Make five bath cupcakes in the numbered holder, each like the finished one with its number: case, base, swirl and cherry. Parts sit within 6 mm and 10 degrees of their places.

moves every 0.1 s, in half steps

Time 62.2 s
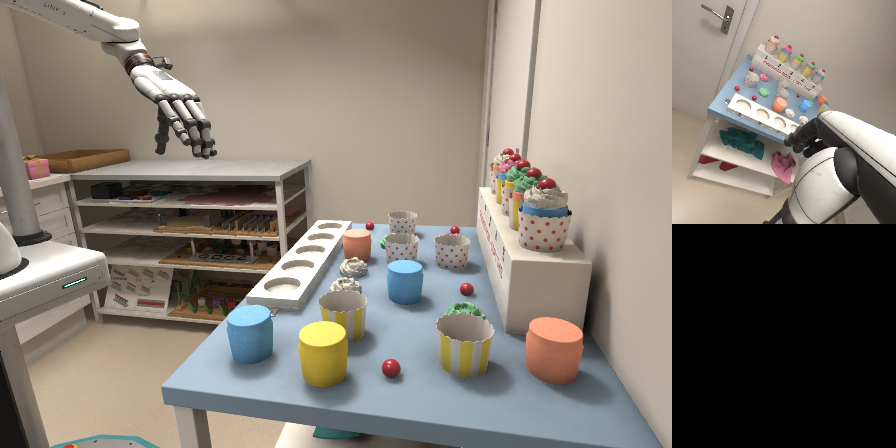C517 R406528500500600500588500452136t521485675i530648677m506649678r482650673l460647646e323441424

R499498497
hold
Ri501500500m501500500r500485502l500497502
Ri503500500m502500500r501441491l502469509
Ri503500500m503500500r502417458l509424494
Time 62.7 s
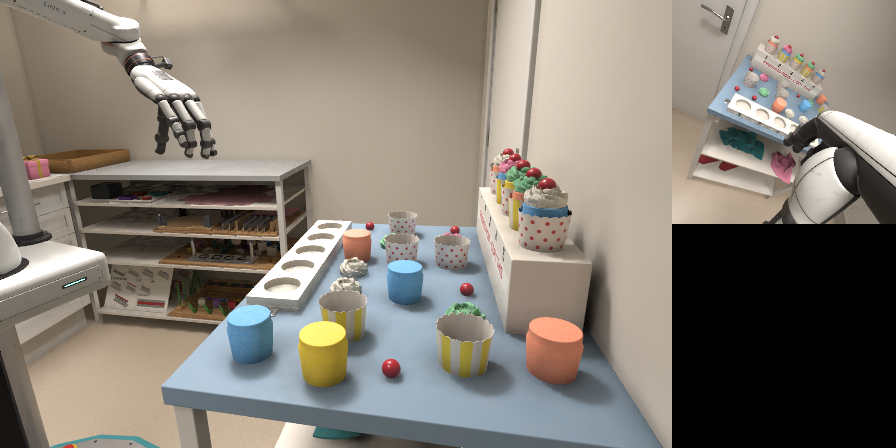C517 R406528500500600500588500452136t521485675i532648677m507649678r483605669l462625654e323441424

Rr503432425l510415454
Rr502470436l506448436
Rl501487452
Rr501500492l500500482
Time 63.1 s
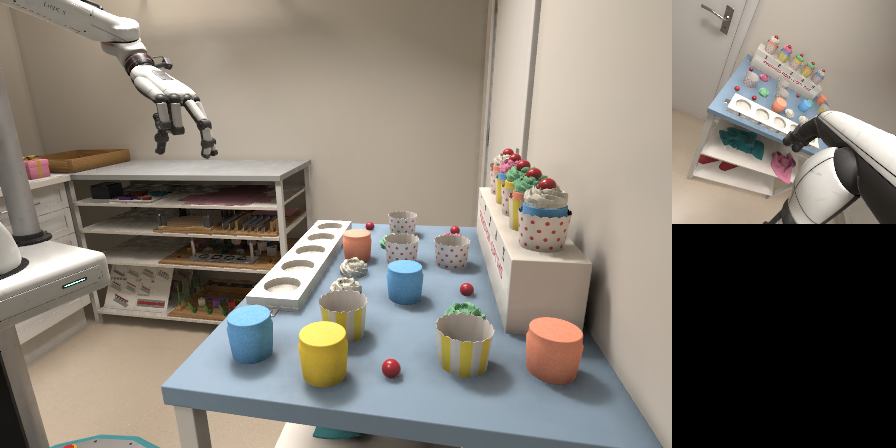C517 R406528500500600500588500452136t521484675i533648677m509649678r485557596l469554590e323441424

Rr501500497l501500497
Rl501500497 B502504500
Rl501500497 B506513500
Rl501500497 B511526500
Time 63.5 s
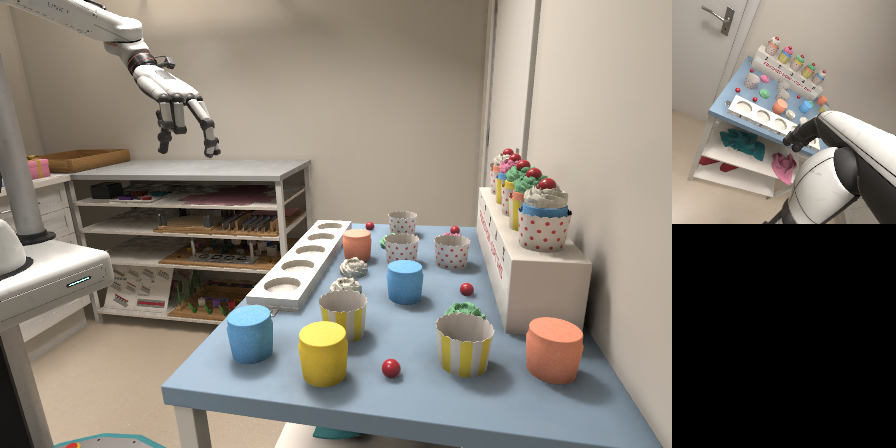C517 R409528502500600500588500452136t521484675i533648677m509649678r486557594l470554587e325441426

Rl501501498 B516538500
Rl500501499 B520546500
Rl500501499 B524552500
B525555499
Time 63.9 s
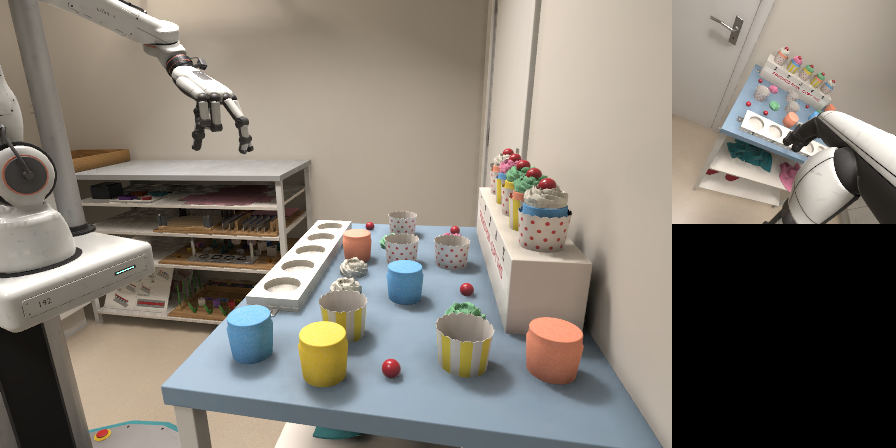C517 R424528514500600500588500452136t521484675i533648677m509649678r486557594l470555585e342441439

R501500498 B524555499
B522551500
B519543500
B515533500
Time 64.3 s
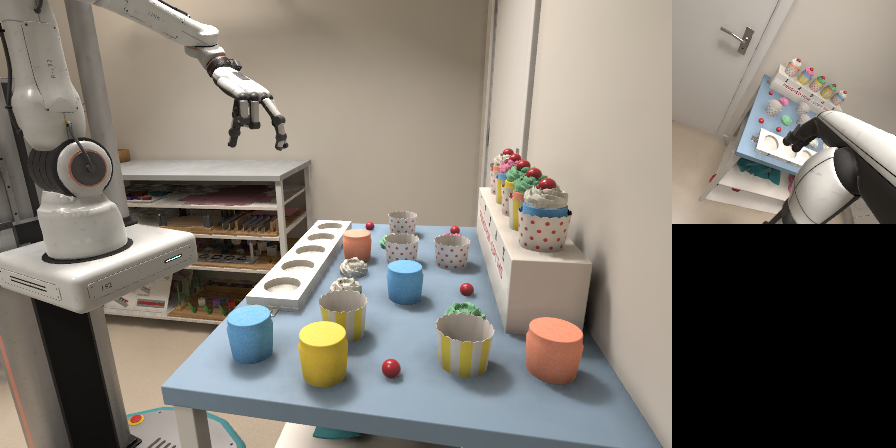C517 R444528530500600499588500452136t521484675i533648677m509649678r486557594l470555585e361441454

B510522500
B504510500
hold
hold
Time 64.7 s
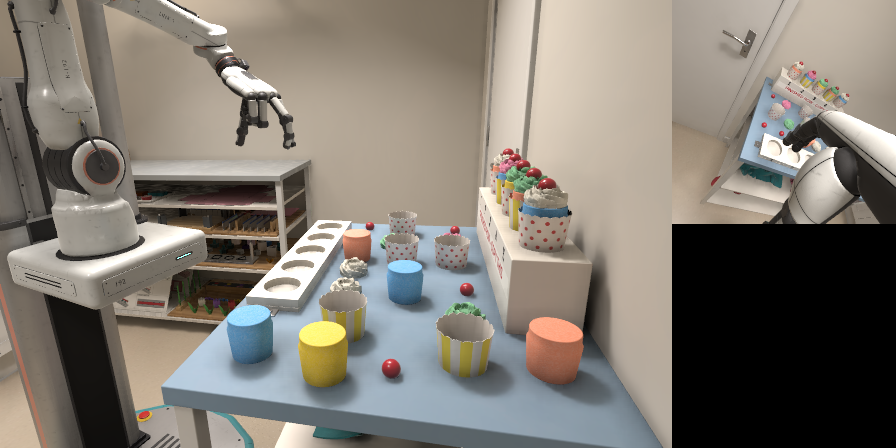C517 R448528533500600500588500452136t521484675i533648677m509649678r486557594l470555585e366441457

hold
hold
hold
hold
hold
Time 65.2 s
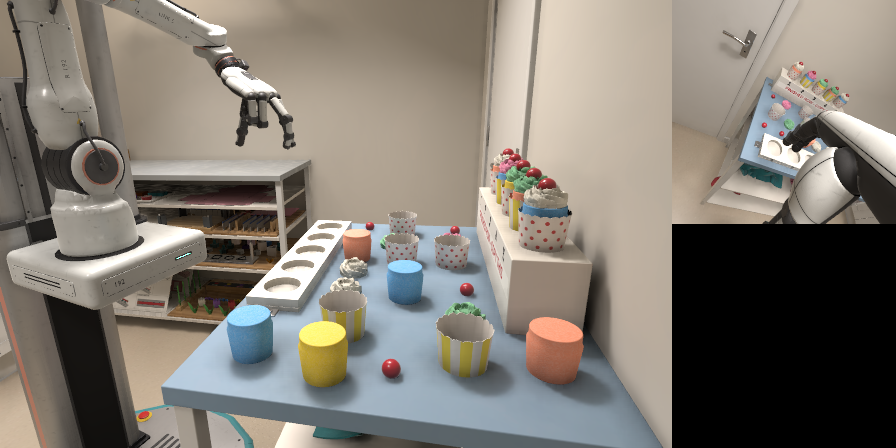C517 R449528533500600499588500452136t521484675i533648677m509649678r486557594l470555585e366441458

R508496495t500505501i501492501m500495500
R517496491t500510501i501487501m500489500
R532500484500498500500t500512501i500487500m500488500
R551508477500496500500t500513500i500489500m500488500
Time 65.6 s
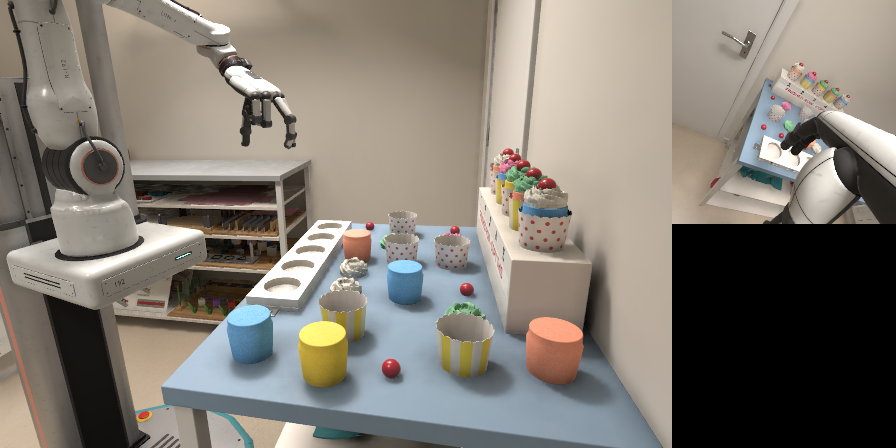C517 R452528532499600499588500453121t522494677i534635678m509639678r486557594l470555585e366441458

R569518469500496500500t500512500i500488500m500488500
R584526464501494498500t500512500i500488500m500488500
R592530462501492498500t500506500i500495500m500488500
R594532458500492496500t500505500i500496500m500495500
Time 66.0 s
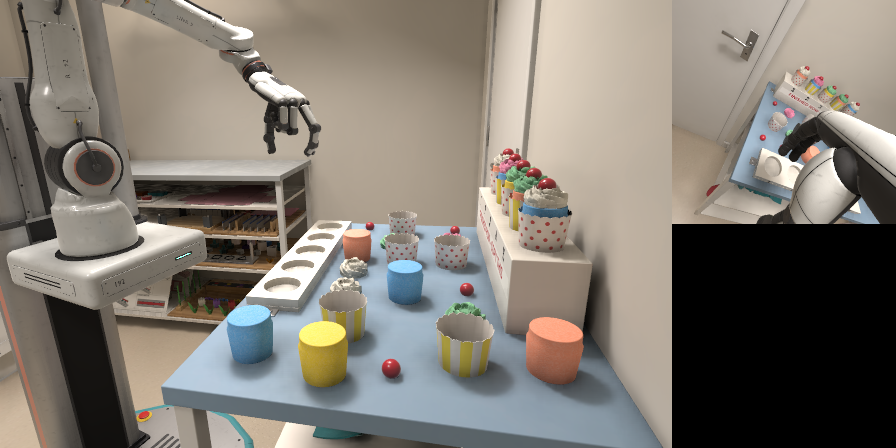C517 R470533525498600500590502457093t522508677i534622678m509624678r486557594l470555585e369441463

R594536458500492496500t500504500m500496500
R594538458500492496500t499500500i500499500m500499500
R596536459500492496500t500507500i500497500m500495499r500500498l500500498
R593536460500490496500t500502500i500499500m500499500r499500500l500500499
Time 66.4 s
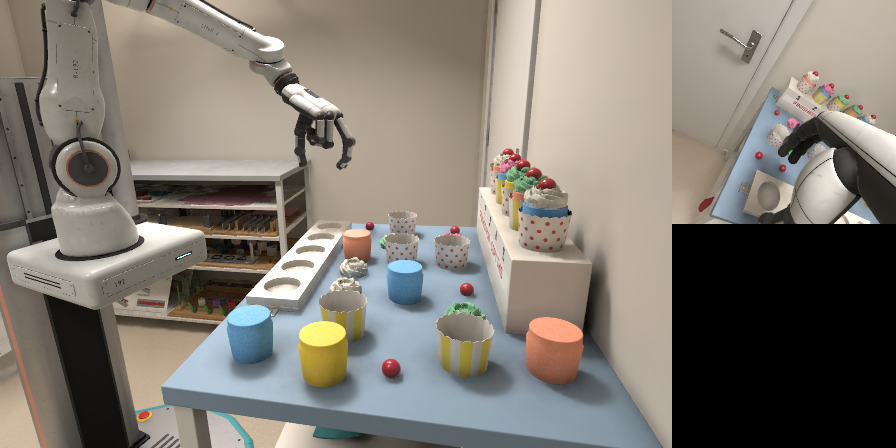C517 R491541516498600500593501463087t521512677i534620678m509619678r486557593l470555585e378442469

R593538460500490496500t500506500i500497500m500497500r500500499
R593538460500490496500t500499500i500501500m500502500r500500501l500500501
R593538460500492496500
R594538458500492496500m500502500
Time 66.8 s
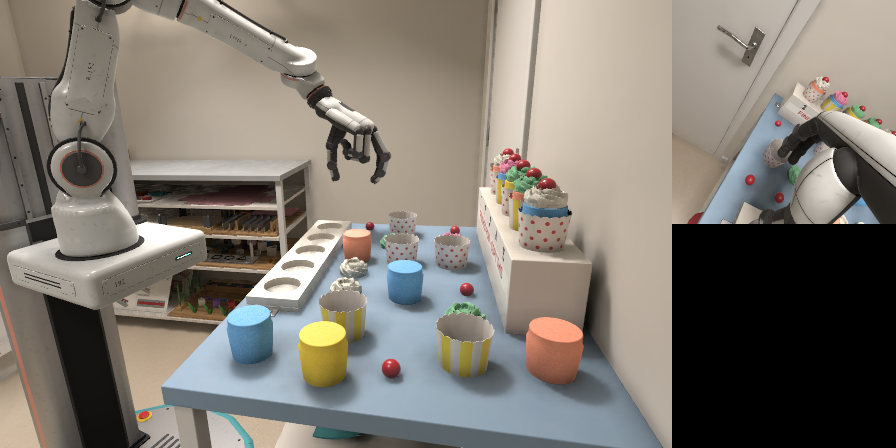C517 R511550508498600500596502471083t521514677i534619678m509619678r486557594l469555585e392445473

R593540460500492496500
R590540462500494496500
R580538466500496496500
R563532472500496496500
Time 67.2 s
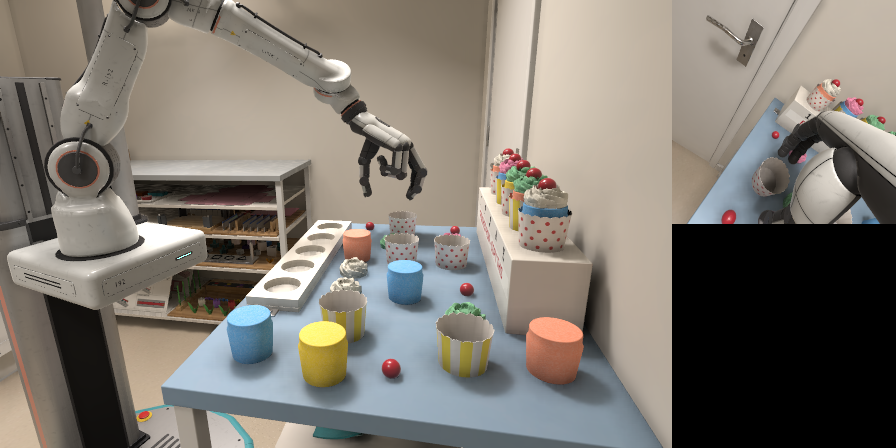C517 R531559500498600500597502476085t521514677i534619678m509620678r486557594l469555585e408452474

R539524481
R522516490500498496500
hold
hold
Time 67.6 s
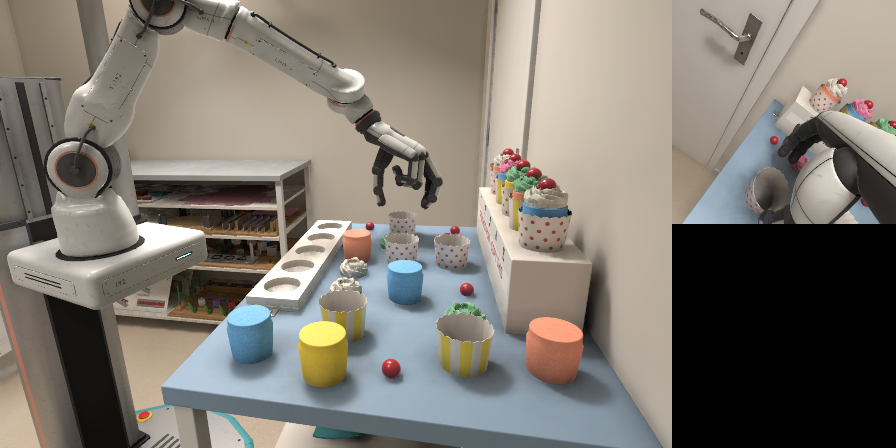C517 R537563498499600500597501477085t521514677i534619678m509620678r486557594l469555585e413455475

R497498498
hold
R498500499t500503500i500497500m500497500
R496512500t500505500i500495500m500495500
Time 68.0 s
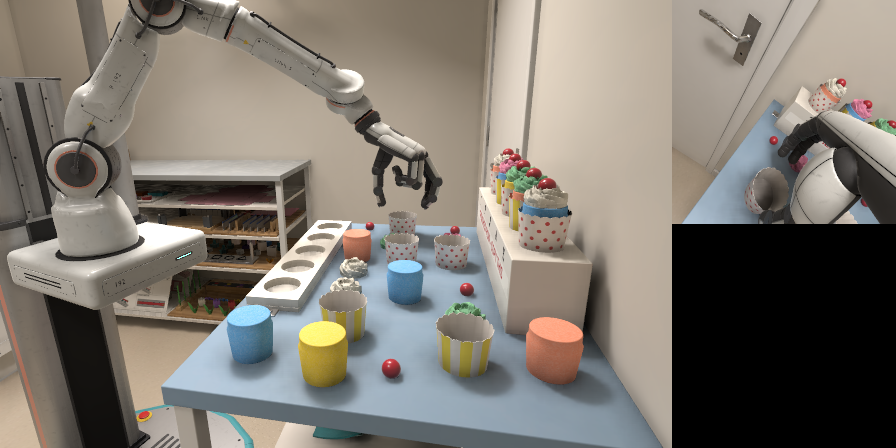C517 R537563497500600500597500477085t521514677i534619678m509620678r486557594l469555585e413455475

R493526500t500501500i500499500m501500500
R493536500t500510500i500496500m500496500r500501498l501500498
R494536499t500501500i500499500m500498500r500501500l501500500
R497524498t500507500i500495500m500496500r500500499l501500499
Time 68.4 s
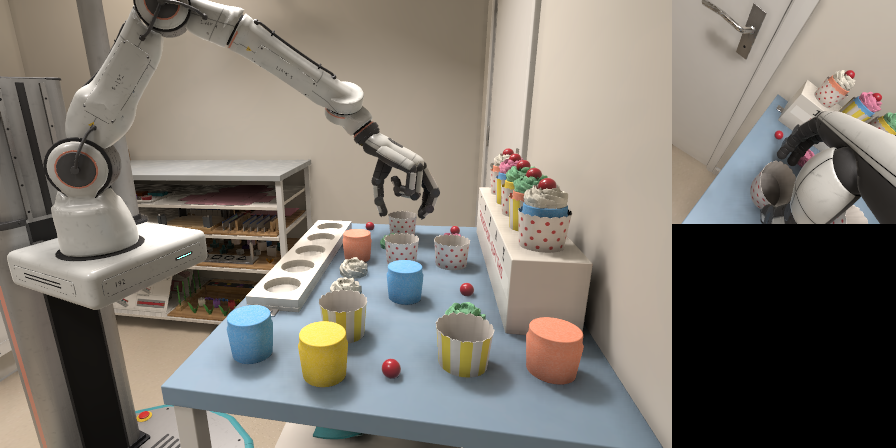C517 R536571498500600500597500477072t522521677i534614678m509615678r486557593l470555584e415456475

R498510499t500497500i500501500m500500501r500500501l500500501
R498502499i500501500m500501500
Rm500501500
hold
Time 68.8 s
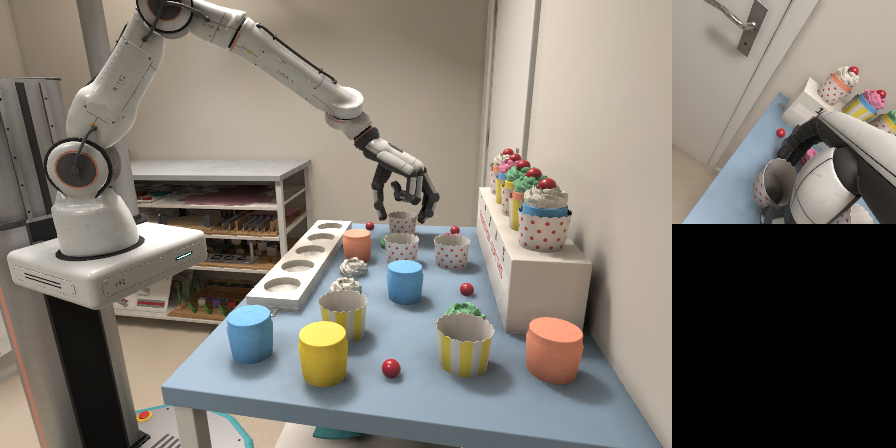C517 R536572498500600500597500477074t521519677i534614678m509615678r486557594l470555585e416457475

hold
hold
hold
R494496499
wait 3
Rt500503500i500497500m500497500
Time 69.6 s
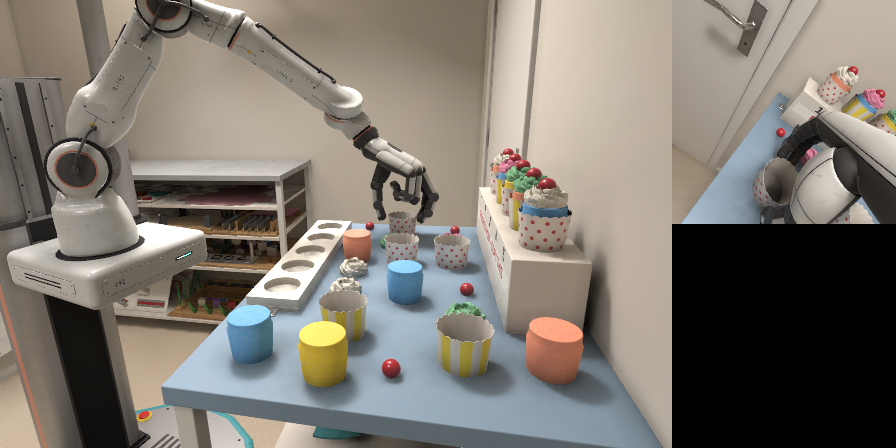C517 R536572498500600500597500477075t521519677i534614678m509615678r486557594l470555585e416456475

R497500498t500505500i500495500m500495500
Rt500505500i500495500m500495500
Rt500504500i500495500m500495500
Rt500504500i500495500m500495500
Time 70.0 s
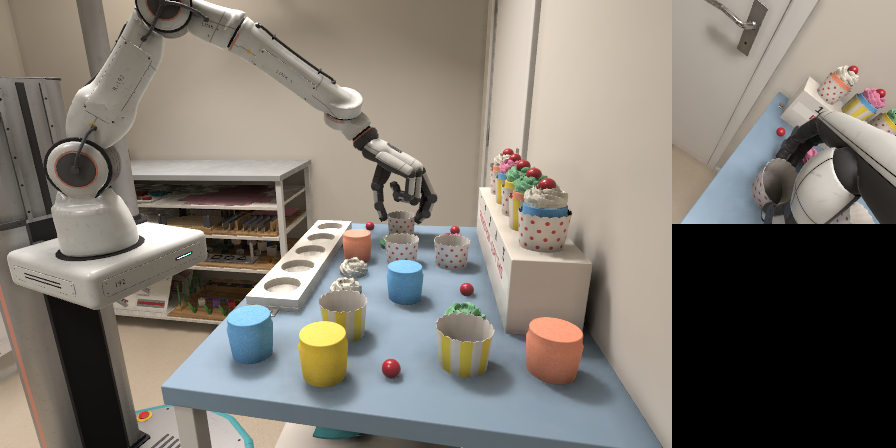C517 R536573497500600500597500477064t521523677i534608678m509609678r486557594l470555585e416456475

Rt500499500i500495500m500495500
Rt500503500i500499500m500499500l500500499
R498496499t500504499r500500497l500501497
R498490499t500507499i500499499m500499499r500500496l501501496
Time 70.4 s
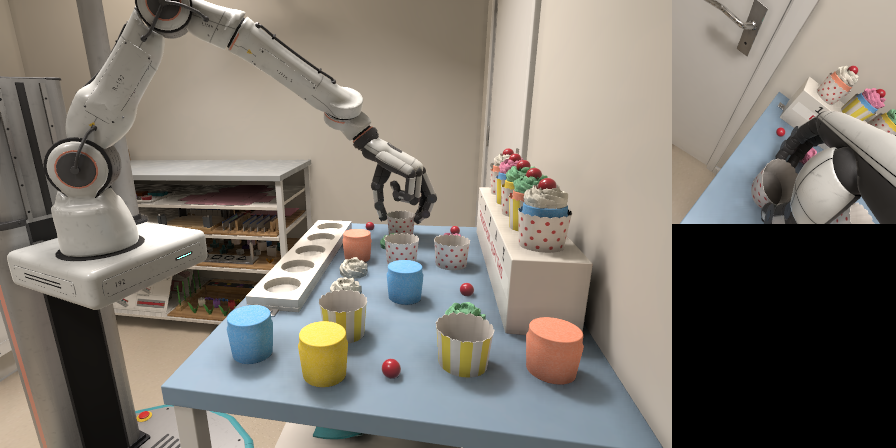C517 R536573497500600500597500477063t521523677i534607678m509608678r486557593l469556583e416456475

R496480500r500500496l501501496
R481472500t500504500r500501496l500501497
R463468504
R440470507499500502500
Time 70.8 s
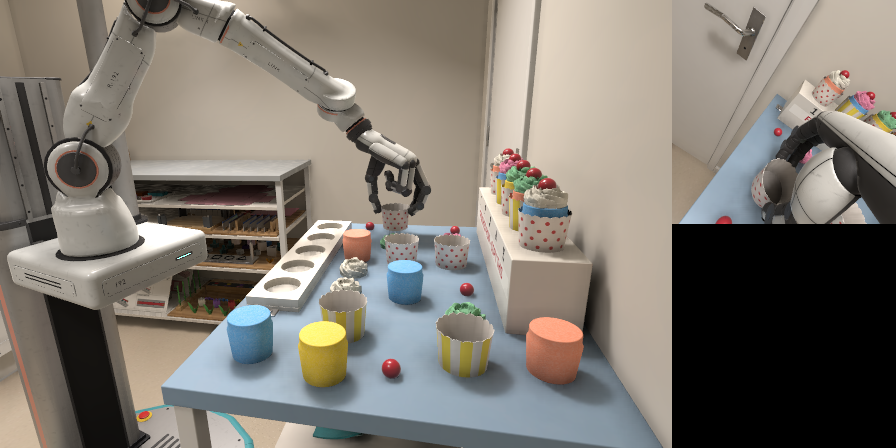C517 R531567498501600500597500477063t521524677i534607678m509608678r486558587l469557579e411453474

R422474510
R407480512
R398482512
R396486511
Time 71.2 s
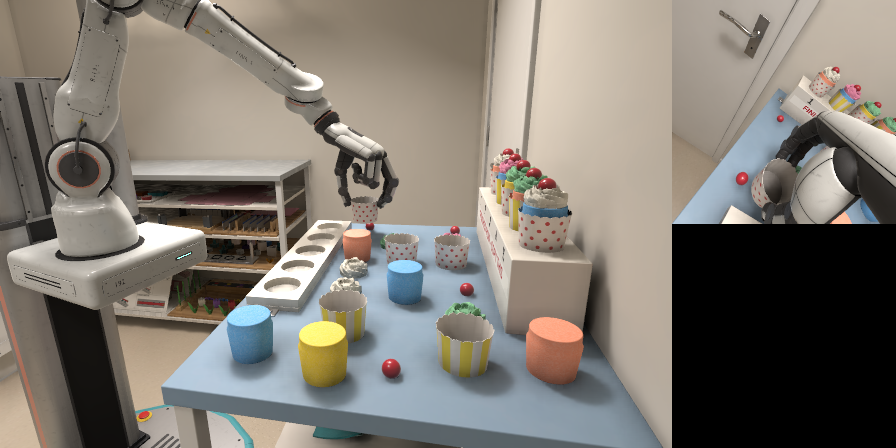C517 R513563500501600500597499477063t521524677i534607678m509608678r486558587l469557579e396446472

R398488512
R411494510
R429500507
R453506505
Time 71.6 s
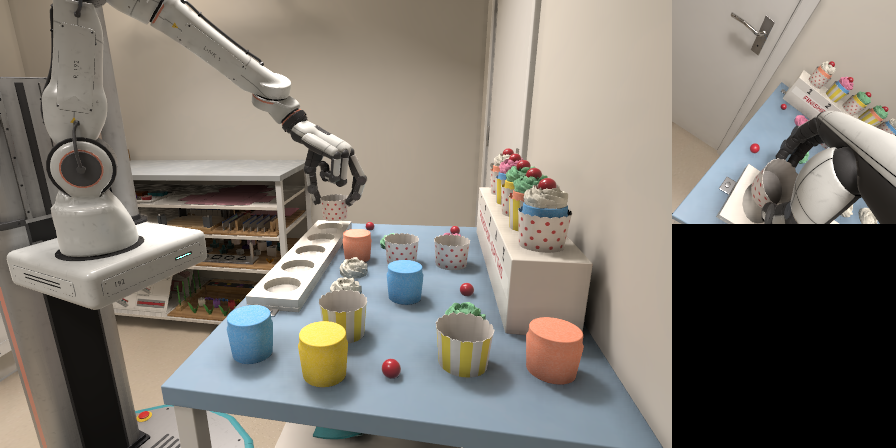C517 R494561503501600500597499477063t521524677i534607678m509608678r486558587l469557579e381443468

R473510503
R488508500
hold
hold
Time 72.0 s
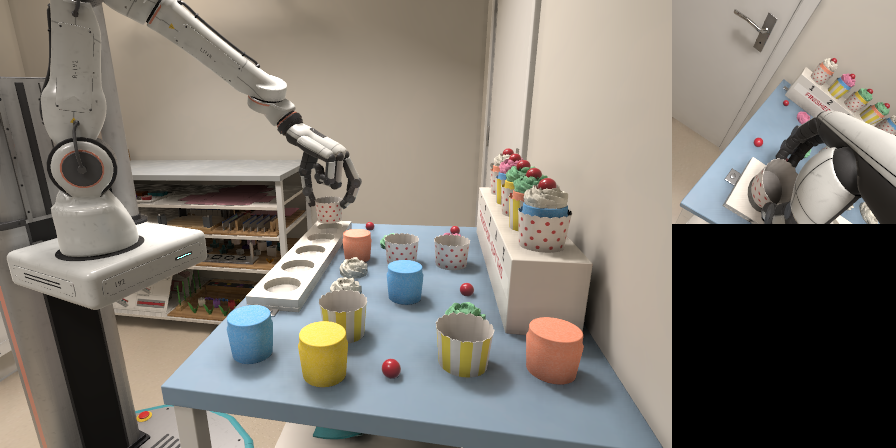C517 R491563503500600500597500477063t521524677i534607678m509608678r486558587l469557579e380442467

hold
hold
hold
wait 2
R499512497
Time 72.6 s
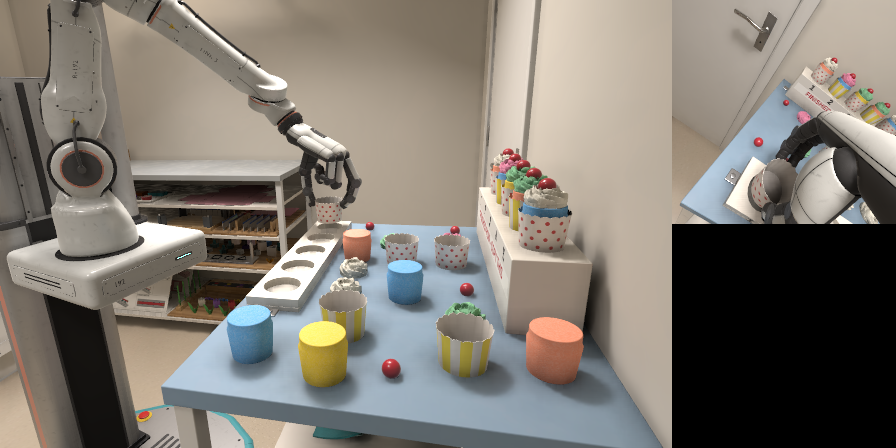C517 R491563503500600500597500477063t521524677i534607678m509608678r486558587l469557579e380442467

R500524496
R498530496
R499526497
R498518499
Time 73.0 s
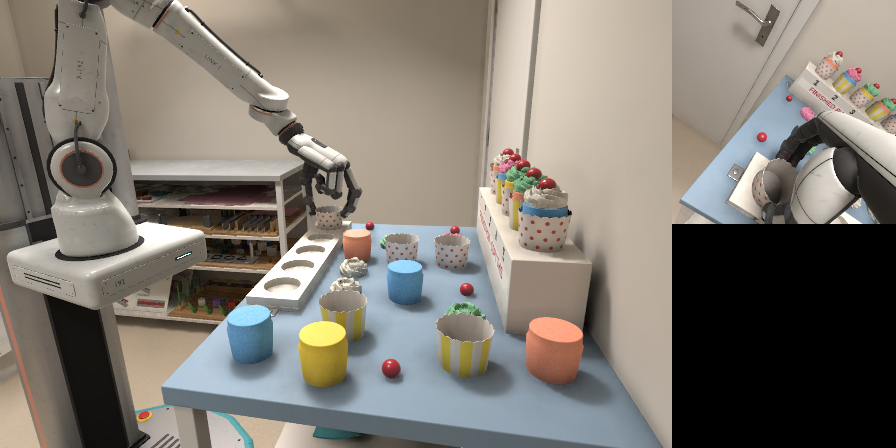C517 R491569503499600500597501477063t521524677i534607678m509608678r486558587l469557579e383443469

R498510499500502500500
hold
hold
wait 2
R498500499t501503500r500500499l501500499
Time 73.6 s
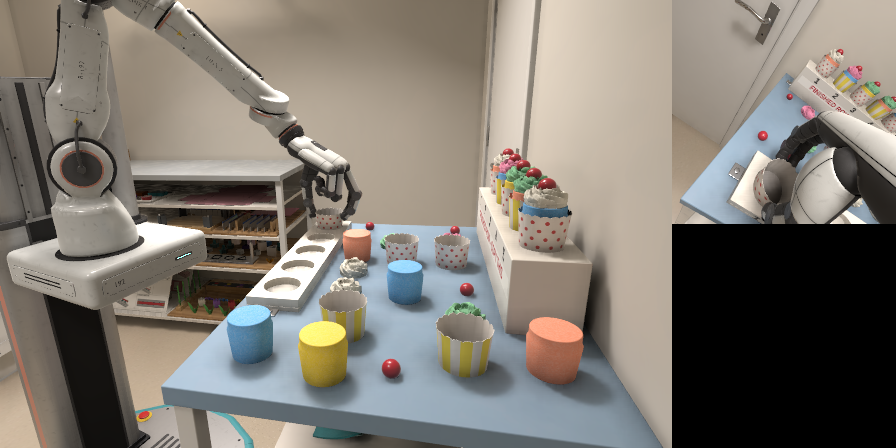C517 R491570503499600500597501476063t521524677i534607678m509608678r486558587l469557579e384443470

Rt500501500i500499500m500499500l500500499
Rt500499500i500501500m500501500r500500501l500500501
Rt500499500i500502500m500502500r500500501l500500501
Rt500498500i500503500m500503500
Rt500497500i500503500m500503500
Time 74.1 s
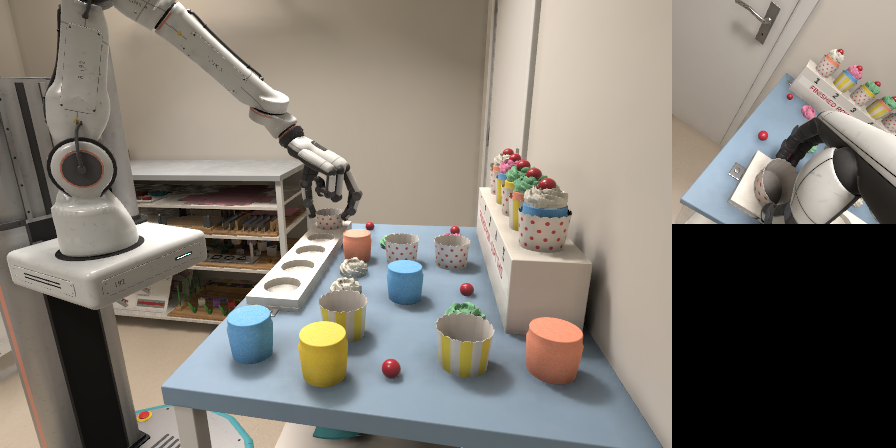C517 R491571503499600500597501476066t521522677i534609678m509609678r486558588l469557579e384443470

R499492497t500494500i500505500m500506500r500500501l500500501
R499482497t500492500i500509500m500509500r500500503l500500502
R502466497l500500502
R507456492500504500500r499500503l500500502
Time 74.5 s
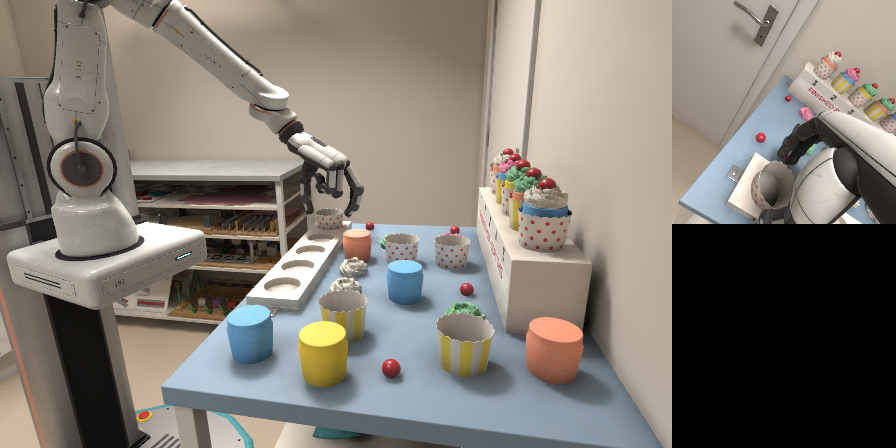C517 R491567502499600500597501476083t521514677i534618678m509619678r487558590l469557581e382443469

R523458477500512500500r499500503l500500502
R540468461500518500500
R558480446500526500500r500499502l501499501
R566486439500532500500l501499501
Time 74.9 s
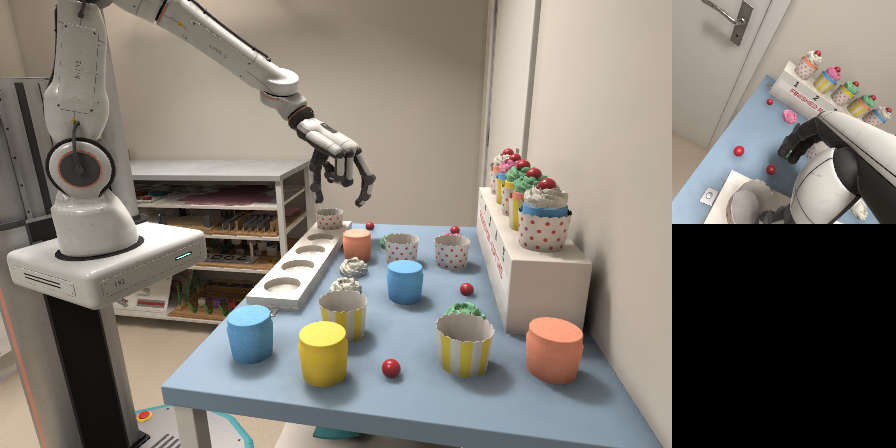C517 R500560495499600500593501463085t521513677i534619678m509620678r486558593l469557583e385443468

R564492438498534499500
R563496440498536499500l501499501
R560498442498536499500
R559500444497536498500
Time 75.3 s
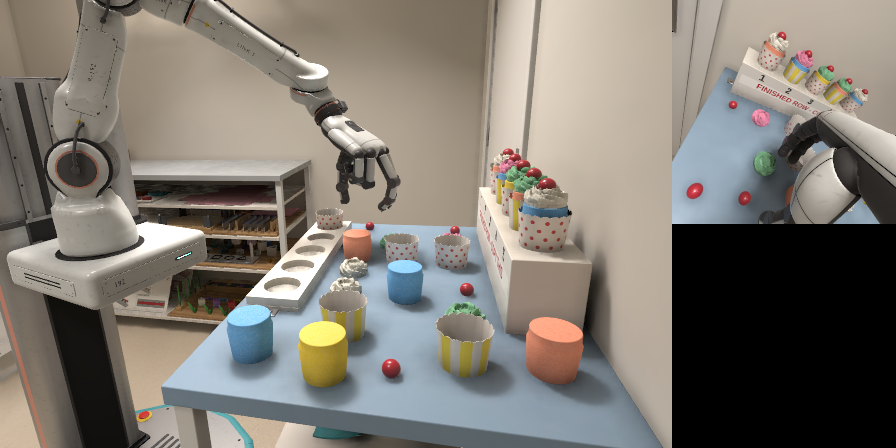C517 R514559482498600501580502440085t521513677i534619678m509620678r486557594l470555584e397447471

R558500446498536496500
R557502448499536497500
R555502447498536499500
R558502446498536499500
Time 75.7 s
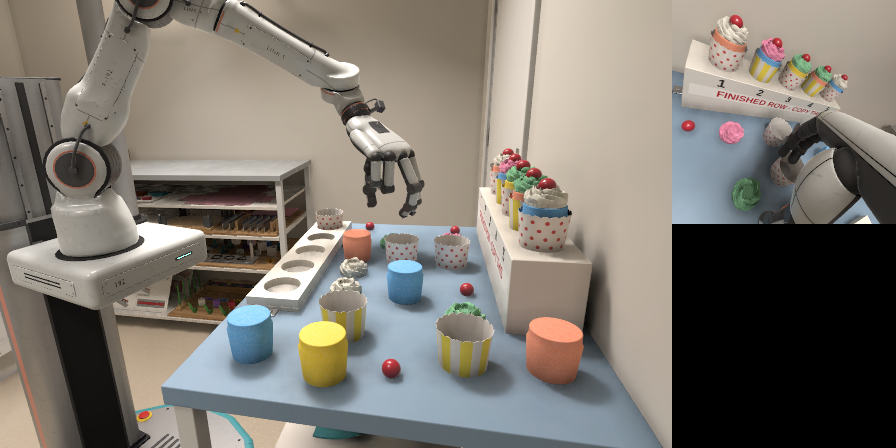C517 R527559470499600501561501421085t521513677i534619678m509620678r486557594l470555584e411453472

R560502445497534498500
R561504443497534498500
R564506438498536499500
R567506438499534497500
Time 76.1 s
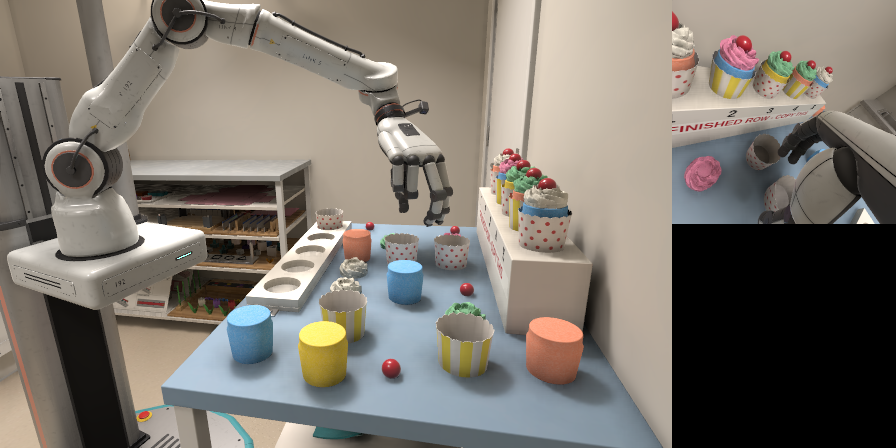C517 R541560458499600500537501407085t521513677i534619678m509620678r486557594l470555584e427464471

R560508442499526497500
R549508452498520499500
R532508470499512497500
R517508482499506497500
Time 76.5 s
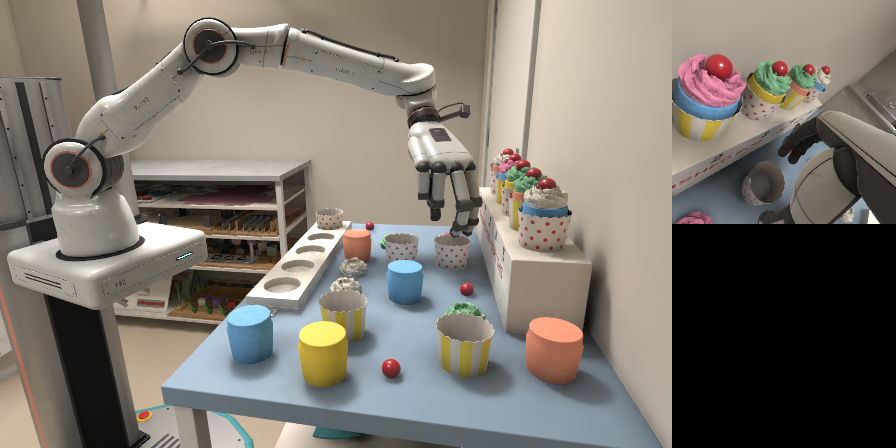C517 R552563448499600500522501402085t521513677i534619678m509620678r486557594l470555584e439477469

R505504491
hold
hold
hold
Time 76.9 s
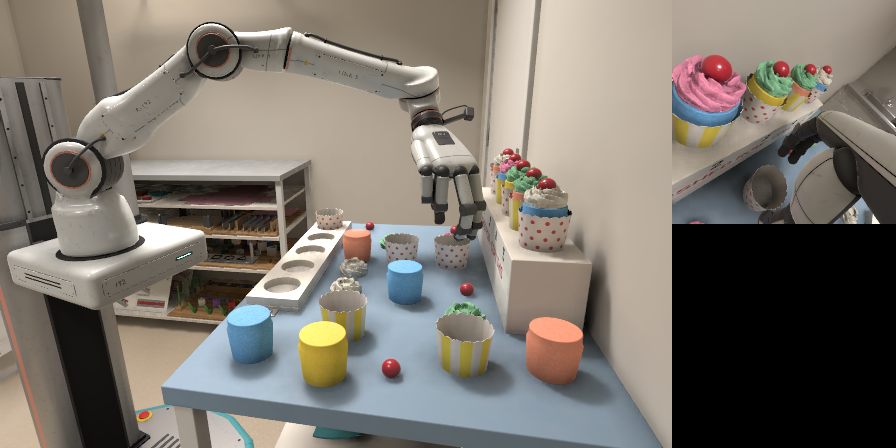C517 R553564447500600500521500402085t521513677i534619678m509620678r486557594l470555584e440479469

hold
hold
R497496501
hold
R496496500
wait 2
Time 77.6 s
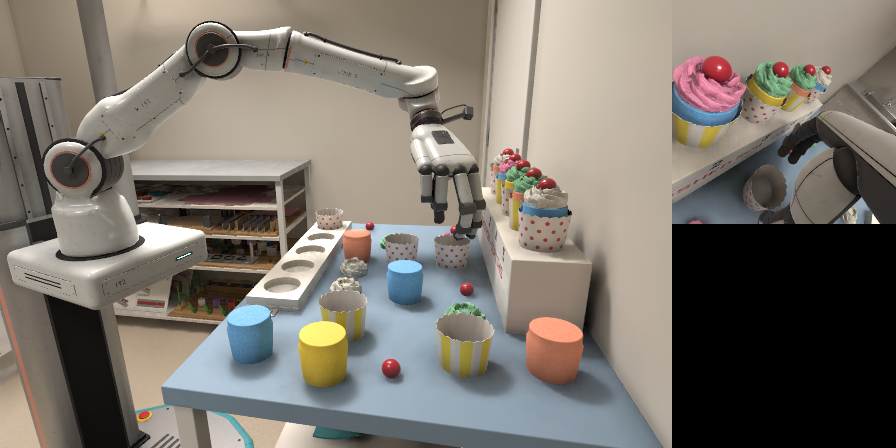C517 R553563447500600500521500402085t521513677i534619678m509620678r486557594l470555584e440478469

R501514498500502500500t500502500i500496501m500497500
R502530497t500505500m500495500
R502540497i500496500
R499536497t500501500i500499500m500499500
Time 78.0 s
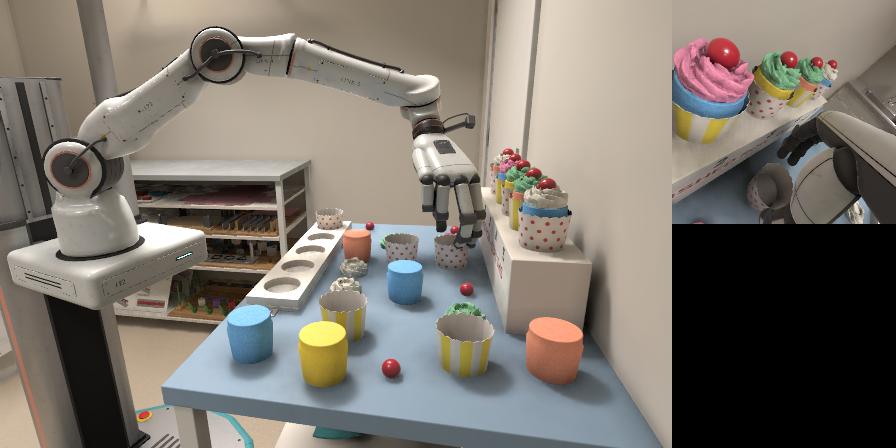C517 R554569446500600500520500402077t521517677i534615678m509615678r486557594l470555584e442481469

R498526499t500503500i500498500m500498500r500501497l500501498
R497512501t500501500i500499500m500499500r500501500l500500501
R496504500t500503500i500498500m500498500r500500498l500500499
Rt499500500i500501500m500501500r500500502l500500501
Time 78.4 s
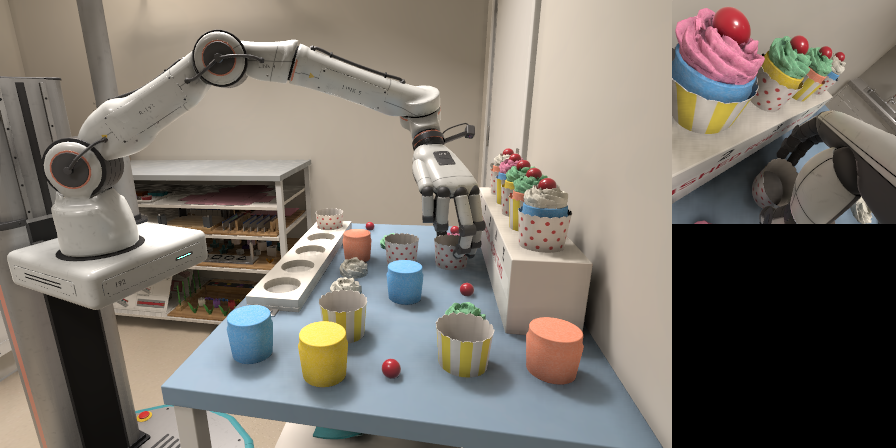C517 R554573447500600500520500402074t522518677i534613678m509614678r486557593l470556584e442482469

Rm500501500
R498496499t500499500r500500501
hold
Rt500503500i500497500m500497500
Rt500505500i500495500m500495500
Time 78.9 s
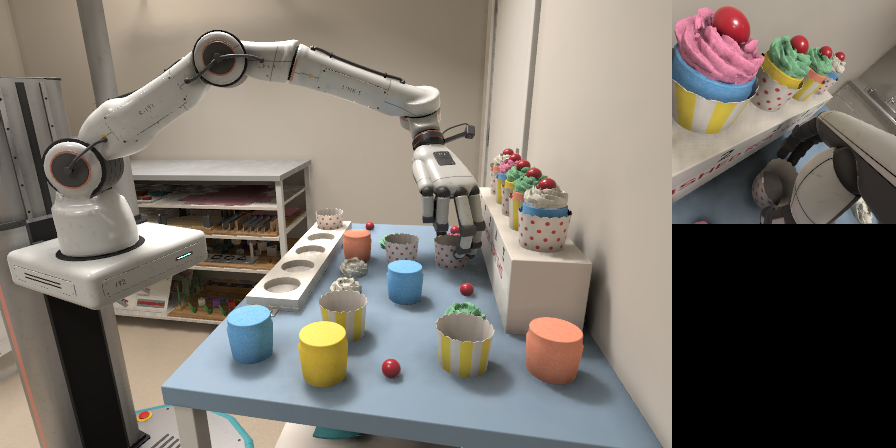C517 R554573446500600500520500402074t521519677i534614678m509614678r486557594l469556584e442482469

R498500499i500495500m500495500
Rt500504500i500495500m500495500
Rt500504500i500494500m500495500
Rt500504500i500494500m500495500
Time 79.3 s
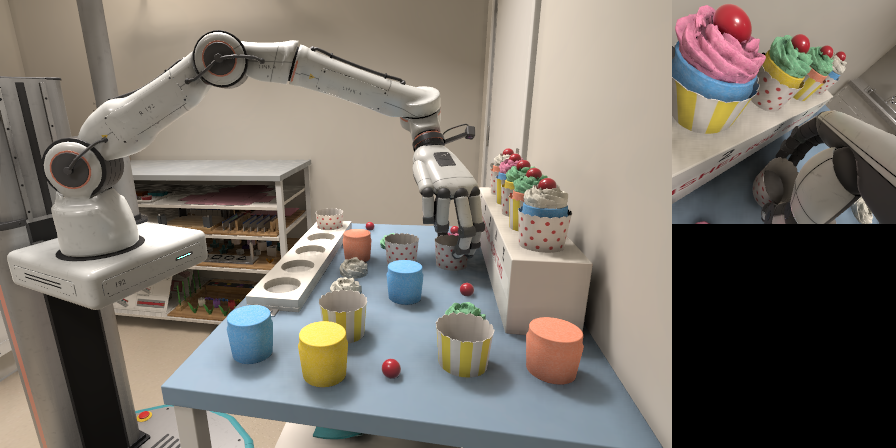C517 R554574446500600500520500402064t521523677i534608678m509609678r486557594l469556584e443482469

Rt500501500i500499500m500499500
R496498500t500504499i499499499r500500497l501500498
Rr500500496l501500496
Rt500506499i500497499m500497499r500500496
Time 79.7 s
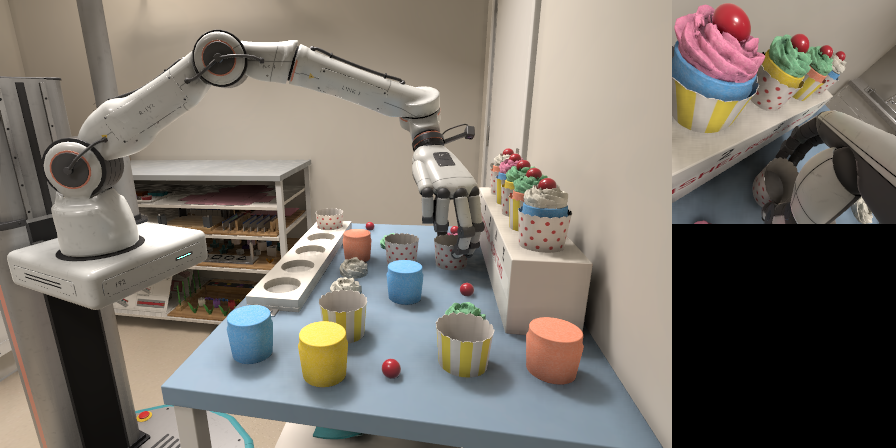C517 R554574446500600500520500402062t521524676i533607678m509608678r486557590l470556581e442482469

R498496499i500497500r500501496l500501497
R498488499
R496476500
R491456499500498500500
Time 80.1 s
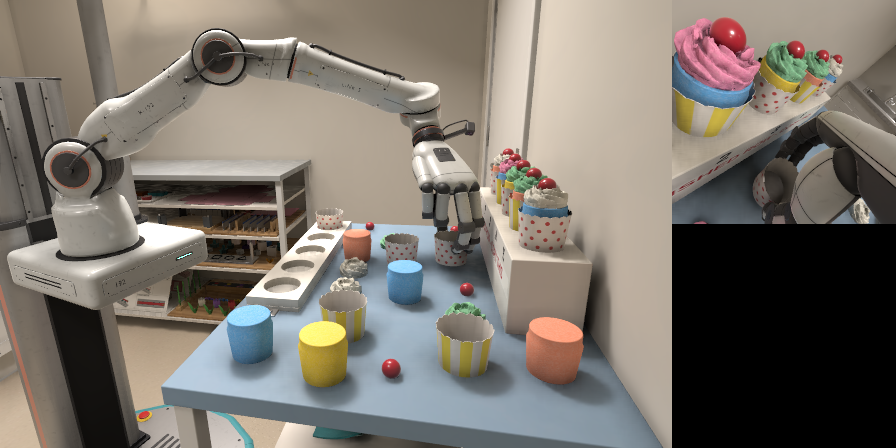C517 R554570447500600500520500402062t521524676i534607678m509607678r486558588l469557579e442481469

R483440501500494500500
R462430505500488500500r500501498l501500499
R440428511500484500500
R417438514500480500500
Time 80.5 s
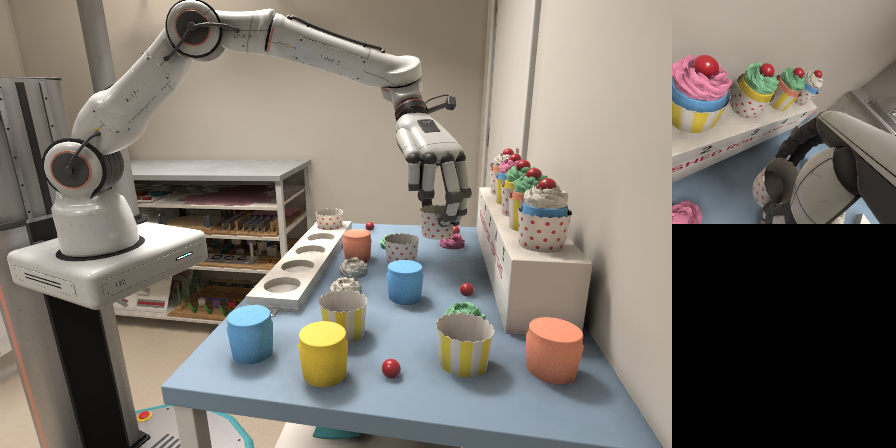C517 R547558448500600500528500404062t521524676i534607678m509607678r486559586l470557578e432469468

R405454516500478500500
R396470515500478500500
R390478516501476503500
R388488517501476503500
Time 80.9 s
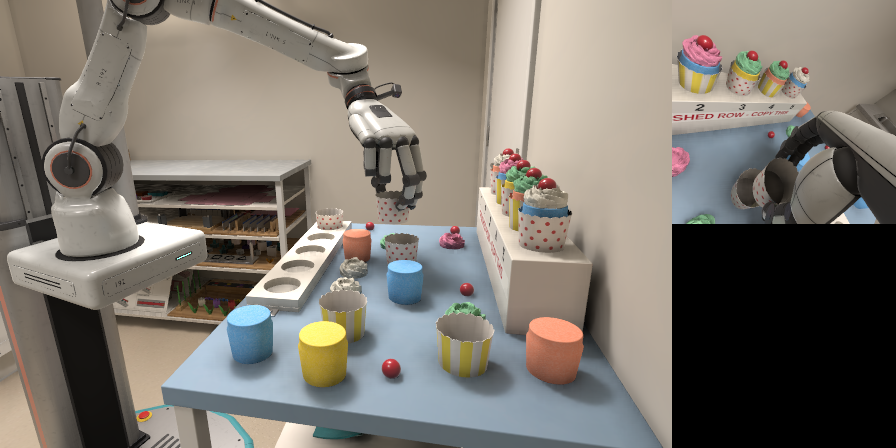C517 R525550452501600500545499411062t521524676i534607678m509607678r486559586l470557578e408451467

R389496518501476503500
R389502518501474503500
R389506518501476503500
R390518516501478503500
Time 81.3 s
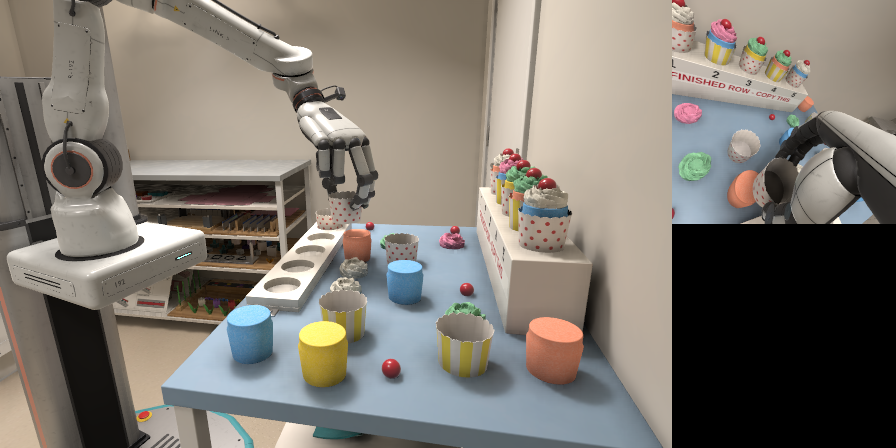C517 R498551457501600500563499422062t521524676i534607678m509607678r486559586l470557578e384443464

R395530517501480503500
R416544513501484503500
R442552508501488503500
R470546503501492503500
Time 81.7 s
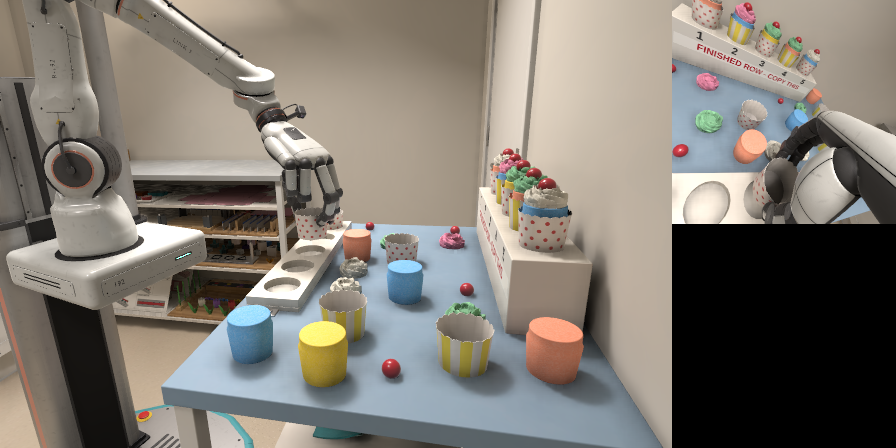C517 R482561459501600500571499430062t521524676i534606678m509607678r486559586l470557578e369441462

R488530500501496503500
R496516500
hold
hold
hold
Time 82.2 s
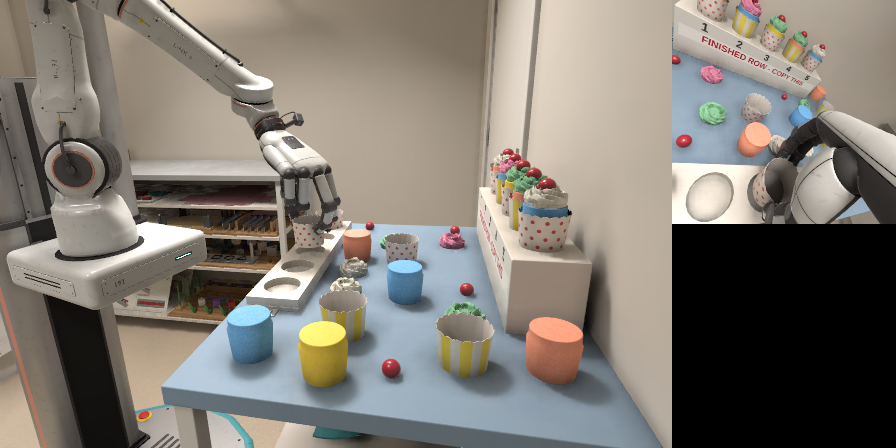C517 R481564460500600500572500431062t521524676i534606678m509607678r486559586l470557578e370441462

hold
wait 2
R502500497
hold
hold
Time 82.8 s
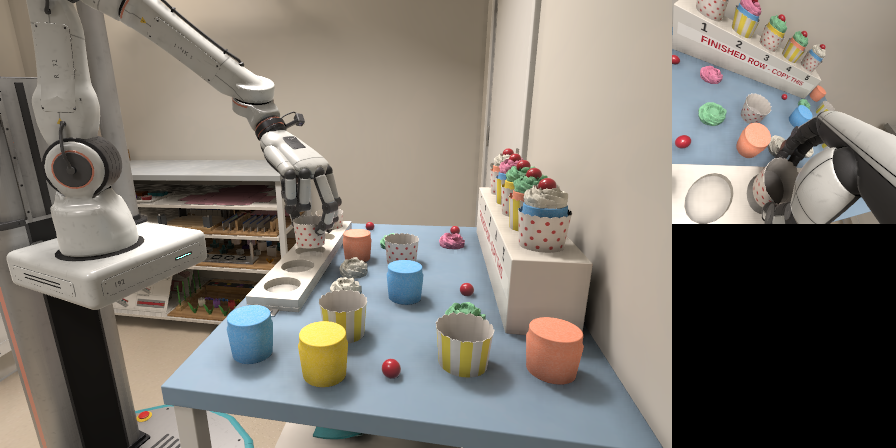C517 R482564459500600500572500431062t521524676i534606678m509607678r486559586l470557578e371441462

hold
R496510500501498498500
R495522501
R496530500
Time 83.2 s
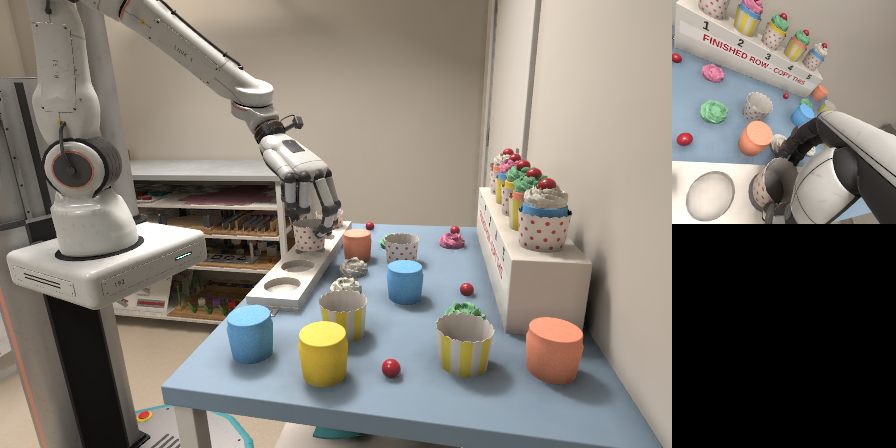C517 R481566459500600500573500431062t521524676i534606678m509607678r486559586l470557578e372441462

R497528501
R498520499
R500510500
hold
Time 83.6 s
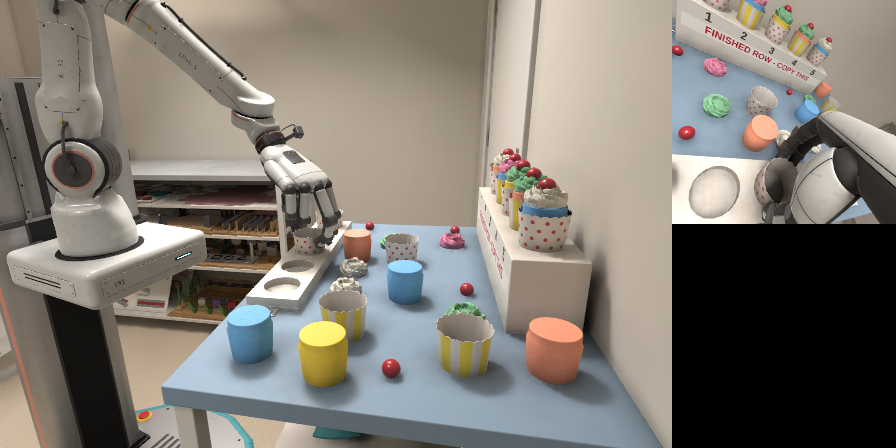C517 R481571460500600500573500431062t521524676i534606678m509607678r486559586l470557578e375442463

Rt501505500
hold
hold
R498500499t500502500i500499500m500499500
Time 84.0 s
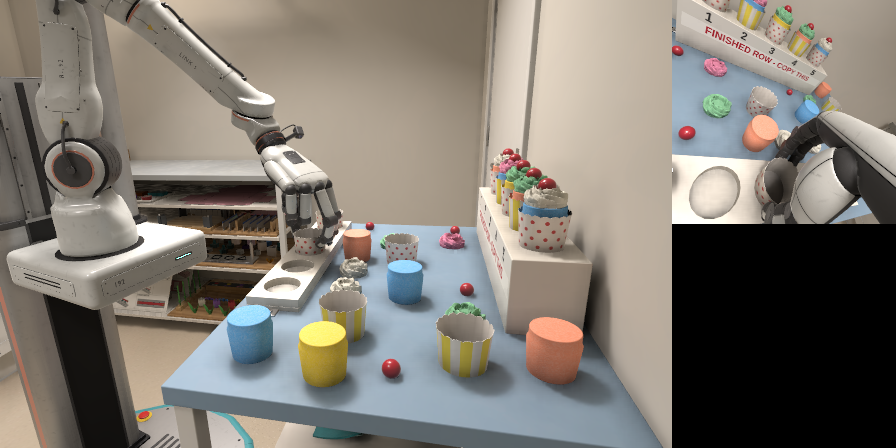C517 R481571460500600500573500431062t522524677i534607678m509607678r486559586l470557578e375442463

R498502499t499500500i500499500m500501500
Rt500499500i500501500
Rt500498500i500502500m500502500
Rt500498500i500503500m500502500
R498498496t500497500i500503500m500503500
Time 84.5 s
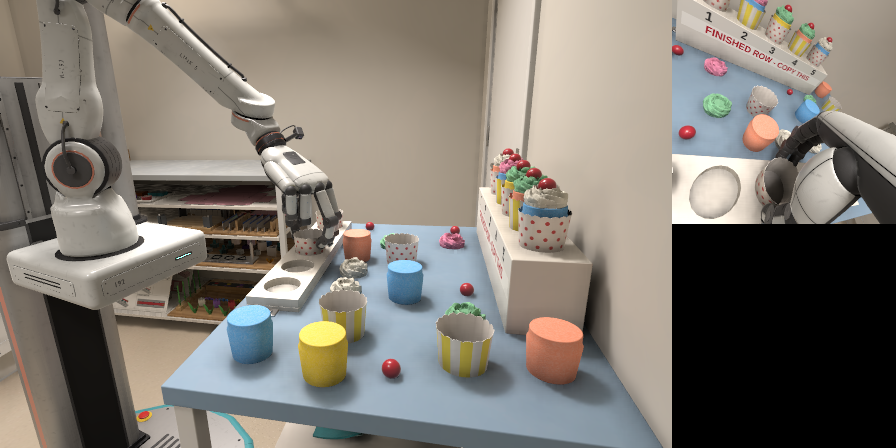C517 R481572460500600500573500431065t521522677i534608678m509609678r486559586l470557578e376442463

R498490496t500492500i500509500m500508500r500500503l500499502
R498480499t500492500i500510500m500509500r500498504l500498503
R502464497m500507500r500498505l500498504
R504456489r500499504l500500502
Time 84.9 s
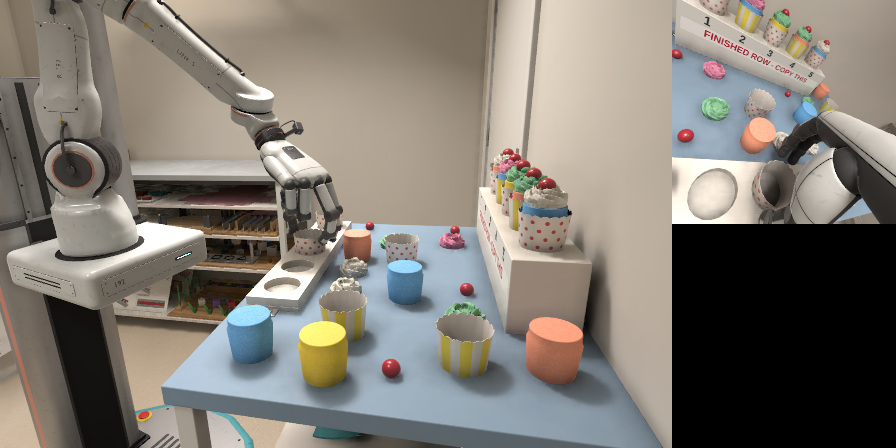C517 R482568459500600500573500431084t521514677i534619678m509618678r486557590l470555581e373441463

R517458468l501500502
R527468446499502502500r499500502l501500502
R540480428499506502500
R548486415500508500500r500500501
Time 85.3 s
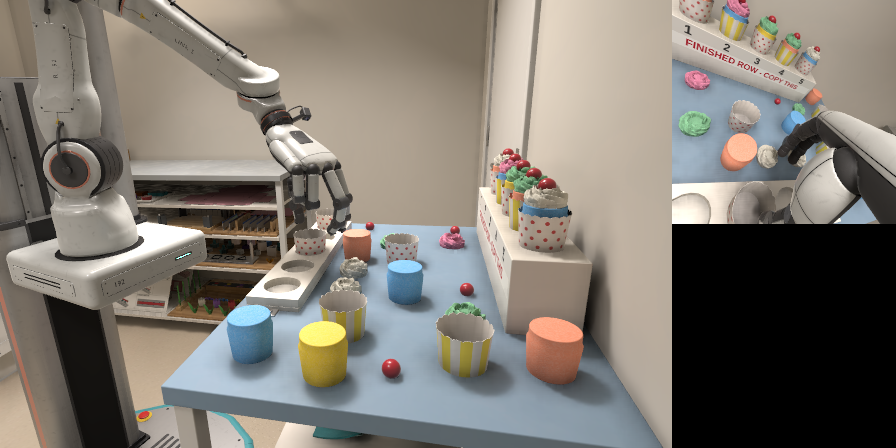C517 R486561451500600500572500431085t521513677i534619678m509619678r486557593l470555584e373441462

R552492408499506497500
R551494407499506497500
R550498408498508499500
R552498405497510498500
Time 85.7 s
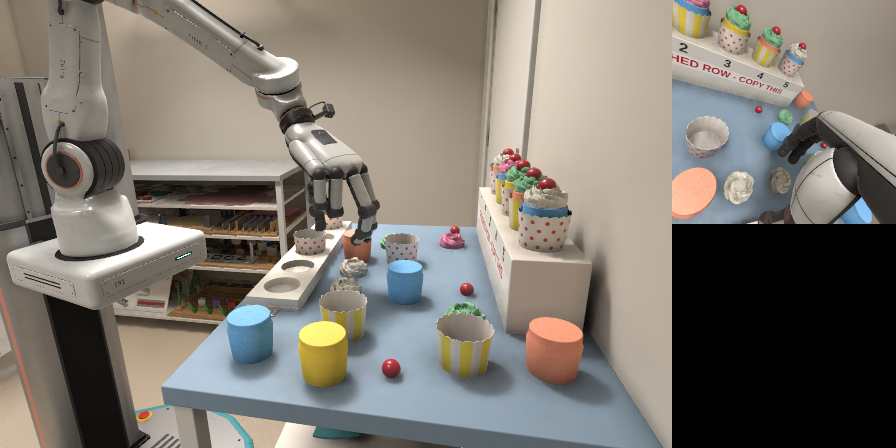C517 R499560429499600501568502427085t521513677i534620678m509619678r486557593l470555584e384443460

R552500408497510498500
R551500407497510498500
R551502407497510498500
R552502408498508496500
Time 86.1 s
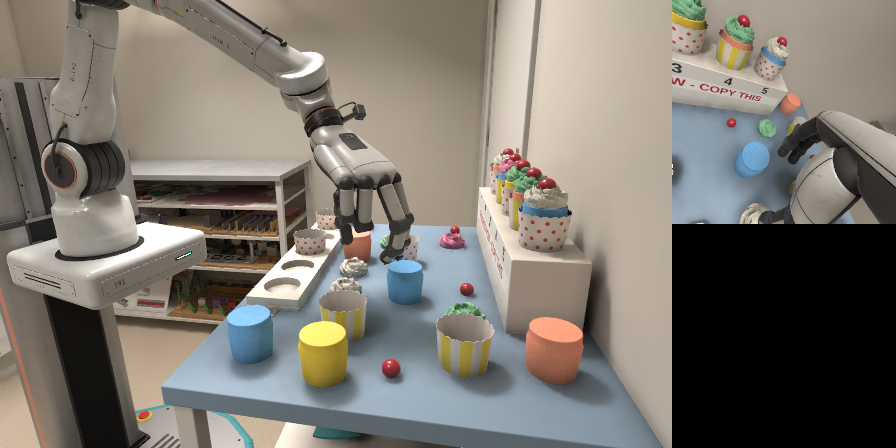C517 R510560409499600501563501422085t521513677i534620678m509619678r486557593l470555584e398447454

R552500408498508496500
R551500407497510498500
R552500408497510498500
R552502408497508498500
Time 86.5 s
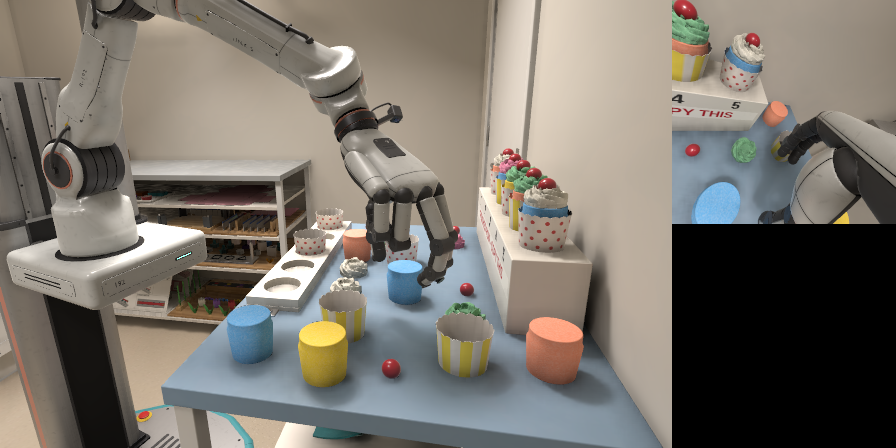C517 R522561389499600501558501418085t521513677i534620678m509619678r486557594l470555584e411454446

R551504410498506496500
R549506410498506496500
R544506422497506498500
R535508437
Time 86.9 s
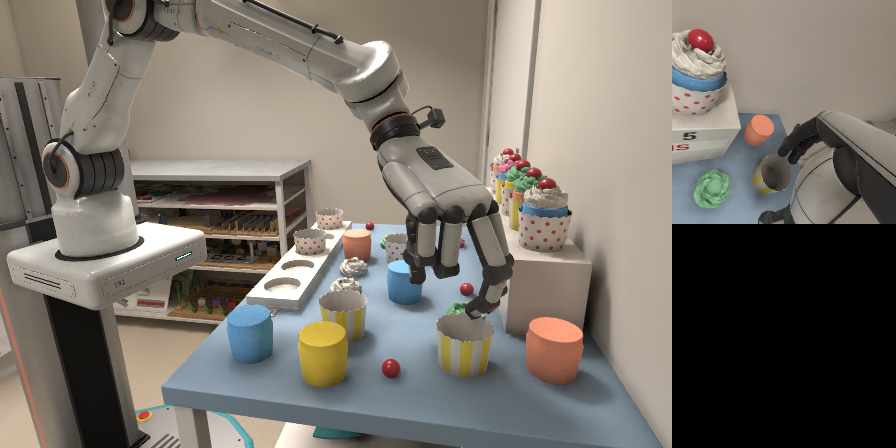C517 R533562370499600501554501416085t521513677i534620678m509619678r486557594l470555584e422464437

R523510460
R513510478499502497500
R505504491
R499500497
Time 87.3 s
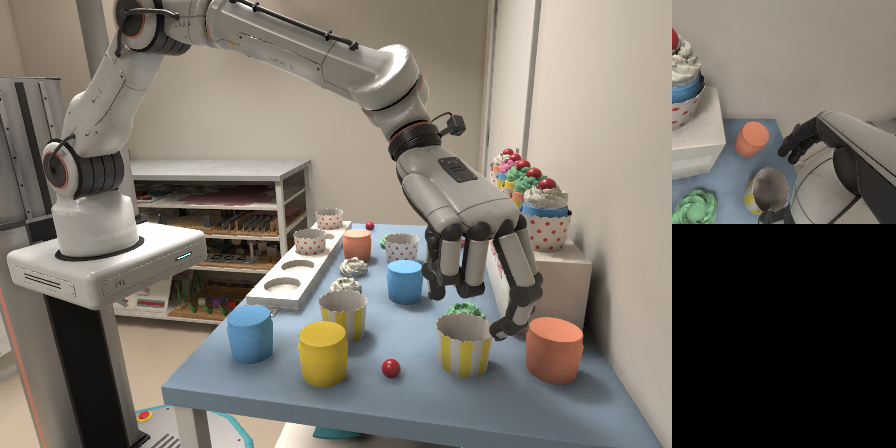C517 R537564364499600501553501415085t521513677i534620678m509619678r486557594l470555584e426469433

hold
R497500501498500499500
R499498502
hold
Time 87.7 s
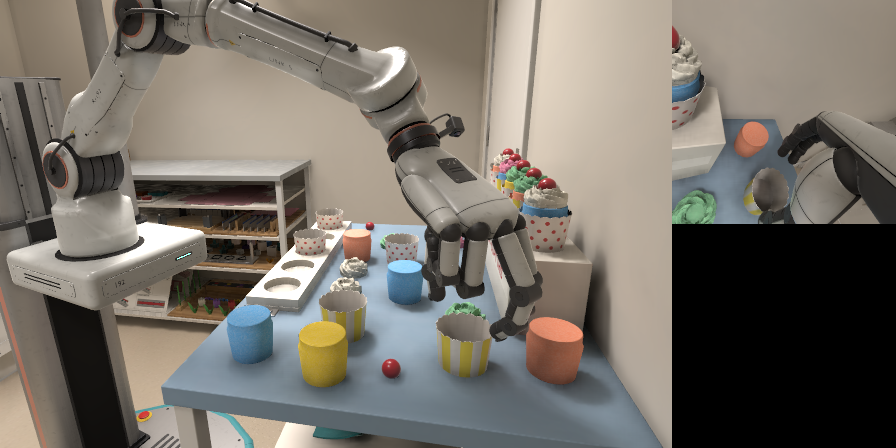C517 R537564364500600500553500415085t521513677i534620678m509619678r486557594l470555584e426469433

hold
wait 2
R495498501
hold
R497496501
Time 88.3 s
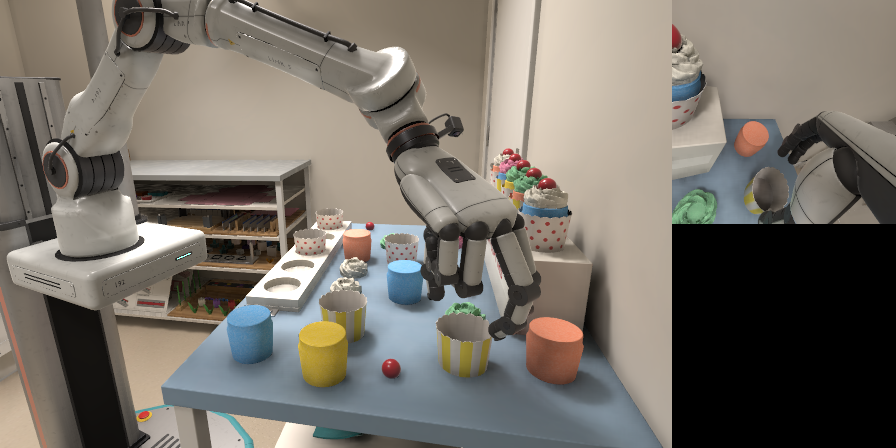C517 R536564364500600500553500415085t521513677i534620678m509619678r486557594l470555584e426469434

hold
hold
R497514501t500505500i500495500m500495500
R495530501500502500500
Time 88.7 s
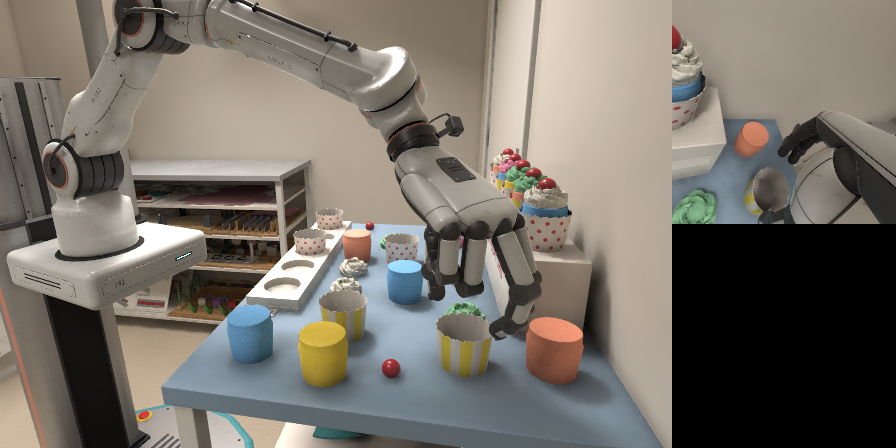C517 R536565364500600500553500415083t521514677i534619678m509618678r486557594l470555584e426469433

R495538501
R497534501t500502500
R497526501t500503500i500498500m500498500r500501497l500501497
R497514501t500501500i500499500m500499500r499500500l500501500
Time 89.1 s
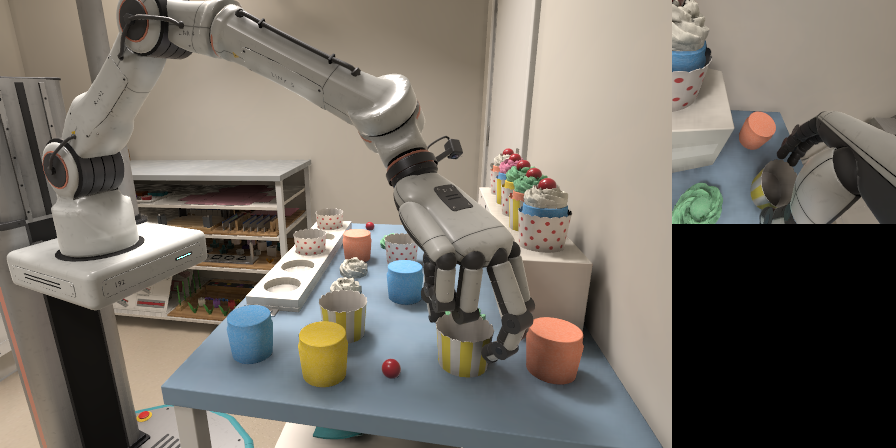C517 R536573364500600500552500415075t521518677i534614678m509614678r486557593l470555583e428471433

Rm500501500r500500501l500500501
Ri500501500
R498498499m500501500r500500501
hold
Rt500503500i500497500m500497500
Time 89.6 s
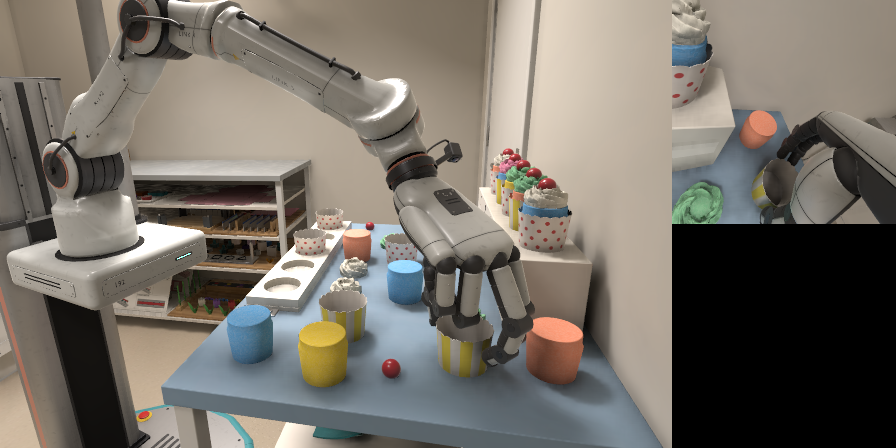C517 R536574364500600500552500415075t521519677i534614678m509615678r486557594l470555584e428471433

Rt500505500i500495500m500495500
R497500501i500495500m500495500
Rt500504500i500495500m500495500
Rt500504500i500495500m500495500
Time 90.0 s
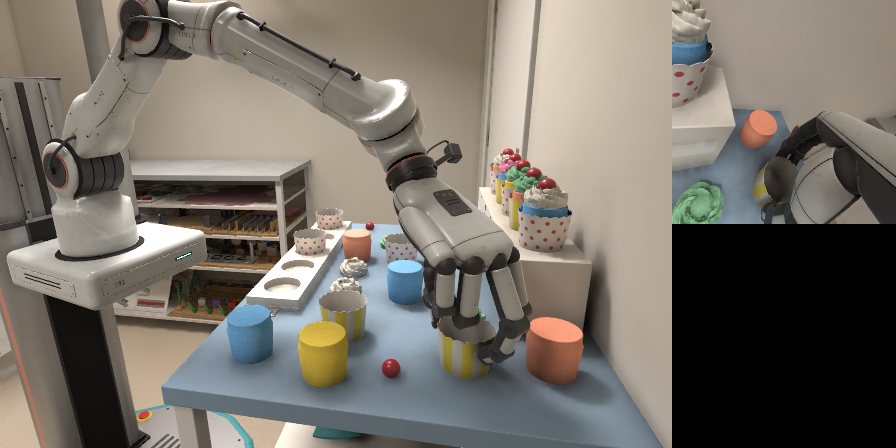C517 R536574364500600500552500415064t521523677i534608678m509609678r486557594l470555584e428471433

Rt500499500i500494500m500495500
Rt500502500i500499500m500499500
Rt500505499r500501497l501501498
Rr500500496l501501496
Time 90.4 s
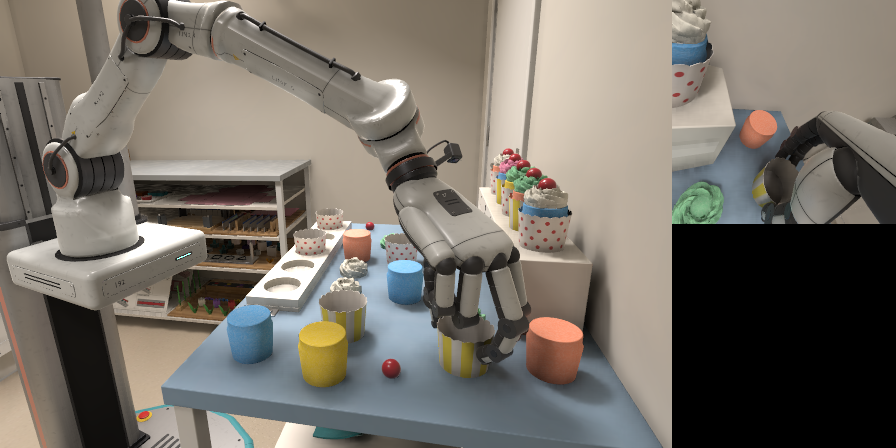C517 R536574364500600500552500415062t521524677i534607678m509608678r486558592l470556583e428471433

R499490502t500506499i499498499m500498499r500500496
R499478502i499496499m500497499r500500496l500501497
R495458509500496500500t500504500r500501497l500501497
R489444519500494500500i500497500r500501497
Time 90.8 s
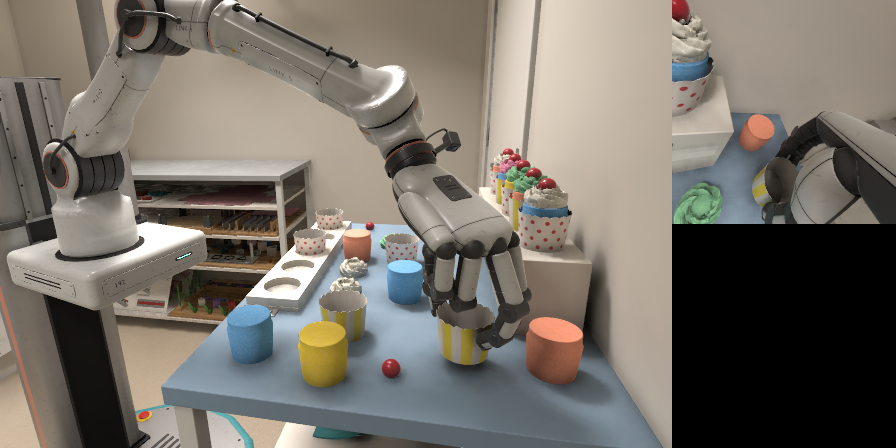C517 R535568366500600500554500416062t521524677i534607678m509607678r486558588l470557579e426469433

R478436545500492500500
R467442571502488501500
R461454589500484500500
R457468596500484500500
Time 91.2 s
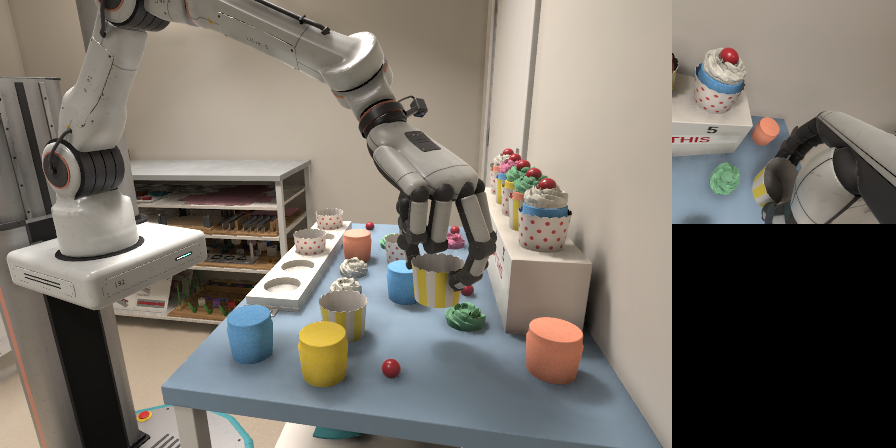C517 R529557381501600499561499421062t521524677i534606678m509607678r486558586l469557578e416458441

R454480601502482501500
R455484603502480504500
R455488603502480504500
R455492603503480502500
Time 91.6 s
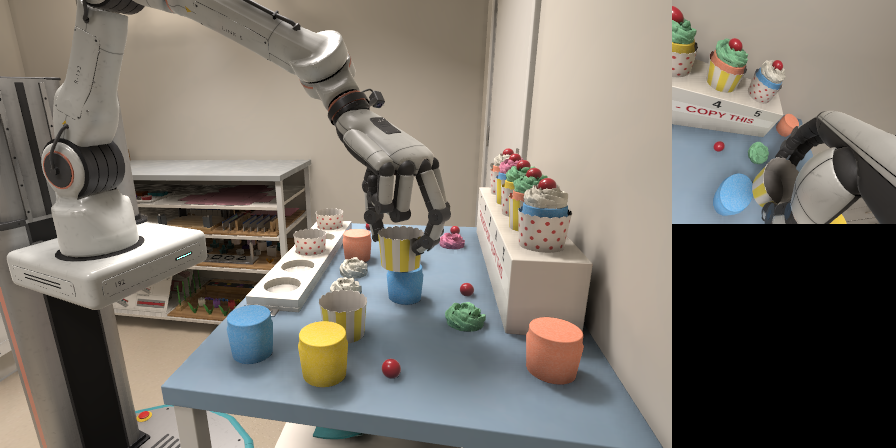C517 R520554404500600499572499431062t521524677i534606678m509607678r486558586l469557578e403449451

R453494602503478502500
R453494602502478501500
R453494602502478501500
R452494604503478502500
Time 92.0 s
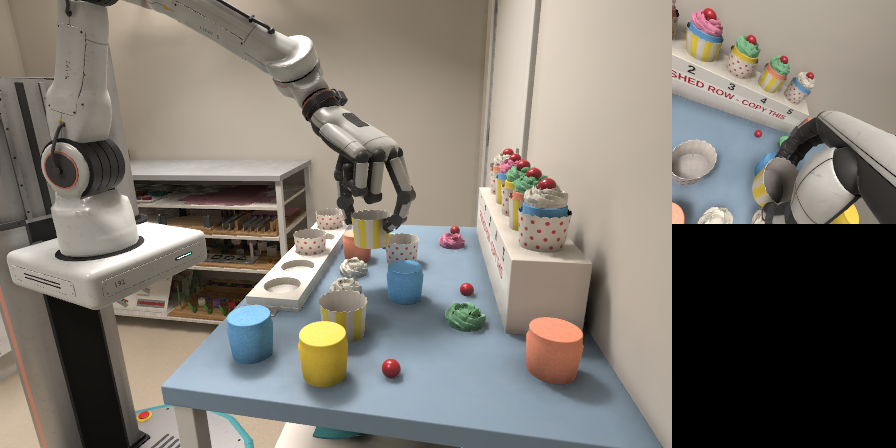C517 R510552426501600498582499443062t521524677i534606678m509607678r486558586l469557578e389444457

R455494603503478502500
R455494603503478502500
R455494603503478502500
R454496605503478502500
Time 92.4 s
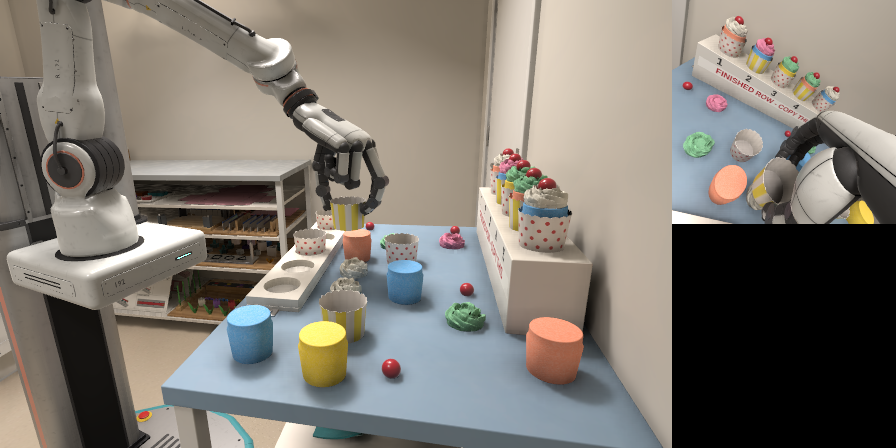C517 R501551448501600499591499458062t521524677i534606678m509607678r486558586l469557578e377442461

R454500605503480502500
R455506603503482502500
R456518602503482502500
R457530596503484502500
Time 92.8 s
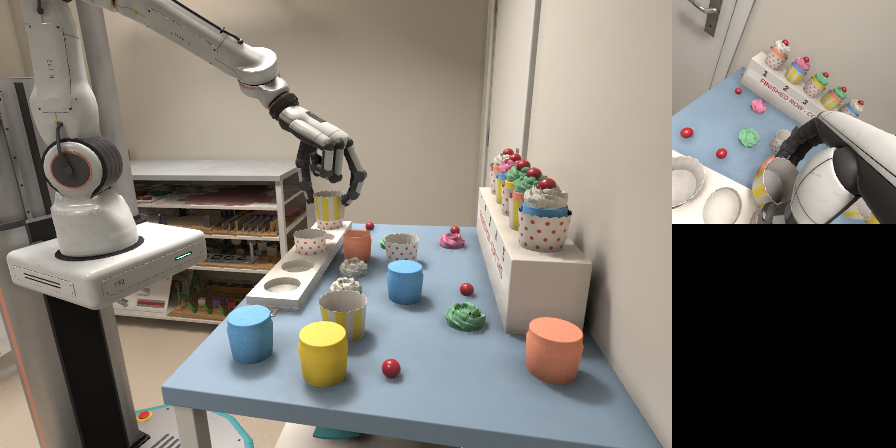C517 R492553468501600499595499469062t521524677i534606678m509607678r486558586l470557578e368441462

R466544577503486502500t502505500
R475552555503490502500
R485544529503494502500
R493532512502496501500
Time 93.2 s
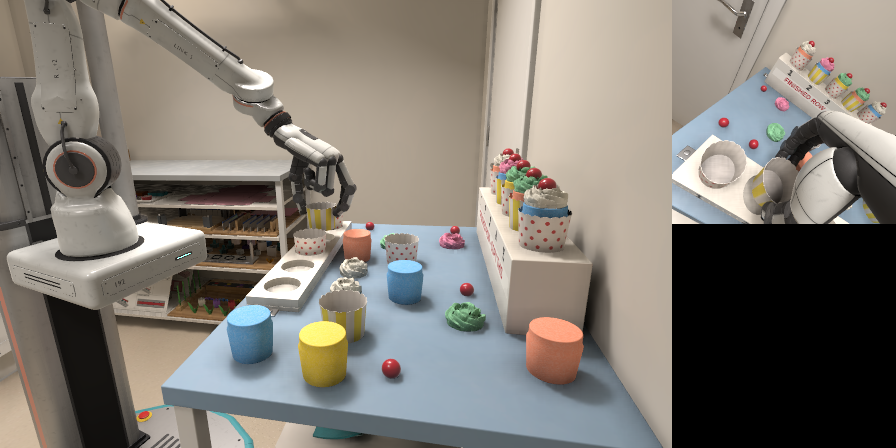C517 R487563481500600499597500476062t522524677i534607678m509607678r486558586l470557578e370441462

hold
R497504501t499504499
hold
hold
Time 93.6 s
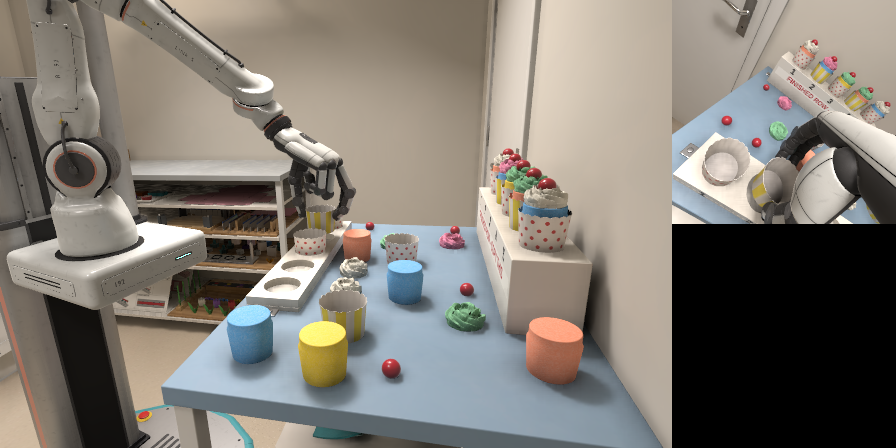C517 R487564481500600500597500477062t521524677i534606678m509607678r486558586l470557578e371441462

hold
hold
R502500497
hold
hold
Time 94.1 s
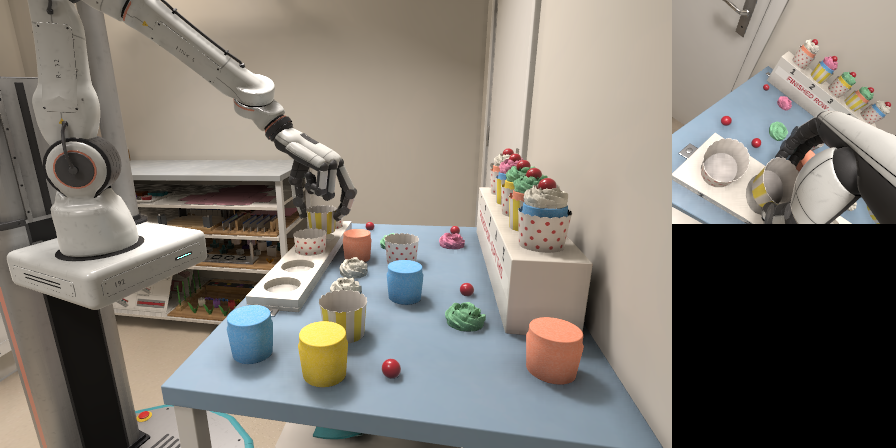C517 R487564481500600500597500477062t521524677i534606678m509607678r486558586l469557578e371441462

hold
R494510499
R491522499
R494530499
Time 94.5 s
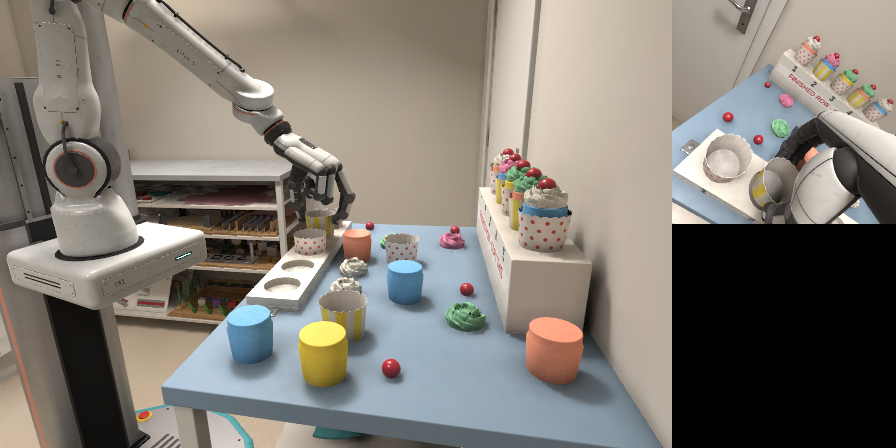C517 R486567481500600500597500477062t521524677i534606678m509607678r486558586l469557578e372441463

R498528499501498498500
R498520499
R498510499
hold
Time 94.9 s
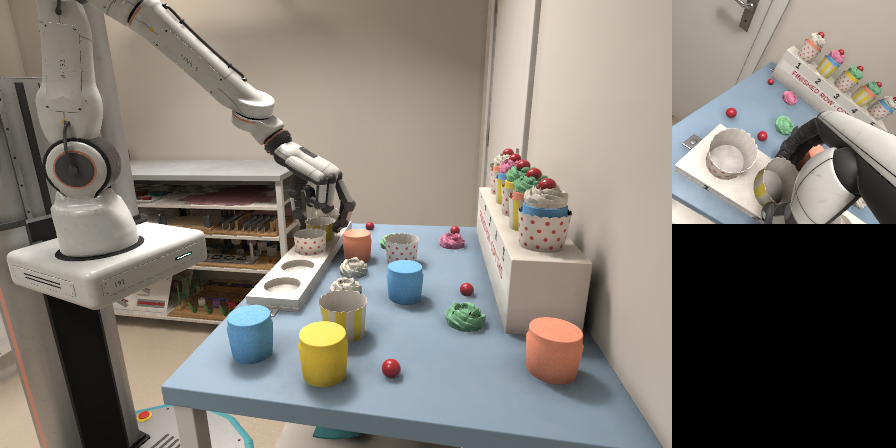C517 R486572481500600500597500477062t521524677i534606678m509607678r486558586l469557578e375442463

hold
hold
R499500497t500502500i500499500m500499500
Rt501500500i500499500m500499500
R498500499t500499500i500501500m500501500
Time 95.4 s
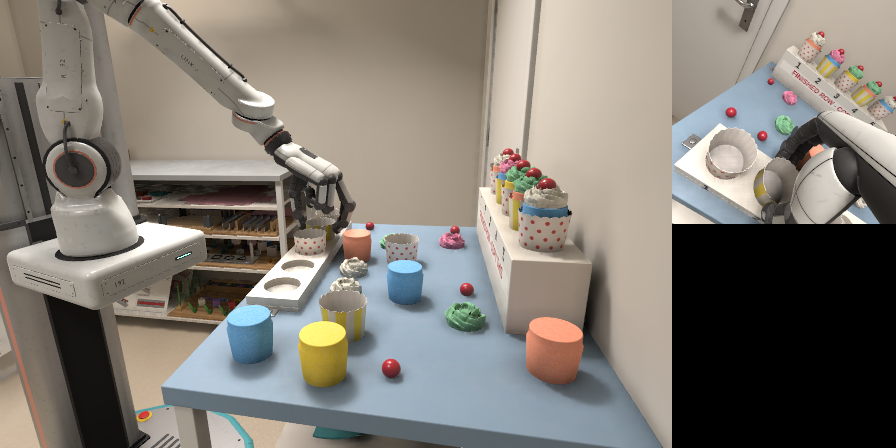C517 R486572481500600500597500477063t522523677i534607678m509607678r486558586l469557578e376442464

Rt500498500i500502500m500502500
Rt500498500i500503500m500503500
Rt500497500i500503500m500503500
R498490499t500492500i500509500m500508500r500500503l500499502
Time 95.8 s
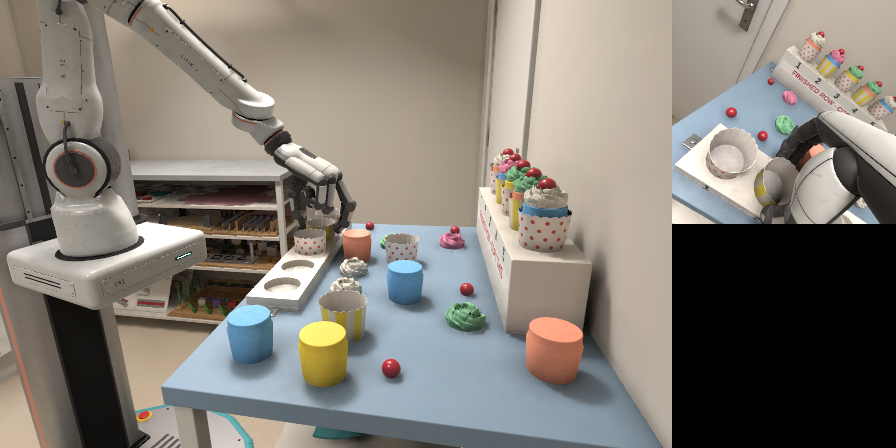C517 R486572481500600500597500477069t521520677i534610678m509611678r486558586l469557578e376442464

R499478497i500510500m500509500l501498504
R502462497500498500500m500507500r500500503l501498504
R508454491500496500500r500500503l500500502
R527458479500490500500r500500503l500500502
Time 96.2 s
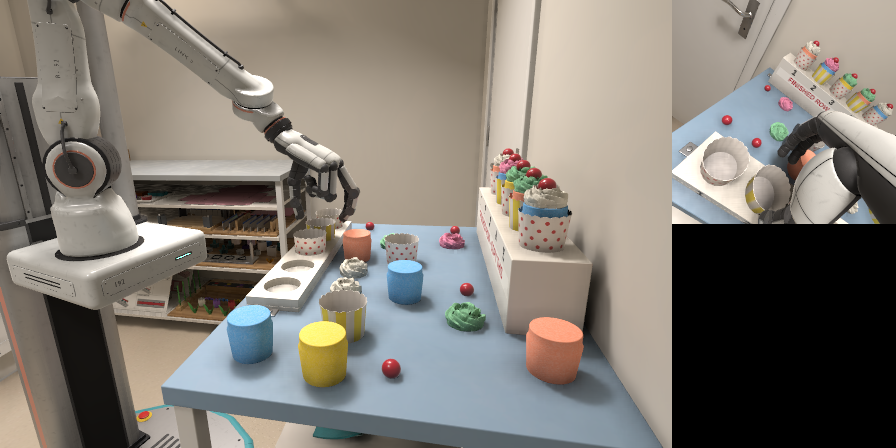C517 R487565480500600500598500479084t521514677i534619678m509619678r486558590l470555582e371441462

R545468466502482501500r500500503l500500502
R552482463502480501500r500499502l501500502
R548490466500480500500
R543496467498482499500
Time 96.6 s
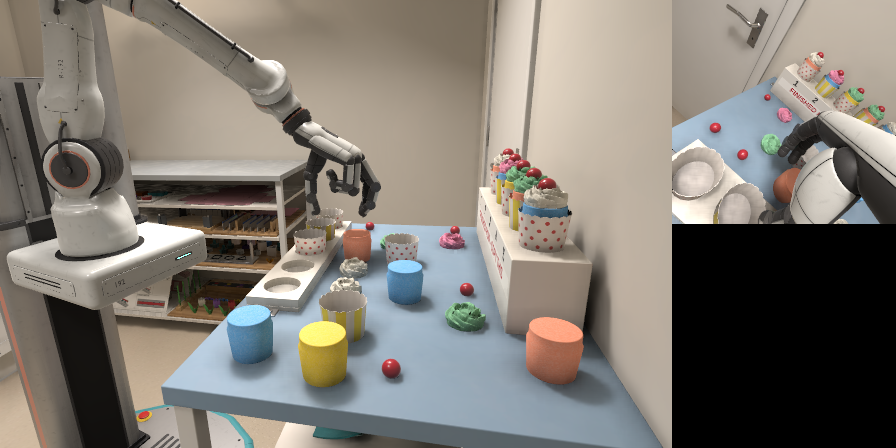C517 R499560473499600501600501495085t521513677i534619678m509619678r486557594l470555584e377442462

R543496467498482499500
R542498469501480498500
R542500469501480498500
R541502466499480497500
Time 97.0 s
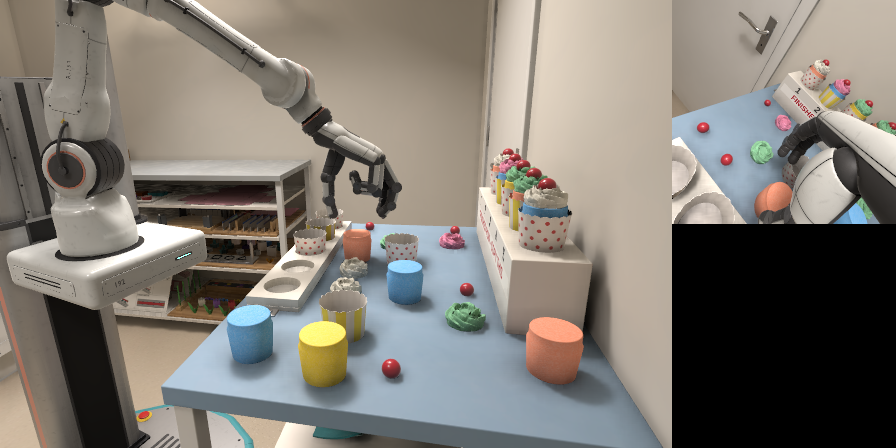C517 R508560466499600500600501509085t521513677i534619678m509619678r486557594l470556584e386443461

R545502466499478497500
R556502461501476498500
R563504456501474498500
R561508455501476498500
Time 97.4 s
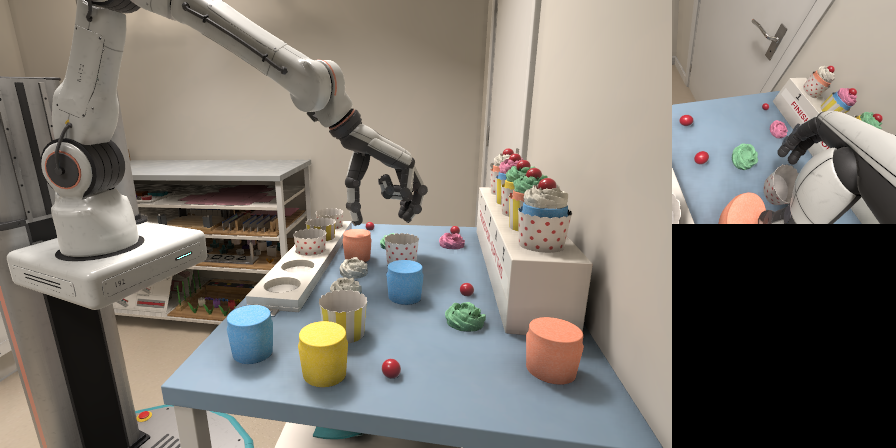C517 R521562458499600500596501527085t521513677i534619678m509619678r486557594l470556584e400447457

R557512459501480498500
R541512471499486497500
R523512481499492497500
R507506492
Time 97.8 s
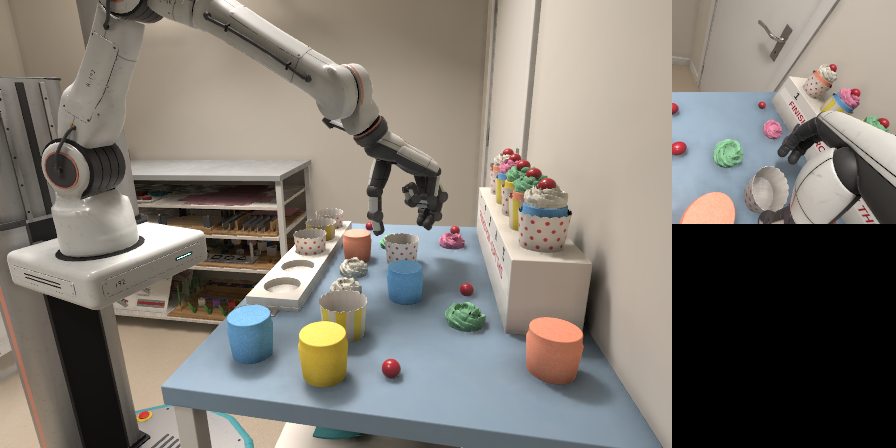C517 R530565452499600501593501536085t521513677i534619678m509619678r486557594l470556584e411453453

hold
hold
hold
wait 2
R495496501
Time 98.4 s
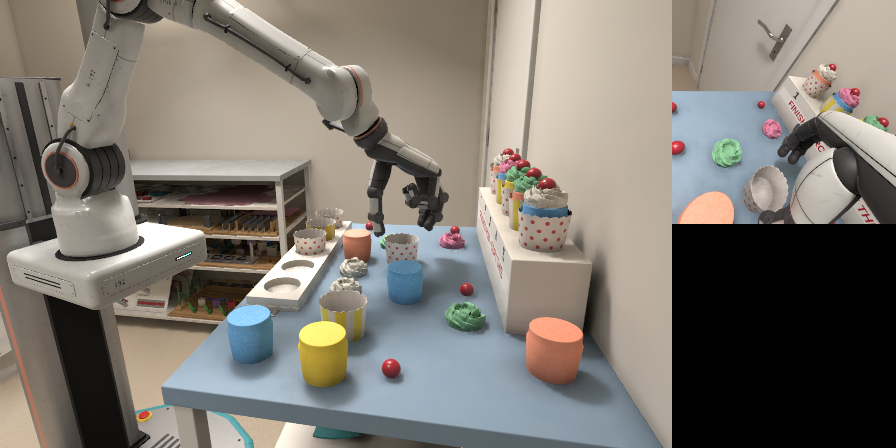C517 R530565452500600500593500536085t521513677i534619678m509619678r486557594l470556584e411453453

hold
hold
hold
R498514499500498500500t500502500i500499500m500498500
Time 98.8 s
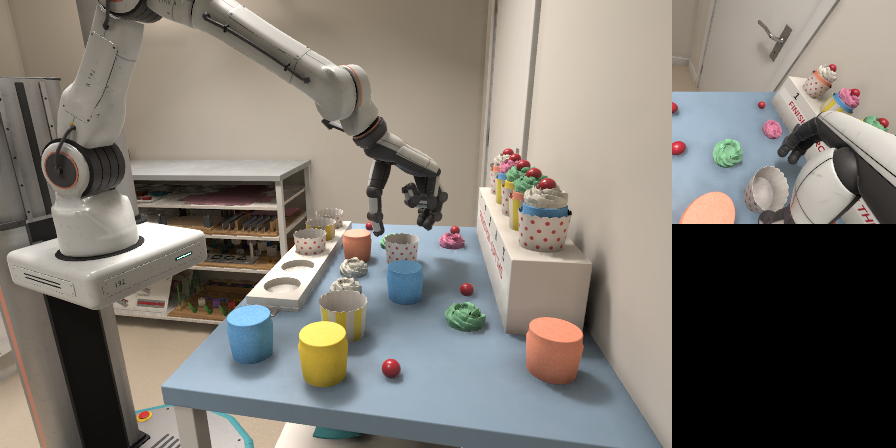C517 R529565452500600500593500536085t521513677i534619678m509619678r486557594l470556584e410453453

R497528498t500501500m500499500
R496536500t500504500i499498500m500498500r500501498l500500498
R496534500500500500500t500502500i500498500m500498500r499500500l500500501
R496526500i500499500m500499500l500500501
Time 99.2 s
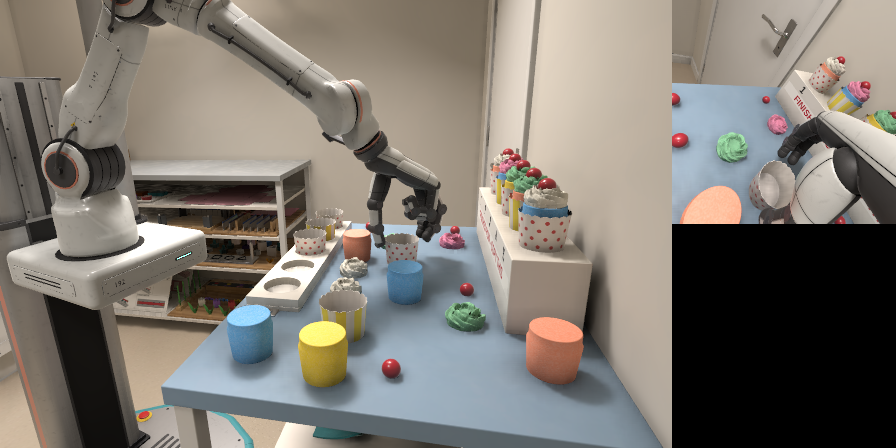C517 R529572452499600500593501537080t522516677i534618678m509617678r486557593l470556584e414454452

R498512499t500503500i500498500m500498500r500500498l500500499
R498502499t499500500i500499500m500499500r500500501l501500500
Rt500503500i500498500m500498500r500500499l501500499
Rt500501500i500498500r500500502l500500501
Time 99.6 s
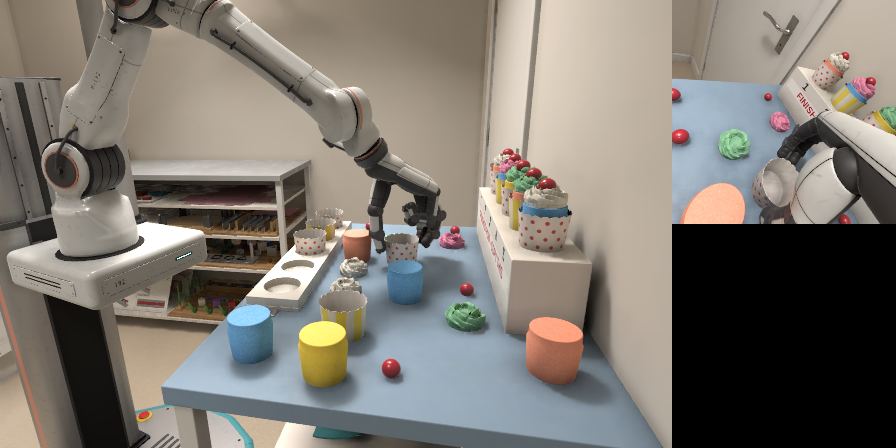C517 R529574452499600500593501537077t521517677i534616678m509616678r486557593l470555584e415455452

Rt500503500m500498500r500500499l500500499
Ri500498500m500497500r500500501l500500501
Rt500504500i500495500m500495500
R497500498t500504500i500495500m500495500
Rt500504500i500495500m500495500
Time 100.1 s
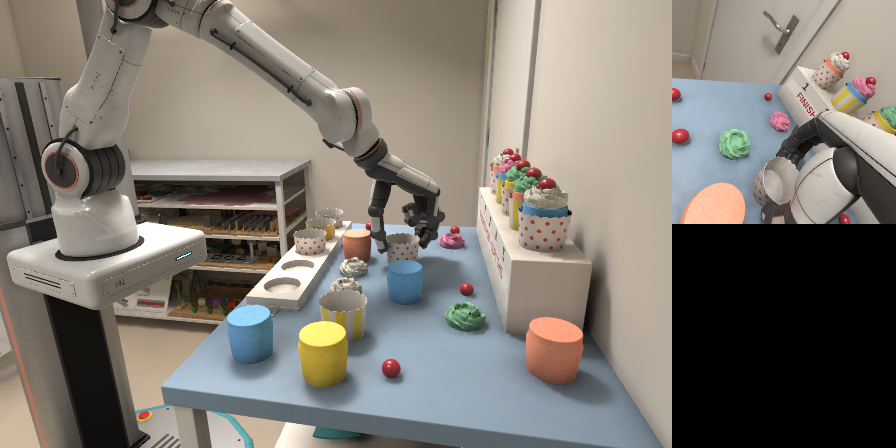C517 R529574452499600500593501537066t522523677i534610678m509609678r486557594l470555585e415455452

Rt500504500i500495500m500495500
R497498501t500504500i500494500m500495500
Rt500499500i500499500m500499500
Rt500504499i500499499m500499499r500500498l501500498
Rr500500496l501501496
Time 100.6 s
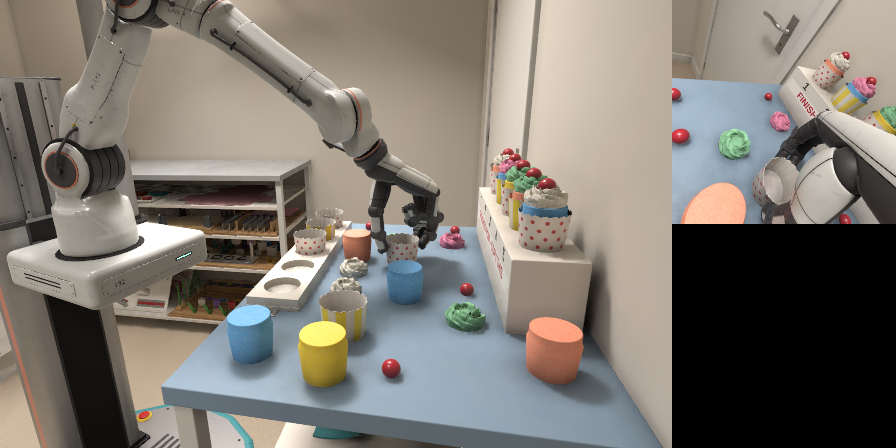C517 R529574452499600500593501537063t521523677i534607678m509607678r486557593l470555584e415455452

Rt500506500i500498500m500498500r500500496
R498496499t500504500r500501496l500501497
R498488499m500497500r500501497l500501497
R495480497r500501497
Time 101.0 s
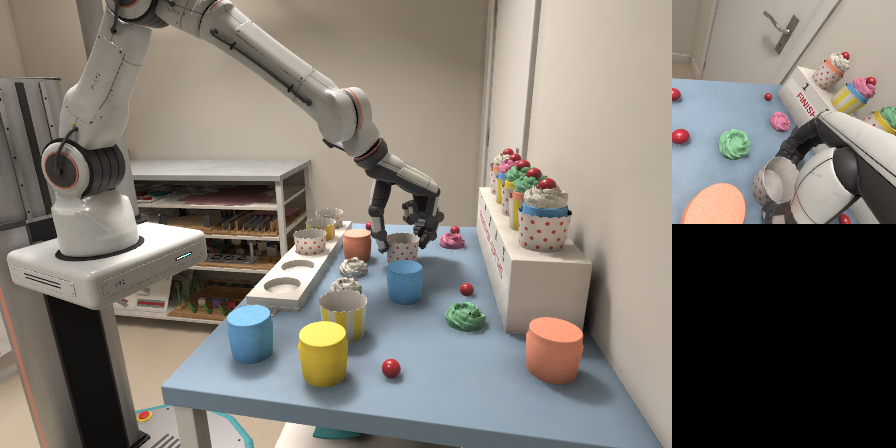C517 R529573452499600500593501537062t521524677i534607678m509607678r486558588l470557580e414455452

R485468491500502500500
R472458481500506500500
R455456462500512500500
R440462444500516500500
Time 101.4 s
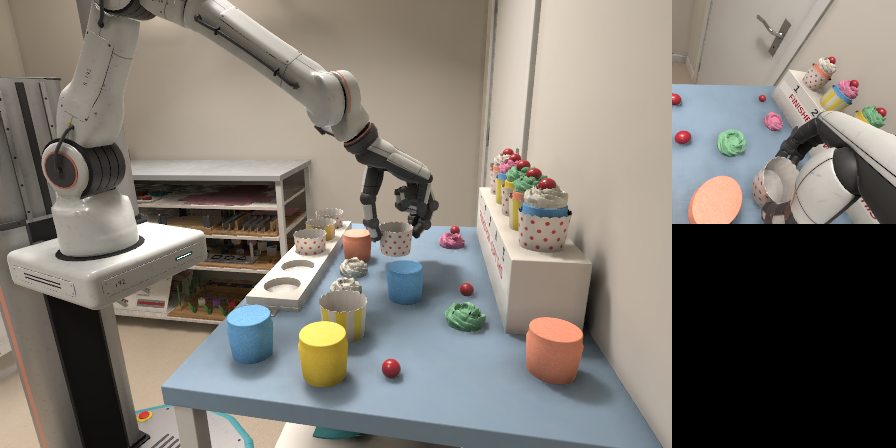C517 R524566448500600500595500532062t521524677i534607678m509607678r486558587l469557578e407451453

R430472430500520500500
R424478427499524502500
R416486434499524502500
R408490443499522502500
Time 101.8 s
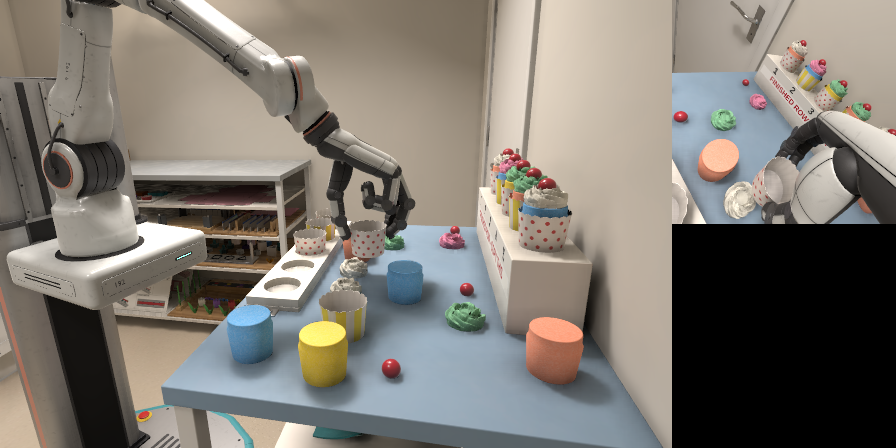C517 R508561433501600500599499516062t521524677i534607678m509607678r486558587l469557578e392445453

R403494452499520502500
R400496457498518503500
R398498460498516503500
R401502462501514503500
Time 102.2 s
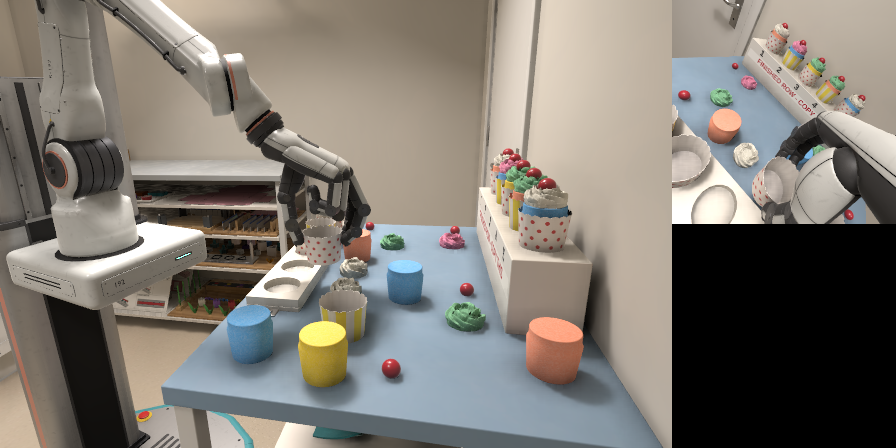C517 R487560424501600500600499502062t521524677i534607678m509607678r486558587l469557578e375442458

R415510463501510503500
R435516468498508503500
R459520478498506503500
R478518489
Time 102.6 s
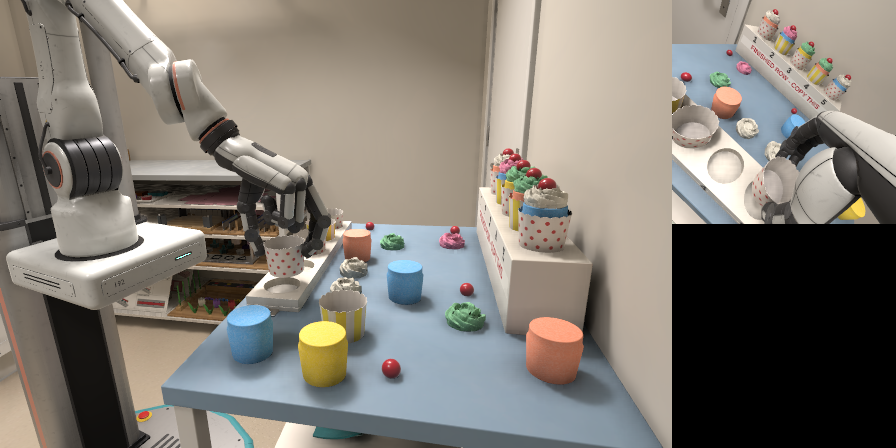C517 R473562418501600500600499495062t521524677i534607678m509607678r486558587l469557578e368441462

R491512495
hold
R498500499499500502500
hold
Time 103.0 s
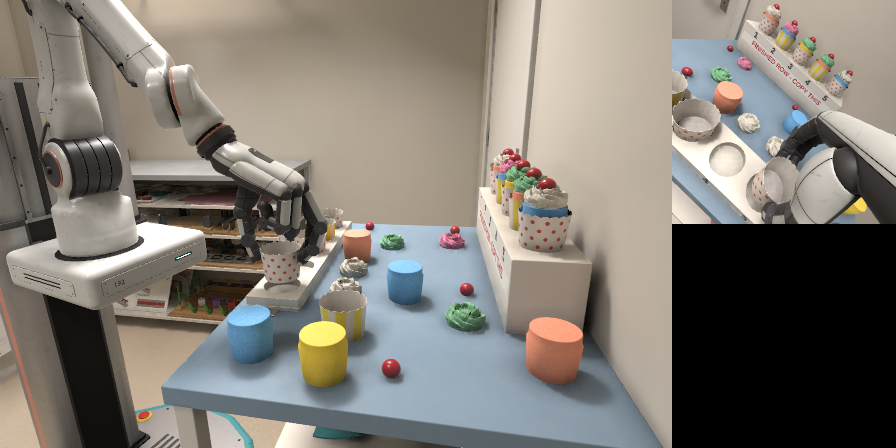C517 R471564417500600500600500495062t521524677i534607678m509607678r486558587l469557578e368441462

hold
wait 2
R500500500
hold
R500500500t501504500
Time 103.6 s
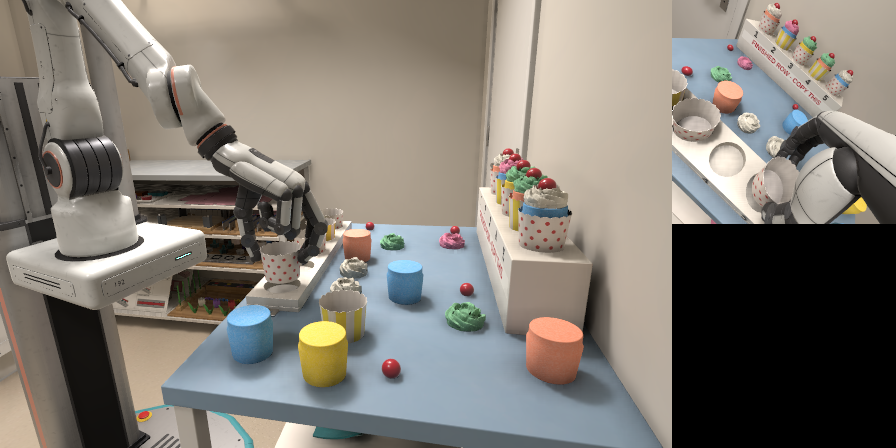C517 R472564417500600500600500495062t522524677i534607678m509607678r486558587l469557578e368441461

R500500500
hold
hold
R497510501502502501500
R496522500
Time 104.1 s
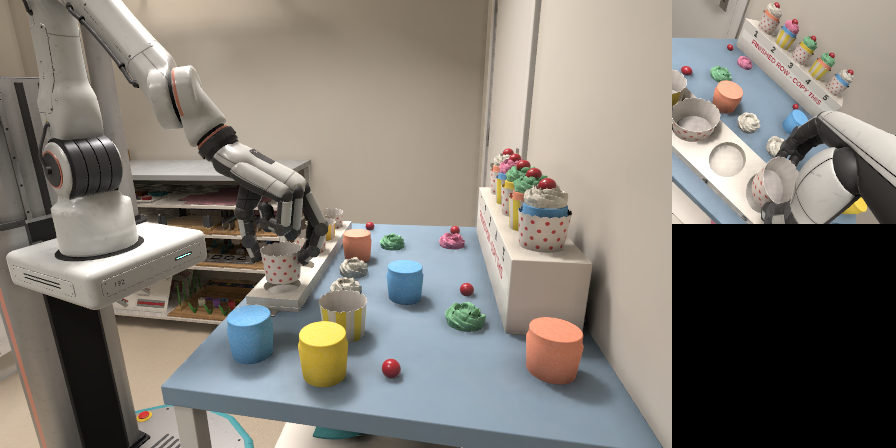C517 R472565417499600500600501494062t522524677i534607678m509607678r486558587l469557578e369441461

R496530500
R498528499
R497520501
R497510501
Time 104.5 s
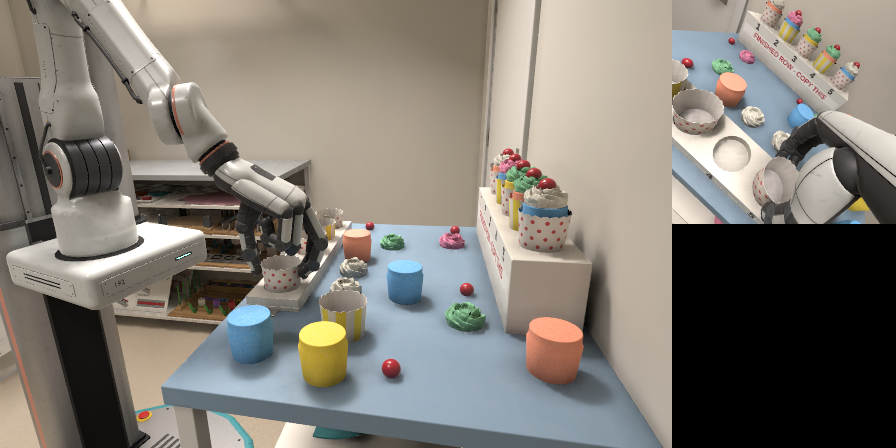C517 R471571417499600501600501494062t522524677i534607678m509607678r486558587l469557578e372441459

hold
R500500500
hold
hold
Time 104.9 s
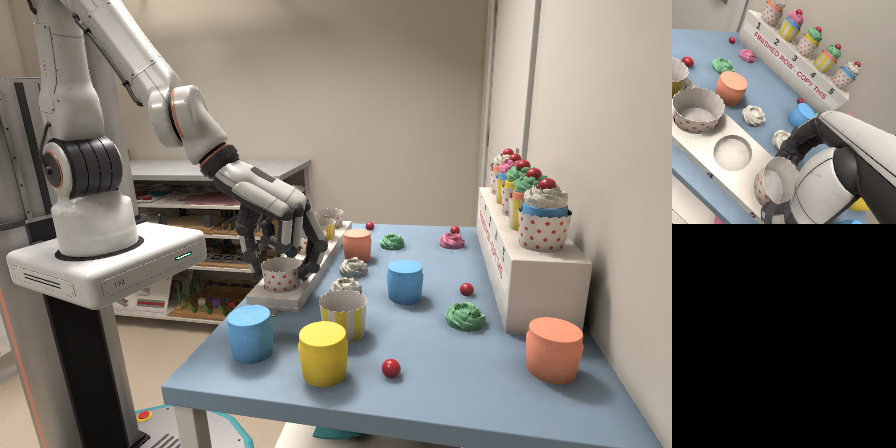C517 R471572417499600500600501494062t522524677i534607678m509607678r486558587l469557578e373441458

R498500499t500503499m500498499
Rt500501500i500499500m500499500
Rt500499500i500501500m500501500
Rt500499500i500502500m500502500
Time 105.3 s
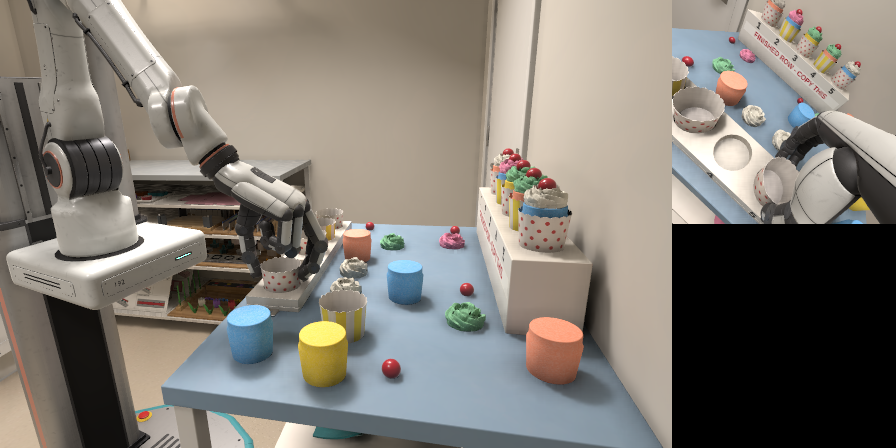C517 R471572417499600500600501494063t522522677i534607678m509607678r486558587l469557578e373441458

Rt500498500i500503500m500503500
Rt500498500i500503500m500503500
R500492500t500495500i500506500m500506500r500500502l500500501
R498482499t500491500i500510500m500510500r500500503l500499503
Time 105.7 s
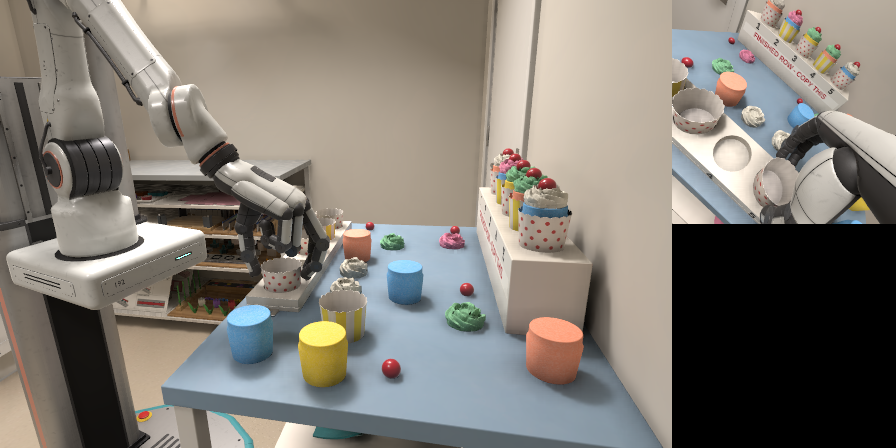C517 R471571417499600500600501494073t522519677i534613678m509613678r486558588l469557579e373441459

R501466494t500493500l501498504
R508458486r500500503l501498504
R525462470500502500500r500500503l500500503
R541472450500504500500r500500503l500500502
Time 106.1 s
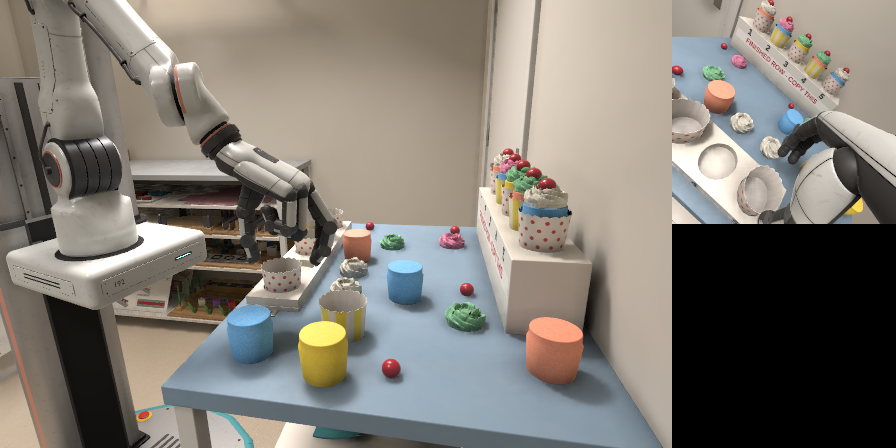C517 R475563412499600500600501493085t522513677i534619678m509619678r486558592l469556584e371441460

R556480433500506500500r500499502
R564486424501506498500
R568490420501506498500
R567494419498508499500
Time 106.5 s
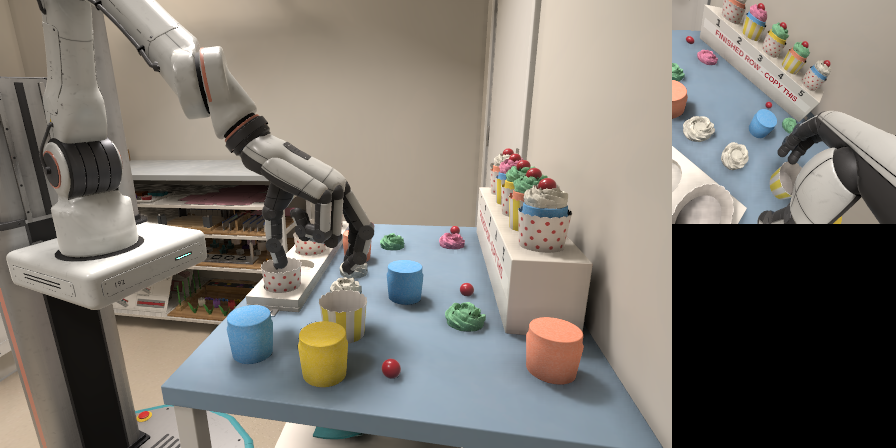C517 R489561396499600502599501488085t522513677i534620678m509620678r486557593l470555584e384444449

R560504431
R546514446498504496500
R528520468
R511518486
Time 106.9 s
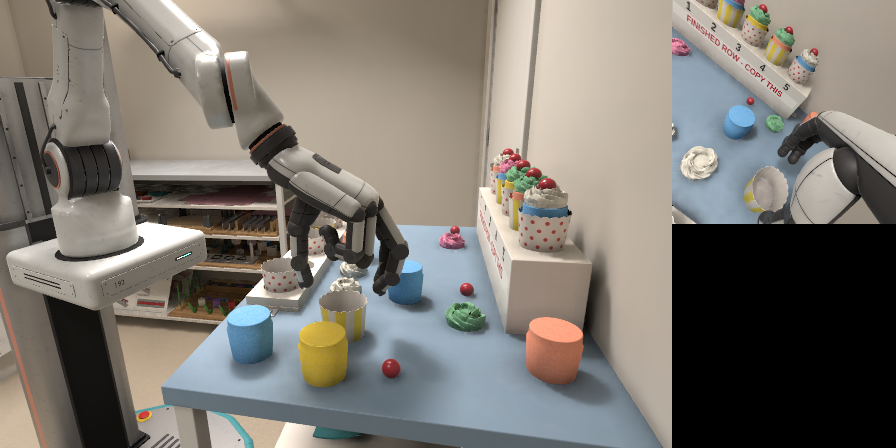C517 R498564385499600501599501486085t522513677i534620678m509620678r486557593l470555584e395448441

hold
R497500501
hold
R499500502500502500500
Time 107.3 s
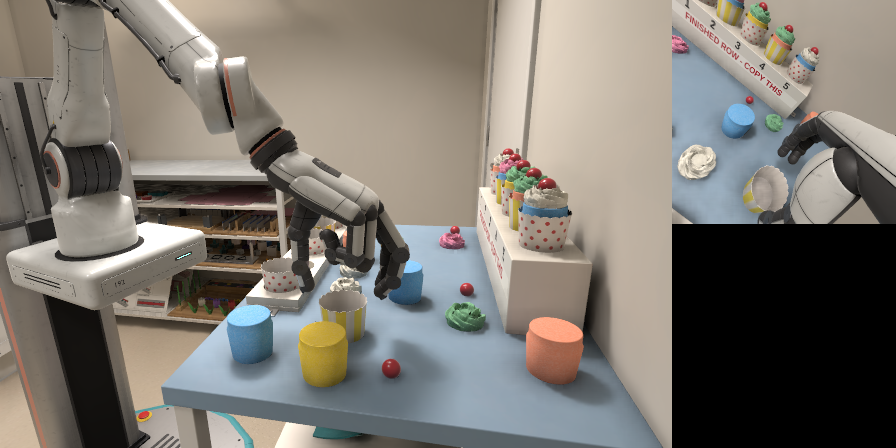C517 R498565385500600500599500486085t522513677i534620678m509620678r486557593l470555584e395448440

hold
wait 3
R497496501
hold
hold
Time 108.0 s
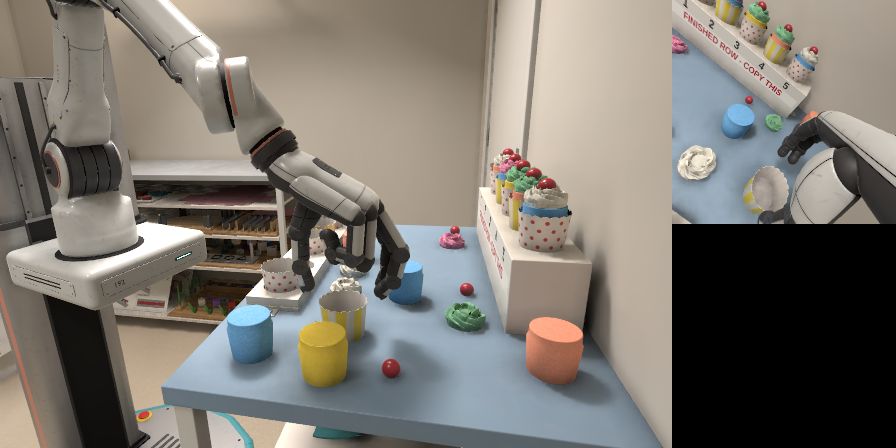C517 R498565385500600501599500485085t522513677i534620678m509620678r486557593l470555584e395448440

hold
R496512502t500505500i500496500m500495500
R496528502500498500500
R496536502i500496500
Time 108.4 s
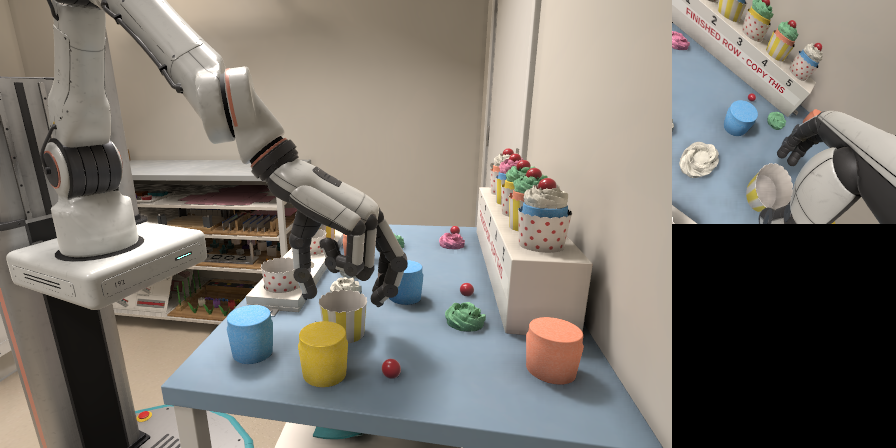C517 R498569385500600501599500486078t522517677i534616678m509615678r486557593l470555584e396449439

R497534501t500503500l501500499
R497524501t500501500l501500500
R497512501t500502500i500498500m500498500
R497502501t499500500i500499500m500500499l500500501
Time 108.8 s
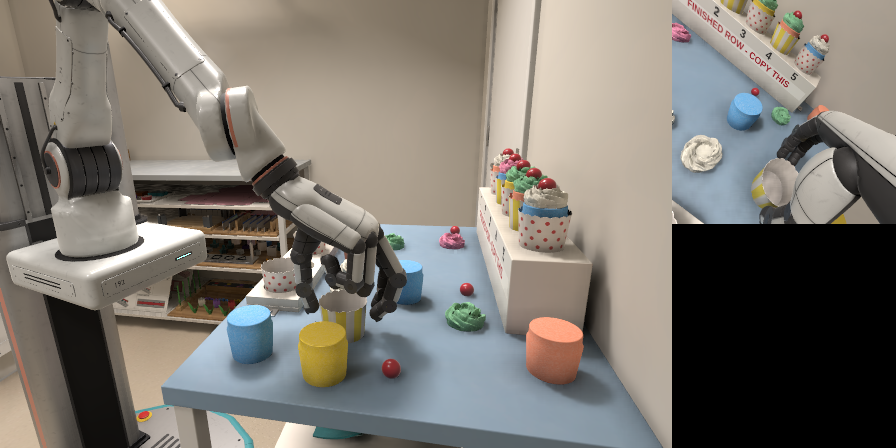C517 R498574386500600501599501486074t522519677i534614678m509614678r486557593l470555584e398450438

hold
R497498501m500501500
hold
Rt500503500i500497500m500498501
Rt500505500i500495500m500495500
R499500502i500494500m500495500
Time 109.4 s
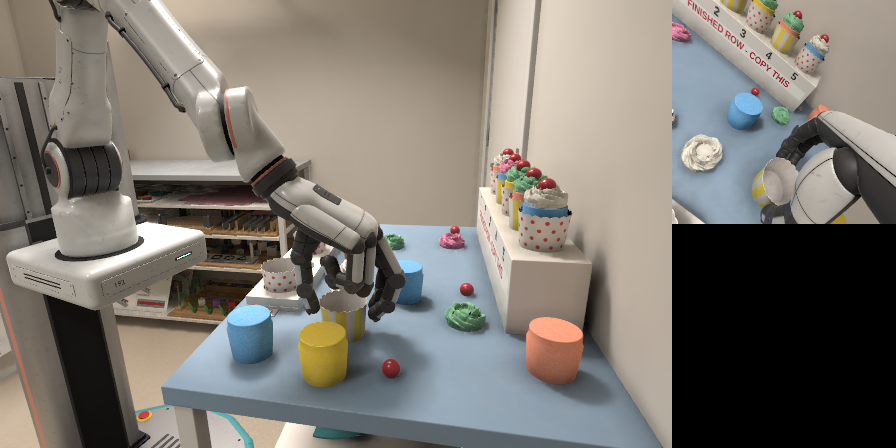C517 R498574386500600501599500486070t521521677i534611678m509612678r486557593l470555585e398450438

Rt500504500i500494500m500494500
Rt500504500i500494500m500495500
Rt500499500i500499500m500495500
Rt500502499i499498499m500499499
Rt500505499m500499499r500501498l500501497
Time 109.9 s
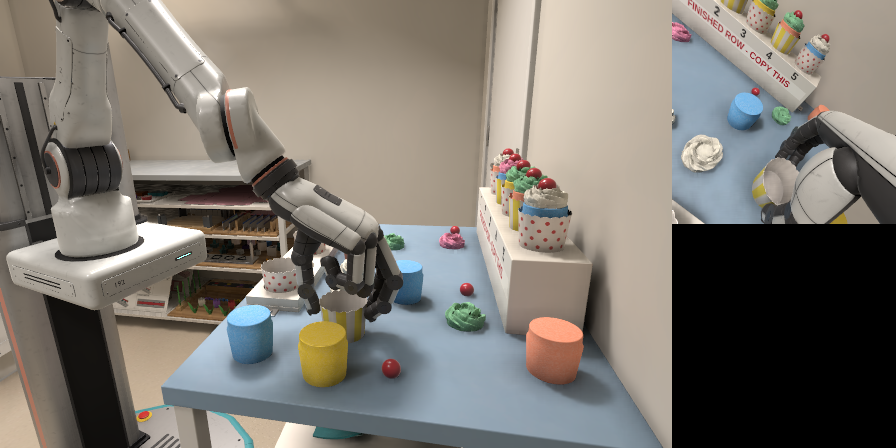C517 R498574386500600501599500486063t521522677i534606678m509606678r486557593l470555585e398450438

R498496499i500498500r500500496l501500496
R498490499r500500496l501500496
R497480501t501504500i500497500r499501496l500501497
R493464508
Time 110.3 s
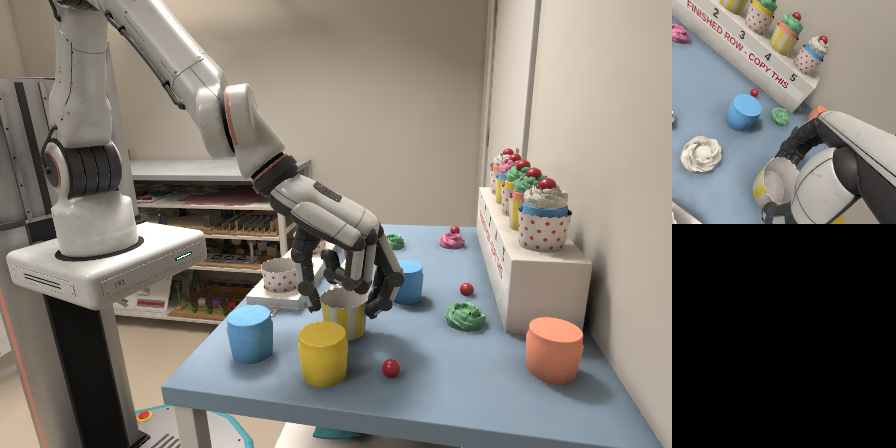C517 R498572386500600501599500486062t521523676i534606678m509607678r486557589l470556580e398450438

R490452517500496500500r499501498l500501498
R484446539498494499500
R475446562499492502500
R466454580499490502500
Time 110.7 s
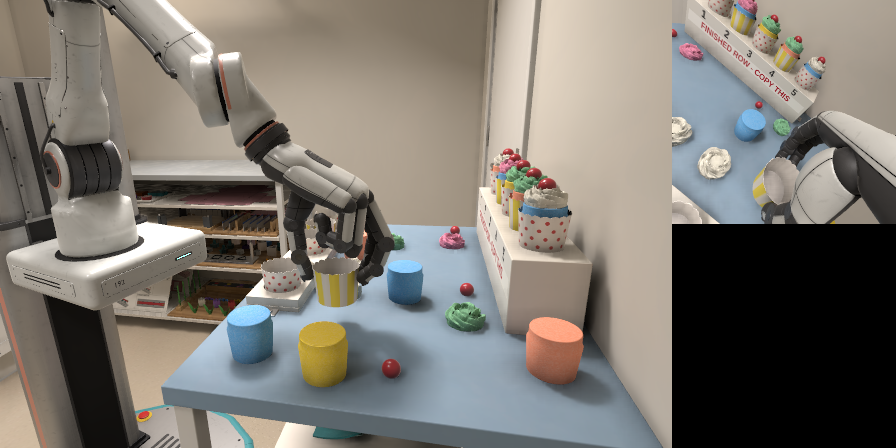C517 R495561393500600500599500490062t521523677i534606678m509607678r486558587l469557578e389445446

R463462590502488501500
R461472593502486501500
R460478595502486501500
R459486597502486501500
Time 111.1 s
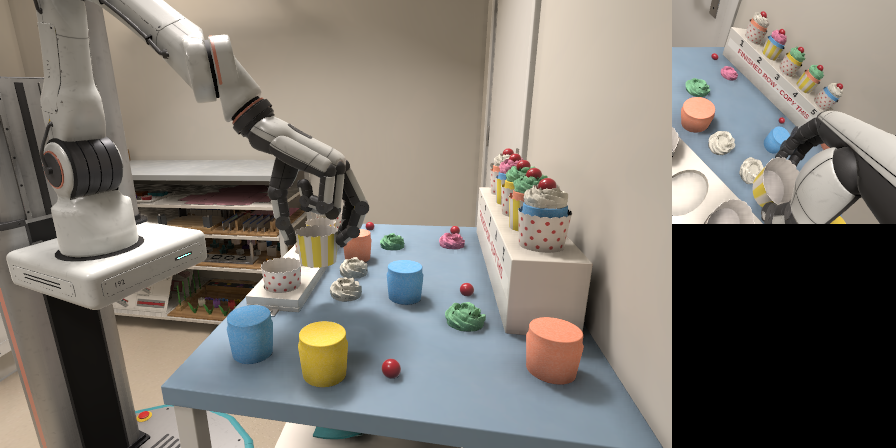C517 R487555413501600499600499499062t521523677i534606678m509607678r486558587l469557578e376442457

R459494597502486501500
R461506593503488502500
R466522585503490502500
R475538562503490502500
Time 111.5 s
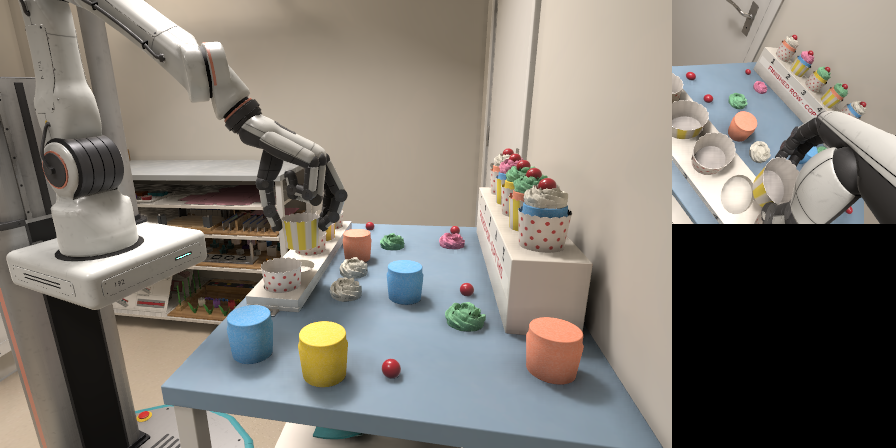C517 R479556433500600499600500507062t521523677i534606678m509607678r486558587l469557578e364441464

R484546539502492501500
R492540518
R496528507502498501500
R497512501
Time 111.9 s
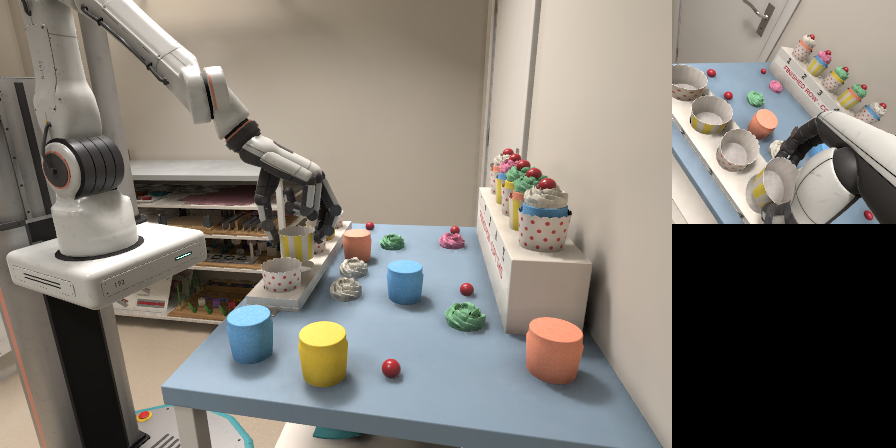C517 R477564439500600499599500511062t521523677i534606678m509607678r486558587l469557578e366441463

hold
R498498499
hold
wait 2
R500500500
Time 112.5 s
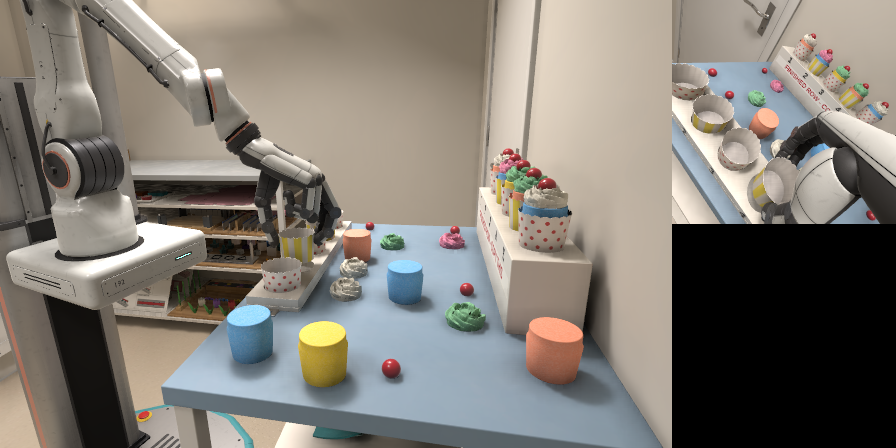C517 R477565439500600500599500511062t521523677i534606678m509607678r486558587l469557578e366441462

hold
hold
hold
R498510496
R496522495
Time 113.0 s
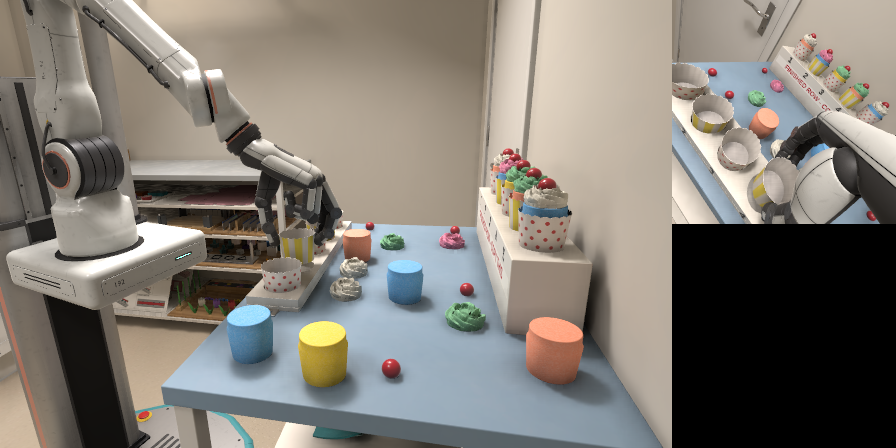C517 R477566439500600500599500511062t521523677i534606678m509607678r486558587l469557578e367441462

R497528498
R497526501501500498500
R497518501
R498510499
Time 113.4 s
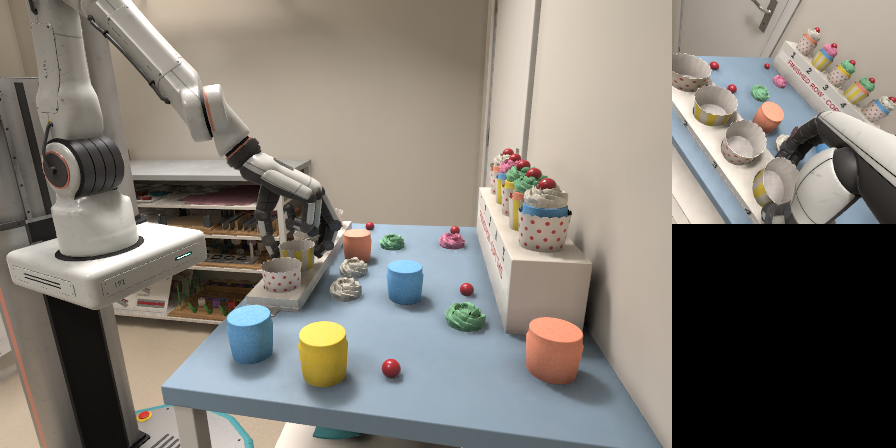C517 R476571438500600500599500511062t521523677i534606678m509607678r486558587l469557578e371441461

Rt499504499r500501499
hold
hold
R500500500t500502500i500499500m500499500
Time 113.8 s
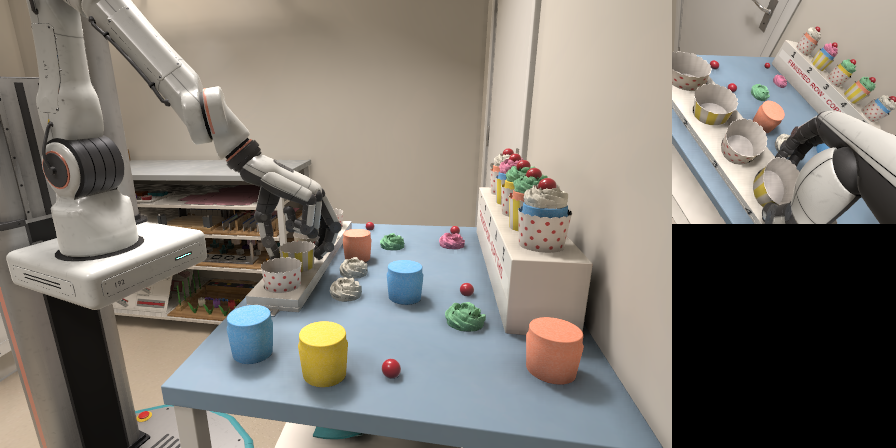C517 R476572438500600500599500511062t520523676i534606678m509607678r486558586l469557578e371441460

Rt501500500i500501500m500499500r500499500
R498500499t501499500m500501500
Rt501498500i500502500m500502500
Rt500498500i500502500m500503500
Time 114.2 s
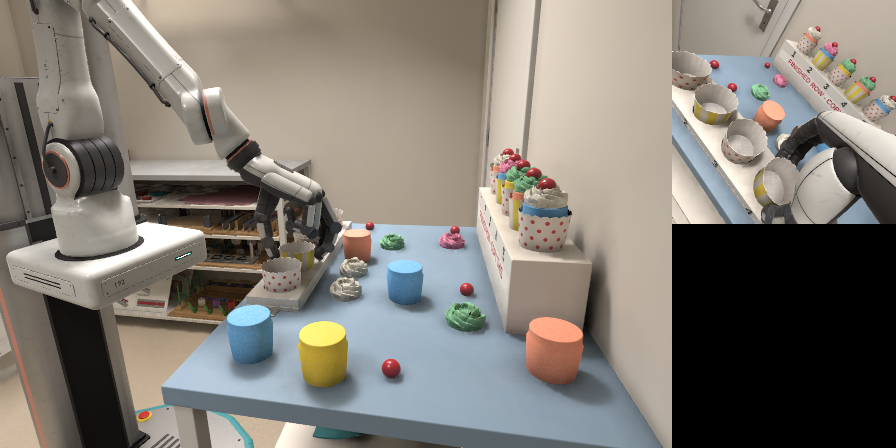C517 R476572438500600500599500511065t521522676i534607678m509608678r486558586l469557578e371441460

Rt500497500i500503500m500503500
R498490499t500492500i500510500m500509500r500500503l500500502
R498480499t500494500l501498504
R499468495r500500503l501498504
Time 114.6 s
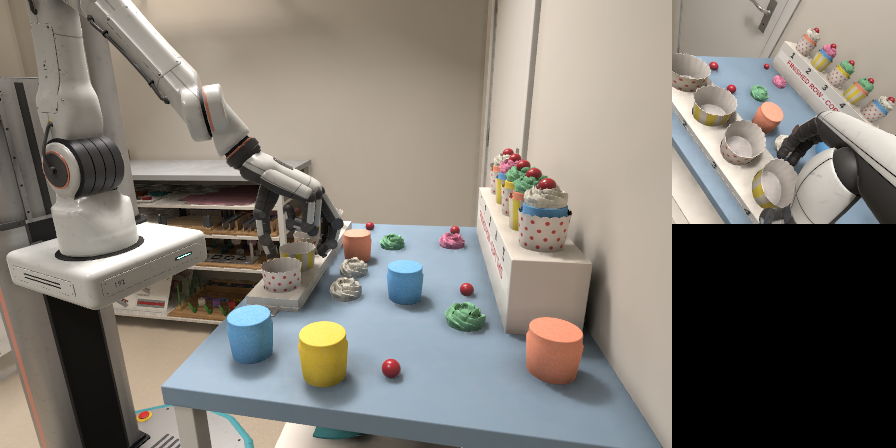C517 R476570438500600500599500511080t521515676i534616678m509616678r486557589l469556580e370441461

R496462486r500500503l501499503
R492466463r500500503l500500502
R488476437r500500503l500500502
R487482416
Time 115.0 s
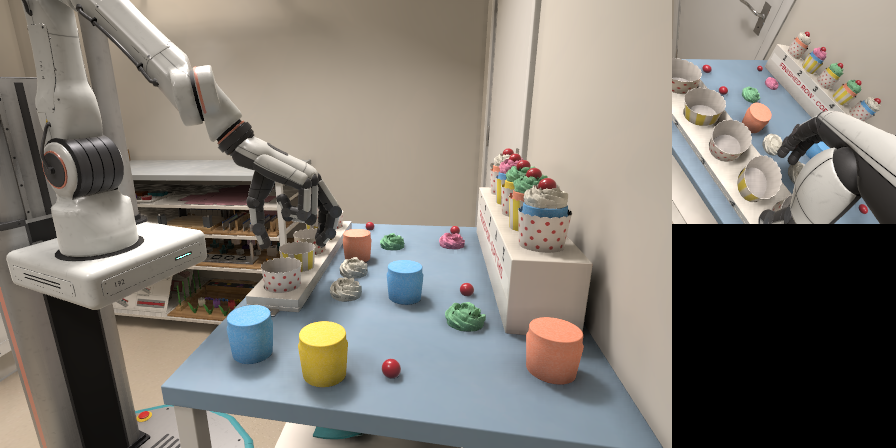C517 R475563431501600500599499511082t521514676i534618678m509618678r486557592l469555584e367441462

R484486402
R482488397r500500501
R481490395499500502500
R481492395
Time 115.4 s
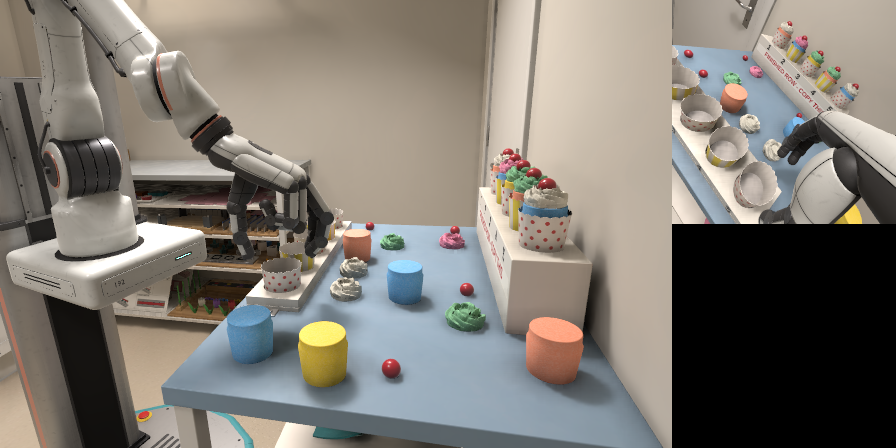C517 R472561412501600501599499512082t521514676i534618678m509618678r486557593l469555584e373442457

R482494397
R483494395
R483496399
R485500412
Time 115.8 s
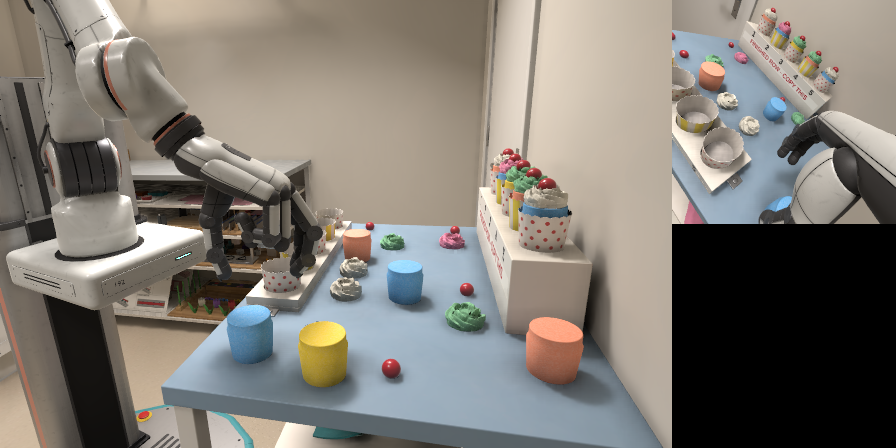C517 R468559386500600501599499512082t521514676i534618678m509618678r486557594l469555584e380443447

R487504427
R491506453
R495508474
R498504492
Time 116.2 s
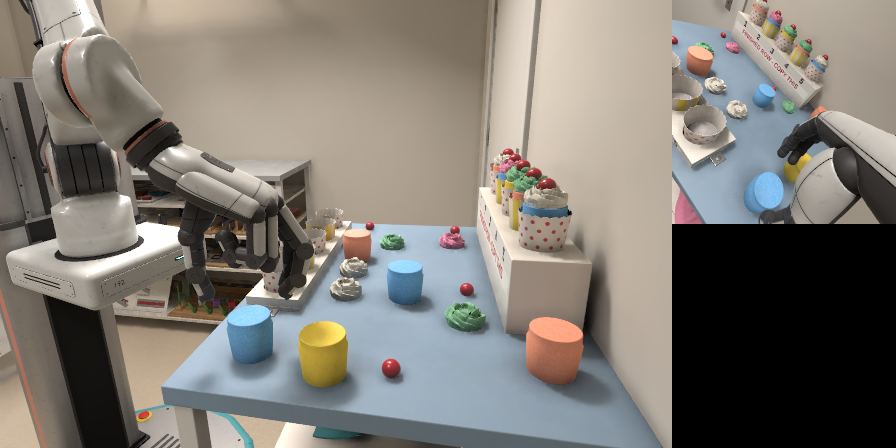C517 R466561375500600501599500512082t521514676i534618678m509618678r486557594l469555584e383445439

hold
hold
hold
hold
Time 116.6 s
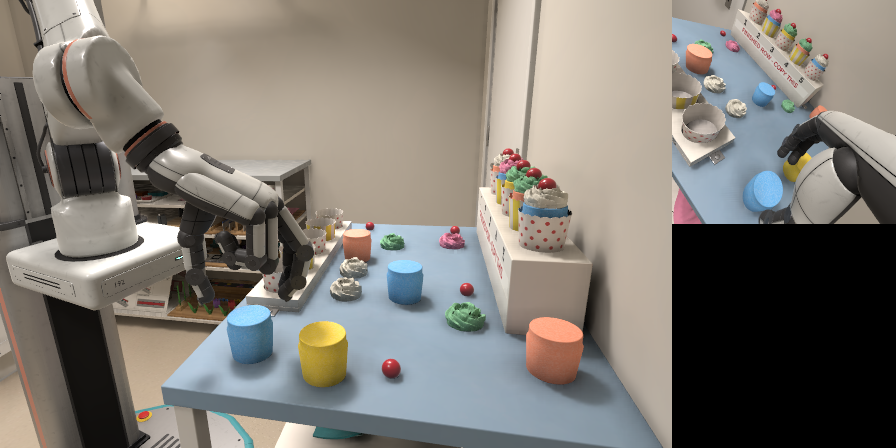C517 R466561375500600500599500511082t521514676i534618678m509618678r486557594l469555584e383445439

hold
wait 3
R497508501t500506500i500495500m500495500
R496520502
R496526502t500505500i500495500m500495500
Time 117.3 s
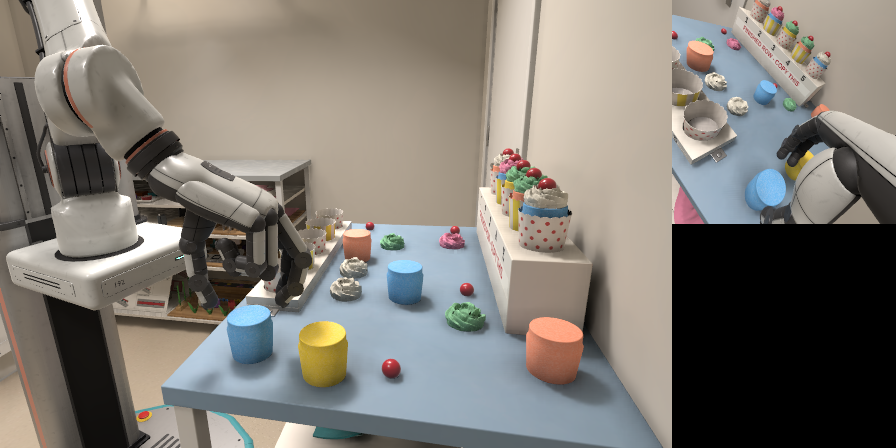C517 R466563375500600500599500512074t521519676i534614678m509614678r486557594l469555584e384446439

R499526502t500504500i500495500m500495500
R500522500499500502500t500504500
R499520502t500504500i500497500m500497500
R499514502500500500500i500498500r500500499l501500499
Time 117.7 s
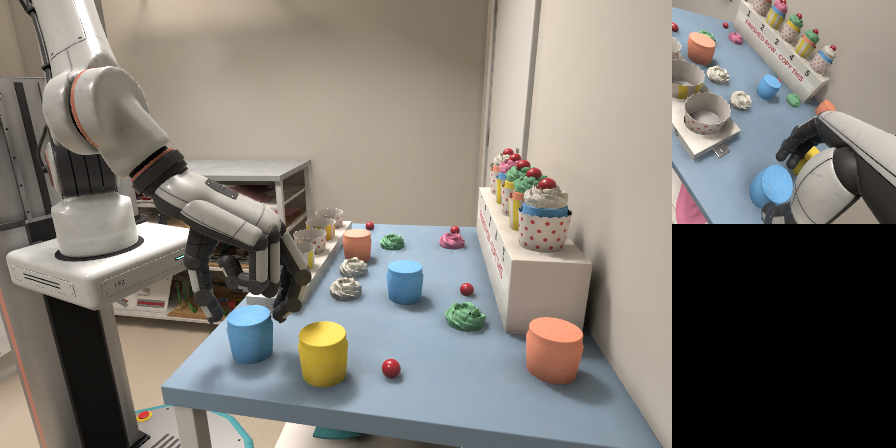C517 R466569375499600500599501512064t521524676i534609678m509609678r486557594l469555584e385447436

R497510501t500501500i500499500r499500500l501500500
Rr500500501
Rr500500501
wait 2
R499500502t500504500i500494500m500495500
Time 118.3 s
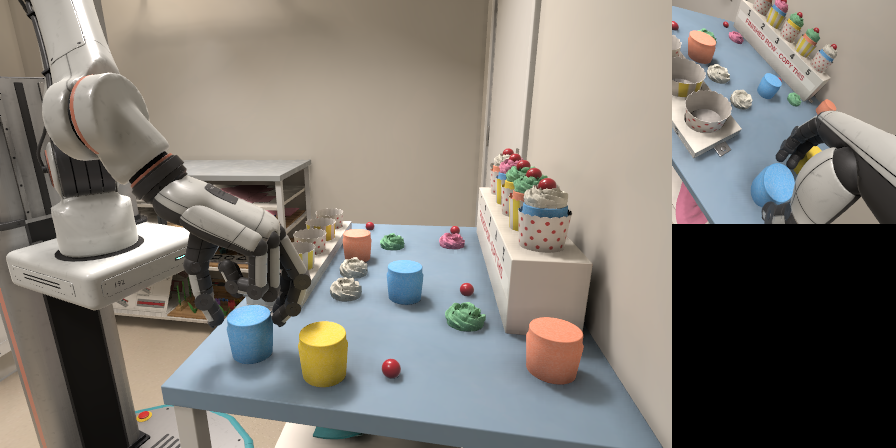C517 R465570375499600501599501511063t521524676i534608678m509609678r486557594l470555584e386447436

hold
Rt500504500i500494500m500495500
Rt500504500i500494500m500495500
Ri500498500m500495500
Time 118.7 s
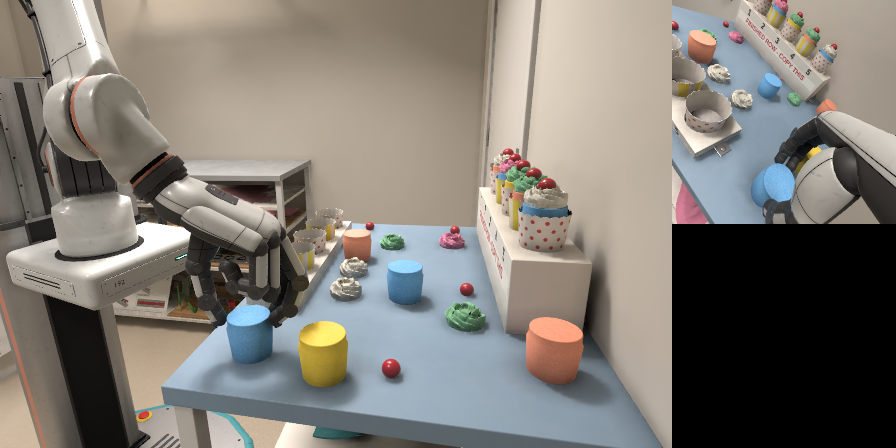C517 R466570375499600500599501511053t521528676i534602679m509603678r486557594l470555584e386447436

Rt500502500i499498500m500499500r500500499
Rt500506499i499497499m500499499r500500497l500501498
Rt501510499i499495499m500497499r500500496l501500496
R500492500r500500496l501501496
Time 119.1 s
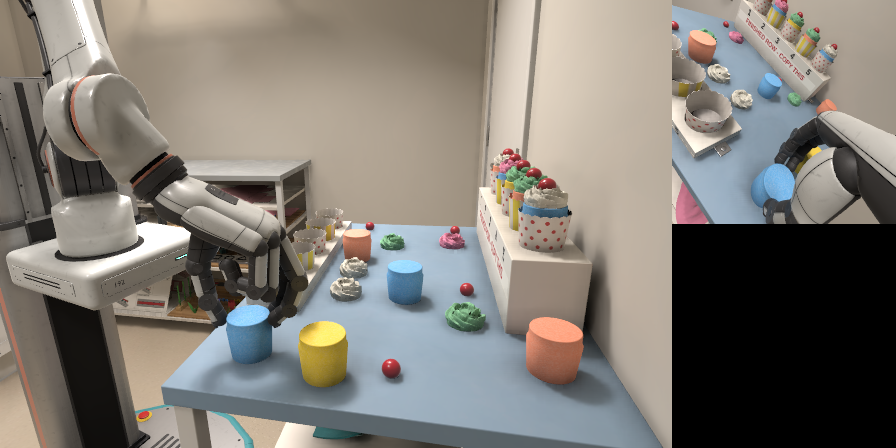C517 R465570375499600501599501511052t522529676i534601678m509602678r486557591l470556582e386447436

R499480502t500510499i500493499m500495499r500500496l501501496
R500462512500502500500r500500496l501501496
R503450527500504500500r500501496
R506444552500506500500i499494499r500501496l500501497
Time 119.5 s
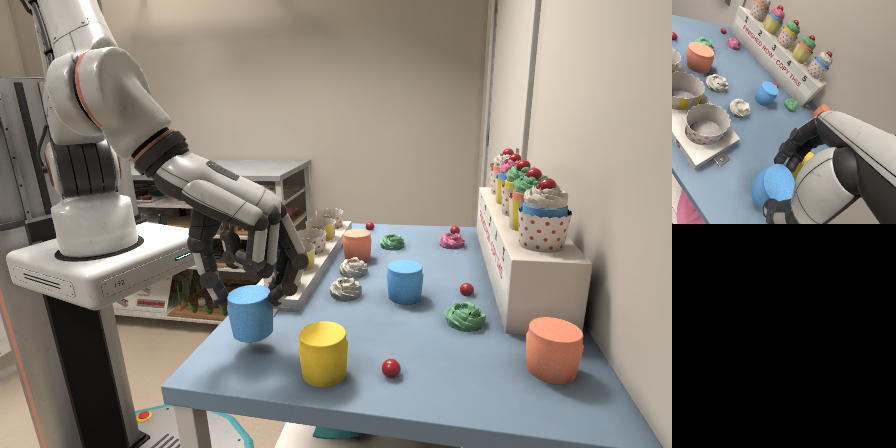C517 R466562379499600500600501509051t521528677i534600678m509602678r486557586l470557577e383445441

R507446574500508500500r500501496l500501497
R510452589500510500500
R512458598500512500500r499501497l500501497
R513464600501512498500t501511499r499501497
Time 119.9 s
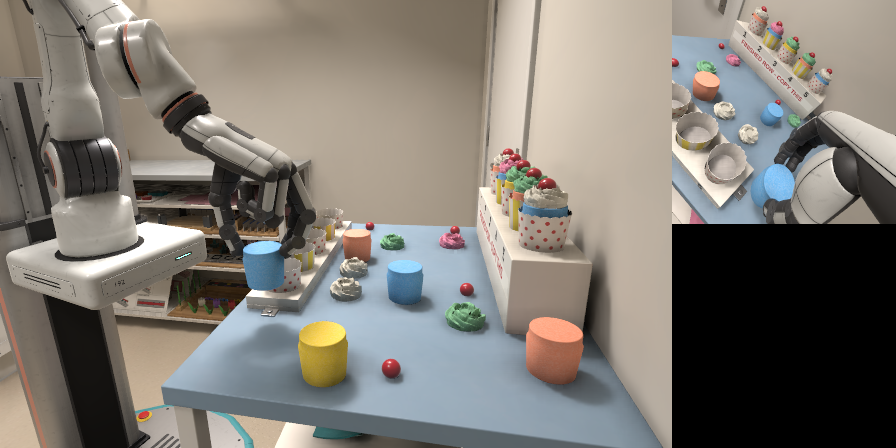C517 R468553395499600500600501502051t521528677i534600678m509602678r486558582l470558574e373442457

R514470599501512498500
R511484588503508499500t502511498r500502499l500501499
R508496572503506499500
R505508543
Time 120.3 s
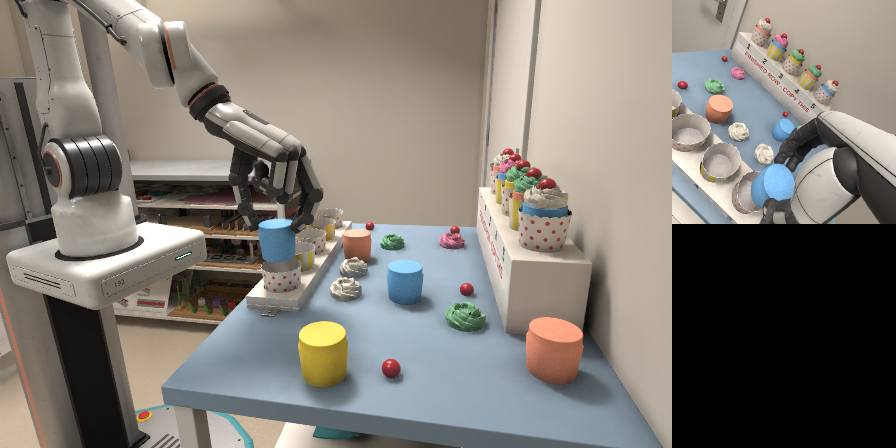C517 R471550416500600500600500495051t522529677i534601679m509602678r486560580l469559572e362442466

R502514520500502500500r499502499
R500510504
R499502502503500499500
R498498499
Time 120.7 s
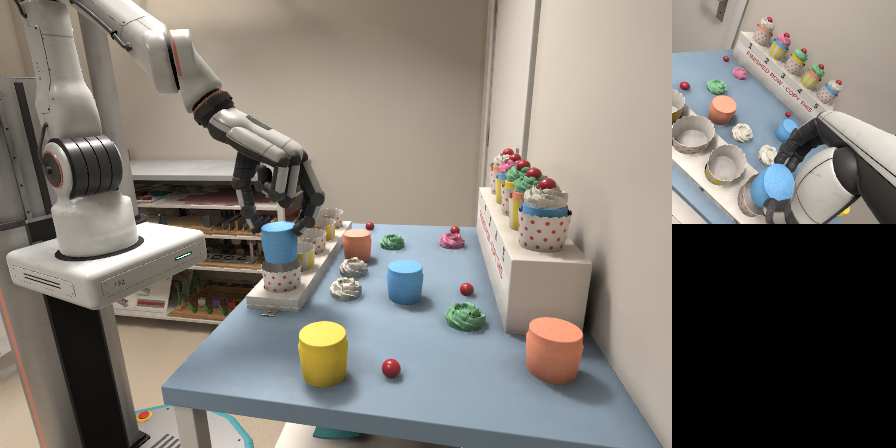C517 R471552417500600500600500494051t522529677i534601679m509602678r485561579l469560572e362442466

hold
R498500499
R499512497
R498526496
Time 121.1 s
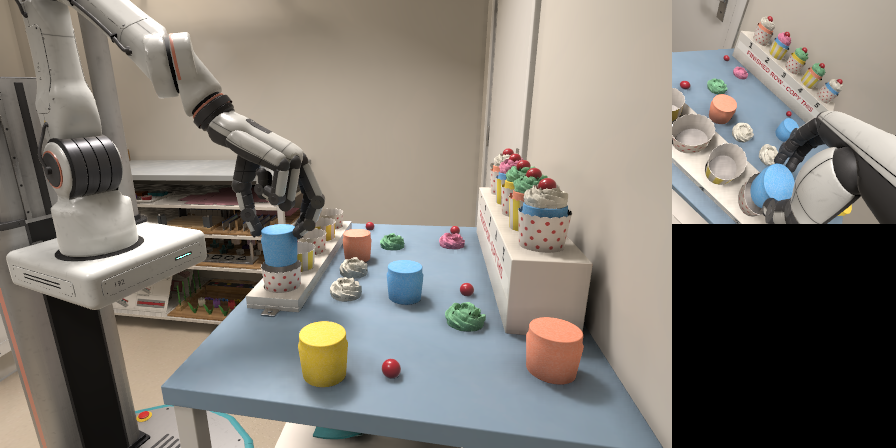C517 R472554417500600501600500494051t522529677i534601679m509602678r485561579l469560572e363442465

R498540496
R498546499
R498540499
R498530499
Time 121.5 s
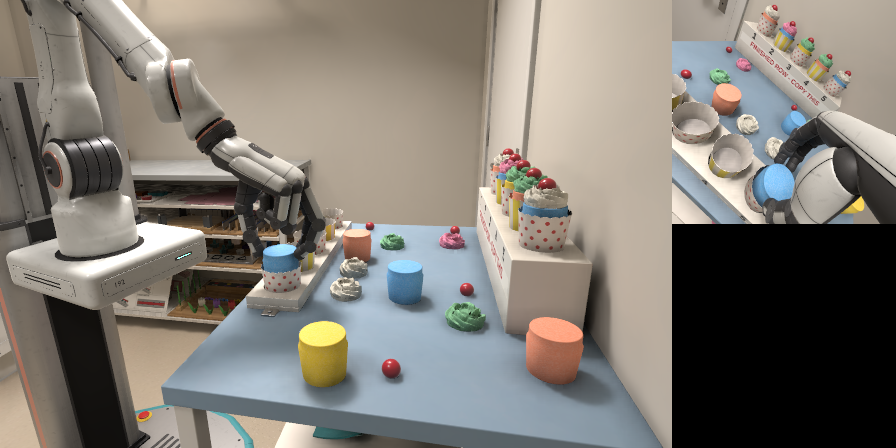C517 R471562417499600501600501494051t522529677i534601679m509602678r485561579l469560572e367441462

R497518501t500510499
R499510502
R500502500
hold
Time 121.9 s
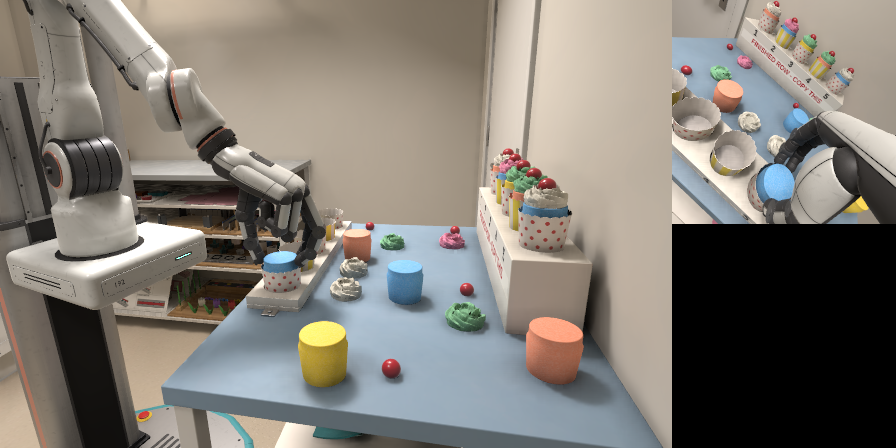C517 R471566417500600501600500494051t522529677i534600679m509602678r485561579l469560572e369441461

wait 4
R498498499
hold
hold
R498500499t500508499i499496499m500496499
Rt500503500i500499500m500499500
R498500499t500499500i500501500m500501500
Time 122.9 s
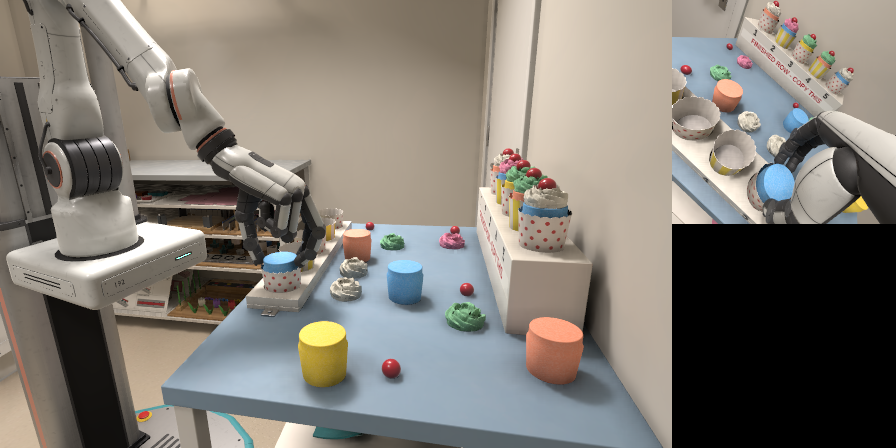C517 R471566417500600501600500494052t522528677i534601678m509602678r485561579l469560572e369441461

Rt500499500i500501500m500501500
Rt500498500i500502500m500502500
Rt500498500i500502500m500503500
R500490500t500495500i500507500m500506500r500499502l500499502
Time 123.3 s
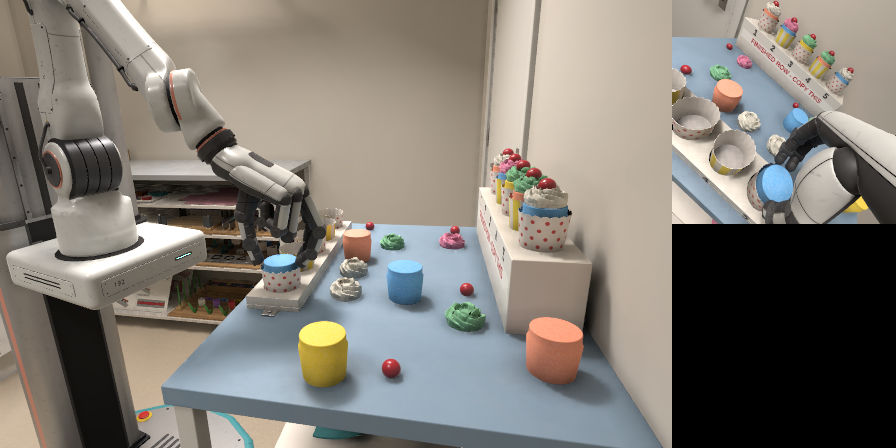C517 R471566417500600500600500494057t521526677i534603679m509604678r485561579l469560572e369441461

R499482497t500491500i500512500m500510500r500500505
R504476486500502500500t500493500r500497508l501497507
R510474467500504500500i500505499r500499504l502496506
R519480444500508500500r501496506l501498507
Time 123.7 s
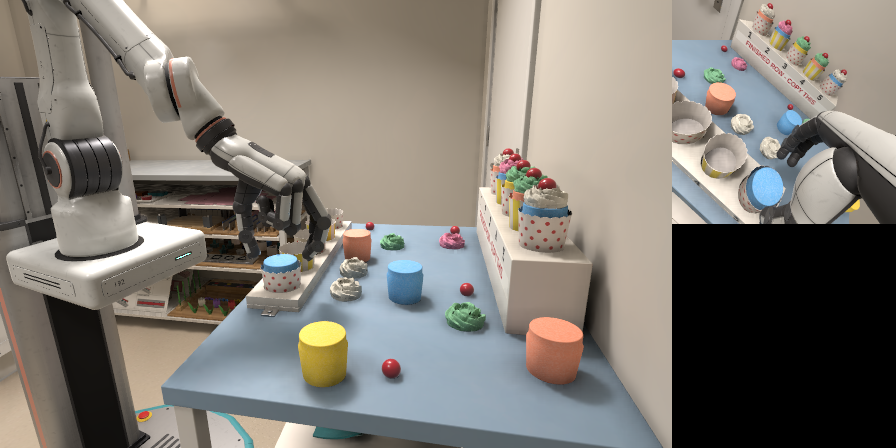C517 R473561413500600500600500493075t521518677i534614678m509614678r485559587l469556578e369441461

R526488425500512500500r500498506l501500505
R531496409500518500500t500500499r500499506
R535498402500520500500r500500503l501500503
R534498399497520501500r500500502
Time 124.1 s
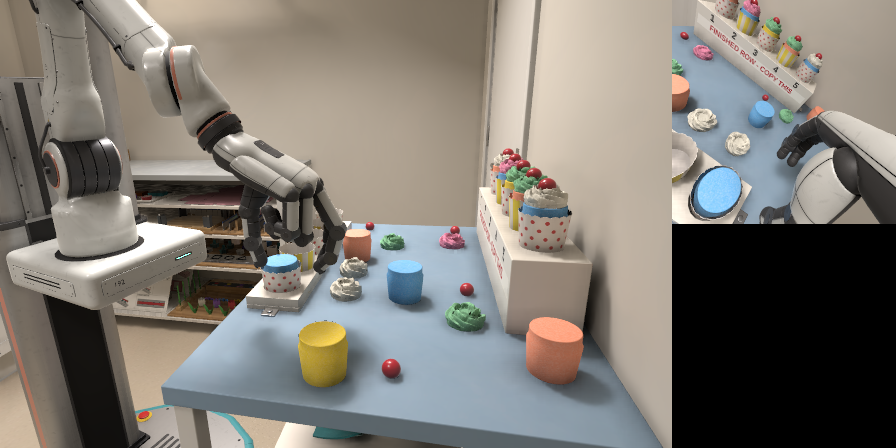C517 R478560397500600501598501483075t521518677i534614678m509614678r486557593l470556583e379442452

R534500399496522500500
R535502402497522498500
R535504402497520498500
R530506413497516498500
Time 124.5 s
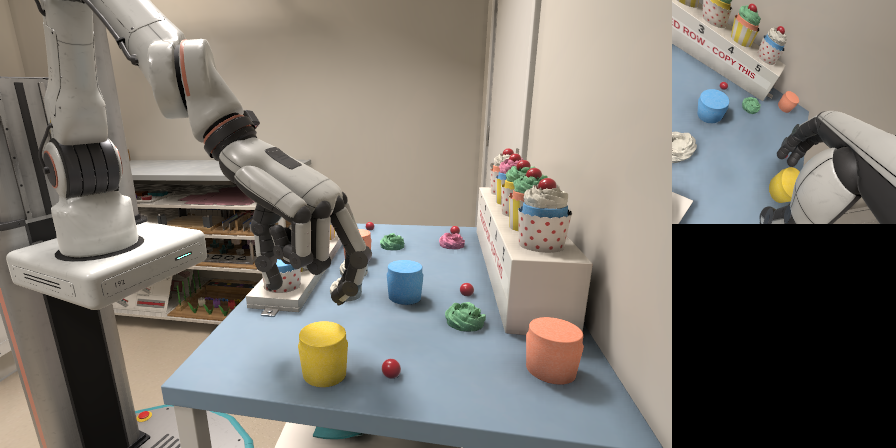C517 R486560375499600501595501467075t521518676i534614678m509614678r486557594l470555585e389446441

R525510431497510498500
R515510455497506498500
R507510476498504499500
R502504492
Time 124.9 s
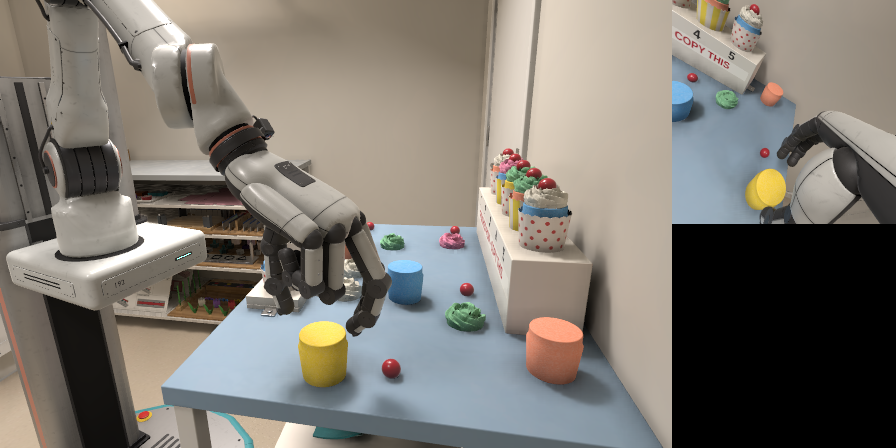C517 R491563361499600501592501461075t521518676i534614678m509614678r486557594l470555585e395450434

hold
hold
hold
hold
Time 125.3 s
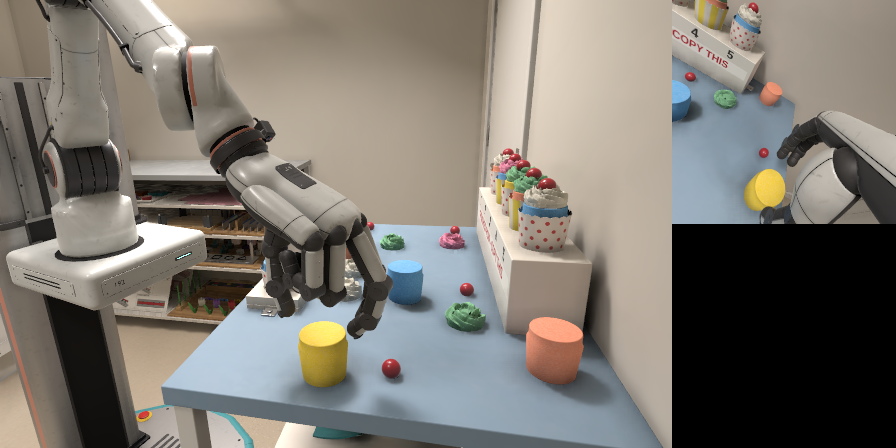C517 R491563361499600501592501460075t521518676i534614678m509614678r486557594l470555585e395450434

R498508503498502499500t500503500i500497500m500497499
R498520503t500505500i500495500m500494499
R498526503t500505500i500495500m500495500
R497524501t500501500i499500500m500500501
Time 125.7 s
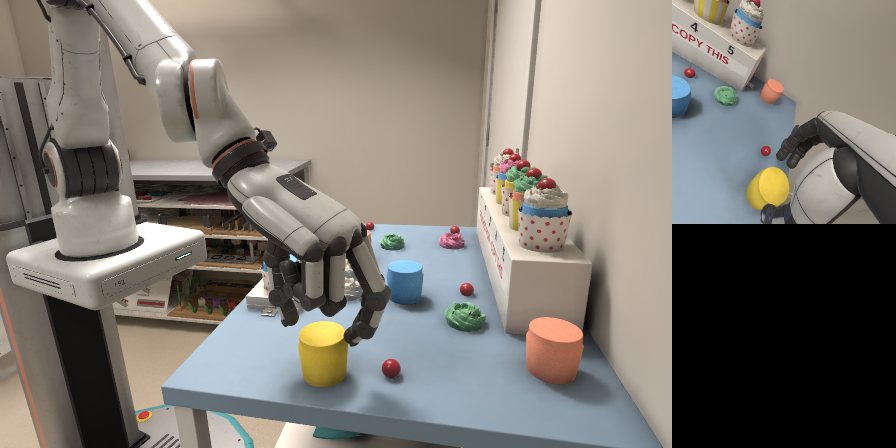C517 R491566361500600500592500460068t522521676i534611678m509610677r486557594l470555585e396451433

R496516502t500505500i499498500m500499500r500500498l500500498
R497510501t500499500i500500501m500499500r500501500l500500499
R499502502t500503500i500498500m500497499r500500499
Rt500499500i501500500m499500500r500500501l500500501
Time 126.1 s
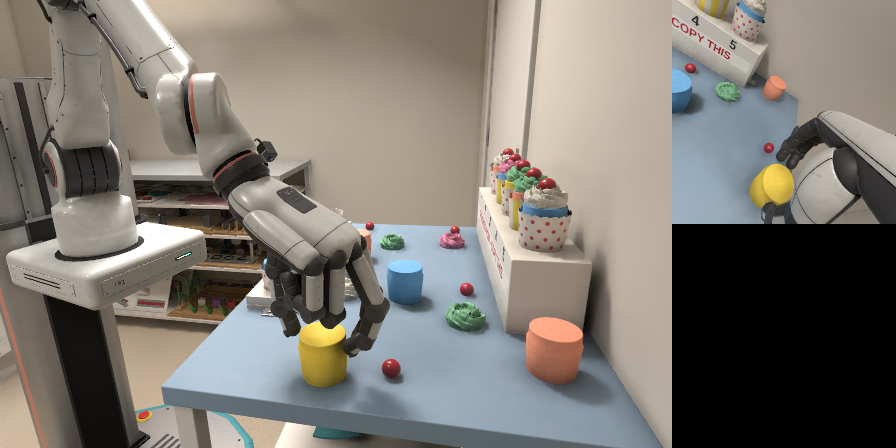C517 R491570361500600500592500460064t522523676i533610678m509609678r486557593l470555584e397451433

Rt500501500i500499500m500501500
Rm500501500
hold
Rl501500500
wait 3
Rt500505500i500494499m500496500
R496500502
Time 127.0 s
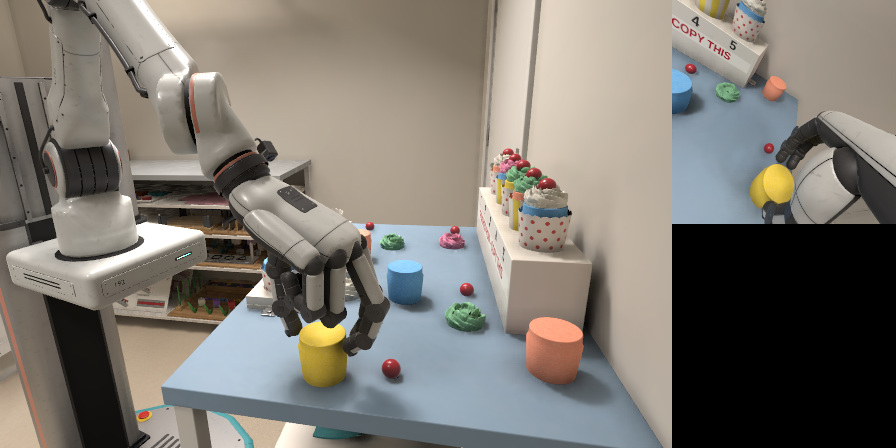C517 R491570361500600500592500460058t522526676i534605678m509607678r486557594l470555585e397451433

Ri500495500m500496500
Rt500498500i500497500m500496500
Ri500501500m500496500
Ri500502500m500496500
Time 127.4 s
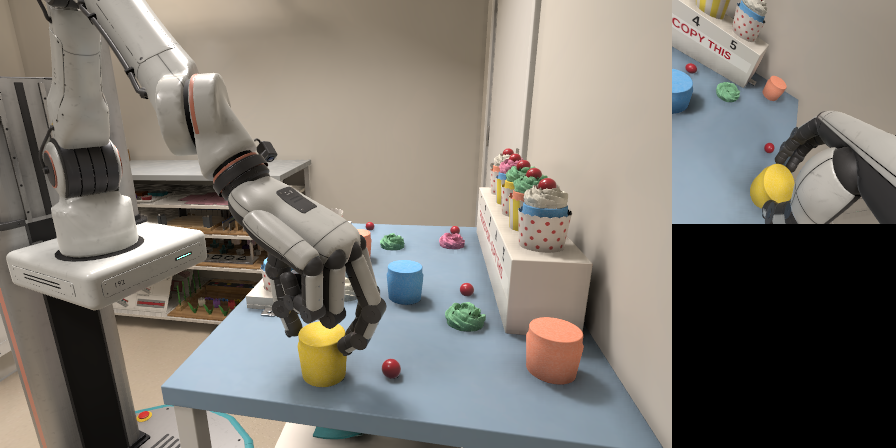C517 R491570362500600500592500460055t522526676i534603678m509602678r486557594l470555585e397451433

Rm500496500
Rt500504500i500498500m500499500
R499490502t500508499i500496499m500499499r500501497l500500497
R498482503t500511499i500495500m500498499r500500496l501500496
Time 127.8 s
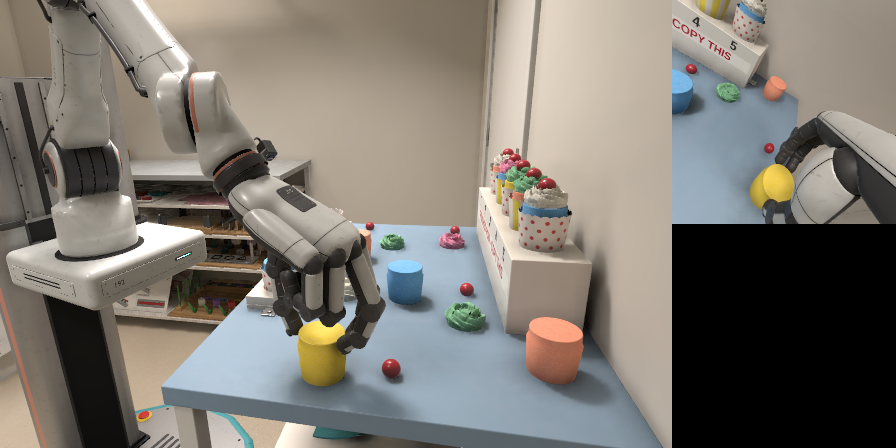C517 R491570362500600500592500460053t522527676i534602678m509601678r486557593l470555584e397451433

R497472517t500509499m500496499r500500496l501501496
R496468537t500508499i499495499m500494498r500500496l501501496
R498466562t500508499i499494499m500492498r500500496l501501496
R500468579500502500500t500509499r500501496
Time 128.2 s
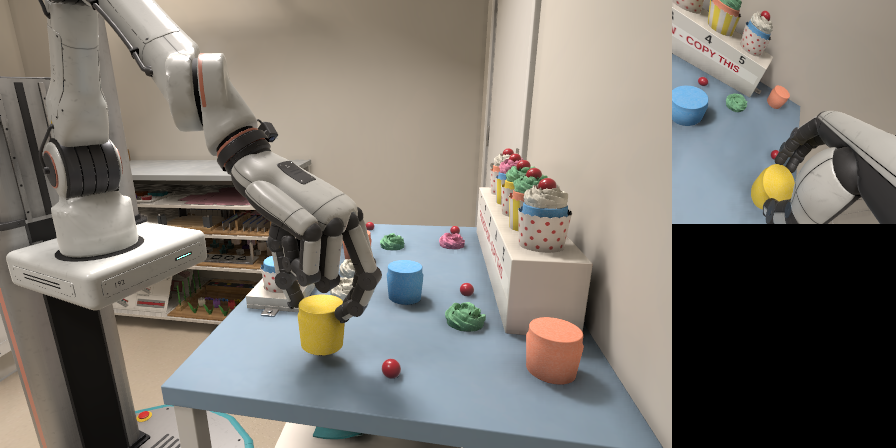C517 R491563371500600500591500459051t521528677i533600678m509600677r486557587l470557578e393448439

R504470591m500494499r500501496l500501497
R509474598502502501500
R510476601502502501500r499501496l500501497
R507476602502502501500
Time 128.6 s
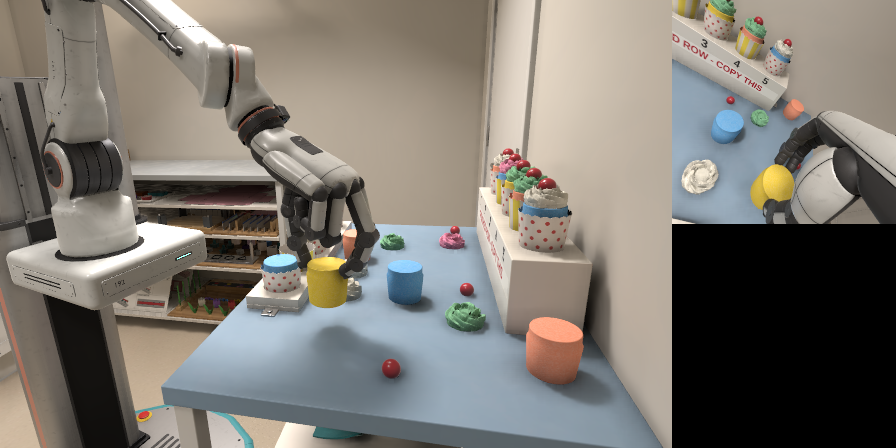C517 R493558393500600499591500458051t521528677i533600678m509600678r486558582l470558574e385444450

R502476599502504501500r499501497l500501498
R498478601
R489478601503502499500r500502498l500501499
R482480601503502499500
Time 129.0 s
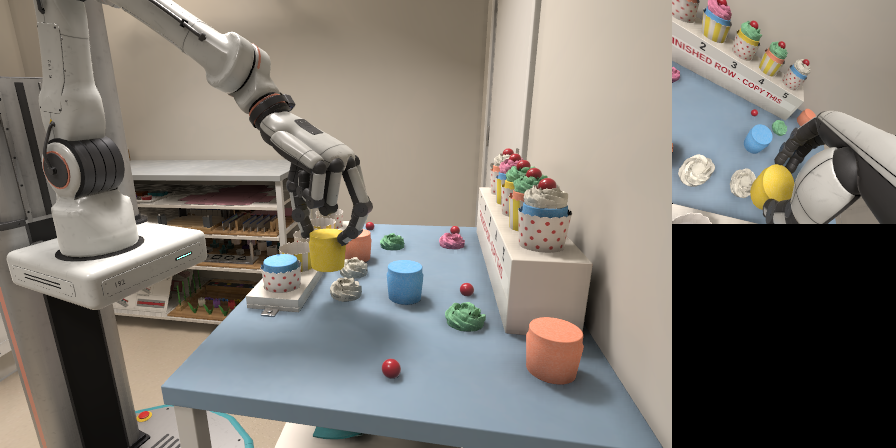C517 R492553414501600499590499456051t521528677i533600678m509600678r486560580l469559573e376442458

R477482598502502501500
R474484599502502501500
R472484598503502502500
R471486599503502502500
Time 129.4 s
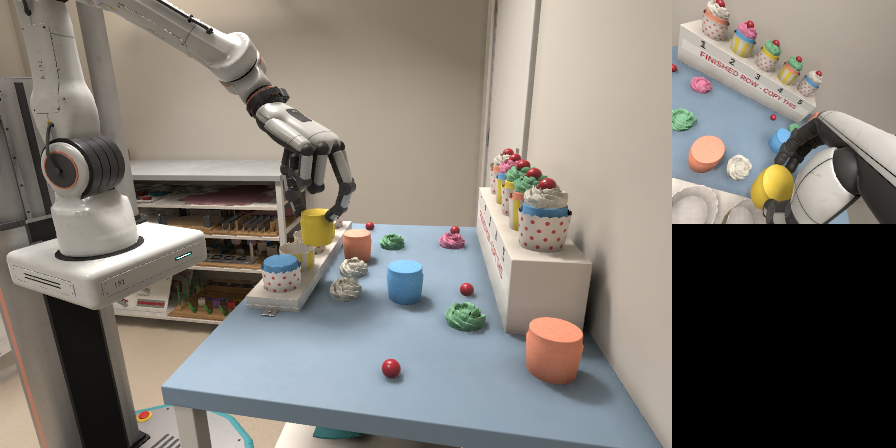C517 R487550433501600499589499454051t521528677i533600678m509600678r486560580l469559572e364441462

R473490600503502502500
R475494597503502502500
R481502584503502502500
R485506568
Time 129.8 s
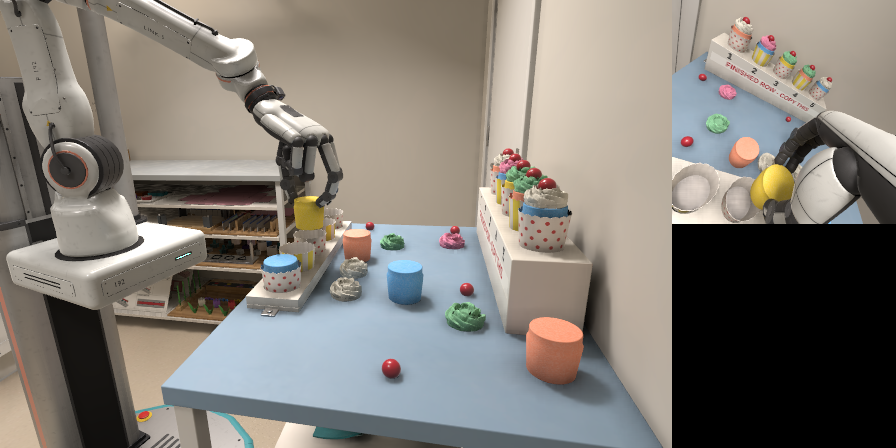C517 R482549455501600499588499452051t521528677i533600678m509600678r486560580l469559572e356442461

R491514543
R497514521
R499510506
hold
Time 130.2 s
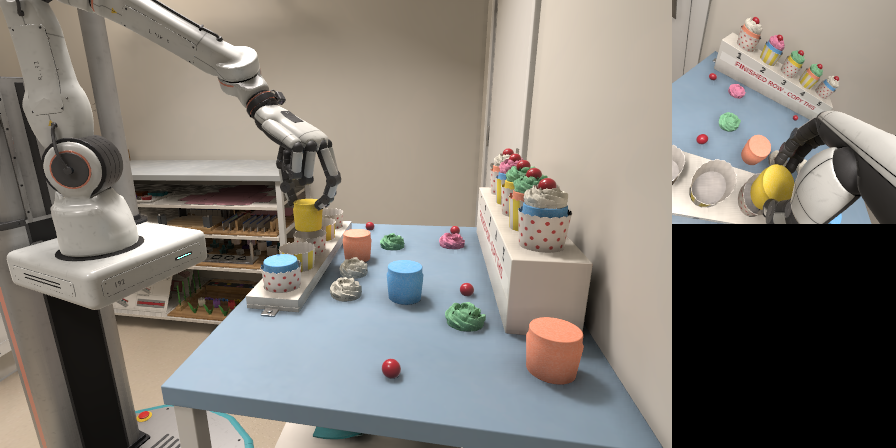C517 R481552460500600500588500452051t521528677i533600678m509600678r486560580l469559572e358442460

hold
hold
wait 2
R499498497
Rt501511498r500501499
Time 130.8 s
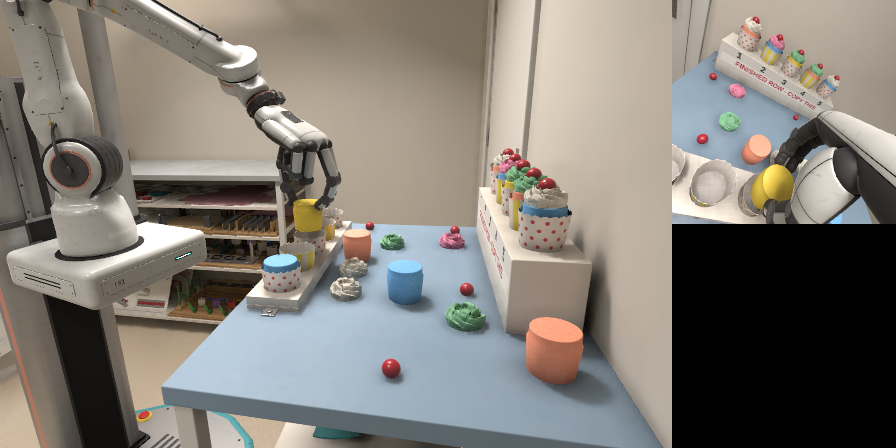C517 R481552460500600500588500453051t521528677i533600678m509600678r486560580l469559572e358442460

hold
hold
R501512498
R501526498500502500500
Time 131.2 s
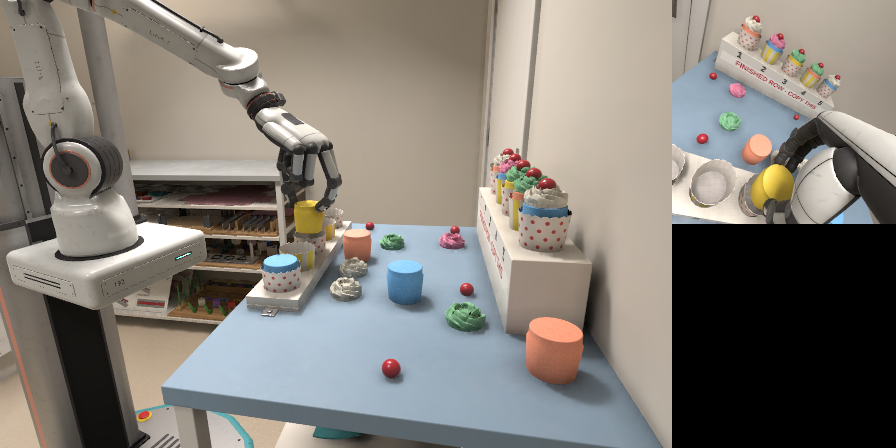C517 R482554460500600500588500452051t522528676i533600678m509600678r486561579l469559572e358442461

R499542497
R498548499
R498542499
R498530499
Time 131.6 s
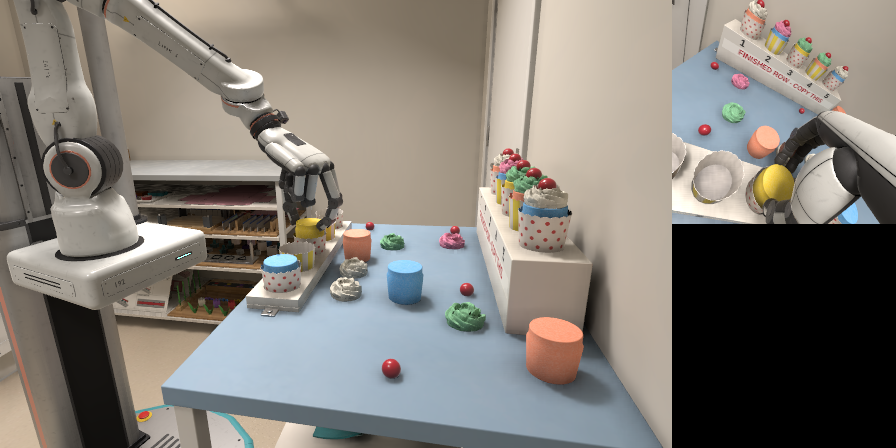C517 R482563460500600500588500452051t522528676i533600678m509600678r486561579l469559572e365441461

R498518499
R498510499
hold
hold
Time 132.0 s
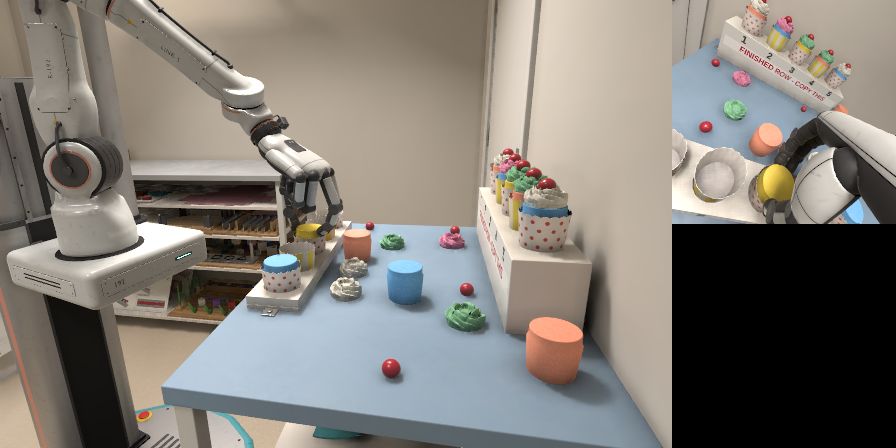C517 R482566460500600500588500452051t522528676i533600678m509600678r486561579l469559572e367441461

hold
R499500497t500505499i500498499m500497499
Rt499500500i500499500m500499500
Rt500499500i500501500m500501500
Rt500499500i500502500m500502500
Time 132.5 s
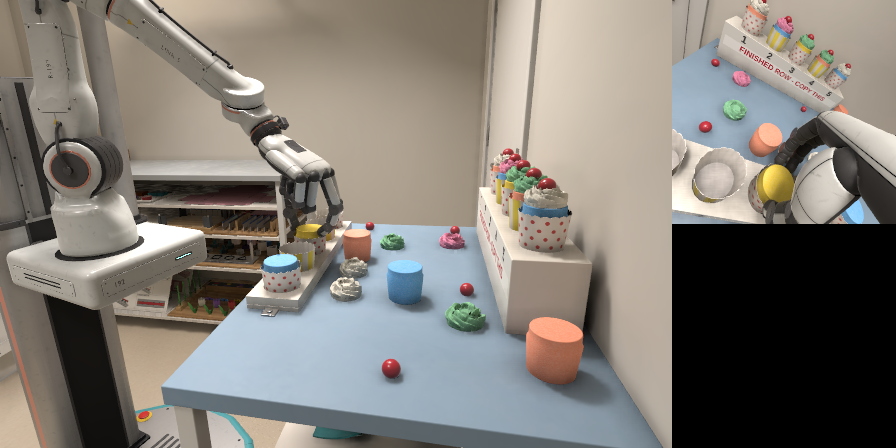C517 R482566459500600500588500452053t521527677i534601678m509601678r486561579l469559572e367441461

Rt500499500i500503500m500503500
R498498499t500498500i500503500m500503500
R498490499t500493500i500509500m500510500r500498505l501497503
R499480497t500492500i500511500m500511500l501496505
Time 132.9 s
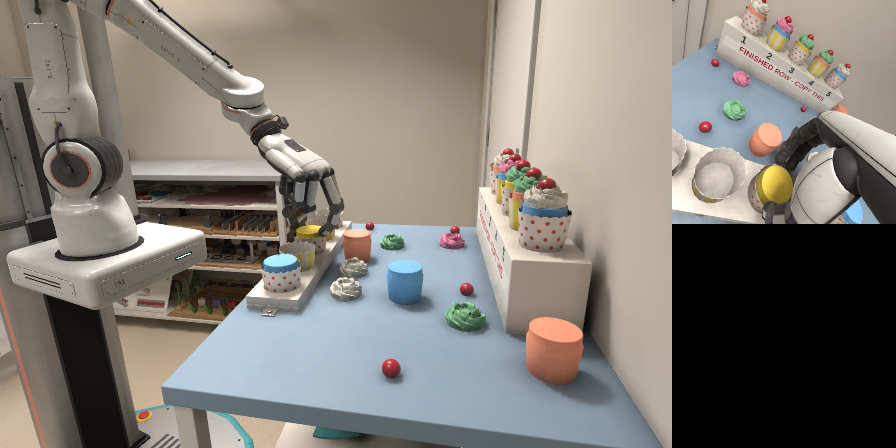C517 R482565459500600500588500452061t521524677i534606678m509606678r486560580l469559573e366441461

R509474485r500496506l501498507
R521472468500502500500t500498500r500498508l500499504
R538476448501506498500l500500503
R552480431501508498500r500501505l500500502
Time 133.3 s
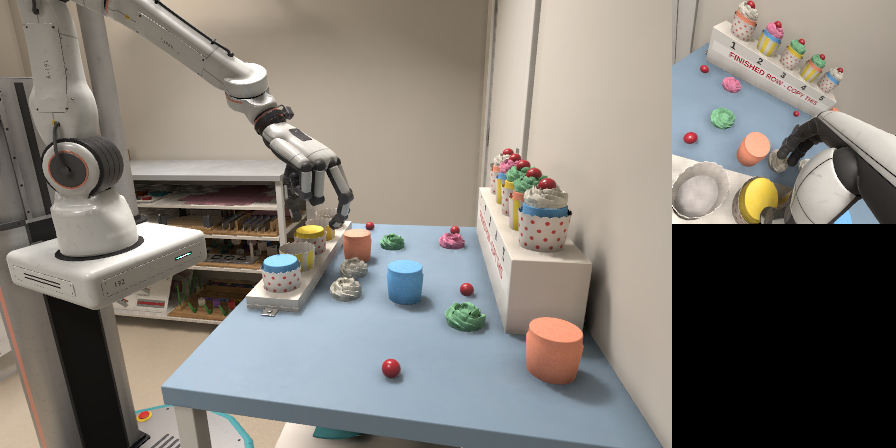C517 R487560453500600500587500450075t521518677i534614678m509615678r486557590l469556580e367441462

R561484420501510498500r500500503l501500502
R564484415502510497500r500500503l501500502
R565486413502512497500l501500503
R566486411500514496500
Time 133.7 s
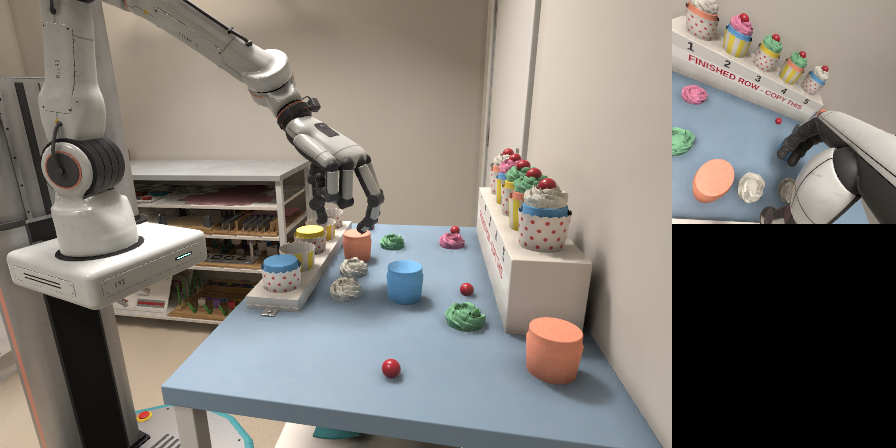C517 R499557438501600503583501445075t521518677i534614678m509615678r486557593l470556582e380442460

R566488411500514496500l500500502
R566488411500514496500
R565488410500514496500
R566488411500516496500
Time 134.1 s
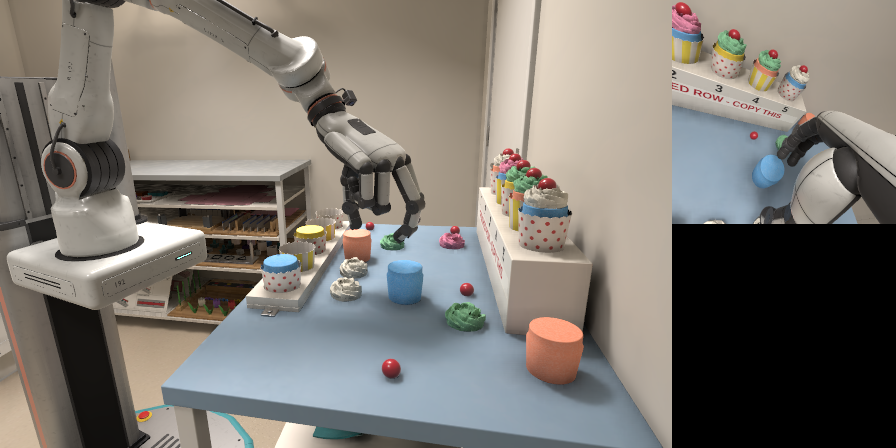C517 R516554417503600505577501436075t521518677i534614678m509615678r486557594l470556584e395446455

R565488413501516494500
R565488413500516493500
R566488411499516495500
R565488413500514496500
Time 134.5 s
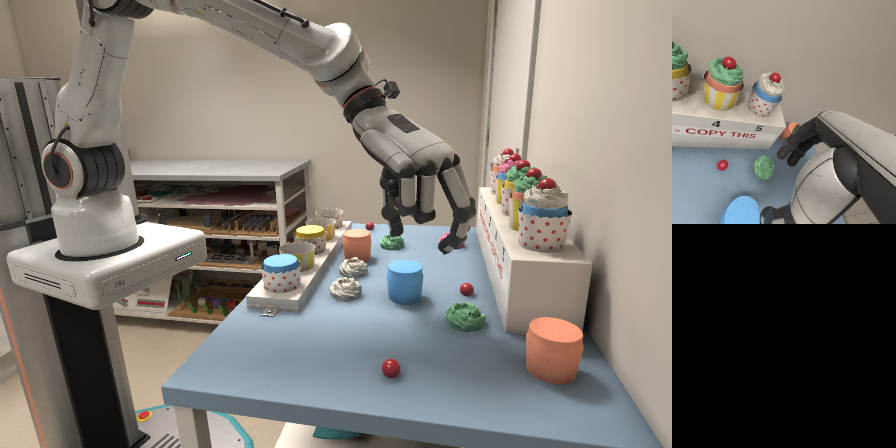C517 R531552398506600506569501427075t521518677i534614678m509615678r486557594l470556585e409453447

R566488411500514496500
R566490411500514496500
R566496411500514496500
R565502413499514495500
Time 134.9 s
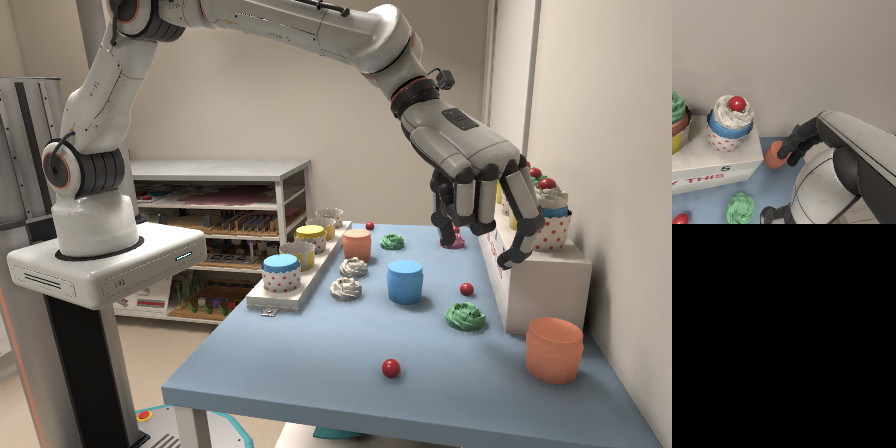C517 R546551379507599508561502421075t521518677i534614678m509615678r486557594l470556585e424465438

R561510420499512495500
R558518425499510495500
R548532438500510496500
R537546452500508496500
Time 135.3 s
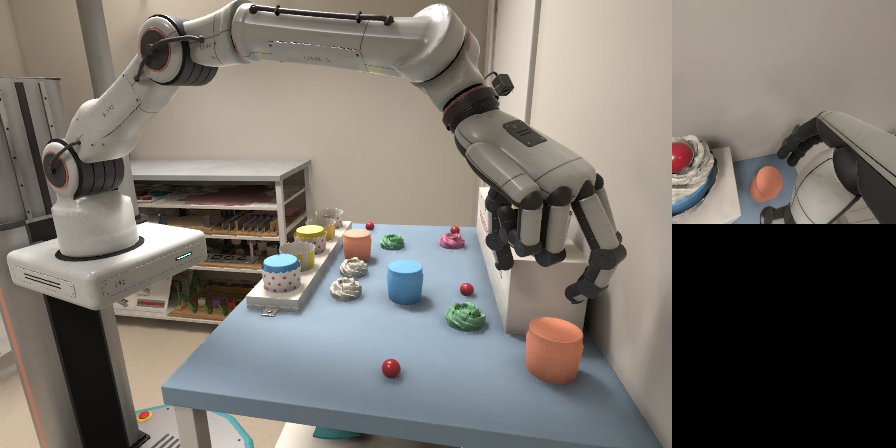C517 R558555363510599508555502416075t521518677i534614678m509615678r486557594l470556585e437485428

R522544471
R510532487498502496500
R504516498
R499506502498502499500
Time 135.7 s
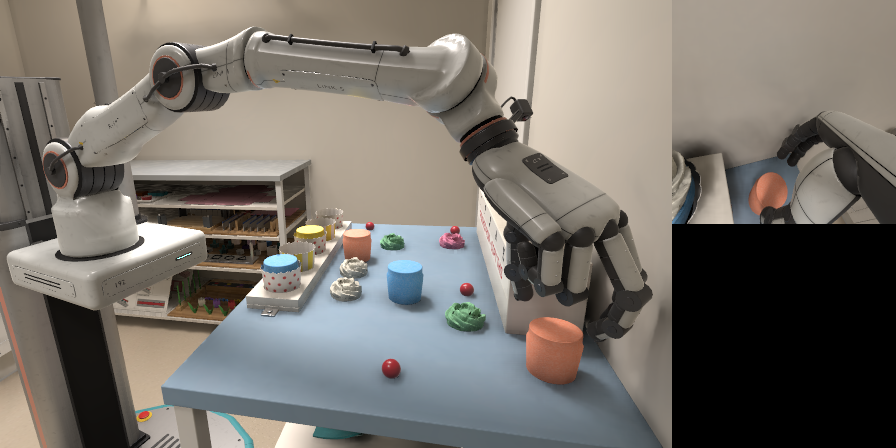C517 R562563358511599508553501415075t521518677i534614678m509615678r486557594l470556585e440492426

hold
hold
hold
hold
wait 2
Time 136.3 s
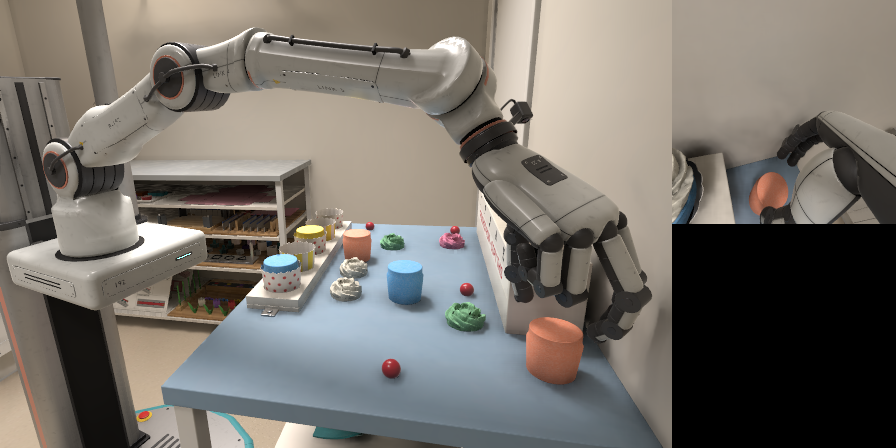C517 R562563358511599507552500415075t521518677i534614678m509615678r486557594l470556585e440492426

R496510502t500504500i500496500m500496500
R495522504501500498500t500505500i500495500m500495500
R495530504t500505500i500495500m500495500
R496528500i500499500m500498499r500500499
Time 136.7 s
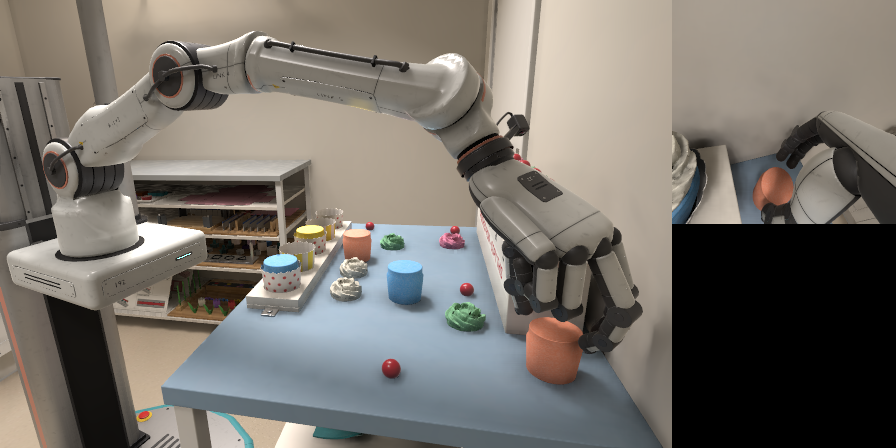C517 R561567359512599508552500415066t521523677i534610678m509610678r486557594l470556585e440492426

R496520500t500506499i500497500m500497499r499501497l501500497
R497510501t500499500i500499500m500499500r499500500l501500500
Rt500503500i500498500m500498500r500500499l501500500
Rt500498500i500501500m500501500r500500502l500500502
Rt500499500m500501500l500500501
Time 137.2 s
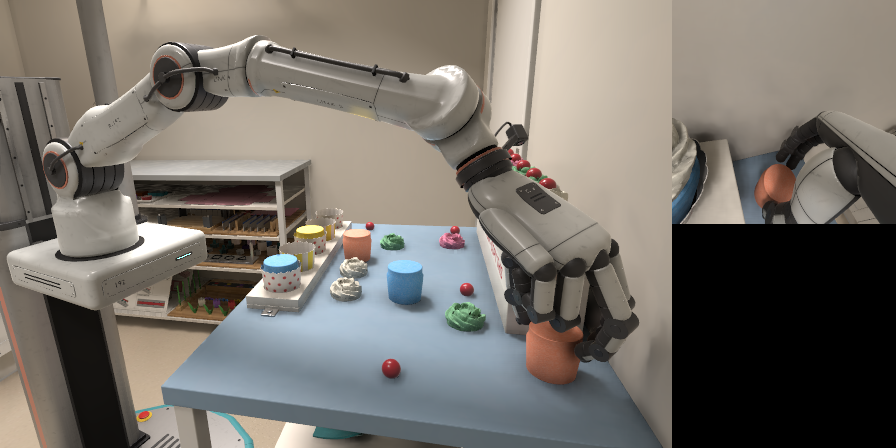C517 R561570359512599508552500415062t521525676i534608678m509608677r486557593l470556584e440492426

hold
Rt500502500i500498500m500498500
R497500501t500505500i500495500m500496500
Rm500496500
Rt500504500i500496500m500496500
Rt500499500i500496500m500496500
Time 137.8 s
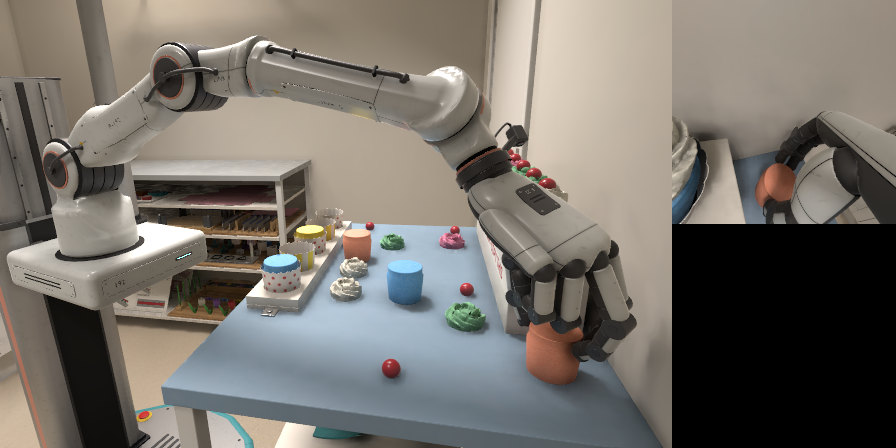C517 R561570359512599508552500415054t521529676i534603678m509604678r486557594l470556585e440492426

Ri500496500m500501500
Ri500495500m500501500
Rt500502500i500501500m500499500
Rt501506500i500499500m500496500r500500498l500500498
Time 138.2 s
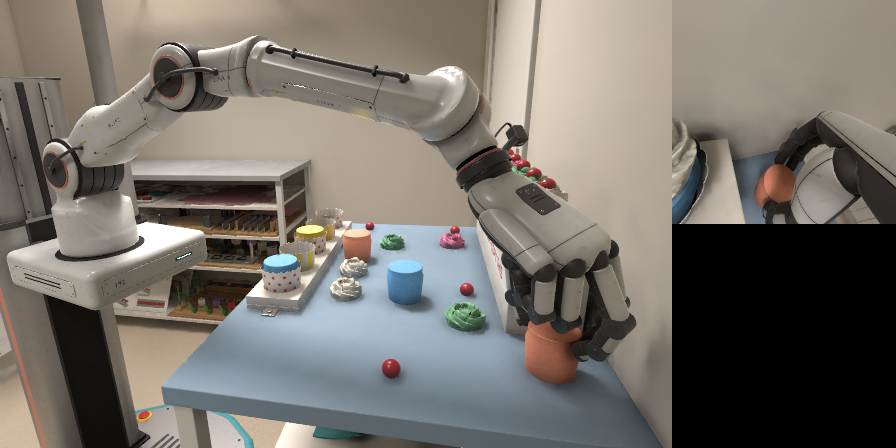C517 R561570359512599508552500415054t521527676i534601678m509603678r486557594l470556585e440492426

R498490499t501510499i499497499m500495499r500500496l501500496
R496478500t501510499m500496499r500500496l501501496
R489462507500496500500t500510498i499494499m500494498r500500496l501501496
R478448517500492500500r500500496l501501496
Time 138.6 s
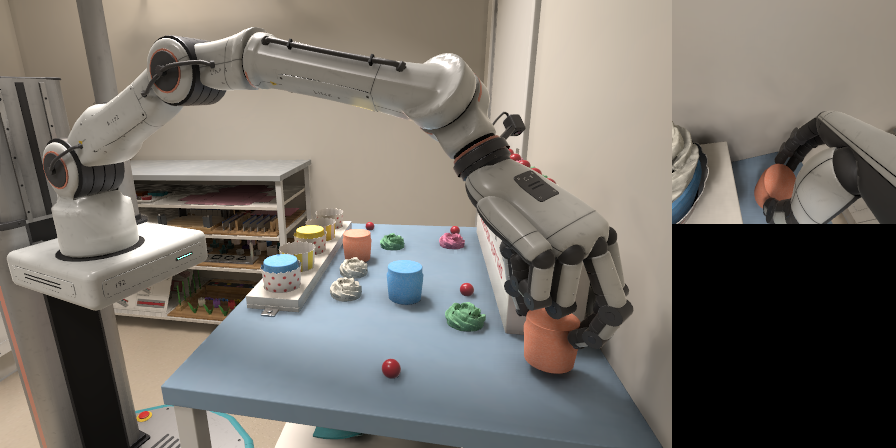C517 R560566360512599508554500416051t521529676i533601678m509602678r486557589l470557580e439490426

R461444535498488499500r500501496
R444452551500486500500r500501496l500501497
R430462563500482500500t501510499r500501496l500501497
R424470566502478501500
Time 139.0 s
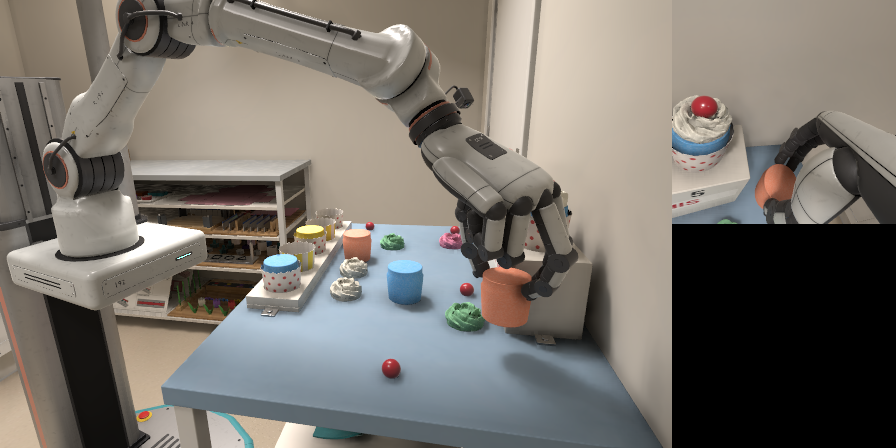C517 R550557370512599508562499422051t521529676i533600678m509602678r486558584l470558576e427471432

R418476572502474501500i500495499m500495499r500501496l500501497
R420480571501474503500
R420486571502472504500
R420488571503472502500r499502499l500501499
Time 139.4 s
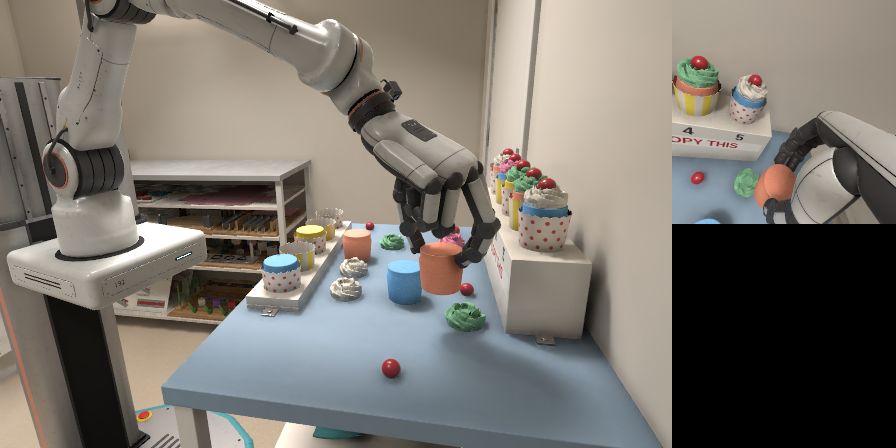C517 R531553388509599510578499437051t521529677i534600678m509602678r486559580l469559573e411455441

R418488572503470502500
R419488573503470502500
R422488572503470502500
R422488572502470504500
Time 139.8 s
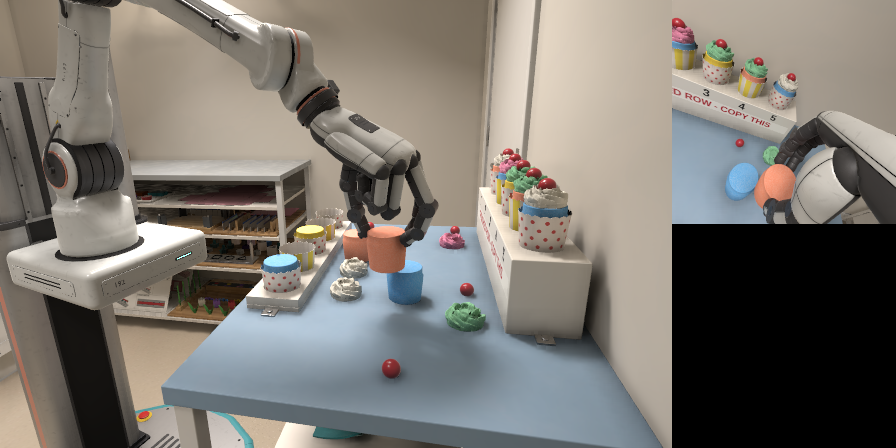C517 R513551404507599511590499456051t521529677i534600678m509602678r486560580l469560572e395446448

R420486571502470504500
R419488573503470502500
R422490572503472502500
R421492574503474502500
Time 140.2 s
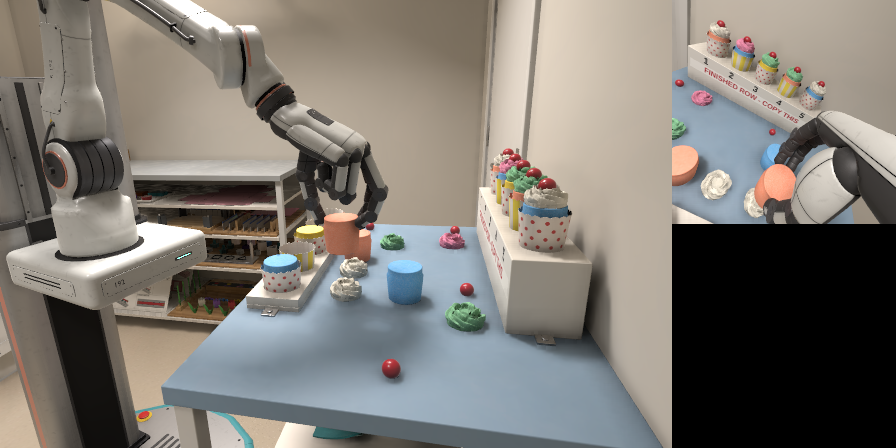C517 R496549420504599512597499475051t521529677i534600678m509602678r486560580l469560572e379442456

R421494574503474502500
R422498572503476502500
R433504562503482502500
R443510552502486504500
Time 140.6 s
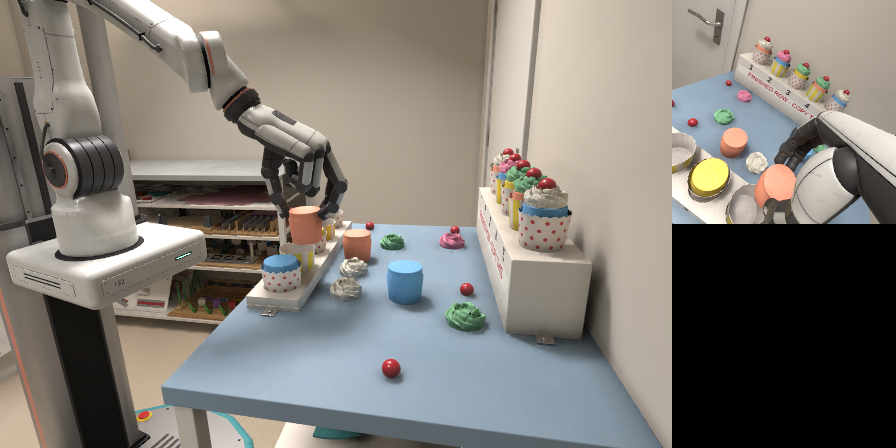C517 R480550434503599512599499490051t521529677i534600678m509602678r486560580l469560572e363441464

R463514534504490505500
R483514518503494502500
R495508504
hold
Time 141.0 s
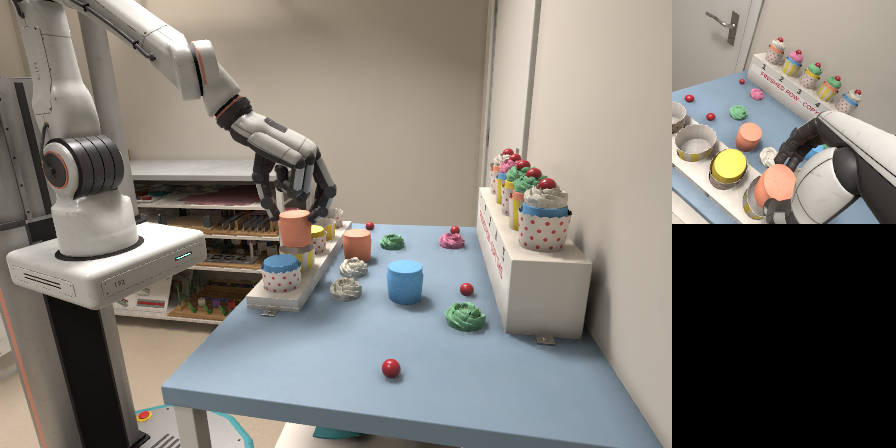C517 R476553438501599513600500494051t521529677i534600678m509602678r486560580l469560572e360442466

R500498500
R500498500502500501500
hold
R498500499
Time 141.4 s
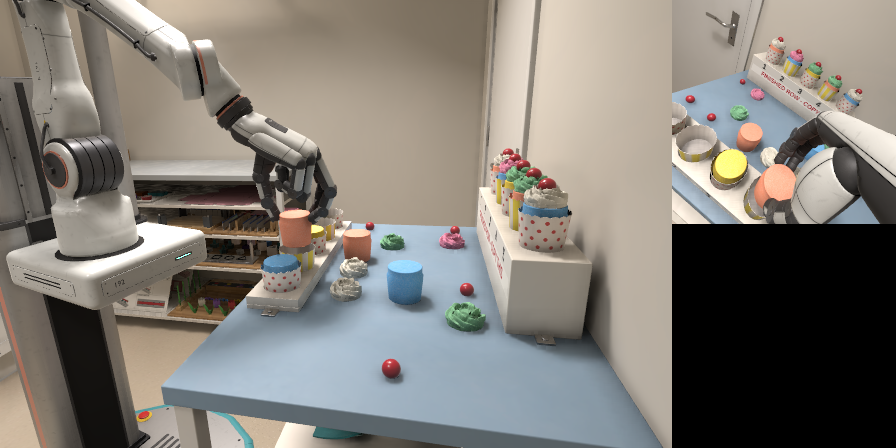C517 R476553438501599514600500494051t521529677i534600678m509602678r486560580l469560572e360442465

R498508499
R498520499
R498534499502500501500
R498544499
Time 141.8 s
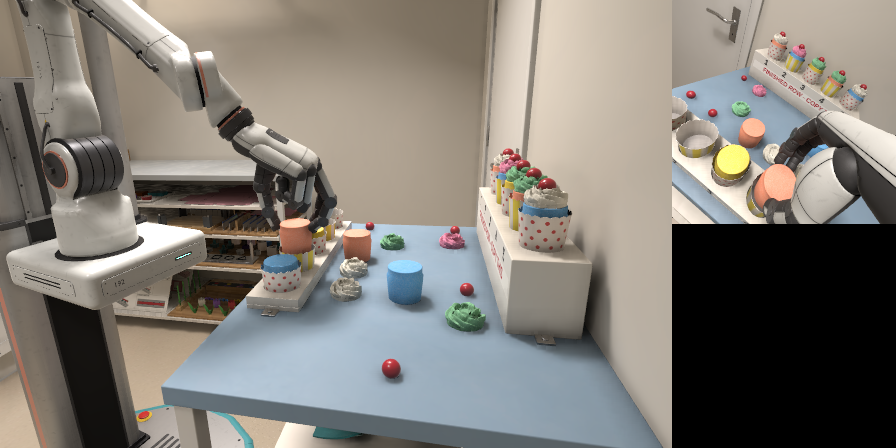C517 R476559438500599515600501494051t521529677i534600678m509602678r486560580l469560572e363441464

R498540499
R498528499
R498516499
R497510501
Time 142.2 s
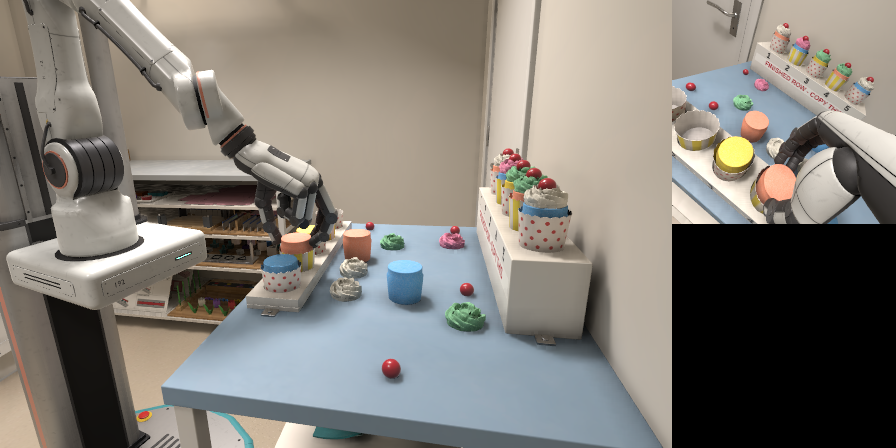C517 R476564438500599515600501494051t521529677i534600678m509602678r486560580l469560572e367441462

hold
hold
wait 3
R501498498
hold
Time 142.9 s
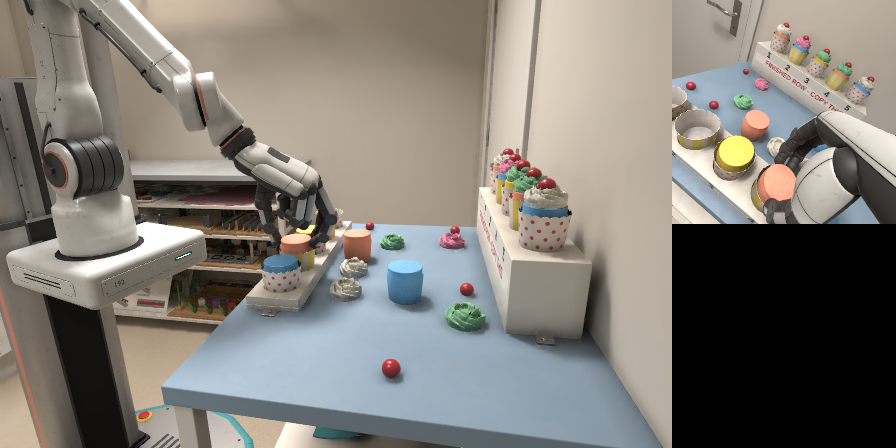C517 R476565438500599515600501494051t521529677i534600678m509602678r486560580l469560572e368441462

hold
hold
R498500499t501506499i500498499m500497499
Rt500501500i500499500m500499500
R498500499t500499500i500501500m500501500
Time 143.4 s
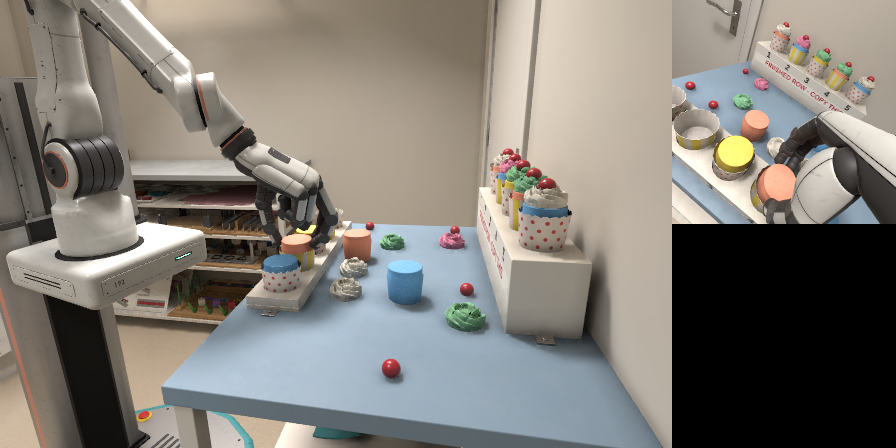C517 R476565438500599515600501494052t521528677i534601678m509602678r486560580l469560572e368441462

Rt500498500i500502500m500502500
Rt500498500i500502500m500502500
Rt500497500i500504500m500503500r500500501l500500501
R498492499t500493500i500509500m500508500r500499502l501497504
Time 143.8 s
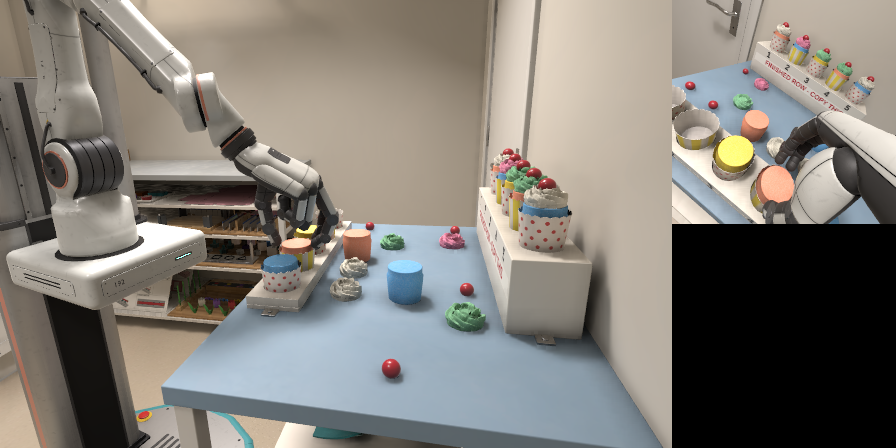C517 R476565438500599515600501494057t521526677i534603678m509605678r486560580l469560573e368441462

R501484498t500492500i500511500m500510500r500498509l500498504
R511476493498500499500r500499507l501497507
R524474486r500499504l501499505
R544480477497498501500r500500503l500500504
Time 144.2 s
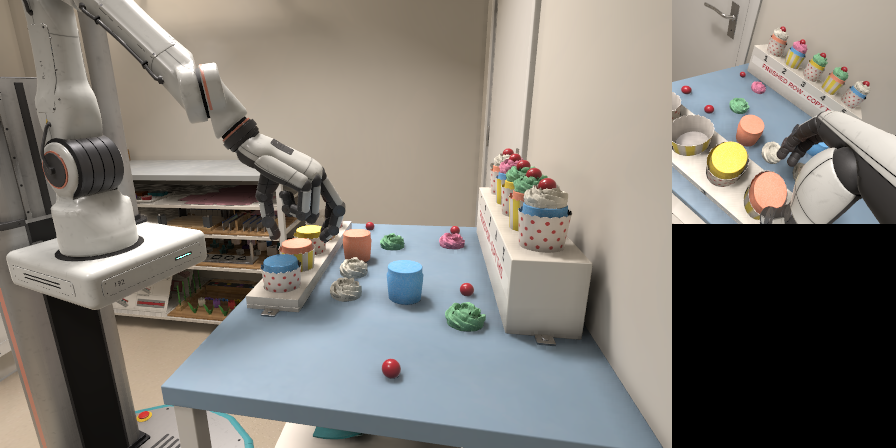C517 R479561436501599514600500494075t521518677i534614678m509615678r486558588l469556580e368441462

R564486466495500501500r500500503l501500502
R578494458493500500500r500500503l501500502
R585496455491500499500r500500503l501500502
R589500453489500498500l500500502
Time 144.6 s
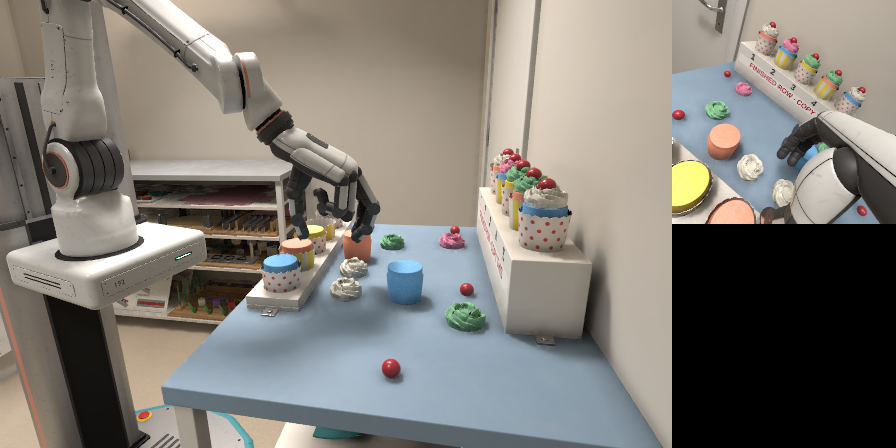C517 R495559428499600509600502494076t521518677i534614678m509615678r486558592l470556583e382443455

R589500455490500497500r500499502l500499502
R589502455490500497500
R588504454490500497500
R575508460492500498500l501500500
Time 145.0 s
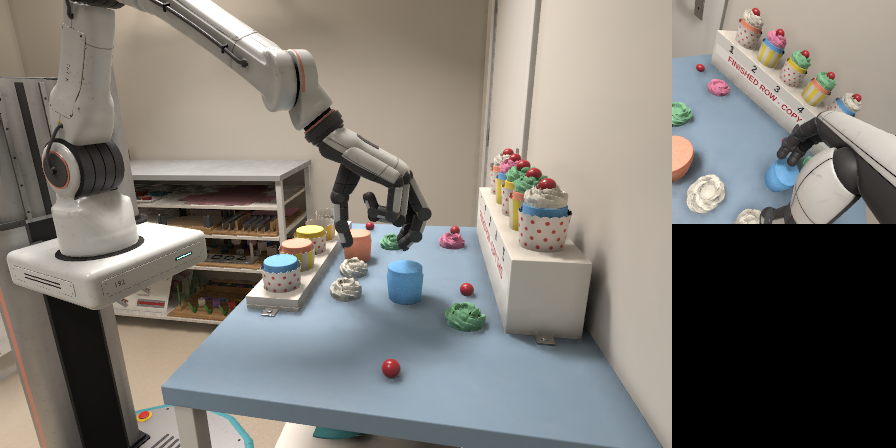C517 R515560417498600503600502495076t521518677i534614678m509615678r486557594l469555585e399448448

R558508469
R537508480496502495500
R519508488
R506506497
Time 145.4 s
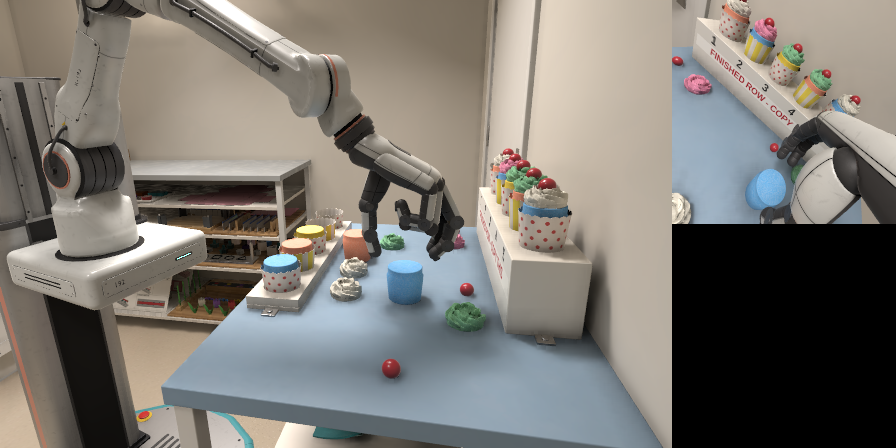C517 R524563412499600500600501494076t521518677i534614678m509615678r486557594l470555585e407452445

hold
hold
hold
hold
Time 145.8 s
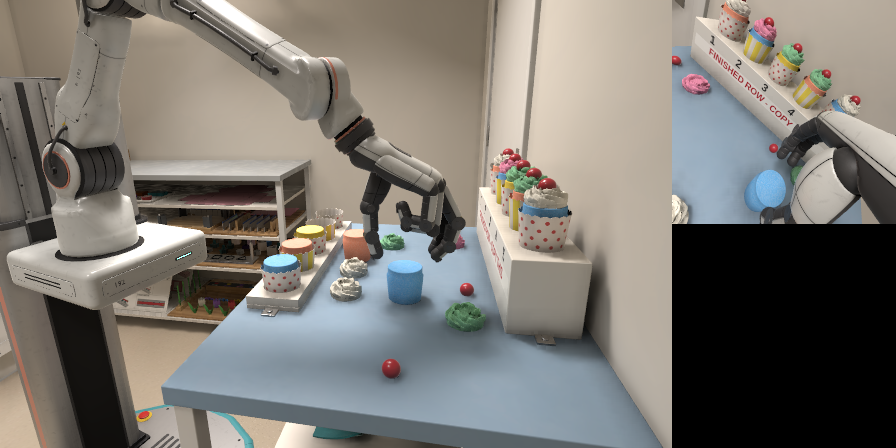C517 R525563412500600500600500494076t521518677i534614678m509615678r486557594l470555585e407452445

hold
R496496500
hold
R497498501
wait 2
R496508500t500503500i499497500m500497500
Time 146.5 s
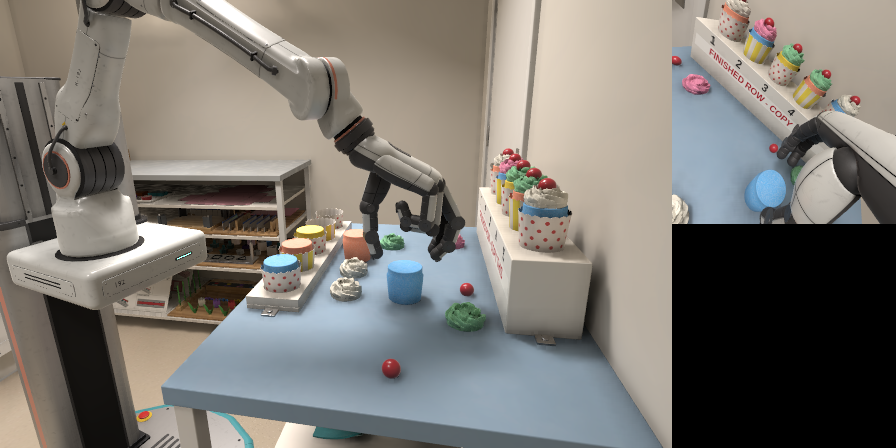C517 R525563412500600500600500494076t521518677i534614678m509615678r486557594l470555585e407452445

R496520500t500505500i499495500m500495500
R497526498t500505500i500495500m500495500
R498524499502500501500t501500500i501500500m500499500
R496518500t500504499i500498500m500498499r500500499l500500499
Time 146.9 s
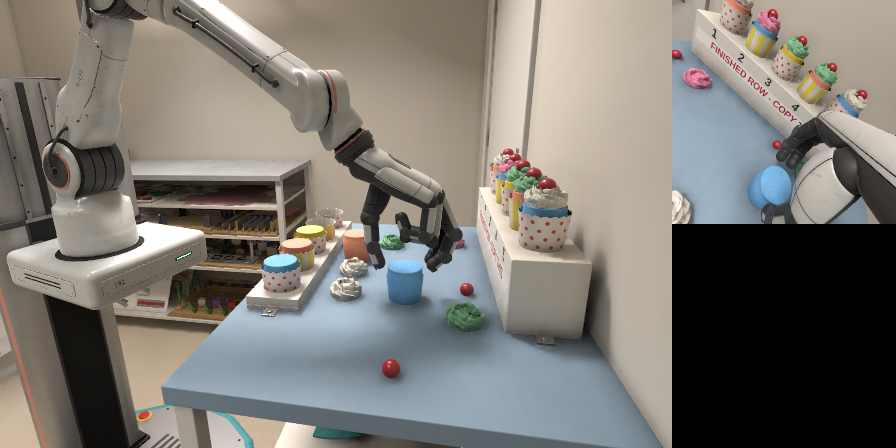C517 R524568412499600500600501494066t521522677i534610678m509610678r486557594l470555585e409453444

R497508501500500500500t500501500i500499500m500499500r500500501l501500500
Rt500502500m500498500r500500499l501500500
Rt500505500i500497500m500496500r500500498l500500498
R498500499t500501500i500499500m500500501r500500501l499500500
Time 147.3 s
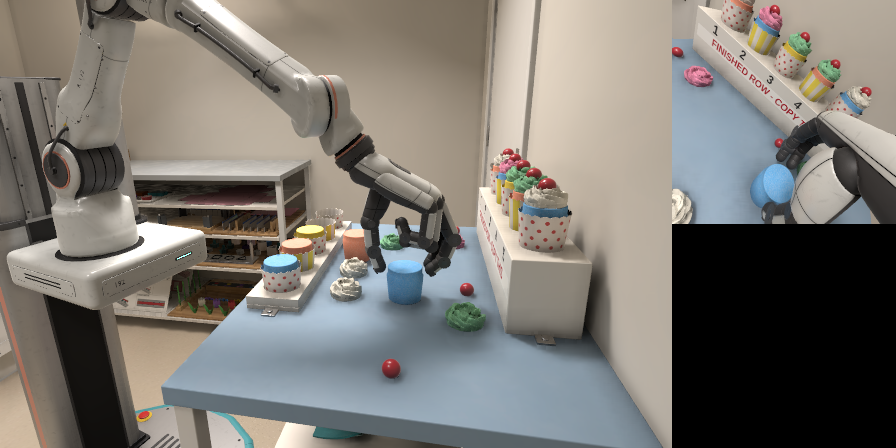C517 R524570412499600500600501494062t521525677i534608678m509608678r486557593l470555584e409453444

Rm500501500r500500501l500500501
Rt500502500i500498500m500497500
Rt500504500i500495500m500494500
Rt500505500m500495500
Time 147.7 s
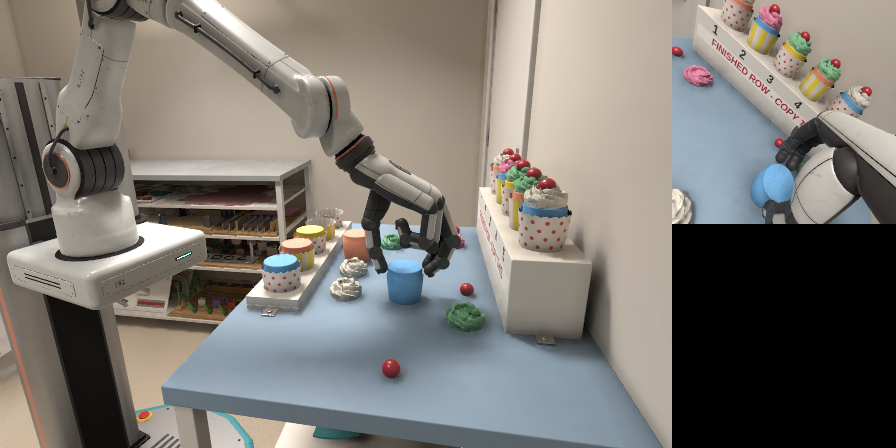C517 R524570412499600500600501494056t521527677i534605678m509604678r486557594l470555585e409453444

Rt500499500i500495500m500495500
R497500501i500496500m500499500
Rt500501500i499500500
Rt500507499i499500500m500499499r500500499l500500499
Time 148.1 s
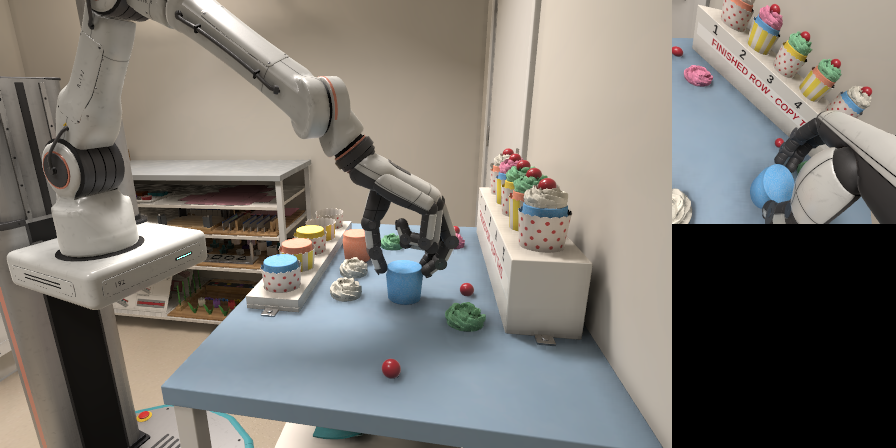C517 R524570412499600500600501494054t521526677i534601678m509602678r486557594l470555585e409453444

Rt501511499i500499500m500496499r500500496l501500496
R498496499t501511498i500496499m500495498
R498488499t501509499r500500496l501501496
R497478501t500510499i499494499m500494499r500500496l501501496
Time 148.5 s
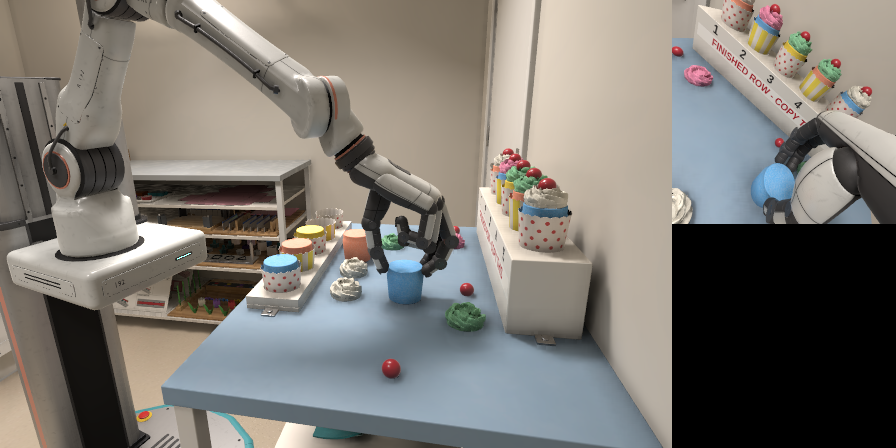C517 R524570412499600500600501494051t522529676i534602678m509602678r486557590l470556581e409453444

R492462509m500494499r500500496
R487448522500502500500r500501496l500501497
R473446545500504500500i500495499r500501496l500501497
R461450565500504500500
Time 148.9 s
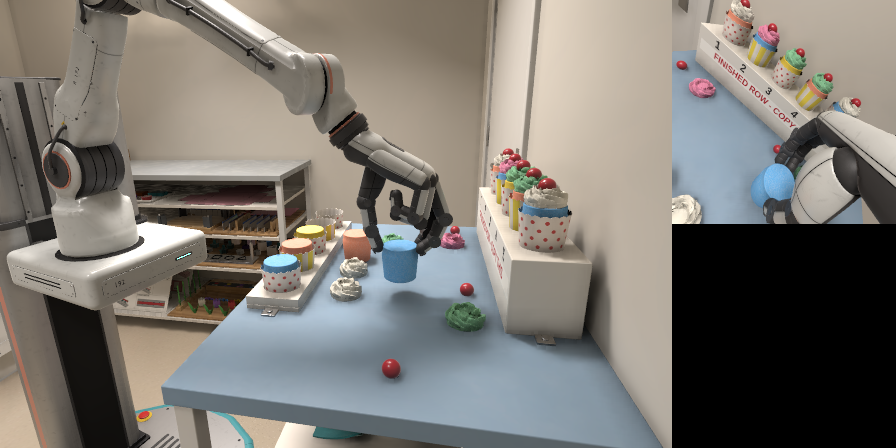C517 R522560417500600500600500492051t521529677i533601678m509601678r486558584l470557576e402449448

R453460579500504500500t501510498r499501496l500501497
R451466587500506500500
R448472592501508503500
R448476592501508503500r500502498l500501499
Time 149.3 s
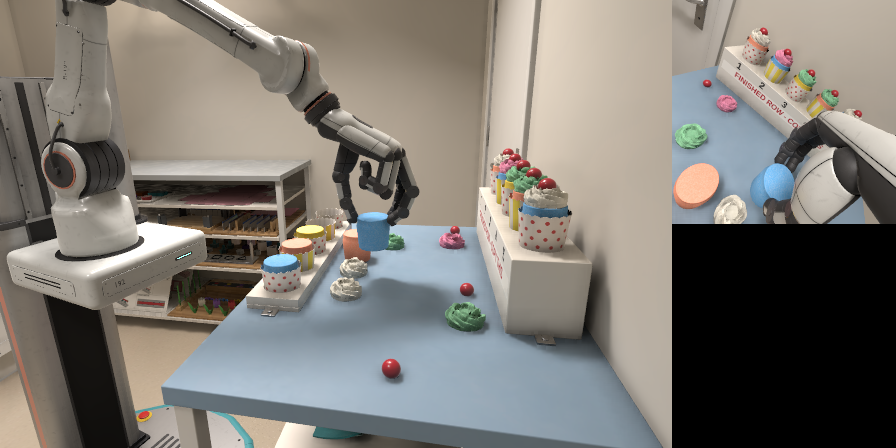C517 R513554433501600500599499488051t521529677i534601678m509601678r486558581l469558573e387444457

R446482591501506503500
R445484593502506501500
R447486594502506501500r499502499
R447488594501506503500
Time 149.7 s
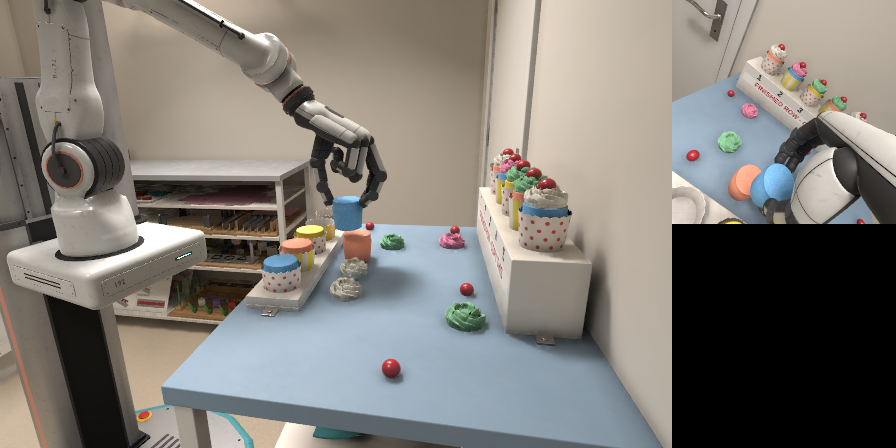C517 R500550456501600500598499482051t521529677i534601678m509601678r486560579l469559572e373441461

R447492594501506503500
R448496592502506501500
R455502580502504501500
R464510565501502503500
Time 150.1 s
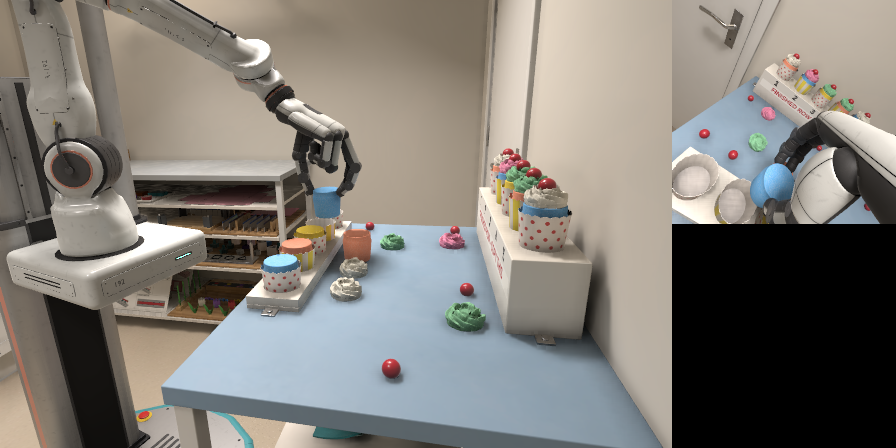C517 R490549475501600499597499478051t522529677i534601678m509601678r485561579l469559572e363441461

R477514540502502504500
R488516521
R494510506
hold
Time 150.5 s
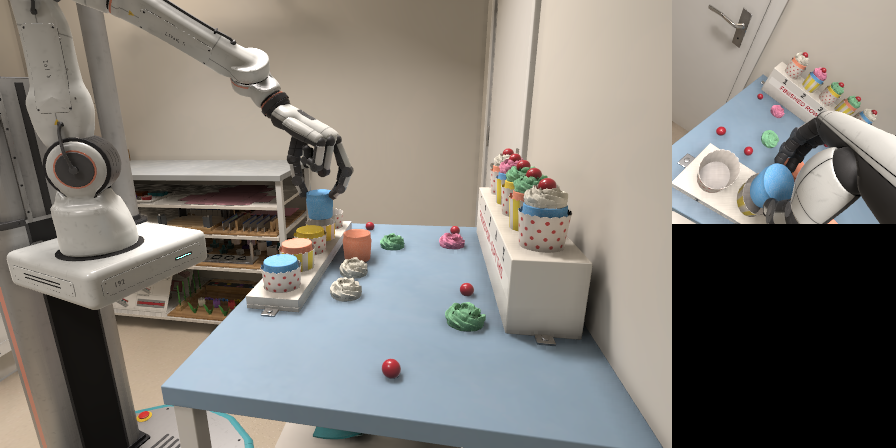C517 R486552481500600500597500477051t522529677i534601678m509601678r485561579l469559572e363441460

hold
hold
hold
hold
R501498498
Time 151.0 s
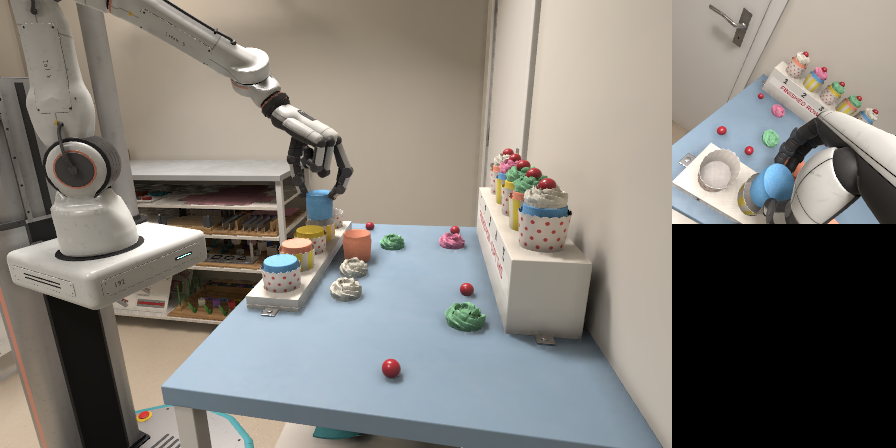C517 R486552481500600500597500477051t522529677i534601678m509601678r485561579l469559572e364441460

hold
hold
hold
R497510498
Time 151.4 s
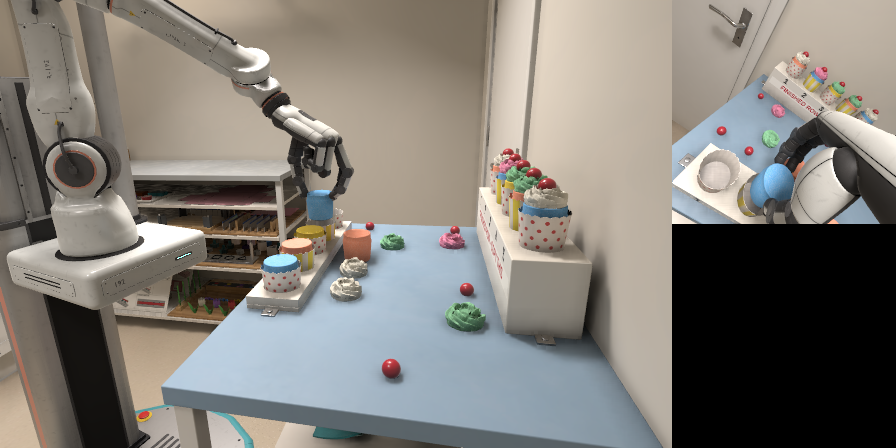C517 R487552481500600500597500477051t522529677i534601678m509601678r485561579l469559572e364441461

R497526498
R497540498
R497548498
R499542497
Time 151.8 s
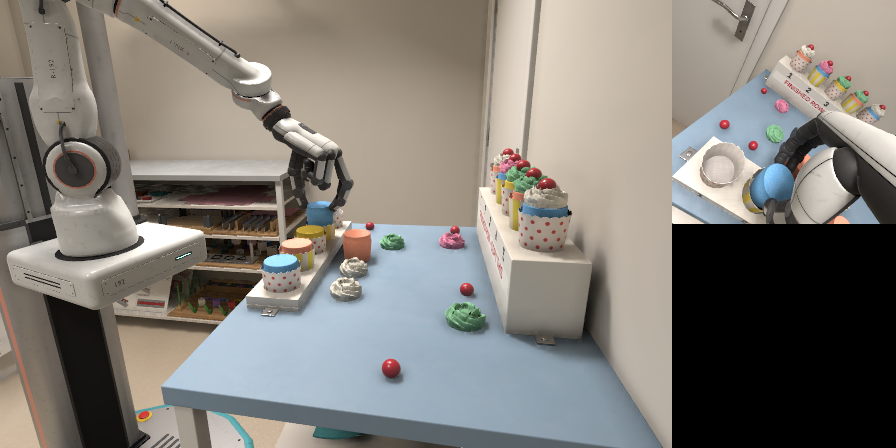C517 R486560481499600500597501477051t522529677i534601678m509601678r485561579l469559572e368441462

R499528497
R498516499499500497500
R498508499
R498502499
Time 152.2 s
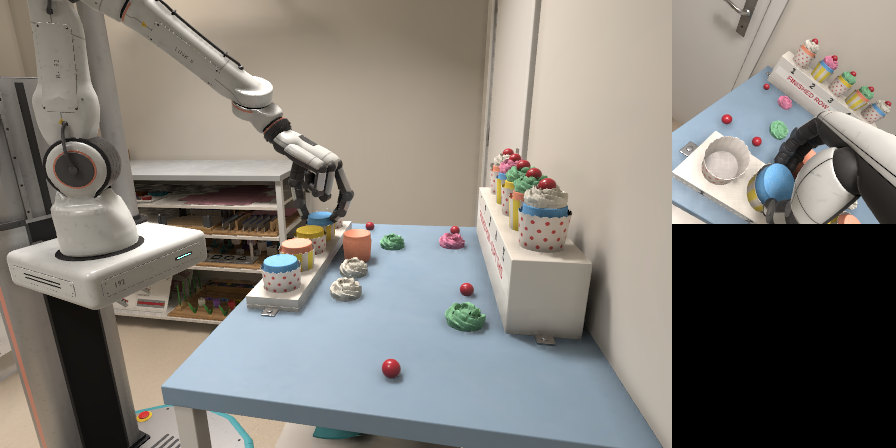C517 R487565481500600500597500477051t522529677i534601678m509601678r485561579l469559572e371441462

hold
Rt502511498
hold
R498498499t501508499i499497500m500496499
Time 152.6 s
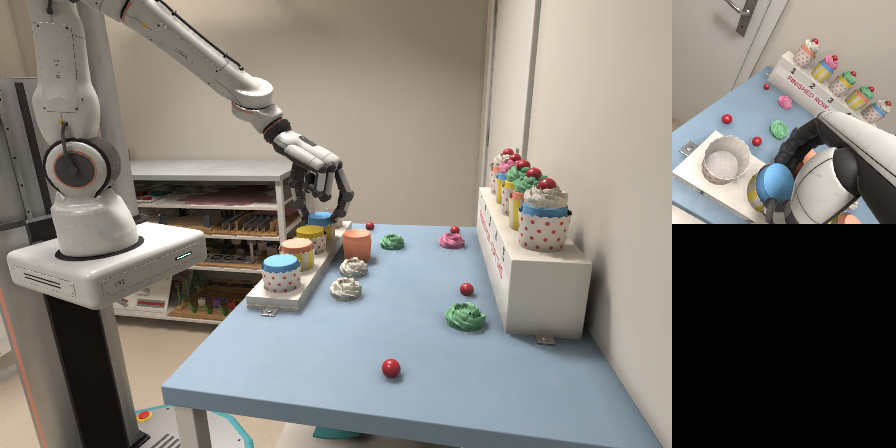C517 R486565481500600500597500477051t523529676i534601678m509601678r485561579l469559572e371441462

R498500499t500502500i500499500m500499500
Rt499499500i500500499m500501500
Rt499499500i500501500m500501500
Rt499498500i500502500m500502500
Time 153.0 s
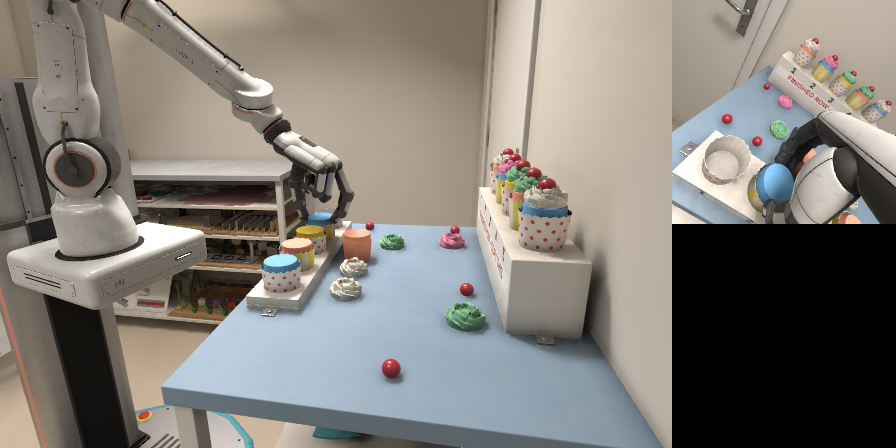C517 R486566481500600500597500477054t522527677i534602678m509603678r485561579l469559572e371441462

Rt500498500i500503500m500502500
Rt500495500i500506500m500507500r500499502l500499502
R498492499t500491500i500510500m500511500l500500504
R499484497500502500500t500493500i500509500r500497508l500499505
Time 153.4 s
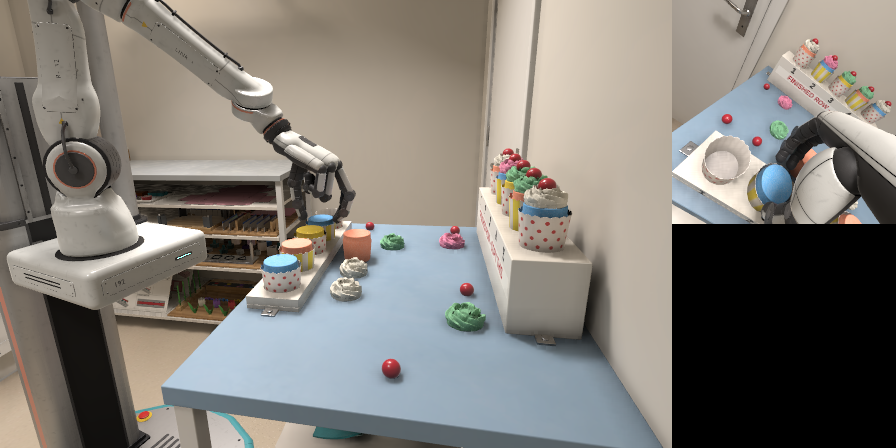C517 R486565481500600500597500477066t522522677i534609678m509610678r485560581l468559574e371441462

R506474490500504500500r500498505l502497508
R515470479500508500500r501496506
R531476463500516500500r501498505l501499503
R545490448502524501500l500500503
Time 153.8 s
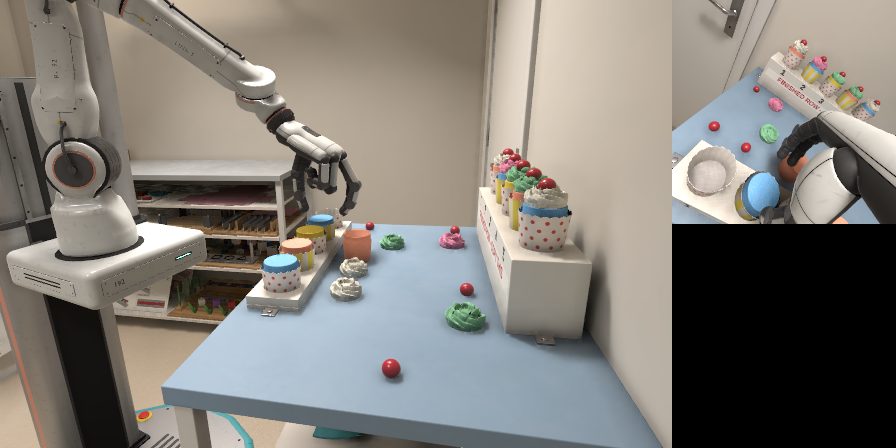C517 R490560476500600500595500470075t522518677i534614678m509615678r486556589l470556582e371441462

R557500439502528501500r500500503
R559504435499532502500r499501502
R552508440497528501500r499501502
R543510451498522499500r500501502
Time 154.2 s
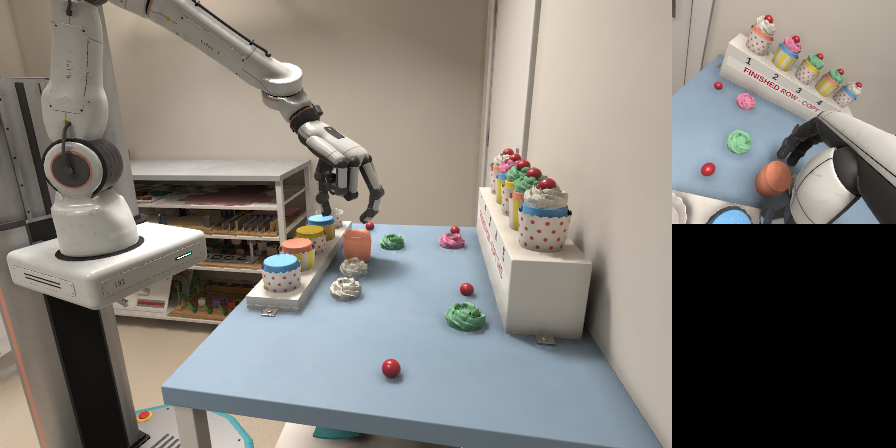C517 R502561464498600501587502451075t522518677i534614678m509615678r486556592l469556584e384443464

R527512467499514497500
R513512482498508496500
R502508492
hold
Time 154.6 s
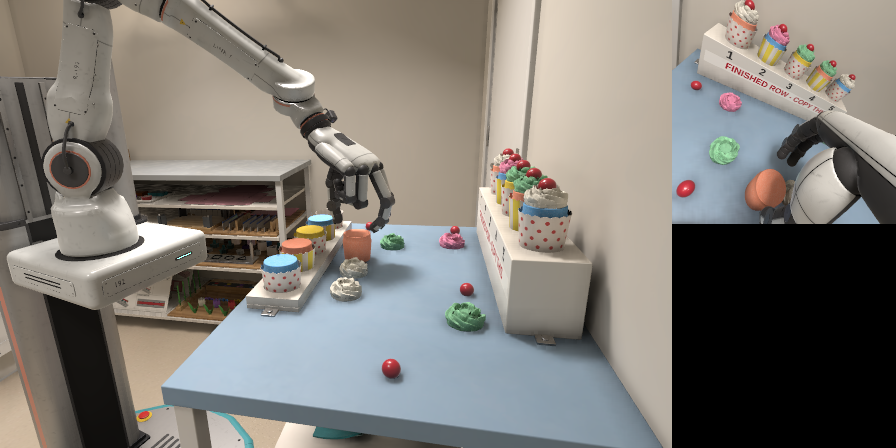C517 R507563459499600501583501444075t522518677i534614678m509615678r486557594l469556584e389444464

hold
hold
hold
R497508501t500503500i500497500m500496499
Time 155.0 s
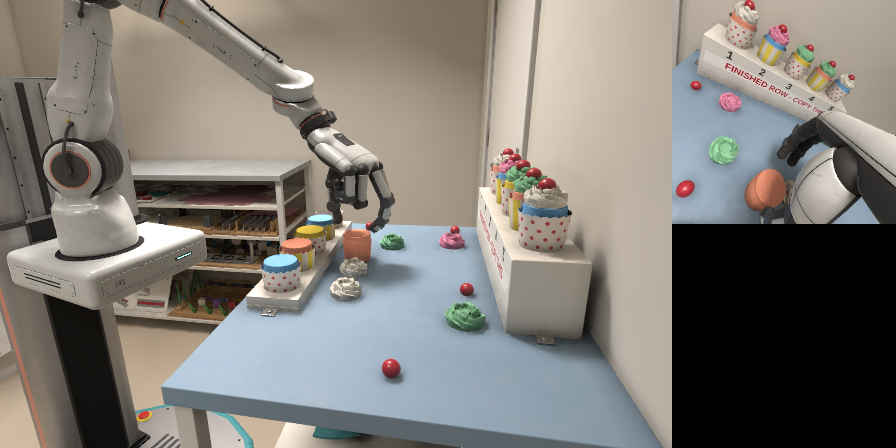C517 R506563459500600500583500445075t522518677i534614678m509615678r486557594l469556584e389444464

R497518501t500505500i500495500m500494499
R497524501499500502500t500505500i500495500
R498524499t500501500i500499500m500499500l501499500
R498516499t500505500i500498500m500498500r500500498l501500499
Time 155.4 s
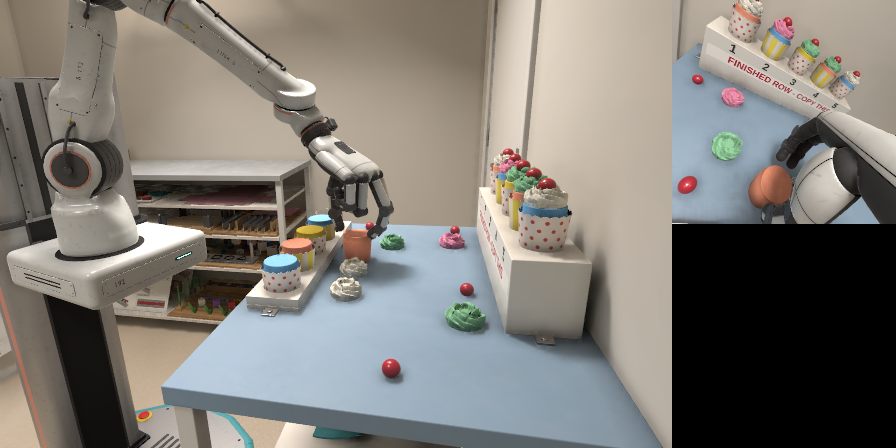C517 R506568459499600500583501445066t522523677i534610678m509609678r486557594l469556584e392445464

R498508499t499500500i500500501m499500500r499500500l501500500
Rt500504500i500498500m500498500r500500499
R497500498t499500500i500499500m500500501r500500501
hold
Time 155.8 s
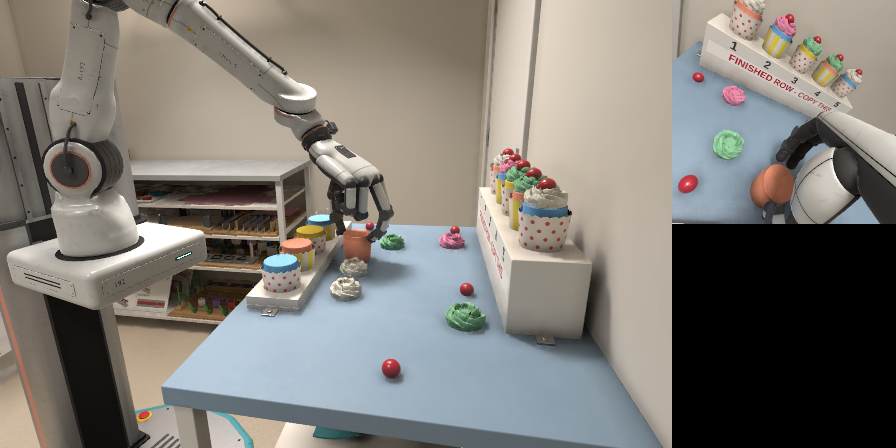C517 R506570459499600500583501445062t521525677i534608678m509608678r486557593l470556584e393445464

Rt500499500m500501500
R498498499t500503500i500497500m500496500
Rt500505500i500495500m500494500
R498500499t500505500i500495500
Rt500499500i500495500m500494500
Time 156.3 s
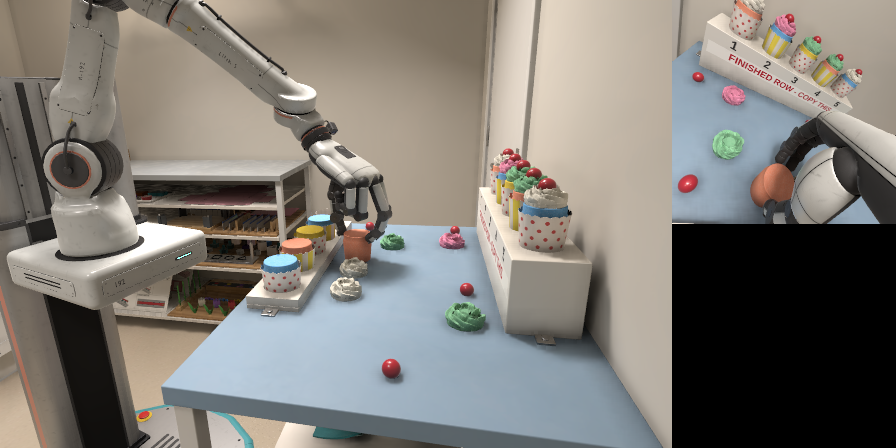C517 R506570459499600500583501445054t521528677i534604678m509604678r486557594l470556584e393445464

Rt500499500i500495500m500499500
Rt500502500i500499500m500499499
Rt501507499m500498499r500500499l500500499
Rt501511498i499499499m500496498r500500496l500500496
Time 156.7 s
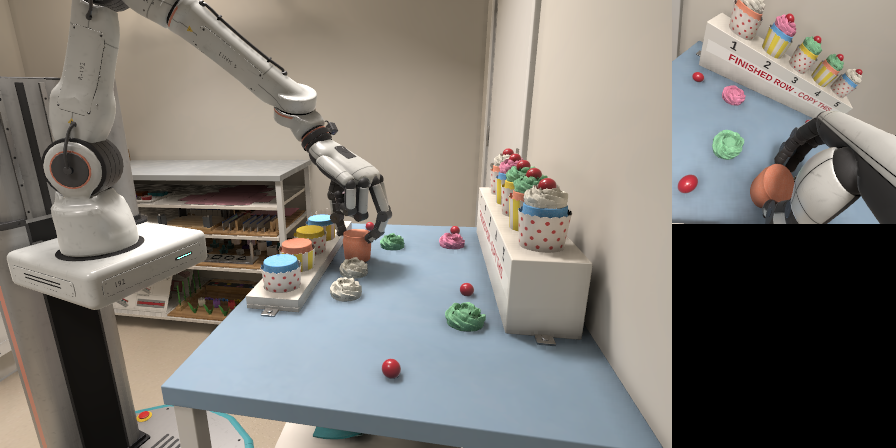C517 R507570459499600500583501445053t521528677i534602678m509603678r486557594l470556584e393445464

Rt501511498i499496499m500495499l501500496
R498490499r500500496l501501496
R498480499i500495500m500494499r500500496l501501496
R497462501501496498500i500495499r500500496
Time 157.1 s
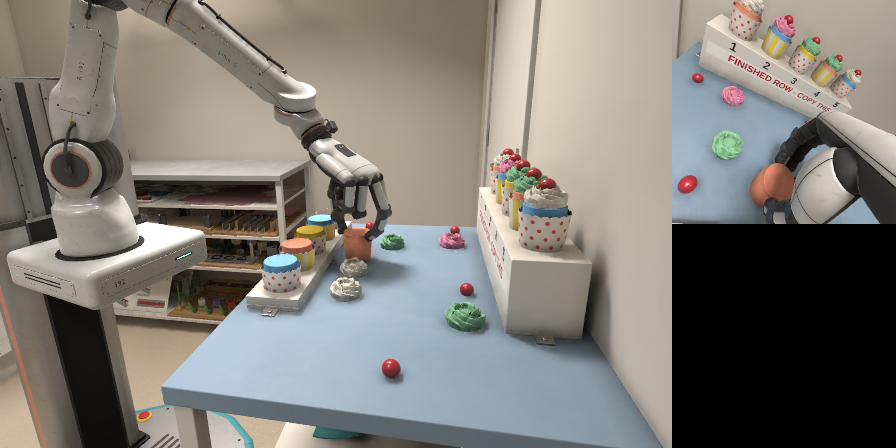C517 R506568459499600500583501445052t522530676i534602678m509603678r486557588l470557579e392445464

R495448504501490498500t500510499r500501496l500501497
R491430515500484500500r500501496l500501497
R485424533500480500500
R478432557500476500500r499501497l500501497
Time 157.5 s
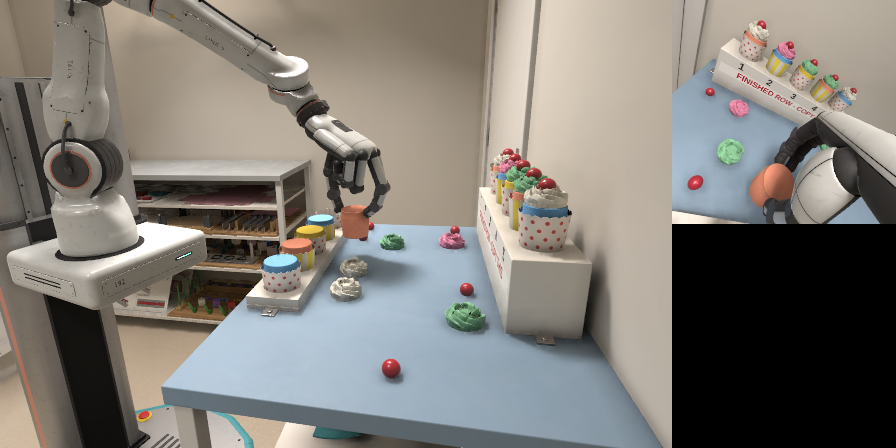C517 R505555463500600500589500454051t522529677i534602678m509602678r486557583l470558575e382442463

R470450575500472500500
R466472589502468501500r499502498l500501498
R463488594502468501500
R465500595502470501500
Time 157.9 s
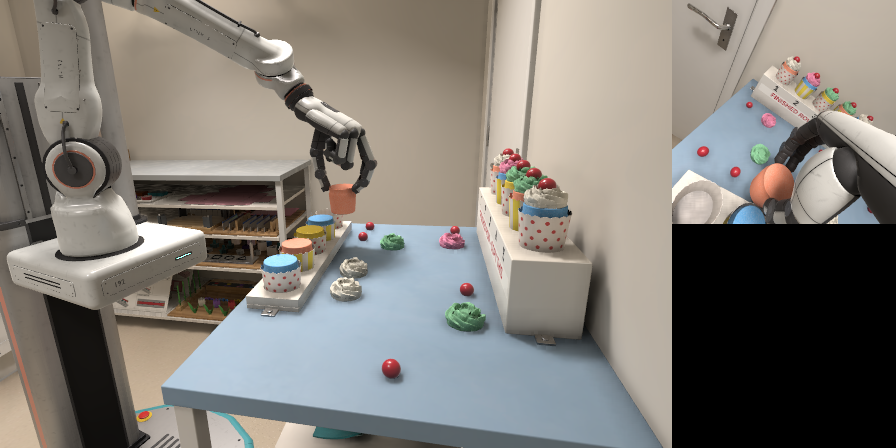C517 R498548481500600499597499475051t522529677i534602678m509602678r486559581l469559573e373441463

R466504593503472499500r500502499
R469510579504476500500
R474510564503482502500
R482512543503490502500
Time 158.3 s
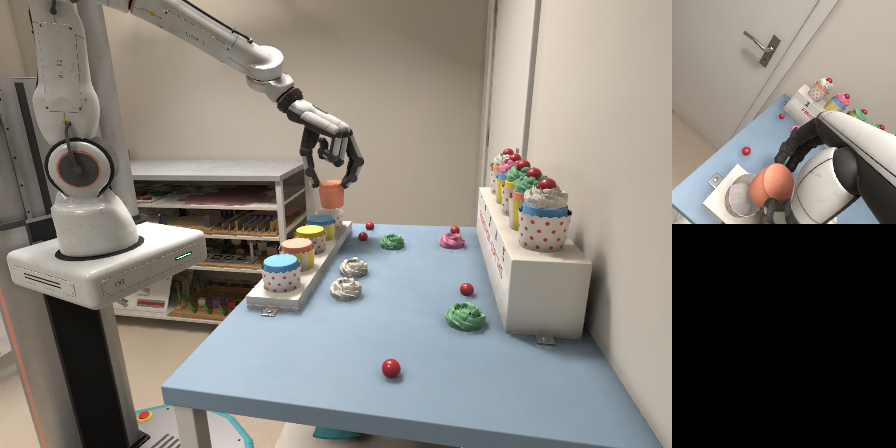C517 R492550499501600499600499492051t522529677i534602678m509602678r486561580l469559572e372441463

R489512522
R496508507502498501500
R499502502
R498498499503500499500
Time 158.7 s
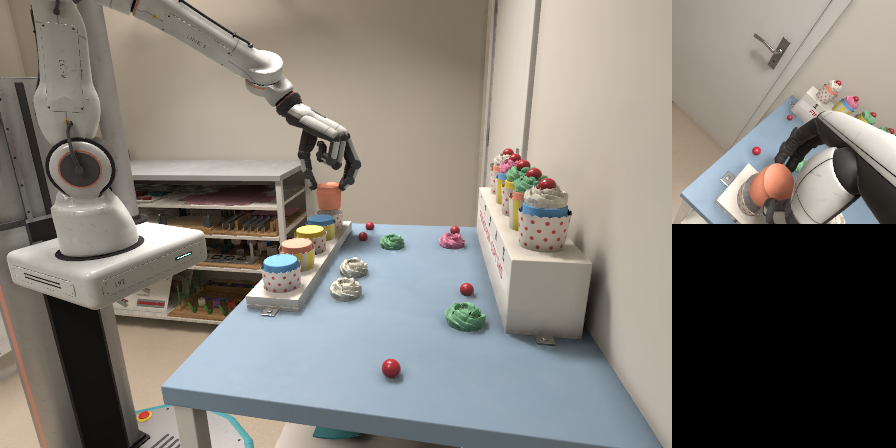C517 R491552502500600499600500494051t522529677i534602678m509602678r486561580l469559572e372441463

hold
hold
R499510497499500502500
R499526497
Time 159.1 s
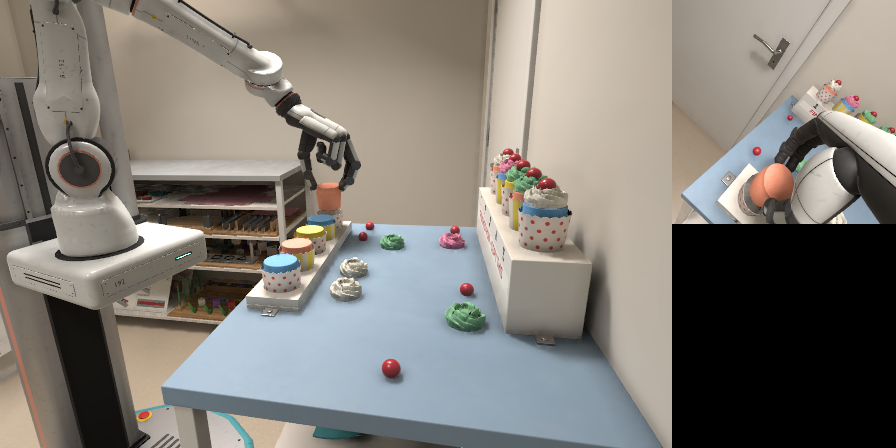C517 R491553502500600500600500494051t522529677i534602678m509602678r486561580l469559572e373441464

R501540498
R498548499
R497542498
R497530498
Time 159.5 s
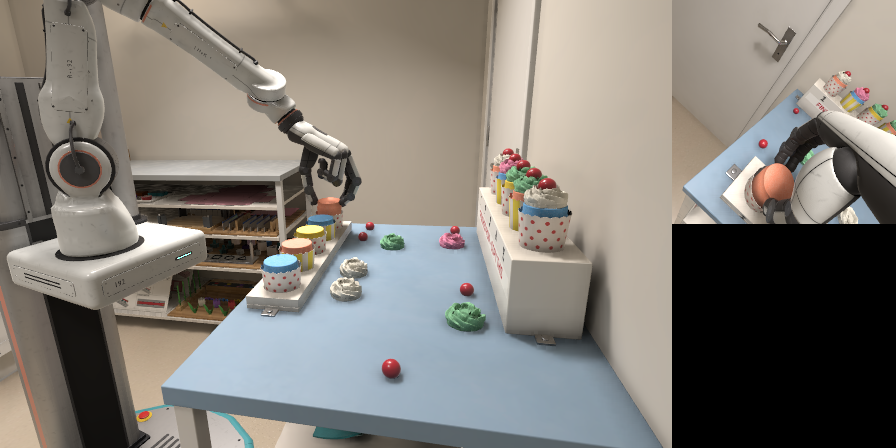C517 R491563502499600500600501494051t522529677i534602678m509602678r486561580l469559572e378442466

R499516497
R499510497
R498502499
hold
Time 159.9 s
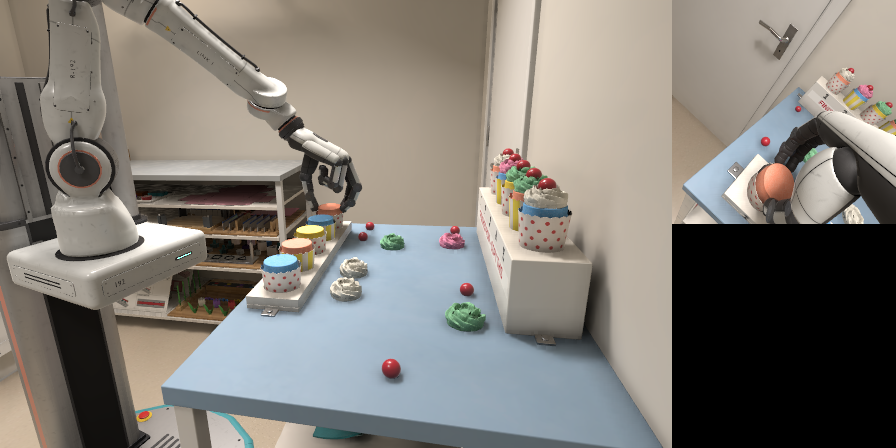C517 R491566502499600500600501494051t522529677i534602678m509602678r486561580l469559572e380442466

hold
hold
R498500499t500508499i499497500m500496499
Rt500503500i500499500m500499500
Rt500499500i500501500m500501500
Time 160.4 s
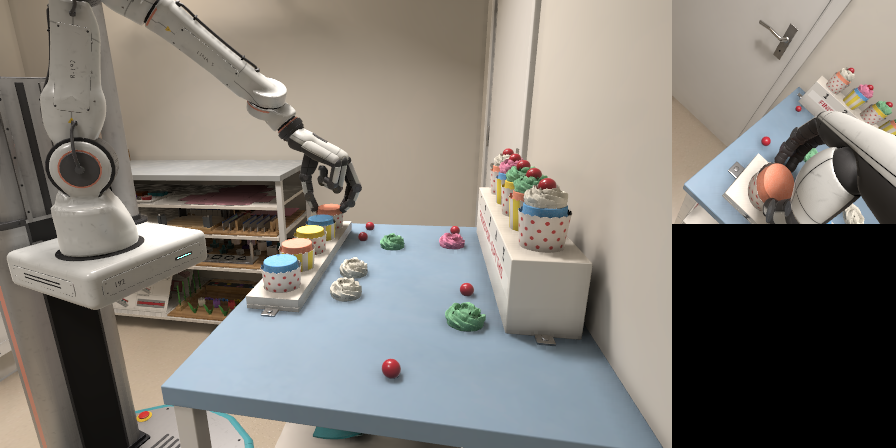C517 R491566502500600500600500494052t521529677i534602678m509602678r486561580l469559572e380442466

Rt500499500i500501500m500501500
Rt500498500i500502500m500502500
Rt500498500i500503500m500503500
R499490497t500495500i500506500m500506500r500499502l500499502
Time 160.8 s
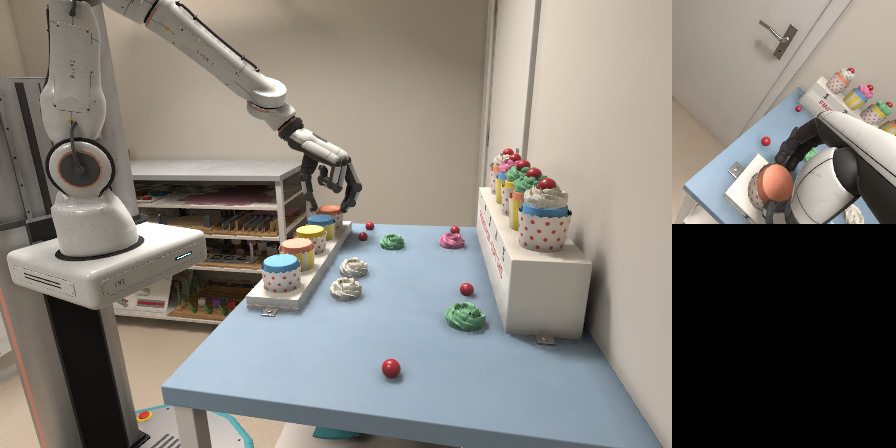C517 R491566502500600500600500494057t521527677i534604678m509605678r486561580l469559572e380442466

R499480497500502500500t500493500i500508500m500509500r500498506
R508470491500504500500r500498505l501497507
R521466484500504500500i500504500m500503500r500498509l501498505
R542478469500508500500
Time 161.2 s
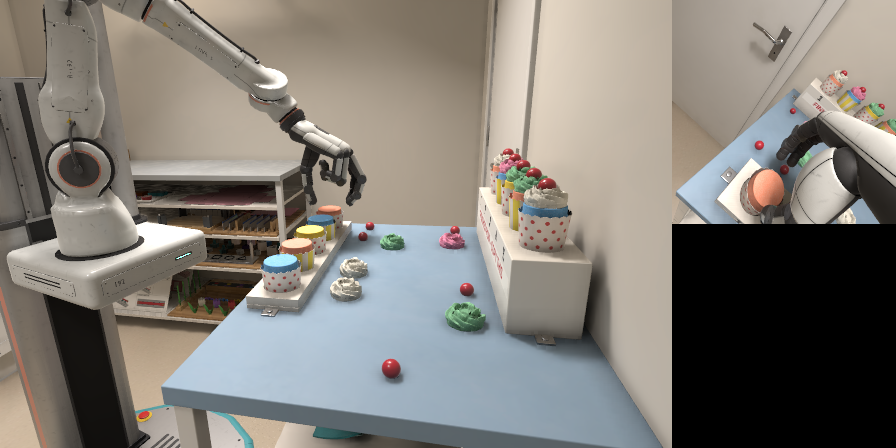C517 R494560500500600500600500492072t521520677i534612678m509613678r486558587l469556578e378442466

R561496455500512500500r500499506l500500502
R576512443500516500500l500500502
R582520440498518499500r500500502l500500502
R583528438499520497500l501500502
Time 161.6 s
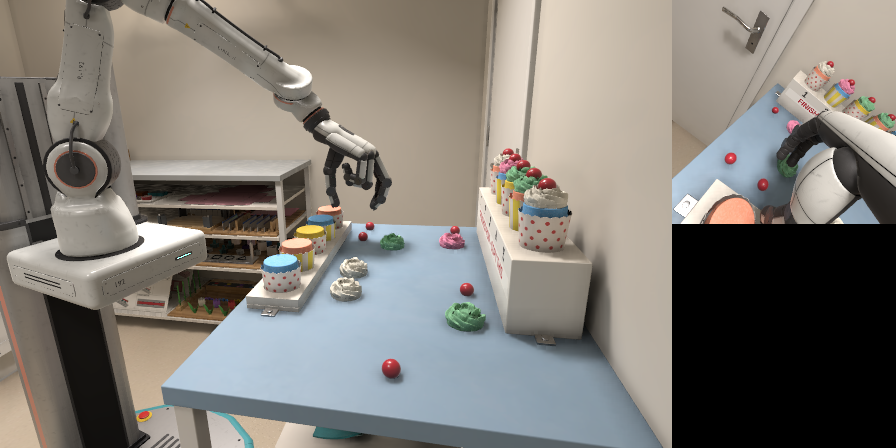C517 R507561491499600500598501483072t521520677i534613678m509613678r486557593l469556580e391444468

R582530440499520497500l501500502
R571530447499516497500l501500503
R558528457498512496500
R536522470498508496500
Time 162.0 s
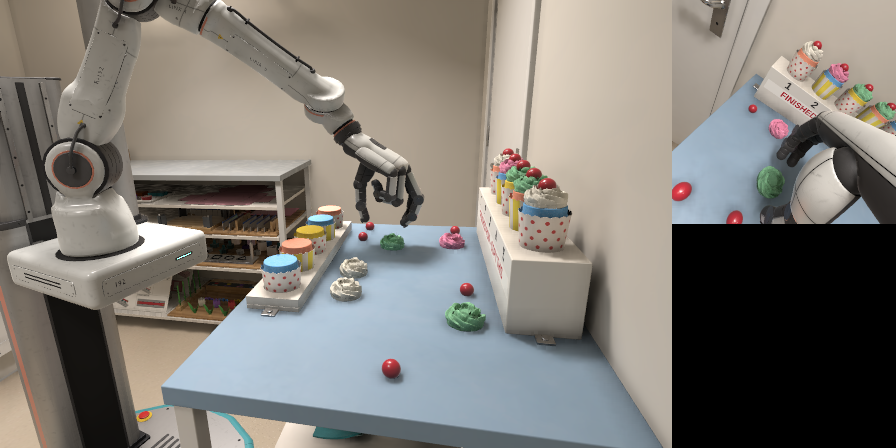C517 R524568479498600501595502470072t521520677i534613678m509613678r486557593l470556583e406450468

R518516485
R506506494l500499501
hold
hold
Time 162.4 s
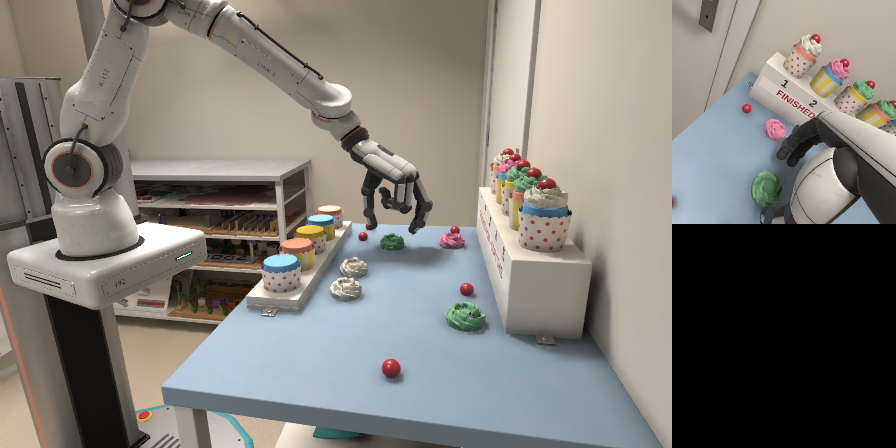C517 R528571476499600500595501468072t521520677i534613678m509613678r486557593l470555585e409451468

hold
hold
hold
hold
R496498500
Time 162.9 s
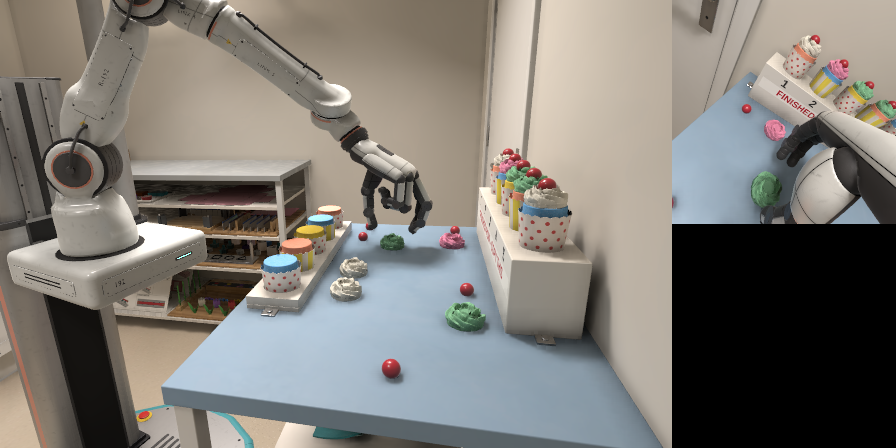C517 R528571476500600500595500468072t521520677i534613678m509613678r486557593l470555585e409451468

hold
hold
hold
R497514501501500498500t500505499i500495500m500495499
R499530502t500504499i499498500m500497499l500501499
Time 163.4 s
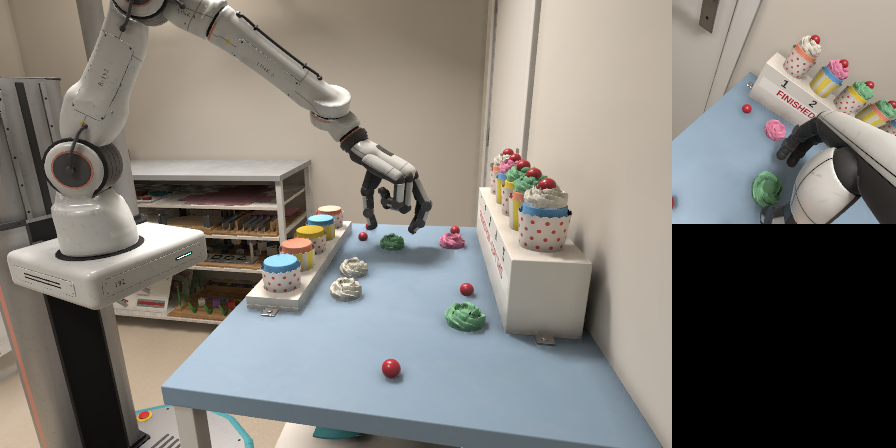C517 R528572476500600500595500468072t521520677i534613678m509613678r486557593l470555585e409452468

R499538502t500502500i500498500
R497536501t500501500i500499500m500499500
R496526500t500504500i500497500m500497500r500500498l501500499
R498512499t500501500i500499500m499500500r500500501l501500501
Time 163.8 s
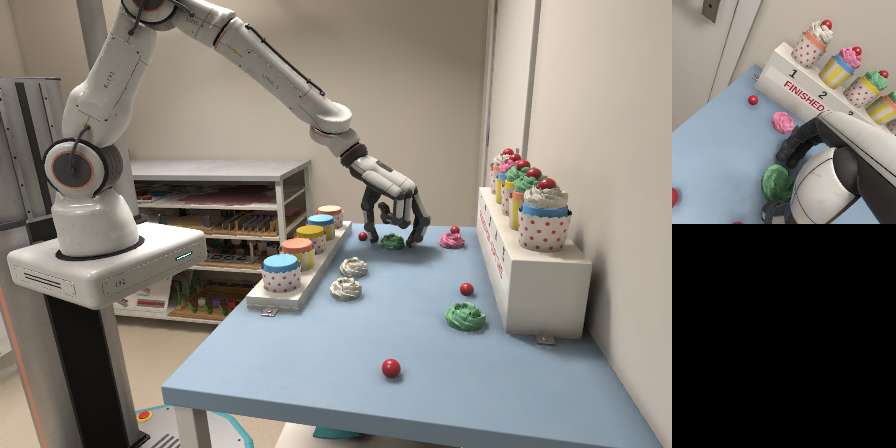C517 R528580477500600500595500468063t522524676i534609678m509609678r486557593l470556584e413454469

R498504499t500504500i500498500m500498500r500500499l501500500
Rt500499500i500499500m500500501r500500501l500500501
Ri500499500
Ri500501500
Rt500502500i500497500m500497500
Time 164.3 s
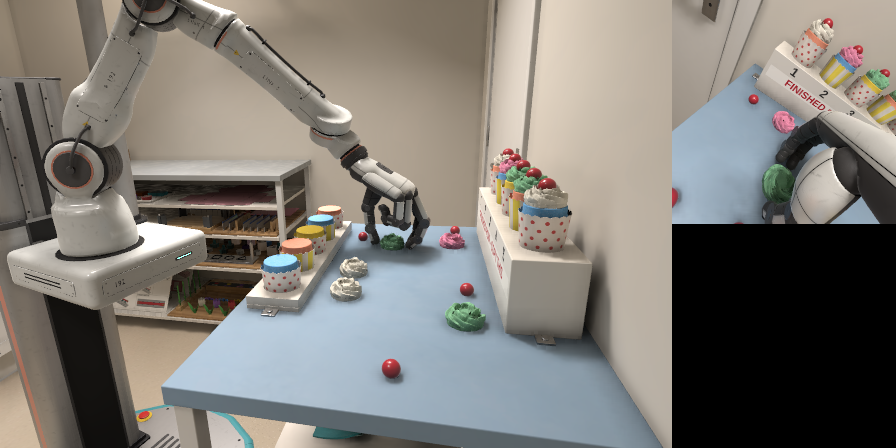C517 R528581477500600500595500468061t521525676i534608678m509607678r486557594l470556585e413454469

Rt500504500i500495500m500495500
R497502498m500494500
Rt500504500i500495500m500495500
R498502499t500504500i500495500m500495500
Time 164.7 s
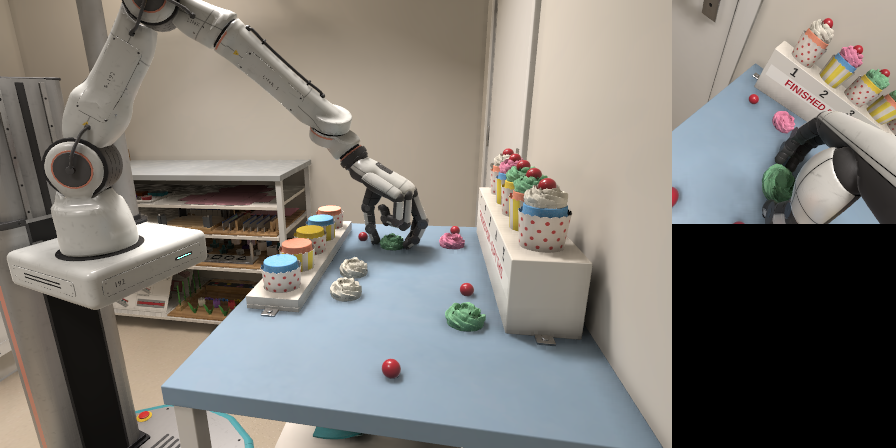C517 R528581477500600500595500468054t522527676i534602678m509602678r486557594l470556585e413454469

Rt500504500i500495500m500495500
Rt500501500i500495500m500499500
Ri500499500m500499500
Rt500506499i500499499m500498499r500500499l500500499
Rt500509499i499498499m500496499r500500496l501500496
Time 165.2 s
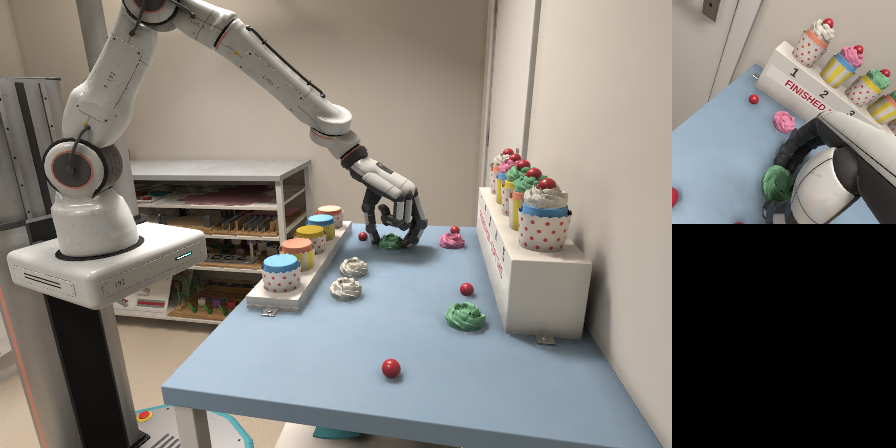C517 R528581477500600500595500468050t521527676i534598678m509599678r486557593l470556584e413454469

hold
Rr500500496l501501496
Rt501508499i500497500r500500496l501501496
Rr500500496
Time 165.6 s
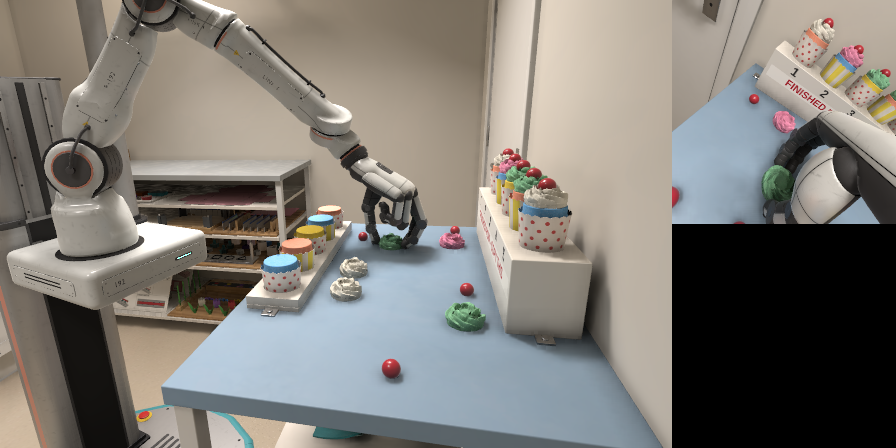C517 R528581477500600500595500468049t521528677i533598678m509598678r486557587l470557578e413454469

Rr500501496l500501497
Rr499501496l500501497
R498500499
R498498499r499501497l500501497
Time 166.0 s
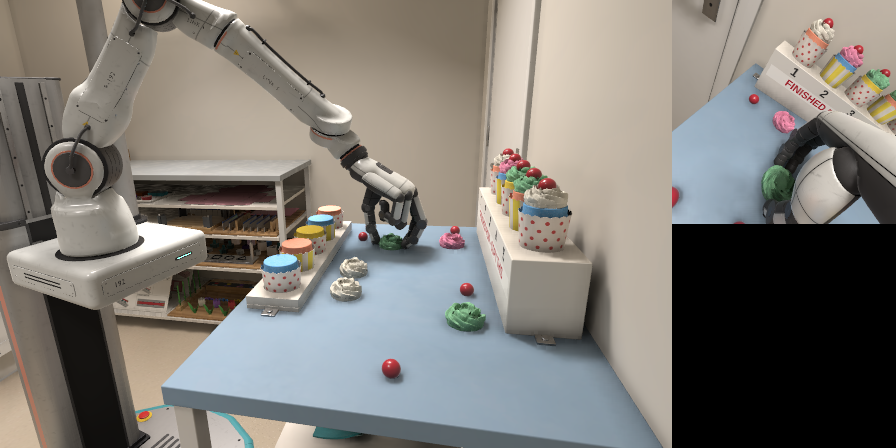C517 R528581477500600500595500468049t521528677i534598678m509598678r486557583l470558575e413454469

hold
R499496497
R498492499r500502499
R498486499
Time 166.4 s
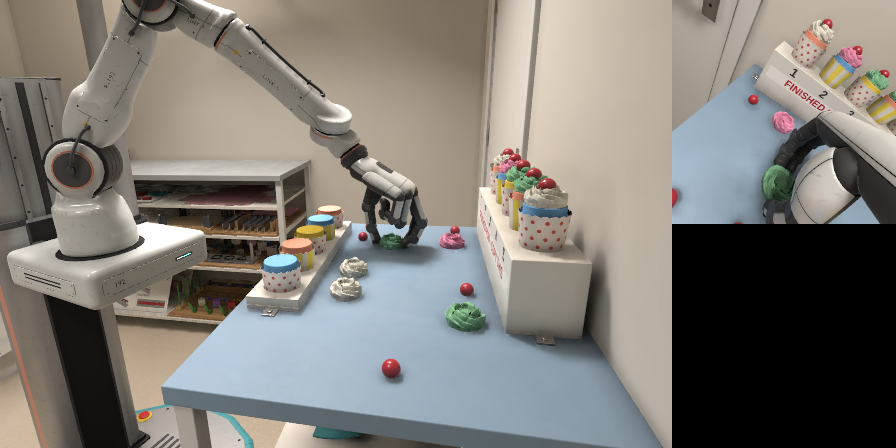C517 R528580477500600500595500468049t521528676i534598678m509599678r486559581l469559573e413454469

R497482498
R495480497
R485470494
R473460491501502498500
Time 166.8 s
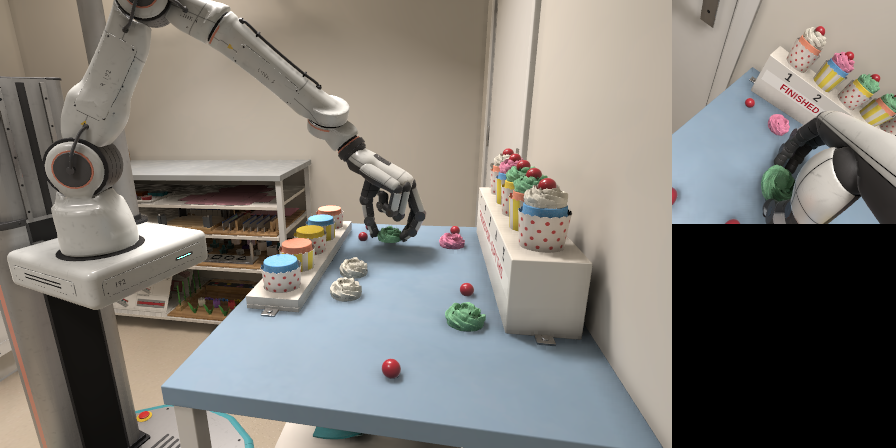C517 R527576476500600500595500468049t521528676i534598678m509599678r486560581l469559573e410452469

R455456482
R439456478500504500500
R424458471
R416462469501504503500
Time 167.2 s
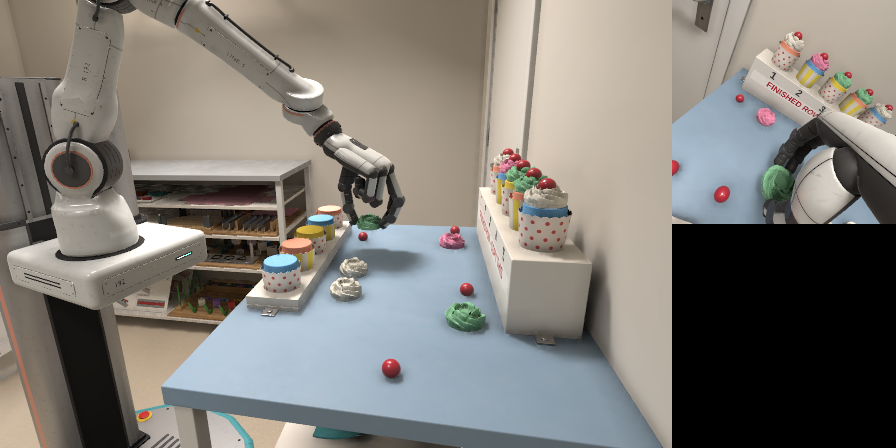C517 R512566471502600500594498466049t522528676i534598678m509599678r486560581l469559573e395446466

R411464466501506503500
R409468465499506502500
R411472466499506502500
R413476467
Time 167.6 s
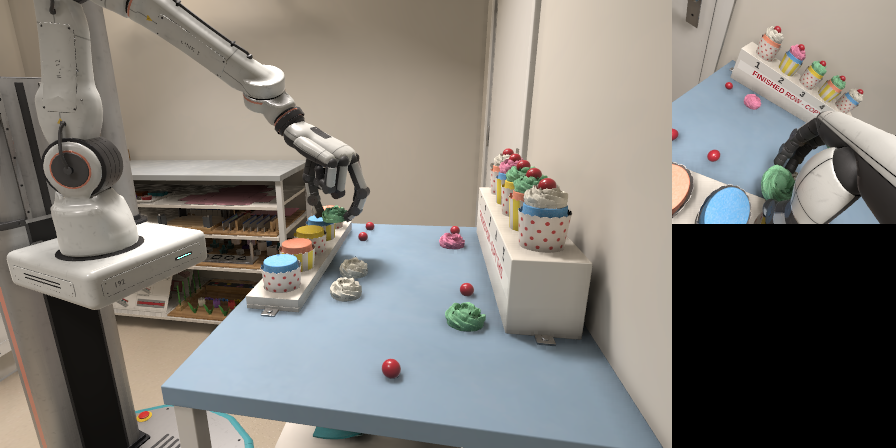C517 R493559464502600500592498461049t522528676i534598678m509599678r486560581l469559573e374442462

R425482470500504504500
R440488476
R461498484
R476504490
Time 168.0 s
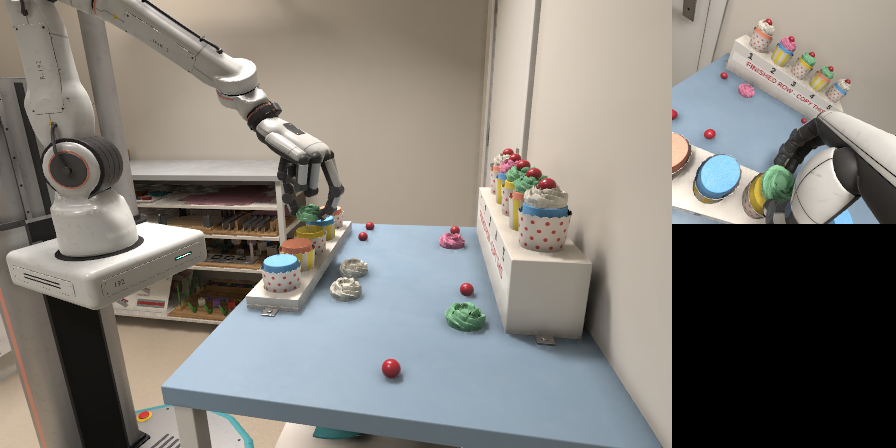C517 R482557460502600500592499460049t522528676i534598678m509599678r486560581l469559573e360442461

hold
R497502498
hold
hold
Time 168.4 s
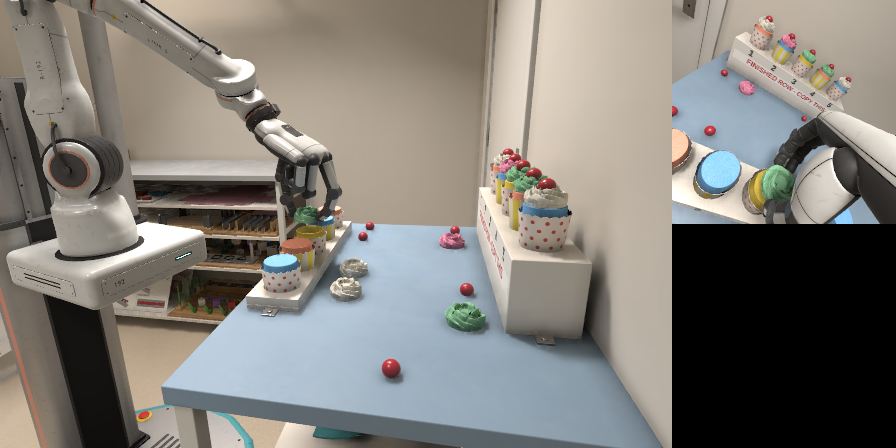C517 R481558460500600500592500460049t522528676i534598678m509599678r486560581l469559573e360442461

hold
hold
hold
R499500497
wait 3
R500506500
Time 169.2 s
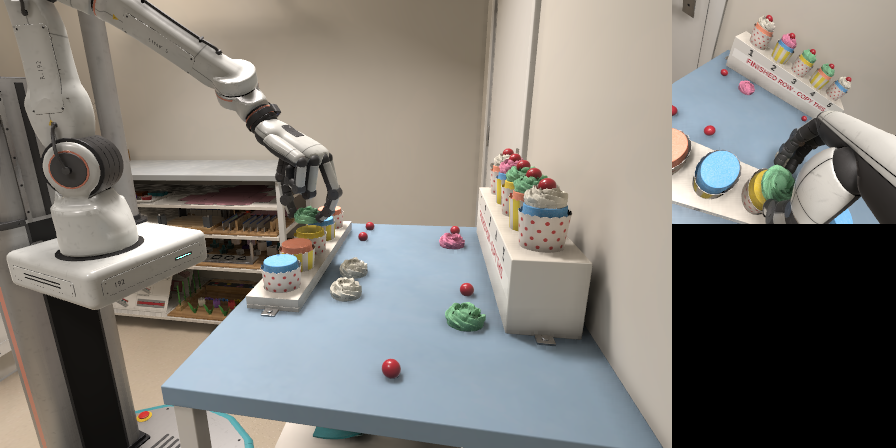C517 R481558459500600500592500460049t522528676i534598678m509599678r486560581l469559573e360442461

R500514500
R499518502
R500516500
R498512499
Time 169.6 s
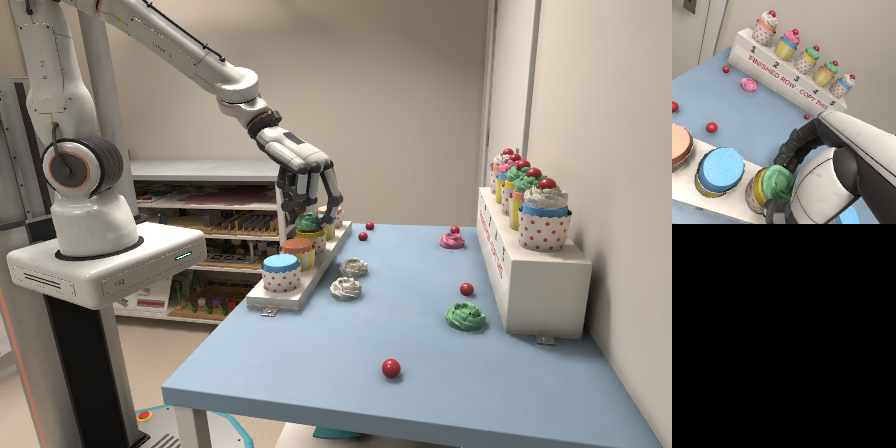C517 R482562460500600500592500460049t522528676i534598678m509599678r486560581l469559573e363441461

R498506499
R498502499
hold
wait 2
Rt500504500i500498500m500498500
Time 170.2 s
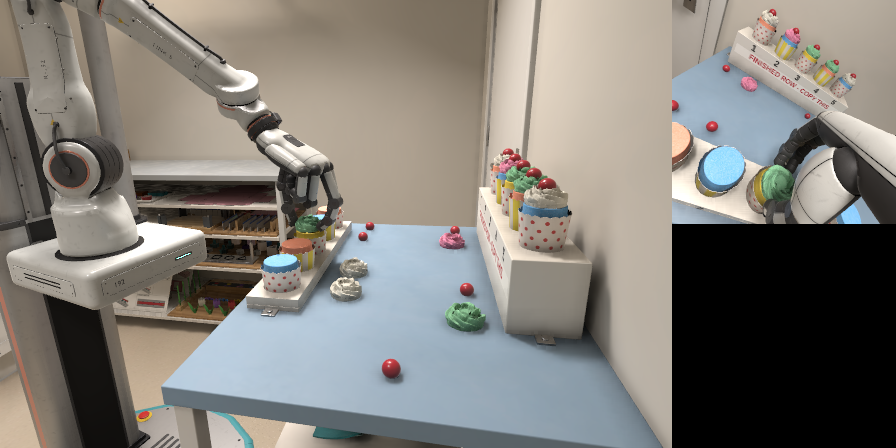C517 R482563460500600500592500460049t522528677i534598678m509599678r486560581l469559573e363441461

R498500499t501500500i500499500m500499500
Rt500499500i500501500m500501500
Rt500498500i500502500m500502500
Rt500498500i500503500m500503500
R499498497t500497500i500503500m500503500
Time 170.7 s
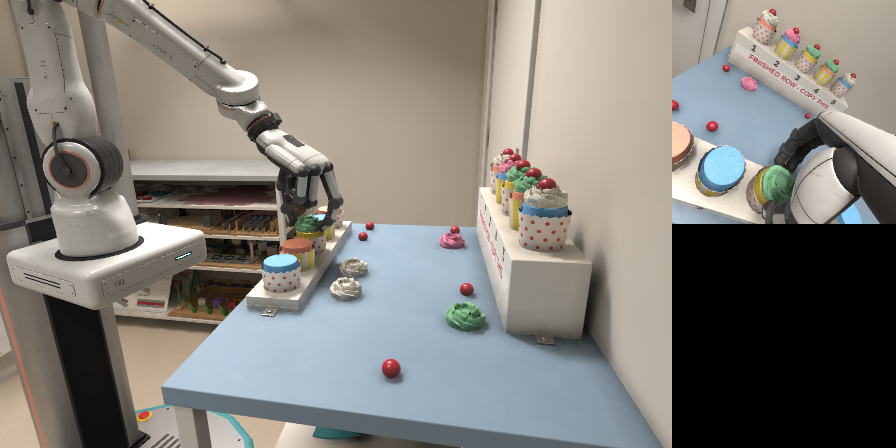C517 R481563460500600500592500460054t522526677i534600678m509601679r486560581l469559573e363441461

R499490497t500493500i500511500m500510500r500498503l500499502
R499480497t500492500i500512500m500511500r500496505l501496504
R500464496500502500500t500496500r500498508l501498507
R504452489500506500500t499500500r500500507
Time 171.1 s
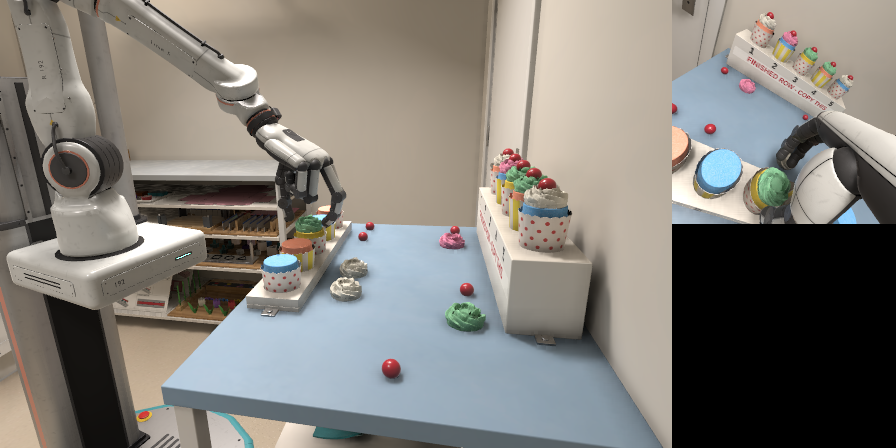C517 R482559459500600500591500459073t521518677i534612678m509612679r486556586l470556578e361442461

R512454468500510500500t500502500r500500504l501499504
R521468445502512501500t500501500m500501499r500500503l500500502
R531490423502518501500r500500503l500500503
R538508409499524502500l500500502
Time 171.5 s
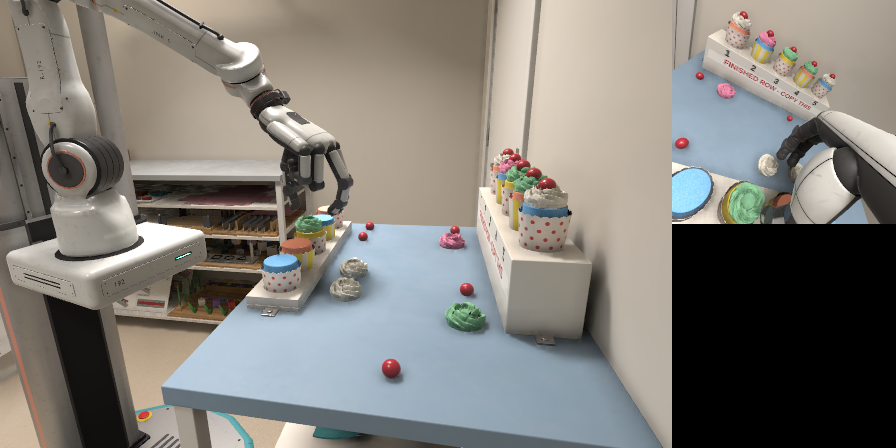C517 R485552451500600501588500453072t521520677i534613678m509613678r486557591l470555582e363441462

R539524402497528501500r500500502l501500502
R538530404498528499500
R536540408498528499500
R535546414497526498500
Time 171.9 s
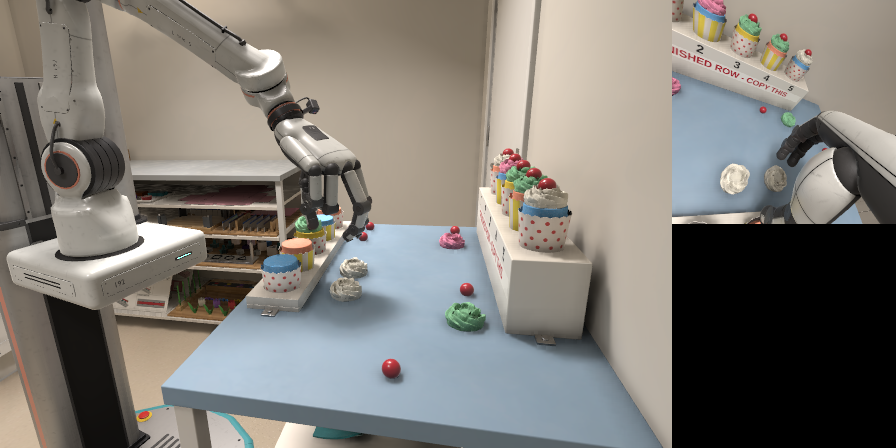C517 R495559428499600502575502434072t521520677i534613678m509614678r486557594l470556584e379442460

R527552430497520498500
R519552453497514498500
R508542475497510498500
R503526490
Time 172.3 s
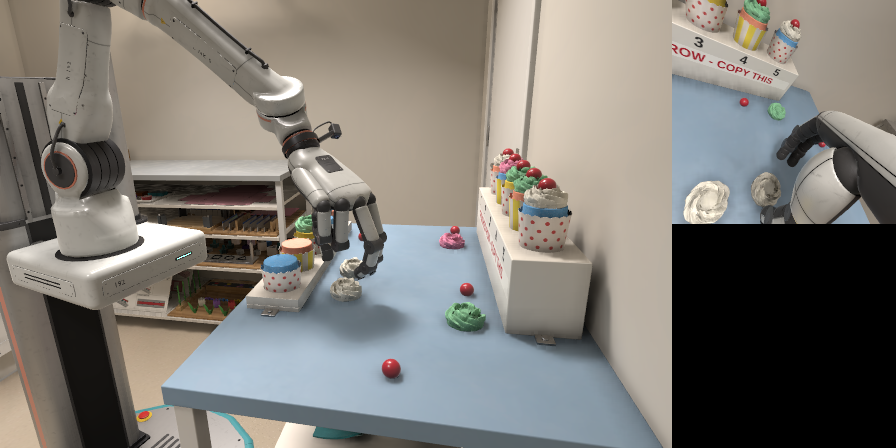C517 R499570417499600502567502425073t521520677i534613678m509614678r486557594l470556584e392445456

R498512499497502498500
hold
hold
hold
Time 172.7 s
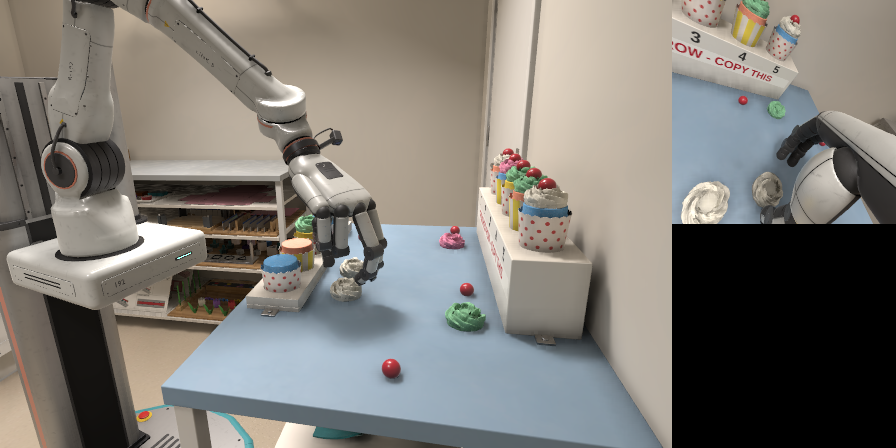C517 R500572417500600500566501425073t521520677i534613678m509614678r486557594l470556584e393445456

hold
R497514501t500503500i500497500m500498500
R497530501t500505500i500495500m500495500
R499540502
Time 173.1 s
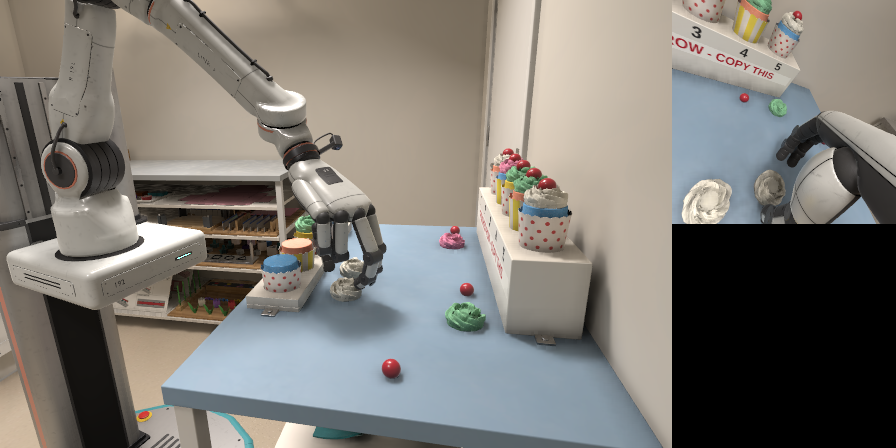C517 R499575417500600500566500425068t521522677i534610678m509612678r486557594l470556584e395446456

R499538502m500499500
R497528501t500506499i499496499m500498499r500501497l500500497
R497514498t500501500i500499500m500499500r500501500l500500501
R498504499i500501500r500500501l500500501
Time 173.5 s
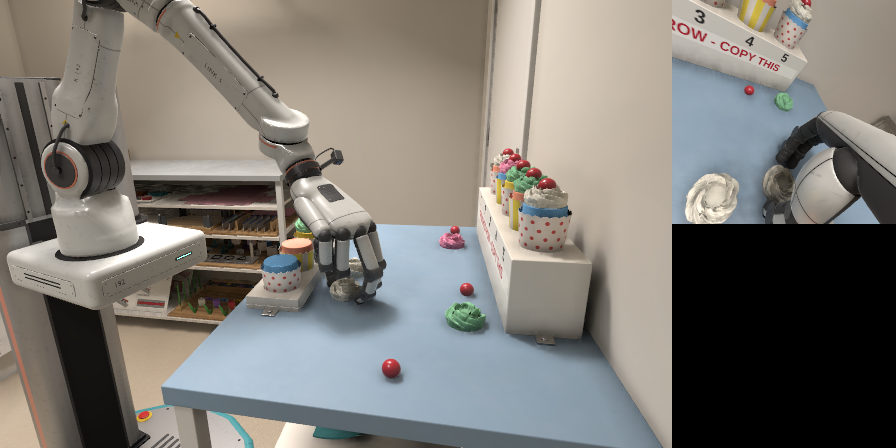C517 R500581417500600500566500425059t522527676i533606678m509608677r486557592l470556583e399447455

hold
Rt500497500
Ri500502500
Rt500501500i500498500m500498500
Rt500504500i500495500m500496500
R496504500m500496500
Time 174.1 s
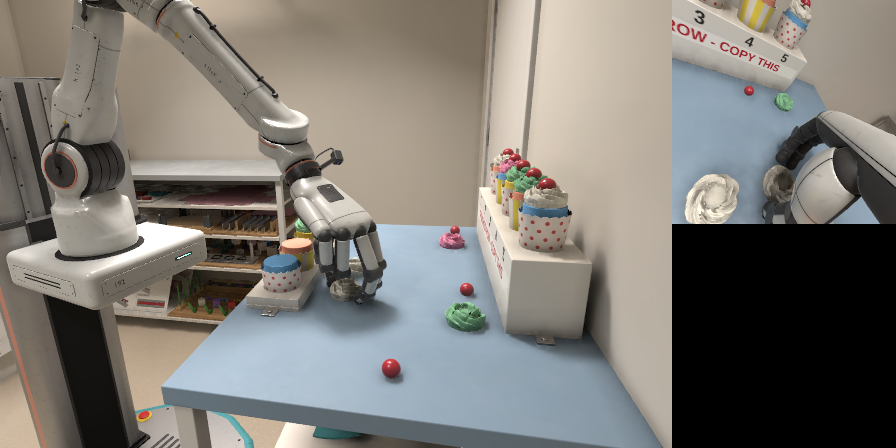C517 R500581417500600500566500425058t521526676i534606678m509606678r486557594l470556585e399447455

Rt500504500i500495500m500496500
Rt500504500i500495500m500496500
Rt500504500i500495500m500496500
Rt500505500i500495500m500496500
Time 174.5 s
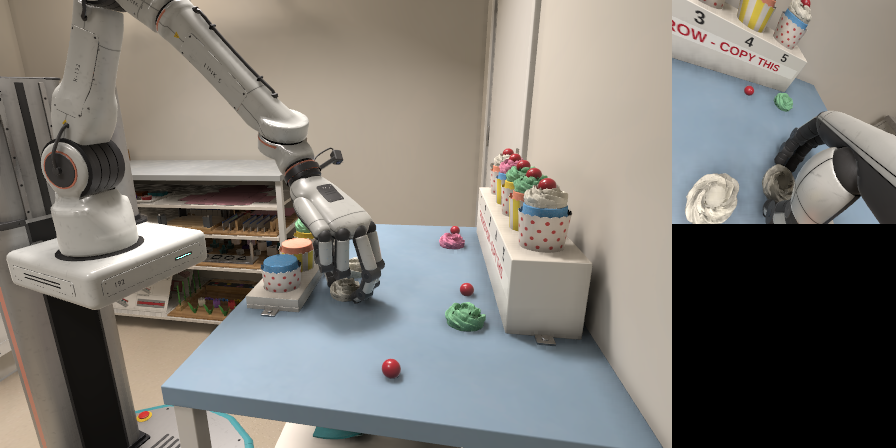C517 R500581417500600501566500425051t521528677i534600678m509601678r486557594l470556585e399447455

Rt500501500i500495500m500501500
Ri500494500m500501500
Rt500503500i500499500m500499500
Rt500508499i499498499m500496499r500500497l500500498
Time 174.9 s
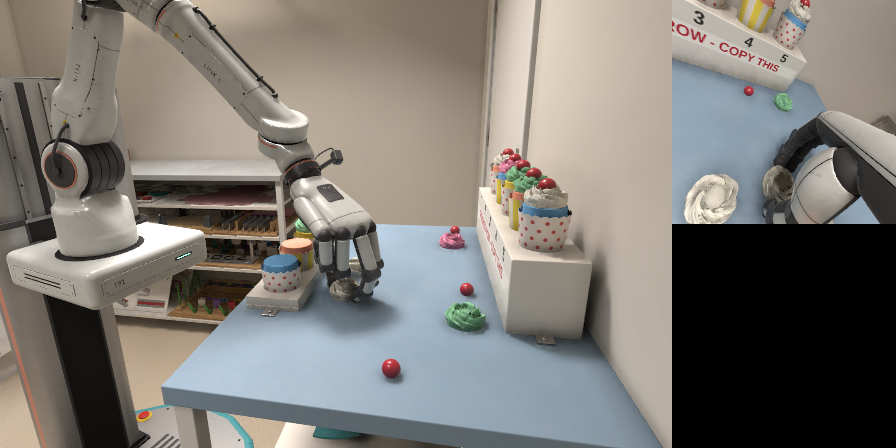C517 R500581417500600500566500425050t521528677i534598679m509601678r486557594l470556584e399447455

Rt500510499i499498499r500500496l501500496
Ri499496499m500497499r500500496l501501496
Rr500500496l501501496
Rr500500496l501501496
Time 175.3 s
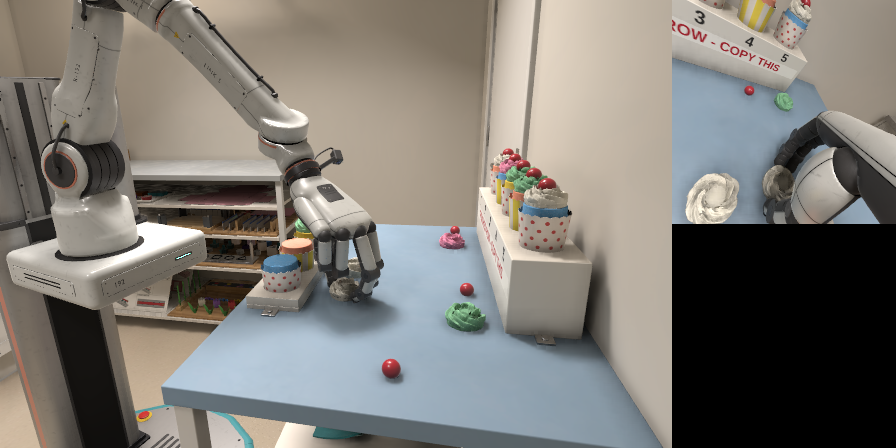C517 R500581417500600501566501425049t521529677i533598678m509600677r486557588l470557579e399447455

Rr500500496
R497502498r500501496l500501497
R497500498r499501496l500501497
hold
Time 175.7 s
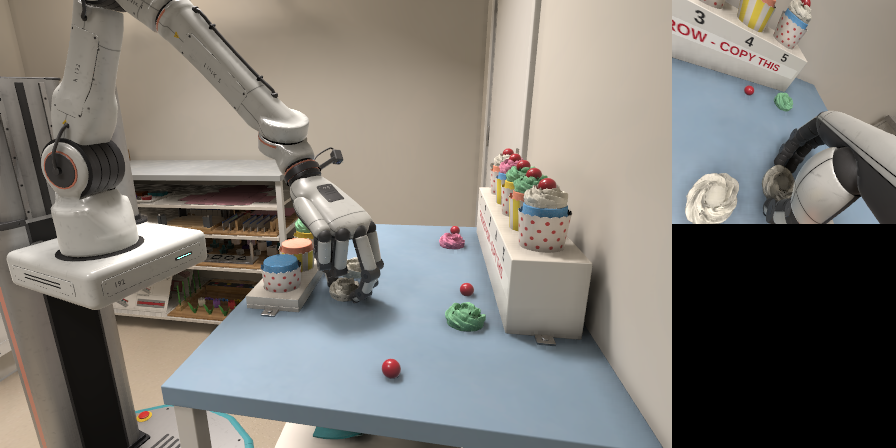C517 R500581417500600501566501425048t521529677i533598678m509600677r486558583l470558575e399447455

R498498499r499501497l500501498
R498494499
R498488499
R498482499r500502499
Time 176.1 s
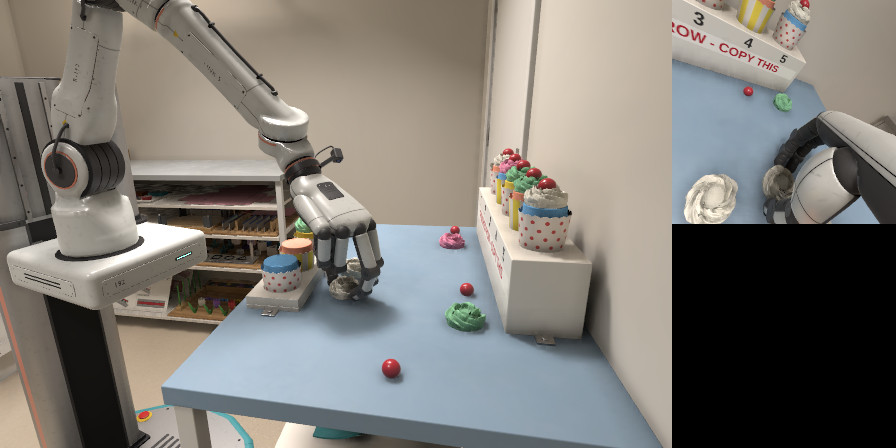C517 R500580417500600500566501425048t521529677i533598678m509600677r486558581l469559574e398447455

R496476500500498500500
R493460500
R486444501500496500500
R468430499500494500500
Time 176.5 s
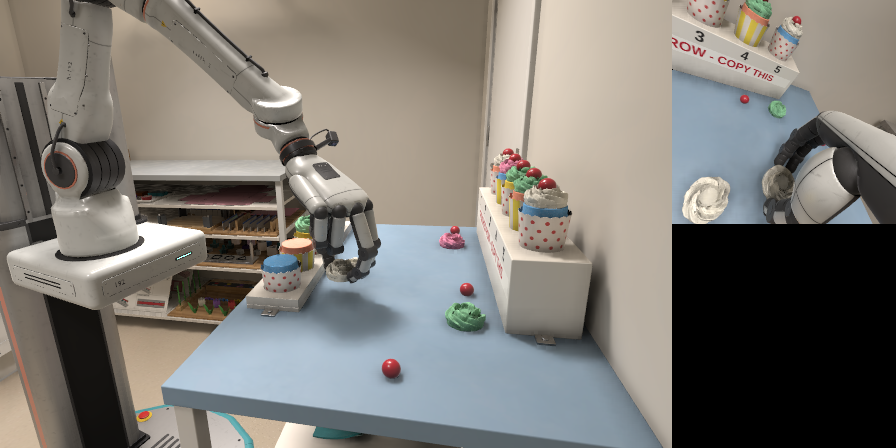C517 R498570417500600500568500427048t521529677i533598678m509600677r486560581l469559574e392445456

R445428498500494500500
R423438496500494500500
R406454498500492500500
R410470498
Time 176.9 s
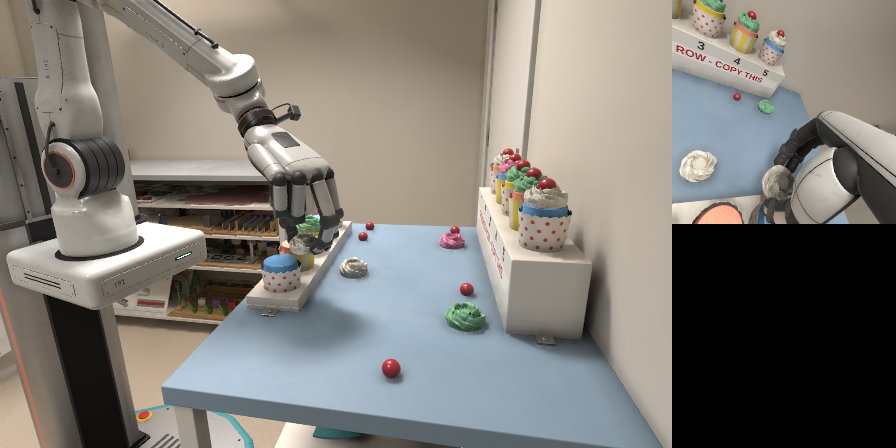C517 R481558417501600499572499430048t521529677i533598678m509600677r486560581l469559574e370441461

R425482497501496503500
R448498497
R470508499501498503500
R487508499
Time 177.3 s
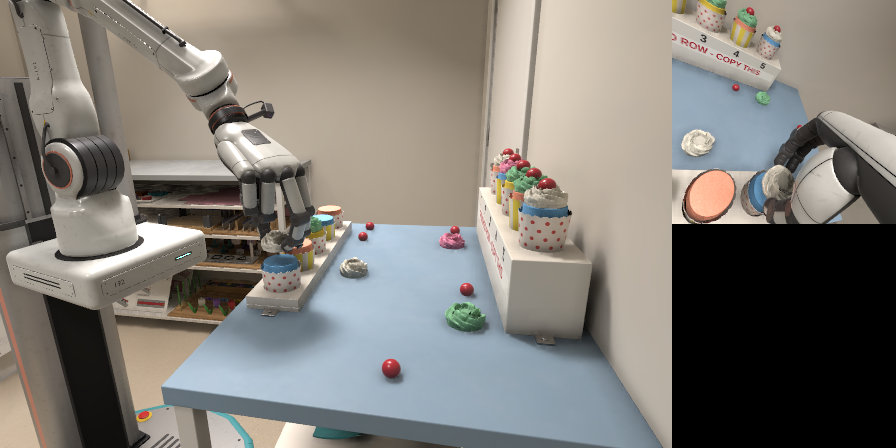C517 R471558417500600500573499431048t521529677i533598678m509600677r486560581l469559574e359442465

R496502500501500503500
hold
hold
R500508500
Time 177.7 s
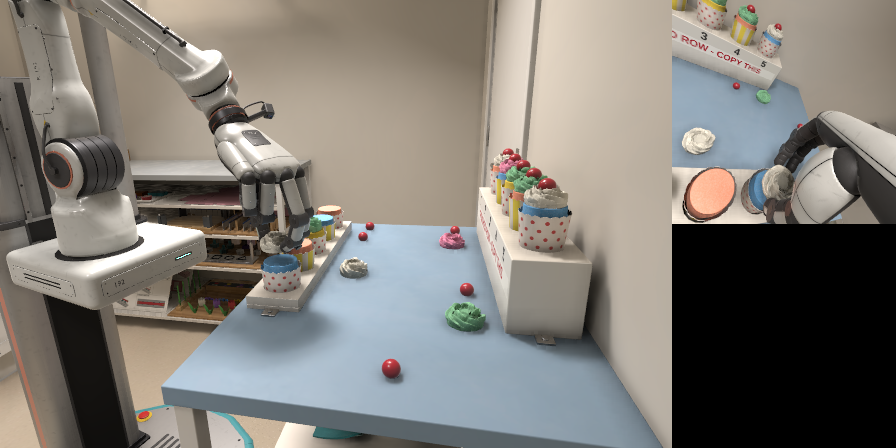C517 R471558417500600500573500431048t521530677i533598678m509600677r486560581l469559574e359442465

R502516501
R502522501
R500520500
R498514499
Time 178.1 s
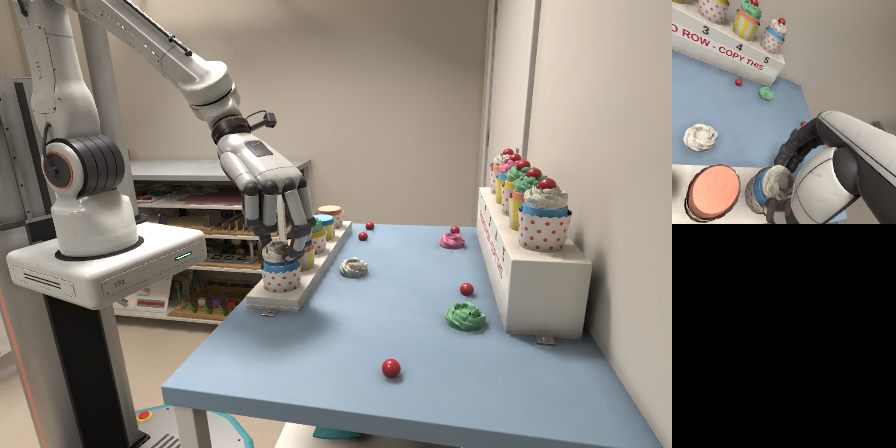C517 R472562417499600500573501431048t521530677i533598678m509600677r486560581l469559574e362442464

R498508499
R498504499501500498500
hold
hold
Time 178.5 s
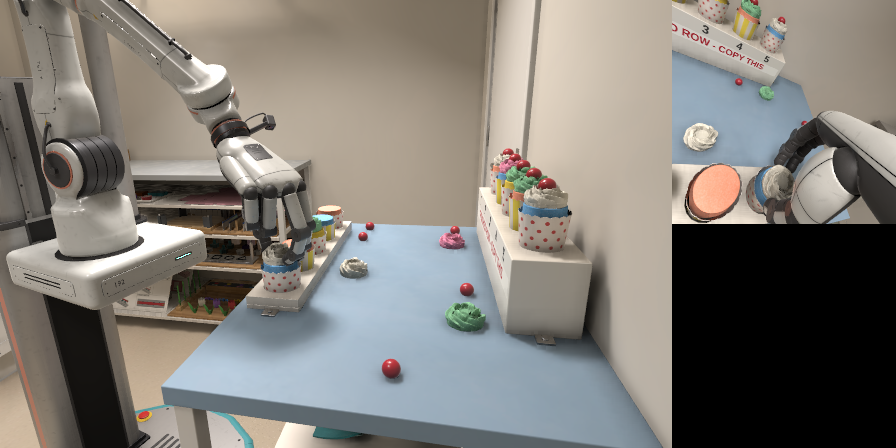C517 R472563417500600500573500431048t521530677i533598678m509600677r486560581l469559574e363441463

hold
Rt500504500i500498500m500498500
R500500500t501500500i500499500m500499500
Rt500499500i500501500m500501500
Rt500498500i500502500m500502500
R498500499t500498500i500503500m500503500
Rt500497500i500503500m500503500
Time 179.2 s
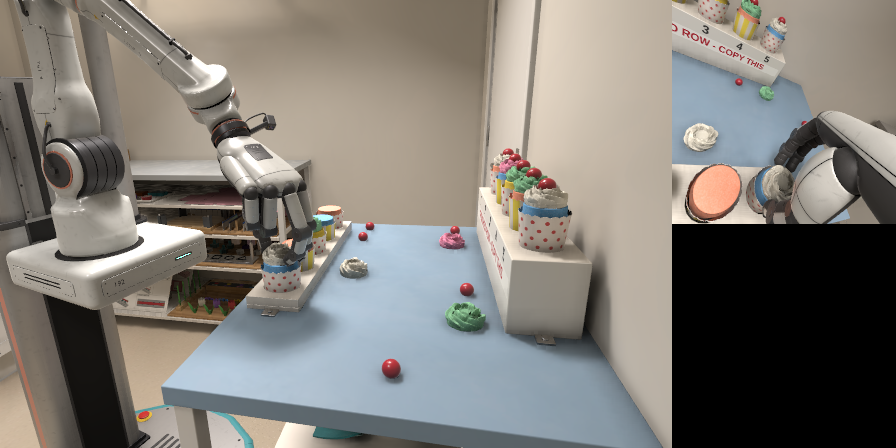C517 R472563417500600500573500431053t521527677i534600678m509602678r486560581l469559574e363441463

R498492499t500493500i500510500m500508500r500498503l500499502
R498480499t500493500i500512500m500510500r500496505l500499505
R504464498500502500500r500498508l500498504
R515454495500506500500r500500506l502496505
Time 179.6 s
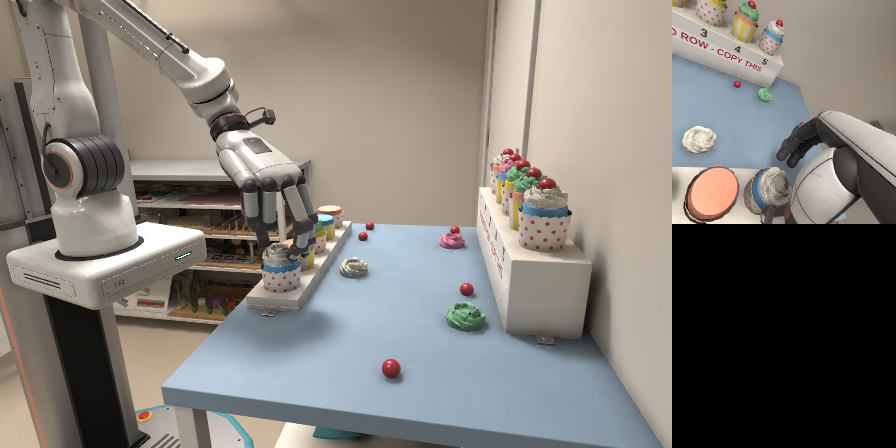C517 R472559417500600500572500431071t521520677i534612678m509612678r486556586l469557578e361442464

R539458486500510500500r500500504l501498505
R561474476500514500500r500500503l501499504
R584494468500520500500r500500503
R596506464500524500500r500500503l500500502
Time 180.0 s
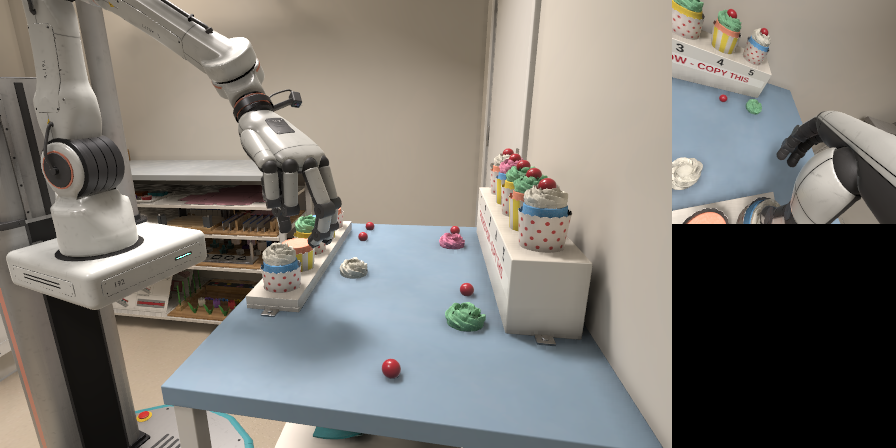C517 R484553412500600501564500423073t521519677i534613678m509613678r486557591l470555583e372441461

R600516461500528500500l500501502
R600520461498530499500
R600524461497532498500
R597526462497532498500
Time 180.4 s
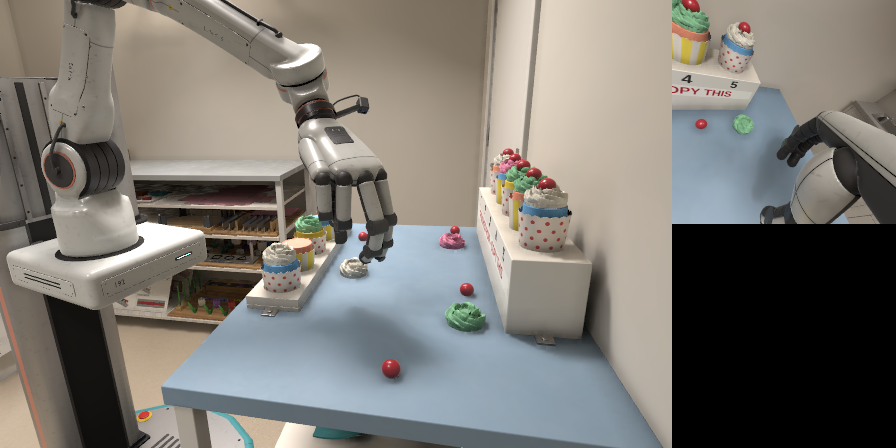C517 R504557405499600501548502412073t521519677i534613678m509613678r486557593l470556585e398447454

R597528462498532499500
R597528462498530499500
R597530462497528498500
R593530464498526496500
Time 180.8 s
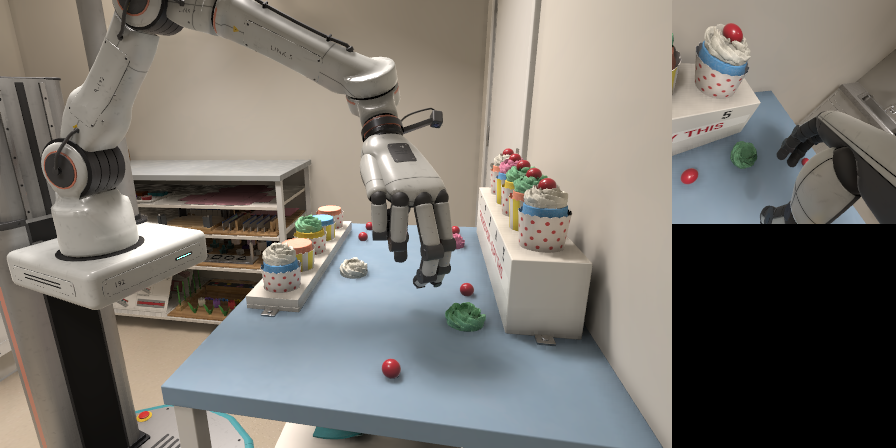C517 R528564395498600501524501403073t521519677i534613678m509613678r486557593l470556585e423461449

R581530469498520496500
R565528473498514496500
R541522482499508497500
R522514490499504497500
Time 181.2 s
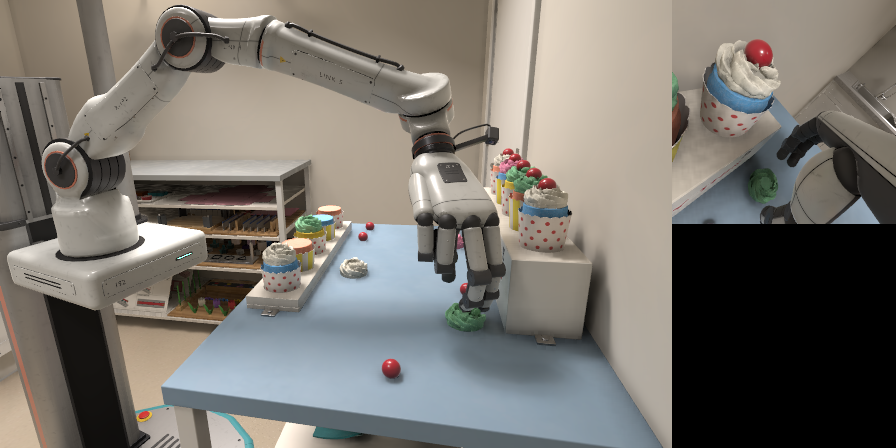C517 R542571390499600501512501401073t521519677i534613678m509613678r486557593l470556585e437477445

R508504495
R501500498
R498498499498500499500
hold
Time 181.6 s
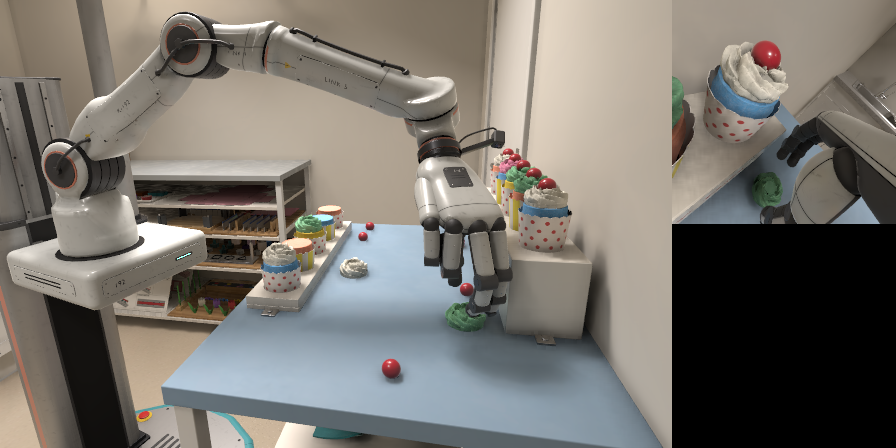C517 R544572389499600500511500401073t521519677i534613678m509613678r486557593l470556585e439479445

hold
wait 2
R497496498
hold
hold
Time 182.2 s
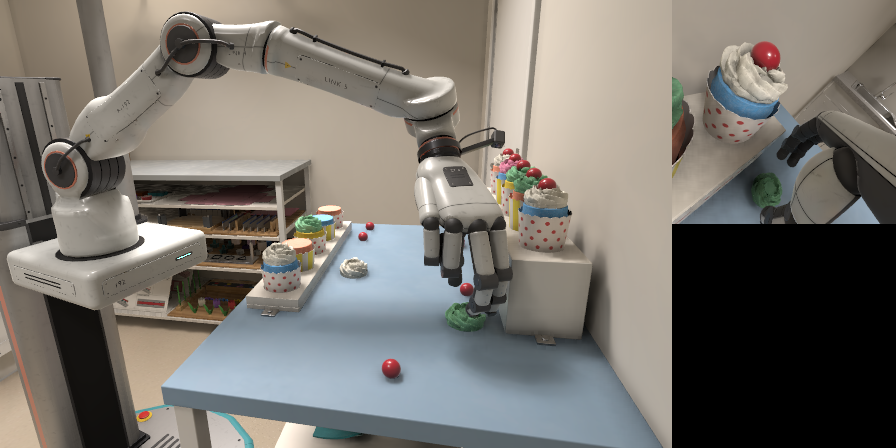C517 R544571389499600500511500401073t521519677i534613678m509613678r486557593l470556585e438478445

hold
R496514502t500505500i500495500m500495500
R496530502501500498500
R496540502t500501500i500499500m499500500
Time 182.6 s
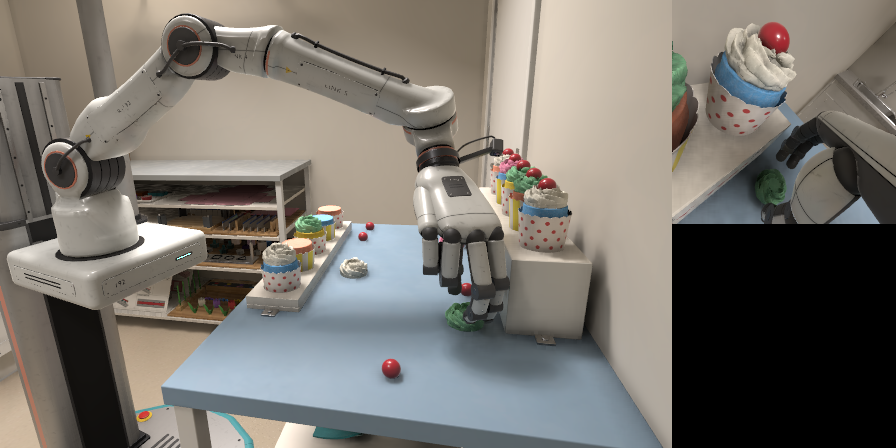C517 R544576389500600500511500401065t521523677i534609678m509609678r486557593l470556585e439479445

R497536501t500505499i500498499m500498499r500501499l501500499
R497526501t500502500i500499500m500499500r500501500l501500500
R498514499t500503500i500497500
R498504499t500499500i500499500r500500501
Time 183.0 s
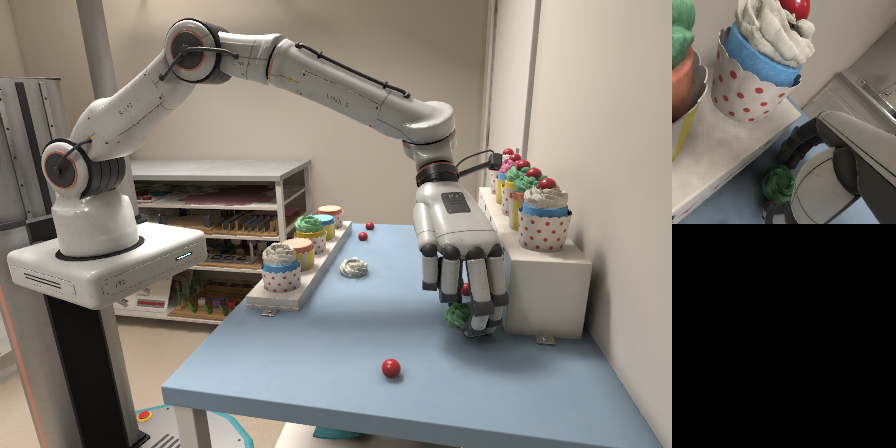C517 R544581390500600500511500401062t521525677i534608678m509609678r486557593l470556585e440481445

hold
Ri500501500
hold
Rt500503500i500498500m500498500
R497502501t500505500i500495500m500495500
hold
R496504500t501505500i500495500m500496500
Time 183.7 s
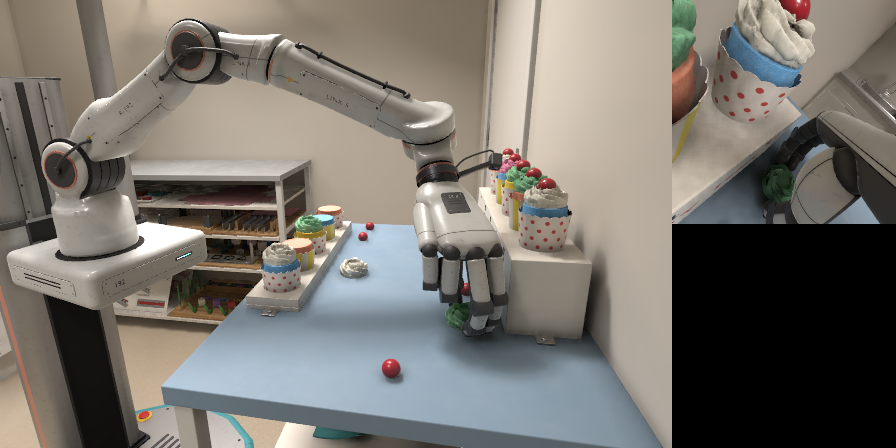C517 R544581390500600500511500401055t521527677i534604678m509604678r486557594l470556585e440481445

Rt501505500i500495500m500496500
Ri500495500m500496500
Rt500505500i500495500m500496500
Rt500501500i500495500m500501500
Rt500504500i500499500m500499500
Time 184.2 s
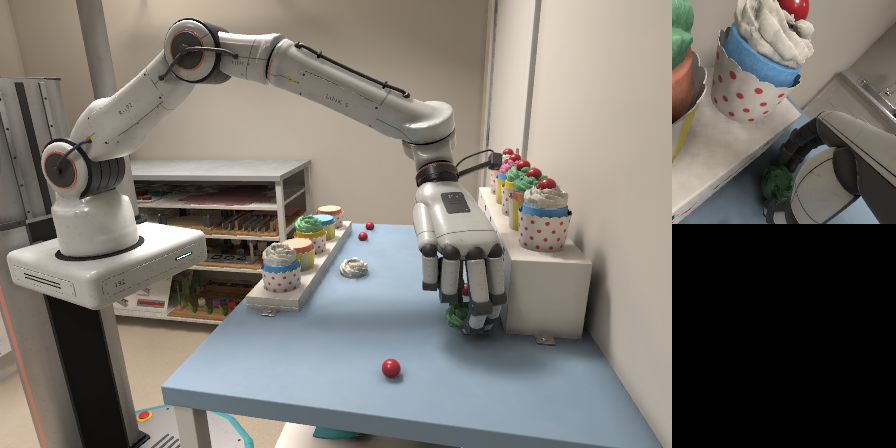C517 R544581390500600501511501401050t521528677i534599678m509600678r486557594l470556585e440481445

Rt501508498i499498499m500498499r500500496l500500497
Rt501509498m500497499l501500496
Rt501509498i500496499m500496499r500500496
Rr500500496l501501496
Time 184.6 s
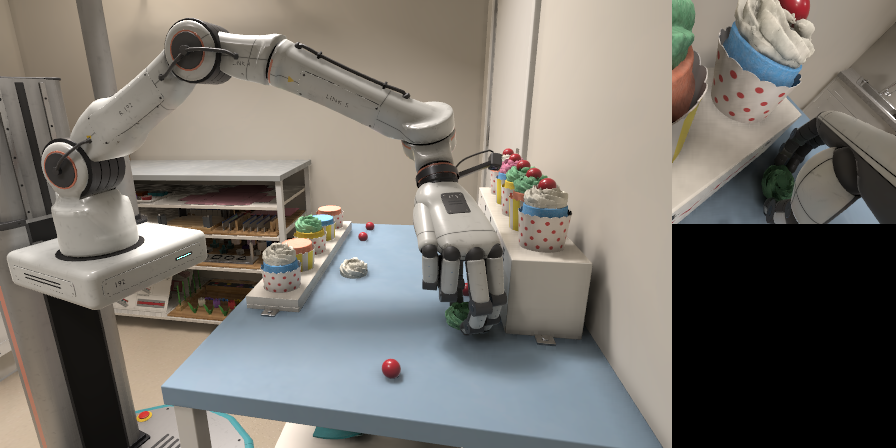C517 R544581390501600500511500401048t521530676i534599678m509600677r486557589l471556581e440481445

Rr500500496
Rr499501496l500501497
Rr499501496l500501497
R497502501
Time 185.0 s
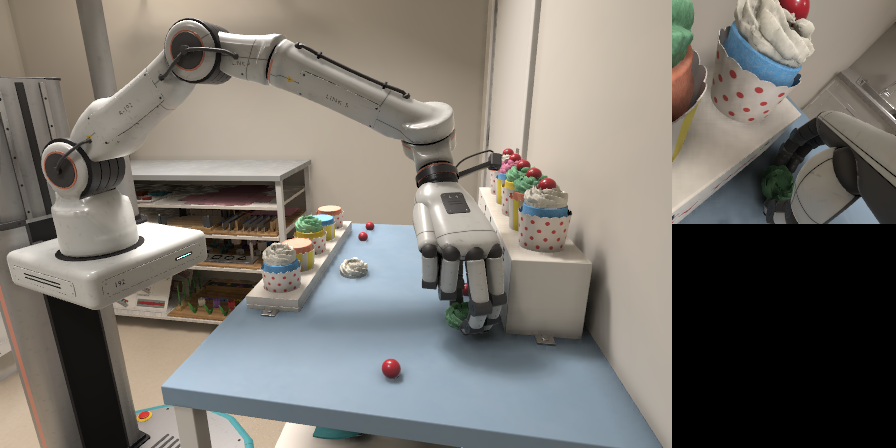C517 R544581390500600500511500401048t521530676i534599678m509600678r486558584l470558576e440481445

R497500501r500501497l500501497
R496498500
R496496500r500502498l500501498
R497492498
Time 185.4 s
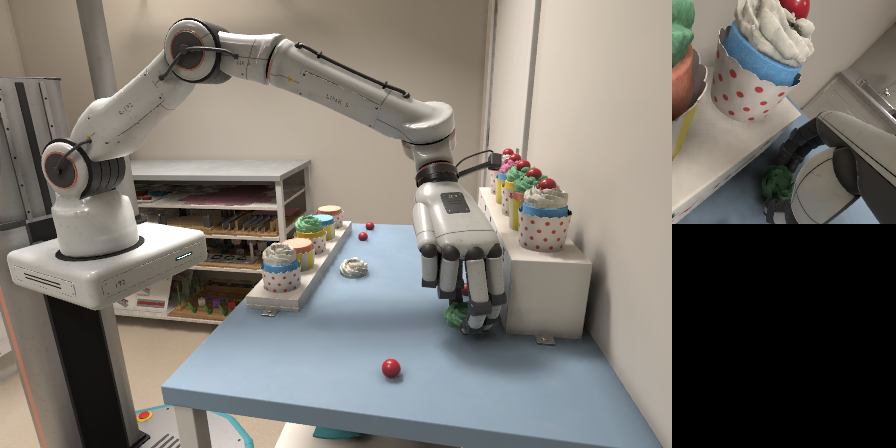C517 R544581390500600500511500401048t521530676i534599678m509600678r486559582l469559574e440481445

R498488499
R496482502t500508499r499502499
R490480506500498500500
R476476514500496500500
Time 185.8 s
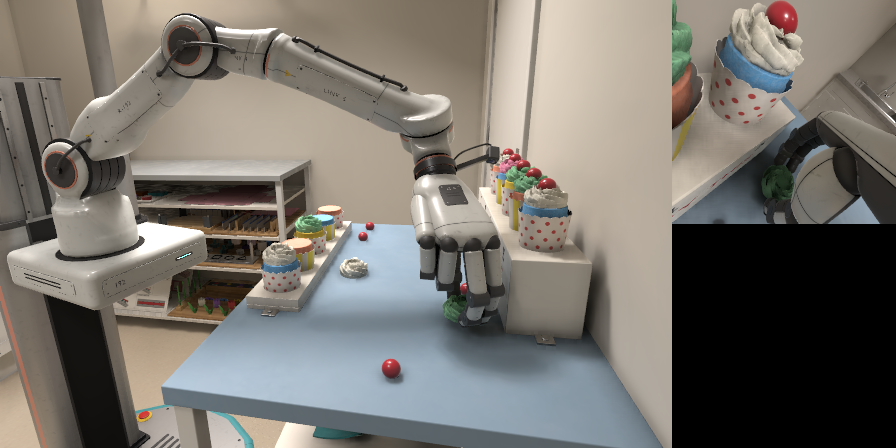C517 R543578390500600500512500401048t521530676i534599678m509600678r486561581l469559573e439479445

R461470526500492500500
R442466540500486500500
R428468550500482500500
R418468556500478500500
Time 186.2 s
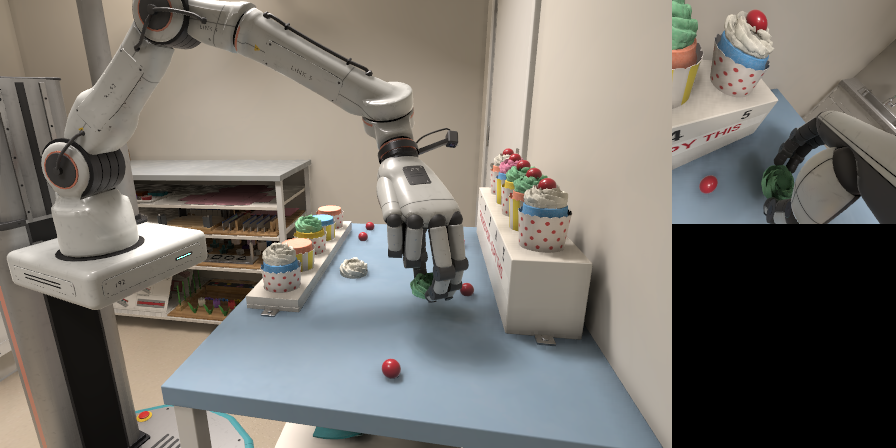C517 R530571400501600500523500403048t521530676i534599678m509600678r485561581l469559573e427465449

R416470559499474502500
R414470558501472503500
R414472558502472504500
R413472560502470501500
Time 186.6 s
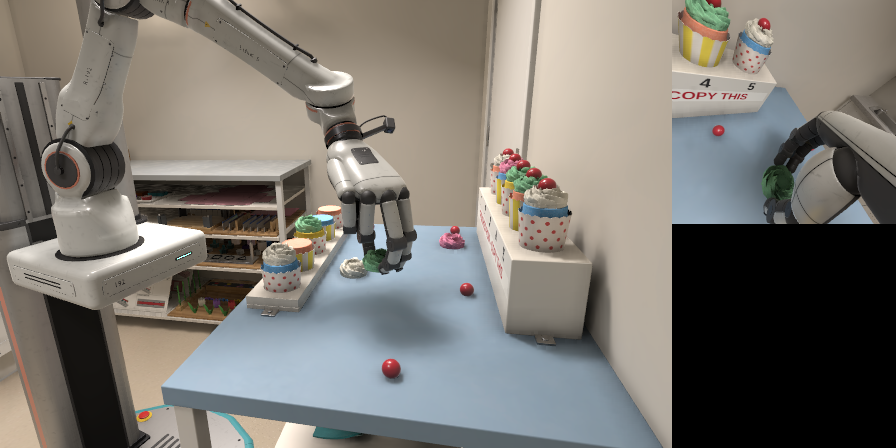C517 R512565413500600499544499410048t521530676i534599678m509600678r485561581l469559573e407450455

R413474560502470501500
R413474560502472504500
R413476560502472504500
R414476558501474503500
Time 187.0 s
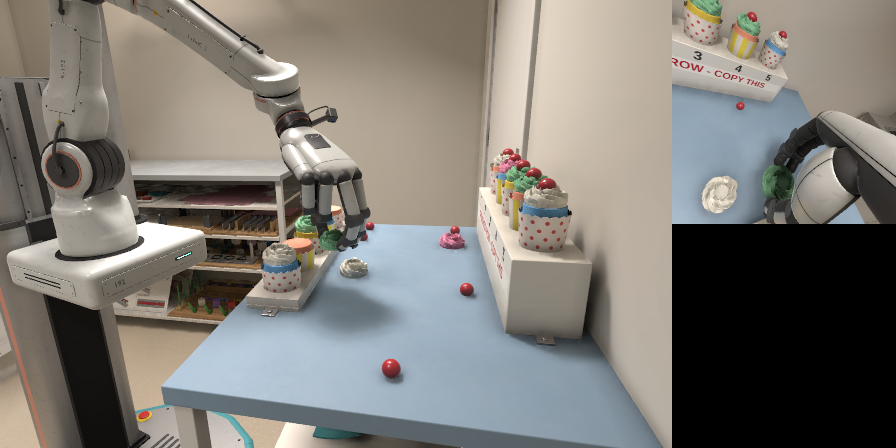C517 R493560426501600499562499422048t521530676i534599678m509600678r485561581l469559573e383443460

R415478557501476503500
R426484551503482502500
R440490543503486502500
R460496528
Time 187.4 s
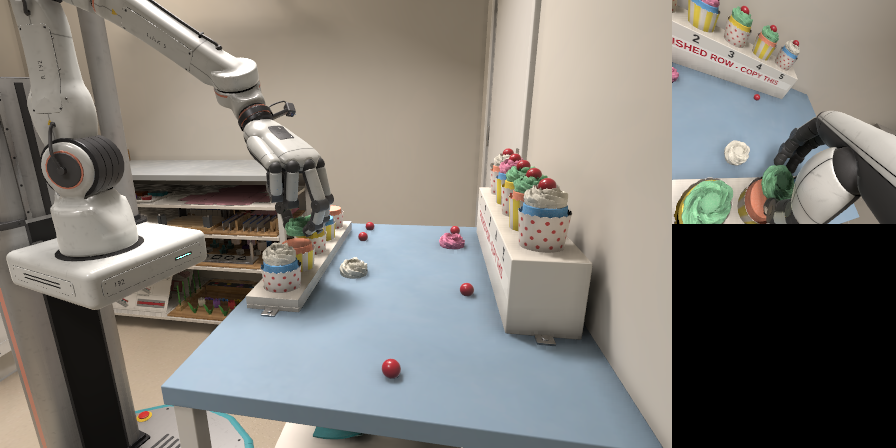C517 R479557436501600499571498430048t521530676i534598678m509600678r485561581l469559573e362441462

R476502516502496504500
hold
hold
hold
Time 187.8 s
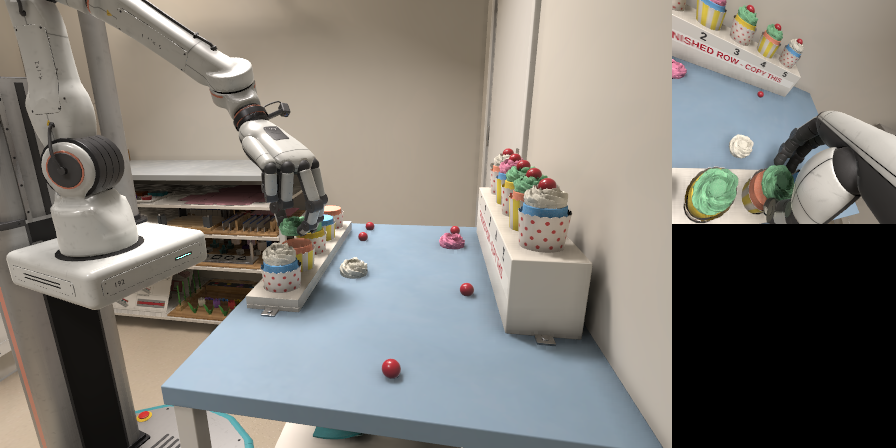C517 R476558438500600499572500431048t521530676i534599678m509600678r485561581l469559573e359442462

hold
hold
R500500500
hold
hold
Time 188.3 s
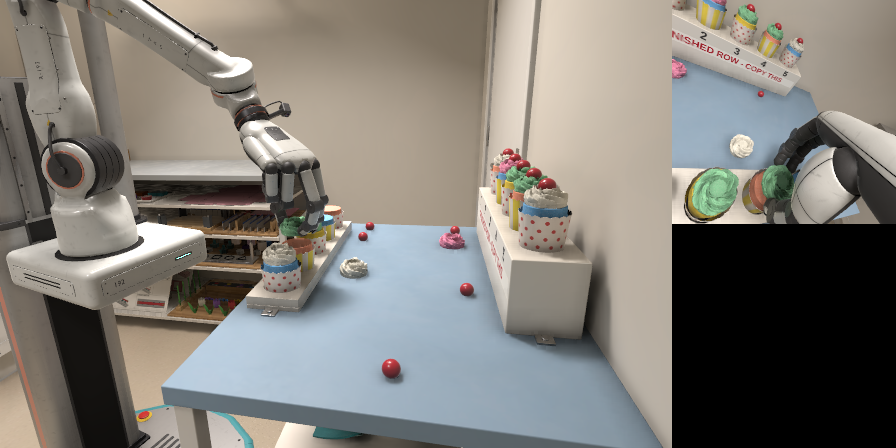C517 R476558438499600500572500431048t521530676i534598678m509600678r485561581l469559573e360442462

R498500499
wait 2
R498506499
R498516499501498498500
R498520499
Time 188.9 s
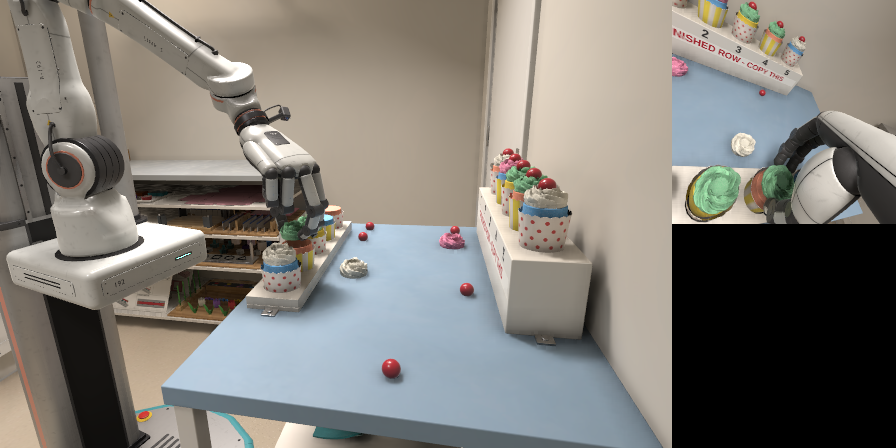C517 R476561438500600500573500431048t521530676i534599678m509600678r485561581l469559573e361442462

R499518497
R499512497
R498508499
hold
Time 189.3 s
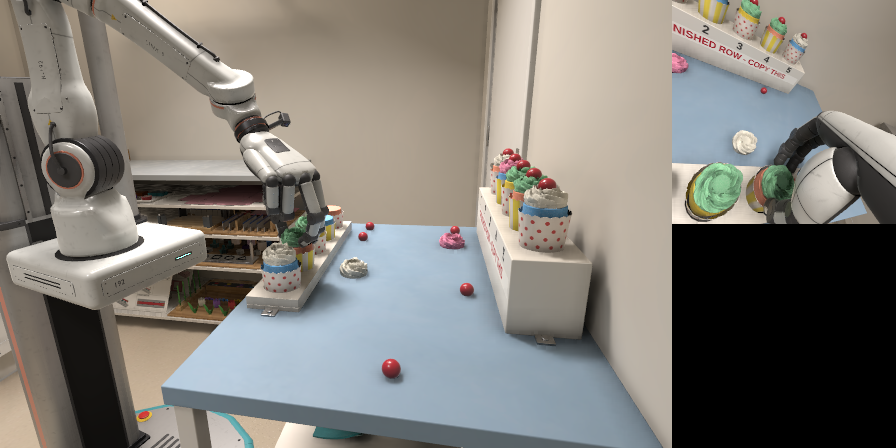C517 R476563438500600500573500431048t521530676i534598678m509600678r485561581l469559573e363441462

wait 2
R498500499t501504500i499498500m500498500
Rt500501500i500499500m500499500
Rt500499500i500501500m500501500
R498500499t500498500i500502500m500502500
Rt500498500i500503500m500503500
Rt500497500i500503500m500503500
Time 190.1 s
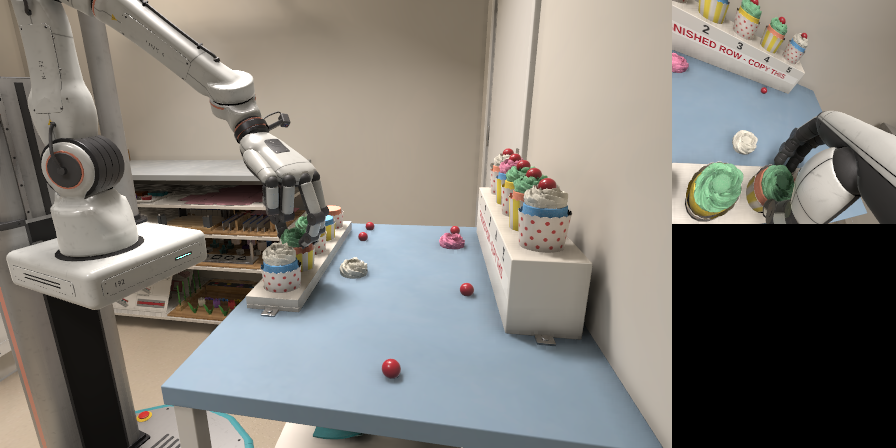C517 R476563438500600500573500431053t521527677i534601678m509602678r485561581l469559573e363441462

R498492499t500492500i500510500m500509500r500499502l500499502
R500480500i500511500m500510500r500500505l501497507
R501464498500502500500r500497508l500499505
R504454500500504500500r500499504l500499502
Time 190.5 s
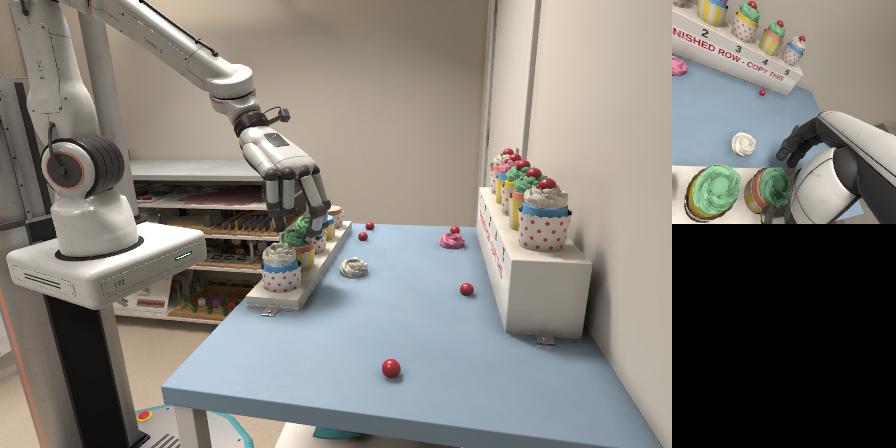C517 R476559438500600500572500431071t521520677i534612678m509612678r486559586l469557579e361442462

R520458502500506500500r500500503l501500502
R537474504500510500500r500500503
R559500502500514500500l501500502
R571524505500516500500r500500503l500500502
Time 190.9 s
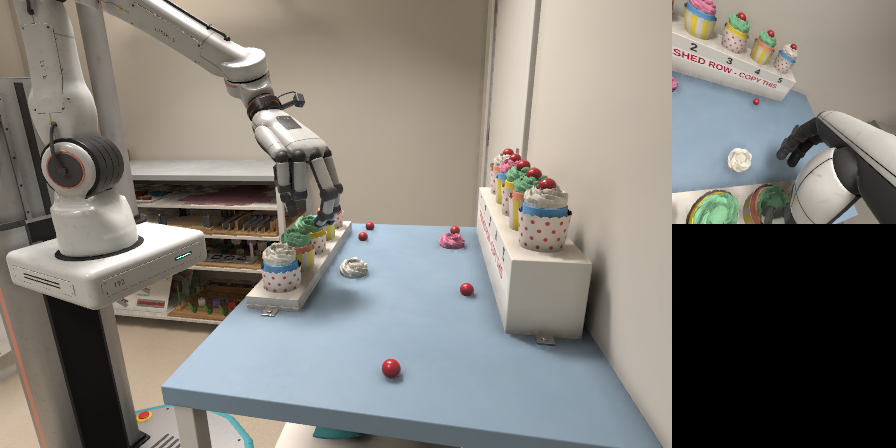C517 R484554439500600500567500426072t521519677i534613678m509613678r486558590l469557581e367441462

R577546504500520500500r500500503l500500502
R577556504500522500500l500500502
R562558504500518500500r500499502
R545552503499512497500l501499501
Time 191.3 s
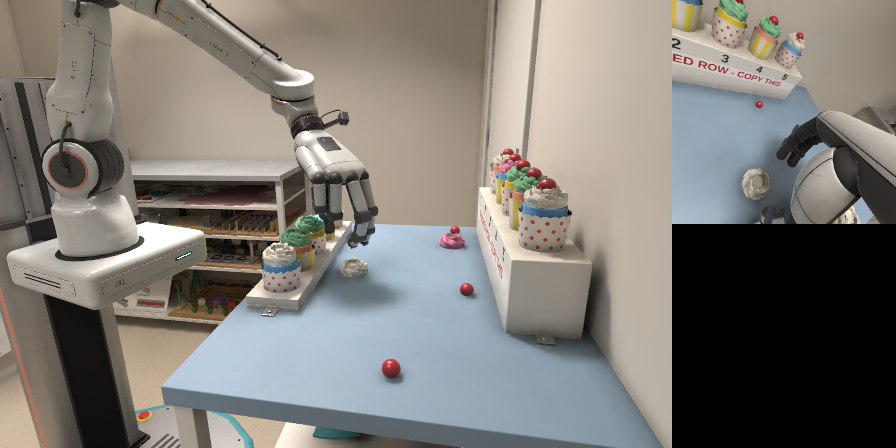C517 R500565440498600500555501417072t521519677i534613678m509613678r486558593l469557583e392444462

R522538502500508496500r500499501l501499501
R509524501499504497500l501499501
R500510500
hold
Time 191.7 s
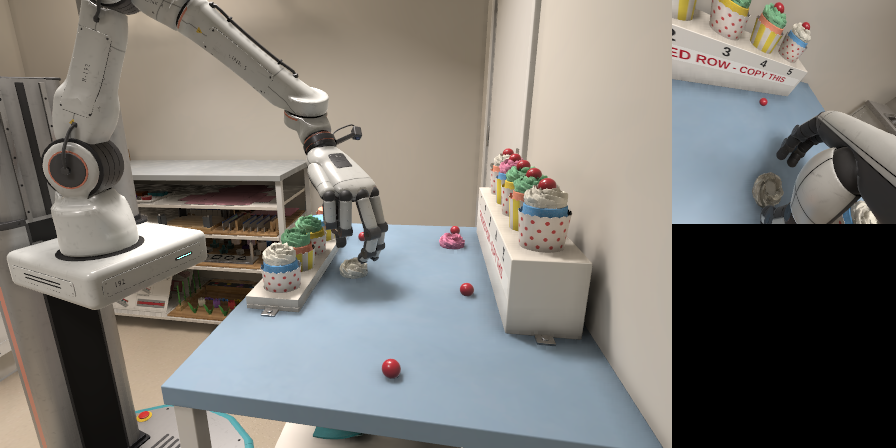C517 R504572440499600500552500415072t521519677i534613678m509613678r486557594l470555584e399447463

hold
R497498498
hold
hold
R497498498
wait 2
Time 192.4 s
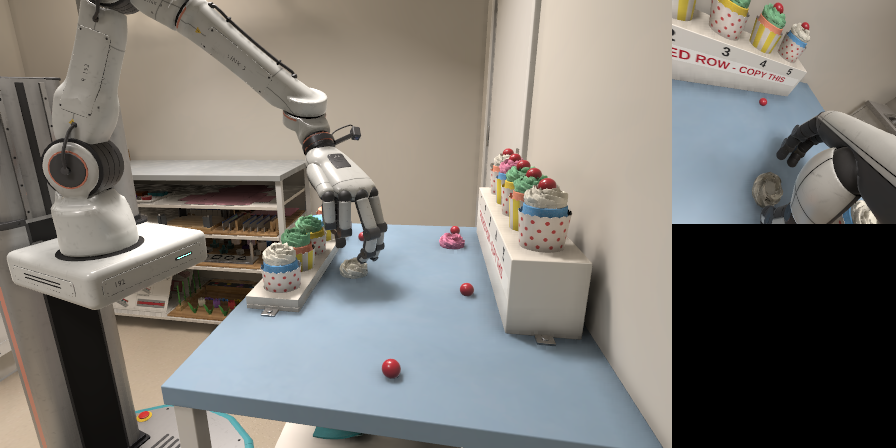C517 R504571440500600500552500415072t521519677i534613678m509613678r486557594l470555584e398447463

hold
R497514501t500505500i500495500m500495500
R497530501501500498500t500504500i499498500m500498500r500500499l500500499
R497540501t500502500i500498500m500498500l501500500
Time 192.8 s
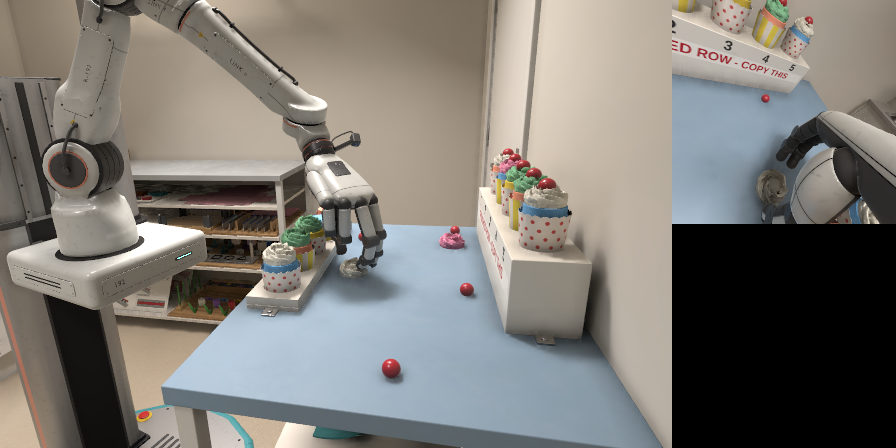C517 R504575440500600500552500415066t521523677i534610678m509610678r486557594l470555584e400447463

R498536499t500501500i500499500m500499500
R498526499t500504500i500497500m500497500r500500498l500500499
R498514499t500501500i500499500m500499500r500500501l500500501
Rt500505500i500497500m500497500r500500499l500500499
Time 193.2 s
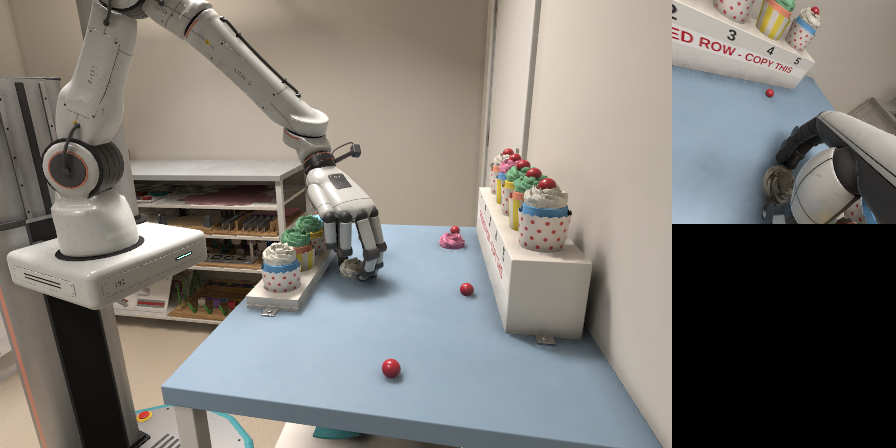C517 R504581440500600500552500415062t521525677i534608678m509608678r486557594l470555584e404449463

Rt500499500i499500500m501500500r500500501l500500501
Rt500499500i500501500m501500500
R497502498t500499500i500501500m500501500
Rt500502500i500497500m499497500
Rt500505500i500495500m499495500
Ri500495500m500495500
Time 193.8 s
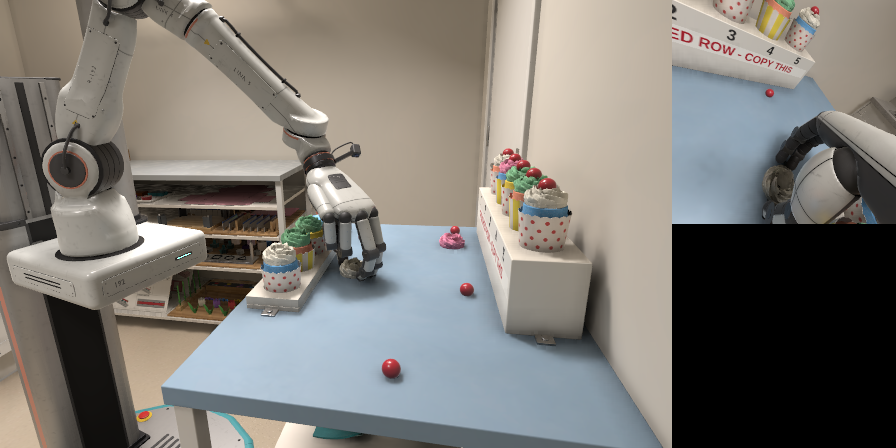C517 R504581440500600500552500415058t521526677i533605678m509605678r486557594l469555584e404449463

R497504498t500505500i500495500m500495500
Rt500505500i500495500m500495500
Ri500495500m500495500
Rt500501500i500495500m501500500
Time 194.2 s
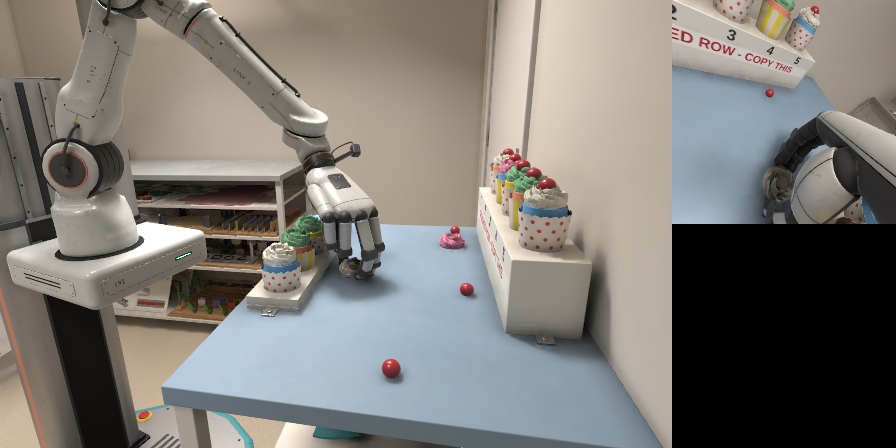C517 R504581440500600501552500415051t521528677i533600678m509600678r486557594l469555584e404449463

Ri500495500m500501500
Rt500503500i500499500m500499500l501500500
Rt500508499i500498499m500496499r500500498l501500498
Rt500510499i500498499r500500496l501501496
Rm500497499r500500496
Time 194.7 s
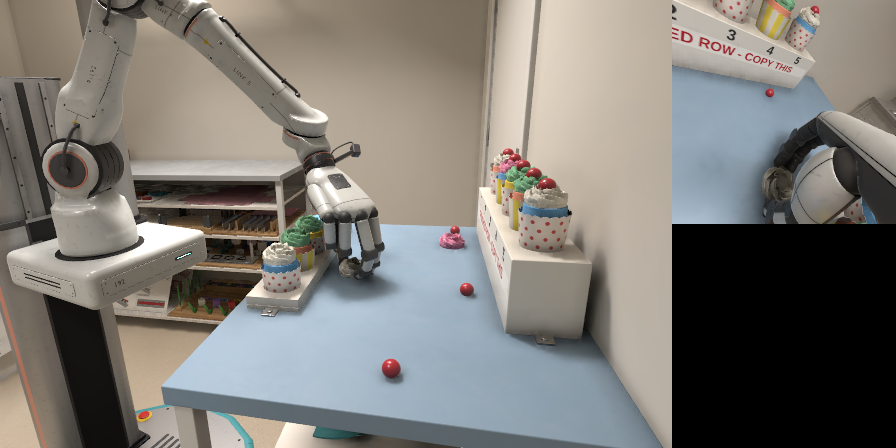C517 R504581440500600501552500415049t521528677i534597678m509599678r486557592l470556582e404449463

Ri499497499m500497499r500500496l501501496
Rr500500496l501501497
Rr500500496l501501497
Rt501510499i500497500r500501496l500501497
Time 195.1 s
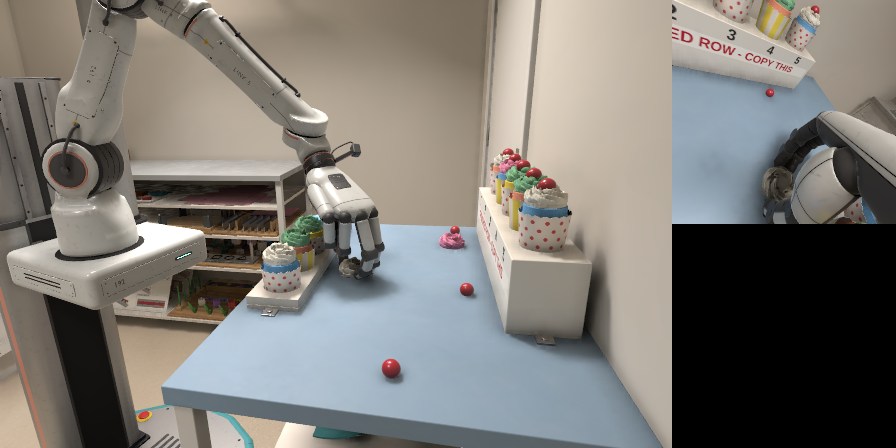C517 R504581440500600501552501415049t521528677i533597678m509599678r486557586l470557577e404449463

R497502498
R497500498r500501496l500501497
R498498499
R498496499m499496499r499501497l500501498
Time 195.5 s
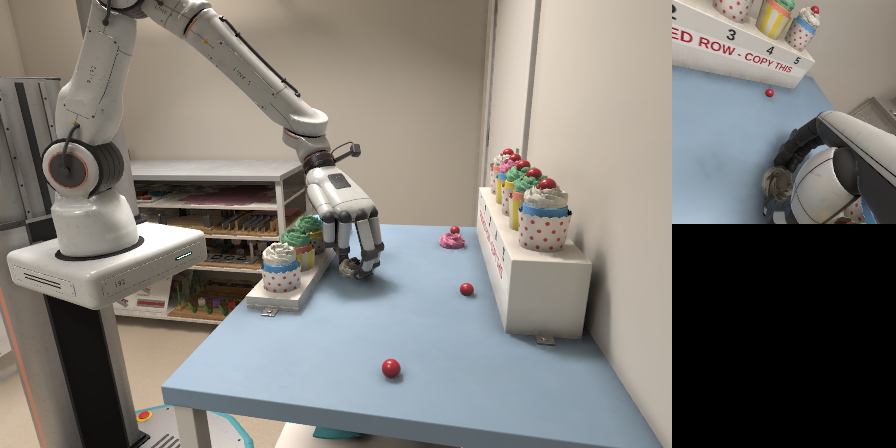C517 R504581440500600501552500415048t522529677i534598678m509599678r486558582l470558574e404449463

R498494499
R498488499t500508498i499496499r499502499
R497482501
R497476501500498500500
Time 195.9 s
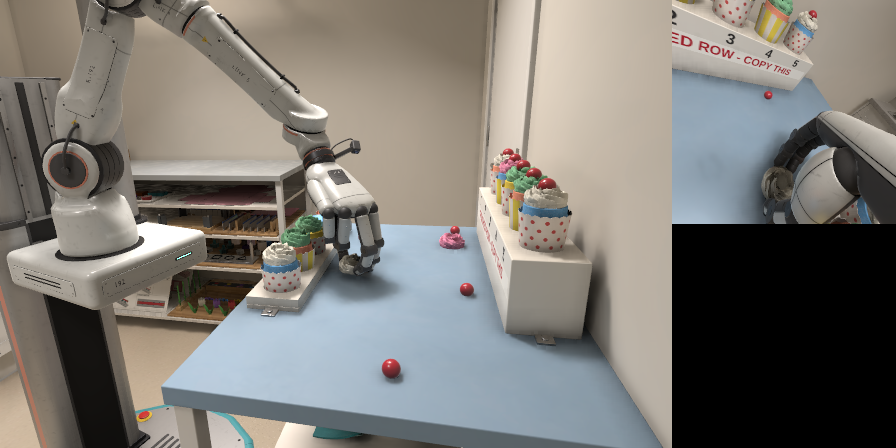C517 R504579440500600500552500415048t522529677i533598678m508599678r485560581l469559573e402448463

R496464507500494500500
R494450518500488500500
R489442542500482500500
R483440564500474500500
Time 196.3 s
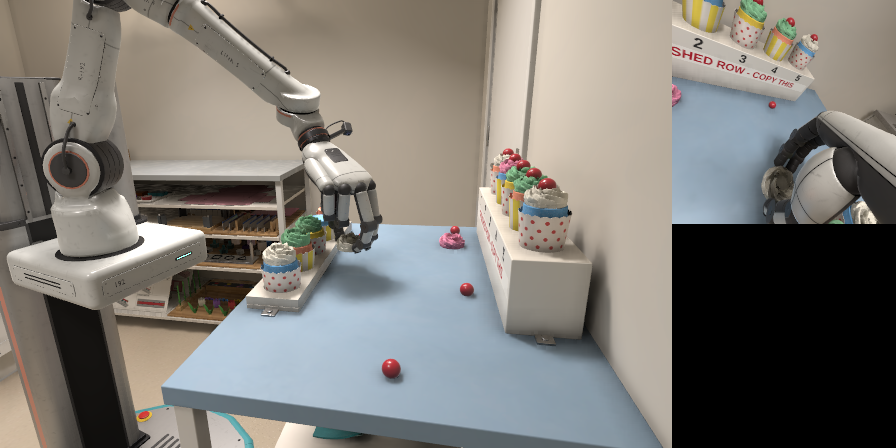C517 R502568447500600500561500421048t521529676i533598678m508599678r485560581l469559573e394445463

R481450579500468500500
R480462588502466501500
R480474593501464503500
R482478594501462503500
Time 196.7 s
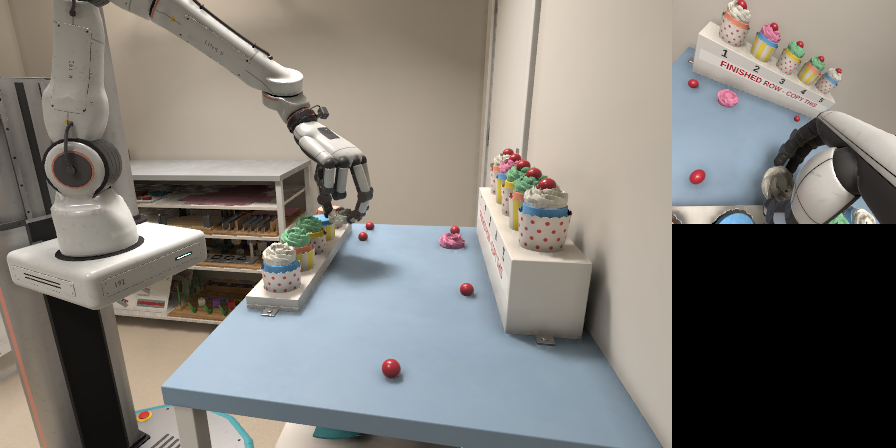C517 R499561464500600499578499437048t521529676i533598678m508599678r485560581l469559573e383443465

R479484594502464501500
R479486594502464501500
R477490598503464502500
R479492599503466502500
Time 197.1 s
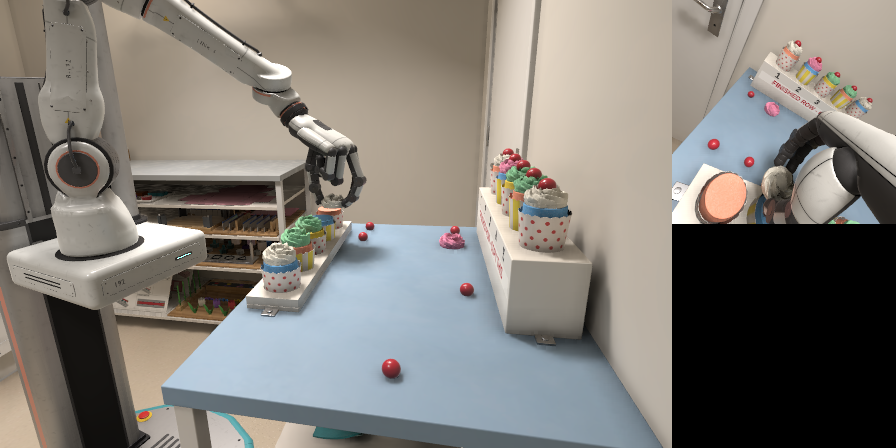C517 R495558485500600498592499460048t521529676i533598678m508599678r485560581l469559573e378442465

R480494588502474501500
R485498572503480499500
R489504549504488500500
R494508526503494502500
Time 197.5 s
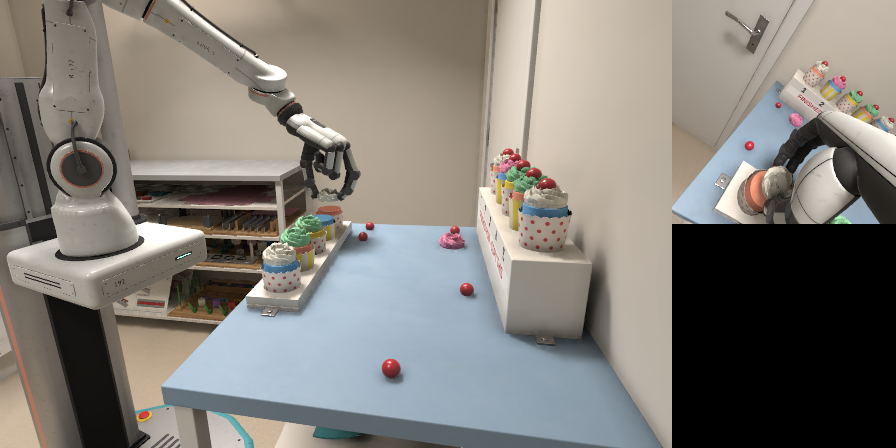C517 R492558501500600498597500475048t521529676i533598678m508599678r485560581l469559573e377442466

hold
hold
hold
R498506499503498499500
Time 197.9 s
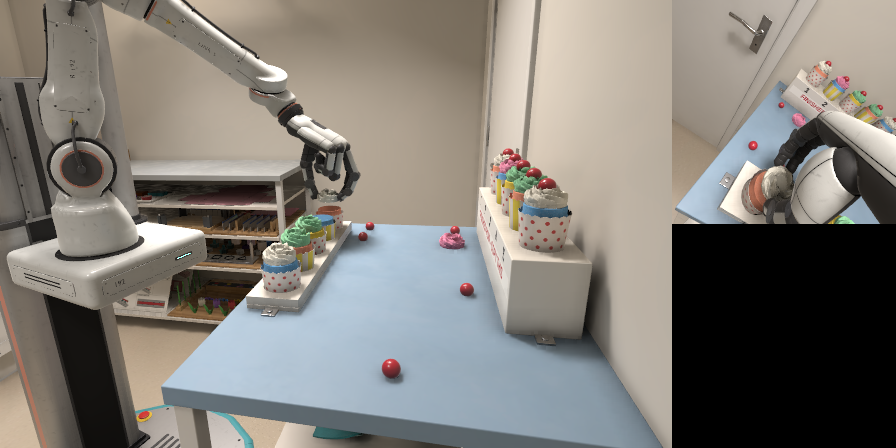C517 R492558502499600499597500476048t521529676i533598678m508599678r485560581l469559573e378442467

R498514499
R498518496503498499500
R498518499
R498512499
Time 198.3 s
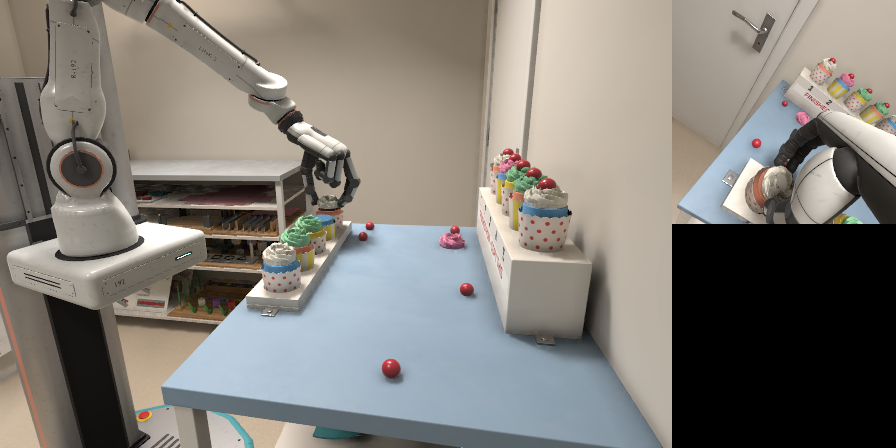C517 R492563502500600501597501477048t521529676i533598678m508599678r485560581l469559573e379442467

R498506499
hold
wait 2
R498500499t500504500i500498500m500498500
Rt501500500i500499500m500499500
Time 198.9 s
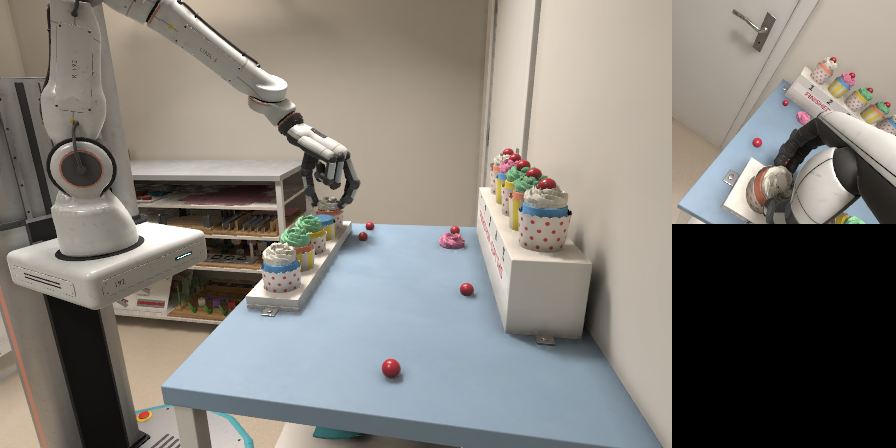C517 R492563502500600501597500477049t521529677i533598678m508599678r485560581l469559573e380442467

R498500499t500499500i500501500m500501500
Rt500499500i500502500m500502500
Rt500498500i500503500m500503500
Rt500497500i500503500m500503500
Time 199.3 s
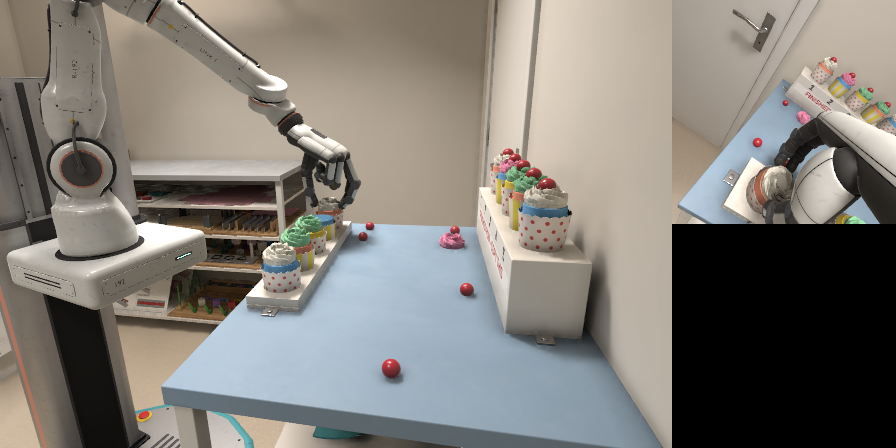C517 R492563502500600501597500477053t522527677i533600678m508601678r485560581l469559573e380442467

R498490499t500492500i500511500m500509500r500498503l500499502
R499480497500502500500t500492500i500512500m500511500r500498506l500500505
R504464498500504500500t500496500r500499505l501498507
R513454494500508500500r500500503l501499503
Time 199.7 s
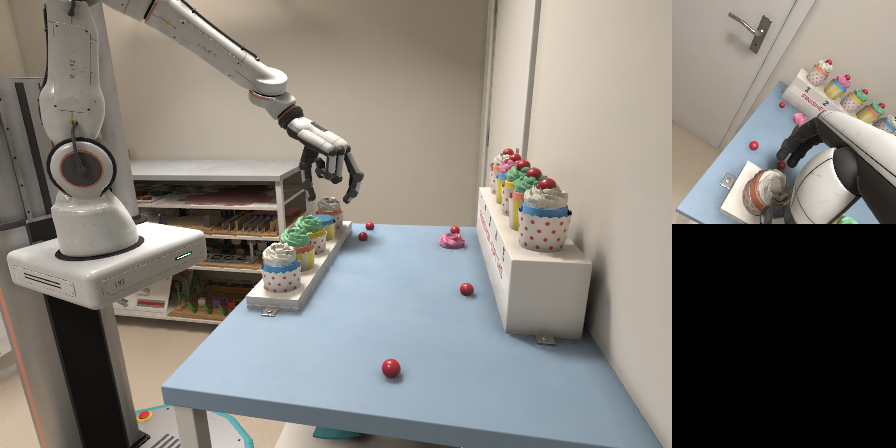C517 R492558502500600501597500475072t521519677i534612678m509613678r486558587l469557579e378442467

R535456484500514500500r500500503l500500502
R559470475500520500500r500500503l500500502
R577488469500528500500r500500503
R587500463498534499500r500500503l500500502
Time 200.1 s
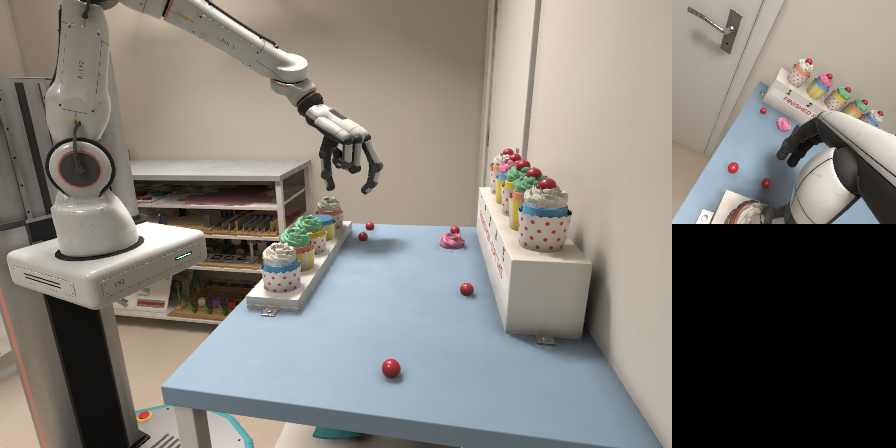C517 R506553497500600501591501458072t521519677i534613678m509613678r486558590l469557581e385443469

R587508463498538499500r500500503l501500502
R581512465498538499500r500500503l501499502
R576514466499536497500r500499502
R575516468499536497500
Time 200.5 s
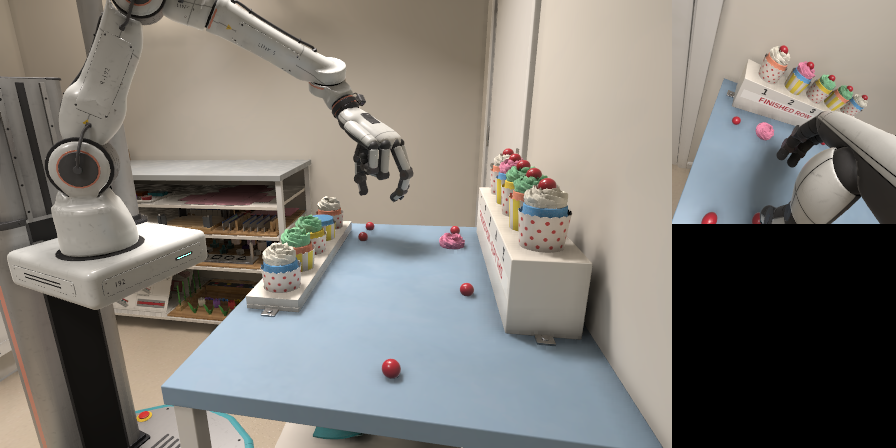C517 R524556489499600501576501435072t521519677i534613678m509613678r486557593l470556584e404450474

R574516469497538498500l501499501
R574518469497538498500
R577520469499536497500
R577522469499536497500
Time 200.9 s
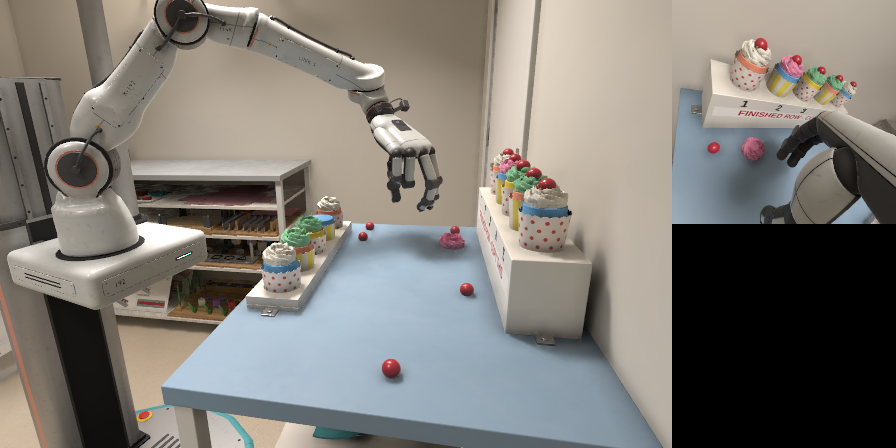C517 R541560483499600501554501416072t521519677i533613678m509613678r486557594l470556585e422462479

R574524469498534499500
R574526469498530499500
R568530471499526497500
R560532473499522497500
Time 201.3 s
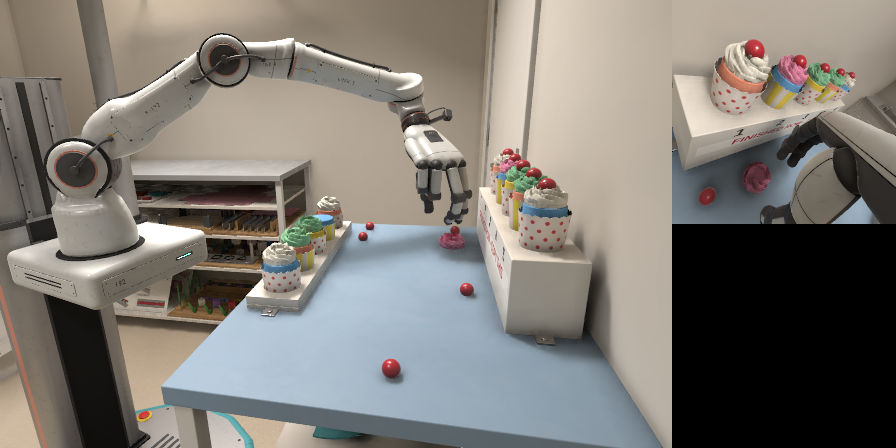C517 R557567476499600500534500406072t521519677i533613678m509613678r486557594l470555585e440482481

R543530482499516497500
R522522490499510497500
R508512495
hold
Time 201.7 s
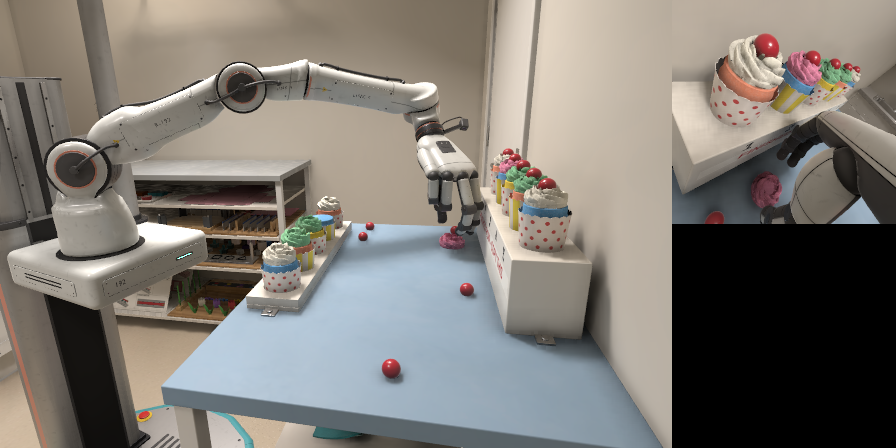C517 R562571474500600500528500404072t521519677i533613678m509613678r486557594l470555585e447495481

hold
hold
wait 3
R497496501
hold
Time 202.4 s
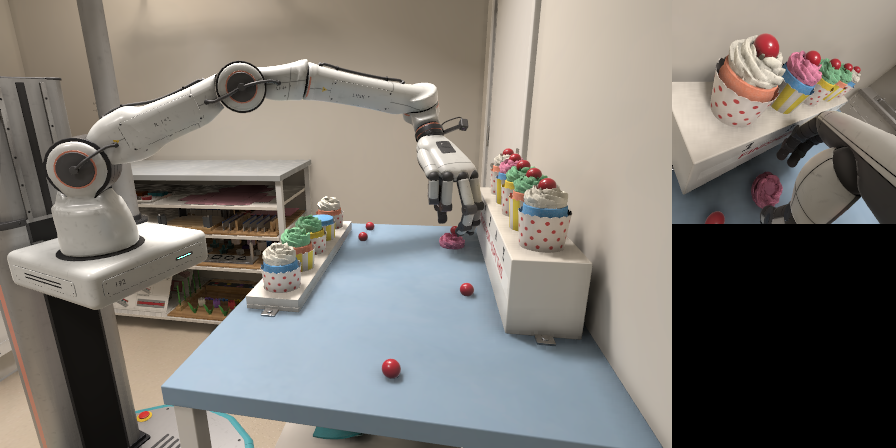C517 R562571474500600500528500404072t521519677i533613678m509613678r486557594l470555585e447495481

hold
R497500498t500501500i500499500m500499500
R496514500
R497530501t500505500i500498500m500498500r500501499l500500499
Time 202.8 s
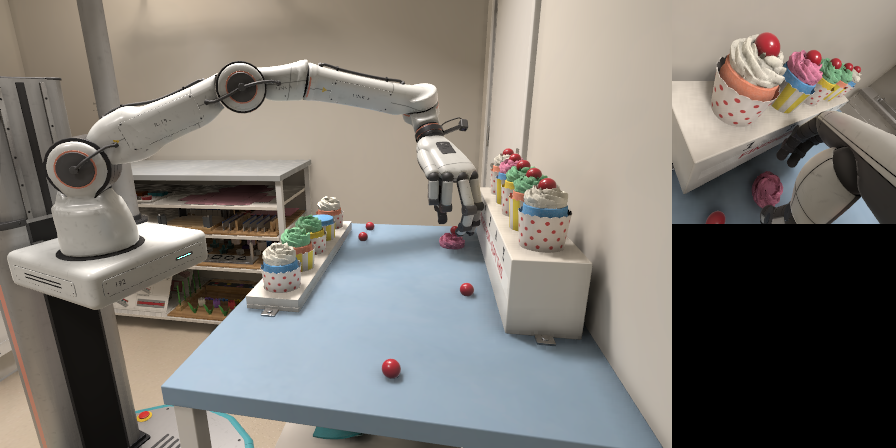C517 R562572474500600500528500404071t521520677i533612678m509613678r486557594l470555585e447495481

R497540501t500502500i500497500m500498500r500501500l500500501
R497538501i500499500l500500501
R496526500t500505499i500497499m500497499r500500498l500500499
R497514498t500501500i500499500m500499500r500499500l500500499
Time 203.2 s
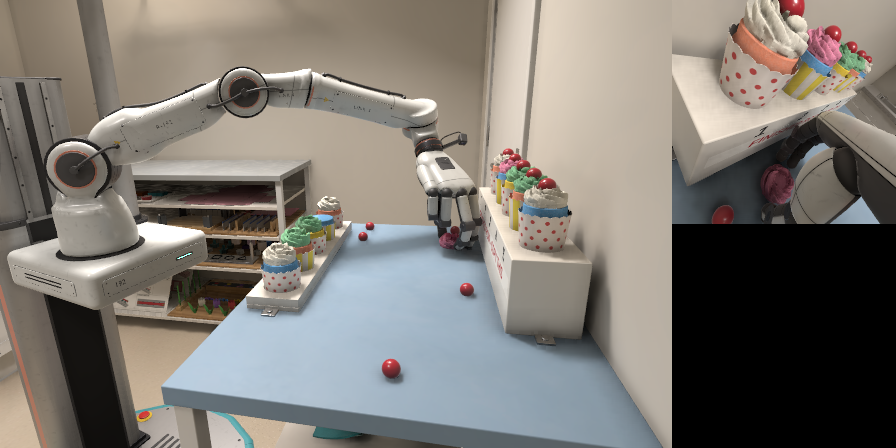C517 R562581475500600500528500404065t522523677i533610678m508610678r486558593l470556585e448497482

Rt500504500i500497500m500498500r500500499l500500498
R497502498t500506500i500496500m500497500r500500496l501501496
hold
Rt500506499m500497499r500500496l501501496
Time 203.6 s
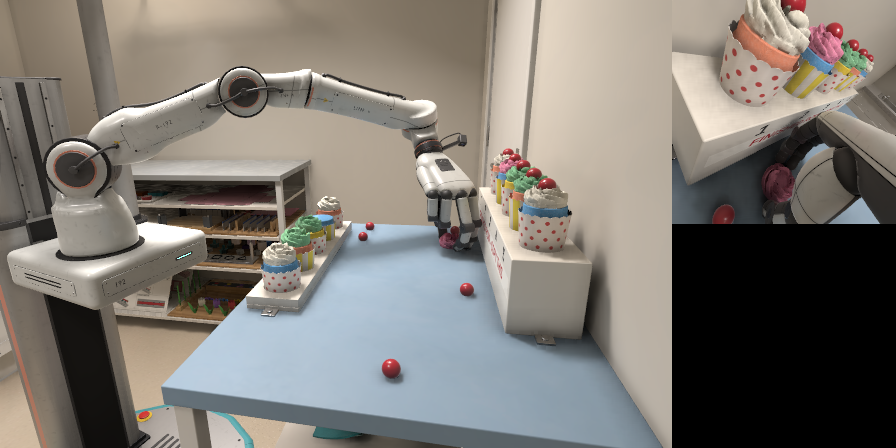C517 R562581475500600500528500404058t521527677i533605678m508607678r486557589l470556581e448497481

Ri500497500m500497500r500501496l500501497
Rt500505500i500497500m500497500r500501496l500501497
R496504500502500501500t500504500i500497500m500497500r500501496l500501497
Rt500504500i500496500m500497500r500501496l500501497
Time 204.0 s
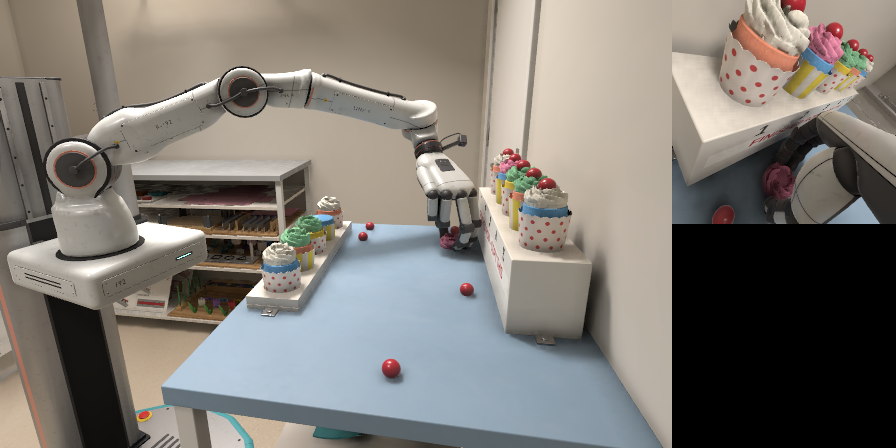C517 R562581475500600500528500404051t521532676i533603678m508604677r486558585l469558577e448497481

Rt500504500m500497500l500501497
Rt500505500i500496500r499501497
Rt500505499i500495499m500497499r499502498
Rt500506499m500496499
R496504500
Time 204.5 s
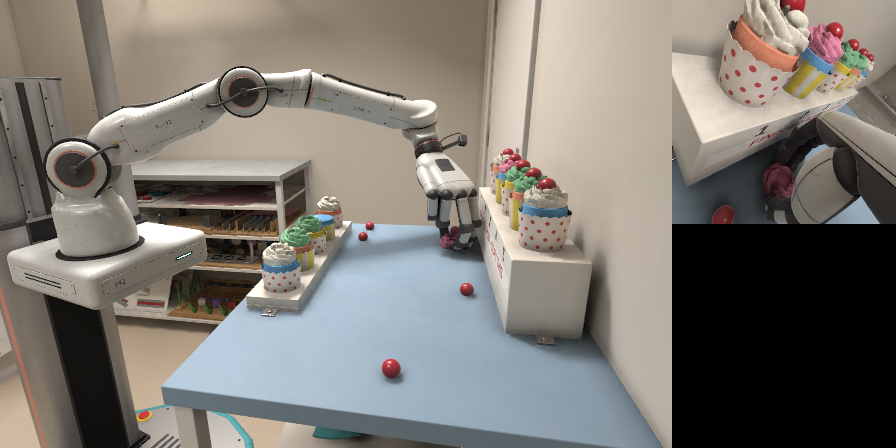C517 R562581475500600500528500404048t521532676i534602678m508602678r485560581l469559574e448497481

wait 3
R496502500
R496500500
R496498500
R496496500
R496492500
R496488500
R496482500
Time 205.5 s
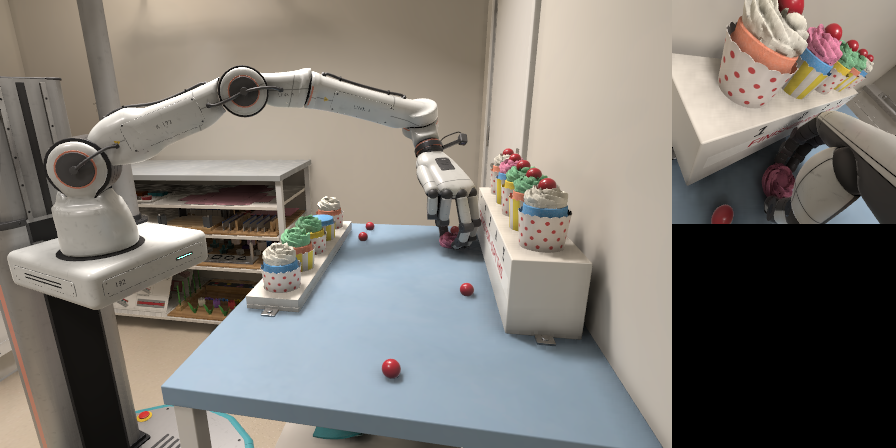C517 R562580475500600501528501404048t521532676i534601678m508602678r485560581l469559574e448497481

R488478500500498500500
R469472501500490500500
R450468503500484500500
R434466505500480500500
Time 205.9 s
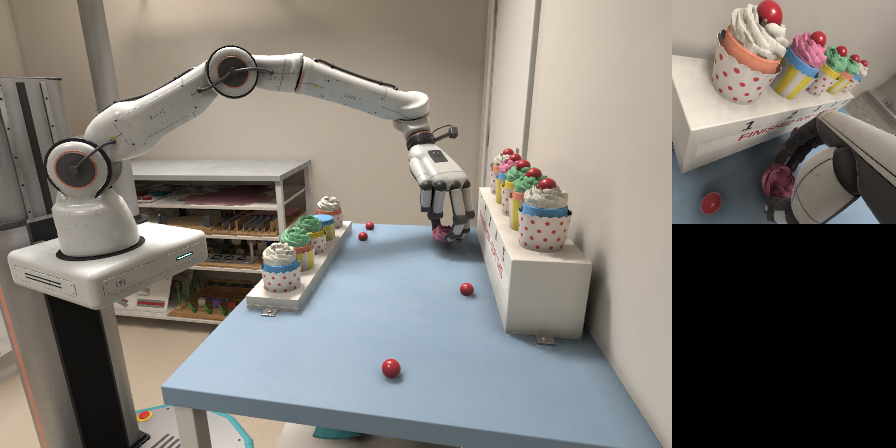C517 R556575475500600501535501406048t521532676i534601678m508602677r485560581l469559574e442484480

R427470506500476500500
R423472505500472500500
R415472506500466500500
R413472506499464502500
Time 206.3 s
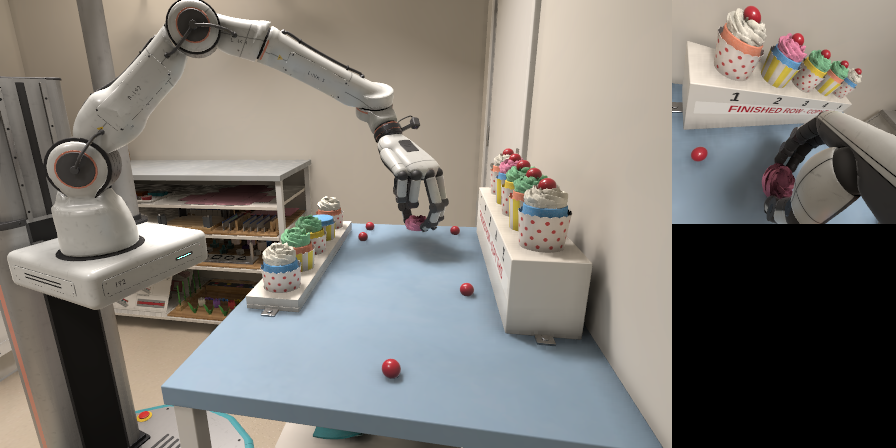C517 R542570476500600501551500414048t521532676i534601678m508602677r485560581l469559574e425464477

R413474506499462502500
R415478506501462503500
R416478504501464503500
R416476504499464502500
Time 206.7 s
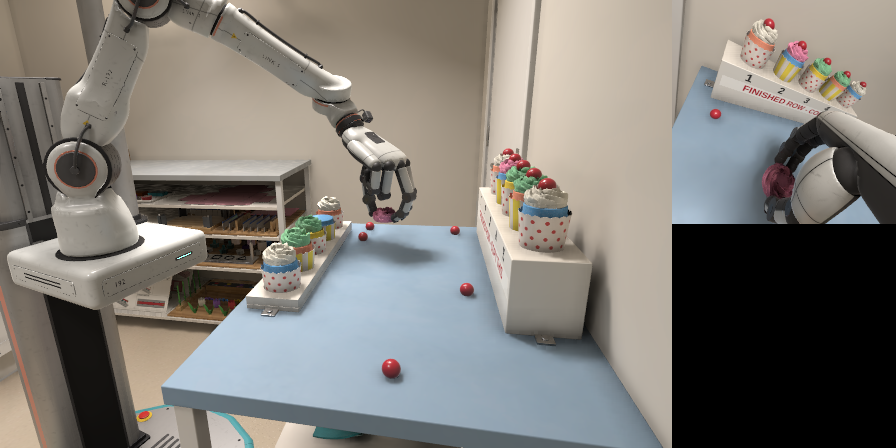C517 R522564478500600500576500435048t521532676i534601678m508602677r485560581l469559574e405450472

R415476506502462501500
R411476505502462501500
R407476503501464503500
R406478505501466503500
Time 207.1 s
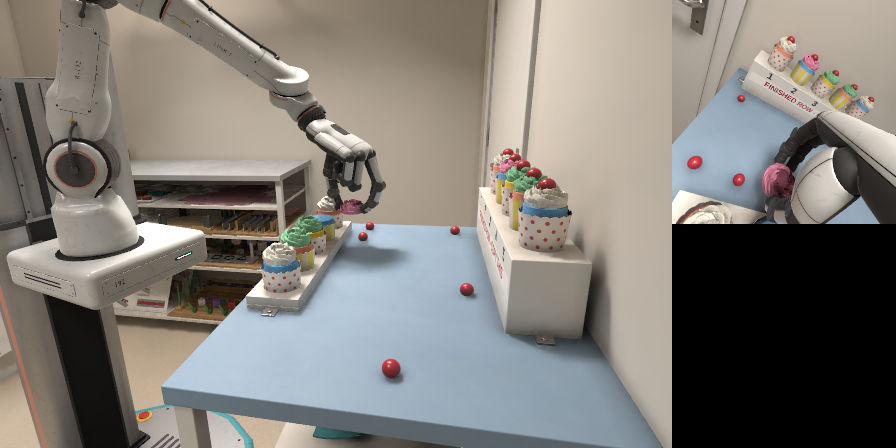C517 R502559480501600500592499460048t521532676i534601678m508602677r485560581l469559574e383443466

R414484505501472503500
R428490504501480503500
R452498502501488503500t501507499
R477504500501494503500
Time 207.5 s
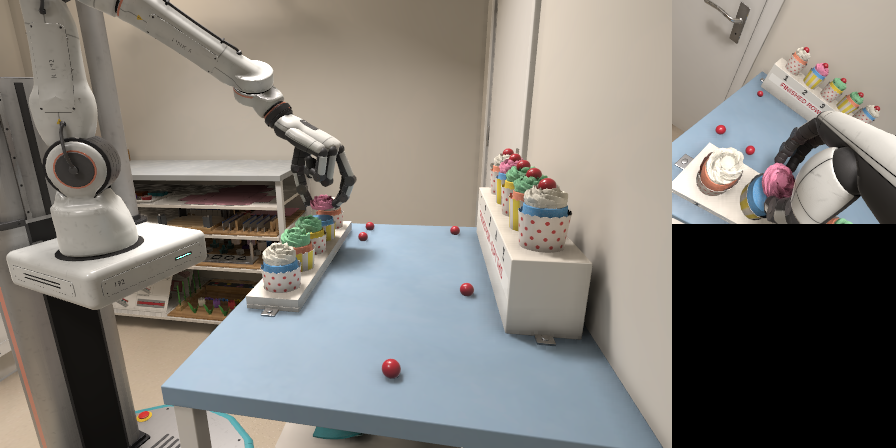C517 R487557481501600499597499475048t521532676i534601678m508602677r485560581l469559574e367441461

R491504499
hold
R499498497501500503500
hold
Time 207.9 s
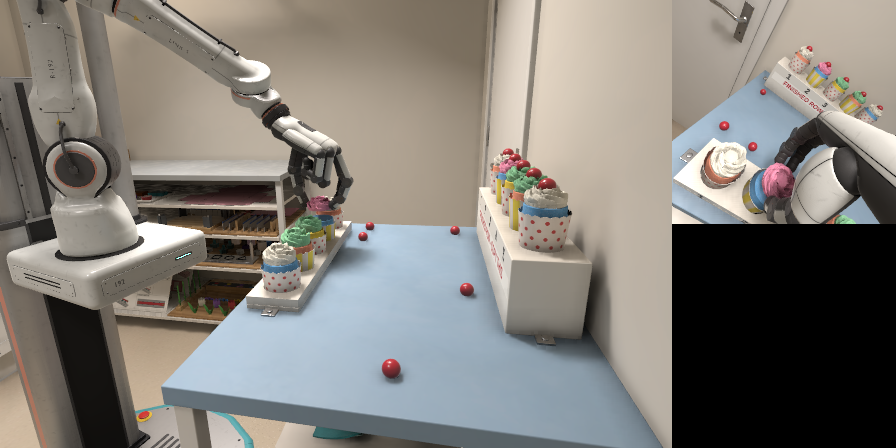C517 R486558481499600500597500476048t522532676i534601678m508602677r485560581l469559574e367441461

hold
hold
hold
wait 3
R501508498501500498500
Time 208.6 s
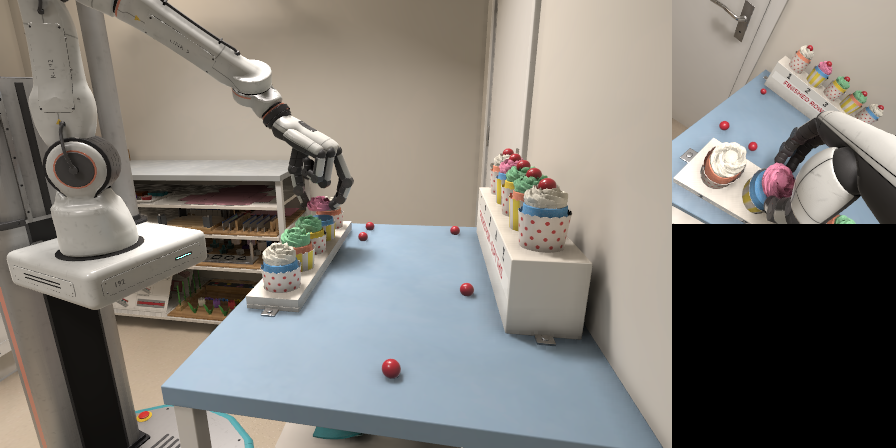C517 R486558481499600500597501476048t522532676i534601678m508602677r485560581l469559574e367441461

R499518497
R498522496
R498520499
R498514499501500498500
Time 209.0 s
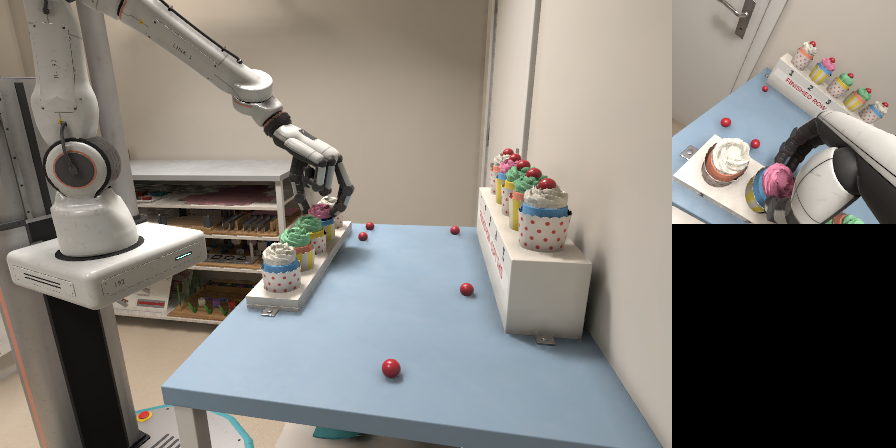C517 R486562481500600500597500476048t522532676i534601678m508602677r485560581l469559574e369441462

R498508499
hold
hold
hold
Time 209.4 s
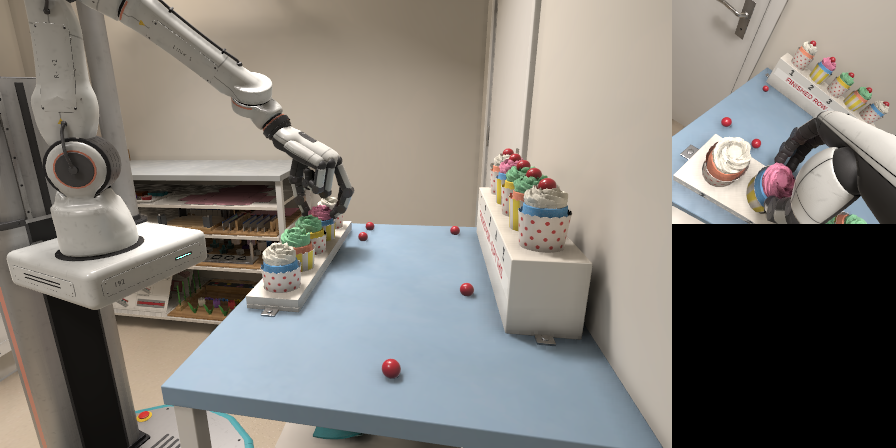C517 R486563481500600501597500476048t522532676i534601678m508602677r485560581l469559574e370441462

R499500497t501505499i499497500m500498500
Rt500502500i500499500m500499500
Rt500499500i500501500m500501500
Rt500499500i500501500m500501500
Rt500498500i500502500m500502500
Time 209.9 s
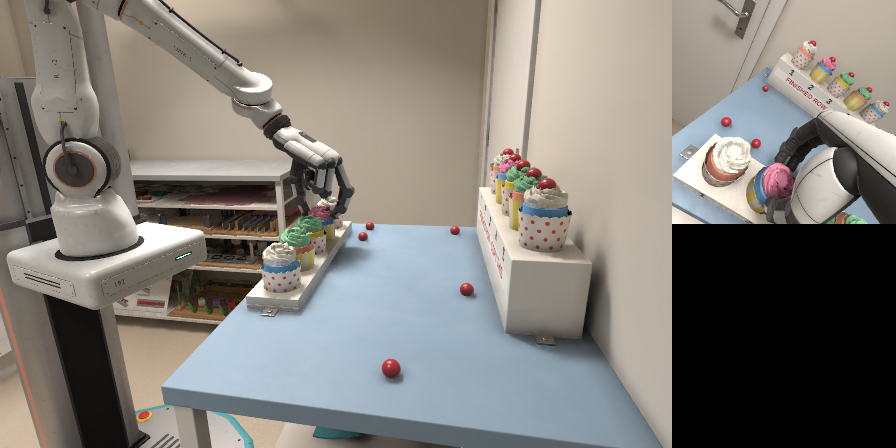C517 R487563481500600501597500476051t522531677i534603678m508603678r485560581l469559574e370441462

Rt500497500i500503500m500503500
R498492499t500493500i500506500m500506500r500499502l500499502
R498484499t500491500i500508500m500507500r501497504l501497504
R498472499m500506500r500498509l500499504
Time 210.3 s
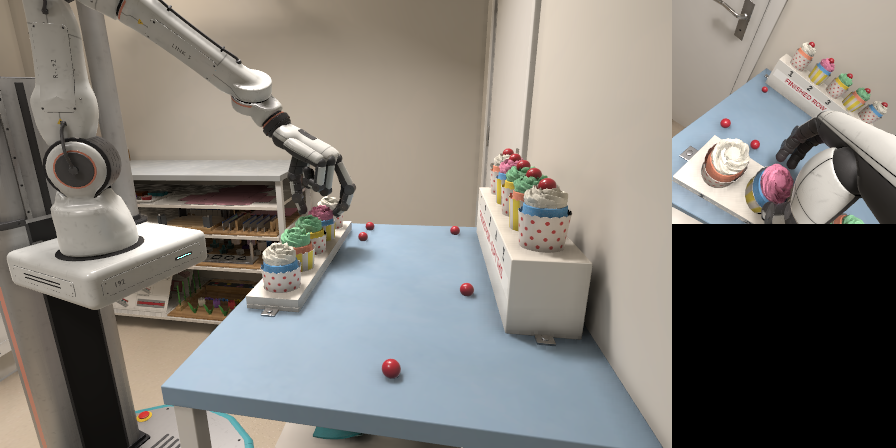C517 R486561481500600501597500476066t522523677i534610678m508610678r486558584l469557577e369441462

R498462499r500499507l502497505
R498458499r500500506l501498504
R498462499l501498504
R498470499r500500503
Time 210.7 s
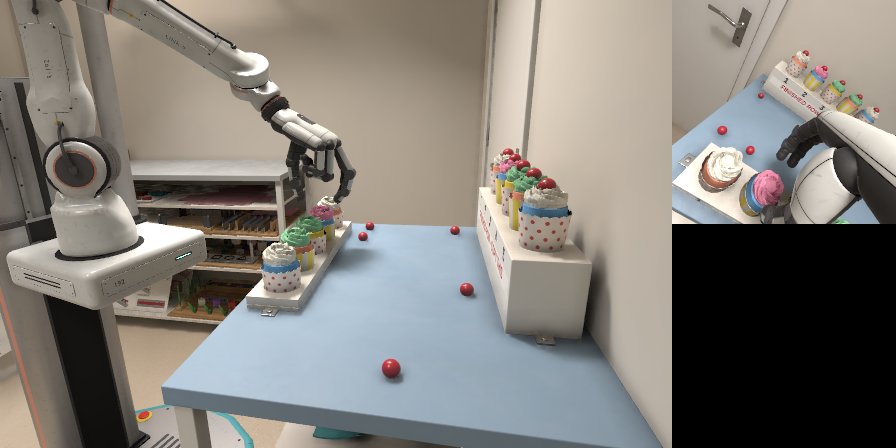C517 R487553481501600501597499476070t522521677i534612678m508612678r486557592l470554582e364441461

R499478497l500500502
R499488497r500500502l500501502
hold
hold
R498500499
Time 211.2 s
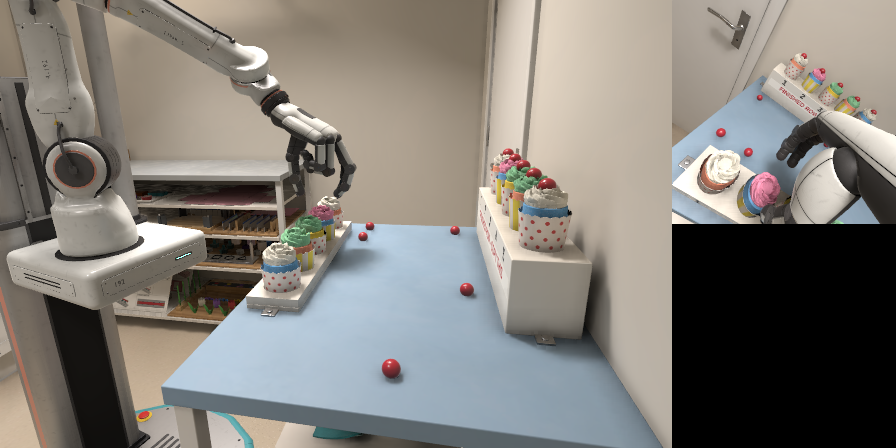C517 R487551481500600501597500476070t522520677i534612678m508612678r486557594l469555584e363441460

hold
Rt500496501i499506501m500493498
Rt499485502i495518502m499471483
Rt500475501i493524501m499454455
Rt500471498i492527498m500461444
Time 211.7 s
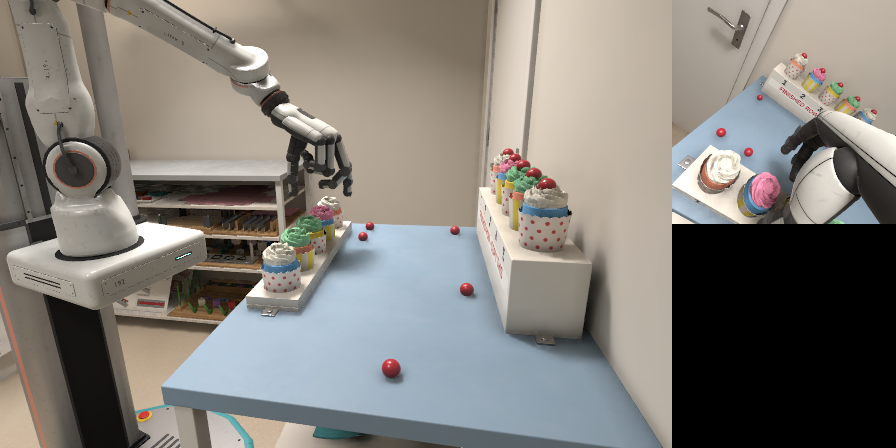C517 R487551481500600501597500476082t521500678i528634680m507571644r486557594l469555584e363441460

Rt500479497i492518496m501481455
Ri495510497m501499477
Rt500497499m501500488
Rm501500493
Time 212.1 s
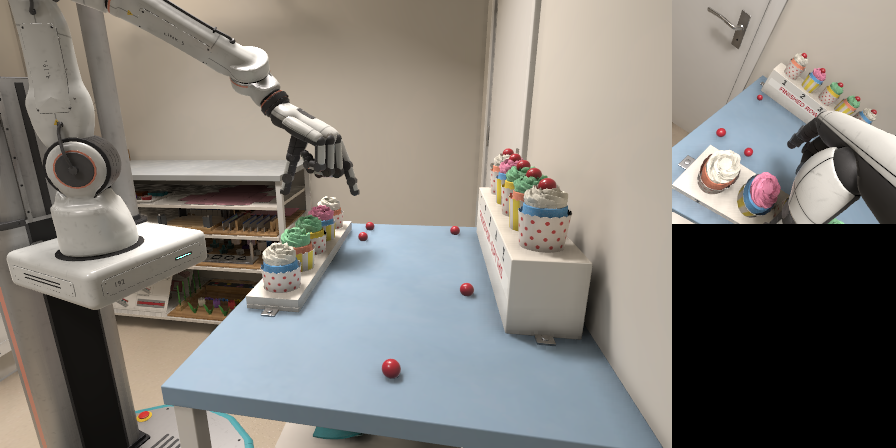C517 R487551481500600501597500476100t521484675i522648676m509563608r486557594l469555584e363441460

hold
hold
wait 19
R502492501500496500500t500507502i499492502
R508484507500494500500t500512502i499486502
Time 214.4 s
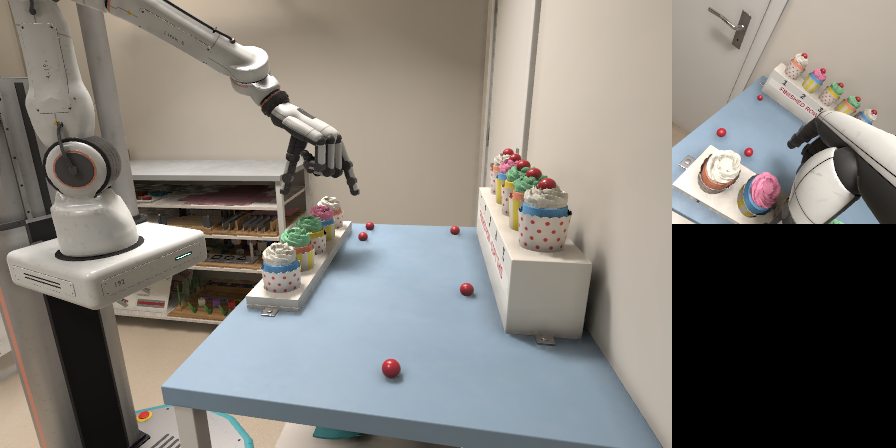C517 R487551481500600501597500477097t521485675i522646677m509562605r486557594l469555584e363441460

R519476518500488500500t500516501i500483501
R529474529500482500500t500511500i500488500
R540472538500476500500t500509499i500489500
R548474545500470500500t500510500i500487500
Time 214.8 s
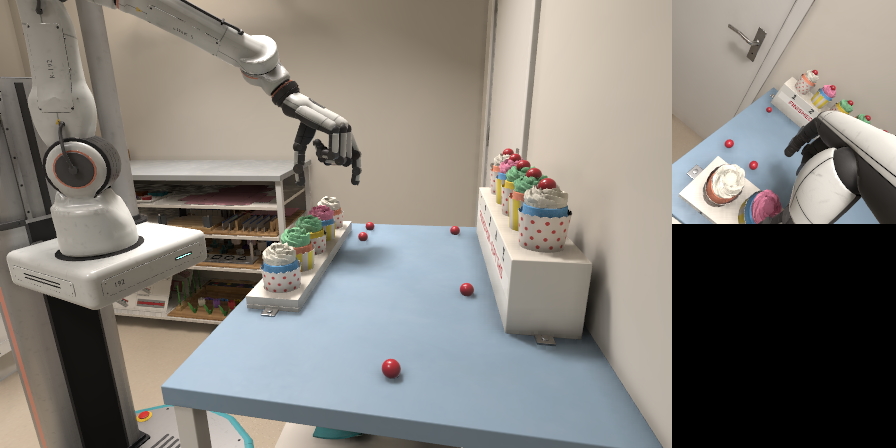C517 R493545487500600500599500490071t521503677i521627678m509562605r486557594l470555584e367441461

R551476547500466500500t500512500i500488500
R548478545503464499500t500512500i500488495
R547484542503464499500t500510500i500488487
R546490541503464499500t500509496i502488480
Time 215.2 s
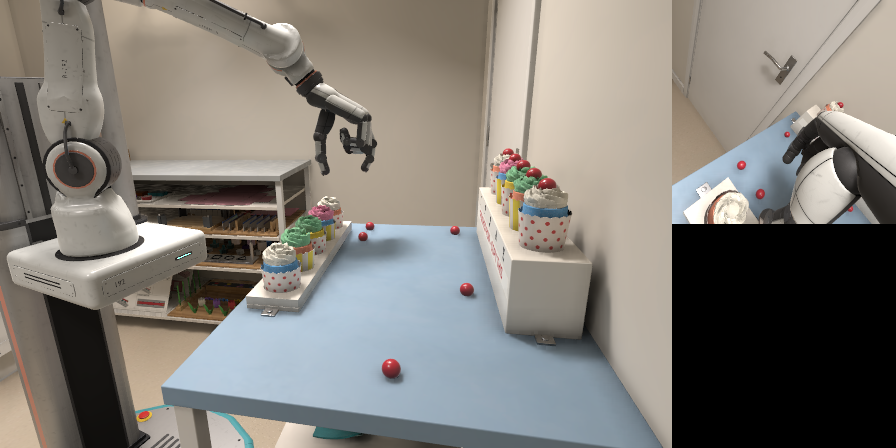C517 R503542496499600499599501513050t521515677i521611675m509562605r486557594l470555584e378442464

R540502538504466498500t500509489i502490484
R534514532504468498500t501510482i501497492
R530528527501468498500t501506487i501497499
R529540526501468498500t501504489i500498500
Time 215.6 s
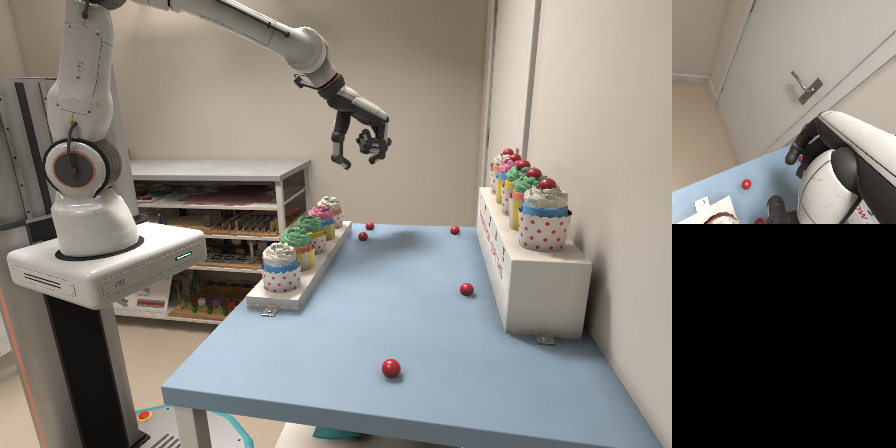C517 R512543505499600499592501538031t523529662i523600656m509562605r486557594l470555584e390444467

R523552520503466499500t501504494
R517560515503466499500
R513570510503464499500t500503499
R508574507503466499500t499499502i500499500
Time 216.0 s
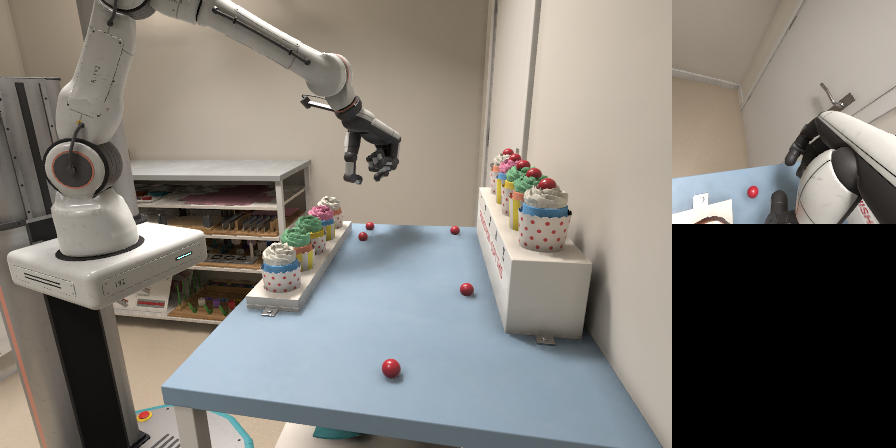C517 R517555509499600499579502561025t523533654i524598656m509562605r486557594l470555584e404449468

R502574504503470499500t500502500i500497499m500500498r500500498l501501499
R502566501503476499500i500499500m499500500r499500500l501500500
R498548499503484499500i500501500m500500501
R497528498503492499500r500500501
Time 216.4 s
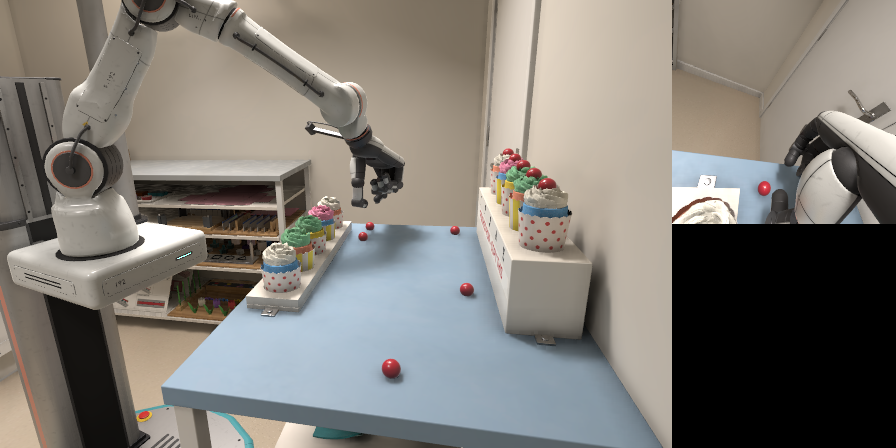C517 R518571511499600499563501577023t523535655i524597656m509562605r485557594l470555584e414454469

R497510498
R497502498
R497500498500500500500
hold
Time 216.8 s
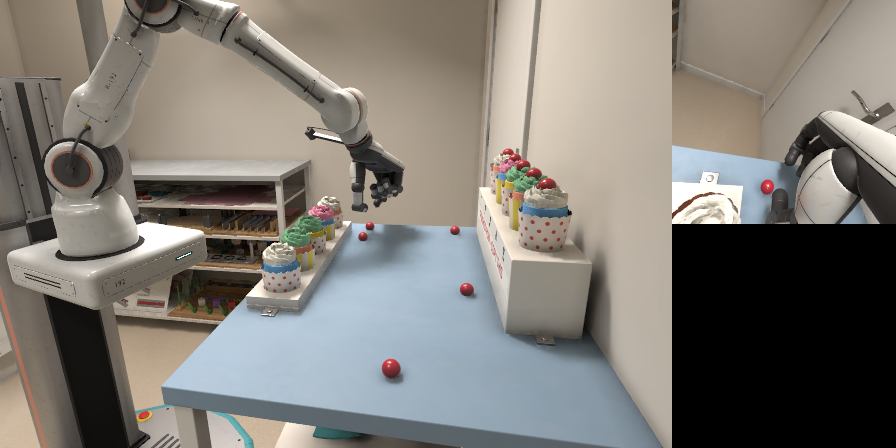C517 R518573510499600500562501578023t523536654i524598656m509562606r486557594l470555584e415455468

R498500499t501503500i500497500
R496518500t500502500i500499500
R496538500t501504499i501497499m500500497r500500497l500501498
R496552500t500499500i500499500m499500500r499500500l500500501
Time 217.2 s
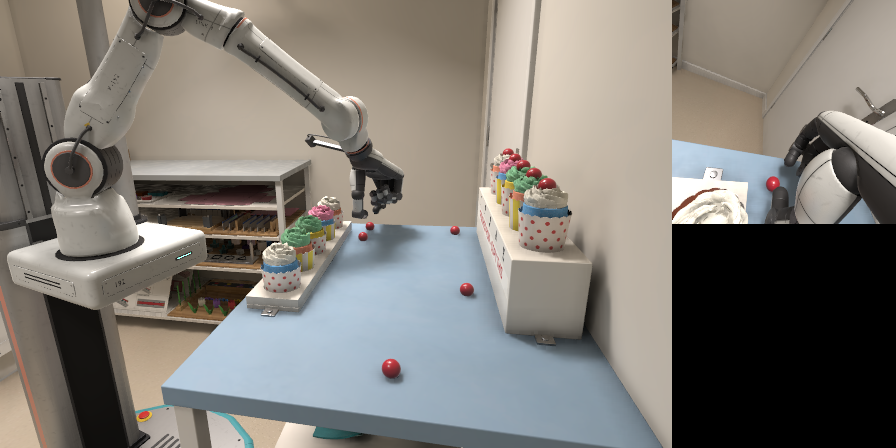C517 R518579510499600500562501578019t524539654i524595656m509562604r486557592l470556583e417456469

R498548499t500501500i500498500m500500499r500500499l501500500
R497536498t500500501m500500502r500500501l500500501
R498518496499500497500t500501500m500500501
R497506498t500503499i500497499m500500497r500500497l500500498
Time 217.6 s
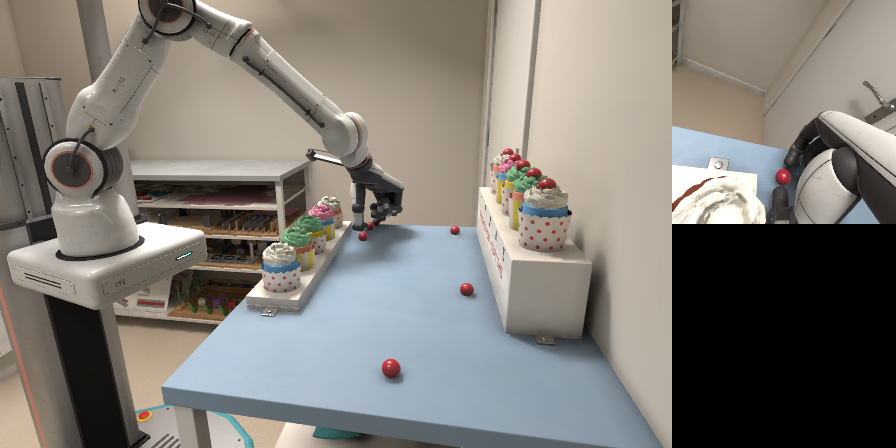C517 R518586510499600500562501578018t524539654i524594656m509562605r486557593l470556584e420459469

Rt500501500i500499500m499500500r500500501l501500500
Rt500502499i500498499m500500499r500500499l501500499
Rt500500501i500501501m500500502r500500502l500500502
hold
Rl500500501
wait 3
Rt500505500i500495500
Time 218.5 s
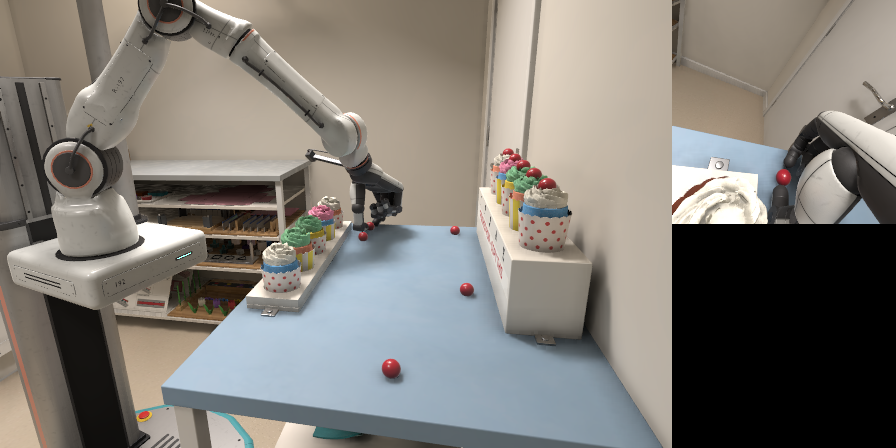C517 R518586510500600499562501578016t524540655i524594657m509562605r486557594l470555585e420459469

hold
Ri500495500
Rt500502500i501494500
hold
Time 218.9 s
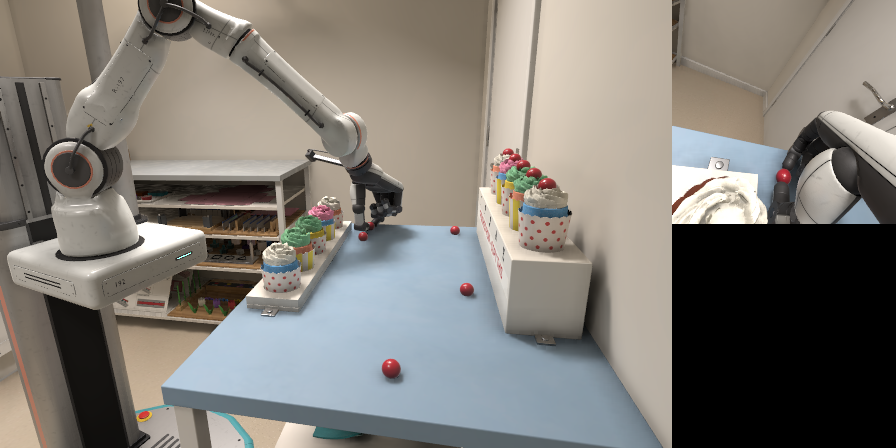C517 R518586510500600499562501578008t524545655i525587657m509562605r486557594l470555585e420459469

Rt500502500i501494500
Rt500499499i500499499r500500499l501500499
Rm500500498r500500497l501500498
Rm500500496r500501496l500501497
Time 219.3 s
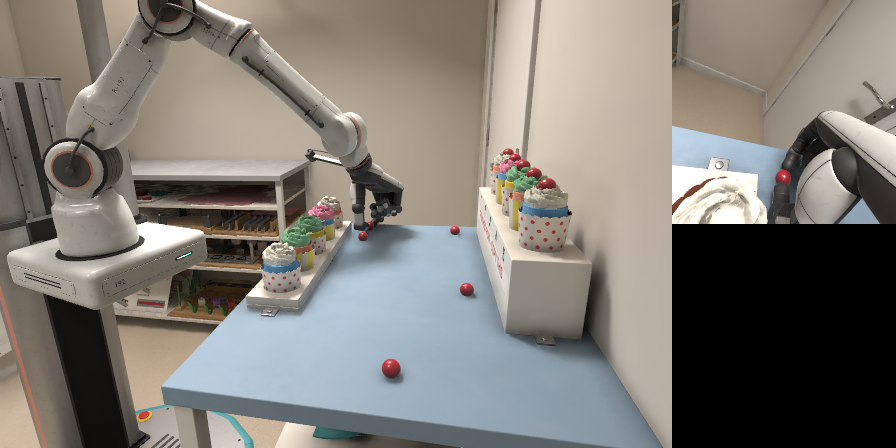C517 R518586510500600499562501578008t524544654i525586657m509562604r486557592l470556583e420459469

Rt501503499i500497499l500501497
Rm500500497r500501498
hold
R496490500t500502500r500500499
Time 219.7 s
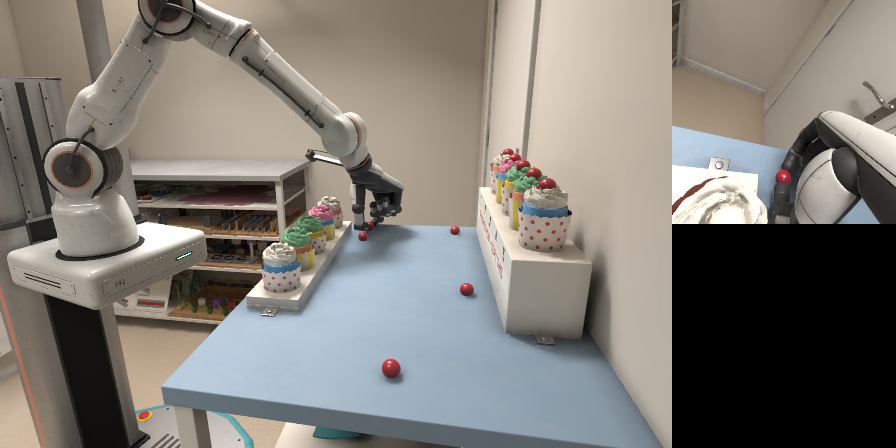C517 R518586510500600499562501578007t524545654i525585657m509562600r486558589l470557581e420459469

R496480500
R497462498500502500500
R495446497500506500500
R487426495500510500500
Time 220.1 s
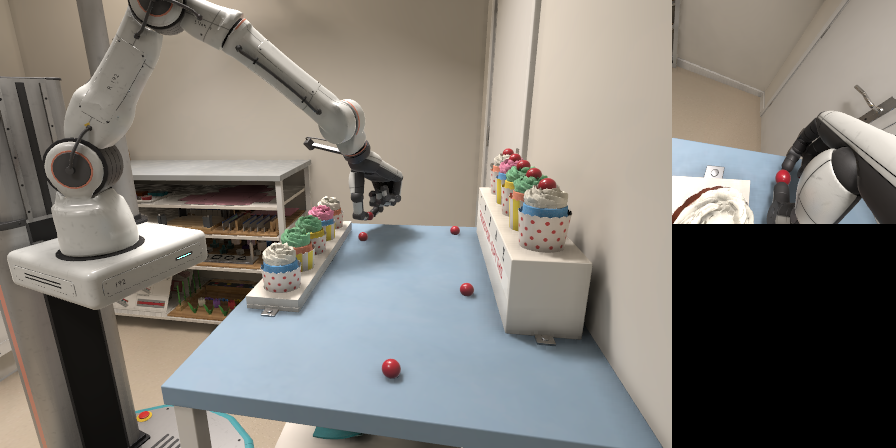C517 R517579510500600500564500577007t524545655i525585657m509562600r486558589l470556581e416456469

R476416493502512501500
R459412487500516500500
R440420480499520502500
R424436476499518502500
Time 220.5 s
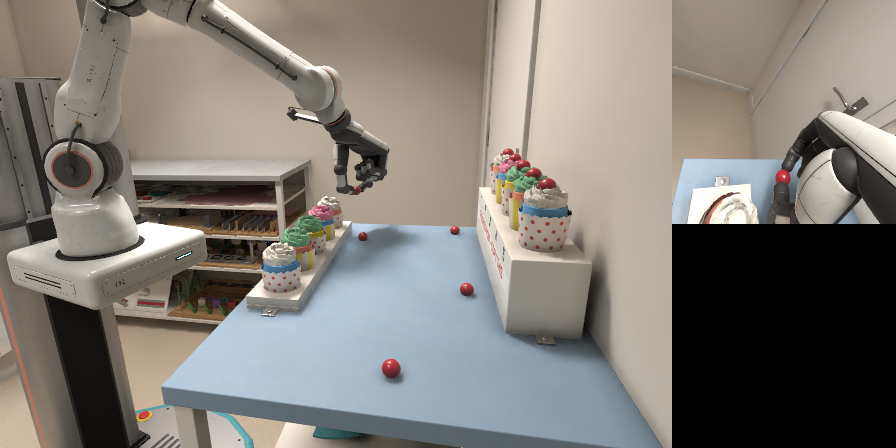C517 R507560507500600500574500567007t524545655i525585657m509562600r486558589l470556581e399447467

R417454472499516502500
R425478474499514502500
R440496480501510503500
R463512488
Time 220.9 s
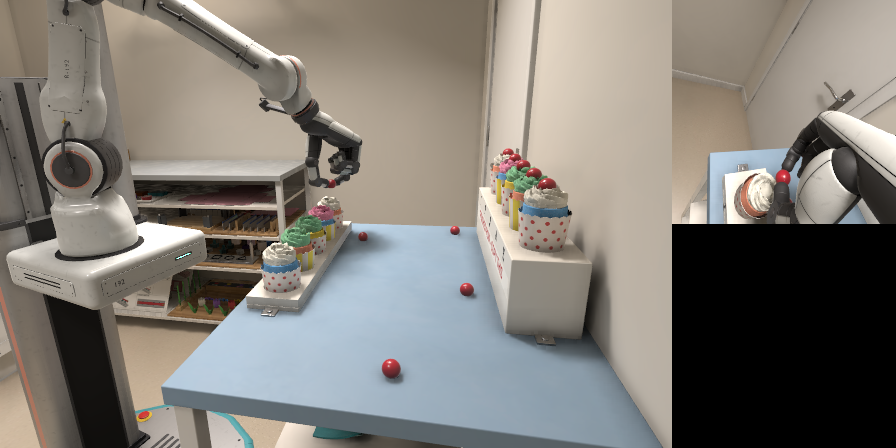C517 R493556502500600501580499560007t524545655i525585657m509562600r486558589l470556581e381442464

R481516493498502503500
R493512496
hold
hold
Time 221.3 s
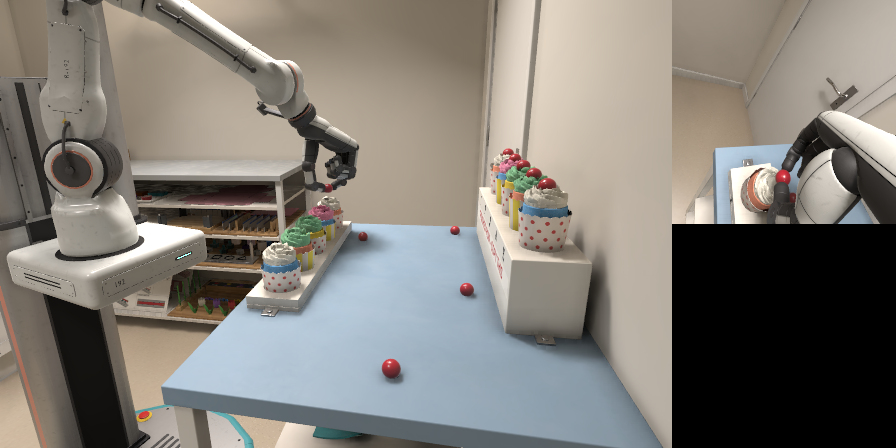C517 R492558502499600500580501560007t524545655i525585657m509562600r486558589l470556581e380442464

hold
R498506499
R498512499501500498500
R498516499
R498516499
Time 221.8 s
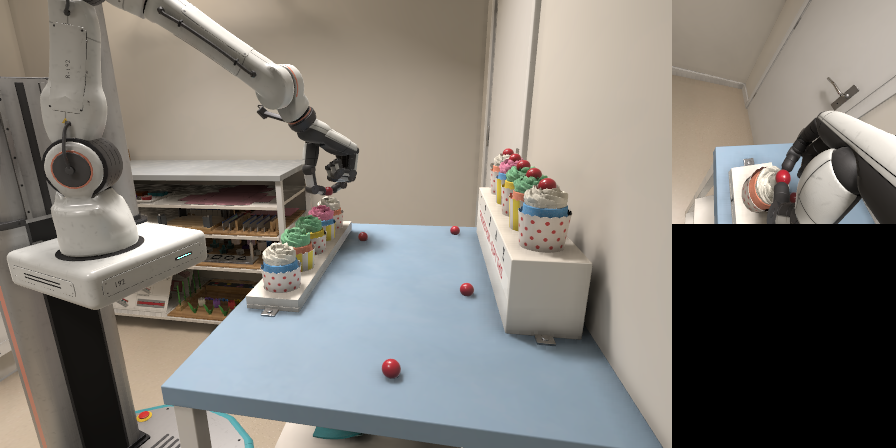C517 R492560502500600500580500560007t524545655i525585657m509562600r486558589l470556581e381442464

R498512496
R497506498
hold
hold
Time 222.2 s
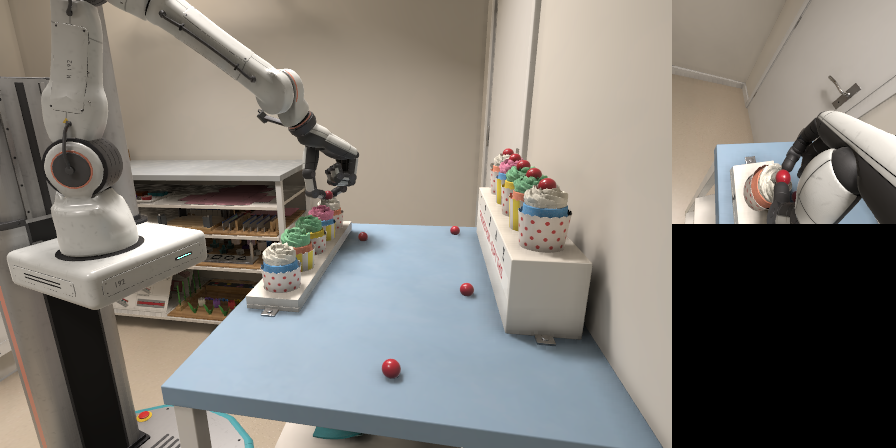C517 R492562502500600500580500560007t524545655i525585657m509562600r486558589l470556581e382442464

hold
R498500499t500501500i500499500
Rt500499500i500499500
Ri500501500
Rt500498500i500502500
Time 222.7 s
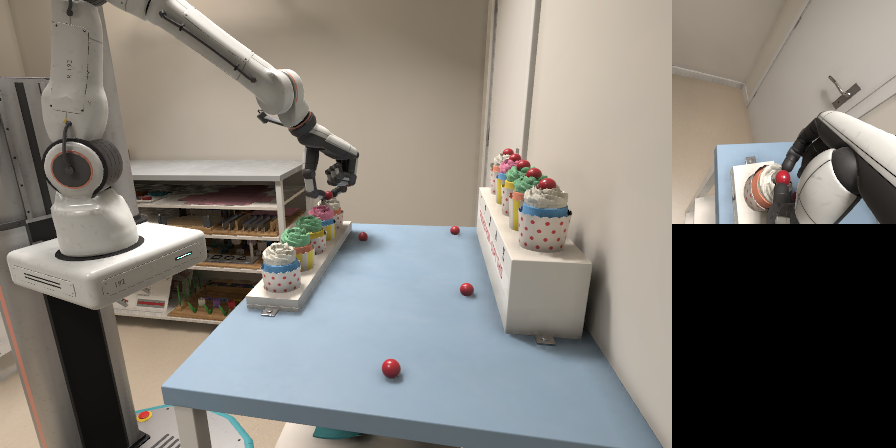C517 R492562502500600500580500560008t524544655i525585657m509562600r486558589l470556581e382442464

Rt500498500i499503500
R499498497t500497500i499504500
R499492497t500492500i499511500m500500502r500500502l500500502
R499482497i499511500m500500503r500500503
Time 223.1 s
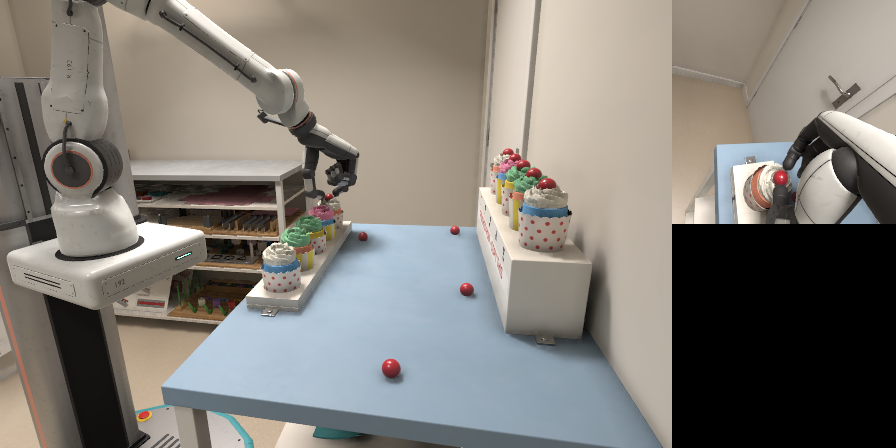C517 R492562502500600500580500560015t524540655i524591657m509562600r486558590l470556581e382442464

R503470495t500496500i499507500m500500503l500500502
R511464490500496500500m500500503r500499502l500499502
R530474481500490500500r500499502
R551492470500486500500i500499500m500500502l501499501
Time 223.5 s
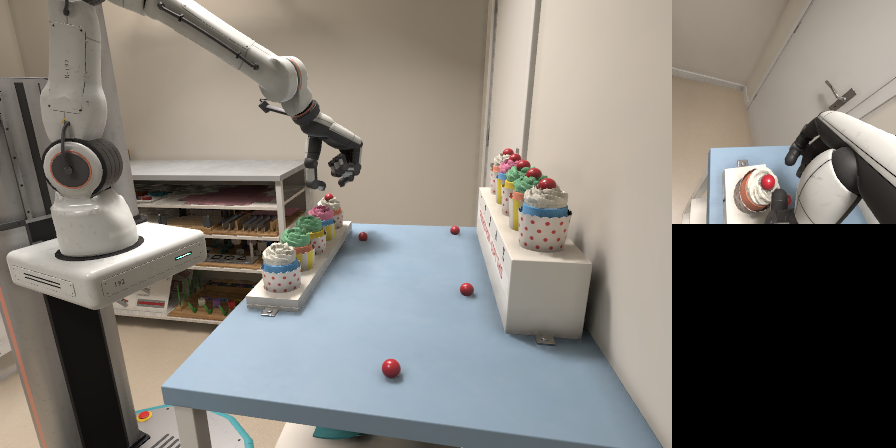C517 R495556500500600500578500562023t524535655i524598657m509562604r486557593l469556584e382442463

R565514462500482500500l501500501
R567528458500476500500
R555552465500474500500
R541572473500474500500
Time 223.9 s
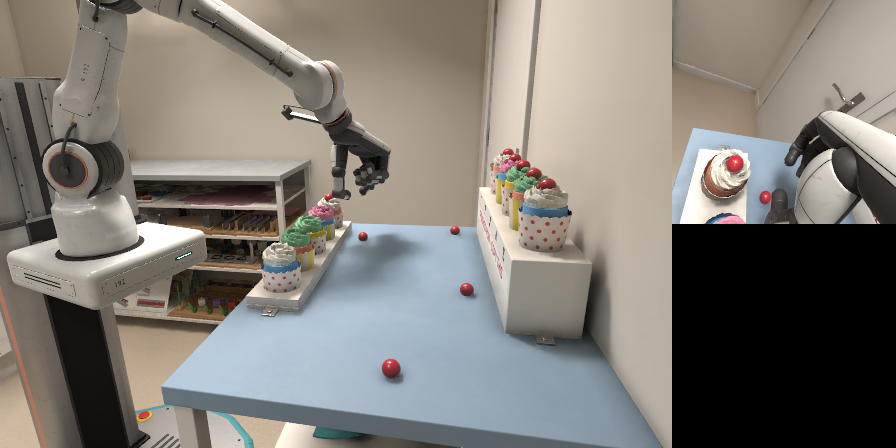C517 R509562492499600500566501575023t524536655i524597657m509562605r486557594l470555585e401448462

R521576484501478498500
R508566491501484498500
R500544496499492497500
R498526499499496497500
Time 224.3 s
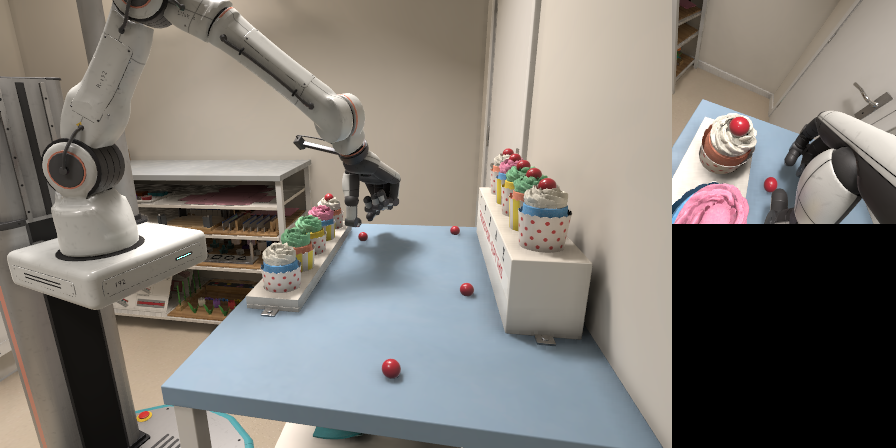C517 R512577489499600500556501583023t524536655i524597657m509562605r486557594l470555585e414454461

R496510500
hold
hold
hold
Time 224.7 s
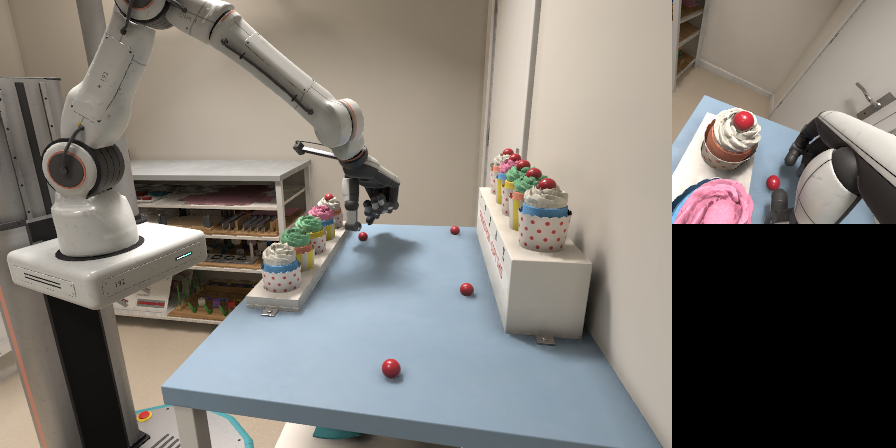C517 R512578489500600500555501583023t524536655i524597657m509562605r486557594l470555585e414454461

R497510501t500503500i500497500
R497522501502500501500t500502499i500498499m500500499r500500499l500500499
R497530498m500500497r500501497l500500498
R498528496m500500501r499500500l501500500
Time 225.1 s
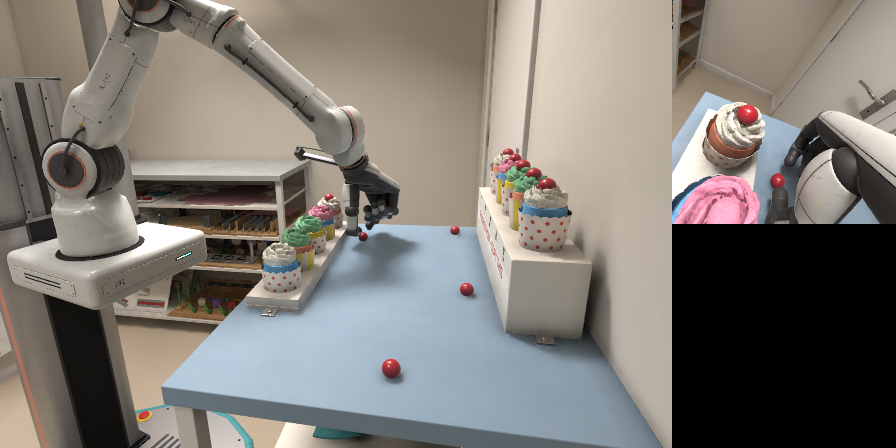C517 R512583490499600500555500583019t524538654i524595656m509562604r486557592l470556584e417456461

R497520498i500498500m500500499r499500500l500500499
R497510501m500500498r500500499l500500499
Rm500500496r500501497l500501497
Rt500501500i500500501m500500502r500500502l501500501
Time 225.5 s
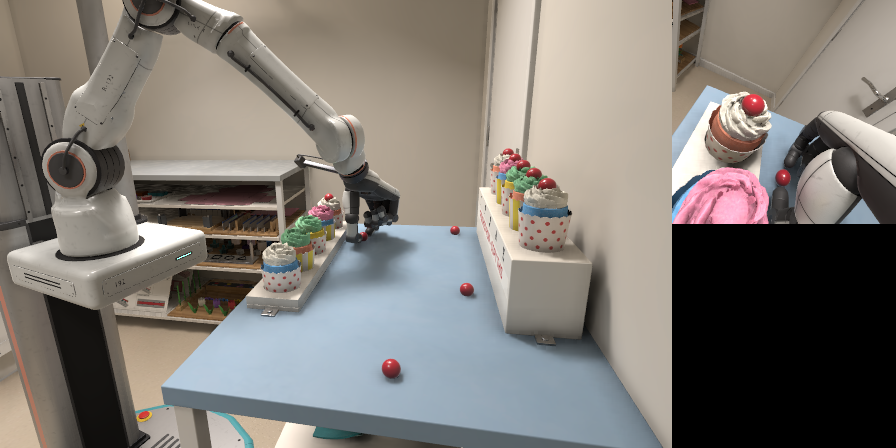C517 R512586490499600500555500583019t524538654i524594656m509562602r486557592l469556583e418457461

Rt500502500i500499500m500500502r500500501l501500501
Rt500502501i500500501m500501504r500500503l500499503
Rt500501500i500498499m500501500r500501500l500500501
R497500498t501504500i501495500m500500501r500500501
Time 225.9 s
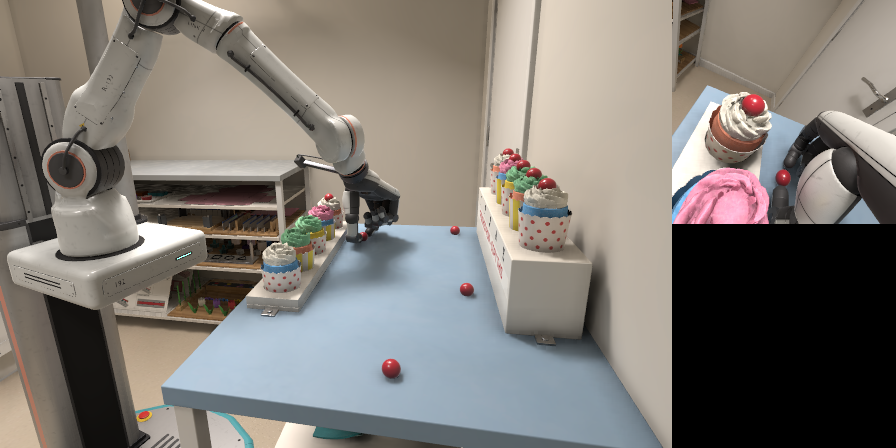C517 R512586490499600500555500583016t524540654i524593656m509562604r486557593l469555584e418457461

hold
Rt500504500i500495500
Ri500495500
Rt500502500i501495500
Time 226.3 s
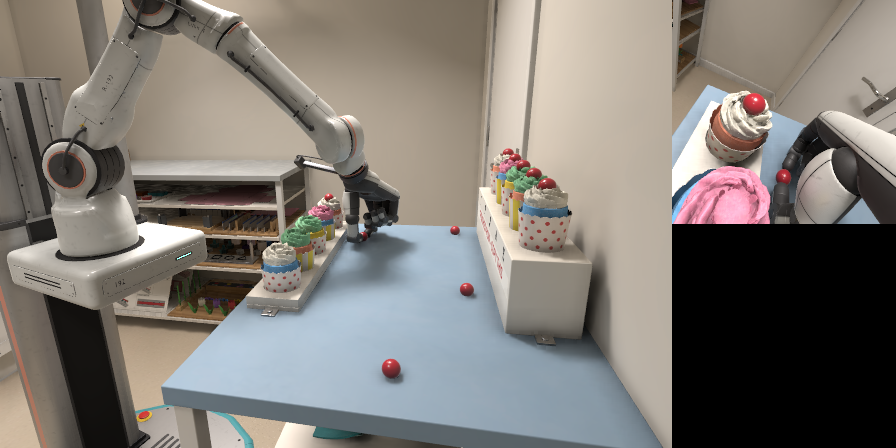C517 R512586489499600500555500583009t524544654i525586657m509561605r486557594l470556584e418457461

Rt500503500i501495500
Rt500499500i500499499
Rt500500499i500499499m500500498r500500498l501500499
Rm500500497r500501497l501500497
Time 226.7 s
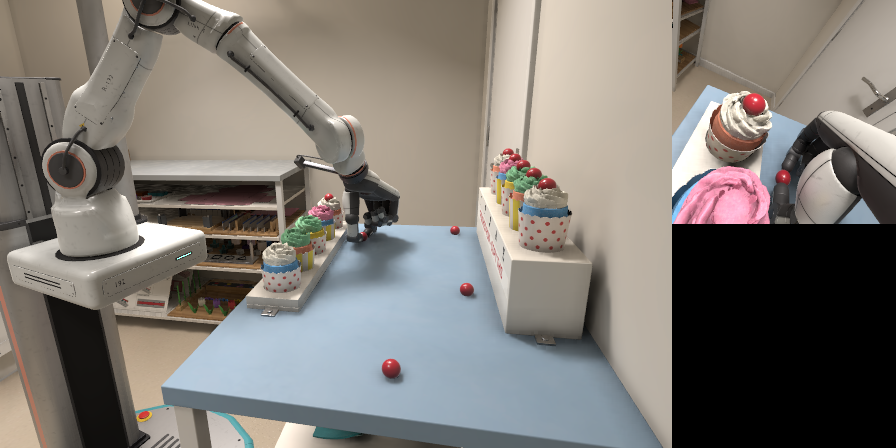C517 R512586489499600500555500583008t524544654i525585656m509562604r486557593l470556584e418457461

Rt500503500i500498500m500500496r500501496
Rl500501498
Rm500500498l500501498
R497490501r500500499
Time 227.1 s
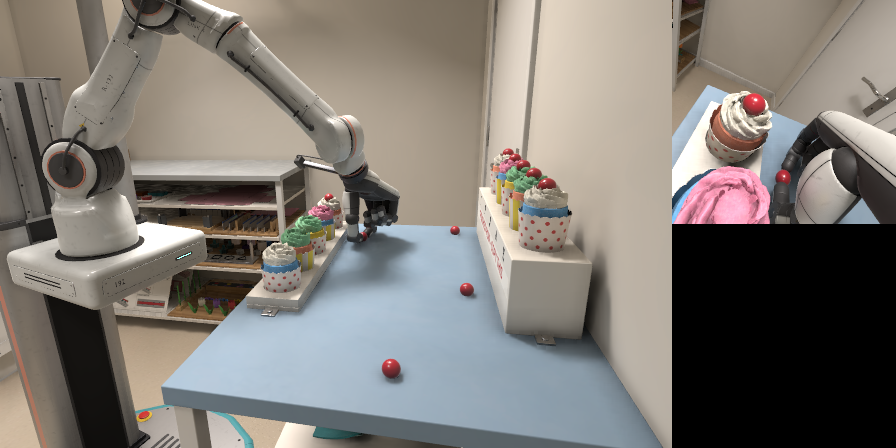C517 R512586489499600500555500583007t524545655i525585657m509562600r486558589l470557581e418457461

R498482499
R497464498500504500500
R493448491500510500500
R485432482500518500500
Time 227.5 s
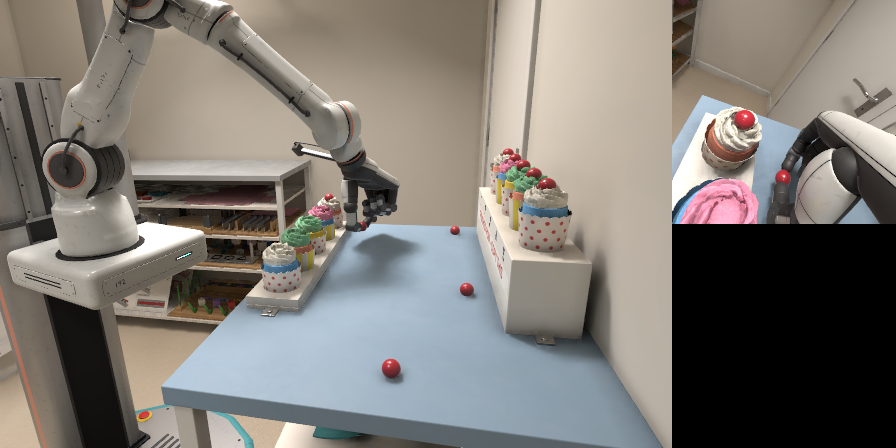C517 R511578488499600500560500580007t524545655i525585657m509562600r486558589l470557580e414454461

R475426467500524500500
R464430451500528500500
R456442437500532500500
R451456429499536502500
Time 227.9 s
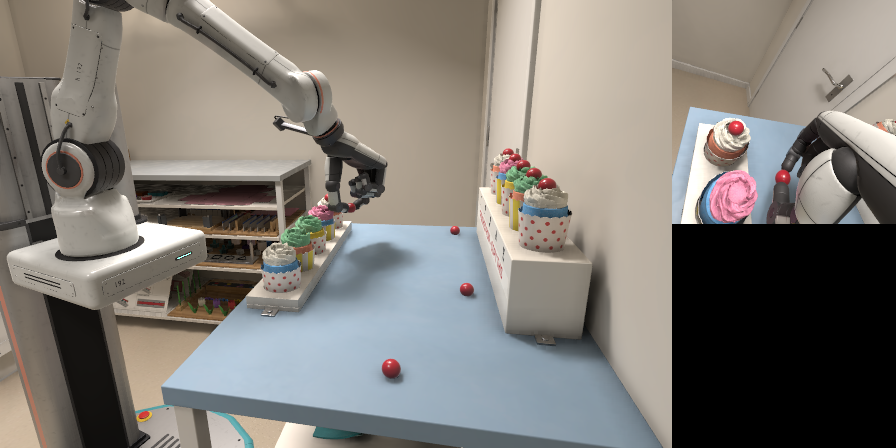C517 R504564477500600501576499565007t524545655i525585657m509562600r486558589l470557580e397446459

R451468429499536502500
R450476428497534501500
R448482427497534501500
R449486426499534502500
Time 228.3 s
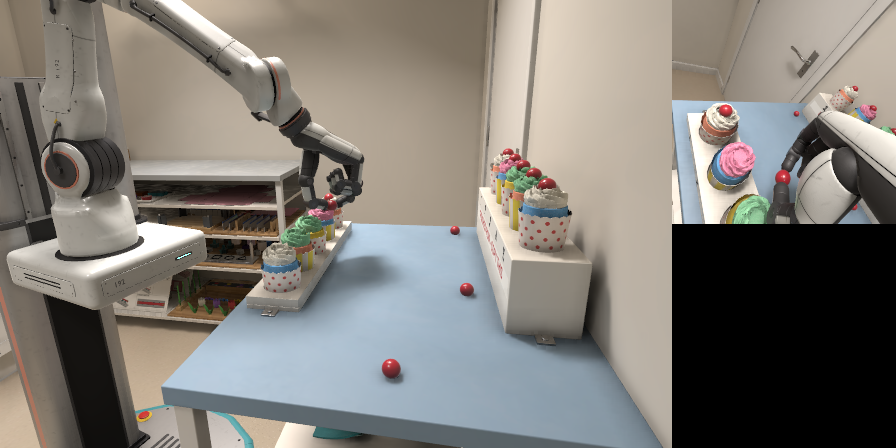C517 R493559462501600501591499542007t524545655i525585657m509562600r486558589l470557580e380442459

R448488423498534503500
R446490419496534502500
R443492420496530502500
R450496428498524503500
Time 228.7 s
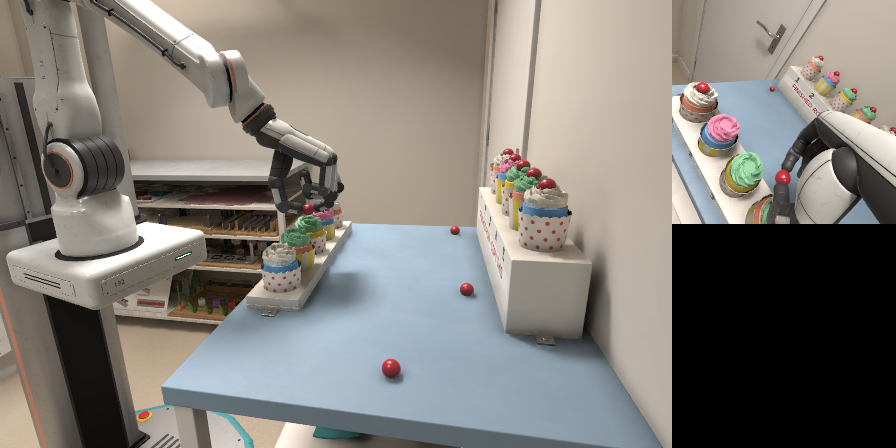C517 R481557445501600501598499519007t524545655i525585657m509562600r486558589l470557580e366441462

R460502442498518503500
R472506460496512502500
R484508476497506501500
R493506489
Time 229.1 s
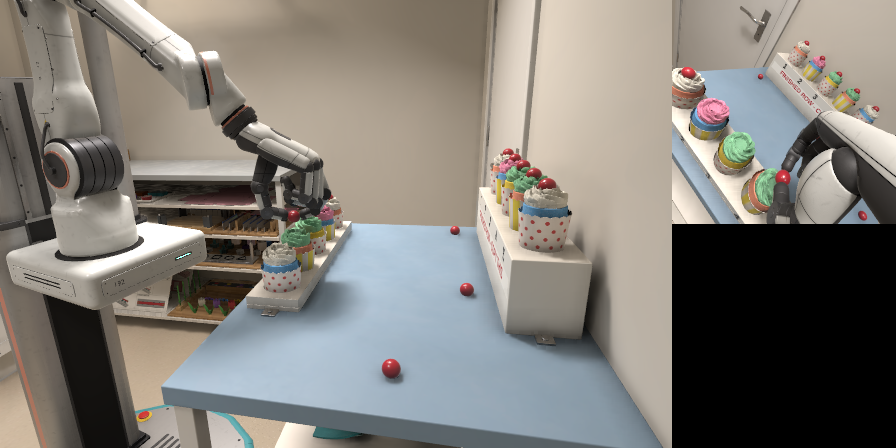C517 R476558438500600501599500511007t524545655i525585657m509562600r486558589l470557580e362442464

R499502495499500502500
hold
hold
hold
hold
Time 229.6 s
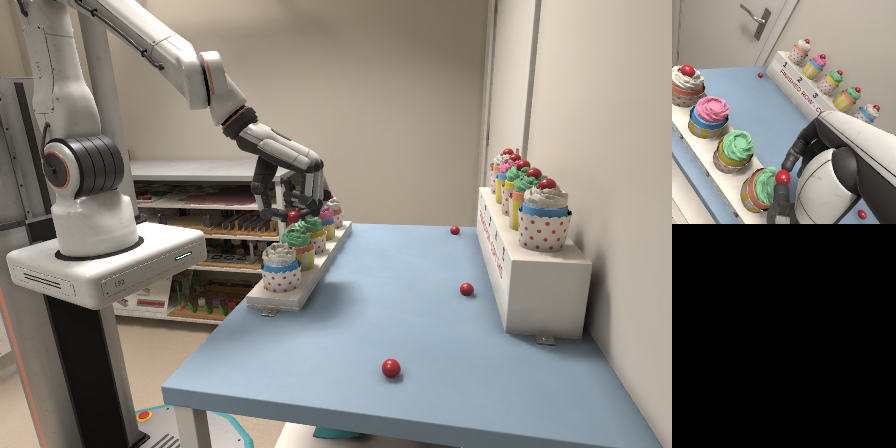C517 R476558438500600500599500511007t524545655i525585657m509562600r486558589l470557580e363442464

R500500500
R500502500
hold
hold
hold
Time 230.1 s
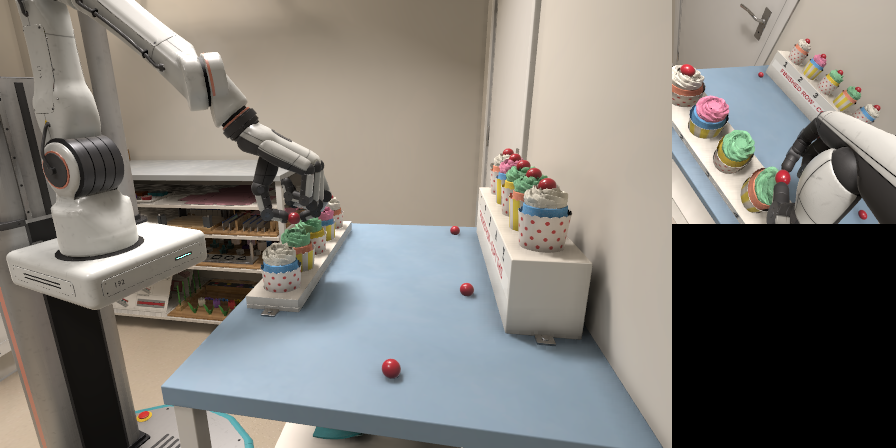C517 R476559438500600500599500511007t524545655i525585657m509562600r486558589l470557580e363441464

R498504499
R498510499
R498514499
R498514499
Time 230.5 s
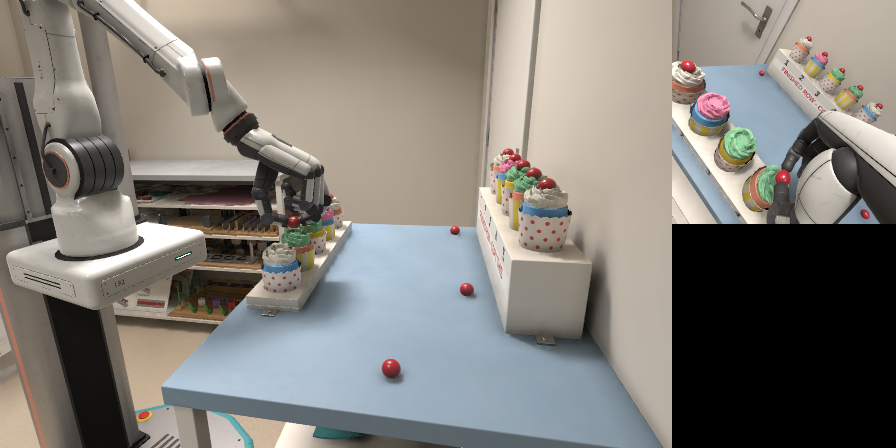C517 R476561438499600500599501511007t524545655i525585657m509562600r486558589l470557580e364441463

R498510499
R498506499
hold
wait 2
R500500500t500501500i500499500
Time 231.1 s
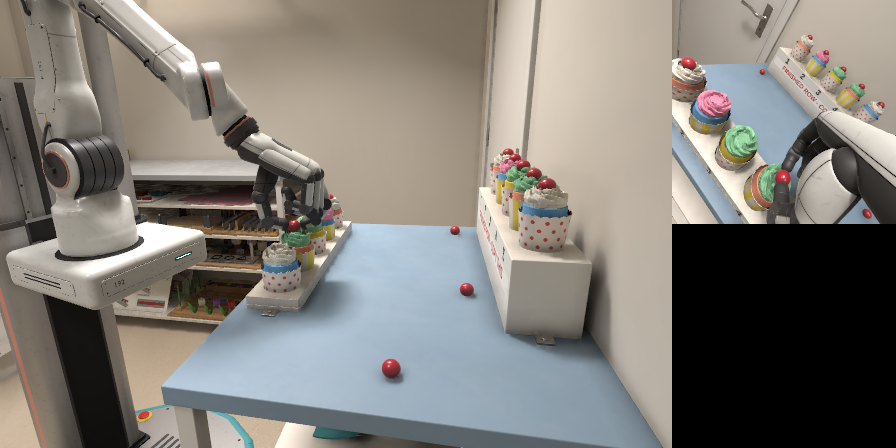C517 R476562437500600500599500511007t524545655i525585657m509562600r486558589l470557580e365441463

Rt500501500i500499500
Rt500499500i500501500
Rt500498500i500502500
Rt500497500i500503500
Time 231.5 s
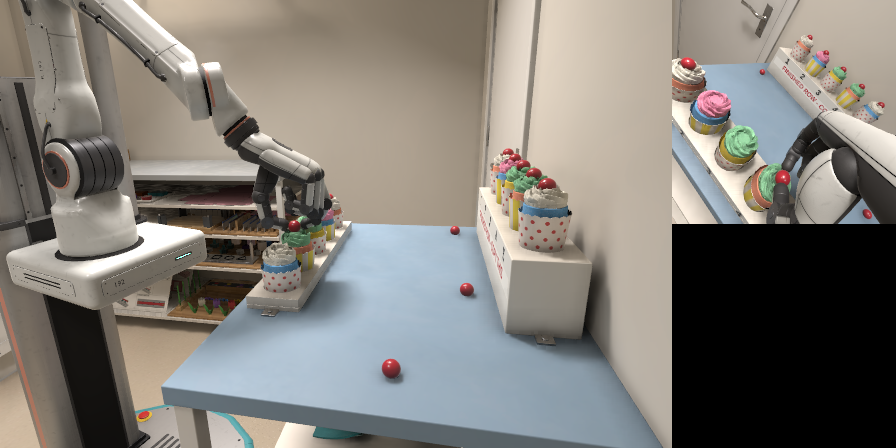C517 R476562438500600500599500511009t524543655i525585657m509562600r486558589l470557580e365441463

Rt500497500i499504500
R498492499t499492500i498511500m500500502r500500502l500499502
R499482497i498511499m500500503r500500503l500500502
R502468492t500496499i499507499m500500503l500500502
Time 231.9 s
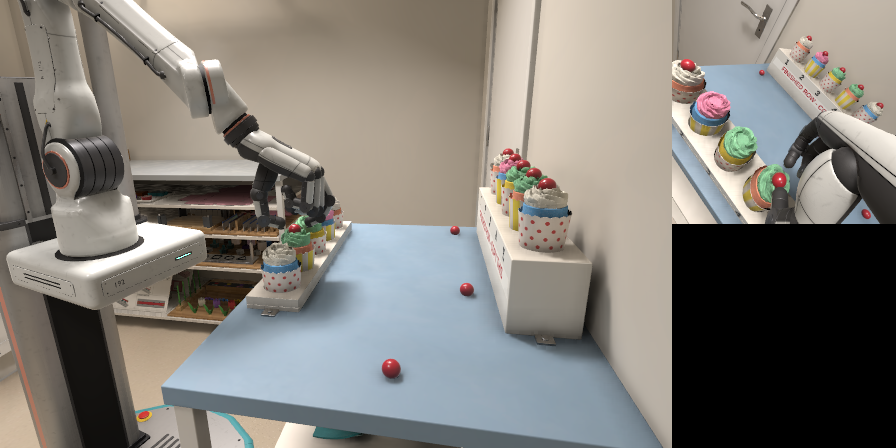C517 R476561437500600500599500511021t523536655i524596657m509561602r486558591l469556582e364441463

R506462482500502500500m500500503r500500503l501500502
R516472461500504500500r500499502
R526490441500508500500l500499502
R534506423500510500500m500500501
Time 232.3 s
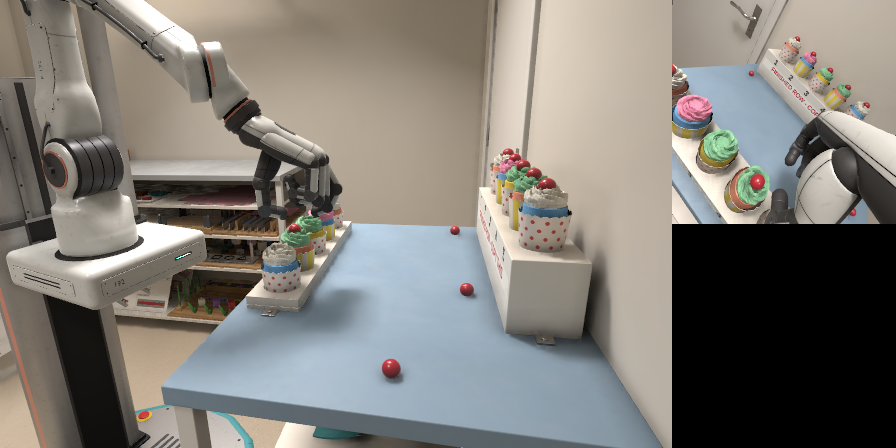C517 R480555430500600500600500508023t524535654i524598656m509561605r486557593l470556584e367441462

R540514410500512500500l500500501
R542520406498514499500
R542522406498516499500
R542524406498518499500
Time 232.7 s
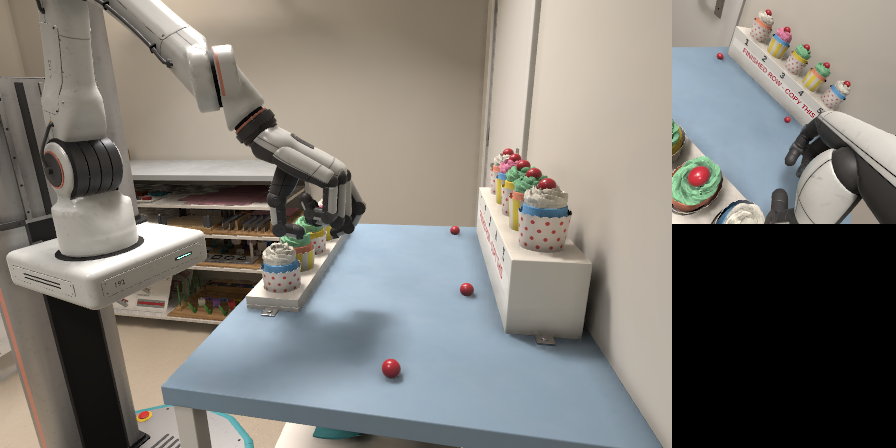C517 R489559410499600501600501498023t524535654i524598656m509561605r486557593l470556585e382443453

R542526406497518498500
R542528406497518498500
R542528409497518498500
R542528409497518498500
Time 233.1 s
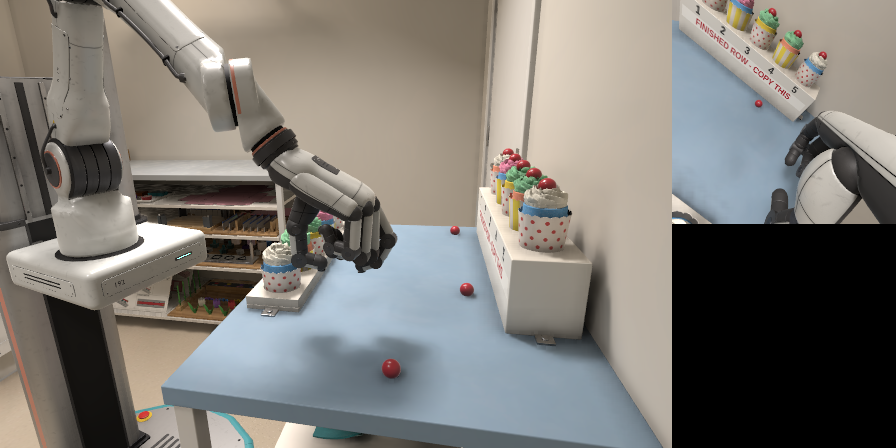C517 R497565392499600502599501486023t524535654i524598656m509561605r486557593l470556585e395448442

R541528408497518498500
R541530408497516498500
R540530412497514498500
R536528424497512498500
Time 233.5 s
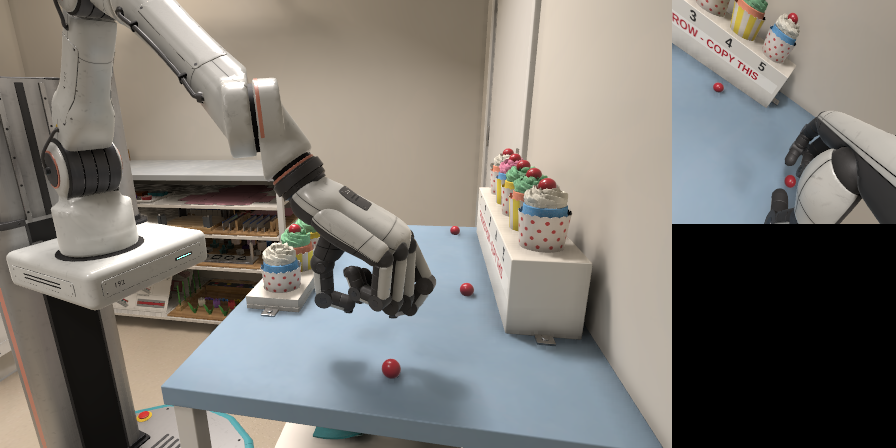C517 R506572371498600501597502474023t524535654i524598656m509561605r486557593l470556585e406457430

R529524438498508496500
R519518460498506496500
R511514478
R504506493
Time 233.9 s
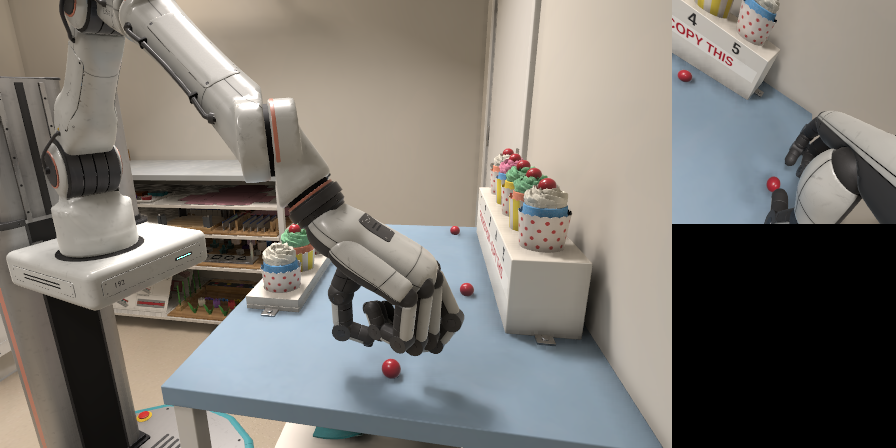C517 R512578359499600502595501469023t524536654i524598656m509561605r486557593l470556585e412463423

hold
hold
R499498502498500499500
R499498502
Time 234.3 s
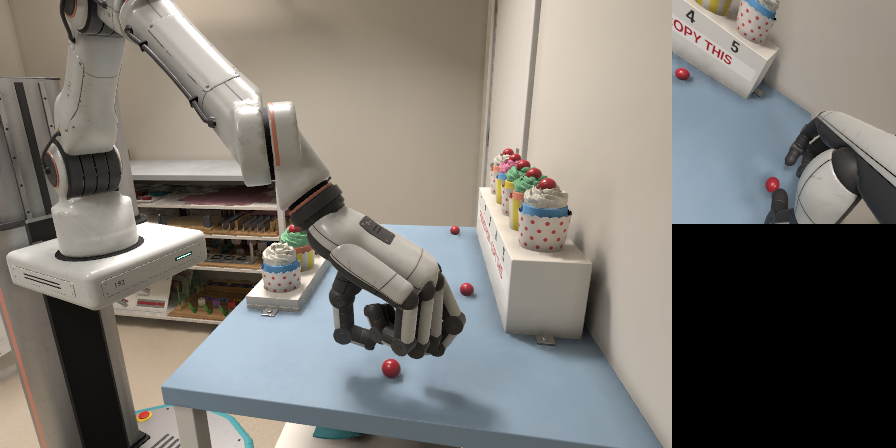C517 R512578359500600501595500468023t524536654i524598656m509561605r486557593l470556585e412463423

R499504502t500504500i500496500
R496516502t500502500i500499500m500500499r500500499l501500499
R496528502500502500500i500499500m499500500r500500501l501500500
R496532502i500499500r499500500
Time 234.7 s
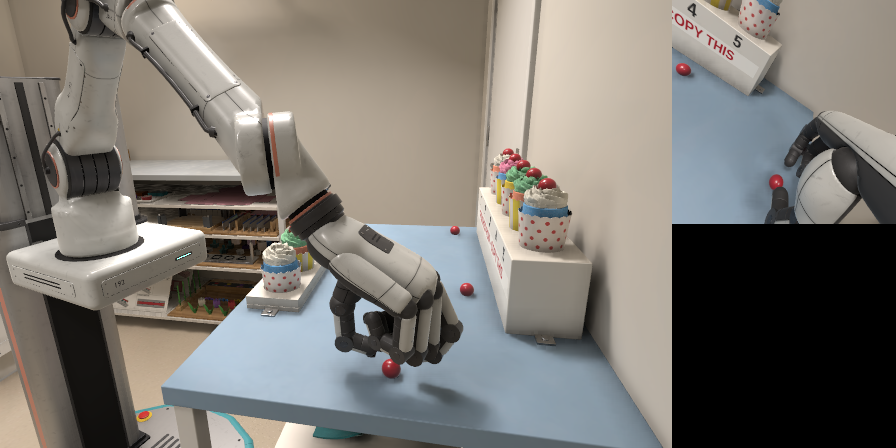C517 R512582359500600500595500468020t524538654i524596656m509561605r486557593l470556584e413464423

R498526503m500500498r500501498l500500498
R497516501i500499500m500501501r500501500l500499500
Rt500501500i500499500m500500499r500500499l500500499
R497502501t500502500i500498500m500500502r500500502l500500501
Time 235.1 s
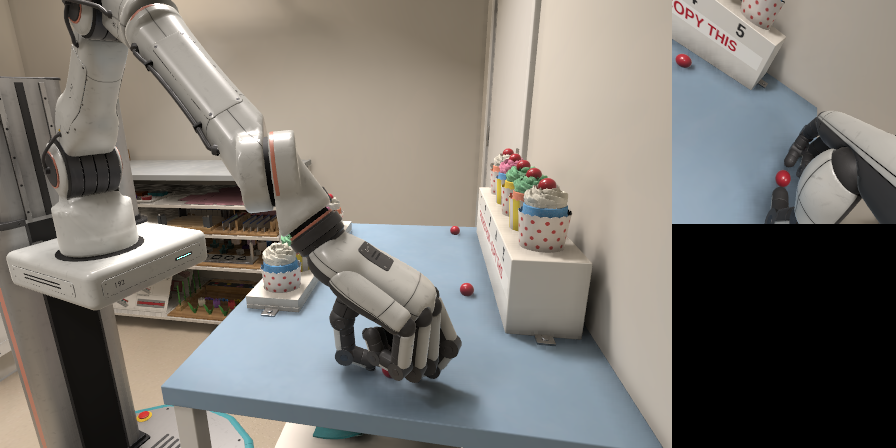C517 R512586359500600500595500468019t524538654i524595656m509562605r486557593l470555584e414465422

Rt500501500m500500499r499500500
Rt500501500m500500498r500500498l501500498
Rm500501501r500500501l501500500
Ri500499500m500500499r500500499l501500499
Ri500500501m500500502r500500502l500500502
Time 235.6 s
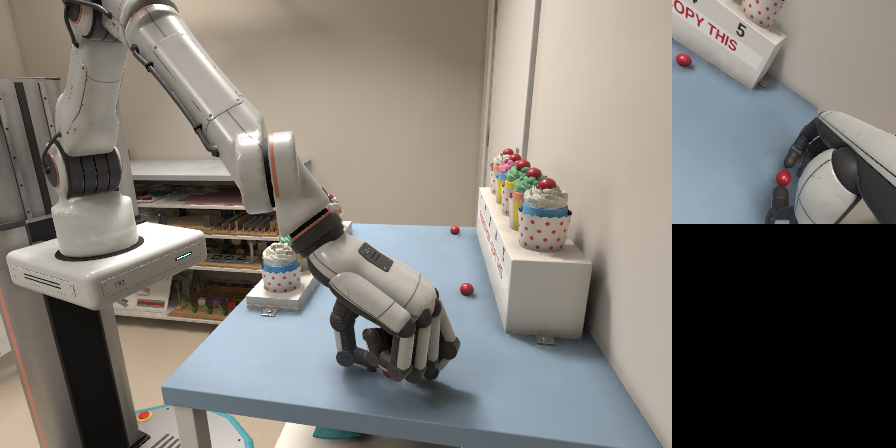C517 R512586359500600500595500468017t524539654i524593656m509562604r486557593l470555583e414465422

R499496502i500499500l500500501
Ri500500499
Ri500500499
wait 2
Rt500505500i500496500
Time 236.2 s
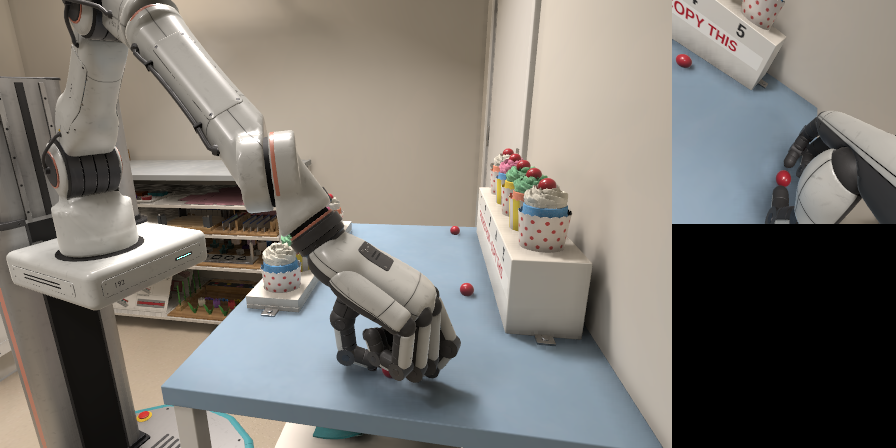C517 R512586359500600500595500468017t524540654i524594656m509561605r486557594l470555585e414465422

R497500501
Ri500495500
Ri500495500
Rt500501500i500495500
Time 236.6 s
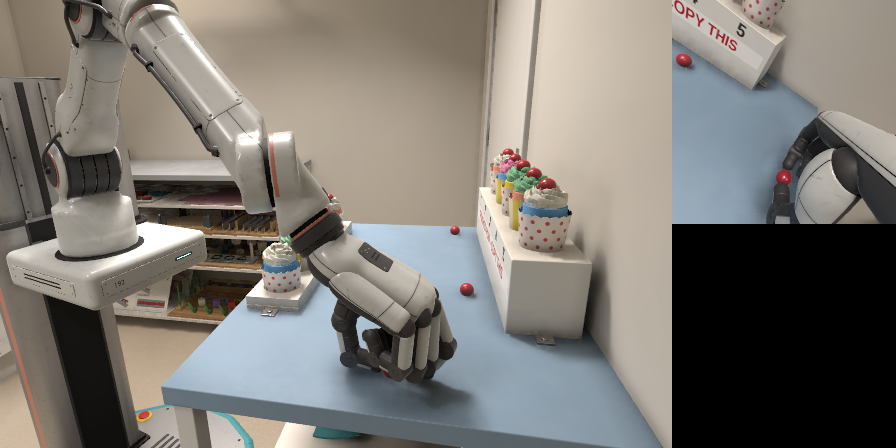C517 R512586359500600500595500468009t524544654i525589657m509561605r486557594l470555585e414465422

Rt500502500i500495500
Rt500503500i500495500
Rt500499500i500499499
Rt501500500i500499499m500500498r500500498l500500498
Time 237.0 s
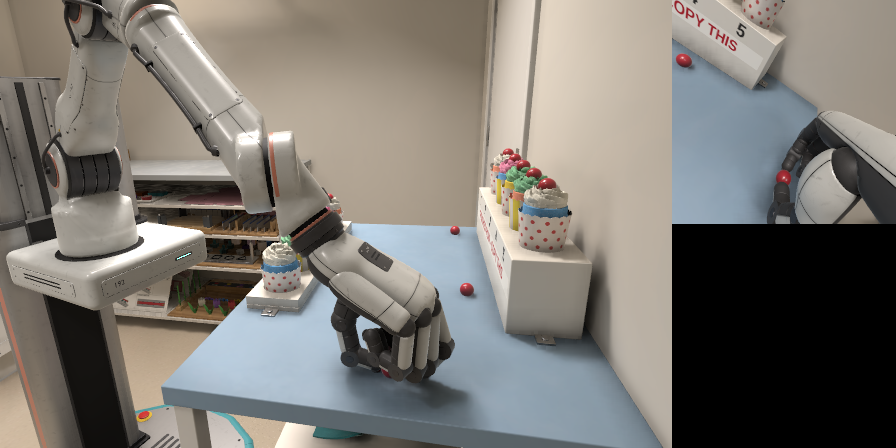C517 R512586359500600500595500468007t524545655i525586657m509561605r486557594l470555585e414465422

Rm500500497r500500496l500501497
Rt500502499i500498499m500500496
Rr500501497l501501498
R499490502i500498500m500500498
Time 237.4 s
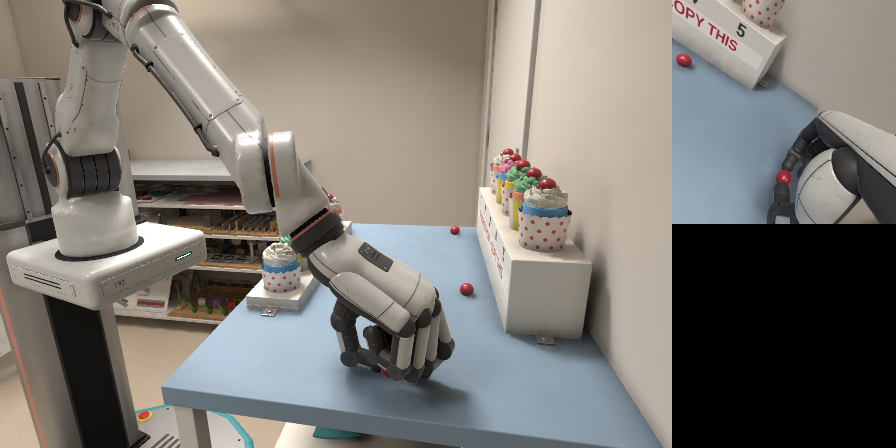C517 R512586359500600500595500468007t524545654i525585656m509561601r486558590l470557581e414465422

R497478505l501500499
R487466518498502499500
R473460533500506500500
R460456551500510500500
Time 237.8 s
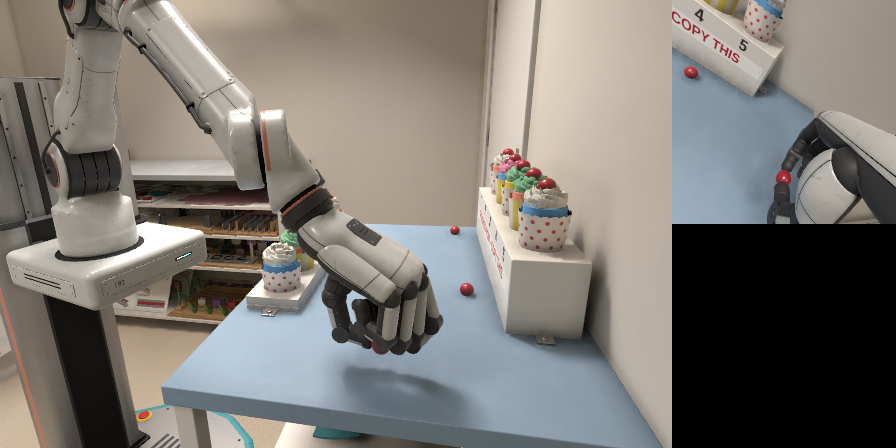C517 R508579364500600500593500465007t524545654i525585657m509561600r486558589l470556581e410460426

R450454565499514502500
R442454577499516502500
R440454581502518501500
R442460577502518501500
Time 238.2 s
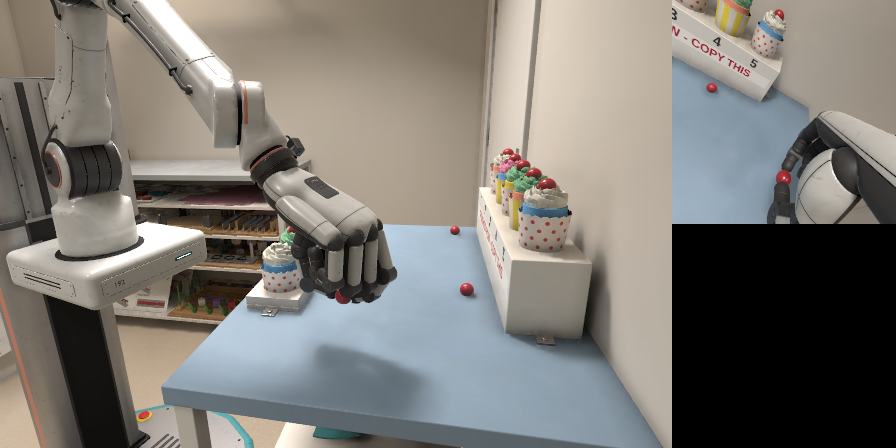C517 R498570379501600499589499454007t524545654i525585657m509561600r486558589l470556581e396449441

R448466569501518503500
R449468567502516504500
R449466567502516504500
R448466569501518503500
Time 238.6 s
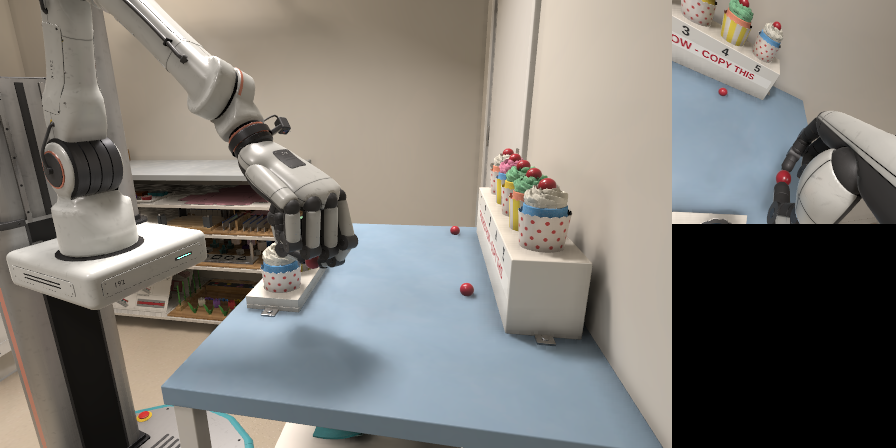C517 R485562396501600499581499442007t524545654i525585657m509561600r486558589l470556581e382443453

R443466576501518503500
R440470581501516503500
R445478574501514503500
R454490561502510504500
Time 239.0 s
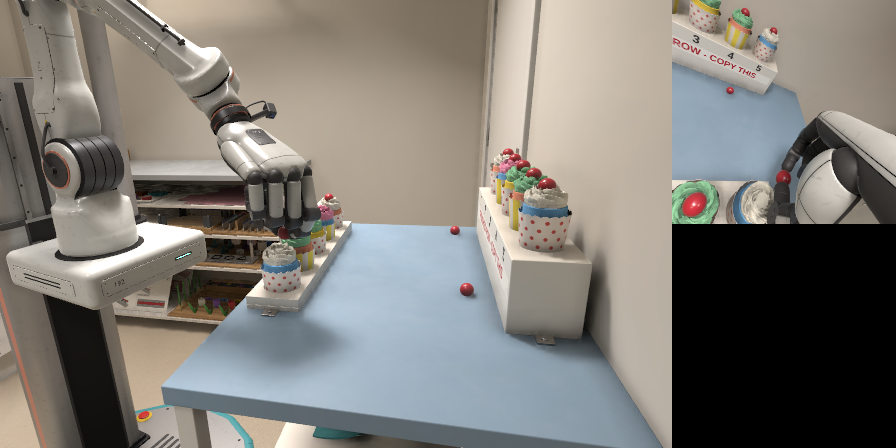C517 R474556412501600498574498433007t524545654i525585657m509561600r486558589l470556580e363441464

R472504539502506504500
R486512520
R495510509
R499502502
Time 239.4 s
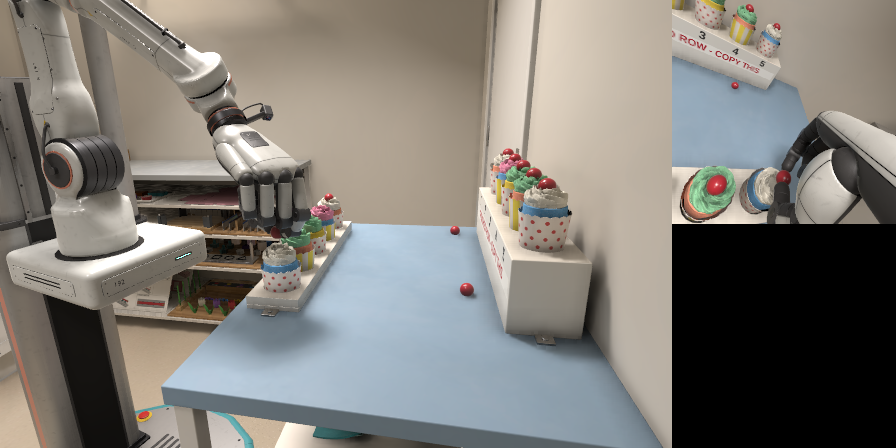C517 R471558416500600499573499431007t524545654i525585657m509561600r486558589l470556580e359442465

R498500499502500501500
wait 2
R500498500
hold
R500500500
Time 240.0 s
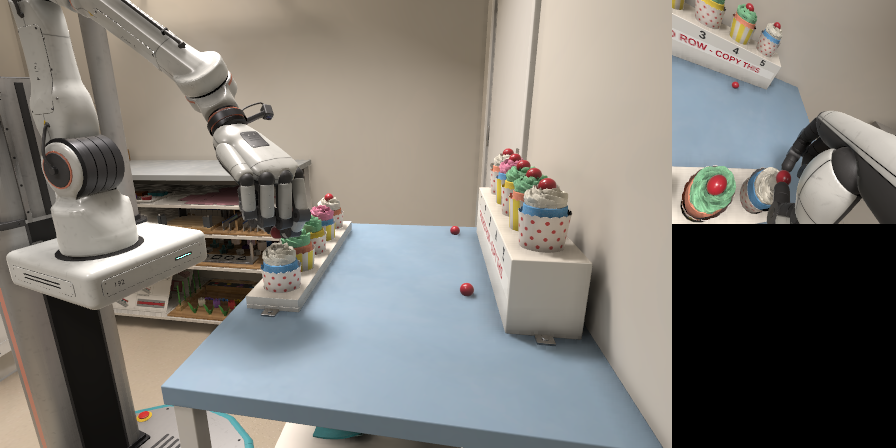C517 R471558416500600500573500431007t524545654i525585657m509561600r486558589l470556580e359442465

R501500498
hold
hold
hold
R497506501
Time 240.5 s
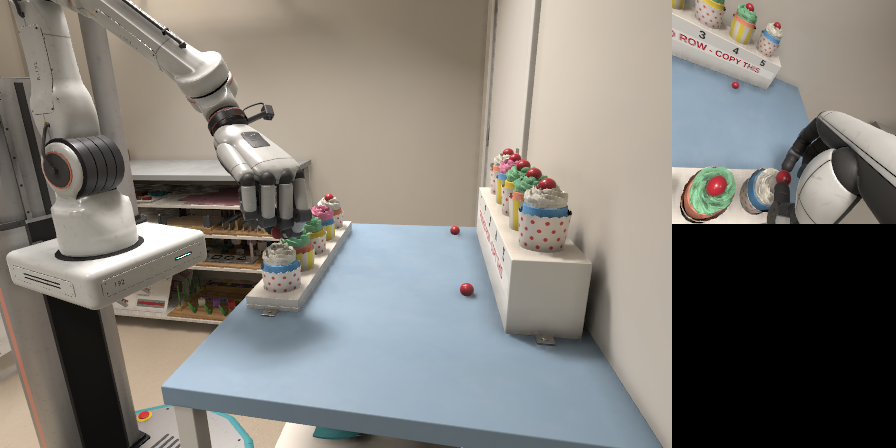C517 R471558416500600500573500431007t524545654i525585657m509561600r486558589l470556580e360442465

R497512501
R497516501
R498516499
R498512499
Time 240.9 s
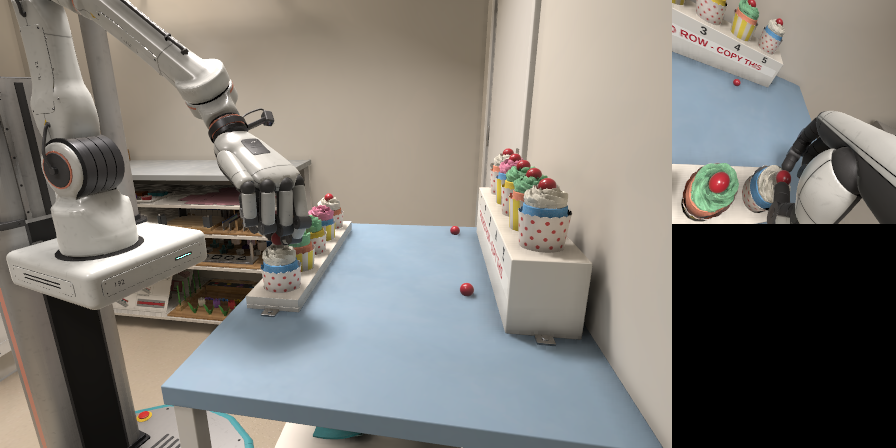C517 R471562416500600500573500431007t524545654i525585657m509561600r486558589l470556580e361442464

hold
hold
R498500499
hold
hold
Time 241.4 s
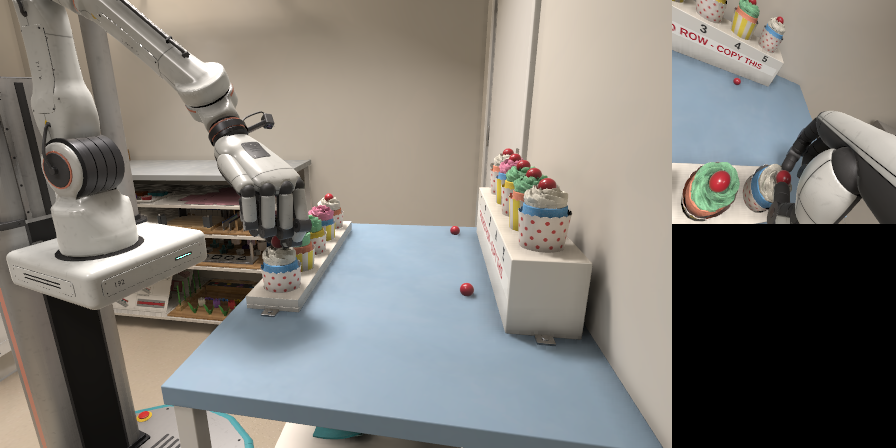C517 R471562416500600500573500431007t524545654i525585657m509561600r486558589l470556580e362442464

Rt501501500
R500502500i500499500
Rt500499500i500501500
Rt500499500i500502500
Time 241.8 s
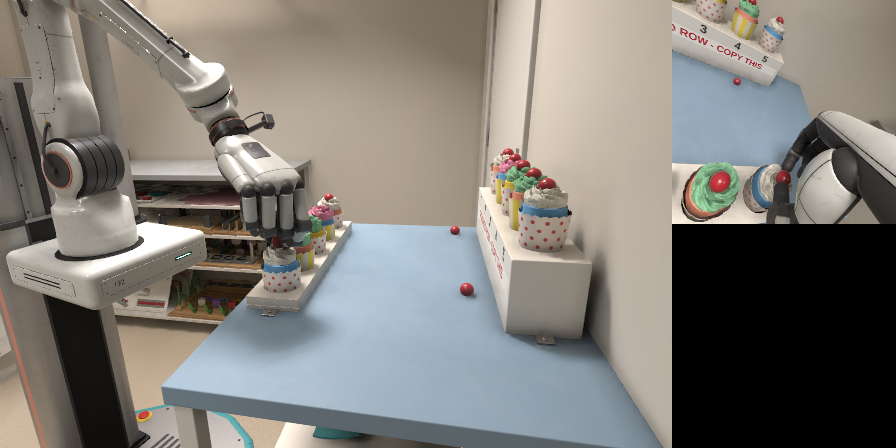C517 R471562416500600500573500431007t524544654i525585657m509561600r486558589l470556580e362442464

Rt500498500i500503500
R498498499t499497500i499503501
R498490499t499494500i498508501m500500501r500500501l500500501
R500482500500502500500t499491501i498514500m500500503r500500503l500499502
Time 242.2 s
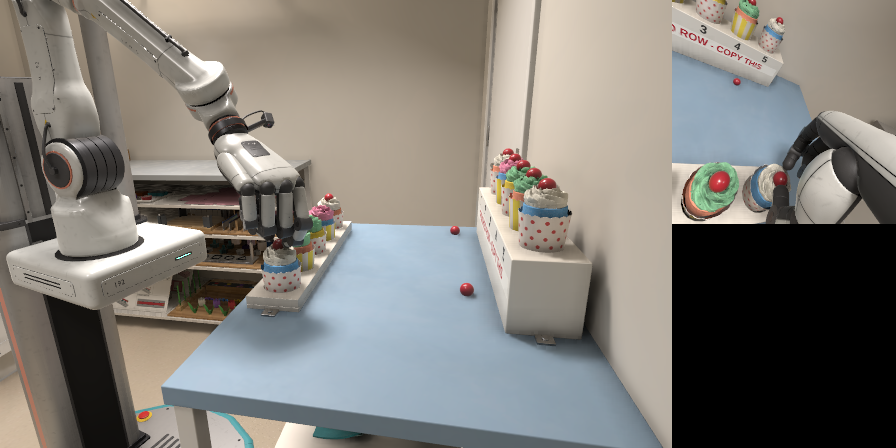C517 R471561416500600500572500431016t523539655i524592657m509561601r486558590l470556581e361442464

R512474500501504498500t500495500i499509499l500500502
R524474498501504498500m500500503r500500503l500500502
R549486496501510498500i500499500m500500502l500500502
R569504497501516498500m500500502
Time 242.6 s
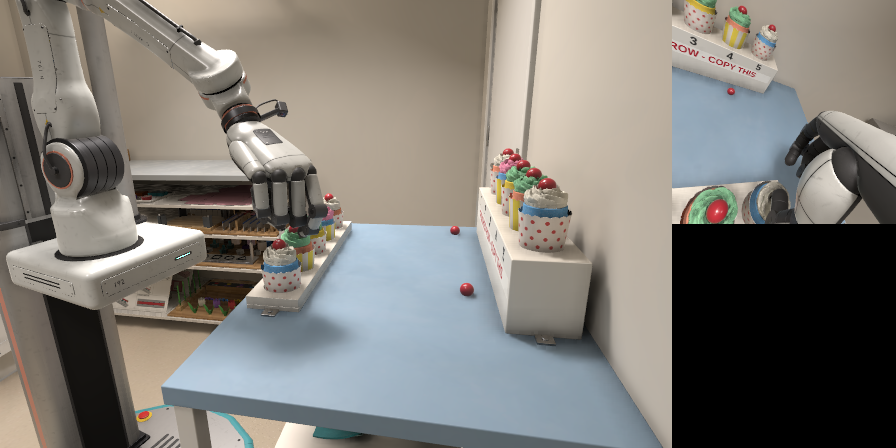C517 R479557416501600500568500427023t523535654i524598656m509561604r486558593l469556584e364441463

R591516496502520497500
R601520495502526492500
R604522494502532492500
R605522495502534492500
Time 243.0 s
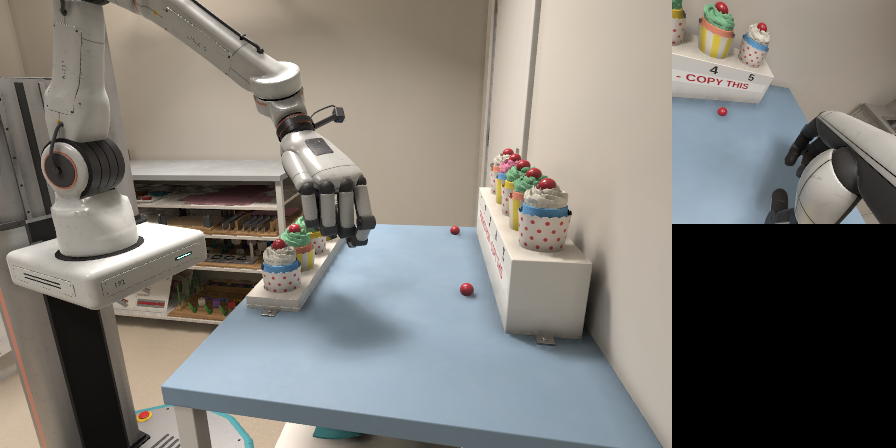C517 R501562414504600502551500414023t524536654i524598657m509561605r486558593l469556584e387443457

R607524496502536489500
R607526496502536489500
R607528496502536489500
R605528495502534489500
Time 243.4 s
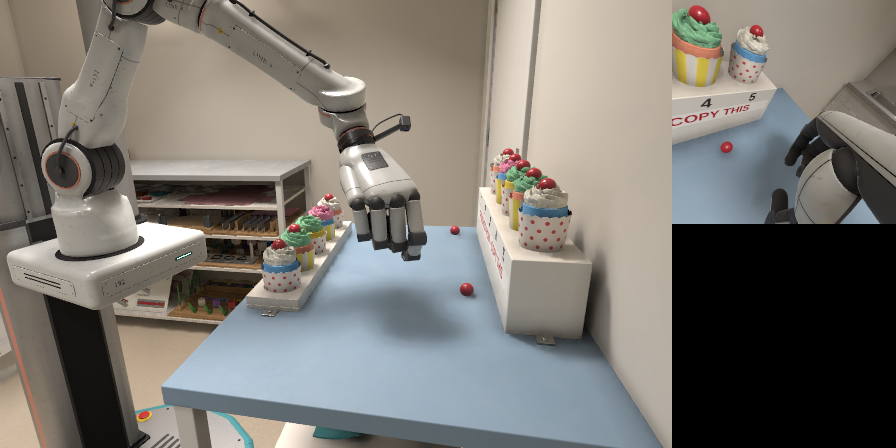C517 R522567414510599502529499404023t524536654i524598657m509561605r486558593l469556584e412453455

R603528496502532489500
R599528494502530492500
R591528496501524494500
R574526497500516493500
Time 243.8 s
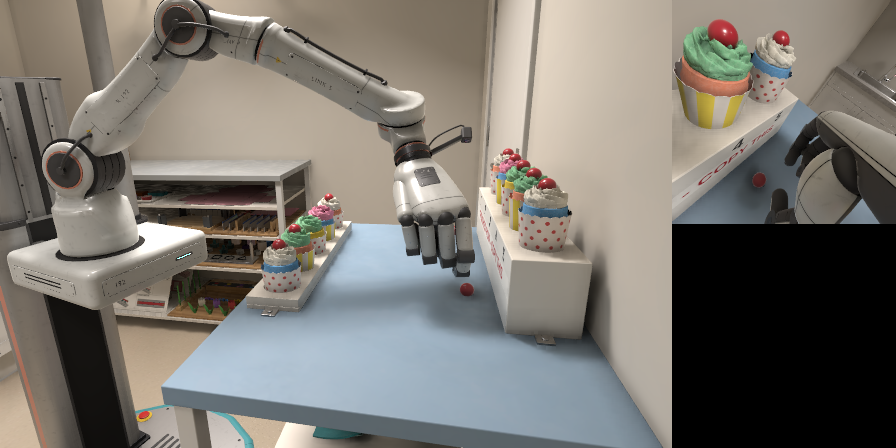C517 R546575413515599501506500400023t524536654i524598657m509561605r486558593l469556584e433470455

R546520497500510493500
R523514497
R508504498499502497500
hold
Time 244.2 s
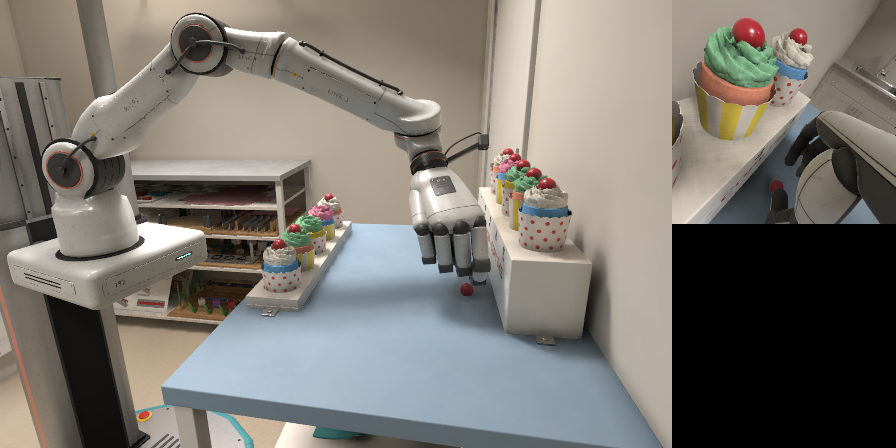C517 R552578412517599500501500400023t524536654i524598657m509561605r486558593l469556584e439477455

hold
hold
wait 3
R497496498
hold
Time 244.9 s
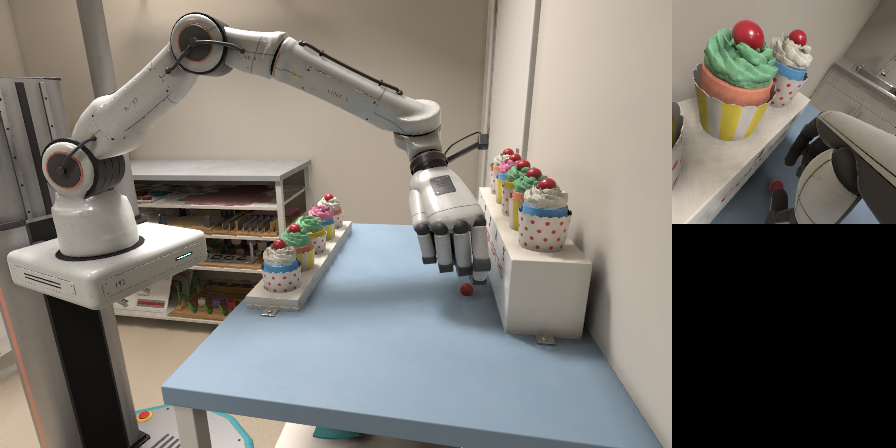C517 R552578412518598500502500400023t524536654i524598657m509561605r486558593l469556584e439477455

hold
R496498500
R496500500t500503500i500497500
R496512502500498500500t500502500i500498500m500500499
R496526502m500500497r500500498l501500498
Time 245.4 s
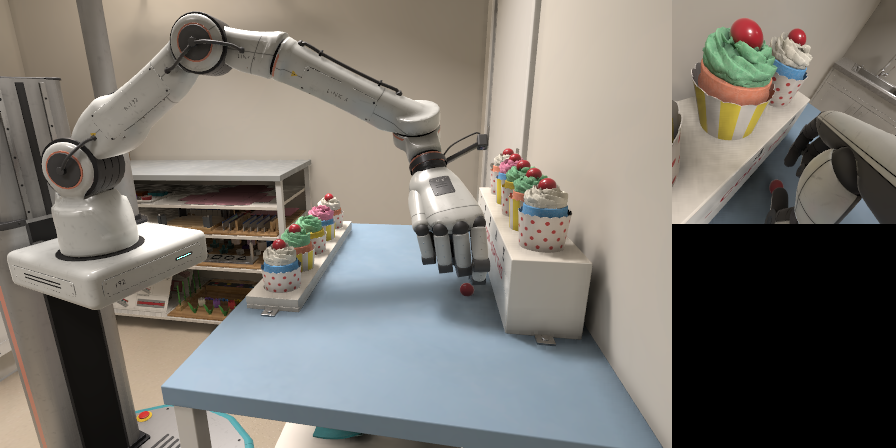C517 R551578412518598500502500400020t524537655i524596657m509561605r486558593l469556584e439477455

R496532502m500501501r500499501l501500500
R497530501i500498500m500501500r500500499l501500499
R497522501t500501500m500500502r500500501l500500501
R497512501m499500500
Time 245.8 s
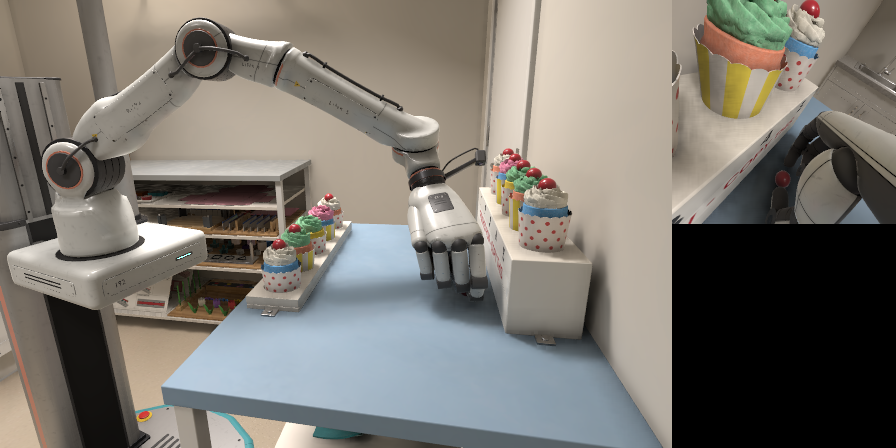C517 R551586413517599500503500400019t524538654i524594657m509562604r486557593l470556583e441479455

Ri500498499m500500498r499500498l500500499
Rm500500501r499500500l500500501
Rt500501500m500500499r500500499l500500499
Ri500500501m500500502r500500502l500500501
Rt500502500i500498500
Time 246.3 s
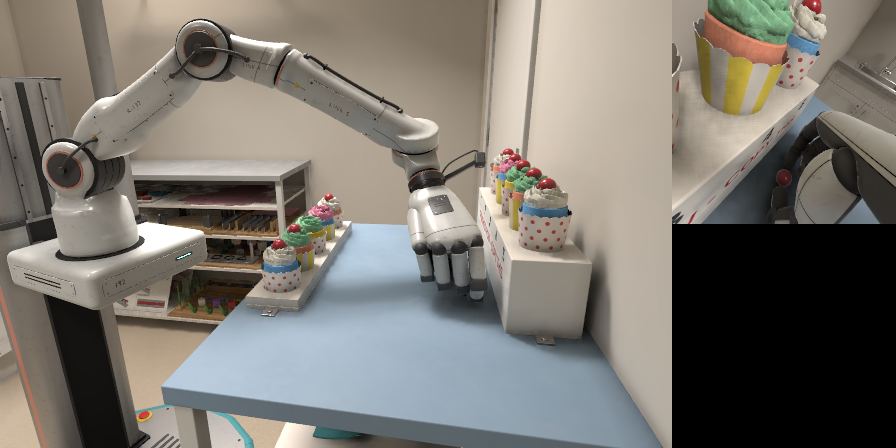C517 R551586413517598500503500400017t524539655i524593657m509562605r486557593l469556584e441480455

R498498499t501505500i501495500
R498500499
Ri500495500
Rt500502500i500495500
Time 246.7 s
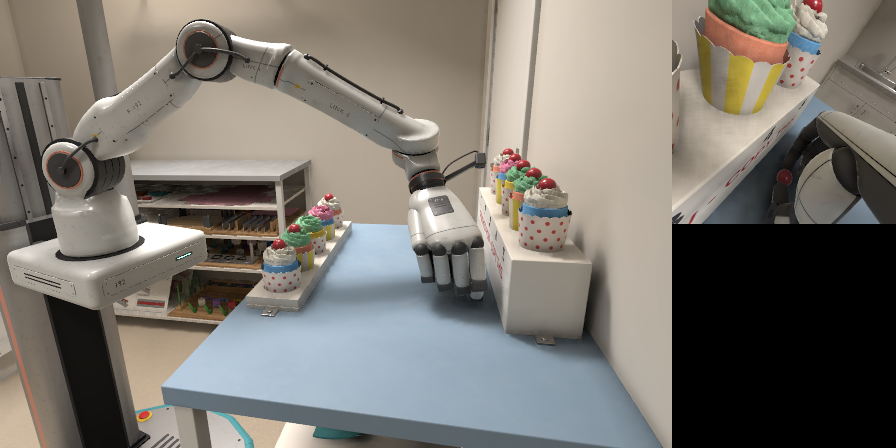C517 R551587413517598500503500400010t525544655i525588656m509562605r486557594l469556584e441480455

Rt500502500
Rt500503500i501495500
Rt500500499i500499499m500500499r500500499
Rm500500497r500500497l501500498
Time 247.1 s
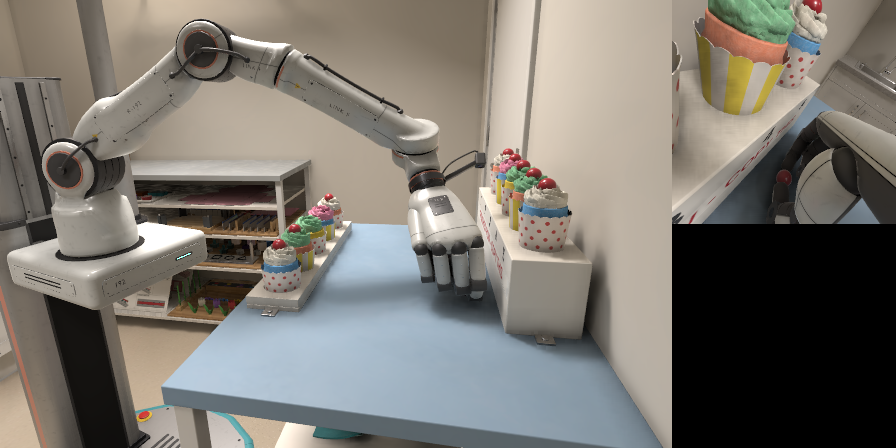C517 R551586413517598500503500400008t525544655i525585657m509562605r486557593l469556584e441480455

Rm500500496r500500496l501500497
Rt500502500i500498500r500501497
Rm500500498r500501498l500500498
Rm500500498
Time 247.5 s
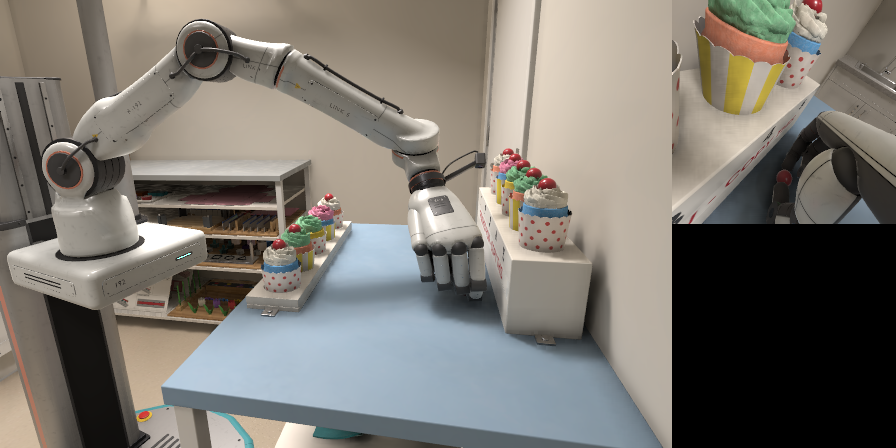C517 R551586413517598500503500400007t524545655i525585657m509562601r486558590l470556581e441480455

R496488500r500500499
R495480501502498501500
R483470513500494500500
R468464530500490500500
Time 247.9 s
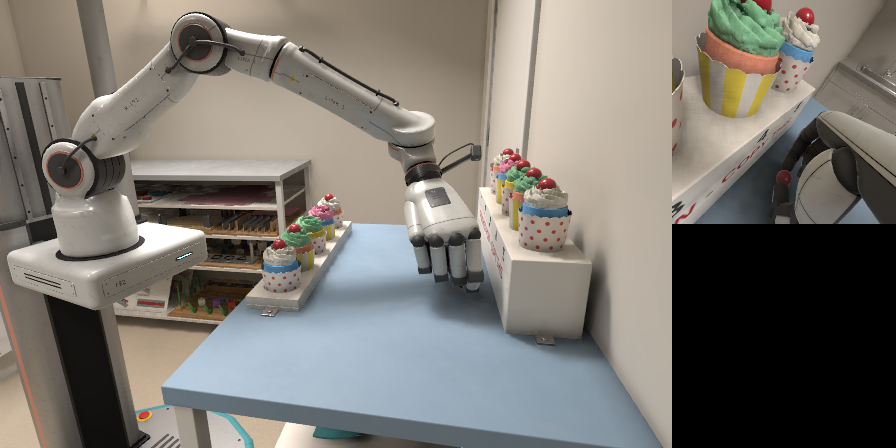C517 R549582415517599501506500400007t524545655i525585657m509562600r486558589l469556581e439477455

R450460549500482500500
R437462560500476500500
R430464568502472501500
R427466573502468501500
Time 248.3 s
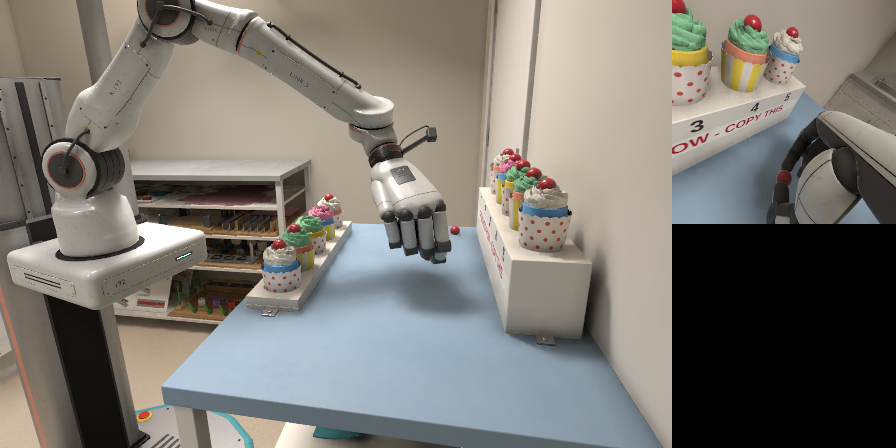C517 R536574429517598504524500403007t524545655i525585657m509562600r486558589l469556581e425462460

R428468571502464501500
R429470569502462501500
R429470569502462501500
R429470569501462503500
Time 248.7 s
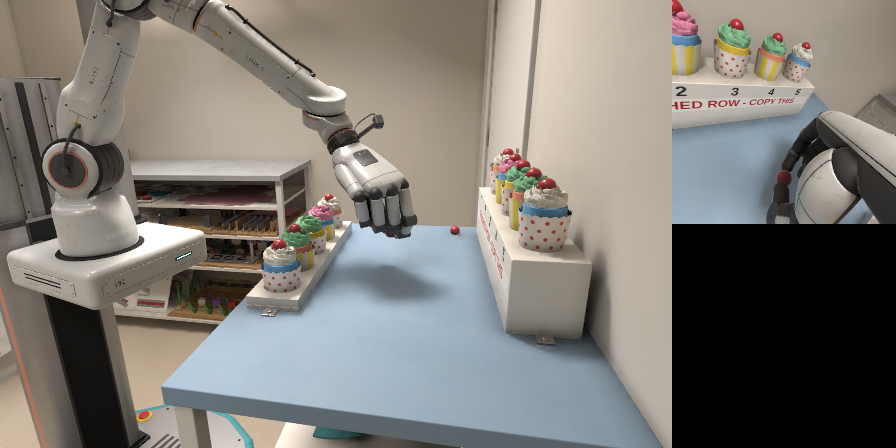C517 R521568445516598508550499414007t524545655i525585657m509562600r486558589l469556581e406450463

R431472566501462503500
R431472569503462502500
R430472570503462502500
R427470573502464501500
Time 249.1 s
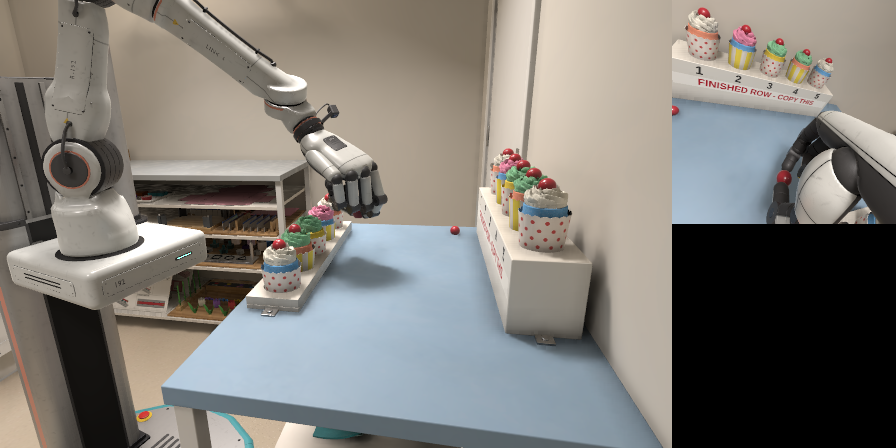C517 R507563459513598512570499429007t524545655i525585657m509562600r486558589l469556581e387443463

R427472573502466501500
R428474574503468502500
R436480564502474504500
R447488554502480504500
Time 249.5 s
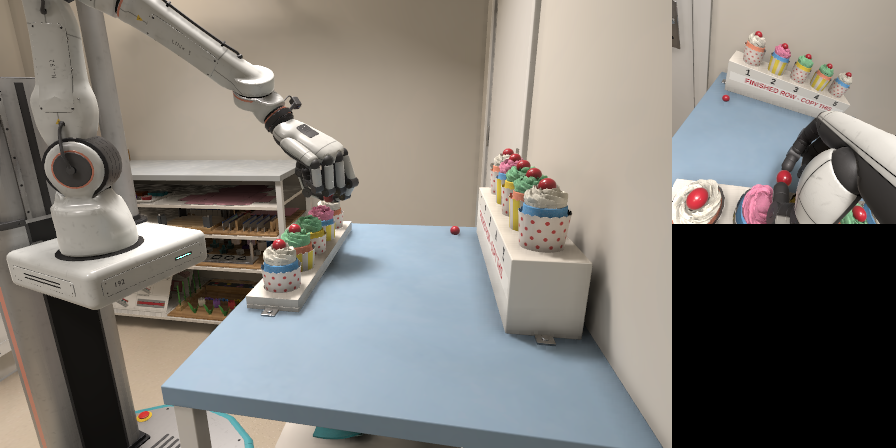C517 R492558474510598514584499446007t524545655i525585657m509562600r486558589l469556581e369441462

R463496539503486502500
R480502523503492502500
R492502509
hold
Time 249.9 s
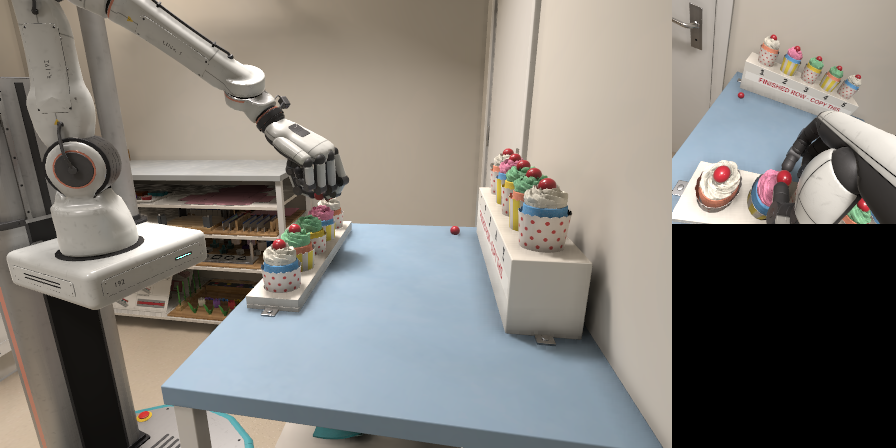C517 R487558480508598516588500452007t524545655i525585657m509562600r486558589l469556581e364441461

hold
hold
R498500499
R498504499
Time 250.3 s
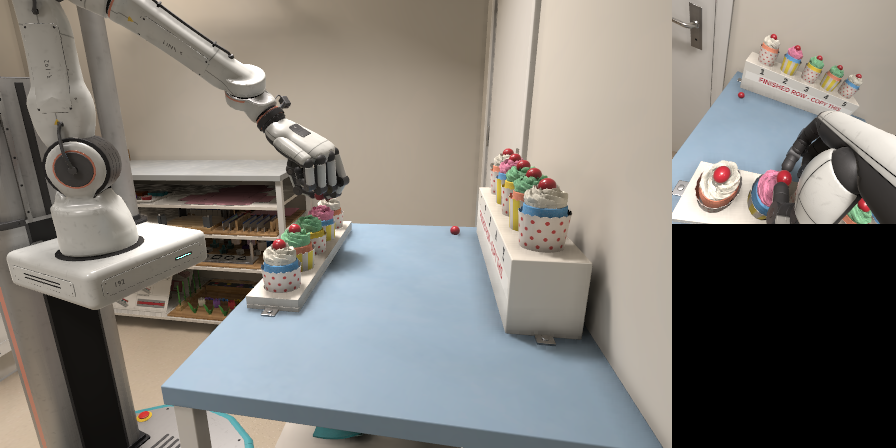C517 R487558480508598516588501452007t524545655i525585657m509562600r486558589l469556581e364441461

R499510502498500499500
R499516502
R497518501
R498514499
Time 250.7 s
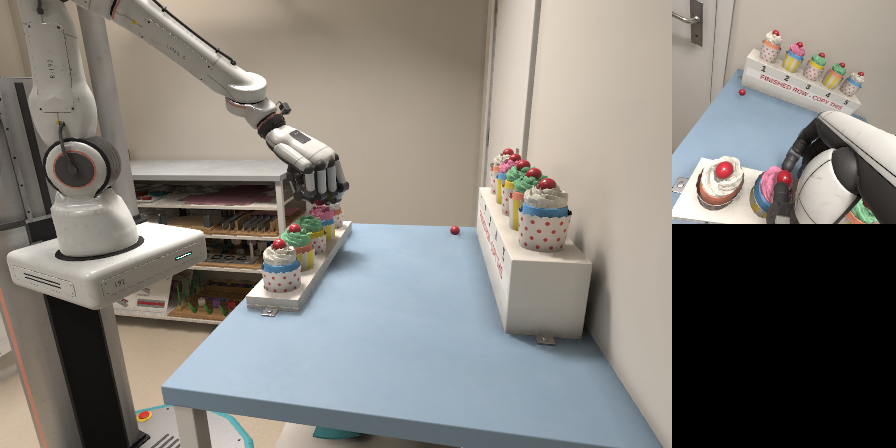C517 R487561481508598515588500452007t524545655i525585657m509562600r486558589l469556581e367441461

R498508499
R498504499
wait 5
R499500497
hold
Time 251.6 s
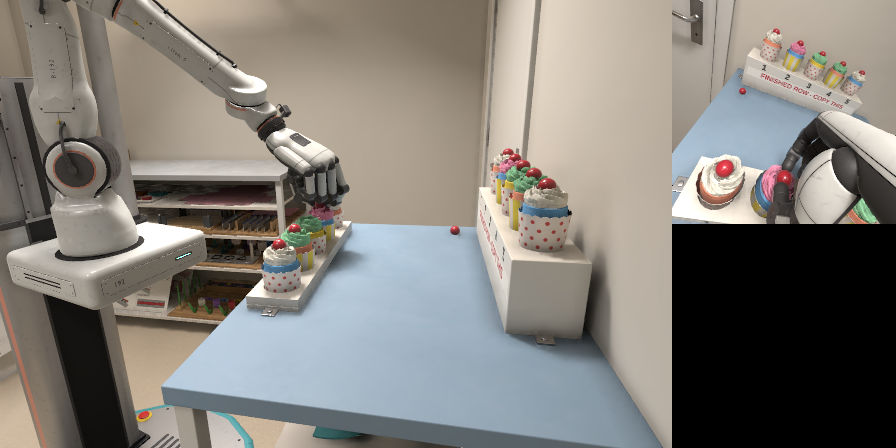C517 R487563481508598515588500452007t524545655i525585657m509562600r486558589l469556581e368441461

hold
hold
Rt500501500i500499500
R498502499t500500499i500499500
Rt500499500i500501500
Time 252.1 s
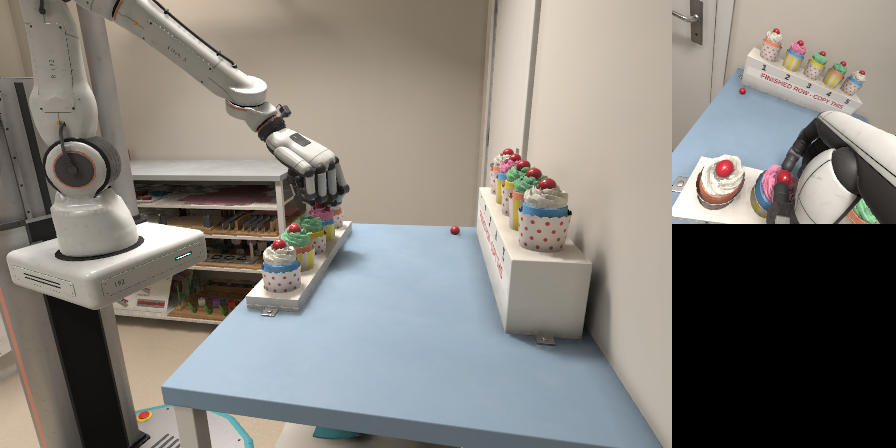C517 R487563481508598515588500452008t524545655i525585657m509562600r486558589l469556581e368441462

Rt500498500i500502500
Rt500497501i500503500
R498498499t500496500i499504500
R498492499t499490501i498511500m500500502r500500502l500500502
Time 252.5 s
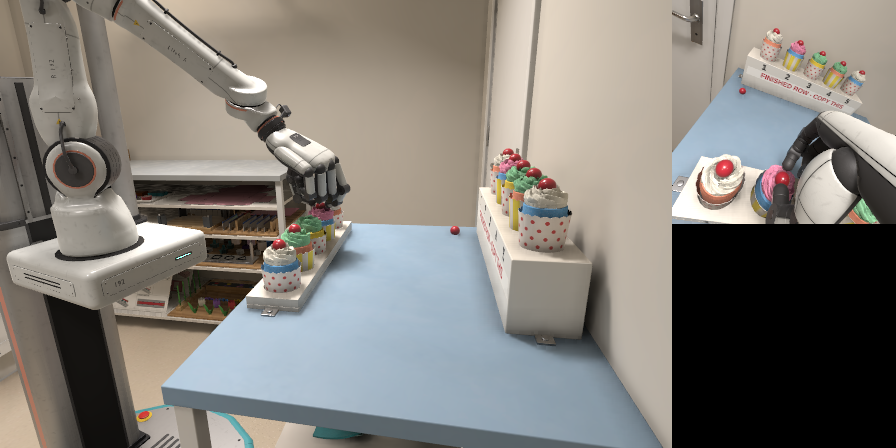C517 R487563481508598515588500452013t524541654i525589657m509562600r486558589l469556581e368441461

R501484498t499489501i498512499m500500503r500500503
R509474501500502500500t499496500i499507499m500500503r500500503l500500503
R520470502500504500500m500500503r500500503l501500502
R538482506501506498500i500499500m500500503
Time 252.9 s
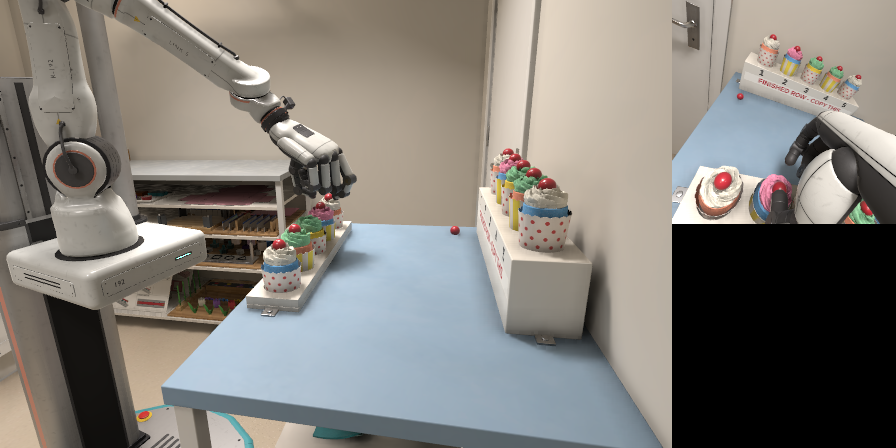C517 R490558481509598515587500450024t523535655i524598656m509562604r486557593l469556584e367441461

R557498510501510498500
R576512513502518497500l500500501
R589516515503524495500
R596518515504526493500
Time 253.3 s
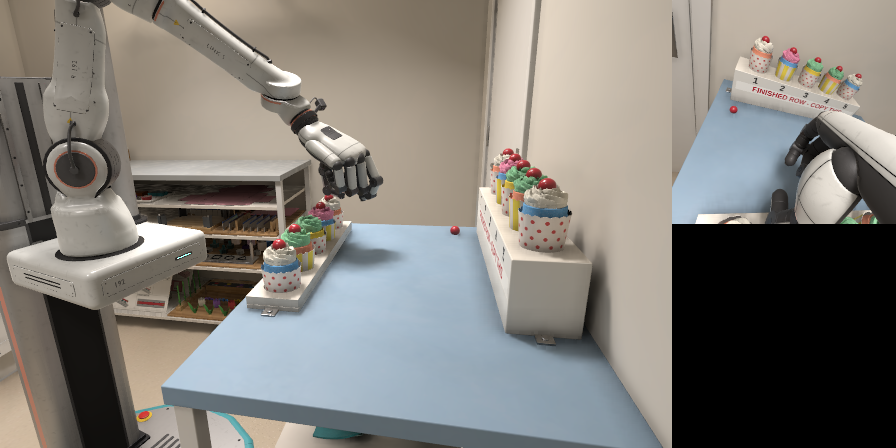C517 R508560484512598516579500439023t523535655i524597656m509562605r486557594l469556585e384443466

R596518515504528493500
R595520517504532493500
R595522517503534490500
R598522516503534490500
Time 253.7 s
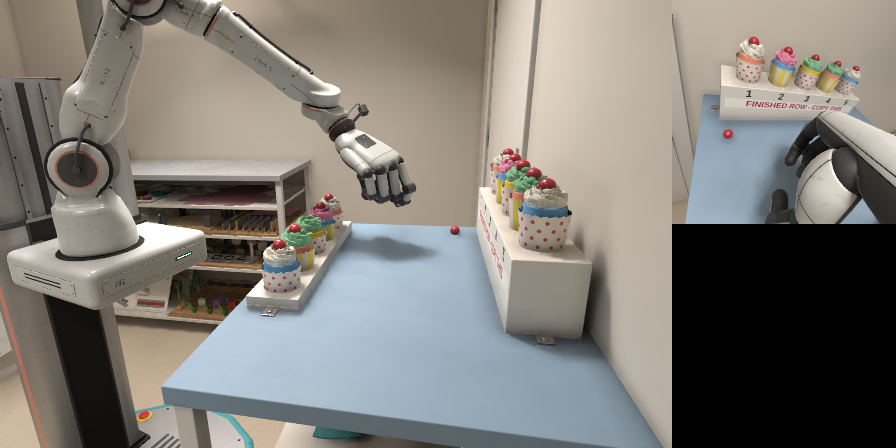C517 R530565488520597515562499422023t523535655i524597656m509562605r486558594l469556585e405450473

R598524516503532490500
R595524517505530491500
R594524518505530491500
R594524518502528492500
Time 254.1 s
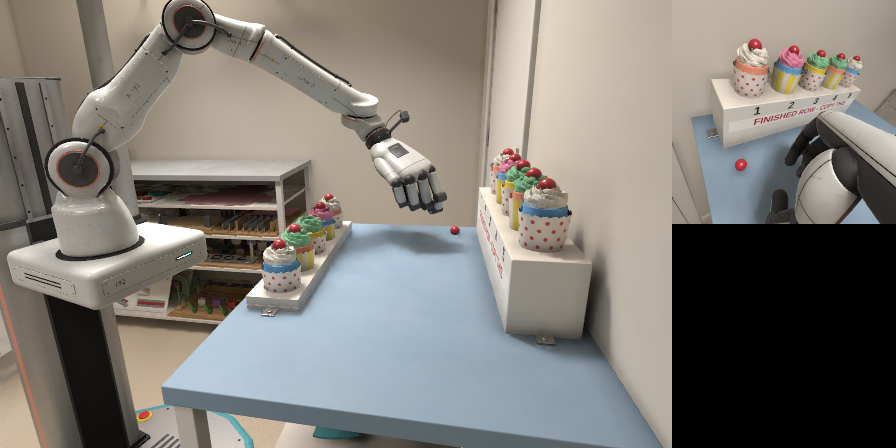C517 R551571492527595512543500410023t523535655i524597656m509562605r486558594l469556585e424464481

R592526517502526492500
R581526513502520492500
R564522510503514495500
R540516507502510497500
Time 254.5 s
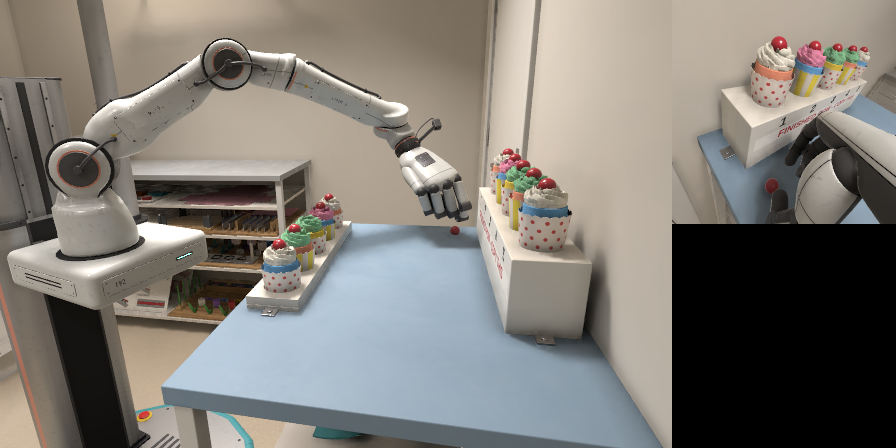C517 R568577495531595510530500404023t523535655i524597656m509562605r486558594l469556585e439483487

R521512503
hold
R501498498500500496500
hold
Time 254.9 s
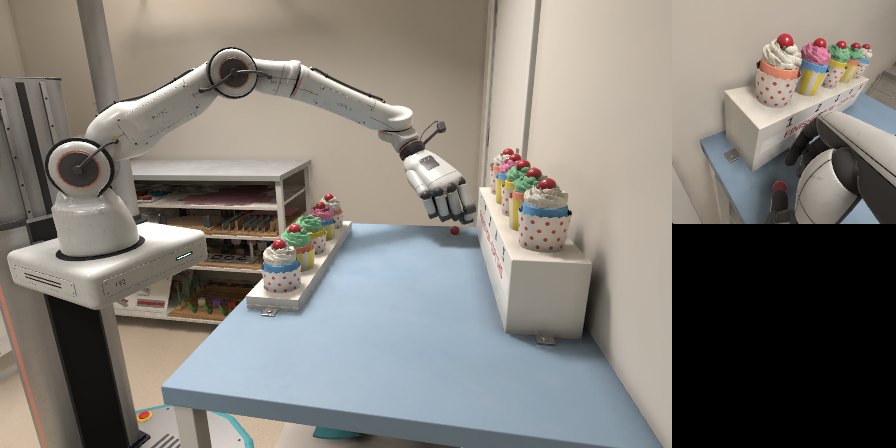C517 R570578495533594509528500404023t523535655i524597656m509562605r486558594l469556585e442487487

hold
R496498500500500500500
hold
R497504501t501502500i500499500
R497514501m500500498r500500498l501500498
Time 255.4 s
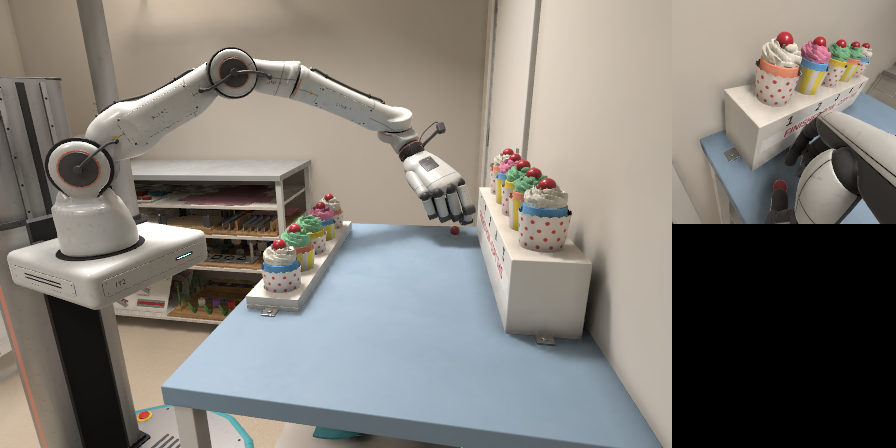C517 R570579495533594509528500404022t524536655i524597656m509562605r486557594l469556585e442487487

R497526501i500498500m499500500r500499500l501500500
R497530501i500499500
R497524501t500501500m500500499r500500499l500500499
R496514500m500500501r500501500l500499500
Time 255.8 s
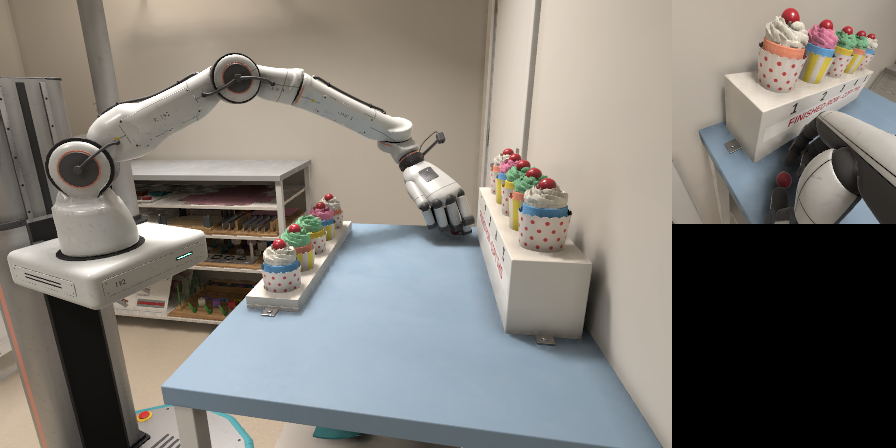C517 R570585495532594509528500404020t524537655i524596656m509562604r486557593l470556584e443490488

R497506498i500499500m500500499r500501499l500500499
Rt500501500i500498500m500500501r500500501l500500501
Ri500499500
Ri500499500m500500498r500500498l501500499
Rm500501501r499500500l501500500
Ri500499500m500500499r500500499l500500499
Rt500501500i500499500m500500498r500500498l500500498
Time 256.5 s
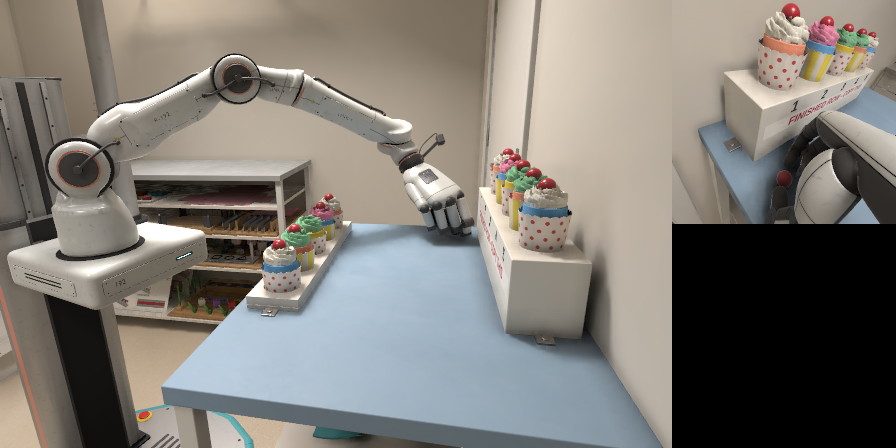C517 R570586495533594509528500404018t524539655i524594656m509562603r486557592l470556583e443490488

R497496501m500500501r500500501l500500501
Ri500499500m500501500r499500500l501500500
R496496500m500500503r500500502l500500502
Rt500501500i500499500m500501500r500501500l501500500
Rm500500502r500500501l500500501
Rt500502500i500498500m500500501r500500501
Rt500504500i500495500
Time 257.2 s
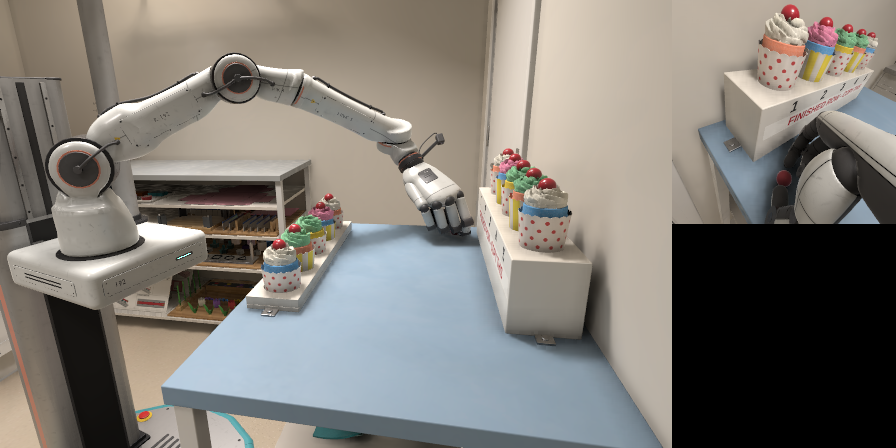C517 R569586495533594509528500404016t524540655i524593656m509562605r486557593l469556584e443490488

R498500499t500504500
Rt500503500i501495500
Rt500502500i501495500
Rt500502500i501495500
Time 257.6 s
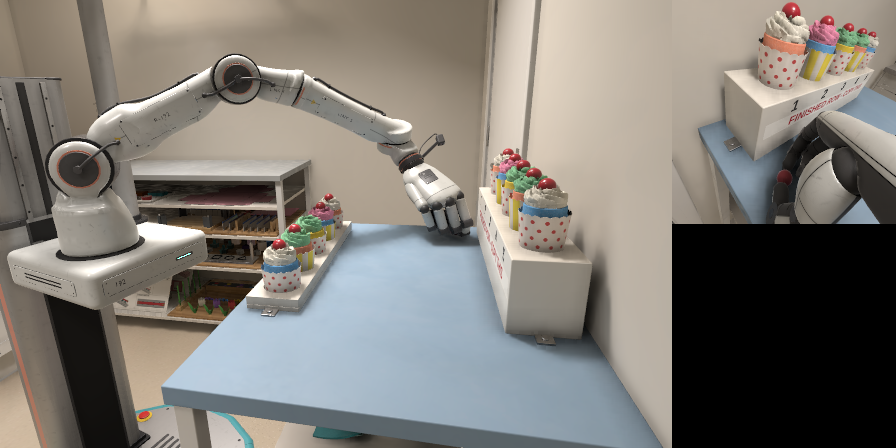C517 R570586495532594509528500404009t524544655i525588657m509562605r486557594l469556585e443490488

Rt500503500i500495500
Rt500499500i500499500
Rt500500499i500499499m500500498r500500498l501500499
Rm500500497r500500497l501500497
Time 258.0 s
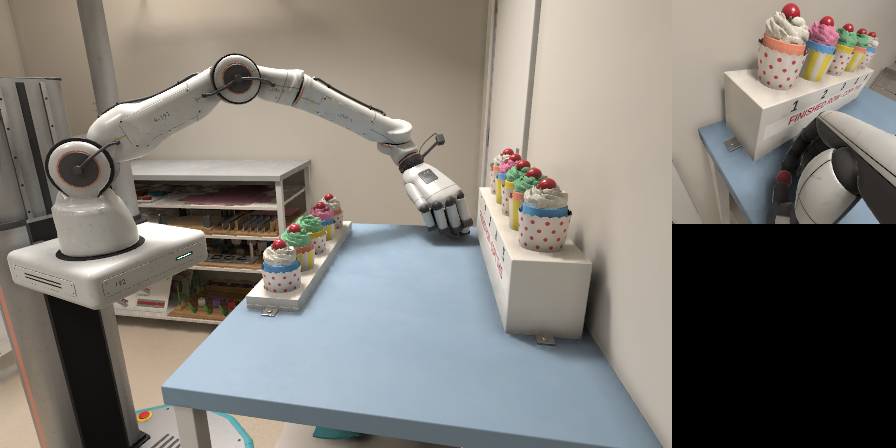C517 R570586495533594509528500404008t524544655i525585657m509562605r486557593l470556584e443490488

Rt500502499i500498499m500500496r500501496
Rm500500497l500501497
R496494500m500500498
R496488500r500500499
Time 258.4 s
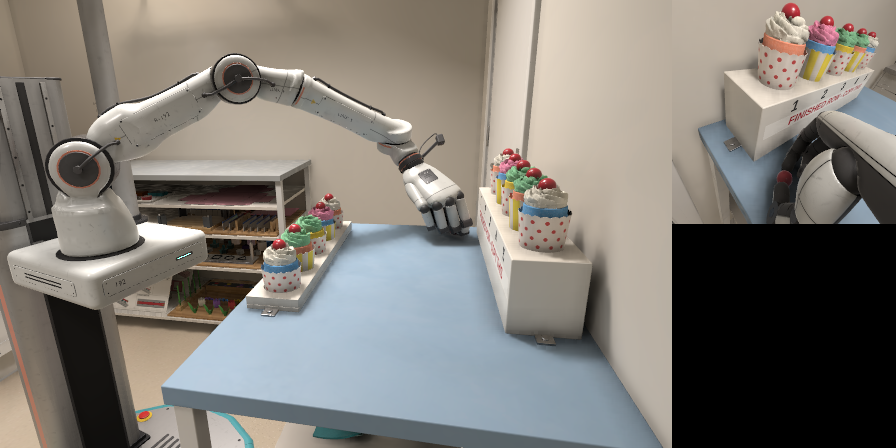C517 R570586495532594509528500404007t524545654i525585656m509562601r486558590l470556581e443490488

R494478499m500500499
R480468491500494500500
R460460481500488500500
R439454473500482500500
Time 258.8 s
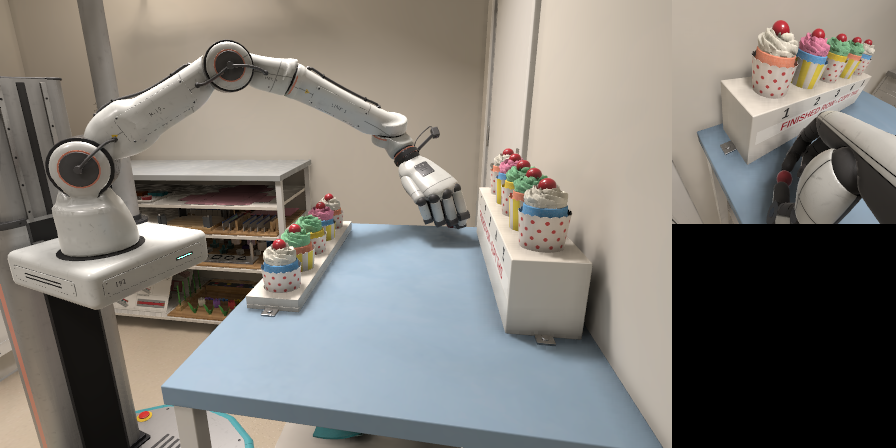C517 R567581494532594510531500405007t524545654i525585656m509562600r486558589l470557580e438482486

R426456468500476500500
R415456463502470501500
R410456460502466501500
R406458458499464502500
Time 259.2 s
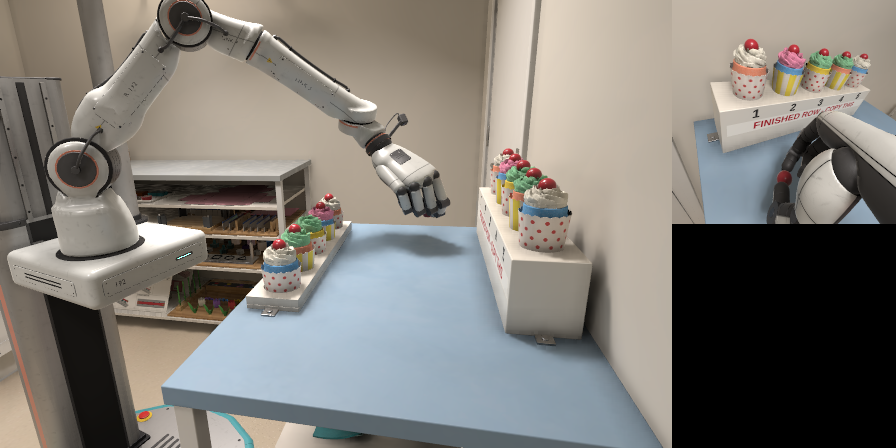C517 R548571487530594518552500415007t524545654i525585656m509562600r486558589l470557580e421460477

R410462460499464502500
R415464463501464503500
R419466464501462503500
R429470467501466503500
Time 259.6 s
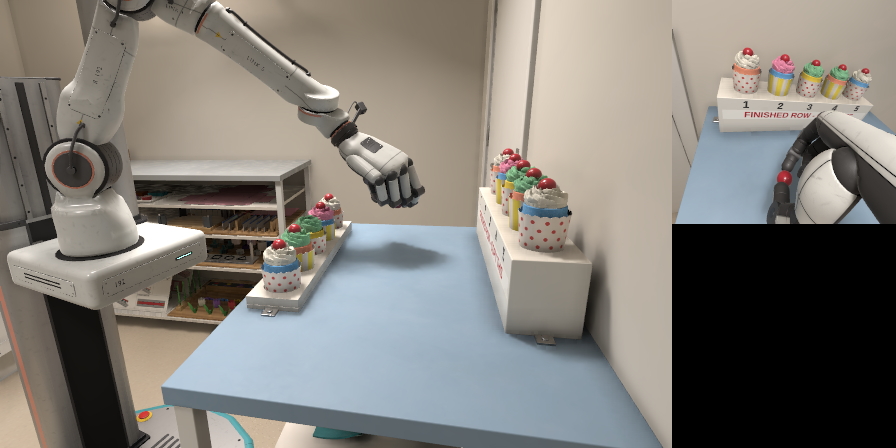C517 R529563479524594525574499433007t524545654i525585656m509562600r486558589l470557580e401448467

R440474472501474503500
R449478477501476503500
R454482480501478503500
R462484482499482502500
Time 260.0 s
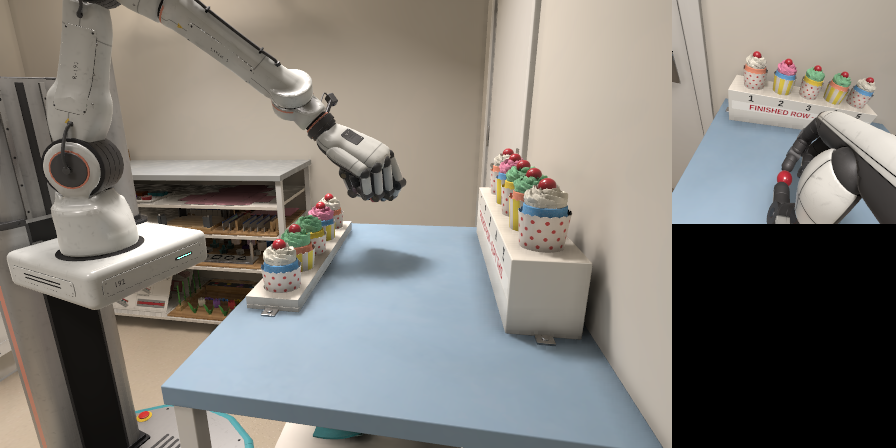C517 R517558474518594529585500448007t524545654i525585656m509562600r486558589l470557580e388444463

R467488485499484502500
R467488485502486501500
R467486485502486501500
R465486484500484500500
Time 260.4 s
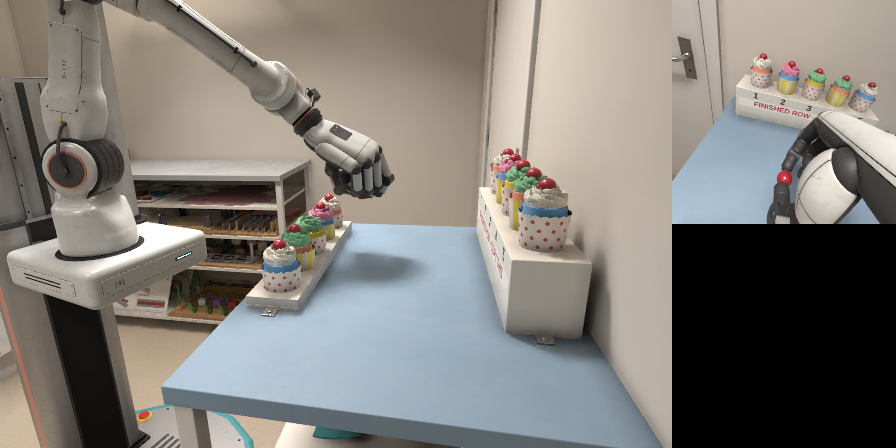C517 R510555471515594531591500458007t524545654i525585656m509562600r486558589l470557580e381442462

R463488485500484500500
R459486483502484501500
R459486483501484503500
R459488483499482502500
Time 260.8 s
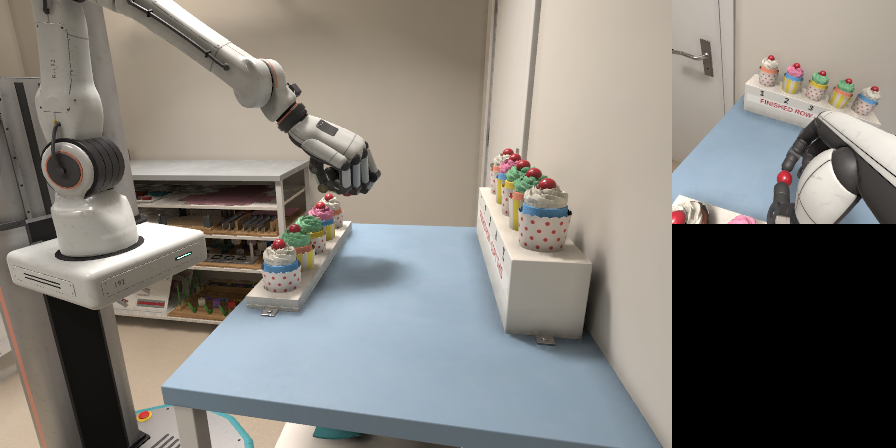C517 R501553468511594533595500468007t524545654i525585656m509562600r486558589l470557580e373441461

R448490478500480500500
R433492472502476501500
R428500469502474501500
R437518472500478500500
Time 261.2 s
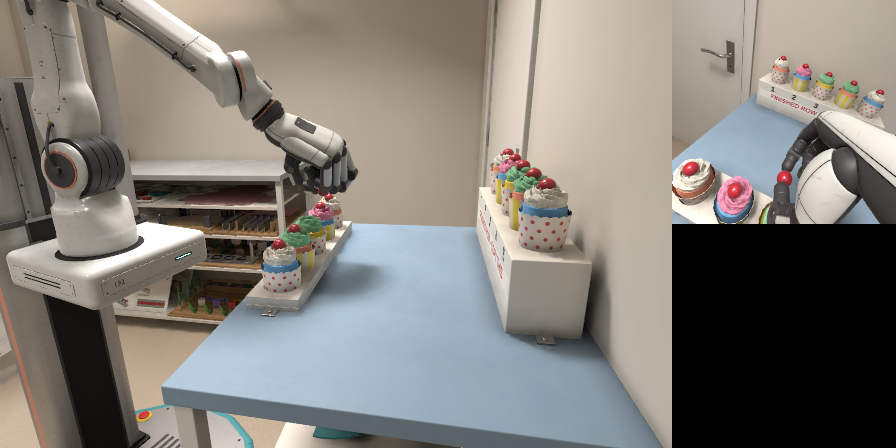C517 R488551463506594534599500484007t524545654i525585656m509562600r486558589l470557580e364441463

R451532480499484502500
R472532488501488503500
R490526494501492503500
hold
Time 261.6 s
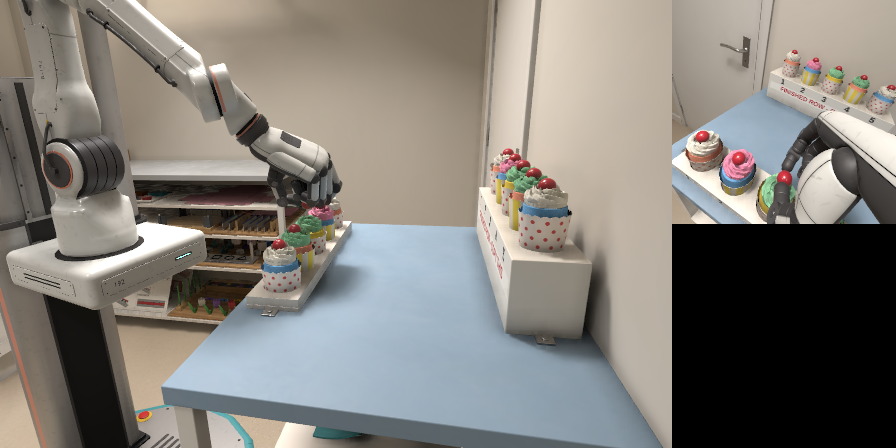C517 R481558460502594535600500494007t524545654i525585656m509562600r486558589l470557580e366441462

R498504499
hold
hold
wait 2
R500500500
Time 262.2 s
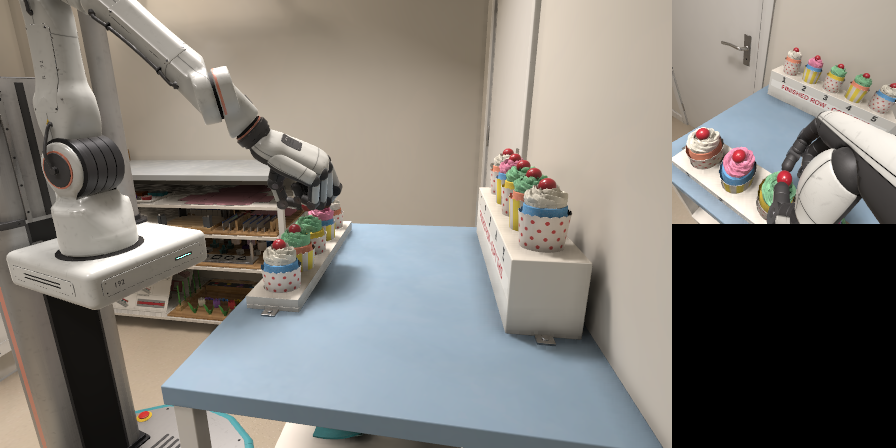C517 R481558460502594535600501494007t524545654i525585656m509562600r486558589l470557580e366441462

hold
hold
hold
R498506499
R497512498
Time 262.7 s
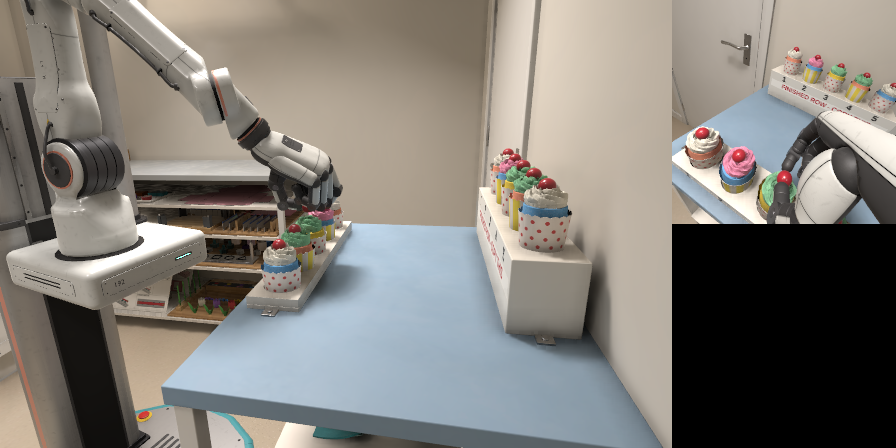C517 R481559460502594535600501494007t524545654i525585656m509562600r486558589l470557580e367441462

R497516498
R498514499
R498510499
R498504499
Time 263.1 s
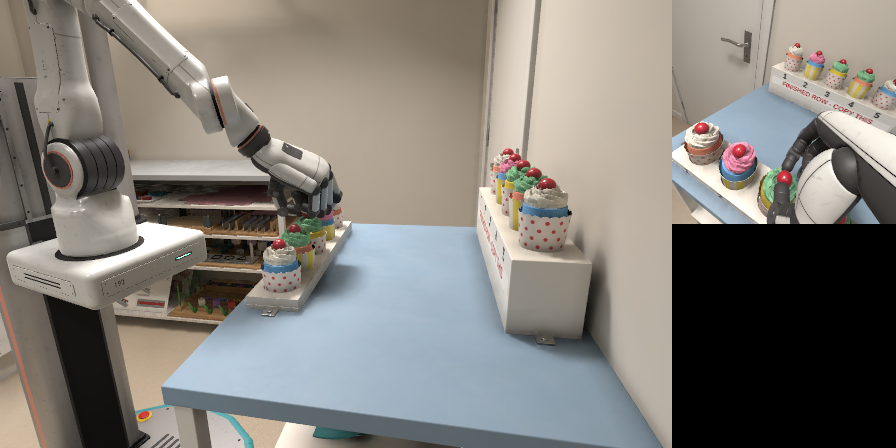C517 R481562460501594535600501494007t524545654i525585656m509562600r486558589l470557580e369441461

R498500499
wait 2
R498500499t500501500i500499500
R498502499t499500500i500499500
Rt500499500i500501500
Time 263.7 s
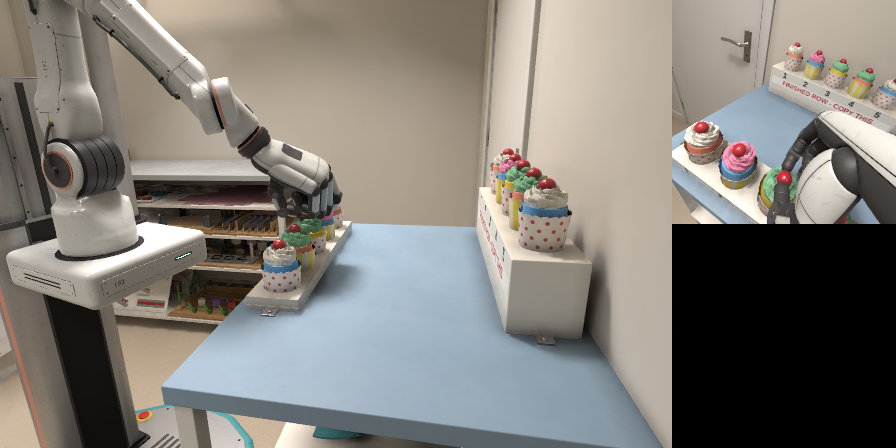C517 R481563460501594535600501494007t524545654i525585657m509562600r486558589l470557580e369441461

Rt500498500i500502500
Rt500497500i499503500
R500498500t500496500i499503500
R500490500t500490501i499511500m500500502r500500502l500500502
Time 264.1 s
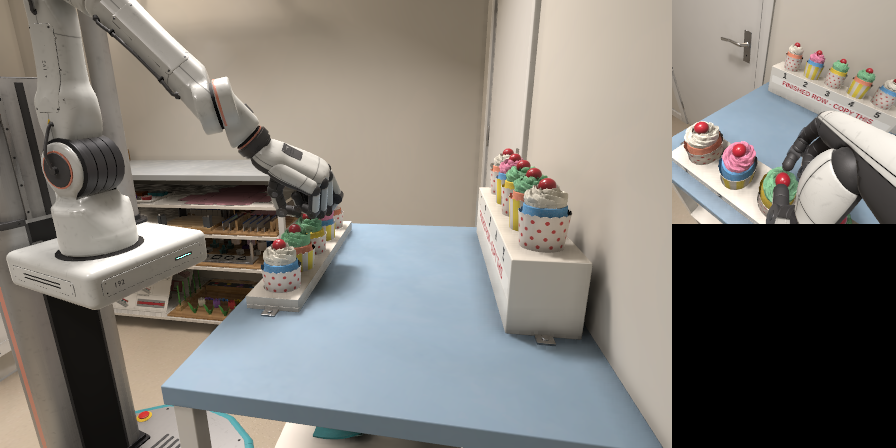C517 R481563460501594535600501494011t524542654i525587657m509562600r486558589l470557580e369441461

R498478499t499486504i498516500m500500503r500500503
R498462499t495486512i497517510m500500503l500500502
R498448499t497488518i498512518m500500503r500500502l501499502
R498436499t499492515m500500503r500499502
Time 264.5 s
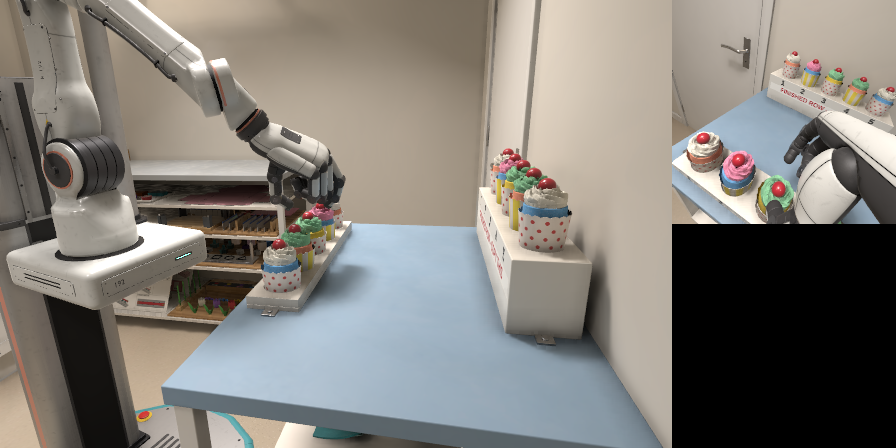C517 R481553460502594535600500494041t520523670i522609672m509562604r486558592l470556584e364441463

R497432501i500501507
R500428500t501498503i500502503l500500501
R500430500t500495502
R500434500t500499500
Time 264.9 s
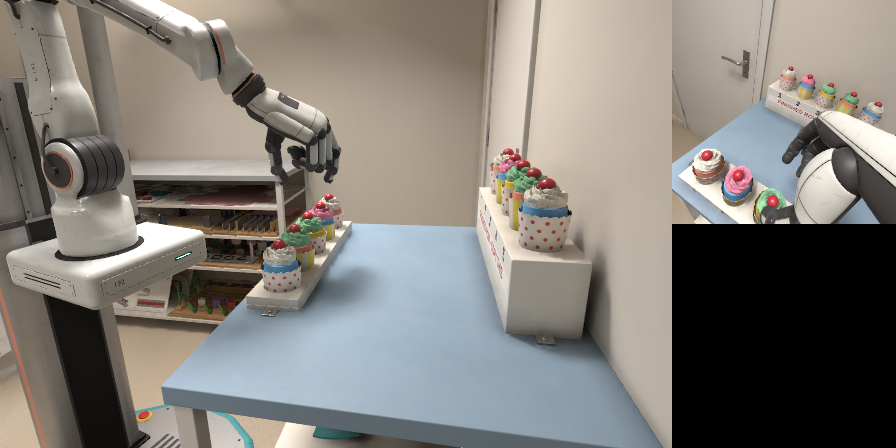C517 R481538460502594534600500494047t521518676i522612676m509562605r486557594l470556585e356442466

R498442499500500500500t500502499
R498458499t501503499
R498474499t500501500
R500488500
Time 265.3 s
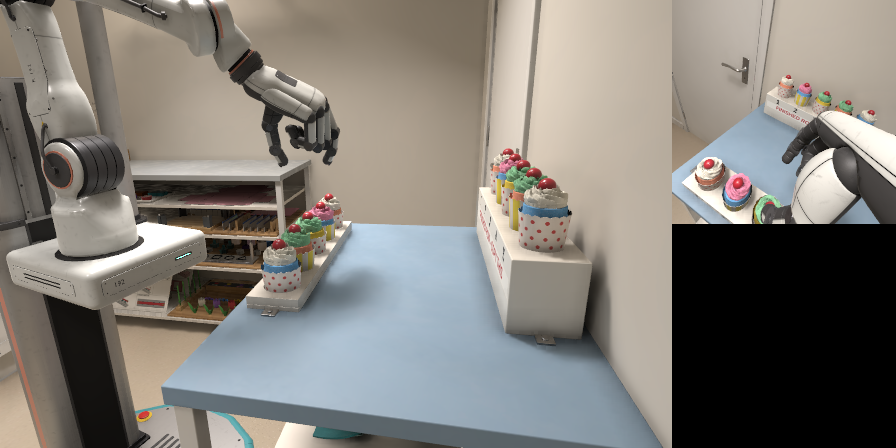C517 R481531460502594534600500493045t522521675i522612676m509562605r486557594l470556585e352443467

hold
hold
hold
hold
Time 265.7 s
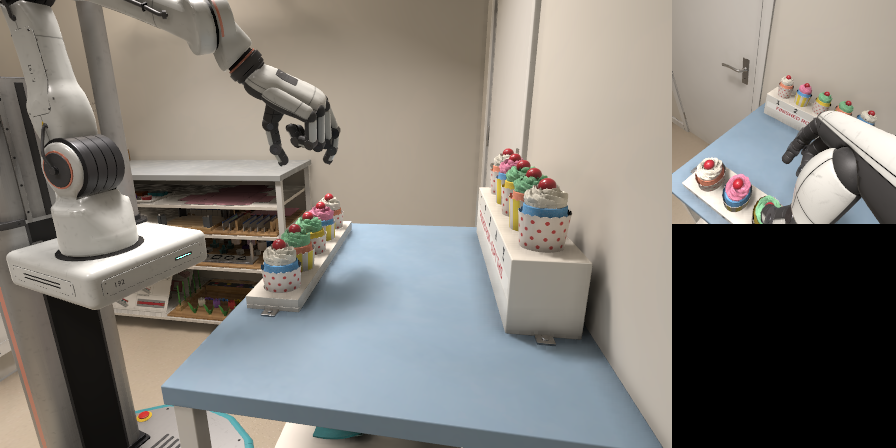C517 R481530460502594534600500494045t521521675i522612676m509562605r486557594l470556585e353443467

hold
hold
hold
hold
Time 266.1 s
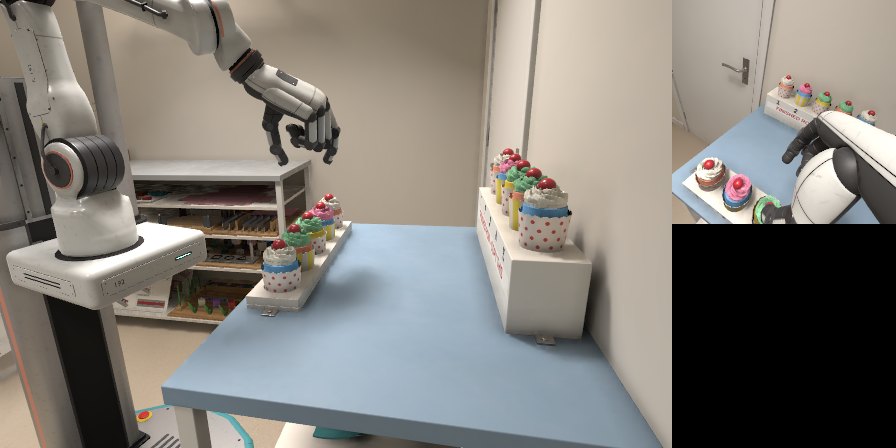C517 R481530460502594534600500494045t521521675i522612676m509562605r486557594l470556585e353443467

done
